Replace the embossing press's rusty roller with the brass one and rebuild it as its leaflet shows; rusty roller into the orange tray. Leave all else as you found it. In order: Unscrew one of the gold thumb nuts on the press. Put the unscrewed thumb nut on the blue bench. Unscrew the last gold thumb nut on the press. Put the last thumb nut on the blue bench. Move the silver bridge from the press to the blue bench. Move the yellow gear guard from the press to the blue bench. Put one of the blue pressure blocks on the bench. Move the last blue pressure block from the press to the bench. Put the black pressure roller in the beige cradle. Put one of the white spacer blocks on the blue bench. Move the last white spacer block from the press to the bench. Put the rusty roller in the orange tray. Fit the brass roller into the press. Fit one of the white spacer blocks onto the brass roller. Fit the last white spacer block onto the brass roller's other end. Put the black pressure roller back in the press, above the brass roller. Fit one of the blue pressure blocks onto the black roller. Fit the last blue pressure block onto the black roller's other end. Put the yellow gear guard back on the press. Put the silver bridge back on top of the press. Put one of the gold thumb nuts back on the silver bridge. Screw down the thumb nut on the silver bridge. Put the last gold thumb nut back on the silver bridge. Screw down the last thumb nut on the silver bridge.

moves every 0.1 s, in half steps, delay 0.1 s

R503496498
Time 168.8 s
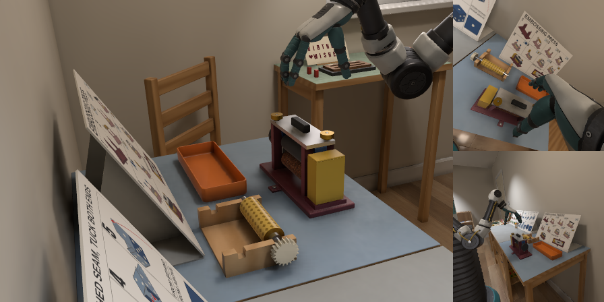C523 R539557476500600500402500478096t515488623i521606624m504606625r487607622l472604602e597568519

R503490498
R502474499e500478504
R502458499e504460502
R503444498e505448502
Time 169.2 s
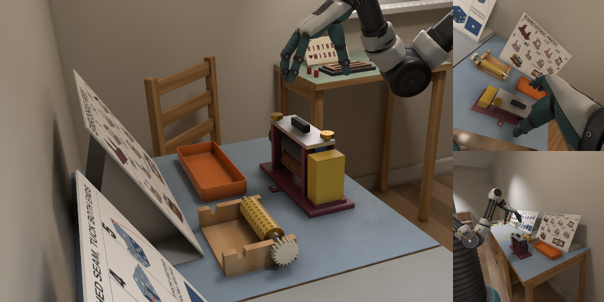C523 R539554477500600500403500478096t515488623i521606624m504606625r487607622l472604602e597567519

R505450497e505452502
R502456496e508456502
R501472497e514464504
hold
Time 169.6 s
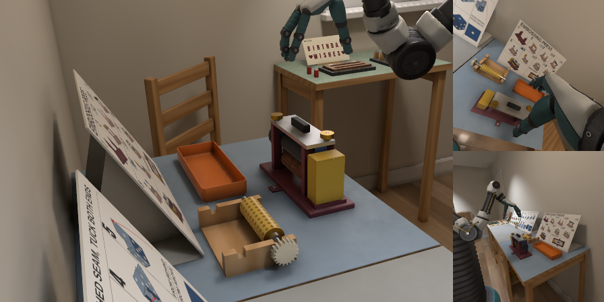C523 R539543476500600500402500478096t515488623i521606624m504606625r487607622l472604602e598555518

hold
hold
hold
hold
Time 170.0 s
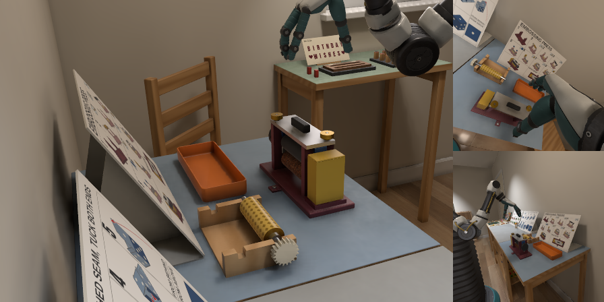C523 R539544476501600500402500478096t515488623i521606624m504606625r487607622l472604602e599555519

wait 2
R502496496498500501500
R502496495497502502500
R501496490494502501500
R501496486489502501500
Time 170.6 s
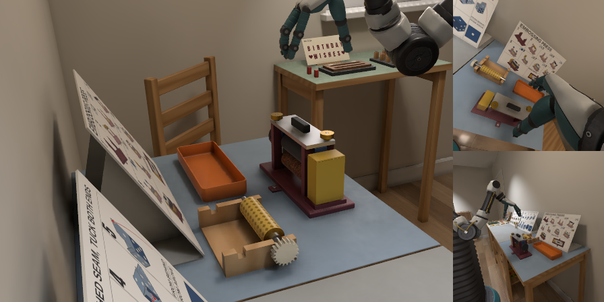C523 R539544476500600498402499479096t515488623i521606624m504606625r487607622l472604602e599555519

R502496483485504502500
R503496480482506501500
R503494477480506502500
R501492474478506501500
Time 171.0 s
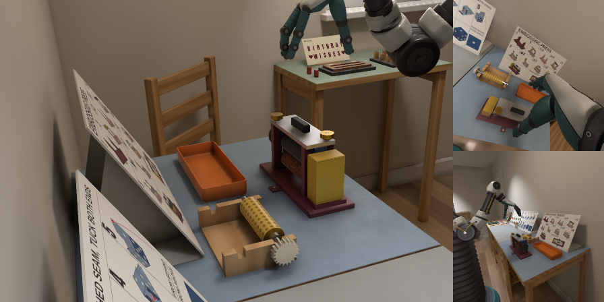C523 R539543472499599487402497482096t515488623i521606624m504606625r487607622l472604602e601556520

R502490471472506500500
R505490468469508499500
R506488467466510496500
R508484466461510497500
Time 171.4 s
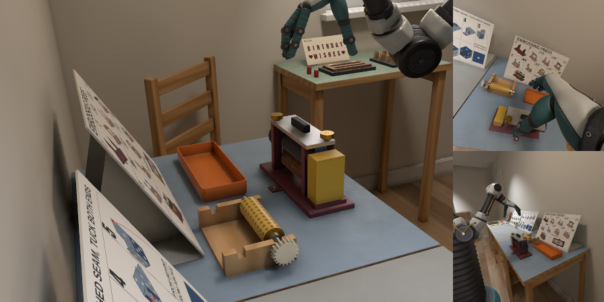C523 R539542466498595469401494488096t515488623i521606624m504606625r487607622l472604602e603557521

R510482465458510494500
R512478464454510492500
R513474463452510488500
R513468463447512484500
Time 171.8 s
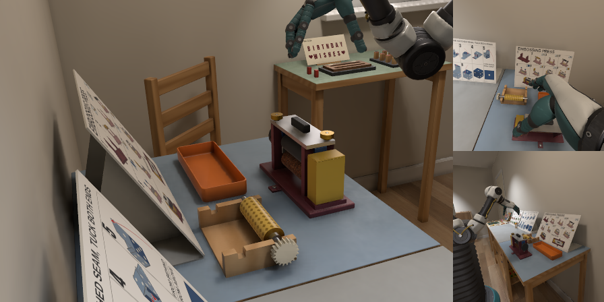C523 R541538458500581442400497496096t515488623i521606624m504606625r487607622l472604602e606559523

R517466465444512481500
R517460470439512477500
R517456474439512473500
R516450479436510467500
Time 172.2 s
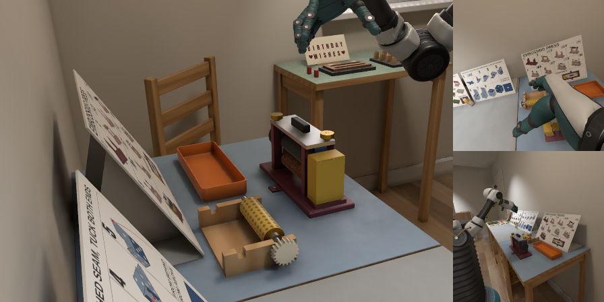C523 R543531451503556417400509503096t515488623i521606624m504606625r487607622l472604602e609560526

R516446484432510465500
R512444493430510461500
R510442501427510456500
R507442512426508450500
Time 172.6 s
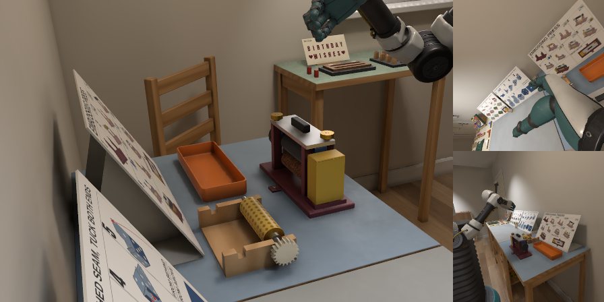C523 R546517447504505400407538499096t515488623i521606624m504606625r487607622l472604602e614562529

R503442521424506447500
R497442531420504444500
R489446541418504441500
R481452552416502437500
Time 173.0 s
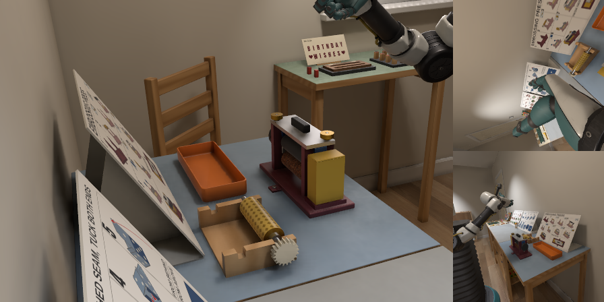C523 R545504453491453412427563474096t515488623i521606624m504606625r487607622l472604602e619563533

R472458564411502436500
R462468579405502434500
R450482595402504432500
R441498607400506433500
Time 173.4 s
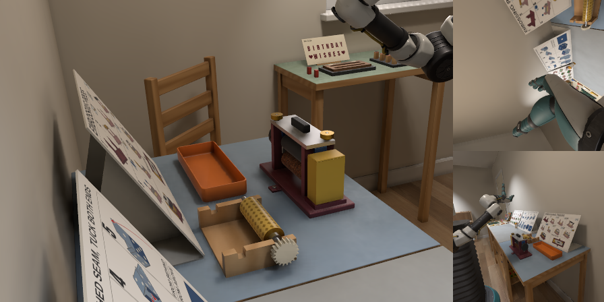C523 R537495470459421455457561433096t515488623i521606624m504606625r487607622l472604602e625564537

R439516615396508435500
R439534620396510437500
R442544620398514445500
R448548619402516452500e514502504
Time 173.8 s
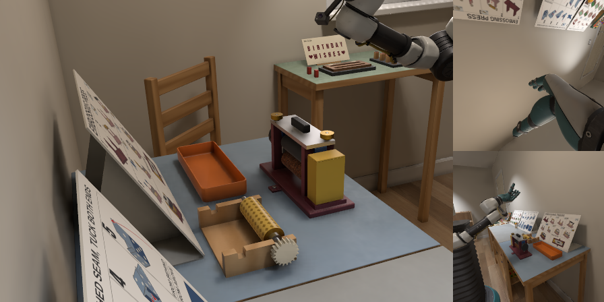C523 R525499493427432505472523407096t515488623i521606624m504606625r487607622l472604602e629564539

R454548613406520459500e505500504
R461540609410522466500e497496506
R469530603415526472500e488494502
R475528597420528476500
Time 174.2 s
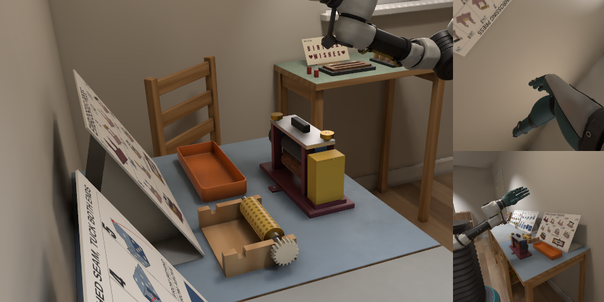C523 R514512522416482551457465416096t515488623i521606624m504606625r487607622l472604602e629564541

R481528589424528479500
R485530580427528481500
R490532572430530482500
R496536562434530485500
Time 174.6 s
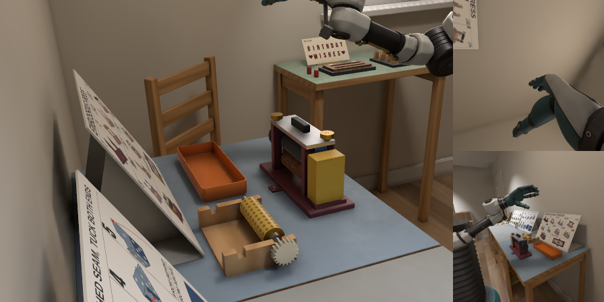C523 R510521541427526564437438454096t515488623i521606624m504606625r487607622l472604602e625561542

R502540552436528484500
R507540544440528483500
R509540536445528483500
R513540527447528484500
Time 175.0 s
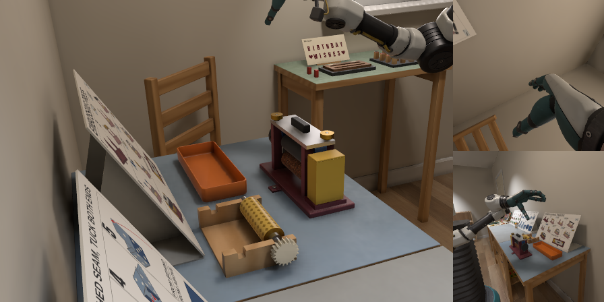C523 R510530550442558558425434491096t515488623i521606624m504606625r487607622l472604602e622559543

R516538521451528482500
R518536515453528483500
R520534512458526482500
R525532507462524482500
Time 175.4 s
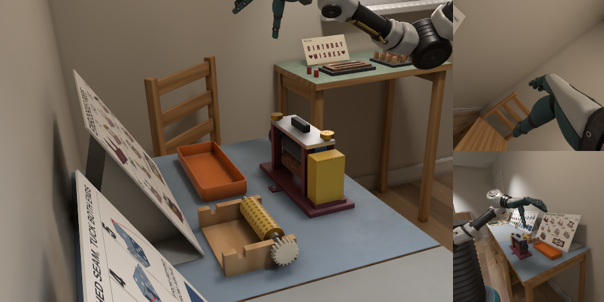C523 R514541555463584539420450533096t515488623i521606624m504606625r487607622l472604602e617556544

R525526504465524483500
R525522500470522483500
R524518498472522484500
R525518495475520484500
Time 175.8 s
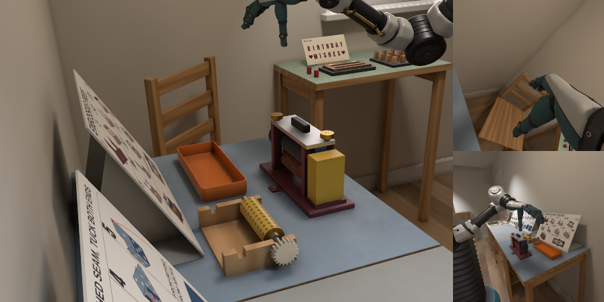C523 R520548556479595522422470555096t515488623i521606624m504606625r487607622l472604602e614554544

R524514493478518485500
R522510494480516486500
R520508495484514488500
R520506495487512489500
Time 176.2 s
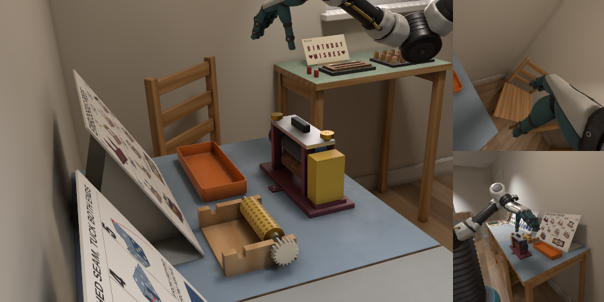C523 R525552554491599509428487568096t515488623i521606624m504606625r487607622l472604602e612553545

R519504494490512490500
R515500494491510492500
R512502493493508492500
R510500497494504494500
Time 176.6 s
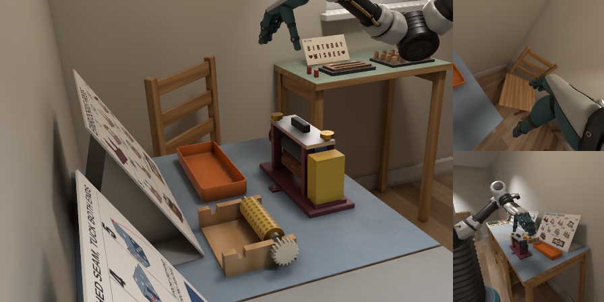C523 R528553553498600502433497574096t515488623i521606624m504606625r487607622l472604602e611552545

R508500498496502498500
R506496499499502498500
R503496498
hold
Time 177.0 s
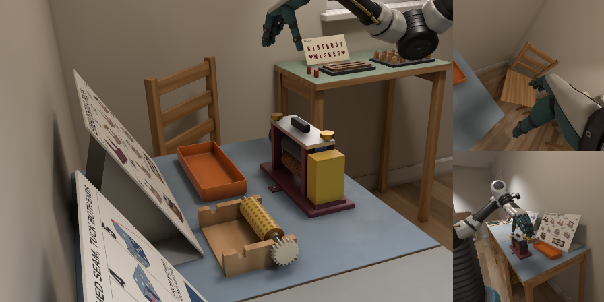C523 R529554553500600500435500576096t515488623i521606624m504606625r487607622l472604602e610551545

hold
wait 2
R502494496
hold
R502494496
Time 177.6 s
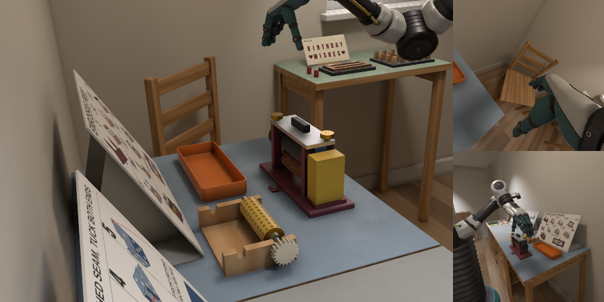C523 R529553553500600500435500576096t515488623i521606624m504606625r487607622l472604602e610551545

hold
hold
B500501502
B497504513
B494509529
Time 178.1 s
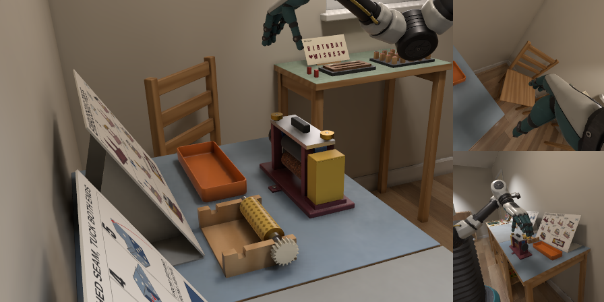C523 R529553552500600500434500575096t515488623i521606624m504606625r487607622l472604602e610551544

B490514547
B487518559
R503494494 B485521567
B485521565
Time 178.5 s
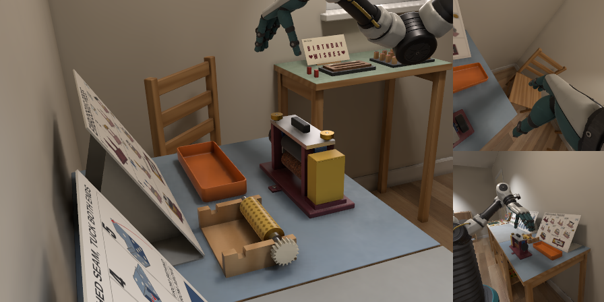C523 R523553527500600500424500565096t515488623i521606624m504606625r487607622l472604602e604552528

B487519560
B490514547
B494509531
hold
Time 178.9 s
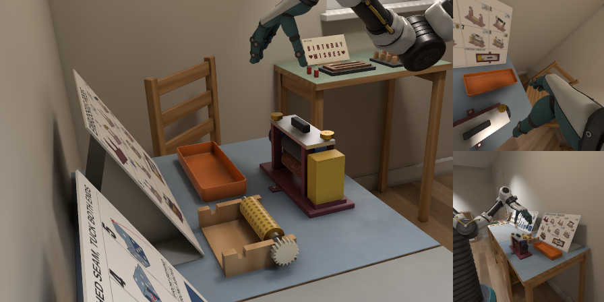C523 R522553498500600500415500553096t515488623i521606624m504606625r487607622l472604602e601551514

hold
hold
hold
hold
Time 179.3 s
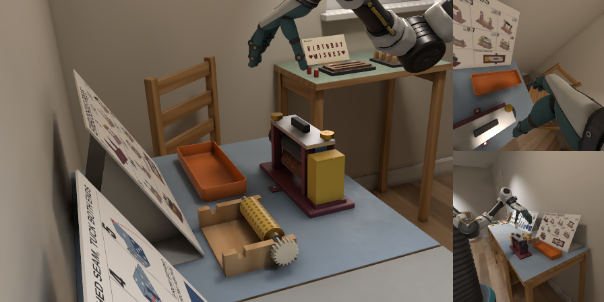C523 R521554497501600500415500552096t515488623i521606624m504606625r487607622l472604602e601551514

hold
hold
hold
hold
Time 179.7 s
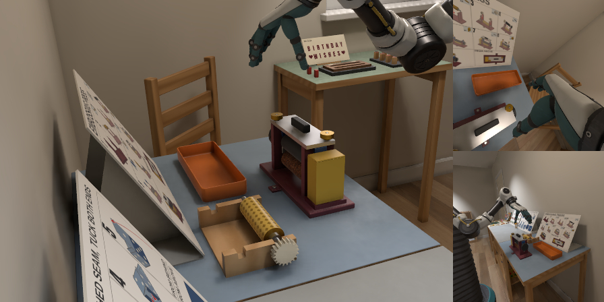C523 R521553496500600500415500552096t515488623i521606624m504606625r487607622l472604602e601551514

hold
Rr500497501
Ri501500500m501500500r500476499l501488505
Ri502500500m502500500r501442481l505457504
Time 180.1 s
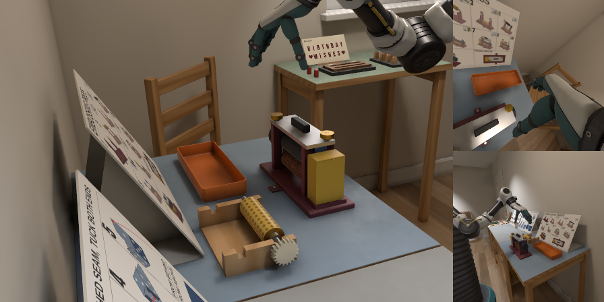C523 R521553497500600500415500552096t515488623i521606624m504606625r487604622l472604602e601551514

Ri502500500r502441455l507438480
Rr503464451l505451456
Rl503479459
hold
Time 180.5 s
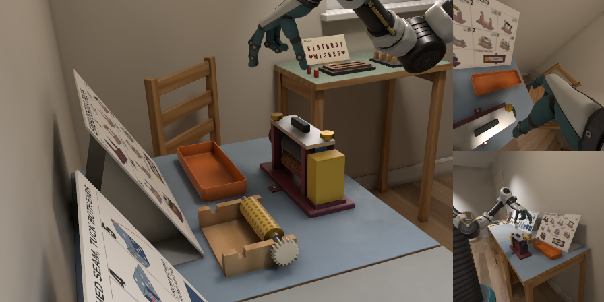C523 R521553497500600500415500552096t515488623i523606624m506606625r490540575l479538574e601551514

Rl500501492
R501498497t500508501i500489501m500492500r500500495l500501495
R495506498500502504500t500512501i500485501m500488500l500501497
R490514499501504506500t500514501i501487500m500488500
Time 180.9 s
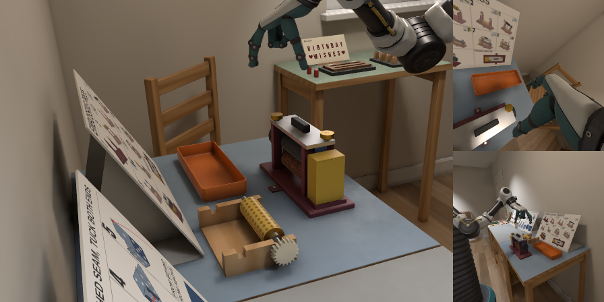C523 R521553496500600500415500552092t515492624i523598626m506602625r490540568l479539560e601552513

R488520500502506508500t500512500i501489500m500488500
R488520500501508506500t500513500i500488500m500488500
R490522499501510506500t500513500i500488500m500488500
R492522498500512504500t500512500i500489500m500488500
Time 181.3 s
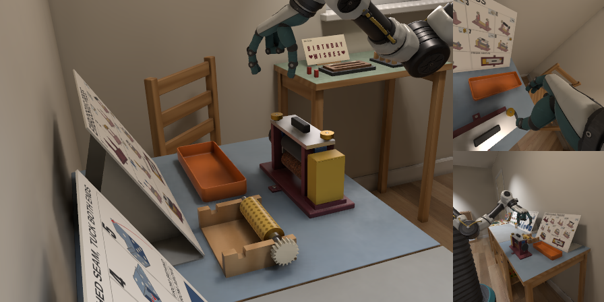C523 R518558497496600501417496556059t515509624i524582625m506586625r490540566l479539560e602554510

R495522498500514504500t500509500i500495500m500490500
R497522499499516503500t500502500i500497500m501495500
R502524499500516500500t500502500m501497500
R506522499499518498500t500503499i500497499m500498499
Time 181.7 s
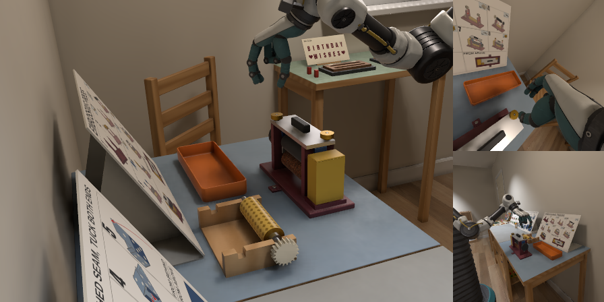C523 R516563497494600501423494564041t515518624i524574625m506575625r490540566l479539560e604557506

R510522501498520497500t500501500i500499500m500499500
R512522500497522495500t500505500i500497500m500497500
R512520500499524494500t500500501i500501500m500500501
R513520499499524494500i500501500
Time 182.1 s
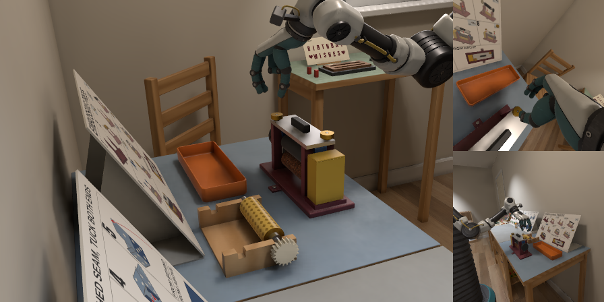C523 R518569497497600500433498574035t515522624i524572625m506572625r490540566l479539560e604558502

R511522499500526496500t500498500m500501500
R509522500499526498500
R506522499499522498500
R504516500500514500500
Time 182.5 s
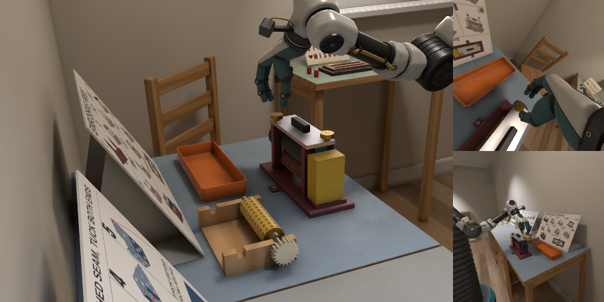C523 R520574497500600500448500585038t515520625i524573625m506573625r490540566l479539560e603558498

R502508499500508500500
hold
hold
hold
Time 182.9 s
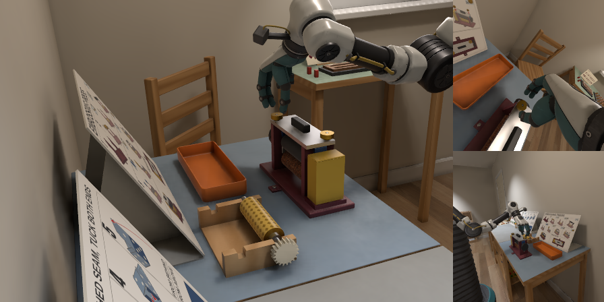C523 R520576497500600500452500588038t515520624i524573625m506573625r490540566l479539560e603558497

hold
R504506500
R505514502500498500500
R505520502
R503516501t500507500i500495500m500494500
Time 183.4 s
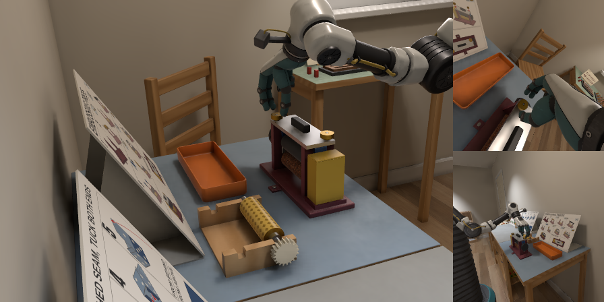C523 R520579497500600500451500587038t515520624i524573625m506573625r490540566l479539560e605559497

R502510499t500512500i500489500m500488500
R502504499t500506500i500494500m500495500
Rt501507498m500497498r500500499l500500499
Rt502516495i499496498m499496497r500500497l500500497
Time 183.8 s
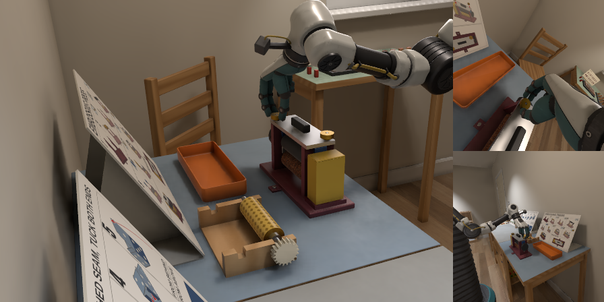C523 R520581497500600500451500587023t515527625i524565625m506565625r490540566l479539560e605560497

R503498501t503525491i498491497m499491496l501500497
Rt503525491i498490497m499491497r500500497
Rt503526491i499489497m500490497r500500497l501501498
R501496502500478500500l501501498
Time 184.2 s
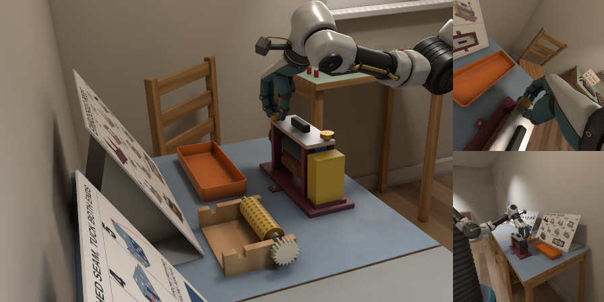C523 R520581497500600500451500587017t515530624i523564624m505562624r490540562l479539556e605560497

R501496502500438500500r500500497l500500498
R499496503500406500500t503526490r500500497l500500498
R499496503500392500500l500500498
R501496502500390500500
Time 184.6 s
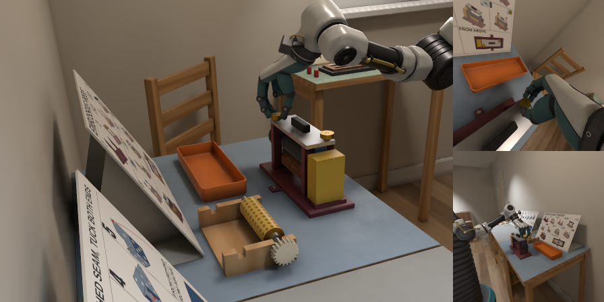C523 R520581497501600500418501557017t515530624i524563625m506561624r491540559l479540554e610560508

R500496500498390501500r500501498l500501498
R500498500498392501500
R502498499498394501500
R501496497498400501500r499501499l500501499
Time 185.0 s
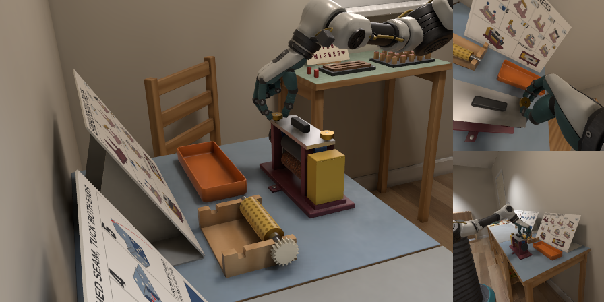C523 R520581497501600500403501476017t516531624i524564625m506562624r491541557l479541551e614542542

R501496497498412501500
R501498497498420501500t500524491i498488496m500491496r499502499
R502498499500420500500
R502498499500422500500
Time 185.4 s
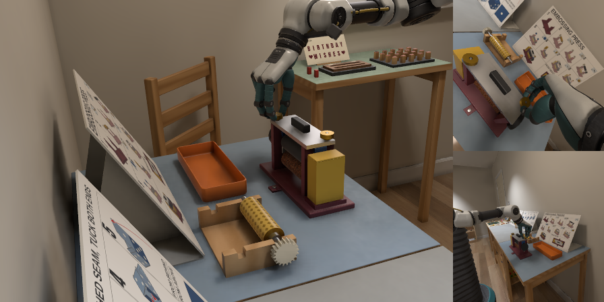C523 R520581497500600500433500426017t516532623i524565625m506563624r490542556l478542551e609531547

R502498499499422498500
R502498499499416498500
R502498499500408500500
R503498498498418501500t501512496i499493498m500494498
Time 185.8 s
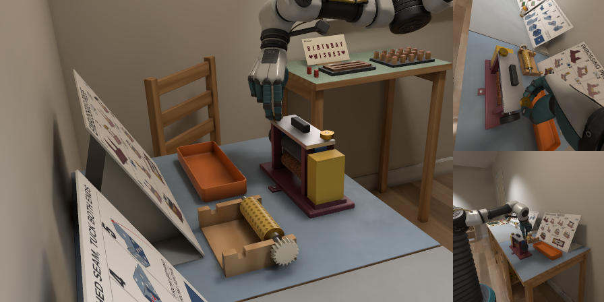C523 R520581497500600500485500401017t515532623i524565625m506563624r490542556l478542551e599536534

R505496497500442500500t500499500i500499500m500499500
R504498500502492499500t500498500i500502500m500502500
R504498502503548501500t500497500i500505500m500504500
R505496504503584501500m500504500
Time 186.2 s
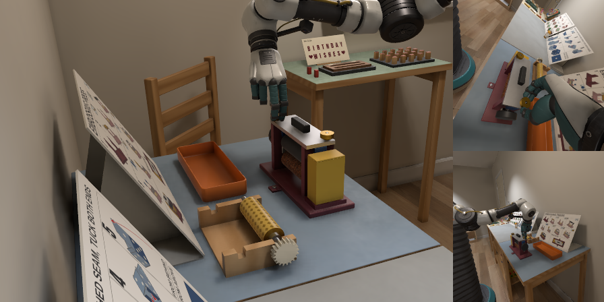C523 R520581497500600500494500400022t515529624i524567625m506565624r490542556l478542551e597536531

R504494500500590500500
R502494496498584501500i500499500
R502496495499580503500i500498500
R502496495499578503500
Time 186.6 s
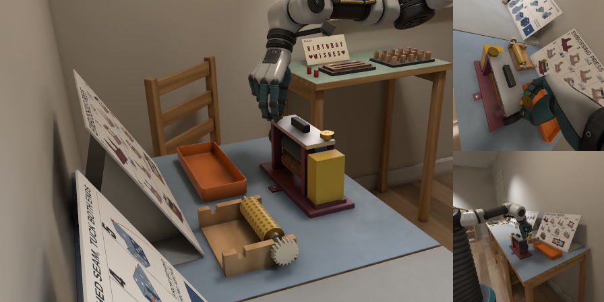C523 R520581498501600501439501421026t515528624i524569625m506568624r490542556l478542551e608532546

R502496495498578501500
R502496496498582501500t500498500r500500503l500499503
R502496496500588500500i500501500m500501500r500499504
R501496497501594502500t500498501m500501501r500498507l501498506
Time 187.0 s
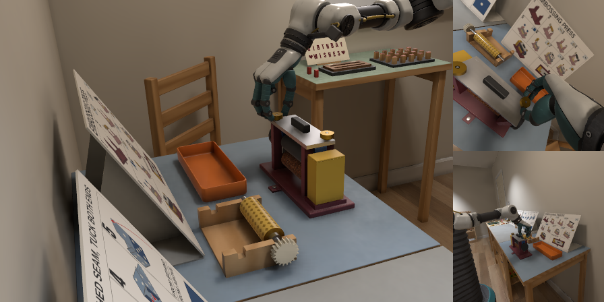C523 R520581497501600499406501467027t515526624i524568625m506568624r490542558l478541553e613538545

R500496496501602502500
R501498497502610499500r500499505l501499504
R501498497502612499500t500499500r500500502l500500502
R502500496502612499500t500506500i500496501m500495500r500500502l500500502
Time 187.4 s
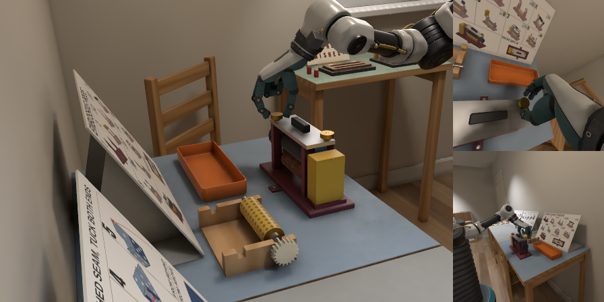C523 R520581498500600499408500540029t515525624i524569625m506569625r490540565l479539558e613557521

R502500496502612499500t500506500
R502498496501600497500t500501500i500495500m500495500
R502496495502560496500t502503499i499498499m500499499
R501496497503522498500t503511497i499496498m500497498r500500499l500500499
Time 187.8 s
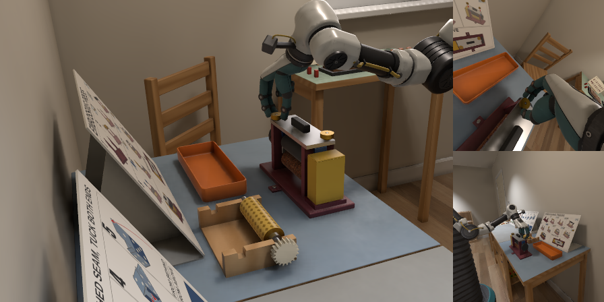C523 R520581497500600499450501587022t513526625i524564625m506563625r490540566l478539559e606560498

R502498499502504499500t504521494i499492498m499493497r500500497l501500497
Rt504528490i498489496m499489495
R502496499500498500500t504529489i498489496r500500497l501501497
R500496500500468500500t505528490r500500497
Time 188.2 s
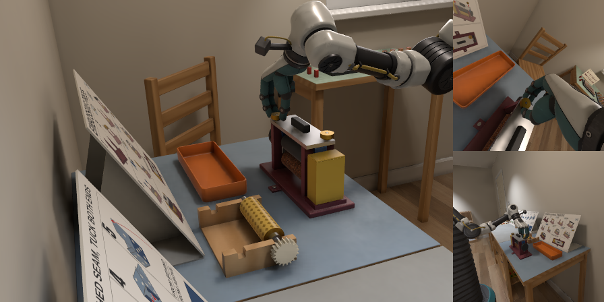C523 R520581497500600500452500588018t513529624i523563625m506562624r490540563l479540556e605560497

R500496500500428500500l500500498
R501496502500400500500i499489496r500500497l500500498
R500496500500392500500t504527490l500500498
R500496500500388500500
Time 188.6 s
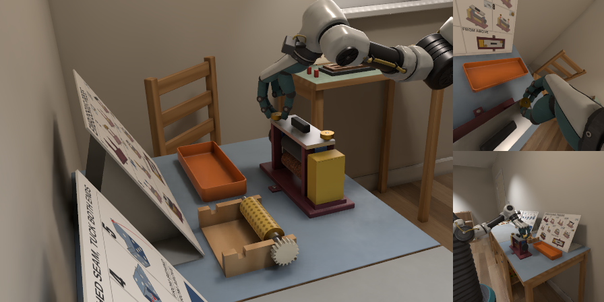C523 R520581497500600500416500554017t515529624i523563624m505561623r490540560l479540554e611560510

R499496498497388499500t502527490i498488496m500493497r500501498l500501498
R501496497497392499500
R502496495497396499500
R502496495498404501500t501525490i498487496r500501499l500501499
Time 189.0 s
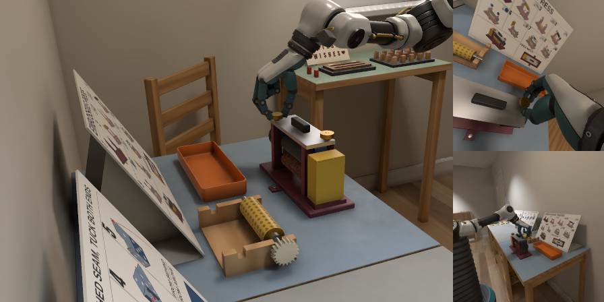C523 R520581498501600500404501473016t515531624i524564625m506561624r490541557l478541552e614541543

R502496496498412501500
R502496496500420500500
R502496496499422498500t502524491i498485495m500490496r500501499
R503496498499422498500
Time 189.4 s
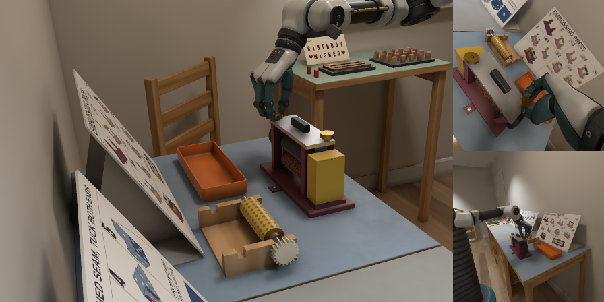C523 R520581497500600501434501425016t514532623i524564625m506562624r490542557l478542551e609532547

R503496498497420499500t502521493i498486496m500491497
R504496500500414500500t502523491i498485495m500490496
R504496500500408500500t502520493i498487496m500491497
R505496497500422500500t501509497i499494498m500496498
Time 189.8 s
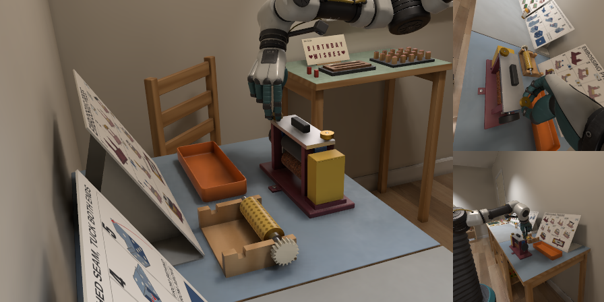C523 R520581497500600500488500401016t513532623i524564625m506562624r490543556l478542551e598536533

R506496499500450500500t500499500i500501500m500500499
R505496502502504499500t501498500i500503500m500503500
R505496504502558499500t500497500i500505500m500505500
R505496502503586501500
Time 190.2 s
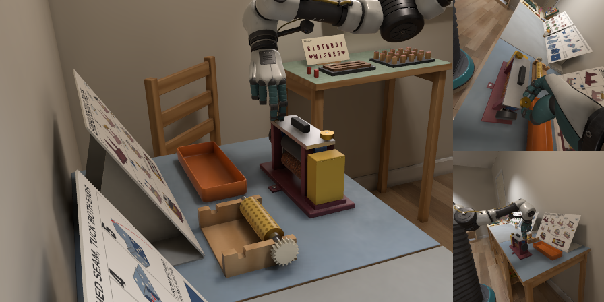C523 R520581497501600500491500400023t513528624i524567625m506566624r490543556l478542551e597536532

R504496500501590502500
R502496496498586501500i500501500
R500496496498580501500
R502496495499578503500m500499500
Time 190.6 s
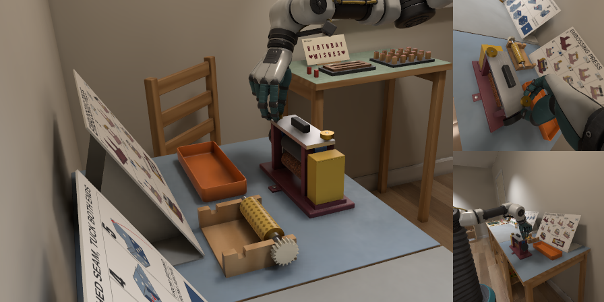C523 R520581498501600500437501423027t513527624i524570625m506568624r490543556l478542551e608531546

R502496495499578503500t501498500i500499500m500500501r500500503l501498502
R502496495498582501500t502498500m500501501r500499504l500499503
R502496496500588500500t502498501r500498507l500498506
R501496497500596500500m501501500r500499504l500500504
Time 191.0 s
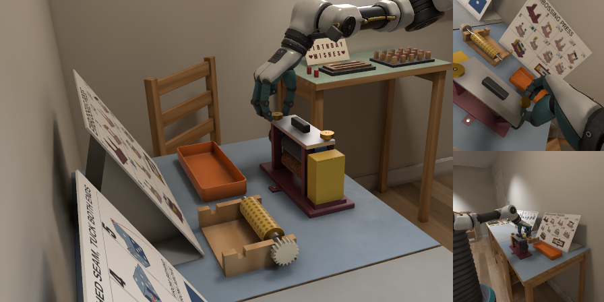C523 R520581497501600499405501469028t514525624i524569625m506568625r490541560l478540554e614539545

R501496497501604502500r500500503l500500502
R501498497502610499500r500500502l501500502
R501500497502612499500l500500502
R502498495502612499500t500506500i500496501m500496501r500499503l501499503
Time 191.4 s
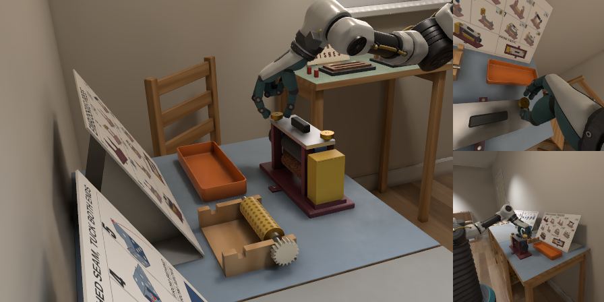C523 R520581498500600499410500543029t515524625i524569625m507569625r490541564l478540558e613558519

R502498496502612496500
R503498494502594496500t500501500i500495500m500495500
R502496495502552499500t502504499i499498499m500499499
Rt503513497i499495498m499496498r500500498l500500498
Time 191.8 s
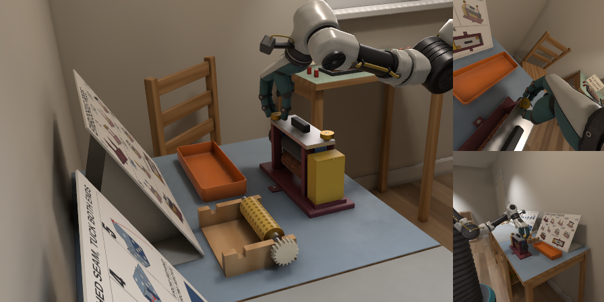C523 R520581497500600499451500587022t514527625i524564626m507564625r490540566l479539560e606560498

Rt503522493i498491497m499492496r500500497
Rt504527490i499489496m499489495l501500497
R503496501502496499500t504528489i498488496m500489495r500500497
R501496502502462499500t503527490r500500497l501501497
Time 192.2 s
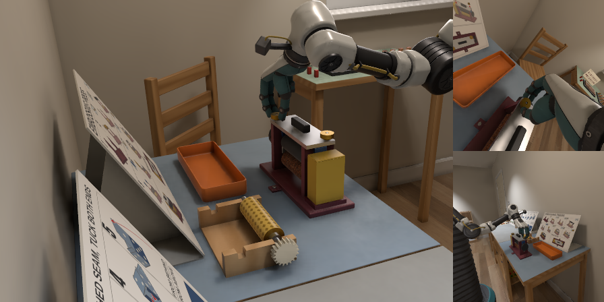C523 R520581497500600500451500587018t515530624i524563625m506563624r490540563l479539557e606560497

R501496502500422500500r500500497
R501496502500396500500r500500497l500500498
R501496502500390500500r500500497l500500498
R501496502500390500500
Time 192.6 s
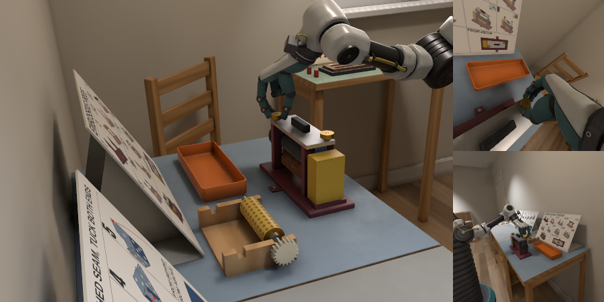C523 R520581497500600500409500542018t516529624i523563625m506562624r491540559l479540554e613558518

R501496502500390500500t501527490m499491496r499501498l500501498
R502496499499392498500
R502496499497396499500
R502496499497406499500t499525491r500501499l500501499
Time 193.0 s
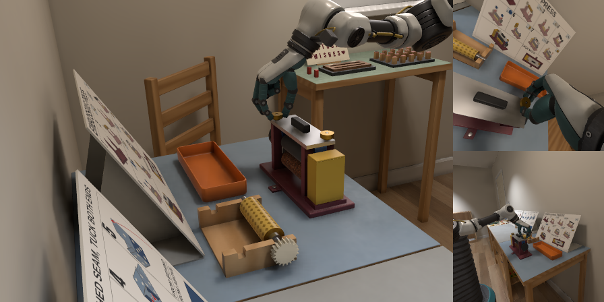C523 R520581497501600500405501469017t516530624i523563625m505562624r490541558l479541552e613540544

R502496499498416501500
R500498500498420501500
R501498502500420500500t500524491r500501499
R501498502500422500500
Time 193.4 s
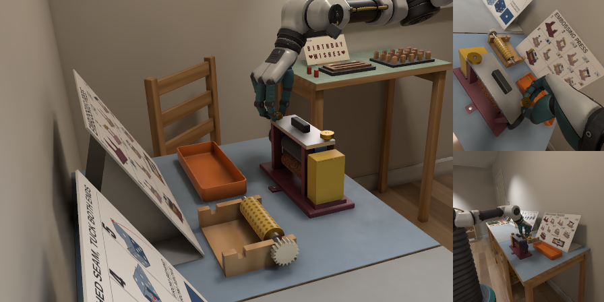C523 R520581497500600500437501423017t515531624i523564625m505563624r490541557l478541551e608532546

R500498500500420500500
R501498502498412501500
R500498500498406501500t500519493i499489496m501491497r500501500
R502496499499426498500t500507498i499496499m500496499
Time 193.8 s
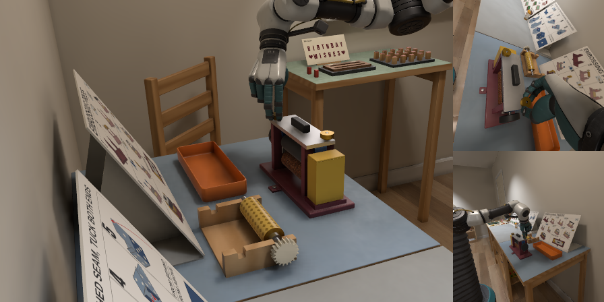C523 R520581497500600500490500400017t514532624i524565625m505564624r490542556l478542551e598536533

R503496498499456498500t500499500i499500500m499500500r500499500
R503496501502514499500t500497500i499503500m499502500r500499500
R503496501503566501500t500496500i500504500m500504500
R505496502501588502500
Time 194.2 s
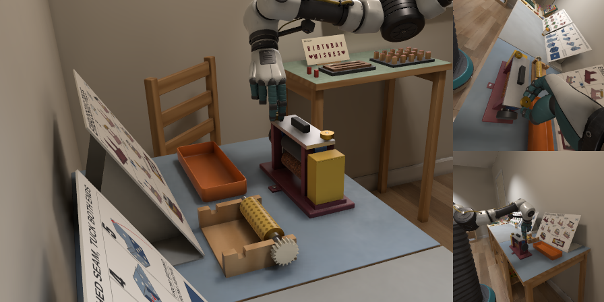C523 R520581498501600501487501401024t514528624i524569625m505566625r490542556l478542551e598536533

R506496499498586501500m500501500
R504496495498582501500
R502496495498578501500
R502496495498576501500
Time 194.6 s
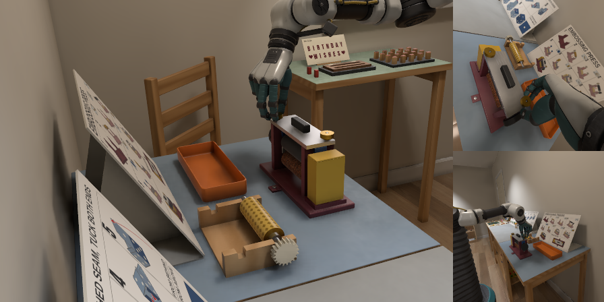C523 R520581498501600500435501424027t514526624i524569625m505567625r490542556l478542551e609531547

R502496495498578501500t500499500
R502496495500584500500t500498500m501501500r500500503l500499501
R501498497500590500500r500499504l500498505
R501498497501598502500t501499500m501502500r500499507l501498505
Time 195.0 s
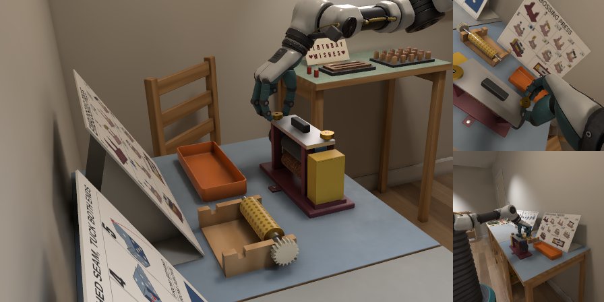C523 R520581497501600499404500473029t514525624i524569625m505568625r490541559l478540553e614540544

R502498499503606501500l500499502
R501498497502610499500r500500504l501499503
R501498497501614497500r500500503l500500504
R502498496501612497500t500504500i500496500m500496500
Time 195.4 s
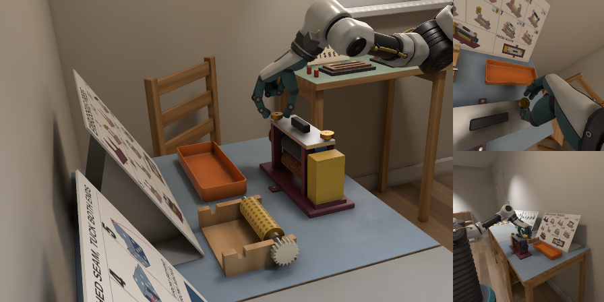C523 R520581498500600499411500546030t515525624i524569625m506569625r490540565l479539558e612559518

R502498496502612496500
R502498496503584498500t500499500i500496500
R502498495503544498500i500495500m500496500
R503498498
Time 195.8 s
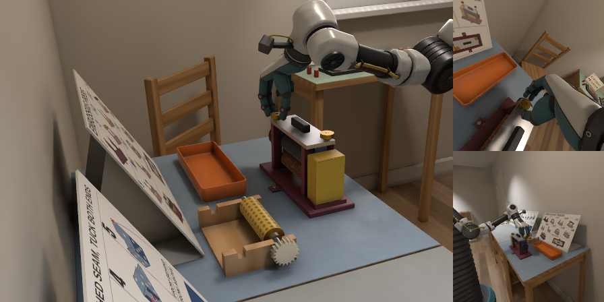C523 R520581497500600500451500587025t515525624i524564625m506565625r490540566l478539560e605560498

Rt501501500i500501500m500501500
Rt501509499i500498499m500499499r500500499l501500499
Rt502519495i499492497m500494497r500500497l501500497
Rt503527491i498487496m500488496
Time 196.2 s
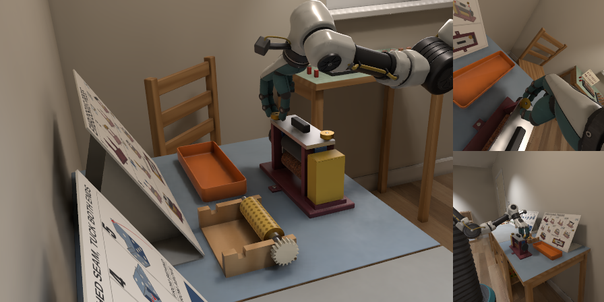C523 R520581497500600500451500587021t515527624i524563625m506563624r490540565l479539559e605560497

R502496499500474500500t503526491i498487495m500490496r500500497l501500497
R501496502498432501500i498485495m500490496r500500497l500500498
R501496502498402501500l500500498
R501496502498392501500t503526490r499500497l500500498
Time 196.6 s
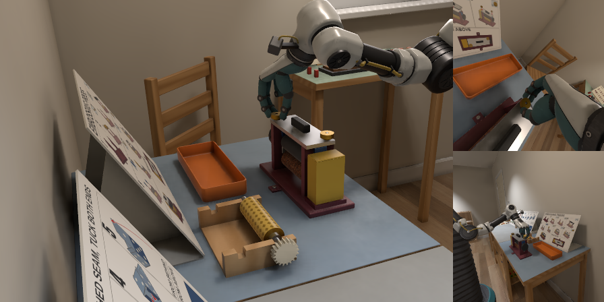C523 R520581497500600500428500570017t515529624i524562625m506560624r491540561l479539556e608561503

R502496499500390500500i497487495l500501498
R502496499500390500500t503526491i497487496m499492497r500501497l500501498
R503496498498392501500t502524492l500501498
R503498498497396499500
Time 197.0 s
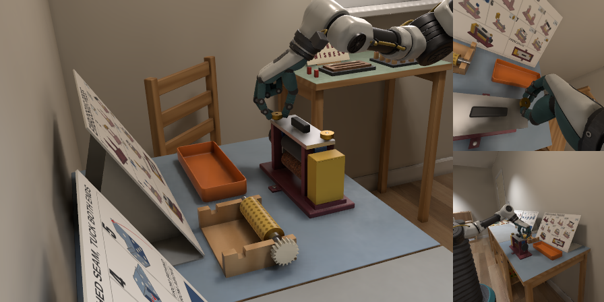C523 R520581497500600501400500491017t516530624i524563625m506561624r490541558l479540553e614546538

R503498498497404499500t501522492r500501498l500501498
R502498499498414501500t501520493i498486495m500492496
R502498499498420501500t501518494m500493497r499501499l500501499
R503498501499422498500r499502499
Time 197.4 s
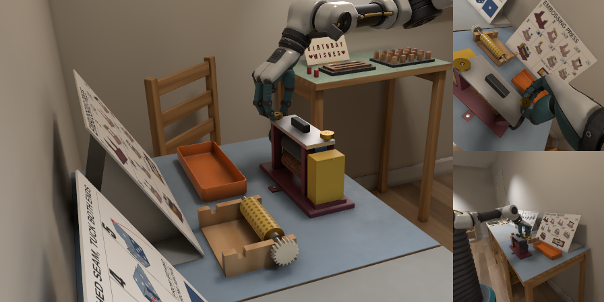C523 R520581497500600500424500435017t516530624i524563625m506561624r490542556l478542551e610532548

R503498501499422498500
R503498501500422500500t501520493m500492496
R503498501500414500500t501521493i498485495m500491496
R504498502500406500500t501520493
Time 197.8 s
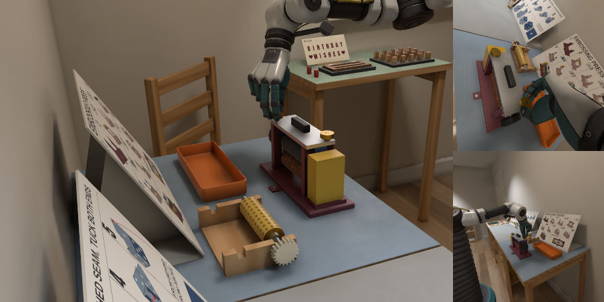C523 R520581497500600500470500405017t516531624i524564626m506562624r490543556l478542551e602534539

R504498500499420498500t500510497i499493498m499496498
R506496499499446498500t500499500i499500500m499500500
R505498502502496499500t500497500i499502500m500502500
R505498504502552499500t500496500i500504500m500504500
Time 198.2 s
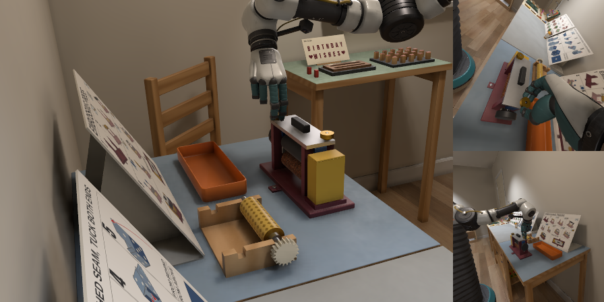C523 R520581497500600499509499400020t516529624i524565626m506562624r490543556l478542551e594536527

R505496504502586499500t500497500i500504500
R504494500500590500500m500502500
R504496495498584501500
R502496495498580501500
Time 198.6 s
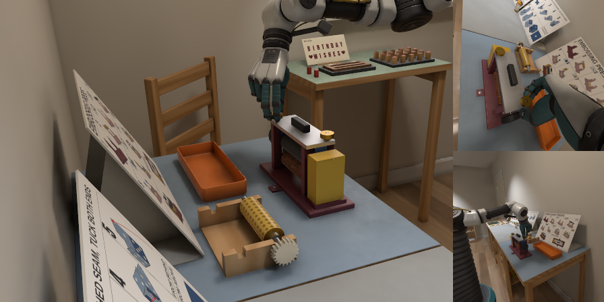C523 R520581498501600500449501414028t516526624i524570626m506568625r490543556l478542551e606532544

R502496495498578501500
R502496495499578503500r500499501l500500501
R502496496501582502500t500499500m500501500r500498504l500498504
R502496496500588500500m500502501l500499503
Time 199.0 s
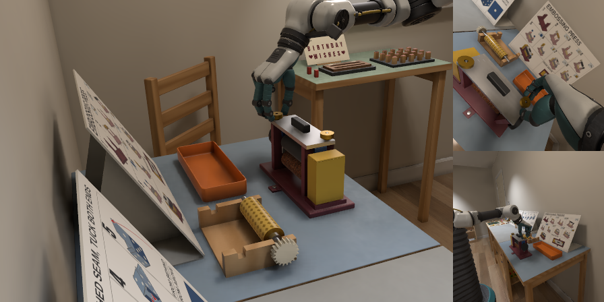C523 R520581497500600500412500453028t516525624i524570626m506567624r490542557l478541552e612534547

R501498497500596500500t499499501r500499506l501498505
R501498497500604500500l500500503
R501498497502610499500r500500502l500500503
R501498497502612499500r500500502l501500502
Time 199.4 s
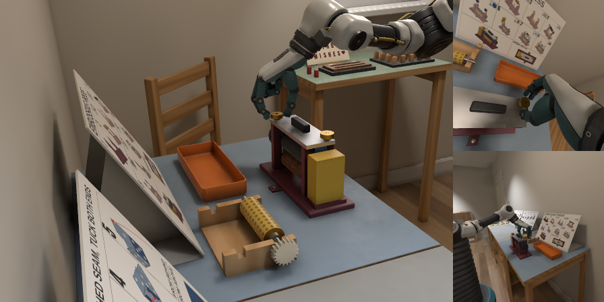C523 R520581498500600499401500513030t515524625i524570626m506569625r490541563l478540557e614549535

R502498495502612499500t500506500i500493500m500495500r500499503l501499503
R502500496502614499500r500499503l501499502
R503498494502598496500t500501500i500493500m500495500
R502498495502556496500t501504499i500498499m500499499
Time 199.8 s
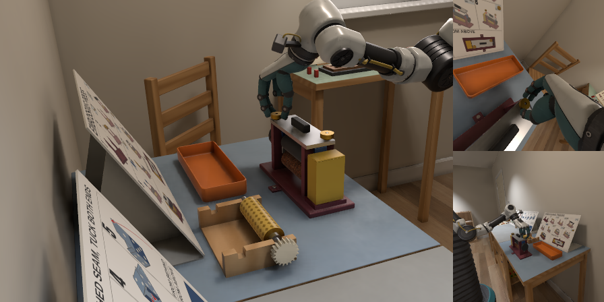C523 R520581497500600499444501583022t513526625i524563626m506564625r490540566l479539560e607560500

Rt503512497i499496498m500497498r500500499l500500499
Rt503522494i498492497m500493497r500500497l501500497
R504496500500500500500t504528490i498488496m500490496
Rt504529490m500490496r500500497l501501497
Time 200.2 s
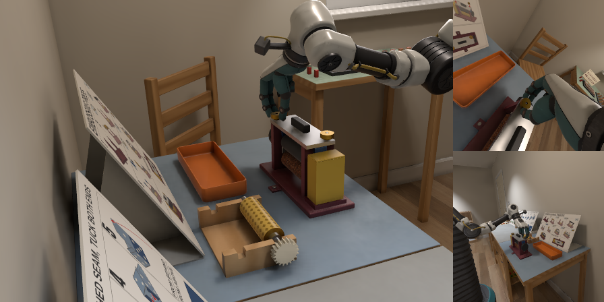C523 R520581497500600500451500587019t514529624i523562625m506562624r490540563l479539557e605560497

Rt504528489i498487495r500500497l501500497
R503496501500496500500t504527490
R501496502500466500500t504526491i498488496r500500497l500500498
R501496502500426500500t504525491l500500498
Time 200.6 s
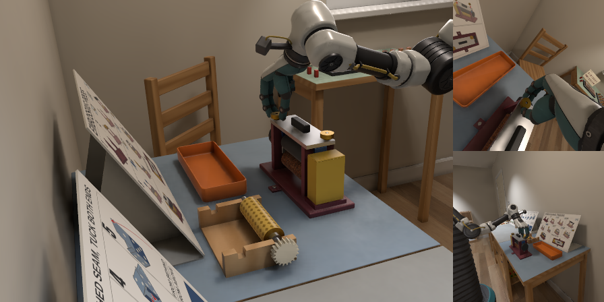C523 R520581497500600500449500586018t514529624i523562625m507562624r490540560l479539555e605560498

R501496502500398500500t503524491i499489496m499492496r500501497l500500498
R500496500500390500500t503523492i499490497m499494497l500501498
R500496500500388500500t501522493
R502496499500390500500m500495498r500501499
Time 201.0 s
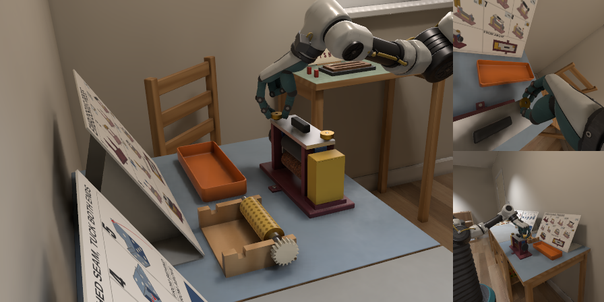C523 R520581497500600500406500535017t515529624i524562625m506561624r490540557l479540552e613559518

R501496497499392498500t501521493l500501499
R502496496497396499500
R502496496497404499500t501519494r499501499l500501499
R503496498498412501500
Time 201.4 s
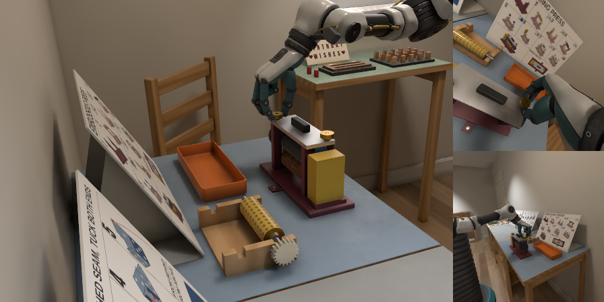C523 R520581497500600500410501456017t514530624i525564626m506562624r490541556l478541551e612536546

R502496499497420499500t501519493i497488496m499493497r500502499
R502496499499422498500t501520493
R502496499500422500500i498487496m500492497r500501500
R502498499500418500500t501522492i498485495m500491496
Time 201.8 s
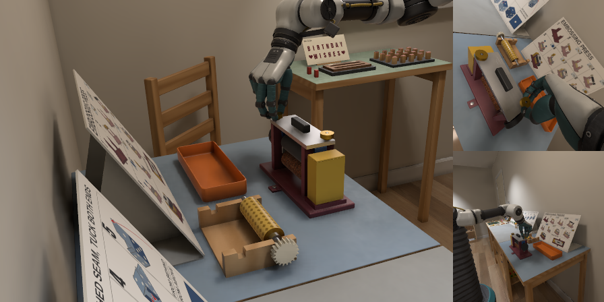C523 R520581497500600501446501416017t514531624i524564626m506562624r490543556l478542551e607532545

R503498501499412498500t501523491
R504496500499406498500t501517494i498488496m500493497
R506496499497424499500t500507498i499495499m500497499
R506496499498452501500t500499500i500501500m500501500
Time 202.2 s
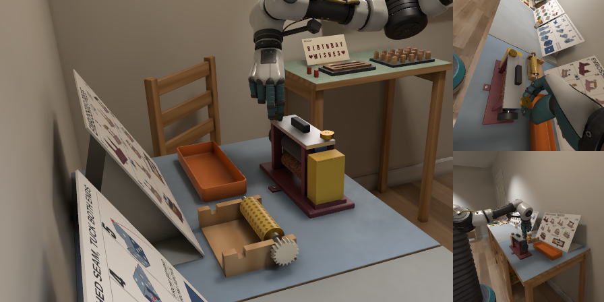C523 R520581497500600500501500400018t514530624i524564626m506563624r490543556l478542551e595536529

R505496502500508500500t500497500i500503500m500503500
R504496502502562499500t500496500i500504500m500504500
R505496502502588499500
R505494497500588500500i500502500m500501500
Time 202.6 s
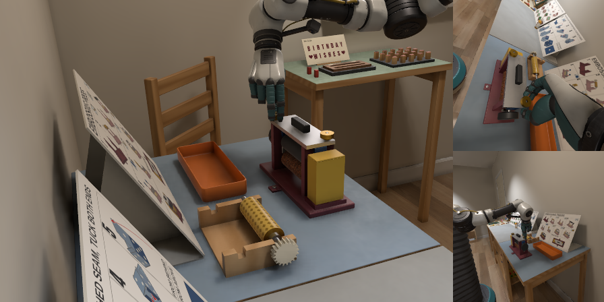C523 R520581498501600501474501403027t514527624i524569626m506568624r490543556l478542551e601535538

R502494495499584503500
R500496496499580503500
R502496495498578501500m500499500
R503496494498578501500t501499500m501500500r500498503l500499504
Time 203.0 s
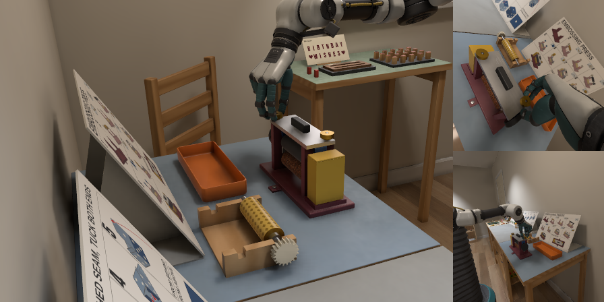C523 R520581498501600500426501433027t514526624i524570626m506568624r490543556l478542551e610531548

R502496495498584501500m500501501r500497504l500499503
R502498496500588500500t501499501r500499505l501498505
R501498497500596500500r500499503l500500503
R501496497503606501500m500501500l500501503
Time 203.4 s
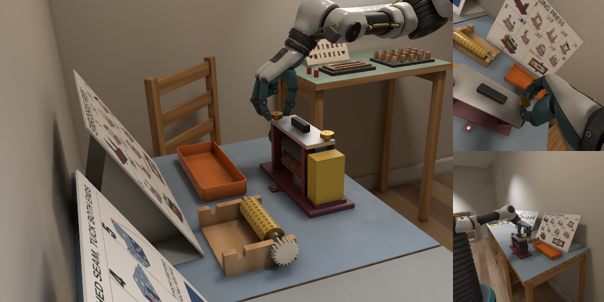C523 R520581497501600499401500488029t515525624i524570626m506569625r490541561l478540556e614544540

R501496497503610501500r500500502l500500503
R502498495502612499500r500500502l500500502
R502500495501612497500t500506500i500493500m500495500r500500504l501498502
R502500496501614497500
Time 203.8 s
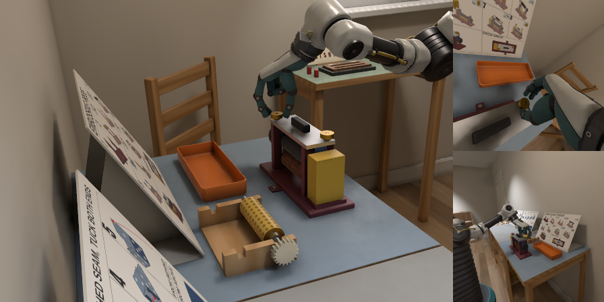C523 R520581497500600499421501561027t515526625i524568626m506568625r490540564l478540559e611560511

R502498496502588499500t500501500i500493500m500495500l501499501
R502496495502548499500t502503499i499498499m501500500
Rt503511497i499496498m500498498r500500499l500500499
Rt503520494i499492497m500494497r500500497l500500497
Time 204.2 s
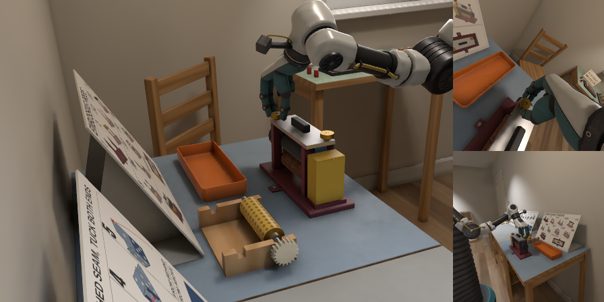C523 R520581497500600499452500587022t514527625i524563626m506565625r490540566l479539560e606560498

Rt502517495i499493498l501500497
R503496501502492499500t502521494i498491498m500493498r500500497
R501496502500458500500t502523493i498489497m499492497r500500497l501501497
R501496502500418500500t502525491i498488496m499491496
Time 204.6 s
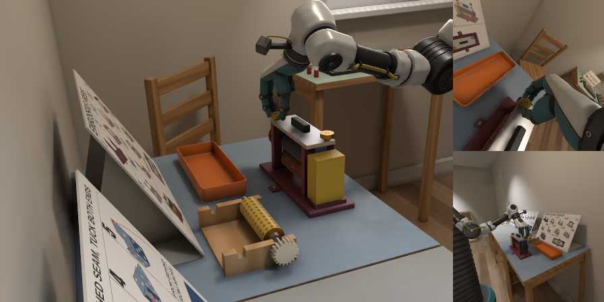C523 R520581497500600500443501582018t514529624i523562625m506563624r490540562l479539556e607560500

R502496503500396500500t502528489i498487495m499490495r500500497l500500498
R502496503500390500500t502527490i498489496m500491496r500501497l500500498
R503496501500388500500t502526491m500492497l500500498
R503496501500390500500r500501498l500501498
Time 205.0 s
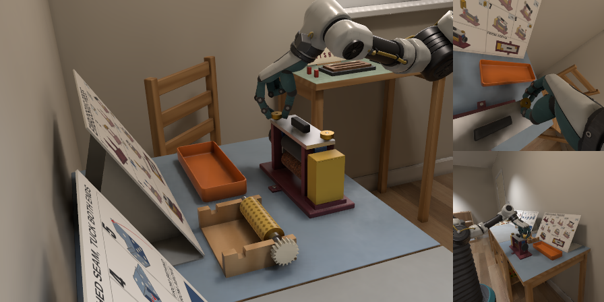C523 R520581497501600500402501521018t514529624i524562625m506563624r490541558l479540553e614555527

R503496501498394501500
R503496501498398501500t500523492i498489496m500492497r499501498l500501499
R503496501498406501500t500521492l500501499
R500496500500416500500t499520493i498489496m500492497r500501499
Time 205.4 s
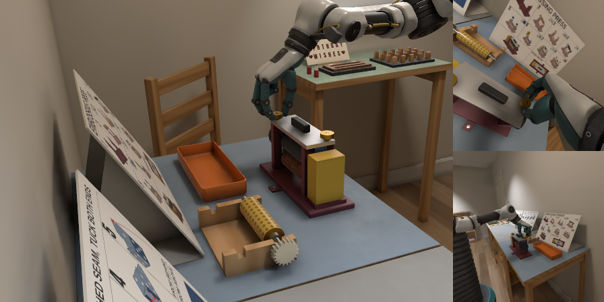C523 R520581497500600500409500460018t514530624i524563625m506564624r490542557l478541552e613539544

R500498500499422498500r500502499
R501498502499422498500t500521492i498488496m500490496
R501496502498422501500t501523492i498487496
R501498502498418501500t501524491m500489495
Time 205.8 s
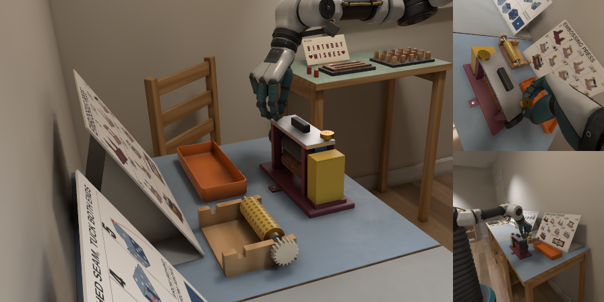C523 R520581497500600500449500414018t513531624i524563625m506564625r490543556l478541551e606532544

R501498502500410500500i498486495m500488495
R500496500500408500500t500518494i498489497m500491497
R502496499500428500500t500506499i499496499m500497499
R503496498500464500500t501498500i499501500m500501500
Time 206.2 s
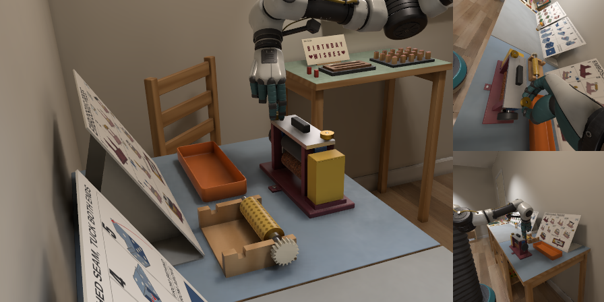C523 R520581497500600499504500400018t513531624i525563626m506565625r490543556l478541551e595536528

R503496501502520499500t501497500i499503500m500503500
R504496502502568499500t500496500i500504500m500504500
R505496502500588500500
R503496498498586501500m499500500
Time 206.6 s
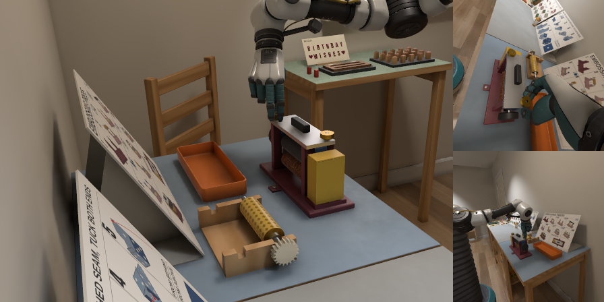C523 R520581498501600501471501404027t513527624i525569626m506569625r490543556l478541551e602534539

R502496496498582501500i499500499m500499500
R502496495500580500500m500499500
R503496494500578500500
R502496495499578503500
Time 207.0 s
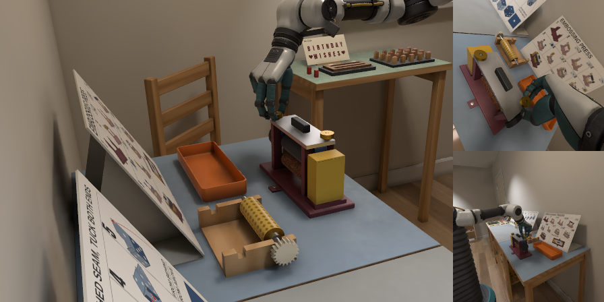C523 R520581497501600500424501435027t513526624i524569625m506568625r490543556l478541551e610531548

R502496496499584503500t501499500m500501500r500499502l501498502
R502498499500592500500r500498506l501498505
R502498499500600500500t501499500r500498504l500499504
R499498498502606499500t501499500r500497504l500499503
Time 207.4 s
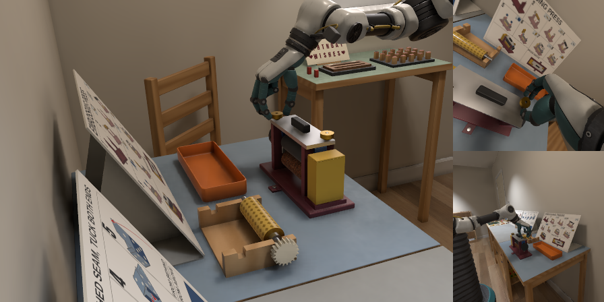C523 R520580498500600499400500492028t514525624i524569625m506569625r490541560l479539555e614545539

R501498497502610499500r500498504l500500502
R502498495502612499500t501502500i500499500m500499500r500500505l501500504
R502500496502614499500t501504500i500497500m500496500r500501504
R502500496501610497500t501500500
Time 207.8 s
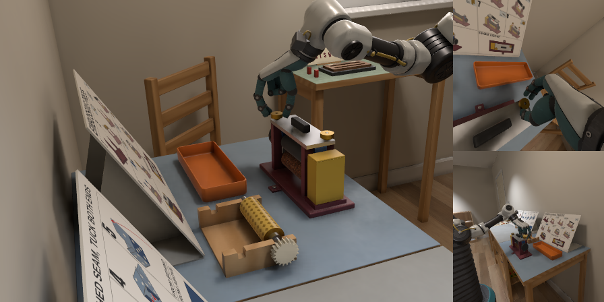C523 R520580498499600499423500564027t515525624i524568625m506567625r490540565l479539559e610560510

R502498496502582496500i500497500m500496500l500500501
R502496496502540496500t500499500i500497500m500496500
R503498498i500497500
Ri500497500
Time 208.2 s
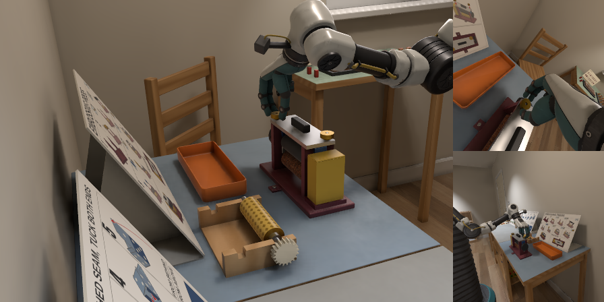C523 R520581497500600500452500588023t515524624i524564625m506562625r490540566l479539560e605559498

Rt501507499i499499500r500500499
R503496498500486500500t502518495i499494498m500494497r500500497l500500498
R502496499500450500500t503527491i498489496m500489495l501500497
R503496501500412500500t503526491i498487496m499488495r500500497
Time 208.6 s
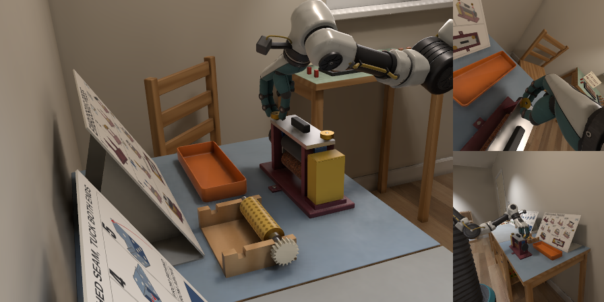C523 R520581497501600500440501580018t515529624i524563625m506561624r490540564l479539558e607560501

R501496502498396501500t502526491i498487496r500500497l501501497
R502496499498390501500r500500497
R502496499498390501500r500500497l500500498
R502496499498392501500t501525491m501491496r500500497l500500498
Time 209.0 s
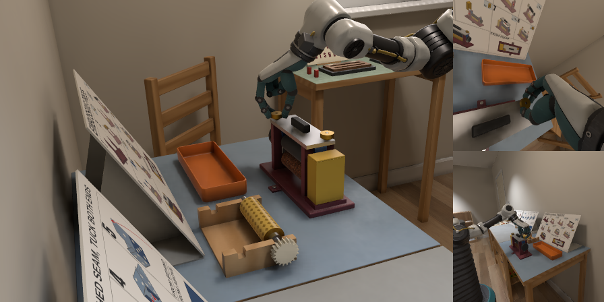C523 R520581497500600500402500518017t516529624i524563625m505559624r490540560l479540555e614554528

R503496498500394500500t501523492l500500498
R503496498500400500500t500522492i498488495m500492496r500501497l500501498
R503496498497410499500t500521493i498488496l500501498
R503496498497418499500t500520493
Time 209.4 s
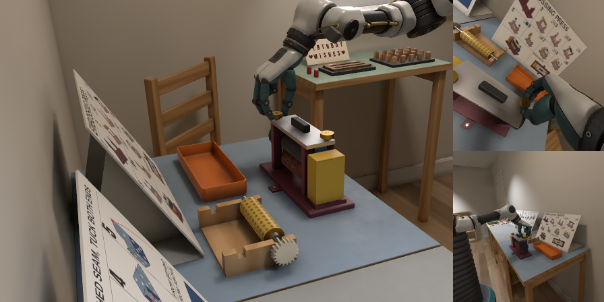C523 R520581497500600501413501450017t515530624i524563625m506561624r490541557l479541552e612534547

R503496501497422499500t501521493i498487496m500490496r499501499l500501499
R503498501500424500500
R503498501500422500500
R503498501499418498500i498486495m500489495r500502499
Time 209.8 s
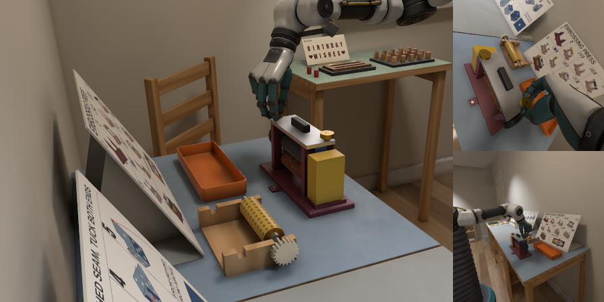C523 R520581497500600501445500416017t515530624i524564625m506561625r490542556l478542551e608531546

R504498502499410498500
R504496500499412498500t500514496i499491497m500493497r500501500
R504496500499434498500t500503499i499498499m500498499r500499500
R505496502500472500500t500498500i500502500m500501500
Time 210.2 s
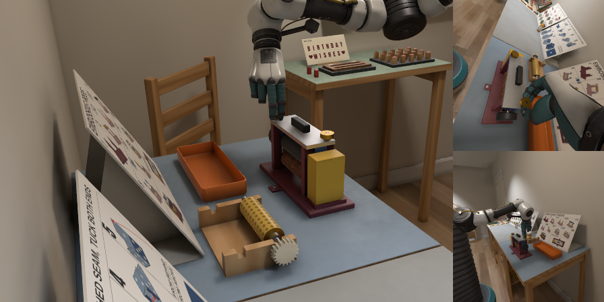C523 R520581497500600499505499400018t515529624i524564625m506562625r490543556l478542551e594536527

R505496504503532501500t500497500i500504500m500503500r500499500
R505496504502576499500t500496500i500504500m500504500
R505496502500590500500t500497500
R505496497498586501500
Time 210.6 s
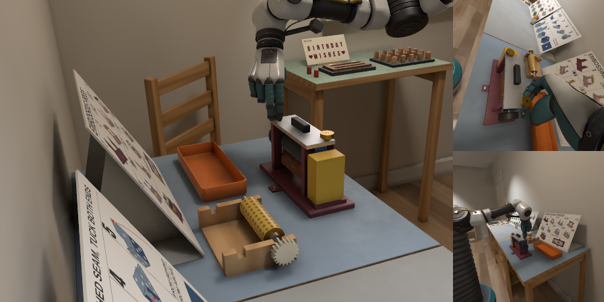C523 R520581498501600501468501405027t515526624i524569625m507568625r490542556l478542551e603534539

R502496496500582500500m499499499
R502496495500580500500m499498499
R502496495498578501500
R502496495499580503500m500501500r500499502l500499501
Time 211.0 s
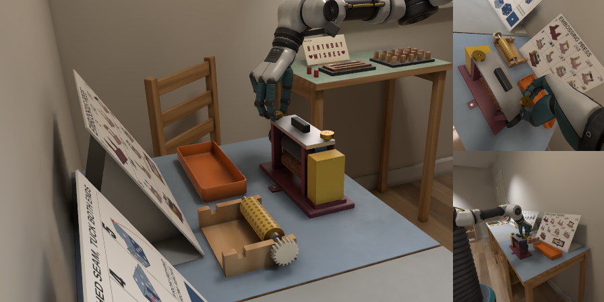C523 R520581497501600500422501437027t515525624i524569625m506566624r490542556l478542551e610531548

R501496497499584503500m500502500r500499504l501498503
R502498496500590500500m501503501r500499503l501498505
R501498497500600500500t500499501r500499506l500500504
R500498496500608500500l500500502
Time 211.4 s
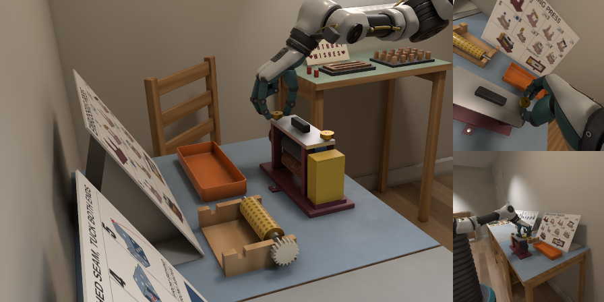C523 R520580498500600499400500495029t515525624i524569625m506569625r490540561l479540556e614546538

R501498497502612499500r500500504l500500502
R502498496502614499500t500505500i500496500m500495500r500500503l501499503
R502498496503614498500t500506500
R503498494503608498500t500503500i500496500m500495500
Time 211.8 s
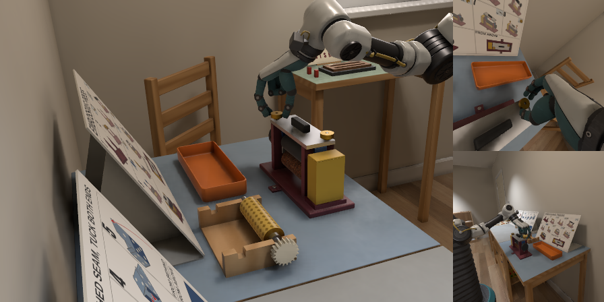C523 R520580498500600499426500568025t514526625i524566625m507566625r490540566l479539559e610560508

R502496495502572499500t501500500i500496500m500496500l500500501
Rt502505499i499500500m500499500
R502498499501506497500t502513497i499497499m499496498r500501498l500500499
Rt503521494i499494498m499493497r500500497l501500497
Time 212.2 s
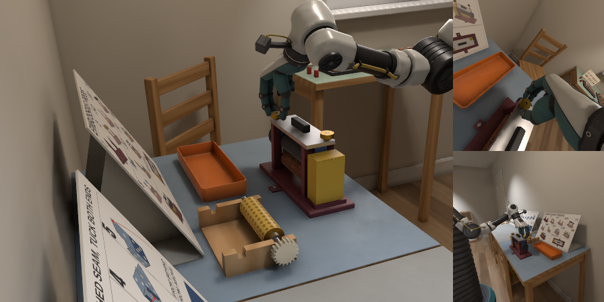C523 R520580497500600500451500587021t514527625i523564625m506563625r490540565l479539559e605560498

Rt503525492i499491497m499491496r500500497
R502496499500480500500t503527490i499490497m500489495r500500497l501500497
R501496502500440500500t503528489i498489496m500488494r500500497
R501496502500408500500r500500497l500500498
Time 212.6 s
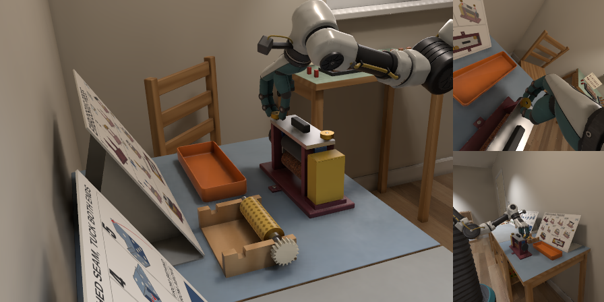C523 R520581497500600500444500583018t515529624i524563625m506562625r490540562l479539556e606560498

R501496502500394500500t503527490r500500497l500500498
R501496502498390501500m499489495l500501498
R500496500498388501500t501528490r500501497l500501498
R502496499500390500500
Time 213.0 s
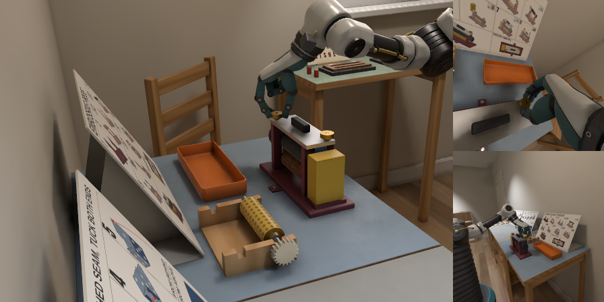C523 R520581498500600500401500515017t516529624i523563625m506560624r491540558l479540553e614553530

R502496496500394500500t500526490m500493497l500501498
R502496496497402499500t500524491r499501499
R502496496497410499500
R502496496497416499500
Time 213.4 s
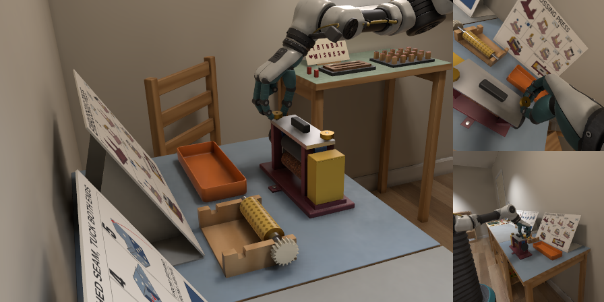C523 R520581498501600501415501448017t515531624i523565625m506562624r490541557l478541551e612533548

R502496496498422501500t500522492m500491496r500502499l500501500
R503496498498422501500
R503496498500422500500
R503496498499418498500
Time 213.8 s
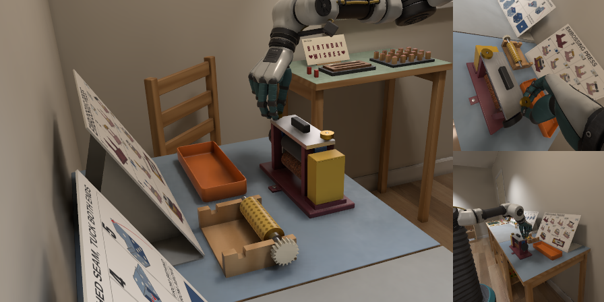C523 R520581497500600500454500411017t514531624i523565625m506562624r490543556l478542551e605532543

R504496500499410498500
R504496500500416500500t500512496i499493498m500494498
R506496499500440500500t500501500i500499500m500499500
R506496499502486499500t500498500i500502500m500502500
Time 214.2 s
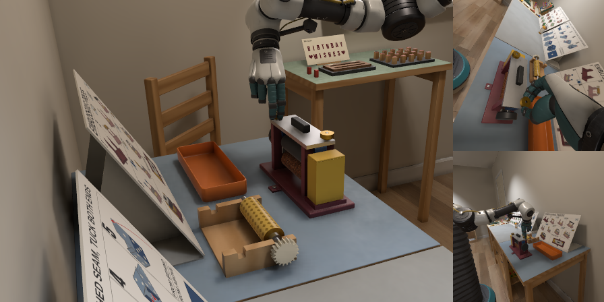C523 R520581497500600499507499400018t513530624i523565625m506562625r490543556l478542551e594536527

R505496502503542501500t501497500i500504500m500504500
R505496504503580501500t501497500i500505500m500504500
R505496502500590500500t501498500i500503500
R503496498498588501500
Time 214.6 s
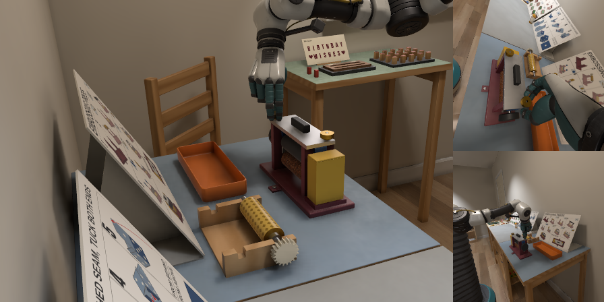C523 R520581498501600501466501406027t514526624i523570625m506568625r490543556l478542551e603534540

R500496496499582503500m500499499
R502494495499578503500
R501494493498576501500t500498500r500499501l500500501
R502496495498580501500i500498500m500501501r500498504l501498503
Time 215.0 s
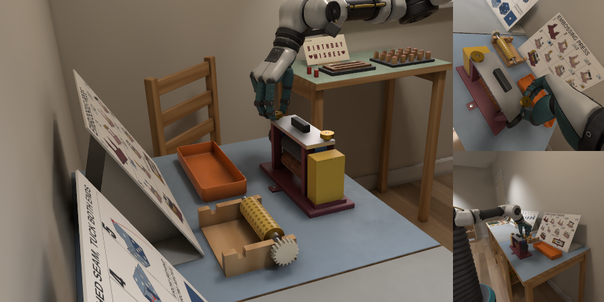C523 R520580498501600500421501439027t514526624i523570625m506567624r490543556l478542551e611531548

R502498496500586500500i500499500m500502501r500499503l501497504
R502498496501594502500r500499506l500499504
R501496497501602502500t501500500r500499505l500499503
R501498497502610499500r500500504
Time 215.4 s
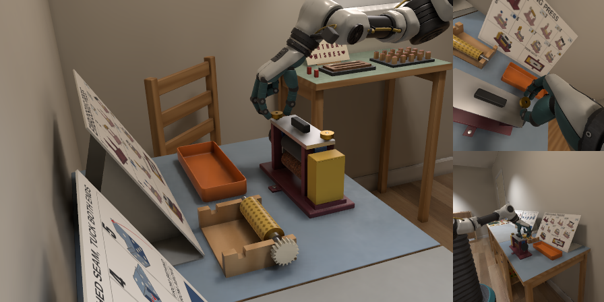C523 R520580498500600499400500499029t514524624i523569625m506569625r490541562l478540556e614547537

R501498497502612499500r500500502l500500502
R502498495502614499500t500504500i501497500m500495500r500500503l501500503
R502498496502612499500
R502498495503602498500t500504500i500497500m500495500
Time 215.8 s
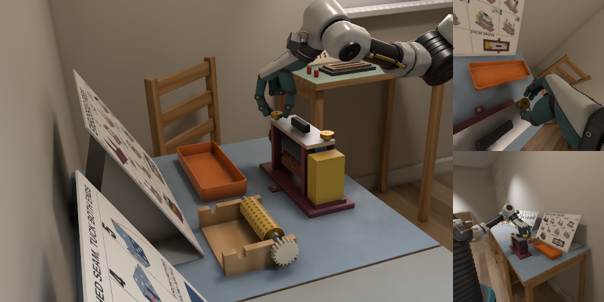C523 R520580498499600499429501570025t514526624i524567625m506565625r490541566l479539559e609560507

R502498496503564498500t501499500i500497500m500496500
Ri500497500
Ri500497500m501500500
R503496498499500498500t501506499i499500500m500498499r500500499
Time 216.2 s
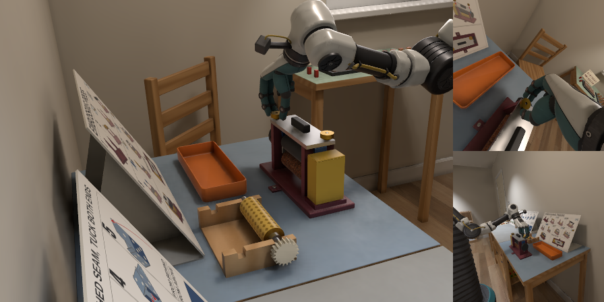C523 R520580497500600500451500587023t515525624i524563625m506562625r490541566l479539560e605560498

Rt501513497i499497499m500495498r500500497l500500498
Rt501514497i499496499m500494498
R502496499500474500500t501513497i499494498m500493497r500500497l501500497
R500496500500432500500t501515496i499493498m500492497r500500497
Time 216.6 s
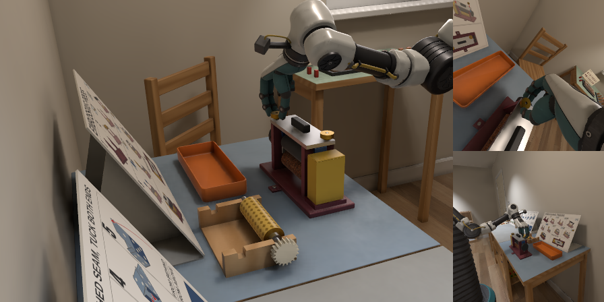C523 R520580497501600500450501587019t515528624i523564625m506562625r490541564l479539558e605559497

R501496502498402501500t502517495i499492497m499491496r500500497l501500497
R503496501498392501500r500500497
R502496499499390503500t501521493i499491497m500491496r500500497l500500498
R502496499498392501500t500523492i499490497m500490496l500500498
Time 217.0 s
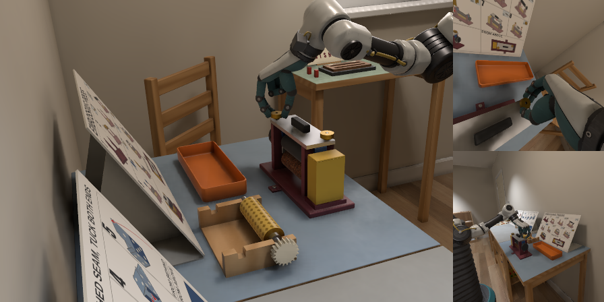C523 R520581497501600500407501537018t516529624i523563624m505561624r490540560l479539555e612559517

R503496498500394500500t500526491i498488496m500489495r500501497l500501498
R503496498500396500500t500525491
R502496499498404501500l500501499
R502496499497414499500r499501499l500501499
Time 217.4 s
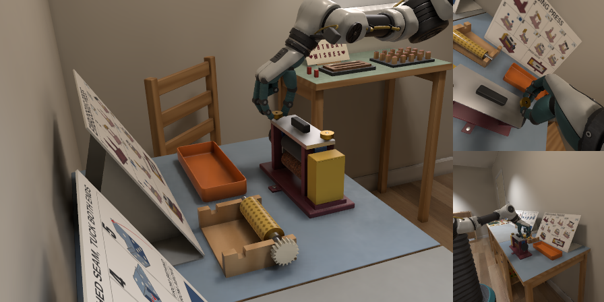C523 R520580497500600501409500458017t516530624i523563625m506561625r491541557l479540552e613536546

R502496499497422499500
R503496501499422498500
R503496501500422500500t501523491r500501499l500501499
R503498501500422500500
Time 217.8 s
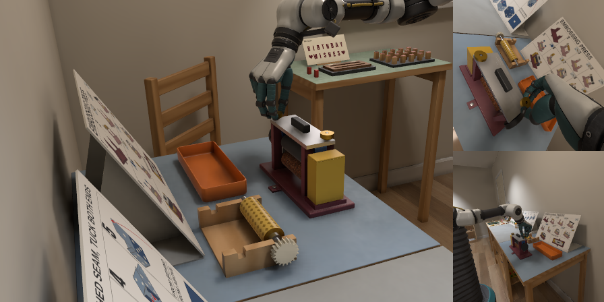C523 R520580497500600500439501420017t515530624i523564625m506562625r490542557l479541551e609531547

R503498501499416498500
R503496501499408498500t500522493
R504496500499420498500t500510497i499494498m500494497
R504496500500446500500t500499500i499500500m500499500
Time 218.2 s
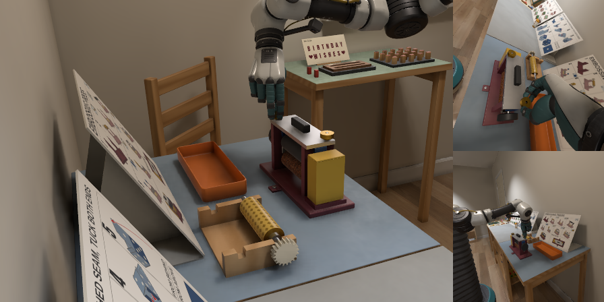C523 R520580497500600499500499400018t515530624i524564625m506562625r490543556l478542551e595536529

R504496502502498499500t500498500i500502500m500502500
R504496502502554499500t500496500i500504500m500504500
R505496504502586499500
R505496502500590500500
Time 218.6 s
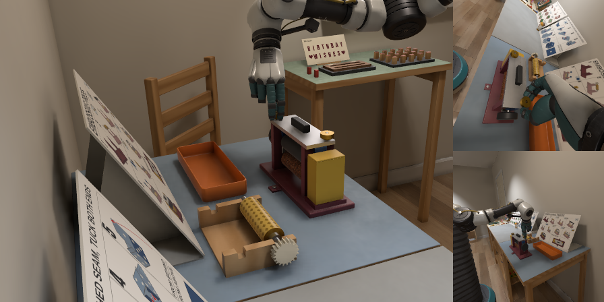C523 R520581498501600501477501403026t515526624i524569625m506567625r490543556l478542551e600535537

R502496496499586503500
R502496495499580503500
R502496495498578501500
R502496495498578501500
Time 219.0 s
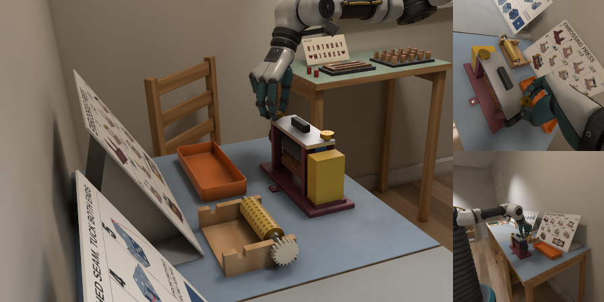C523 R520580498501600500428501430027t515526624i524569625m506567625r490543556l478542551e609531548

R502496495499582503500
R502496496501588502500t500499500i500499500m500502500r500499504l500498504
R501496497500596500500l500499503
R501498497500604500500i500500501r500500505l501498505
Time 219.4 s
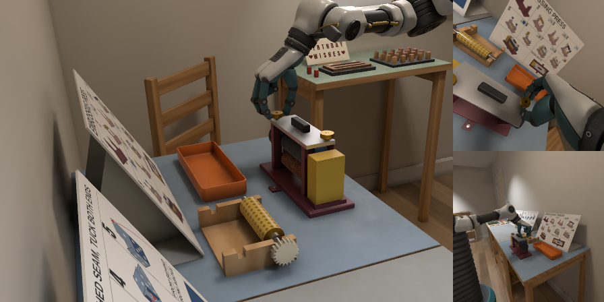C523 R520580498500600499401500485028t515525624i524568625m506568625r490542559l478540553e614543541

R500498496502608499500r500500504l500499503
R502498495502612499500t500499501i500501500
R502498495502614499500t500503501i500494500m500496501r500498504l500500504
R502498496502614499500
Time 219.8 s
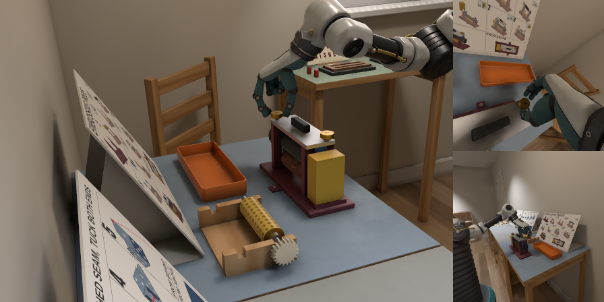C523 R520580498500600498418501558028t515524624i524568626m506568625r490541564l478539557e611560513

R502498496503596498500t500502500i500494500m500495500
R502496496503556498500t500503499i500499499m500499499r500500501
Rt502513497i499495498m500495498r500501499l501500499
Rt503523493i499491497m500491496r500500497l501500497
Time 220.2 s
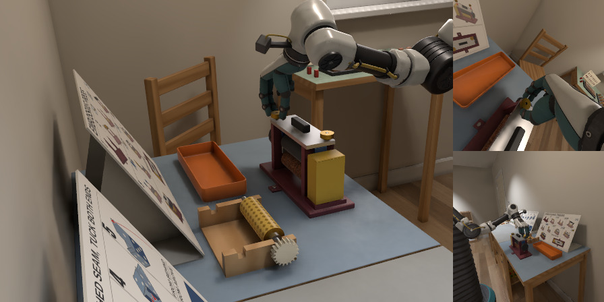C523 R520580497500600500452500587021t514527624i523563625m506563625r490540566l479539560e605559498

Rt503526491i498489496m500490495r500500497
R502496499500496500500t503527490i498488496m500491496r500500497l501500497
R502496499500464500500r500500497
R500496500500424500500r500500497l500500498
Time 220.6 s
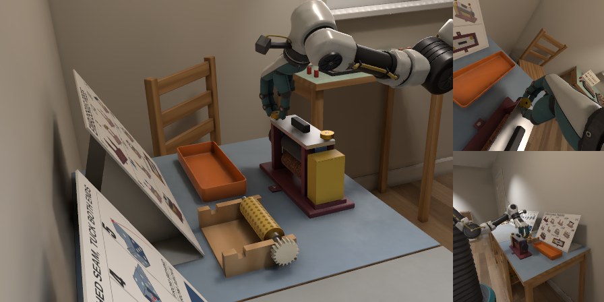C523 R520580497500600500445500583017t514529624i523562625m506561624r490540562l479540556e606560500

R503494501500420500500r500500497l500500498
R503494501500442500500t504525491l500500498
R500494500500440500500t503524491m499492496r500501497l500501498
R500494500500416500500
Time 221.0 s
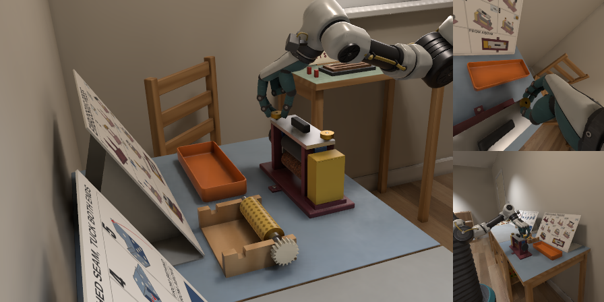C523 R520580497500600500412500548017t515529624i523563625m506560624r491540558l479540553e612559516

R502494499498396501500t502523492m500494497l500501498
R502494499498392501500
R502494499497396499500r499501499l500501499
R503494498499404498500
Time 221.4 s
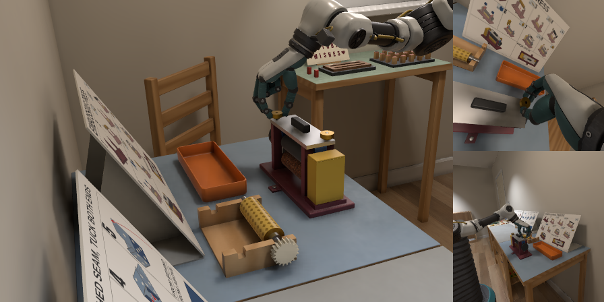C523 R520580497500600500402500478017t516530624i523563625m506561624r490541557l478541551e614542542

R503494498500410500500t500521492r499502499l500501499
R503496498498416501500
R502496499498420501500
R500496500500422500500t502522492i498485495m499490496
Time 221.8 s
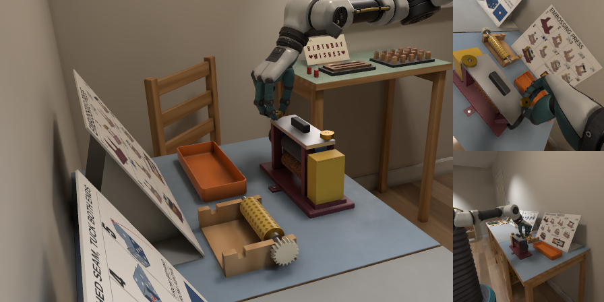C523 R520580497500600500426500433017t514531623i524564625m506562624r490543556l478542551e611531548

R502496499499418498500
R503496501499414498500
R503496501498408501500
R503494501498406501500
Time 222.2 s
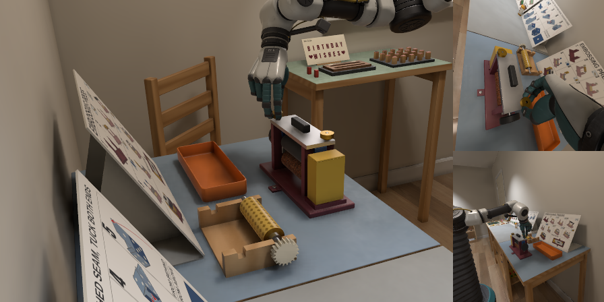C523 R520580497500600500482500402017t513531623i524564625m505562624r490543556l478542551e600535535

R503490498499432498500
R503486498499468498500
R504488500500492500500
hold
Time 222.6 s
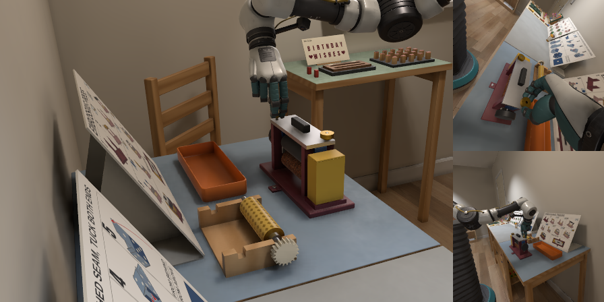C523 R520579497501600499512499401017t513531623i524564625m505562624r490543556l478542551e593535526

hold
Rt504522492i497484494
hold
R504494500
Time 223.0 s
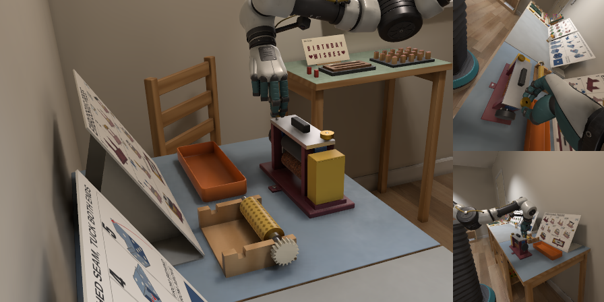C523 R520579497501600500512499401017t513531623i524564625m505562624r490543556l478542551e592535525

hold
hold
R503480498
R503466501500504500500
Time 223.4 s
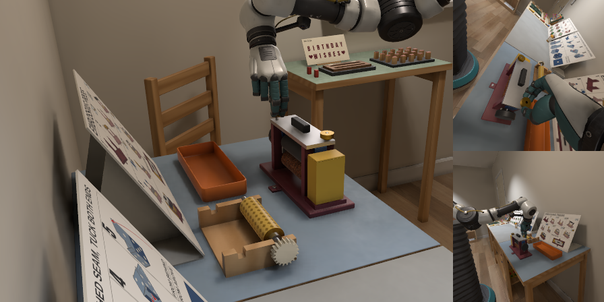C523 R520578497501600500512499401017t513531623i523564625m505562624r490543556l478542551e592535526

R500462504500516500500
R498470508500528500500
R492478514500536500500
R487484521500538500500
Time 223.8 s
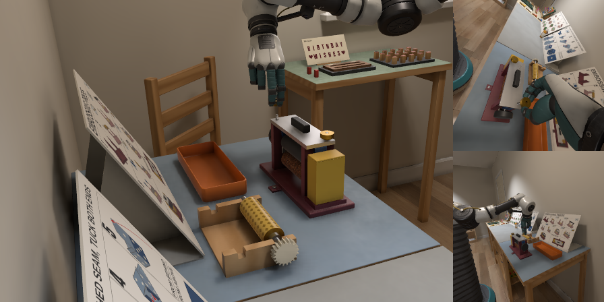C523 R519572499501600500495500400017t513531623i523563625m505562624r490543556l478542551e595532532

R484492528500540500500
R481498531500540500500
R480504534500540500500
R481510536500538500500
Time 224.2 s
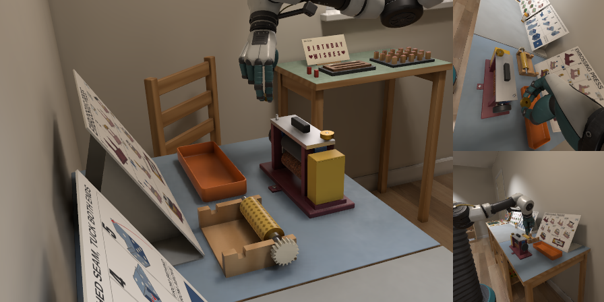C523 R515572504501600499471500404017t514531623i523563625m505562624r490543556l478542551e597530537

R482514538500538500500
R481518540500540500500
R480522546501540502500
R481528548501540502500
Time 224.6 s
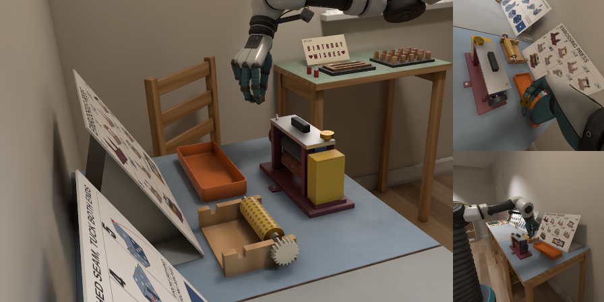C523 R510577514501600499443500418017t514531623i523563625m505562624r490543556l478542551e601528542

R482534549501538502500
R483538551501538502500
R486544552501538502500
R487548551503540501500
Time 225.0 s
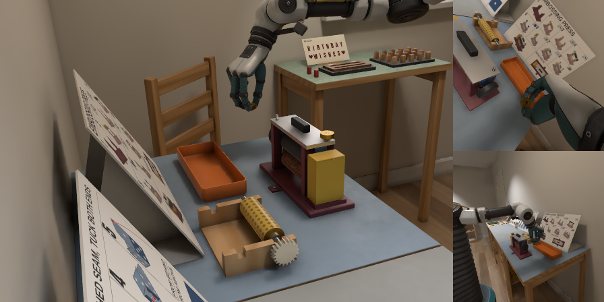C523 R506585525501600499423500436017t514531623i523563625m505562624r490543556l478542551e603530543

R491548544503540501500
R492550539501540502500
R496548534501538502500
R500548528501538502500
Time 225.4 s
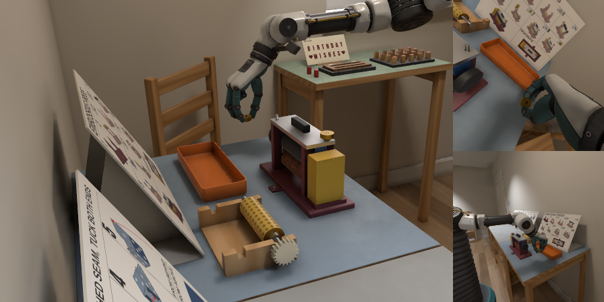C523 R504596534500600499408500460017t514531623i523563625m505562624r490543556l478542551e605535541

R500546521501540502500
R502544515503540501500t505522492i498484494
R503540510503538501500
R503536505501536502500
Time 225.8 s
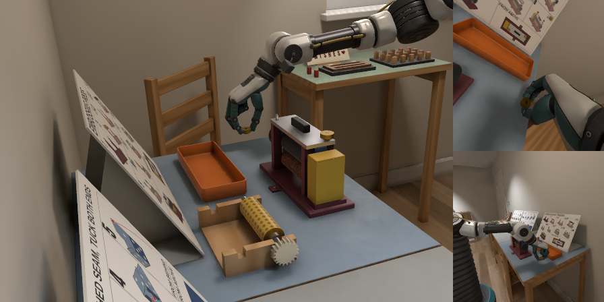C523 R503606537500600500401500486017t515531624i524563625m505561624r490543556l478542551e607542536

R503530501501528502500
R502520499500520500500
R502508499
hold
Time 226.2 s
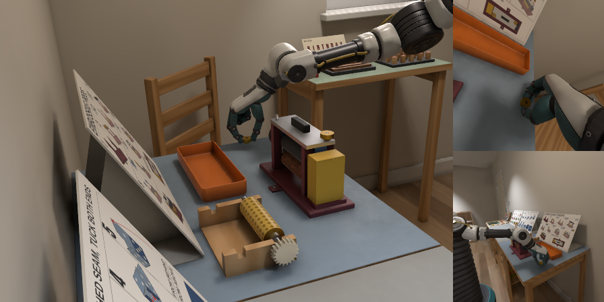C523 R503611538500600499400500502017t515530624i524563625m505561624r490543556l478542551e607546532

R503496498503500501500
hold
Rt502522492m500492497
hold
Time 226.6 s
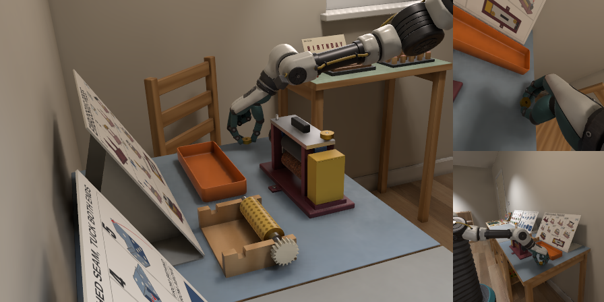C523 R504611538500600501400500502017t515530624i524563625m505561624r490543556l478542551e607546532

hold
R502502499498500501500
R503508501498500504500
R504510500496500505500
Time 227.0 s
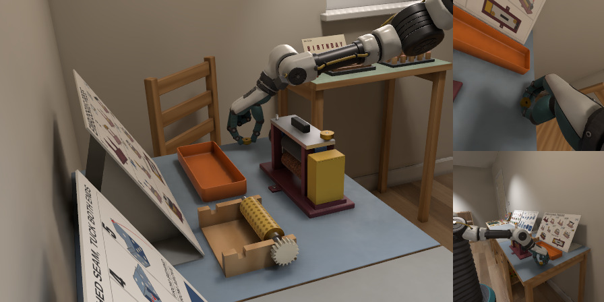C523 R503612538499600499400499502017t514531623i524563625m505562624r490543556l478542551e607546532

R504510500496500505500t503516495i498488496m500494497
R502504499t501506499i499496499m500498499
R502502496t500499500i500501500m500501500
Rt500498500i500503500m500503500
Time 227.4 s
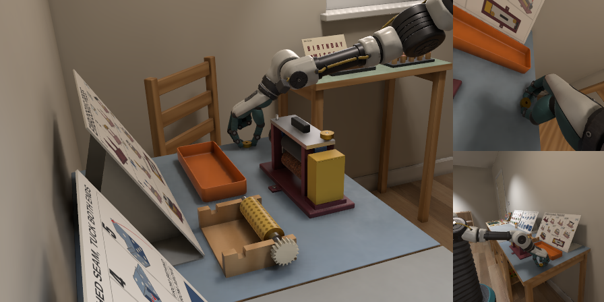C523 R503614538496600498400496502019t514529624i524564625m505562624r490543556l478542551e608547532

Rt500496499i500505500m500505500
Rt501491500i500509500m500510501r500500503l500498503
Rt501490501m501509501r500499504l500499503
Rt502490501i500504500r500498507l501498506
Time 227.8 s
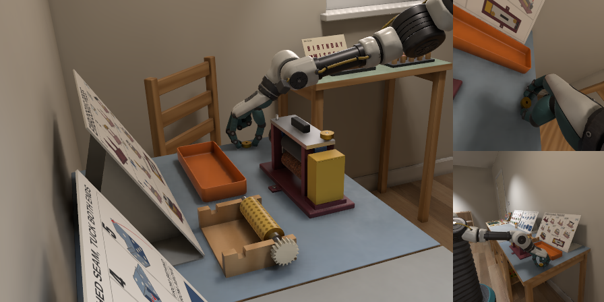C523 R503614538497600498400497502033t514523623i524572625m506572625r490542558l478541553e607547531

Rt502492501r500499504l501499503
R504488500r500501503
R504468500500502500500t501495501r500500502l500500502
R508440493501504502500t500500501
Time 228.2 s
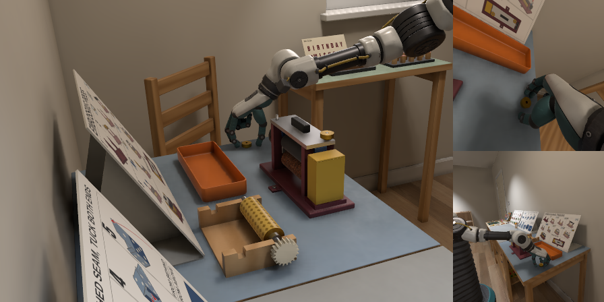C523 R504612538497600497400497502042t516516624i524573625m506574625r490542563l478540557e608546533

R515412478501508502500t499504500r500500502
R526400457499510503500r500500502l501500502
R534402437499514503500
R542414424499516503500r500499501
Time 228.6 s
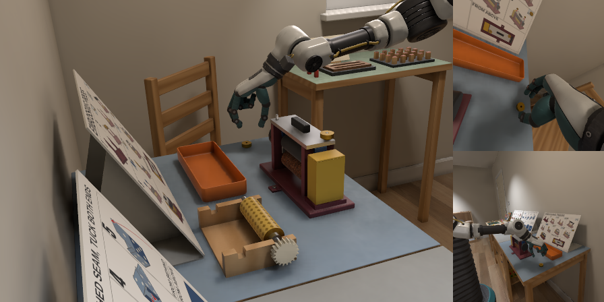C523 R508594531495600498401495509039t515519624i524573625m506574625r490541566l479539559e614538546

R545424413498518501500t500501500
R548434406498520501500
R548442402500524500500
R549452399499526498500
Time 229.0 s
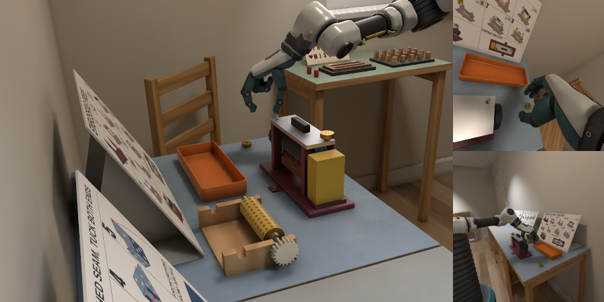C523 R517581513493600499403493523038t515520624i524573625m506574625r490540566l479540560e616539547

R551458395498528497500
R553466394498530497500
R553472394500532496500
R553478394502534495500
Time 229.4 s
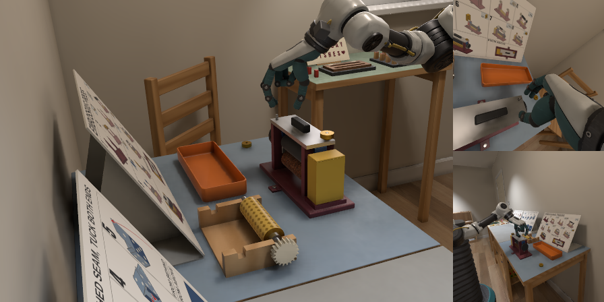C523 R526575495493600498409495541038t515520624i524573625m506574625r490540566l479540560e617556528

R554486392501536493500
R554494392501538493500
R551502400501538493500
R543508418501532493500
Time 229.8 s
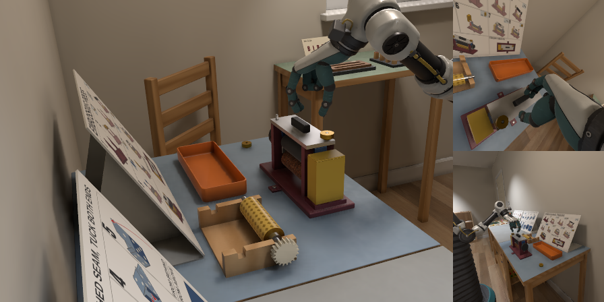C523 R538573472497600500424498565038t515520624i524573625m506574625r490540566l479540560e621568480

R528516448502522495500
R514516476501512497500
R507510492
hold
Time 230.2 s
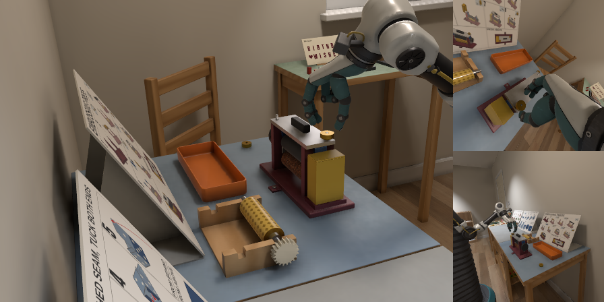C523 R542576465500600500432499573038t515520624i524573625m506574625r490540566l479540560e624568470

hold
hold
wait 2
R502506499499502498500
R499514498
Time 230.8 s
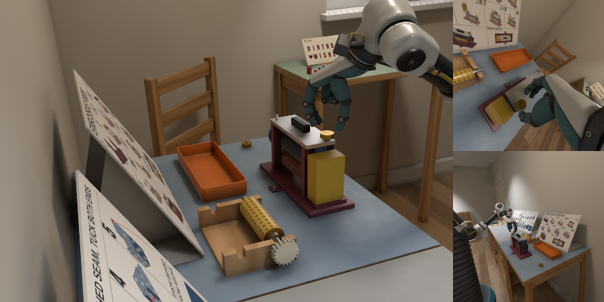C523 R542576465500600500432500573038t515520624i524573625m506574625r490540566l479540560e624568470

R501518497
R502516499t500506500i500495500m500494500
R503510498t500512500i500488500m500488500
R502504499t500508500i500492500m500492500
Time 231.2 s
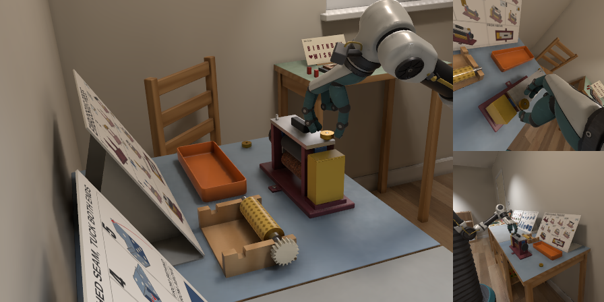C523 R542580465501600500432501574032t515523625i524570625m506570625r490540566l479540560e625568471

Rt500508498i499497499m500497499r500500499l500500499
Rt501516495i499495498m500495497r500500497l500500498
Rt503525490i498490496m499490495l500500497
Rt503525491i499489497m499490496r500500497
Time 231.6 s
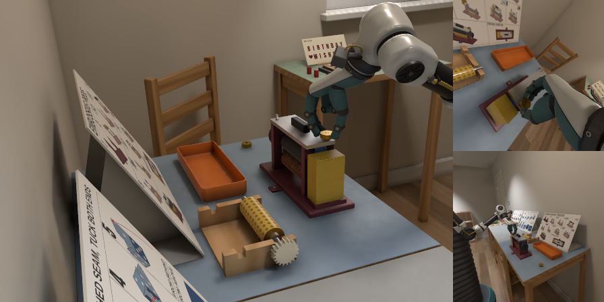C523 R542581464501600500432501574020t515529624i523564625m506565624r490540565l479540559e625568471

Rt503526491i498488497m499489496r500500497l501501498
R501496502500478500500m500489496l501501498
R501496502500438500500r500500497l501501498
R501498502498404501500t502525490i499489496l500500498
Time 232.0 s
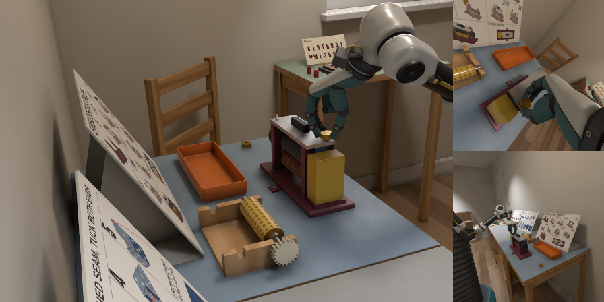C523 R542581464501600500425501566017t516530624i523563625m505563624r490540561l479540555e627570474

R501498502498392501500t501526490r500501497l500500498
R500498500499392503500
R500498500501392502500m500491496r500501498l500501498
R500496500500394500500
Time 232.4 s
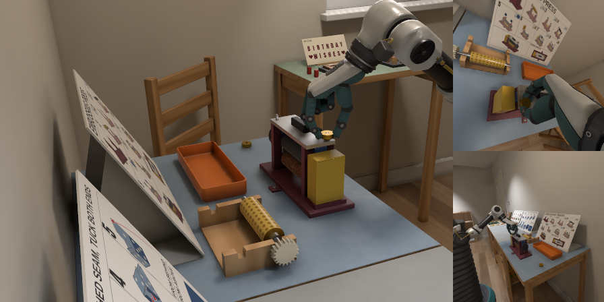C523 R542581465501600500400501509017t516530624i524563625m506562624r490541558l479541553e629572491

R499498498498394501500
R499498498498396501500t500525490r500501499l500501499
R502498499498396501500
R499498498497396499500
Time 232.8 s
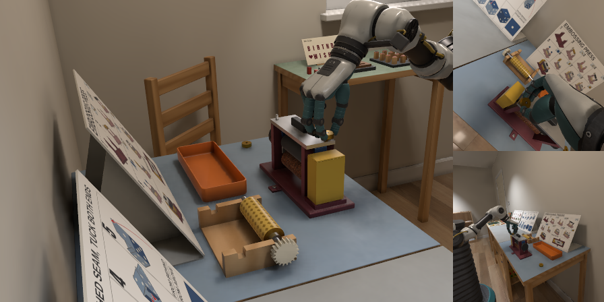C523 R542581465500600501426501433017t516531624i524563625m506563624r490542557l478542551e619558526

R499498498499394498500
R499498498499392498500
R499498498497390499500
R501496497497398499500t500516495i498492498m500493498
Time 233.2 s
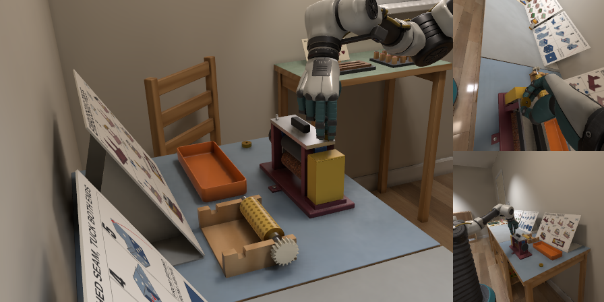C523 R542581465501600501491501400017t516532623i524564625m506564624r490542556l478542551e606551524

R501496497497428499500t500504499i500498499m500498499
R501498497500474500500t500498500i500501500m500501500
R502498499500536500500t500497500i500503500m500504500
R504498500500584500500t499497500i500503500
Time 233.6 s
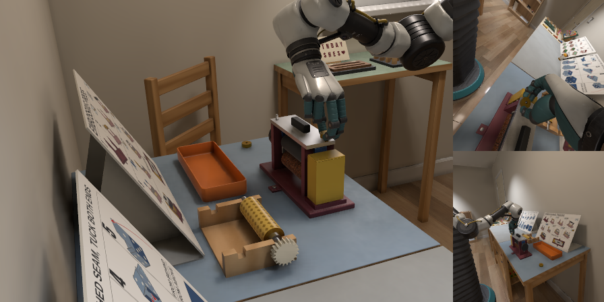C523 R541581465501600500530500405020t517530624i525565625m506564624r490542556l478542551e601551517

R504496500500604500500m500502500
R503496498501606502500t500498500
R502496496501606502500t499498500m500501500r500499504l500500503
R502496495499606503500i499501501m500501501l500499504
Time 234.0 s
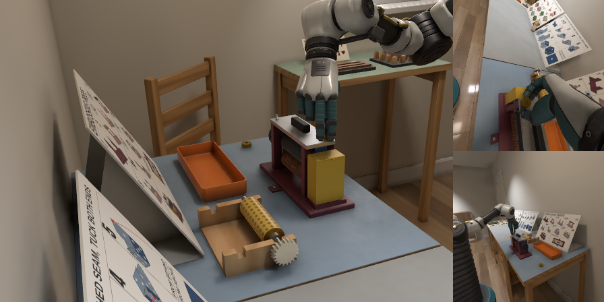C523 R542581465501600500458501409026t516527624i525568625m506567624r490542556l478542551e615554529

R502496495501606502500t499498501r500497504l501497506
R501498497501604502500i499501500m501501500r500499505l500498503
R501498497501604502500m501501500
R502498499502604499500r500501503l500500502
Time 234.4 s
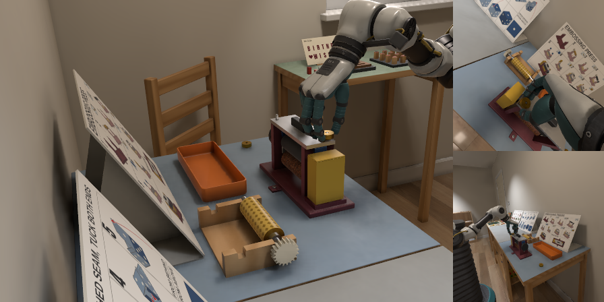C523 R541581465500600499408500461029t515524625i524569625m506569625r490540563l478540557e626568508

R503498498503606498500r500500502
R502498496503608498500t500503499m500499500r500500502l501499503
R502498496503612498500t500507499i500496500m500495500
R501498497503612498500t500506500
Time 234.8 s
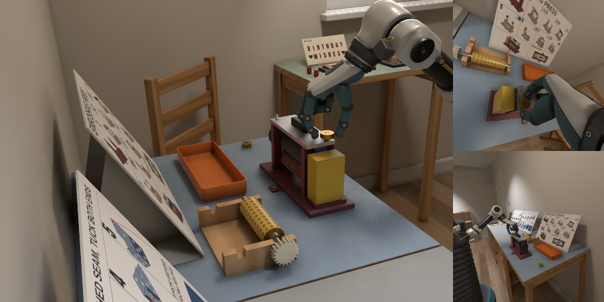C523 R542581465501600499406501533028t515526624i523569625m507569625r490540566l479539559e629571480

R501496497503586501500t500499500i500496500m500495500
R501496497503544501500i500496500m500496500
Rt501503499i500501500m499500500
Rt502514497i500497499m499496498r500500498l500500498
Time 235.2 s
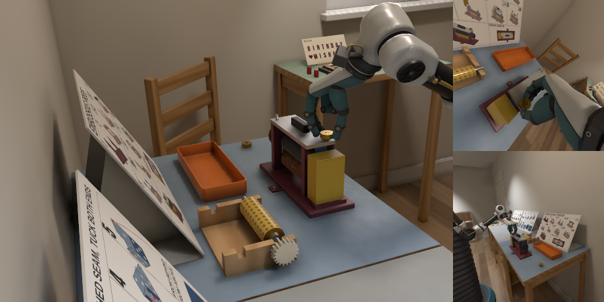C523 R541581465500600499433500574023t514525624i523564625m507563625r490540566l479539560e625569471

Rt502519495i499495498m500494497r500500497l501500497
R503496498500490500500t502516496m500495498
R500496500500452500500t502517495i499494498m500494497r500500497l501501497
R500496500500414500500t503519494i499492498m500492497r500500497
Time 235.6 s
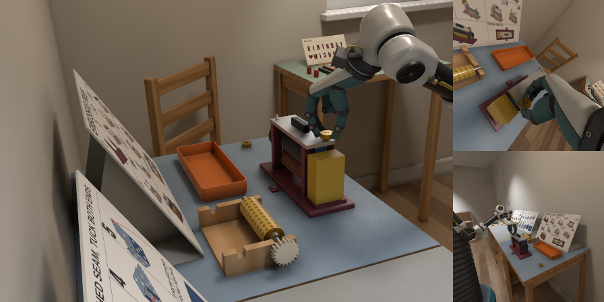C523 R542581464501600499429501570019t514529624i523564625m506563625r490540563l479539557e627570473

R500496500500394500500t503521493m500492497r500500497l500500498
R500496500498392501500t503524492i499491497m500491496r500500497l500500498
R500496500498394501500t502526491i499489497m499490496l500500498
R501496497499394503500t501527490i498489496r500501497l500501498
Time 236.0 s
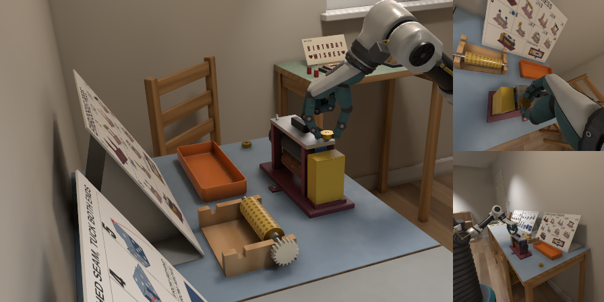C523 R542581465501600500400501507018t516530624i523563625m506561624r491540560l479540554e629571495

R501496497498394501500l500501498
R501496497500394500500
R501496497499396498500i499488496r499501499l500501499
R501496497497396499500
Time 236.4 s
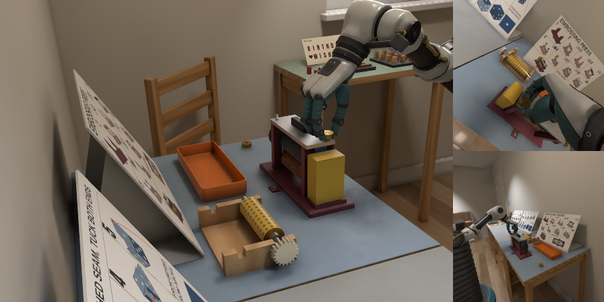C523 R542581465501600501416501445017t516530624i523564625m505561624r491541557l479541552e623564518

R501496497497396499500
R502496499497394499500r500501499l500501499
R502496499497390499500
R502496499497392499500t501521492i498490497m500491496
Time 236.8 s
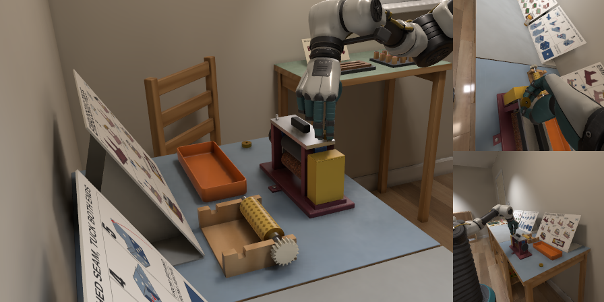C523 R542581465500600501484501401017t515531624i524564625m505562625r490542556l478542551e608551526

R501496497497416499500t500509498i499495499m500496499
R502496499500452500500t500499500i500501500m500501500r500499501l500499501
R502496499500512500500t500497500i500503500m500503500
R503498501502570499500t499496500i500504500m500504500
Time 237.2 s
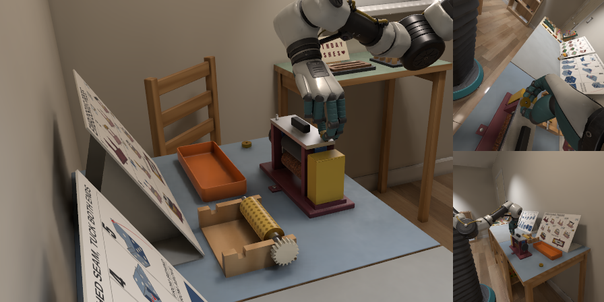C523 R541581465500600500531500405020t516529624i524566625m505563625r490542557l478542551e602551518

R504498500502602499500
R504496500500608500500t500497500i501500500m500503500
R502496496499608503500i500499500
R502496495499606503500r500500501l501500501
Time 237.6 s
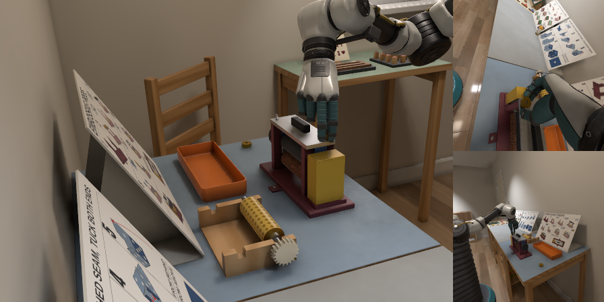C523 R542581465501600501474501404027t515526624i524568625m505567625r490541557l478541552e611551529

R502496495501606502500
R501496497500606500500i500501500m500501500r500500502l500500502
R501496497501604502500m501501500r500501504l501497503
R501498497503604501500r500499505l501498504
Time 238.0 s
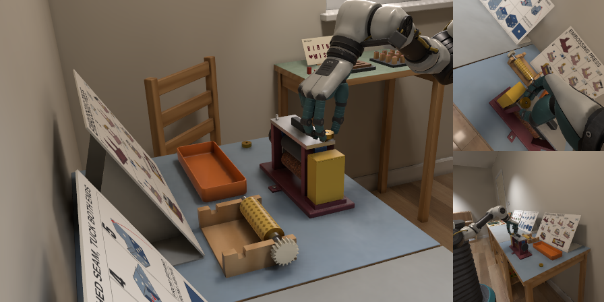C523 R542581465501600499416500446028t515524624i523568625m505568625r490541558l478541553e623563519

R503498498502604499500i500501500r500499504l500499502
R502498499502608499500r500498503l500500502
R502498499504612500500t500504500i500496500m500496500r500500503l500500503
R502496496504614500500
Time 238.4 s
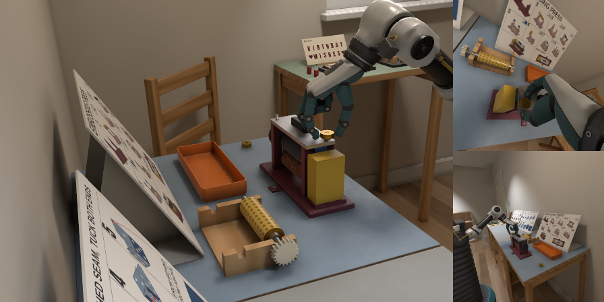C523 R541581465501600498403501526029t515525624i524569625m506568625r490540564l478539557e629571482

R502496496503600501500t500504500i500496500
R501496497503560501500t500499500i500496500m500496500
R502496499503524501500t501504499i500499500m500499500
Rt502514496i499496498m500496498r500500498l500500498
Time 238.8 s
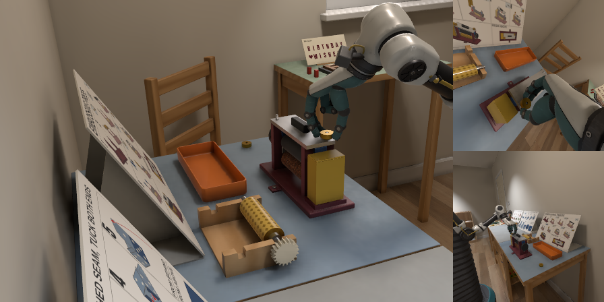C523 R541581465500600500432500573022t515526624i524563625m506564625r490540566l479539559e625569471

Rt503524493i499491497m499492496r500500497l501500497
Rt503527491i498489496m499489495
R501496502500470500500t502526491i498488496m499488495r500500497l501501497
R501496502500428500500i498488496m500487495r500500497
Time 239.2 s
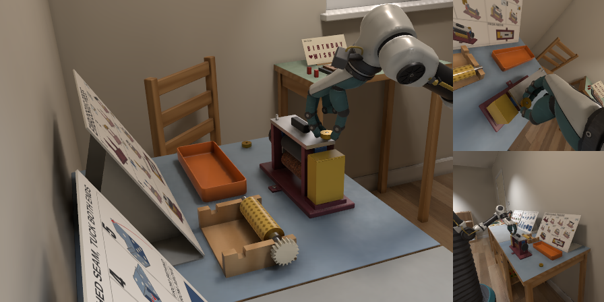C523 R542581464500600500431500573018t516530624i523562624m506563624r490540563l479539556e626569472

R501496502500400500500l500500498
R501496502498392501500t501526490r500500497l500500498
R501496502498392501500
R500496500498394501500
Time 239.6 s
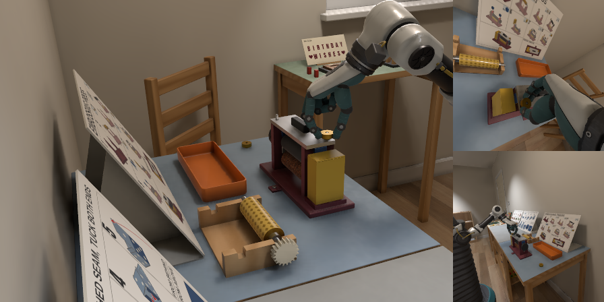C523 R542581464501600500401501513017t516529624i523562624m506562624r490540559l479540553e629572492

R500496500500396500500t500527490m499489496r500501498l500501498
R500496500500394500500
R502496499498394501500
R500496500498396501500t499525490m500490495r499501499l500501499
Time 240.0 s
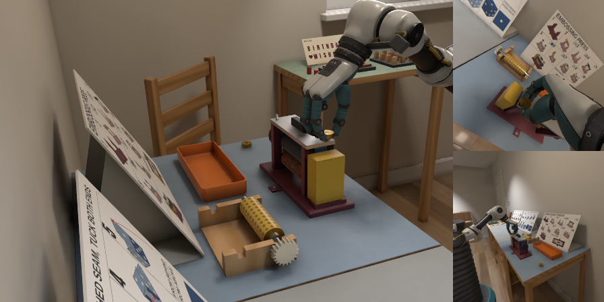C523 R542581464501600501417501444017t517530624i523562625m506562625r491541557l479541551e621561521

R500496500497396499500t498524491i499490497
R500498500497394499500t498523492r499501499
R500496500497392499500r500501499
R500496500497392499500
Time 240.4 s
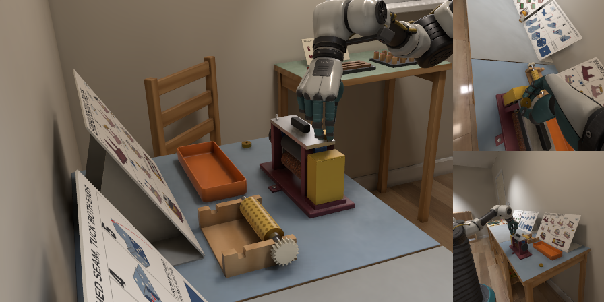C523 R542581465500600500476500403017t515530624i524562625m506564625r490542556l478542551e609551527

R499496498497404499500t500513496i499494498m500493497
R499496498500434500500t500501500i500499500m500499500
R501496497500486500500t500498500i500502500m500501500r500499500
R502496499500548500500t500496500i500504500m500504500
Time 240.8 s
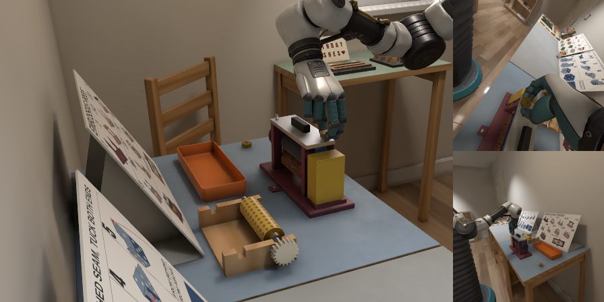C523 R542581465500600500531500405020t516529624i525564625m507564625r490542556l478542551e602551517

R503498501500590500500t499497500i500504500m500504500
R503496501500606500500
R503496498500608500500m500501500
R502496496501608502500t500499500r500499502l500499501
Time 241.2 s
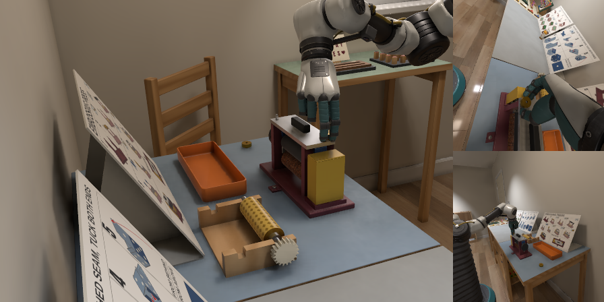C523 R541581465501600500472500404027t515526624i525568625m507568625r490541556l478542551e613552530

R503498494501606502500t500499500i499501500r500499504l500499503
R502498495501604502500m500501500r500499507l501498506
R501498497500604500500l500500504
R502496499502602499500i500501500r500500504l500500502
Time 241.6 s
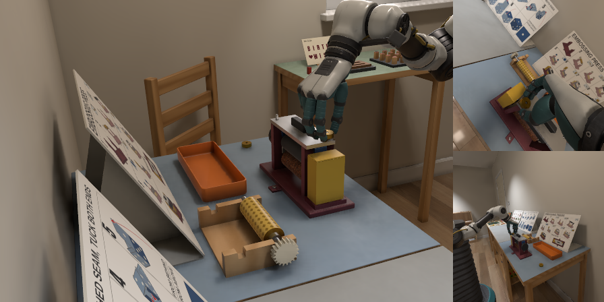C523 R542581465501600499415500448029t515525624i524568625m507569625r490540562l479540555e624566515

R502498499503604501500r500500502l500500502
R502498496504606500500r500500502
R502500496503610498500t500503500i500497500m500497500r500500502l501499503
R502498496503612498500t500505500i500496500m500496500
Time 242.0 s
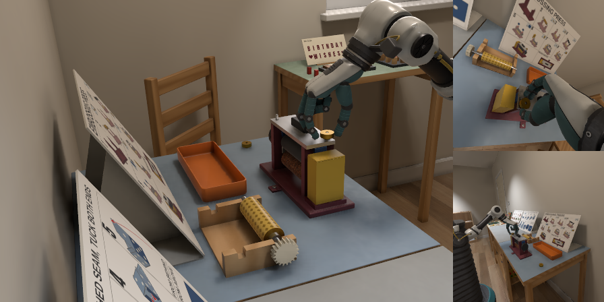C523 R541581465500600499400500509029t515525624i524569625m507569625r490540565l478540557e629572491

R503498498503610498500i500495500m500496500
R502496496503578501500t500499500i500495500m500496500
R501496497503536501500t500502499i499500500m499500500
Rt501512497i499497499m499497499r500500499l500500499
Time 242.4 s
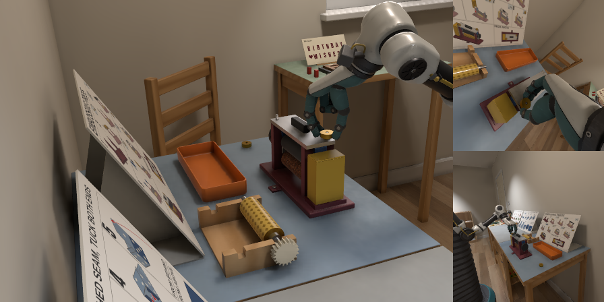C523 R541581465500600499431500573023t515526625i524564625m507564625r490540566l479539559e625569471

Rt502522493i499492497m499492496r500500497l500500498
Rt503529490i499488496m500488495l501500497
R503496501500484500500t503527490m500490496r500500497
R501496502500446500500i498488496m500489496r500500497l501501498
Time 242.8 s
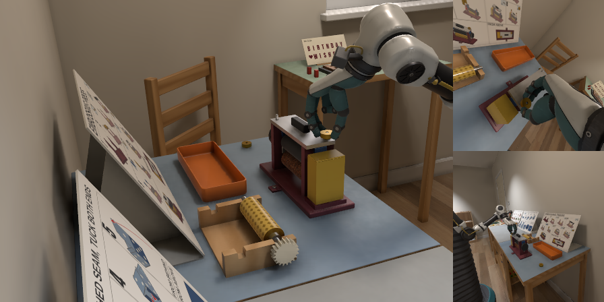C523 R542581464500600500432500573017t515530624i524563625m506563624r490540563l479539557e626569471

R501496502500410500500t503526490r500500497l500500498
R501496502500392500500r500500497l500500498
R500496500500390500500m500490496r500500497l500500498
R500496500498392501500
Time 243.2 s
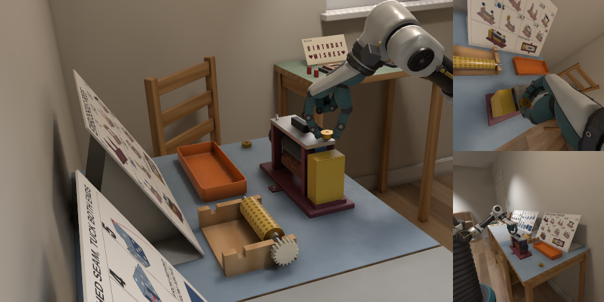C523 R542581465501600500402501521017t517530624i524563625m506562624r490540560l479539554e629572489

R500496500498394501500t500526490m500491496r500501498l500501498
R501496497498394501500
R501496497500394500500
R502496499500396500500m499492496r499501499l500501499
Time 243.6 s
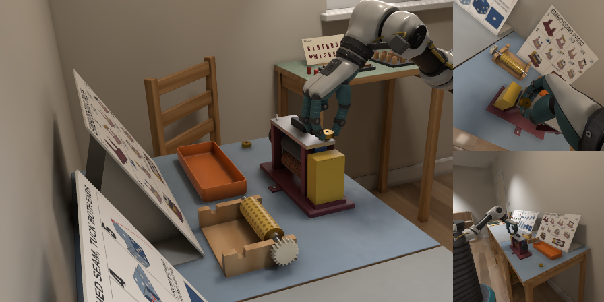C523 R542581465500600500409501458017t517530624i524563625m506562624r491541558l479540552e625567512

R502498499497396499500t499525491
R501498497497394499500
R499496498497392499500m500490496r500501499
R499496498497390499500
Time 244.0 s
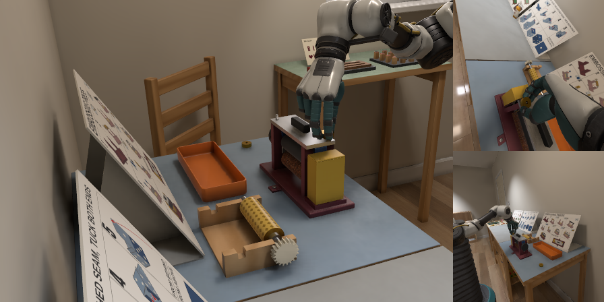C523 R542581465500600501469501405017t516531624i524563625m505563624r490541557l478541551e610551528

R499496498497394499500t500519493i498490497m500492497
R501496497498422501500t500506498i499496499m500497499
R501496497500460500500t500499500i500501500m500501500r500499501
R502496499500522500500t499497500i500503500m500503500
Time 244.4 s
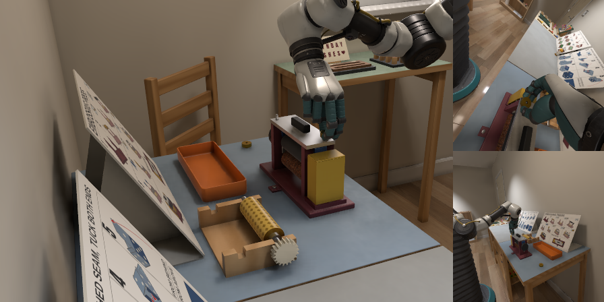C523 R542581465500600500530500404018t517530624i524564625m505563624r490542556l478541551e601551517

R503496501500576500500t499496500i500504500m500504500
R504496502500604500500m500503500
R504496500500606500500m500501500
R504496495500606500500t500498500m500501500r500500502l500500503
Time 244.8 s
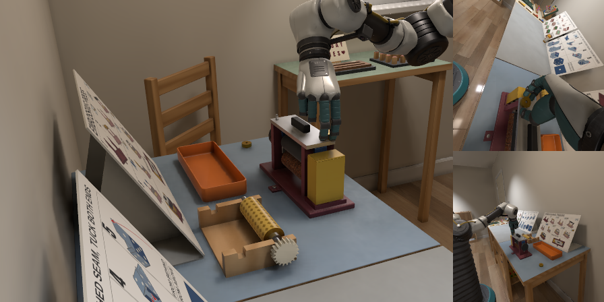C523 R541581465501600500479500402026t516526624i524568625m505567624r490541557l478541551e611551530

R503498494501608502500r500498503l500499503
R502498495501606502500m501502501r500498503l500499503
R501498497501602502500r500498503l500500503
R501496497501602502500i500501500r500501505l500500503
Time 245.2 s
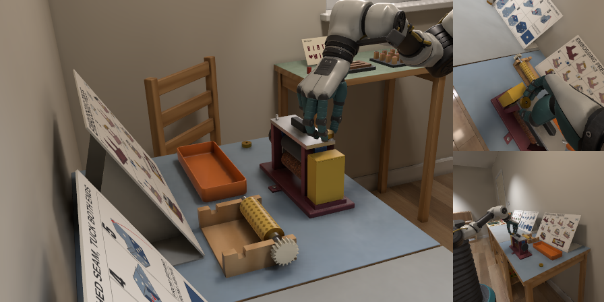C523 R542581465501600499424500435028t516525624i524568625m505568624r490539560l478540554e621560523

R501498497503602501500l500500502
R503500498503606498500m500501500r500501503l500500502
R503498498503608498500
R503498498503612498500t499504500i499495500m500495500r500500501l501499502
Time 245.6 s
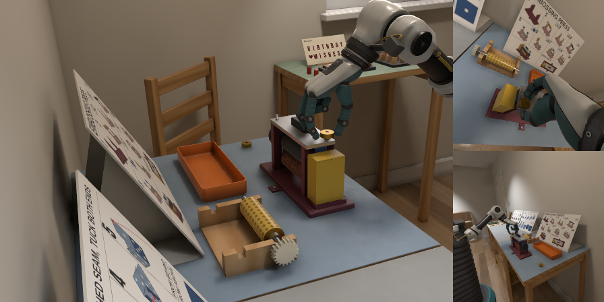C523 R541581465500600499401500511030t516524624i524569625m506569625r490540565l478541558e629572487

R502498496503612498500m500495500
R502498496502594499500i500495500m500495500
R502496496503552501500t500499500i500498500m500499500
Rt501505499i500498499m500498499
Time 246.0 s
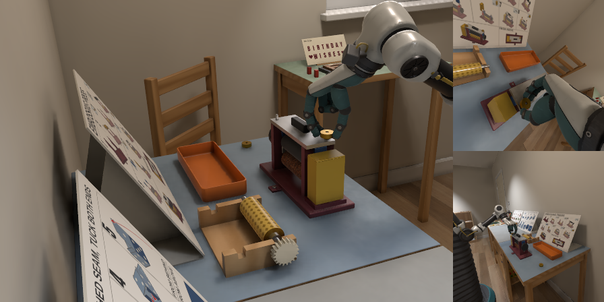C523 R541581465500600499430501572022t514527624i524564625m506564625r490540566l479540559e626569472

R503496498502502499500t503515496i499494498m500494497r500500497l500500498
Rt503524493i498491497m500490496
R502496499500496500500t503518495i499493498m500493497r500500497l501500497
R500496500500462500500t503519494i499491497m500492497r500500497
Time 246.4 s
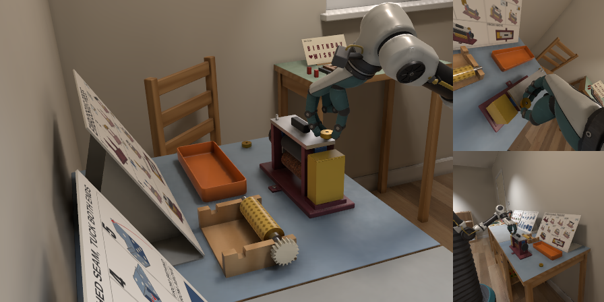C523 R542581465500600500432500573018t514529624i523563625m506562624r490540563l479540557e626569471

R500498500500422500500t503521493i499489497m499491496r500500497l501501498
R500496500500396500500t503524492i498489497m499490496r500500497l500500498
R500496500500390500500t503526491i498488496m499490496r500500497l500500498
R502496499500390500500l500500498
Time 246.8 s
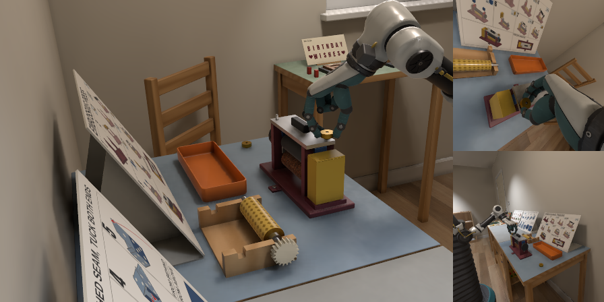C523 R542581465501600500404501529017t515529624i523562625m506561624r490540560l479540554e629572486

R502498499498392501500t502526490r500501498l500501498
R501498497498394501500l500501498
R501498497498394501500
R501498497499396498500t501525491r499501499l500501499
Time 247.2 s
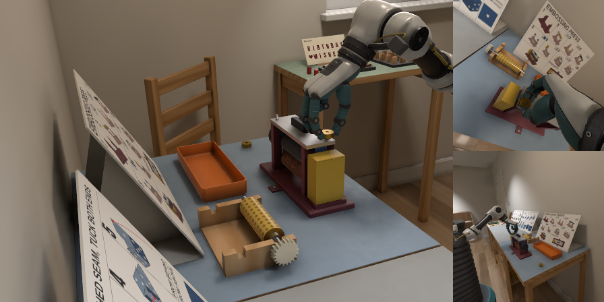C523 R542581465500600500410500456017t515530624i523563625m505560624r491541558l479541552e623564517

R502498499499396498500
R502498499499394498500
R502498499497394499500t501524491r500501499
R502498499497392499500
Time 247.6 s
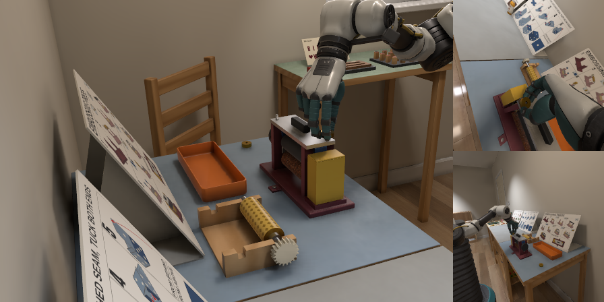C523 R541581465500600501463501407017t515530624i524563625m505561624r490541557l478542551e611552529

R502498499497392499500t500522492m500492497
R502496499499410498500t500511497i499494498m500496498
R502496499499440498500t500499500i499500500m500499500r500499500
R503496501500498500500t500497500i500502500m500502500
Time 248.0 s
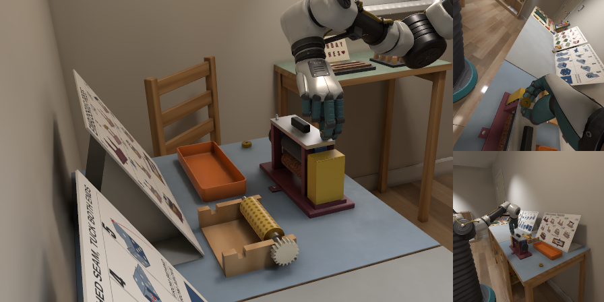C523 R541581465500600500527500404018t515530624i523564625m505562624r490542556l478542551e601551517

R503498501500558500500t500496500i500504500m500504500
R505498502502596499500t500497500
R504496500500606500500
R504496495501606502500
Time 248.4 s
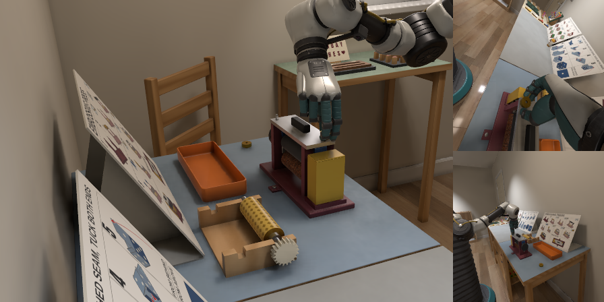C523 R541581465501600500487501401026t515526624i523568625m505566625r490541556l478542551e610551528

R502496495501608502500i500499500
R502498495499606503500i500499500m500501500r500500501l500499501
R501498497499606503500t500499500i500501500m500502500r500500504l500500503
R502498499500604500500m501503500r500499503l500499504
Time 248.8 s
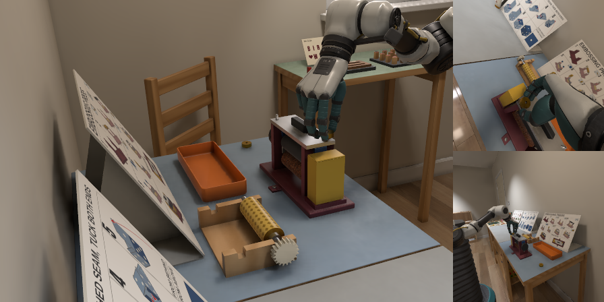C523 R541581465500600499423500436027t515525624i523568625m505566624r490541557l478541552e622562520

R501496497502604499500r500499506
R502498496503604498500l501497504
R502498496503606498500m500501501r500500504l501498503
R503498498503610498500t500504501i500496501m500496501r500500503l501499504
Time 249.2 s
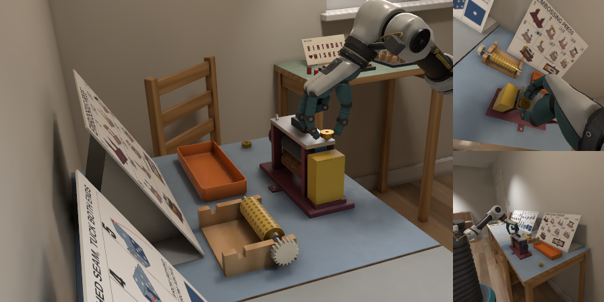C523 R541581465501600498400501503030t515524624i523569625m506569625r490540563l479539557e629572490

R503498498504612500500i500496500
R502498496504606500500i500495500m500495500
R502498496503568501500t500502499i500498499m500499499
R501496497502528499500t501509498i500496499m500497499r500501499l500500499
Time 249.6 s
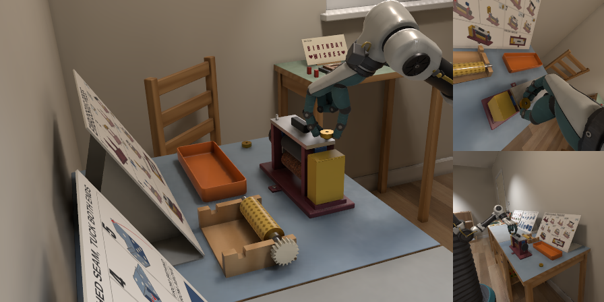C523 R542581465500600499428501570023t514526625i523565625m506565625r490540566l479539560e626569472

Rt502518495i499492498m500493497r500500497l500500497
R502496499t503527490i498488496m500489495
Rt504528489r500500497l501500497
R502496499500478500500t503528489i498488496m499489495r500500497l501501497
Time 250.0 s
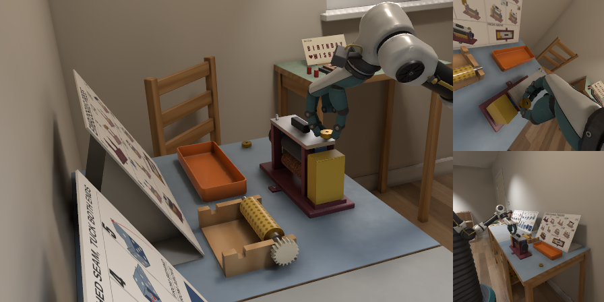C523 R542581464501600500432501573018t515529624i523562625m507563624r490540563l479539557e625569471

R502496499500436500500i499488496r500500497
R501496502500404500500t503527490r500500497l500500498
R501496502500392500500r500500497l500500498
R501496502500392500500
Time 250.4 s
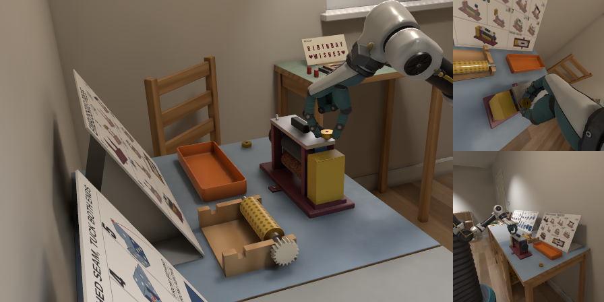C523 R542581464501600500407501536018t515529624i524561625m506562624r491540560l479539554e629572484

R500496500498392501500
R500496500498394501500t500526490i498489496m500490496r499501499l500501499
R502496499498394501500
R502496499500394500500t500525491m500491497r500501499l500501499
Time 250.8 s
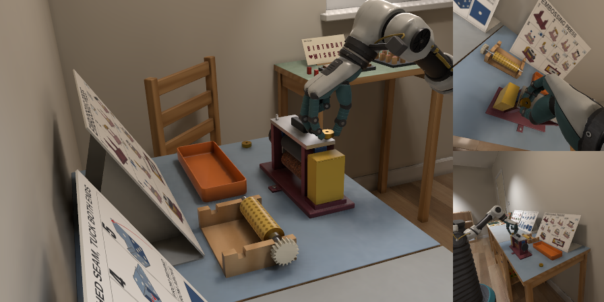C523 R542581465501600500407501464018t516529624i524562625m506562624r490540558l479540552e624566514

R502498499500394500500r500501499l500501499
R502498499497396499500t500524492
R500498500497392499500t500523492i498489497r500501499l500501499
R500498500499392498500
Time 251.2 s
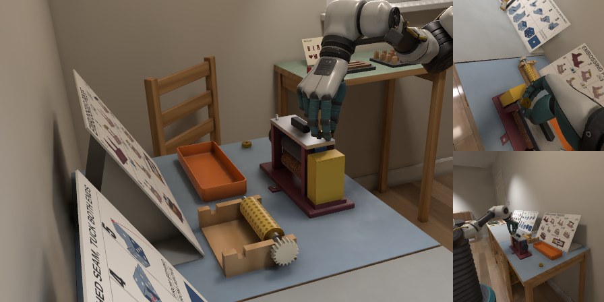C523 R542581465500600500455500411018t515530624i524562625m506563625r490541557l478541551e613552529

R500498500499390498500
R500498500497400499500t500514496i498493498m500493498r500501500
R502496499497426499500t500503499i500498499m500498499r499500500
R502496499500472500500t500498500i500501500m500501500r500499500
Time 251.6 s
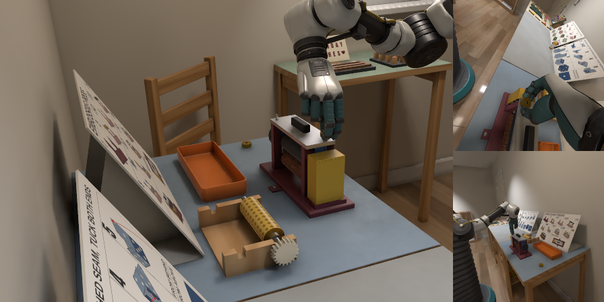C523 R542581465500600500524499403018t516530624i524563625m507563625r490542556l478542551e602551518

R502498499502534499500t500497500i500503500m500503500r500499500
R503498501503584501500t500496500i500504500m500505500
R504496502501606502500
R503494498499608503500i500502500m500502500
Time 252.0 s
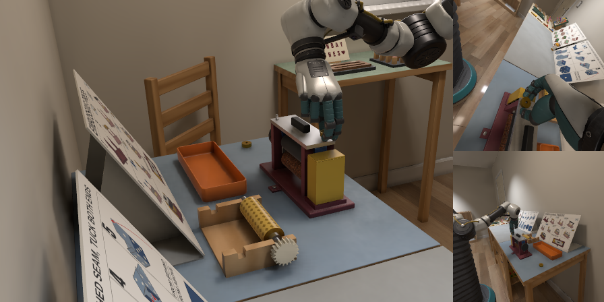C523 R541581465501600501494501400027t516526624i524567625m507567625r490541556l478542551e609551528

R502496496498606501500
R503498494498606501500r500500501l500500501
R502498495501604502500t499500500r500500503l501498503
R502498496503602501500r500499503l501497504
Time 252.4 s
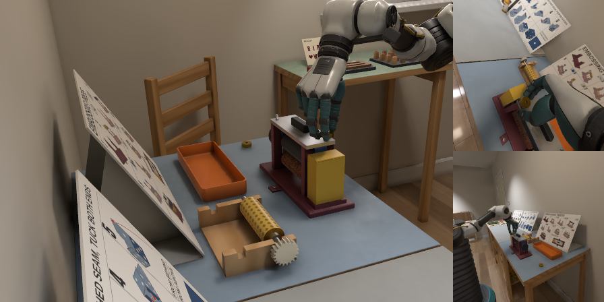C523 R542581465501600499427500431029t516524624i524568625m507569625r490541557l478542551e621561522

R501498497502602499500i499501500m500501500r500499506l500499503
R501498497502602499500l500499502
R501498497502604499500l500500502
R503498498503608498500i500499500m500499500r500500504l501499505
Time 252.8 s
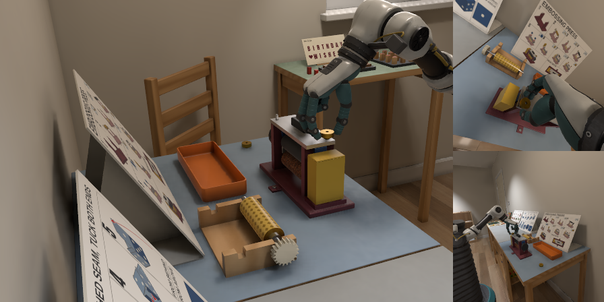C523 R541580465500600498400500496030t515524624i524569625m507569625r490540563l478539555e629571493

R503500498503610498500t500504500i500495500m500495500
R502498496503610498500
R502498496504584500500t500501500i500495500m500495500
R502496496504542500500t501501500i500499500m499500500
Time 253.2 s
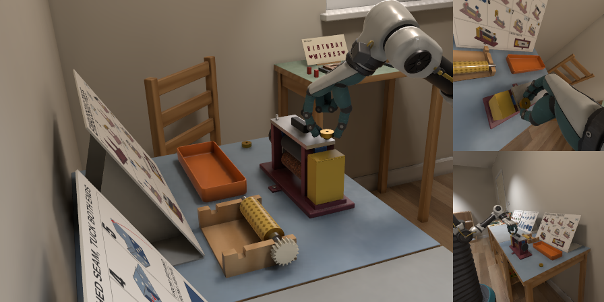C523 R542581465500600498420501559025t514526624i523565625m507566625r490540566l479539560e627570475

R502498496502512499500t501508498i500497499m499498499r500501498l500501499
Rt502519495i499492497m499493497r500500497l500500497
R503496498t503528490i498488496m500488495
R502496499500490500500t503526491r500500497l501500497
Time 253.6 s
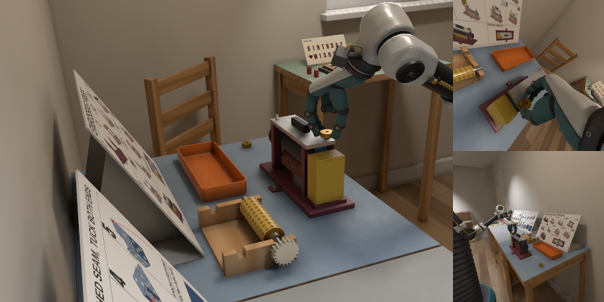C523 R542581465500600500432500573019t515529624i524563625m506563624r490540564l479539558e625569471

R502496499500454500500t503526491i498487496m500489496r500500497
R501496502500416500500r500500497l501501497
R501496502500394500500t503526490r500500497
R500496500500392500500r500500497l500500498
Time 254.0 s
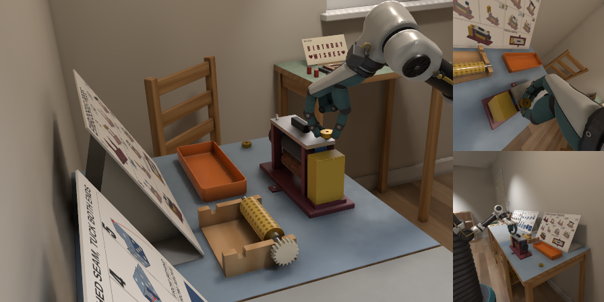C523 R542581465501600500409501542017t515529624i524562625m506562624r491540561l479540555e629571482

R502496499498394501500t501525491r500501497l500500498
R502496499498394501500
R502498499498396501500t500523492i498489496m500492496l500501498
R502498499499396498500t500522492r499501499
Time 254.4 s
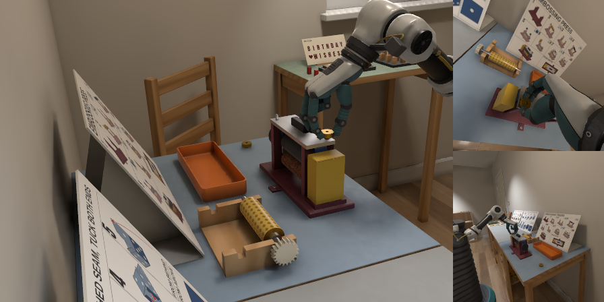C523 R542581465500600500402500478017t516529624i524562625m506561624r491541558l479540553e627570503

R502498499499396498500t500521493m500492497r499501499
R502498499499396498500l500501499
R502498499497394499500t500522492i498488496m500491496r500501499
R500498500497394499500m500490496l500501500
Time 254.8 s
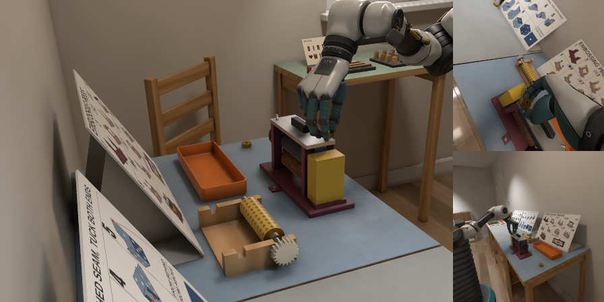C523 R542581465500600501450501414017t516530624i524563625m506562625r490542557l479541551e614553529

R500498500499392498500r500501499
R500496500499394498500t500519493i498489496m499491496
R502496499499416498500t500508498i499495499m500496499
R502496499499452498500t500499500i500501500m500501500
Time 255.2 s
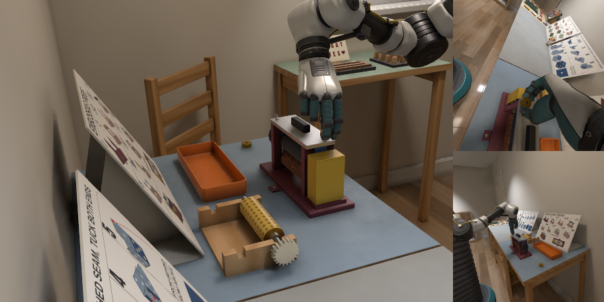C523 R542581465500600500520500402017t516530624i524563625m506562625r490543556l478542551e602551519

R503496501500512500500t500497500i500503500m501503500r500499500
R503498501500568500500t499496500i500504500m500505500
R504498502502600499500
R504496500500608500500i500502500m500502500
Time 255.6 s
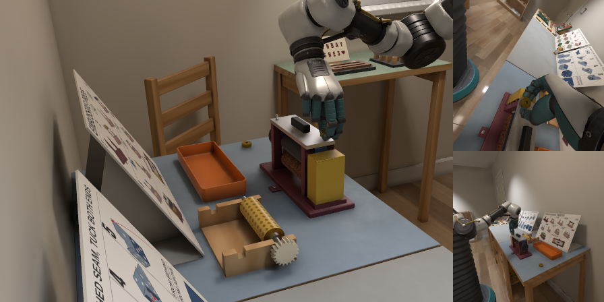C523 R541581465501600500502500400025t516526624i525567625m506566625r490542556l478542551e608550526

R502496496501608502500m500502500r500499502l500498503
R502496495501608502500i499501500r500499506l500499503
R502498495500606500500l500499503
R501498497500606500500l500500503
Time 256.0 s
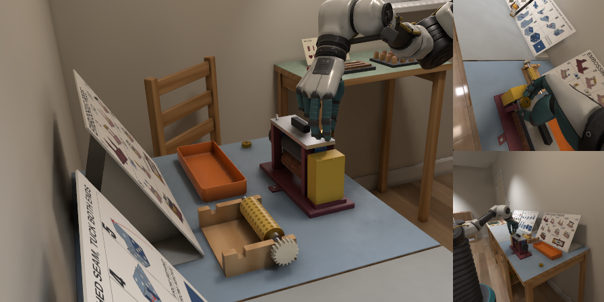C523 R542580465501600500433501425028t516525624i524568625m506569625r490541560l478540554e620559524

R501498497501604502500i500501500r500500502l500500503
R501498497503604501500r500500502l500500503
R503500498502604499500r500500502
R502498499503606498500r500500502
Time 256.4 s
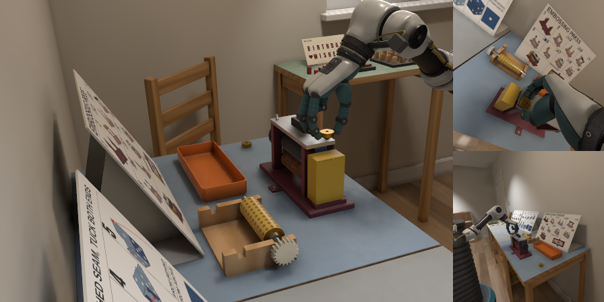C523 R541580465500600498401500489029t515525624i524569625m506569625r490541563l478540557e629571496

R502498499503610498500t499504500i500495500m500496500r500500502l501499502
R502498496503612498500r500500502
R502498496504602500500t500501500i500495500m500496500
R502496496504562500500t501498500i500496500m500496500
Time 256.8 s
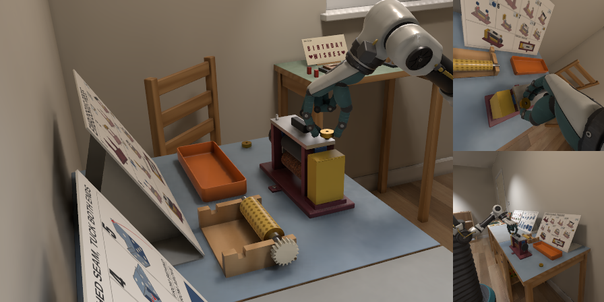C523 R542581465501600498415501552024t514527624i524566625m506566625r490540566l479539559e628571477

Rt501503500i500499500m500499500
Rt502514497i499495498m500496498r500500498l500500498
R503496498500500500500t502522494i498491497m500493497r500500497
Rt503526491i498489496m499491496l501500497
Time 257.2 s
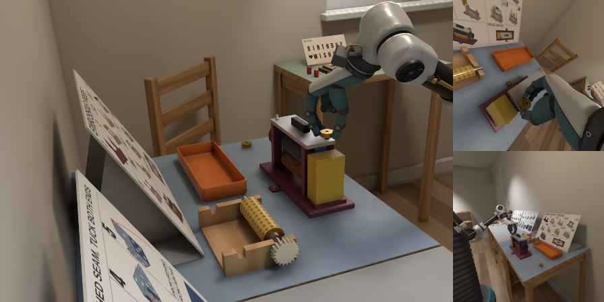C523 R541581465501600500432500573021t515527624i524563625m506563625r490540566l479539559e625569471

R502496499500470500500t503526491i498488496m499490496r500500497
R500496500500428500500r500500497l501501498
R501496502500402500500t504526490i498486495m500489495r500500497l500500498
R501496502498392501500t504527490m500490496r500500497l500500498
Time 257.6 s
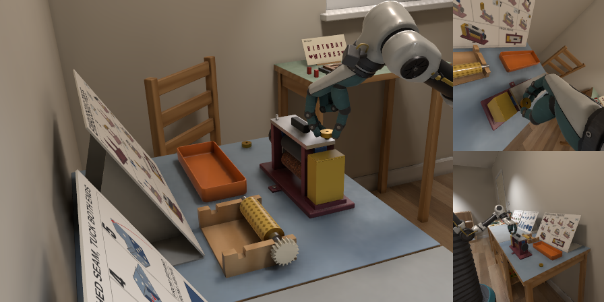C523 R542581465501600500413501549018t515529624i523562625m505561624r490540561l479540556e629571479

R500496500498392501500t503527490l500500498
R502496499498394501500t501527490r500501497l500501498
R501496497500394500500
R501496497500396500500
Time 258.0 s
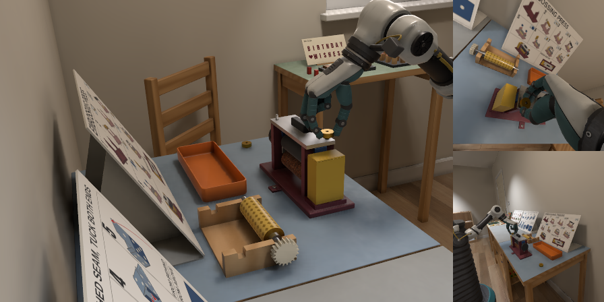C523 R542581465500600500403501477017t516529624i523563625m505561624r490541558l479540553e626568508

R502498499497396499500t500525491m500492497r499501498l500501498
R502498499497396499500
R502498499497394499500t499524492i499487496m500493497r499501499
R502498499499394498500
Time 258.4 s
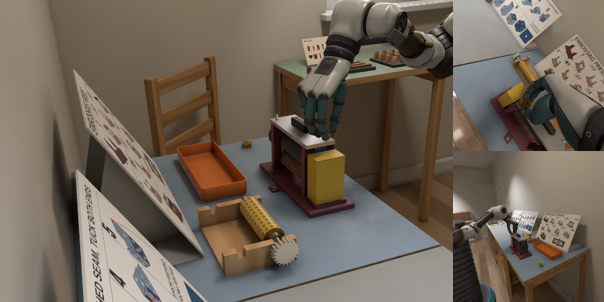C523 R542581465500600501443501418017t516530624i523563625m506561624r490542556l478541551e615554529

R502498499499392498500t500522492r500501500
R500498500499390498500t500521493i498487496
R502496499497406499500t500512497i499493498m500495498
R502496499497434499500t500501500i500499500m500499500r500499500
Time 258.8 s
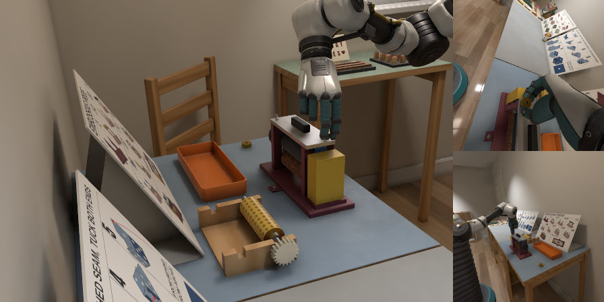C523 R542580465500600500514500401017t514530624i524563625m506562624r490543556l478541551e603551520

R502496499499486498500t500498500i500502500m500502500
R503498501502548499500t500497500i500504500m500504500
R503498501502590499500t500496500i500505500m500505500
R504496500500606500500
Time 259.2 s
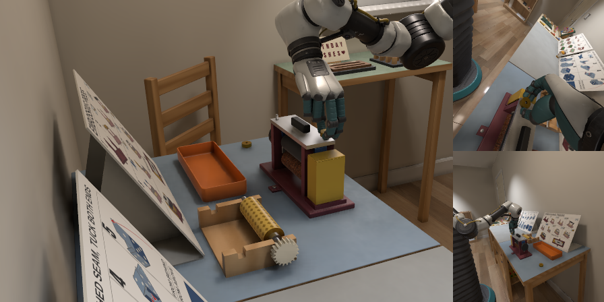C523 R541581465501600501509500400024t515527624i524567625m506565625r490542556l478541551e606550525

R503496498500608500500l500500501
R502496496501608502500m500501500r500499504l500499503
R502498495501608502500
R502498495499604503500r500499507l501498505
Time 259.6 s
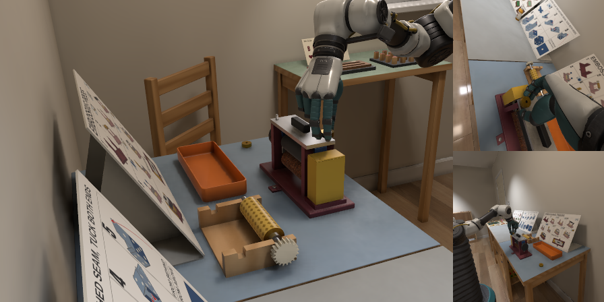C523 R542580465501600500439501421029t515524624i524569626m506568625r490541558l478541553e618558526

R501498497501604502500m501501501l500500503
R502496499503604501500r500500504l500500503
R502498499502604499500r500500502l500500502
R503500498502606499500r500500502
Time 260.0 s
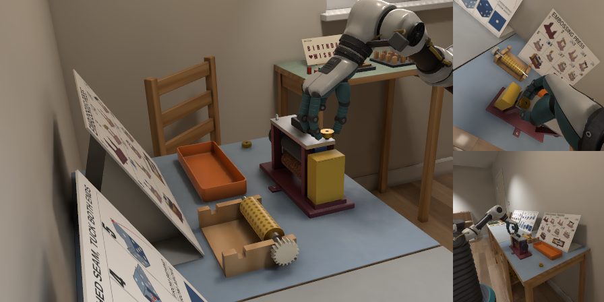C523 R541580465500600499402500481030t515524624i524569626m507569626r490540564l478540557e628571499

R502498496502610499500t500504500i500495500m500495500l501499502
R502498496503612498500t500505500i500494500m500494500
R502498496503610498500t500505500i500494500m500494500
R502496496504578500500t500501499i499498499m500498499
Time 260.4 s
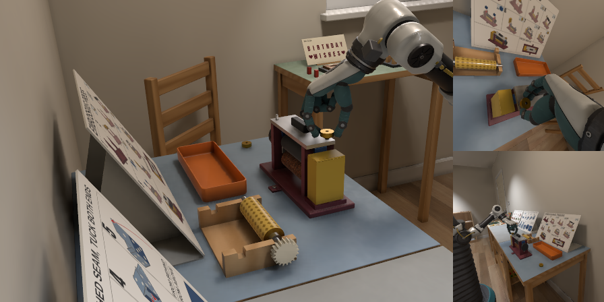C523 R542580465501600499416501554023t514527625i524565626m507564626r490540566l479539559e627570474

R501496497503536501500t502509498i499496499m499496498r500500499l500500499
Rt503520494i498492497m499491495r500500497l500500498
Rt503520494i499492497l501500497
Rt502521493i499492497m500491496r500500497
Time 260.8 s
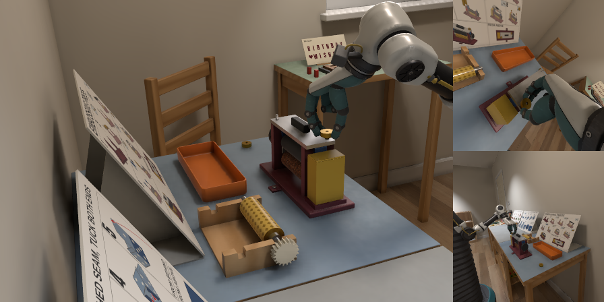C523 R541581464500600499432501573019t514529624i523562625m506563625r490540564l479539558e625569471

R503496501500484500500t502524492i499491497m500489496r500500497l501501497
R503496501500446500500t503526491i498489497m499488495r500500497
R503496501500410500500t502523492i499491497m499489495r500500497l500500498
R503496501500394500500t502526490i498490496m499488494r500501497l500500498
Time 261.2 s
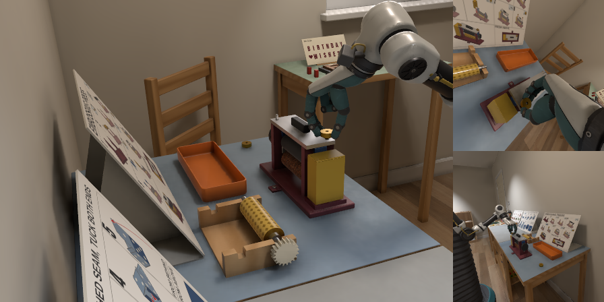C523 R542581464501600500417501555018t515529624i523562625m506563625r490540561l479540554e628571478

R501496502498390501500m500489495l500501498
R501496502498392501500r500501498
R500496500499394503500t500526490r500501498l500501499
R500496500499396503500
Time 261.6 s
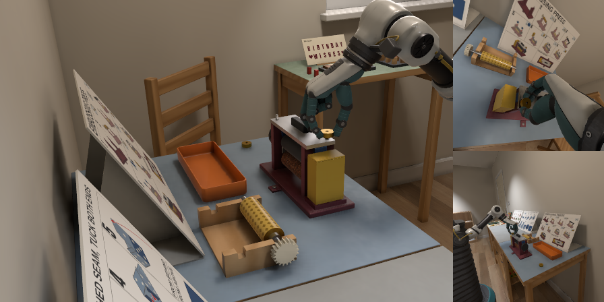C523 R542581465501600500401501484017t517530624i523562625m506562624r490541558l479541552e627569505

R500496500498396501500
R500496500499394498500t498525490r499501499l500501499
R500496500499396498500
R500496500497396499500
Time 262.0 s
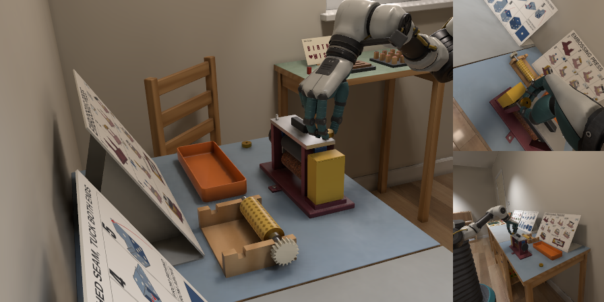C523 R542581465501600501431501428017t516530624i523563625m506563625r490542557l478541551e619558525

R500496500497392499500
R499496498497390499500t498524491i499488496m500487495r500501499
R499496498498396501500t498518494i499490497m500490496r500501500
R499494498498422501500t499506498i499497499m500496499r500501500
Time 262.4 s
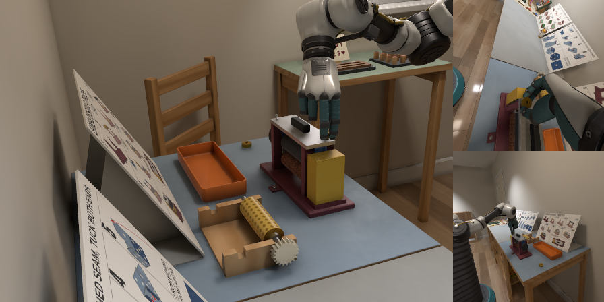C523 R542581465501600500507500400017t515531623i524563625m506564625r490543556l478542551e604551521

R501494497499462498500t501499500i499501500m500501500r500499500
R500496500500524500500t501497500i499503500m500503500r500499500
R500496500500576500500t500497500i500504500m500504500
R503496501500604500500
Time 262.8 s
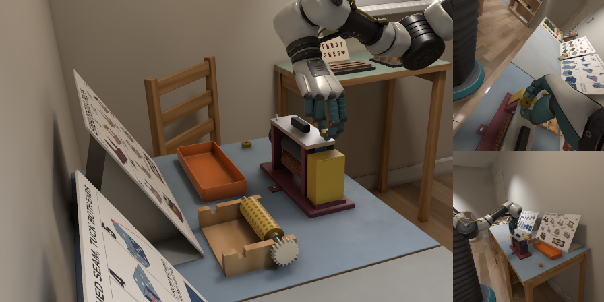C523 R541580465501600500524500403022t516528624i523565625m506565625r490542556l478542551e602551519

R504496500500608500500
R504498495500606500500t499499500l500500501
R503498494501606502500r500499502l500499501
R502498495501606502500r500499504l500499501
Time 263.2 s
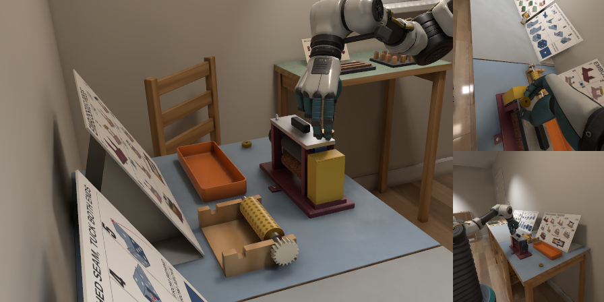C523 R542580465501600500453500412027t516526624i523568625m506568625r490542556l478542551e614553530

R501498497501604502500t500499500m500501500l501497503
R502498499502602499500t500499501i500501501l501498506
R503498498502604499500r500499505
R503498498502604499500
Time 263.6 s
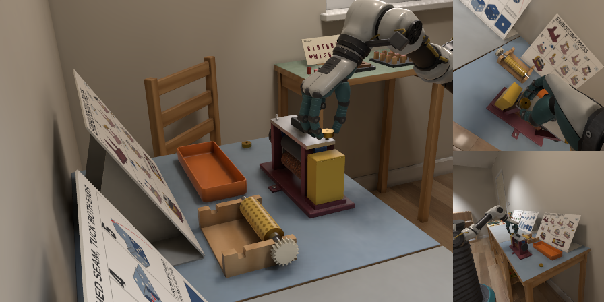C523 R541580465501600499404500474029t515525624i523569625m506569625r490541560l479539556e627570503

R502500496503608498500r500500504l500500502
R502500496503612498500t500506500i500493500m500495500r500500503l500500502
R502498496503614498500r500500502
R502496496504592500500t500501500i500494500m500495500
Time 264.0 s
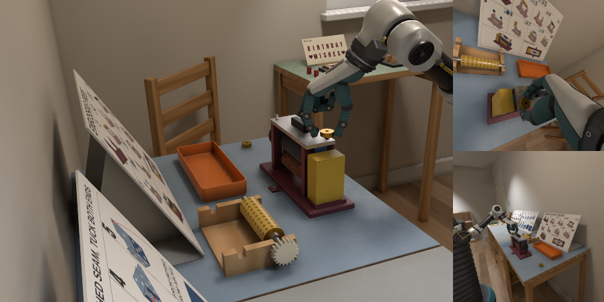C523 R542580465500600498412501548025t514526625i523566626m506567625r490540566l478539559e628570476

R502496496504550500500t501505499i500497499m500499500
R503498498502516499500t502516495i499493497m500495497r500500498l501500498
Rt503525491i498489495m500490495r500500497
Rt503520494i499491497m500492497r500500497l501501497
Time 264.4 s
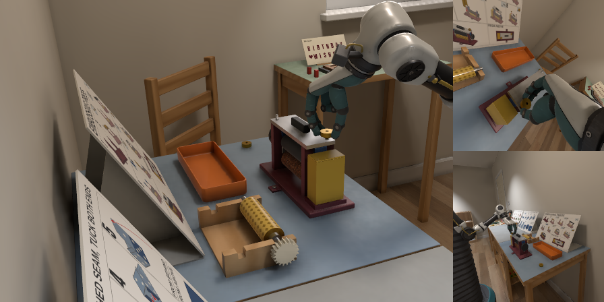C523 R541580464500600499432500573019t514529624i524562625m506563624r490540565l479539558e625569471

R503496501502496499500t503523492i498489496m499491496r500500497
R501496502502460499500t503525491i498487496m499490496r500500497l501500498
R501496502500422500500t503523492i498488496m500491496r500500497l500500498
R503494501498424501500t503526490i498488496m500491496r500500497l500500498
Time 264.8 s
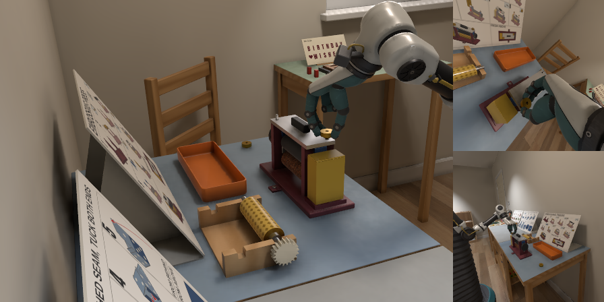C523 R541580464501600500420501560017t515530624i524562625m505562624r490540561l479540556e628570476

R503494501498446501500t503527490i498487496m500490496l500500498
R500494500500438500500t501526490m500491496r500501497l500501498
R500494500500412500500l500501498
R500494500500398500500t500524491i497488496m500492497l500501498
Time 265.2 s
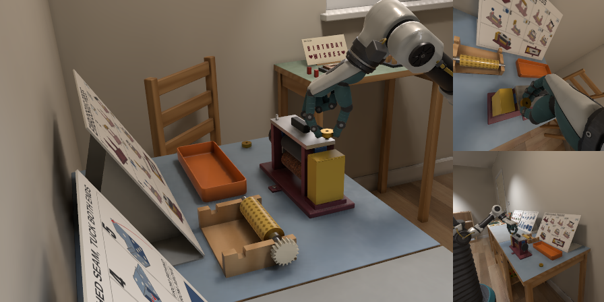C523 R542580465501600500403501525017t516530624i524562625m506562624r490540559l479540553e629572485

R500494500498394501500t500522492i497490496m500493497r500501499
R502494499498396501500t500521493m500494498l500501499
R502494499498396501500t499520494i498490497r499501499
R502496499498394501500t499520493i498489496r499501499
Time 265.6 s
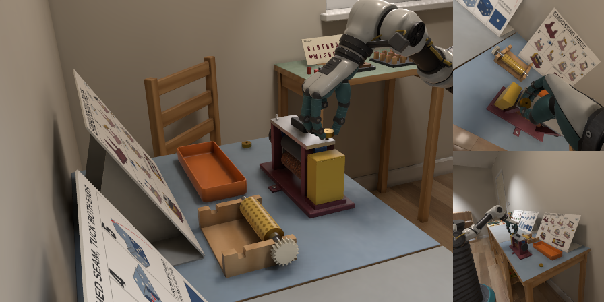C523 R542580465501600501415501448018t516530624i524563625m506563624r490541557l478541551e621562520

R502496499497392499500r500501499
R500496500497392499500
R500496500497392499500t500521493i498487496m500491496r500501500
R499496498498392501500t501523491i498486495m500489495
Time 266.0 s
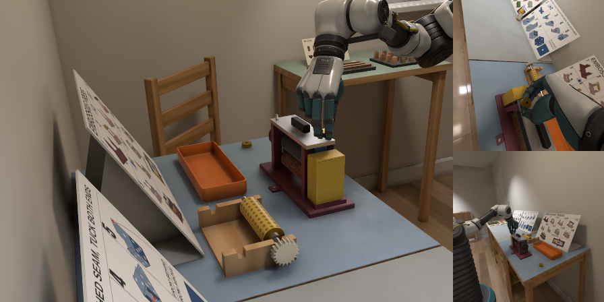C523 R542580465501600500473501404018t515531624i524563625m506564625r490542556l478542551e609551528

R499496498498392501500
R501490497497422499500
R501486497499460498500t502523491i497486495
R502486499t502524491
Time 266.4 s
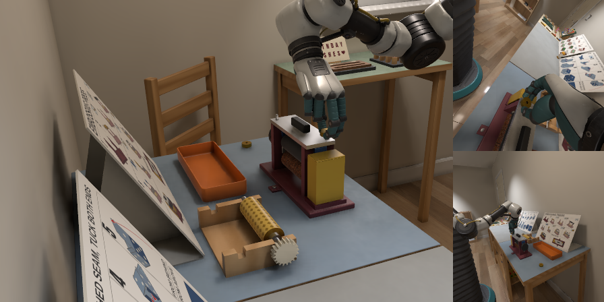C523 R542580465500600500534499406017t514531624i524563625m507564625r490543556l478542551e600550516

hold
hold
Rt502519494i498488496m499491496
Rt502515495i498490497m499492497
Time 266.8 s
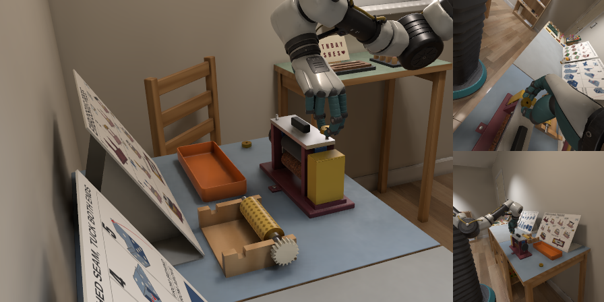C523 R542579465501600500535500406017t514531624i524563625m507564625r490543556l478542551e600550516

hold
hold
Rt501517495i498489497
hold
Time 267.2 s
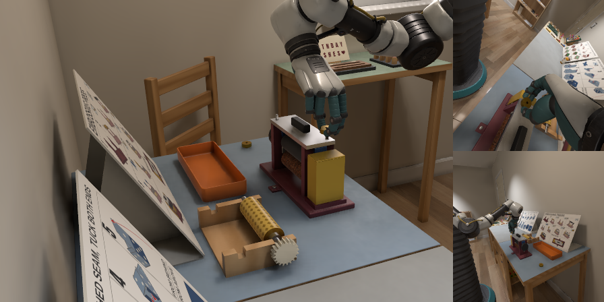C523 R542579465501600500535500407018t515531624i524563625m506564625r490543556l478542551e600550516

R502492499
R502478496
R509468488500504500500
R525476467500510500500
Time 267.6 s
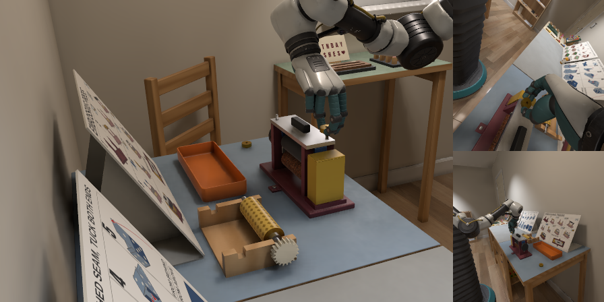C523 R542576464501600500535500406018t514530624i524562625m506564625r490543556l478542551e599549516

R542496444500516500500
R555516423501518502500
R558532412501518502500t502516495m500493497
R555548411500516500500t503518494m500492496
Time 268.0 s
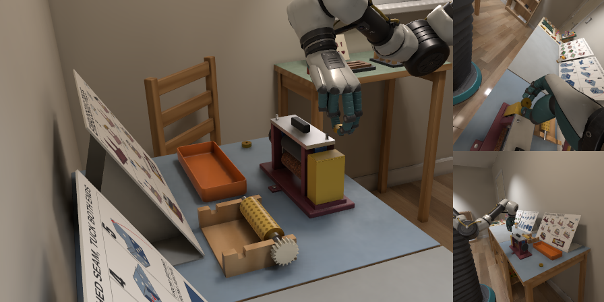C523 R550577452500600500525500403018t514530624i524562625m506564625r490543556l478542551e607559508

R548560418500514500500t503519494i498489496
R542574428500516500500t502516495i498490496m500493497
R533586440500518500500t502519494i498489496m500492497
R525598454500522500500t503522492i498487495m500491496
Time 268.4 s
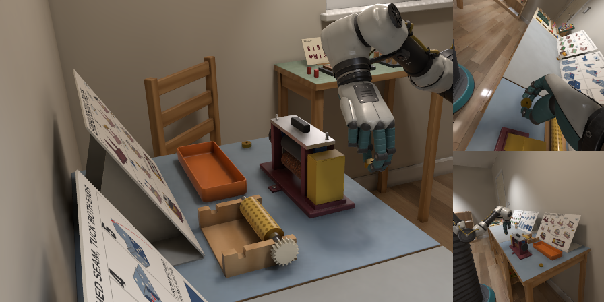C523 R559591436501600500514500401018t514530624i524562625m506563624r490543556l478542551e621569490

R516594468501522502500t503525491i498486495m500489496
R511578482501520502500t503526491
R505552493501516502500i497486495
R502526499t503525491
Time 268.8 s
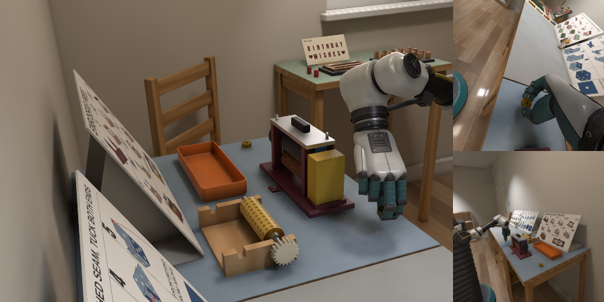C523 R562609431501600500499500400017t514531624i525562625m506563624r490543556l478542551e631572485

Rt504523492i497487496m500490496
Rt503514495i498491497m500493497r500501499
Rt502513496m500494498
Ri498491497
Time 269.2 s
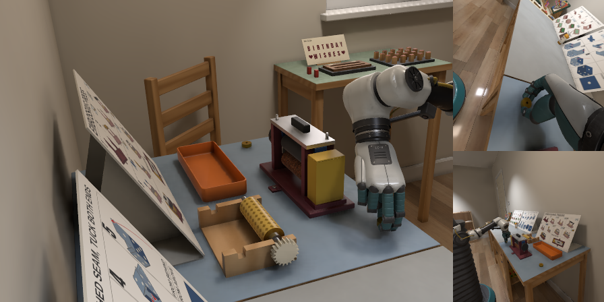C523 R562611431501600500497500400018t515530624i524562625m506563624r490543556l478542551e631572485

Rt502515496
Rt502516495i498490497
Rt502517495
hold
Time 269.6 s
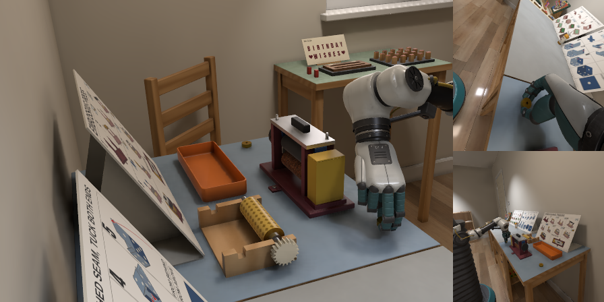C523 R562611431501600500497500400018t514530624i524562625m506563625r490544556l478542551e631572485

R502504499498502501500m500493497
R502514499496502500500t502515496i498491497m500494498
R503516501t501507499i499496499m500497499
R500510500497502499500t500499500i500501500m500501500
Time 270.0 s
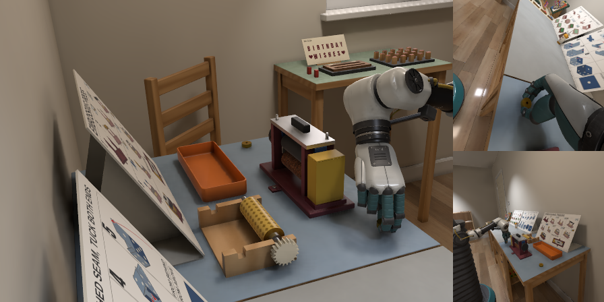C523 R562613431501600499496499400018t514530624i524562625m506563625r490544556l478542551e632572486

Rt500498500i500503500m500503500
R502500499500500500500t500496500i500504500m500505500
Rt500491500i500510500m500510500r500499502l500499501
Rt500490500i500509500r500497504l501498505
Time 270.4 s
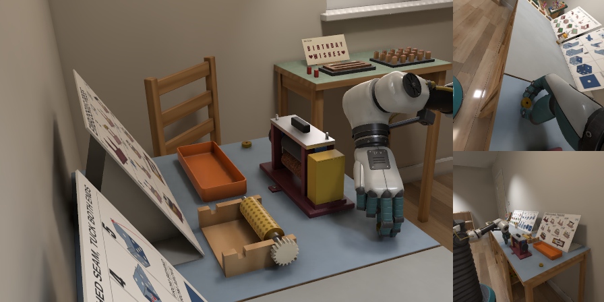C523 R561614431501600498496498400024t515528624i524566626m506568625r490544556l478542551e632572486

Rt500490500i500506500m500504501r500497507l500499504
Rt500492500i500501500r500499504l500499503
R503494501r500500502l501498503
R503478501500502500500r500500502
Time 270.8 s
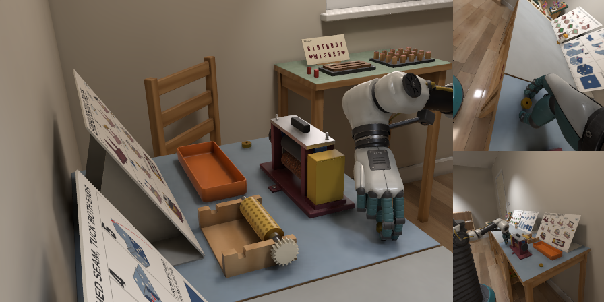C523 R562614431501600498496498400041t515518624i524574626m506574626r490541562l478540555e632572486

R499456503500508500500t501504501i500495500m500495500r500499504l501500504
R490428510500520500500
R481410522500530500500t500506500
R470404536500536500500t500506500
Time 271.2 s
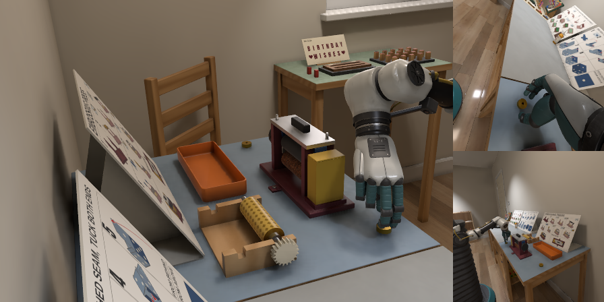C523 R560604432501600498486498401034t515520625i524569626m506569626r490540566l479539560e631572489

R463412548500536500500t500507498i499497499m500497498l500500499
R456418557500538500500t500503500i499500500m501500500l500500499
R455426562500538500500i500501500l500499500
R454436565500538500500l500500501
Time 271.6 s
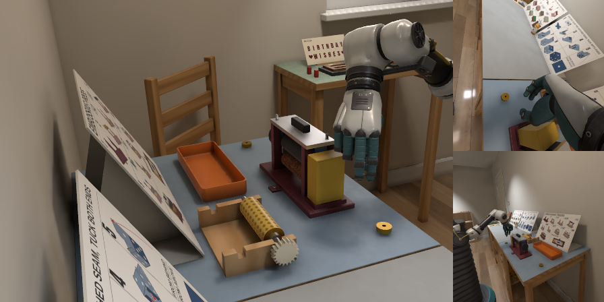C523 R552587443500600498461498408027t515526624i523568625m506568625r490540566l479539559e623568502

R455442567500538500500
R457448566500538500500
R461456566500538500500
R463462565502538499500
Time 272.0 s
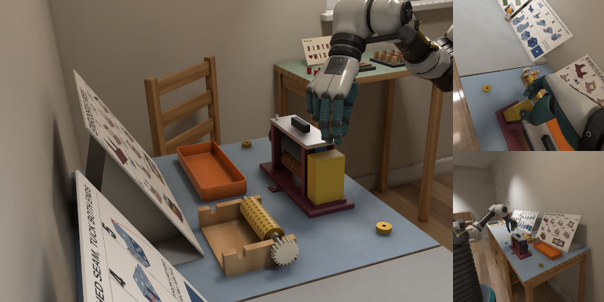C523 R543576457500600498438498422029t515525625i524569625m507569626r490540566l479539560e616560520

R464468566502540499500
R466476565502540499500
R469484563503538501500
R473496559503538501500
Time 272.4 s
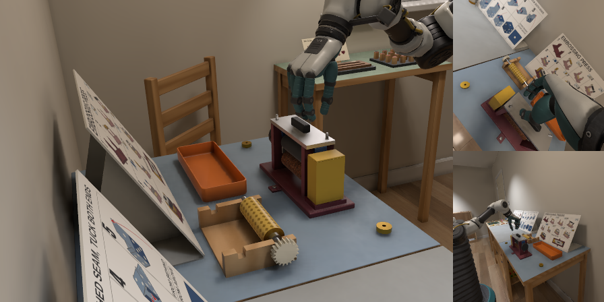C523 R535570470500600498419499442029t515525625i524569625m507569626r490540566l479539560e613550533

R478510551503536501500
R487528535503534501500
R493540520501528502500
R498544505500516500500
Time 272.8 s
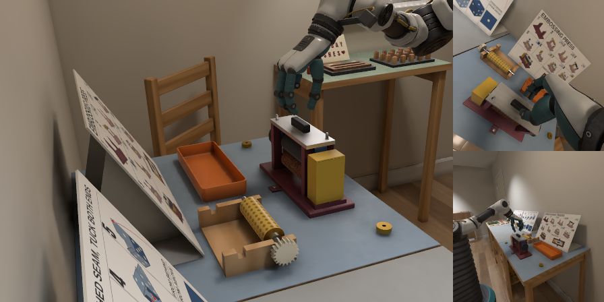C523 R531574480500600500407500463029t515525625i524569625m507569626r490540566l479539560e616551535

R500538500t500509500i500492500m500491500
R501522497t500504499i500499500m499498499l500500499
R502508499t500502500i500498500m499498500
R502500499t500504500i500495500m500494500
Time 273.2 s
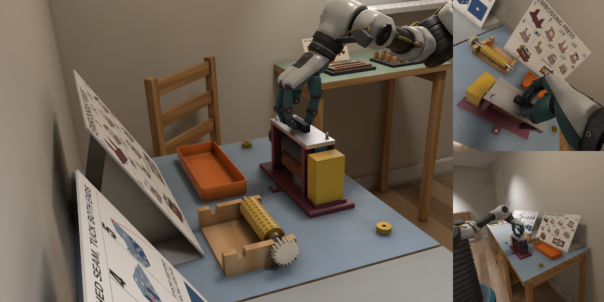C523 R531581481500600499405500467020t515530624i524566625m506564625r490540566l479539560e618554532

Rt500503500i500495500m500495500
Rt500505500i500494500m500494500
Rt500504499i500498499m500498499
Rt501512496i499495498m500494497r500501498l501500498
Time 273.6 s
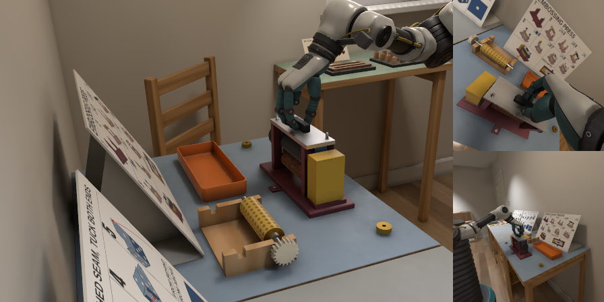C523 R531581481500600500405500467013t515532625i524560626m506560626r490540566l478539559e618554532

R501486497t502520493i498491497m499490495r500500497
R501470497t502522492i498490497m499489495r500500497l501500497
R501452497501504502500i498489496m499488495r500500497
R500442500501508502500t502522492r500500497l501500498
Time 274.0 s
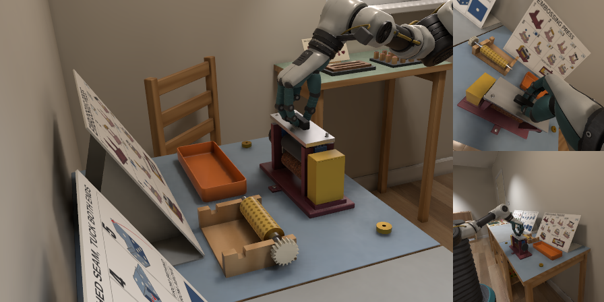C523 R531577481500600500405500468011t515534624i523559625m506559625r490540562l479539556e617552533

R495442503500518500500r500500497l500500498
R484448509500528500500r500500497l500500498
R475458517500536500500
R466468526501538502500r500501498l500501498
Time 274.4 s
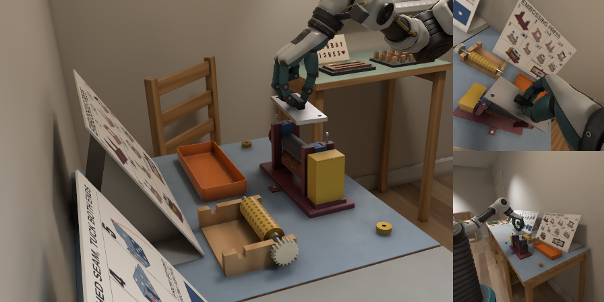C523 R528567483499600500401499485010t515533624i523559625m506559625r491540559l479539554e612551530

R462480535501538502500
R460488543501538502500
R462496551501538502500r499501498l500501499
R465506556500538500500
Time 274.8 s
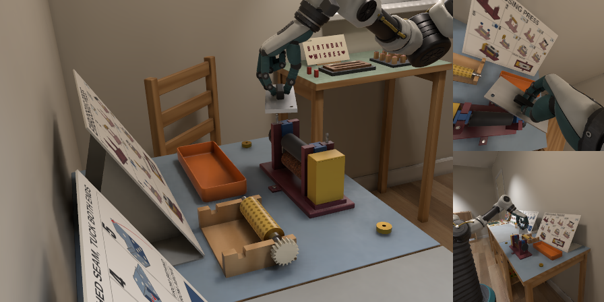C523 R520565490499600500400499509010t515533624i523559625m506559625r491541558l479540552e609551526

R470518561500538500500
R475528565501538502500r500502499l500501499
R481538568501538502500
R488550569500540500500
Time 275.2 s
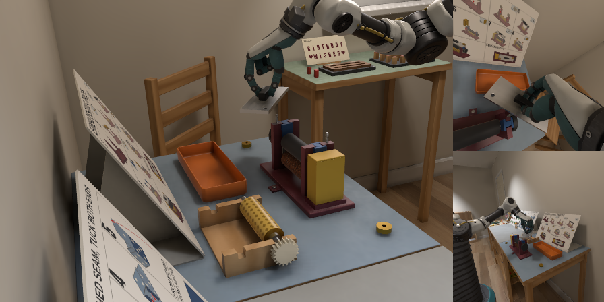C523 R513571505499600500408499538010t515534624i523559625m506559625r490543556l478542551e607550527

R495562565500538500500
R501572559500538500500
R503580551500538500500
R508584542500538500500
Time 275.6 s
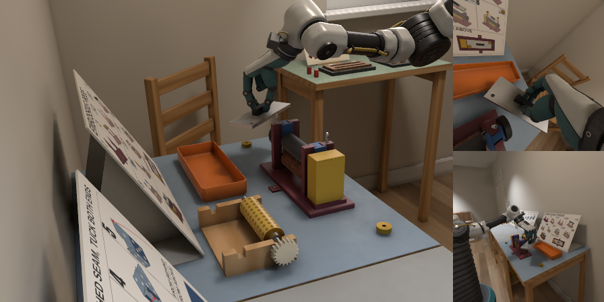C523 R512587517499600499421500562010t515534624i523559625m506559625r490543556l478542551e609552526

R508588530501538502500
R506588519501538502500
R505572509502530499500
R504552502502522499500
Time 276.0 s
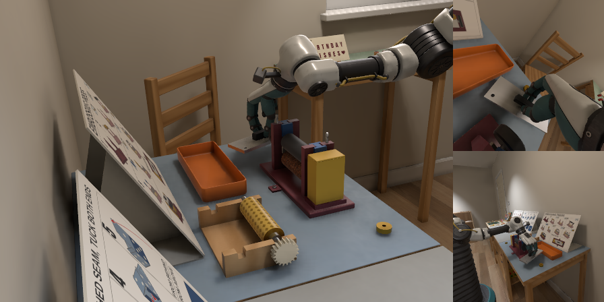C523 R513605522500600500439500580010t515533624i523559625m506559625r490543556l478542551e610557516

R502526499501512502500
R503508498
hold
hold
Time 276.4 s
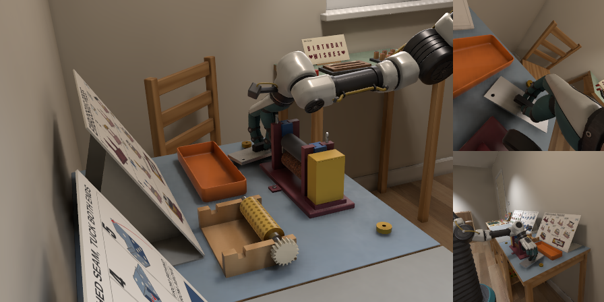C523 R514609522499600500444500583010t515533624i523559625m506559625r490543556l478542551e609558513

hold
R502504499502500499500
R502514499501500497500t501517494i499493498m500491496
R502512499t500506499i500498500m500497499
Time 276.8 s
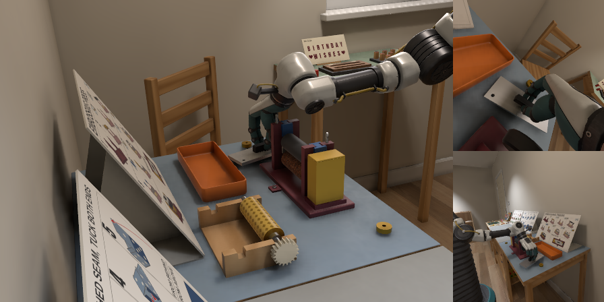C523 R514611522500600500444500583011t515533624i523559625m506559626r490543556l478542551e609559512

R502502499t500499500i500501500m500501500
Rt500497500i500503500m500503500
Rt500495500i500505500m500505500
R502498499t500492500i500509500m500509500r500498504l500498504
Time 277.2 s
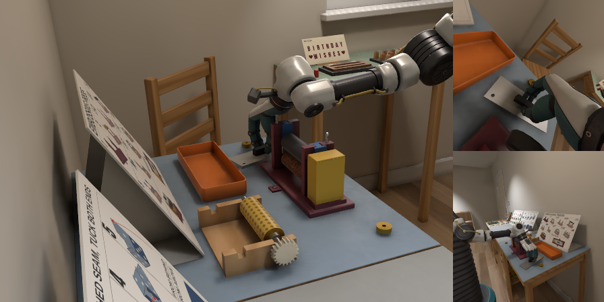C523 R514611522500600500444500583017t515530625i523563625m506562626r490543556l478542551e609558512

Rt500494500i500506500r500499504l500499503
Rt500497500m500504500r500498507l501498506
Rl501500503
R503486498m500500499r500500503l500500503
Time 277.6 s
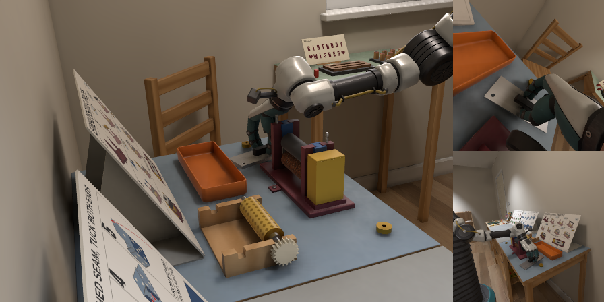C523 R513612522500600500444500583030t515524625i523569625m506569626r490541563l479540556e609558512

R503470498r500500502l500500502
R502444499500492500500r500500502
R503420498500480500500
R507404492500468500500t500489500i500512500m500511500r500500502l500500501
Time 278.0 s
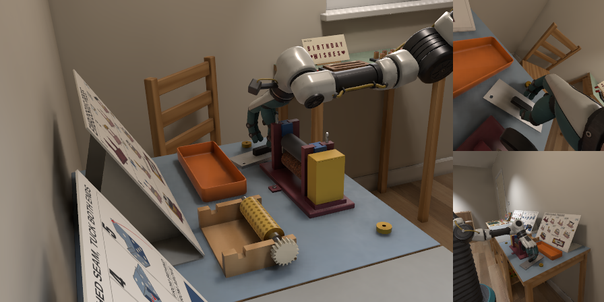C523 R514602522500600500439500579029t515524625i523569625m506569625r490541565l478540558e609557517

R509396483502462499500t500479500i500522500m500521500
R512396468502460499500
R515398450502460499500l501499501
R522412433502462499500m500503500
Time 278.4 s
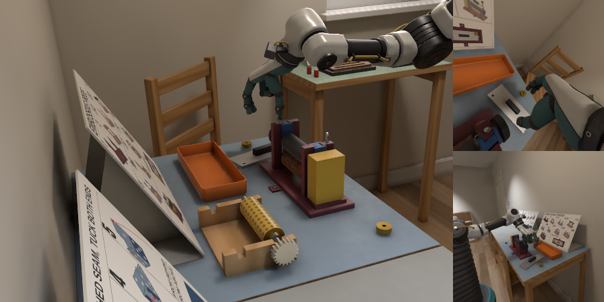C523 R516582516500600502420499560070t515505625i523590625m506589625r490541566l478539559e610551528

R529428417502462499500
R534448405502462499500
R537464399501462497500
R539478395499462498500
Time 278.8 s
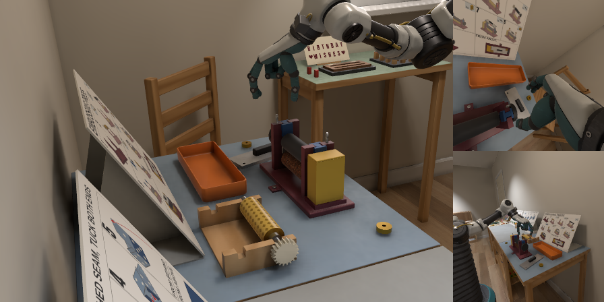C523 R522571499500600503407499536072t515503625i523590625m506590625r490541566l479539560e611555523

R539488395499462498500
R540498397499462498500
R541506401499460498500
R539514407497460499500
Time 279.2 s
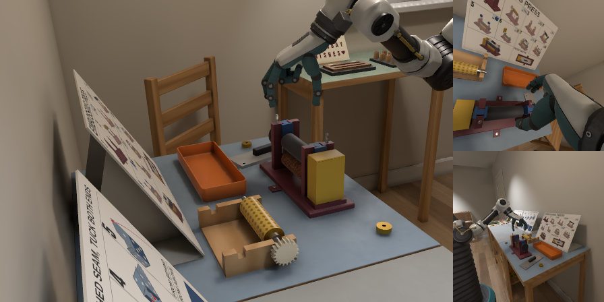C523 R530570478500600503400500510072t515503625i523590625m506590625r490541566l479539560e615564507

R538518409497460499500
R537526415497462499500
R535534423497462499500
R528546440497466499500
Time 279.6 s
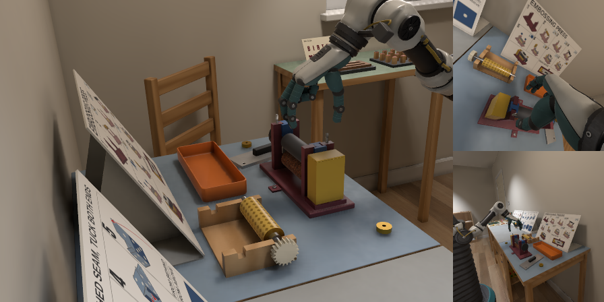C523 R537576460500600501402500482072t515503625i523590625m506590625r490541566l479539560e623569493

R520556461497470499500
R510558481497480499500
R505552493
R502536496500498500500t500511500i500488500m500489500
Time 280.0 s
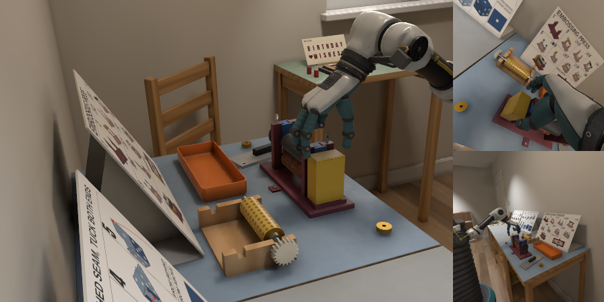C523 R539588455500600500405500467072t515503625i523590625m506590625r490541566l479539560e629571493

R502518499
Rt500502500i500501500m500499500
R502498499t501507500i500498500m500498500r500500499l500500499
Rt502520497i499492499m500492498r500500497l500500497
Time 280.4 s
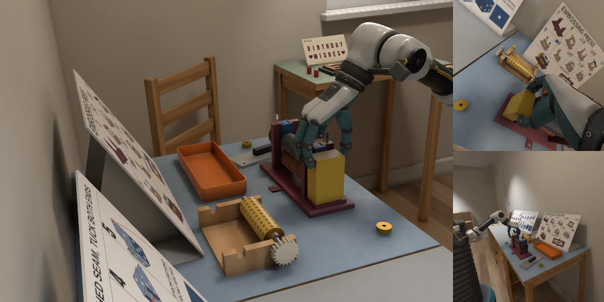C523 R539590455500600500405500467059t515510625i523585626m506584625r490541566l479539560e630572493

Rt502532494i499483498m500484497l501500497
Rt502529494r500500497
Rt502532493i499482498m499482496r500500497l501501497
R502484499t502531493r500500497
R502470496t502529494i499484498m499483497r500500497l500500498
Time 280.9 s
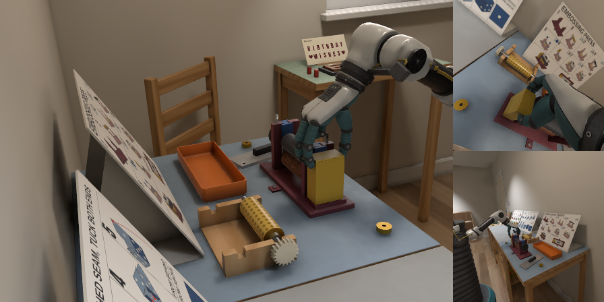C523 R540590455500600500405500467054t515513625i524582625m506582625r490540562l479539555e629572493

R505464488t501527494i499486498m500485497r500500497l500500498
R509470474t501525495i499487498m500487497l500500498
R514482455500498500500t501522497i499489499m500488498r500501497l500501498
R513488442501494502500t501520497i500491499m500490498
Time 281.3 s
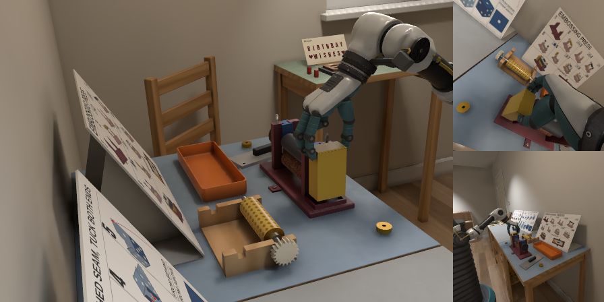C523 R540585453500600500405500467054t515512624i523581625m506581625r490540559l479540553e628571489

R493484447501490502500t501518498m500491498l500501499
R462472462503484501500t501517498i500492499r499501499l500501499
R429462488503478501500
R406456509503476501500t501520497i499491499m500490498r499501499l500501499
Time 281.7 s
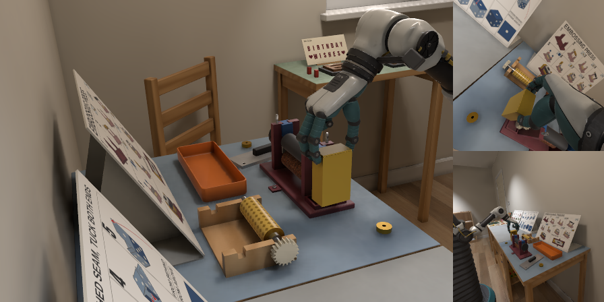C523 R536581442500600501409500459055t515511624i524581625m507581625r490542557l479541551e621568478

R400462534500476500500t501523497i499490499m499489498r500501499
R402470551500476500500
R412490568498474501500
R425510575498474501500i499489499r500501500
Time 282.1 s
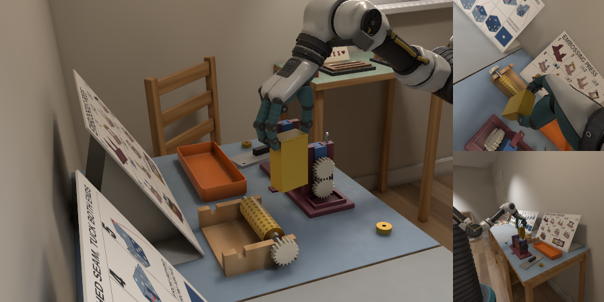C523 R516575450500600502417501444054t515512624i524581625m506581625r490542556l478542551e602558490

R445540570497472499500t502523496
R464562557497472499500
R483566535497476499500t502524496
R495554516498482501500t501523496
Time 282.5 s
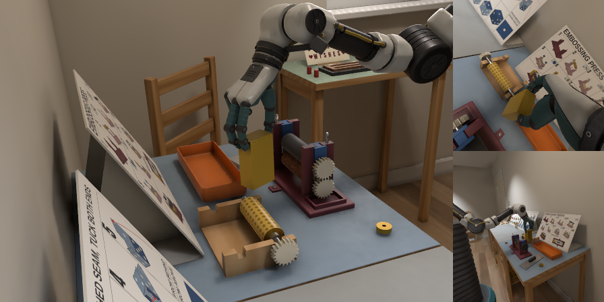C523 R505585463501600501430501429054t515512624i523581625m506581625r490543556l478542551e596552499

R502530503499490503500
hold
Rt501522497
hold
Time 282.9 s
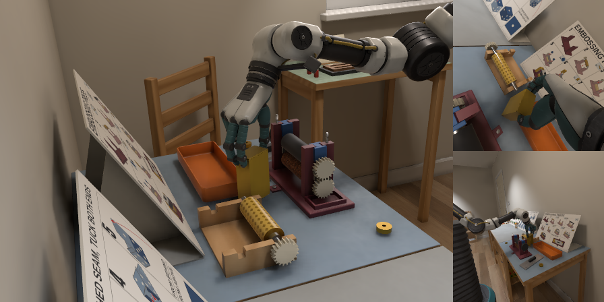C523 R505591464500600500434500425054t515512624i523581625m506581625r490543556l478542551e596552499

hold
R504506500
R504516500501500502500t500516498i500492499m500492498
R506514499t500505500i500497500m500497500
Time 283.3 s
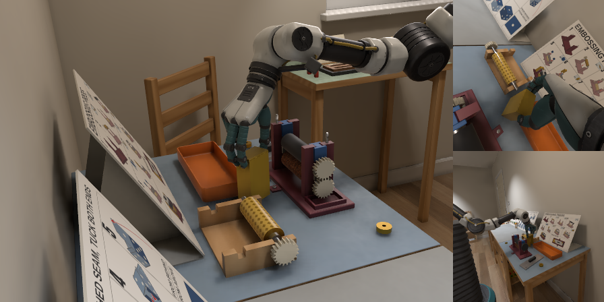C523 R505592464500600500434500425054t515512624i523581625m506581625r490543556l478542551e596552499

R503504498t500499500i500501500m500501500
Rt500497500i500504500m500503500
Rt500496500i500505500m500505500
Rt500492500i500509500m500509500r500498503l500498504
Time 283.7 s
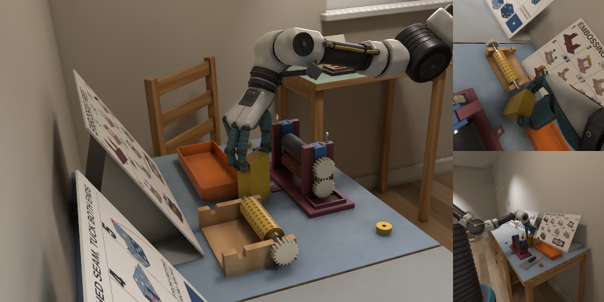C523 R505593464499600501434500425060t515509624i524584625m506584625r490543556l478542551e597553499

Rt500494500i500505500m500506500r500499503l500499503
Rt500497500r500498507l501498505
R503486498r500500504l501499503
R503470498r500500504l500500502
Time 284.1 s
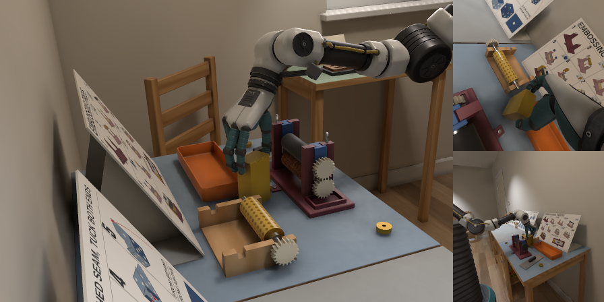C523 R505593464499600501434500425072t515503624i524590625m506590625r490541562l479539556e597553499

R504456500501494502500t500512500i500488500m500488500r500499504l500500504
R507450501501482502500
R516450500500472500500t500511500i500488500m500488500
R527452499499464498500t500510500i500495500
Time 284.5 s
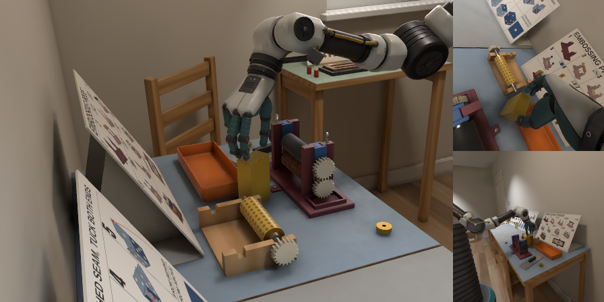C523 R506584464498600501443500418049t515514625i524578625m506578626r490540566l478539560e595550501

R536458498499462498500t500502500i500495500m500495500
R543464499500462500500t500503500m500496500
R549470497500462500500i500499500m500498500
R554476497499460498500t501509499i500496500m500496499r500500498l500500499
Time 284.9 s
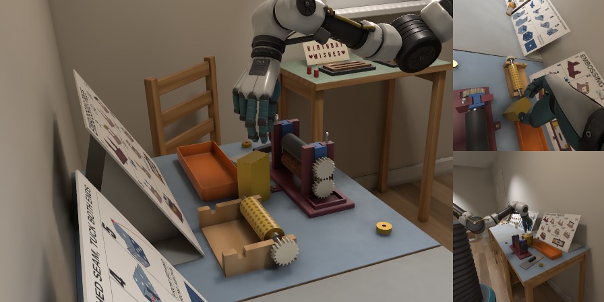C523 R514577464498600500466500406040t515518625i524574625m506573625r490540566l478539560e595549507

R555482499501460497500t500504499i500498499m500498499r500500499
R555488499501462497500t500501500i500499500m500501500r500500501l501500500
R554492497499462498500t500497500i500502500r500500501
R555498496499462498500m500501501
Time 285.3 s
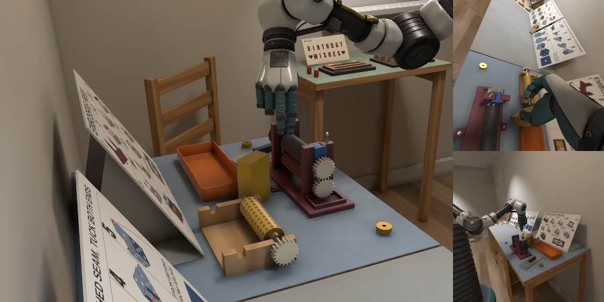C523 R524575463499600500493500400035t515522624i524572625m506573625r490540566l479539559e596548511

R554504497499462498500t500499500
R554512497501462497500
R545520498502462499500
R533532497500464500500
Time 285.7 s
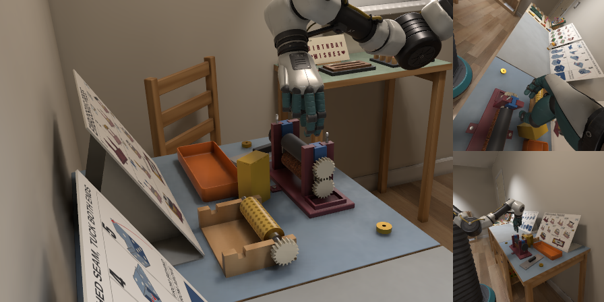C523 R535578463499600500520500402037t515521624i524573625m506573626r490540566l479539559e598550513

R520538498499472498500
R511538499
R504530500t500504500i500496500m500494499
R503516501
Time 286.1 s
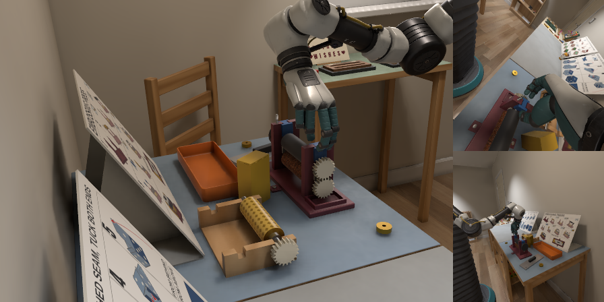C523 R537585463500600500532500405037t515521624i524573625m506572626r490540566l479539559e599552510

R502504499t500504500i500496500m500495500
Rt500504500i500496500m500496500
Ri500496500
Rt500503500i500496500m500499500
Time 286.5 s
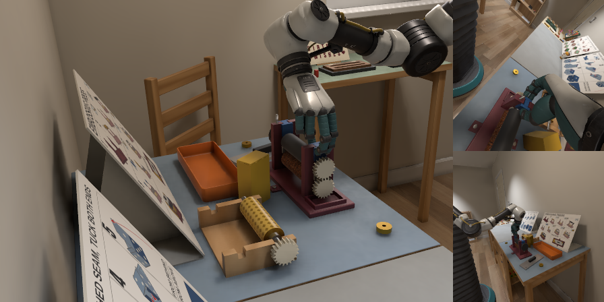C523 R537587463500600500532500405026t515526624i524567625m506566625r490540566l479539559e599552509

Ri500499499m500498499
R503494501t501511498i499496499m500494498r500501498l500500498
R503482501t501519494i499492497m500490496r500500497
R503466501t501520494i499491498m500489496r500500497l500500497
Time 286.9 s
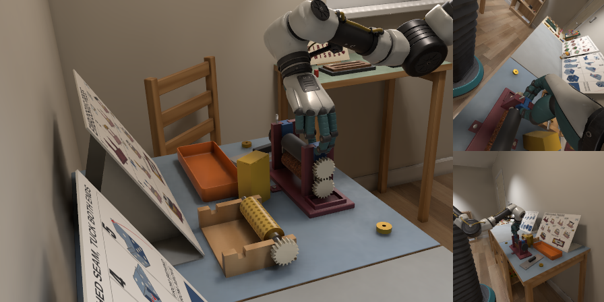C523 R537586463500600500532500405022t515528624i524566625m506566625r490540564l479539558e599552510

R502446499t501520494i499489498m499488496r500500497
R503436498r500500497l501500498
R498444492t502519494r500500497l501501498
R490462483500504500500t502517494i499492497m500490496r500500497l500501498
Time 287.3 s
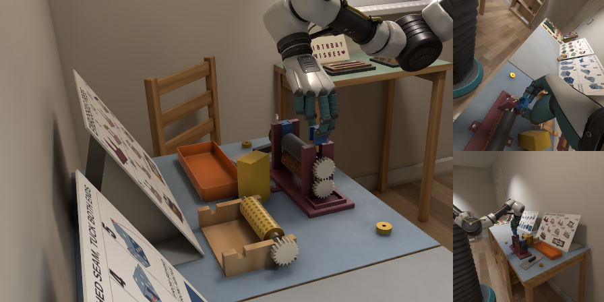C523 R536575463500600500532500405021t515528624i524565626m506565625r490540561l479540555e597549511

R476488461499514498500t501514496i499494498m500492497l500500498
R459508443499522498500t501511497i499495498m500494498r500501497l500500498
R446532434499528498500l500501498
R444550437500530500500t501512497m500493498l500501498
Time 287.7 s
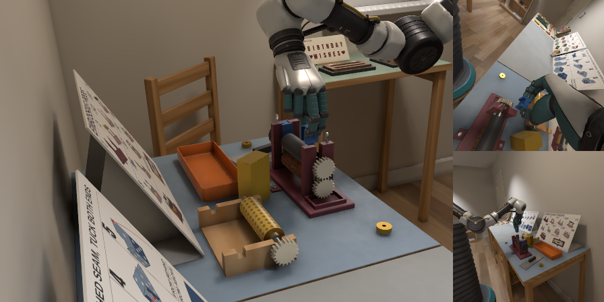C523 R529577453501600499519499402022t516528624i524565625m506565625r491541558l479540553e593549498

R452572451501534502500t500513496m500492497r499501499
R463586468502536503500t500514496i499494498l500501499
R477594483502538503500r499501499
R486592492502536503500t501516496m499491497r500501499
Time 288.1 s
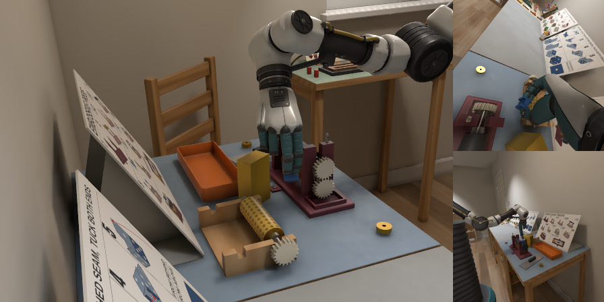C523 R520593445502600499495499400022t515528624i523565625m507565625r490542556l478542551e594551488

R496576498502528503500t501518495i499493498m499490496r500501499
R500554500499518503500i499492498
R503528501499508503500
Rr500501500
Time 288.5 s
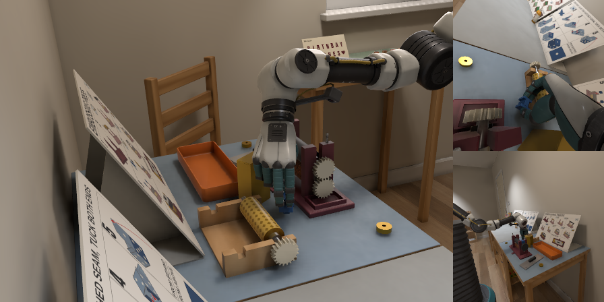C523 R519606445501600499481499402022t515528624i523565625m506564625r490543556l478542551e598554487

hold
Rt501516495i499493498m500491496
hold
hold
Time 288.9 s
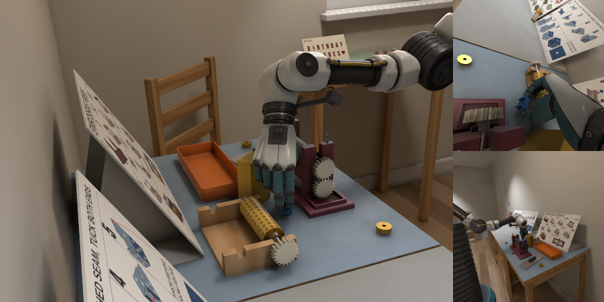C523 R519606445500600500481500402022t515528624i523565625m507564625r490543556l478542551e598555487

R503508498500500504500
R504516500499500507500t501513497i500495499m499493498
R506516499499500507500t500504499i500498499m500498499
Rt500499500i500501500m500501500
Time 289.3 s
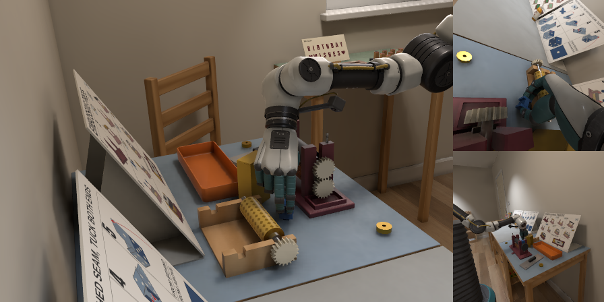C523 R519609445497600499481499402022t515527624i524565625m506565625r490543556l478542551e600556488

Rt500497500i500503500m500503500
Rt500495500i500505500m500505500
R502498499t500494500i500507500m500508500r500498503l501498502
Rt500496500i500504500m500505500r500499503l500499503
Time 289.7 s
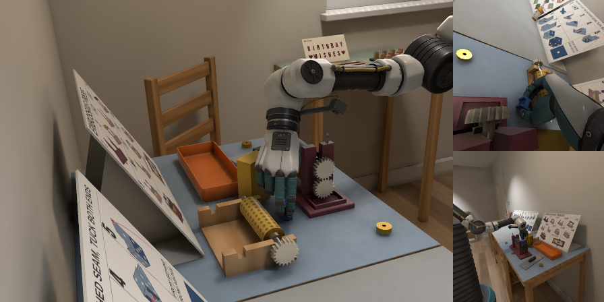C523 R519609445496600499481499402033t515522624i523570625m507570625r490543557l478541551e600556488

Rr500498506l501498506
R503488501l500499504
R504472500
R505448509500494500500r500500502l500500502
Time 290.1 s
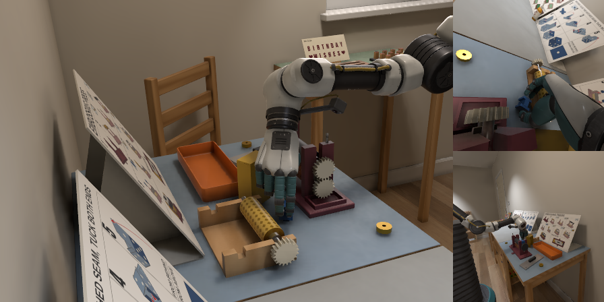C523 R519608445496600499481499402037t515521624i523572625m507573625r490541562l479540557e600556488

R504428523502486499500r500500502l501499502
R503416542501480497500r500500502l500500502
R504416560502476496500r500500502
R506422575502476496500l500500501
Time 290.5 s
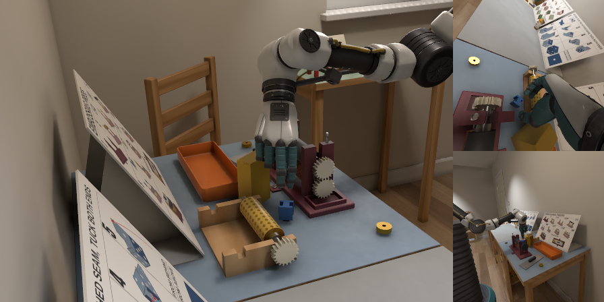C523 R520592452497600500493500400037t515520624i523572625m507573625r490541565l478539559e596552496

R506426584501476497500
R509436589501476497500
R509444594501476497500
R510454595501478497500
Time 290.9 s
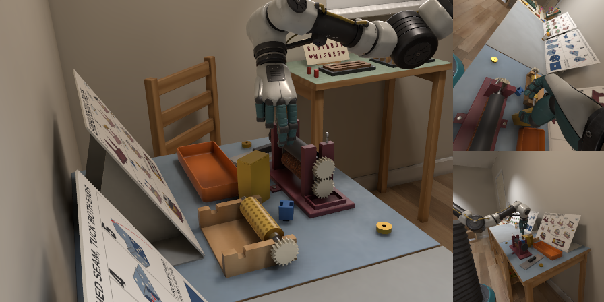C523 R521580470498600501510501401037t515520624i523572625m507573625r490541566l478539560e592545510

R513462601501478497500
R515476600501478497500
R517494596499480498500
R515516579499482498500
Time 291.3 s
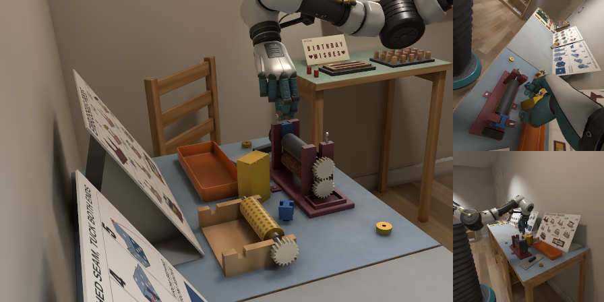C523 R523575490499600500525500403037t515520624i523572625m507573625r490541566l478539560e592537523

R513538555499484498500
R509546527500488500500
R506544510
R504532502t500504501i500496501m500495500
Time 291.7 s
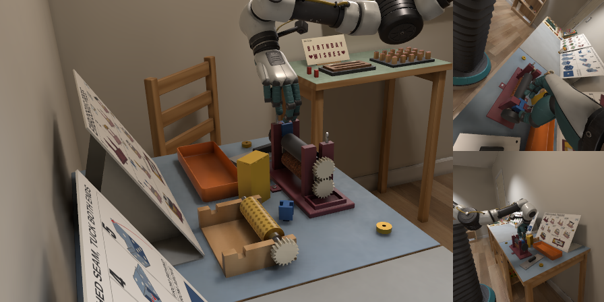C523 R524584498500600500533500406037t515520624i523572625m507573625r490541566l478539560e592537523

R503516498
R503504498t500505500i500496500m500495500
Rt500506500i500495500m500495500
Rt500507498i500496499m500497499
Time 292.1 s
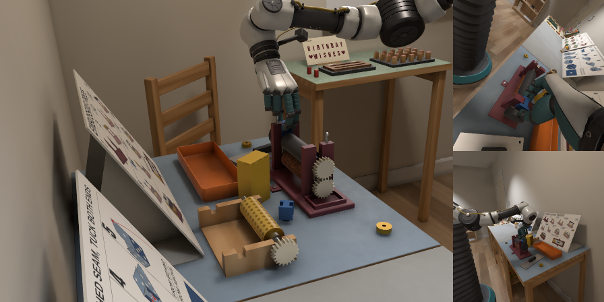C523 R525587498500600500533500406027t515525625i524567626m507567626r490541566l478539560e592538522

Rt501512497i499493499m499495498r500500498l501501498
Rt501517494i499491497m499492496r500500497
R502494499t501519494i499490497m499491496l501500497
R502480499r500500497l500500498
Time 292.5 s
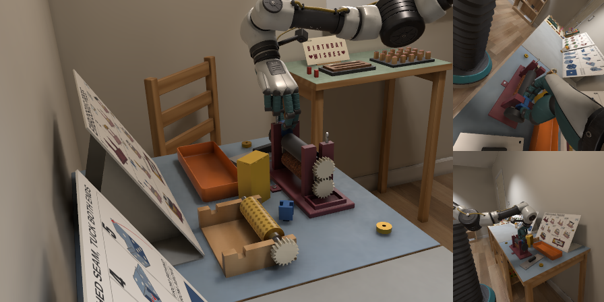C523 R525587498500600500533500406022t515529624i524566625m506566625r490541563l479540557e592538522

R503462498t502519494i499489497m500490497r500500497l500500498
R504440500l500500498
R503430498m500491497r500500497l501501498
R503432489500506500500
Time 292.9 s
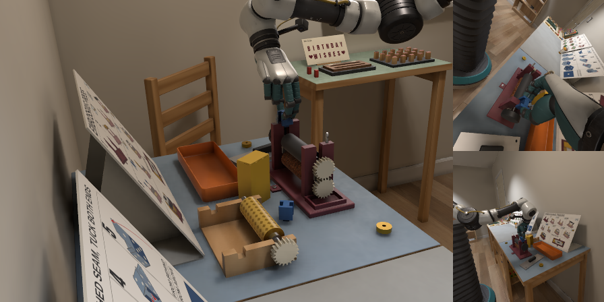C523 R525577498499600500533500406021t515529624i524565625m506565625r490541560l479540555e592535525

R503444473500514500500i498490497r500501497l500501498
R508462445500526500500
R511478418501534502500t501518495l500500498
R519492400501538502500r499501498l500501498
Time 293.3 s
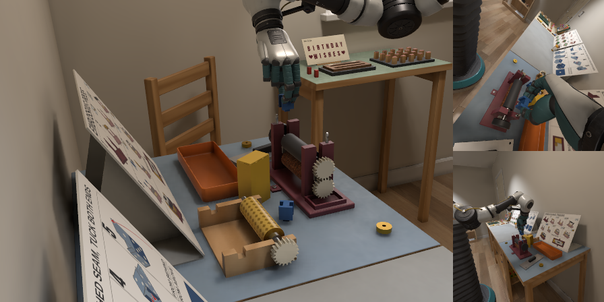C523 R525569488499600501517501402021t515529624i523565625m506565625r490541557l479541552e594536528

R527500393501538502500
R533508392498538501500t502517495i499491497m500492497r499501499
R539514395498538501500t502516495r500501500
R549524399498538501500m500493497
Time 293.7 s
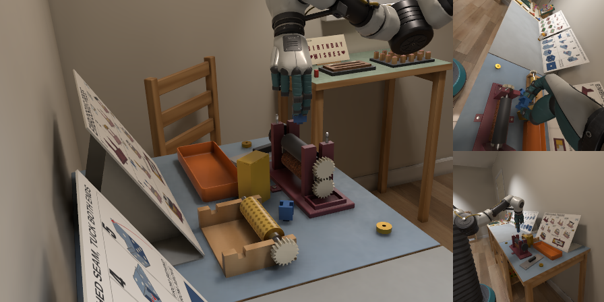C523 R530570470499600501494501400022t515529624i523565625m507565625r490542556l478542551e598543524

R554530405498538501500i499492498
R558540412498538501500
R562550419500538500500t501518495i499491498m499492497
R562566435500536500500
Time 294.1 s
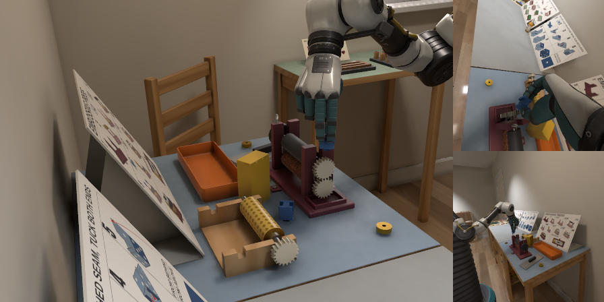C523 R542579449499600501464500407022t515529624i524565625m507565625r490543556l478542551e613563506

R556580448500536500500
R543592466500536500500
R531594478500536500500t502516495m500492497
R519580489501528502500
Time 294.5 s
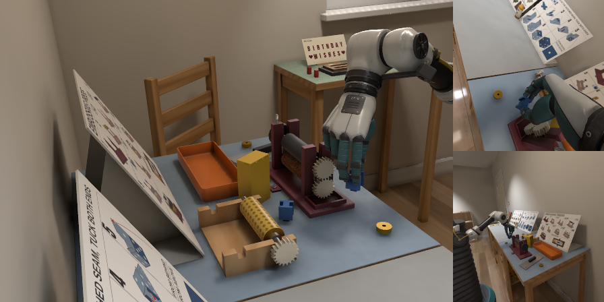C523 R551595441500600500444500417022t515529624i524565625m506565625r490543556l478542551e629571494

R509560495501520502500t502514496i499492498m500493498
R502530499
Rt501514496
R502498499
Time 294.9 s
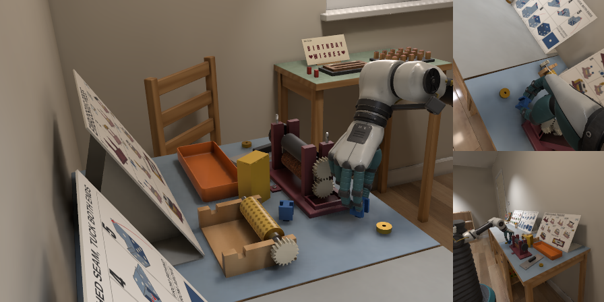C523 R552606440499600500435500424022t515528624i524565626m507566625r490543556l478542551e638574489

Rt501513497m499494498
Ri499493498
Rt501512497
Rm500495498
Rt501512497
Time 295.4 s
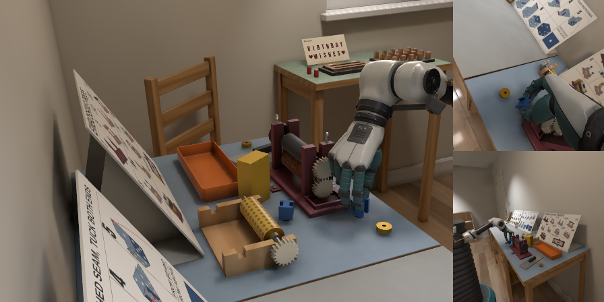C523 R552606440499600500435500424022t515528624i524565625m507566625r490543556l478542551e639574489

hold
R502500499t501511497i499494498
R502506499501502502500
R502512499
R503512498501500502500t501513496i499493498
R502508499t501507498i500496499m500497499
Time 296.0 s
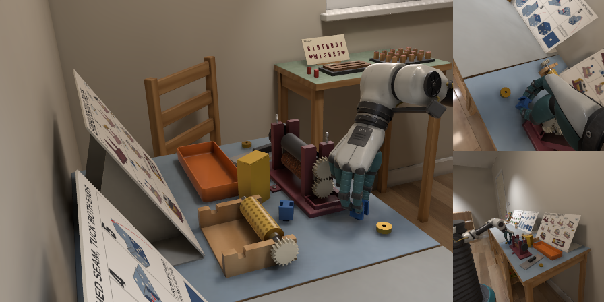C523 R552607440499600501434500425022t515528624i524565625m507565625r490543556l478542551e639574488

R502504499501500502500t500500501i500500501m500499500
Rt500498500i500502500m500502500
R502502499t500496500i500504500m500505500
Rt500494499i500507499m500507500r500499502l500499501
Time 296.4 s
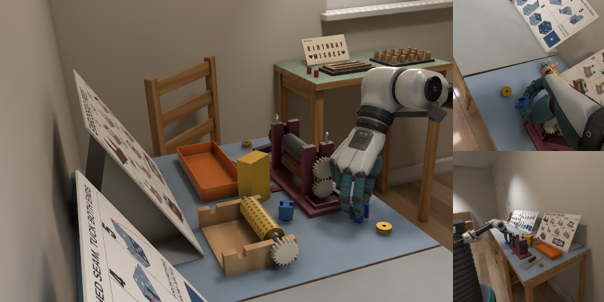C523 R553609440498600501434500425026t515526625i524567626m507567625r490543556l478542551e640574488

Rr500499504l501497503
Rt500497500i500503500l500499504
R502492499r500499506l500499503
R502478499l500501504
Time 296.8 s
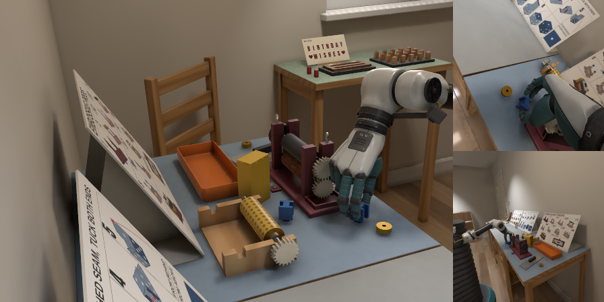C523 R553609441498600501434500425037t515520624i524573625m507573625r490542560l478540554e640574488

R500460500t500495500i500506500m500505500r500499505
R494434510498504501500r500500502
R489414525497508499500r500500502l500500501
R479408544497512499500i500501500
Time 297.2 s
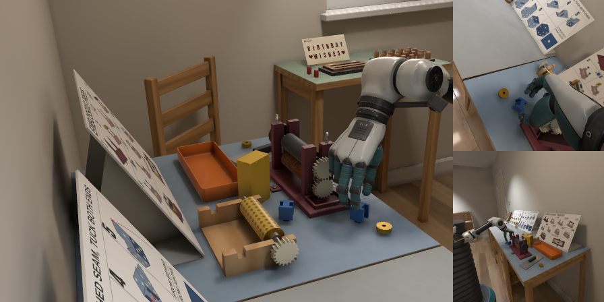C523 R552600442497600500433499426046t515516624i524578625m507577625r490541565l478541558e637574491

R468418562497516499500l500499501
R460430575497522499500
R455440583499526498500
R454454586499530498500l501500501
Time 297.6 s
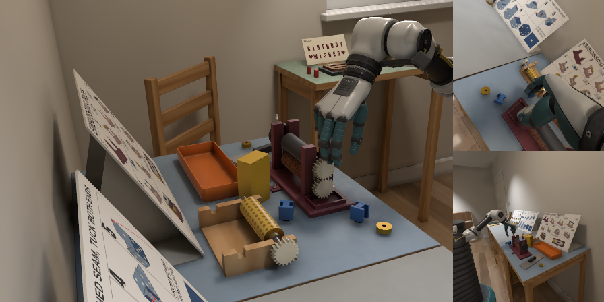C523 R545584455498600499424498435047t515515624i524578625m507578625r490541566l478540559e625567511

R453464591499532498500
R453480591501534497500l501499501
R455494587502536499500
R464514566502532499500
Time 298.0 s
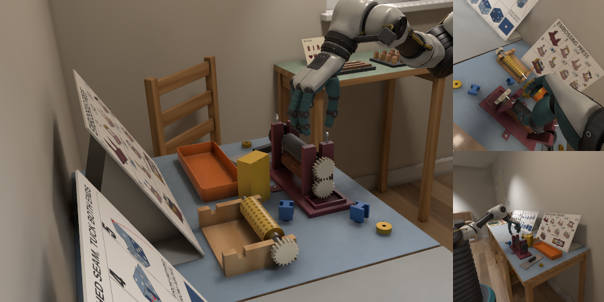C523 R535579474500600499411499454048t515515624i524578625m507578625r490541566l479539560e618554532

R476532543503524501500
R489556518503512501500
R498574505
R502568499500502500500
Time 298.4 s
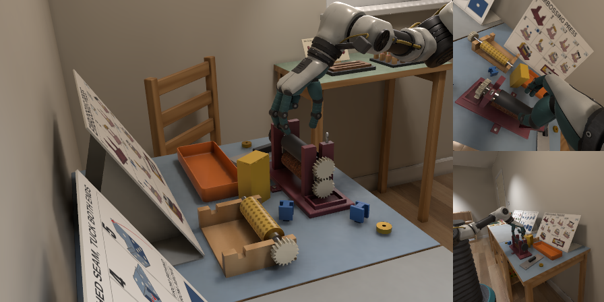C523 R530587482500600500406500467048t515515624i524578625m507578625r490541566l479539560e621557530

R502550499t500506500i500494500m500494500
R501526497t500503500i500499500m500498500
R502510499t501514498i499494499m499494498r500500498l500501498
R501500497t500504500i500495500m500495500r500499500l500501500
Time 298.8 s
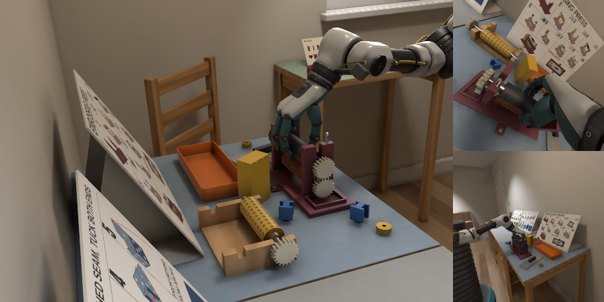C523 R530597482500600500405500468041t515519624i524575625m507574625r490540566l479539560e624560527

Rt500498500i500496500
Rt500501500i500500501m500500501r500500501l500500501
Rt501516497i499495499m500496498r500501498l500500498
Rt502528492i499488497m499489495r500500497
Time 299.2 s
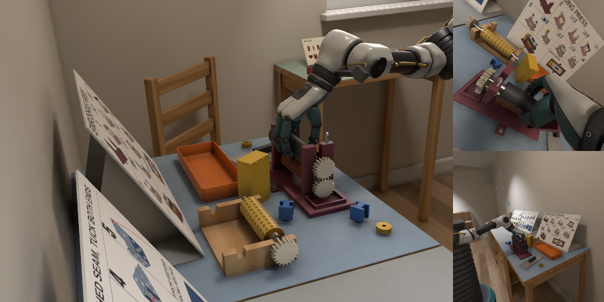C523 R530597482500600500405500468035t515521624i524572626m506572625r490540566l479540560e624560527

Rt503532489i499485495m499486494r500500497l501500497
R501486497t503530490i499486496r500500497l501500498
R501470497t503531489i498484496m500484495r500500497l501500498
R501448497r500500497l500500498
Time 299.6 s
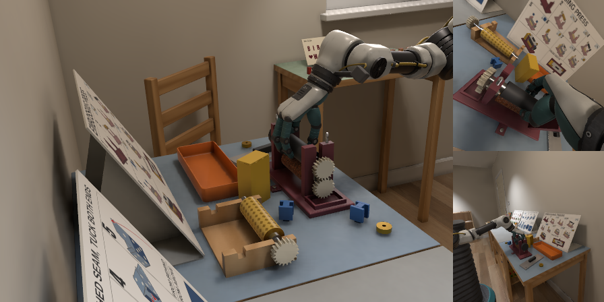C523 R530596482500600500405500468031t515525624i524570625m506571624r490540562l479540556e624559527

R502430499r500500497l500500498
R501420497
R498414497r500501497l500501498
R486420487498500501500
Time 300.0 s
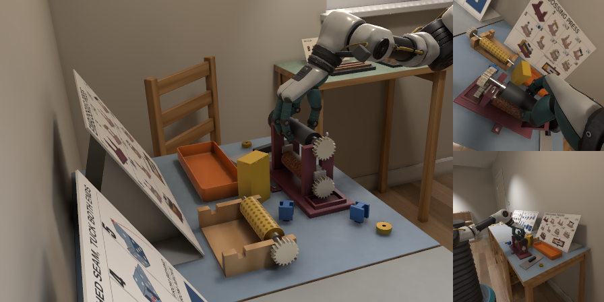C523 R530583482500600500405500468031t515524624i523570625m507570625r490540559l479540554e618553533

R468430472497500502500
R447448454497500502500r499501499l500501498
R430466434497500502500
R424484419495500503500
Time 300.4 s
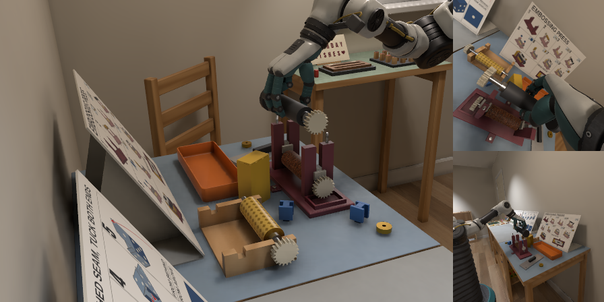C523 R522571476499600498405498468031t515524624i523570625m507570625r490541557l478541552e608556517

R426500411495500503500r500501499
R433510409496500505500
R439520408496500505500
R445528407494502506500
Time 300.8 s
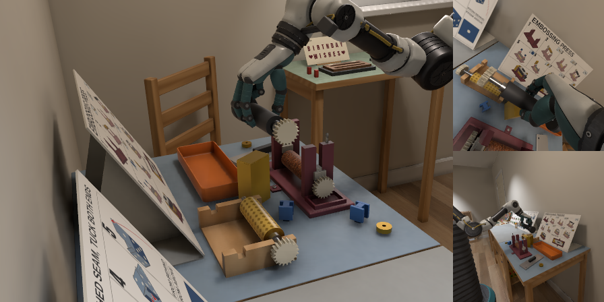C523 R507573458498600494405496468031t515524624i523570625m507570625r490542556l478542551e600556490

R448534408494502506500
R455544408493502508500
R459552411493500508500
R467566417495500507500
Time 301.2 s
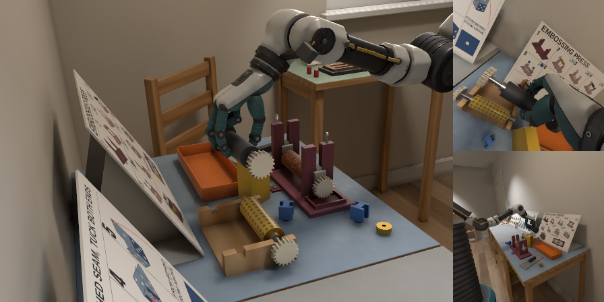C523 R496581439495599489405492469031t515524624i523570625m507570625r490542556l478542551e596551472

R474572430495502507500
R488576450494502506500
R495564475494502506500
R501542493
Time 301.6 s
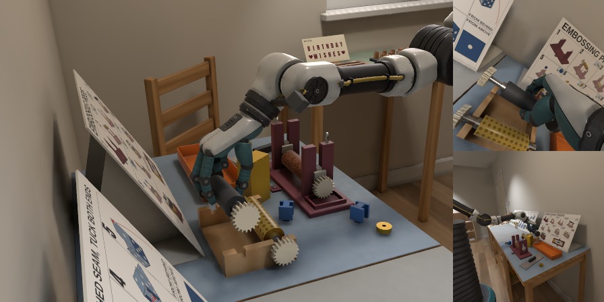C523 R491596425492599486406488469031t515524624i523570625m507570625r490542556l478542551e594545463

hold
hold
hold
hold
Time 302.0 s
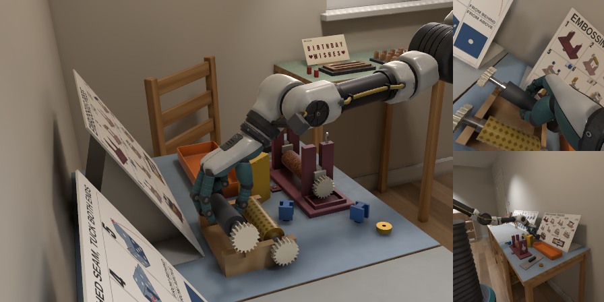C523 R491601425490598485406486470031t515524624i523570625m507570625r490542556l478542551e594545463

hold
R505504502503500501500
R506514503505500502500
R505518502
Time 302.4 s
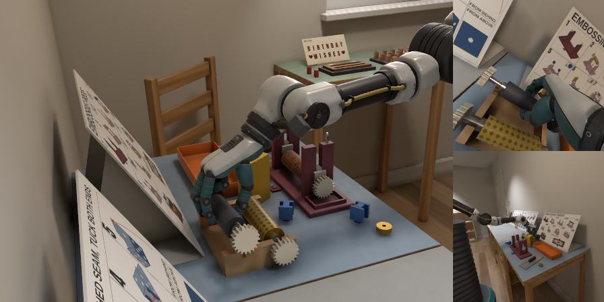C523 R491603426490599487406486470031t515524624i523570625m507570625r490542556l478542551e594545463

R503514501
R503508501
R503506501
R503500505503500501500
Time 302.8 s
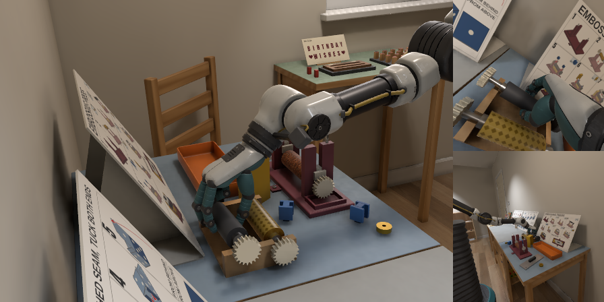C523 R491606426490599487406486470031t515524624i523570625m507570625r490542556l478542551e594544462

R500498509505500502500
R502500508508500502500
R502502503512500505500
R503502501515500506500
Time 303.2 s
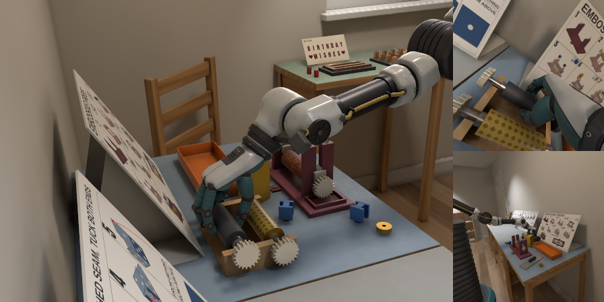C523 R491607427489599491406487469031t516525624i524570625m507570625r490542556l478542551e593543462

R504502500512500505500t502524493i499489497m499489496r500501500
R503500501t500508498i500496499m499496499
R504498502503500501500t500499500i500501500m500501500r500499500
R504498502t500497500i500503500m500503500r500499500
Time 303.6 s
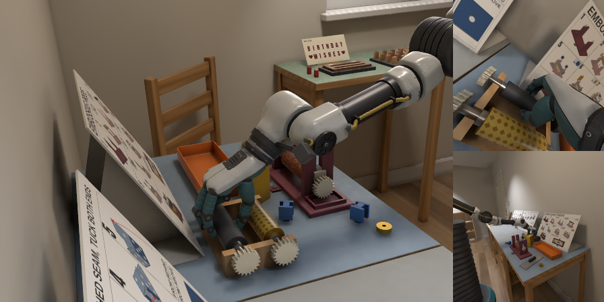C523 R491608427486599497406486468033t516523624i524571625m507571625r490542556l478542551e593542459

Rt500496500i500505500m501505500
Rt499492500i500508500m500508500r500500503l500500503
Rt499494500i500504500m500504500r500499504l500499503
Rm499502500r500499507l501498506
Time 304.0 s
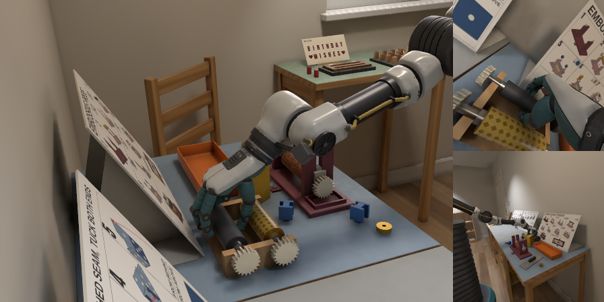C523 R490609427486599498406486468046t516517624i524578625m507579625r490541559l478541553e593542459

Rl500499504
R506496499r500500504l500500503
R507488501t499497501l500500502
R509474500r500500502
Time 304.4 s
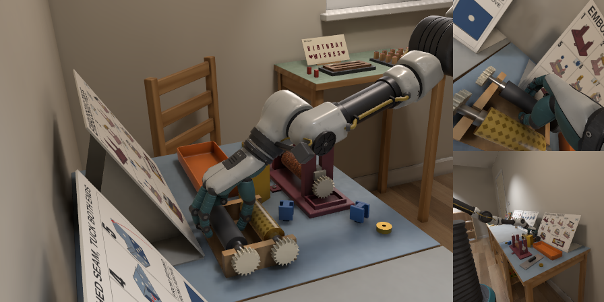C523 R491608427487599498406487468046t515517624i524578625m506578625r490541564l478540558e593542460

R510456501
R510444501t500499500l500500501
R507450501t501501500
R504462500
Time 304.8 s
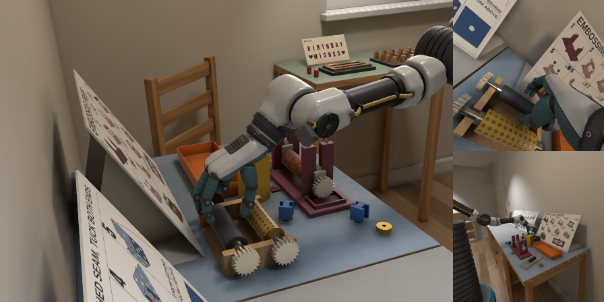C523 R492599427486599498406486468048t515515625i524578625m506578625r490541566l478540559e597547462

R502476499l501499501
hold
hold
hold
hold
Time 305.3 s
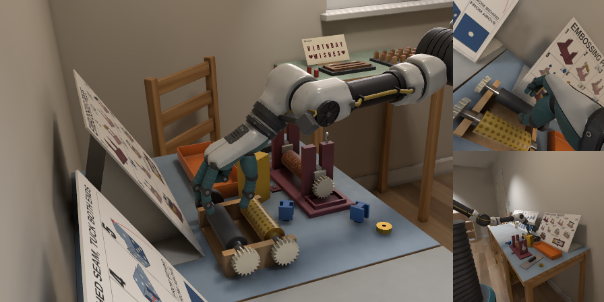C523 R492597427487599498406487468048t515515625i524578625m506578625r490541566l479539560e597547462

Rt500497500i500504501m500501500r500499501
Rt500489501i499513502m499508501r500497512l500499504
Rt500480500i498522500m499518501r498508538l500500525
Rt500477498i497521498m498524500r496545553l497524545
Rt500483497i498514497m498519499r496562541l492559538
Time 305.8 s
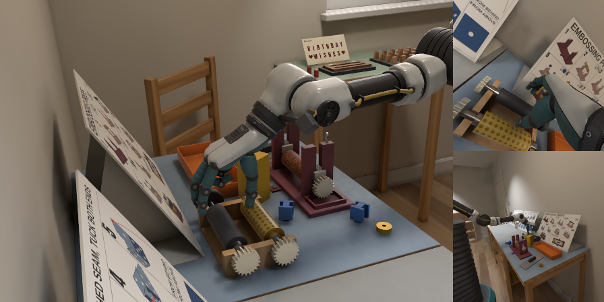C523 R492597427487599498406487468078t515500626i523596627m506591626r490541594l479536577e597547462

Rr499551516l493559517
Rt500497499r501526500l497537498
Ri500501500r501512498l500513495
Rl500507496
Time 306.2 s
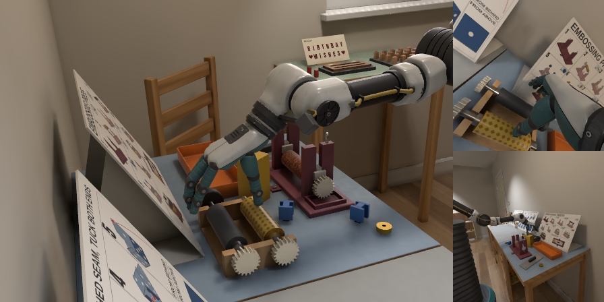C523 R492597427487599498406487468096t515488623i521606624m504606625r487603622l473600605e597547462

Rt500502501i500498501m500499500r500501499l499502499
R504486502500496500500t500517501i500488501m500488500r500489499l500489505
R505470504502488499500r500489500l500489505
R509452516502478499500t500513500i500488500m500488500r500488500l500490504
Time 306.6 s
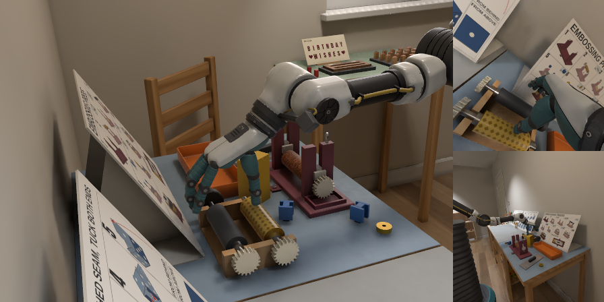C523 R492595428487599498407487464079t515502625i521595626m504596625r487597621l472592608e597548463

R515440531503468498500t500511500i500489500m500488500r500488500l500489501
R524440546503462498500t500514500i500488500m500488500r500488500l500489500
R529444555503460498500t500514500i500488500m500488500r500488500l500491499
R533454562502458496500t500504500i500488500m500488500r500488500l500497500
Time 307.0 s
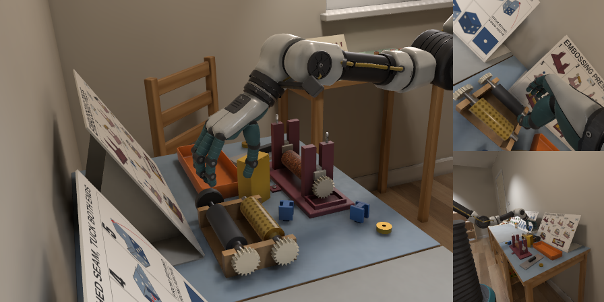C523 R496584436488599497419489443050t515516624i521581625m504582625r487582622l473579609e596551473

R532458565502458496500t500502500i500495500m500495500r500495500l500497500
R533466566502460496500t500502500i500496500m500495500r500496500
R535470570502460496500
R536474572502460496500t500503500i500496500
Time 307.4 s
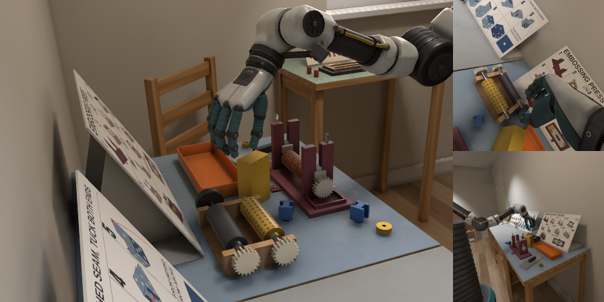C523 R502577449491600496438491422039t515519624i521574625m504574625r487575622l472576609e594551490

R536476572502458496500t500501500i500499500
R536482572502460496500
R536484572502460496500
R537488573504460495500
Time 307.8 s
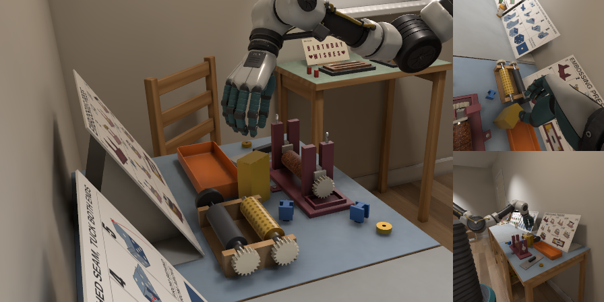C523 R508574462493600496459494409037t515520624i521573626m504573625r487574622l472576609e594548503

R536488576504460495500
R535494574502460496500
R535496574502460496500
R537500573502460496500
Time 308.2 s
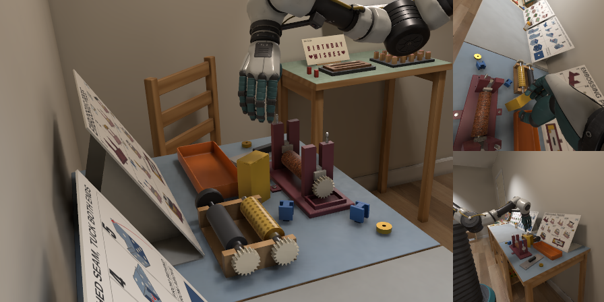C523 R516573479496600497490497401037t515520624i521573626m504573625r487574622l472576609e593540520

R537506573502462496500
R535514570502462496500
R533522566502460496500
R528536553502464496500
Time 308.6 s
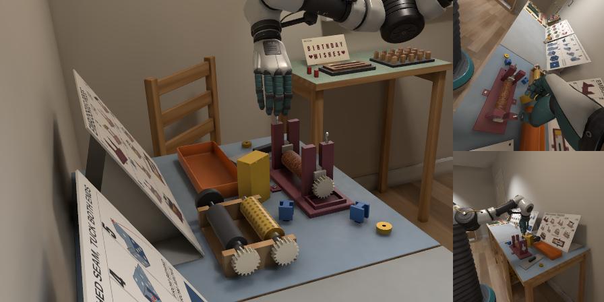C523 R523576494499600498518499402037t515520624i521573626m504573625r487574622l472576609e594536527

R520550535503470498500
R513568518503478498500
R506580506
R504576500
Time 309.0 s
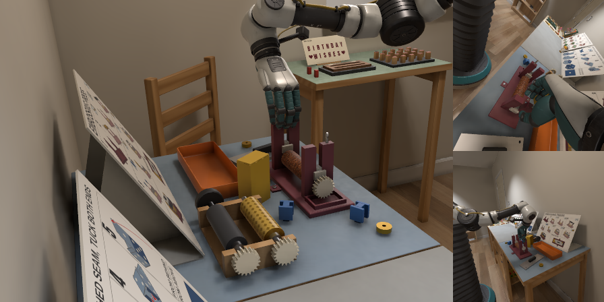C523 R525590499500600500533500406037t515520624i521573626m504573625r487574622l472576609e593539521

R503560498t500501500i500498500m500498500r500499500l500499500
R504536500t500505500i500495500m500495500r500495500l500495500
R502516499i500494500m500495500r500495500
Rt500505500i500494500m500495500r500495500l500495500
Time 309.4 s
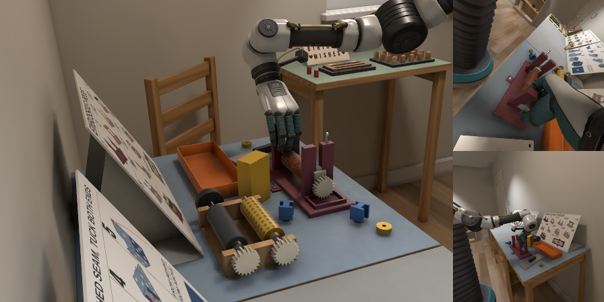C523 R525599499500600500533500406030t515524624i521569626m504569625r487570622l472572609e592541517

Rt500504500m500496500r500496500l500496500
Rt500504499i500497499m500498499
Rt500509498i500495499m500498499r500494500l500494500
Rt501512497i500493498m500497499
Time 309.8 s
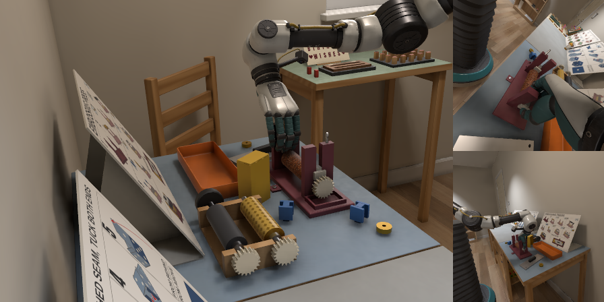C523 R525599498500600500533500406024t515528624i521566625m504567625r487565622l472567609e592541517

R504494500t501513497i499492498m500496499
R504480500
R504462500i499490498m500494499r500498500l500498500
R503440501t501508498i500492498m500495499
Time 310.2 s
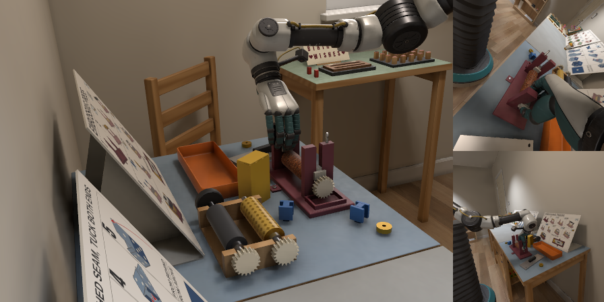C523 R525596499500600500533500406022t515529624i521566625m504567626r487562622l472563609e592540519

R504428500t500505499i500495499m500496499
R503422501t500504499m501497499
R503422501t500504499i500496499m501498499
R502422496t500503499
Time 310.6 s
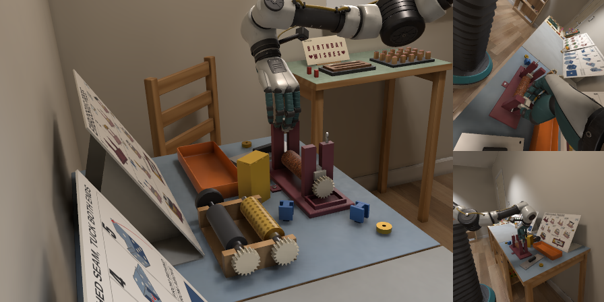C523 R525582499500600500533500406023t515528624i521566626m504566626r487560622l472562609e593537524

R504428491t500502499i500497499m500498499
R511444466i500498500
R517460440
R523480411t501506499
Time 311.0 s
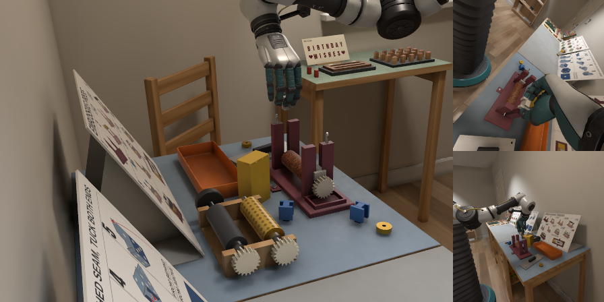C523 R527571493500600500533500406024t515526624i521565626m504566625r487560622l472562609e592535526

R526494396497500499500i500497499
R529508389t501506499
R530516394r500499500
R531522393
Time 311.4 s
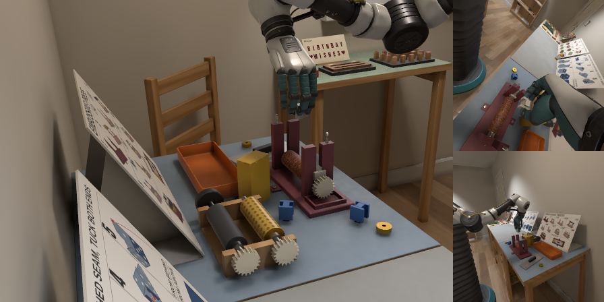C523 R532572471500600499533499406023t515527624i521566626m504566625r487560622l472562609e594544516

R531526393
R530530395
R530538398
R530544403
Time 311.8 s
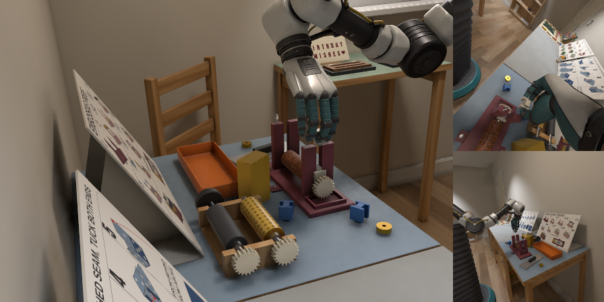C523 R537579450501600499533499406023t515527624i521566626m504566625r487559622l472562609e597553498

R529550405
R528560411
R527568418501500502500
R523578434t501506499i500496499m500498499
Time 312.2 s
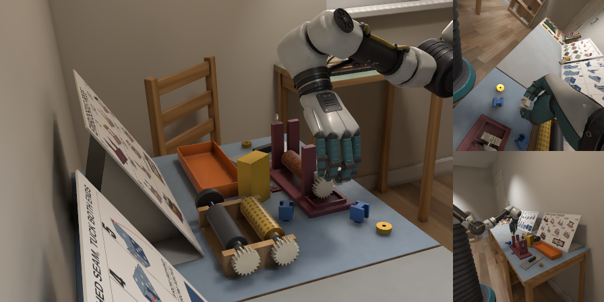C523 R543592432501600499533499406023t515527624i521566626m504566625r487559622l472562609e604559481

R520582450t501507499m500497499
R512572473
R507552487
R502524496t500505499m500498500
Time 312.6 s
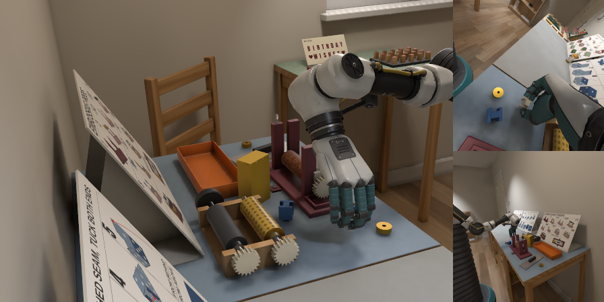C523 R545607425501600500533500406023t516527624i521566626m504566625r487559622l472562609e607560474

R503506498t500504499i500497499
Rt500503500m500499500
Rt500502500i500498500
hold
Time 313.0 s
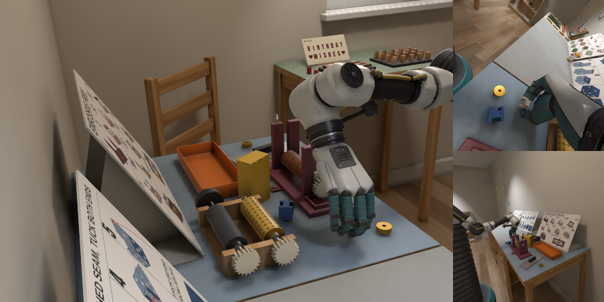C523 R545608425500600499533499406024t516526625i522565625m504566626r487559622l472562609e608560474

hold
R502498499503500501500t500502499
R502506499504500502500i499499499
R503512498505500504500i500499500
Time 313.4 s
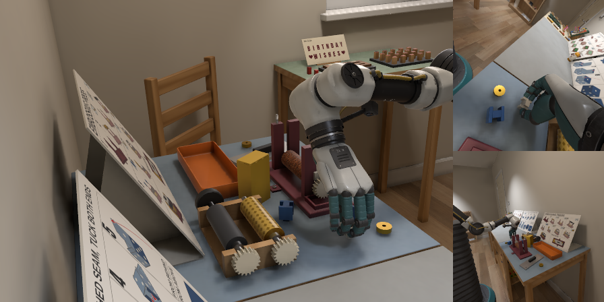C523 R545609425500600501533501406024t515526624i521565626m504566626r487559622l472562609e608560473

R504512500t500501500m500499500
Rt500499500i500501500m500501500r500501500l500501500
Rt500497500i500503500m500504500r500504500l500504500
Rt500495500i500506500m500506500r500506500l500506500
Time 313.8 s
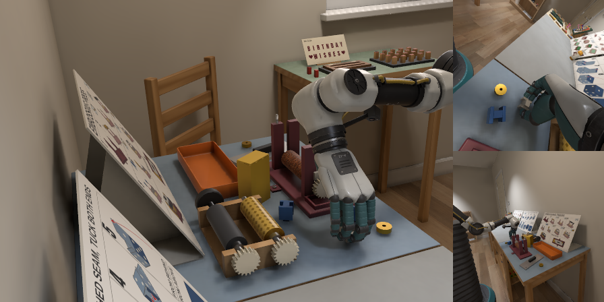C523 R545611425498600502533502406027t515525624i521567626m504567626r487561622l472563609e609561473

Rt500494500i500507500m500507500r500511500l500511500
R502498499t500496500r500511500l500510500
Rt500499500m500502500
hold
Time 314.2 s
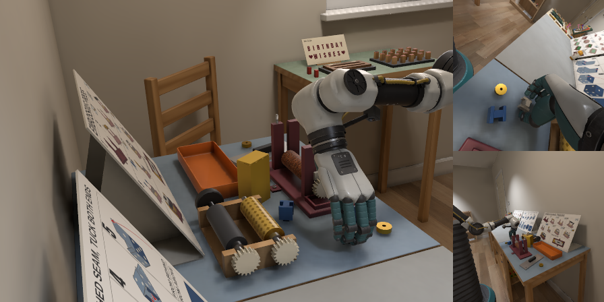C523 R545611425498600502533503406039t515520624i521574626m504574626r487573622l472575609e609561473

R502486499
R502470499
R502446503
R501424513
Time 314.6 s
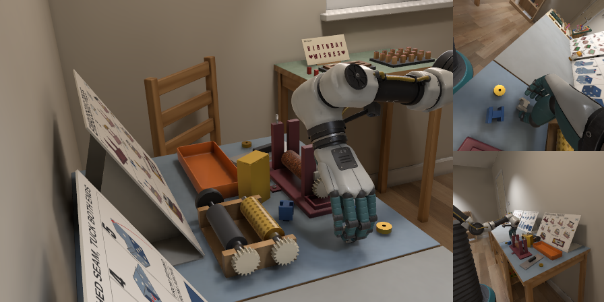C523 R545607425498600502533502406038t515520624i521574626m504574626r487574622l472575609e609561473

R494412531
R487412551
R481422568
R481434580
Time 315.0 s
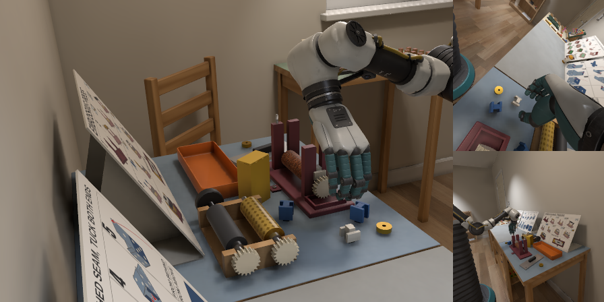C523 R542589434498600502533503406038t515520624i521574626m504574626r487574622l472575609e604559482

R481446589
R483456597499500498500
R485468596
R490484588498500497500
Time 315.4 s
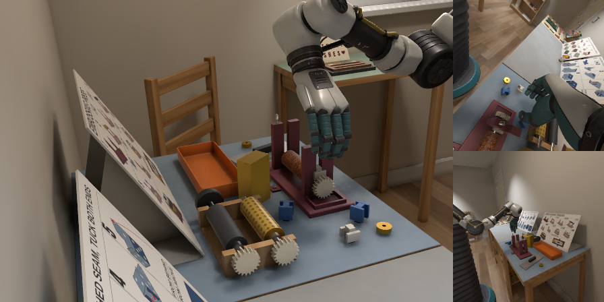C523 R539581451498600502533502406038t515520624i521574626m504574626r487574622l472575609e600555496

R495508565
R499532539498500497500
R502554515
R502572503
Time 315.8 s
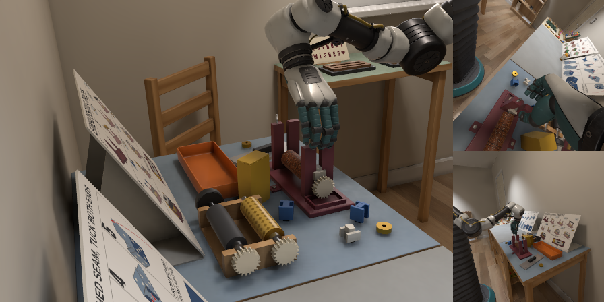C523 R537586463500600500533500406038t515520624i521574626m504574626r487574622l472575609e599552510

R502572499
R502556499
R503534501t500506500i500493500m500494500r500495500l500495500
R503516498
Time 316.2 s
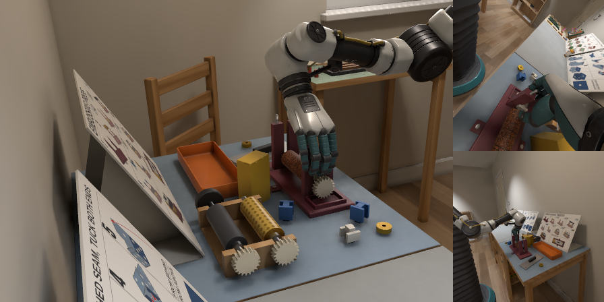C523 R537599463501600500533500406036t515521624i521572626m504572626r487573622l472574609e602555506

R502504499t500506500i500493500m500494500r500495500l501495500
Rt500502499i500497499m500499499r500496500l501496500
Rt500507499i499494499m500498499
Rt501512497i499492498m500497499r500494500l500494500
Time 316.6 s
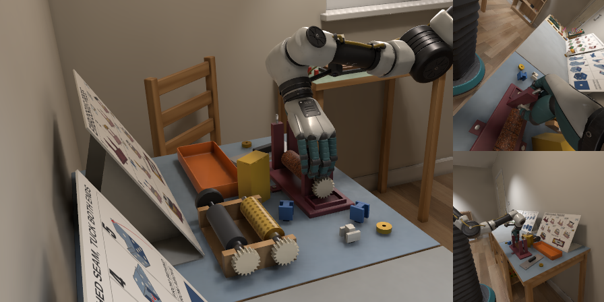C523 R537599463500600500533500406025t515527624i521567625m504567625r487567622l473568609e602555506

R503500501t501515496i499491498m500496499
R503500501r500496500
Ri500491498m500496499r500498500l500498500
R503490501
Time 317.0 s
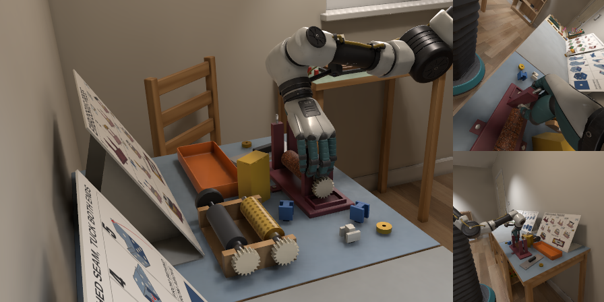C523 R537599463500600500533500406022t515529624i521566625m504566625r487562622l473563609e602555506

R503472501
R502450499t500509498i500492498
R502432499t500505499i500494499m500497499
R503422498t500504499i500495499
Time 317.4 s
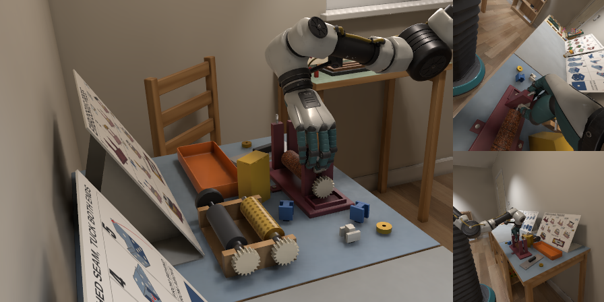C523 R537593463500600500533500406022t515529624i521566626m504567625r487561622l473562609e601554508

R503418498t500504499i499496499m500498499
R502422499500504500500
R502428495500508500500t500503500i500497499m500499500
R503446480500516500500
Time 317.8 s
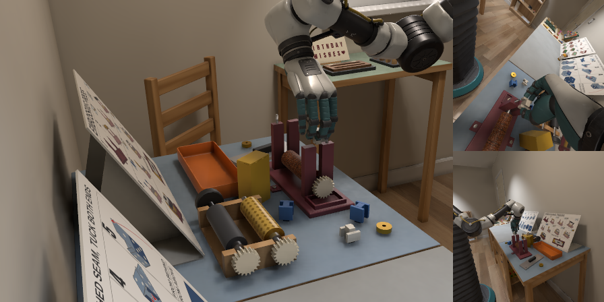C523 R537576463500600500530500405024t515527624i521565626m504566625r487561622l473562609e598549512

R500466456500526500500
R498494435500534500500t501504499i500498500
R497518421498538501500
R496540420498538501500t501503499
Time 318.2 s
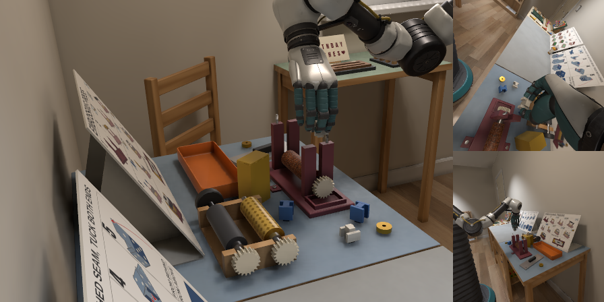C523 R536574451500600500509500400024t515527624i521566626m504566625r487561622l473562609e599554504

R496558420500540500500
R496572429500540500500t500502500i500498499
R497584437501540502500t500502500
R497592451501540502500
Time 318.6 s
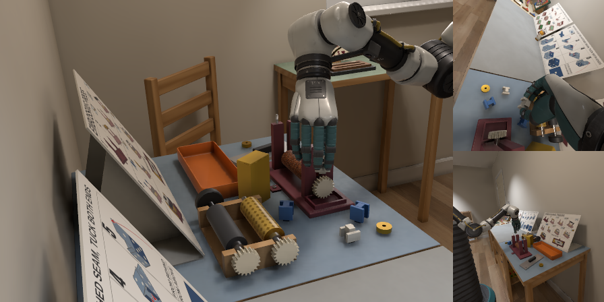C523 R535588437501600500481500402024t515526625i521565625m504566625r487561622l473562609e607562488

R500598463501540502500t500504499
R502586478499534503500t500505499i499497500r500498500l500499500
R502566492499524503500
R502536499501514502500t500505499m500498499
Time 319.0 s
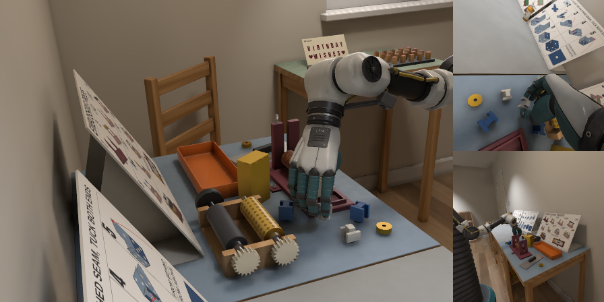C523 R535606431500600499459499409024t515527624i521566626m504566625r487560622l472562609e616566482

R503514501t500504499i500497499
Rt500503499m500499500
hold
R503498498t500503500i500498500
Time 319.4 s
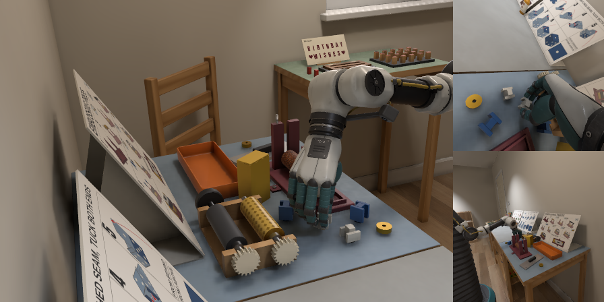C523 R535608431500600500456500410024t515527624i521565626m504566625r487559622l472561609e617567481

Rt501505500
Rt501506499i500497499
Rt501504499
Rt500503499i500497499
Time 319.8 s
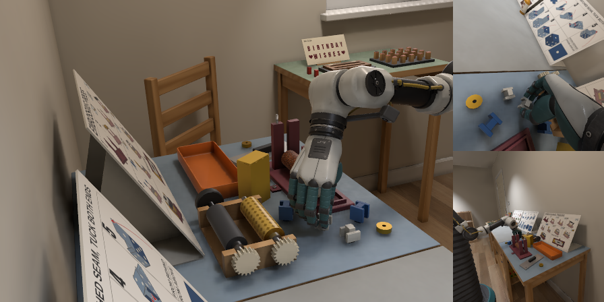C523 R535608431500600500456500410024t515527625i521566626m504566626r487559622l472561609e617567481

R503498501
R503506501498500501500t500502500i500498500
R503514501498500504500i500499500
R502512499t500501500m500499500
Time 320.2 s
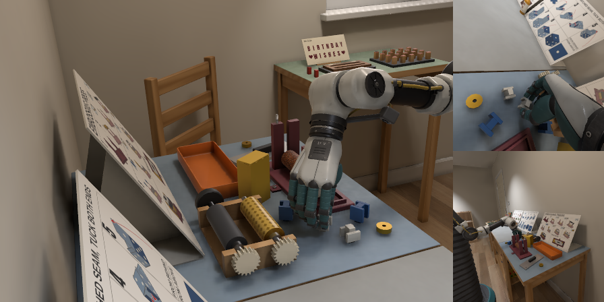C523 R535610431499600499456499410024t515526625i521566626m504566625r487559622l472561609e618567482

Rt500499500i500501500m500501500r500501500l500501500
R502498499500500500500t500497500i500504500m500504500r500504500l500504500
Rt500495500i500506500m500506500r500507500l500507500
Rt500494500i500507500m500506500r500514500l500511500
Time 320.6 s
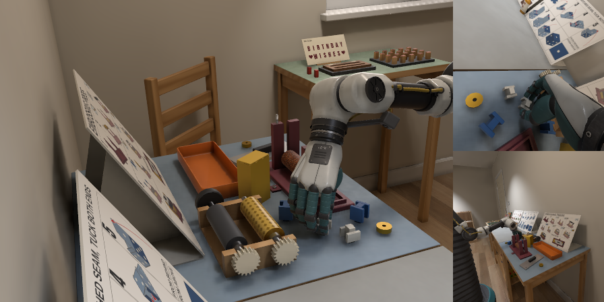C523 R535611431499600499456498410031t515523625i521569626m504570626r487563622l472565609e618567482

Rt500496500r500511500l500511500
Rt500499500i500502500l500507500
hold
R502490499
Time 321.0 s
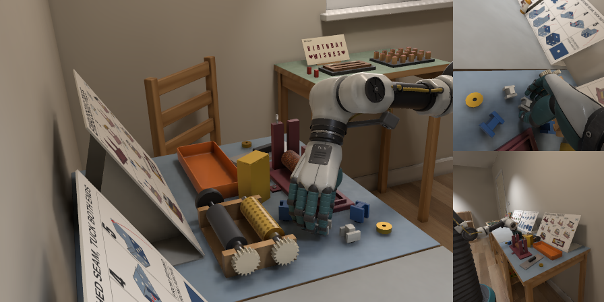C523 R535611431499600499456498410038t515520625i521574626m504573626r487574622l472575609e618567482

R502482499
R502474499
R503472501
R504480500
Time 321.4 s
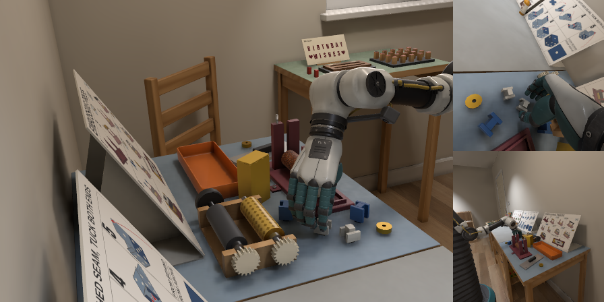C523 R535607431499600499456498410038t515520625i521574626m504573626r487574622l472576609e617567482

R503488498
R503496498
hold
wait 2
Rt500496500i500505501m500502500r500498499
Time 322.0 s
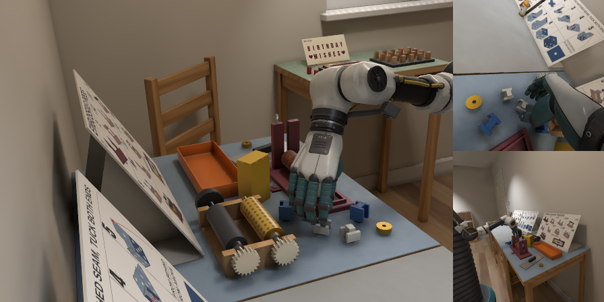C523 R535606431499600499456498410038t515520625i521574626m504573626r487574622l472576609e617567482

Rt500486501i501516501m501511501r501485492l501493499
Rt500475500i502523500m502523501r501473476l505475489
Rt500473498i502522499m502528500r502471458l507463467
Rt500481497i502517497m502521498r503483457l504474458
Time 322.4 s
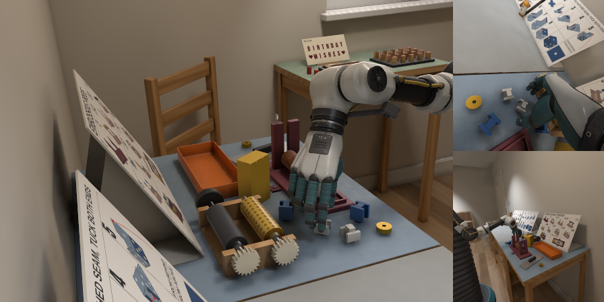C523 R535606431499600499456498410084t515497625i523597626m505595627r489545596l477548596e617567482

Ri501509498r501495472l502491466
Rr500499491l500500485
Rm500501500r500500498
R503492501500502500500t500506501i500494501m500492500r500500497l501500497
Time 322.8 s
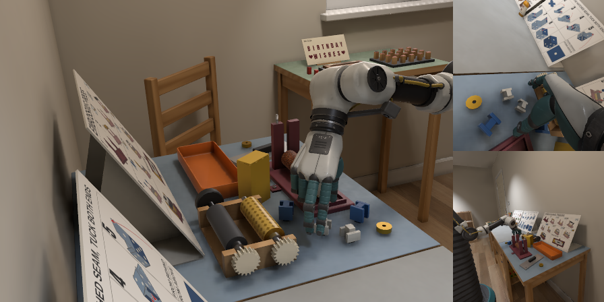C523 R535606431499600499456498410096t515488623i524606624m506606625r490540569l478538563e617567482

R504472502500508500500t500511501i500488501m500487500
R504448507500516500500t500515501i500487500m500488500
R507428517500524500500t500513500i500489500m500487500
R512422530500528500500t500512500i500488500m500488500
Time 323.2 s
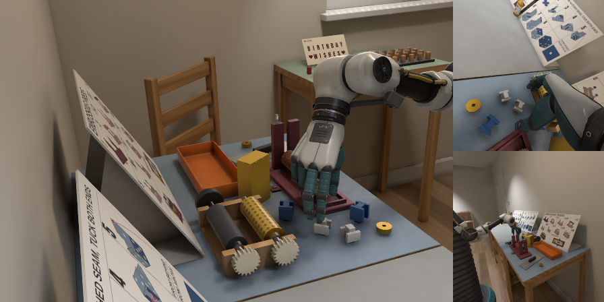C523 R535597433499600499448498415073t515503624i524591625m506591625r490540566l479539560e618568483

R514426545499530498500t500512500i500487500m500488500
R514434557499530498500t501507500i500497500m500499500l500501499
R511444565499530498500t501517498i499494500m500494499r500501498l500500498
R509454573501532497500t500503500i500497500m500497500r500501500l500500499
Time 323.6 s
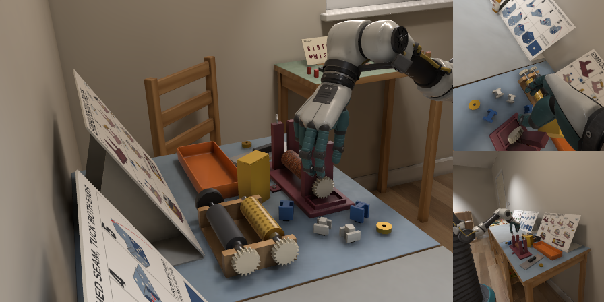C523 R537586442499600498433498426053t515514624i524582625m506583625r490540566l479539560e620568489

R506464579501532497500t501514498i499489499m500490499r500500498l500500498
R501472582502530499500t500494501i501500500m500499501r500500501l500500501
R494482584502530499500
R487490583502530499500
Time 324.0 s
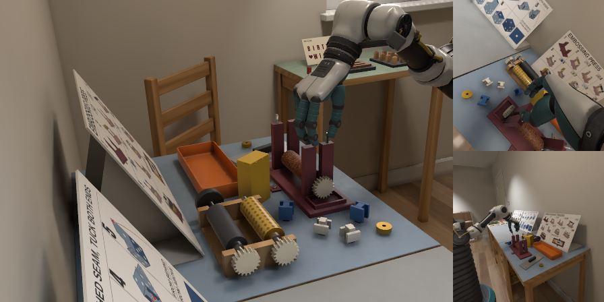C523 R537579461500600498416499445043t515518624i524577625m506577625r490541565l479539559e619564512

R482498582502530499500
R477506577503530501500m500501500
R477520561503526501500
R480534541503520501500
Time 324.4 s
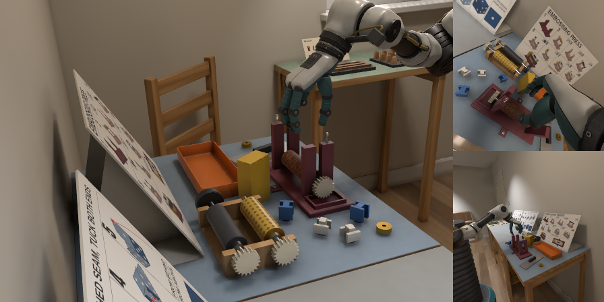C523 R533581477500600499407500463048t515515625i524578625m506578626r490541566l479539560e619557528

R488556520
R496576505
R502588499
R502584499
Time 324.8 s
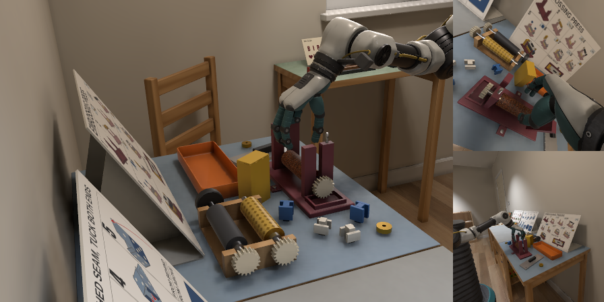C523 R531595479500600500405500467048t515515625i524578625m506579626r490541566l479539560e624561524

R502570499
R502550499t500508500i500493500m500492500
R502526499t500504500i499498500m500498500
R502508499t501516497i499493499m500493498r500500498l500500498
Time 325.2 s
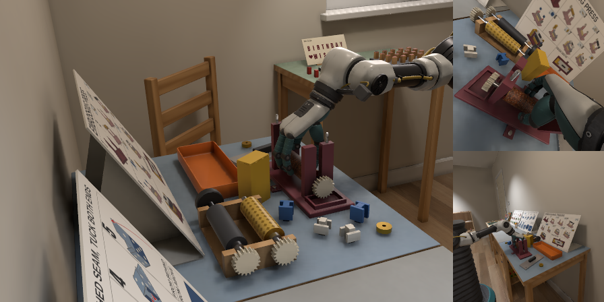C523 R531607480500600500405500467039t515520625i524574625m506574626r490541566l479539560e627564520

Rt500505500i500495500m500494500r500499500l501500500
R501498497t499498500m500495500r500500501
Rt500506499i500497500r500500501
Rt502521494i499492498m500493497r500500497l500500498
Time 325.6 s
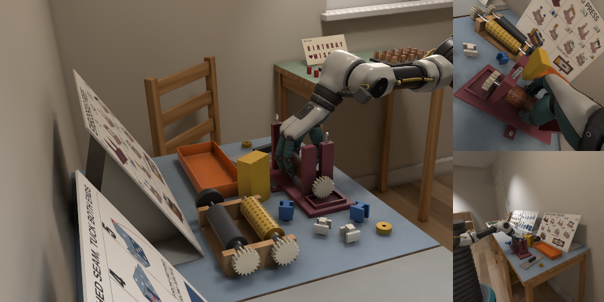C523 R531607479500600500405500467034t515521624i524571626m506571626r490540566l479539560e627565520

Rt503534488i498487496m499488494
Ri498486496m499487494l501500497
R502492499t504533488i498484495m499484494r500500497l501501497
R499478498
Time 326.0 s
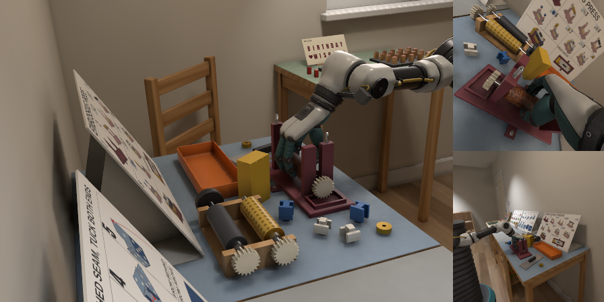C523 R532607480500600500405500467031t515525624i523571625m506571625r490540562l479539556e628565520

R499458498r500500497l500500498
R501434497r500500497l500500498
R501420497
R501416497i499484496m500485495r500501497l500501498
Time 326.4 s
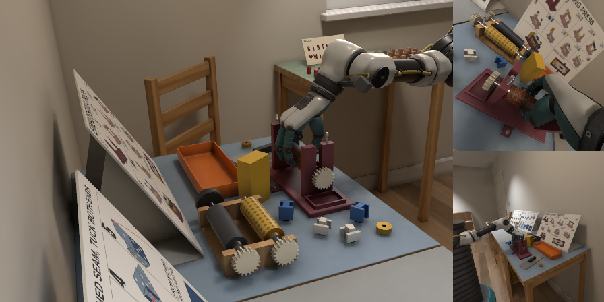C523 R531598480500600500406500467031t515524624i523571625m506571625r491540559l479540553e625562524

R501412497
R502414499
R497418499r499501499l500501499
R487426501498500504500
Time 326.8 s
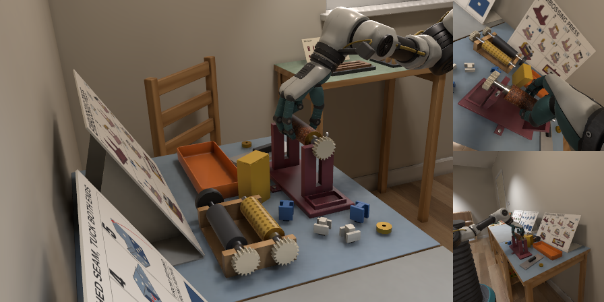C523 R531582480500600500405500467031t516525624i524571625m507571625r490541557l479541552e619556530

R468436504495500507500
R441456513493500508500t503532488r500502499l500501499
R414476523493502508500
R400496531494502510500
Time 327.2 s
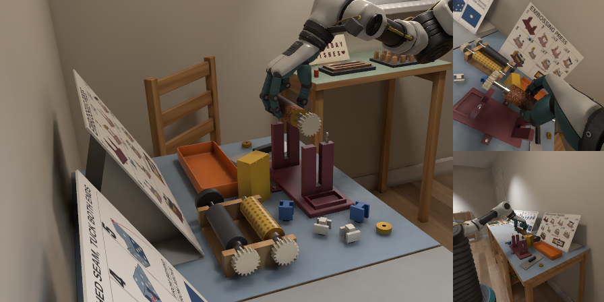C523 R520574482495600496406494468031t516525624i524571625m507571625r490543556l478542551e612550531

R400510534496500509500
R402522537496500509500
R407530539496500509500
R414542544498500513500
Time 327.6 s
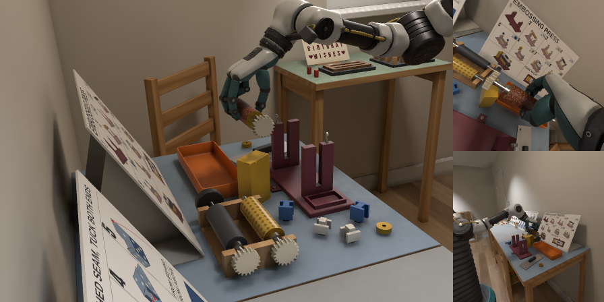C523 R501578489490599493406489468031t516525624i524571625m507571625r490543556l478542550e605549524

R423552543498500513500
R436566541497500515500
R451572532498502517500
R475566521497502515500
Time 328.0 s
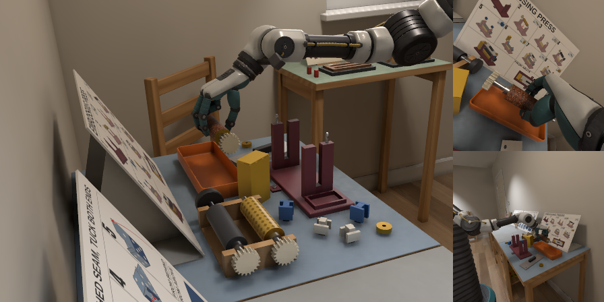C523 R485591497482598491407480468031t516525624i524571625m507571625r490543556l478542550e597547515

R492546509497500511500
R502522503499500507500
hold
Rt504532489
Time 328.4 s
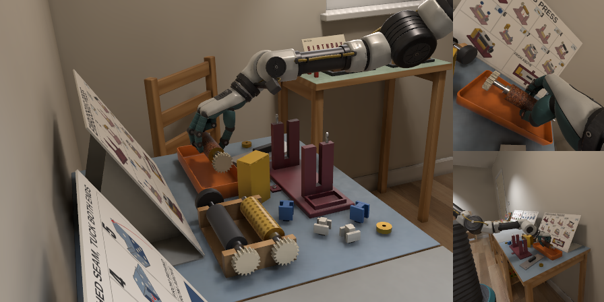C523 R482600499476597490408474469031t515525624i524571625m507571625r490543556l478542550e595547511

hold
hold
Rt504531489
hold
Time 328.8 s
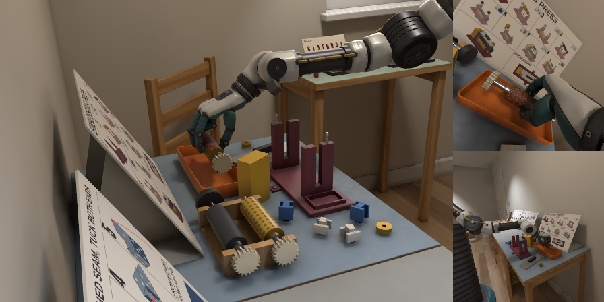C523 R482600499476597490408474469031t516524624i524571625m507571625r490543556l478542550e595547510

Rt503530490i498485496m499486495
Rt503529490
Rm499487495
Ri498486496
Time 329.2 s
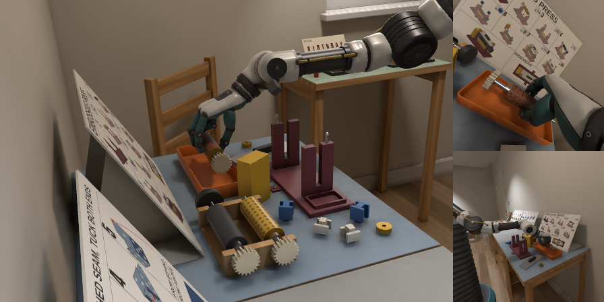C523 R482600499476597490408474469031t516524624i524571625m506570625r490543556l478542550e595547510

R506490499
hold
hold
R504490500t502531489i499485496m500486495
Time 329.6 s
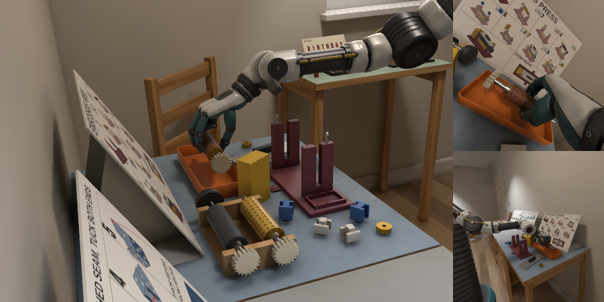C523 R482600499476597490408474469031t517524624i523571625m506570625r490543556l478542550e595548511

hold
hold
R504500500500498500500
R507514501497494499500
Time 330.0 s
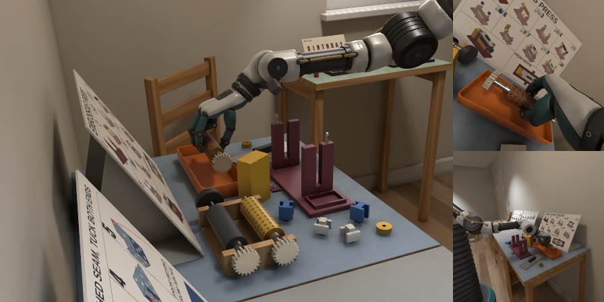C523 R482600499476597490409474469031t516524624i524571625m507570625r490543556l478542550e595547511

R509528500497492499500t503530490
R507536501
R506532499
R506522499t502528491i498486497m499487496
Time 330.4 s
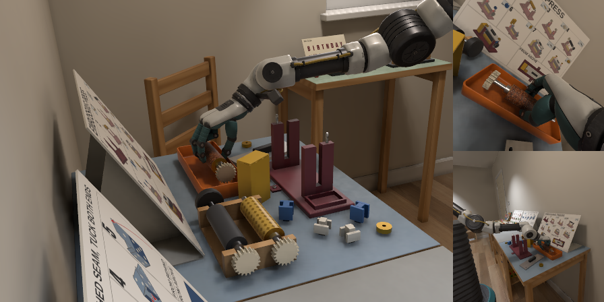C523 R483609499477597488410474466031t516524624i524571625m507570625r490543556l478542550e592546508

R504510500t501514497i499493499m499494498
R503502498t500499500i500501500m501500500
Rt500498500i500502500m501502500
Rt500497500i500505500m500505500
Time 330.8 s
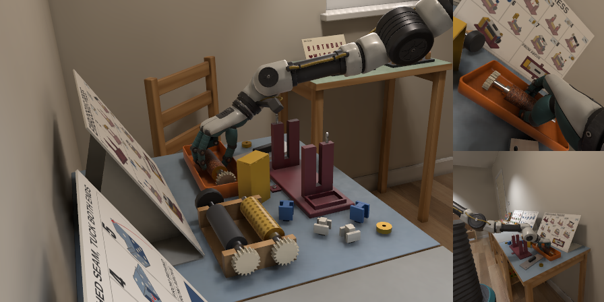C523 R482611499477597488410474466035t516522625i524572626m507572625r490543556l478542550e591544506

Rt500494500i500506500m499507500r500498502l500499502
Rt499493500i500505500r500499504l500499503
Ri500501500m500501500r500497504l501498506
Rt499494500i500499500r500499506l500499503
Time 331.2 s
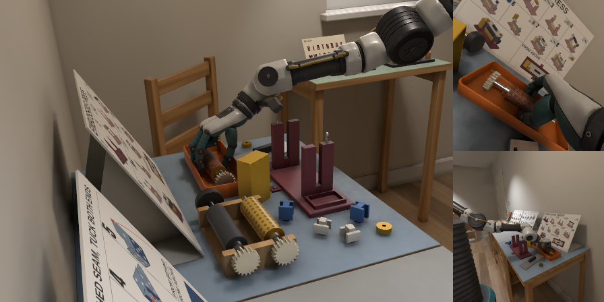C523 R482611499477597488410474466044t516519624i523578626m506578625r490541559l478541554e590544506

R507494501r500499503l501498504
R509480500m500499500r500500502
R509462500r500500502l501499503
R509438500
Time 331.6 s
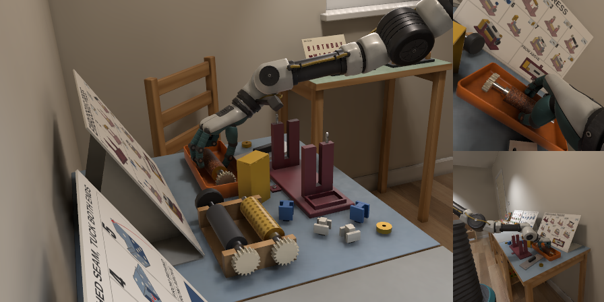C523 R483608499477597488410474466047t515514624i523577626m507576625r490540563l479539558e593546508

R508422493i500502500m500502500r500500502
R513414470502502499500t500501500r500500502
R520416445502502496500l500500501
R529428421504502495500
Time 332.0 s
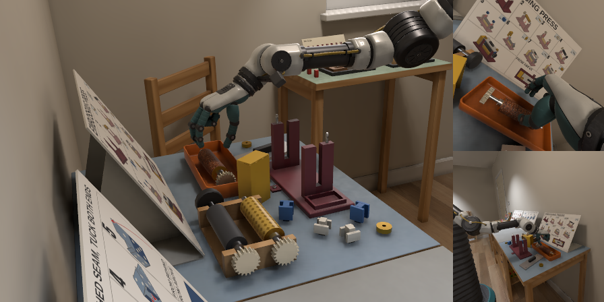C523 R485592494478597489409475466049t515514624i523578626m507578625r490540566l479539559e597549513

R536444406505502497500
R544462395505502497500
R545474392
R543486393502500496500
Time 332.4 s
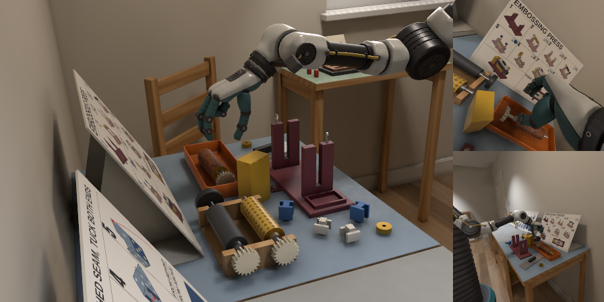C523 R493584474480598493408478467049t515515624i523578626m507578625r490540566l479539560e602555504

R542492391
R544500390501502497500
R545508392501502497500
R545516392
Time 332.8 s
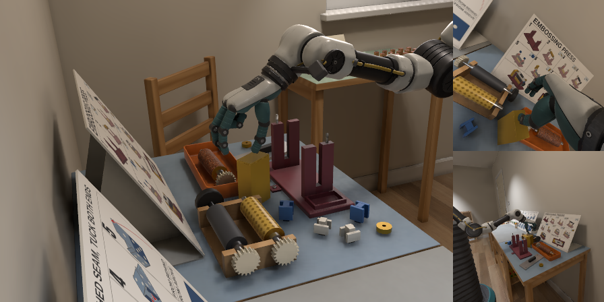C523 R501585452482598494407481468049t515515624i523578626m507578625r490540566l479539560e606561487

R542524396
R538538405
R530548419
R516552447
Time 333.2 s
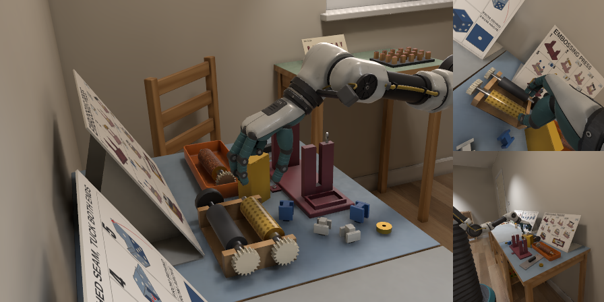C523 R508591434482598494407481468049t515515624i523578626m507578625r490540566l479539560e612563474

R506544474
R501524493
hold
hold
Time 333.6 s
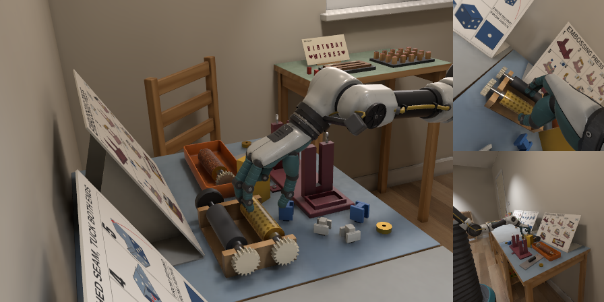C523 R509598429482598494407481468049t515515624i523578626m507578625r490540566l479539560e614563469

R503496498500502500500
R503498498
hold
hold
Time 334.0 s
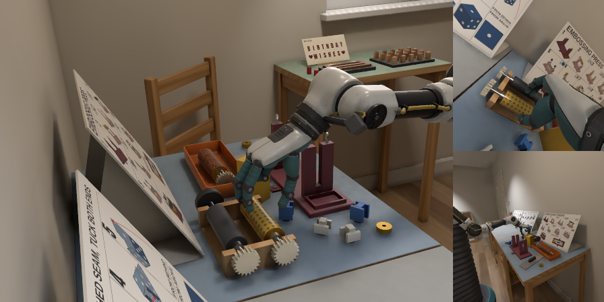C523 R509599429482598494407481468049t515515624i523578626m507578625r490540566l479539560e614563468

hold
hold
R503496501
R501498502
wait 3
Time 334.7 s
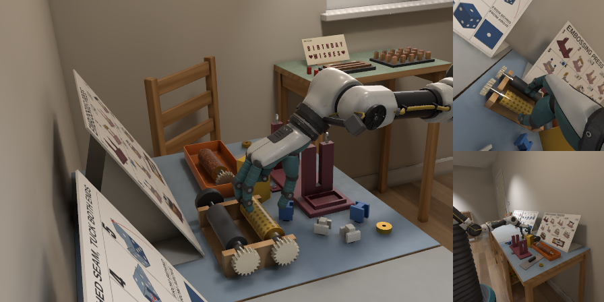C523 R509599429482598494407481468049t515515624i523578626m507578625r490540566l479539560e614563469

R499514498
R494534497
R494544497
R494538497t500506500i500494500m500494500
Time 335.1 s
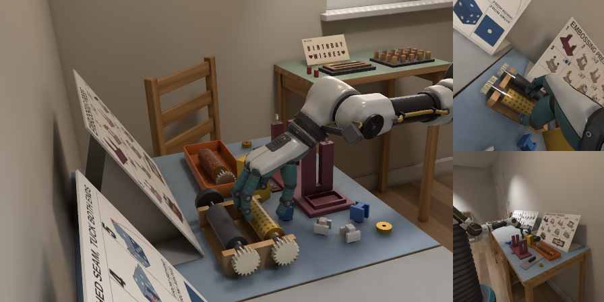C523 R507605429482598494407481468049t515515624i523578626m507578625r490540566l479539560e613562468

R496524498t500503500i500496500m500497500
R499508498t501510499i500495499m500496499r500500499l500501499
Rt500504500i500495500m500495500r499500500l500501500
R504498500t500499500i500495500r499500500
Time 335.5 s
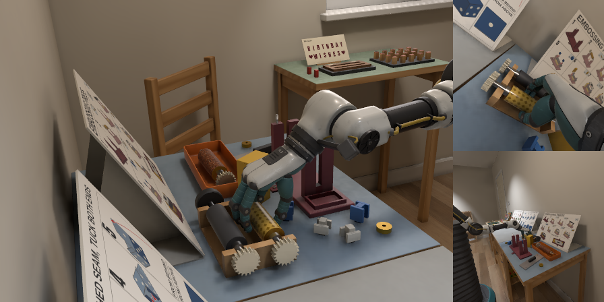C523 R507609429482598494407481468037t515521624i523572625m507572625r490540566l478539559e612562468

Ri500496500m500496500r500500501
Rt500504500m500499500
Rt501518496i499493498m499493497r500500498l501500498
Rt503530491i499487496m499488495r500500497
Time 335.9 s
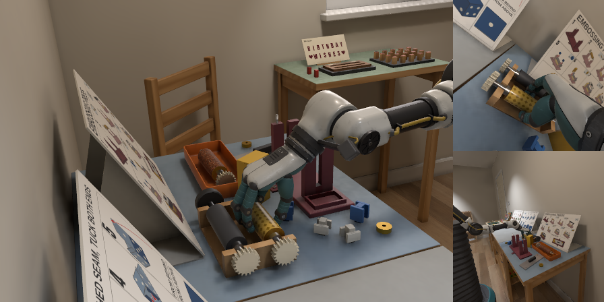C523 R507609429482598494407481468032t515522624i523569625m506569625r490540566l479540559e612562468

Rt503533489i498484495m499485494r500500497l501500497
Rt503531489r500500497
Rt503531489i498483495m500484494r500500497l501500498
Rr500500497l500500498
Rr500500497l500500498
R503494498
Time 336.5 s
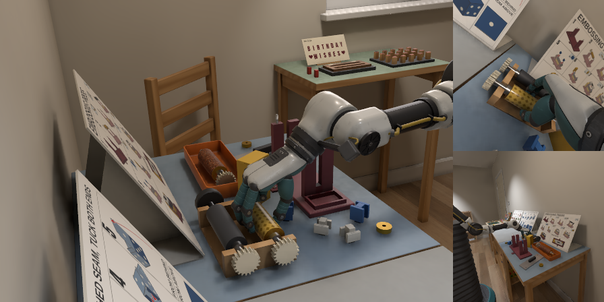C523 R507609429482598494407481469029t515524624i524568625m507568624r490540560l479540554e613562468

Rt503529490i498484496m499485495r500501497l500501498
R503484498t502527491i498485496m499486495l500501498
R503466498r500501498l500501498
R502444499500498500500t502525492i499486496m499487495r500501498l500501498
R503424501502498499500t502523493i499487496m499488496
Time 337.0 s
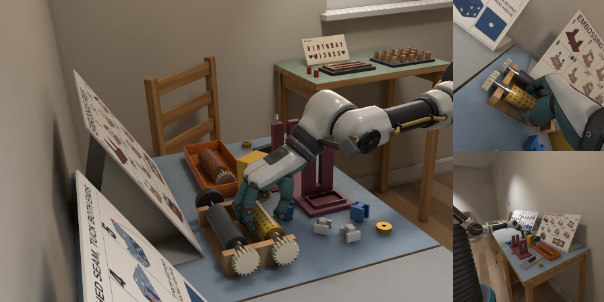C523 R507608429482598494407482468029t515524624i523568625m507568625r490541557l478541552e613562468

R507408512504500495500t502522494m499489496r500501499
R513396527507502492500i498488497r499502499
R520398548507502492500t502522494i498489497
R530412570508500493500t502522494m500490496
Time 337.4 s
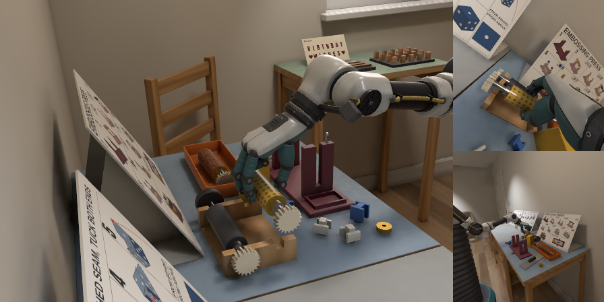C523 R509589432486599497406486468030t515523624i523568625m506568625r490543556l478542551e611561470

R542436587506500494500
R545452596505500493500t502524493i499488496m500489496
R550468600505500493500
R549478603506500494500t503526492i499487496m499488496
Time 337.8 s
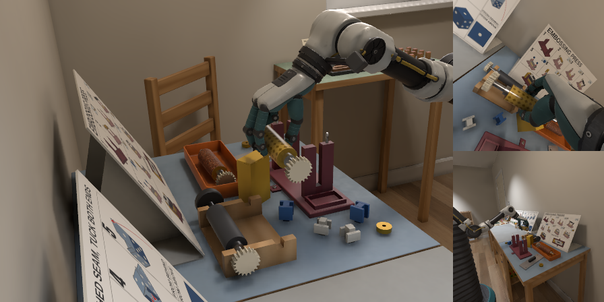C523 R516578450490599501406491468029t515523624i523568625m507568625r490543556l478542551e612565487

R551488602506500494500t503527492
R551494602508500493500i498487496
R549498594507500492500
R543502579507502492500
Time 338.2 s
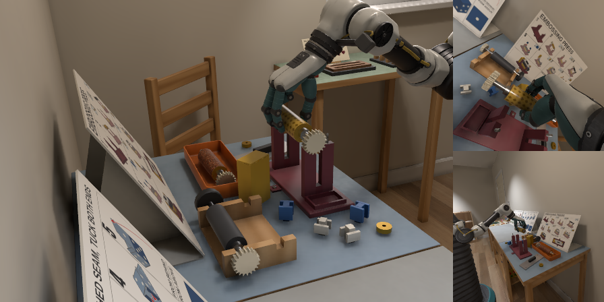C523 R525577468493600505406495467029t515523624i523568625m506568625r490543556l478542551e616564507

R530510552506502494500
R516522523t502525492
R505522504
R501512497
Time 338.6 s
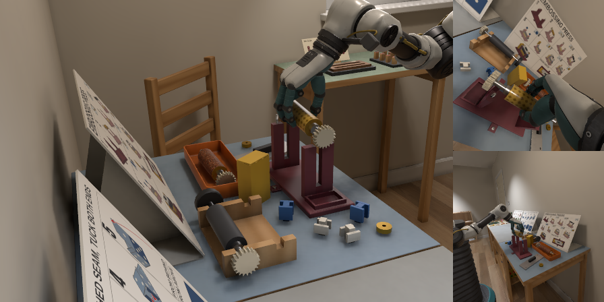C523 R531581480497600508405500468029t515523624i523568625m506568625r490543556l478542551e620559525

hold
hold
hold
hold
hold
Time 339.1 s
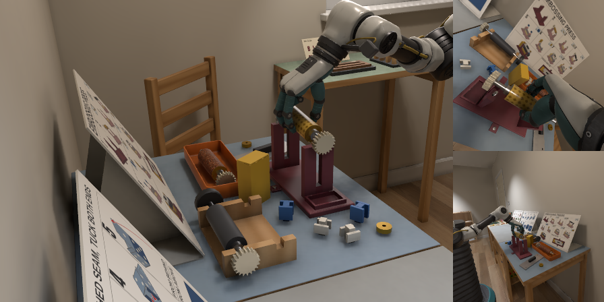C523 R531582480497600508405500468029t515523624i523568625m506568625r490543556l478542551e620560524

hold
hold
R501492497
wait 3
R501492497497498499500
R501494497495496498500
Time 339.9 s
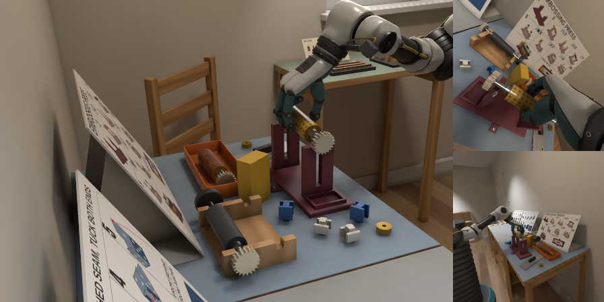C523 R531582480497600508405500468029t515523624i523568625m506568625r490543556l478542551e620559524

R502500499t501525493
R503508498
R503510498
R502510496i499488497m500489496
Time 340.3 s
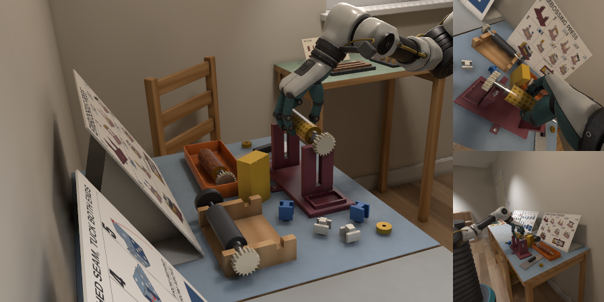C523 R531584480498600506406500466029t515523624i523568625m506568625r490543556l478542551e621559525

R504506495
R505502493
R505496493t501523494
R505496493498500501500t501522494i499488497m500489496
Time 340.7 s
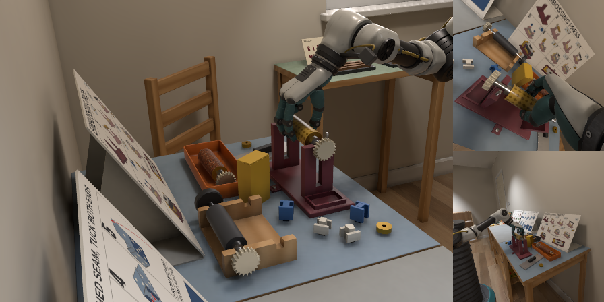C523 R531587479498600506406500466029t515524624i523568625m506568625r490543556l478542551e622561524

R502498496493500499500t500521494i499489497m500490496
R503502498489498497500
R502506499488498495500t501520494
R500508500491500496500
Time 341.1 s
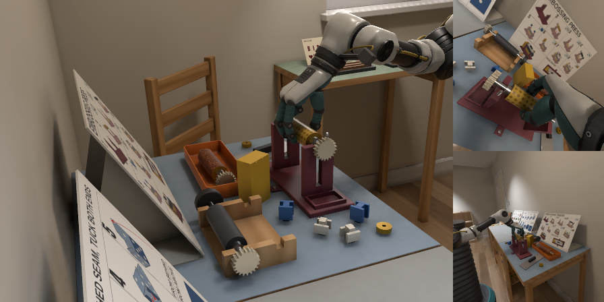C523 R531588479499600500406499466030t514523624i523568625m507568625r490543556l478542551e622559527

R502504499t501522494
Rt501524493i499488497m499489496
Rt501526492i499487496m499488495
hold
hold
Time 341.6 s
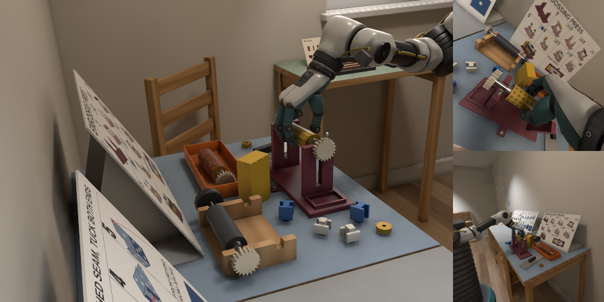C523 R531590479501600498406500467029t514523624i523568625m506568625r490543556l478542551e622558528

R503508498
R502526496503500501500
R502544496504500502500
R502548496504500502500
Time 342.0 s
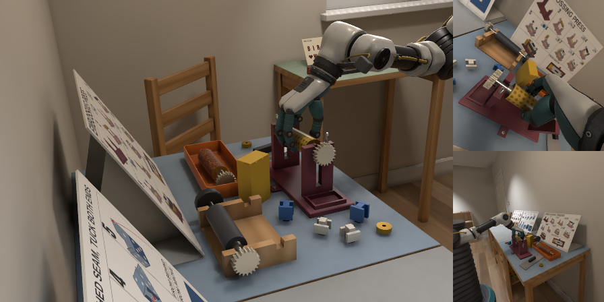C523 R531595479500600499406500467029t514523624i524567625m506568625r490543556l478542551e624561525

R504550495504500502500
R504544495504498502500
R503532494
R502522496t502525493i499488497
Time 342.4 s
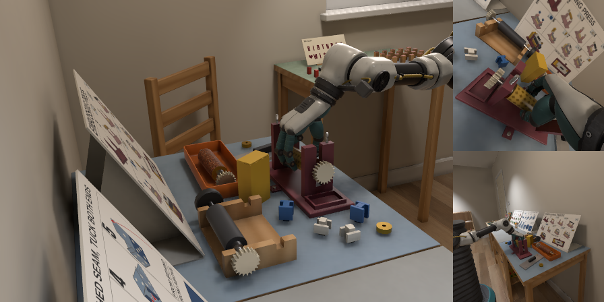C523 R531605479499600501406499466029t514524624i524567625m506568625r490543556l478542551e627565520

R502510499503500501500
R499502503
R501496502505500502500t502523493m500489496
R501498502506500503500t501517496i499491498m500492497
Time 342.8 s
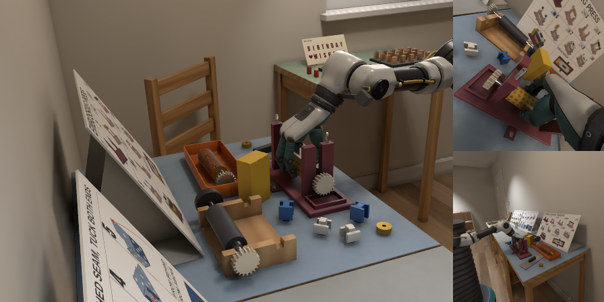C523 R531607479499600503406500467029t515524624i524568625m506568625r490543556l478542551e628565518

R502500499t500506499i499497499m500497499
Rt500499500i500501500m500501500
Rt500497500i500503500m500503500
Rt500496500i500505500m500505500
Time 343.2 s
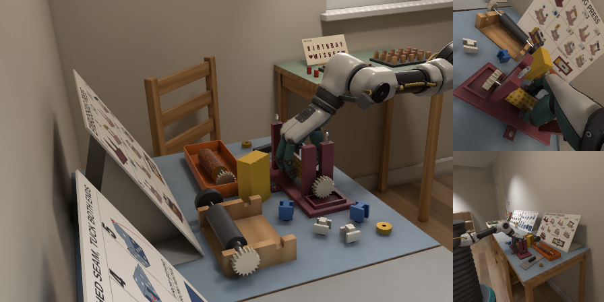C523 R531608479497600505406499467034t515521624i524570625m506570625r490543556l478542551e628566517

Rt500492500i500510500m500509500r500498504l501498504
Ri500508500m500507500l500499503
Rt500497500i500504500r500498507l501498506
Rl500500503
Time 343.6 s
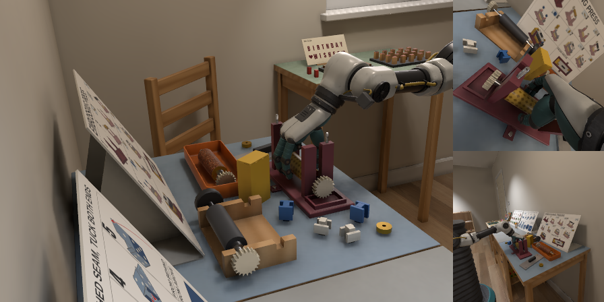C523 R531608479497600505406499467049t515514625i524578625m506578625r490541560l478540555e628566517

Rt500501500r500500504l500500503
R502500499l500500502
Rr500500502
hold
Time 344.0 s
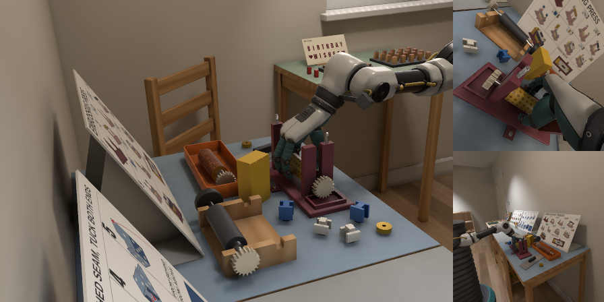C523 R531608480498600505406499467048t515515624i524578625m506578625r490541564l478539558e628566517

Rr500500502l501500501
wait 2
R502482499
R503464498
R502440496
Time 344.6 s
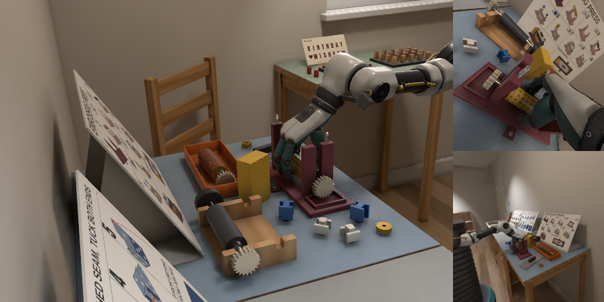C523 R531606480498600505406499467048t515515624i524578625m506578625r490541566l479539559e628565519

R503426494
R503416494
R504418495
R502430496
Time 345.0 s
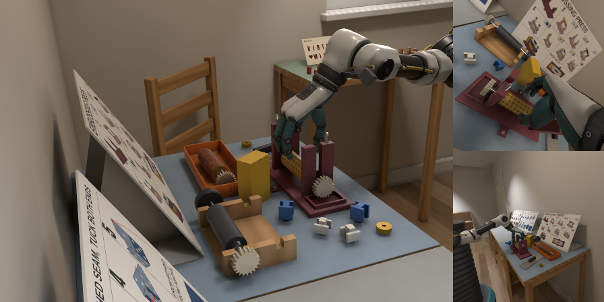C523 R532592479497600505406499467048t515515624i524578625m506578625r490541566l479539559e623562523

R502446495
R501472497
R501488497
hold
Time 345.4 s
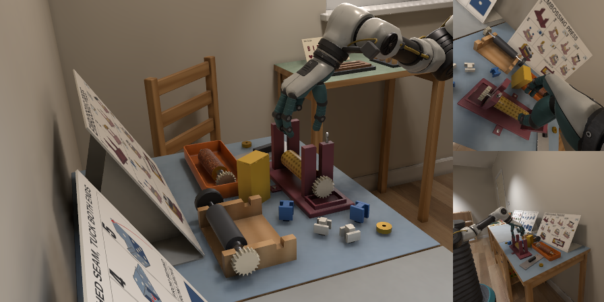C523 R532583478497600505406499467048t515515624i524578625m506578625r490541566l479539559e621560525

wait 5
R501496497
hold
hold
hold
Ri500502500
Rt500494501i499508502m500505501r500498505l500499501
Rt500484501i498518501m499514501r500499523l501497513
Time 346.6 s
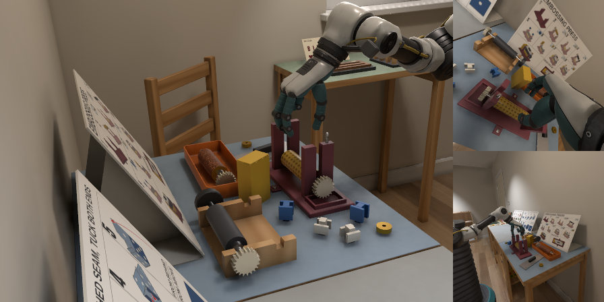C523 R532583478498600505406499467049t515515625i524579626m506578625r490540566l479539559e620560524

Rt500477499i497519499m498522500r497525549l499509538
Rt500480497i498517497m498522499r497561548l494542547
Ri499511498r498560528l491562528
Rr500541505l495550505
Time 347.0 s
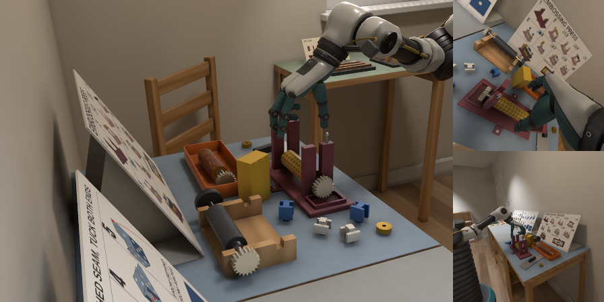C523 R532583478498600505406499467096t515491624i521603625m504603626r487579622l475563608e620560524

Rr501517498l499527493
hold
Rl500505497
R503496494500498500500t500515502i500492501m500491500r500492500l500495503
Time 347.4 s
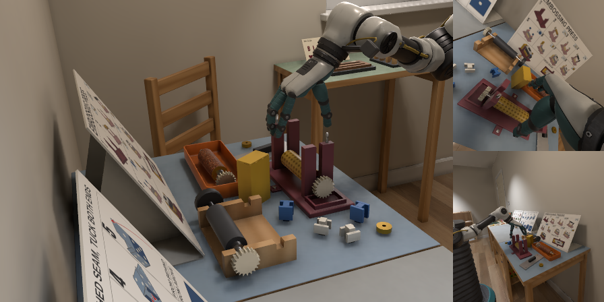C523 R532583478498600505406499467096t515488623i521604625m504606625r488606622l472602604e620560524

R511490482500492500500t500518502i500488501m500488500r500488500l500493504
R518484467500484500500t500516501m500488500r500488500
R522482453500478500500t500512500i500495498m500488500r500488500l500492504
R523486443499474498500t500512500i500494499m500488500r500488500l500489503
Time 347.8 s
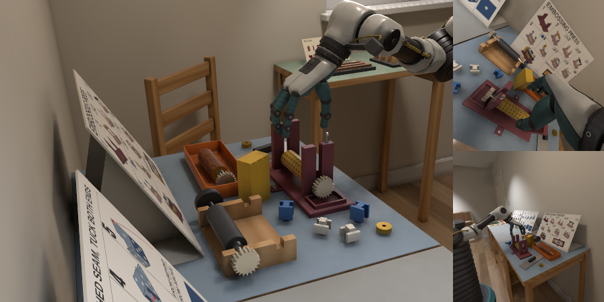C523 R534581474497600504409499460072t515506625i521592626m504593625r488594622l472596607e621561521

R520490438499474498500t500513500i500490500m500488500r500488500l500489502
R516496436499474498500t500505500i500488500m500488500r500488500l500487500
R514502435499476498500t500502500i500489500m500493500r500490500l500490500
R510506437499476498500t500502500i500495500m500495500r500495500l500496500
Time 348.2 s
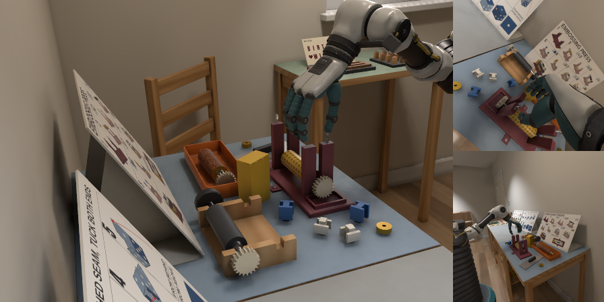C523 R537580463497600503416500446048t515517625i521582626m504580625r488580622l472582609e621565512

R506510437499476498500t501498500i500495500m500497500r500497500l500498500
R503514436499476498500t501505499i500496499
R500520438499476498500t500501500i500498500
R499524441499476498500t500508499i500496499m500498499
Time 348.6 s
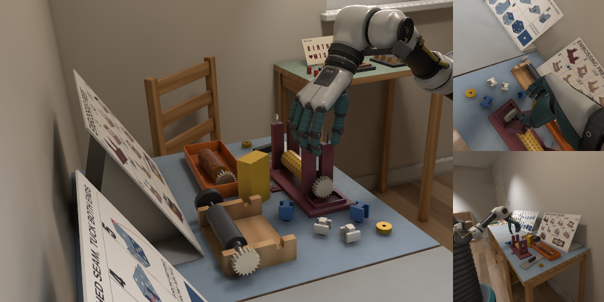C523 R538583449499600502428501430040t515518624i521573625m504574625r488574622l472576609e620568494

R495528446497478499500t500500501i500500501m500499500
R494534448497478499500t500501500i500501500
R491538452497478499500t500498500
R492544458500478500500
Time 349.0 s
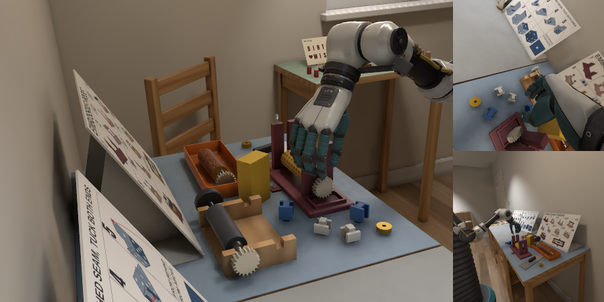C523 R537590438500600501440501420037t515521624i521573625m504573625r488574622l472576609e619568484

R493548467500478500500
R495552475497478499500
R497548486498482501500
R499538494498488501500
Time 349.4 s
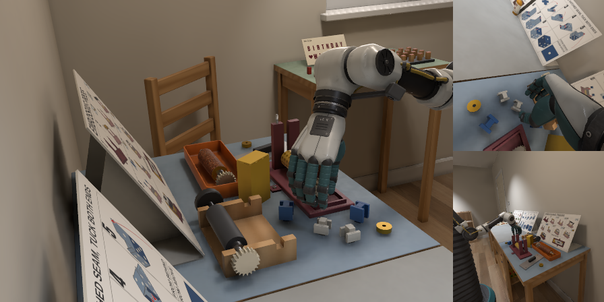C523 R535601431500600500454500411038t515520624i521574625m504573625r488574622l472576609e617567481

R501520497
hold
hold
hold
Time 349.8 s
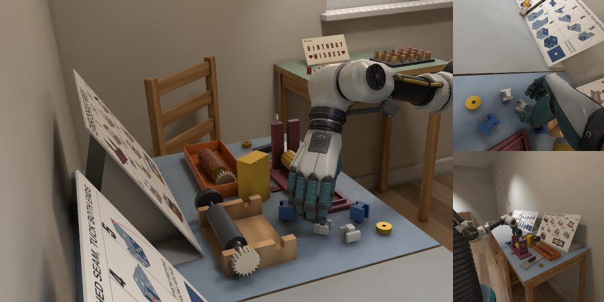C523 R535605431500600500457500410038t515520624i521574625m504573625r488574622l472576609e617566481

hold
hold
hold
R504496500
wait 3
R503506501502498499500
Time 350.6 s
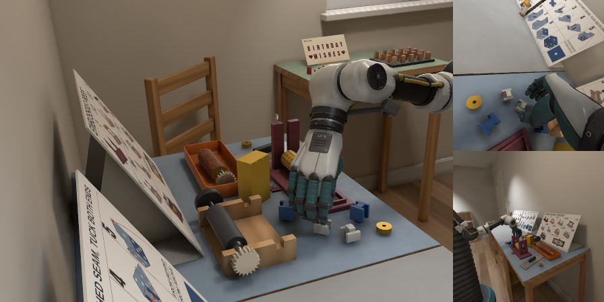C523 R535605431500600500457500410038t515520624i521574625m504573625r488574622l472576609e617567481

R503516501
R504522500
R503518498t500505500i500495500m500495500r500495500l500495500
R502514499
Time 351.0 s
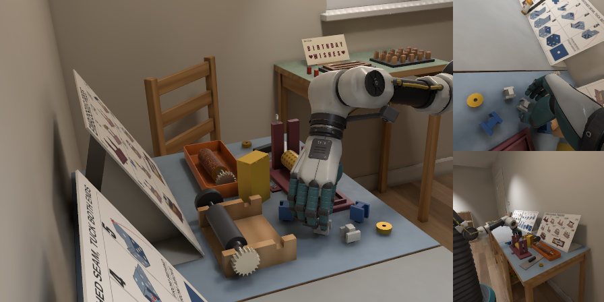C523 R535609431501600500458501409036t515521624i521573625m504572625r488573622l472575609e617567481

R502506499i500495500m500495500r500495500l500495500
Rt500504500i500495500m500496500r500496500l500496500
hold
Rt500501500i500499500m500499500
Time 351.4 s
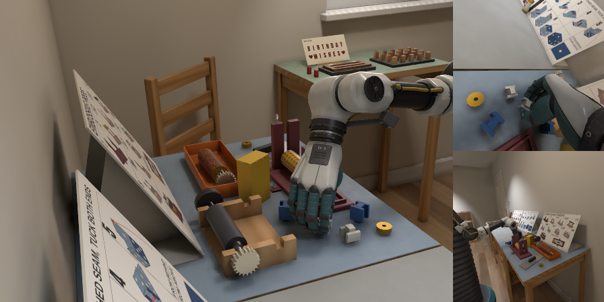C523 R535611431500600500458501409025t515526624i521566625m504566625r488567622l472569609e617567481

Rt500507498i500497499m500498499r500495500l501495500
Rt501513497i500494498m500497499
R503488501500498500500t501514496i500493498m500496499
R501472502498494501500t501514497i500492498m500495499r500498500l500498500
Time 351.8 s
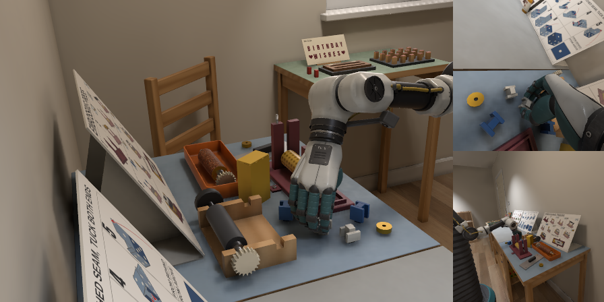C523 R535610431501600500458501409022t515528624i521566625m504566625r488562622l473564609e617567481

R500448509496484500500
R502424520494474501500m500494498l500499500
R501408534493468499500t501511497i499493498m500495498
R501402546493466499500t500508498i499494499m500496499
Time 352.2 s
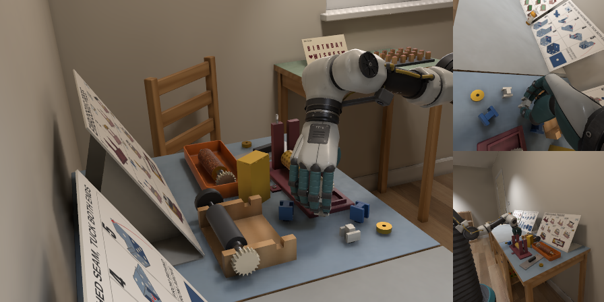C523 R535597435500600497473497404022t515529624i521566625m504566625r488561622l473563609e612564488

R502406556493464499500t500506499i500496499m500497499
R504412564492464498500t500505499
R505420570492464498500t500503499i500497499
R506428572493462499500t500503499m500498499
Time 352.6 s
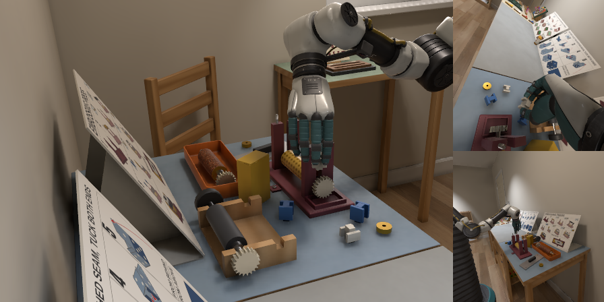C523 R535580447502600492497492400023t515527624i521566625m504566625r488561622l473563609e602556505

R508444571493462499500t500503499i500498500
R510458570493464499500t500505499
R511480560493466499500t501509498i500496499m500497499
R508506543493470499500
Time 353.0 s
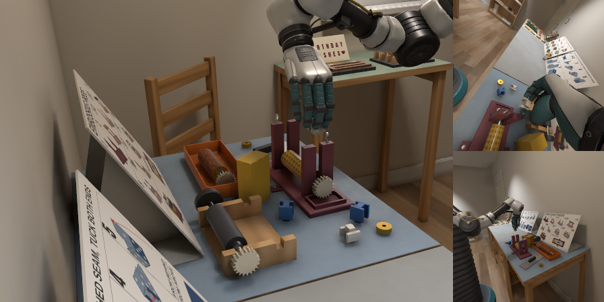C523 R537572461504599488523487403023t515527624i521566625m504565625r488561622l473563609e597546518

R507526524496478500500i500495499m500496499r500499500l500499500
R503536510
R503530501
R502514499t500507499
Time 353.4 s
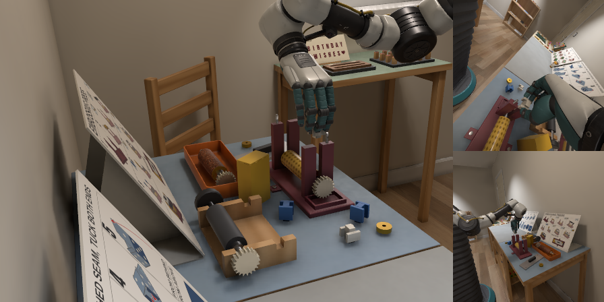C523 R537578464505599486532485406023t515527624i521565625m504565625r488560622l473562609e598547518

R502500499500500500500t500506499i499496499m500497499
Rt500505499i499497499
Rt500504499i500498499m500498499
Rt500503499
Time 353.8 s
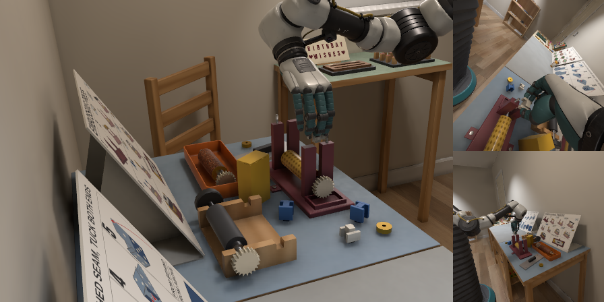C523 R537579464505599486532485406023t515527624i521565625m504565625r488560622l473562609e598547518

Ri500499500m500499500
Rt500505499i500498500m500498500
R504496500t500509498i500496499
Ri500495499m501497499
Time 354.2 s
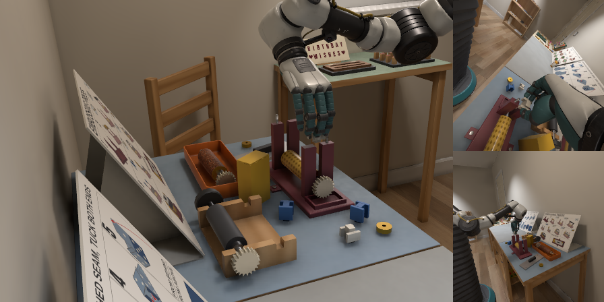C523 R537579464505599486532485406023t515527624i521566625m504565626r488560622l473562609e598547518

Rt500507499r500499500
R503496498498496501500t500506499i500496499
R505498497498494501500t500505499i500497499m500497499
R505502497t500504499
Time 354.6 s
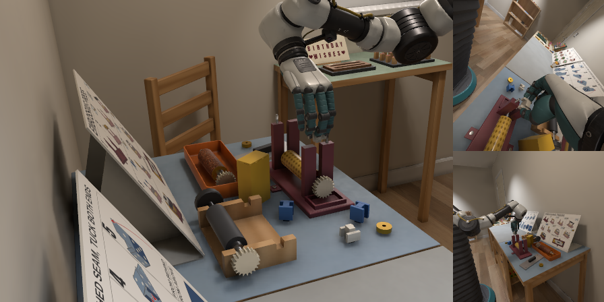C523 R537579464505599485534484407023t515527624i521565625m505565626r488559622l473562609e598547517

R503508498i500498499
R503510501t500503500i500499500m500498499
R503510498
R503506498t501505499
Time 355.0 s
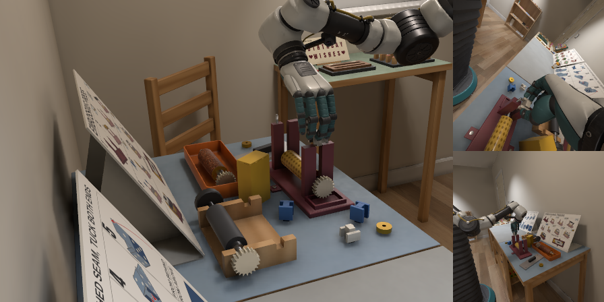C523 R538581464505599485534484407024t515526625i521565625m504565625r488559622l473562609e598548517

R504502495t501504499
R504498495
R505498493501498502500t500503500
R503502494507498505500t500502500m500499500
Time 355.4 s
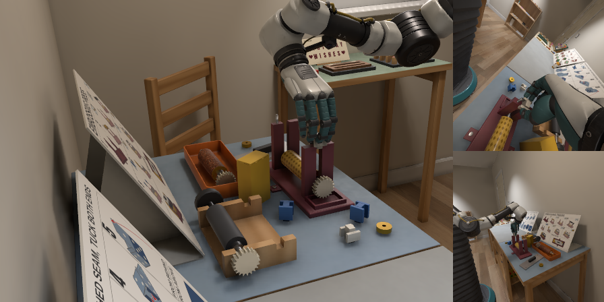C523 R538582463505599485535485407024t515526625i521565625m504565625r488559622l473562609e598548516

R503504494515500506500
R504502495512500505500
hold
hold
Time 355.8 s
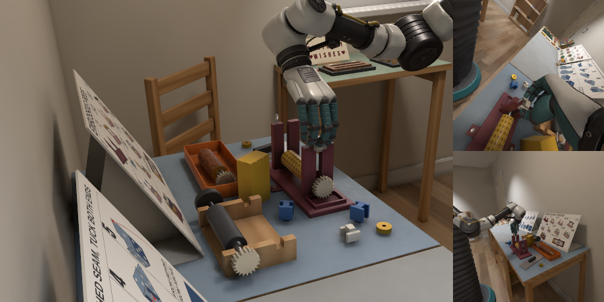C523 R538583463502600492536492407024t515526625i521565625m504565626r488559622l473562609e599550513

R503504498506502499500i500499500
R502512496511504499500
R502530495508502498500
R502546499
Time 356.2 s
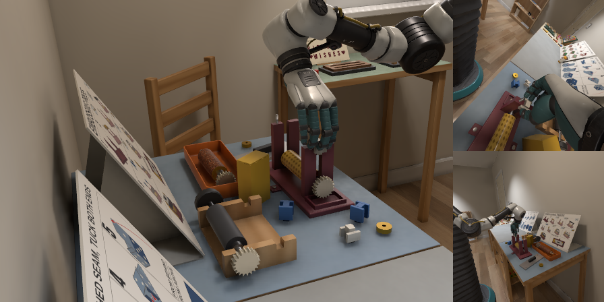C523 R538585463503600497534496406024t515526625i521565626m504565626r488559622l473562609e599551511

R504554500
R504552500497500499500
R502538499
R502524499t500502500
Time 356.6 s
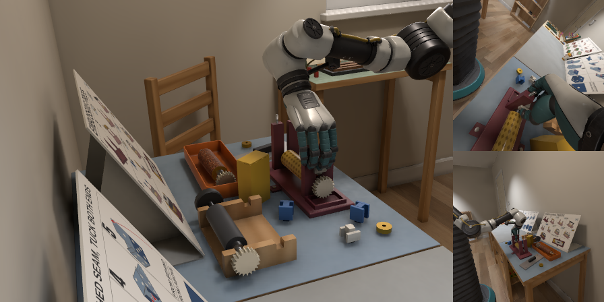C523 R538597463504600496534495406024t515526625i521565626m504565626r488559622l473562609e601554507

R502510499t500501500i500499500m500499500
R503504498t500499500i500501500m500501500r500501500l500501500
Rt500497500i500504500m500504500r500504500l500504500
Rt500495500i500506500m500506500r500506500l500506500
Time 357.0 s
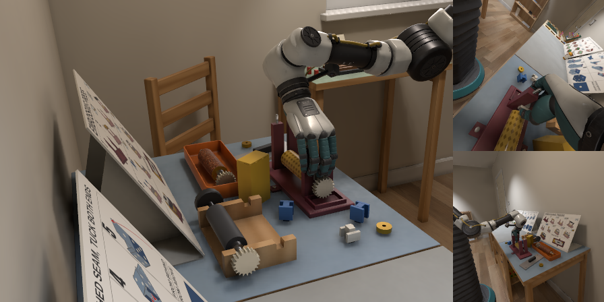C523 R538599463504600496534495406027t515525625i521567626m504566626r488560622l473563609e601554507

Rt500492500i500507500m500507500r500511500l500511500
Rr500511500l500510500
Rt500494500l500507500
Rl500503500
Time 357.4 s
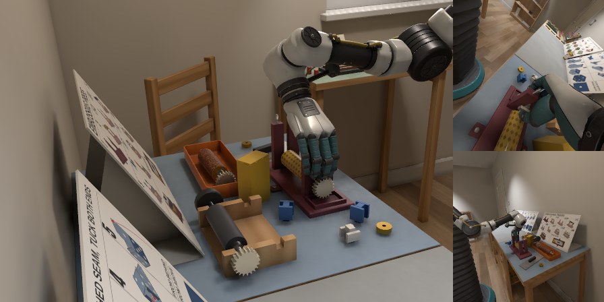C523 R538599462504600496534495406038t515520625i521573626m504573626r488572622l473575609e601554507

R501488502t501497500
R501470502
R501444502t500501500
R501422502t500503500
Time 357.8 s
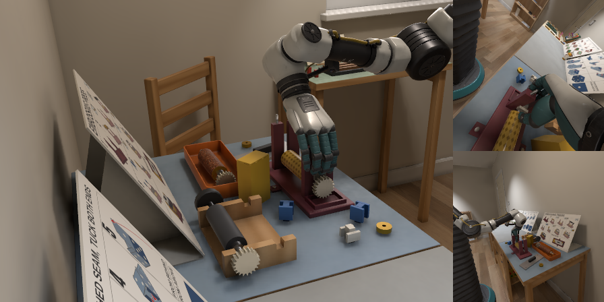C523 R538594463504600496534495406041t515517625i521574626m504573626r488573622l472575609e600553508

R501418497
R499430487
R502454460503500501500
R507476427503502501500
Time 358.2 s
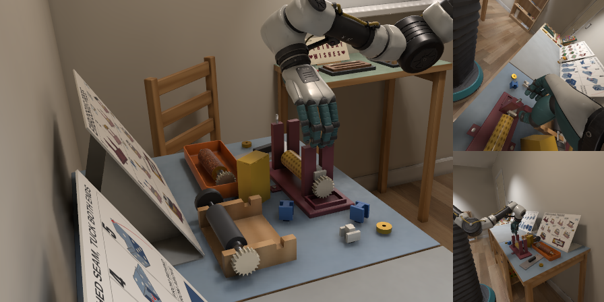C523 R537581460503600496534496406038t516520625i521574626m504573626r488573622l472575609e597550508

R514498403503502501500
R518516393
R523534395504500502500
R529548401
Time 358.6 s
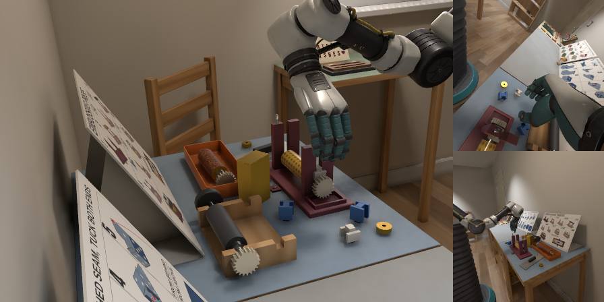C523 R540583442503600498533497406038t516520625i521574626m504573626r488573622l472575609e598554494

R530564419502502503500
R527580434502502503500
R520580459502502503500
R513566479500500504500
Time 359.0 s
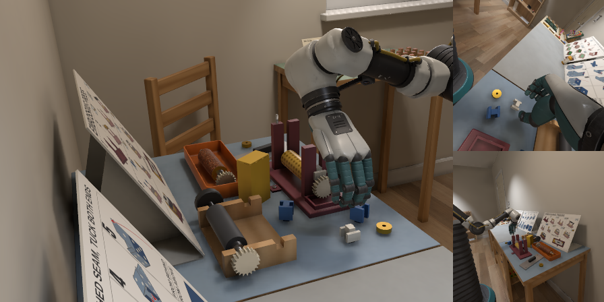C523 R545599426502600500532499405038t516520625i521574626m504573626r488573622l472575609e607560475

R506540494
R502516499
R502502499
hold
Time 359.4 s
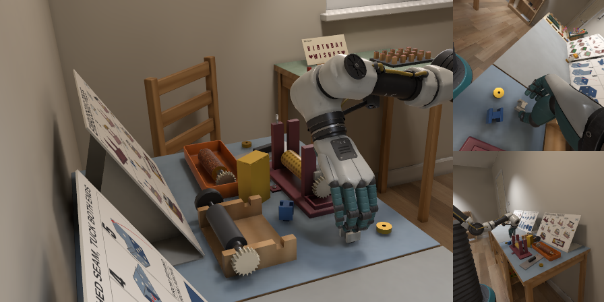C523 R545605425500600500533500405038t516520625i521574626m504573626r488573622l472575609e608561474

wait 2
R502506499
R502518499500502500500
R502522499
R504520500t499505500i500494500m500494500r500495500l500495500
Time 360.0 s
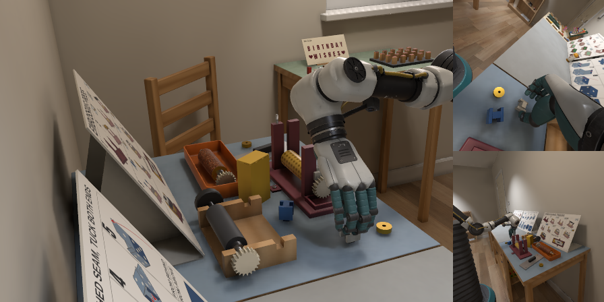C523 R545608425500600500532500405038t516520625i521574626m504573626r488573622l472575609e608561474

R504512500
R503506501t500505500i500494500m500494500r500495500l500495500
R502500499t500502500i500498500m500499500r500496500l500496500
Rt500505499i500496499m500498499
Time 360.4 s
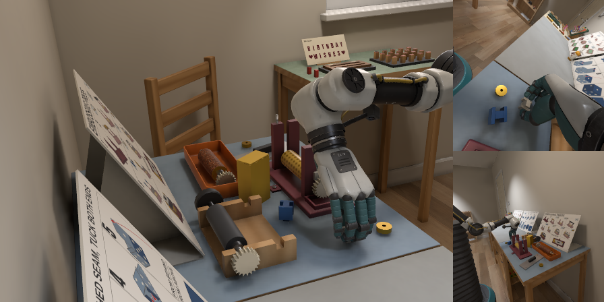C523 R546611425500600500532500405027t515525625i521567626m504567626r488568622l472570609e609561474

Rt500503500i500498500
R502496499t501506499i500496499m500498499r500494500l500494500
Rt501511497i499493498m500496499
R502486499t501514496i499492498
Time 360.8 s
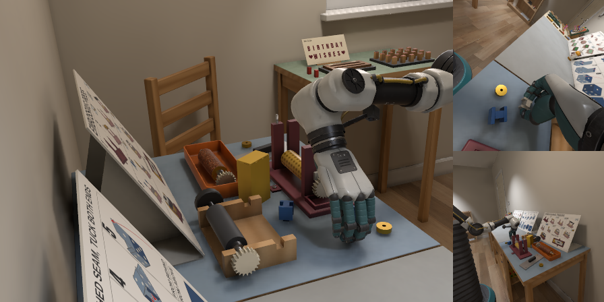C523 R546611425500600500532500405024t515527624i521566625m504566625r488563622l472565609e609561474

R503468501503500501500t501511497i499493498
R500442512504500502500m500496499r500499500l500499500
R494418526505500502500t501509498i500493498
R487408546505500502500t500508498i500494499
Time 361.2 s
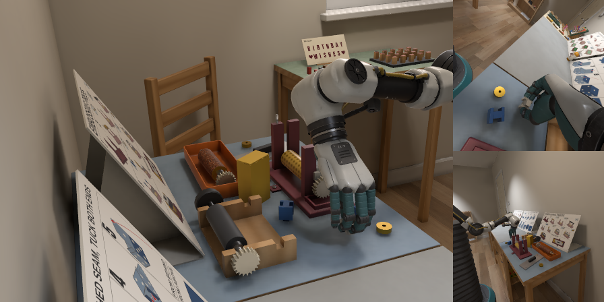C523 R545605426499600501532501405022t515528624i521566625m504566625r488560622l472562609e608561475

R481410564504500502500t500507498i500495499m500497499
R478420579504500502500t500506499
R476430587504500502500t500504499i500496499m500498500
R474440593504500502500i500497499
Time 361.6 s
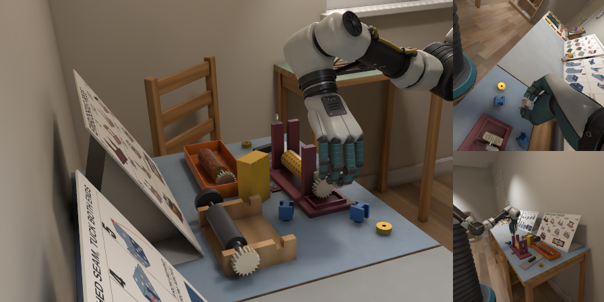C523 R541586440497600504532505405023t515527624i521565626m504566625r488560622l472562609e601557489

R474448595503500501500t500503499
R475454602504500500500t500503500i500498500
R474460604504500500500t500502500m500499500
R474468604505500502500t500505499m500499499
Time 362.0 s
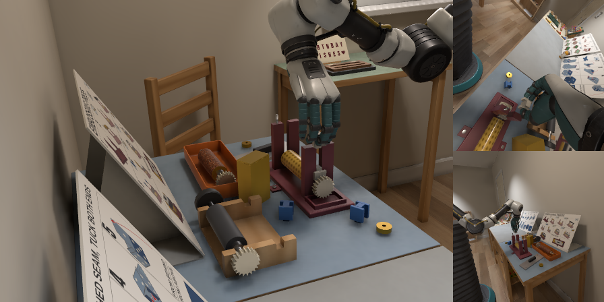C523 R535576460496600507532508405024t515526624i521565626m504565626r488560622l472562609e596550507

R474474604505500502500t500504499
R476480608505500502500t500503499
R477488610507500501500t500502500
R482498598507500501500t500502500i500499499m500499500
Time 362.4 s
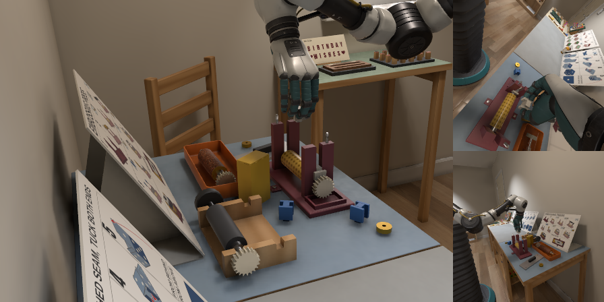C523 R529572482495599510531511406024t515526624i521565626m504566625r488560622l472562609e594540521

R485508580507500501500t500502500
R492522551507500501500
R498532524
R502530503
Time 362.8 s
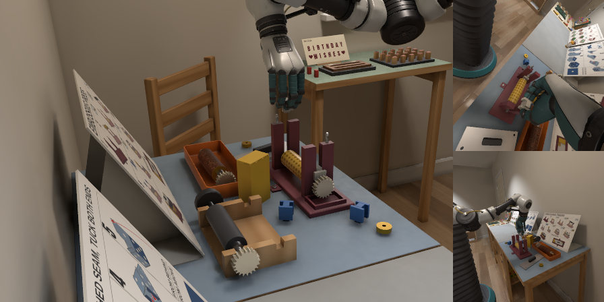C523 R526574497495599514531515406025t514526625i521565625m504566625r488560622l472562609e594537525

Rt501503499i500498500
R503502498
hold
Rt500504499
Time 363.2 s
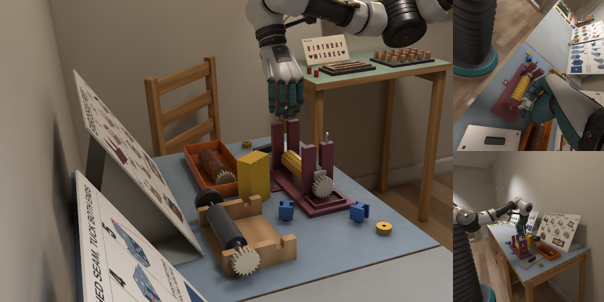C523 R526579497495599515531516406024t515526624i521565626m504566625r488560622l472562609e594539524

Rt500506499i500497499m500498499
Ri500496499
Rt500507499
hold
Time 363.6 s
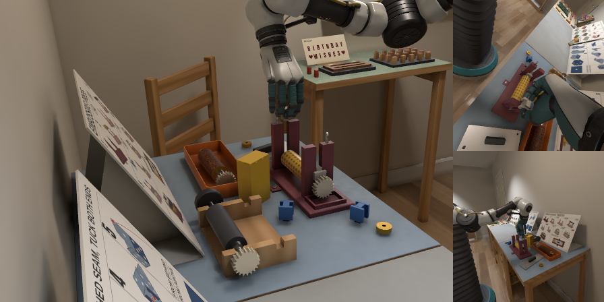C523 R526579497495599515531516406023t515527624i521565625m504566625r488560622l472562609e594539524

Rt500506499
R503496498497500499500t500504499
R502498496t500503499i500497499
R503502498497500499500i500498500
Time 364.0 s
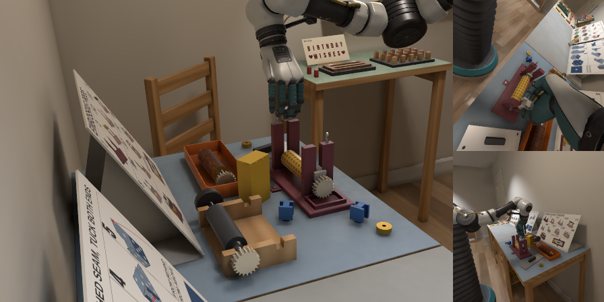C523 R526579497495599515532515406023t515527624i521565625m504566625r488560622l472562609e594539524

R503508498t500503500m500499500
R503510498t500506499i500497499m500498500
R502510499
R503506501t501505499
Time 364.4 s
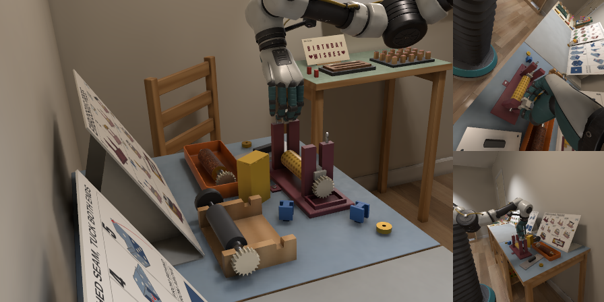C523 R526581497496599513532514406024t514527624i521565625m504566626r488560622l472562609e595540524

R502502503t501503499i500498499
R502498503i500498500m500499499
R500498504t500502500
R500502504492500498500t500505499m500498499
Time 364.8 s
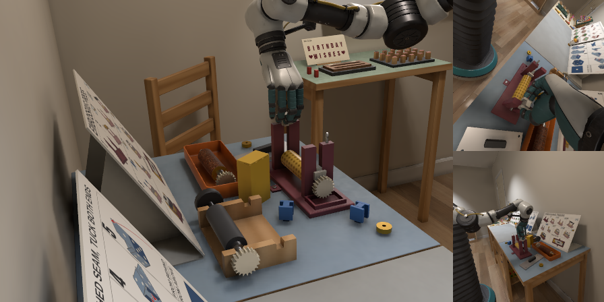C523 R526582498496599513532514406024t515526624i521565625m504566625r488560622l472562609e595540524

R502504503485500494500t500508499i499496499
R502502503486500496500t500507499
Rt500505499r500499500l500499500
Rt500504499i500497499m500498500
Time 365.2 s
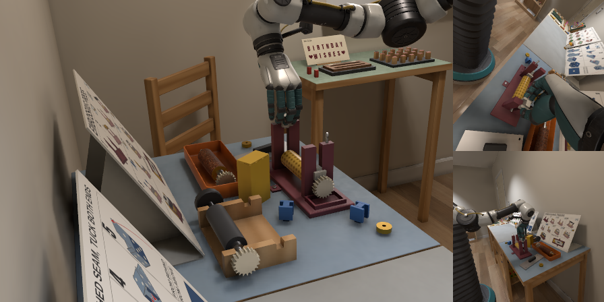C523 R526584498498600506532506405023t515527625i521565626m504566625r488560622l472562609e594538525

Rt500503499
Ri500498500
Rt500503500
Rt500502500
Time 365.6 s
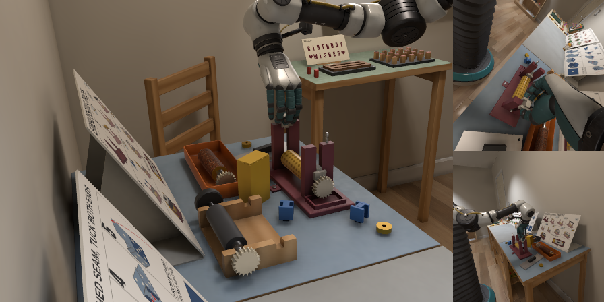C523 R526583498498600506532506405024t515526624i521565626m504565626r488559622l472561609e594538525

R502502499
R503514501496500500500
R503528501493500499500
R503542498496500500500
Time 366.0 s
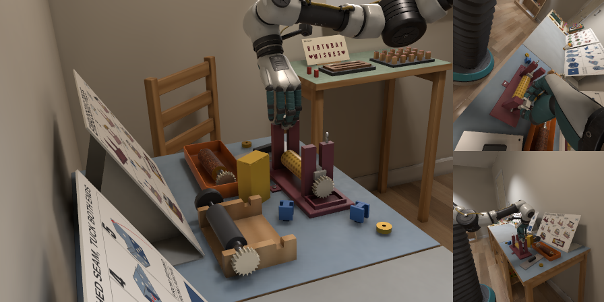C523 R526586498498600504532504405024t515526625i521565626m504565626r488559622l472561609e594539524

R503550498501500502500m500499500
R503550498
R503540498503500501500
R503528498
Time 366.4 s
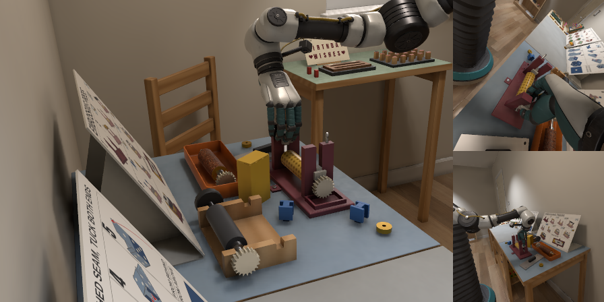C523 R526596498498600503532504405024t515526625i521565626m504565626r488559622l472561609e595542520

R502514499t500501500i500499500
R502504499t500501500i500501500m500501500
R502500499t500498500i500502500m500503500r500502500l500502500
Rt500496500i500505500m500505500r500505500l500505500
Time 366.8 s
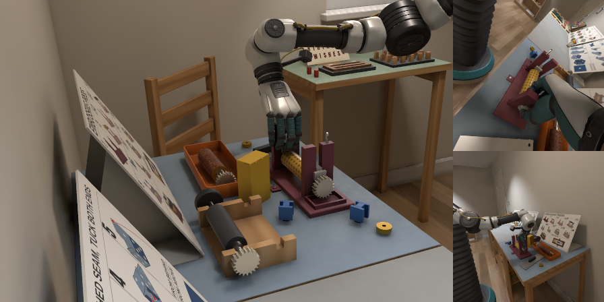C523 R526599498498600504532504405025t515525625i521565626m504565626r488559622l472561609e594542519

Rt500492499i500510500m500509500r500514500l499513500
Rt500495500i500511500m500509500r500511500l499513500
Rt500498500i500510500m500508500r500509500l501509500
R505496497t500501500i500508500
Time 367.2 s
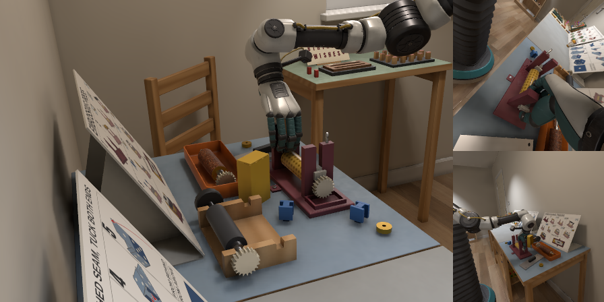C523 R525599498498600504532504405039t514518625i521572625m504574625r488571622l471574609e594542519

R505484497
R503466498
R503440498i500497500m500498500
R505426497i500495500m500497500
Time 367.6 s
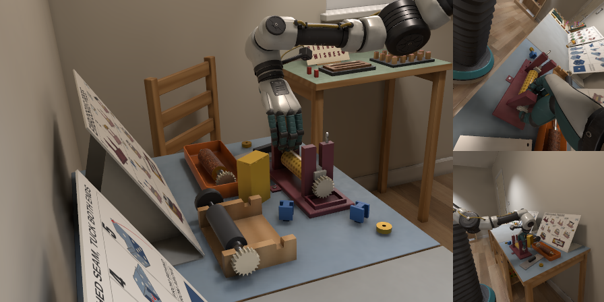C523 R526595498498600504532504405043t515520625i521578625m504577625r488574622l473576609e595541521

R505430497m500497500
R505448497m500498500
R503470498
hold
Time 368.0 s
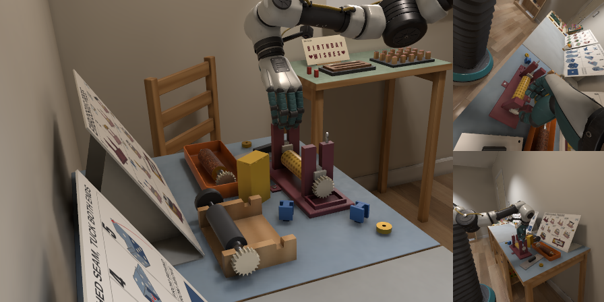C523 R526583497498600504532504405039t515520624i521574625m504574625r488574622l473576609e595538525

hold
hold
Ri500501501
R503496498t500493501i501509502m500505501r500494498l500499500
Rt500481501i501517502m501516502r500480487l502485496
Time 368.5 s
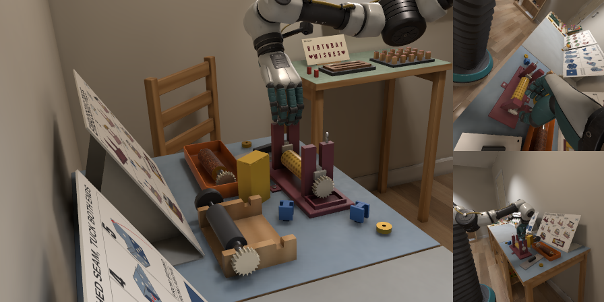C523 R526583497498600504532504405042t514518625i521576626m504574625r488573621l473576609e594538525

Rt501473499i502526499m502526501r501469468l506467481
Rt501476497i502523497m502526499r502474454l506467463
Rr502488461l504481459
Rm501508499r500498478l501495474
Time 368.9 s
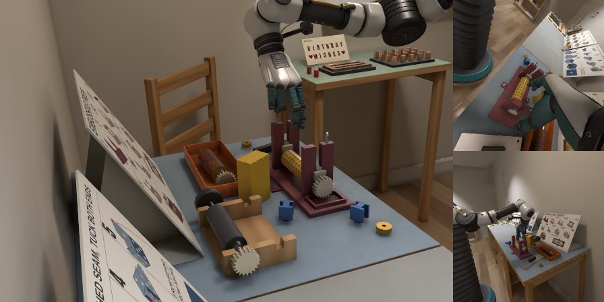C523 R526583497498600504532504405096t515490623i524605625m506604626r490539574l479538573e594538525

Rr500500493
Rt500499500r500500498
Rl501500498
R502492496500502500500t500515502i500492501m500492500l500501496
R501478493498510501500t500518502i500488501m500488500
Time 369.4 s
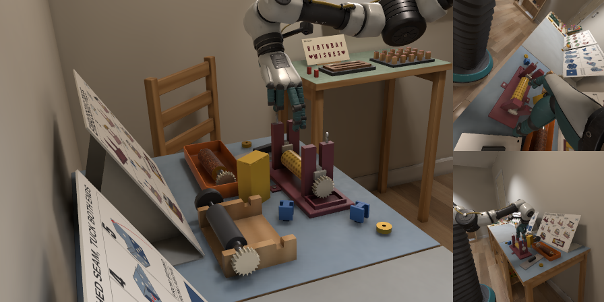C523 R526583497498600504532504405096t515491624i524603625m506605626r490540567l479538561e594538525

R496464481497520502500i500487501m500489500
R487458461495530503500t500511500i500489500m500489500
R479460443495536503500t500511500i500489500m500489500
R472470431495540503500t500506500i500490500m500488500
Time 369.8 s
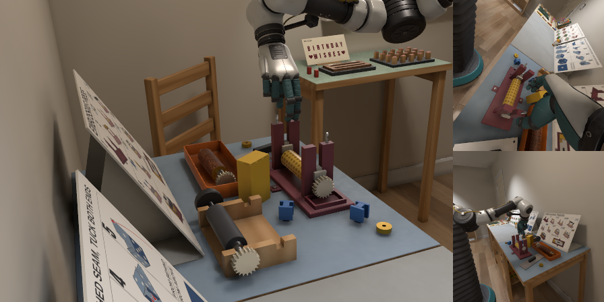C523 R523576490497600502513502401063t515510625i524587626m506589626r490540567l479539560e595537527

R470480427493540504500t500504500i500496500m500490500
R470488423493542504500t500503500i500495500m500495500
R471494424493540504500t500501499i500499499m500499499r500500499
R471498424493540504500t500499500i500499500m500498500
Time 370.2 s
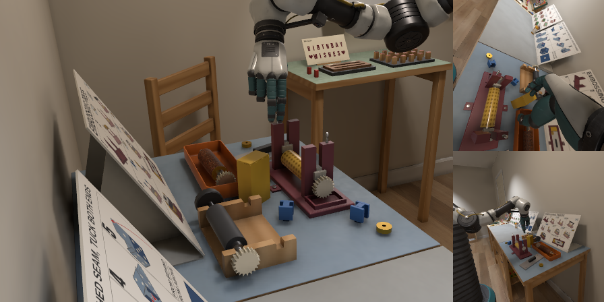C523 R517574475495600498484497401050t515515625i524580625m506580626r490540566l479539560e595543520

R469500425493540504500t500503500i500498500m500497500
R469504425495540503500t500501500i500499500m500499500
R469508425496542505500i500498500
R472512426496542505500
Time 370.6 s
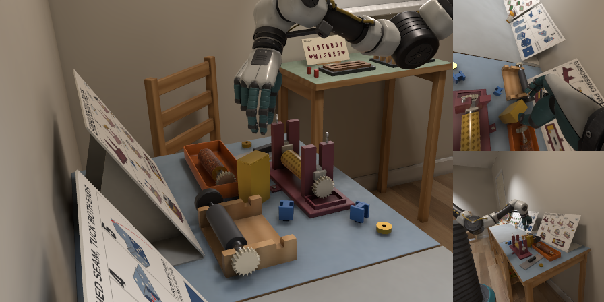C523 R510575460493600496457493410048t515515624i524579625m506578625r490540566l479539559e595549505

R471514429494540506500
R471520429493540504500
R470524430495540503500
R471528432496540505500
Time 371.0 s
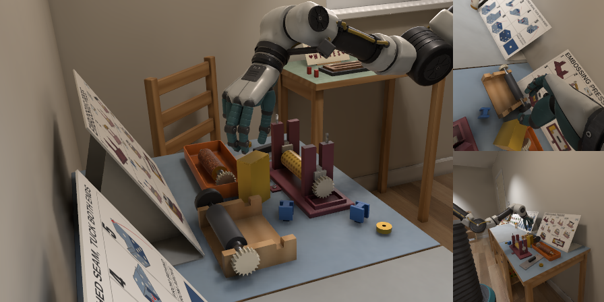C523 R503579445490599493434488426048t515515624i524578625m506579625r490540566l479539559e597553488

R472532433496540505500
R472538438496542505500
R472544442496542505500
R474552450496540505500
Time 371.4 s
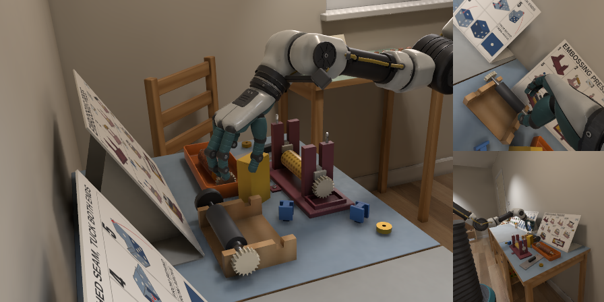C523 R496587433486599493416484449048t515515624i524578625m506579625r490540566l479539559e599553472

R478556462496536505500
R486552476496528505500
R494540490498518504500
R499520498
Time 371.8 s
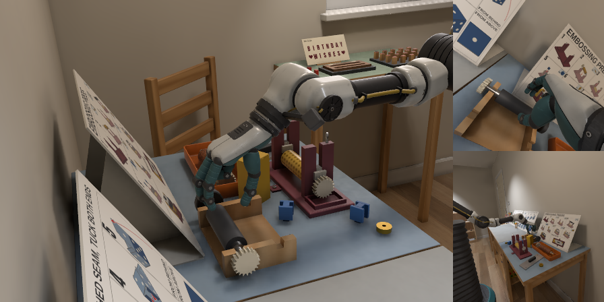C523 R493597427483598493408481466048t515515624i524578625m506579625r490540566l479539559e599550464

hold
R503498501
hold
hold
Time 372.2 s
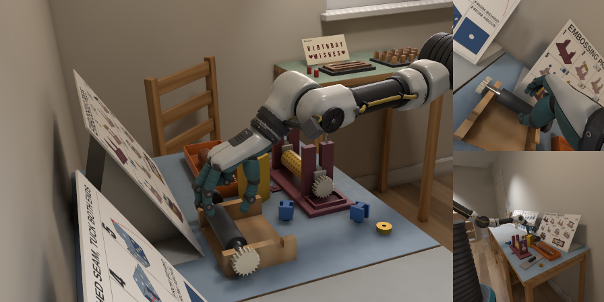C523 R492599427482598494407481468048t515515624i524578625m506579625r490540566l479539559e599550463

hold
R500516500502502499500
R496536500
R495548498
R494540497t500506500i500494500m500494500
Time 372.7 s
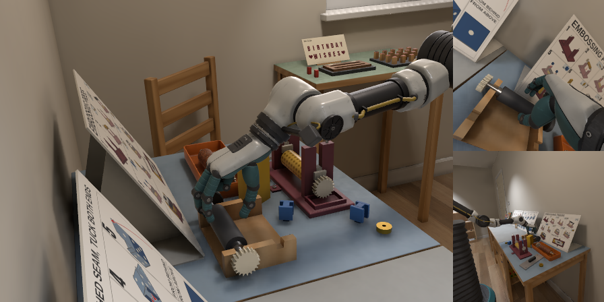C523 R491604427482598494407482469048t515515624i524578625m506579625r490540566l479539559e596547462

R498526497t500512500i500488500m500488500
Rt500508500i500493500m500492500
R503498501t500508499i500496499m500496499r500501499
Rt501520495i499492498m500493497r500501498l500500498
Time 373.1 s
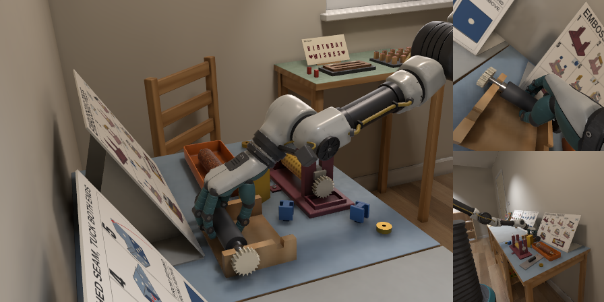C523 R490609426482598495407481469033t515522625i524570626m506570626r490540566l479539559e594544460

Rt503531489i498485495m499487494r500500497l501500497
Rt503531488i498484495m499486494r500500497
Rt503531488i498482495m499484494r500500497l501501497
Rt503531489r500500497
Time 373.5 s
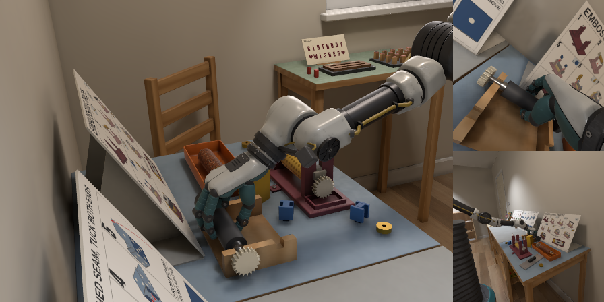C523 R490610426482598494407482469028t515526624i523569625m506569624r490540562l479539556e594544460

R502488499r500500497l500500498
R502472499i498483495r500501497l500500498
R503454501t503529490i498485496m500486496l500501498
R504434507t502527491i498486496m500488496r500501498l500501498
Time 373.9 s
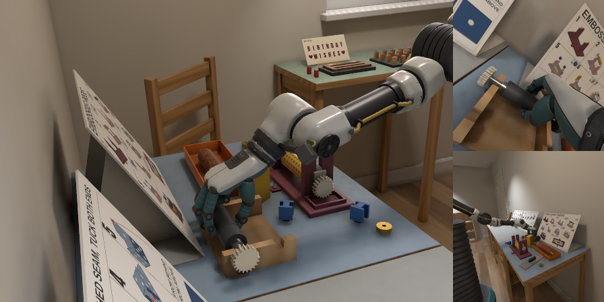C523 R490606426482598494407481469028t515525624i524568625m506569625r490541559l479540553e596546461

R507420517499500498500t502525492i499487496r500501498l500501498
R513410539498500497500t502523493i499488497m499489496
R519408563500500496500t502522493l500501499
R529414580500500496500t502521494i498489497m499490496r499501499
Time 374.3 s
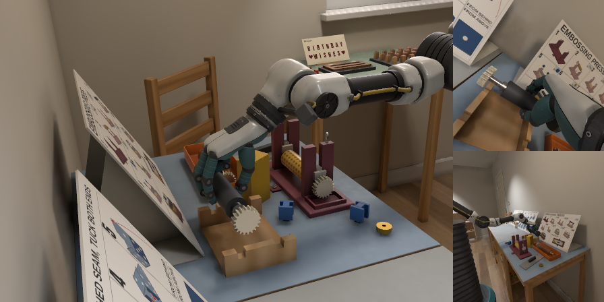C523 R492592432483598494407482469029t515525624i524568625m507569625r490542557l478541551e598550465

R538424587499500494500
R548432590499498494500
R555440589499498494500t502523493i499488497m500490496
R562448589501500493500t502525492m500489496
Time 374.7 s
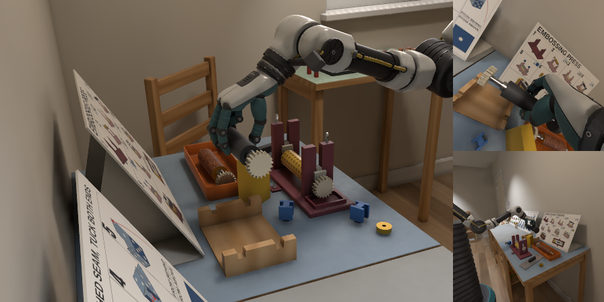C523 R501577452487599493406485469029t515525624i523568625m506569625r490542556l478542551e602558486

R569454590500500491500i499487497
R577462587500500491500t502526492m499488496
R580472585499500489500i498487496
R584488579500500488500
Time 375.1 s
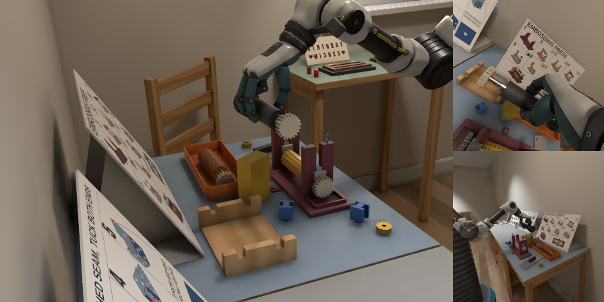C523 R514570467491599492406489469029t515525624i524568625m506569625r490542556l478542551e606559505

R583504570499498487500t502524492i498488496m500489496
R571530552499498487500
R551548533499500487500
R527554515500500491500
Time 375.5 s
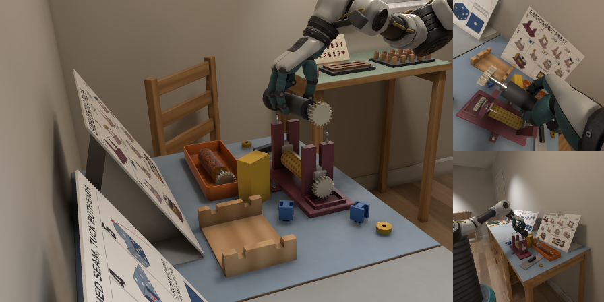C523 R530575481500600492405498468028t515525624i523568625m507569625r490542556l478542551e616547539

R509546504500500496500t502526492i499487497m499488496
R502528499501500497500
hold
hold
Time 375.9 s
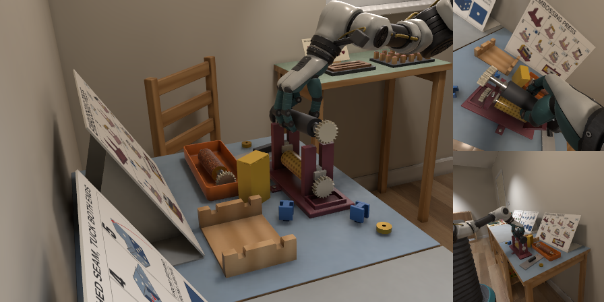C523 R531583481503600492405500468028t515525624i524568625m506569625r490542556l478542551e619549538

Rt502524492
hold
Rt502523493i499488497m499489496
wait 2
Rt502522494i499489497m500490496
hold
R500496496503500501500
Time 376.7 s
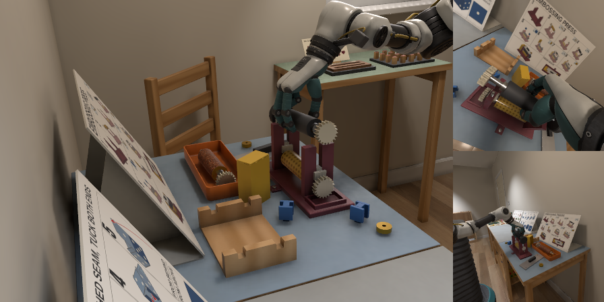C523 R531582482503600492405500468029t515525624i524568625m506569625r490542556l478542551e619549538

R502498495504500502500
R502502495504500502500i498489497
R501508497
R502512499
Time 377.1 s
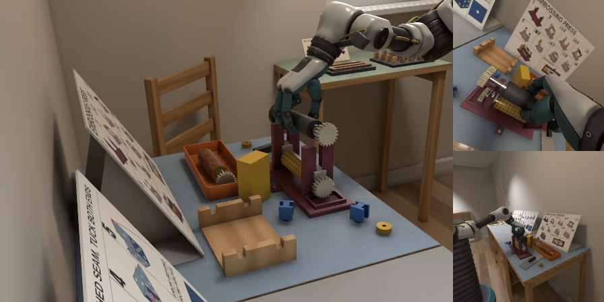C523 R531584481502600494405500468029t515525624i524568625m506569625r490542556l478542551e619552535

R502512499
R501508502
R500502504
R499498507501500502500
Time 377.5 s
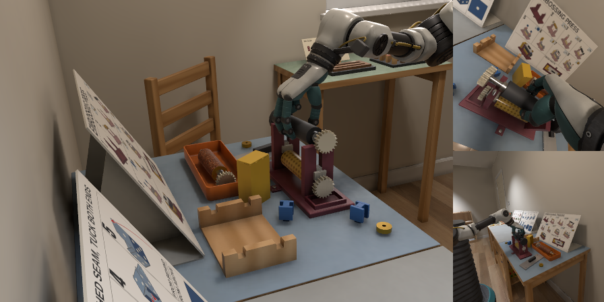C523 R531587481502600494405500468029t515525624i523568625m506569625r490542556l478542551e620553534

R500498504t502523493
R500500500506500503500
R501504497512500505500
R502508496514500504500t502524493i499488497m500489496
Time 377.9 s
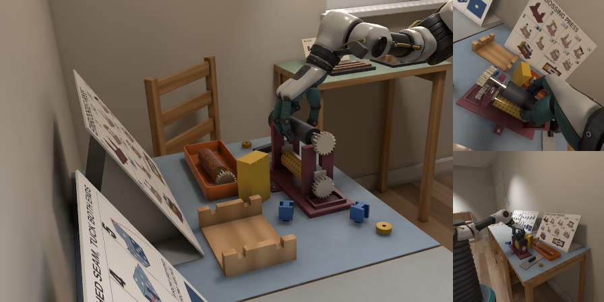C523 R530588482500600497405499468029t515525624i523568625m506569625r490542556l478542551e621555532

R504510495510500501500t502525492
R504504495505500502500
R502498496
hold
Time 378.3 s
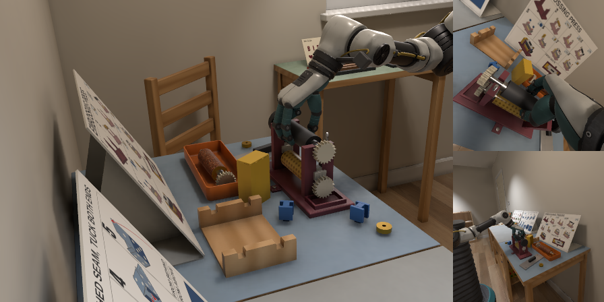C523 R531590482499600503405500468028t515525624i524568625m507569625r490542556l478542551e622558528

Rt502523493
hold
hold
R502512499504500502500
R500528500506500503500
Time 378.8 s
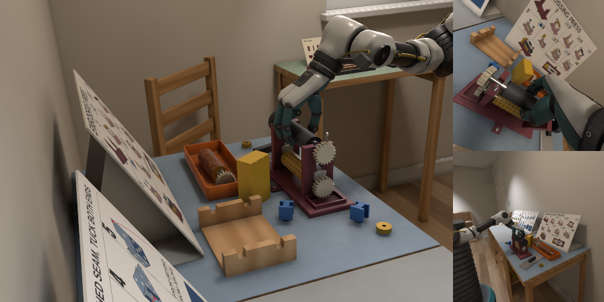C523 R530591482498600504405499468028t515525624i524568625m507569625r490542556l478542551e623559527

R501534502
R500524500
R502514496
R504504491497500499500
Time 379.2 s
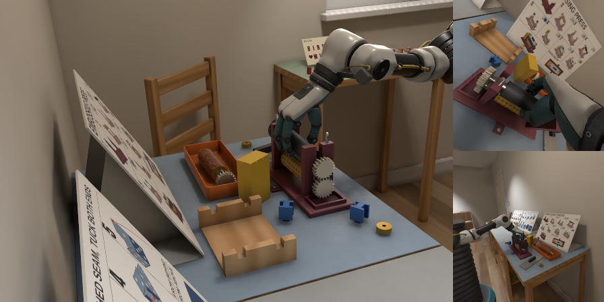C523 R530597482498600506405500468029t516525624i524568625m507569625r490542556l478542551e625562523

R503496494495500498500
R502498496495500498500t501517496i499491498m499492498
R502498496t501506499i500497499m500497499
R502498496t500499500i500501500m500501500
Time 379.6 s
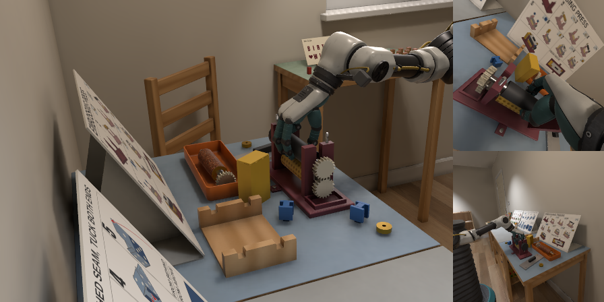C523 R530598482499600503405499468030t515524624i524569625m506569625r490542556l478542551e625562524

Rt501497500i500503500m501503500
Rt501496500i500505500m500505500
R502498499t501492500i500510500m500509500r500500503l501498502
Rt500493500i500507500m500506500r500499504l500499503
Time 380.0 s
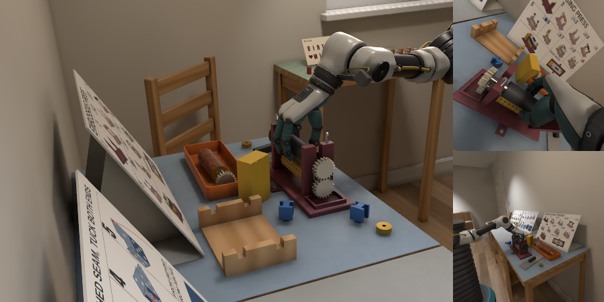C523 R531598481498600503405499468041t516519624i524575625m507575625r490542557l478541551e625562524

Rt499496500m500503500r500498507l501498506
R502498499r500500504
Rr500501503l500500502
Rr500500502l500500502
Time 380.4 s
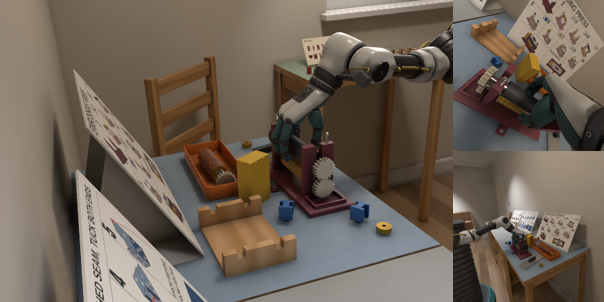C523 R531598482499600503405500468048t515515624i524579625m507578625r490542563l478540557e625562524

R502482499r500500502
R501462497l501499502
R501438497r500499501
R502422496t500503500i500498500m500497500r500499501
R512426484500494500500t500505500i500495500m500495500
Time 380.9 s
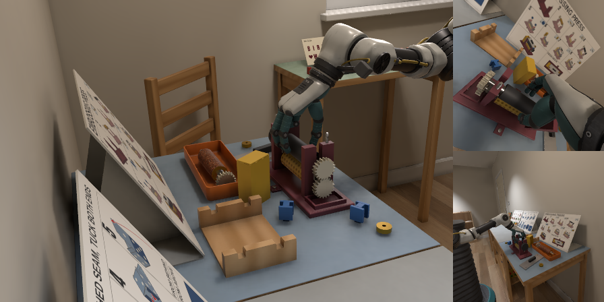C523 R531590481498600503405499468048t515515624i524579625m507578625r490541565l479539559e622558528

R525442467497488499500t500505500i500495500
R543466441497480499500t500505499m499497499
R554480417500472500500t500501500m500499500
R560498399500470500500t500505499i500497499m500497499
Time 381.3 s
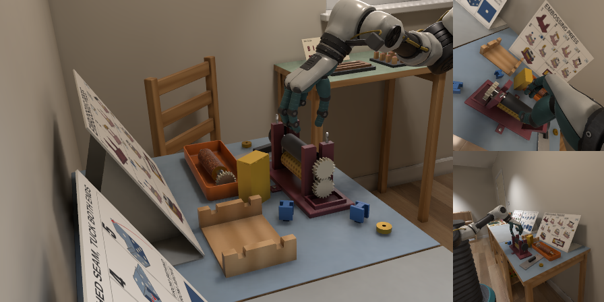C523 R537580473498600501409499459037t515521624i524574625m506573625r490540566l479539559e622561523

R559510393499468498500t500499500i500499500m500500501
R553530399499470498500t500499500
R546546403499470498500
R538568417501470497500
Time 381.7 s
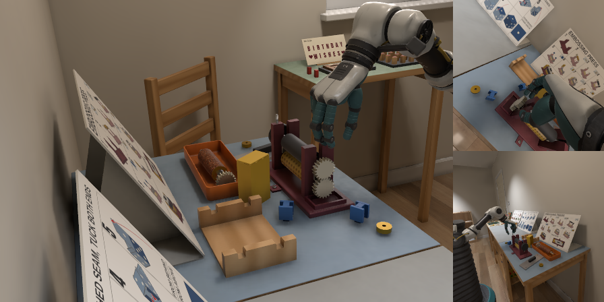C523 R548584453498600501420499440036t515521624i524572625m506573626r490540566l479539559e632572497

R530584430501470497500
R520582454499476498500m500500499
R511566478497484499500
R504540495498492501500
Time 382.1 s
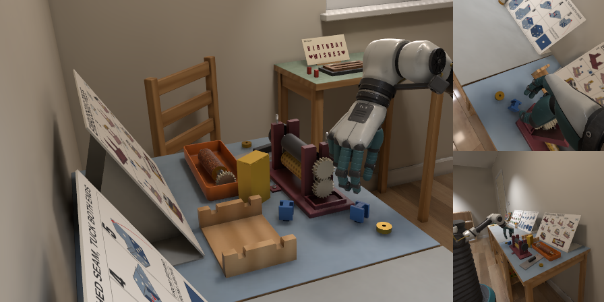C523 R553600440500600501433500426037t515521624i524573625m506573625r490540566l479539559e638574488

R502516499
R502500499500500500500
hold
hold
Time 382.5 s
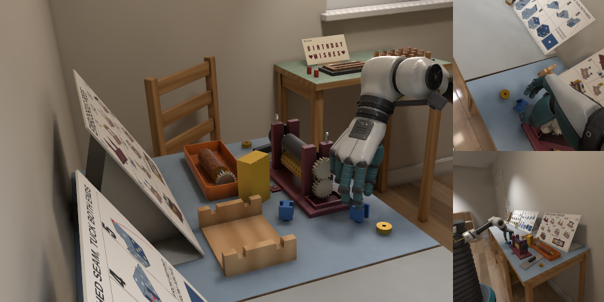C523 R553604440500600500435500424037t515521624i524572625m506573625r490540566l479539559e639574488

R502506499
R501514502
R501518502498500501500
R500514500t500504500i500495500m500496500
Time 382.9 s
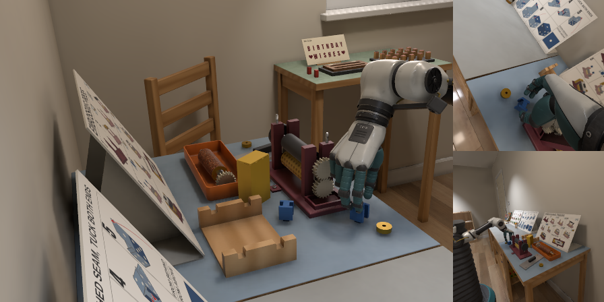C523 R553606440500600500434500424037t515521624i524572625m506573625r490540566l479539559e639574489

R503510498
R502504496i500495500m500496500
Rt500503500i500495500m500496500
Rt500503500m500496500
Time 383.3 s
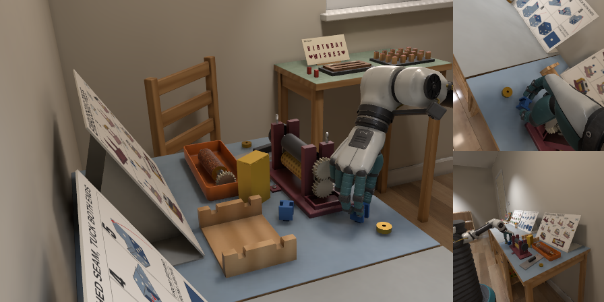C523 R553608440500600499434499424027t515525624i524566625m506568625r490540566l479539559e640574489

Rt500503500m500496500
Rt500502500m500499500
Rt501510498i499494499m500497499r500500499l500501499
R500488500502498499500t501518495i498490497m500493497r500500497l501500497
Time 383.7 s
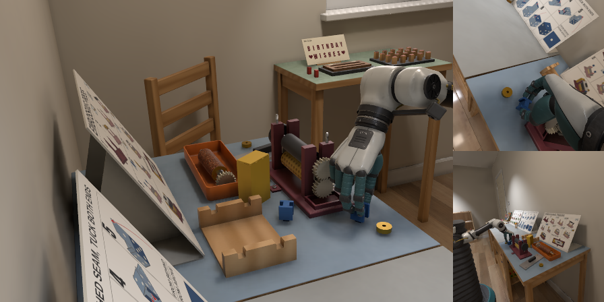C523 R553608440500600499434499424024t515526624i524564626m506566625r490541565l479539559e640574489

R500470500503494501500t502520494i498489496m500491496l501500497
R497442502503484501500t502520494i498488496m499490496r500500497l501500497
R491418508504474500500r500500497l501500497
R478402517504466500500t502520494
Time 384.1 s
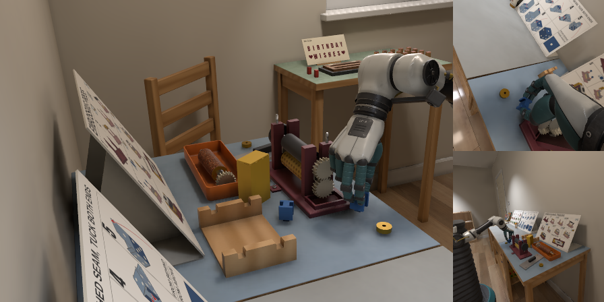C523 R552598441499600501442501418021t515527624i523564625m506564624r490540561l479539555e634573491

R466398529505464497500m500491497r500501497l500500498
R457402542505462497500
R453412554506464499500
R451422564506464499500t502519494i499490497m500492497r500501497l500501498
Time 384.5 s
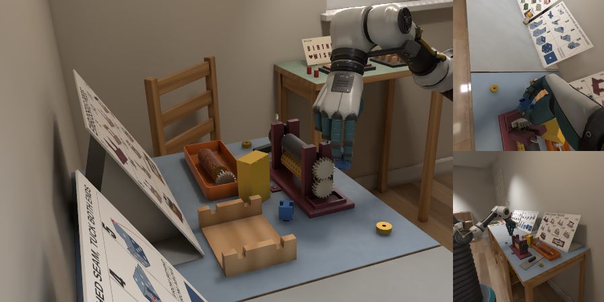C523 R544580449499600505465505406021t515527624i523563625m506564625r490541559l479539553e614564503

R450432574505464497500t502518495
R451442580503464498500t502517495m500493497
R453452588503464498500r500501499l500501499
R459462594506464499500t502516496i499491498m499493498
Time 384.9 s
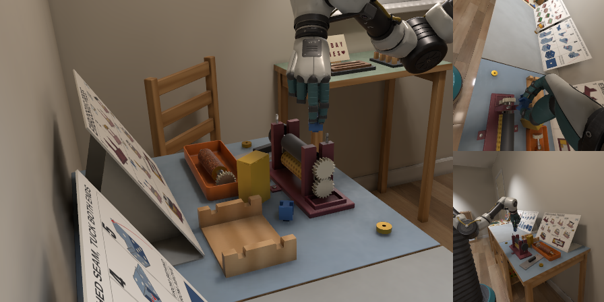C523 R533568466499600508490508401022t515527624i523563625m507565625r490542556l478540551e599548518

R465472600506464499500l500501500
R471486604506464499500t501515496l500501500
R477500602506464499500t501514497i499492498m500494498
R486520588506466499500t501512497i499493498m500495498
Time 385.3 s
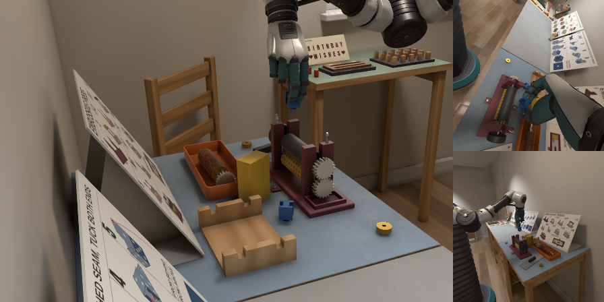C523 R527566487497599512516512402022t515527624i524563626m506565625r490543556l478542551e594537526

R494536566506468499500t501511497i499494498m500496498
R501546538506476499500t501509498
R503544514t501508498i500495498m500497499
R504534502t501511498m500496499
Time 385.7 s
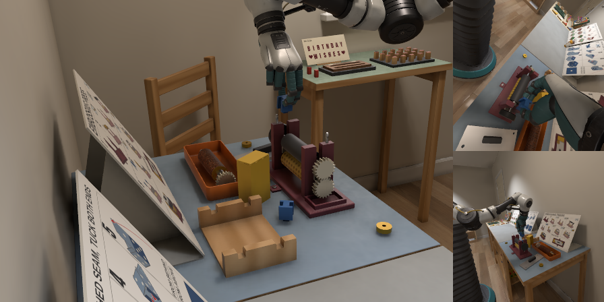C523 R525574497496599514532515406022t515526624i524563625m506565625r490543556l478542551e593537524

Rt501513496i499493498m500495498
Rt502515496m499494498
Rt502514496
Rt502515496i499491498m500493498
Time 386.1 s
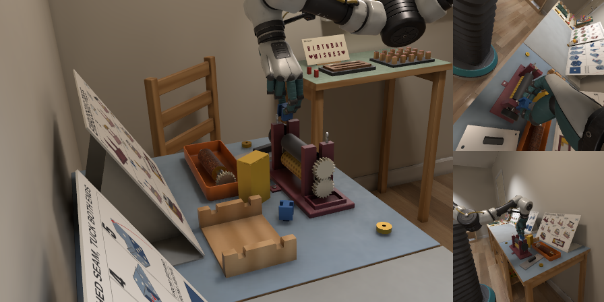C523 R526577497496599515532515406022t515527624i524564625m506565625r490543556l478542551e593538524

R503498498500498500500
hold
hold
Rt501513497i498492498m499494498
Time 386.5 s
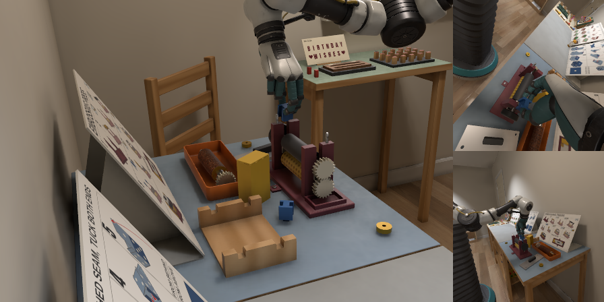C523 R526577497496599515533515407022t515527624i524563626m507565625r490543556l478542551e593538523

Rt501511497i498493498m499495498
R504494500498504501500t501510498i499494498
R503494498497508502500m500496498
R504494500495510503500t501510498
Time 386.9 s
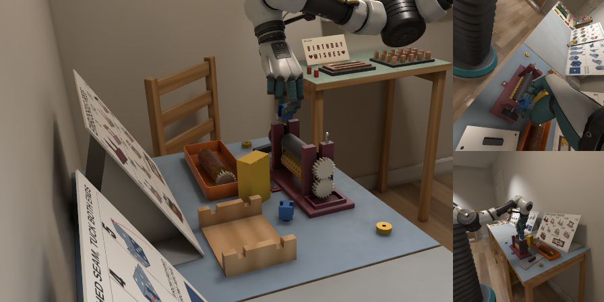C523 R526577496495599514530515406022t515526624i524563626m506564625r490543556l478542551e594538525

R504496500497508502500
R504502500498504501500t501512497
R502506499t501513497i499494498
R502510499m499495499
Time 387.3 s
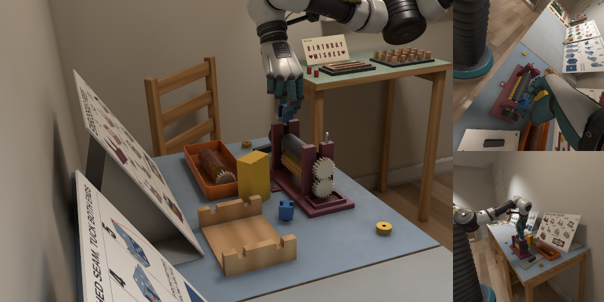C523 R526578497495599512527513404022t515527624i524563626m506565625r490543556l478542551e595538527

R502510499i499493498
R503506501t502513497m500495498
hold
R502498503t502512497
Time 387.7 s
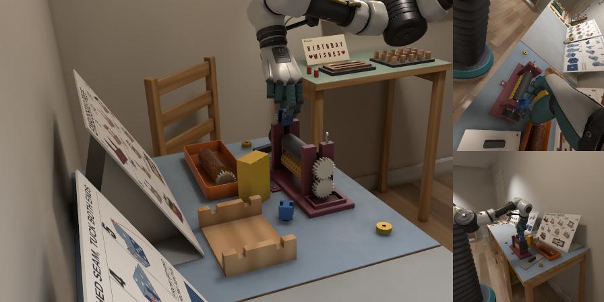C523 R526580497495599512527513405022t515527624i524563625m506565625r490543556l478542551e595538527

R500498504498500501500
R500502504492500498500
R500504504486500496500
R500504504489500497500
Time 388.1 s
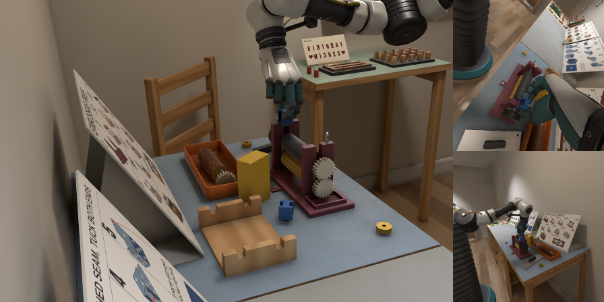C523 R526580497496600509527509404022t515527624i524563625m507565625r490543556l478542551e595538527

R501498502495500498500
hold
hold
hold
R503510498
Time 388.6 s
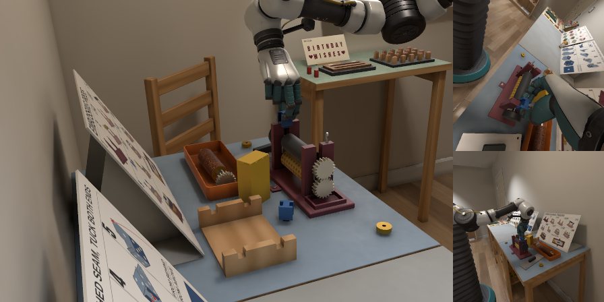C523 R525581498498600505527505404022t515527624i524563625m507565625r490543556l478542551e595537527

R502524499
R502528499
R501520497t501510498i499495499m499496499
R503512498t500503500i500498500m500499500
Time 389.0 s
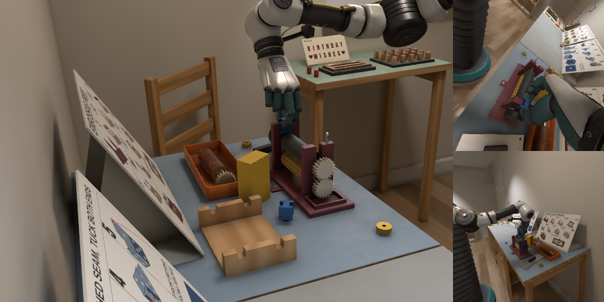C523 R525586498498600505527505404022t516527624i524563626m506565625r490543556l478542551e595539525

Rt500499500i500501500m500501500
R502500499t500497500i500504500m500504500
Rt500496500i500506500m500506500
Rt500494499i500509499m500507500r500500503l501499504
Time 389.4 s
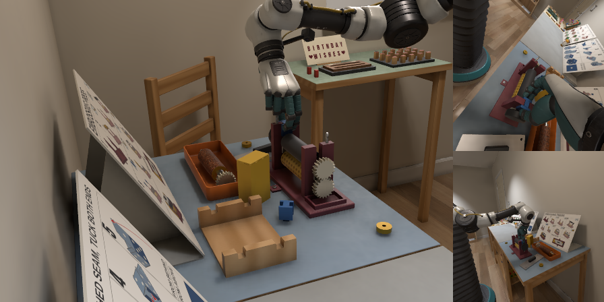C523 R525587498498600505527505404029t515523625i524567626m506568625r490543556l478542551e595539525

R503496498t500495500i500506500r500499504l500499503
R503496498t500499500i499503500r500498507l501498506
Rl500499503
R503492498r500501503l500500503
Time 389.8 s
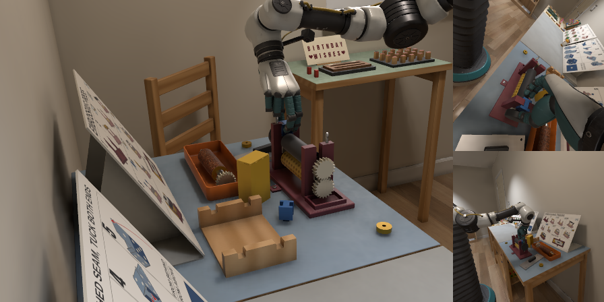C523 R525587498498600505527505404038t515520624i524573625m507573625r490541563l479540556e595539525

R503478498r500500502l500500502
R504462495r500500502
R504448479500506500500r500499502
R506446458500514500500l501500501
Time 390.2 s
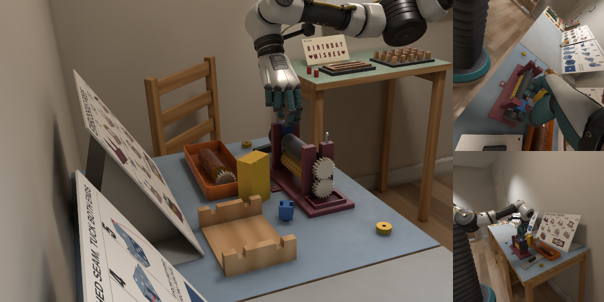C523 R525581496498600505526505403037t515520624i523573625m507573625r490541565l478540558e595538527

R504458429499518498500
R501478405497518499500
R495498390497518499500
R493514389498520501500
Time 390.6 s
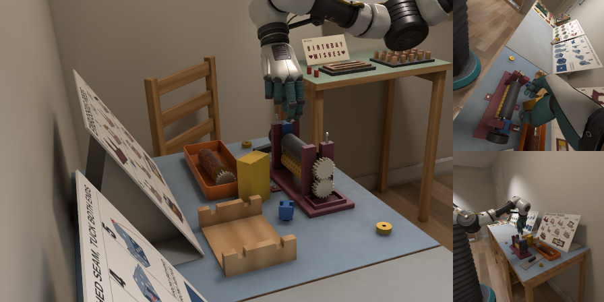C523 R525576479499600504513504401037t515520624i523573625m506573625r490541566l479540559e594543519

R490528393498520501500
R489538398498520501500
R485548405497520499500
R487560411497522499500
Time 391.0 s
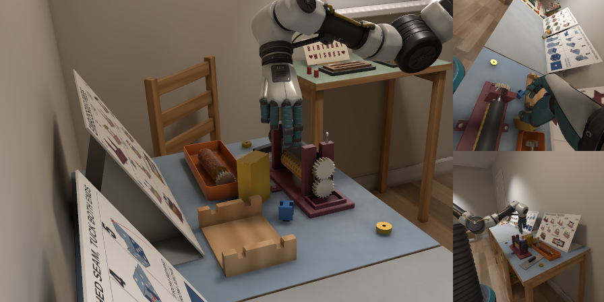C523 R522584458500600502499502400037t515520624i523573625m506573625r490541566l479540559e595550500

R486572427497524502500
R488580442497526502500
R493572467498522501500
R498554485499514503500
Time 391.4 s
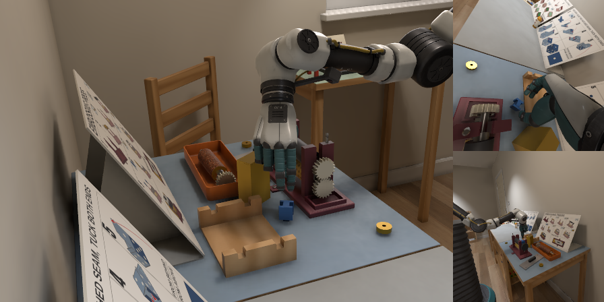C523 R519600445501600500482501402037t515520624i523573625m506573625r490541566l479540559e597554488

R502530499499508503500
hold
hold
hold
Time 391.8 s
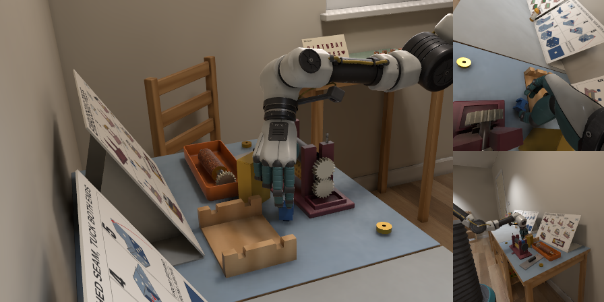C523 R519604445500600500479500402037t515520624i523573625m506573625r490541566l479540559e599555488

hold
R502504499501498502500
R502514499
R503518498
R503514501t500505500i500495500m500496500
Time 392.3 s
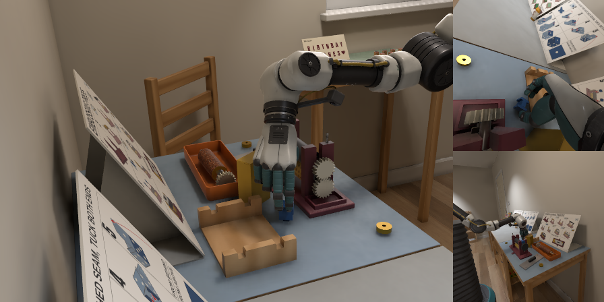C523 R519607445500600500480500402037t515520624i523573625m506573625r490541566l479540559e599555487

R503508501
R503504501t500505500i500495500m500496500
Rt500504500i500495500m500496500
Rt499504500m500496500
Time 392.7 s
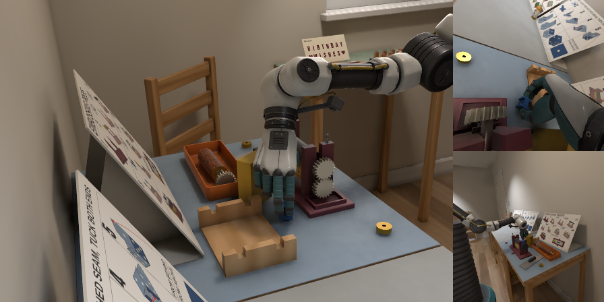C523 R519609445500600500480500402026t516526624i523567626m506568625r490541566l479540559e599555487

Rt500501500i500499500m499500500
Rt501508498i500496499m500498499r500500499l500500499
Rt502516495i499492497m500494497r500500497l500500497
R502488499500498500500t502520494i499490497m500491497
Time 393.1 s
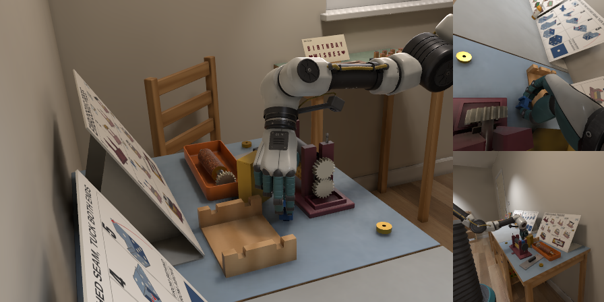C523 R519609445500600500480500402023t515528624i524565625m506567625r490541565l479540558e599555487

R502470499498494501500t502519494r500500497l500500498
R504444502496488500500t502519494i498488497m499491497r500500497l501501498
R508422507495480498500l501501498
R511406512492472498500r500500497l500501498
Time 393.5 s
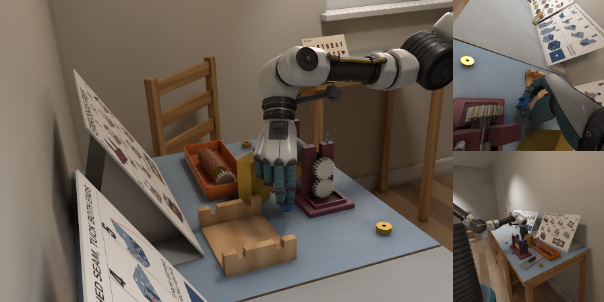C523 R520599446500600498488498401021t515529624i523565626m506566625r491541561l479540555e597554489

R516400521491468496500l500500498
R527402531491468496500i499489496r499500497l500500498
R537408541491466496500
R548424553489466497500t502518495i499490497m500492498r500501498l500501498
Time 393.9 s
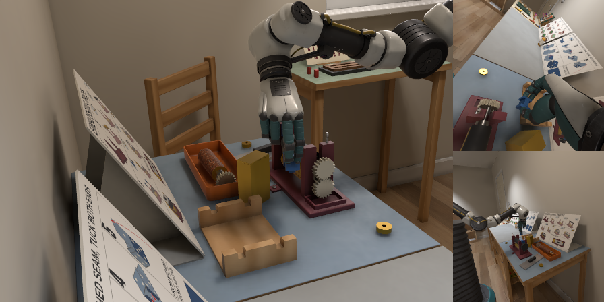C523 R524581451503600492510492401021t515529624i524565625m506566624r490540558l479541552e593549499

R556442563487468498500
R557464560490472499500t502519494m500492497l500501499
R548482549492478502500t502518494r499501499
R533504530494486501500t501516495m500493497
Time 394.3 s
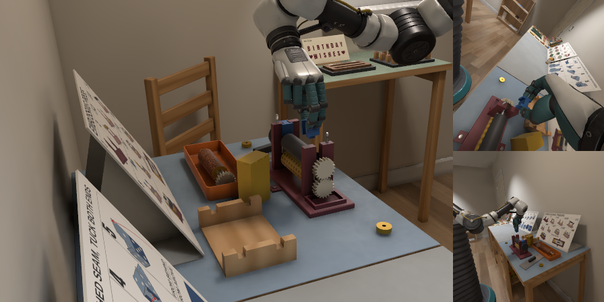C523 R534573463504599486529486405021t516529624i524565625m506566625r490541557l478542551e595545516

R517522513i499491498r500502499
R505524502t501515496m500494498
hold
R502500499
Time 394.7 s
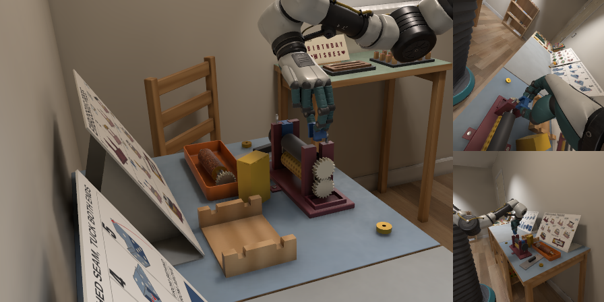C523 R536577464505599485532484407022t515528624i524565626m507566625r490543556l478542551e597546518

Rt501514496i499492497
Rt501513496m499495498
Ri499493498
Rt502514496
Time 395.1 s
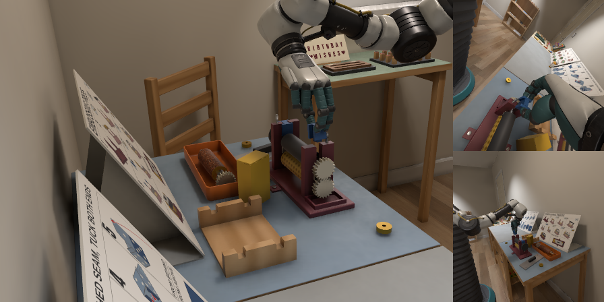C523 R536577464505599485532484407022t515528624i524565625m506566625r490543556l478542551e597546518

Rt502518495i498491498m500493498
Rt502519494i498489497m500492497
Rm500491497
R503498501500506500500t502518495
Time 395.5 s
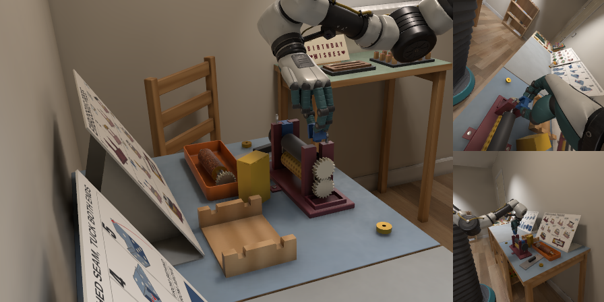C523 R536577464505599485532484407021t516529624i523565626m506566625r490543556l478542551e597546518

R503500501500510500500
R503504501
R503508498t502517495i499490497m500493498
R502510496t502516496i499491498m500494498
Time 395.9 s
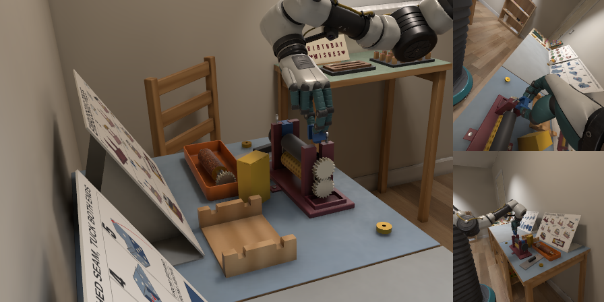C523 R536578465504599485528484405022t516528624i523565626m506565625r490543556l478542551e598546520

R502510496t501515496
Rt501514497i499492498m499494498
R504502495t501512497i499493498m499495498
Rt501511497m500496498
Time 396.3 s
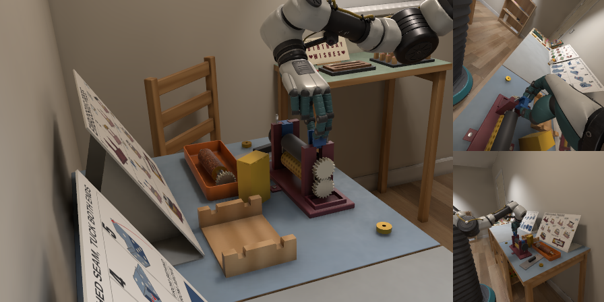C523 R536580464504599485528484405022t516528624i524565626m506566625r490543556l478542551e599547519

R506500494t501510497i499494498m500497499
R505502493508500502500i499495498
R505506493515500506500t501511497i499494498
R503502494512500505500t502514496i499492498m500494498
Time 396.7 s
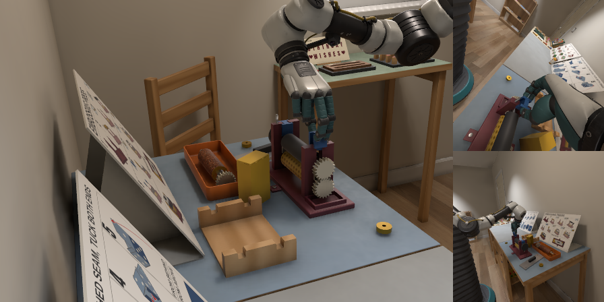C523 R537581463502599489528489405022t515528624i523565625m506566625r490543556l478542551e599549516

Rt502517495i499491497m500493497
R502496499t502518495i499490497m500492497
hold
hold
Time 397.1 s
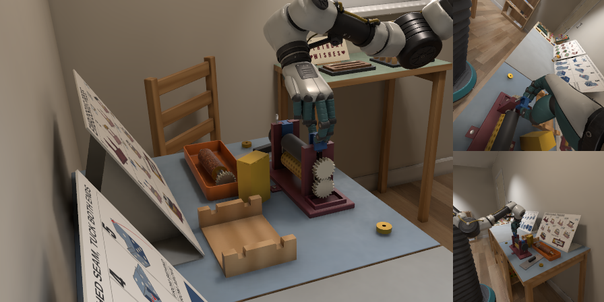C523 R537581463502600491528491404022t516528624i524564625m507565625r490543556l478542551e599549516

R503508498503500501500
R502520496505500502500
R502524496504500500500
R502520499t502513496i499493498m499495498
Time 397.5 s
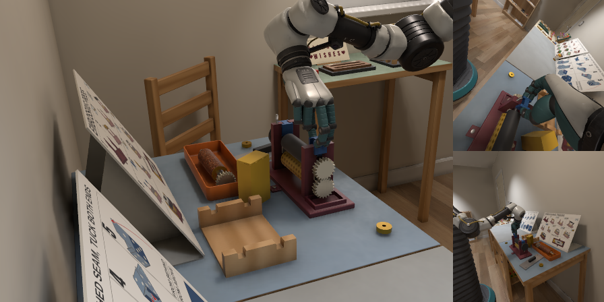C523 R537585463501600494528494404022t515528624i524564625m507565625r490543556l478542551e600551513

R503512501t501504499i500498499m500498499
R503506501t500499500i500501500m500501500
Rt500497500i500503500m500503500
Rt500495500i500504500m500505500
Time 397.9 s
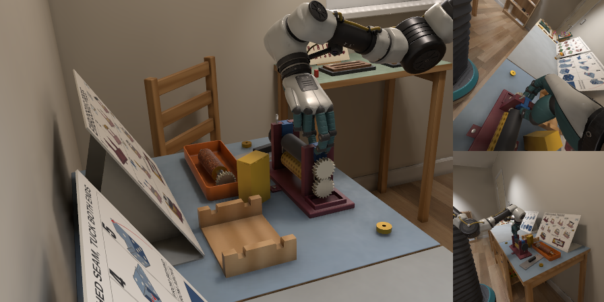C523 R537587463502600494528494404025t515527624i524567625m506568625r490543556l478542551e600551513

Rt500493500i500507500m500507500r500498504l501498502
Rt500495500i500505500m500504500l500499503
Rt500498500r500498507l500498506
Rr500500504l500499504
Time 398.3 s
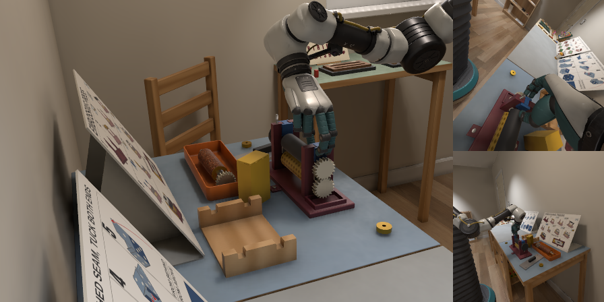C523 R537587463502600494528494404037t515521624i524573625m506573625r490541560l478540554e600551513

R502488499r500500504l500500502
R503472501l500500502
R498458501500508500500t500488500i500512500m500512500r499500502
R489452501500522500500t500482500i500517500m500517500
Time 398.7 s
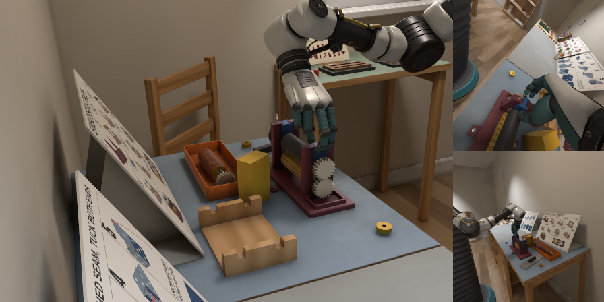C523 R537584463502600494528494404038t515520624i524573625m506574625r490541564l478540557e600551513

R478458501502534499500t500485500r500499501l501500501
R464466502502538499500m500507500r500499501l501500501
R456474500503538501500
R452482500503540501500
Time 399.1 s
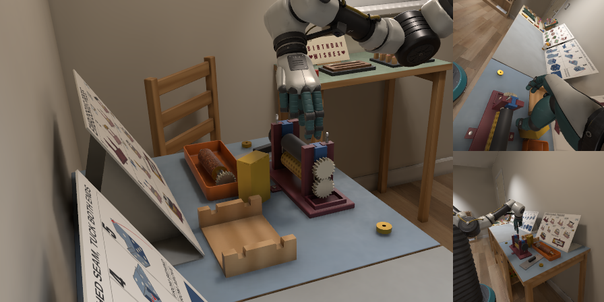C523 R529576464501600495501495400071t515504624i524590625m507590625r490540566l479539559e598548516

R449488499503540501500
R449496499503540501500
R449500499503538501500
R451506498503538501500
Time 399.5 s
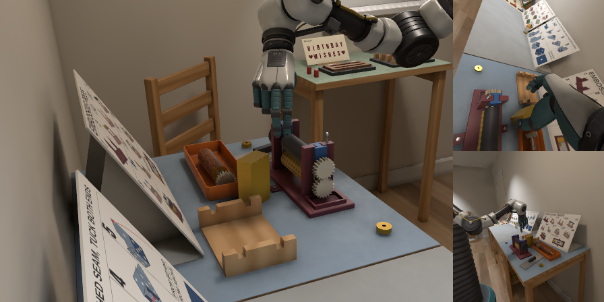C523 R518576464500600497474497404071t515503624i524590625m507590625r490540566l479540559e596548511

R451510498503540501500
R455518498504540500500
R459524500504540500500
R467534498503538501500
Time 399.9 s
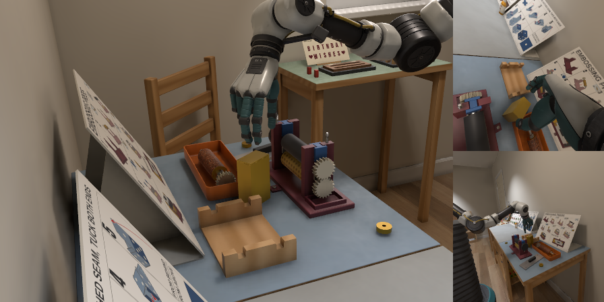C523 R508580464501600499448499415071t515503624i524590625m507590625r490540566l479539559e594549504

R478536498504532502500
R490532499504524502500
R498522501501514502500
R503510498
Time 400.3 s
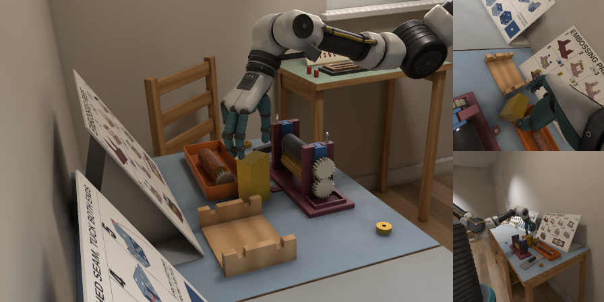C523 R505587464500600500433500425071t515503624i524590625m507590625r490540566l479540559e596551500

hold
hold
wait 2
R503508501502498499500
R505518502
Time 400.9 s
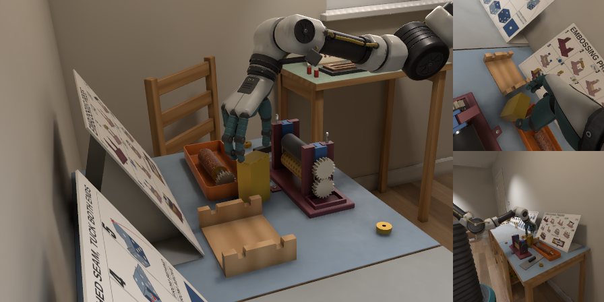C523 R505588464500600500433500425071t515503624i524590625m507590625r490540566l479539559e596552500

R505524502
R504522500t500507500i500494500m500494500
R502514499i500489500m500488500
R502506499t500506500i500495500m500490500
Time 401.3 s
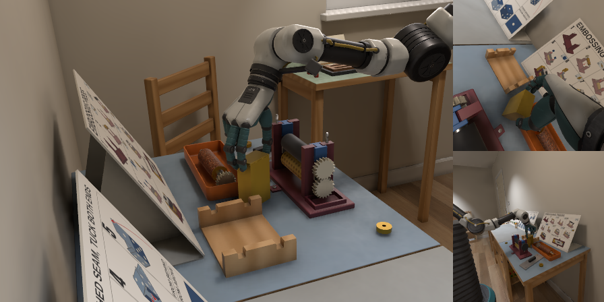C523 R505593464501600500434501425065t515507624i524586625m507587625r490540566l479540559e597552499

Rt500505500i500495500m500495500
Rt500507500m500499500
Rt501519498i499491499m500493498r500501498l500500498
Rt502531495i499486498m499487497r500500497
Rt502533494i498485498m499485497l501500497
R503486498501502502500t502533493i498483497m499484496r500500497
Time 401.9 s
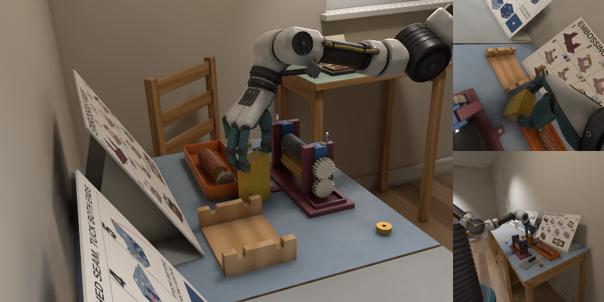C523 R505593464500600500434501425054t515511624i524581625m506581625r490540564l479540557e597553499

R502466496503506501500t502531494i499484498r500500497l501501498
R507440487503510501500t502529495i499485498m500486497l500500498
R511416471504516502500t502526495i499486498m500487497r500500497l500500498
R523416448505522502500t501524496i499488499m500489498l500500498
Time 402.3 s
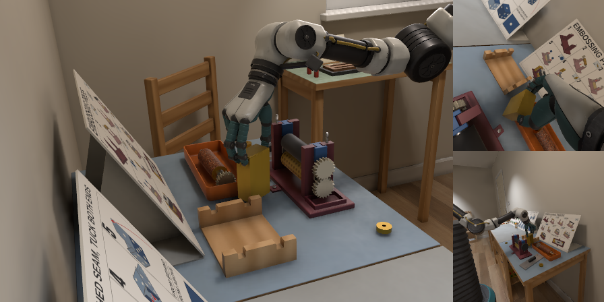C523 R506586463500600502430501429054t515511625i524581625m506581625r490540561l479540555e597553498

R538430428505522502500t501521497i499489499m500490498r500501497l500501498
R557458417505522502500t501519497i499490499l500501498
R575486421505522502500t501518498m500491498r500501498
R589514438507522501500r500501499l500501499
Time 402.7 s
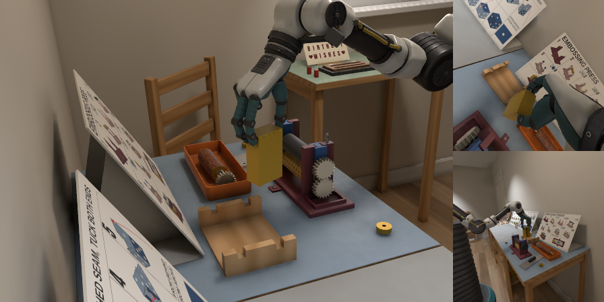C523 R514574449499600505420502441055t515511624i523581625m506581625r490541557l478541552e603559483

R598534458508524502500t501520497m500490498l500501499
R600544482510526501500t501523497i499489499m500489498r500501499
R596546503513530502500t501524497i499488499r500501499
R575538519513528502500r499501499
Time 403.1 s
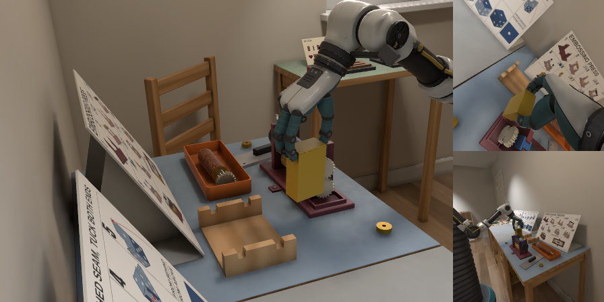C523 R533581442499599511410504456054t515511624i523581625m506581625r490542556l478542551e624568471

R544526528510520501500
R515512535504510500500
R496504541
R493498532502500499500
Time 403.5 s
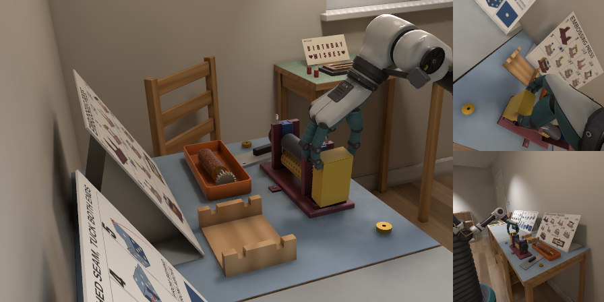C523 R541586448500599516405505468054t515511625i523581625m506581625r489542556l478542551e630571475

R495496516
hold
hold
hold
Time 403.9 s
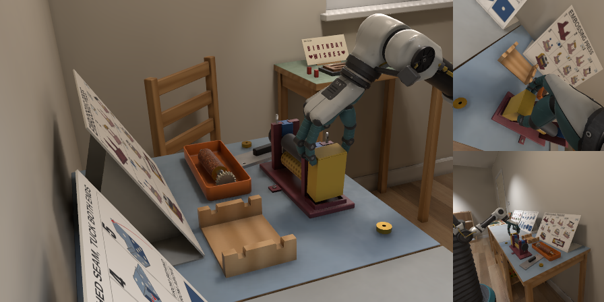C523 R540587452500599517406506468054t515511625i523581625m506581625r489542556l478542551e629571477

hold
hold
R502498499
R502498496
R502502496500502500500
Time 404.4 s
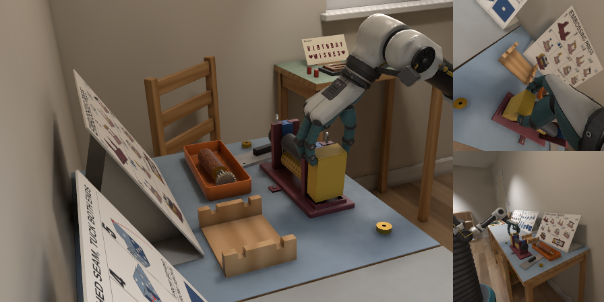C523 R540587451500599517406506468054t515511625i523581625m506581625r489542556l478542551e629571477

R502506496
hold
R502500499
hold
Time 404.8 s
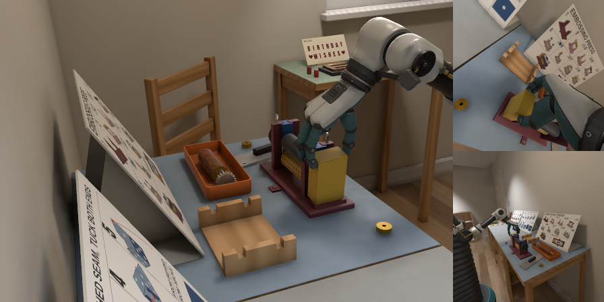C523 R540588451501599517405506468054t515511625i523581625m506581625r489542556l478542551e629571476

R499498498
R503498498498498505500
R509500500498498508500
R513500499498500508500
R511498499497500506500
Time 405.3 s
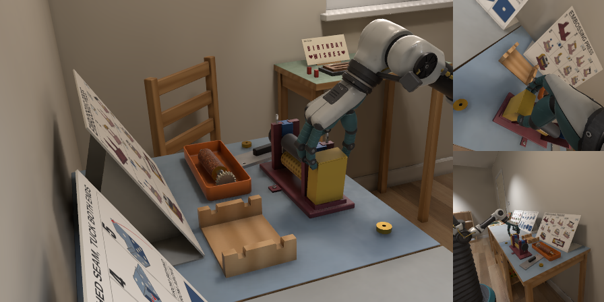C523 R540589451497599516405503468054t515511625i523581626m506581625r489542556l478542551e632572477

R505498502494500501500
R499498507489500497500
R494500515483500494500
R495502519480500493500t502524496r500501500
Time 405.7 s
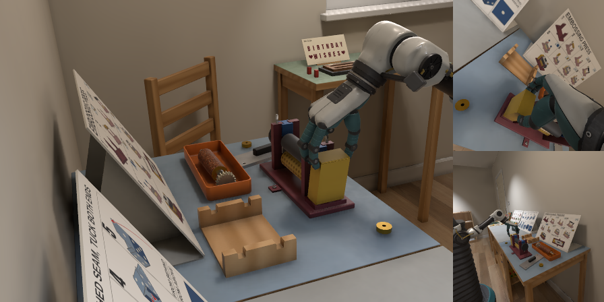C523 R541589452497599510405500468054t515511625i523581626m506581625r489542556l478542551e632572483

R495502516484500495500
R499502510489500497500
R502500503
hold
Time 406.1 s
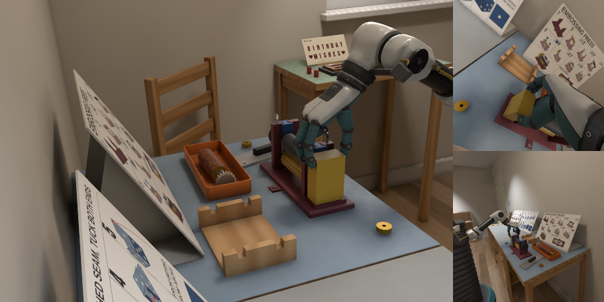C523 R540590455500600500405500468054t515512624i523581626m506581625r490543556l478542551e630572492

Rt502523497m499489498
hold
hold
hold
hold
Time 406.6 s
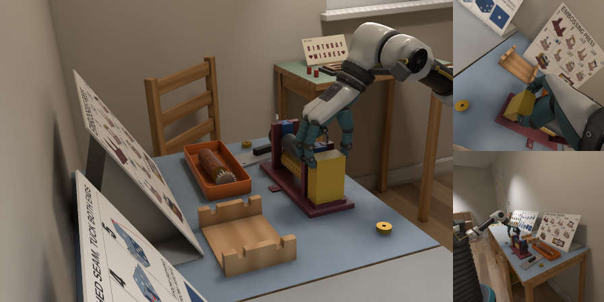C523 R540590455501600500405500468054t515511625i523581626m506581625r490543556l478542551e630572492

R499498498
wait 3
R502500499t501512499i500494499m500494499
Rt500499500i500499500m500499500
Rt500498500i500502500m500502500
Rt500496500i500504500m500504500
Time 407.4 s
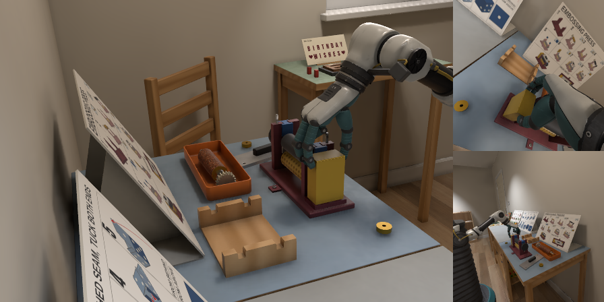C523 R539590455500600500405500468058t515509624i523582625m506582625r490543556l478542551e630572492

R503500498t500493500i500509500m500509500r500499502l500499501
Rr500500504l501497503
Rt500497500r500499505l500499504
Ri500501500r500499503l501499503
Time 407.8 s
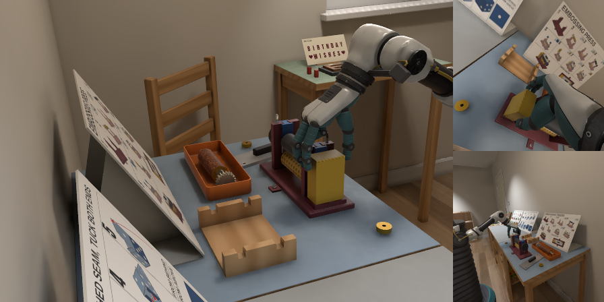C523 R540591455501600500405501468072t515503625i523590626m506590625r490543559l478540553e630572492

Rr500497504l500501504
Rl501499504
Rr500499503l501499504
Rr500500502
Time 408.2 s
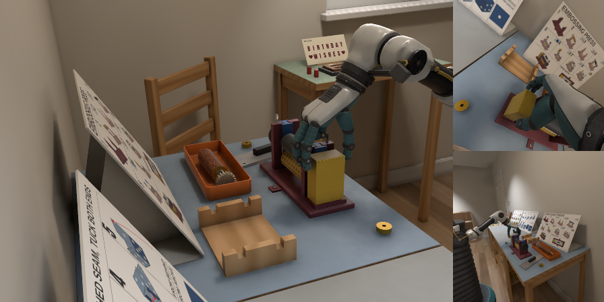C523 R540591455501600500405500468072t515503625i523591626m506591625r490540564l479539559e630572492

hold
Rr500501501
hold
R502486499
R502466499
R499442503500506500500
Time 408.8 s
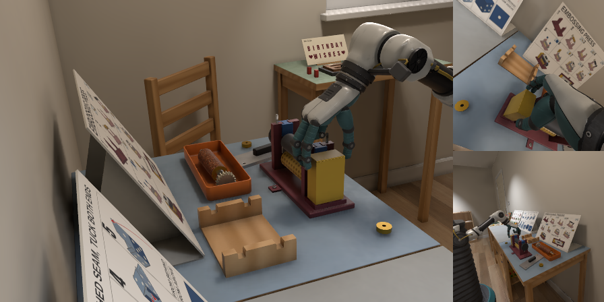C523 R540588455500600500405500468072t515503625i523590626m506591625r490540566l479539560e629572492

R496424509500518500500
R485418527500528500500t500511500i500489500m500488500
R476424550500536500500
R466444574500540500500t500511500i500489500m500488500
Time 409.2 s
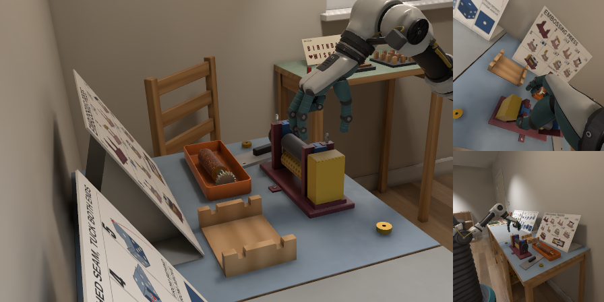C523 R537573460500600499401500485056t515511625i523582626m506582625r490540566l479539560e621569492

R461462589500542500500t500510500i500488500m500488500
R459480594500542500500t500509500i500489500m501493500
R462492595500540500500t500509500i500494500m501495500
R463504597500540500500t500502499i500497499m500497499
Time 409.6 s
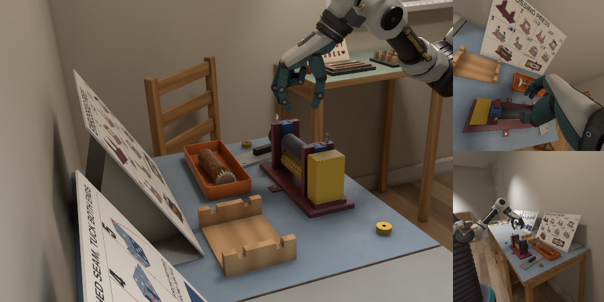C523 R528569479501600499401501514034t515522625i523570626m507571625r490540566l479539560e613562509

R464512599501542502500t501512497i499492498m499491498r500500498l500500498
R465524596501542502500t500504499i500497499m500498499r500499500l500501500
R466534595503540501500t501512498i500495499m500496499r500500498l500500498
R469542591502540499500t499496501i501504501m500503501r500500501l500500501
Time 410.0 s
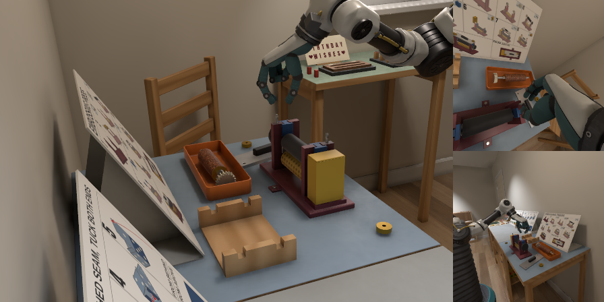C523 R520574499500600499409500542020t516530623i523565624m506566624r490540565l479539559e611555523

R473552586502542499500
R477562577501542502500t499493502m500503501r500500502
R481572568501542502500
R486580556503540501500
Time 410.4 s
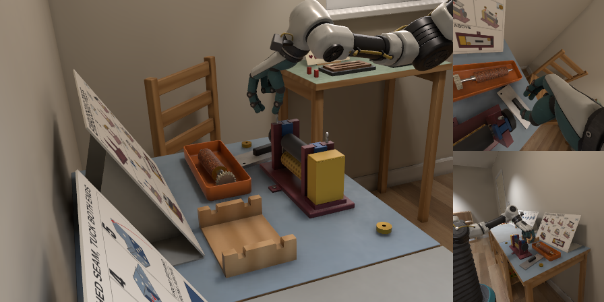C523 R515587516500600499425501566028t515525624i524568625m506569625r490540566l478539559e610554524

R490588540503540501500
R495580524503534501500
R500564509501524502500
R503540501501514502500
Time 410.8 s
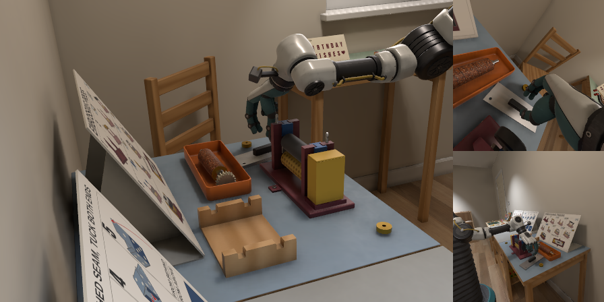C523 R513603522500600500443500582028t515525625i524568625m506569625r490540566l478539560e608557515

R502518496
hold
hold
hold
hold
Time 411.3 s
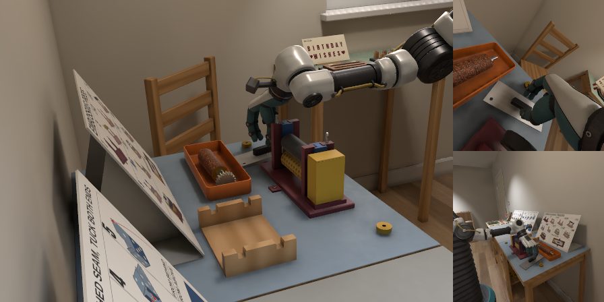C523 R513606522500600500445500584028t515525625i524568625m506569625r490540566l478539560e608558513

R503508498
R504518500499500498500
R504524500
R503520501t500507500i500495500m500495500
R502512499i500489500m500489500
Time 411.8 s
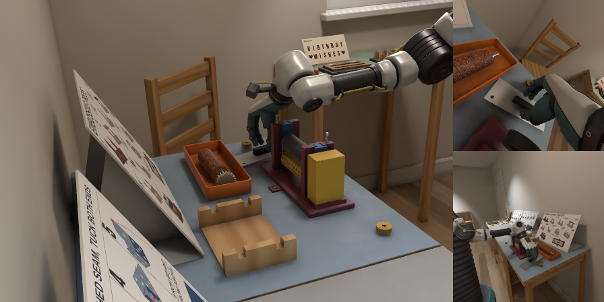C523 R514610522501600499445501584028t515525625i524568625m506569625r490540566l478539560e608558512

R502504499t500507500
Rt500506500i500495500m500495500
R503498498t501504498i499499499m500499499
Rt502513496i498495498m500496498r500500498l501500498
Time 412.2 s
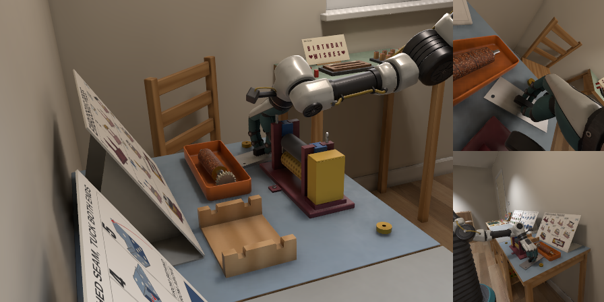C523 R514611522501600500445501584013t515532625i524560626m506560626r490540566l478539560e608558511

Rt502520492i498490496m500491495r500500497
Rt502521492i498489496m499490495r500500497l501500497
R502488499500498500500t502521492i498488496m499489495r500500497
R502474499500492500500r500500497l501500497
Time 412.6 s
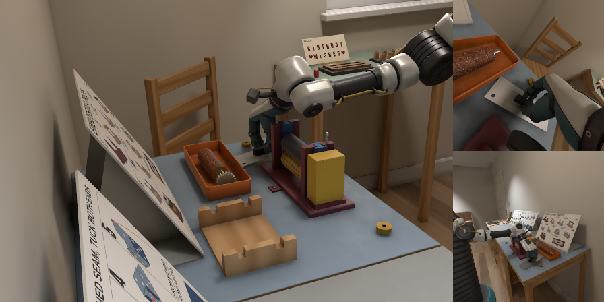C523 R514611522501600499445501583011t515534624i523560625m506560625r490540563l479539557e608558511

R502452499501484502500r500500497
R502430499501472502500r500500497l500500498
R502410495500464500500r500501497l500500498
R501396490500460500500
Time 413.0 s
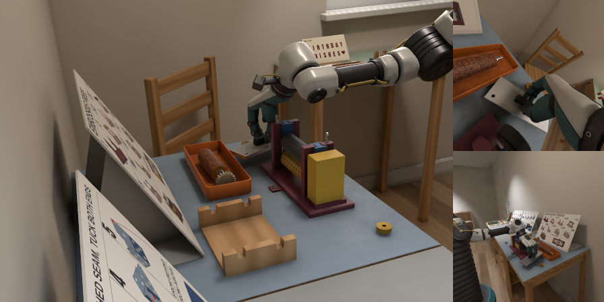C523 R514602522500600500434500575010t515534624i523559625m506559625r490540560l479539554e610557517

R501392481499460498500r500501498l500501498
R503388473499460498500
R505390460497462499500
R507394448497462499500r499501499l500501499
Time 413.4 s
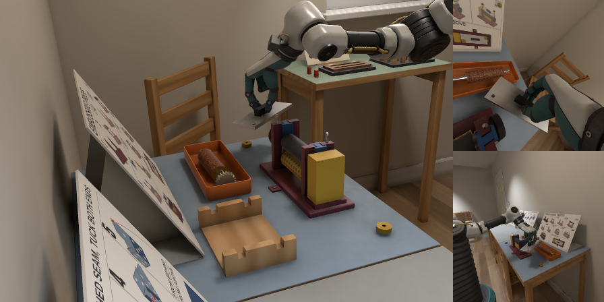C523 R514579517501600500414501551010t515534624i523559625m506559625r490541557l479540552e609547533

R513406433497462499500
R519424420497462499500
R529446413498460501500t502521492i499489496r500502499l500501500
R534470414500460500500
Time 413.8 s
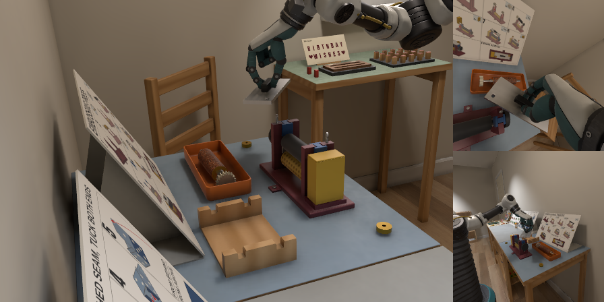C523 R518564502501600499403501526010t515534624i523559625m506559625r490542556l478541551e607544534

R538488421500460500500
R539500430500460500500
R540510441500460500500
R538518449500462500500
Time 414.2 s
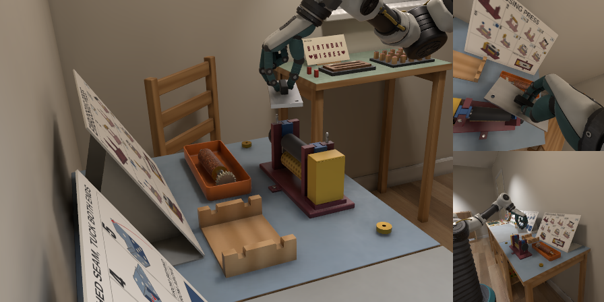C523 R525564487501600500400501497010t515534624i524559625m506560625r490543556l478542551e609549531

R534526458501462502500
R528532468501462502500
R520534479500468500500
R508532491500480500500
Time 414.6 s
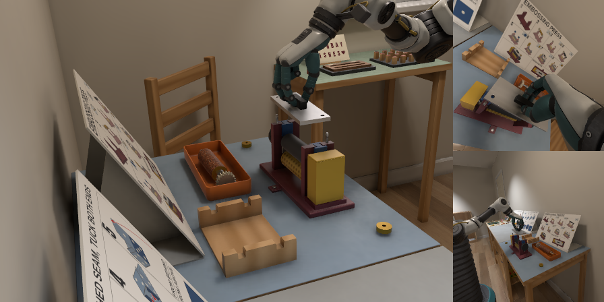C523 R531571481500600501404500472010t515534624i524559625m506560625r490543556l478542551e614551533

R502524496500490500500
hold
hold
R502496499
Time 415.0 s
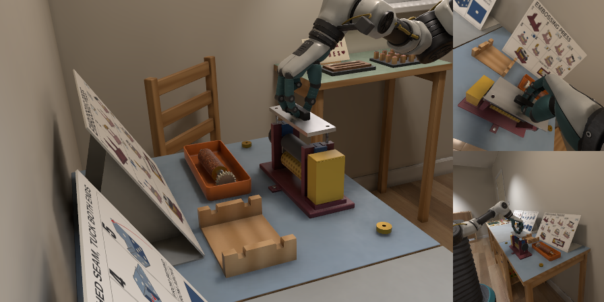C523 R531574481500600501405500468010t515534624i524559625m506560625r490543556l478542551e616551533

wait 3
R502496496497502502500
R502498496
R502500496496502500500
R501502497
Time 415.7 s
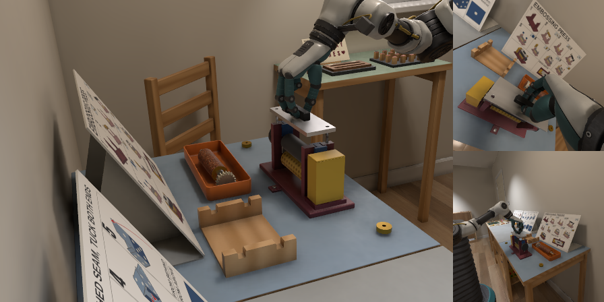C523 R531575480499600499405499469010t515534624i524559625m506560625r490543556l478542551e616551534

R502504499
R502506499
R501508497
R501508497
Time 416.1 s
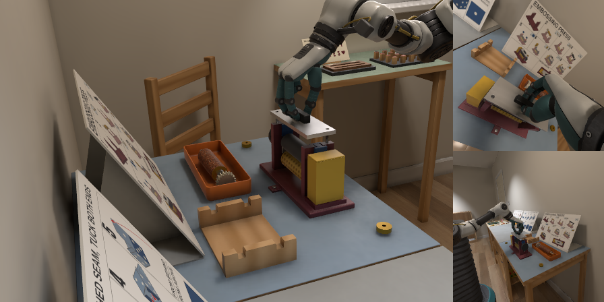C523 R531577480500600498405499469010t515534624i524559625m506560625r490543556l478542551e617552534

hold
hold
hold
R502502499
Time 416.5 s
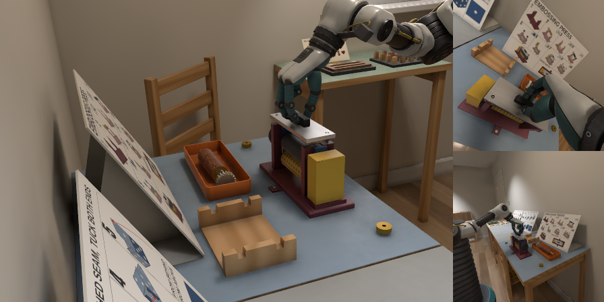C523 R531578480500600498405499469010t515534624i524559625m506560625r490543556l478542551e617552534

R502508499
R503512498
R502510496t501516495i498492497m500492497
R501508497t500505498i499497499m500497499
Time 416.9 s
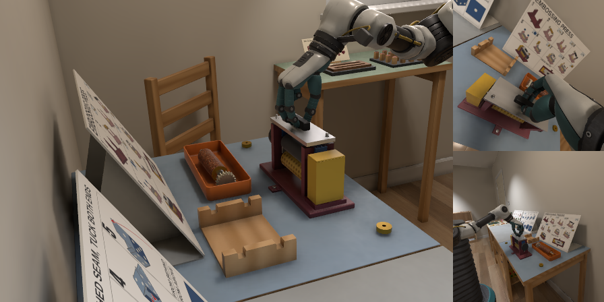C523 R531581480500600498405499469011t515534624i524559625m506560625r490543556l478542551e619554533

Rt500499500i500501500m500501500
Rt500497500i501503500m500503500
Rt500496500i500505500m500505500
Rt500492500i500509500m500509500r500498503l501498503
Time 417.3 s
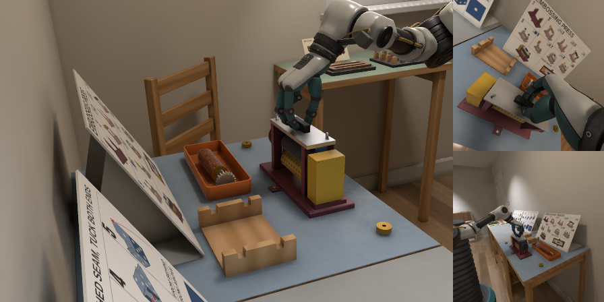C523 R531581480500600498405499469017t515530624i524562625m507563625r490543556l478542551e619554532

Rt500494500i499507500m500506500l500499503
Rr500498507l501498505
Rr500500504l500499503
R503488498t501500500r500500503
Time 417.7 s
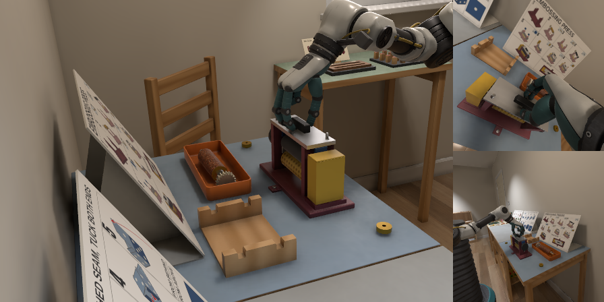C523 R531581480500600498405499469029t514524624i523569625m507569625r490541562l478540556e619554532

R503470498r500500502l500500502
R507458492500494500500t500496500i500504500m500505500r500500502
R517458477500482500500t500496500r500500502
R531474457500472500500r500500502l501500502
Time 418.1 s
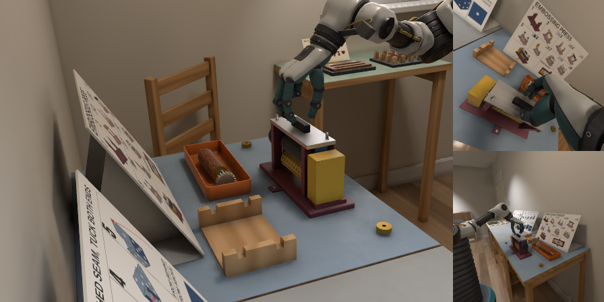C523 R532575479500600498407499464035t515522624i523572625m507572625r490541564l478540558e617551535

R542492437500464500500
R549508424500460500500r500499501
R550516419500460500500
R552524418500460500500
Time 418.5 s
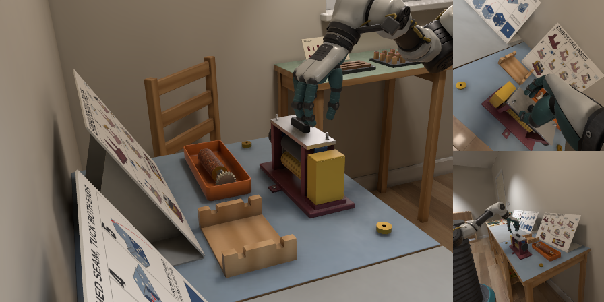C523 R542576465500600498419499441038t515521624i523573625m507574625r490540566l479539560e620559524

R551530416501458502500
R551538416503458501500
R549544415502460499500
R549552415502460499500
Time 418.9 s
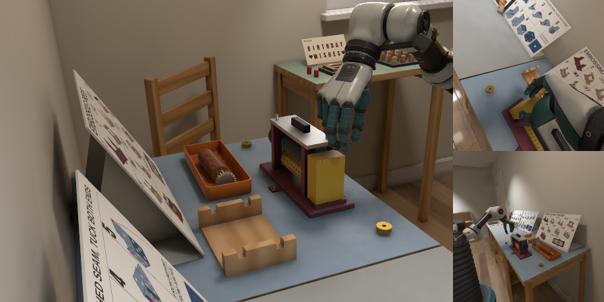C523 R552584448500600499440499420038t515520624i523573625m507574625r490540566l479539560e627570502

R546562419500458500500
R542572428501458502500
R535586439501460502500
R524584457500466500500
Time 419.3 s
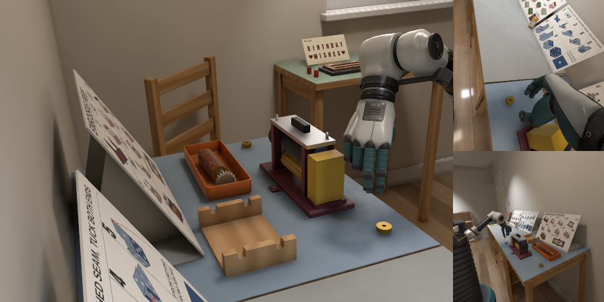C523 R560599433500600500465500406038t515520624i523573625m507574625r490540566l479539560e636573485

R512570477500474500500
R505544493500486500500
R503518498
hold
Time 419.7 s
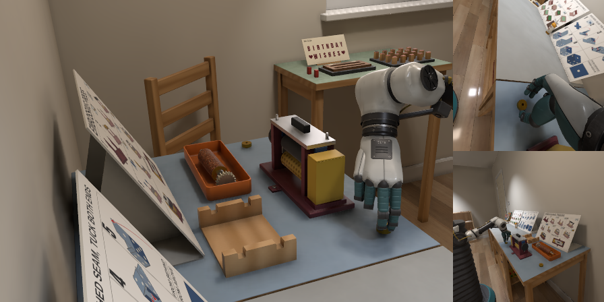C523 R561610430500600500477500403038t515520624i523573625m507574625r490540566l479539560e636573484

hold
R502498499
hold
hold
hold
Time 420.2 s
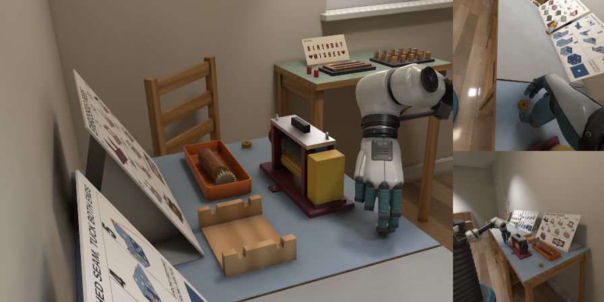C523 R561610430500600500477500403038t515520624i523573625m507574625r490540566l479539560e636573484

R500510500498498501500
R500522500t500505500i500495500m500494500
R500522500t500512500i500488500m500488500
R499508498t500506500i500494500m500494500
Rt501507499i500497499m500497499r500500499l500500499
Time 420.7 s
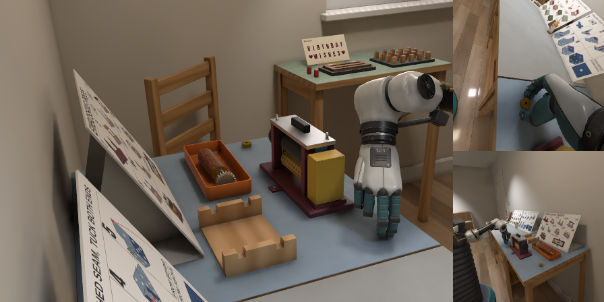C523 R561614430500600499477499403023t515528624i524565626m507565625r490540566l479539560e636573484

R502498499t502517495i499493498m499494497r500500497l500500497
Rt503526491i498487496m499489495
Rt502524491i498486496m499488496r500500497l501500497
Rt502524491i498485495m500488496r500500497l501501498
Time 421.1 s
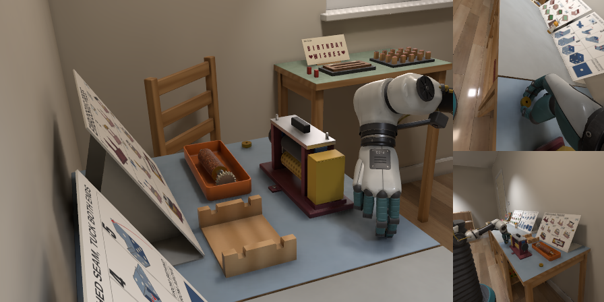C523 R561614430500600499477499403017t515532623i524565625m506564624r490540563l479539557e637573484

R502486499500498500500l501501498
R502468499500496500500i498485495r500500497l500500498
R496440505501488502500l500500498
R492414514500480500500m499489495r500501497l500500498
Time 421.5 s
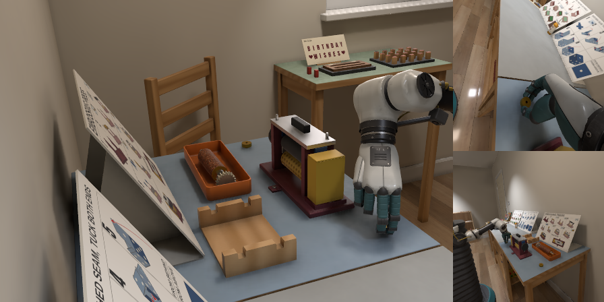C523 R561611430500600499479499402017t515531624i524565625m506563625r490540560l479540555e636573485

R483398526500474500500
R474398540500470500500r500501498l500501498
R465406556500468500500
R460416568502468499500
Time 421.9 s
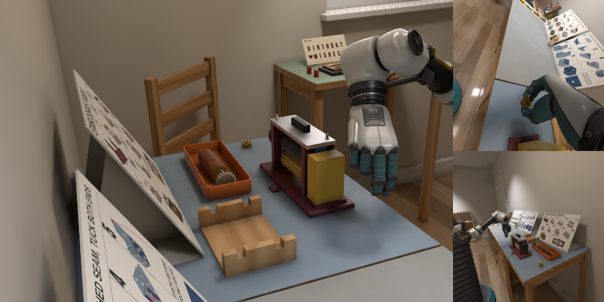C523 R557591437499600499498499400017t515531624i524565625m506563624r490541557l479541552e620568495

R455424578502468499500r499501499l500501499
R453436584499468498500
R452450587499470498500
R458466581499474498500r500502499
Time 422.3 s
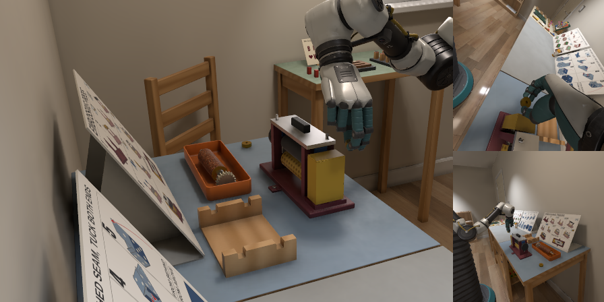C523 R547577453499600499520500402017t515531624i524565625m506563624r490542556l478542551e604554513

R469486563502482499500
R484506537500490500500
R494514515500494500500
hold
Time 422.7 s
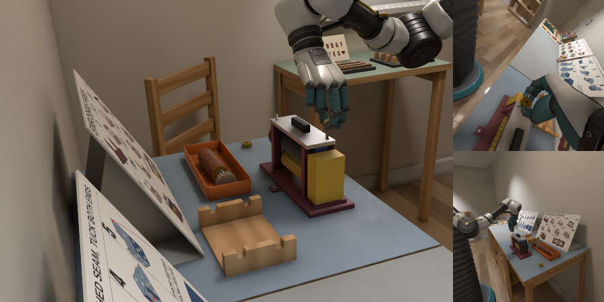C523 R542576464500600499531499405017t515531624i524564625m506563624r490543555l478542551e600549518

R502500499
hold
hold
hold
R503496501502502499500
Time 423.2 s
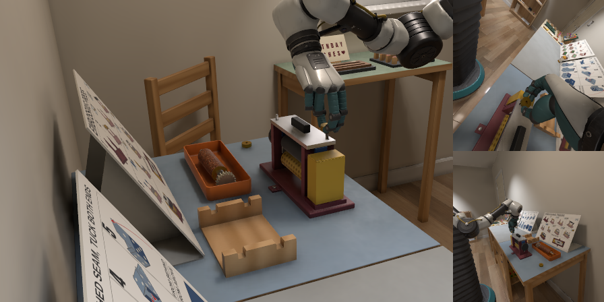C523 R541577464500600499532499405017t515531624i524564625m506563624r490543555l478542551e600549517

R504498502
R503500501502500499500
R503504501
R502506499
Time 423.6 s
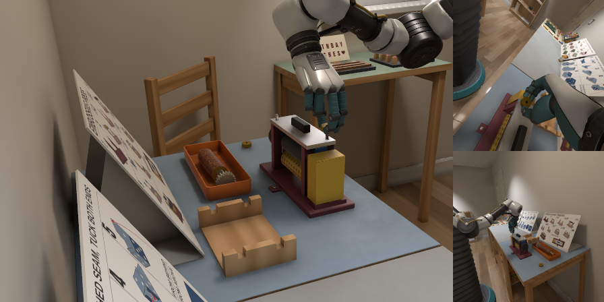C523 R542578465501600500532500405017t515531624i524564625m506563624r490543555l478542551e600550517

R502508499
R502510499
R502508499
R503504498
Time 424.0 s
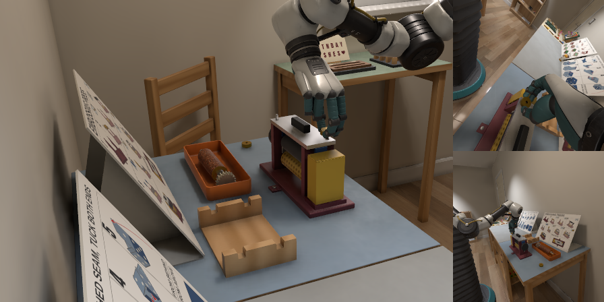C523 R541580465501600500532500405017t515532624i524565625m506563624r490543555l478542551e601551516

hold
hold
R503500501502546499500
R504500502502592499500
R505498502500612500500
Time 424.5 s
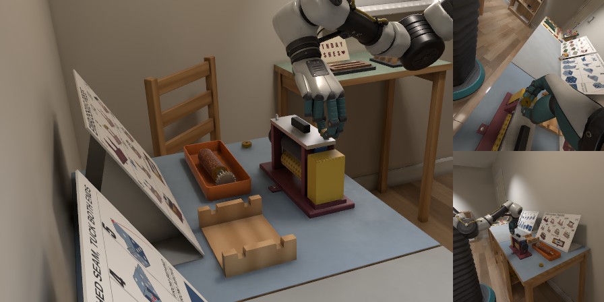C523 R541580465502600501513501401017t514532624i524564625m506563624r490543555l478542551e606550524

R505500502498608501500
R504500500498606501500
R505500497501606502500
R505500497501606502500
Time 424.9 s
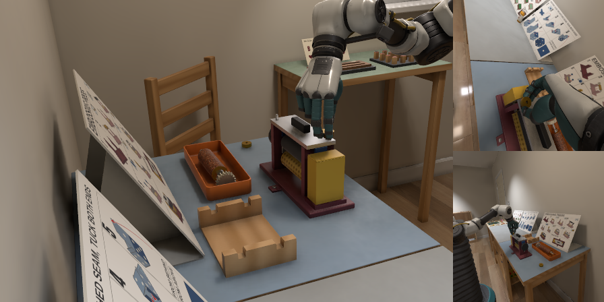C523 R542580465502600499441500419017t513532623i524564625m506563624r490543555l478542551e618556528

R505498497501606502500
R503500498500604500500t506524490
R502500496500602500500
R504500495503604501500
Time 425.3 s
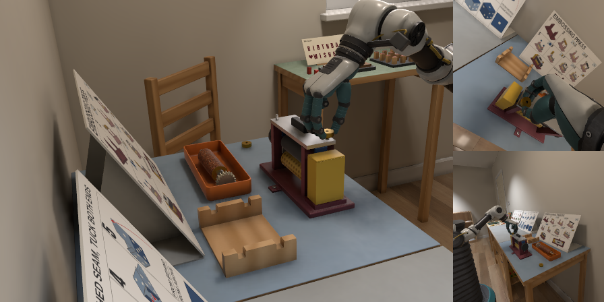C523 R542580465500600497402500478017t514532623i524564625m506563624r490543555l478542551e629570502

R504500495503608501500
R504498495502612499500
R502498495502608499500
R502500495503594501500t503518494i498488497m500492497
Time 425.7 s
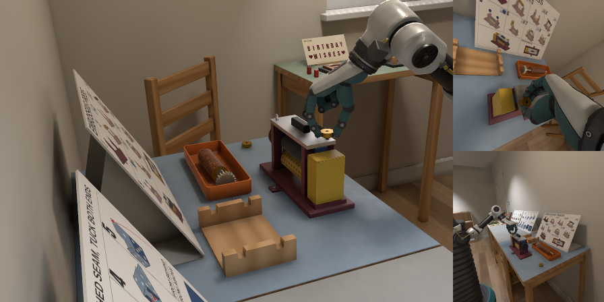C523 R542580464499600498414500551017t515532623i524565625m506563624r490543555l478542551e629571475

R502498496501566502500t501506498i499496499m500497499
R501498497500532500500t500499500i500501500m500501500
R500498500502474496500t500497500i500503500m500503500
R498496501504420495500t501496500i500505500m500504500
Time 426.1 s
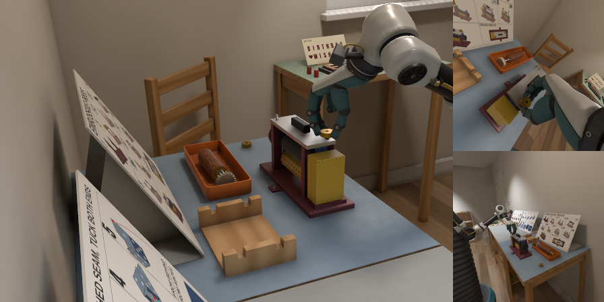C523 R542581464498600499439499579020t514530623i524566625m506565624r490543555l478542551e626569470

R501496502503390498500
R501494502502386499500t500498500i500501500m500502500
R502494499500388500500
R501494497498392501500
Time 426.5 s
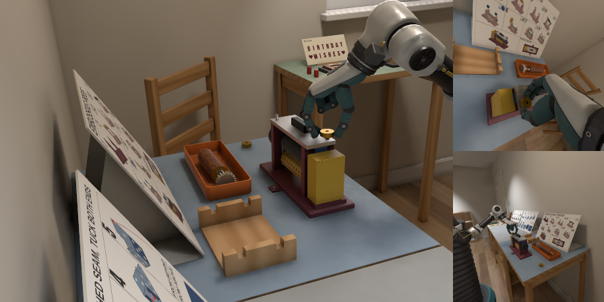C523 R542581465500600501401500516027t515527623i524570625m506568624r490543555l478542551e629572490

R501496497498396501500t500498500r500499502l500499501
R503496498500396500500t500498501i500501500m500501501r500498506l501497503
R503494498499396498500t500498501r500499504l501498505
R503494498499396498500
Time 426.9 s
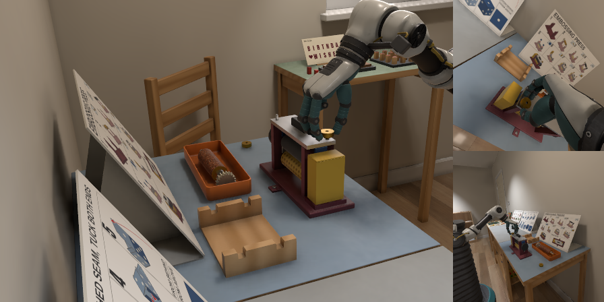C523 R542581465499600502416500446030t515525624i524570625m506569625r490542559l478540553e622563520

R501496497499394498500t500499500m501501500r500498504l500500502
R499496498497392499500l500500502
R499496498498390497500t500505500i500495500m500495500r500499505l500499504
R499494498498388497500t501505500m500495500
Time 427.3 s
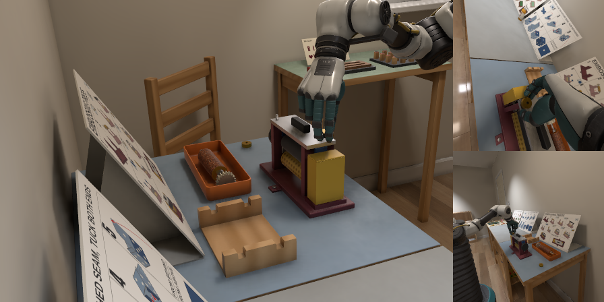C523 R542581465499600502475501403031t514524624i524570625m507570625r490540563l478539557e610551527

R500492496499398498500i500495500m500495500
R501494497497436499500t500504500i500495500m500495500
Rt500502500i500499500m500499500
Rt500513496i499495498m500495497r500500498l501501499
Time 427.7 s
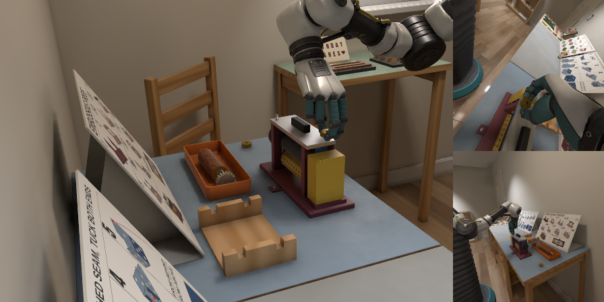C523 R542580464499600500530501405022t516527625i524564625m506564626r490540566l478539559e602551517

Rt501523492i498491496m499490495r500500497l501501497
Rt502526490i498488496m499487494
R501496497500532500500r500500497l501500497
R501496497501574502500t502525490i498488496m500486494r500500497
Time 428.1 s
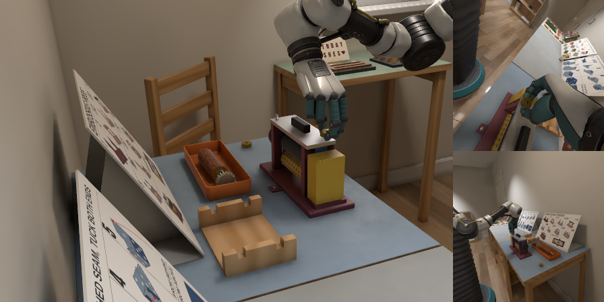C523 R542581465500600500530500405017t516530624i523563625m506563625r490540563l479540557e603551519

R502496499501602502500l500500498
R503496498501610502500t500525491r500500497l500500498
R501496497498608501500
R501496497498608501500i499488496r500501497l500501498
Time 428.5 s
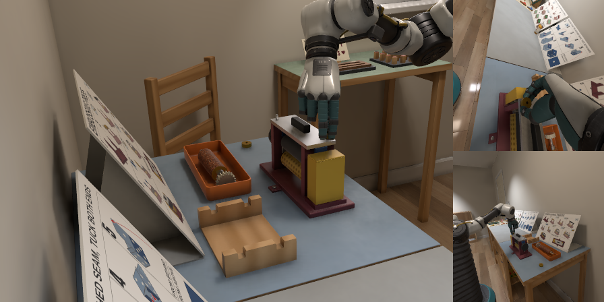C523 R542581465500600501462501407017t516531624i523563625m506563625r490540560l479540554e615554529

R501496497499606503500
R501496497501606502500
R501496497501604502500t501523491i498490497m499488495r500501499l500501499
R501496497500602500500t501523492i498491497
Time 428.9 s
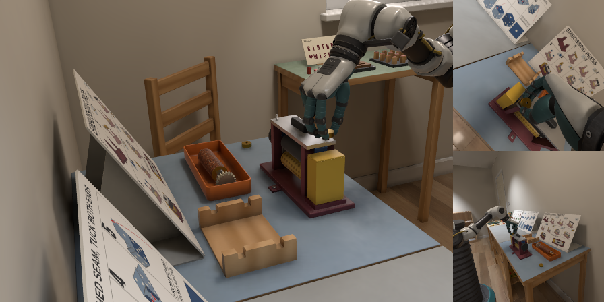C523 R542581464500600500410500457017t516530624i524562625m506563625r490541557l478541552e626568509

R502496499502604499500t501522492l500501499
R500496500502606499500r499501499
R502496499502612499500m500489495
R502496499503614501500
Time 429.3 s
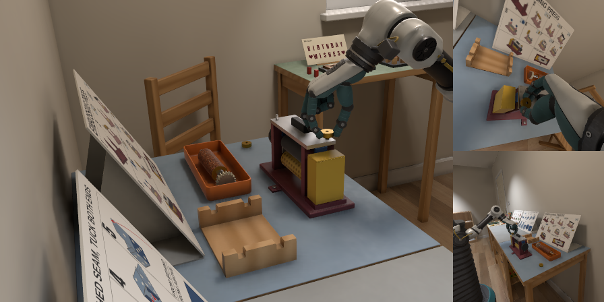C523 R542581464500600499404500529017t516530624i524562625m506563625r490542556l478542551e630572481

R502496499504606500500t501516495i499493498m500492497
R502494499502576499500t500505499i500498499m500497499
R503496501502532499500t500499500i500501500m500501500
R503496501500468500500t500497500i500504500m500503500
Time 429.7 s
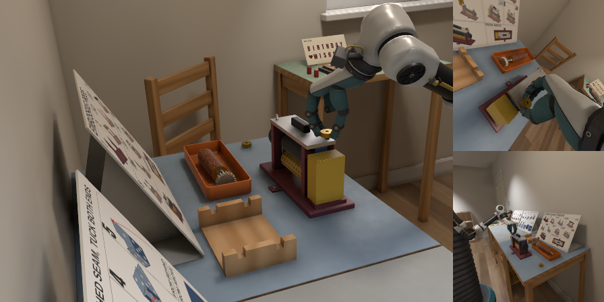C523 R542581464500600500440500580019t515529624i524563625m506564625r490542556l478542551e624568469

R504496500502414499500t501496500i500505501m500504500
R504496500500388500500i500503500
R503496501500384500500
R502498499500386500500t500499500i500501500m500501500r500499504l501498502
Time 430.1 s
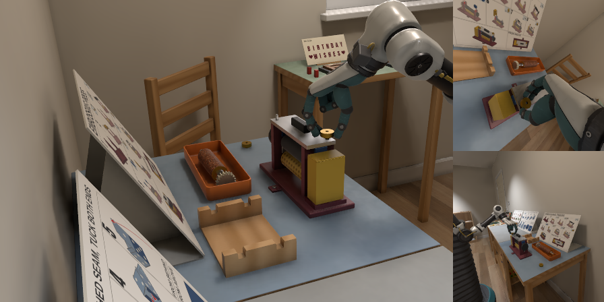C523 R542580464500600501410500544027t516525624i524567625m506568625r490542556l478542551e629571478

R501496497500388500500t499499500i500502500l500499503
R502496496500392500500r501497504l501498505
R504496495499394498500r500499505l500500504
R504498495499396498500l500500503
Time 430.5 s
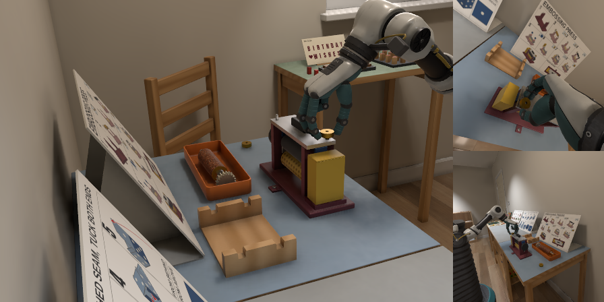C523 R541581465499600502405500469029t515524624i524568625m506569625r490541560l478540554e626569506

R505496497499394498500r500501503l500500502
R503496498497394499500r500500502
R501494497496390498500r500500502l500500501
R501496497498388497500t500505500i500497500m500495500l501499502
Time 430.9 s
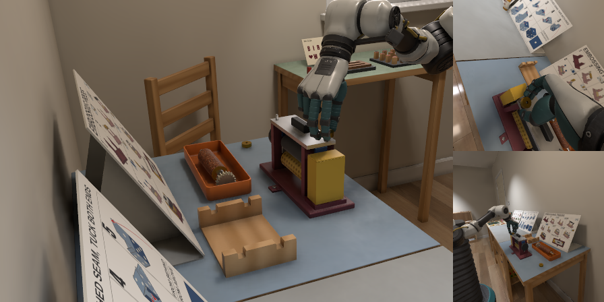C523 R542581465499600502458501409030t515524624i524569625m506569625r490540565l478540558e612552529

R501496497499384498500
R502494495497398499500t500505500i500497500m500495500
R503494494496440498500t500504500i500496500m500500499
Rt500499500m500501500
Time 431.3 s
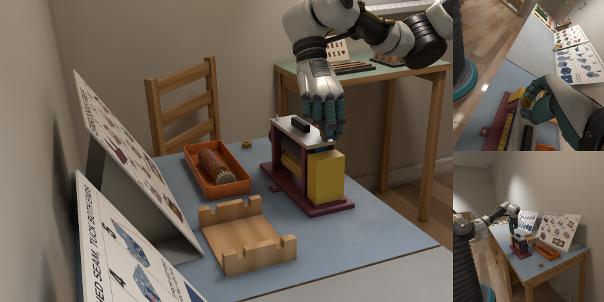C523 R541581464499600501529501404022t515528625i524566625m506564625r490540566l479539560e602551517

R504496500i500496501
Rt501510497i499498499m500495499r500500499l500500499
Rt502521493i498494497m500490496r500500497l500500497
Rt502520494i499494497
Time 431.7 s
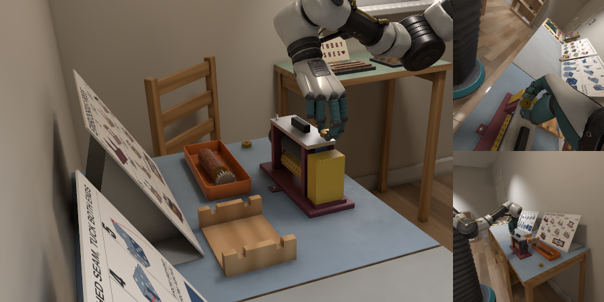C523 R542581464500600500532500405020t515528624i524564625m506563625r490540566l479539559e601551516

R503496498501516502500t502520494i499492498m500492497r500500497l501500497
R503496498501558502500r500500497l501501497
R503496498501594502500t503522493i498491497m499491497
R503496498498608501500t503524491i498489496m499490496r500500497l500500498
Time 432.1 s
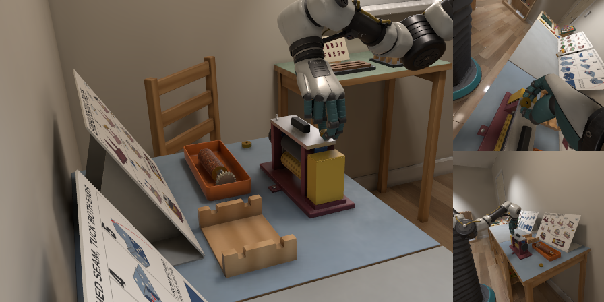C523 R542581465500600501507501400018t515530624i524564625m506563625r490540561l479540555e607551525

R503496498498608501500t504526490i498488496m499488495r500501497l500500498
R502496496499606503500m500488495l500500498
R502496496499606503500r500501498l500501498
R501496497501606502500i499487496r500501498
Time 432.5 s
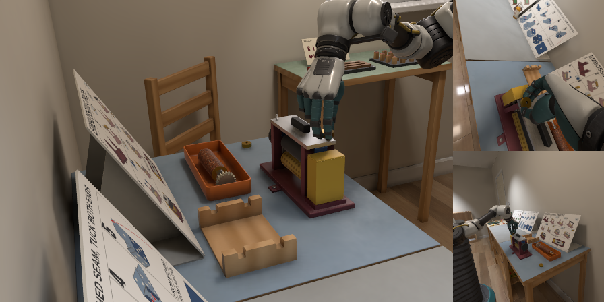C523 R542581465500600500437500422017t514531624i523564625m506562625r490541558l479540553e620559525

R501496497501604502500
R501496497501604502500
R501496497503604501500t504524491i498489496m500489495r499501499l500501499
R501496497502608499500t504523492m500490495
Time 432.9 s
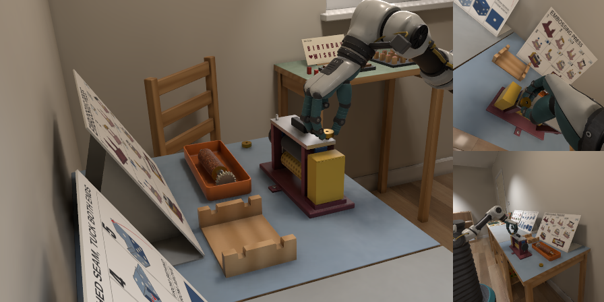C523 R542581465499600499401499484017t514531624i524563625m506562625r490541557l479541552e629571496

R501496497502610499500r500501499
R501496497502612499500i498490497m499490496r500501499
R501496497503612501500t503520493i498491497m499491496
R501496497503588501500t501509498i499496499m500496499
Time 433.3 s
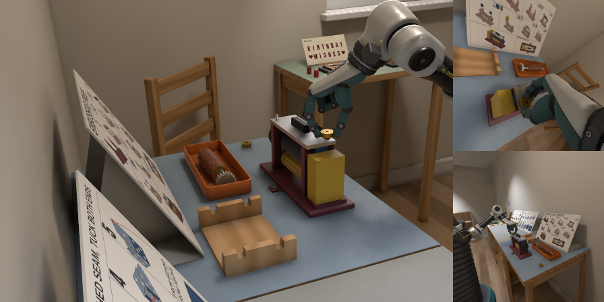C523 R542581465500600499418500557018t515530624i524563625m506562625r490543556l478542551e627570473

R501496497503554501500t500499500i501500500m501500500r500499500
R502496499502494499500t500497500i501502500m501502500
R502496499501434497500t501496500i500505500m500504500
R504498500501396497500
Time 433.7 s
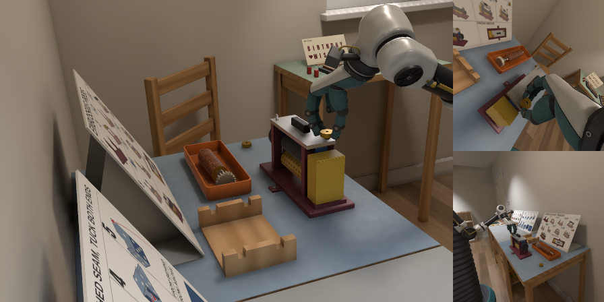C523 R542581464499600500432499573022t514527624i525565625m507564625r490542556l478542551e627569472

R504496500502384499500i500502500m500503500
R503496498500386500500t500499500m500502500r500499504l501498502
R502496499500388500500i500501500r500499503l501498505
R502498499500392500500r500499507l500499504
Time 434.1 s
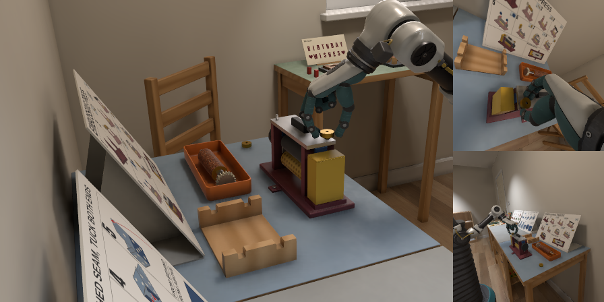C523 R542580464500600501400500504028t514525624i524568625m507568625r490541558l479540552e629571495

R503498498500394500500m500501500l500499503
R502498496499398498500r500500503l500500502
R503496498501396497500r500500502
R502496499501396497500r500500502l500500502
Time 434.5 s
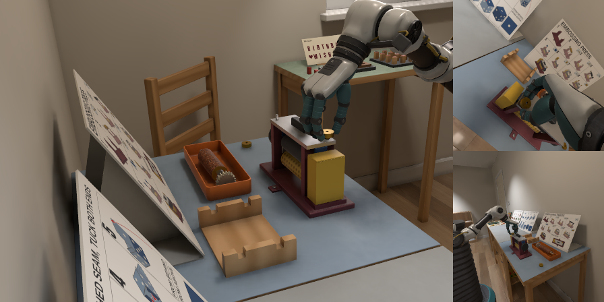C523 R542581464499600501423500436029t514525624i524569625m507569625r490540563l478539556e620560524

R502496499499392498500r500500502
R499498498498390497500t501504500i500496500m499496500r500500502l501500503
R499496498498388497500m499495500
R499494498499388498500t500504500i500496500m500495500
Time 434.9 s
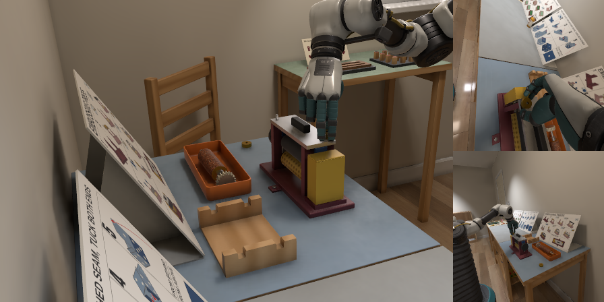C523 R542581465499600501488501401026t515527624i524567625m506567625r490540566l479539559e607551525

R501494497499422498500t500504500i500496500m500495500
R502496499499466498500t500499500i500496500m501500500
R504496500t500509497i499497499m500497498r500500499l500500499
Rt501520493i498494497m500493496r500500497l500500497
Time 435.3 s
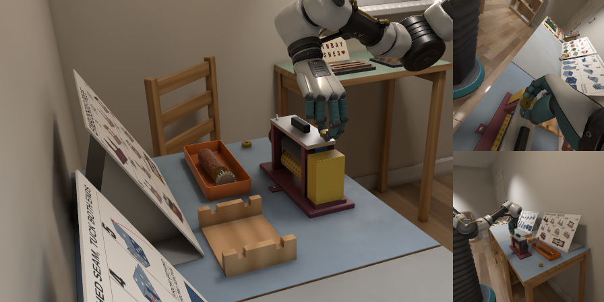C523 R542581464499600500532500405021t516527625i524563625m507564625r490540566l479539560e602551517

Rt501525492i498492497m499490496
R501496497500520500500t502522492m499490496r500500497l501500497
R501496497500562500500i499492498m499489496r500500497l501500498
R502496499501596502500t502524491i499490497m500488495r500500497l501500498
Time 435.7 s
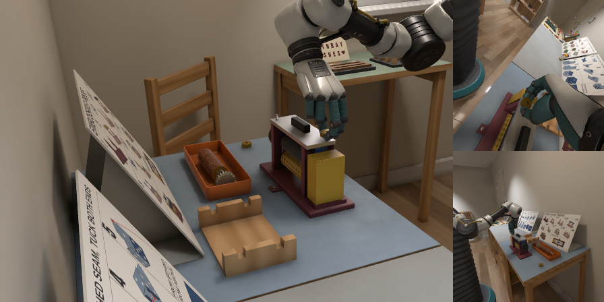C523 R542581465500600501523501403018t516530624i523563624m506563625r490540563l479539556e604551521

R503496498499608503500t501525490i498489496r500500497l500500498
R502496496499606503500t501525491m500487495r500500497l500500498
R501496497498606501500l500500498
R501496497498606501500i499490497r500501498l500501498
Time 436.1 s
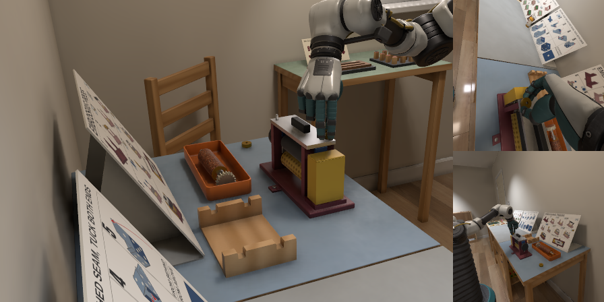C523 R542581464500600501451501413017t516530624i523562624m507564625r491540559l479540554e617556528

R501496497501606502500
R501496497501604502500
R499496498503604501500r499501499l500501499
R500496500502604499500
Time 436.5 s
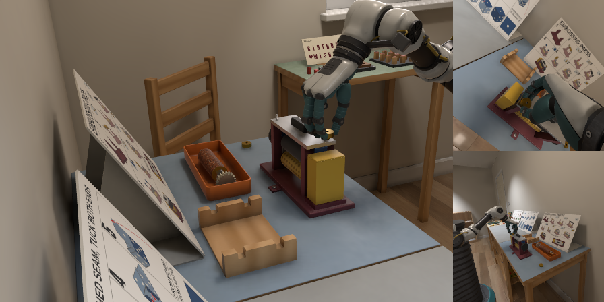C523 R542581464499600499405499468017t515531624i524562625m507564625r491541558l479541552e628570504

R502496499502608499500t501524491i498491497
R502496499502612499500t501523491m499488494r500501499
R502496499503612498500
R502496499502610499500t501520494i499493498m499490496
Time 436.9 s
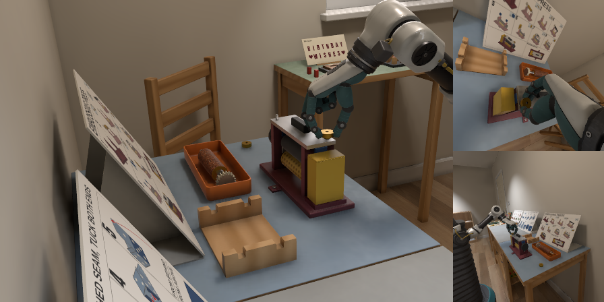C523 R542581464500600499409500542017t515530624i524562625m507564625r490542557l478541551e629571477

R502496499503586501500t500508498i499497499m499496499
R503496501503550501500t500499500i500501500m500501500r500499500
R503496501502486499500t501498500i500503500m500503500
R504498500501426497500t501496500i500505500m501505500
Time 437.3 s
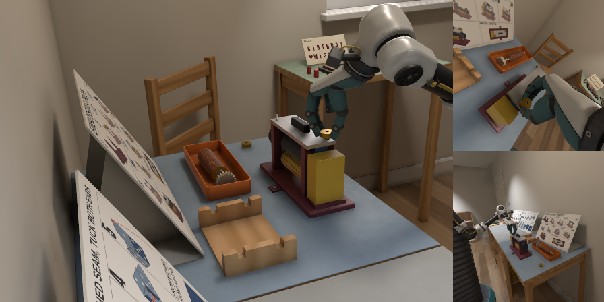C523 R541581464499600500440499580021t515528624i524563625m507565625r490541556l478541551e625568470

R504498500500394500500
R503496501500384500500i500502500
R502496499500384500500r500499502l500499501
R502496496500388500500i500501500m499500500r500499503l501497503
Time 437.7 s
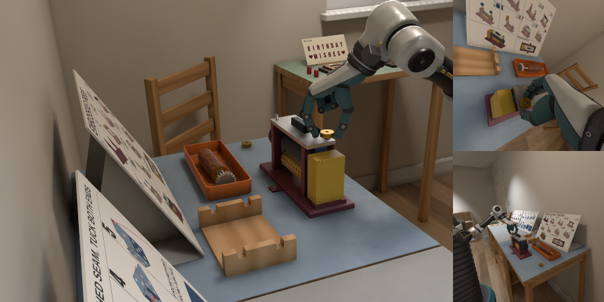C523 R542581465500600501402500521028t516525624i524567625m507569625r490541557l478541551e630572489

R502496496500392500500r500501505l500498505
R502496496499396498500i500502501r500500506
R504496495499396498500l500499503
R504496495497394499500t499499500r500499504l501500502
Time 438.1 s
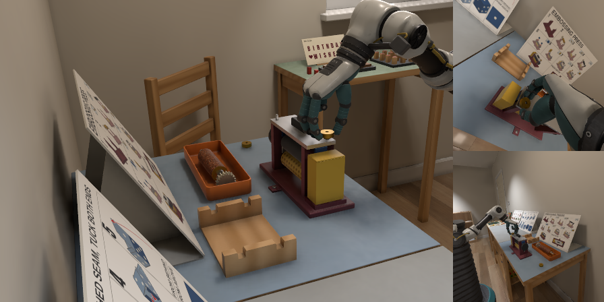C523 R542581465500600502414501450029t516525624i524569625m506570625r490540563l478539556e622563518

R503498498496392498500l501500502
R502496499498392497500
R501496497499390498500t500504500i500494500m500495500l500500502
R502496495497386499500
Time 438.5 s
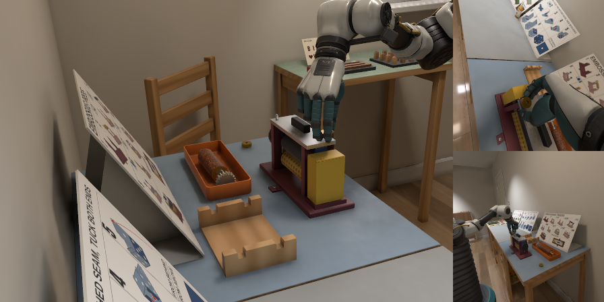C523 R542581465500600502471502404030t515524624i524569626m506569625r490540566l479539558e610552527

R502494495496392498500t500504500i500494500m500495500
R502494496496426498500t500504501i500498500m500499500
Rt500505499i499496499m500498499
R504496500500494500500t501516495i499491497m499493497r500501498l500501498
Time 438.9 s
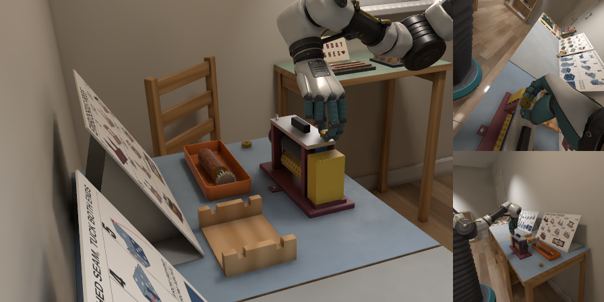C523 R542581464499600500529500404022t515527625i524564626m506564625r490540566l479539560e602551517

Rt502524491i498486495m499489495r500500497l501500497
Rt503525491i498486495r500500497l501500497
R503496498500524500500t503522492r500500497l501501497
R503496498500566500500t504525490i497486495m500490496r500500497l501500497
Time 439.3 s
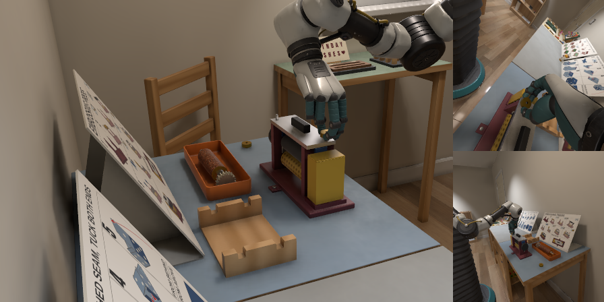C523 R542581464500600500531500405017t514530624i524563625m506562624r490540563l479539557e602551518

R504496500501598502500t504522492i498488496m500493497r500500497l500500498
R504496500501608502500t504519494i498489497m500494498r500500497l500500498
R503496498498608501500t504522492i498487496m500491497l500500498
R502496496498606501500i498486495m500490496r499501498l500501498
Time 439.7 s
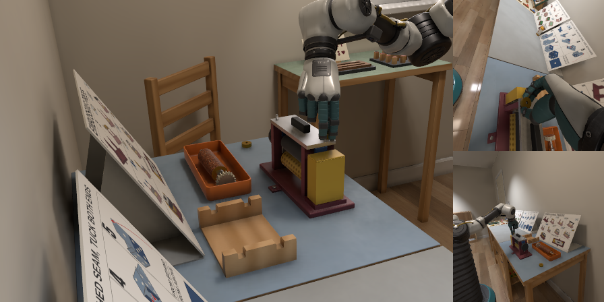C523 R542581465500600501466501406018t514530624i524563626m506563624r491540559l479540554e614553529

R502496496499608503500t505521492i498487495m500491496
R502496496501606502500t505520493i498488496m500492497r500501498l500501499
R502494496501606502500
R501494497501604502500
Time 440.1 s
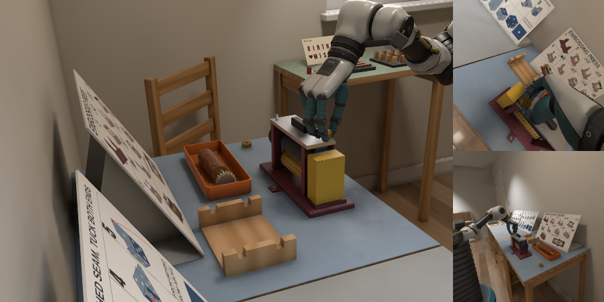C523 R542581465500600500412500453017t514530624i524563625m506562624r490541557l479541552e626567511

R501496497503604501500r499502499l500501499
R501496497502608499500
R502496496502612499500
R502496496502612499500
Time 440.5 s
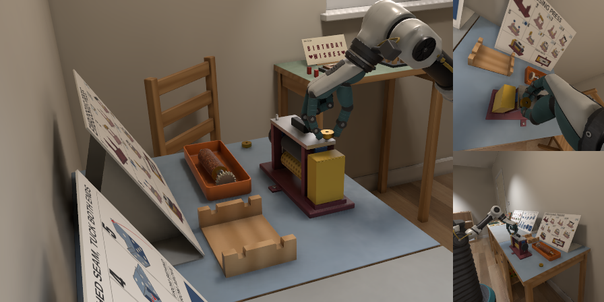C523 R542581465500600499403500525017t514530624i524563625m507562625r490542556l478542551e630572482

R501494497503610501500t504516495i498491497m499494498
R501494497503584501500t501506499i499496499m500498499
R501494497502544499500t500499500i500501500m500501500
R502496499501480497500t500497500i500503500m501503500
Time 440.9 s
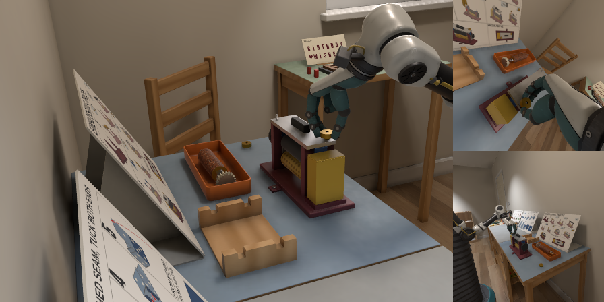C523 R542581465499600500436499577018t514529624i524563625m506562625r490543556l478542551e626568470

R502496499502424499500t501496500i500505500m500505500
R504498500502392499500
R504496500500386500500i500504500
R503496498500388500500i500502500r500499502l500499501
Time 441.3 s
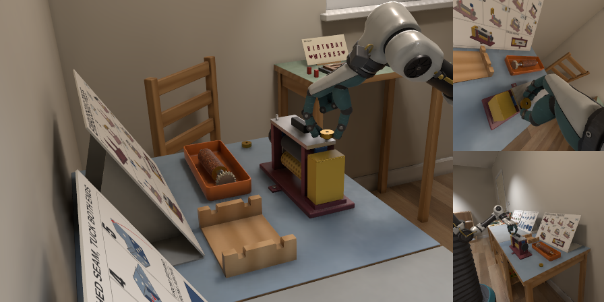C523 R542581465500600501408500538028t514525624i524568626m506568625r490543556l478542551e630572483

R501496497500390500500t501500500m500501500r500498506l501498505
R502498496500394500500r500499505l500498504
R503498498499396498500
R503498498499396498500r500500502l501499503
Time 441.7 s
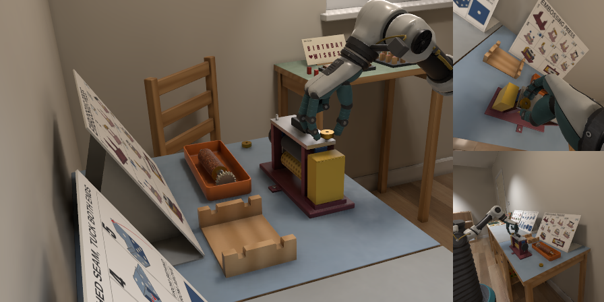C523 R541581465499600501404499472029t515525624i524569626m506569625r490541561l478540555e627569504

R503496498499396498500r500500502
R502498499499394498500r500500502
R500496500498394497500r500500502l500500502
R500496500501390497500t500504501i500494500m500496501r500499503l500500502
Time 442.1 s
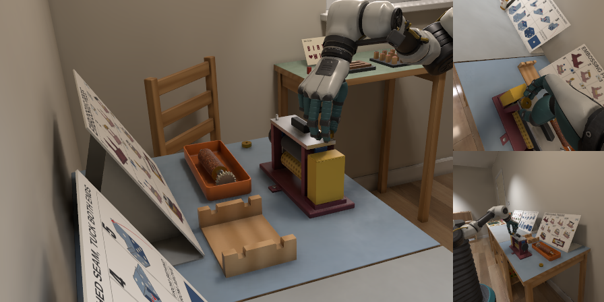C523 R542581464499600501447501415029t515525624i524569626m506569625r490541563l479539557e616555528

R499496498499388498500
R501496497499394498500t500505500i500494500m500495500
R502494496498432497500t500502499i500498499m500499499
Rt501510497i499495498m500496498r500500499l500501499
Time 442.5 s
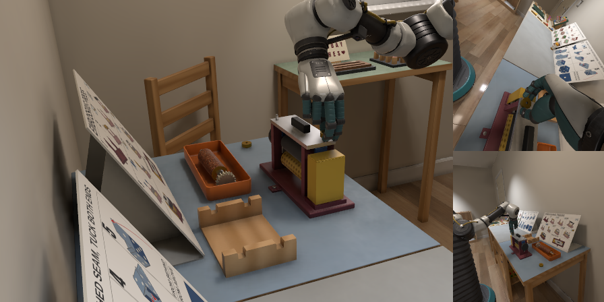C523 R542581464499600501527501404021t515528625i524564626m506565626r490540566l479538559e602551517

R503496501t501521493i498491497m500492496r500500497l501501498
Rt501525492i498490497m499490496l501501497
Rt500519494i499492498m499492497r500500497
R501496497501528502500i499491497m500491496r500500497l501500498
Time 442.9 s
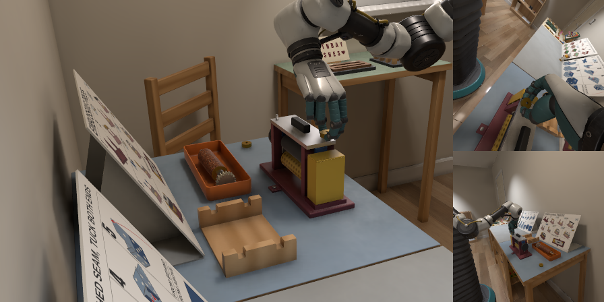C523 R542581465500600500532500405018t516530624i523562625m506564625r490540563l479540557e601551516

R501496497501570502500m500491497r500500497l500500498
R502496499501600502500t501520493r500500497l500500498
R502496499498608501500t501519494i498492498r500501497l500500498
R502496499499606503500t501520493i498491497m500490496r500501497l500501498
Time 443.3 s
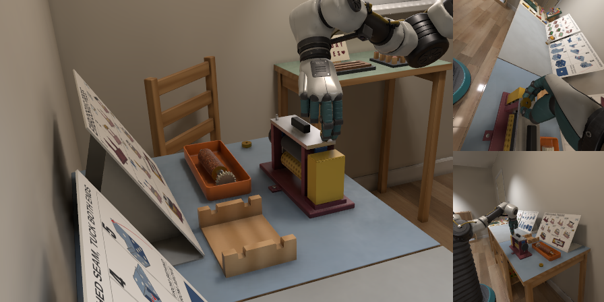C523 R542581465500600501482501402018t515530624i524562625m506564625r490540560l479540554e611552528

R501496497499608503500t502522492i498490496m500489495l500501498
R501496497501608502500t502525490i498487495m499487494r500501498l500501498
R501496497500606500500i498488496
R501496497501604502500t502526490r500501499l500501499
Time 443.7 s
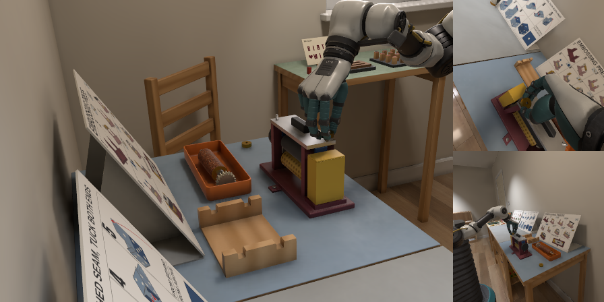C523 R542581464500600500420500440017t515531624i524562625m506564625r490541557l478541552e624564517

R499496498501604502500r500501499
R500496500502604499500
R500496500502606499500t502524491i498489496m501488495r499501499
R502496499502610499500
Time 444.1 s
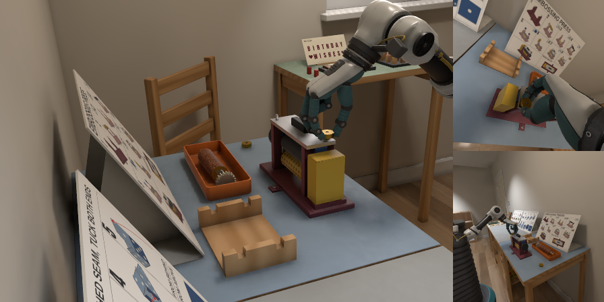C523 R542581464500600499400500508017t515531624i524562625m505563624r490542556l478542551e630572487

R502496499503612501500t502522492i498490497m500490496
R502496499502608499500t502517495i498492498m500492497
R502496499502580499500t501506499i499498499m500497499
Rt500499500i500501500m500501500
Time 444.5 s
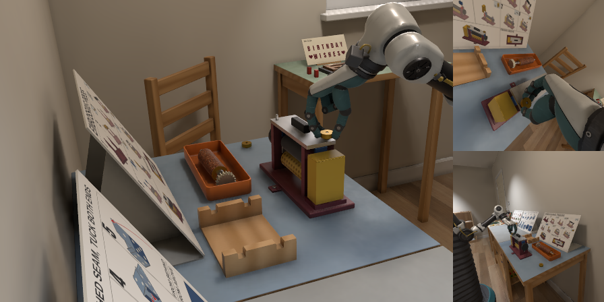C523 R542581464499600500433500574017t514530624i525562625m506564625r489543556l478542551e625568470

R503496501502472499500t501497500i500504500m500503500
R504496500502418499500t501496500i500505500m500505500
R504496500502390499500i500504500
R502496499500384500500m500501500
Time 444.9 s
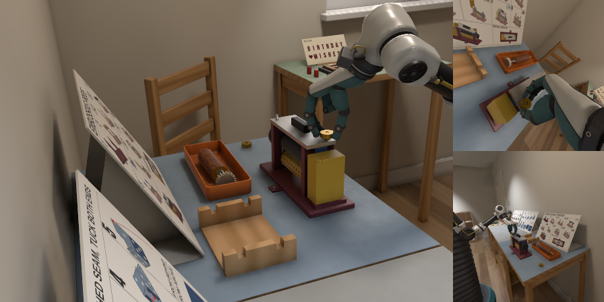C523 R542581464500600501416500554026t514526624i525566625m506568625r489543556l478542551e629571478

R502498499500388500500t500499500i500502500r500499502l500499501
R502498499500390500500i499502500m500500501r501498506l500500503
R502496496500392500500m500501500r500500505l501499504
R502496496499396498500m500501500r500499503l501498506
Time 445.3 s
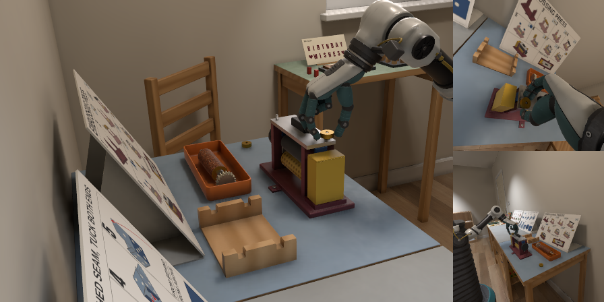C523 R541581465499600502402500480029t514525624i524569625m506569625r490541560l478541553e627569505

R504496495499396498500t501500500r500500502
R505496497498394497500r500500502
R503498498498394497500r500500502l500500502
R501496497496392498500r500500502
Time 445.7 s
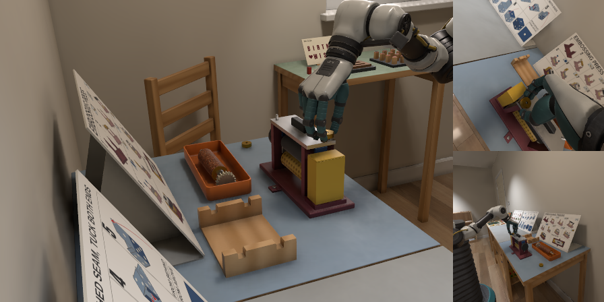C523 R542581465500600502441502419029t515525624i524569625m506569625r490541563l478539558e616555528

R501496497497390499500t500505500i500496500m500495500r500499503
R501494497499386498500l501500501
R501494497499396498500t500505500m500495500
R502494496496436498500t500504500i500496500m500501500
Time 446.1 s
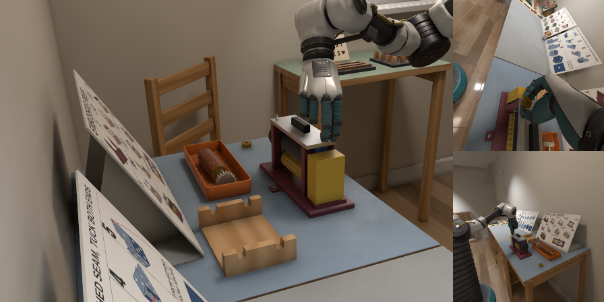C523 R542581465499600502514502401022t515528624i524566625m506565625r490540566l479539560e603551519

R502494496497474499500t499500500m500502500
R503496498t499504499i499500500m500498500
Rt500515496i499496499m500492498r500500498l500500498
R502496499502502499500t502526491i499491497m500487495r500500497
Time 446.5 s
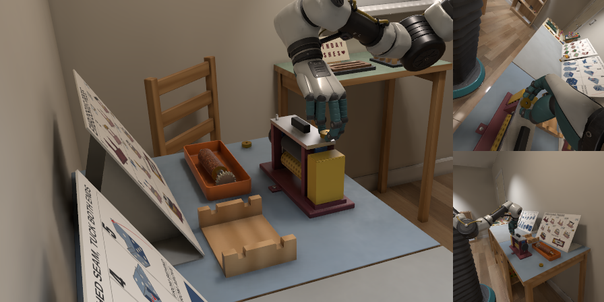C523 R542581465499600500533500405022t516528625i523564625m506565625r490540566l479539560e602551516

R502496499502532499500t502529489i499488496m499487495r500500497l501500497
R501498497500576500500m499488494r500500497
R503496498499604503500t502528489i498488496m499487495r500500497l501501497
R503496498499608503500r500500497
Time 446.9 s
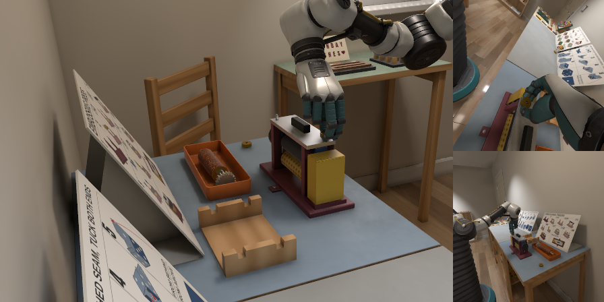C523 R542581465500600501499501400018t516530624i524563625m506563625r490540562l479539557e609551526

R502496496499606503500t502526490r500500497l500500498
R500496496498608501500t502525491i498489496r500501497l500500498
R500496496498606501500t501523492i498490497m500488495l500500498
R501496497501606502500t501522492i498491497m500489495r500501498l500501498
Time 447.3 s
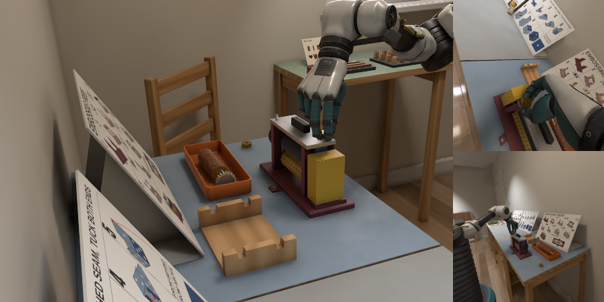C523 R542581465500600500439500421017t516530624i524563625m506563625r490540559l479540554e618557527

R499496498501604502500t501520493i499492498m500490496l500501498
R499496498502604499500t501519494i499493498r500501499
R500496500502604499500l500501499
R500496500502608499500m499491496r499501499
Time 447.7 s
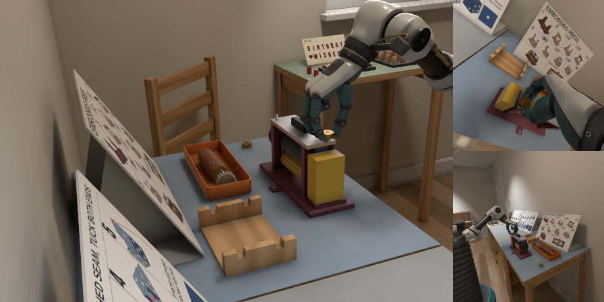C523 R542581464500600499400500492018t516530624i524563625m506563625r490541557l478541551e630572494

R502496499503610501500t502519494r499501499
R502496499503612501500
R502496499502606499500t501513497i499495499m500494498
R503496501502574499500t500504499i500499499m500498499
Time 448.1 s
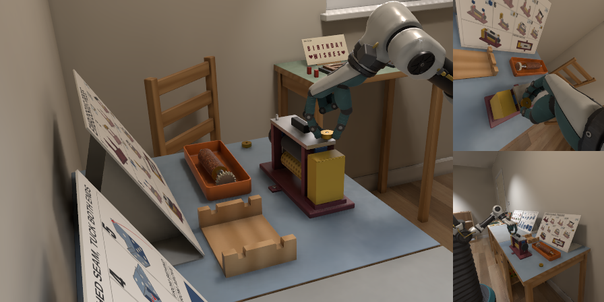C523 R542581464499600500422500563018t516530624i524563625m506563625r490542556l478542551e627569472

R503496501t500499500i500501500m500501500
R503496501502468499500t500497500i500504500m500503500
R503498501502414499500t500495500i500506500m500505500r500499501
R504498500500388500500m500505500r500499502l500500503
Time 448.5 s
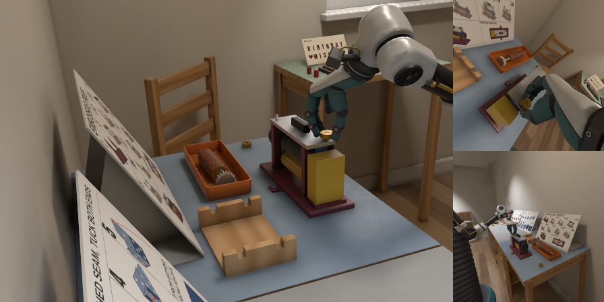C523 R542581464500600500427500568024t515526625i524565625m506566625r490542556l478542551e628570474

R504496500500384500500m500503500r500498506l500499504
R502496499500386500500t500500499r500499505l501498506
R501496497500390500500t500501500
R502496496500394500500r500500502l500500502
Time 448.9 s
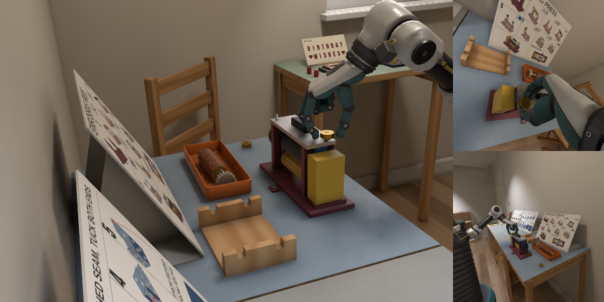C523 R542581465500600501400500506031t515523624i524569625m506570625r490540561l478540555e630572491

R504496495497396499500r500500502l500500502
R504496495497394499500r500500502
R504496495499394498500r500500502
R502496496499392498500r500500502
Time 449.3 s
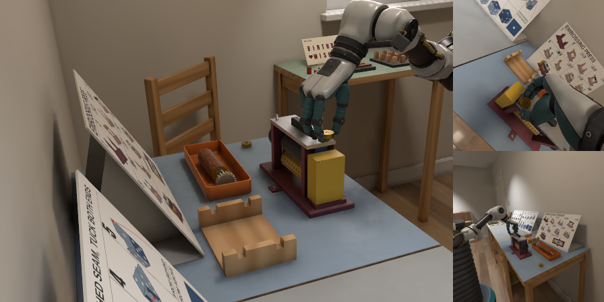C523 R542581465499600502428501430030t515524625i524569625m506570625r490540564l478540559e619558525

R501496497498390497500l501499501
R501496497498388497500t500506500i500497501m500495500
R501494497497384499500
R502494496497400499500t500506500i500496500m500495500
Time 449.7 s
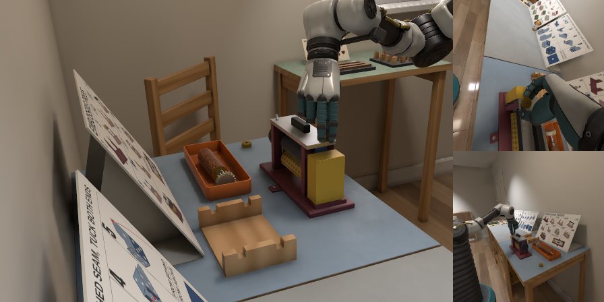C523 R542581465500600502497502400025t515527625i524568626m506567625r490540566l479539560e606551523

R502494496497442499500t500502500i500496500
R505496497499478498500t500509497i499495498m500496498r500500499l500500499
Rt501520493i498491497m500492496r500500497l500500497
R503494498t501523492i498490497m500491496l501500497
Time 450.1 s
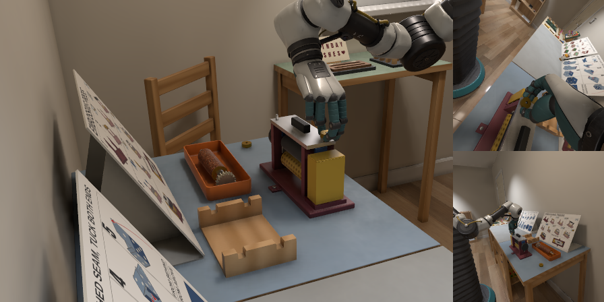C523 R542581465499600501532501405019t515530625i524564625m506564625r490540565l479539559e602551516

R503494498500504500500t503527489i498489496m500489495r500500497
R502494496500536500500i498488496r500500497l501501497
R503496498500578500500t503527489i498487496m500488495
R503494498499604503500r500500497l500500498
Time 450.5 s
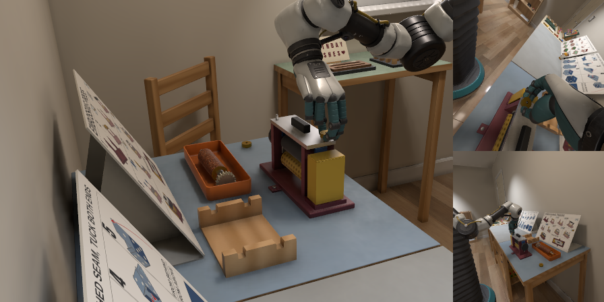C523 R542581465500600501517501401017t516531624i524564625m506563624r490540561l479539555e606551523

R503494498499608503500r500501497l500500498
R502496496499608503500t502525490l500500498
R502496495499608503500t502524491i498488496m499488495r500501498l500501498
R502494495499606503500t502523492i498489497m499489496r500501498
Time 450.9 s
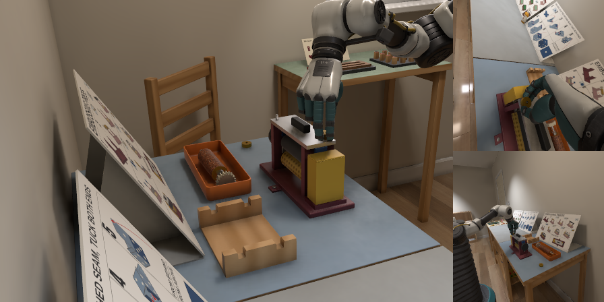C523 R542581465500600501445501417017t515531624i524564625m506563625r490541558l479540553e618557527

R500494496499606503500t503522492l500501499
R498494497501606502500t503521493i498490497m500490496r500501499l500501499
R499494498501604502500t503520493i498491497m501491496r499501499
R501496497501606502500t502519494i498492498m501493497l500501499
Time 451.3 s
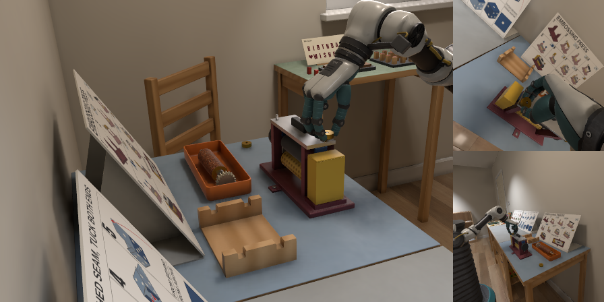C523 R542581465500600500403500475017t515531624i524563625m505563625r490542557l478541551e629571500

R502496499503608501500t502518494i498493498r500501499
R502494499502610499500
R501496497502614499500
R502494499503604501500t501512497i499495498m500495498
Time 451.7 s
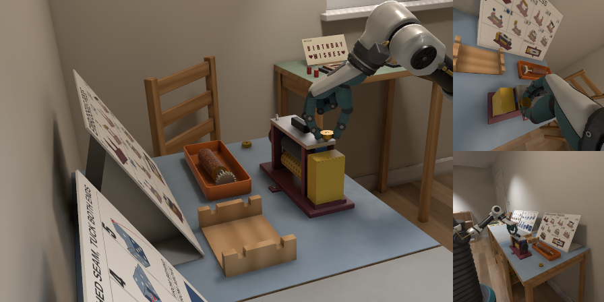C523 R542581464500600499412500548018t515531624i524564625m506564625r490543556l478542551e629570475

R502494499503574501500t500503500i500499500m500499500
R502494499503528501500t500499500i500501500m500501500
R502496499502462499500t501497500i500504500m500503500
R503496501500410500500t501495500i500506500m500505500r500499501l500500501
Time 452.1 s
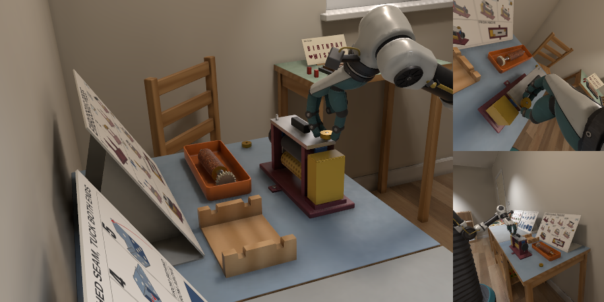C523 R542581464500600501437499578022t514528625i524565626m506565625r490543556l478542551e626569471

R503496501500388500500t501495500i500504500m500505500r500498504l500498504
R503496501500386500500t500497500m500503500r500499503l501497504
R502496499500386500500t500499500r500499506l500499503
R503496498500390500500m500499500r500499505l500500502
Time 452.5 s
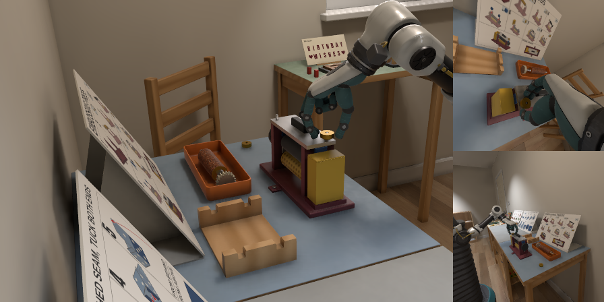C523 R542581465500600501403500523031t515524625i524570625m506570625r490541559l478540554e630572485

R502498496500396500500r500499503l500500502
R502498496499398498500r500500502
R503496498499396498500r500500502l501500502
R503496498499394498500
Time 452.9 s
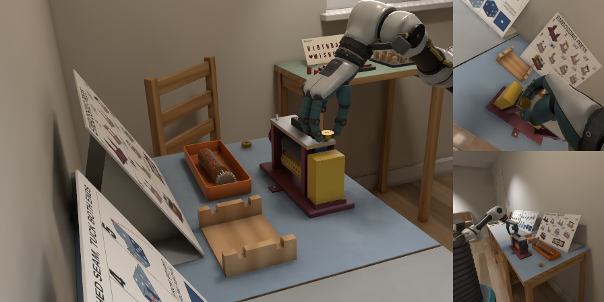C523 R542581465499600501413500451031t515524625i524570625m506569625r490540563l478540556e624566515

R503498498499394498500r500500502l500500502
R501496497498392497500
R499496498498390497500t500506500i500495500m500495500l500499502
R499496498499386498500
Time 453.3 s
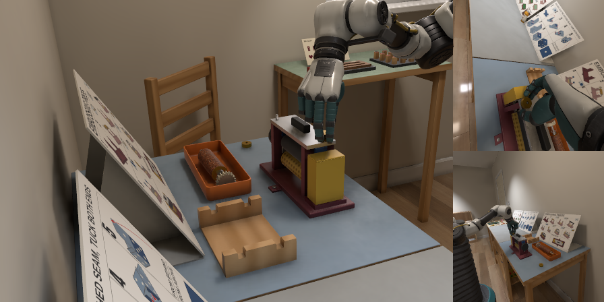C523 R542581465499600501479501402030t515524625i524570625m506569625r490540566l478539559e609551526

R501496497499402498500t500506500i500494500m500495500
R502494496499444498500t500502499i500499499m500499499
Rt500512496i499495498m500495497r500500499l501501499
Rt501523492i498491497m499491496r500500497l501500497
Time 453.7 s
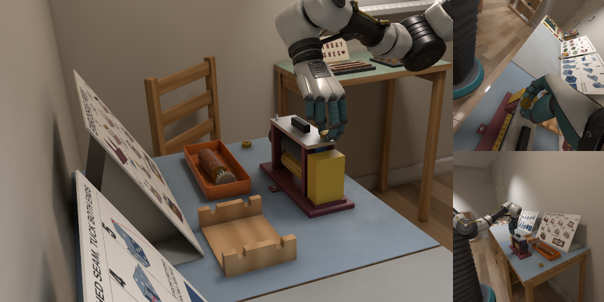C523 R542581464499600501532501405021t516528625i524564625m506564625r490540566l478539560e602551516

Rt502528489i498488496m499488495l501500497
R503494498500504500500r500500497l501500497
R501496497500540500500t501526490i499488496m500488495r500500497l501500497
R501496497500582500500
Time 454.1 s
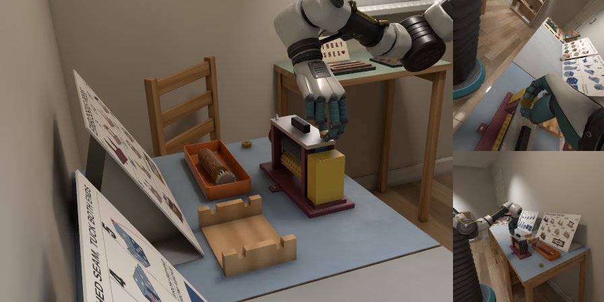C523 R542581465500600501531501405017t516530624i523563624m506563624r490540563l479539557e602551517

R503496498501606502500r500500497l500500498
R503496498499608503500r500500497l500500498
R501496497499606503500
R501496497499606503500i497490497r499501498l500501498
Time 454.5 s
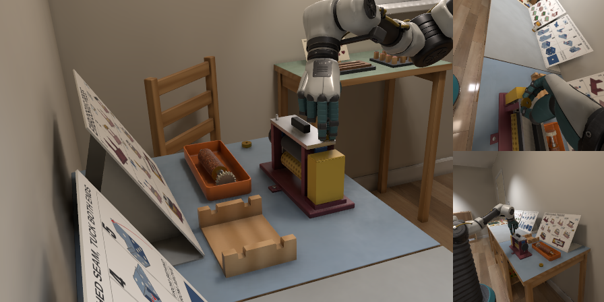C523 R542581465500600501459501409017t515531624i524562624m506564625r491540559l479539553e615554529

R501496497499606503500
R501496497501606502500
R499496498500604500500t502525491r500501499l500501499
R499496498502604499500
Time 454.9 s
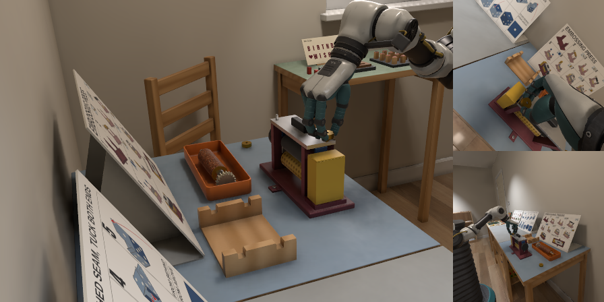C523 R542581464500600500409499459017t515530624i523562625m506564625r490541557l479540552e627569508

R500496500503606501500
R500496500503610501500t502523492i499490497m500489496r500501499l500501500
R502496499502610499500i499491497
R502496499502612499500r500502499
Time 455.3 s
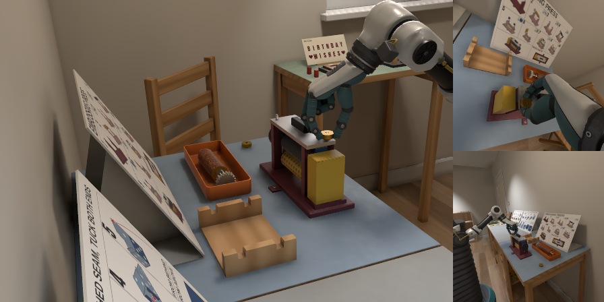C523 R542581464499600499406500533018t515530624i523562625m507564625r490542556l478541551e630571479

R503496501502600499500t501514496i499495498m499493497r500501500
R503494501503568501500t500502500i500499500m500499500r500499500
R503494501502520499500t500498500i500502500m500501500
R504496500502456499500t500497500i500504500m500504500
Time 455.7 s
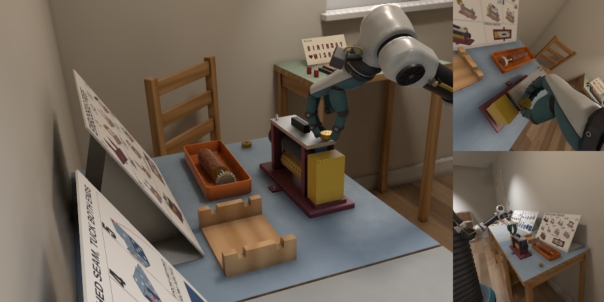C523 R541581464499600500439499580020t514528625i524563625m507564625r490542556l478542551e625568469

R504496500502408499500t501496500i500505500m500505500
R503496501500386500500i500503500m500503500
R502496499500382500500i500502500r500499502l500499502
R502498499500386500500r500499504
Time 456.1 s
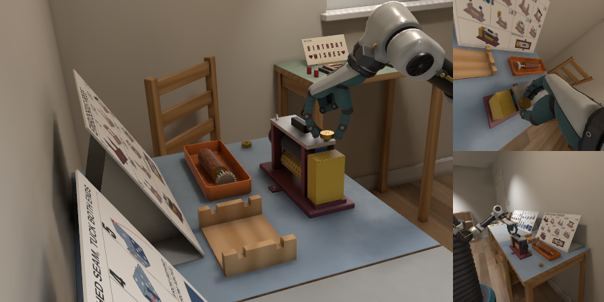C523 R542581465500600501405500530028t515525625i524567625m507569625r490541556l478542551e630572486

R502498496500390500500i500501501l501498506
R502496496499394498500i500501501m500501500r500500506l500499504
R504496495499396498500i500501500l500500503
R505496497499396498500r500500504l500500502
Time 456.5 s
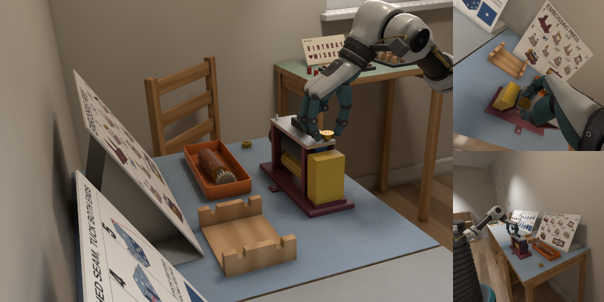C523 R541581465500600502410500457030t515524625i524569626m507569625r490540562l478540557e624565515

R505498497497394499500
R503496498496392498500r500500502
R501496497498390497500l500500501
R501496497499388498500t500506500i500496500m500495500l501499501
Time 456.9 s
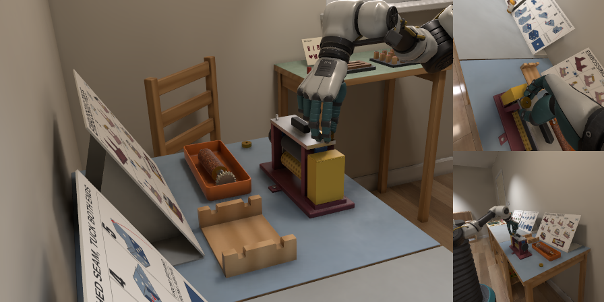C523 R542581465500600502462501407030t515524625i524569625m507570625r490540566l478540558e612552528

R500496496499386498500
R502494496497406499500t500506500i500496500m500495500
R502494496496448498500t500502500i500496500m500495500
R503494498499484498500t500505499i500499500m500498500
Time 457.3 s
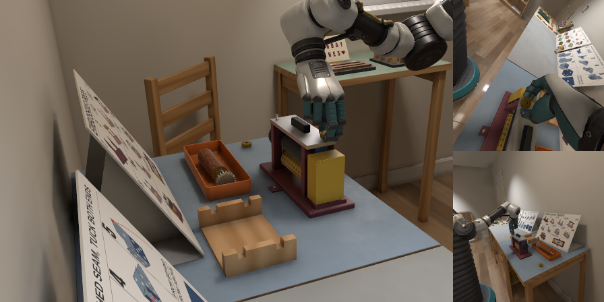C523 R542581464499600501530501405021t515528625i524565625m507564625r490540566l479539559e602551517

Rt501516495i499494498m499495497r500500498l500501499
Rt502526490i498489496m499490495r500500497l500500497
R503496498500508500500
R503496498500544500500t503525490i498488496m500489495r500500497l501500497
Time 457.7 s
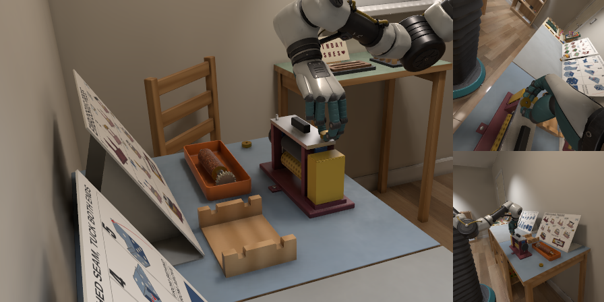C523 R542581465500600501532501405018t515531624i524564625m506563625r490540564l479539557e602551516

R503496498501586502500t503526490r500500497
R503496498499606503500i498487496l501501498
R503496498499608503500r500500497l500500498
R502496496498606501500
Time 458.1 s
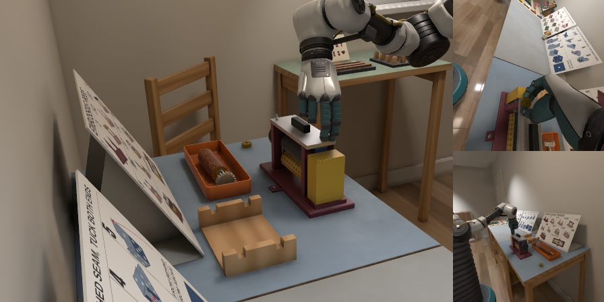C523 R542581465500600501484501401017t514531624i524564625m506563624r491540561l479539555e609551527

R502496496499606503500t504524491i498489496r499500497l500500498
R502496496499604503500
R501496497501604502500t505523492m499490496r500501498l500501499
R501494497501604502500
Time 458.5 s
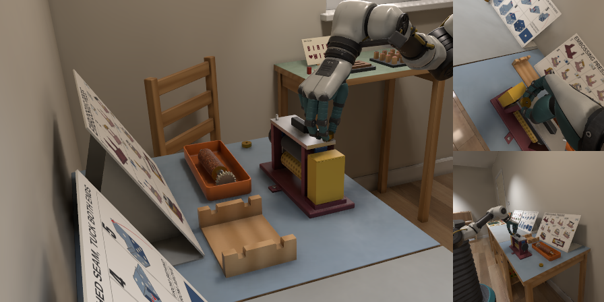C523 R542581465500600500417500445017t514531624i523564625m506563625r490540558l479540552e625565515

R501494497501604502500
R501496497503606501500t505524491r499501499l500501499
R499496498503610501500
R499496498503614501500
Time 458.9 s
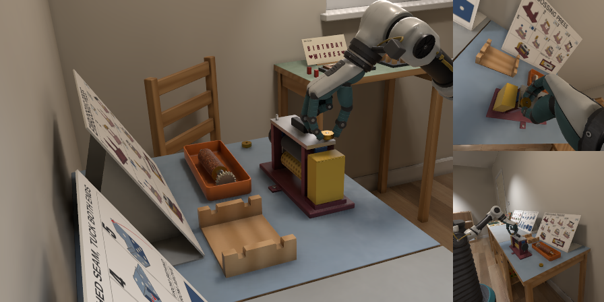C523 R542581464500600499401500514017t512531624i523564625m505563625r490541557l478541551e631572485

R500494500503614501500t508524491r500502499l500501500
R502494499502600499500
R502494499502558499500
R502494499502522499500t509514496i499494498m500493497
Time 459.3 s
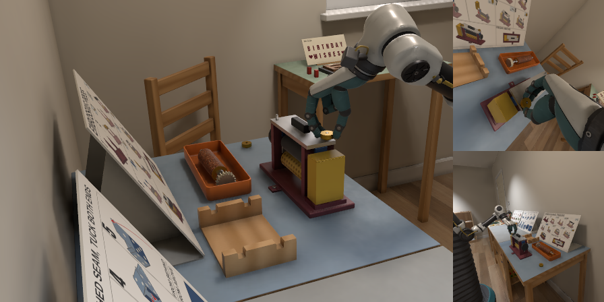C523 R542581464500600500434500575016t507532623i524563624m505564625r490543556l478542551e626568470

Rt503502500i499499500m500499500r500499500
R503496501t502498500i499502500m500502500
Rt502496500i499504500m500504500
Rt504492500i500507500m500507500r500499502l500499501
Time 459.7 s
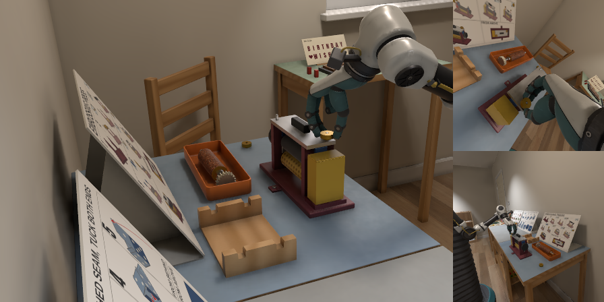C523 R542581465500600500437500578020t507529623i524565624m505565625r490542556l478542551e625568470

Rt506492501i500509501r500497503l501498503
Rt505495501i500505501m501503500r500499506l501498506
R502496499t504499501i500501501m501501500r500499504l500499504
R502484499500498500500r500500503l500500502
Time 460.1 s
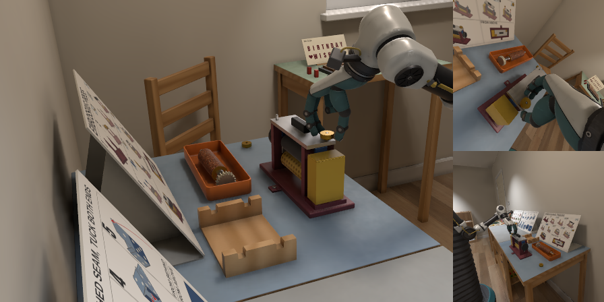C523 R542581465500600501437500578035t513521624i523573625m506571625r490540561l479540555e625568470

R500468500500496500500t501499500i500501500m500502500r500500502l500500502
R491458512501486502500r500500502
R477460529503474501500m500502500r500500502
R463468548503466498500t501499500r500500502l501500501
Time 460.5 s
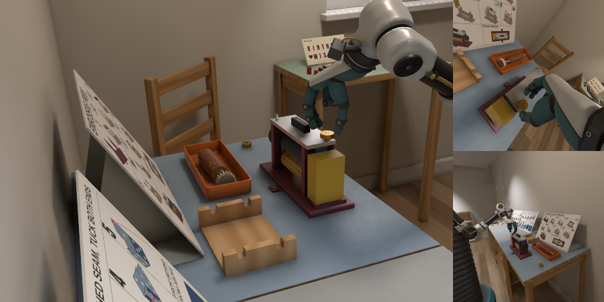C523 R540576466499600501432499574037t514521624i523573625m506573625r490540564l478540558e621567473

R454476561503464498500r500500502
R449486572502462499500l500500501
R447494581502462499500l500499501
R446502588502462499500
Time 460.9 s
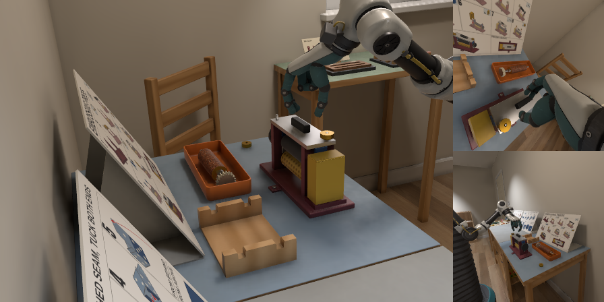C523 R530572479501600503416499554038t515520624i523573625m506573625r490540566l479540559e613565495

R446508591502464499500
R449516593500468500500
R452522594498470501500
R453530596498474501500
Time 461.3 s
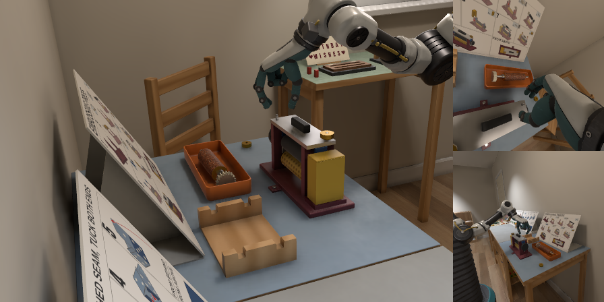C523 R519575498501600504405500531038t515520624i523573625m506573625r490540566l479539560e610554524

R456534594498478501500
R460542592498480501500
R464550591497482502500
R470560588497486502500
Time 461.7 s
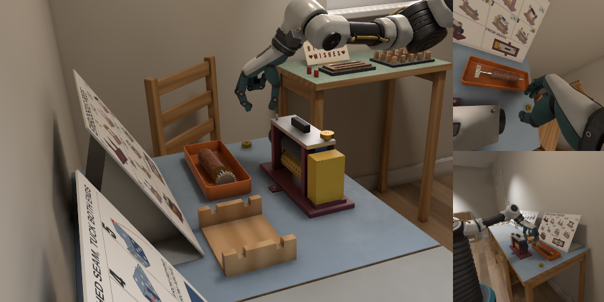C523 R510583517501600503401500515038t515520624i523573625m506573625r490540566l479539560e610542539

R472568585497490502500
R480580574497490502500
R485588559497492502500
R493580536
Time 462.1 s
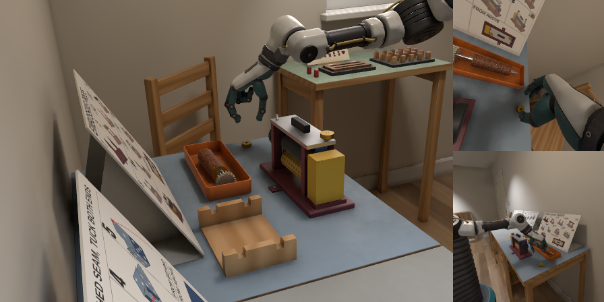C523 R504598533500600500400500507038t515520624i523573625m506573625r490540566l479539560e609543537

R497564515501498502500
R501538502
R503514498
hold
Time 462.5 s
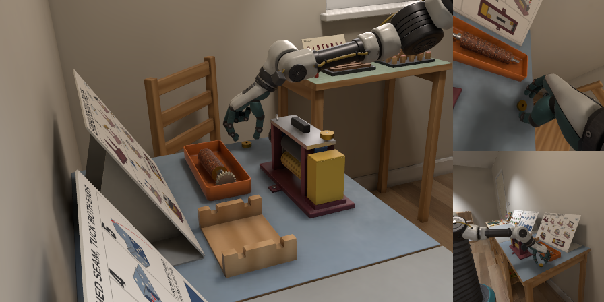C523 R503609537500600500400500505038t515520624i523573625m506573625r490540566l479539560e607546532

R504498500500500500500
hold
hold
hold
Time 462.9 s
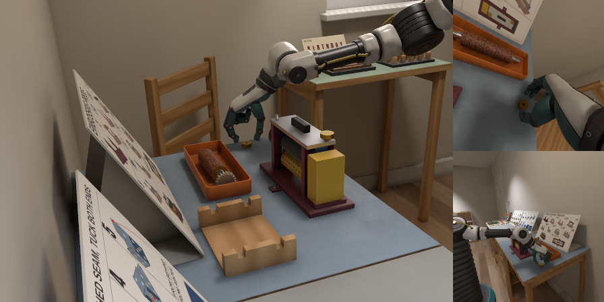C523 R503610537500600500400500505038t515520624i523573625m506573625r490540566l479539560e607546532

R503508501
R504520502t500506500i500494500m500494500
R504520500t500512500i500488500m500488500
R503510498t500503500i500498500m500499500
Rt501512497i499494498m500495498r500500498l500501499
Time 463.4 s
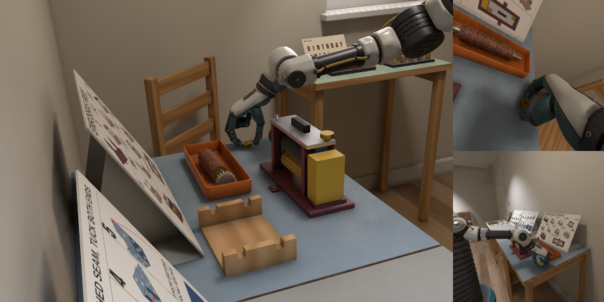C523 R503613537500600500400500505023t515527625i524565626m506566625r490540566l479539560e606547530

Rt500504499i500497499m500497499r500501500l501500500
Rt501514496i499490498m500491498r500501498l500500498
Rt502522492i499486496m499488496r500500497l500500497
Rt502524492r500500497l501500497
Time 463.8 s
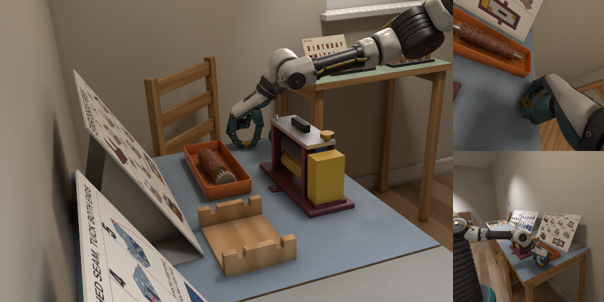C523 R503614538500600500400500505019t515530624i523564625m506564625r490541564l479539558e606547530

R502488499500498500500t502518494i499490497m500493497r500500497l501501497
R503478498500492500500i498490497r500500497
R504464495500484500500l500500498
R506452490500474500500r500500497l500500498
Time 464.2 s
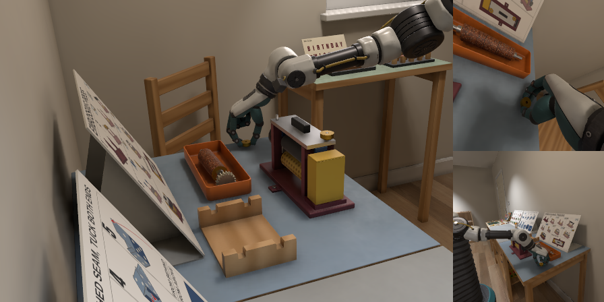C523 R503612538500600500400500502018t515530624i524564625m507564625r490541560l479540555e607546532

R508444482500466500500
R510444474500462500500t502520493i498488496m499491496r500501498l500501498
R514444467499460498500t503523492i498487496m499490496r500501498
R514444464499460498500t503525490i498485495m499489495
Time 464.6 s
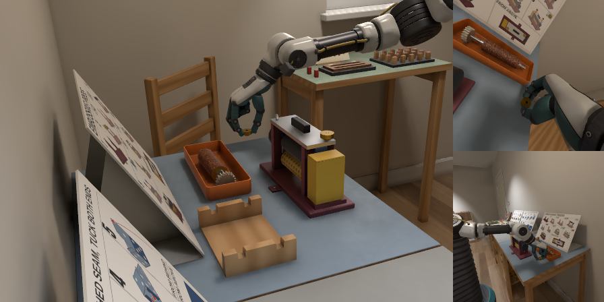C523 R505602534500600501402500478018t515531624i524564625m506563624r490541558l479540552e608539540

R515444462497460499500r499501499l500501499
R518448458498462501500
R518450455500462500500m500489496r499501499
R518452455499462498500
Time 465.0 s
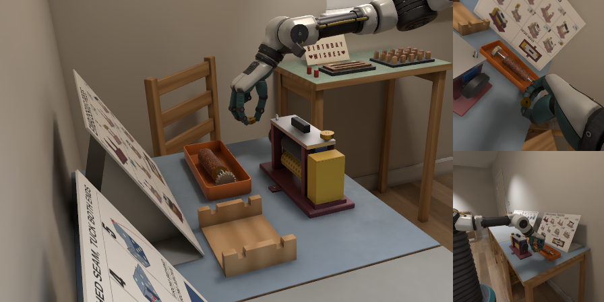C523 R507591526500600500412500452017t515531623i524564625m506563624r490542556l478542551e608531546

R517454456499460498500
R518456458500460500500
R519458457500460500500
R519462460499462498500
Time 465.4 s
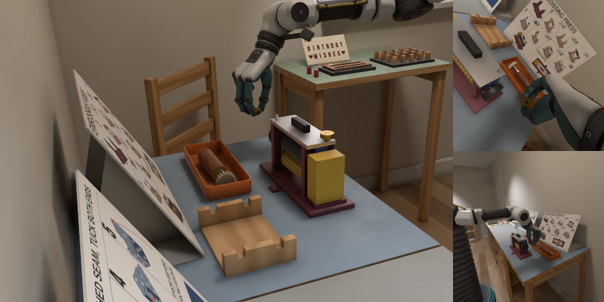C523 R511583517500600501429500430017t515531623i524564625m506563625r490542556l478542551e605527547

R519464460497462499500
R520468461497462499500
R518470462500462500500t503517495i498488497m500492497r500501499
R518474462500462500500t503518494
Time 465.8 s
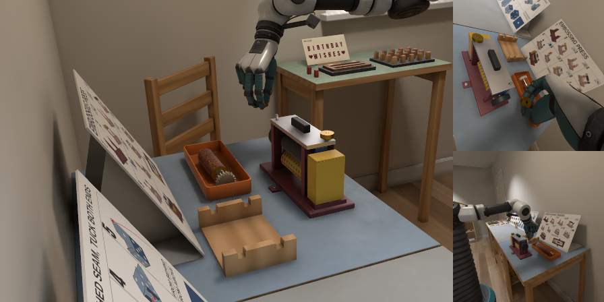C523 R514577509500600500450500413017t515531623i524564625m506563625r490542556l478542551e602527544

R519478464500462500500t503516495i498489497r500501500
R518480467500460500500t502516495m499493497
R518482467500460500500
R517488465500462500500m500494497
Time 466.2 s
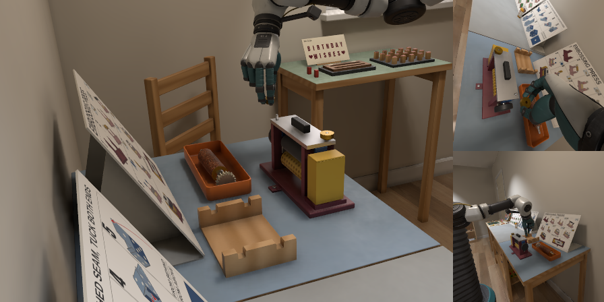C523 R517573502500600500476500403018t516530624i524564626m506563625r490543556l478542551e598530538

R517498470502464499500
R514508476501464497500
R510516485499470498500
R507522492500480500500
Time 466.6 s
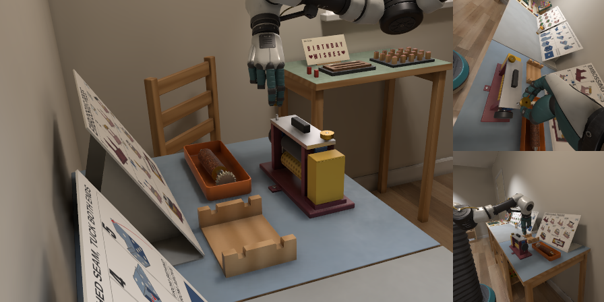C523 R520574497500600500502500400018t516530624i524564626m507563624r490543556l478542551e594534529

R505518497500490500500t501517495i498489496
hold
hold
Rt502518494
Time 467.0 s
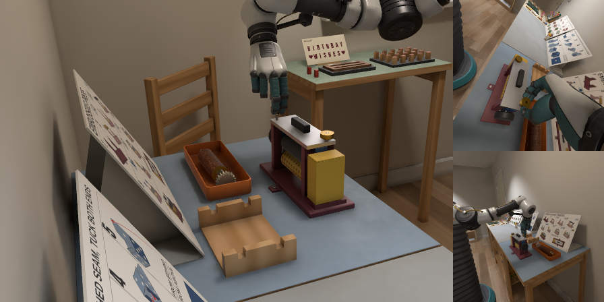C523 R520577496501600500509500400018t515530624i524563625m507563624r490543556l478542551e593535527

hold
hold
R503496501499500498500
R504498502
R503500501499500498500
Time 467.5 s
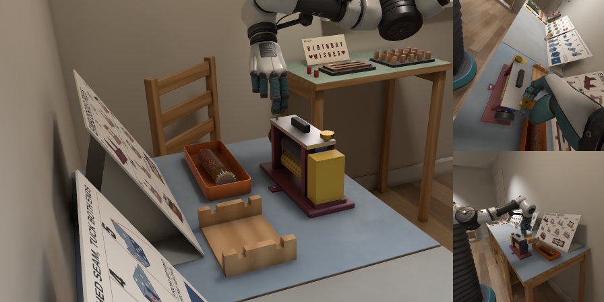C523 R520577497501600499509499400018t515530624i524564625m507563624r490543556l478542551e593535527

R503504501
R502506499
R502506499
R503506498
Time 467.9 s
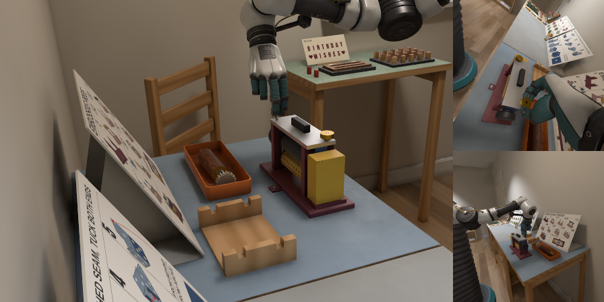C523 R520579497502600499508499400018t515530624i524564625m507563624r490543556l478542551e593536526

R504506500
R504504500
hold
Rt503519494i498489496m499493498
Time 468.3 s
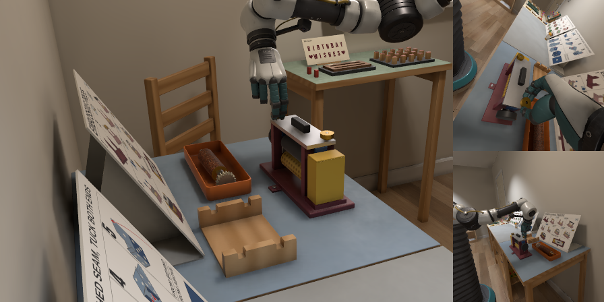C523 R520580497502600499509499400018t515530624i524563625m507563624r490543556l478542551e593536526

Rt503522492i498487495m499492497
Rt504525491i498486495m499491497
Rt504526490i498485495m500490496
Rt504523492i498487496m500492497
R503498501502522499500t504526490i497485495m500490496
R504500502503560501500
R505498502501588502500
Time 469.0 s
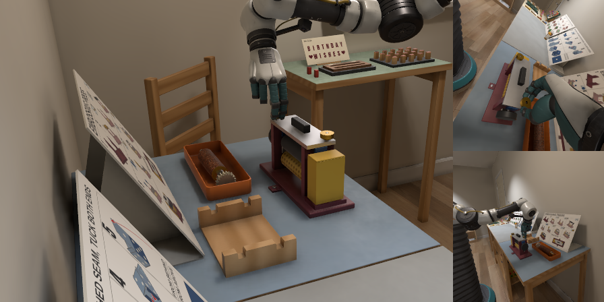C523 R520580497502600500498500400017t516530624i523563625m506562624r490543556l478542551e597536531

R505498502499590503500m499491496
R504500500498582501500
R504500500498578501500
R505498497498576501500
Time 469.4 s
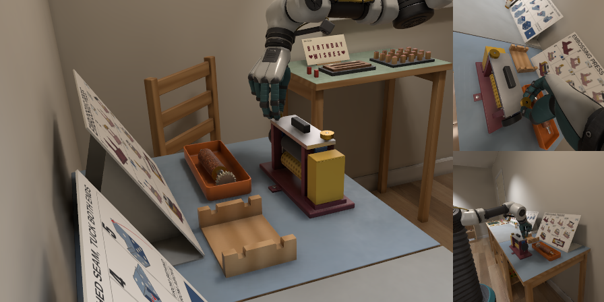C523 R520580497501600499442500418017t516531624i523564625m506563624r490543556l478542551e608530547

R505498497499576503500
R504498495500578500500
R504500495500588500500
R502500496500598500500
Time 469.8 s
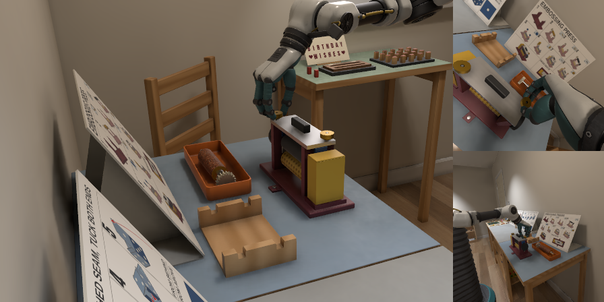C523 R521580497500600498412499453017t515531624i523564625m506563624r490543556l478542551e613533549

R503498498501606502500
R502498496501612502500
R502500496500618500500
R502498496500618500500
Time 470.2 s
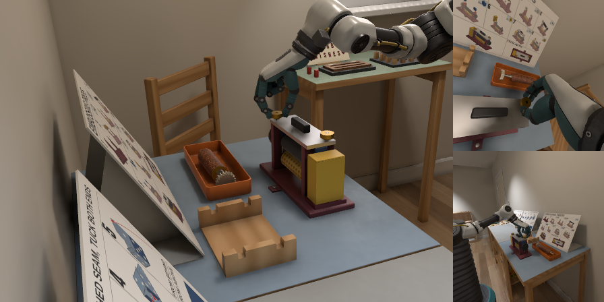C523 R521580497498600498405498532017t516531624i523564625m506563624r490543556l478542551e614558520

R502498496502610499500t502525491
R502498496502598499500t502521492i498486495m500492497
R502498496502574499500t501509498i499494499m500497499
R503498498502544499500t501499500i500501500m500501500
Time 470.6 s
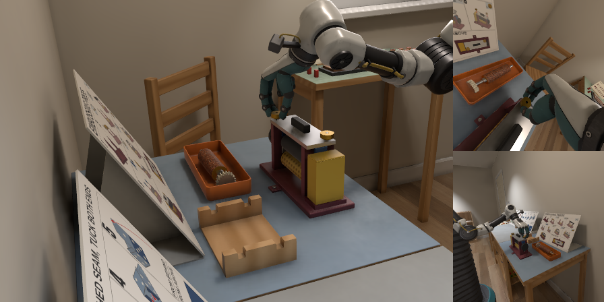C523 R520580497497600499451499587018t515531624i523564625m506563624r490543556l478542551e606560497

R502498499501486497500t501497500i500503500m500502500
R501498502502428495500t501496500i500505500m500504500
R501496502502394496500t500494500i500505500m500506500r500498503l500499503
R501494502502384499500m500506501r500497504
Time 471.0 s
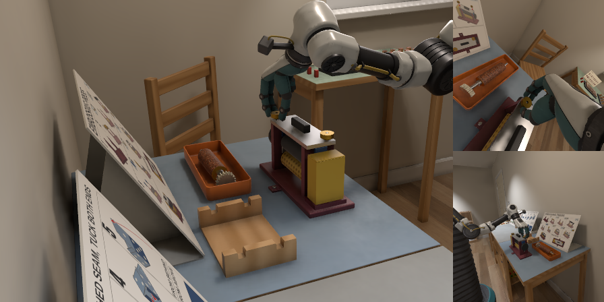C523 R520581497500600500434500575025t516527624i523568626m506567624r490543556l478542551e610561506

R502494499500382500500i501501500m500503501r500498507l501498506
R502494496498384501500
R502494496498386501500r500500504l500500503
R502494496497392499500m501499500l500500502
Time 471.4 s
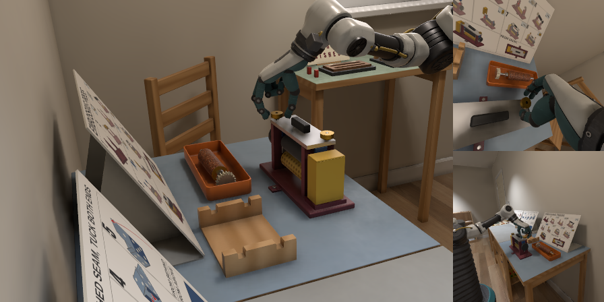C523 R520581497500600501400500504032t515523624i524571626m506571625r490540563l479539557e615548536

R502492496497400499500r500500502
R500492496498412501500
R499494498498420501500l501500501
R497496499498424501500r500500501
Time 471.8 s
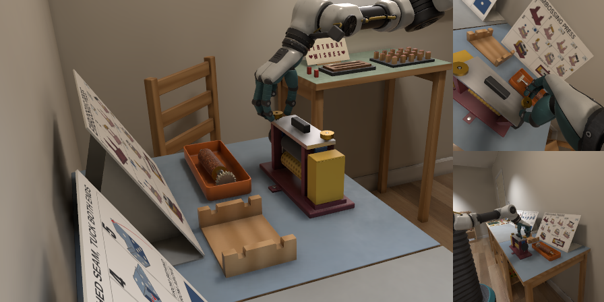C523 R521581497500600501420500440032t515523624i524570626m507570625r490540565l478539559e611532548

R498496501500424500500
R500496500500422500500i500498500m500499500
R501496497500416500500t500509501i500494500m500495500
R501496497500406500500
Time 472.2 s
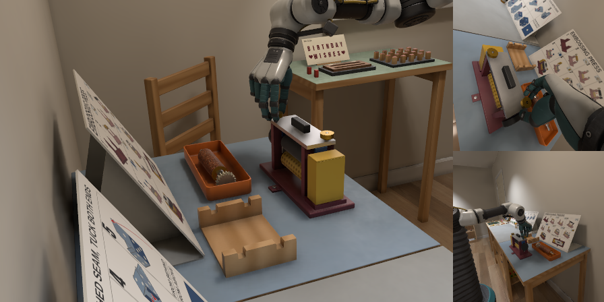C523 R520581497499600501462500408031t515523624i524569626m507569625r490540566l479539559e603534540

R502494496499414498500t500504500i500494500m500495500
R504494495499450498500t500502499i500497499m500499499
R503496498502482499500t500513496i499493498m499495498r500500498l500500499
R503496501503498501500t501524492i498490496m499491496r500500497l500500497
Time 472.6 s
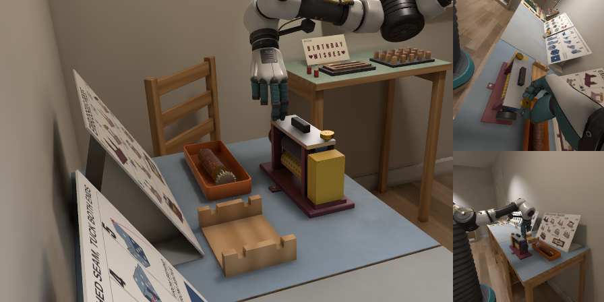C523 R520580497500600499508499400021t517528625i524563625m507565625r490540566l479539559e594536527

Rt501528489i498488496m499488495
R502496499501504502500i498488496r500500497l501500497
R502496499501532502500t501527490i498488496m500488495r500500497
R502496499503570501500l501501498
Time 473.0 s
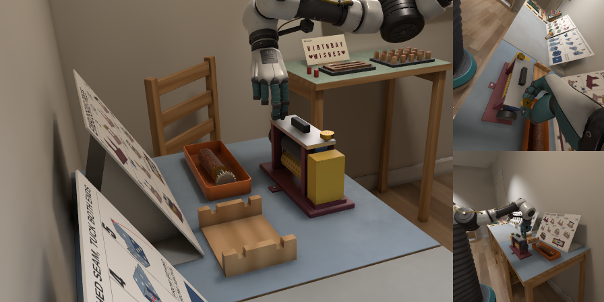C523 R520581497499600500506500400017t517531624i524562625m506563624r490540562l479539556e596536530

R502496499500588500500r500500497l500500498
R502496499498586501500t501523492i498489497m499490496l500500498
R502496499498580501500t501519494i499491498m499491497r500501497l500500498
R501496497500578500500t500517494i499492497m500492497l500501498
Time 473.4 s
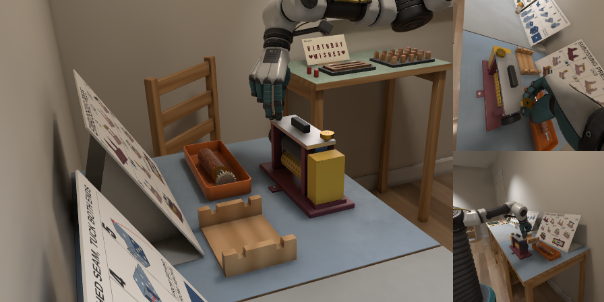C523 R520581497500600500451500413017t516531624i524562625m506564625r490540559l479540553e607532545

R501496497500578500500t500515495i499493497m500493497r500501498
R501496497499578503500t500513496i499494498r500501498l500501499
R502496499499584503500t501516495i498493498l500501499
R502496499500594500500t501520493i498491497m500490496r500501499
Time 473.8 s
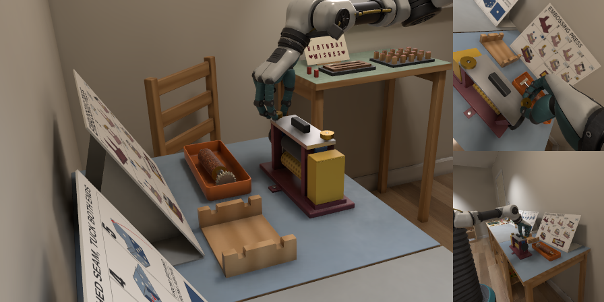C523 R520581497499600500413499451018t516530624i524562625m506564625r490541557l478541552e613536547

R500496500500604500500t501521493i498490497r499502499
R500496500500610500500t502523492i498488496m499488495
R500496500500612500500t502526490i498487496m499487495
R502496499502614499500
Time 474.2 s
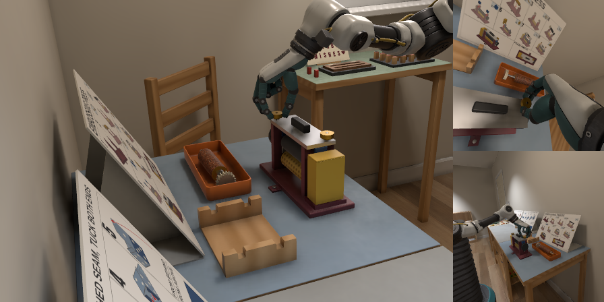C523 R520581497499600499402500522017t516531624i524562625m506564625r490543556l478542551e614557523

R503496501503612498500i498488496
R503496501502614499500t502525491i498489496m499488495
R503494501502594499500t501513496i499494498m500494498
R504496500502560499500t500500499i500500501m500499500
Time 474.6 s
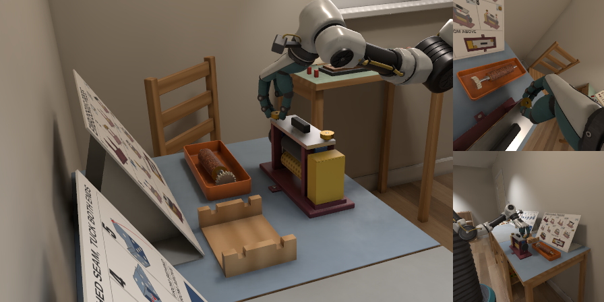C523 R520581496499600499447500585017t516531624i524562625m506564625r489543556l478542551e605560497

R504496500502506499500t500498500i500502500m500502500
R504496500502444499500t500496500i500504500m500504500
R503498501500400500500t500496500i500504499m500504499
R503496501500384500500
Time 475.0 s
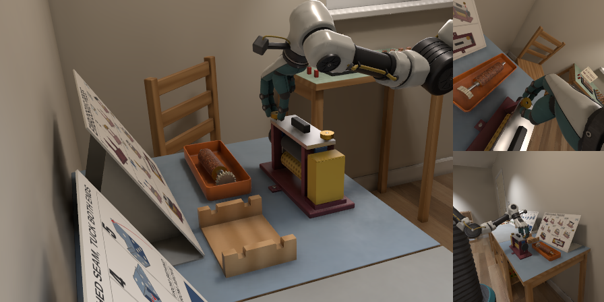C523 R520581497500600500440500580024t516527624i524565625m506567625r489543556l478542551e609561504

R503494501501380502500i500503500m500501500r500499502l500499501
R501496497500382500500t499499500r500498504l500499504
R502496496500384500500m500500501r501497505l500499503
R502496495497386499500r500499506l501499505
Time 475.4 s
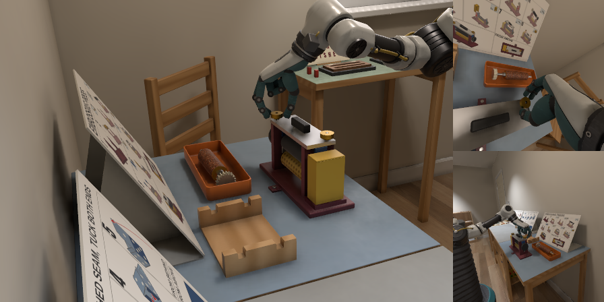C523 R520581497500600501401500510029t516525624i524569625m506569625r490542559l478541553e614550534

R503494494497396499500r500500504
R501492497498408501500r500501503l500500503
R501494497498418501500r500500502l500500502
R499496498497422499500r500500502
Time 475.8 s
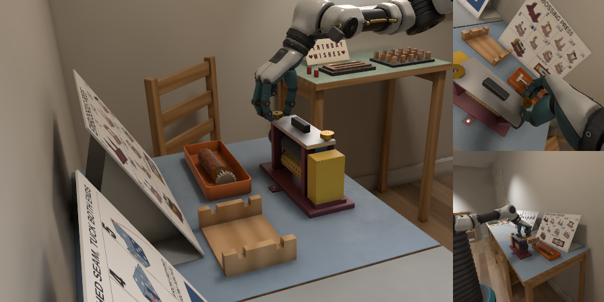C523 R521581497500600501417501444029t515524624i524569625m506569625r490541564l478540558e611532548

R499496498497422499500
R499494498498422501500r500499501l501500501
R501494497500418500500t500504500i500495500m500495500l501499501
R502496499500410500500
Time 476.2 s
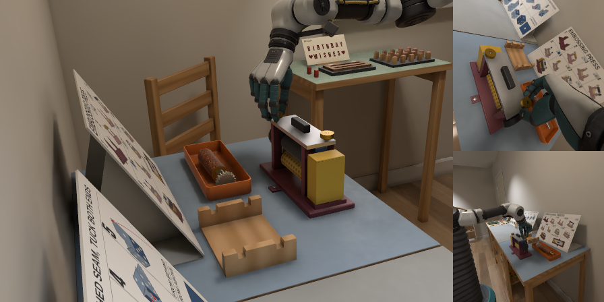C523 R520581497499600501458500409029t515524624i524569625m506569625r490540566l479540559e603534541

R502496496500408500500i499495500m500495500
R502496496500438500500t500503500i499500500m500499500
Rt500499500i500499500m500499500
R504496500502496499500t500510498i499495499m500495498r500500499l500500499
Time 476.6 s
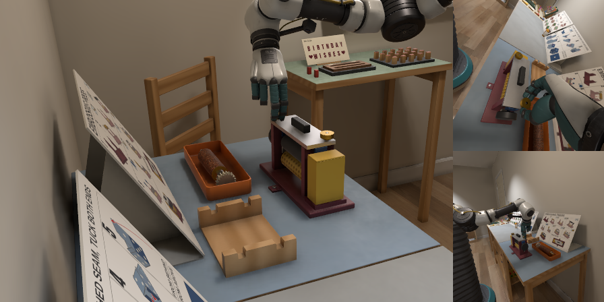C523 R520581497499600500508500400022t516527624i523565626m506564625r490540566l479539560e594536527

Rt501520494i499489497m499490496r500500497l500500497
R504496500500500500500t503528490i498486495m499487494l501500497
Rr500500497
Rt503527490i498486495m500488495r500500497l501501497
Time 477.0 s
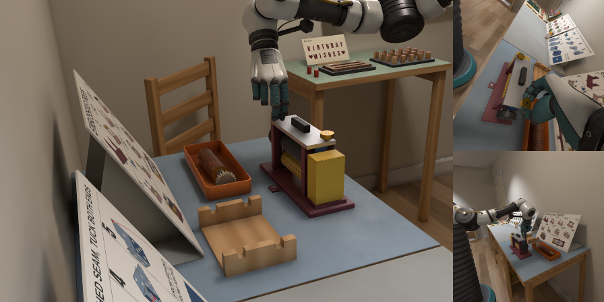C523 R520581497500600500508500400017t515529624i524563625m506562625r490540563l479539557e594536527

R502496499501522502500
R503496501501558502500r500500497l500500498
R503496501500584500500t503525491i498487496m500490496r500501497l500500498
R504496500500586500500t504523492i498488496l500500498
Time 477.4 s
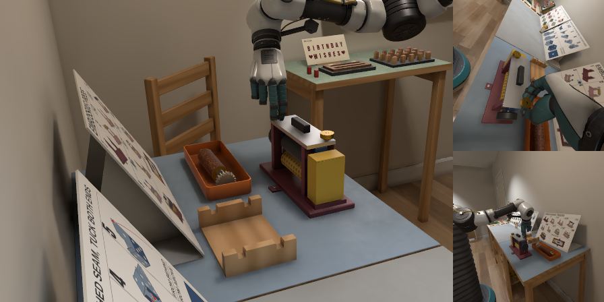C523 R520581497499600501483501401017t514530624i524562625m506562625r490540560l479539554e601535537

R504496500498582501500t504521493m499490496r500501498l500501498
R503496498498578501500t505519494i497490497m499490496r500501498
R503496498498578501500t505518494m499491496l500501499
R503496498501578502500t505518495r499501499l500501499
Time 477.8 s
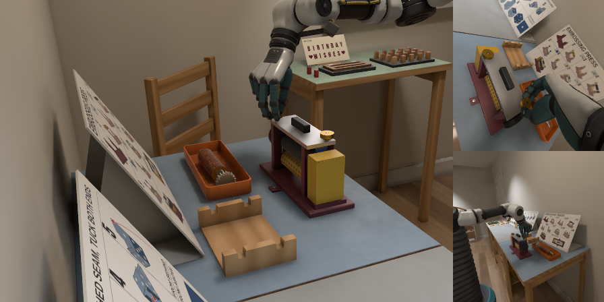C523 R520581497500600500438500422017t514530624i524563625m506562625r490541557l479540552e608531547

R503496498501582502500t504517495r499501499
R502496496500592500500t504518494
R503496498500602500500r500502499l500501500
R502496499501610502500
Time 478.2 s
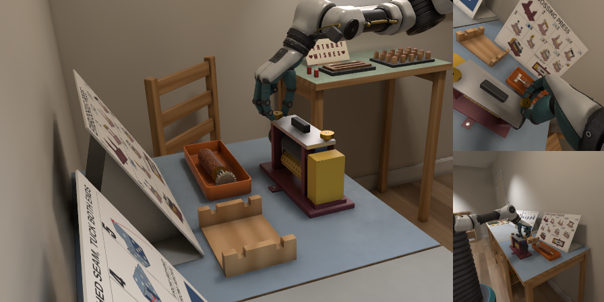C523 R520581497500600500403500478018t515530624i523563626m506562625r490542556l478541551e614545540

R502496499501612502500t504520494i498488496m500490496
R502496496500614500500i498487496
R502496496502614499500t503520493m500491496
R502496496502616499500i499488496
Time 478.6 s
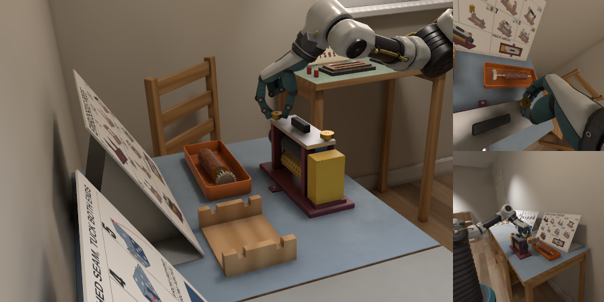C523 R520581497499600499410500543018t516530624i523563626m506562625r490543556l478542551e613559518

R502496496502604499500t502513497i499492498m500494498
R502496496502574499500t501503500i499498500m500499500
R503496498502526499500t501499500i499502500m500501500
R502496499502462499500t501497500i500504500m500503500
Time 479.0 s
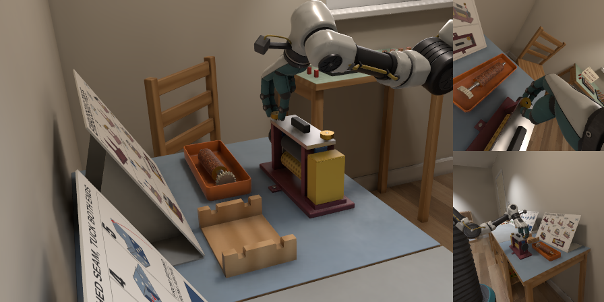C523 R520581497499600500460500592020t515528625i523564626m506563626r490543556l478542551e604559495

R502496499502412499500t501495499i500506499m500506499r500499501l500500501
R503496501502388499500t500495500m500506500r500498503l501498503
R504496500502384499500t499498500i500502500r500498506l501497504
R503496498500384500500r500500505l500499504
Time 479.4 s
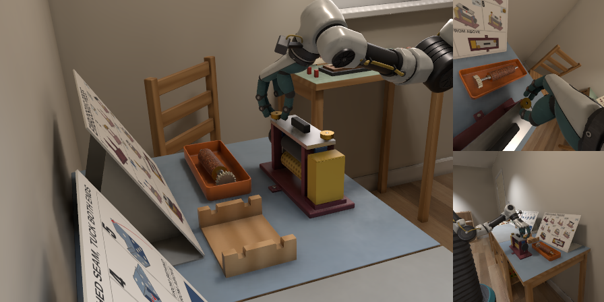C523 R520581497500600501415499553031t516524624i523570625m506569625r490542558l478541553e613559516

R502496496500384500500r500499503l500500502
R502496496499388498500r500500502l500500502
R501496497497394499500m500499500r500500502
R499494498497406499500r500500502l500500502
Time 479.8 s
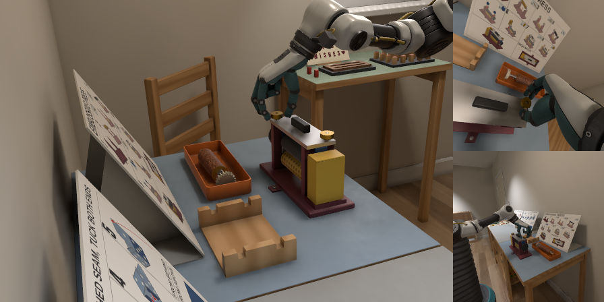C523 R521581497500600501403500477031t515524624i523570626m506570625r490541563l478540556e614540543

R500494500498416501500r500500502
R500496500500422500500l501500502
R499496503500424500500r500499501
R498496501499422498500r500499501
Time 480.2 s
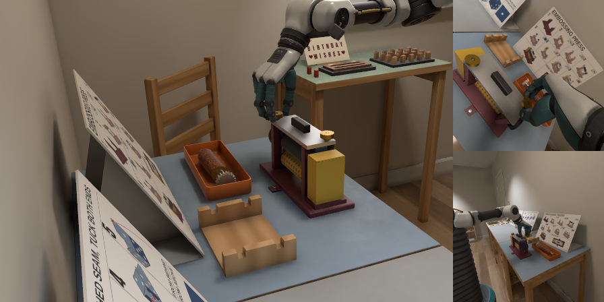C523 R521581497499600501433501426030t515524624i523569626m506569625r490541565l478540559e609531547

R500496500499422498500t500505500i500494500m500495500r500499501l500499501
R501496497500414500500
R501496497500406500500t500505500i500494500m500495500
R502496496500426500500t500504500i500499499m500500499
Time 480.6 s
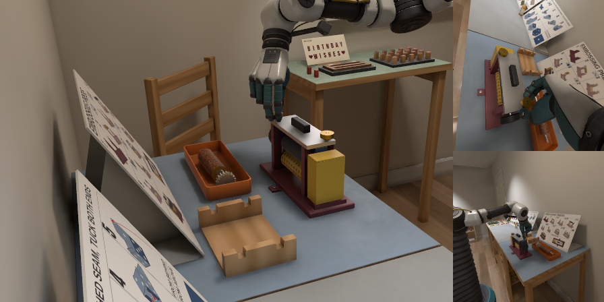C523 R520581497499600500484500401022t515528624i524566626m506565626r490540566l478539560e598536532

R505496497500464500500t500501499i500497499m500498499
R504496500t500513496i499493498m500494498r500501498l501501498
Rt501523492i498488496m500489496r500500497
Rt501523492r500500497l501500497
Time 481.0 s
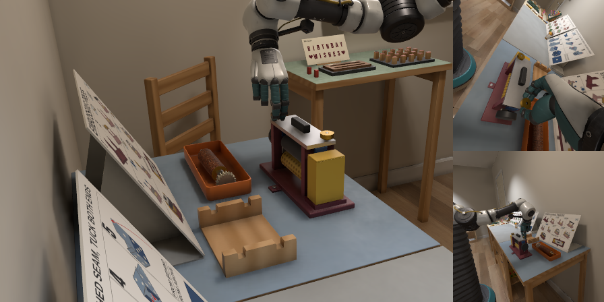C523 R520581497499600500508500400019t516529624i523562625m506563625r490540565l479539559e594536527

R502496499502512499500t501519494i499492497m499492497r500500497l501500497
R500496500502546499500i499492498m499492497r500500497
R501496502500578500500t501522493i499491497m499491496r500500497l500500498
R503496501499588503500t501520493r500500497l500500498
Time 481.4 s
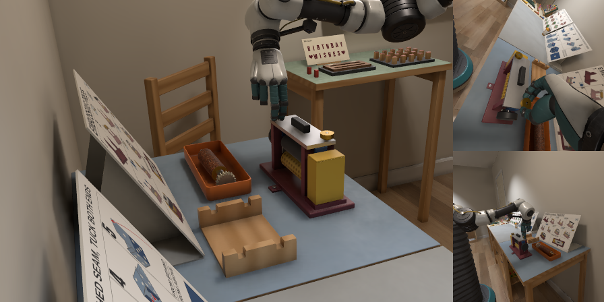C523 R520581497500600501488501401018t516529624i524562625m506563625r490540561l479540555e600535536

R503496501499584503500t501522493i498489497m500490496l500500498
R502496499500580500500t502524491i498488496m500488495r500501497l500501498
R502496499500578500500t502525490i498487495m500487494l500501498
R501496497499578503500t502525491
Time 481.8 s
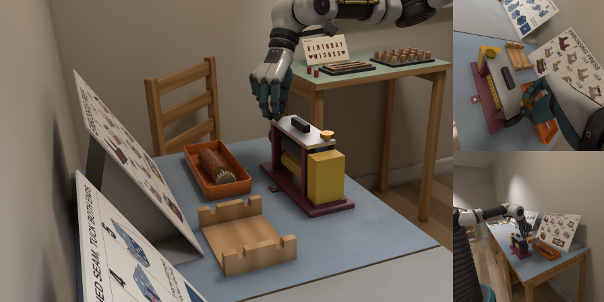C523 R520581497500600500435501424017t516530624i524562625m506563625r490541558l479540553e609531547

R502496499499580503500t501517494i499492497m499491496r499501499l500501498
R502496499500588500500t501519494i498491497m499490496
R502496499500598500500t502522493i498490497m499489496r500501499l500501499
R502496499501606502500t501519494i498490497m500489496r500502499
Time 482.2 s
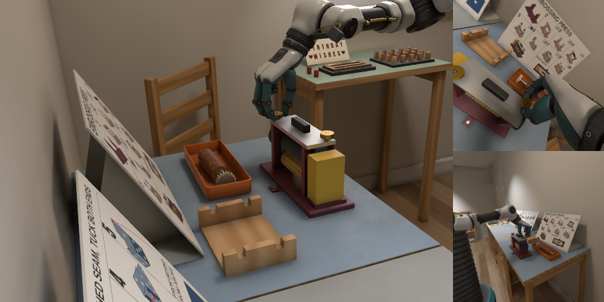C523 R520581497500600500407500464017t516530624i524562625m506564625r490541557l478541551e613538545

R502496499501610502500t502521492i498489496m500489495
R500496500500614500500m500488495
R502496499502614499500t501520493m500489495
R503496501502612499500t501523492m499488495
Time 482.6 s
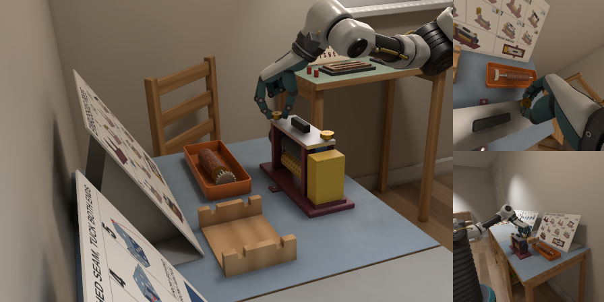C523 R520581497499600499412500548017t516530624i524562625m506563625r490543556l478542551e612560512

R504496500502610499500t501519494i498491497m499490496
R504494500502584499500t501508498i499497499m500496499
R504496500502542499500t500499500i500501500m501501500
R504496500502478499500t500497500i500503500m500503500
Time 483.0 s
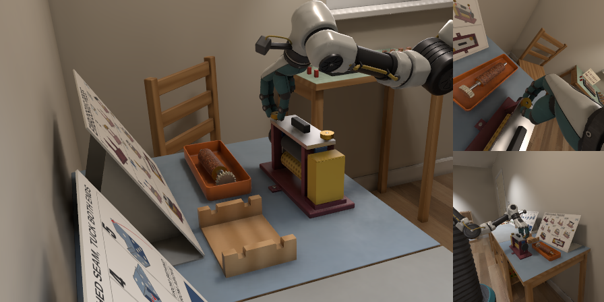C523 R520581497499600500460500591019t516529624i523563625m506564625r490543556l478542551e604559495

R504496500502422499500t500496500i500504500m500504500
R503496501500392500500
R501496502500384500500
R502496499500382500500i500501500r500498502l500499502
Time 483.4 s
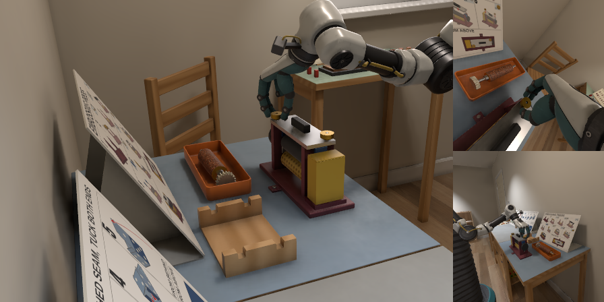C523 R520581497499600500419499559027t516526624i523567625m506568625r490543556l478542551e612560514

R502496496500382500500i500502500m500501500r500499504l500499503
R502496495500384500500t499499500r500497504l501498506
R502496495499390498500r500499506l500499504
R502494496497400499500r500500504l500500502
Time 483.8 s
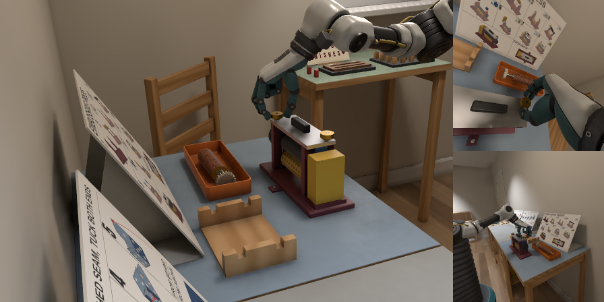C523 R520581497500600502401500483029t516525624i523569625m506569625r490541560l478540555e614542542

R501494497497412499500r500500504l500500502
R499496498497420499500
R499496498498422501500r500500502
R500494500498422501500l501500501
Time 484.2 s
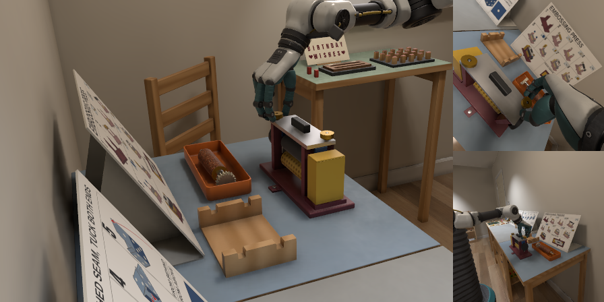C523 R520581497500600501429501429029t515524624i523569625m506569625r490540565l478540558e609532547

R502494499498422501500t500502500i500499500m500498500r500500501l501499502
R501496497499416498500t500504500i500496500m500495500
R501496497500406500500t500504500
R502494495500418500500t500504500i500496500m500495500
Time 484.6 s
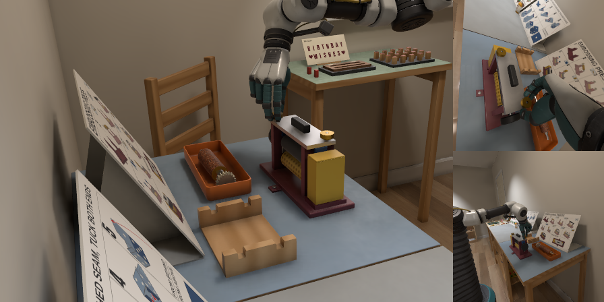C523 R520581497499600500479500402024t515527624i524566625m506566625r490540566l479539559e599536534

R504494495500454500500t500504500i500498500m500500499
Rm500498499
R504496500502498499500t501515495i499494498m500494497r500500498l500501498
Rt502524491i498489496m499489496r500500497l501500497
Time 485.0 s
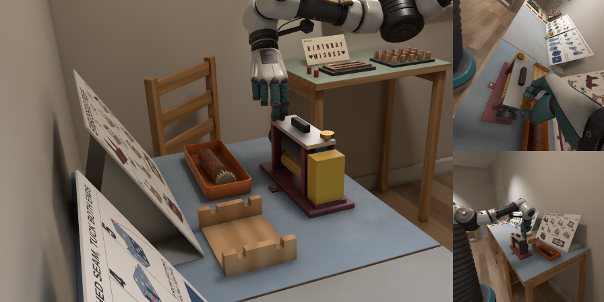C523 R520581497499600500508500400021t516528625i524565625m506564625r490540566l479539560e594536527

Rt503527490i498487496m499488495l501500497
R503496498500504500500t503527490m499487495r500500497l501500497
R503496501501536502500m500488495r500500497
R503496501501572502500r500500497l500500498
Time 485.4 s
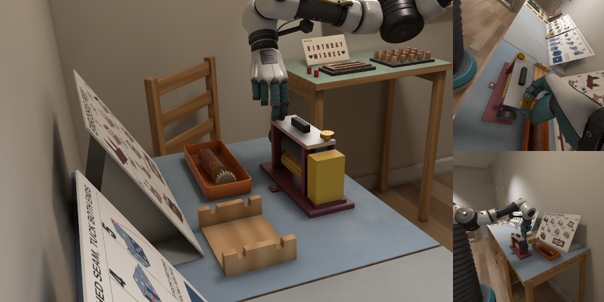C523 R520581497500600500506500400018t515529624i523563625m506561624r490540562l479539556e596536530

R503496501501588502500r500500497l500500498
R503496501498586501500
R502496499498580501500t503525491m499489496r500501497l500501498
R503496498500578500500
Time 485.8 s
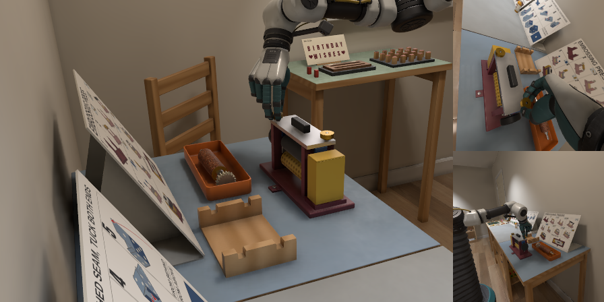C523 R520581497500600500450500413017t515530624i523563625m506562625r490540559l479539553e607532545

R503496498500578500500t503523492
R503496498499578503500t503522492i499489496m500490495r499501499l500501499
R502498499499586503500
R502496499501596502500t503521493r500501499l500501499
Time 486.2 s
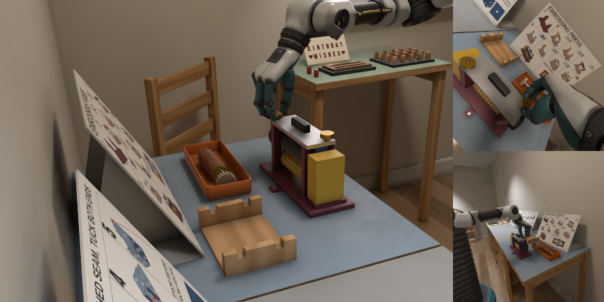C523 R520581497500600500412500452017t515530624i524563625m505562625r490541557l479541552e613536547

R501496497500606500500m500490496r500501499
R501496497500610500500t503523491i498488496m500489495
R502496499502614499500
R502496499502614499500
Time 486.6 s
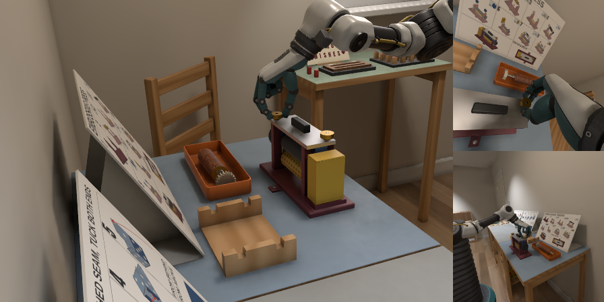C523 R520581497499600499403500523017t515530624i524563625m506562624r490542556l478541551e614557523

R502496499502616499500t502525491i497487496m500488495r500501500
R502496499502614499500t502524491i497488496
R503496498503592498500t501512496i499494498m500495498
R503496498503558498500t501500500i501500500m499500500r500499500
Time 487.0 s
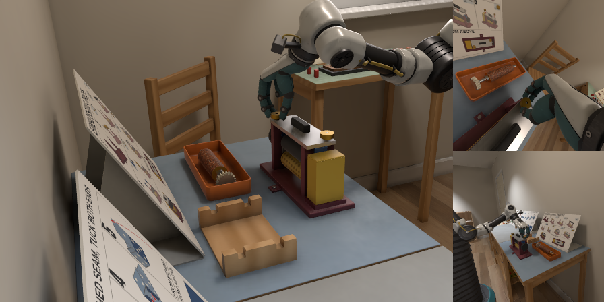C523 R520581497499600499440500580017t515530624i524563625m506562624r490543556l478541551e608561502

R503496498502500499500t501498500i501503500m500502500
R503496498500438500500t501496500i500505500m500504500
R504496500500398500500
R503496501502386499500i500502500
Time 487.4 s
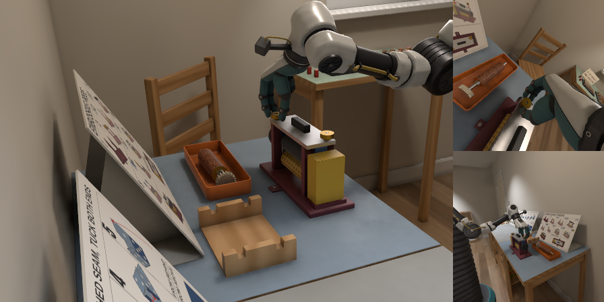C523 R520581497499600500437500578025t516527624i525567625m506566625r490542556l478541551e609561505

R502496499502382499500m500501500r500500501l500499501
R501496497500382500500m500502500r500498503l501498503
R502496496498384501500i499501500r500499506l501498505
R502496496497390499500r500499504
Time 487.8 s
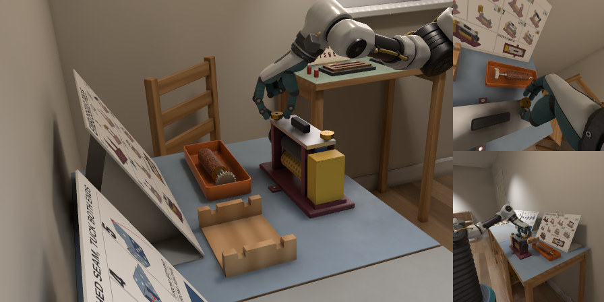C523 R520581497500600501400500508028t516525624i525568625m506568625r490541558l479540553e615549535

R503494498497398499500t499499501m500501501r500500503
R500494500498410501500r500500502l500500502
R498496501500420500500r500500502
R497496499500422500500r500500502l500500502
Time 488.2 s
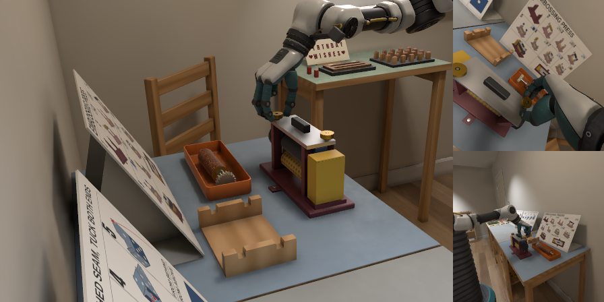C523 R521581497500600501414500448030t515524625i524569625m506569625r490540562l479539556e612534547

R499494498499422498500r500500502l500500502
R500494500499424498500r500500502
R502496499500420500500t500507500i500496501m500495500l500500501
R502496499500410500500
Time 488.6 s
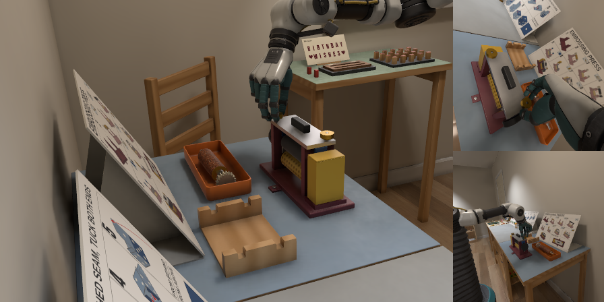C523 R520581497500600501460501409030t515524625i524569625m506569626r490540565l478539559e603534540

R502496496500410500500t500507500i500495500m500494500
R502496495499440498500t500502499i500498499m500498499
R502496496500476500500t501513496i499494498m500495497r500500499l501500499
Rt501524491i499491497m500492496r500500497l501500497
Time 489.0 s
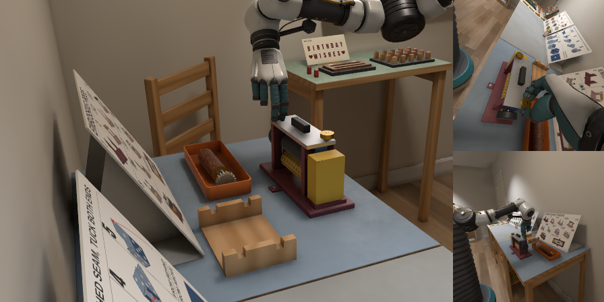C523 R520581497500600500508500400021t516528625i524564625m506564625r490540566l478539559e594536527

Rt501528489i498489496m500491496
Rt501528489i498489496m500490496r500500497l501500497
R501496497503526501500r500500497l501500498
R502496499503562501500t500527489l500500498
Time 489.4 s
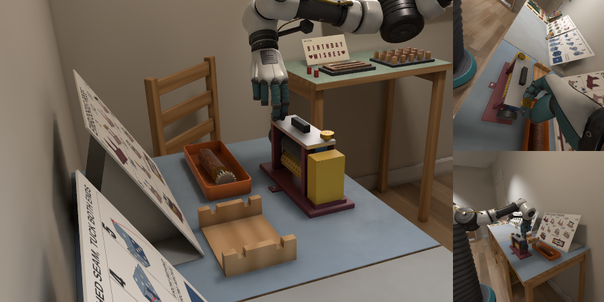C523 R520581497500600500508500400017t517531624i523562624m506563625r490540562l479539556e595537529

R502496499501586502500r500500497l500500498
R502496499498588501500t500525490i499490497l500500498
R501496497498582501500t500517494i499493498m500493497r500501497l500501498
R501496497499578503500
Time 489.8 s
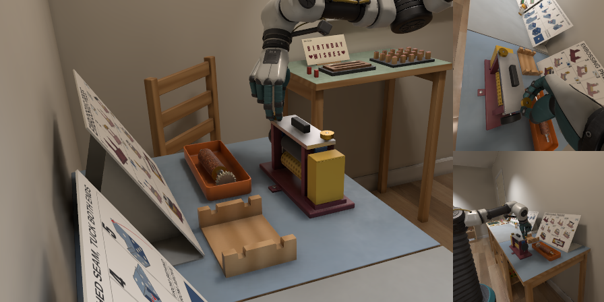C523 R521581497500600500453500412017t515531624i524563625m506565625r491540559l479539553e607532544

R501496497499578503500l500501499
R501496497498578501500i499493498r499501499l500501499
R501496497500582500500t501519494i499492498m499491497
R499496498500592500500t501522492i499491497m499489496r499501499l500501499
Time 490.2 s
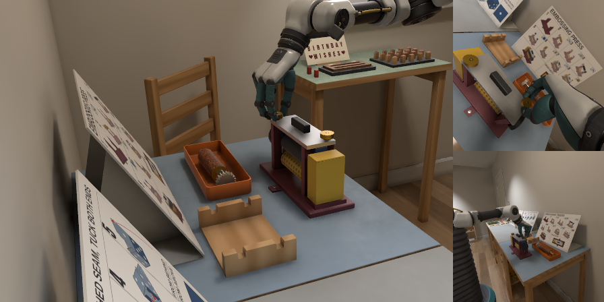C523 R521581497500600500414500448018t515531624i524563625m507565625r490541557l479541552e613535547

R499496498500602500500t502526490i498489496m499487495r500501499
R500496500501608502500
R500496500503612501500r500501499
R500496500502614499500m500488495
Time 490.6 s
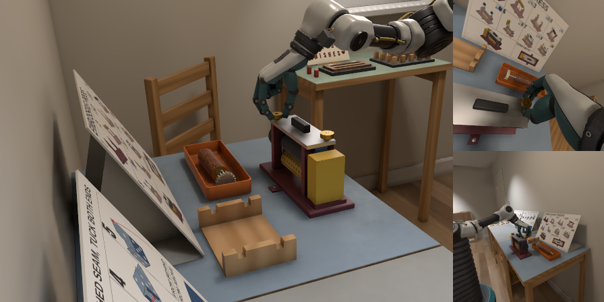C523 R520581496499600499400499508017t515531624i524562625m506564625r490542556l478541551e615551533

R501496502502614499500t502524491i499491497m500490496
R503496501502614499500t502526490i498490497m500489496
R503494501502598499500t501516495i499494498m500493498
R503494501502568499500t500503500i499499500m500499500
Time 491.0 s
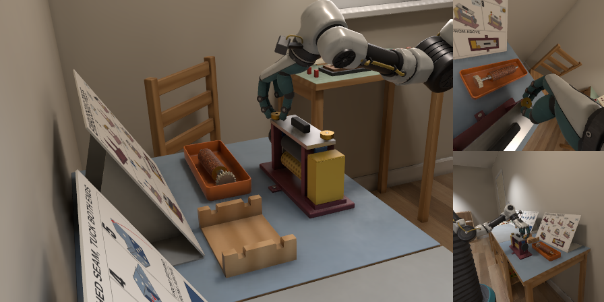C523 R520581496499600499443500582017t515531624i524562625m506565625r490543556l478541551e606560498

R505496502502520499500t500498500i500502500m500501500
R505496502500454500500t500497500i500504500m500504500
R505496502500406500500t500496500i500504500m500504500
R503496501500384500500t500498500m500502500
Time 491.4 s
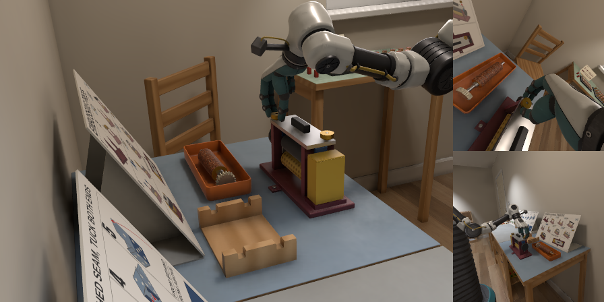C523 R520581497500600500442500582024t515527625i524565625m506567625r490543556l478541551e609561503

R502496499500382500500i500501500
R501496497500382500500t500498500i500501500r500498504l500499504
R502496495500382500500m500501500r500499504l500499503
R503496494498386501500r500499503
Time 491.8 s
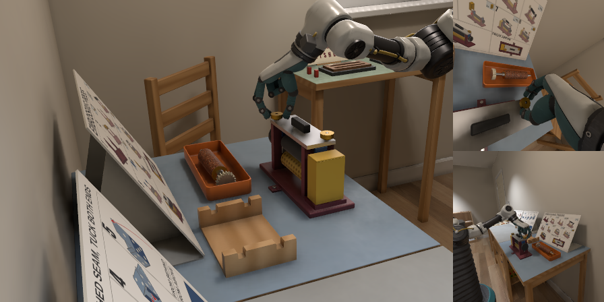C523 R520581497500600501401500514028t515525625i524567625m506568625r490542558l478541553e614551533

R505494493498392501500i500501501r500500502l501498503
R503494494498404501500r500500502
R502494495497416499500i500501500r500500502l500500502
R500496496497420499500r500500502l500500502
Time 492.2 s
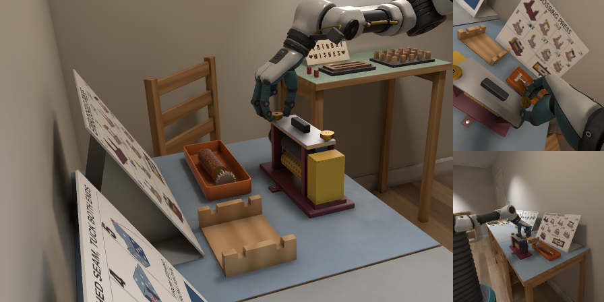C523 R521581497500600502412501453030t515524625i524569626m506569625r490541561l479539556e613536546

R501496497498422501500r500500502
R501496497498422501500r500500502
R501494497500420500500t500506500i500496500m500495500r500499503l501500502
R501494497500412500500r500499503
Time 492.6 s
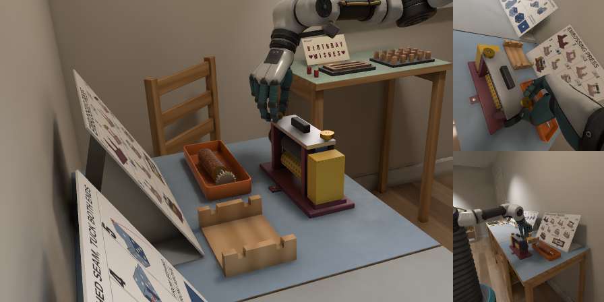C523 R520581497499600501449501414030t515524625i524569625m506569625r490541563l478539558e606532544

R502496496500404500500t500506500i500496500m500495500
R504496495499430498500t500502500i500495500m500495500
R504496495499468498500t500504499i500498500m500498499
Rt501516495i499495498m500495497r500500498l500501498
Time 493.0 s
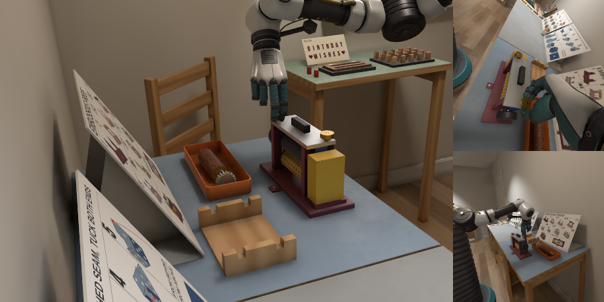C523 R520581497500600499507499400021t515527625i524564626m506563626r490540566l479539559e594536527

Rt502526491i498491497m499491496r500500497l500500497
Rt502527490i498489496m499490495r500500497
R503496498503514501500t503527490i498488496m500489495r500500497l501500498
R503496498503550501500r500500497l501501498
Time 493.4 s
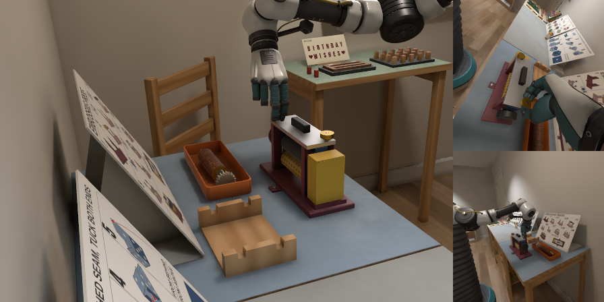C523 R520581497500600499508500400018t515530624i523564625m505562624r490540563l479539557e595537528

R503496498501582502500r500500497l501501498
R504496500498588501500r500500497l500500498
R503496498498582501500t503526490m499490496l500500498
R503496498498580501500t504525490i499489496r500501497l500500498
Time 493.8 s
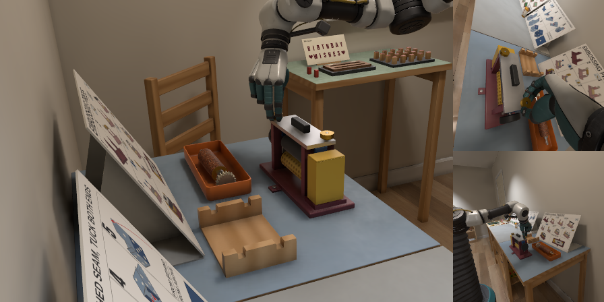C523 R520581497500600500458500409017t514531624i523564625m507563624r490540560l479540554e606533543

R502496496499580503500
R502496496499578503500t505524491l500501499
R502494496500580500500
R501496497500590500500i498488496r499501499l500501499
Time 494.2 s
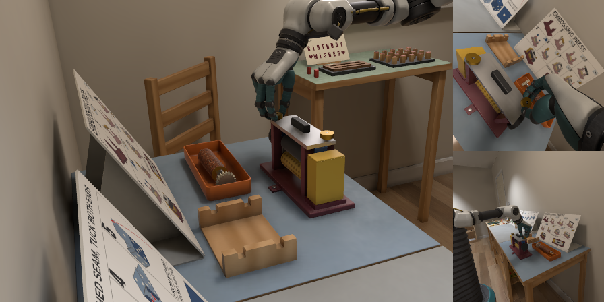C523 R520581497500600500421500439017t514531624i524564625m506563625r490541557l479540552e611532548

R501496497501600502500
R501494497501608502500
R501494497501612502500r500501499l500501499
R499494498500614500500
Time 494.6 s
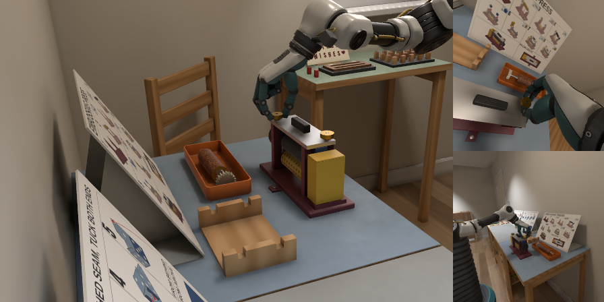C523 R521581497500600499400500502017t515531624i524564625m506563625r490542557l478541551e615550535

R501494497502616499500
R502494499502616499500
R502494499503608501500t503519494i499491497m500492497
R502494499503578501500t501506498i500497499m500497499
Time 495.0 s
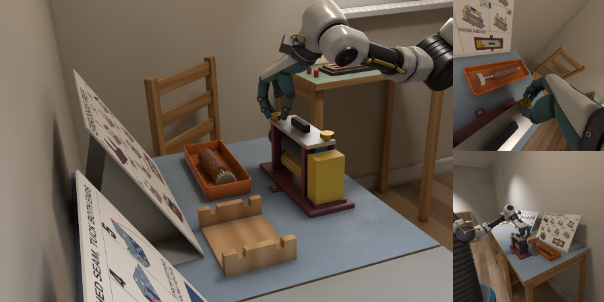C523 R520581497499600499438501579017t515531624i524564625m506563624r490543556l478542551e607560500

R502494499502540499500t500499500i500501500m500501500
R502496499502476499500t500497500i500503500m500503500
R503496501502420499500t501496500i500505500m500504500
R503496501503390501500
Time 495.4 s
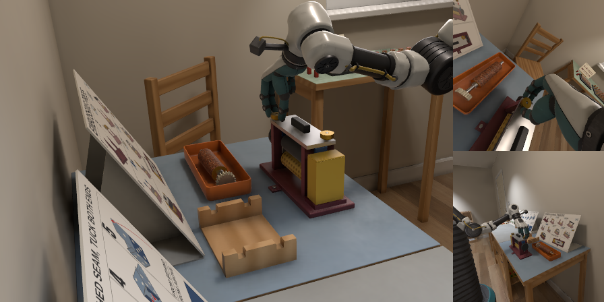C523 R520581496500600500446500584023t514528624i524566625m506565625r490543556l478542551e608561501

R503494501501384502500t500498500i499500500
R503496498500384500500t500498500i500499500m500501500r500500503l500498504
R503496498500384500500t500499500m500501500r500499504l500499503
R502496496499388498500i500501500m500501500r500498507l501498505
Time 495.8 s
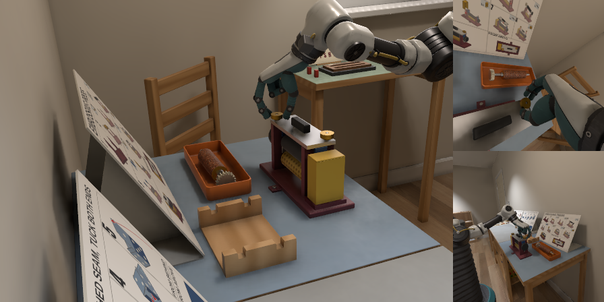C523 R520581497500600501402499520028t515525624i524568625m506568625r490542557l478541553e615553531

R502494496499390498500m500501500l500500503
R501494497497402499500r500500504l500500503
R500494500498416501500r500500502l500500502
R498496501498422501500r500500502
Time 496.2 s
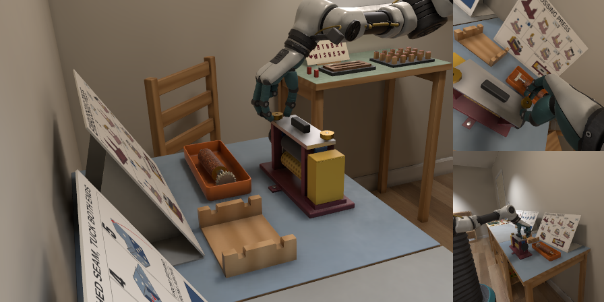C523 R521581497500600501414500449029t515525624i523569625m506569625r490541564l478540557e612534547

R498496501500422500500l501500501
R500496500499422498500r500500502l501500501
R501496497499422498500t500503500i500498500m500497500l501499502
R499496498500416500500t500504500i500497500m500496500
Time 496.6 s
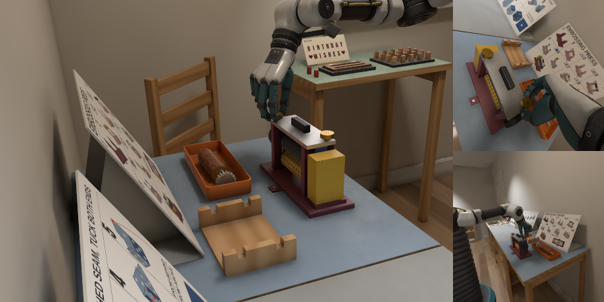C523 R521581497500600501452501412029t515525624i523569625m506569625r490541566l479540558e605533542

R501496497500406500500t500504500m500496500
R502496496500422500500t500504500i500497500m500496500
R504496495500456500500t500503500i500502500m500501500
Rt500505499i500499500m500499499r500500499
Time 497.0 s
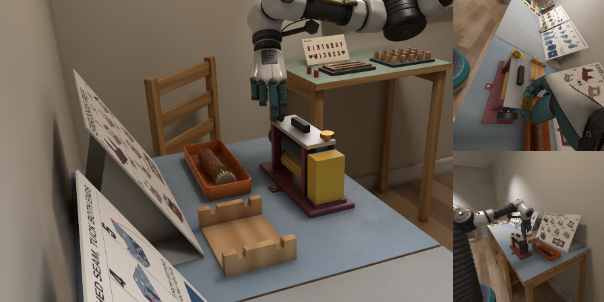C523 R520581497499600500507500400022t516528625i523565625m506564625r490541567l479539560e594536527

Rt500516495i499495498m500494497r500500497l500500498
Rt502526491i499489497m500489496l500500497
R502496499502508499500t502527490i499490497m499488496r500500497l501500497
R502496499502542499500m499488495r500500497l501501497
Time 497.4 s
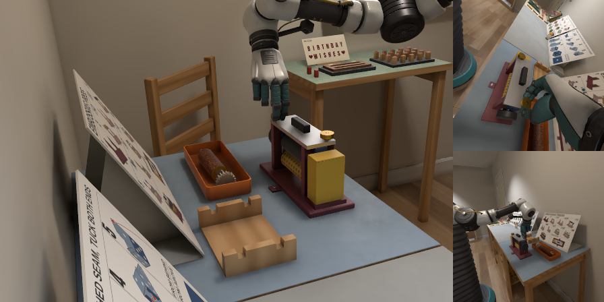C523 R520581497499600500509500400018t516530624i523563624m506564624r490540564l479539557e594537527

R502498499501578502500t502526490i499491498m499487495r500500497
R502496499501592502500m500488495r500500497l500500498
R502496499498586501500r500500497l500500498
R502498499498580501500i498491497l500500498
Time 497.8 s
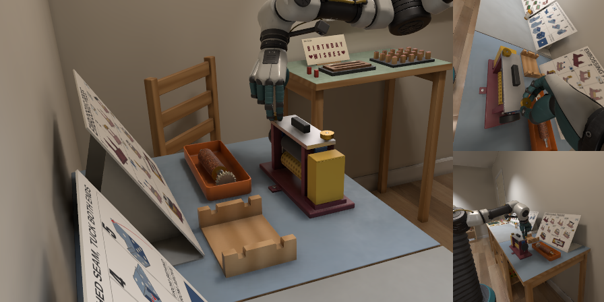C523 R520581497500600501460501408017t516531624i524562624m506563625r490540560l479540554e606533543

R501498497500578500500r500501497l500501498
R501496497501578502500
R501496497499580503500
R501498497498588501500r499501499l500501499
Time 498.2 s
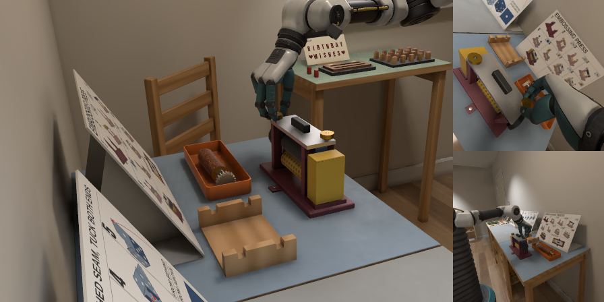C523 R520581497500600500418500443017t516531624i523563624m506563625r490541557l479541552e612534547

R502498499500596500500
R502496499500606500500
R500496500500610500500r500501499
R500496500502612499500
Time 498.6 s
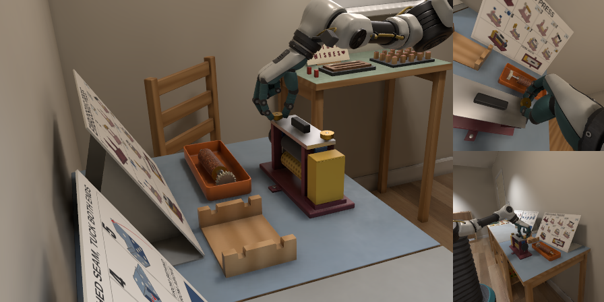C523 R520581497499600499400499498017t517531624i523563624m506564625r490542557l478541551e615549536

R502496499502614499500
R502496499502614499500
R502496499501612497500t500522492i499492497m500489495
R502496499501586497500t500509497i500497499m500495498
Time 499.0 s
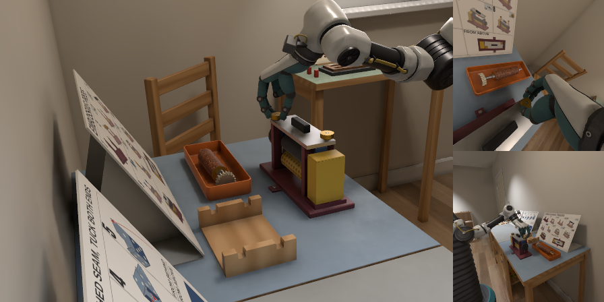C523 R520581497499600499435500576017t517531624i523563624m506563625r490543556l478542551e607561500

R504496500502548499500t500499500i500501500m500501500
R504496500502486499500t501497500i500503500m500502500
R504496500502428499500t501496500i500505500m500504500
R503496501500394500500
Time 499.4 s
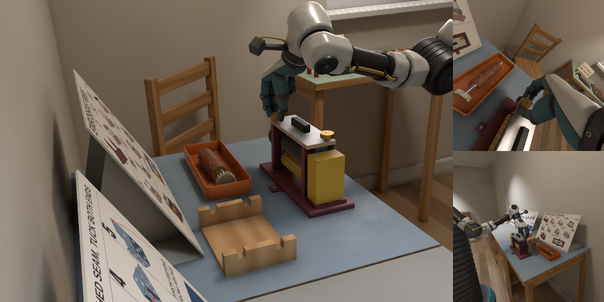C523 R520581497500600500449500586022t517528624i524565624m506566625r490543556l478542551e607561500

R503496501500384500500i500501500
R502496499500382500500t499499500r500499502l500499501
R502496496500382500500t499499500i500500501m500501500r500499504l501497503
R504496495500384500500i500502501r500497505l501498505
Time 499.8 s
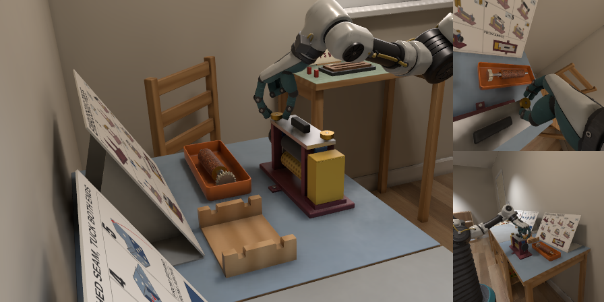C523 R520581497500600501403499524027t517525624i524567624m506568625r490542557l478541552e614553529

R504496495497390499500t499499501r500499506
R502496496497400499500l500500502
R500494496497412499500t499500500r500501503l500500502
R498496497497418499500r500500502
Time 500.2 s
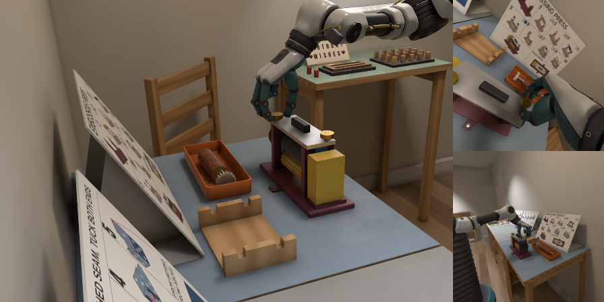C523 R521581497500600501412500453030t516524625i524569625m506569625r490540564l479539556e612534547

R499494498498420501500r500500502l500500502
R500496500500422500500
R502494499500422500500t500501500i500499500l500500502
R501496497499416498500t500504500i500495500m500496500
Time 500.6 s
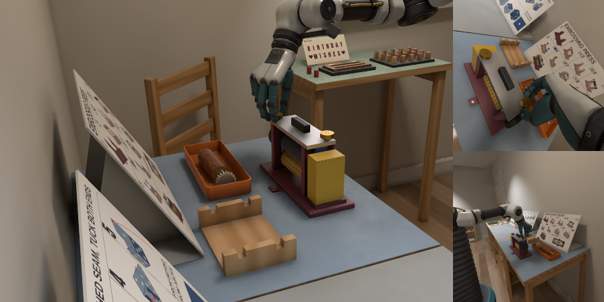C523 R520581497500600501450501413029t515524624i524569625m506569625r490540566l478539559e605533543

R501496497500408500500
R502496495499416498500t500504500i500495500m500496500
R504496495499448498500t500504500i500499500m500496500
Rt500502499i500498499m499500500
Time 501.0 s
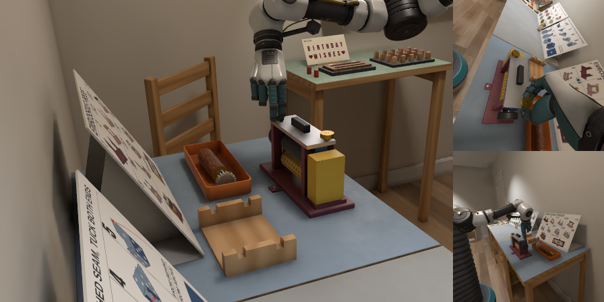C523 R520581497500600500505500400022t515527624i524564626m506565625r490540566l478539560e594536527

Rt501514496i499494498m500496498r500500498l501500498
Rt502524492i498489496m500492496r500500497
R502496499501504502500t503527490i498487496m500489495l501501497
R502496499501532502500r500500497
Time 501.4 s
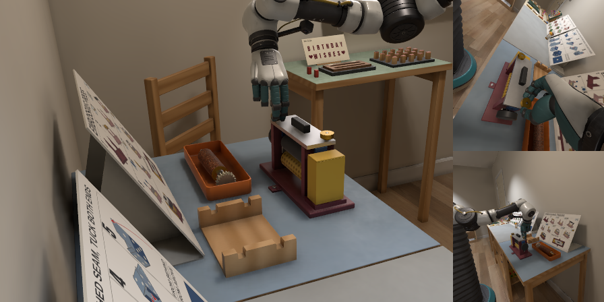C523 R520581497500600500509500400018t515530624i523563625m506563624r490540564l479539558e594537527

R503496501501570502500t503526490i498486496m499489496r500500497l501500498
R504494500500590500500r500500497l500500498
R503494498498588501500r500500497l500500498
R502496499498580501500
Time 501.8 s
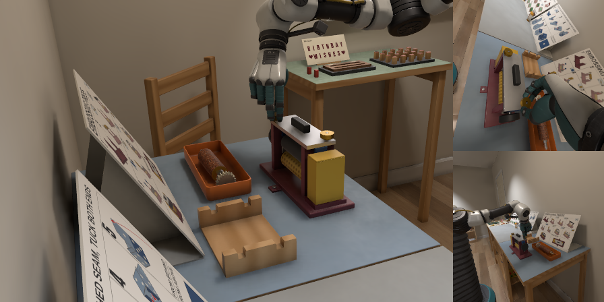C523 R520581497500600501463501407017t514531624i524563625m506563624r490540560l479540555e605533542

R501496497500578500500t504525491r500501497l500501498
R501496497500578500500
R502496496499578503500t504523492m500490496l500501498
R503496498499586503500t504523492i498487495m500491496r500501498l500501498
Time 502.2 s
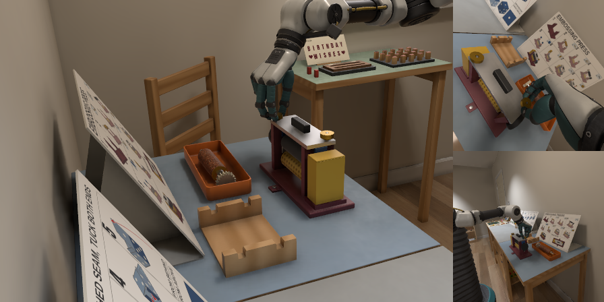C523 R520581497500600500424500435017t514530624i524563625m506562624r490541558l478541553e610532547

R502496499500596500500t504522493i498488496
R501496497500604500500t504521493r499501499
R501496497500610500500m500491496r499501500
R502496499500612500500
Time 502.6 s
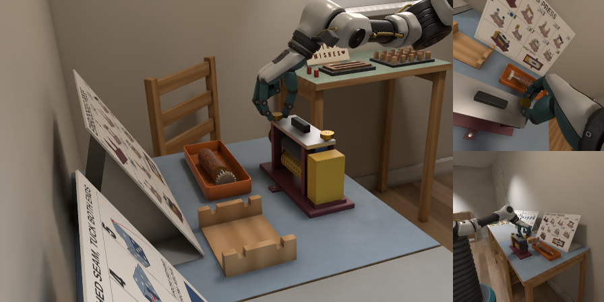C523 R520581497499600499400499503018t515530624i524563625m506563624r490542556l478542551e615553530

R502496499502614499500t503521493m500492497
R502496499501614497500
R501496497501614497500t503521493i498489496
R503496498502594499500t501510497i499495498m500496498
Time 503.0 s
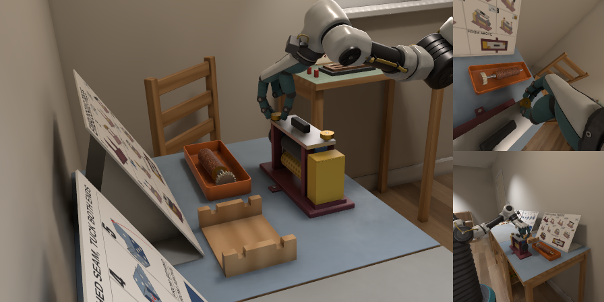C523 R520581497499600499432500573018t515530624i523563625m507562624r490543556l478542551e608561502

R503494498502560499500t501500500i500501500m500501500
R503494498501500497500t501498500i500502500m500502500
R502496499501438497500t501496500i500504500m500504500
R504496500502398499500t501496500i500504500m500504500
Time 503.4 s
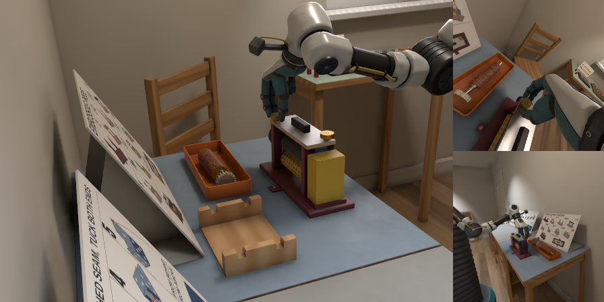C523 R520581497499600500458500591022t515528624i523565625m507564625r490543556l478542551e605559496

R504496500500384500500t500497500
R503496498500382500500r500498502l500499501
R502498496500382500500r500499504l501498505
R502498496499384498500m500501500l500499504
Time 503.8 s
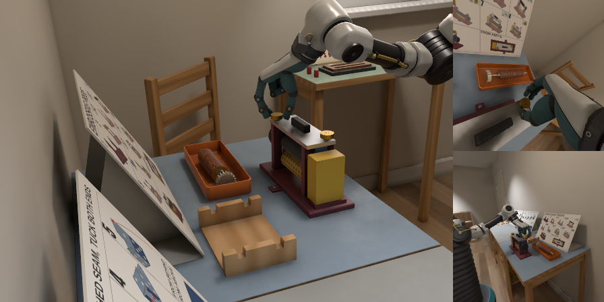C523 R520581497499600501404499528029t516524624i523569625m507568625r490541557l478541552e614554528

R502496496499388498500t499500500r500499506l500499503
R502496496497398499500l500500502
R501496497497410499500r500499505
R500496500499418498500r500500502l501500502
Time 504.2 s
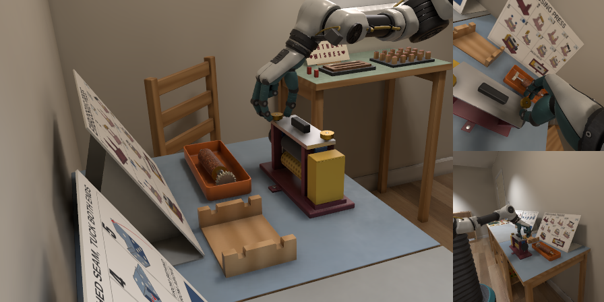C523 R521581497500600501411500455030t515524624i523569625m507569625r490540564l478540556e612535547

R500496500500422500500r500500502
R500496500500424500500l500500502
R499496498497424499500l500500502
R501496497499418498500t500505500i500495500m500496500
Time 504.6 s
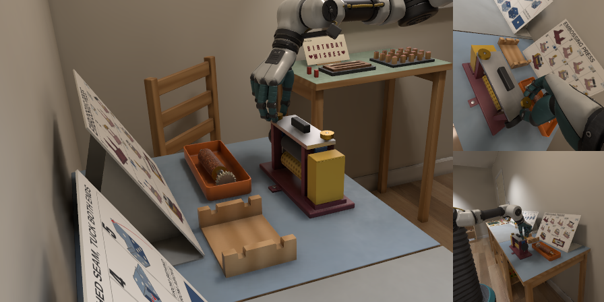C523 R520581497499600501448501415030t515524624i523569625m507569625r490540566l478540558e606533543

R502496499500408500500
R502496496500410500500t500505500i500495500m500496500
R502496496499442498500t500504500i500499500m500501500
Rt500505499i500497499m500498500
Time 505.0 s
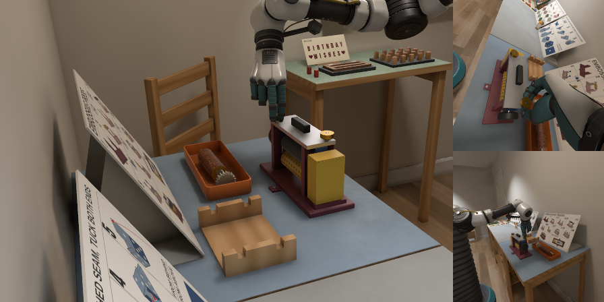C523 R520581497499600500505500400022t515528625i524564626m507565625r490540566l478540559e594536527

R504496500502496499500t501516495i499493498m499494498r500500497l501500498
Rt502526491i498488496m499488496
Rt502527489i498487495m499489495r500500497l501501497
R502496496501502502500t502527490i498487496m500488495r500500497
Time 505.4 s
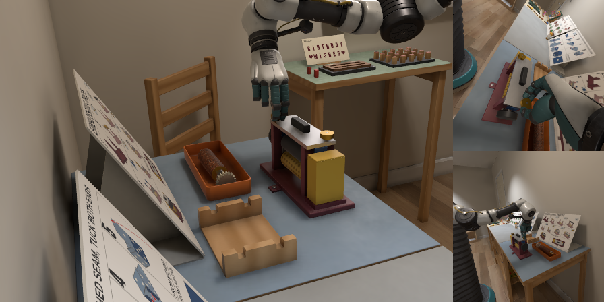C523 R520581497500600500509500400018t516530624i523562625m506563625r490540564l479540557e594537526

R502496499501526502500r500500497l501500498
R500496500501564502500r500500497l500500498
R500496500501588502500m499489496r500500497l500500498
R502496499499588503500t501525491i499489496m499490496l500500498
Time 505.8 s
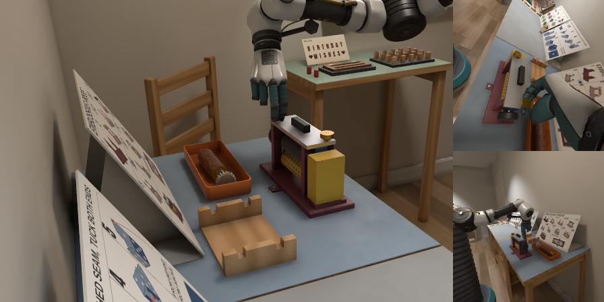C523 R520581497500600501482501402017t516530624i523562625m506563624r490540561l479540555e602535538

R502496499498582501500t501523492r500501497l500501498
R501496497498578501500t501521492i498490496m500491496l500501498
R501496497498578501500t502520493i498491497l500501498
R501496497499578503500t502519493r500501499
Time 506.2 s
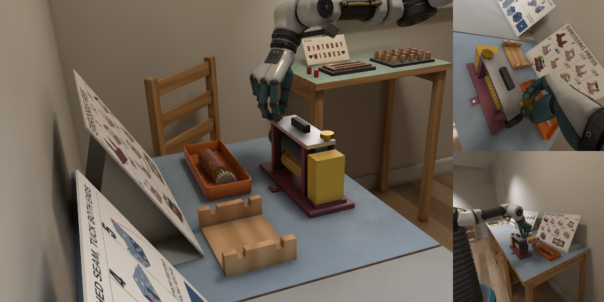C523 R520581497500600500436500423017t515531624i524562625m506564625r490541558l478541552e609531547

R501496497500584500500t502520493
R499496498500592500500t503521493i498490497r500501499
R500496500500602500500t504522492m499489495r500501499
R500496500501610502500
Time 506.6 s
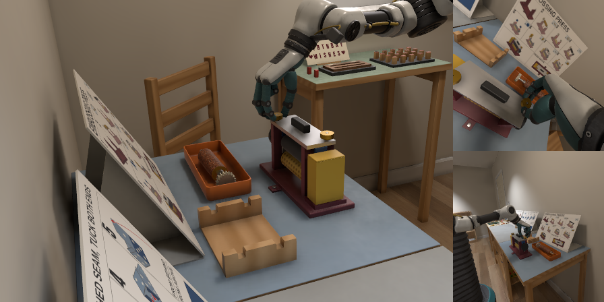C523 R520581496500600499402500480017t513531624i524561625m506565625r490542556l478542551e615546539

R501496502503614501500
R501496502502614499500
R501496502502616499500t510521493r499501500
R502496503502614499500
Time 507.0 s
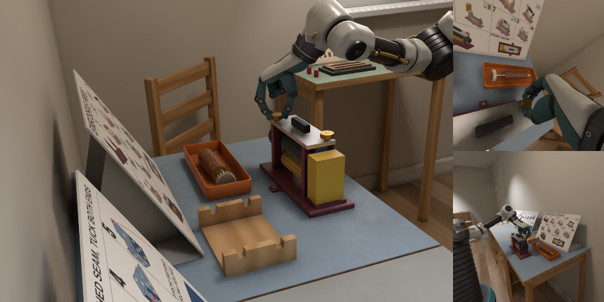C523 R520581496499600499416500555016t508532623i524560625m506565625r490542556l478542551e611561509

R505494504502598499500t514520494
R507494505503556498500
R508496507503522498500t510512497i498496498m500492497
Rt495501499i500501500m500497499
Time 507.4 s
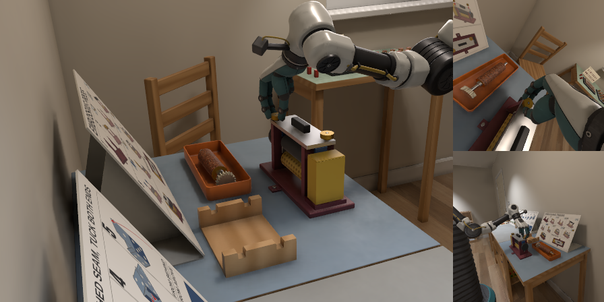C523 R519581495499600499456501590014t514533624i524558624m506567625r489543556l478542551e605559495

Rt492497500i500503501m500501500
Rt493495500i500505501m499503500
Rt496492499i500508500m500507500r500499501l500499501
R503500501t502492499i499509499m500505500r500500503l500500503
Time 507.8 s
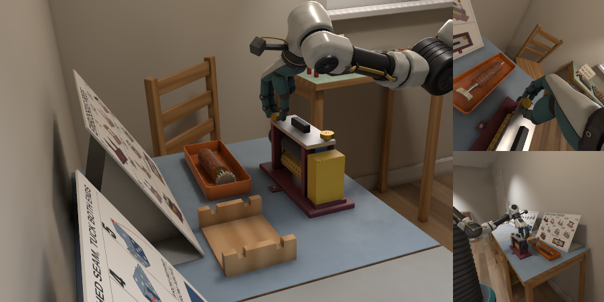C523 R520581497500600500458500591023t509528624i525564626m506569625r489543556l478542551e605559495

Rt505495500i499508499m501501500r500499504l500499503
Rt505499501i499503500r501497505l501497504
Rr500498506l501498505
R502490499t502501501l500500503
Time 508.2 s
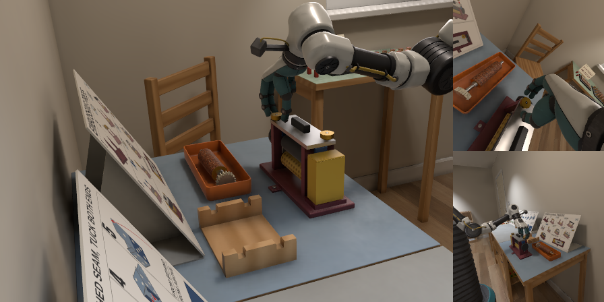C523 R520581497500600500458500591035t513522624i524572625m506571625r490540561l478539555e604559495

R503478501501498502500r500501503l500501503
R503468501501494502500t501500500l501500502
R502468499500482500500r500500501l501500501
R502468499500472500500t500490500i500509500m500510500
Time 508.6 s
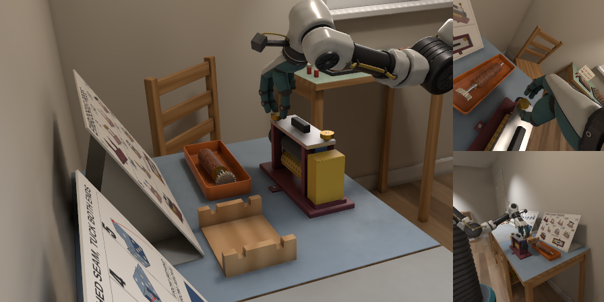C523 R520578497499600501456499590034t515523625i524572625m507571625r490541565l478539559e604559495

R501464502500466500500t500487500i500513500m500513500
R498454505500466500500
R495446507500464500500i500505500
R495444507498464501500
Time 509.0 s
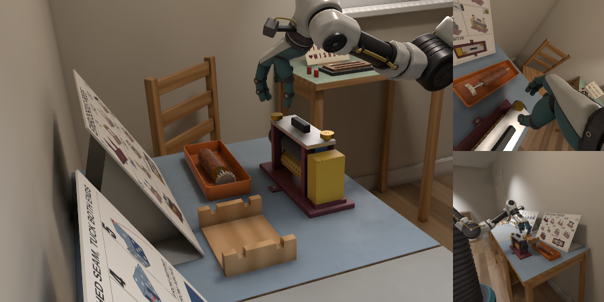C523 R520571497500600500438499578056t515511624i524583625m507583625r490540566l479539559e604558502

R498448504500464500500
R501458497500464500500
R508474491500464500500
R511486487500468500500
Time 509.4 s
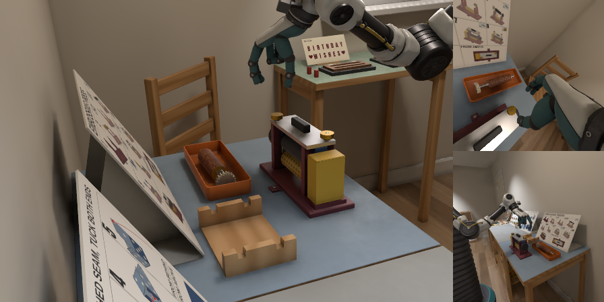C523 R519561498500600500418500557059t515510624i524584625m507584625r490540566l479539559e603554513

R510496490500476500500
R506500494500484500500
hold
hold
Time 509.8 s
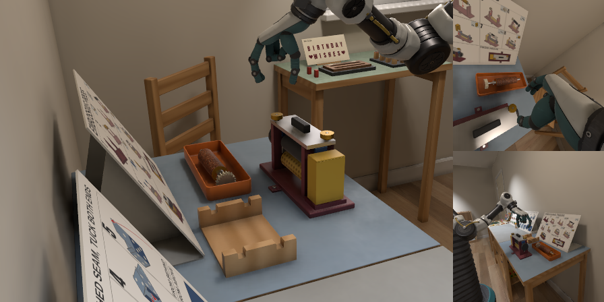C523 R520561496500600501410500544059t515510624i524584625m507584625r490540566l479539559e605553518

hold
hold
hold
hold
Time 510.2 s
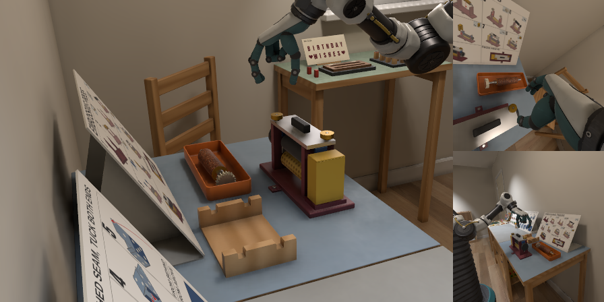C523 R520561496500600500410500544059t515510624i524584625m507584625r490540566l479539559e605553518

hold
hold
hold
hold
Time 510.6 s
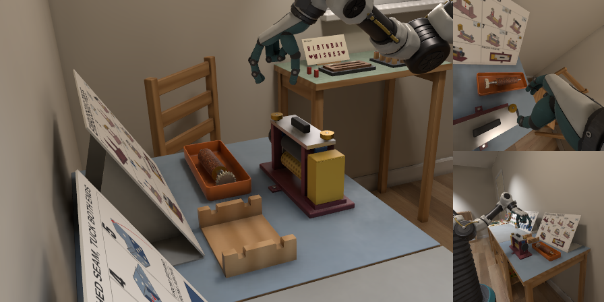C523 R520561496500600500410500544059t515510624i524584625m507584625r490540566l479539559e605553518

done
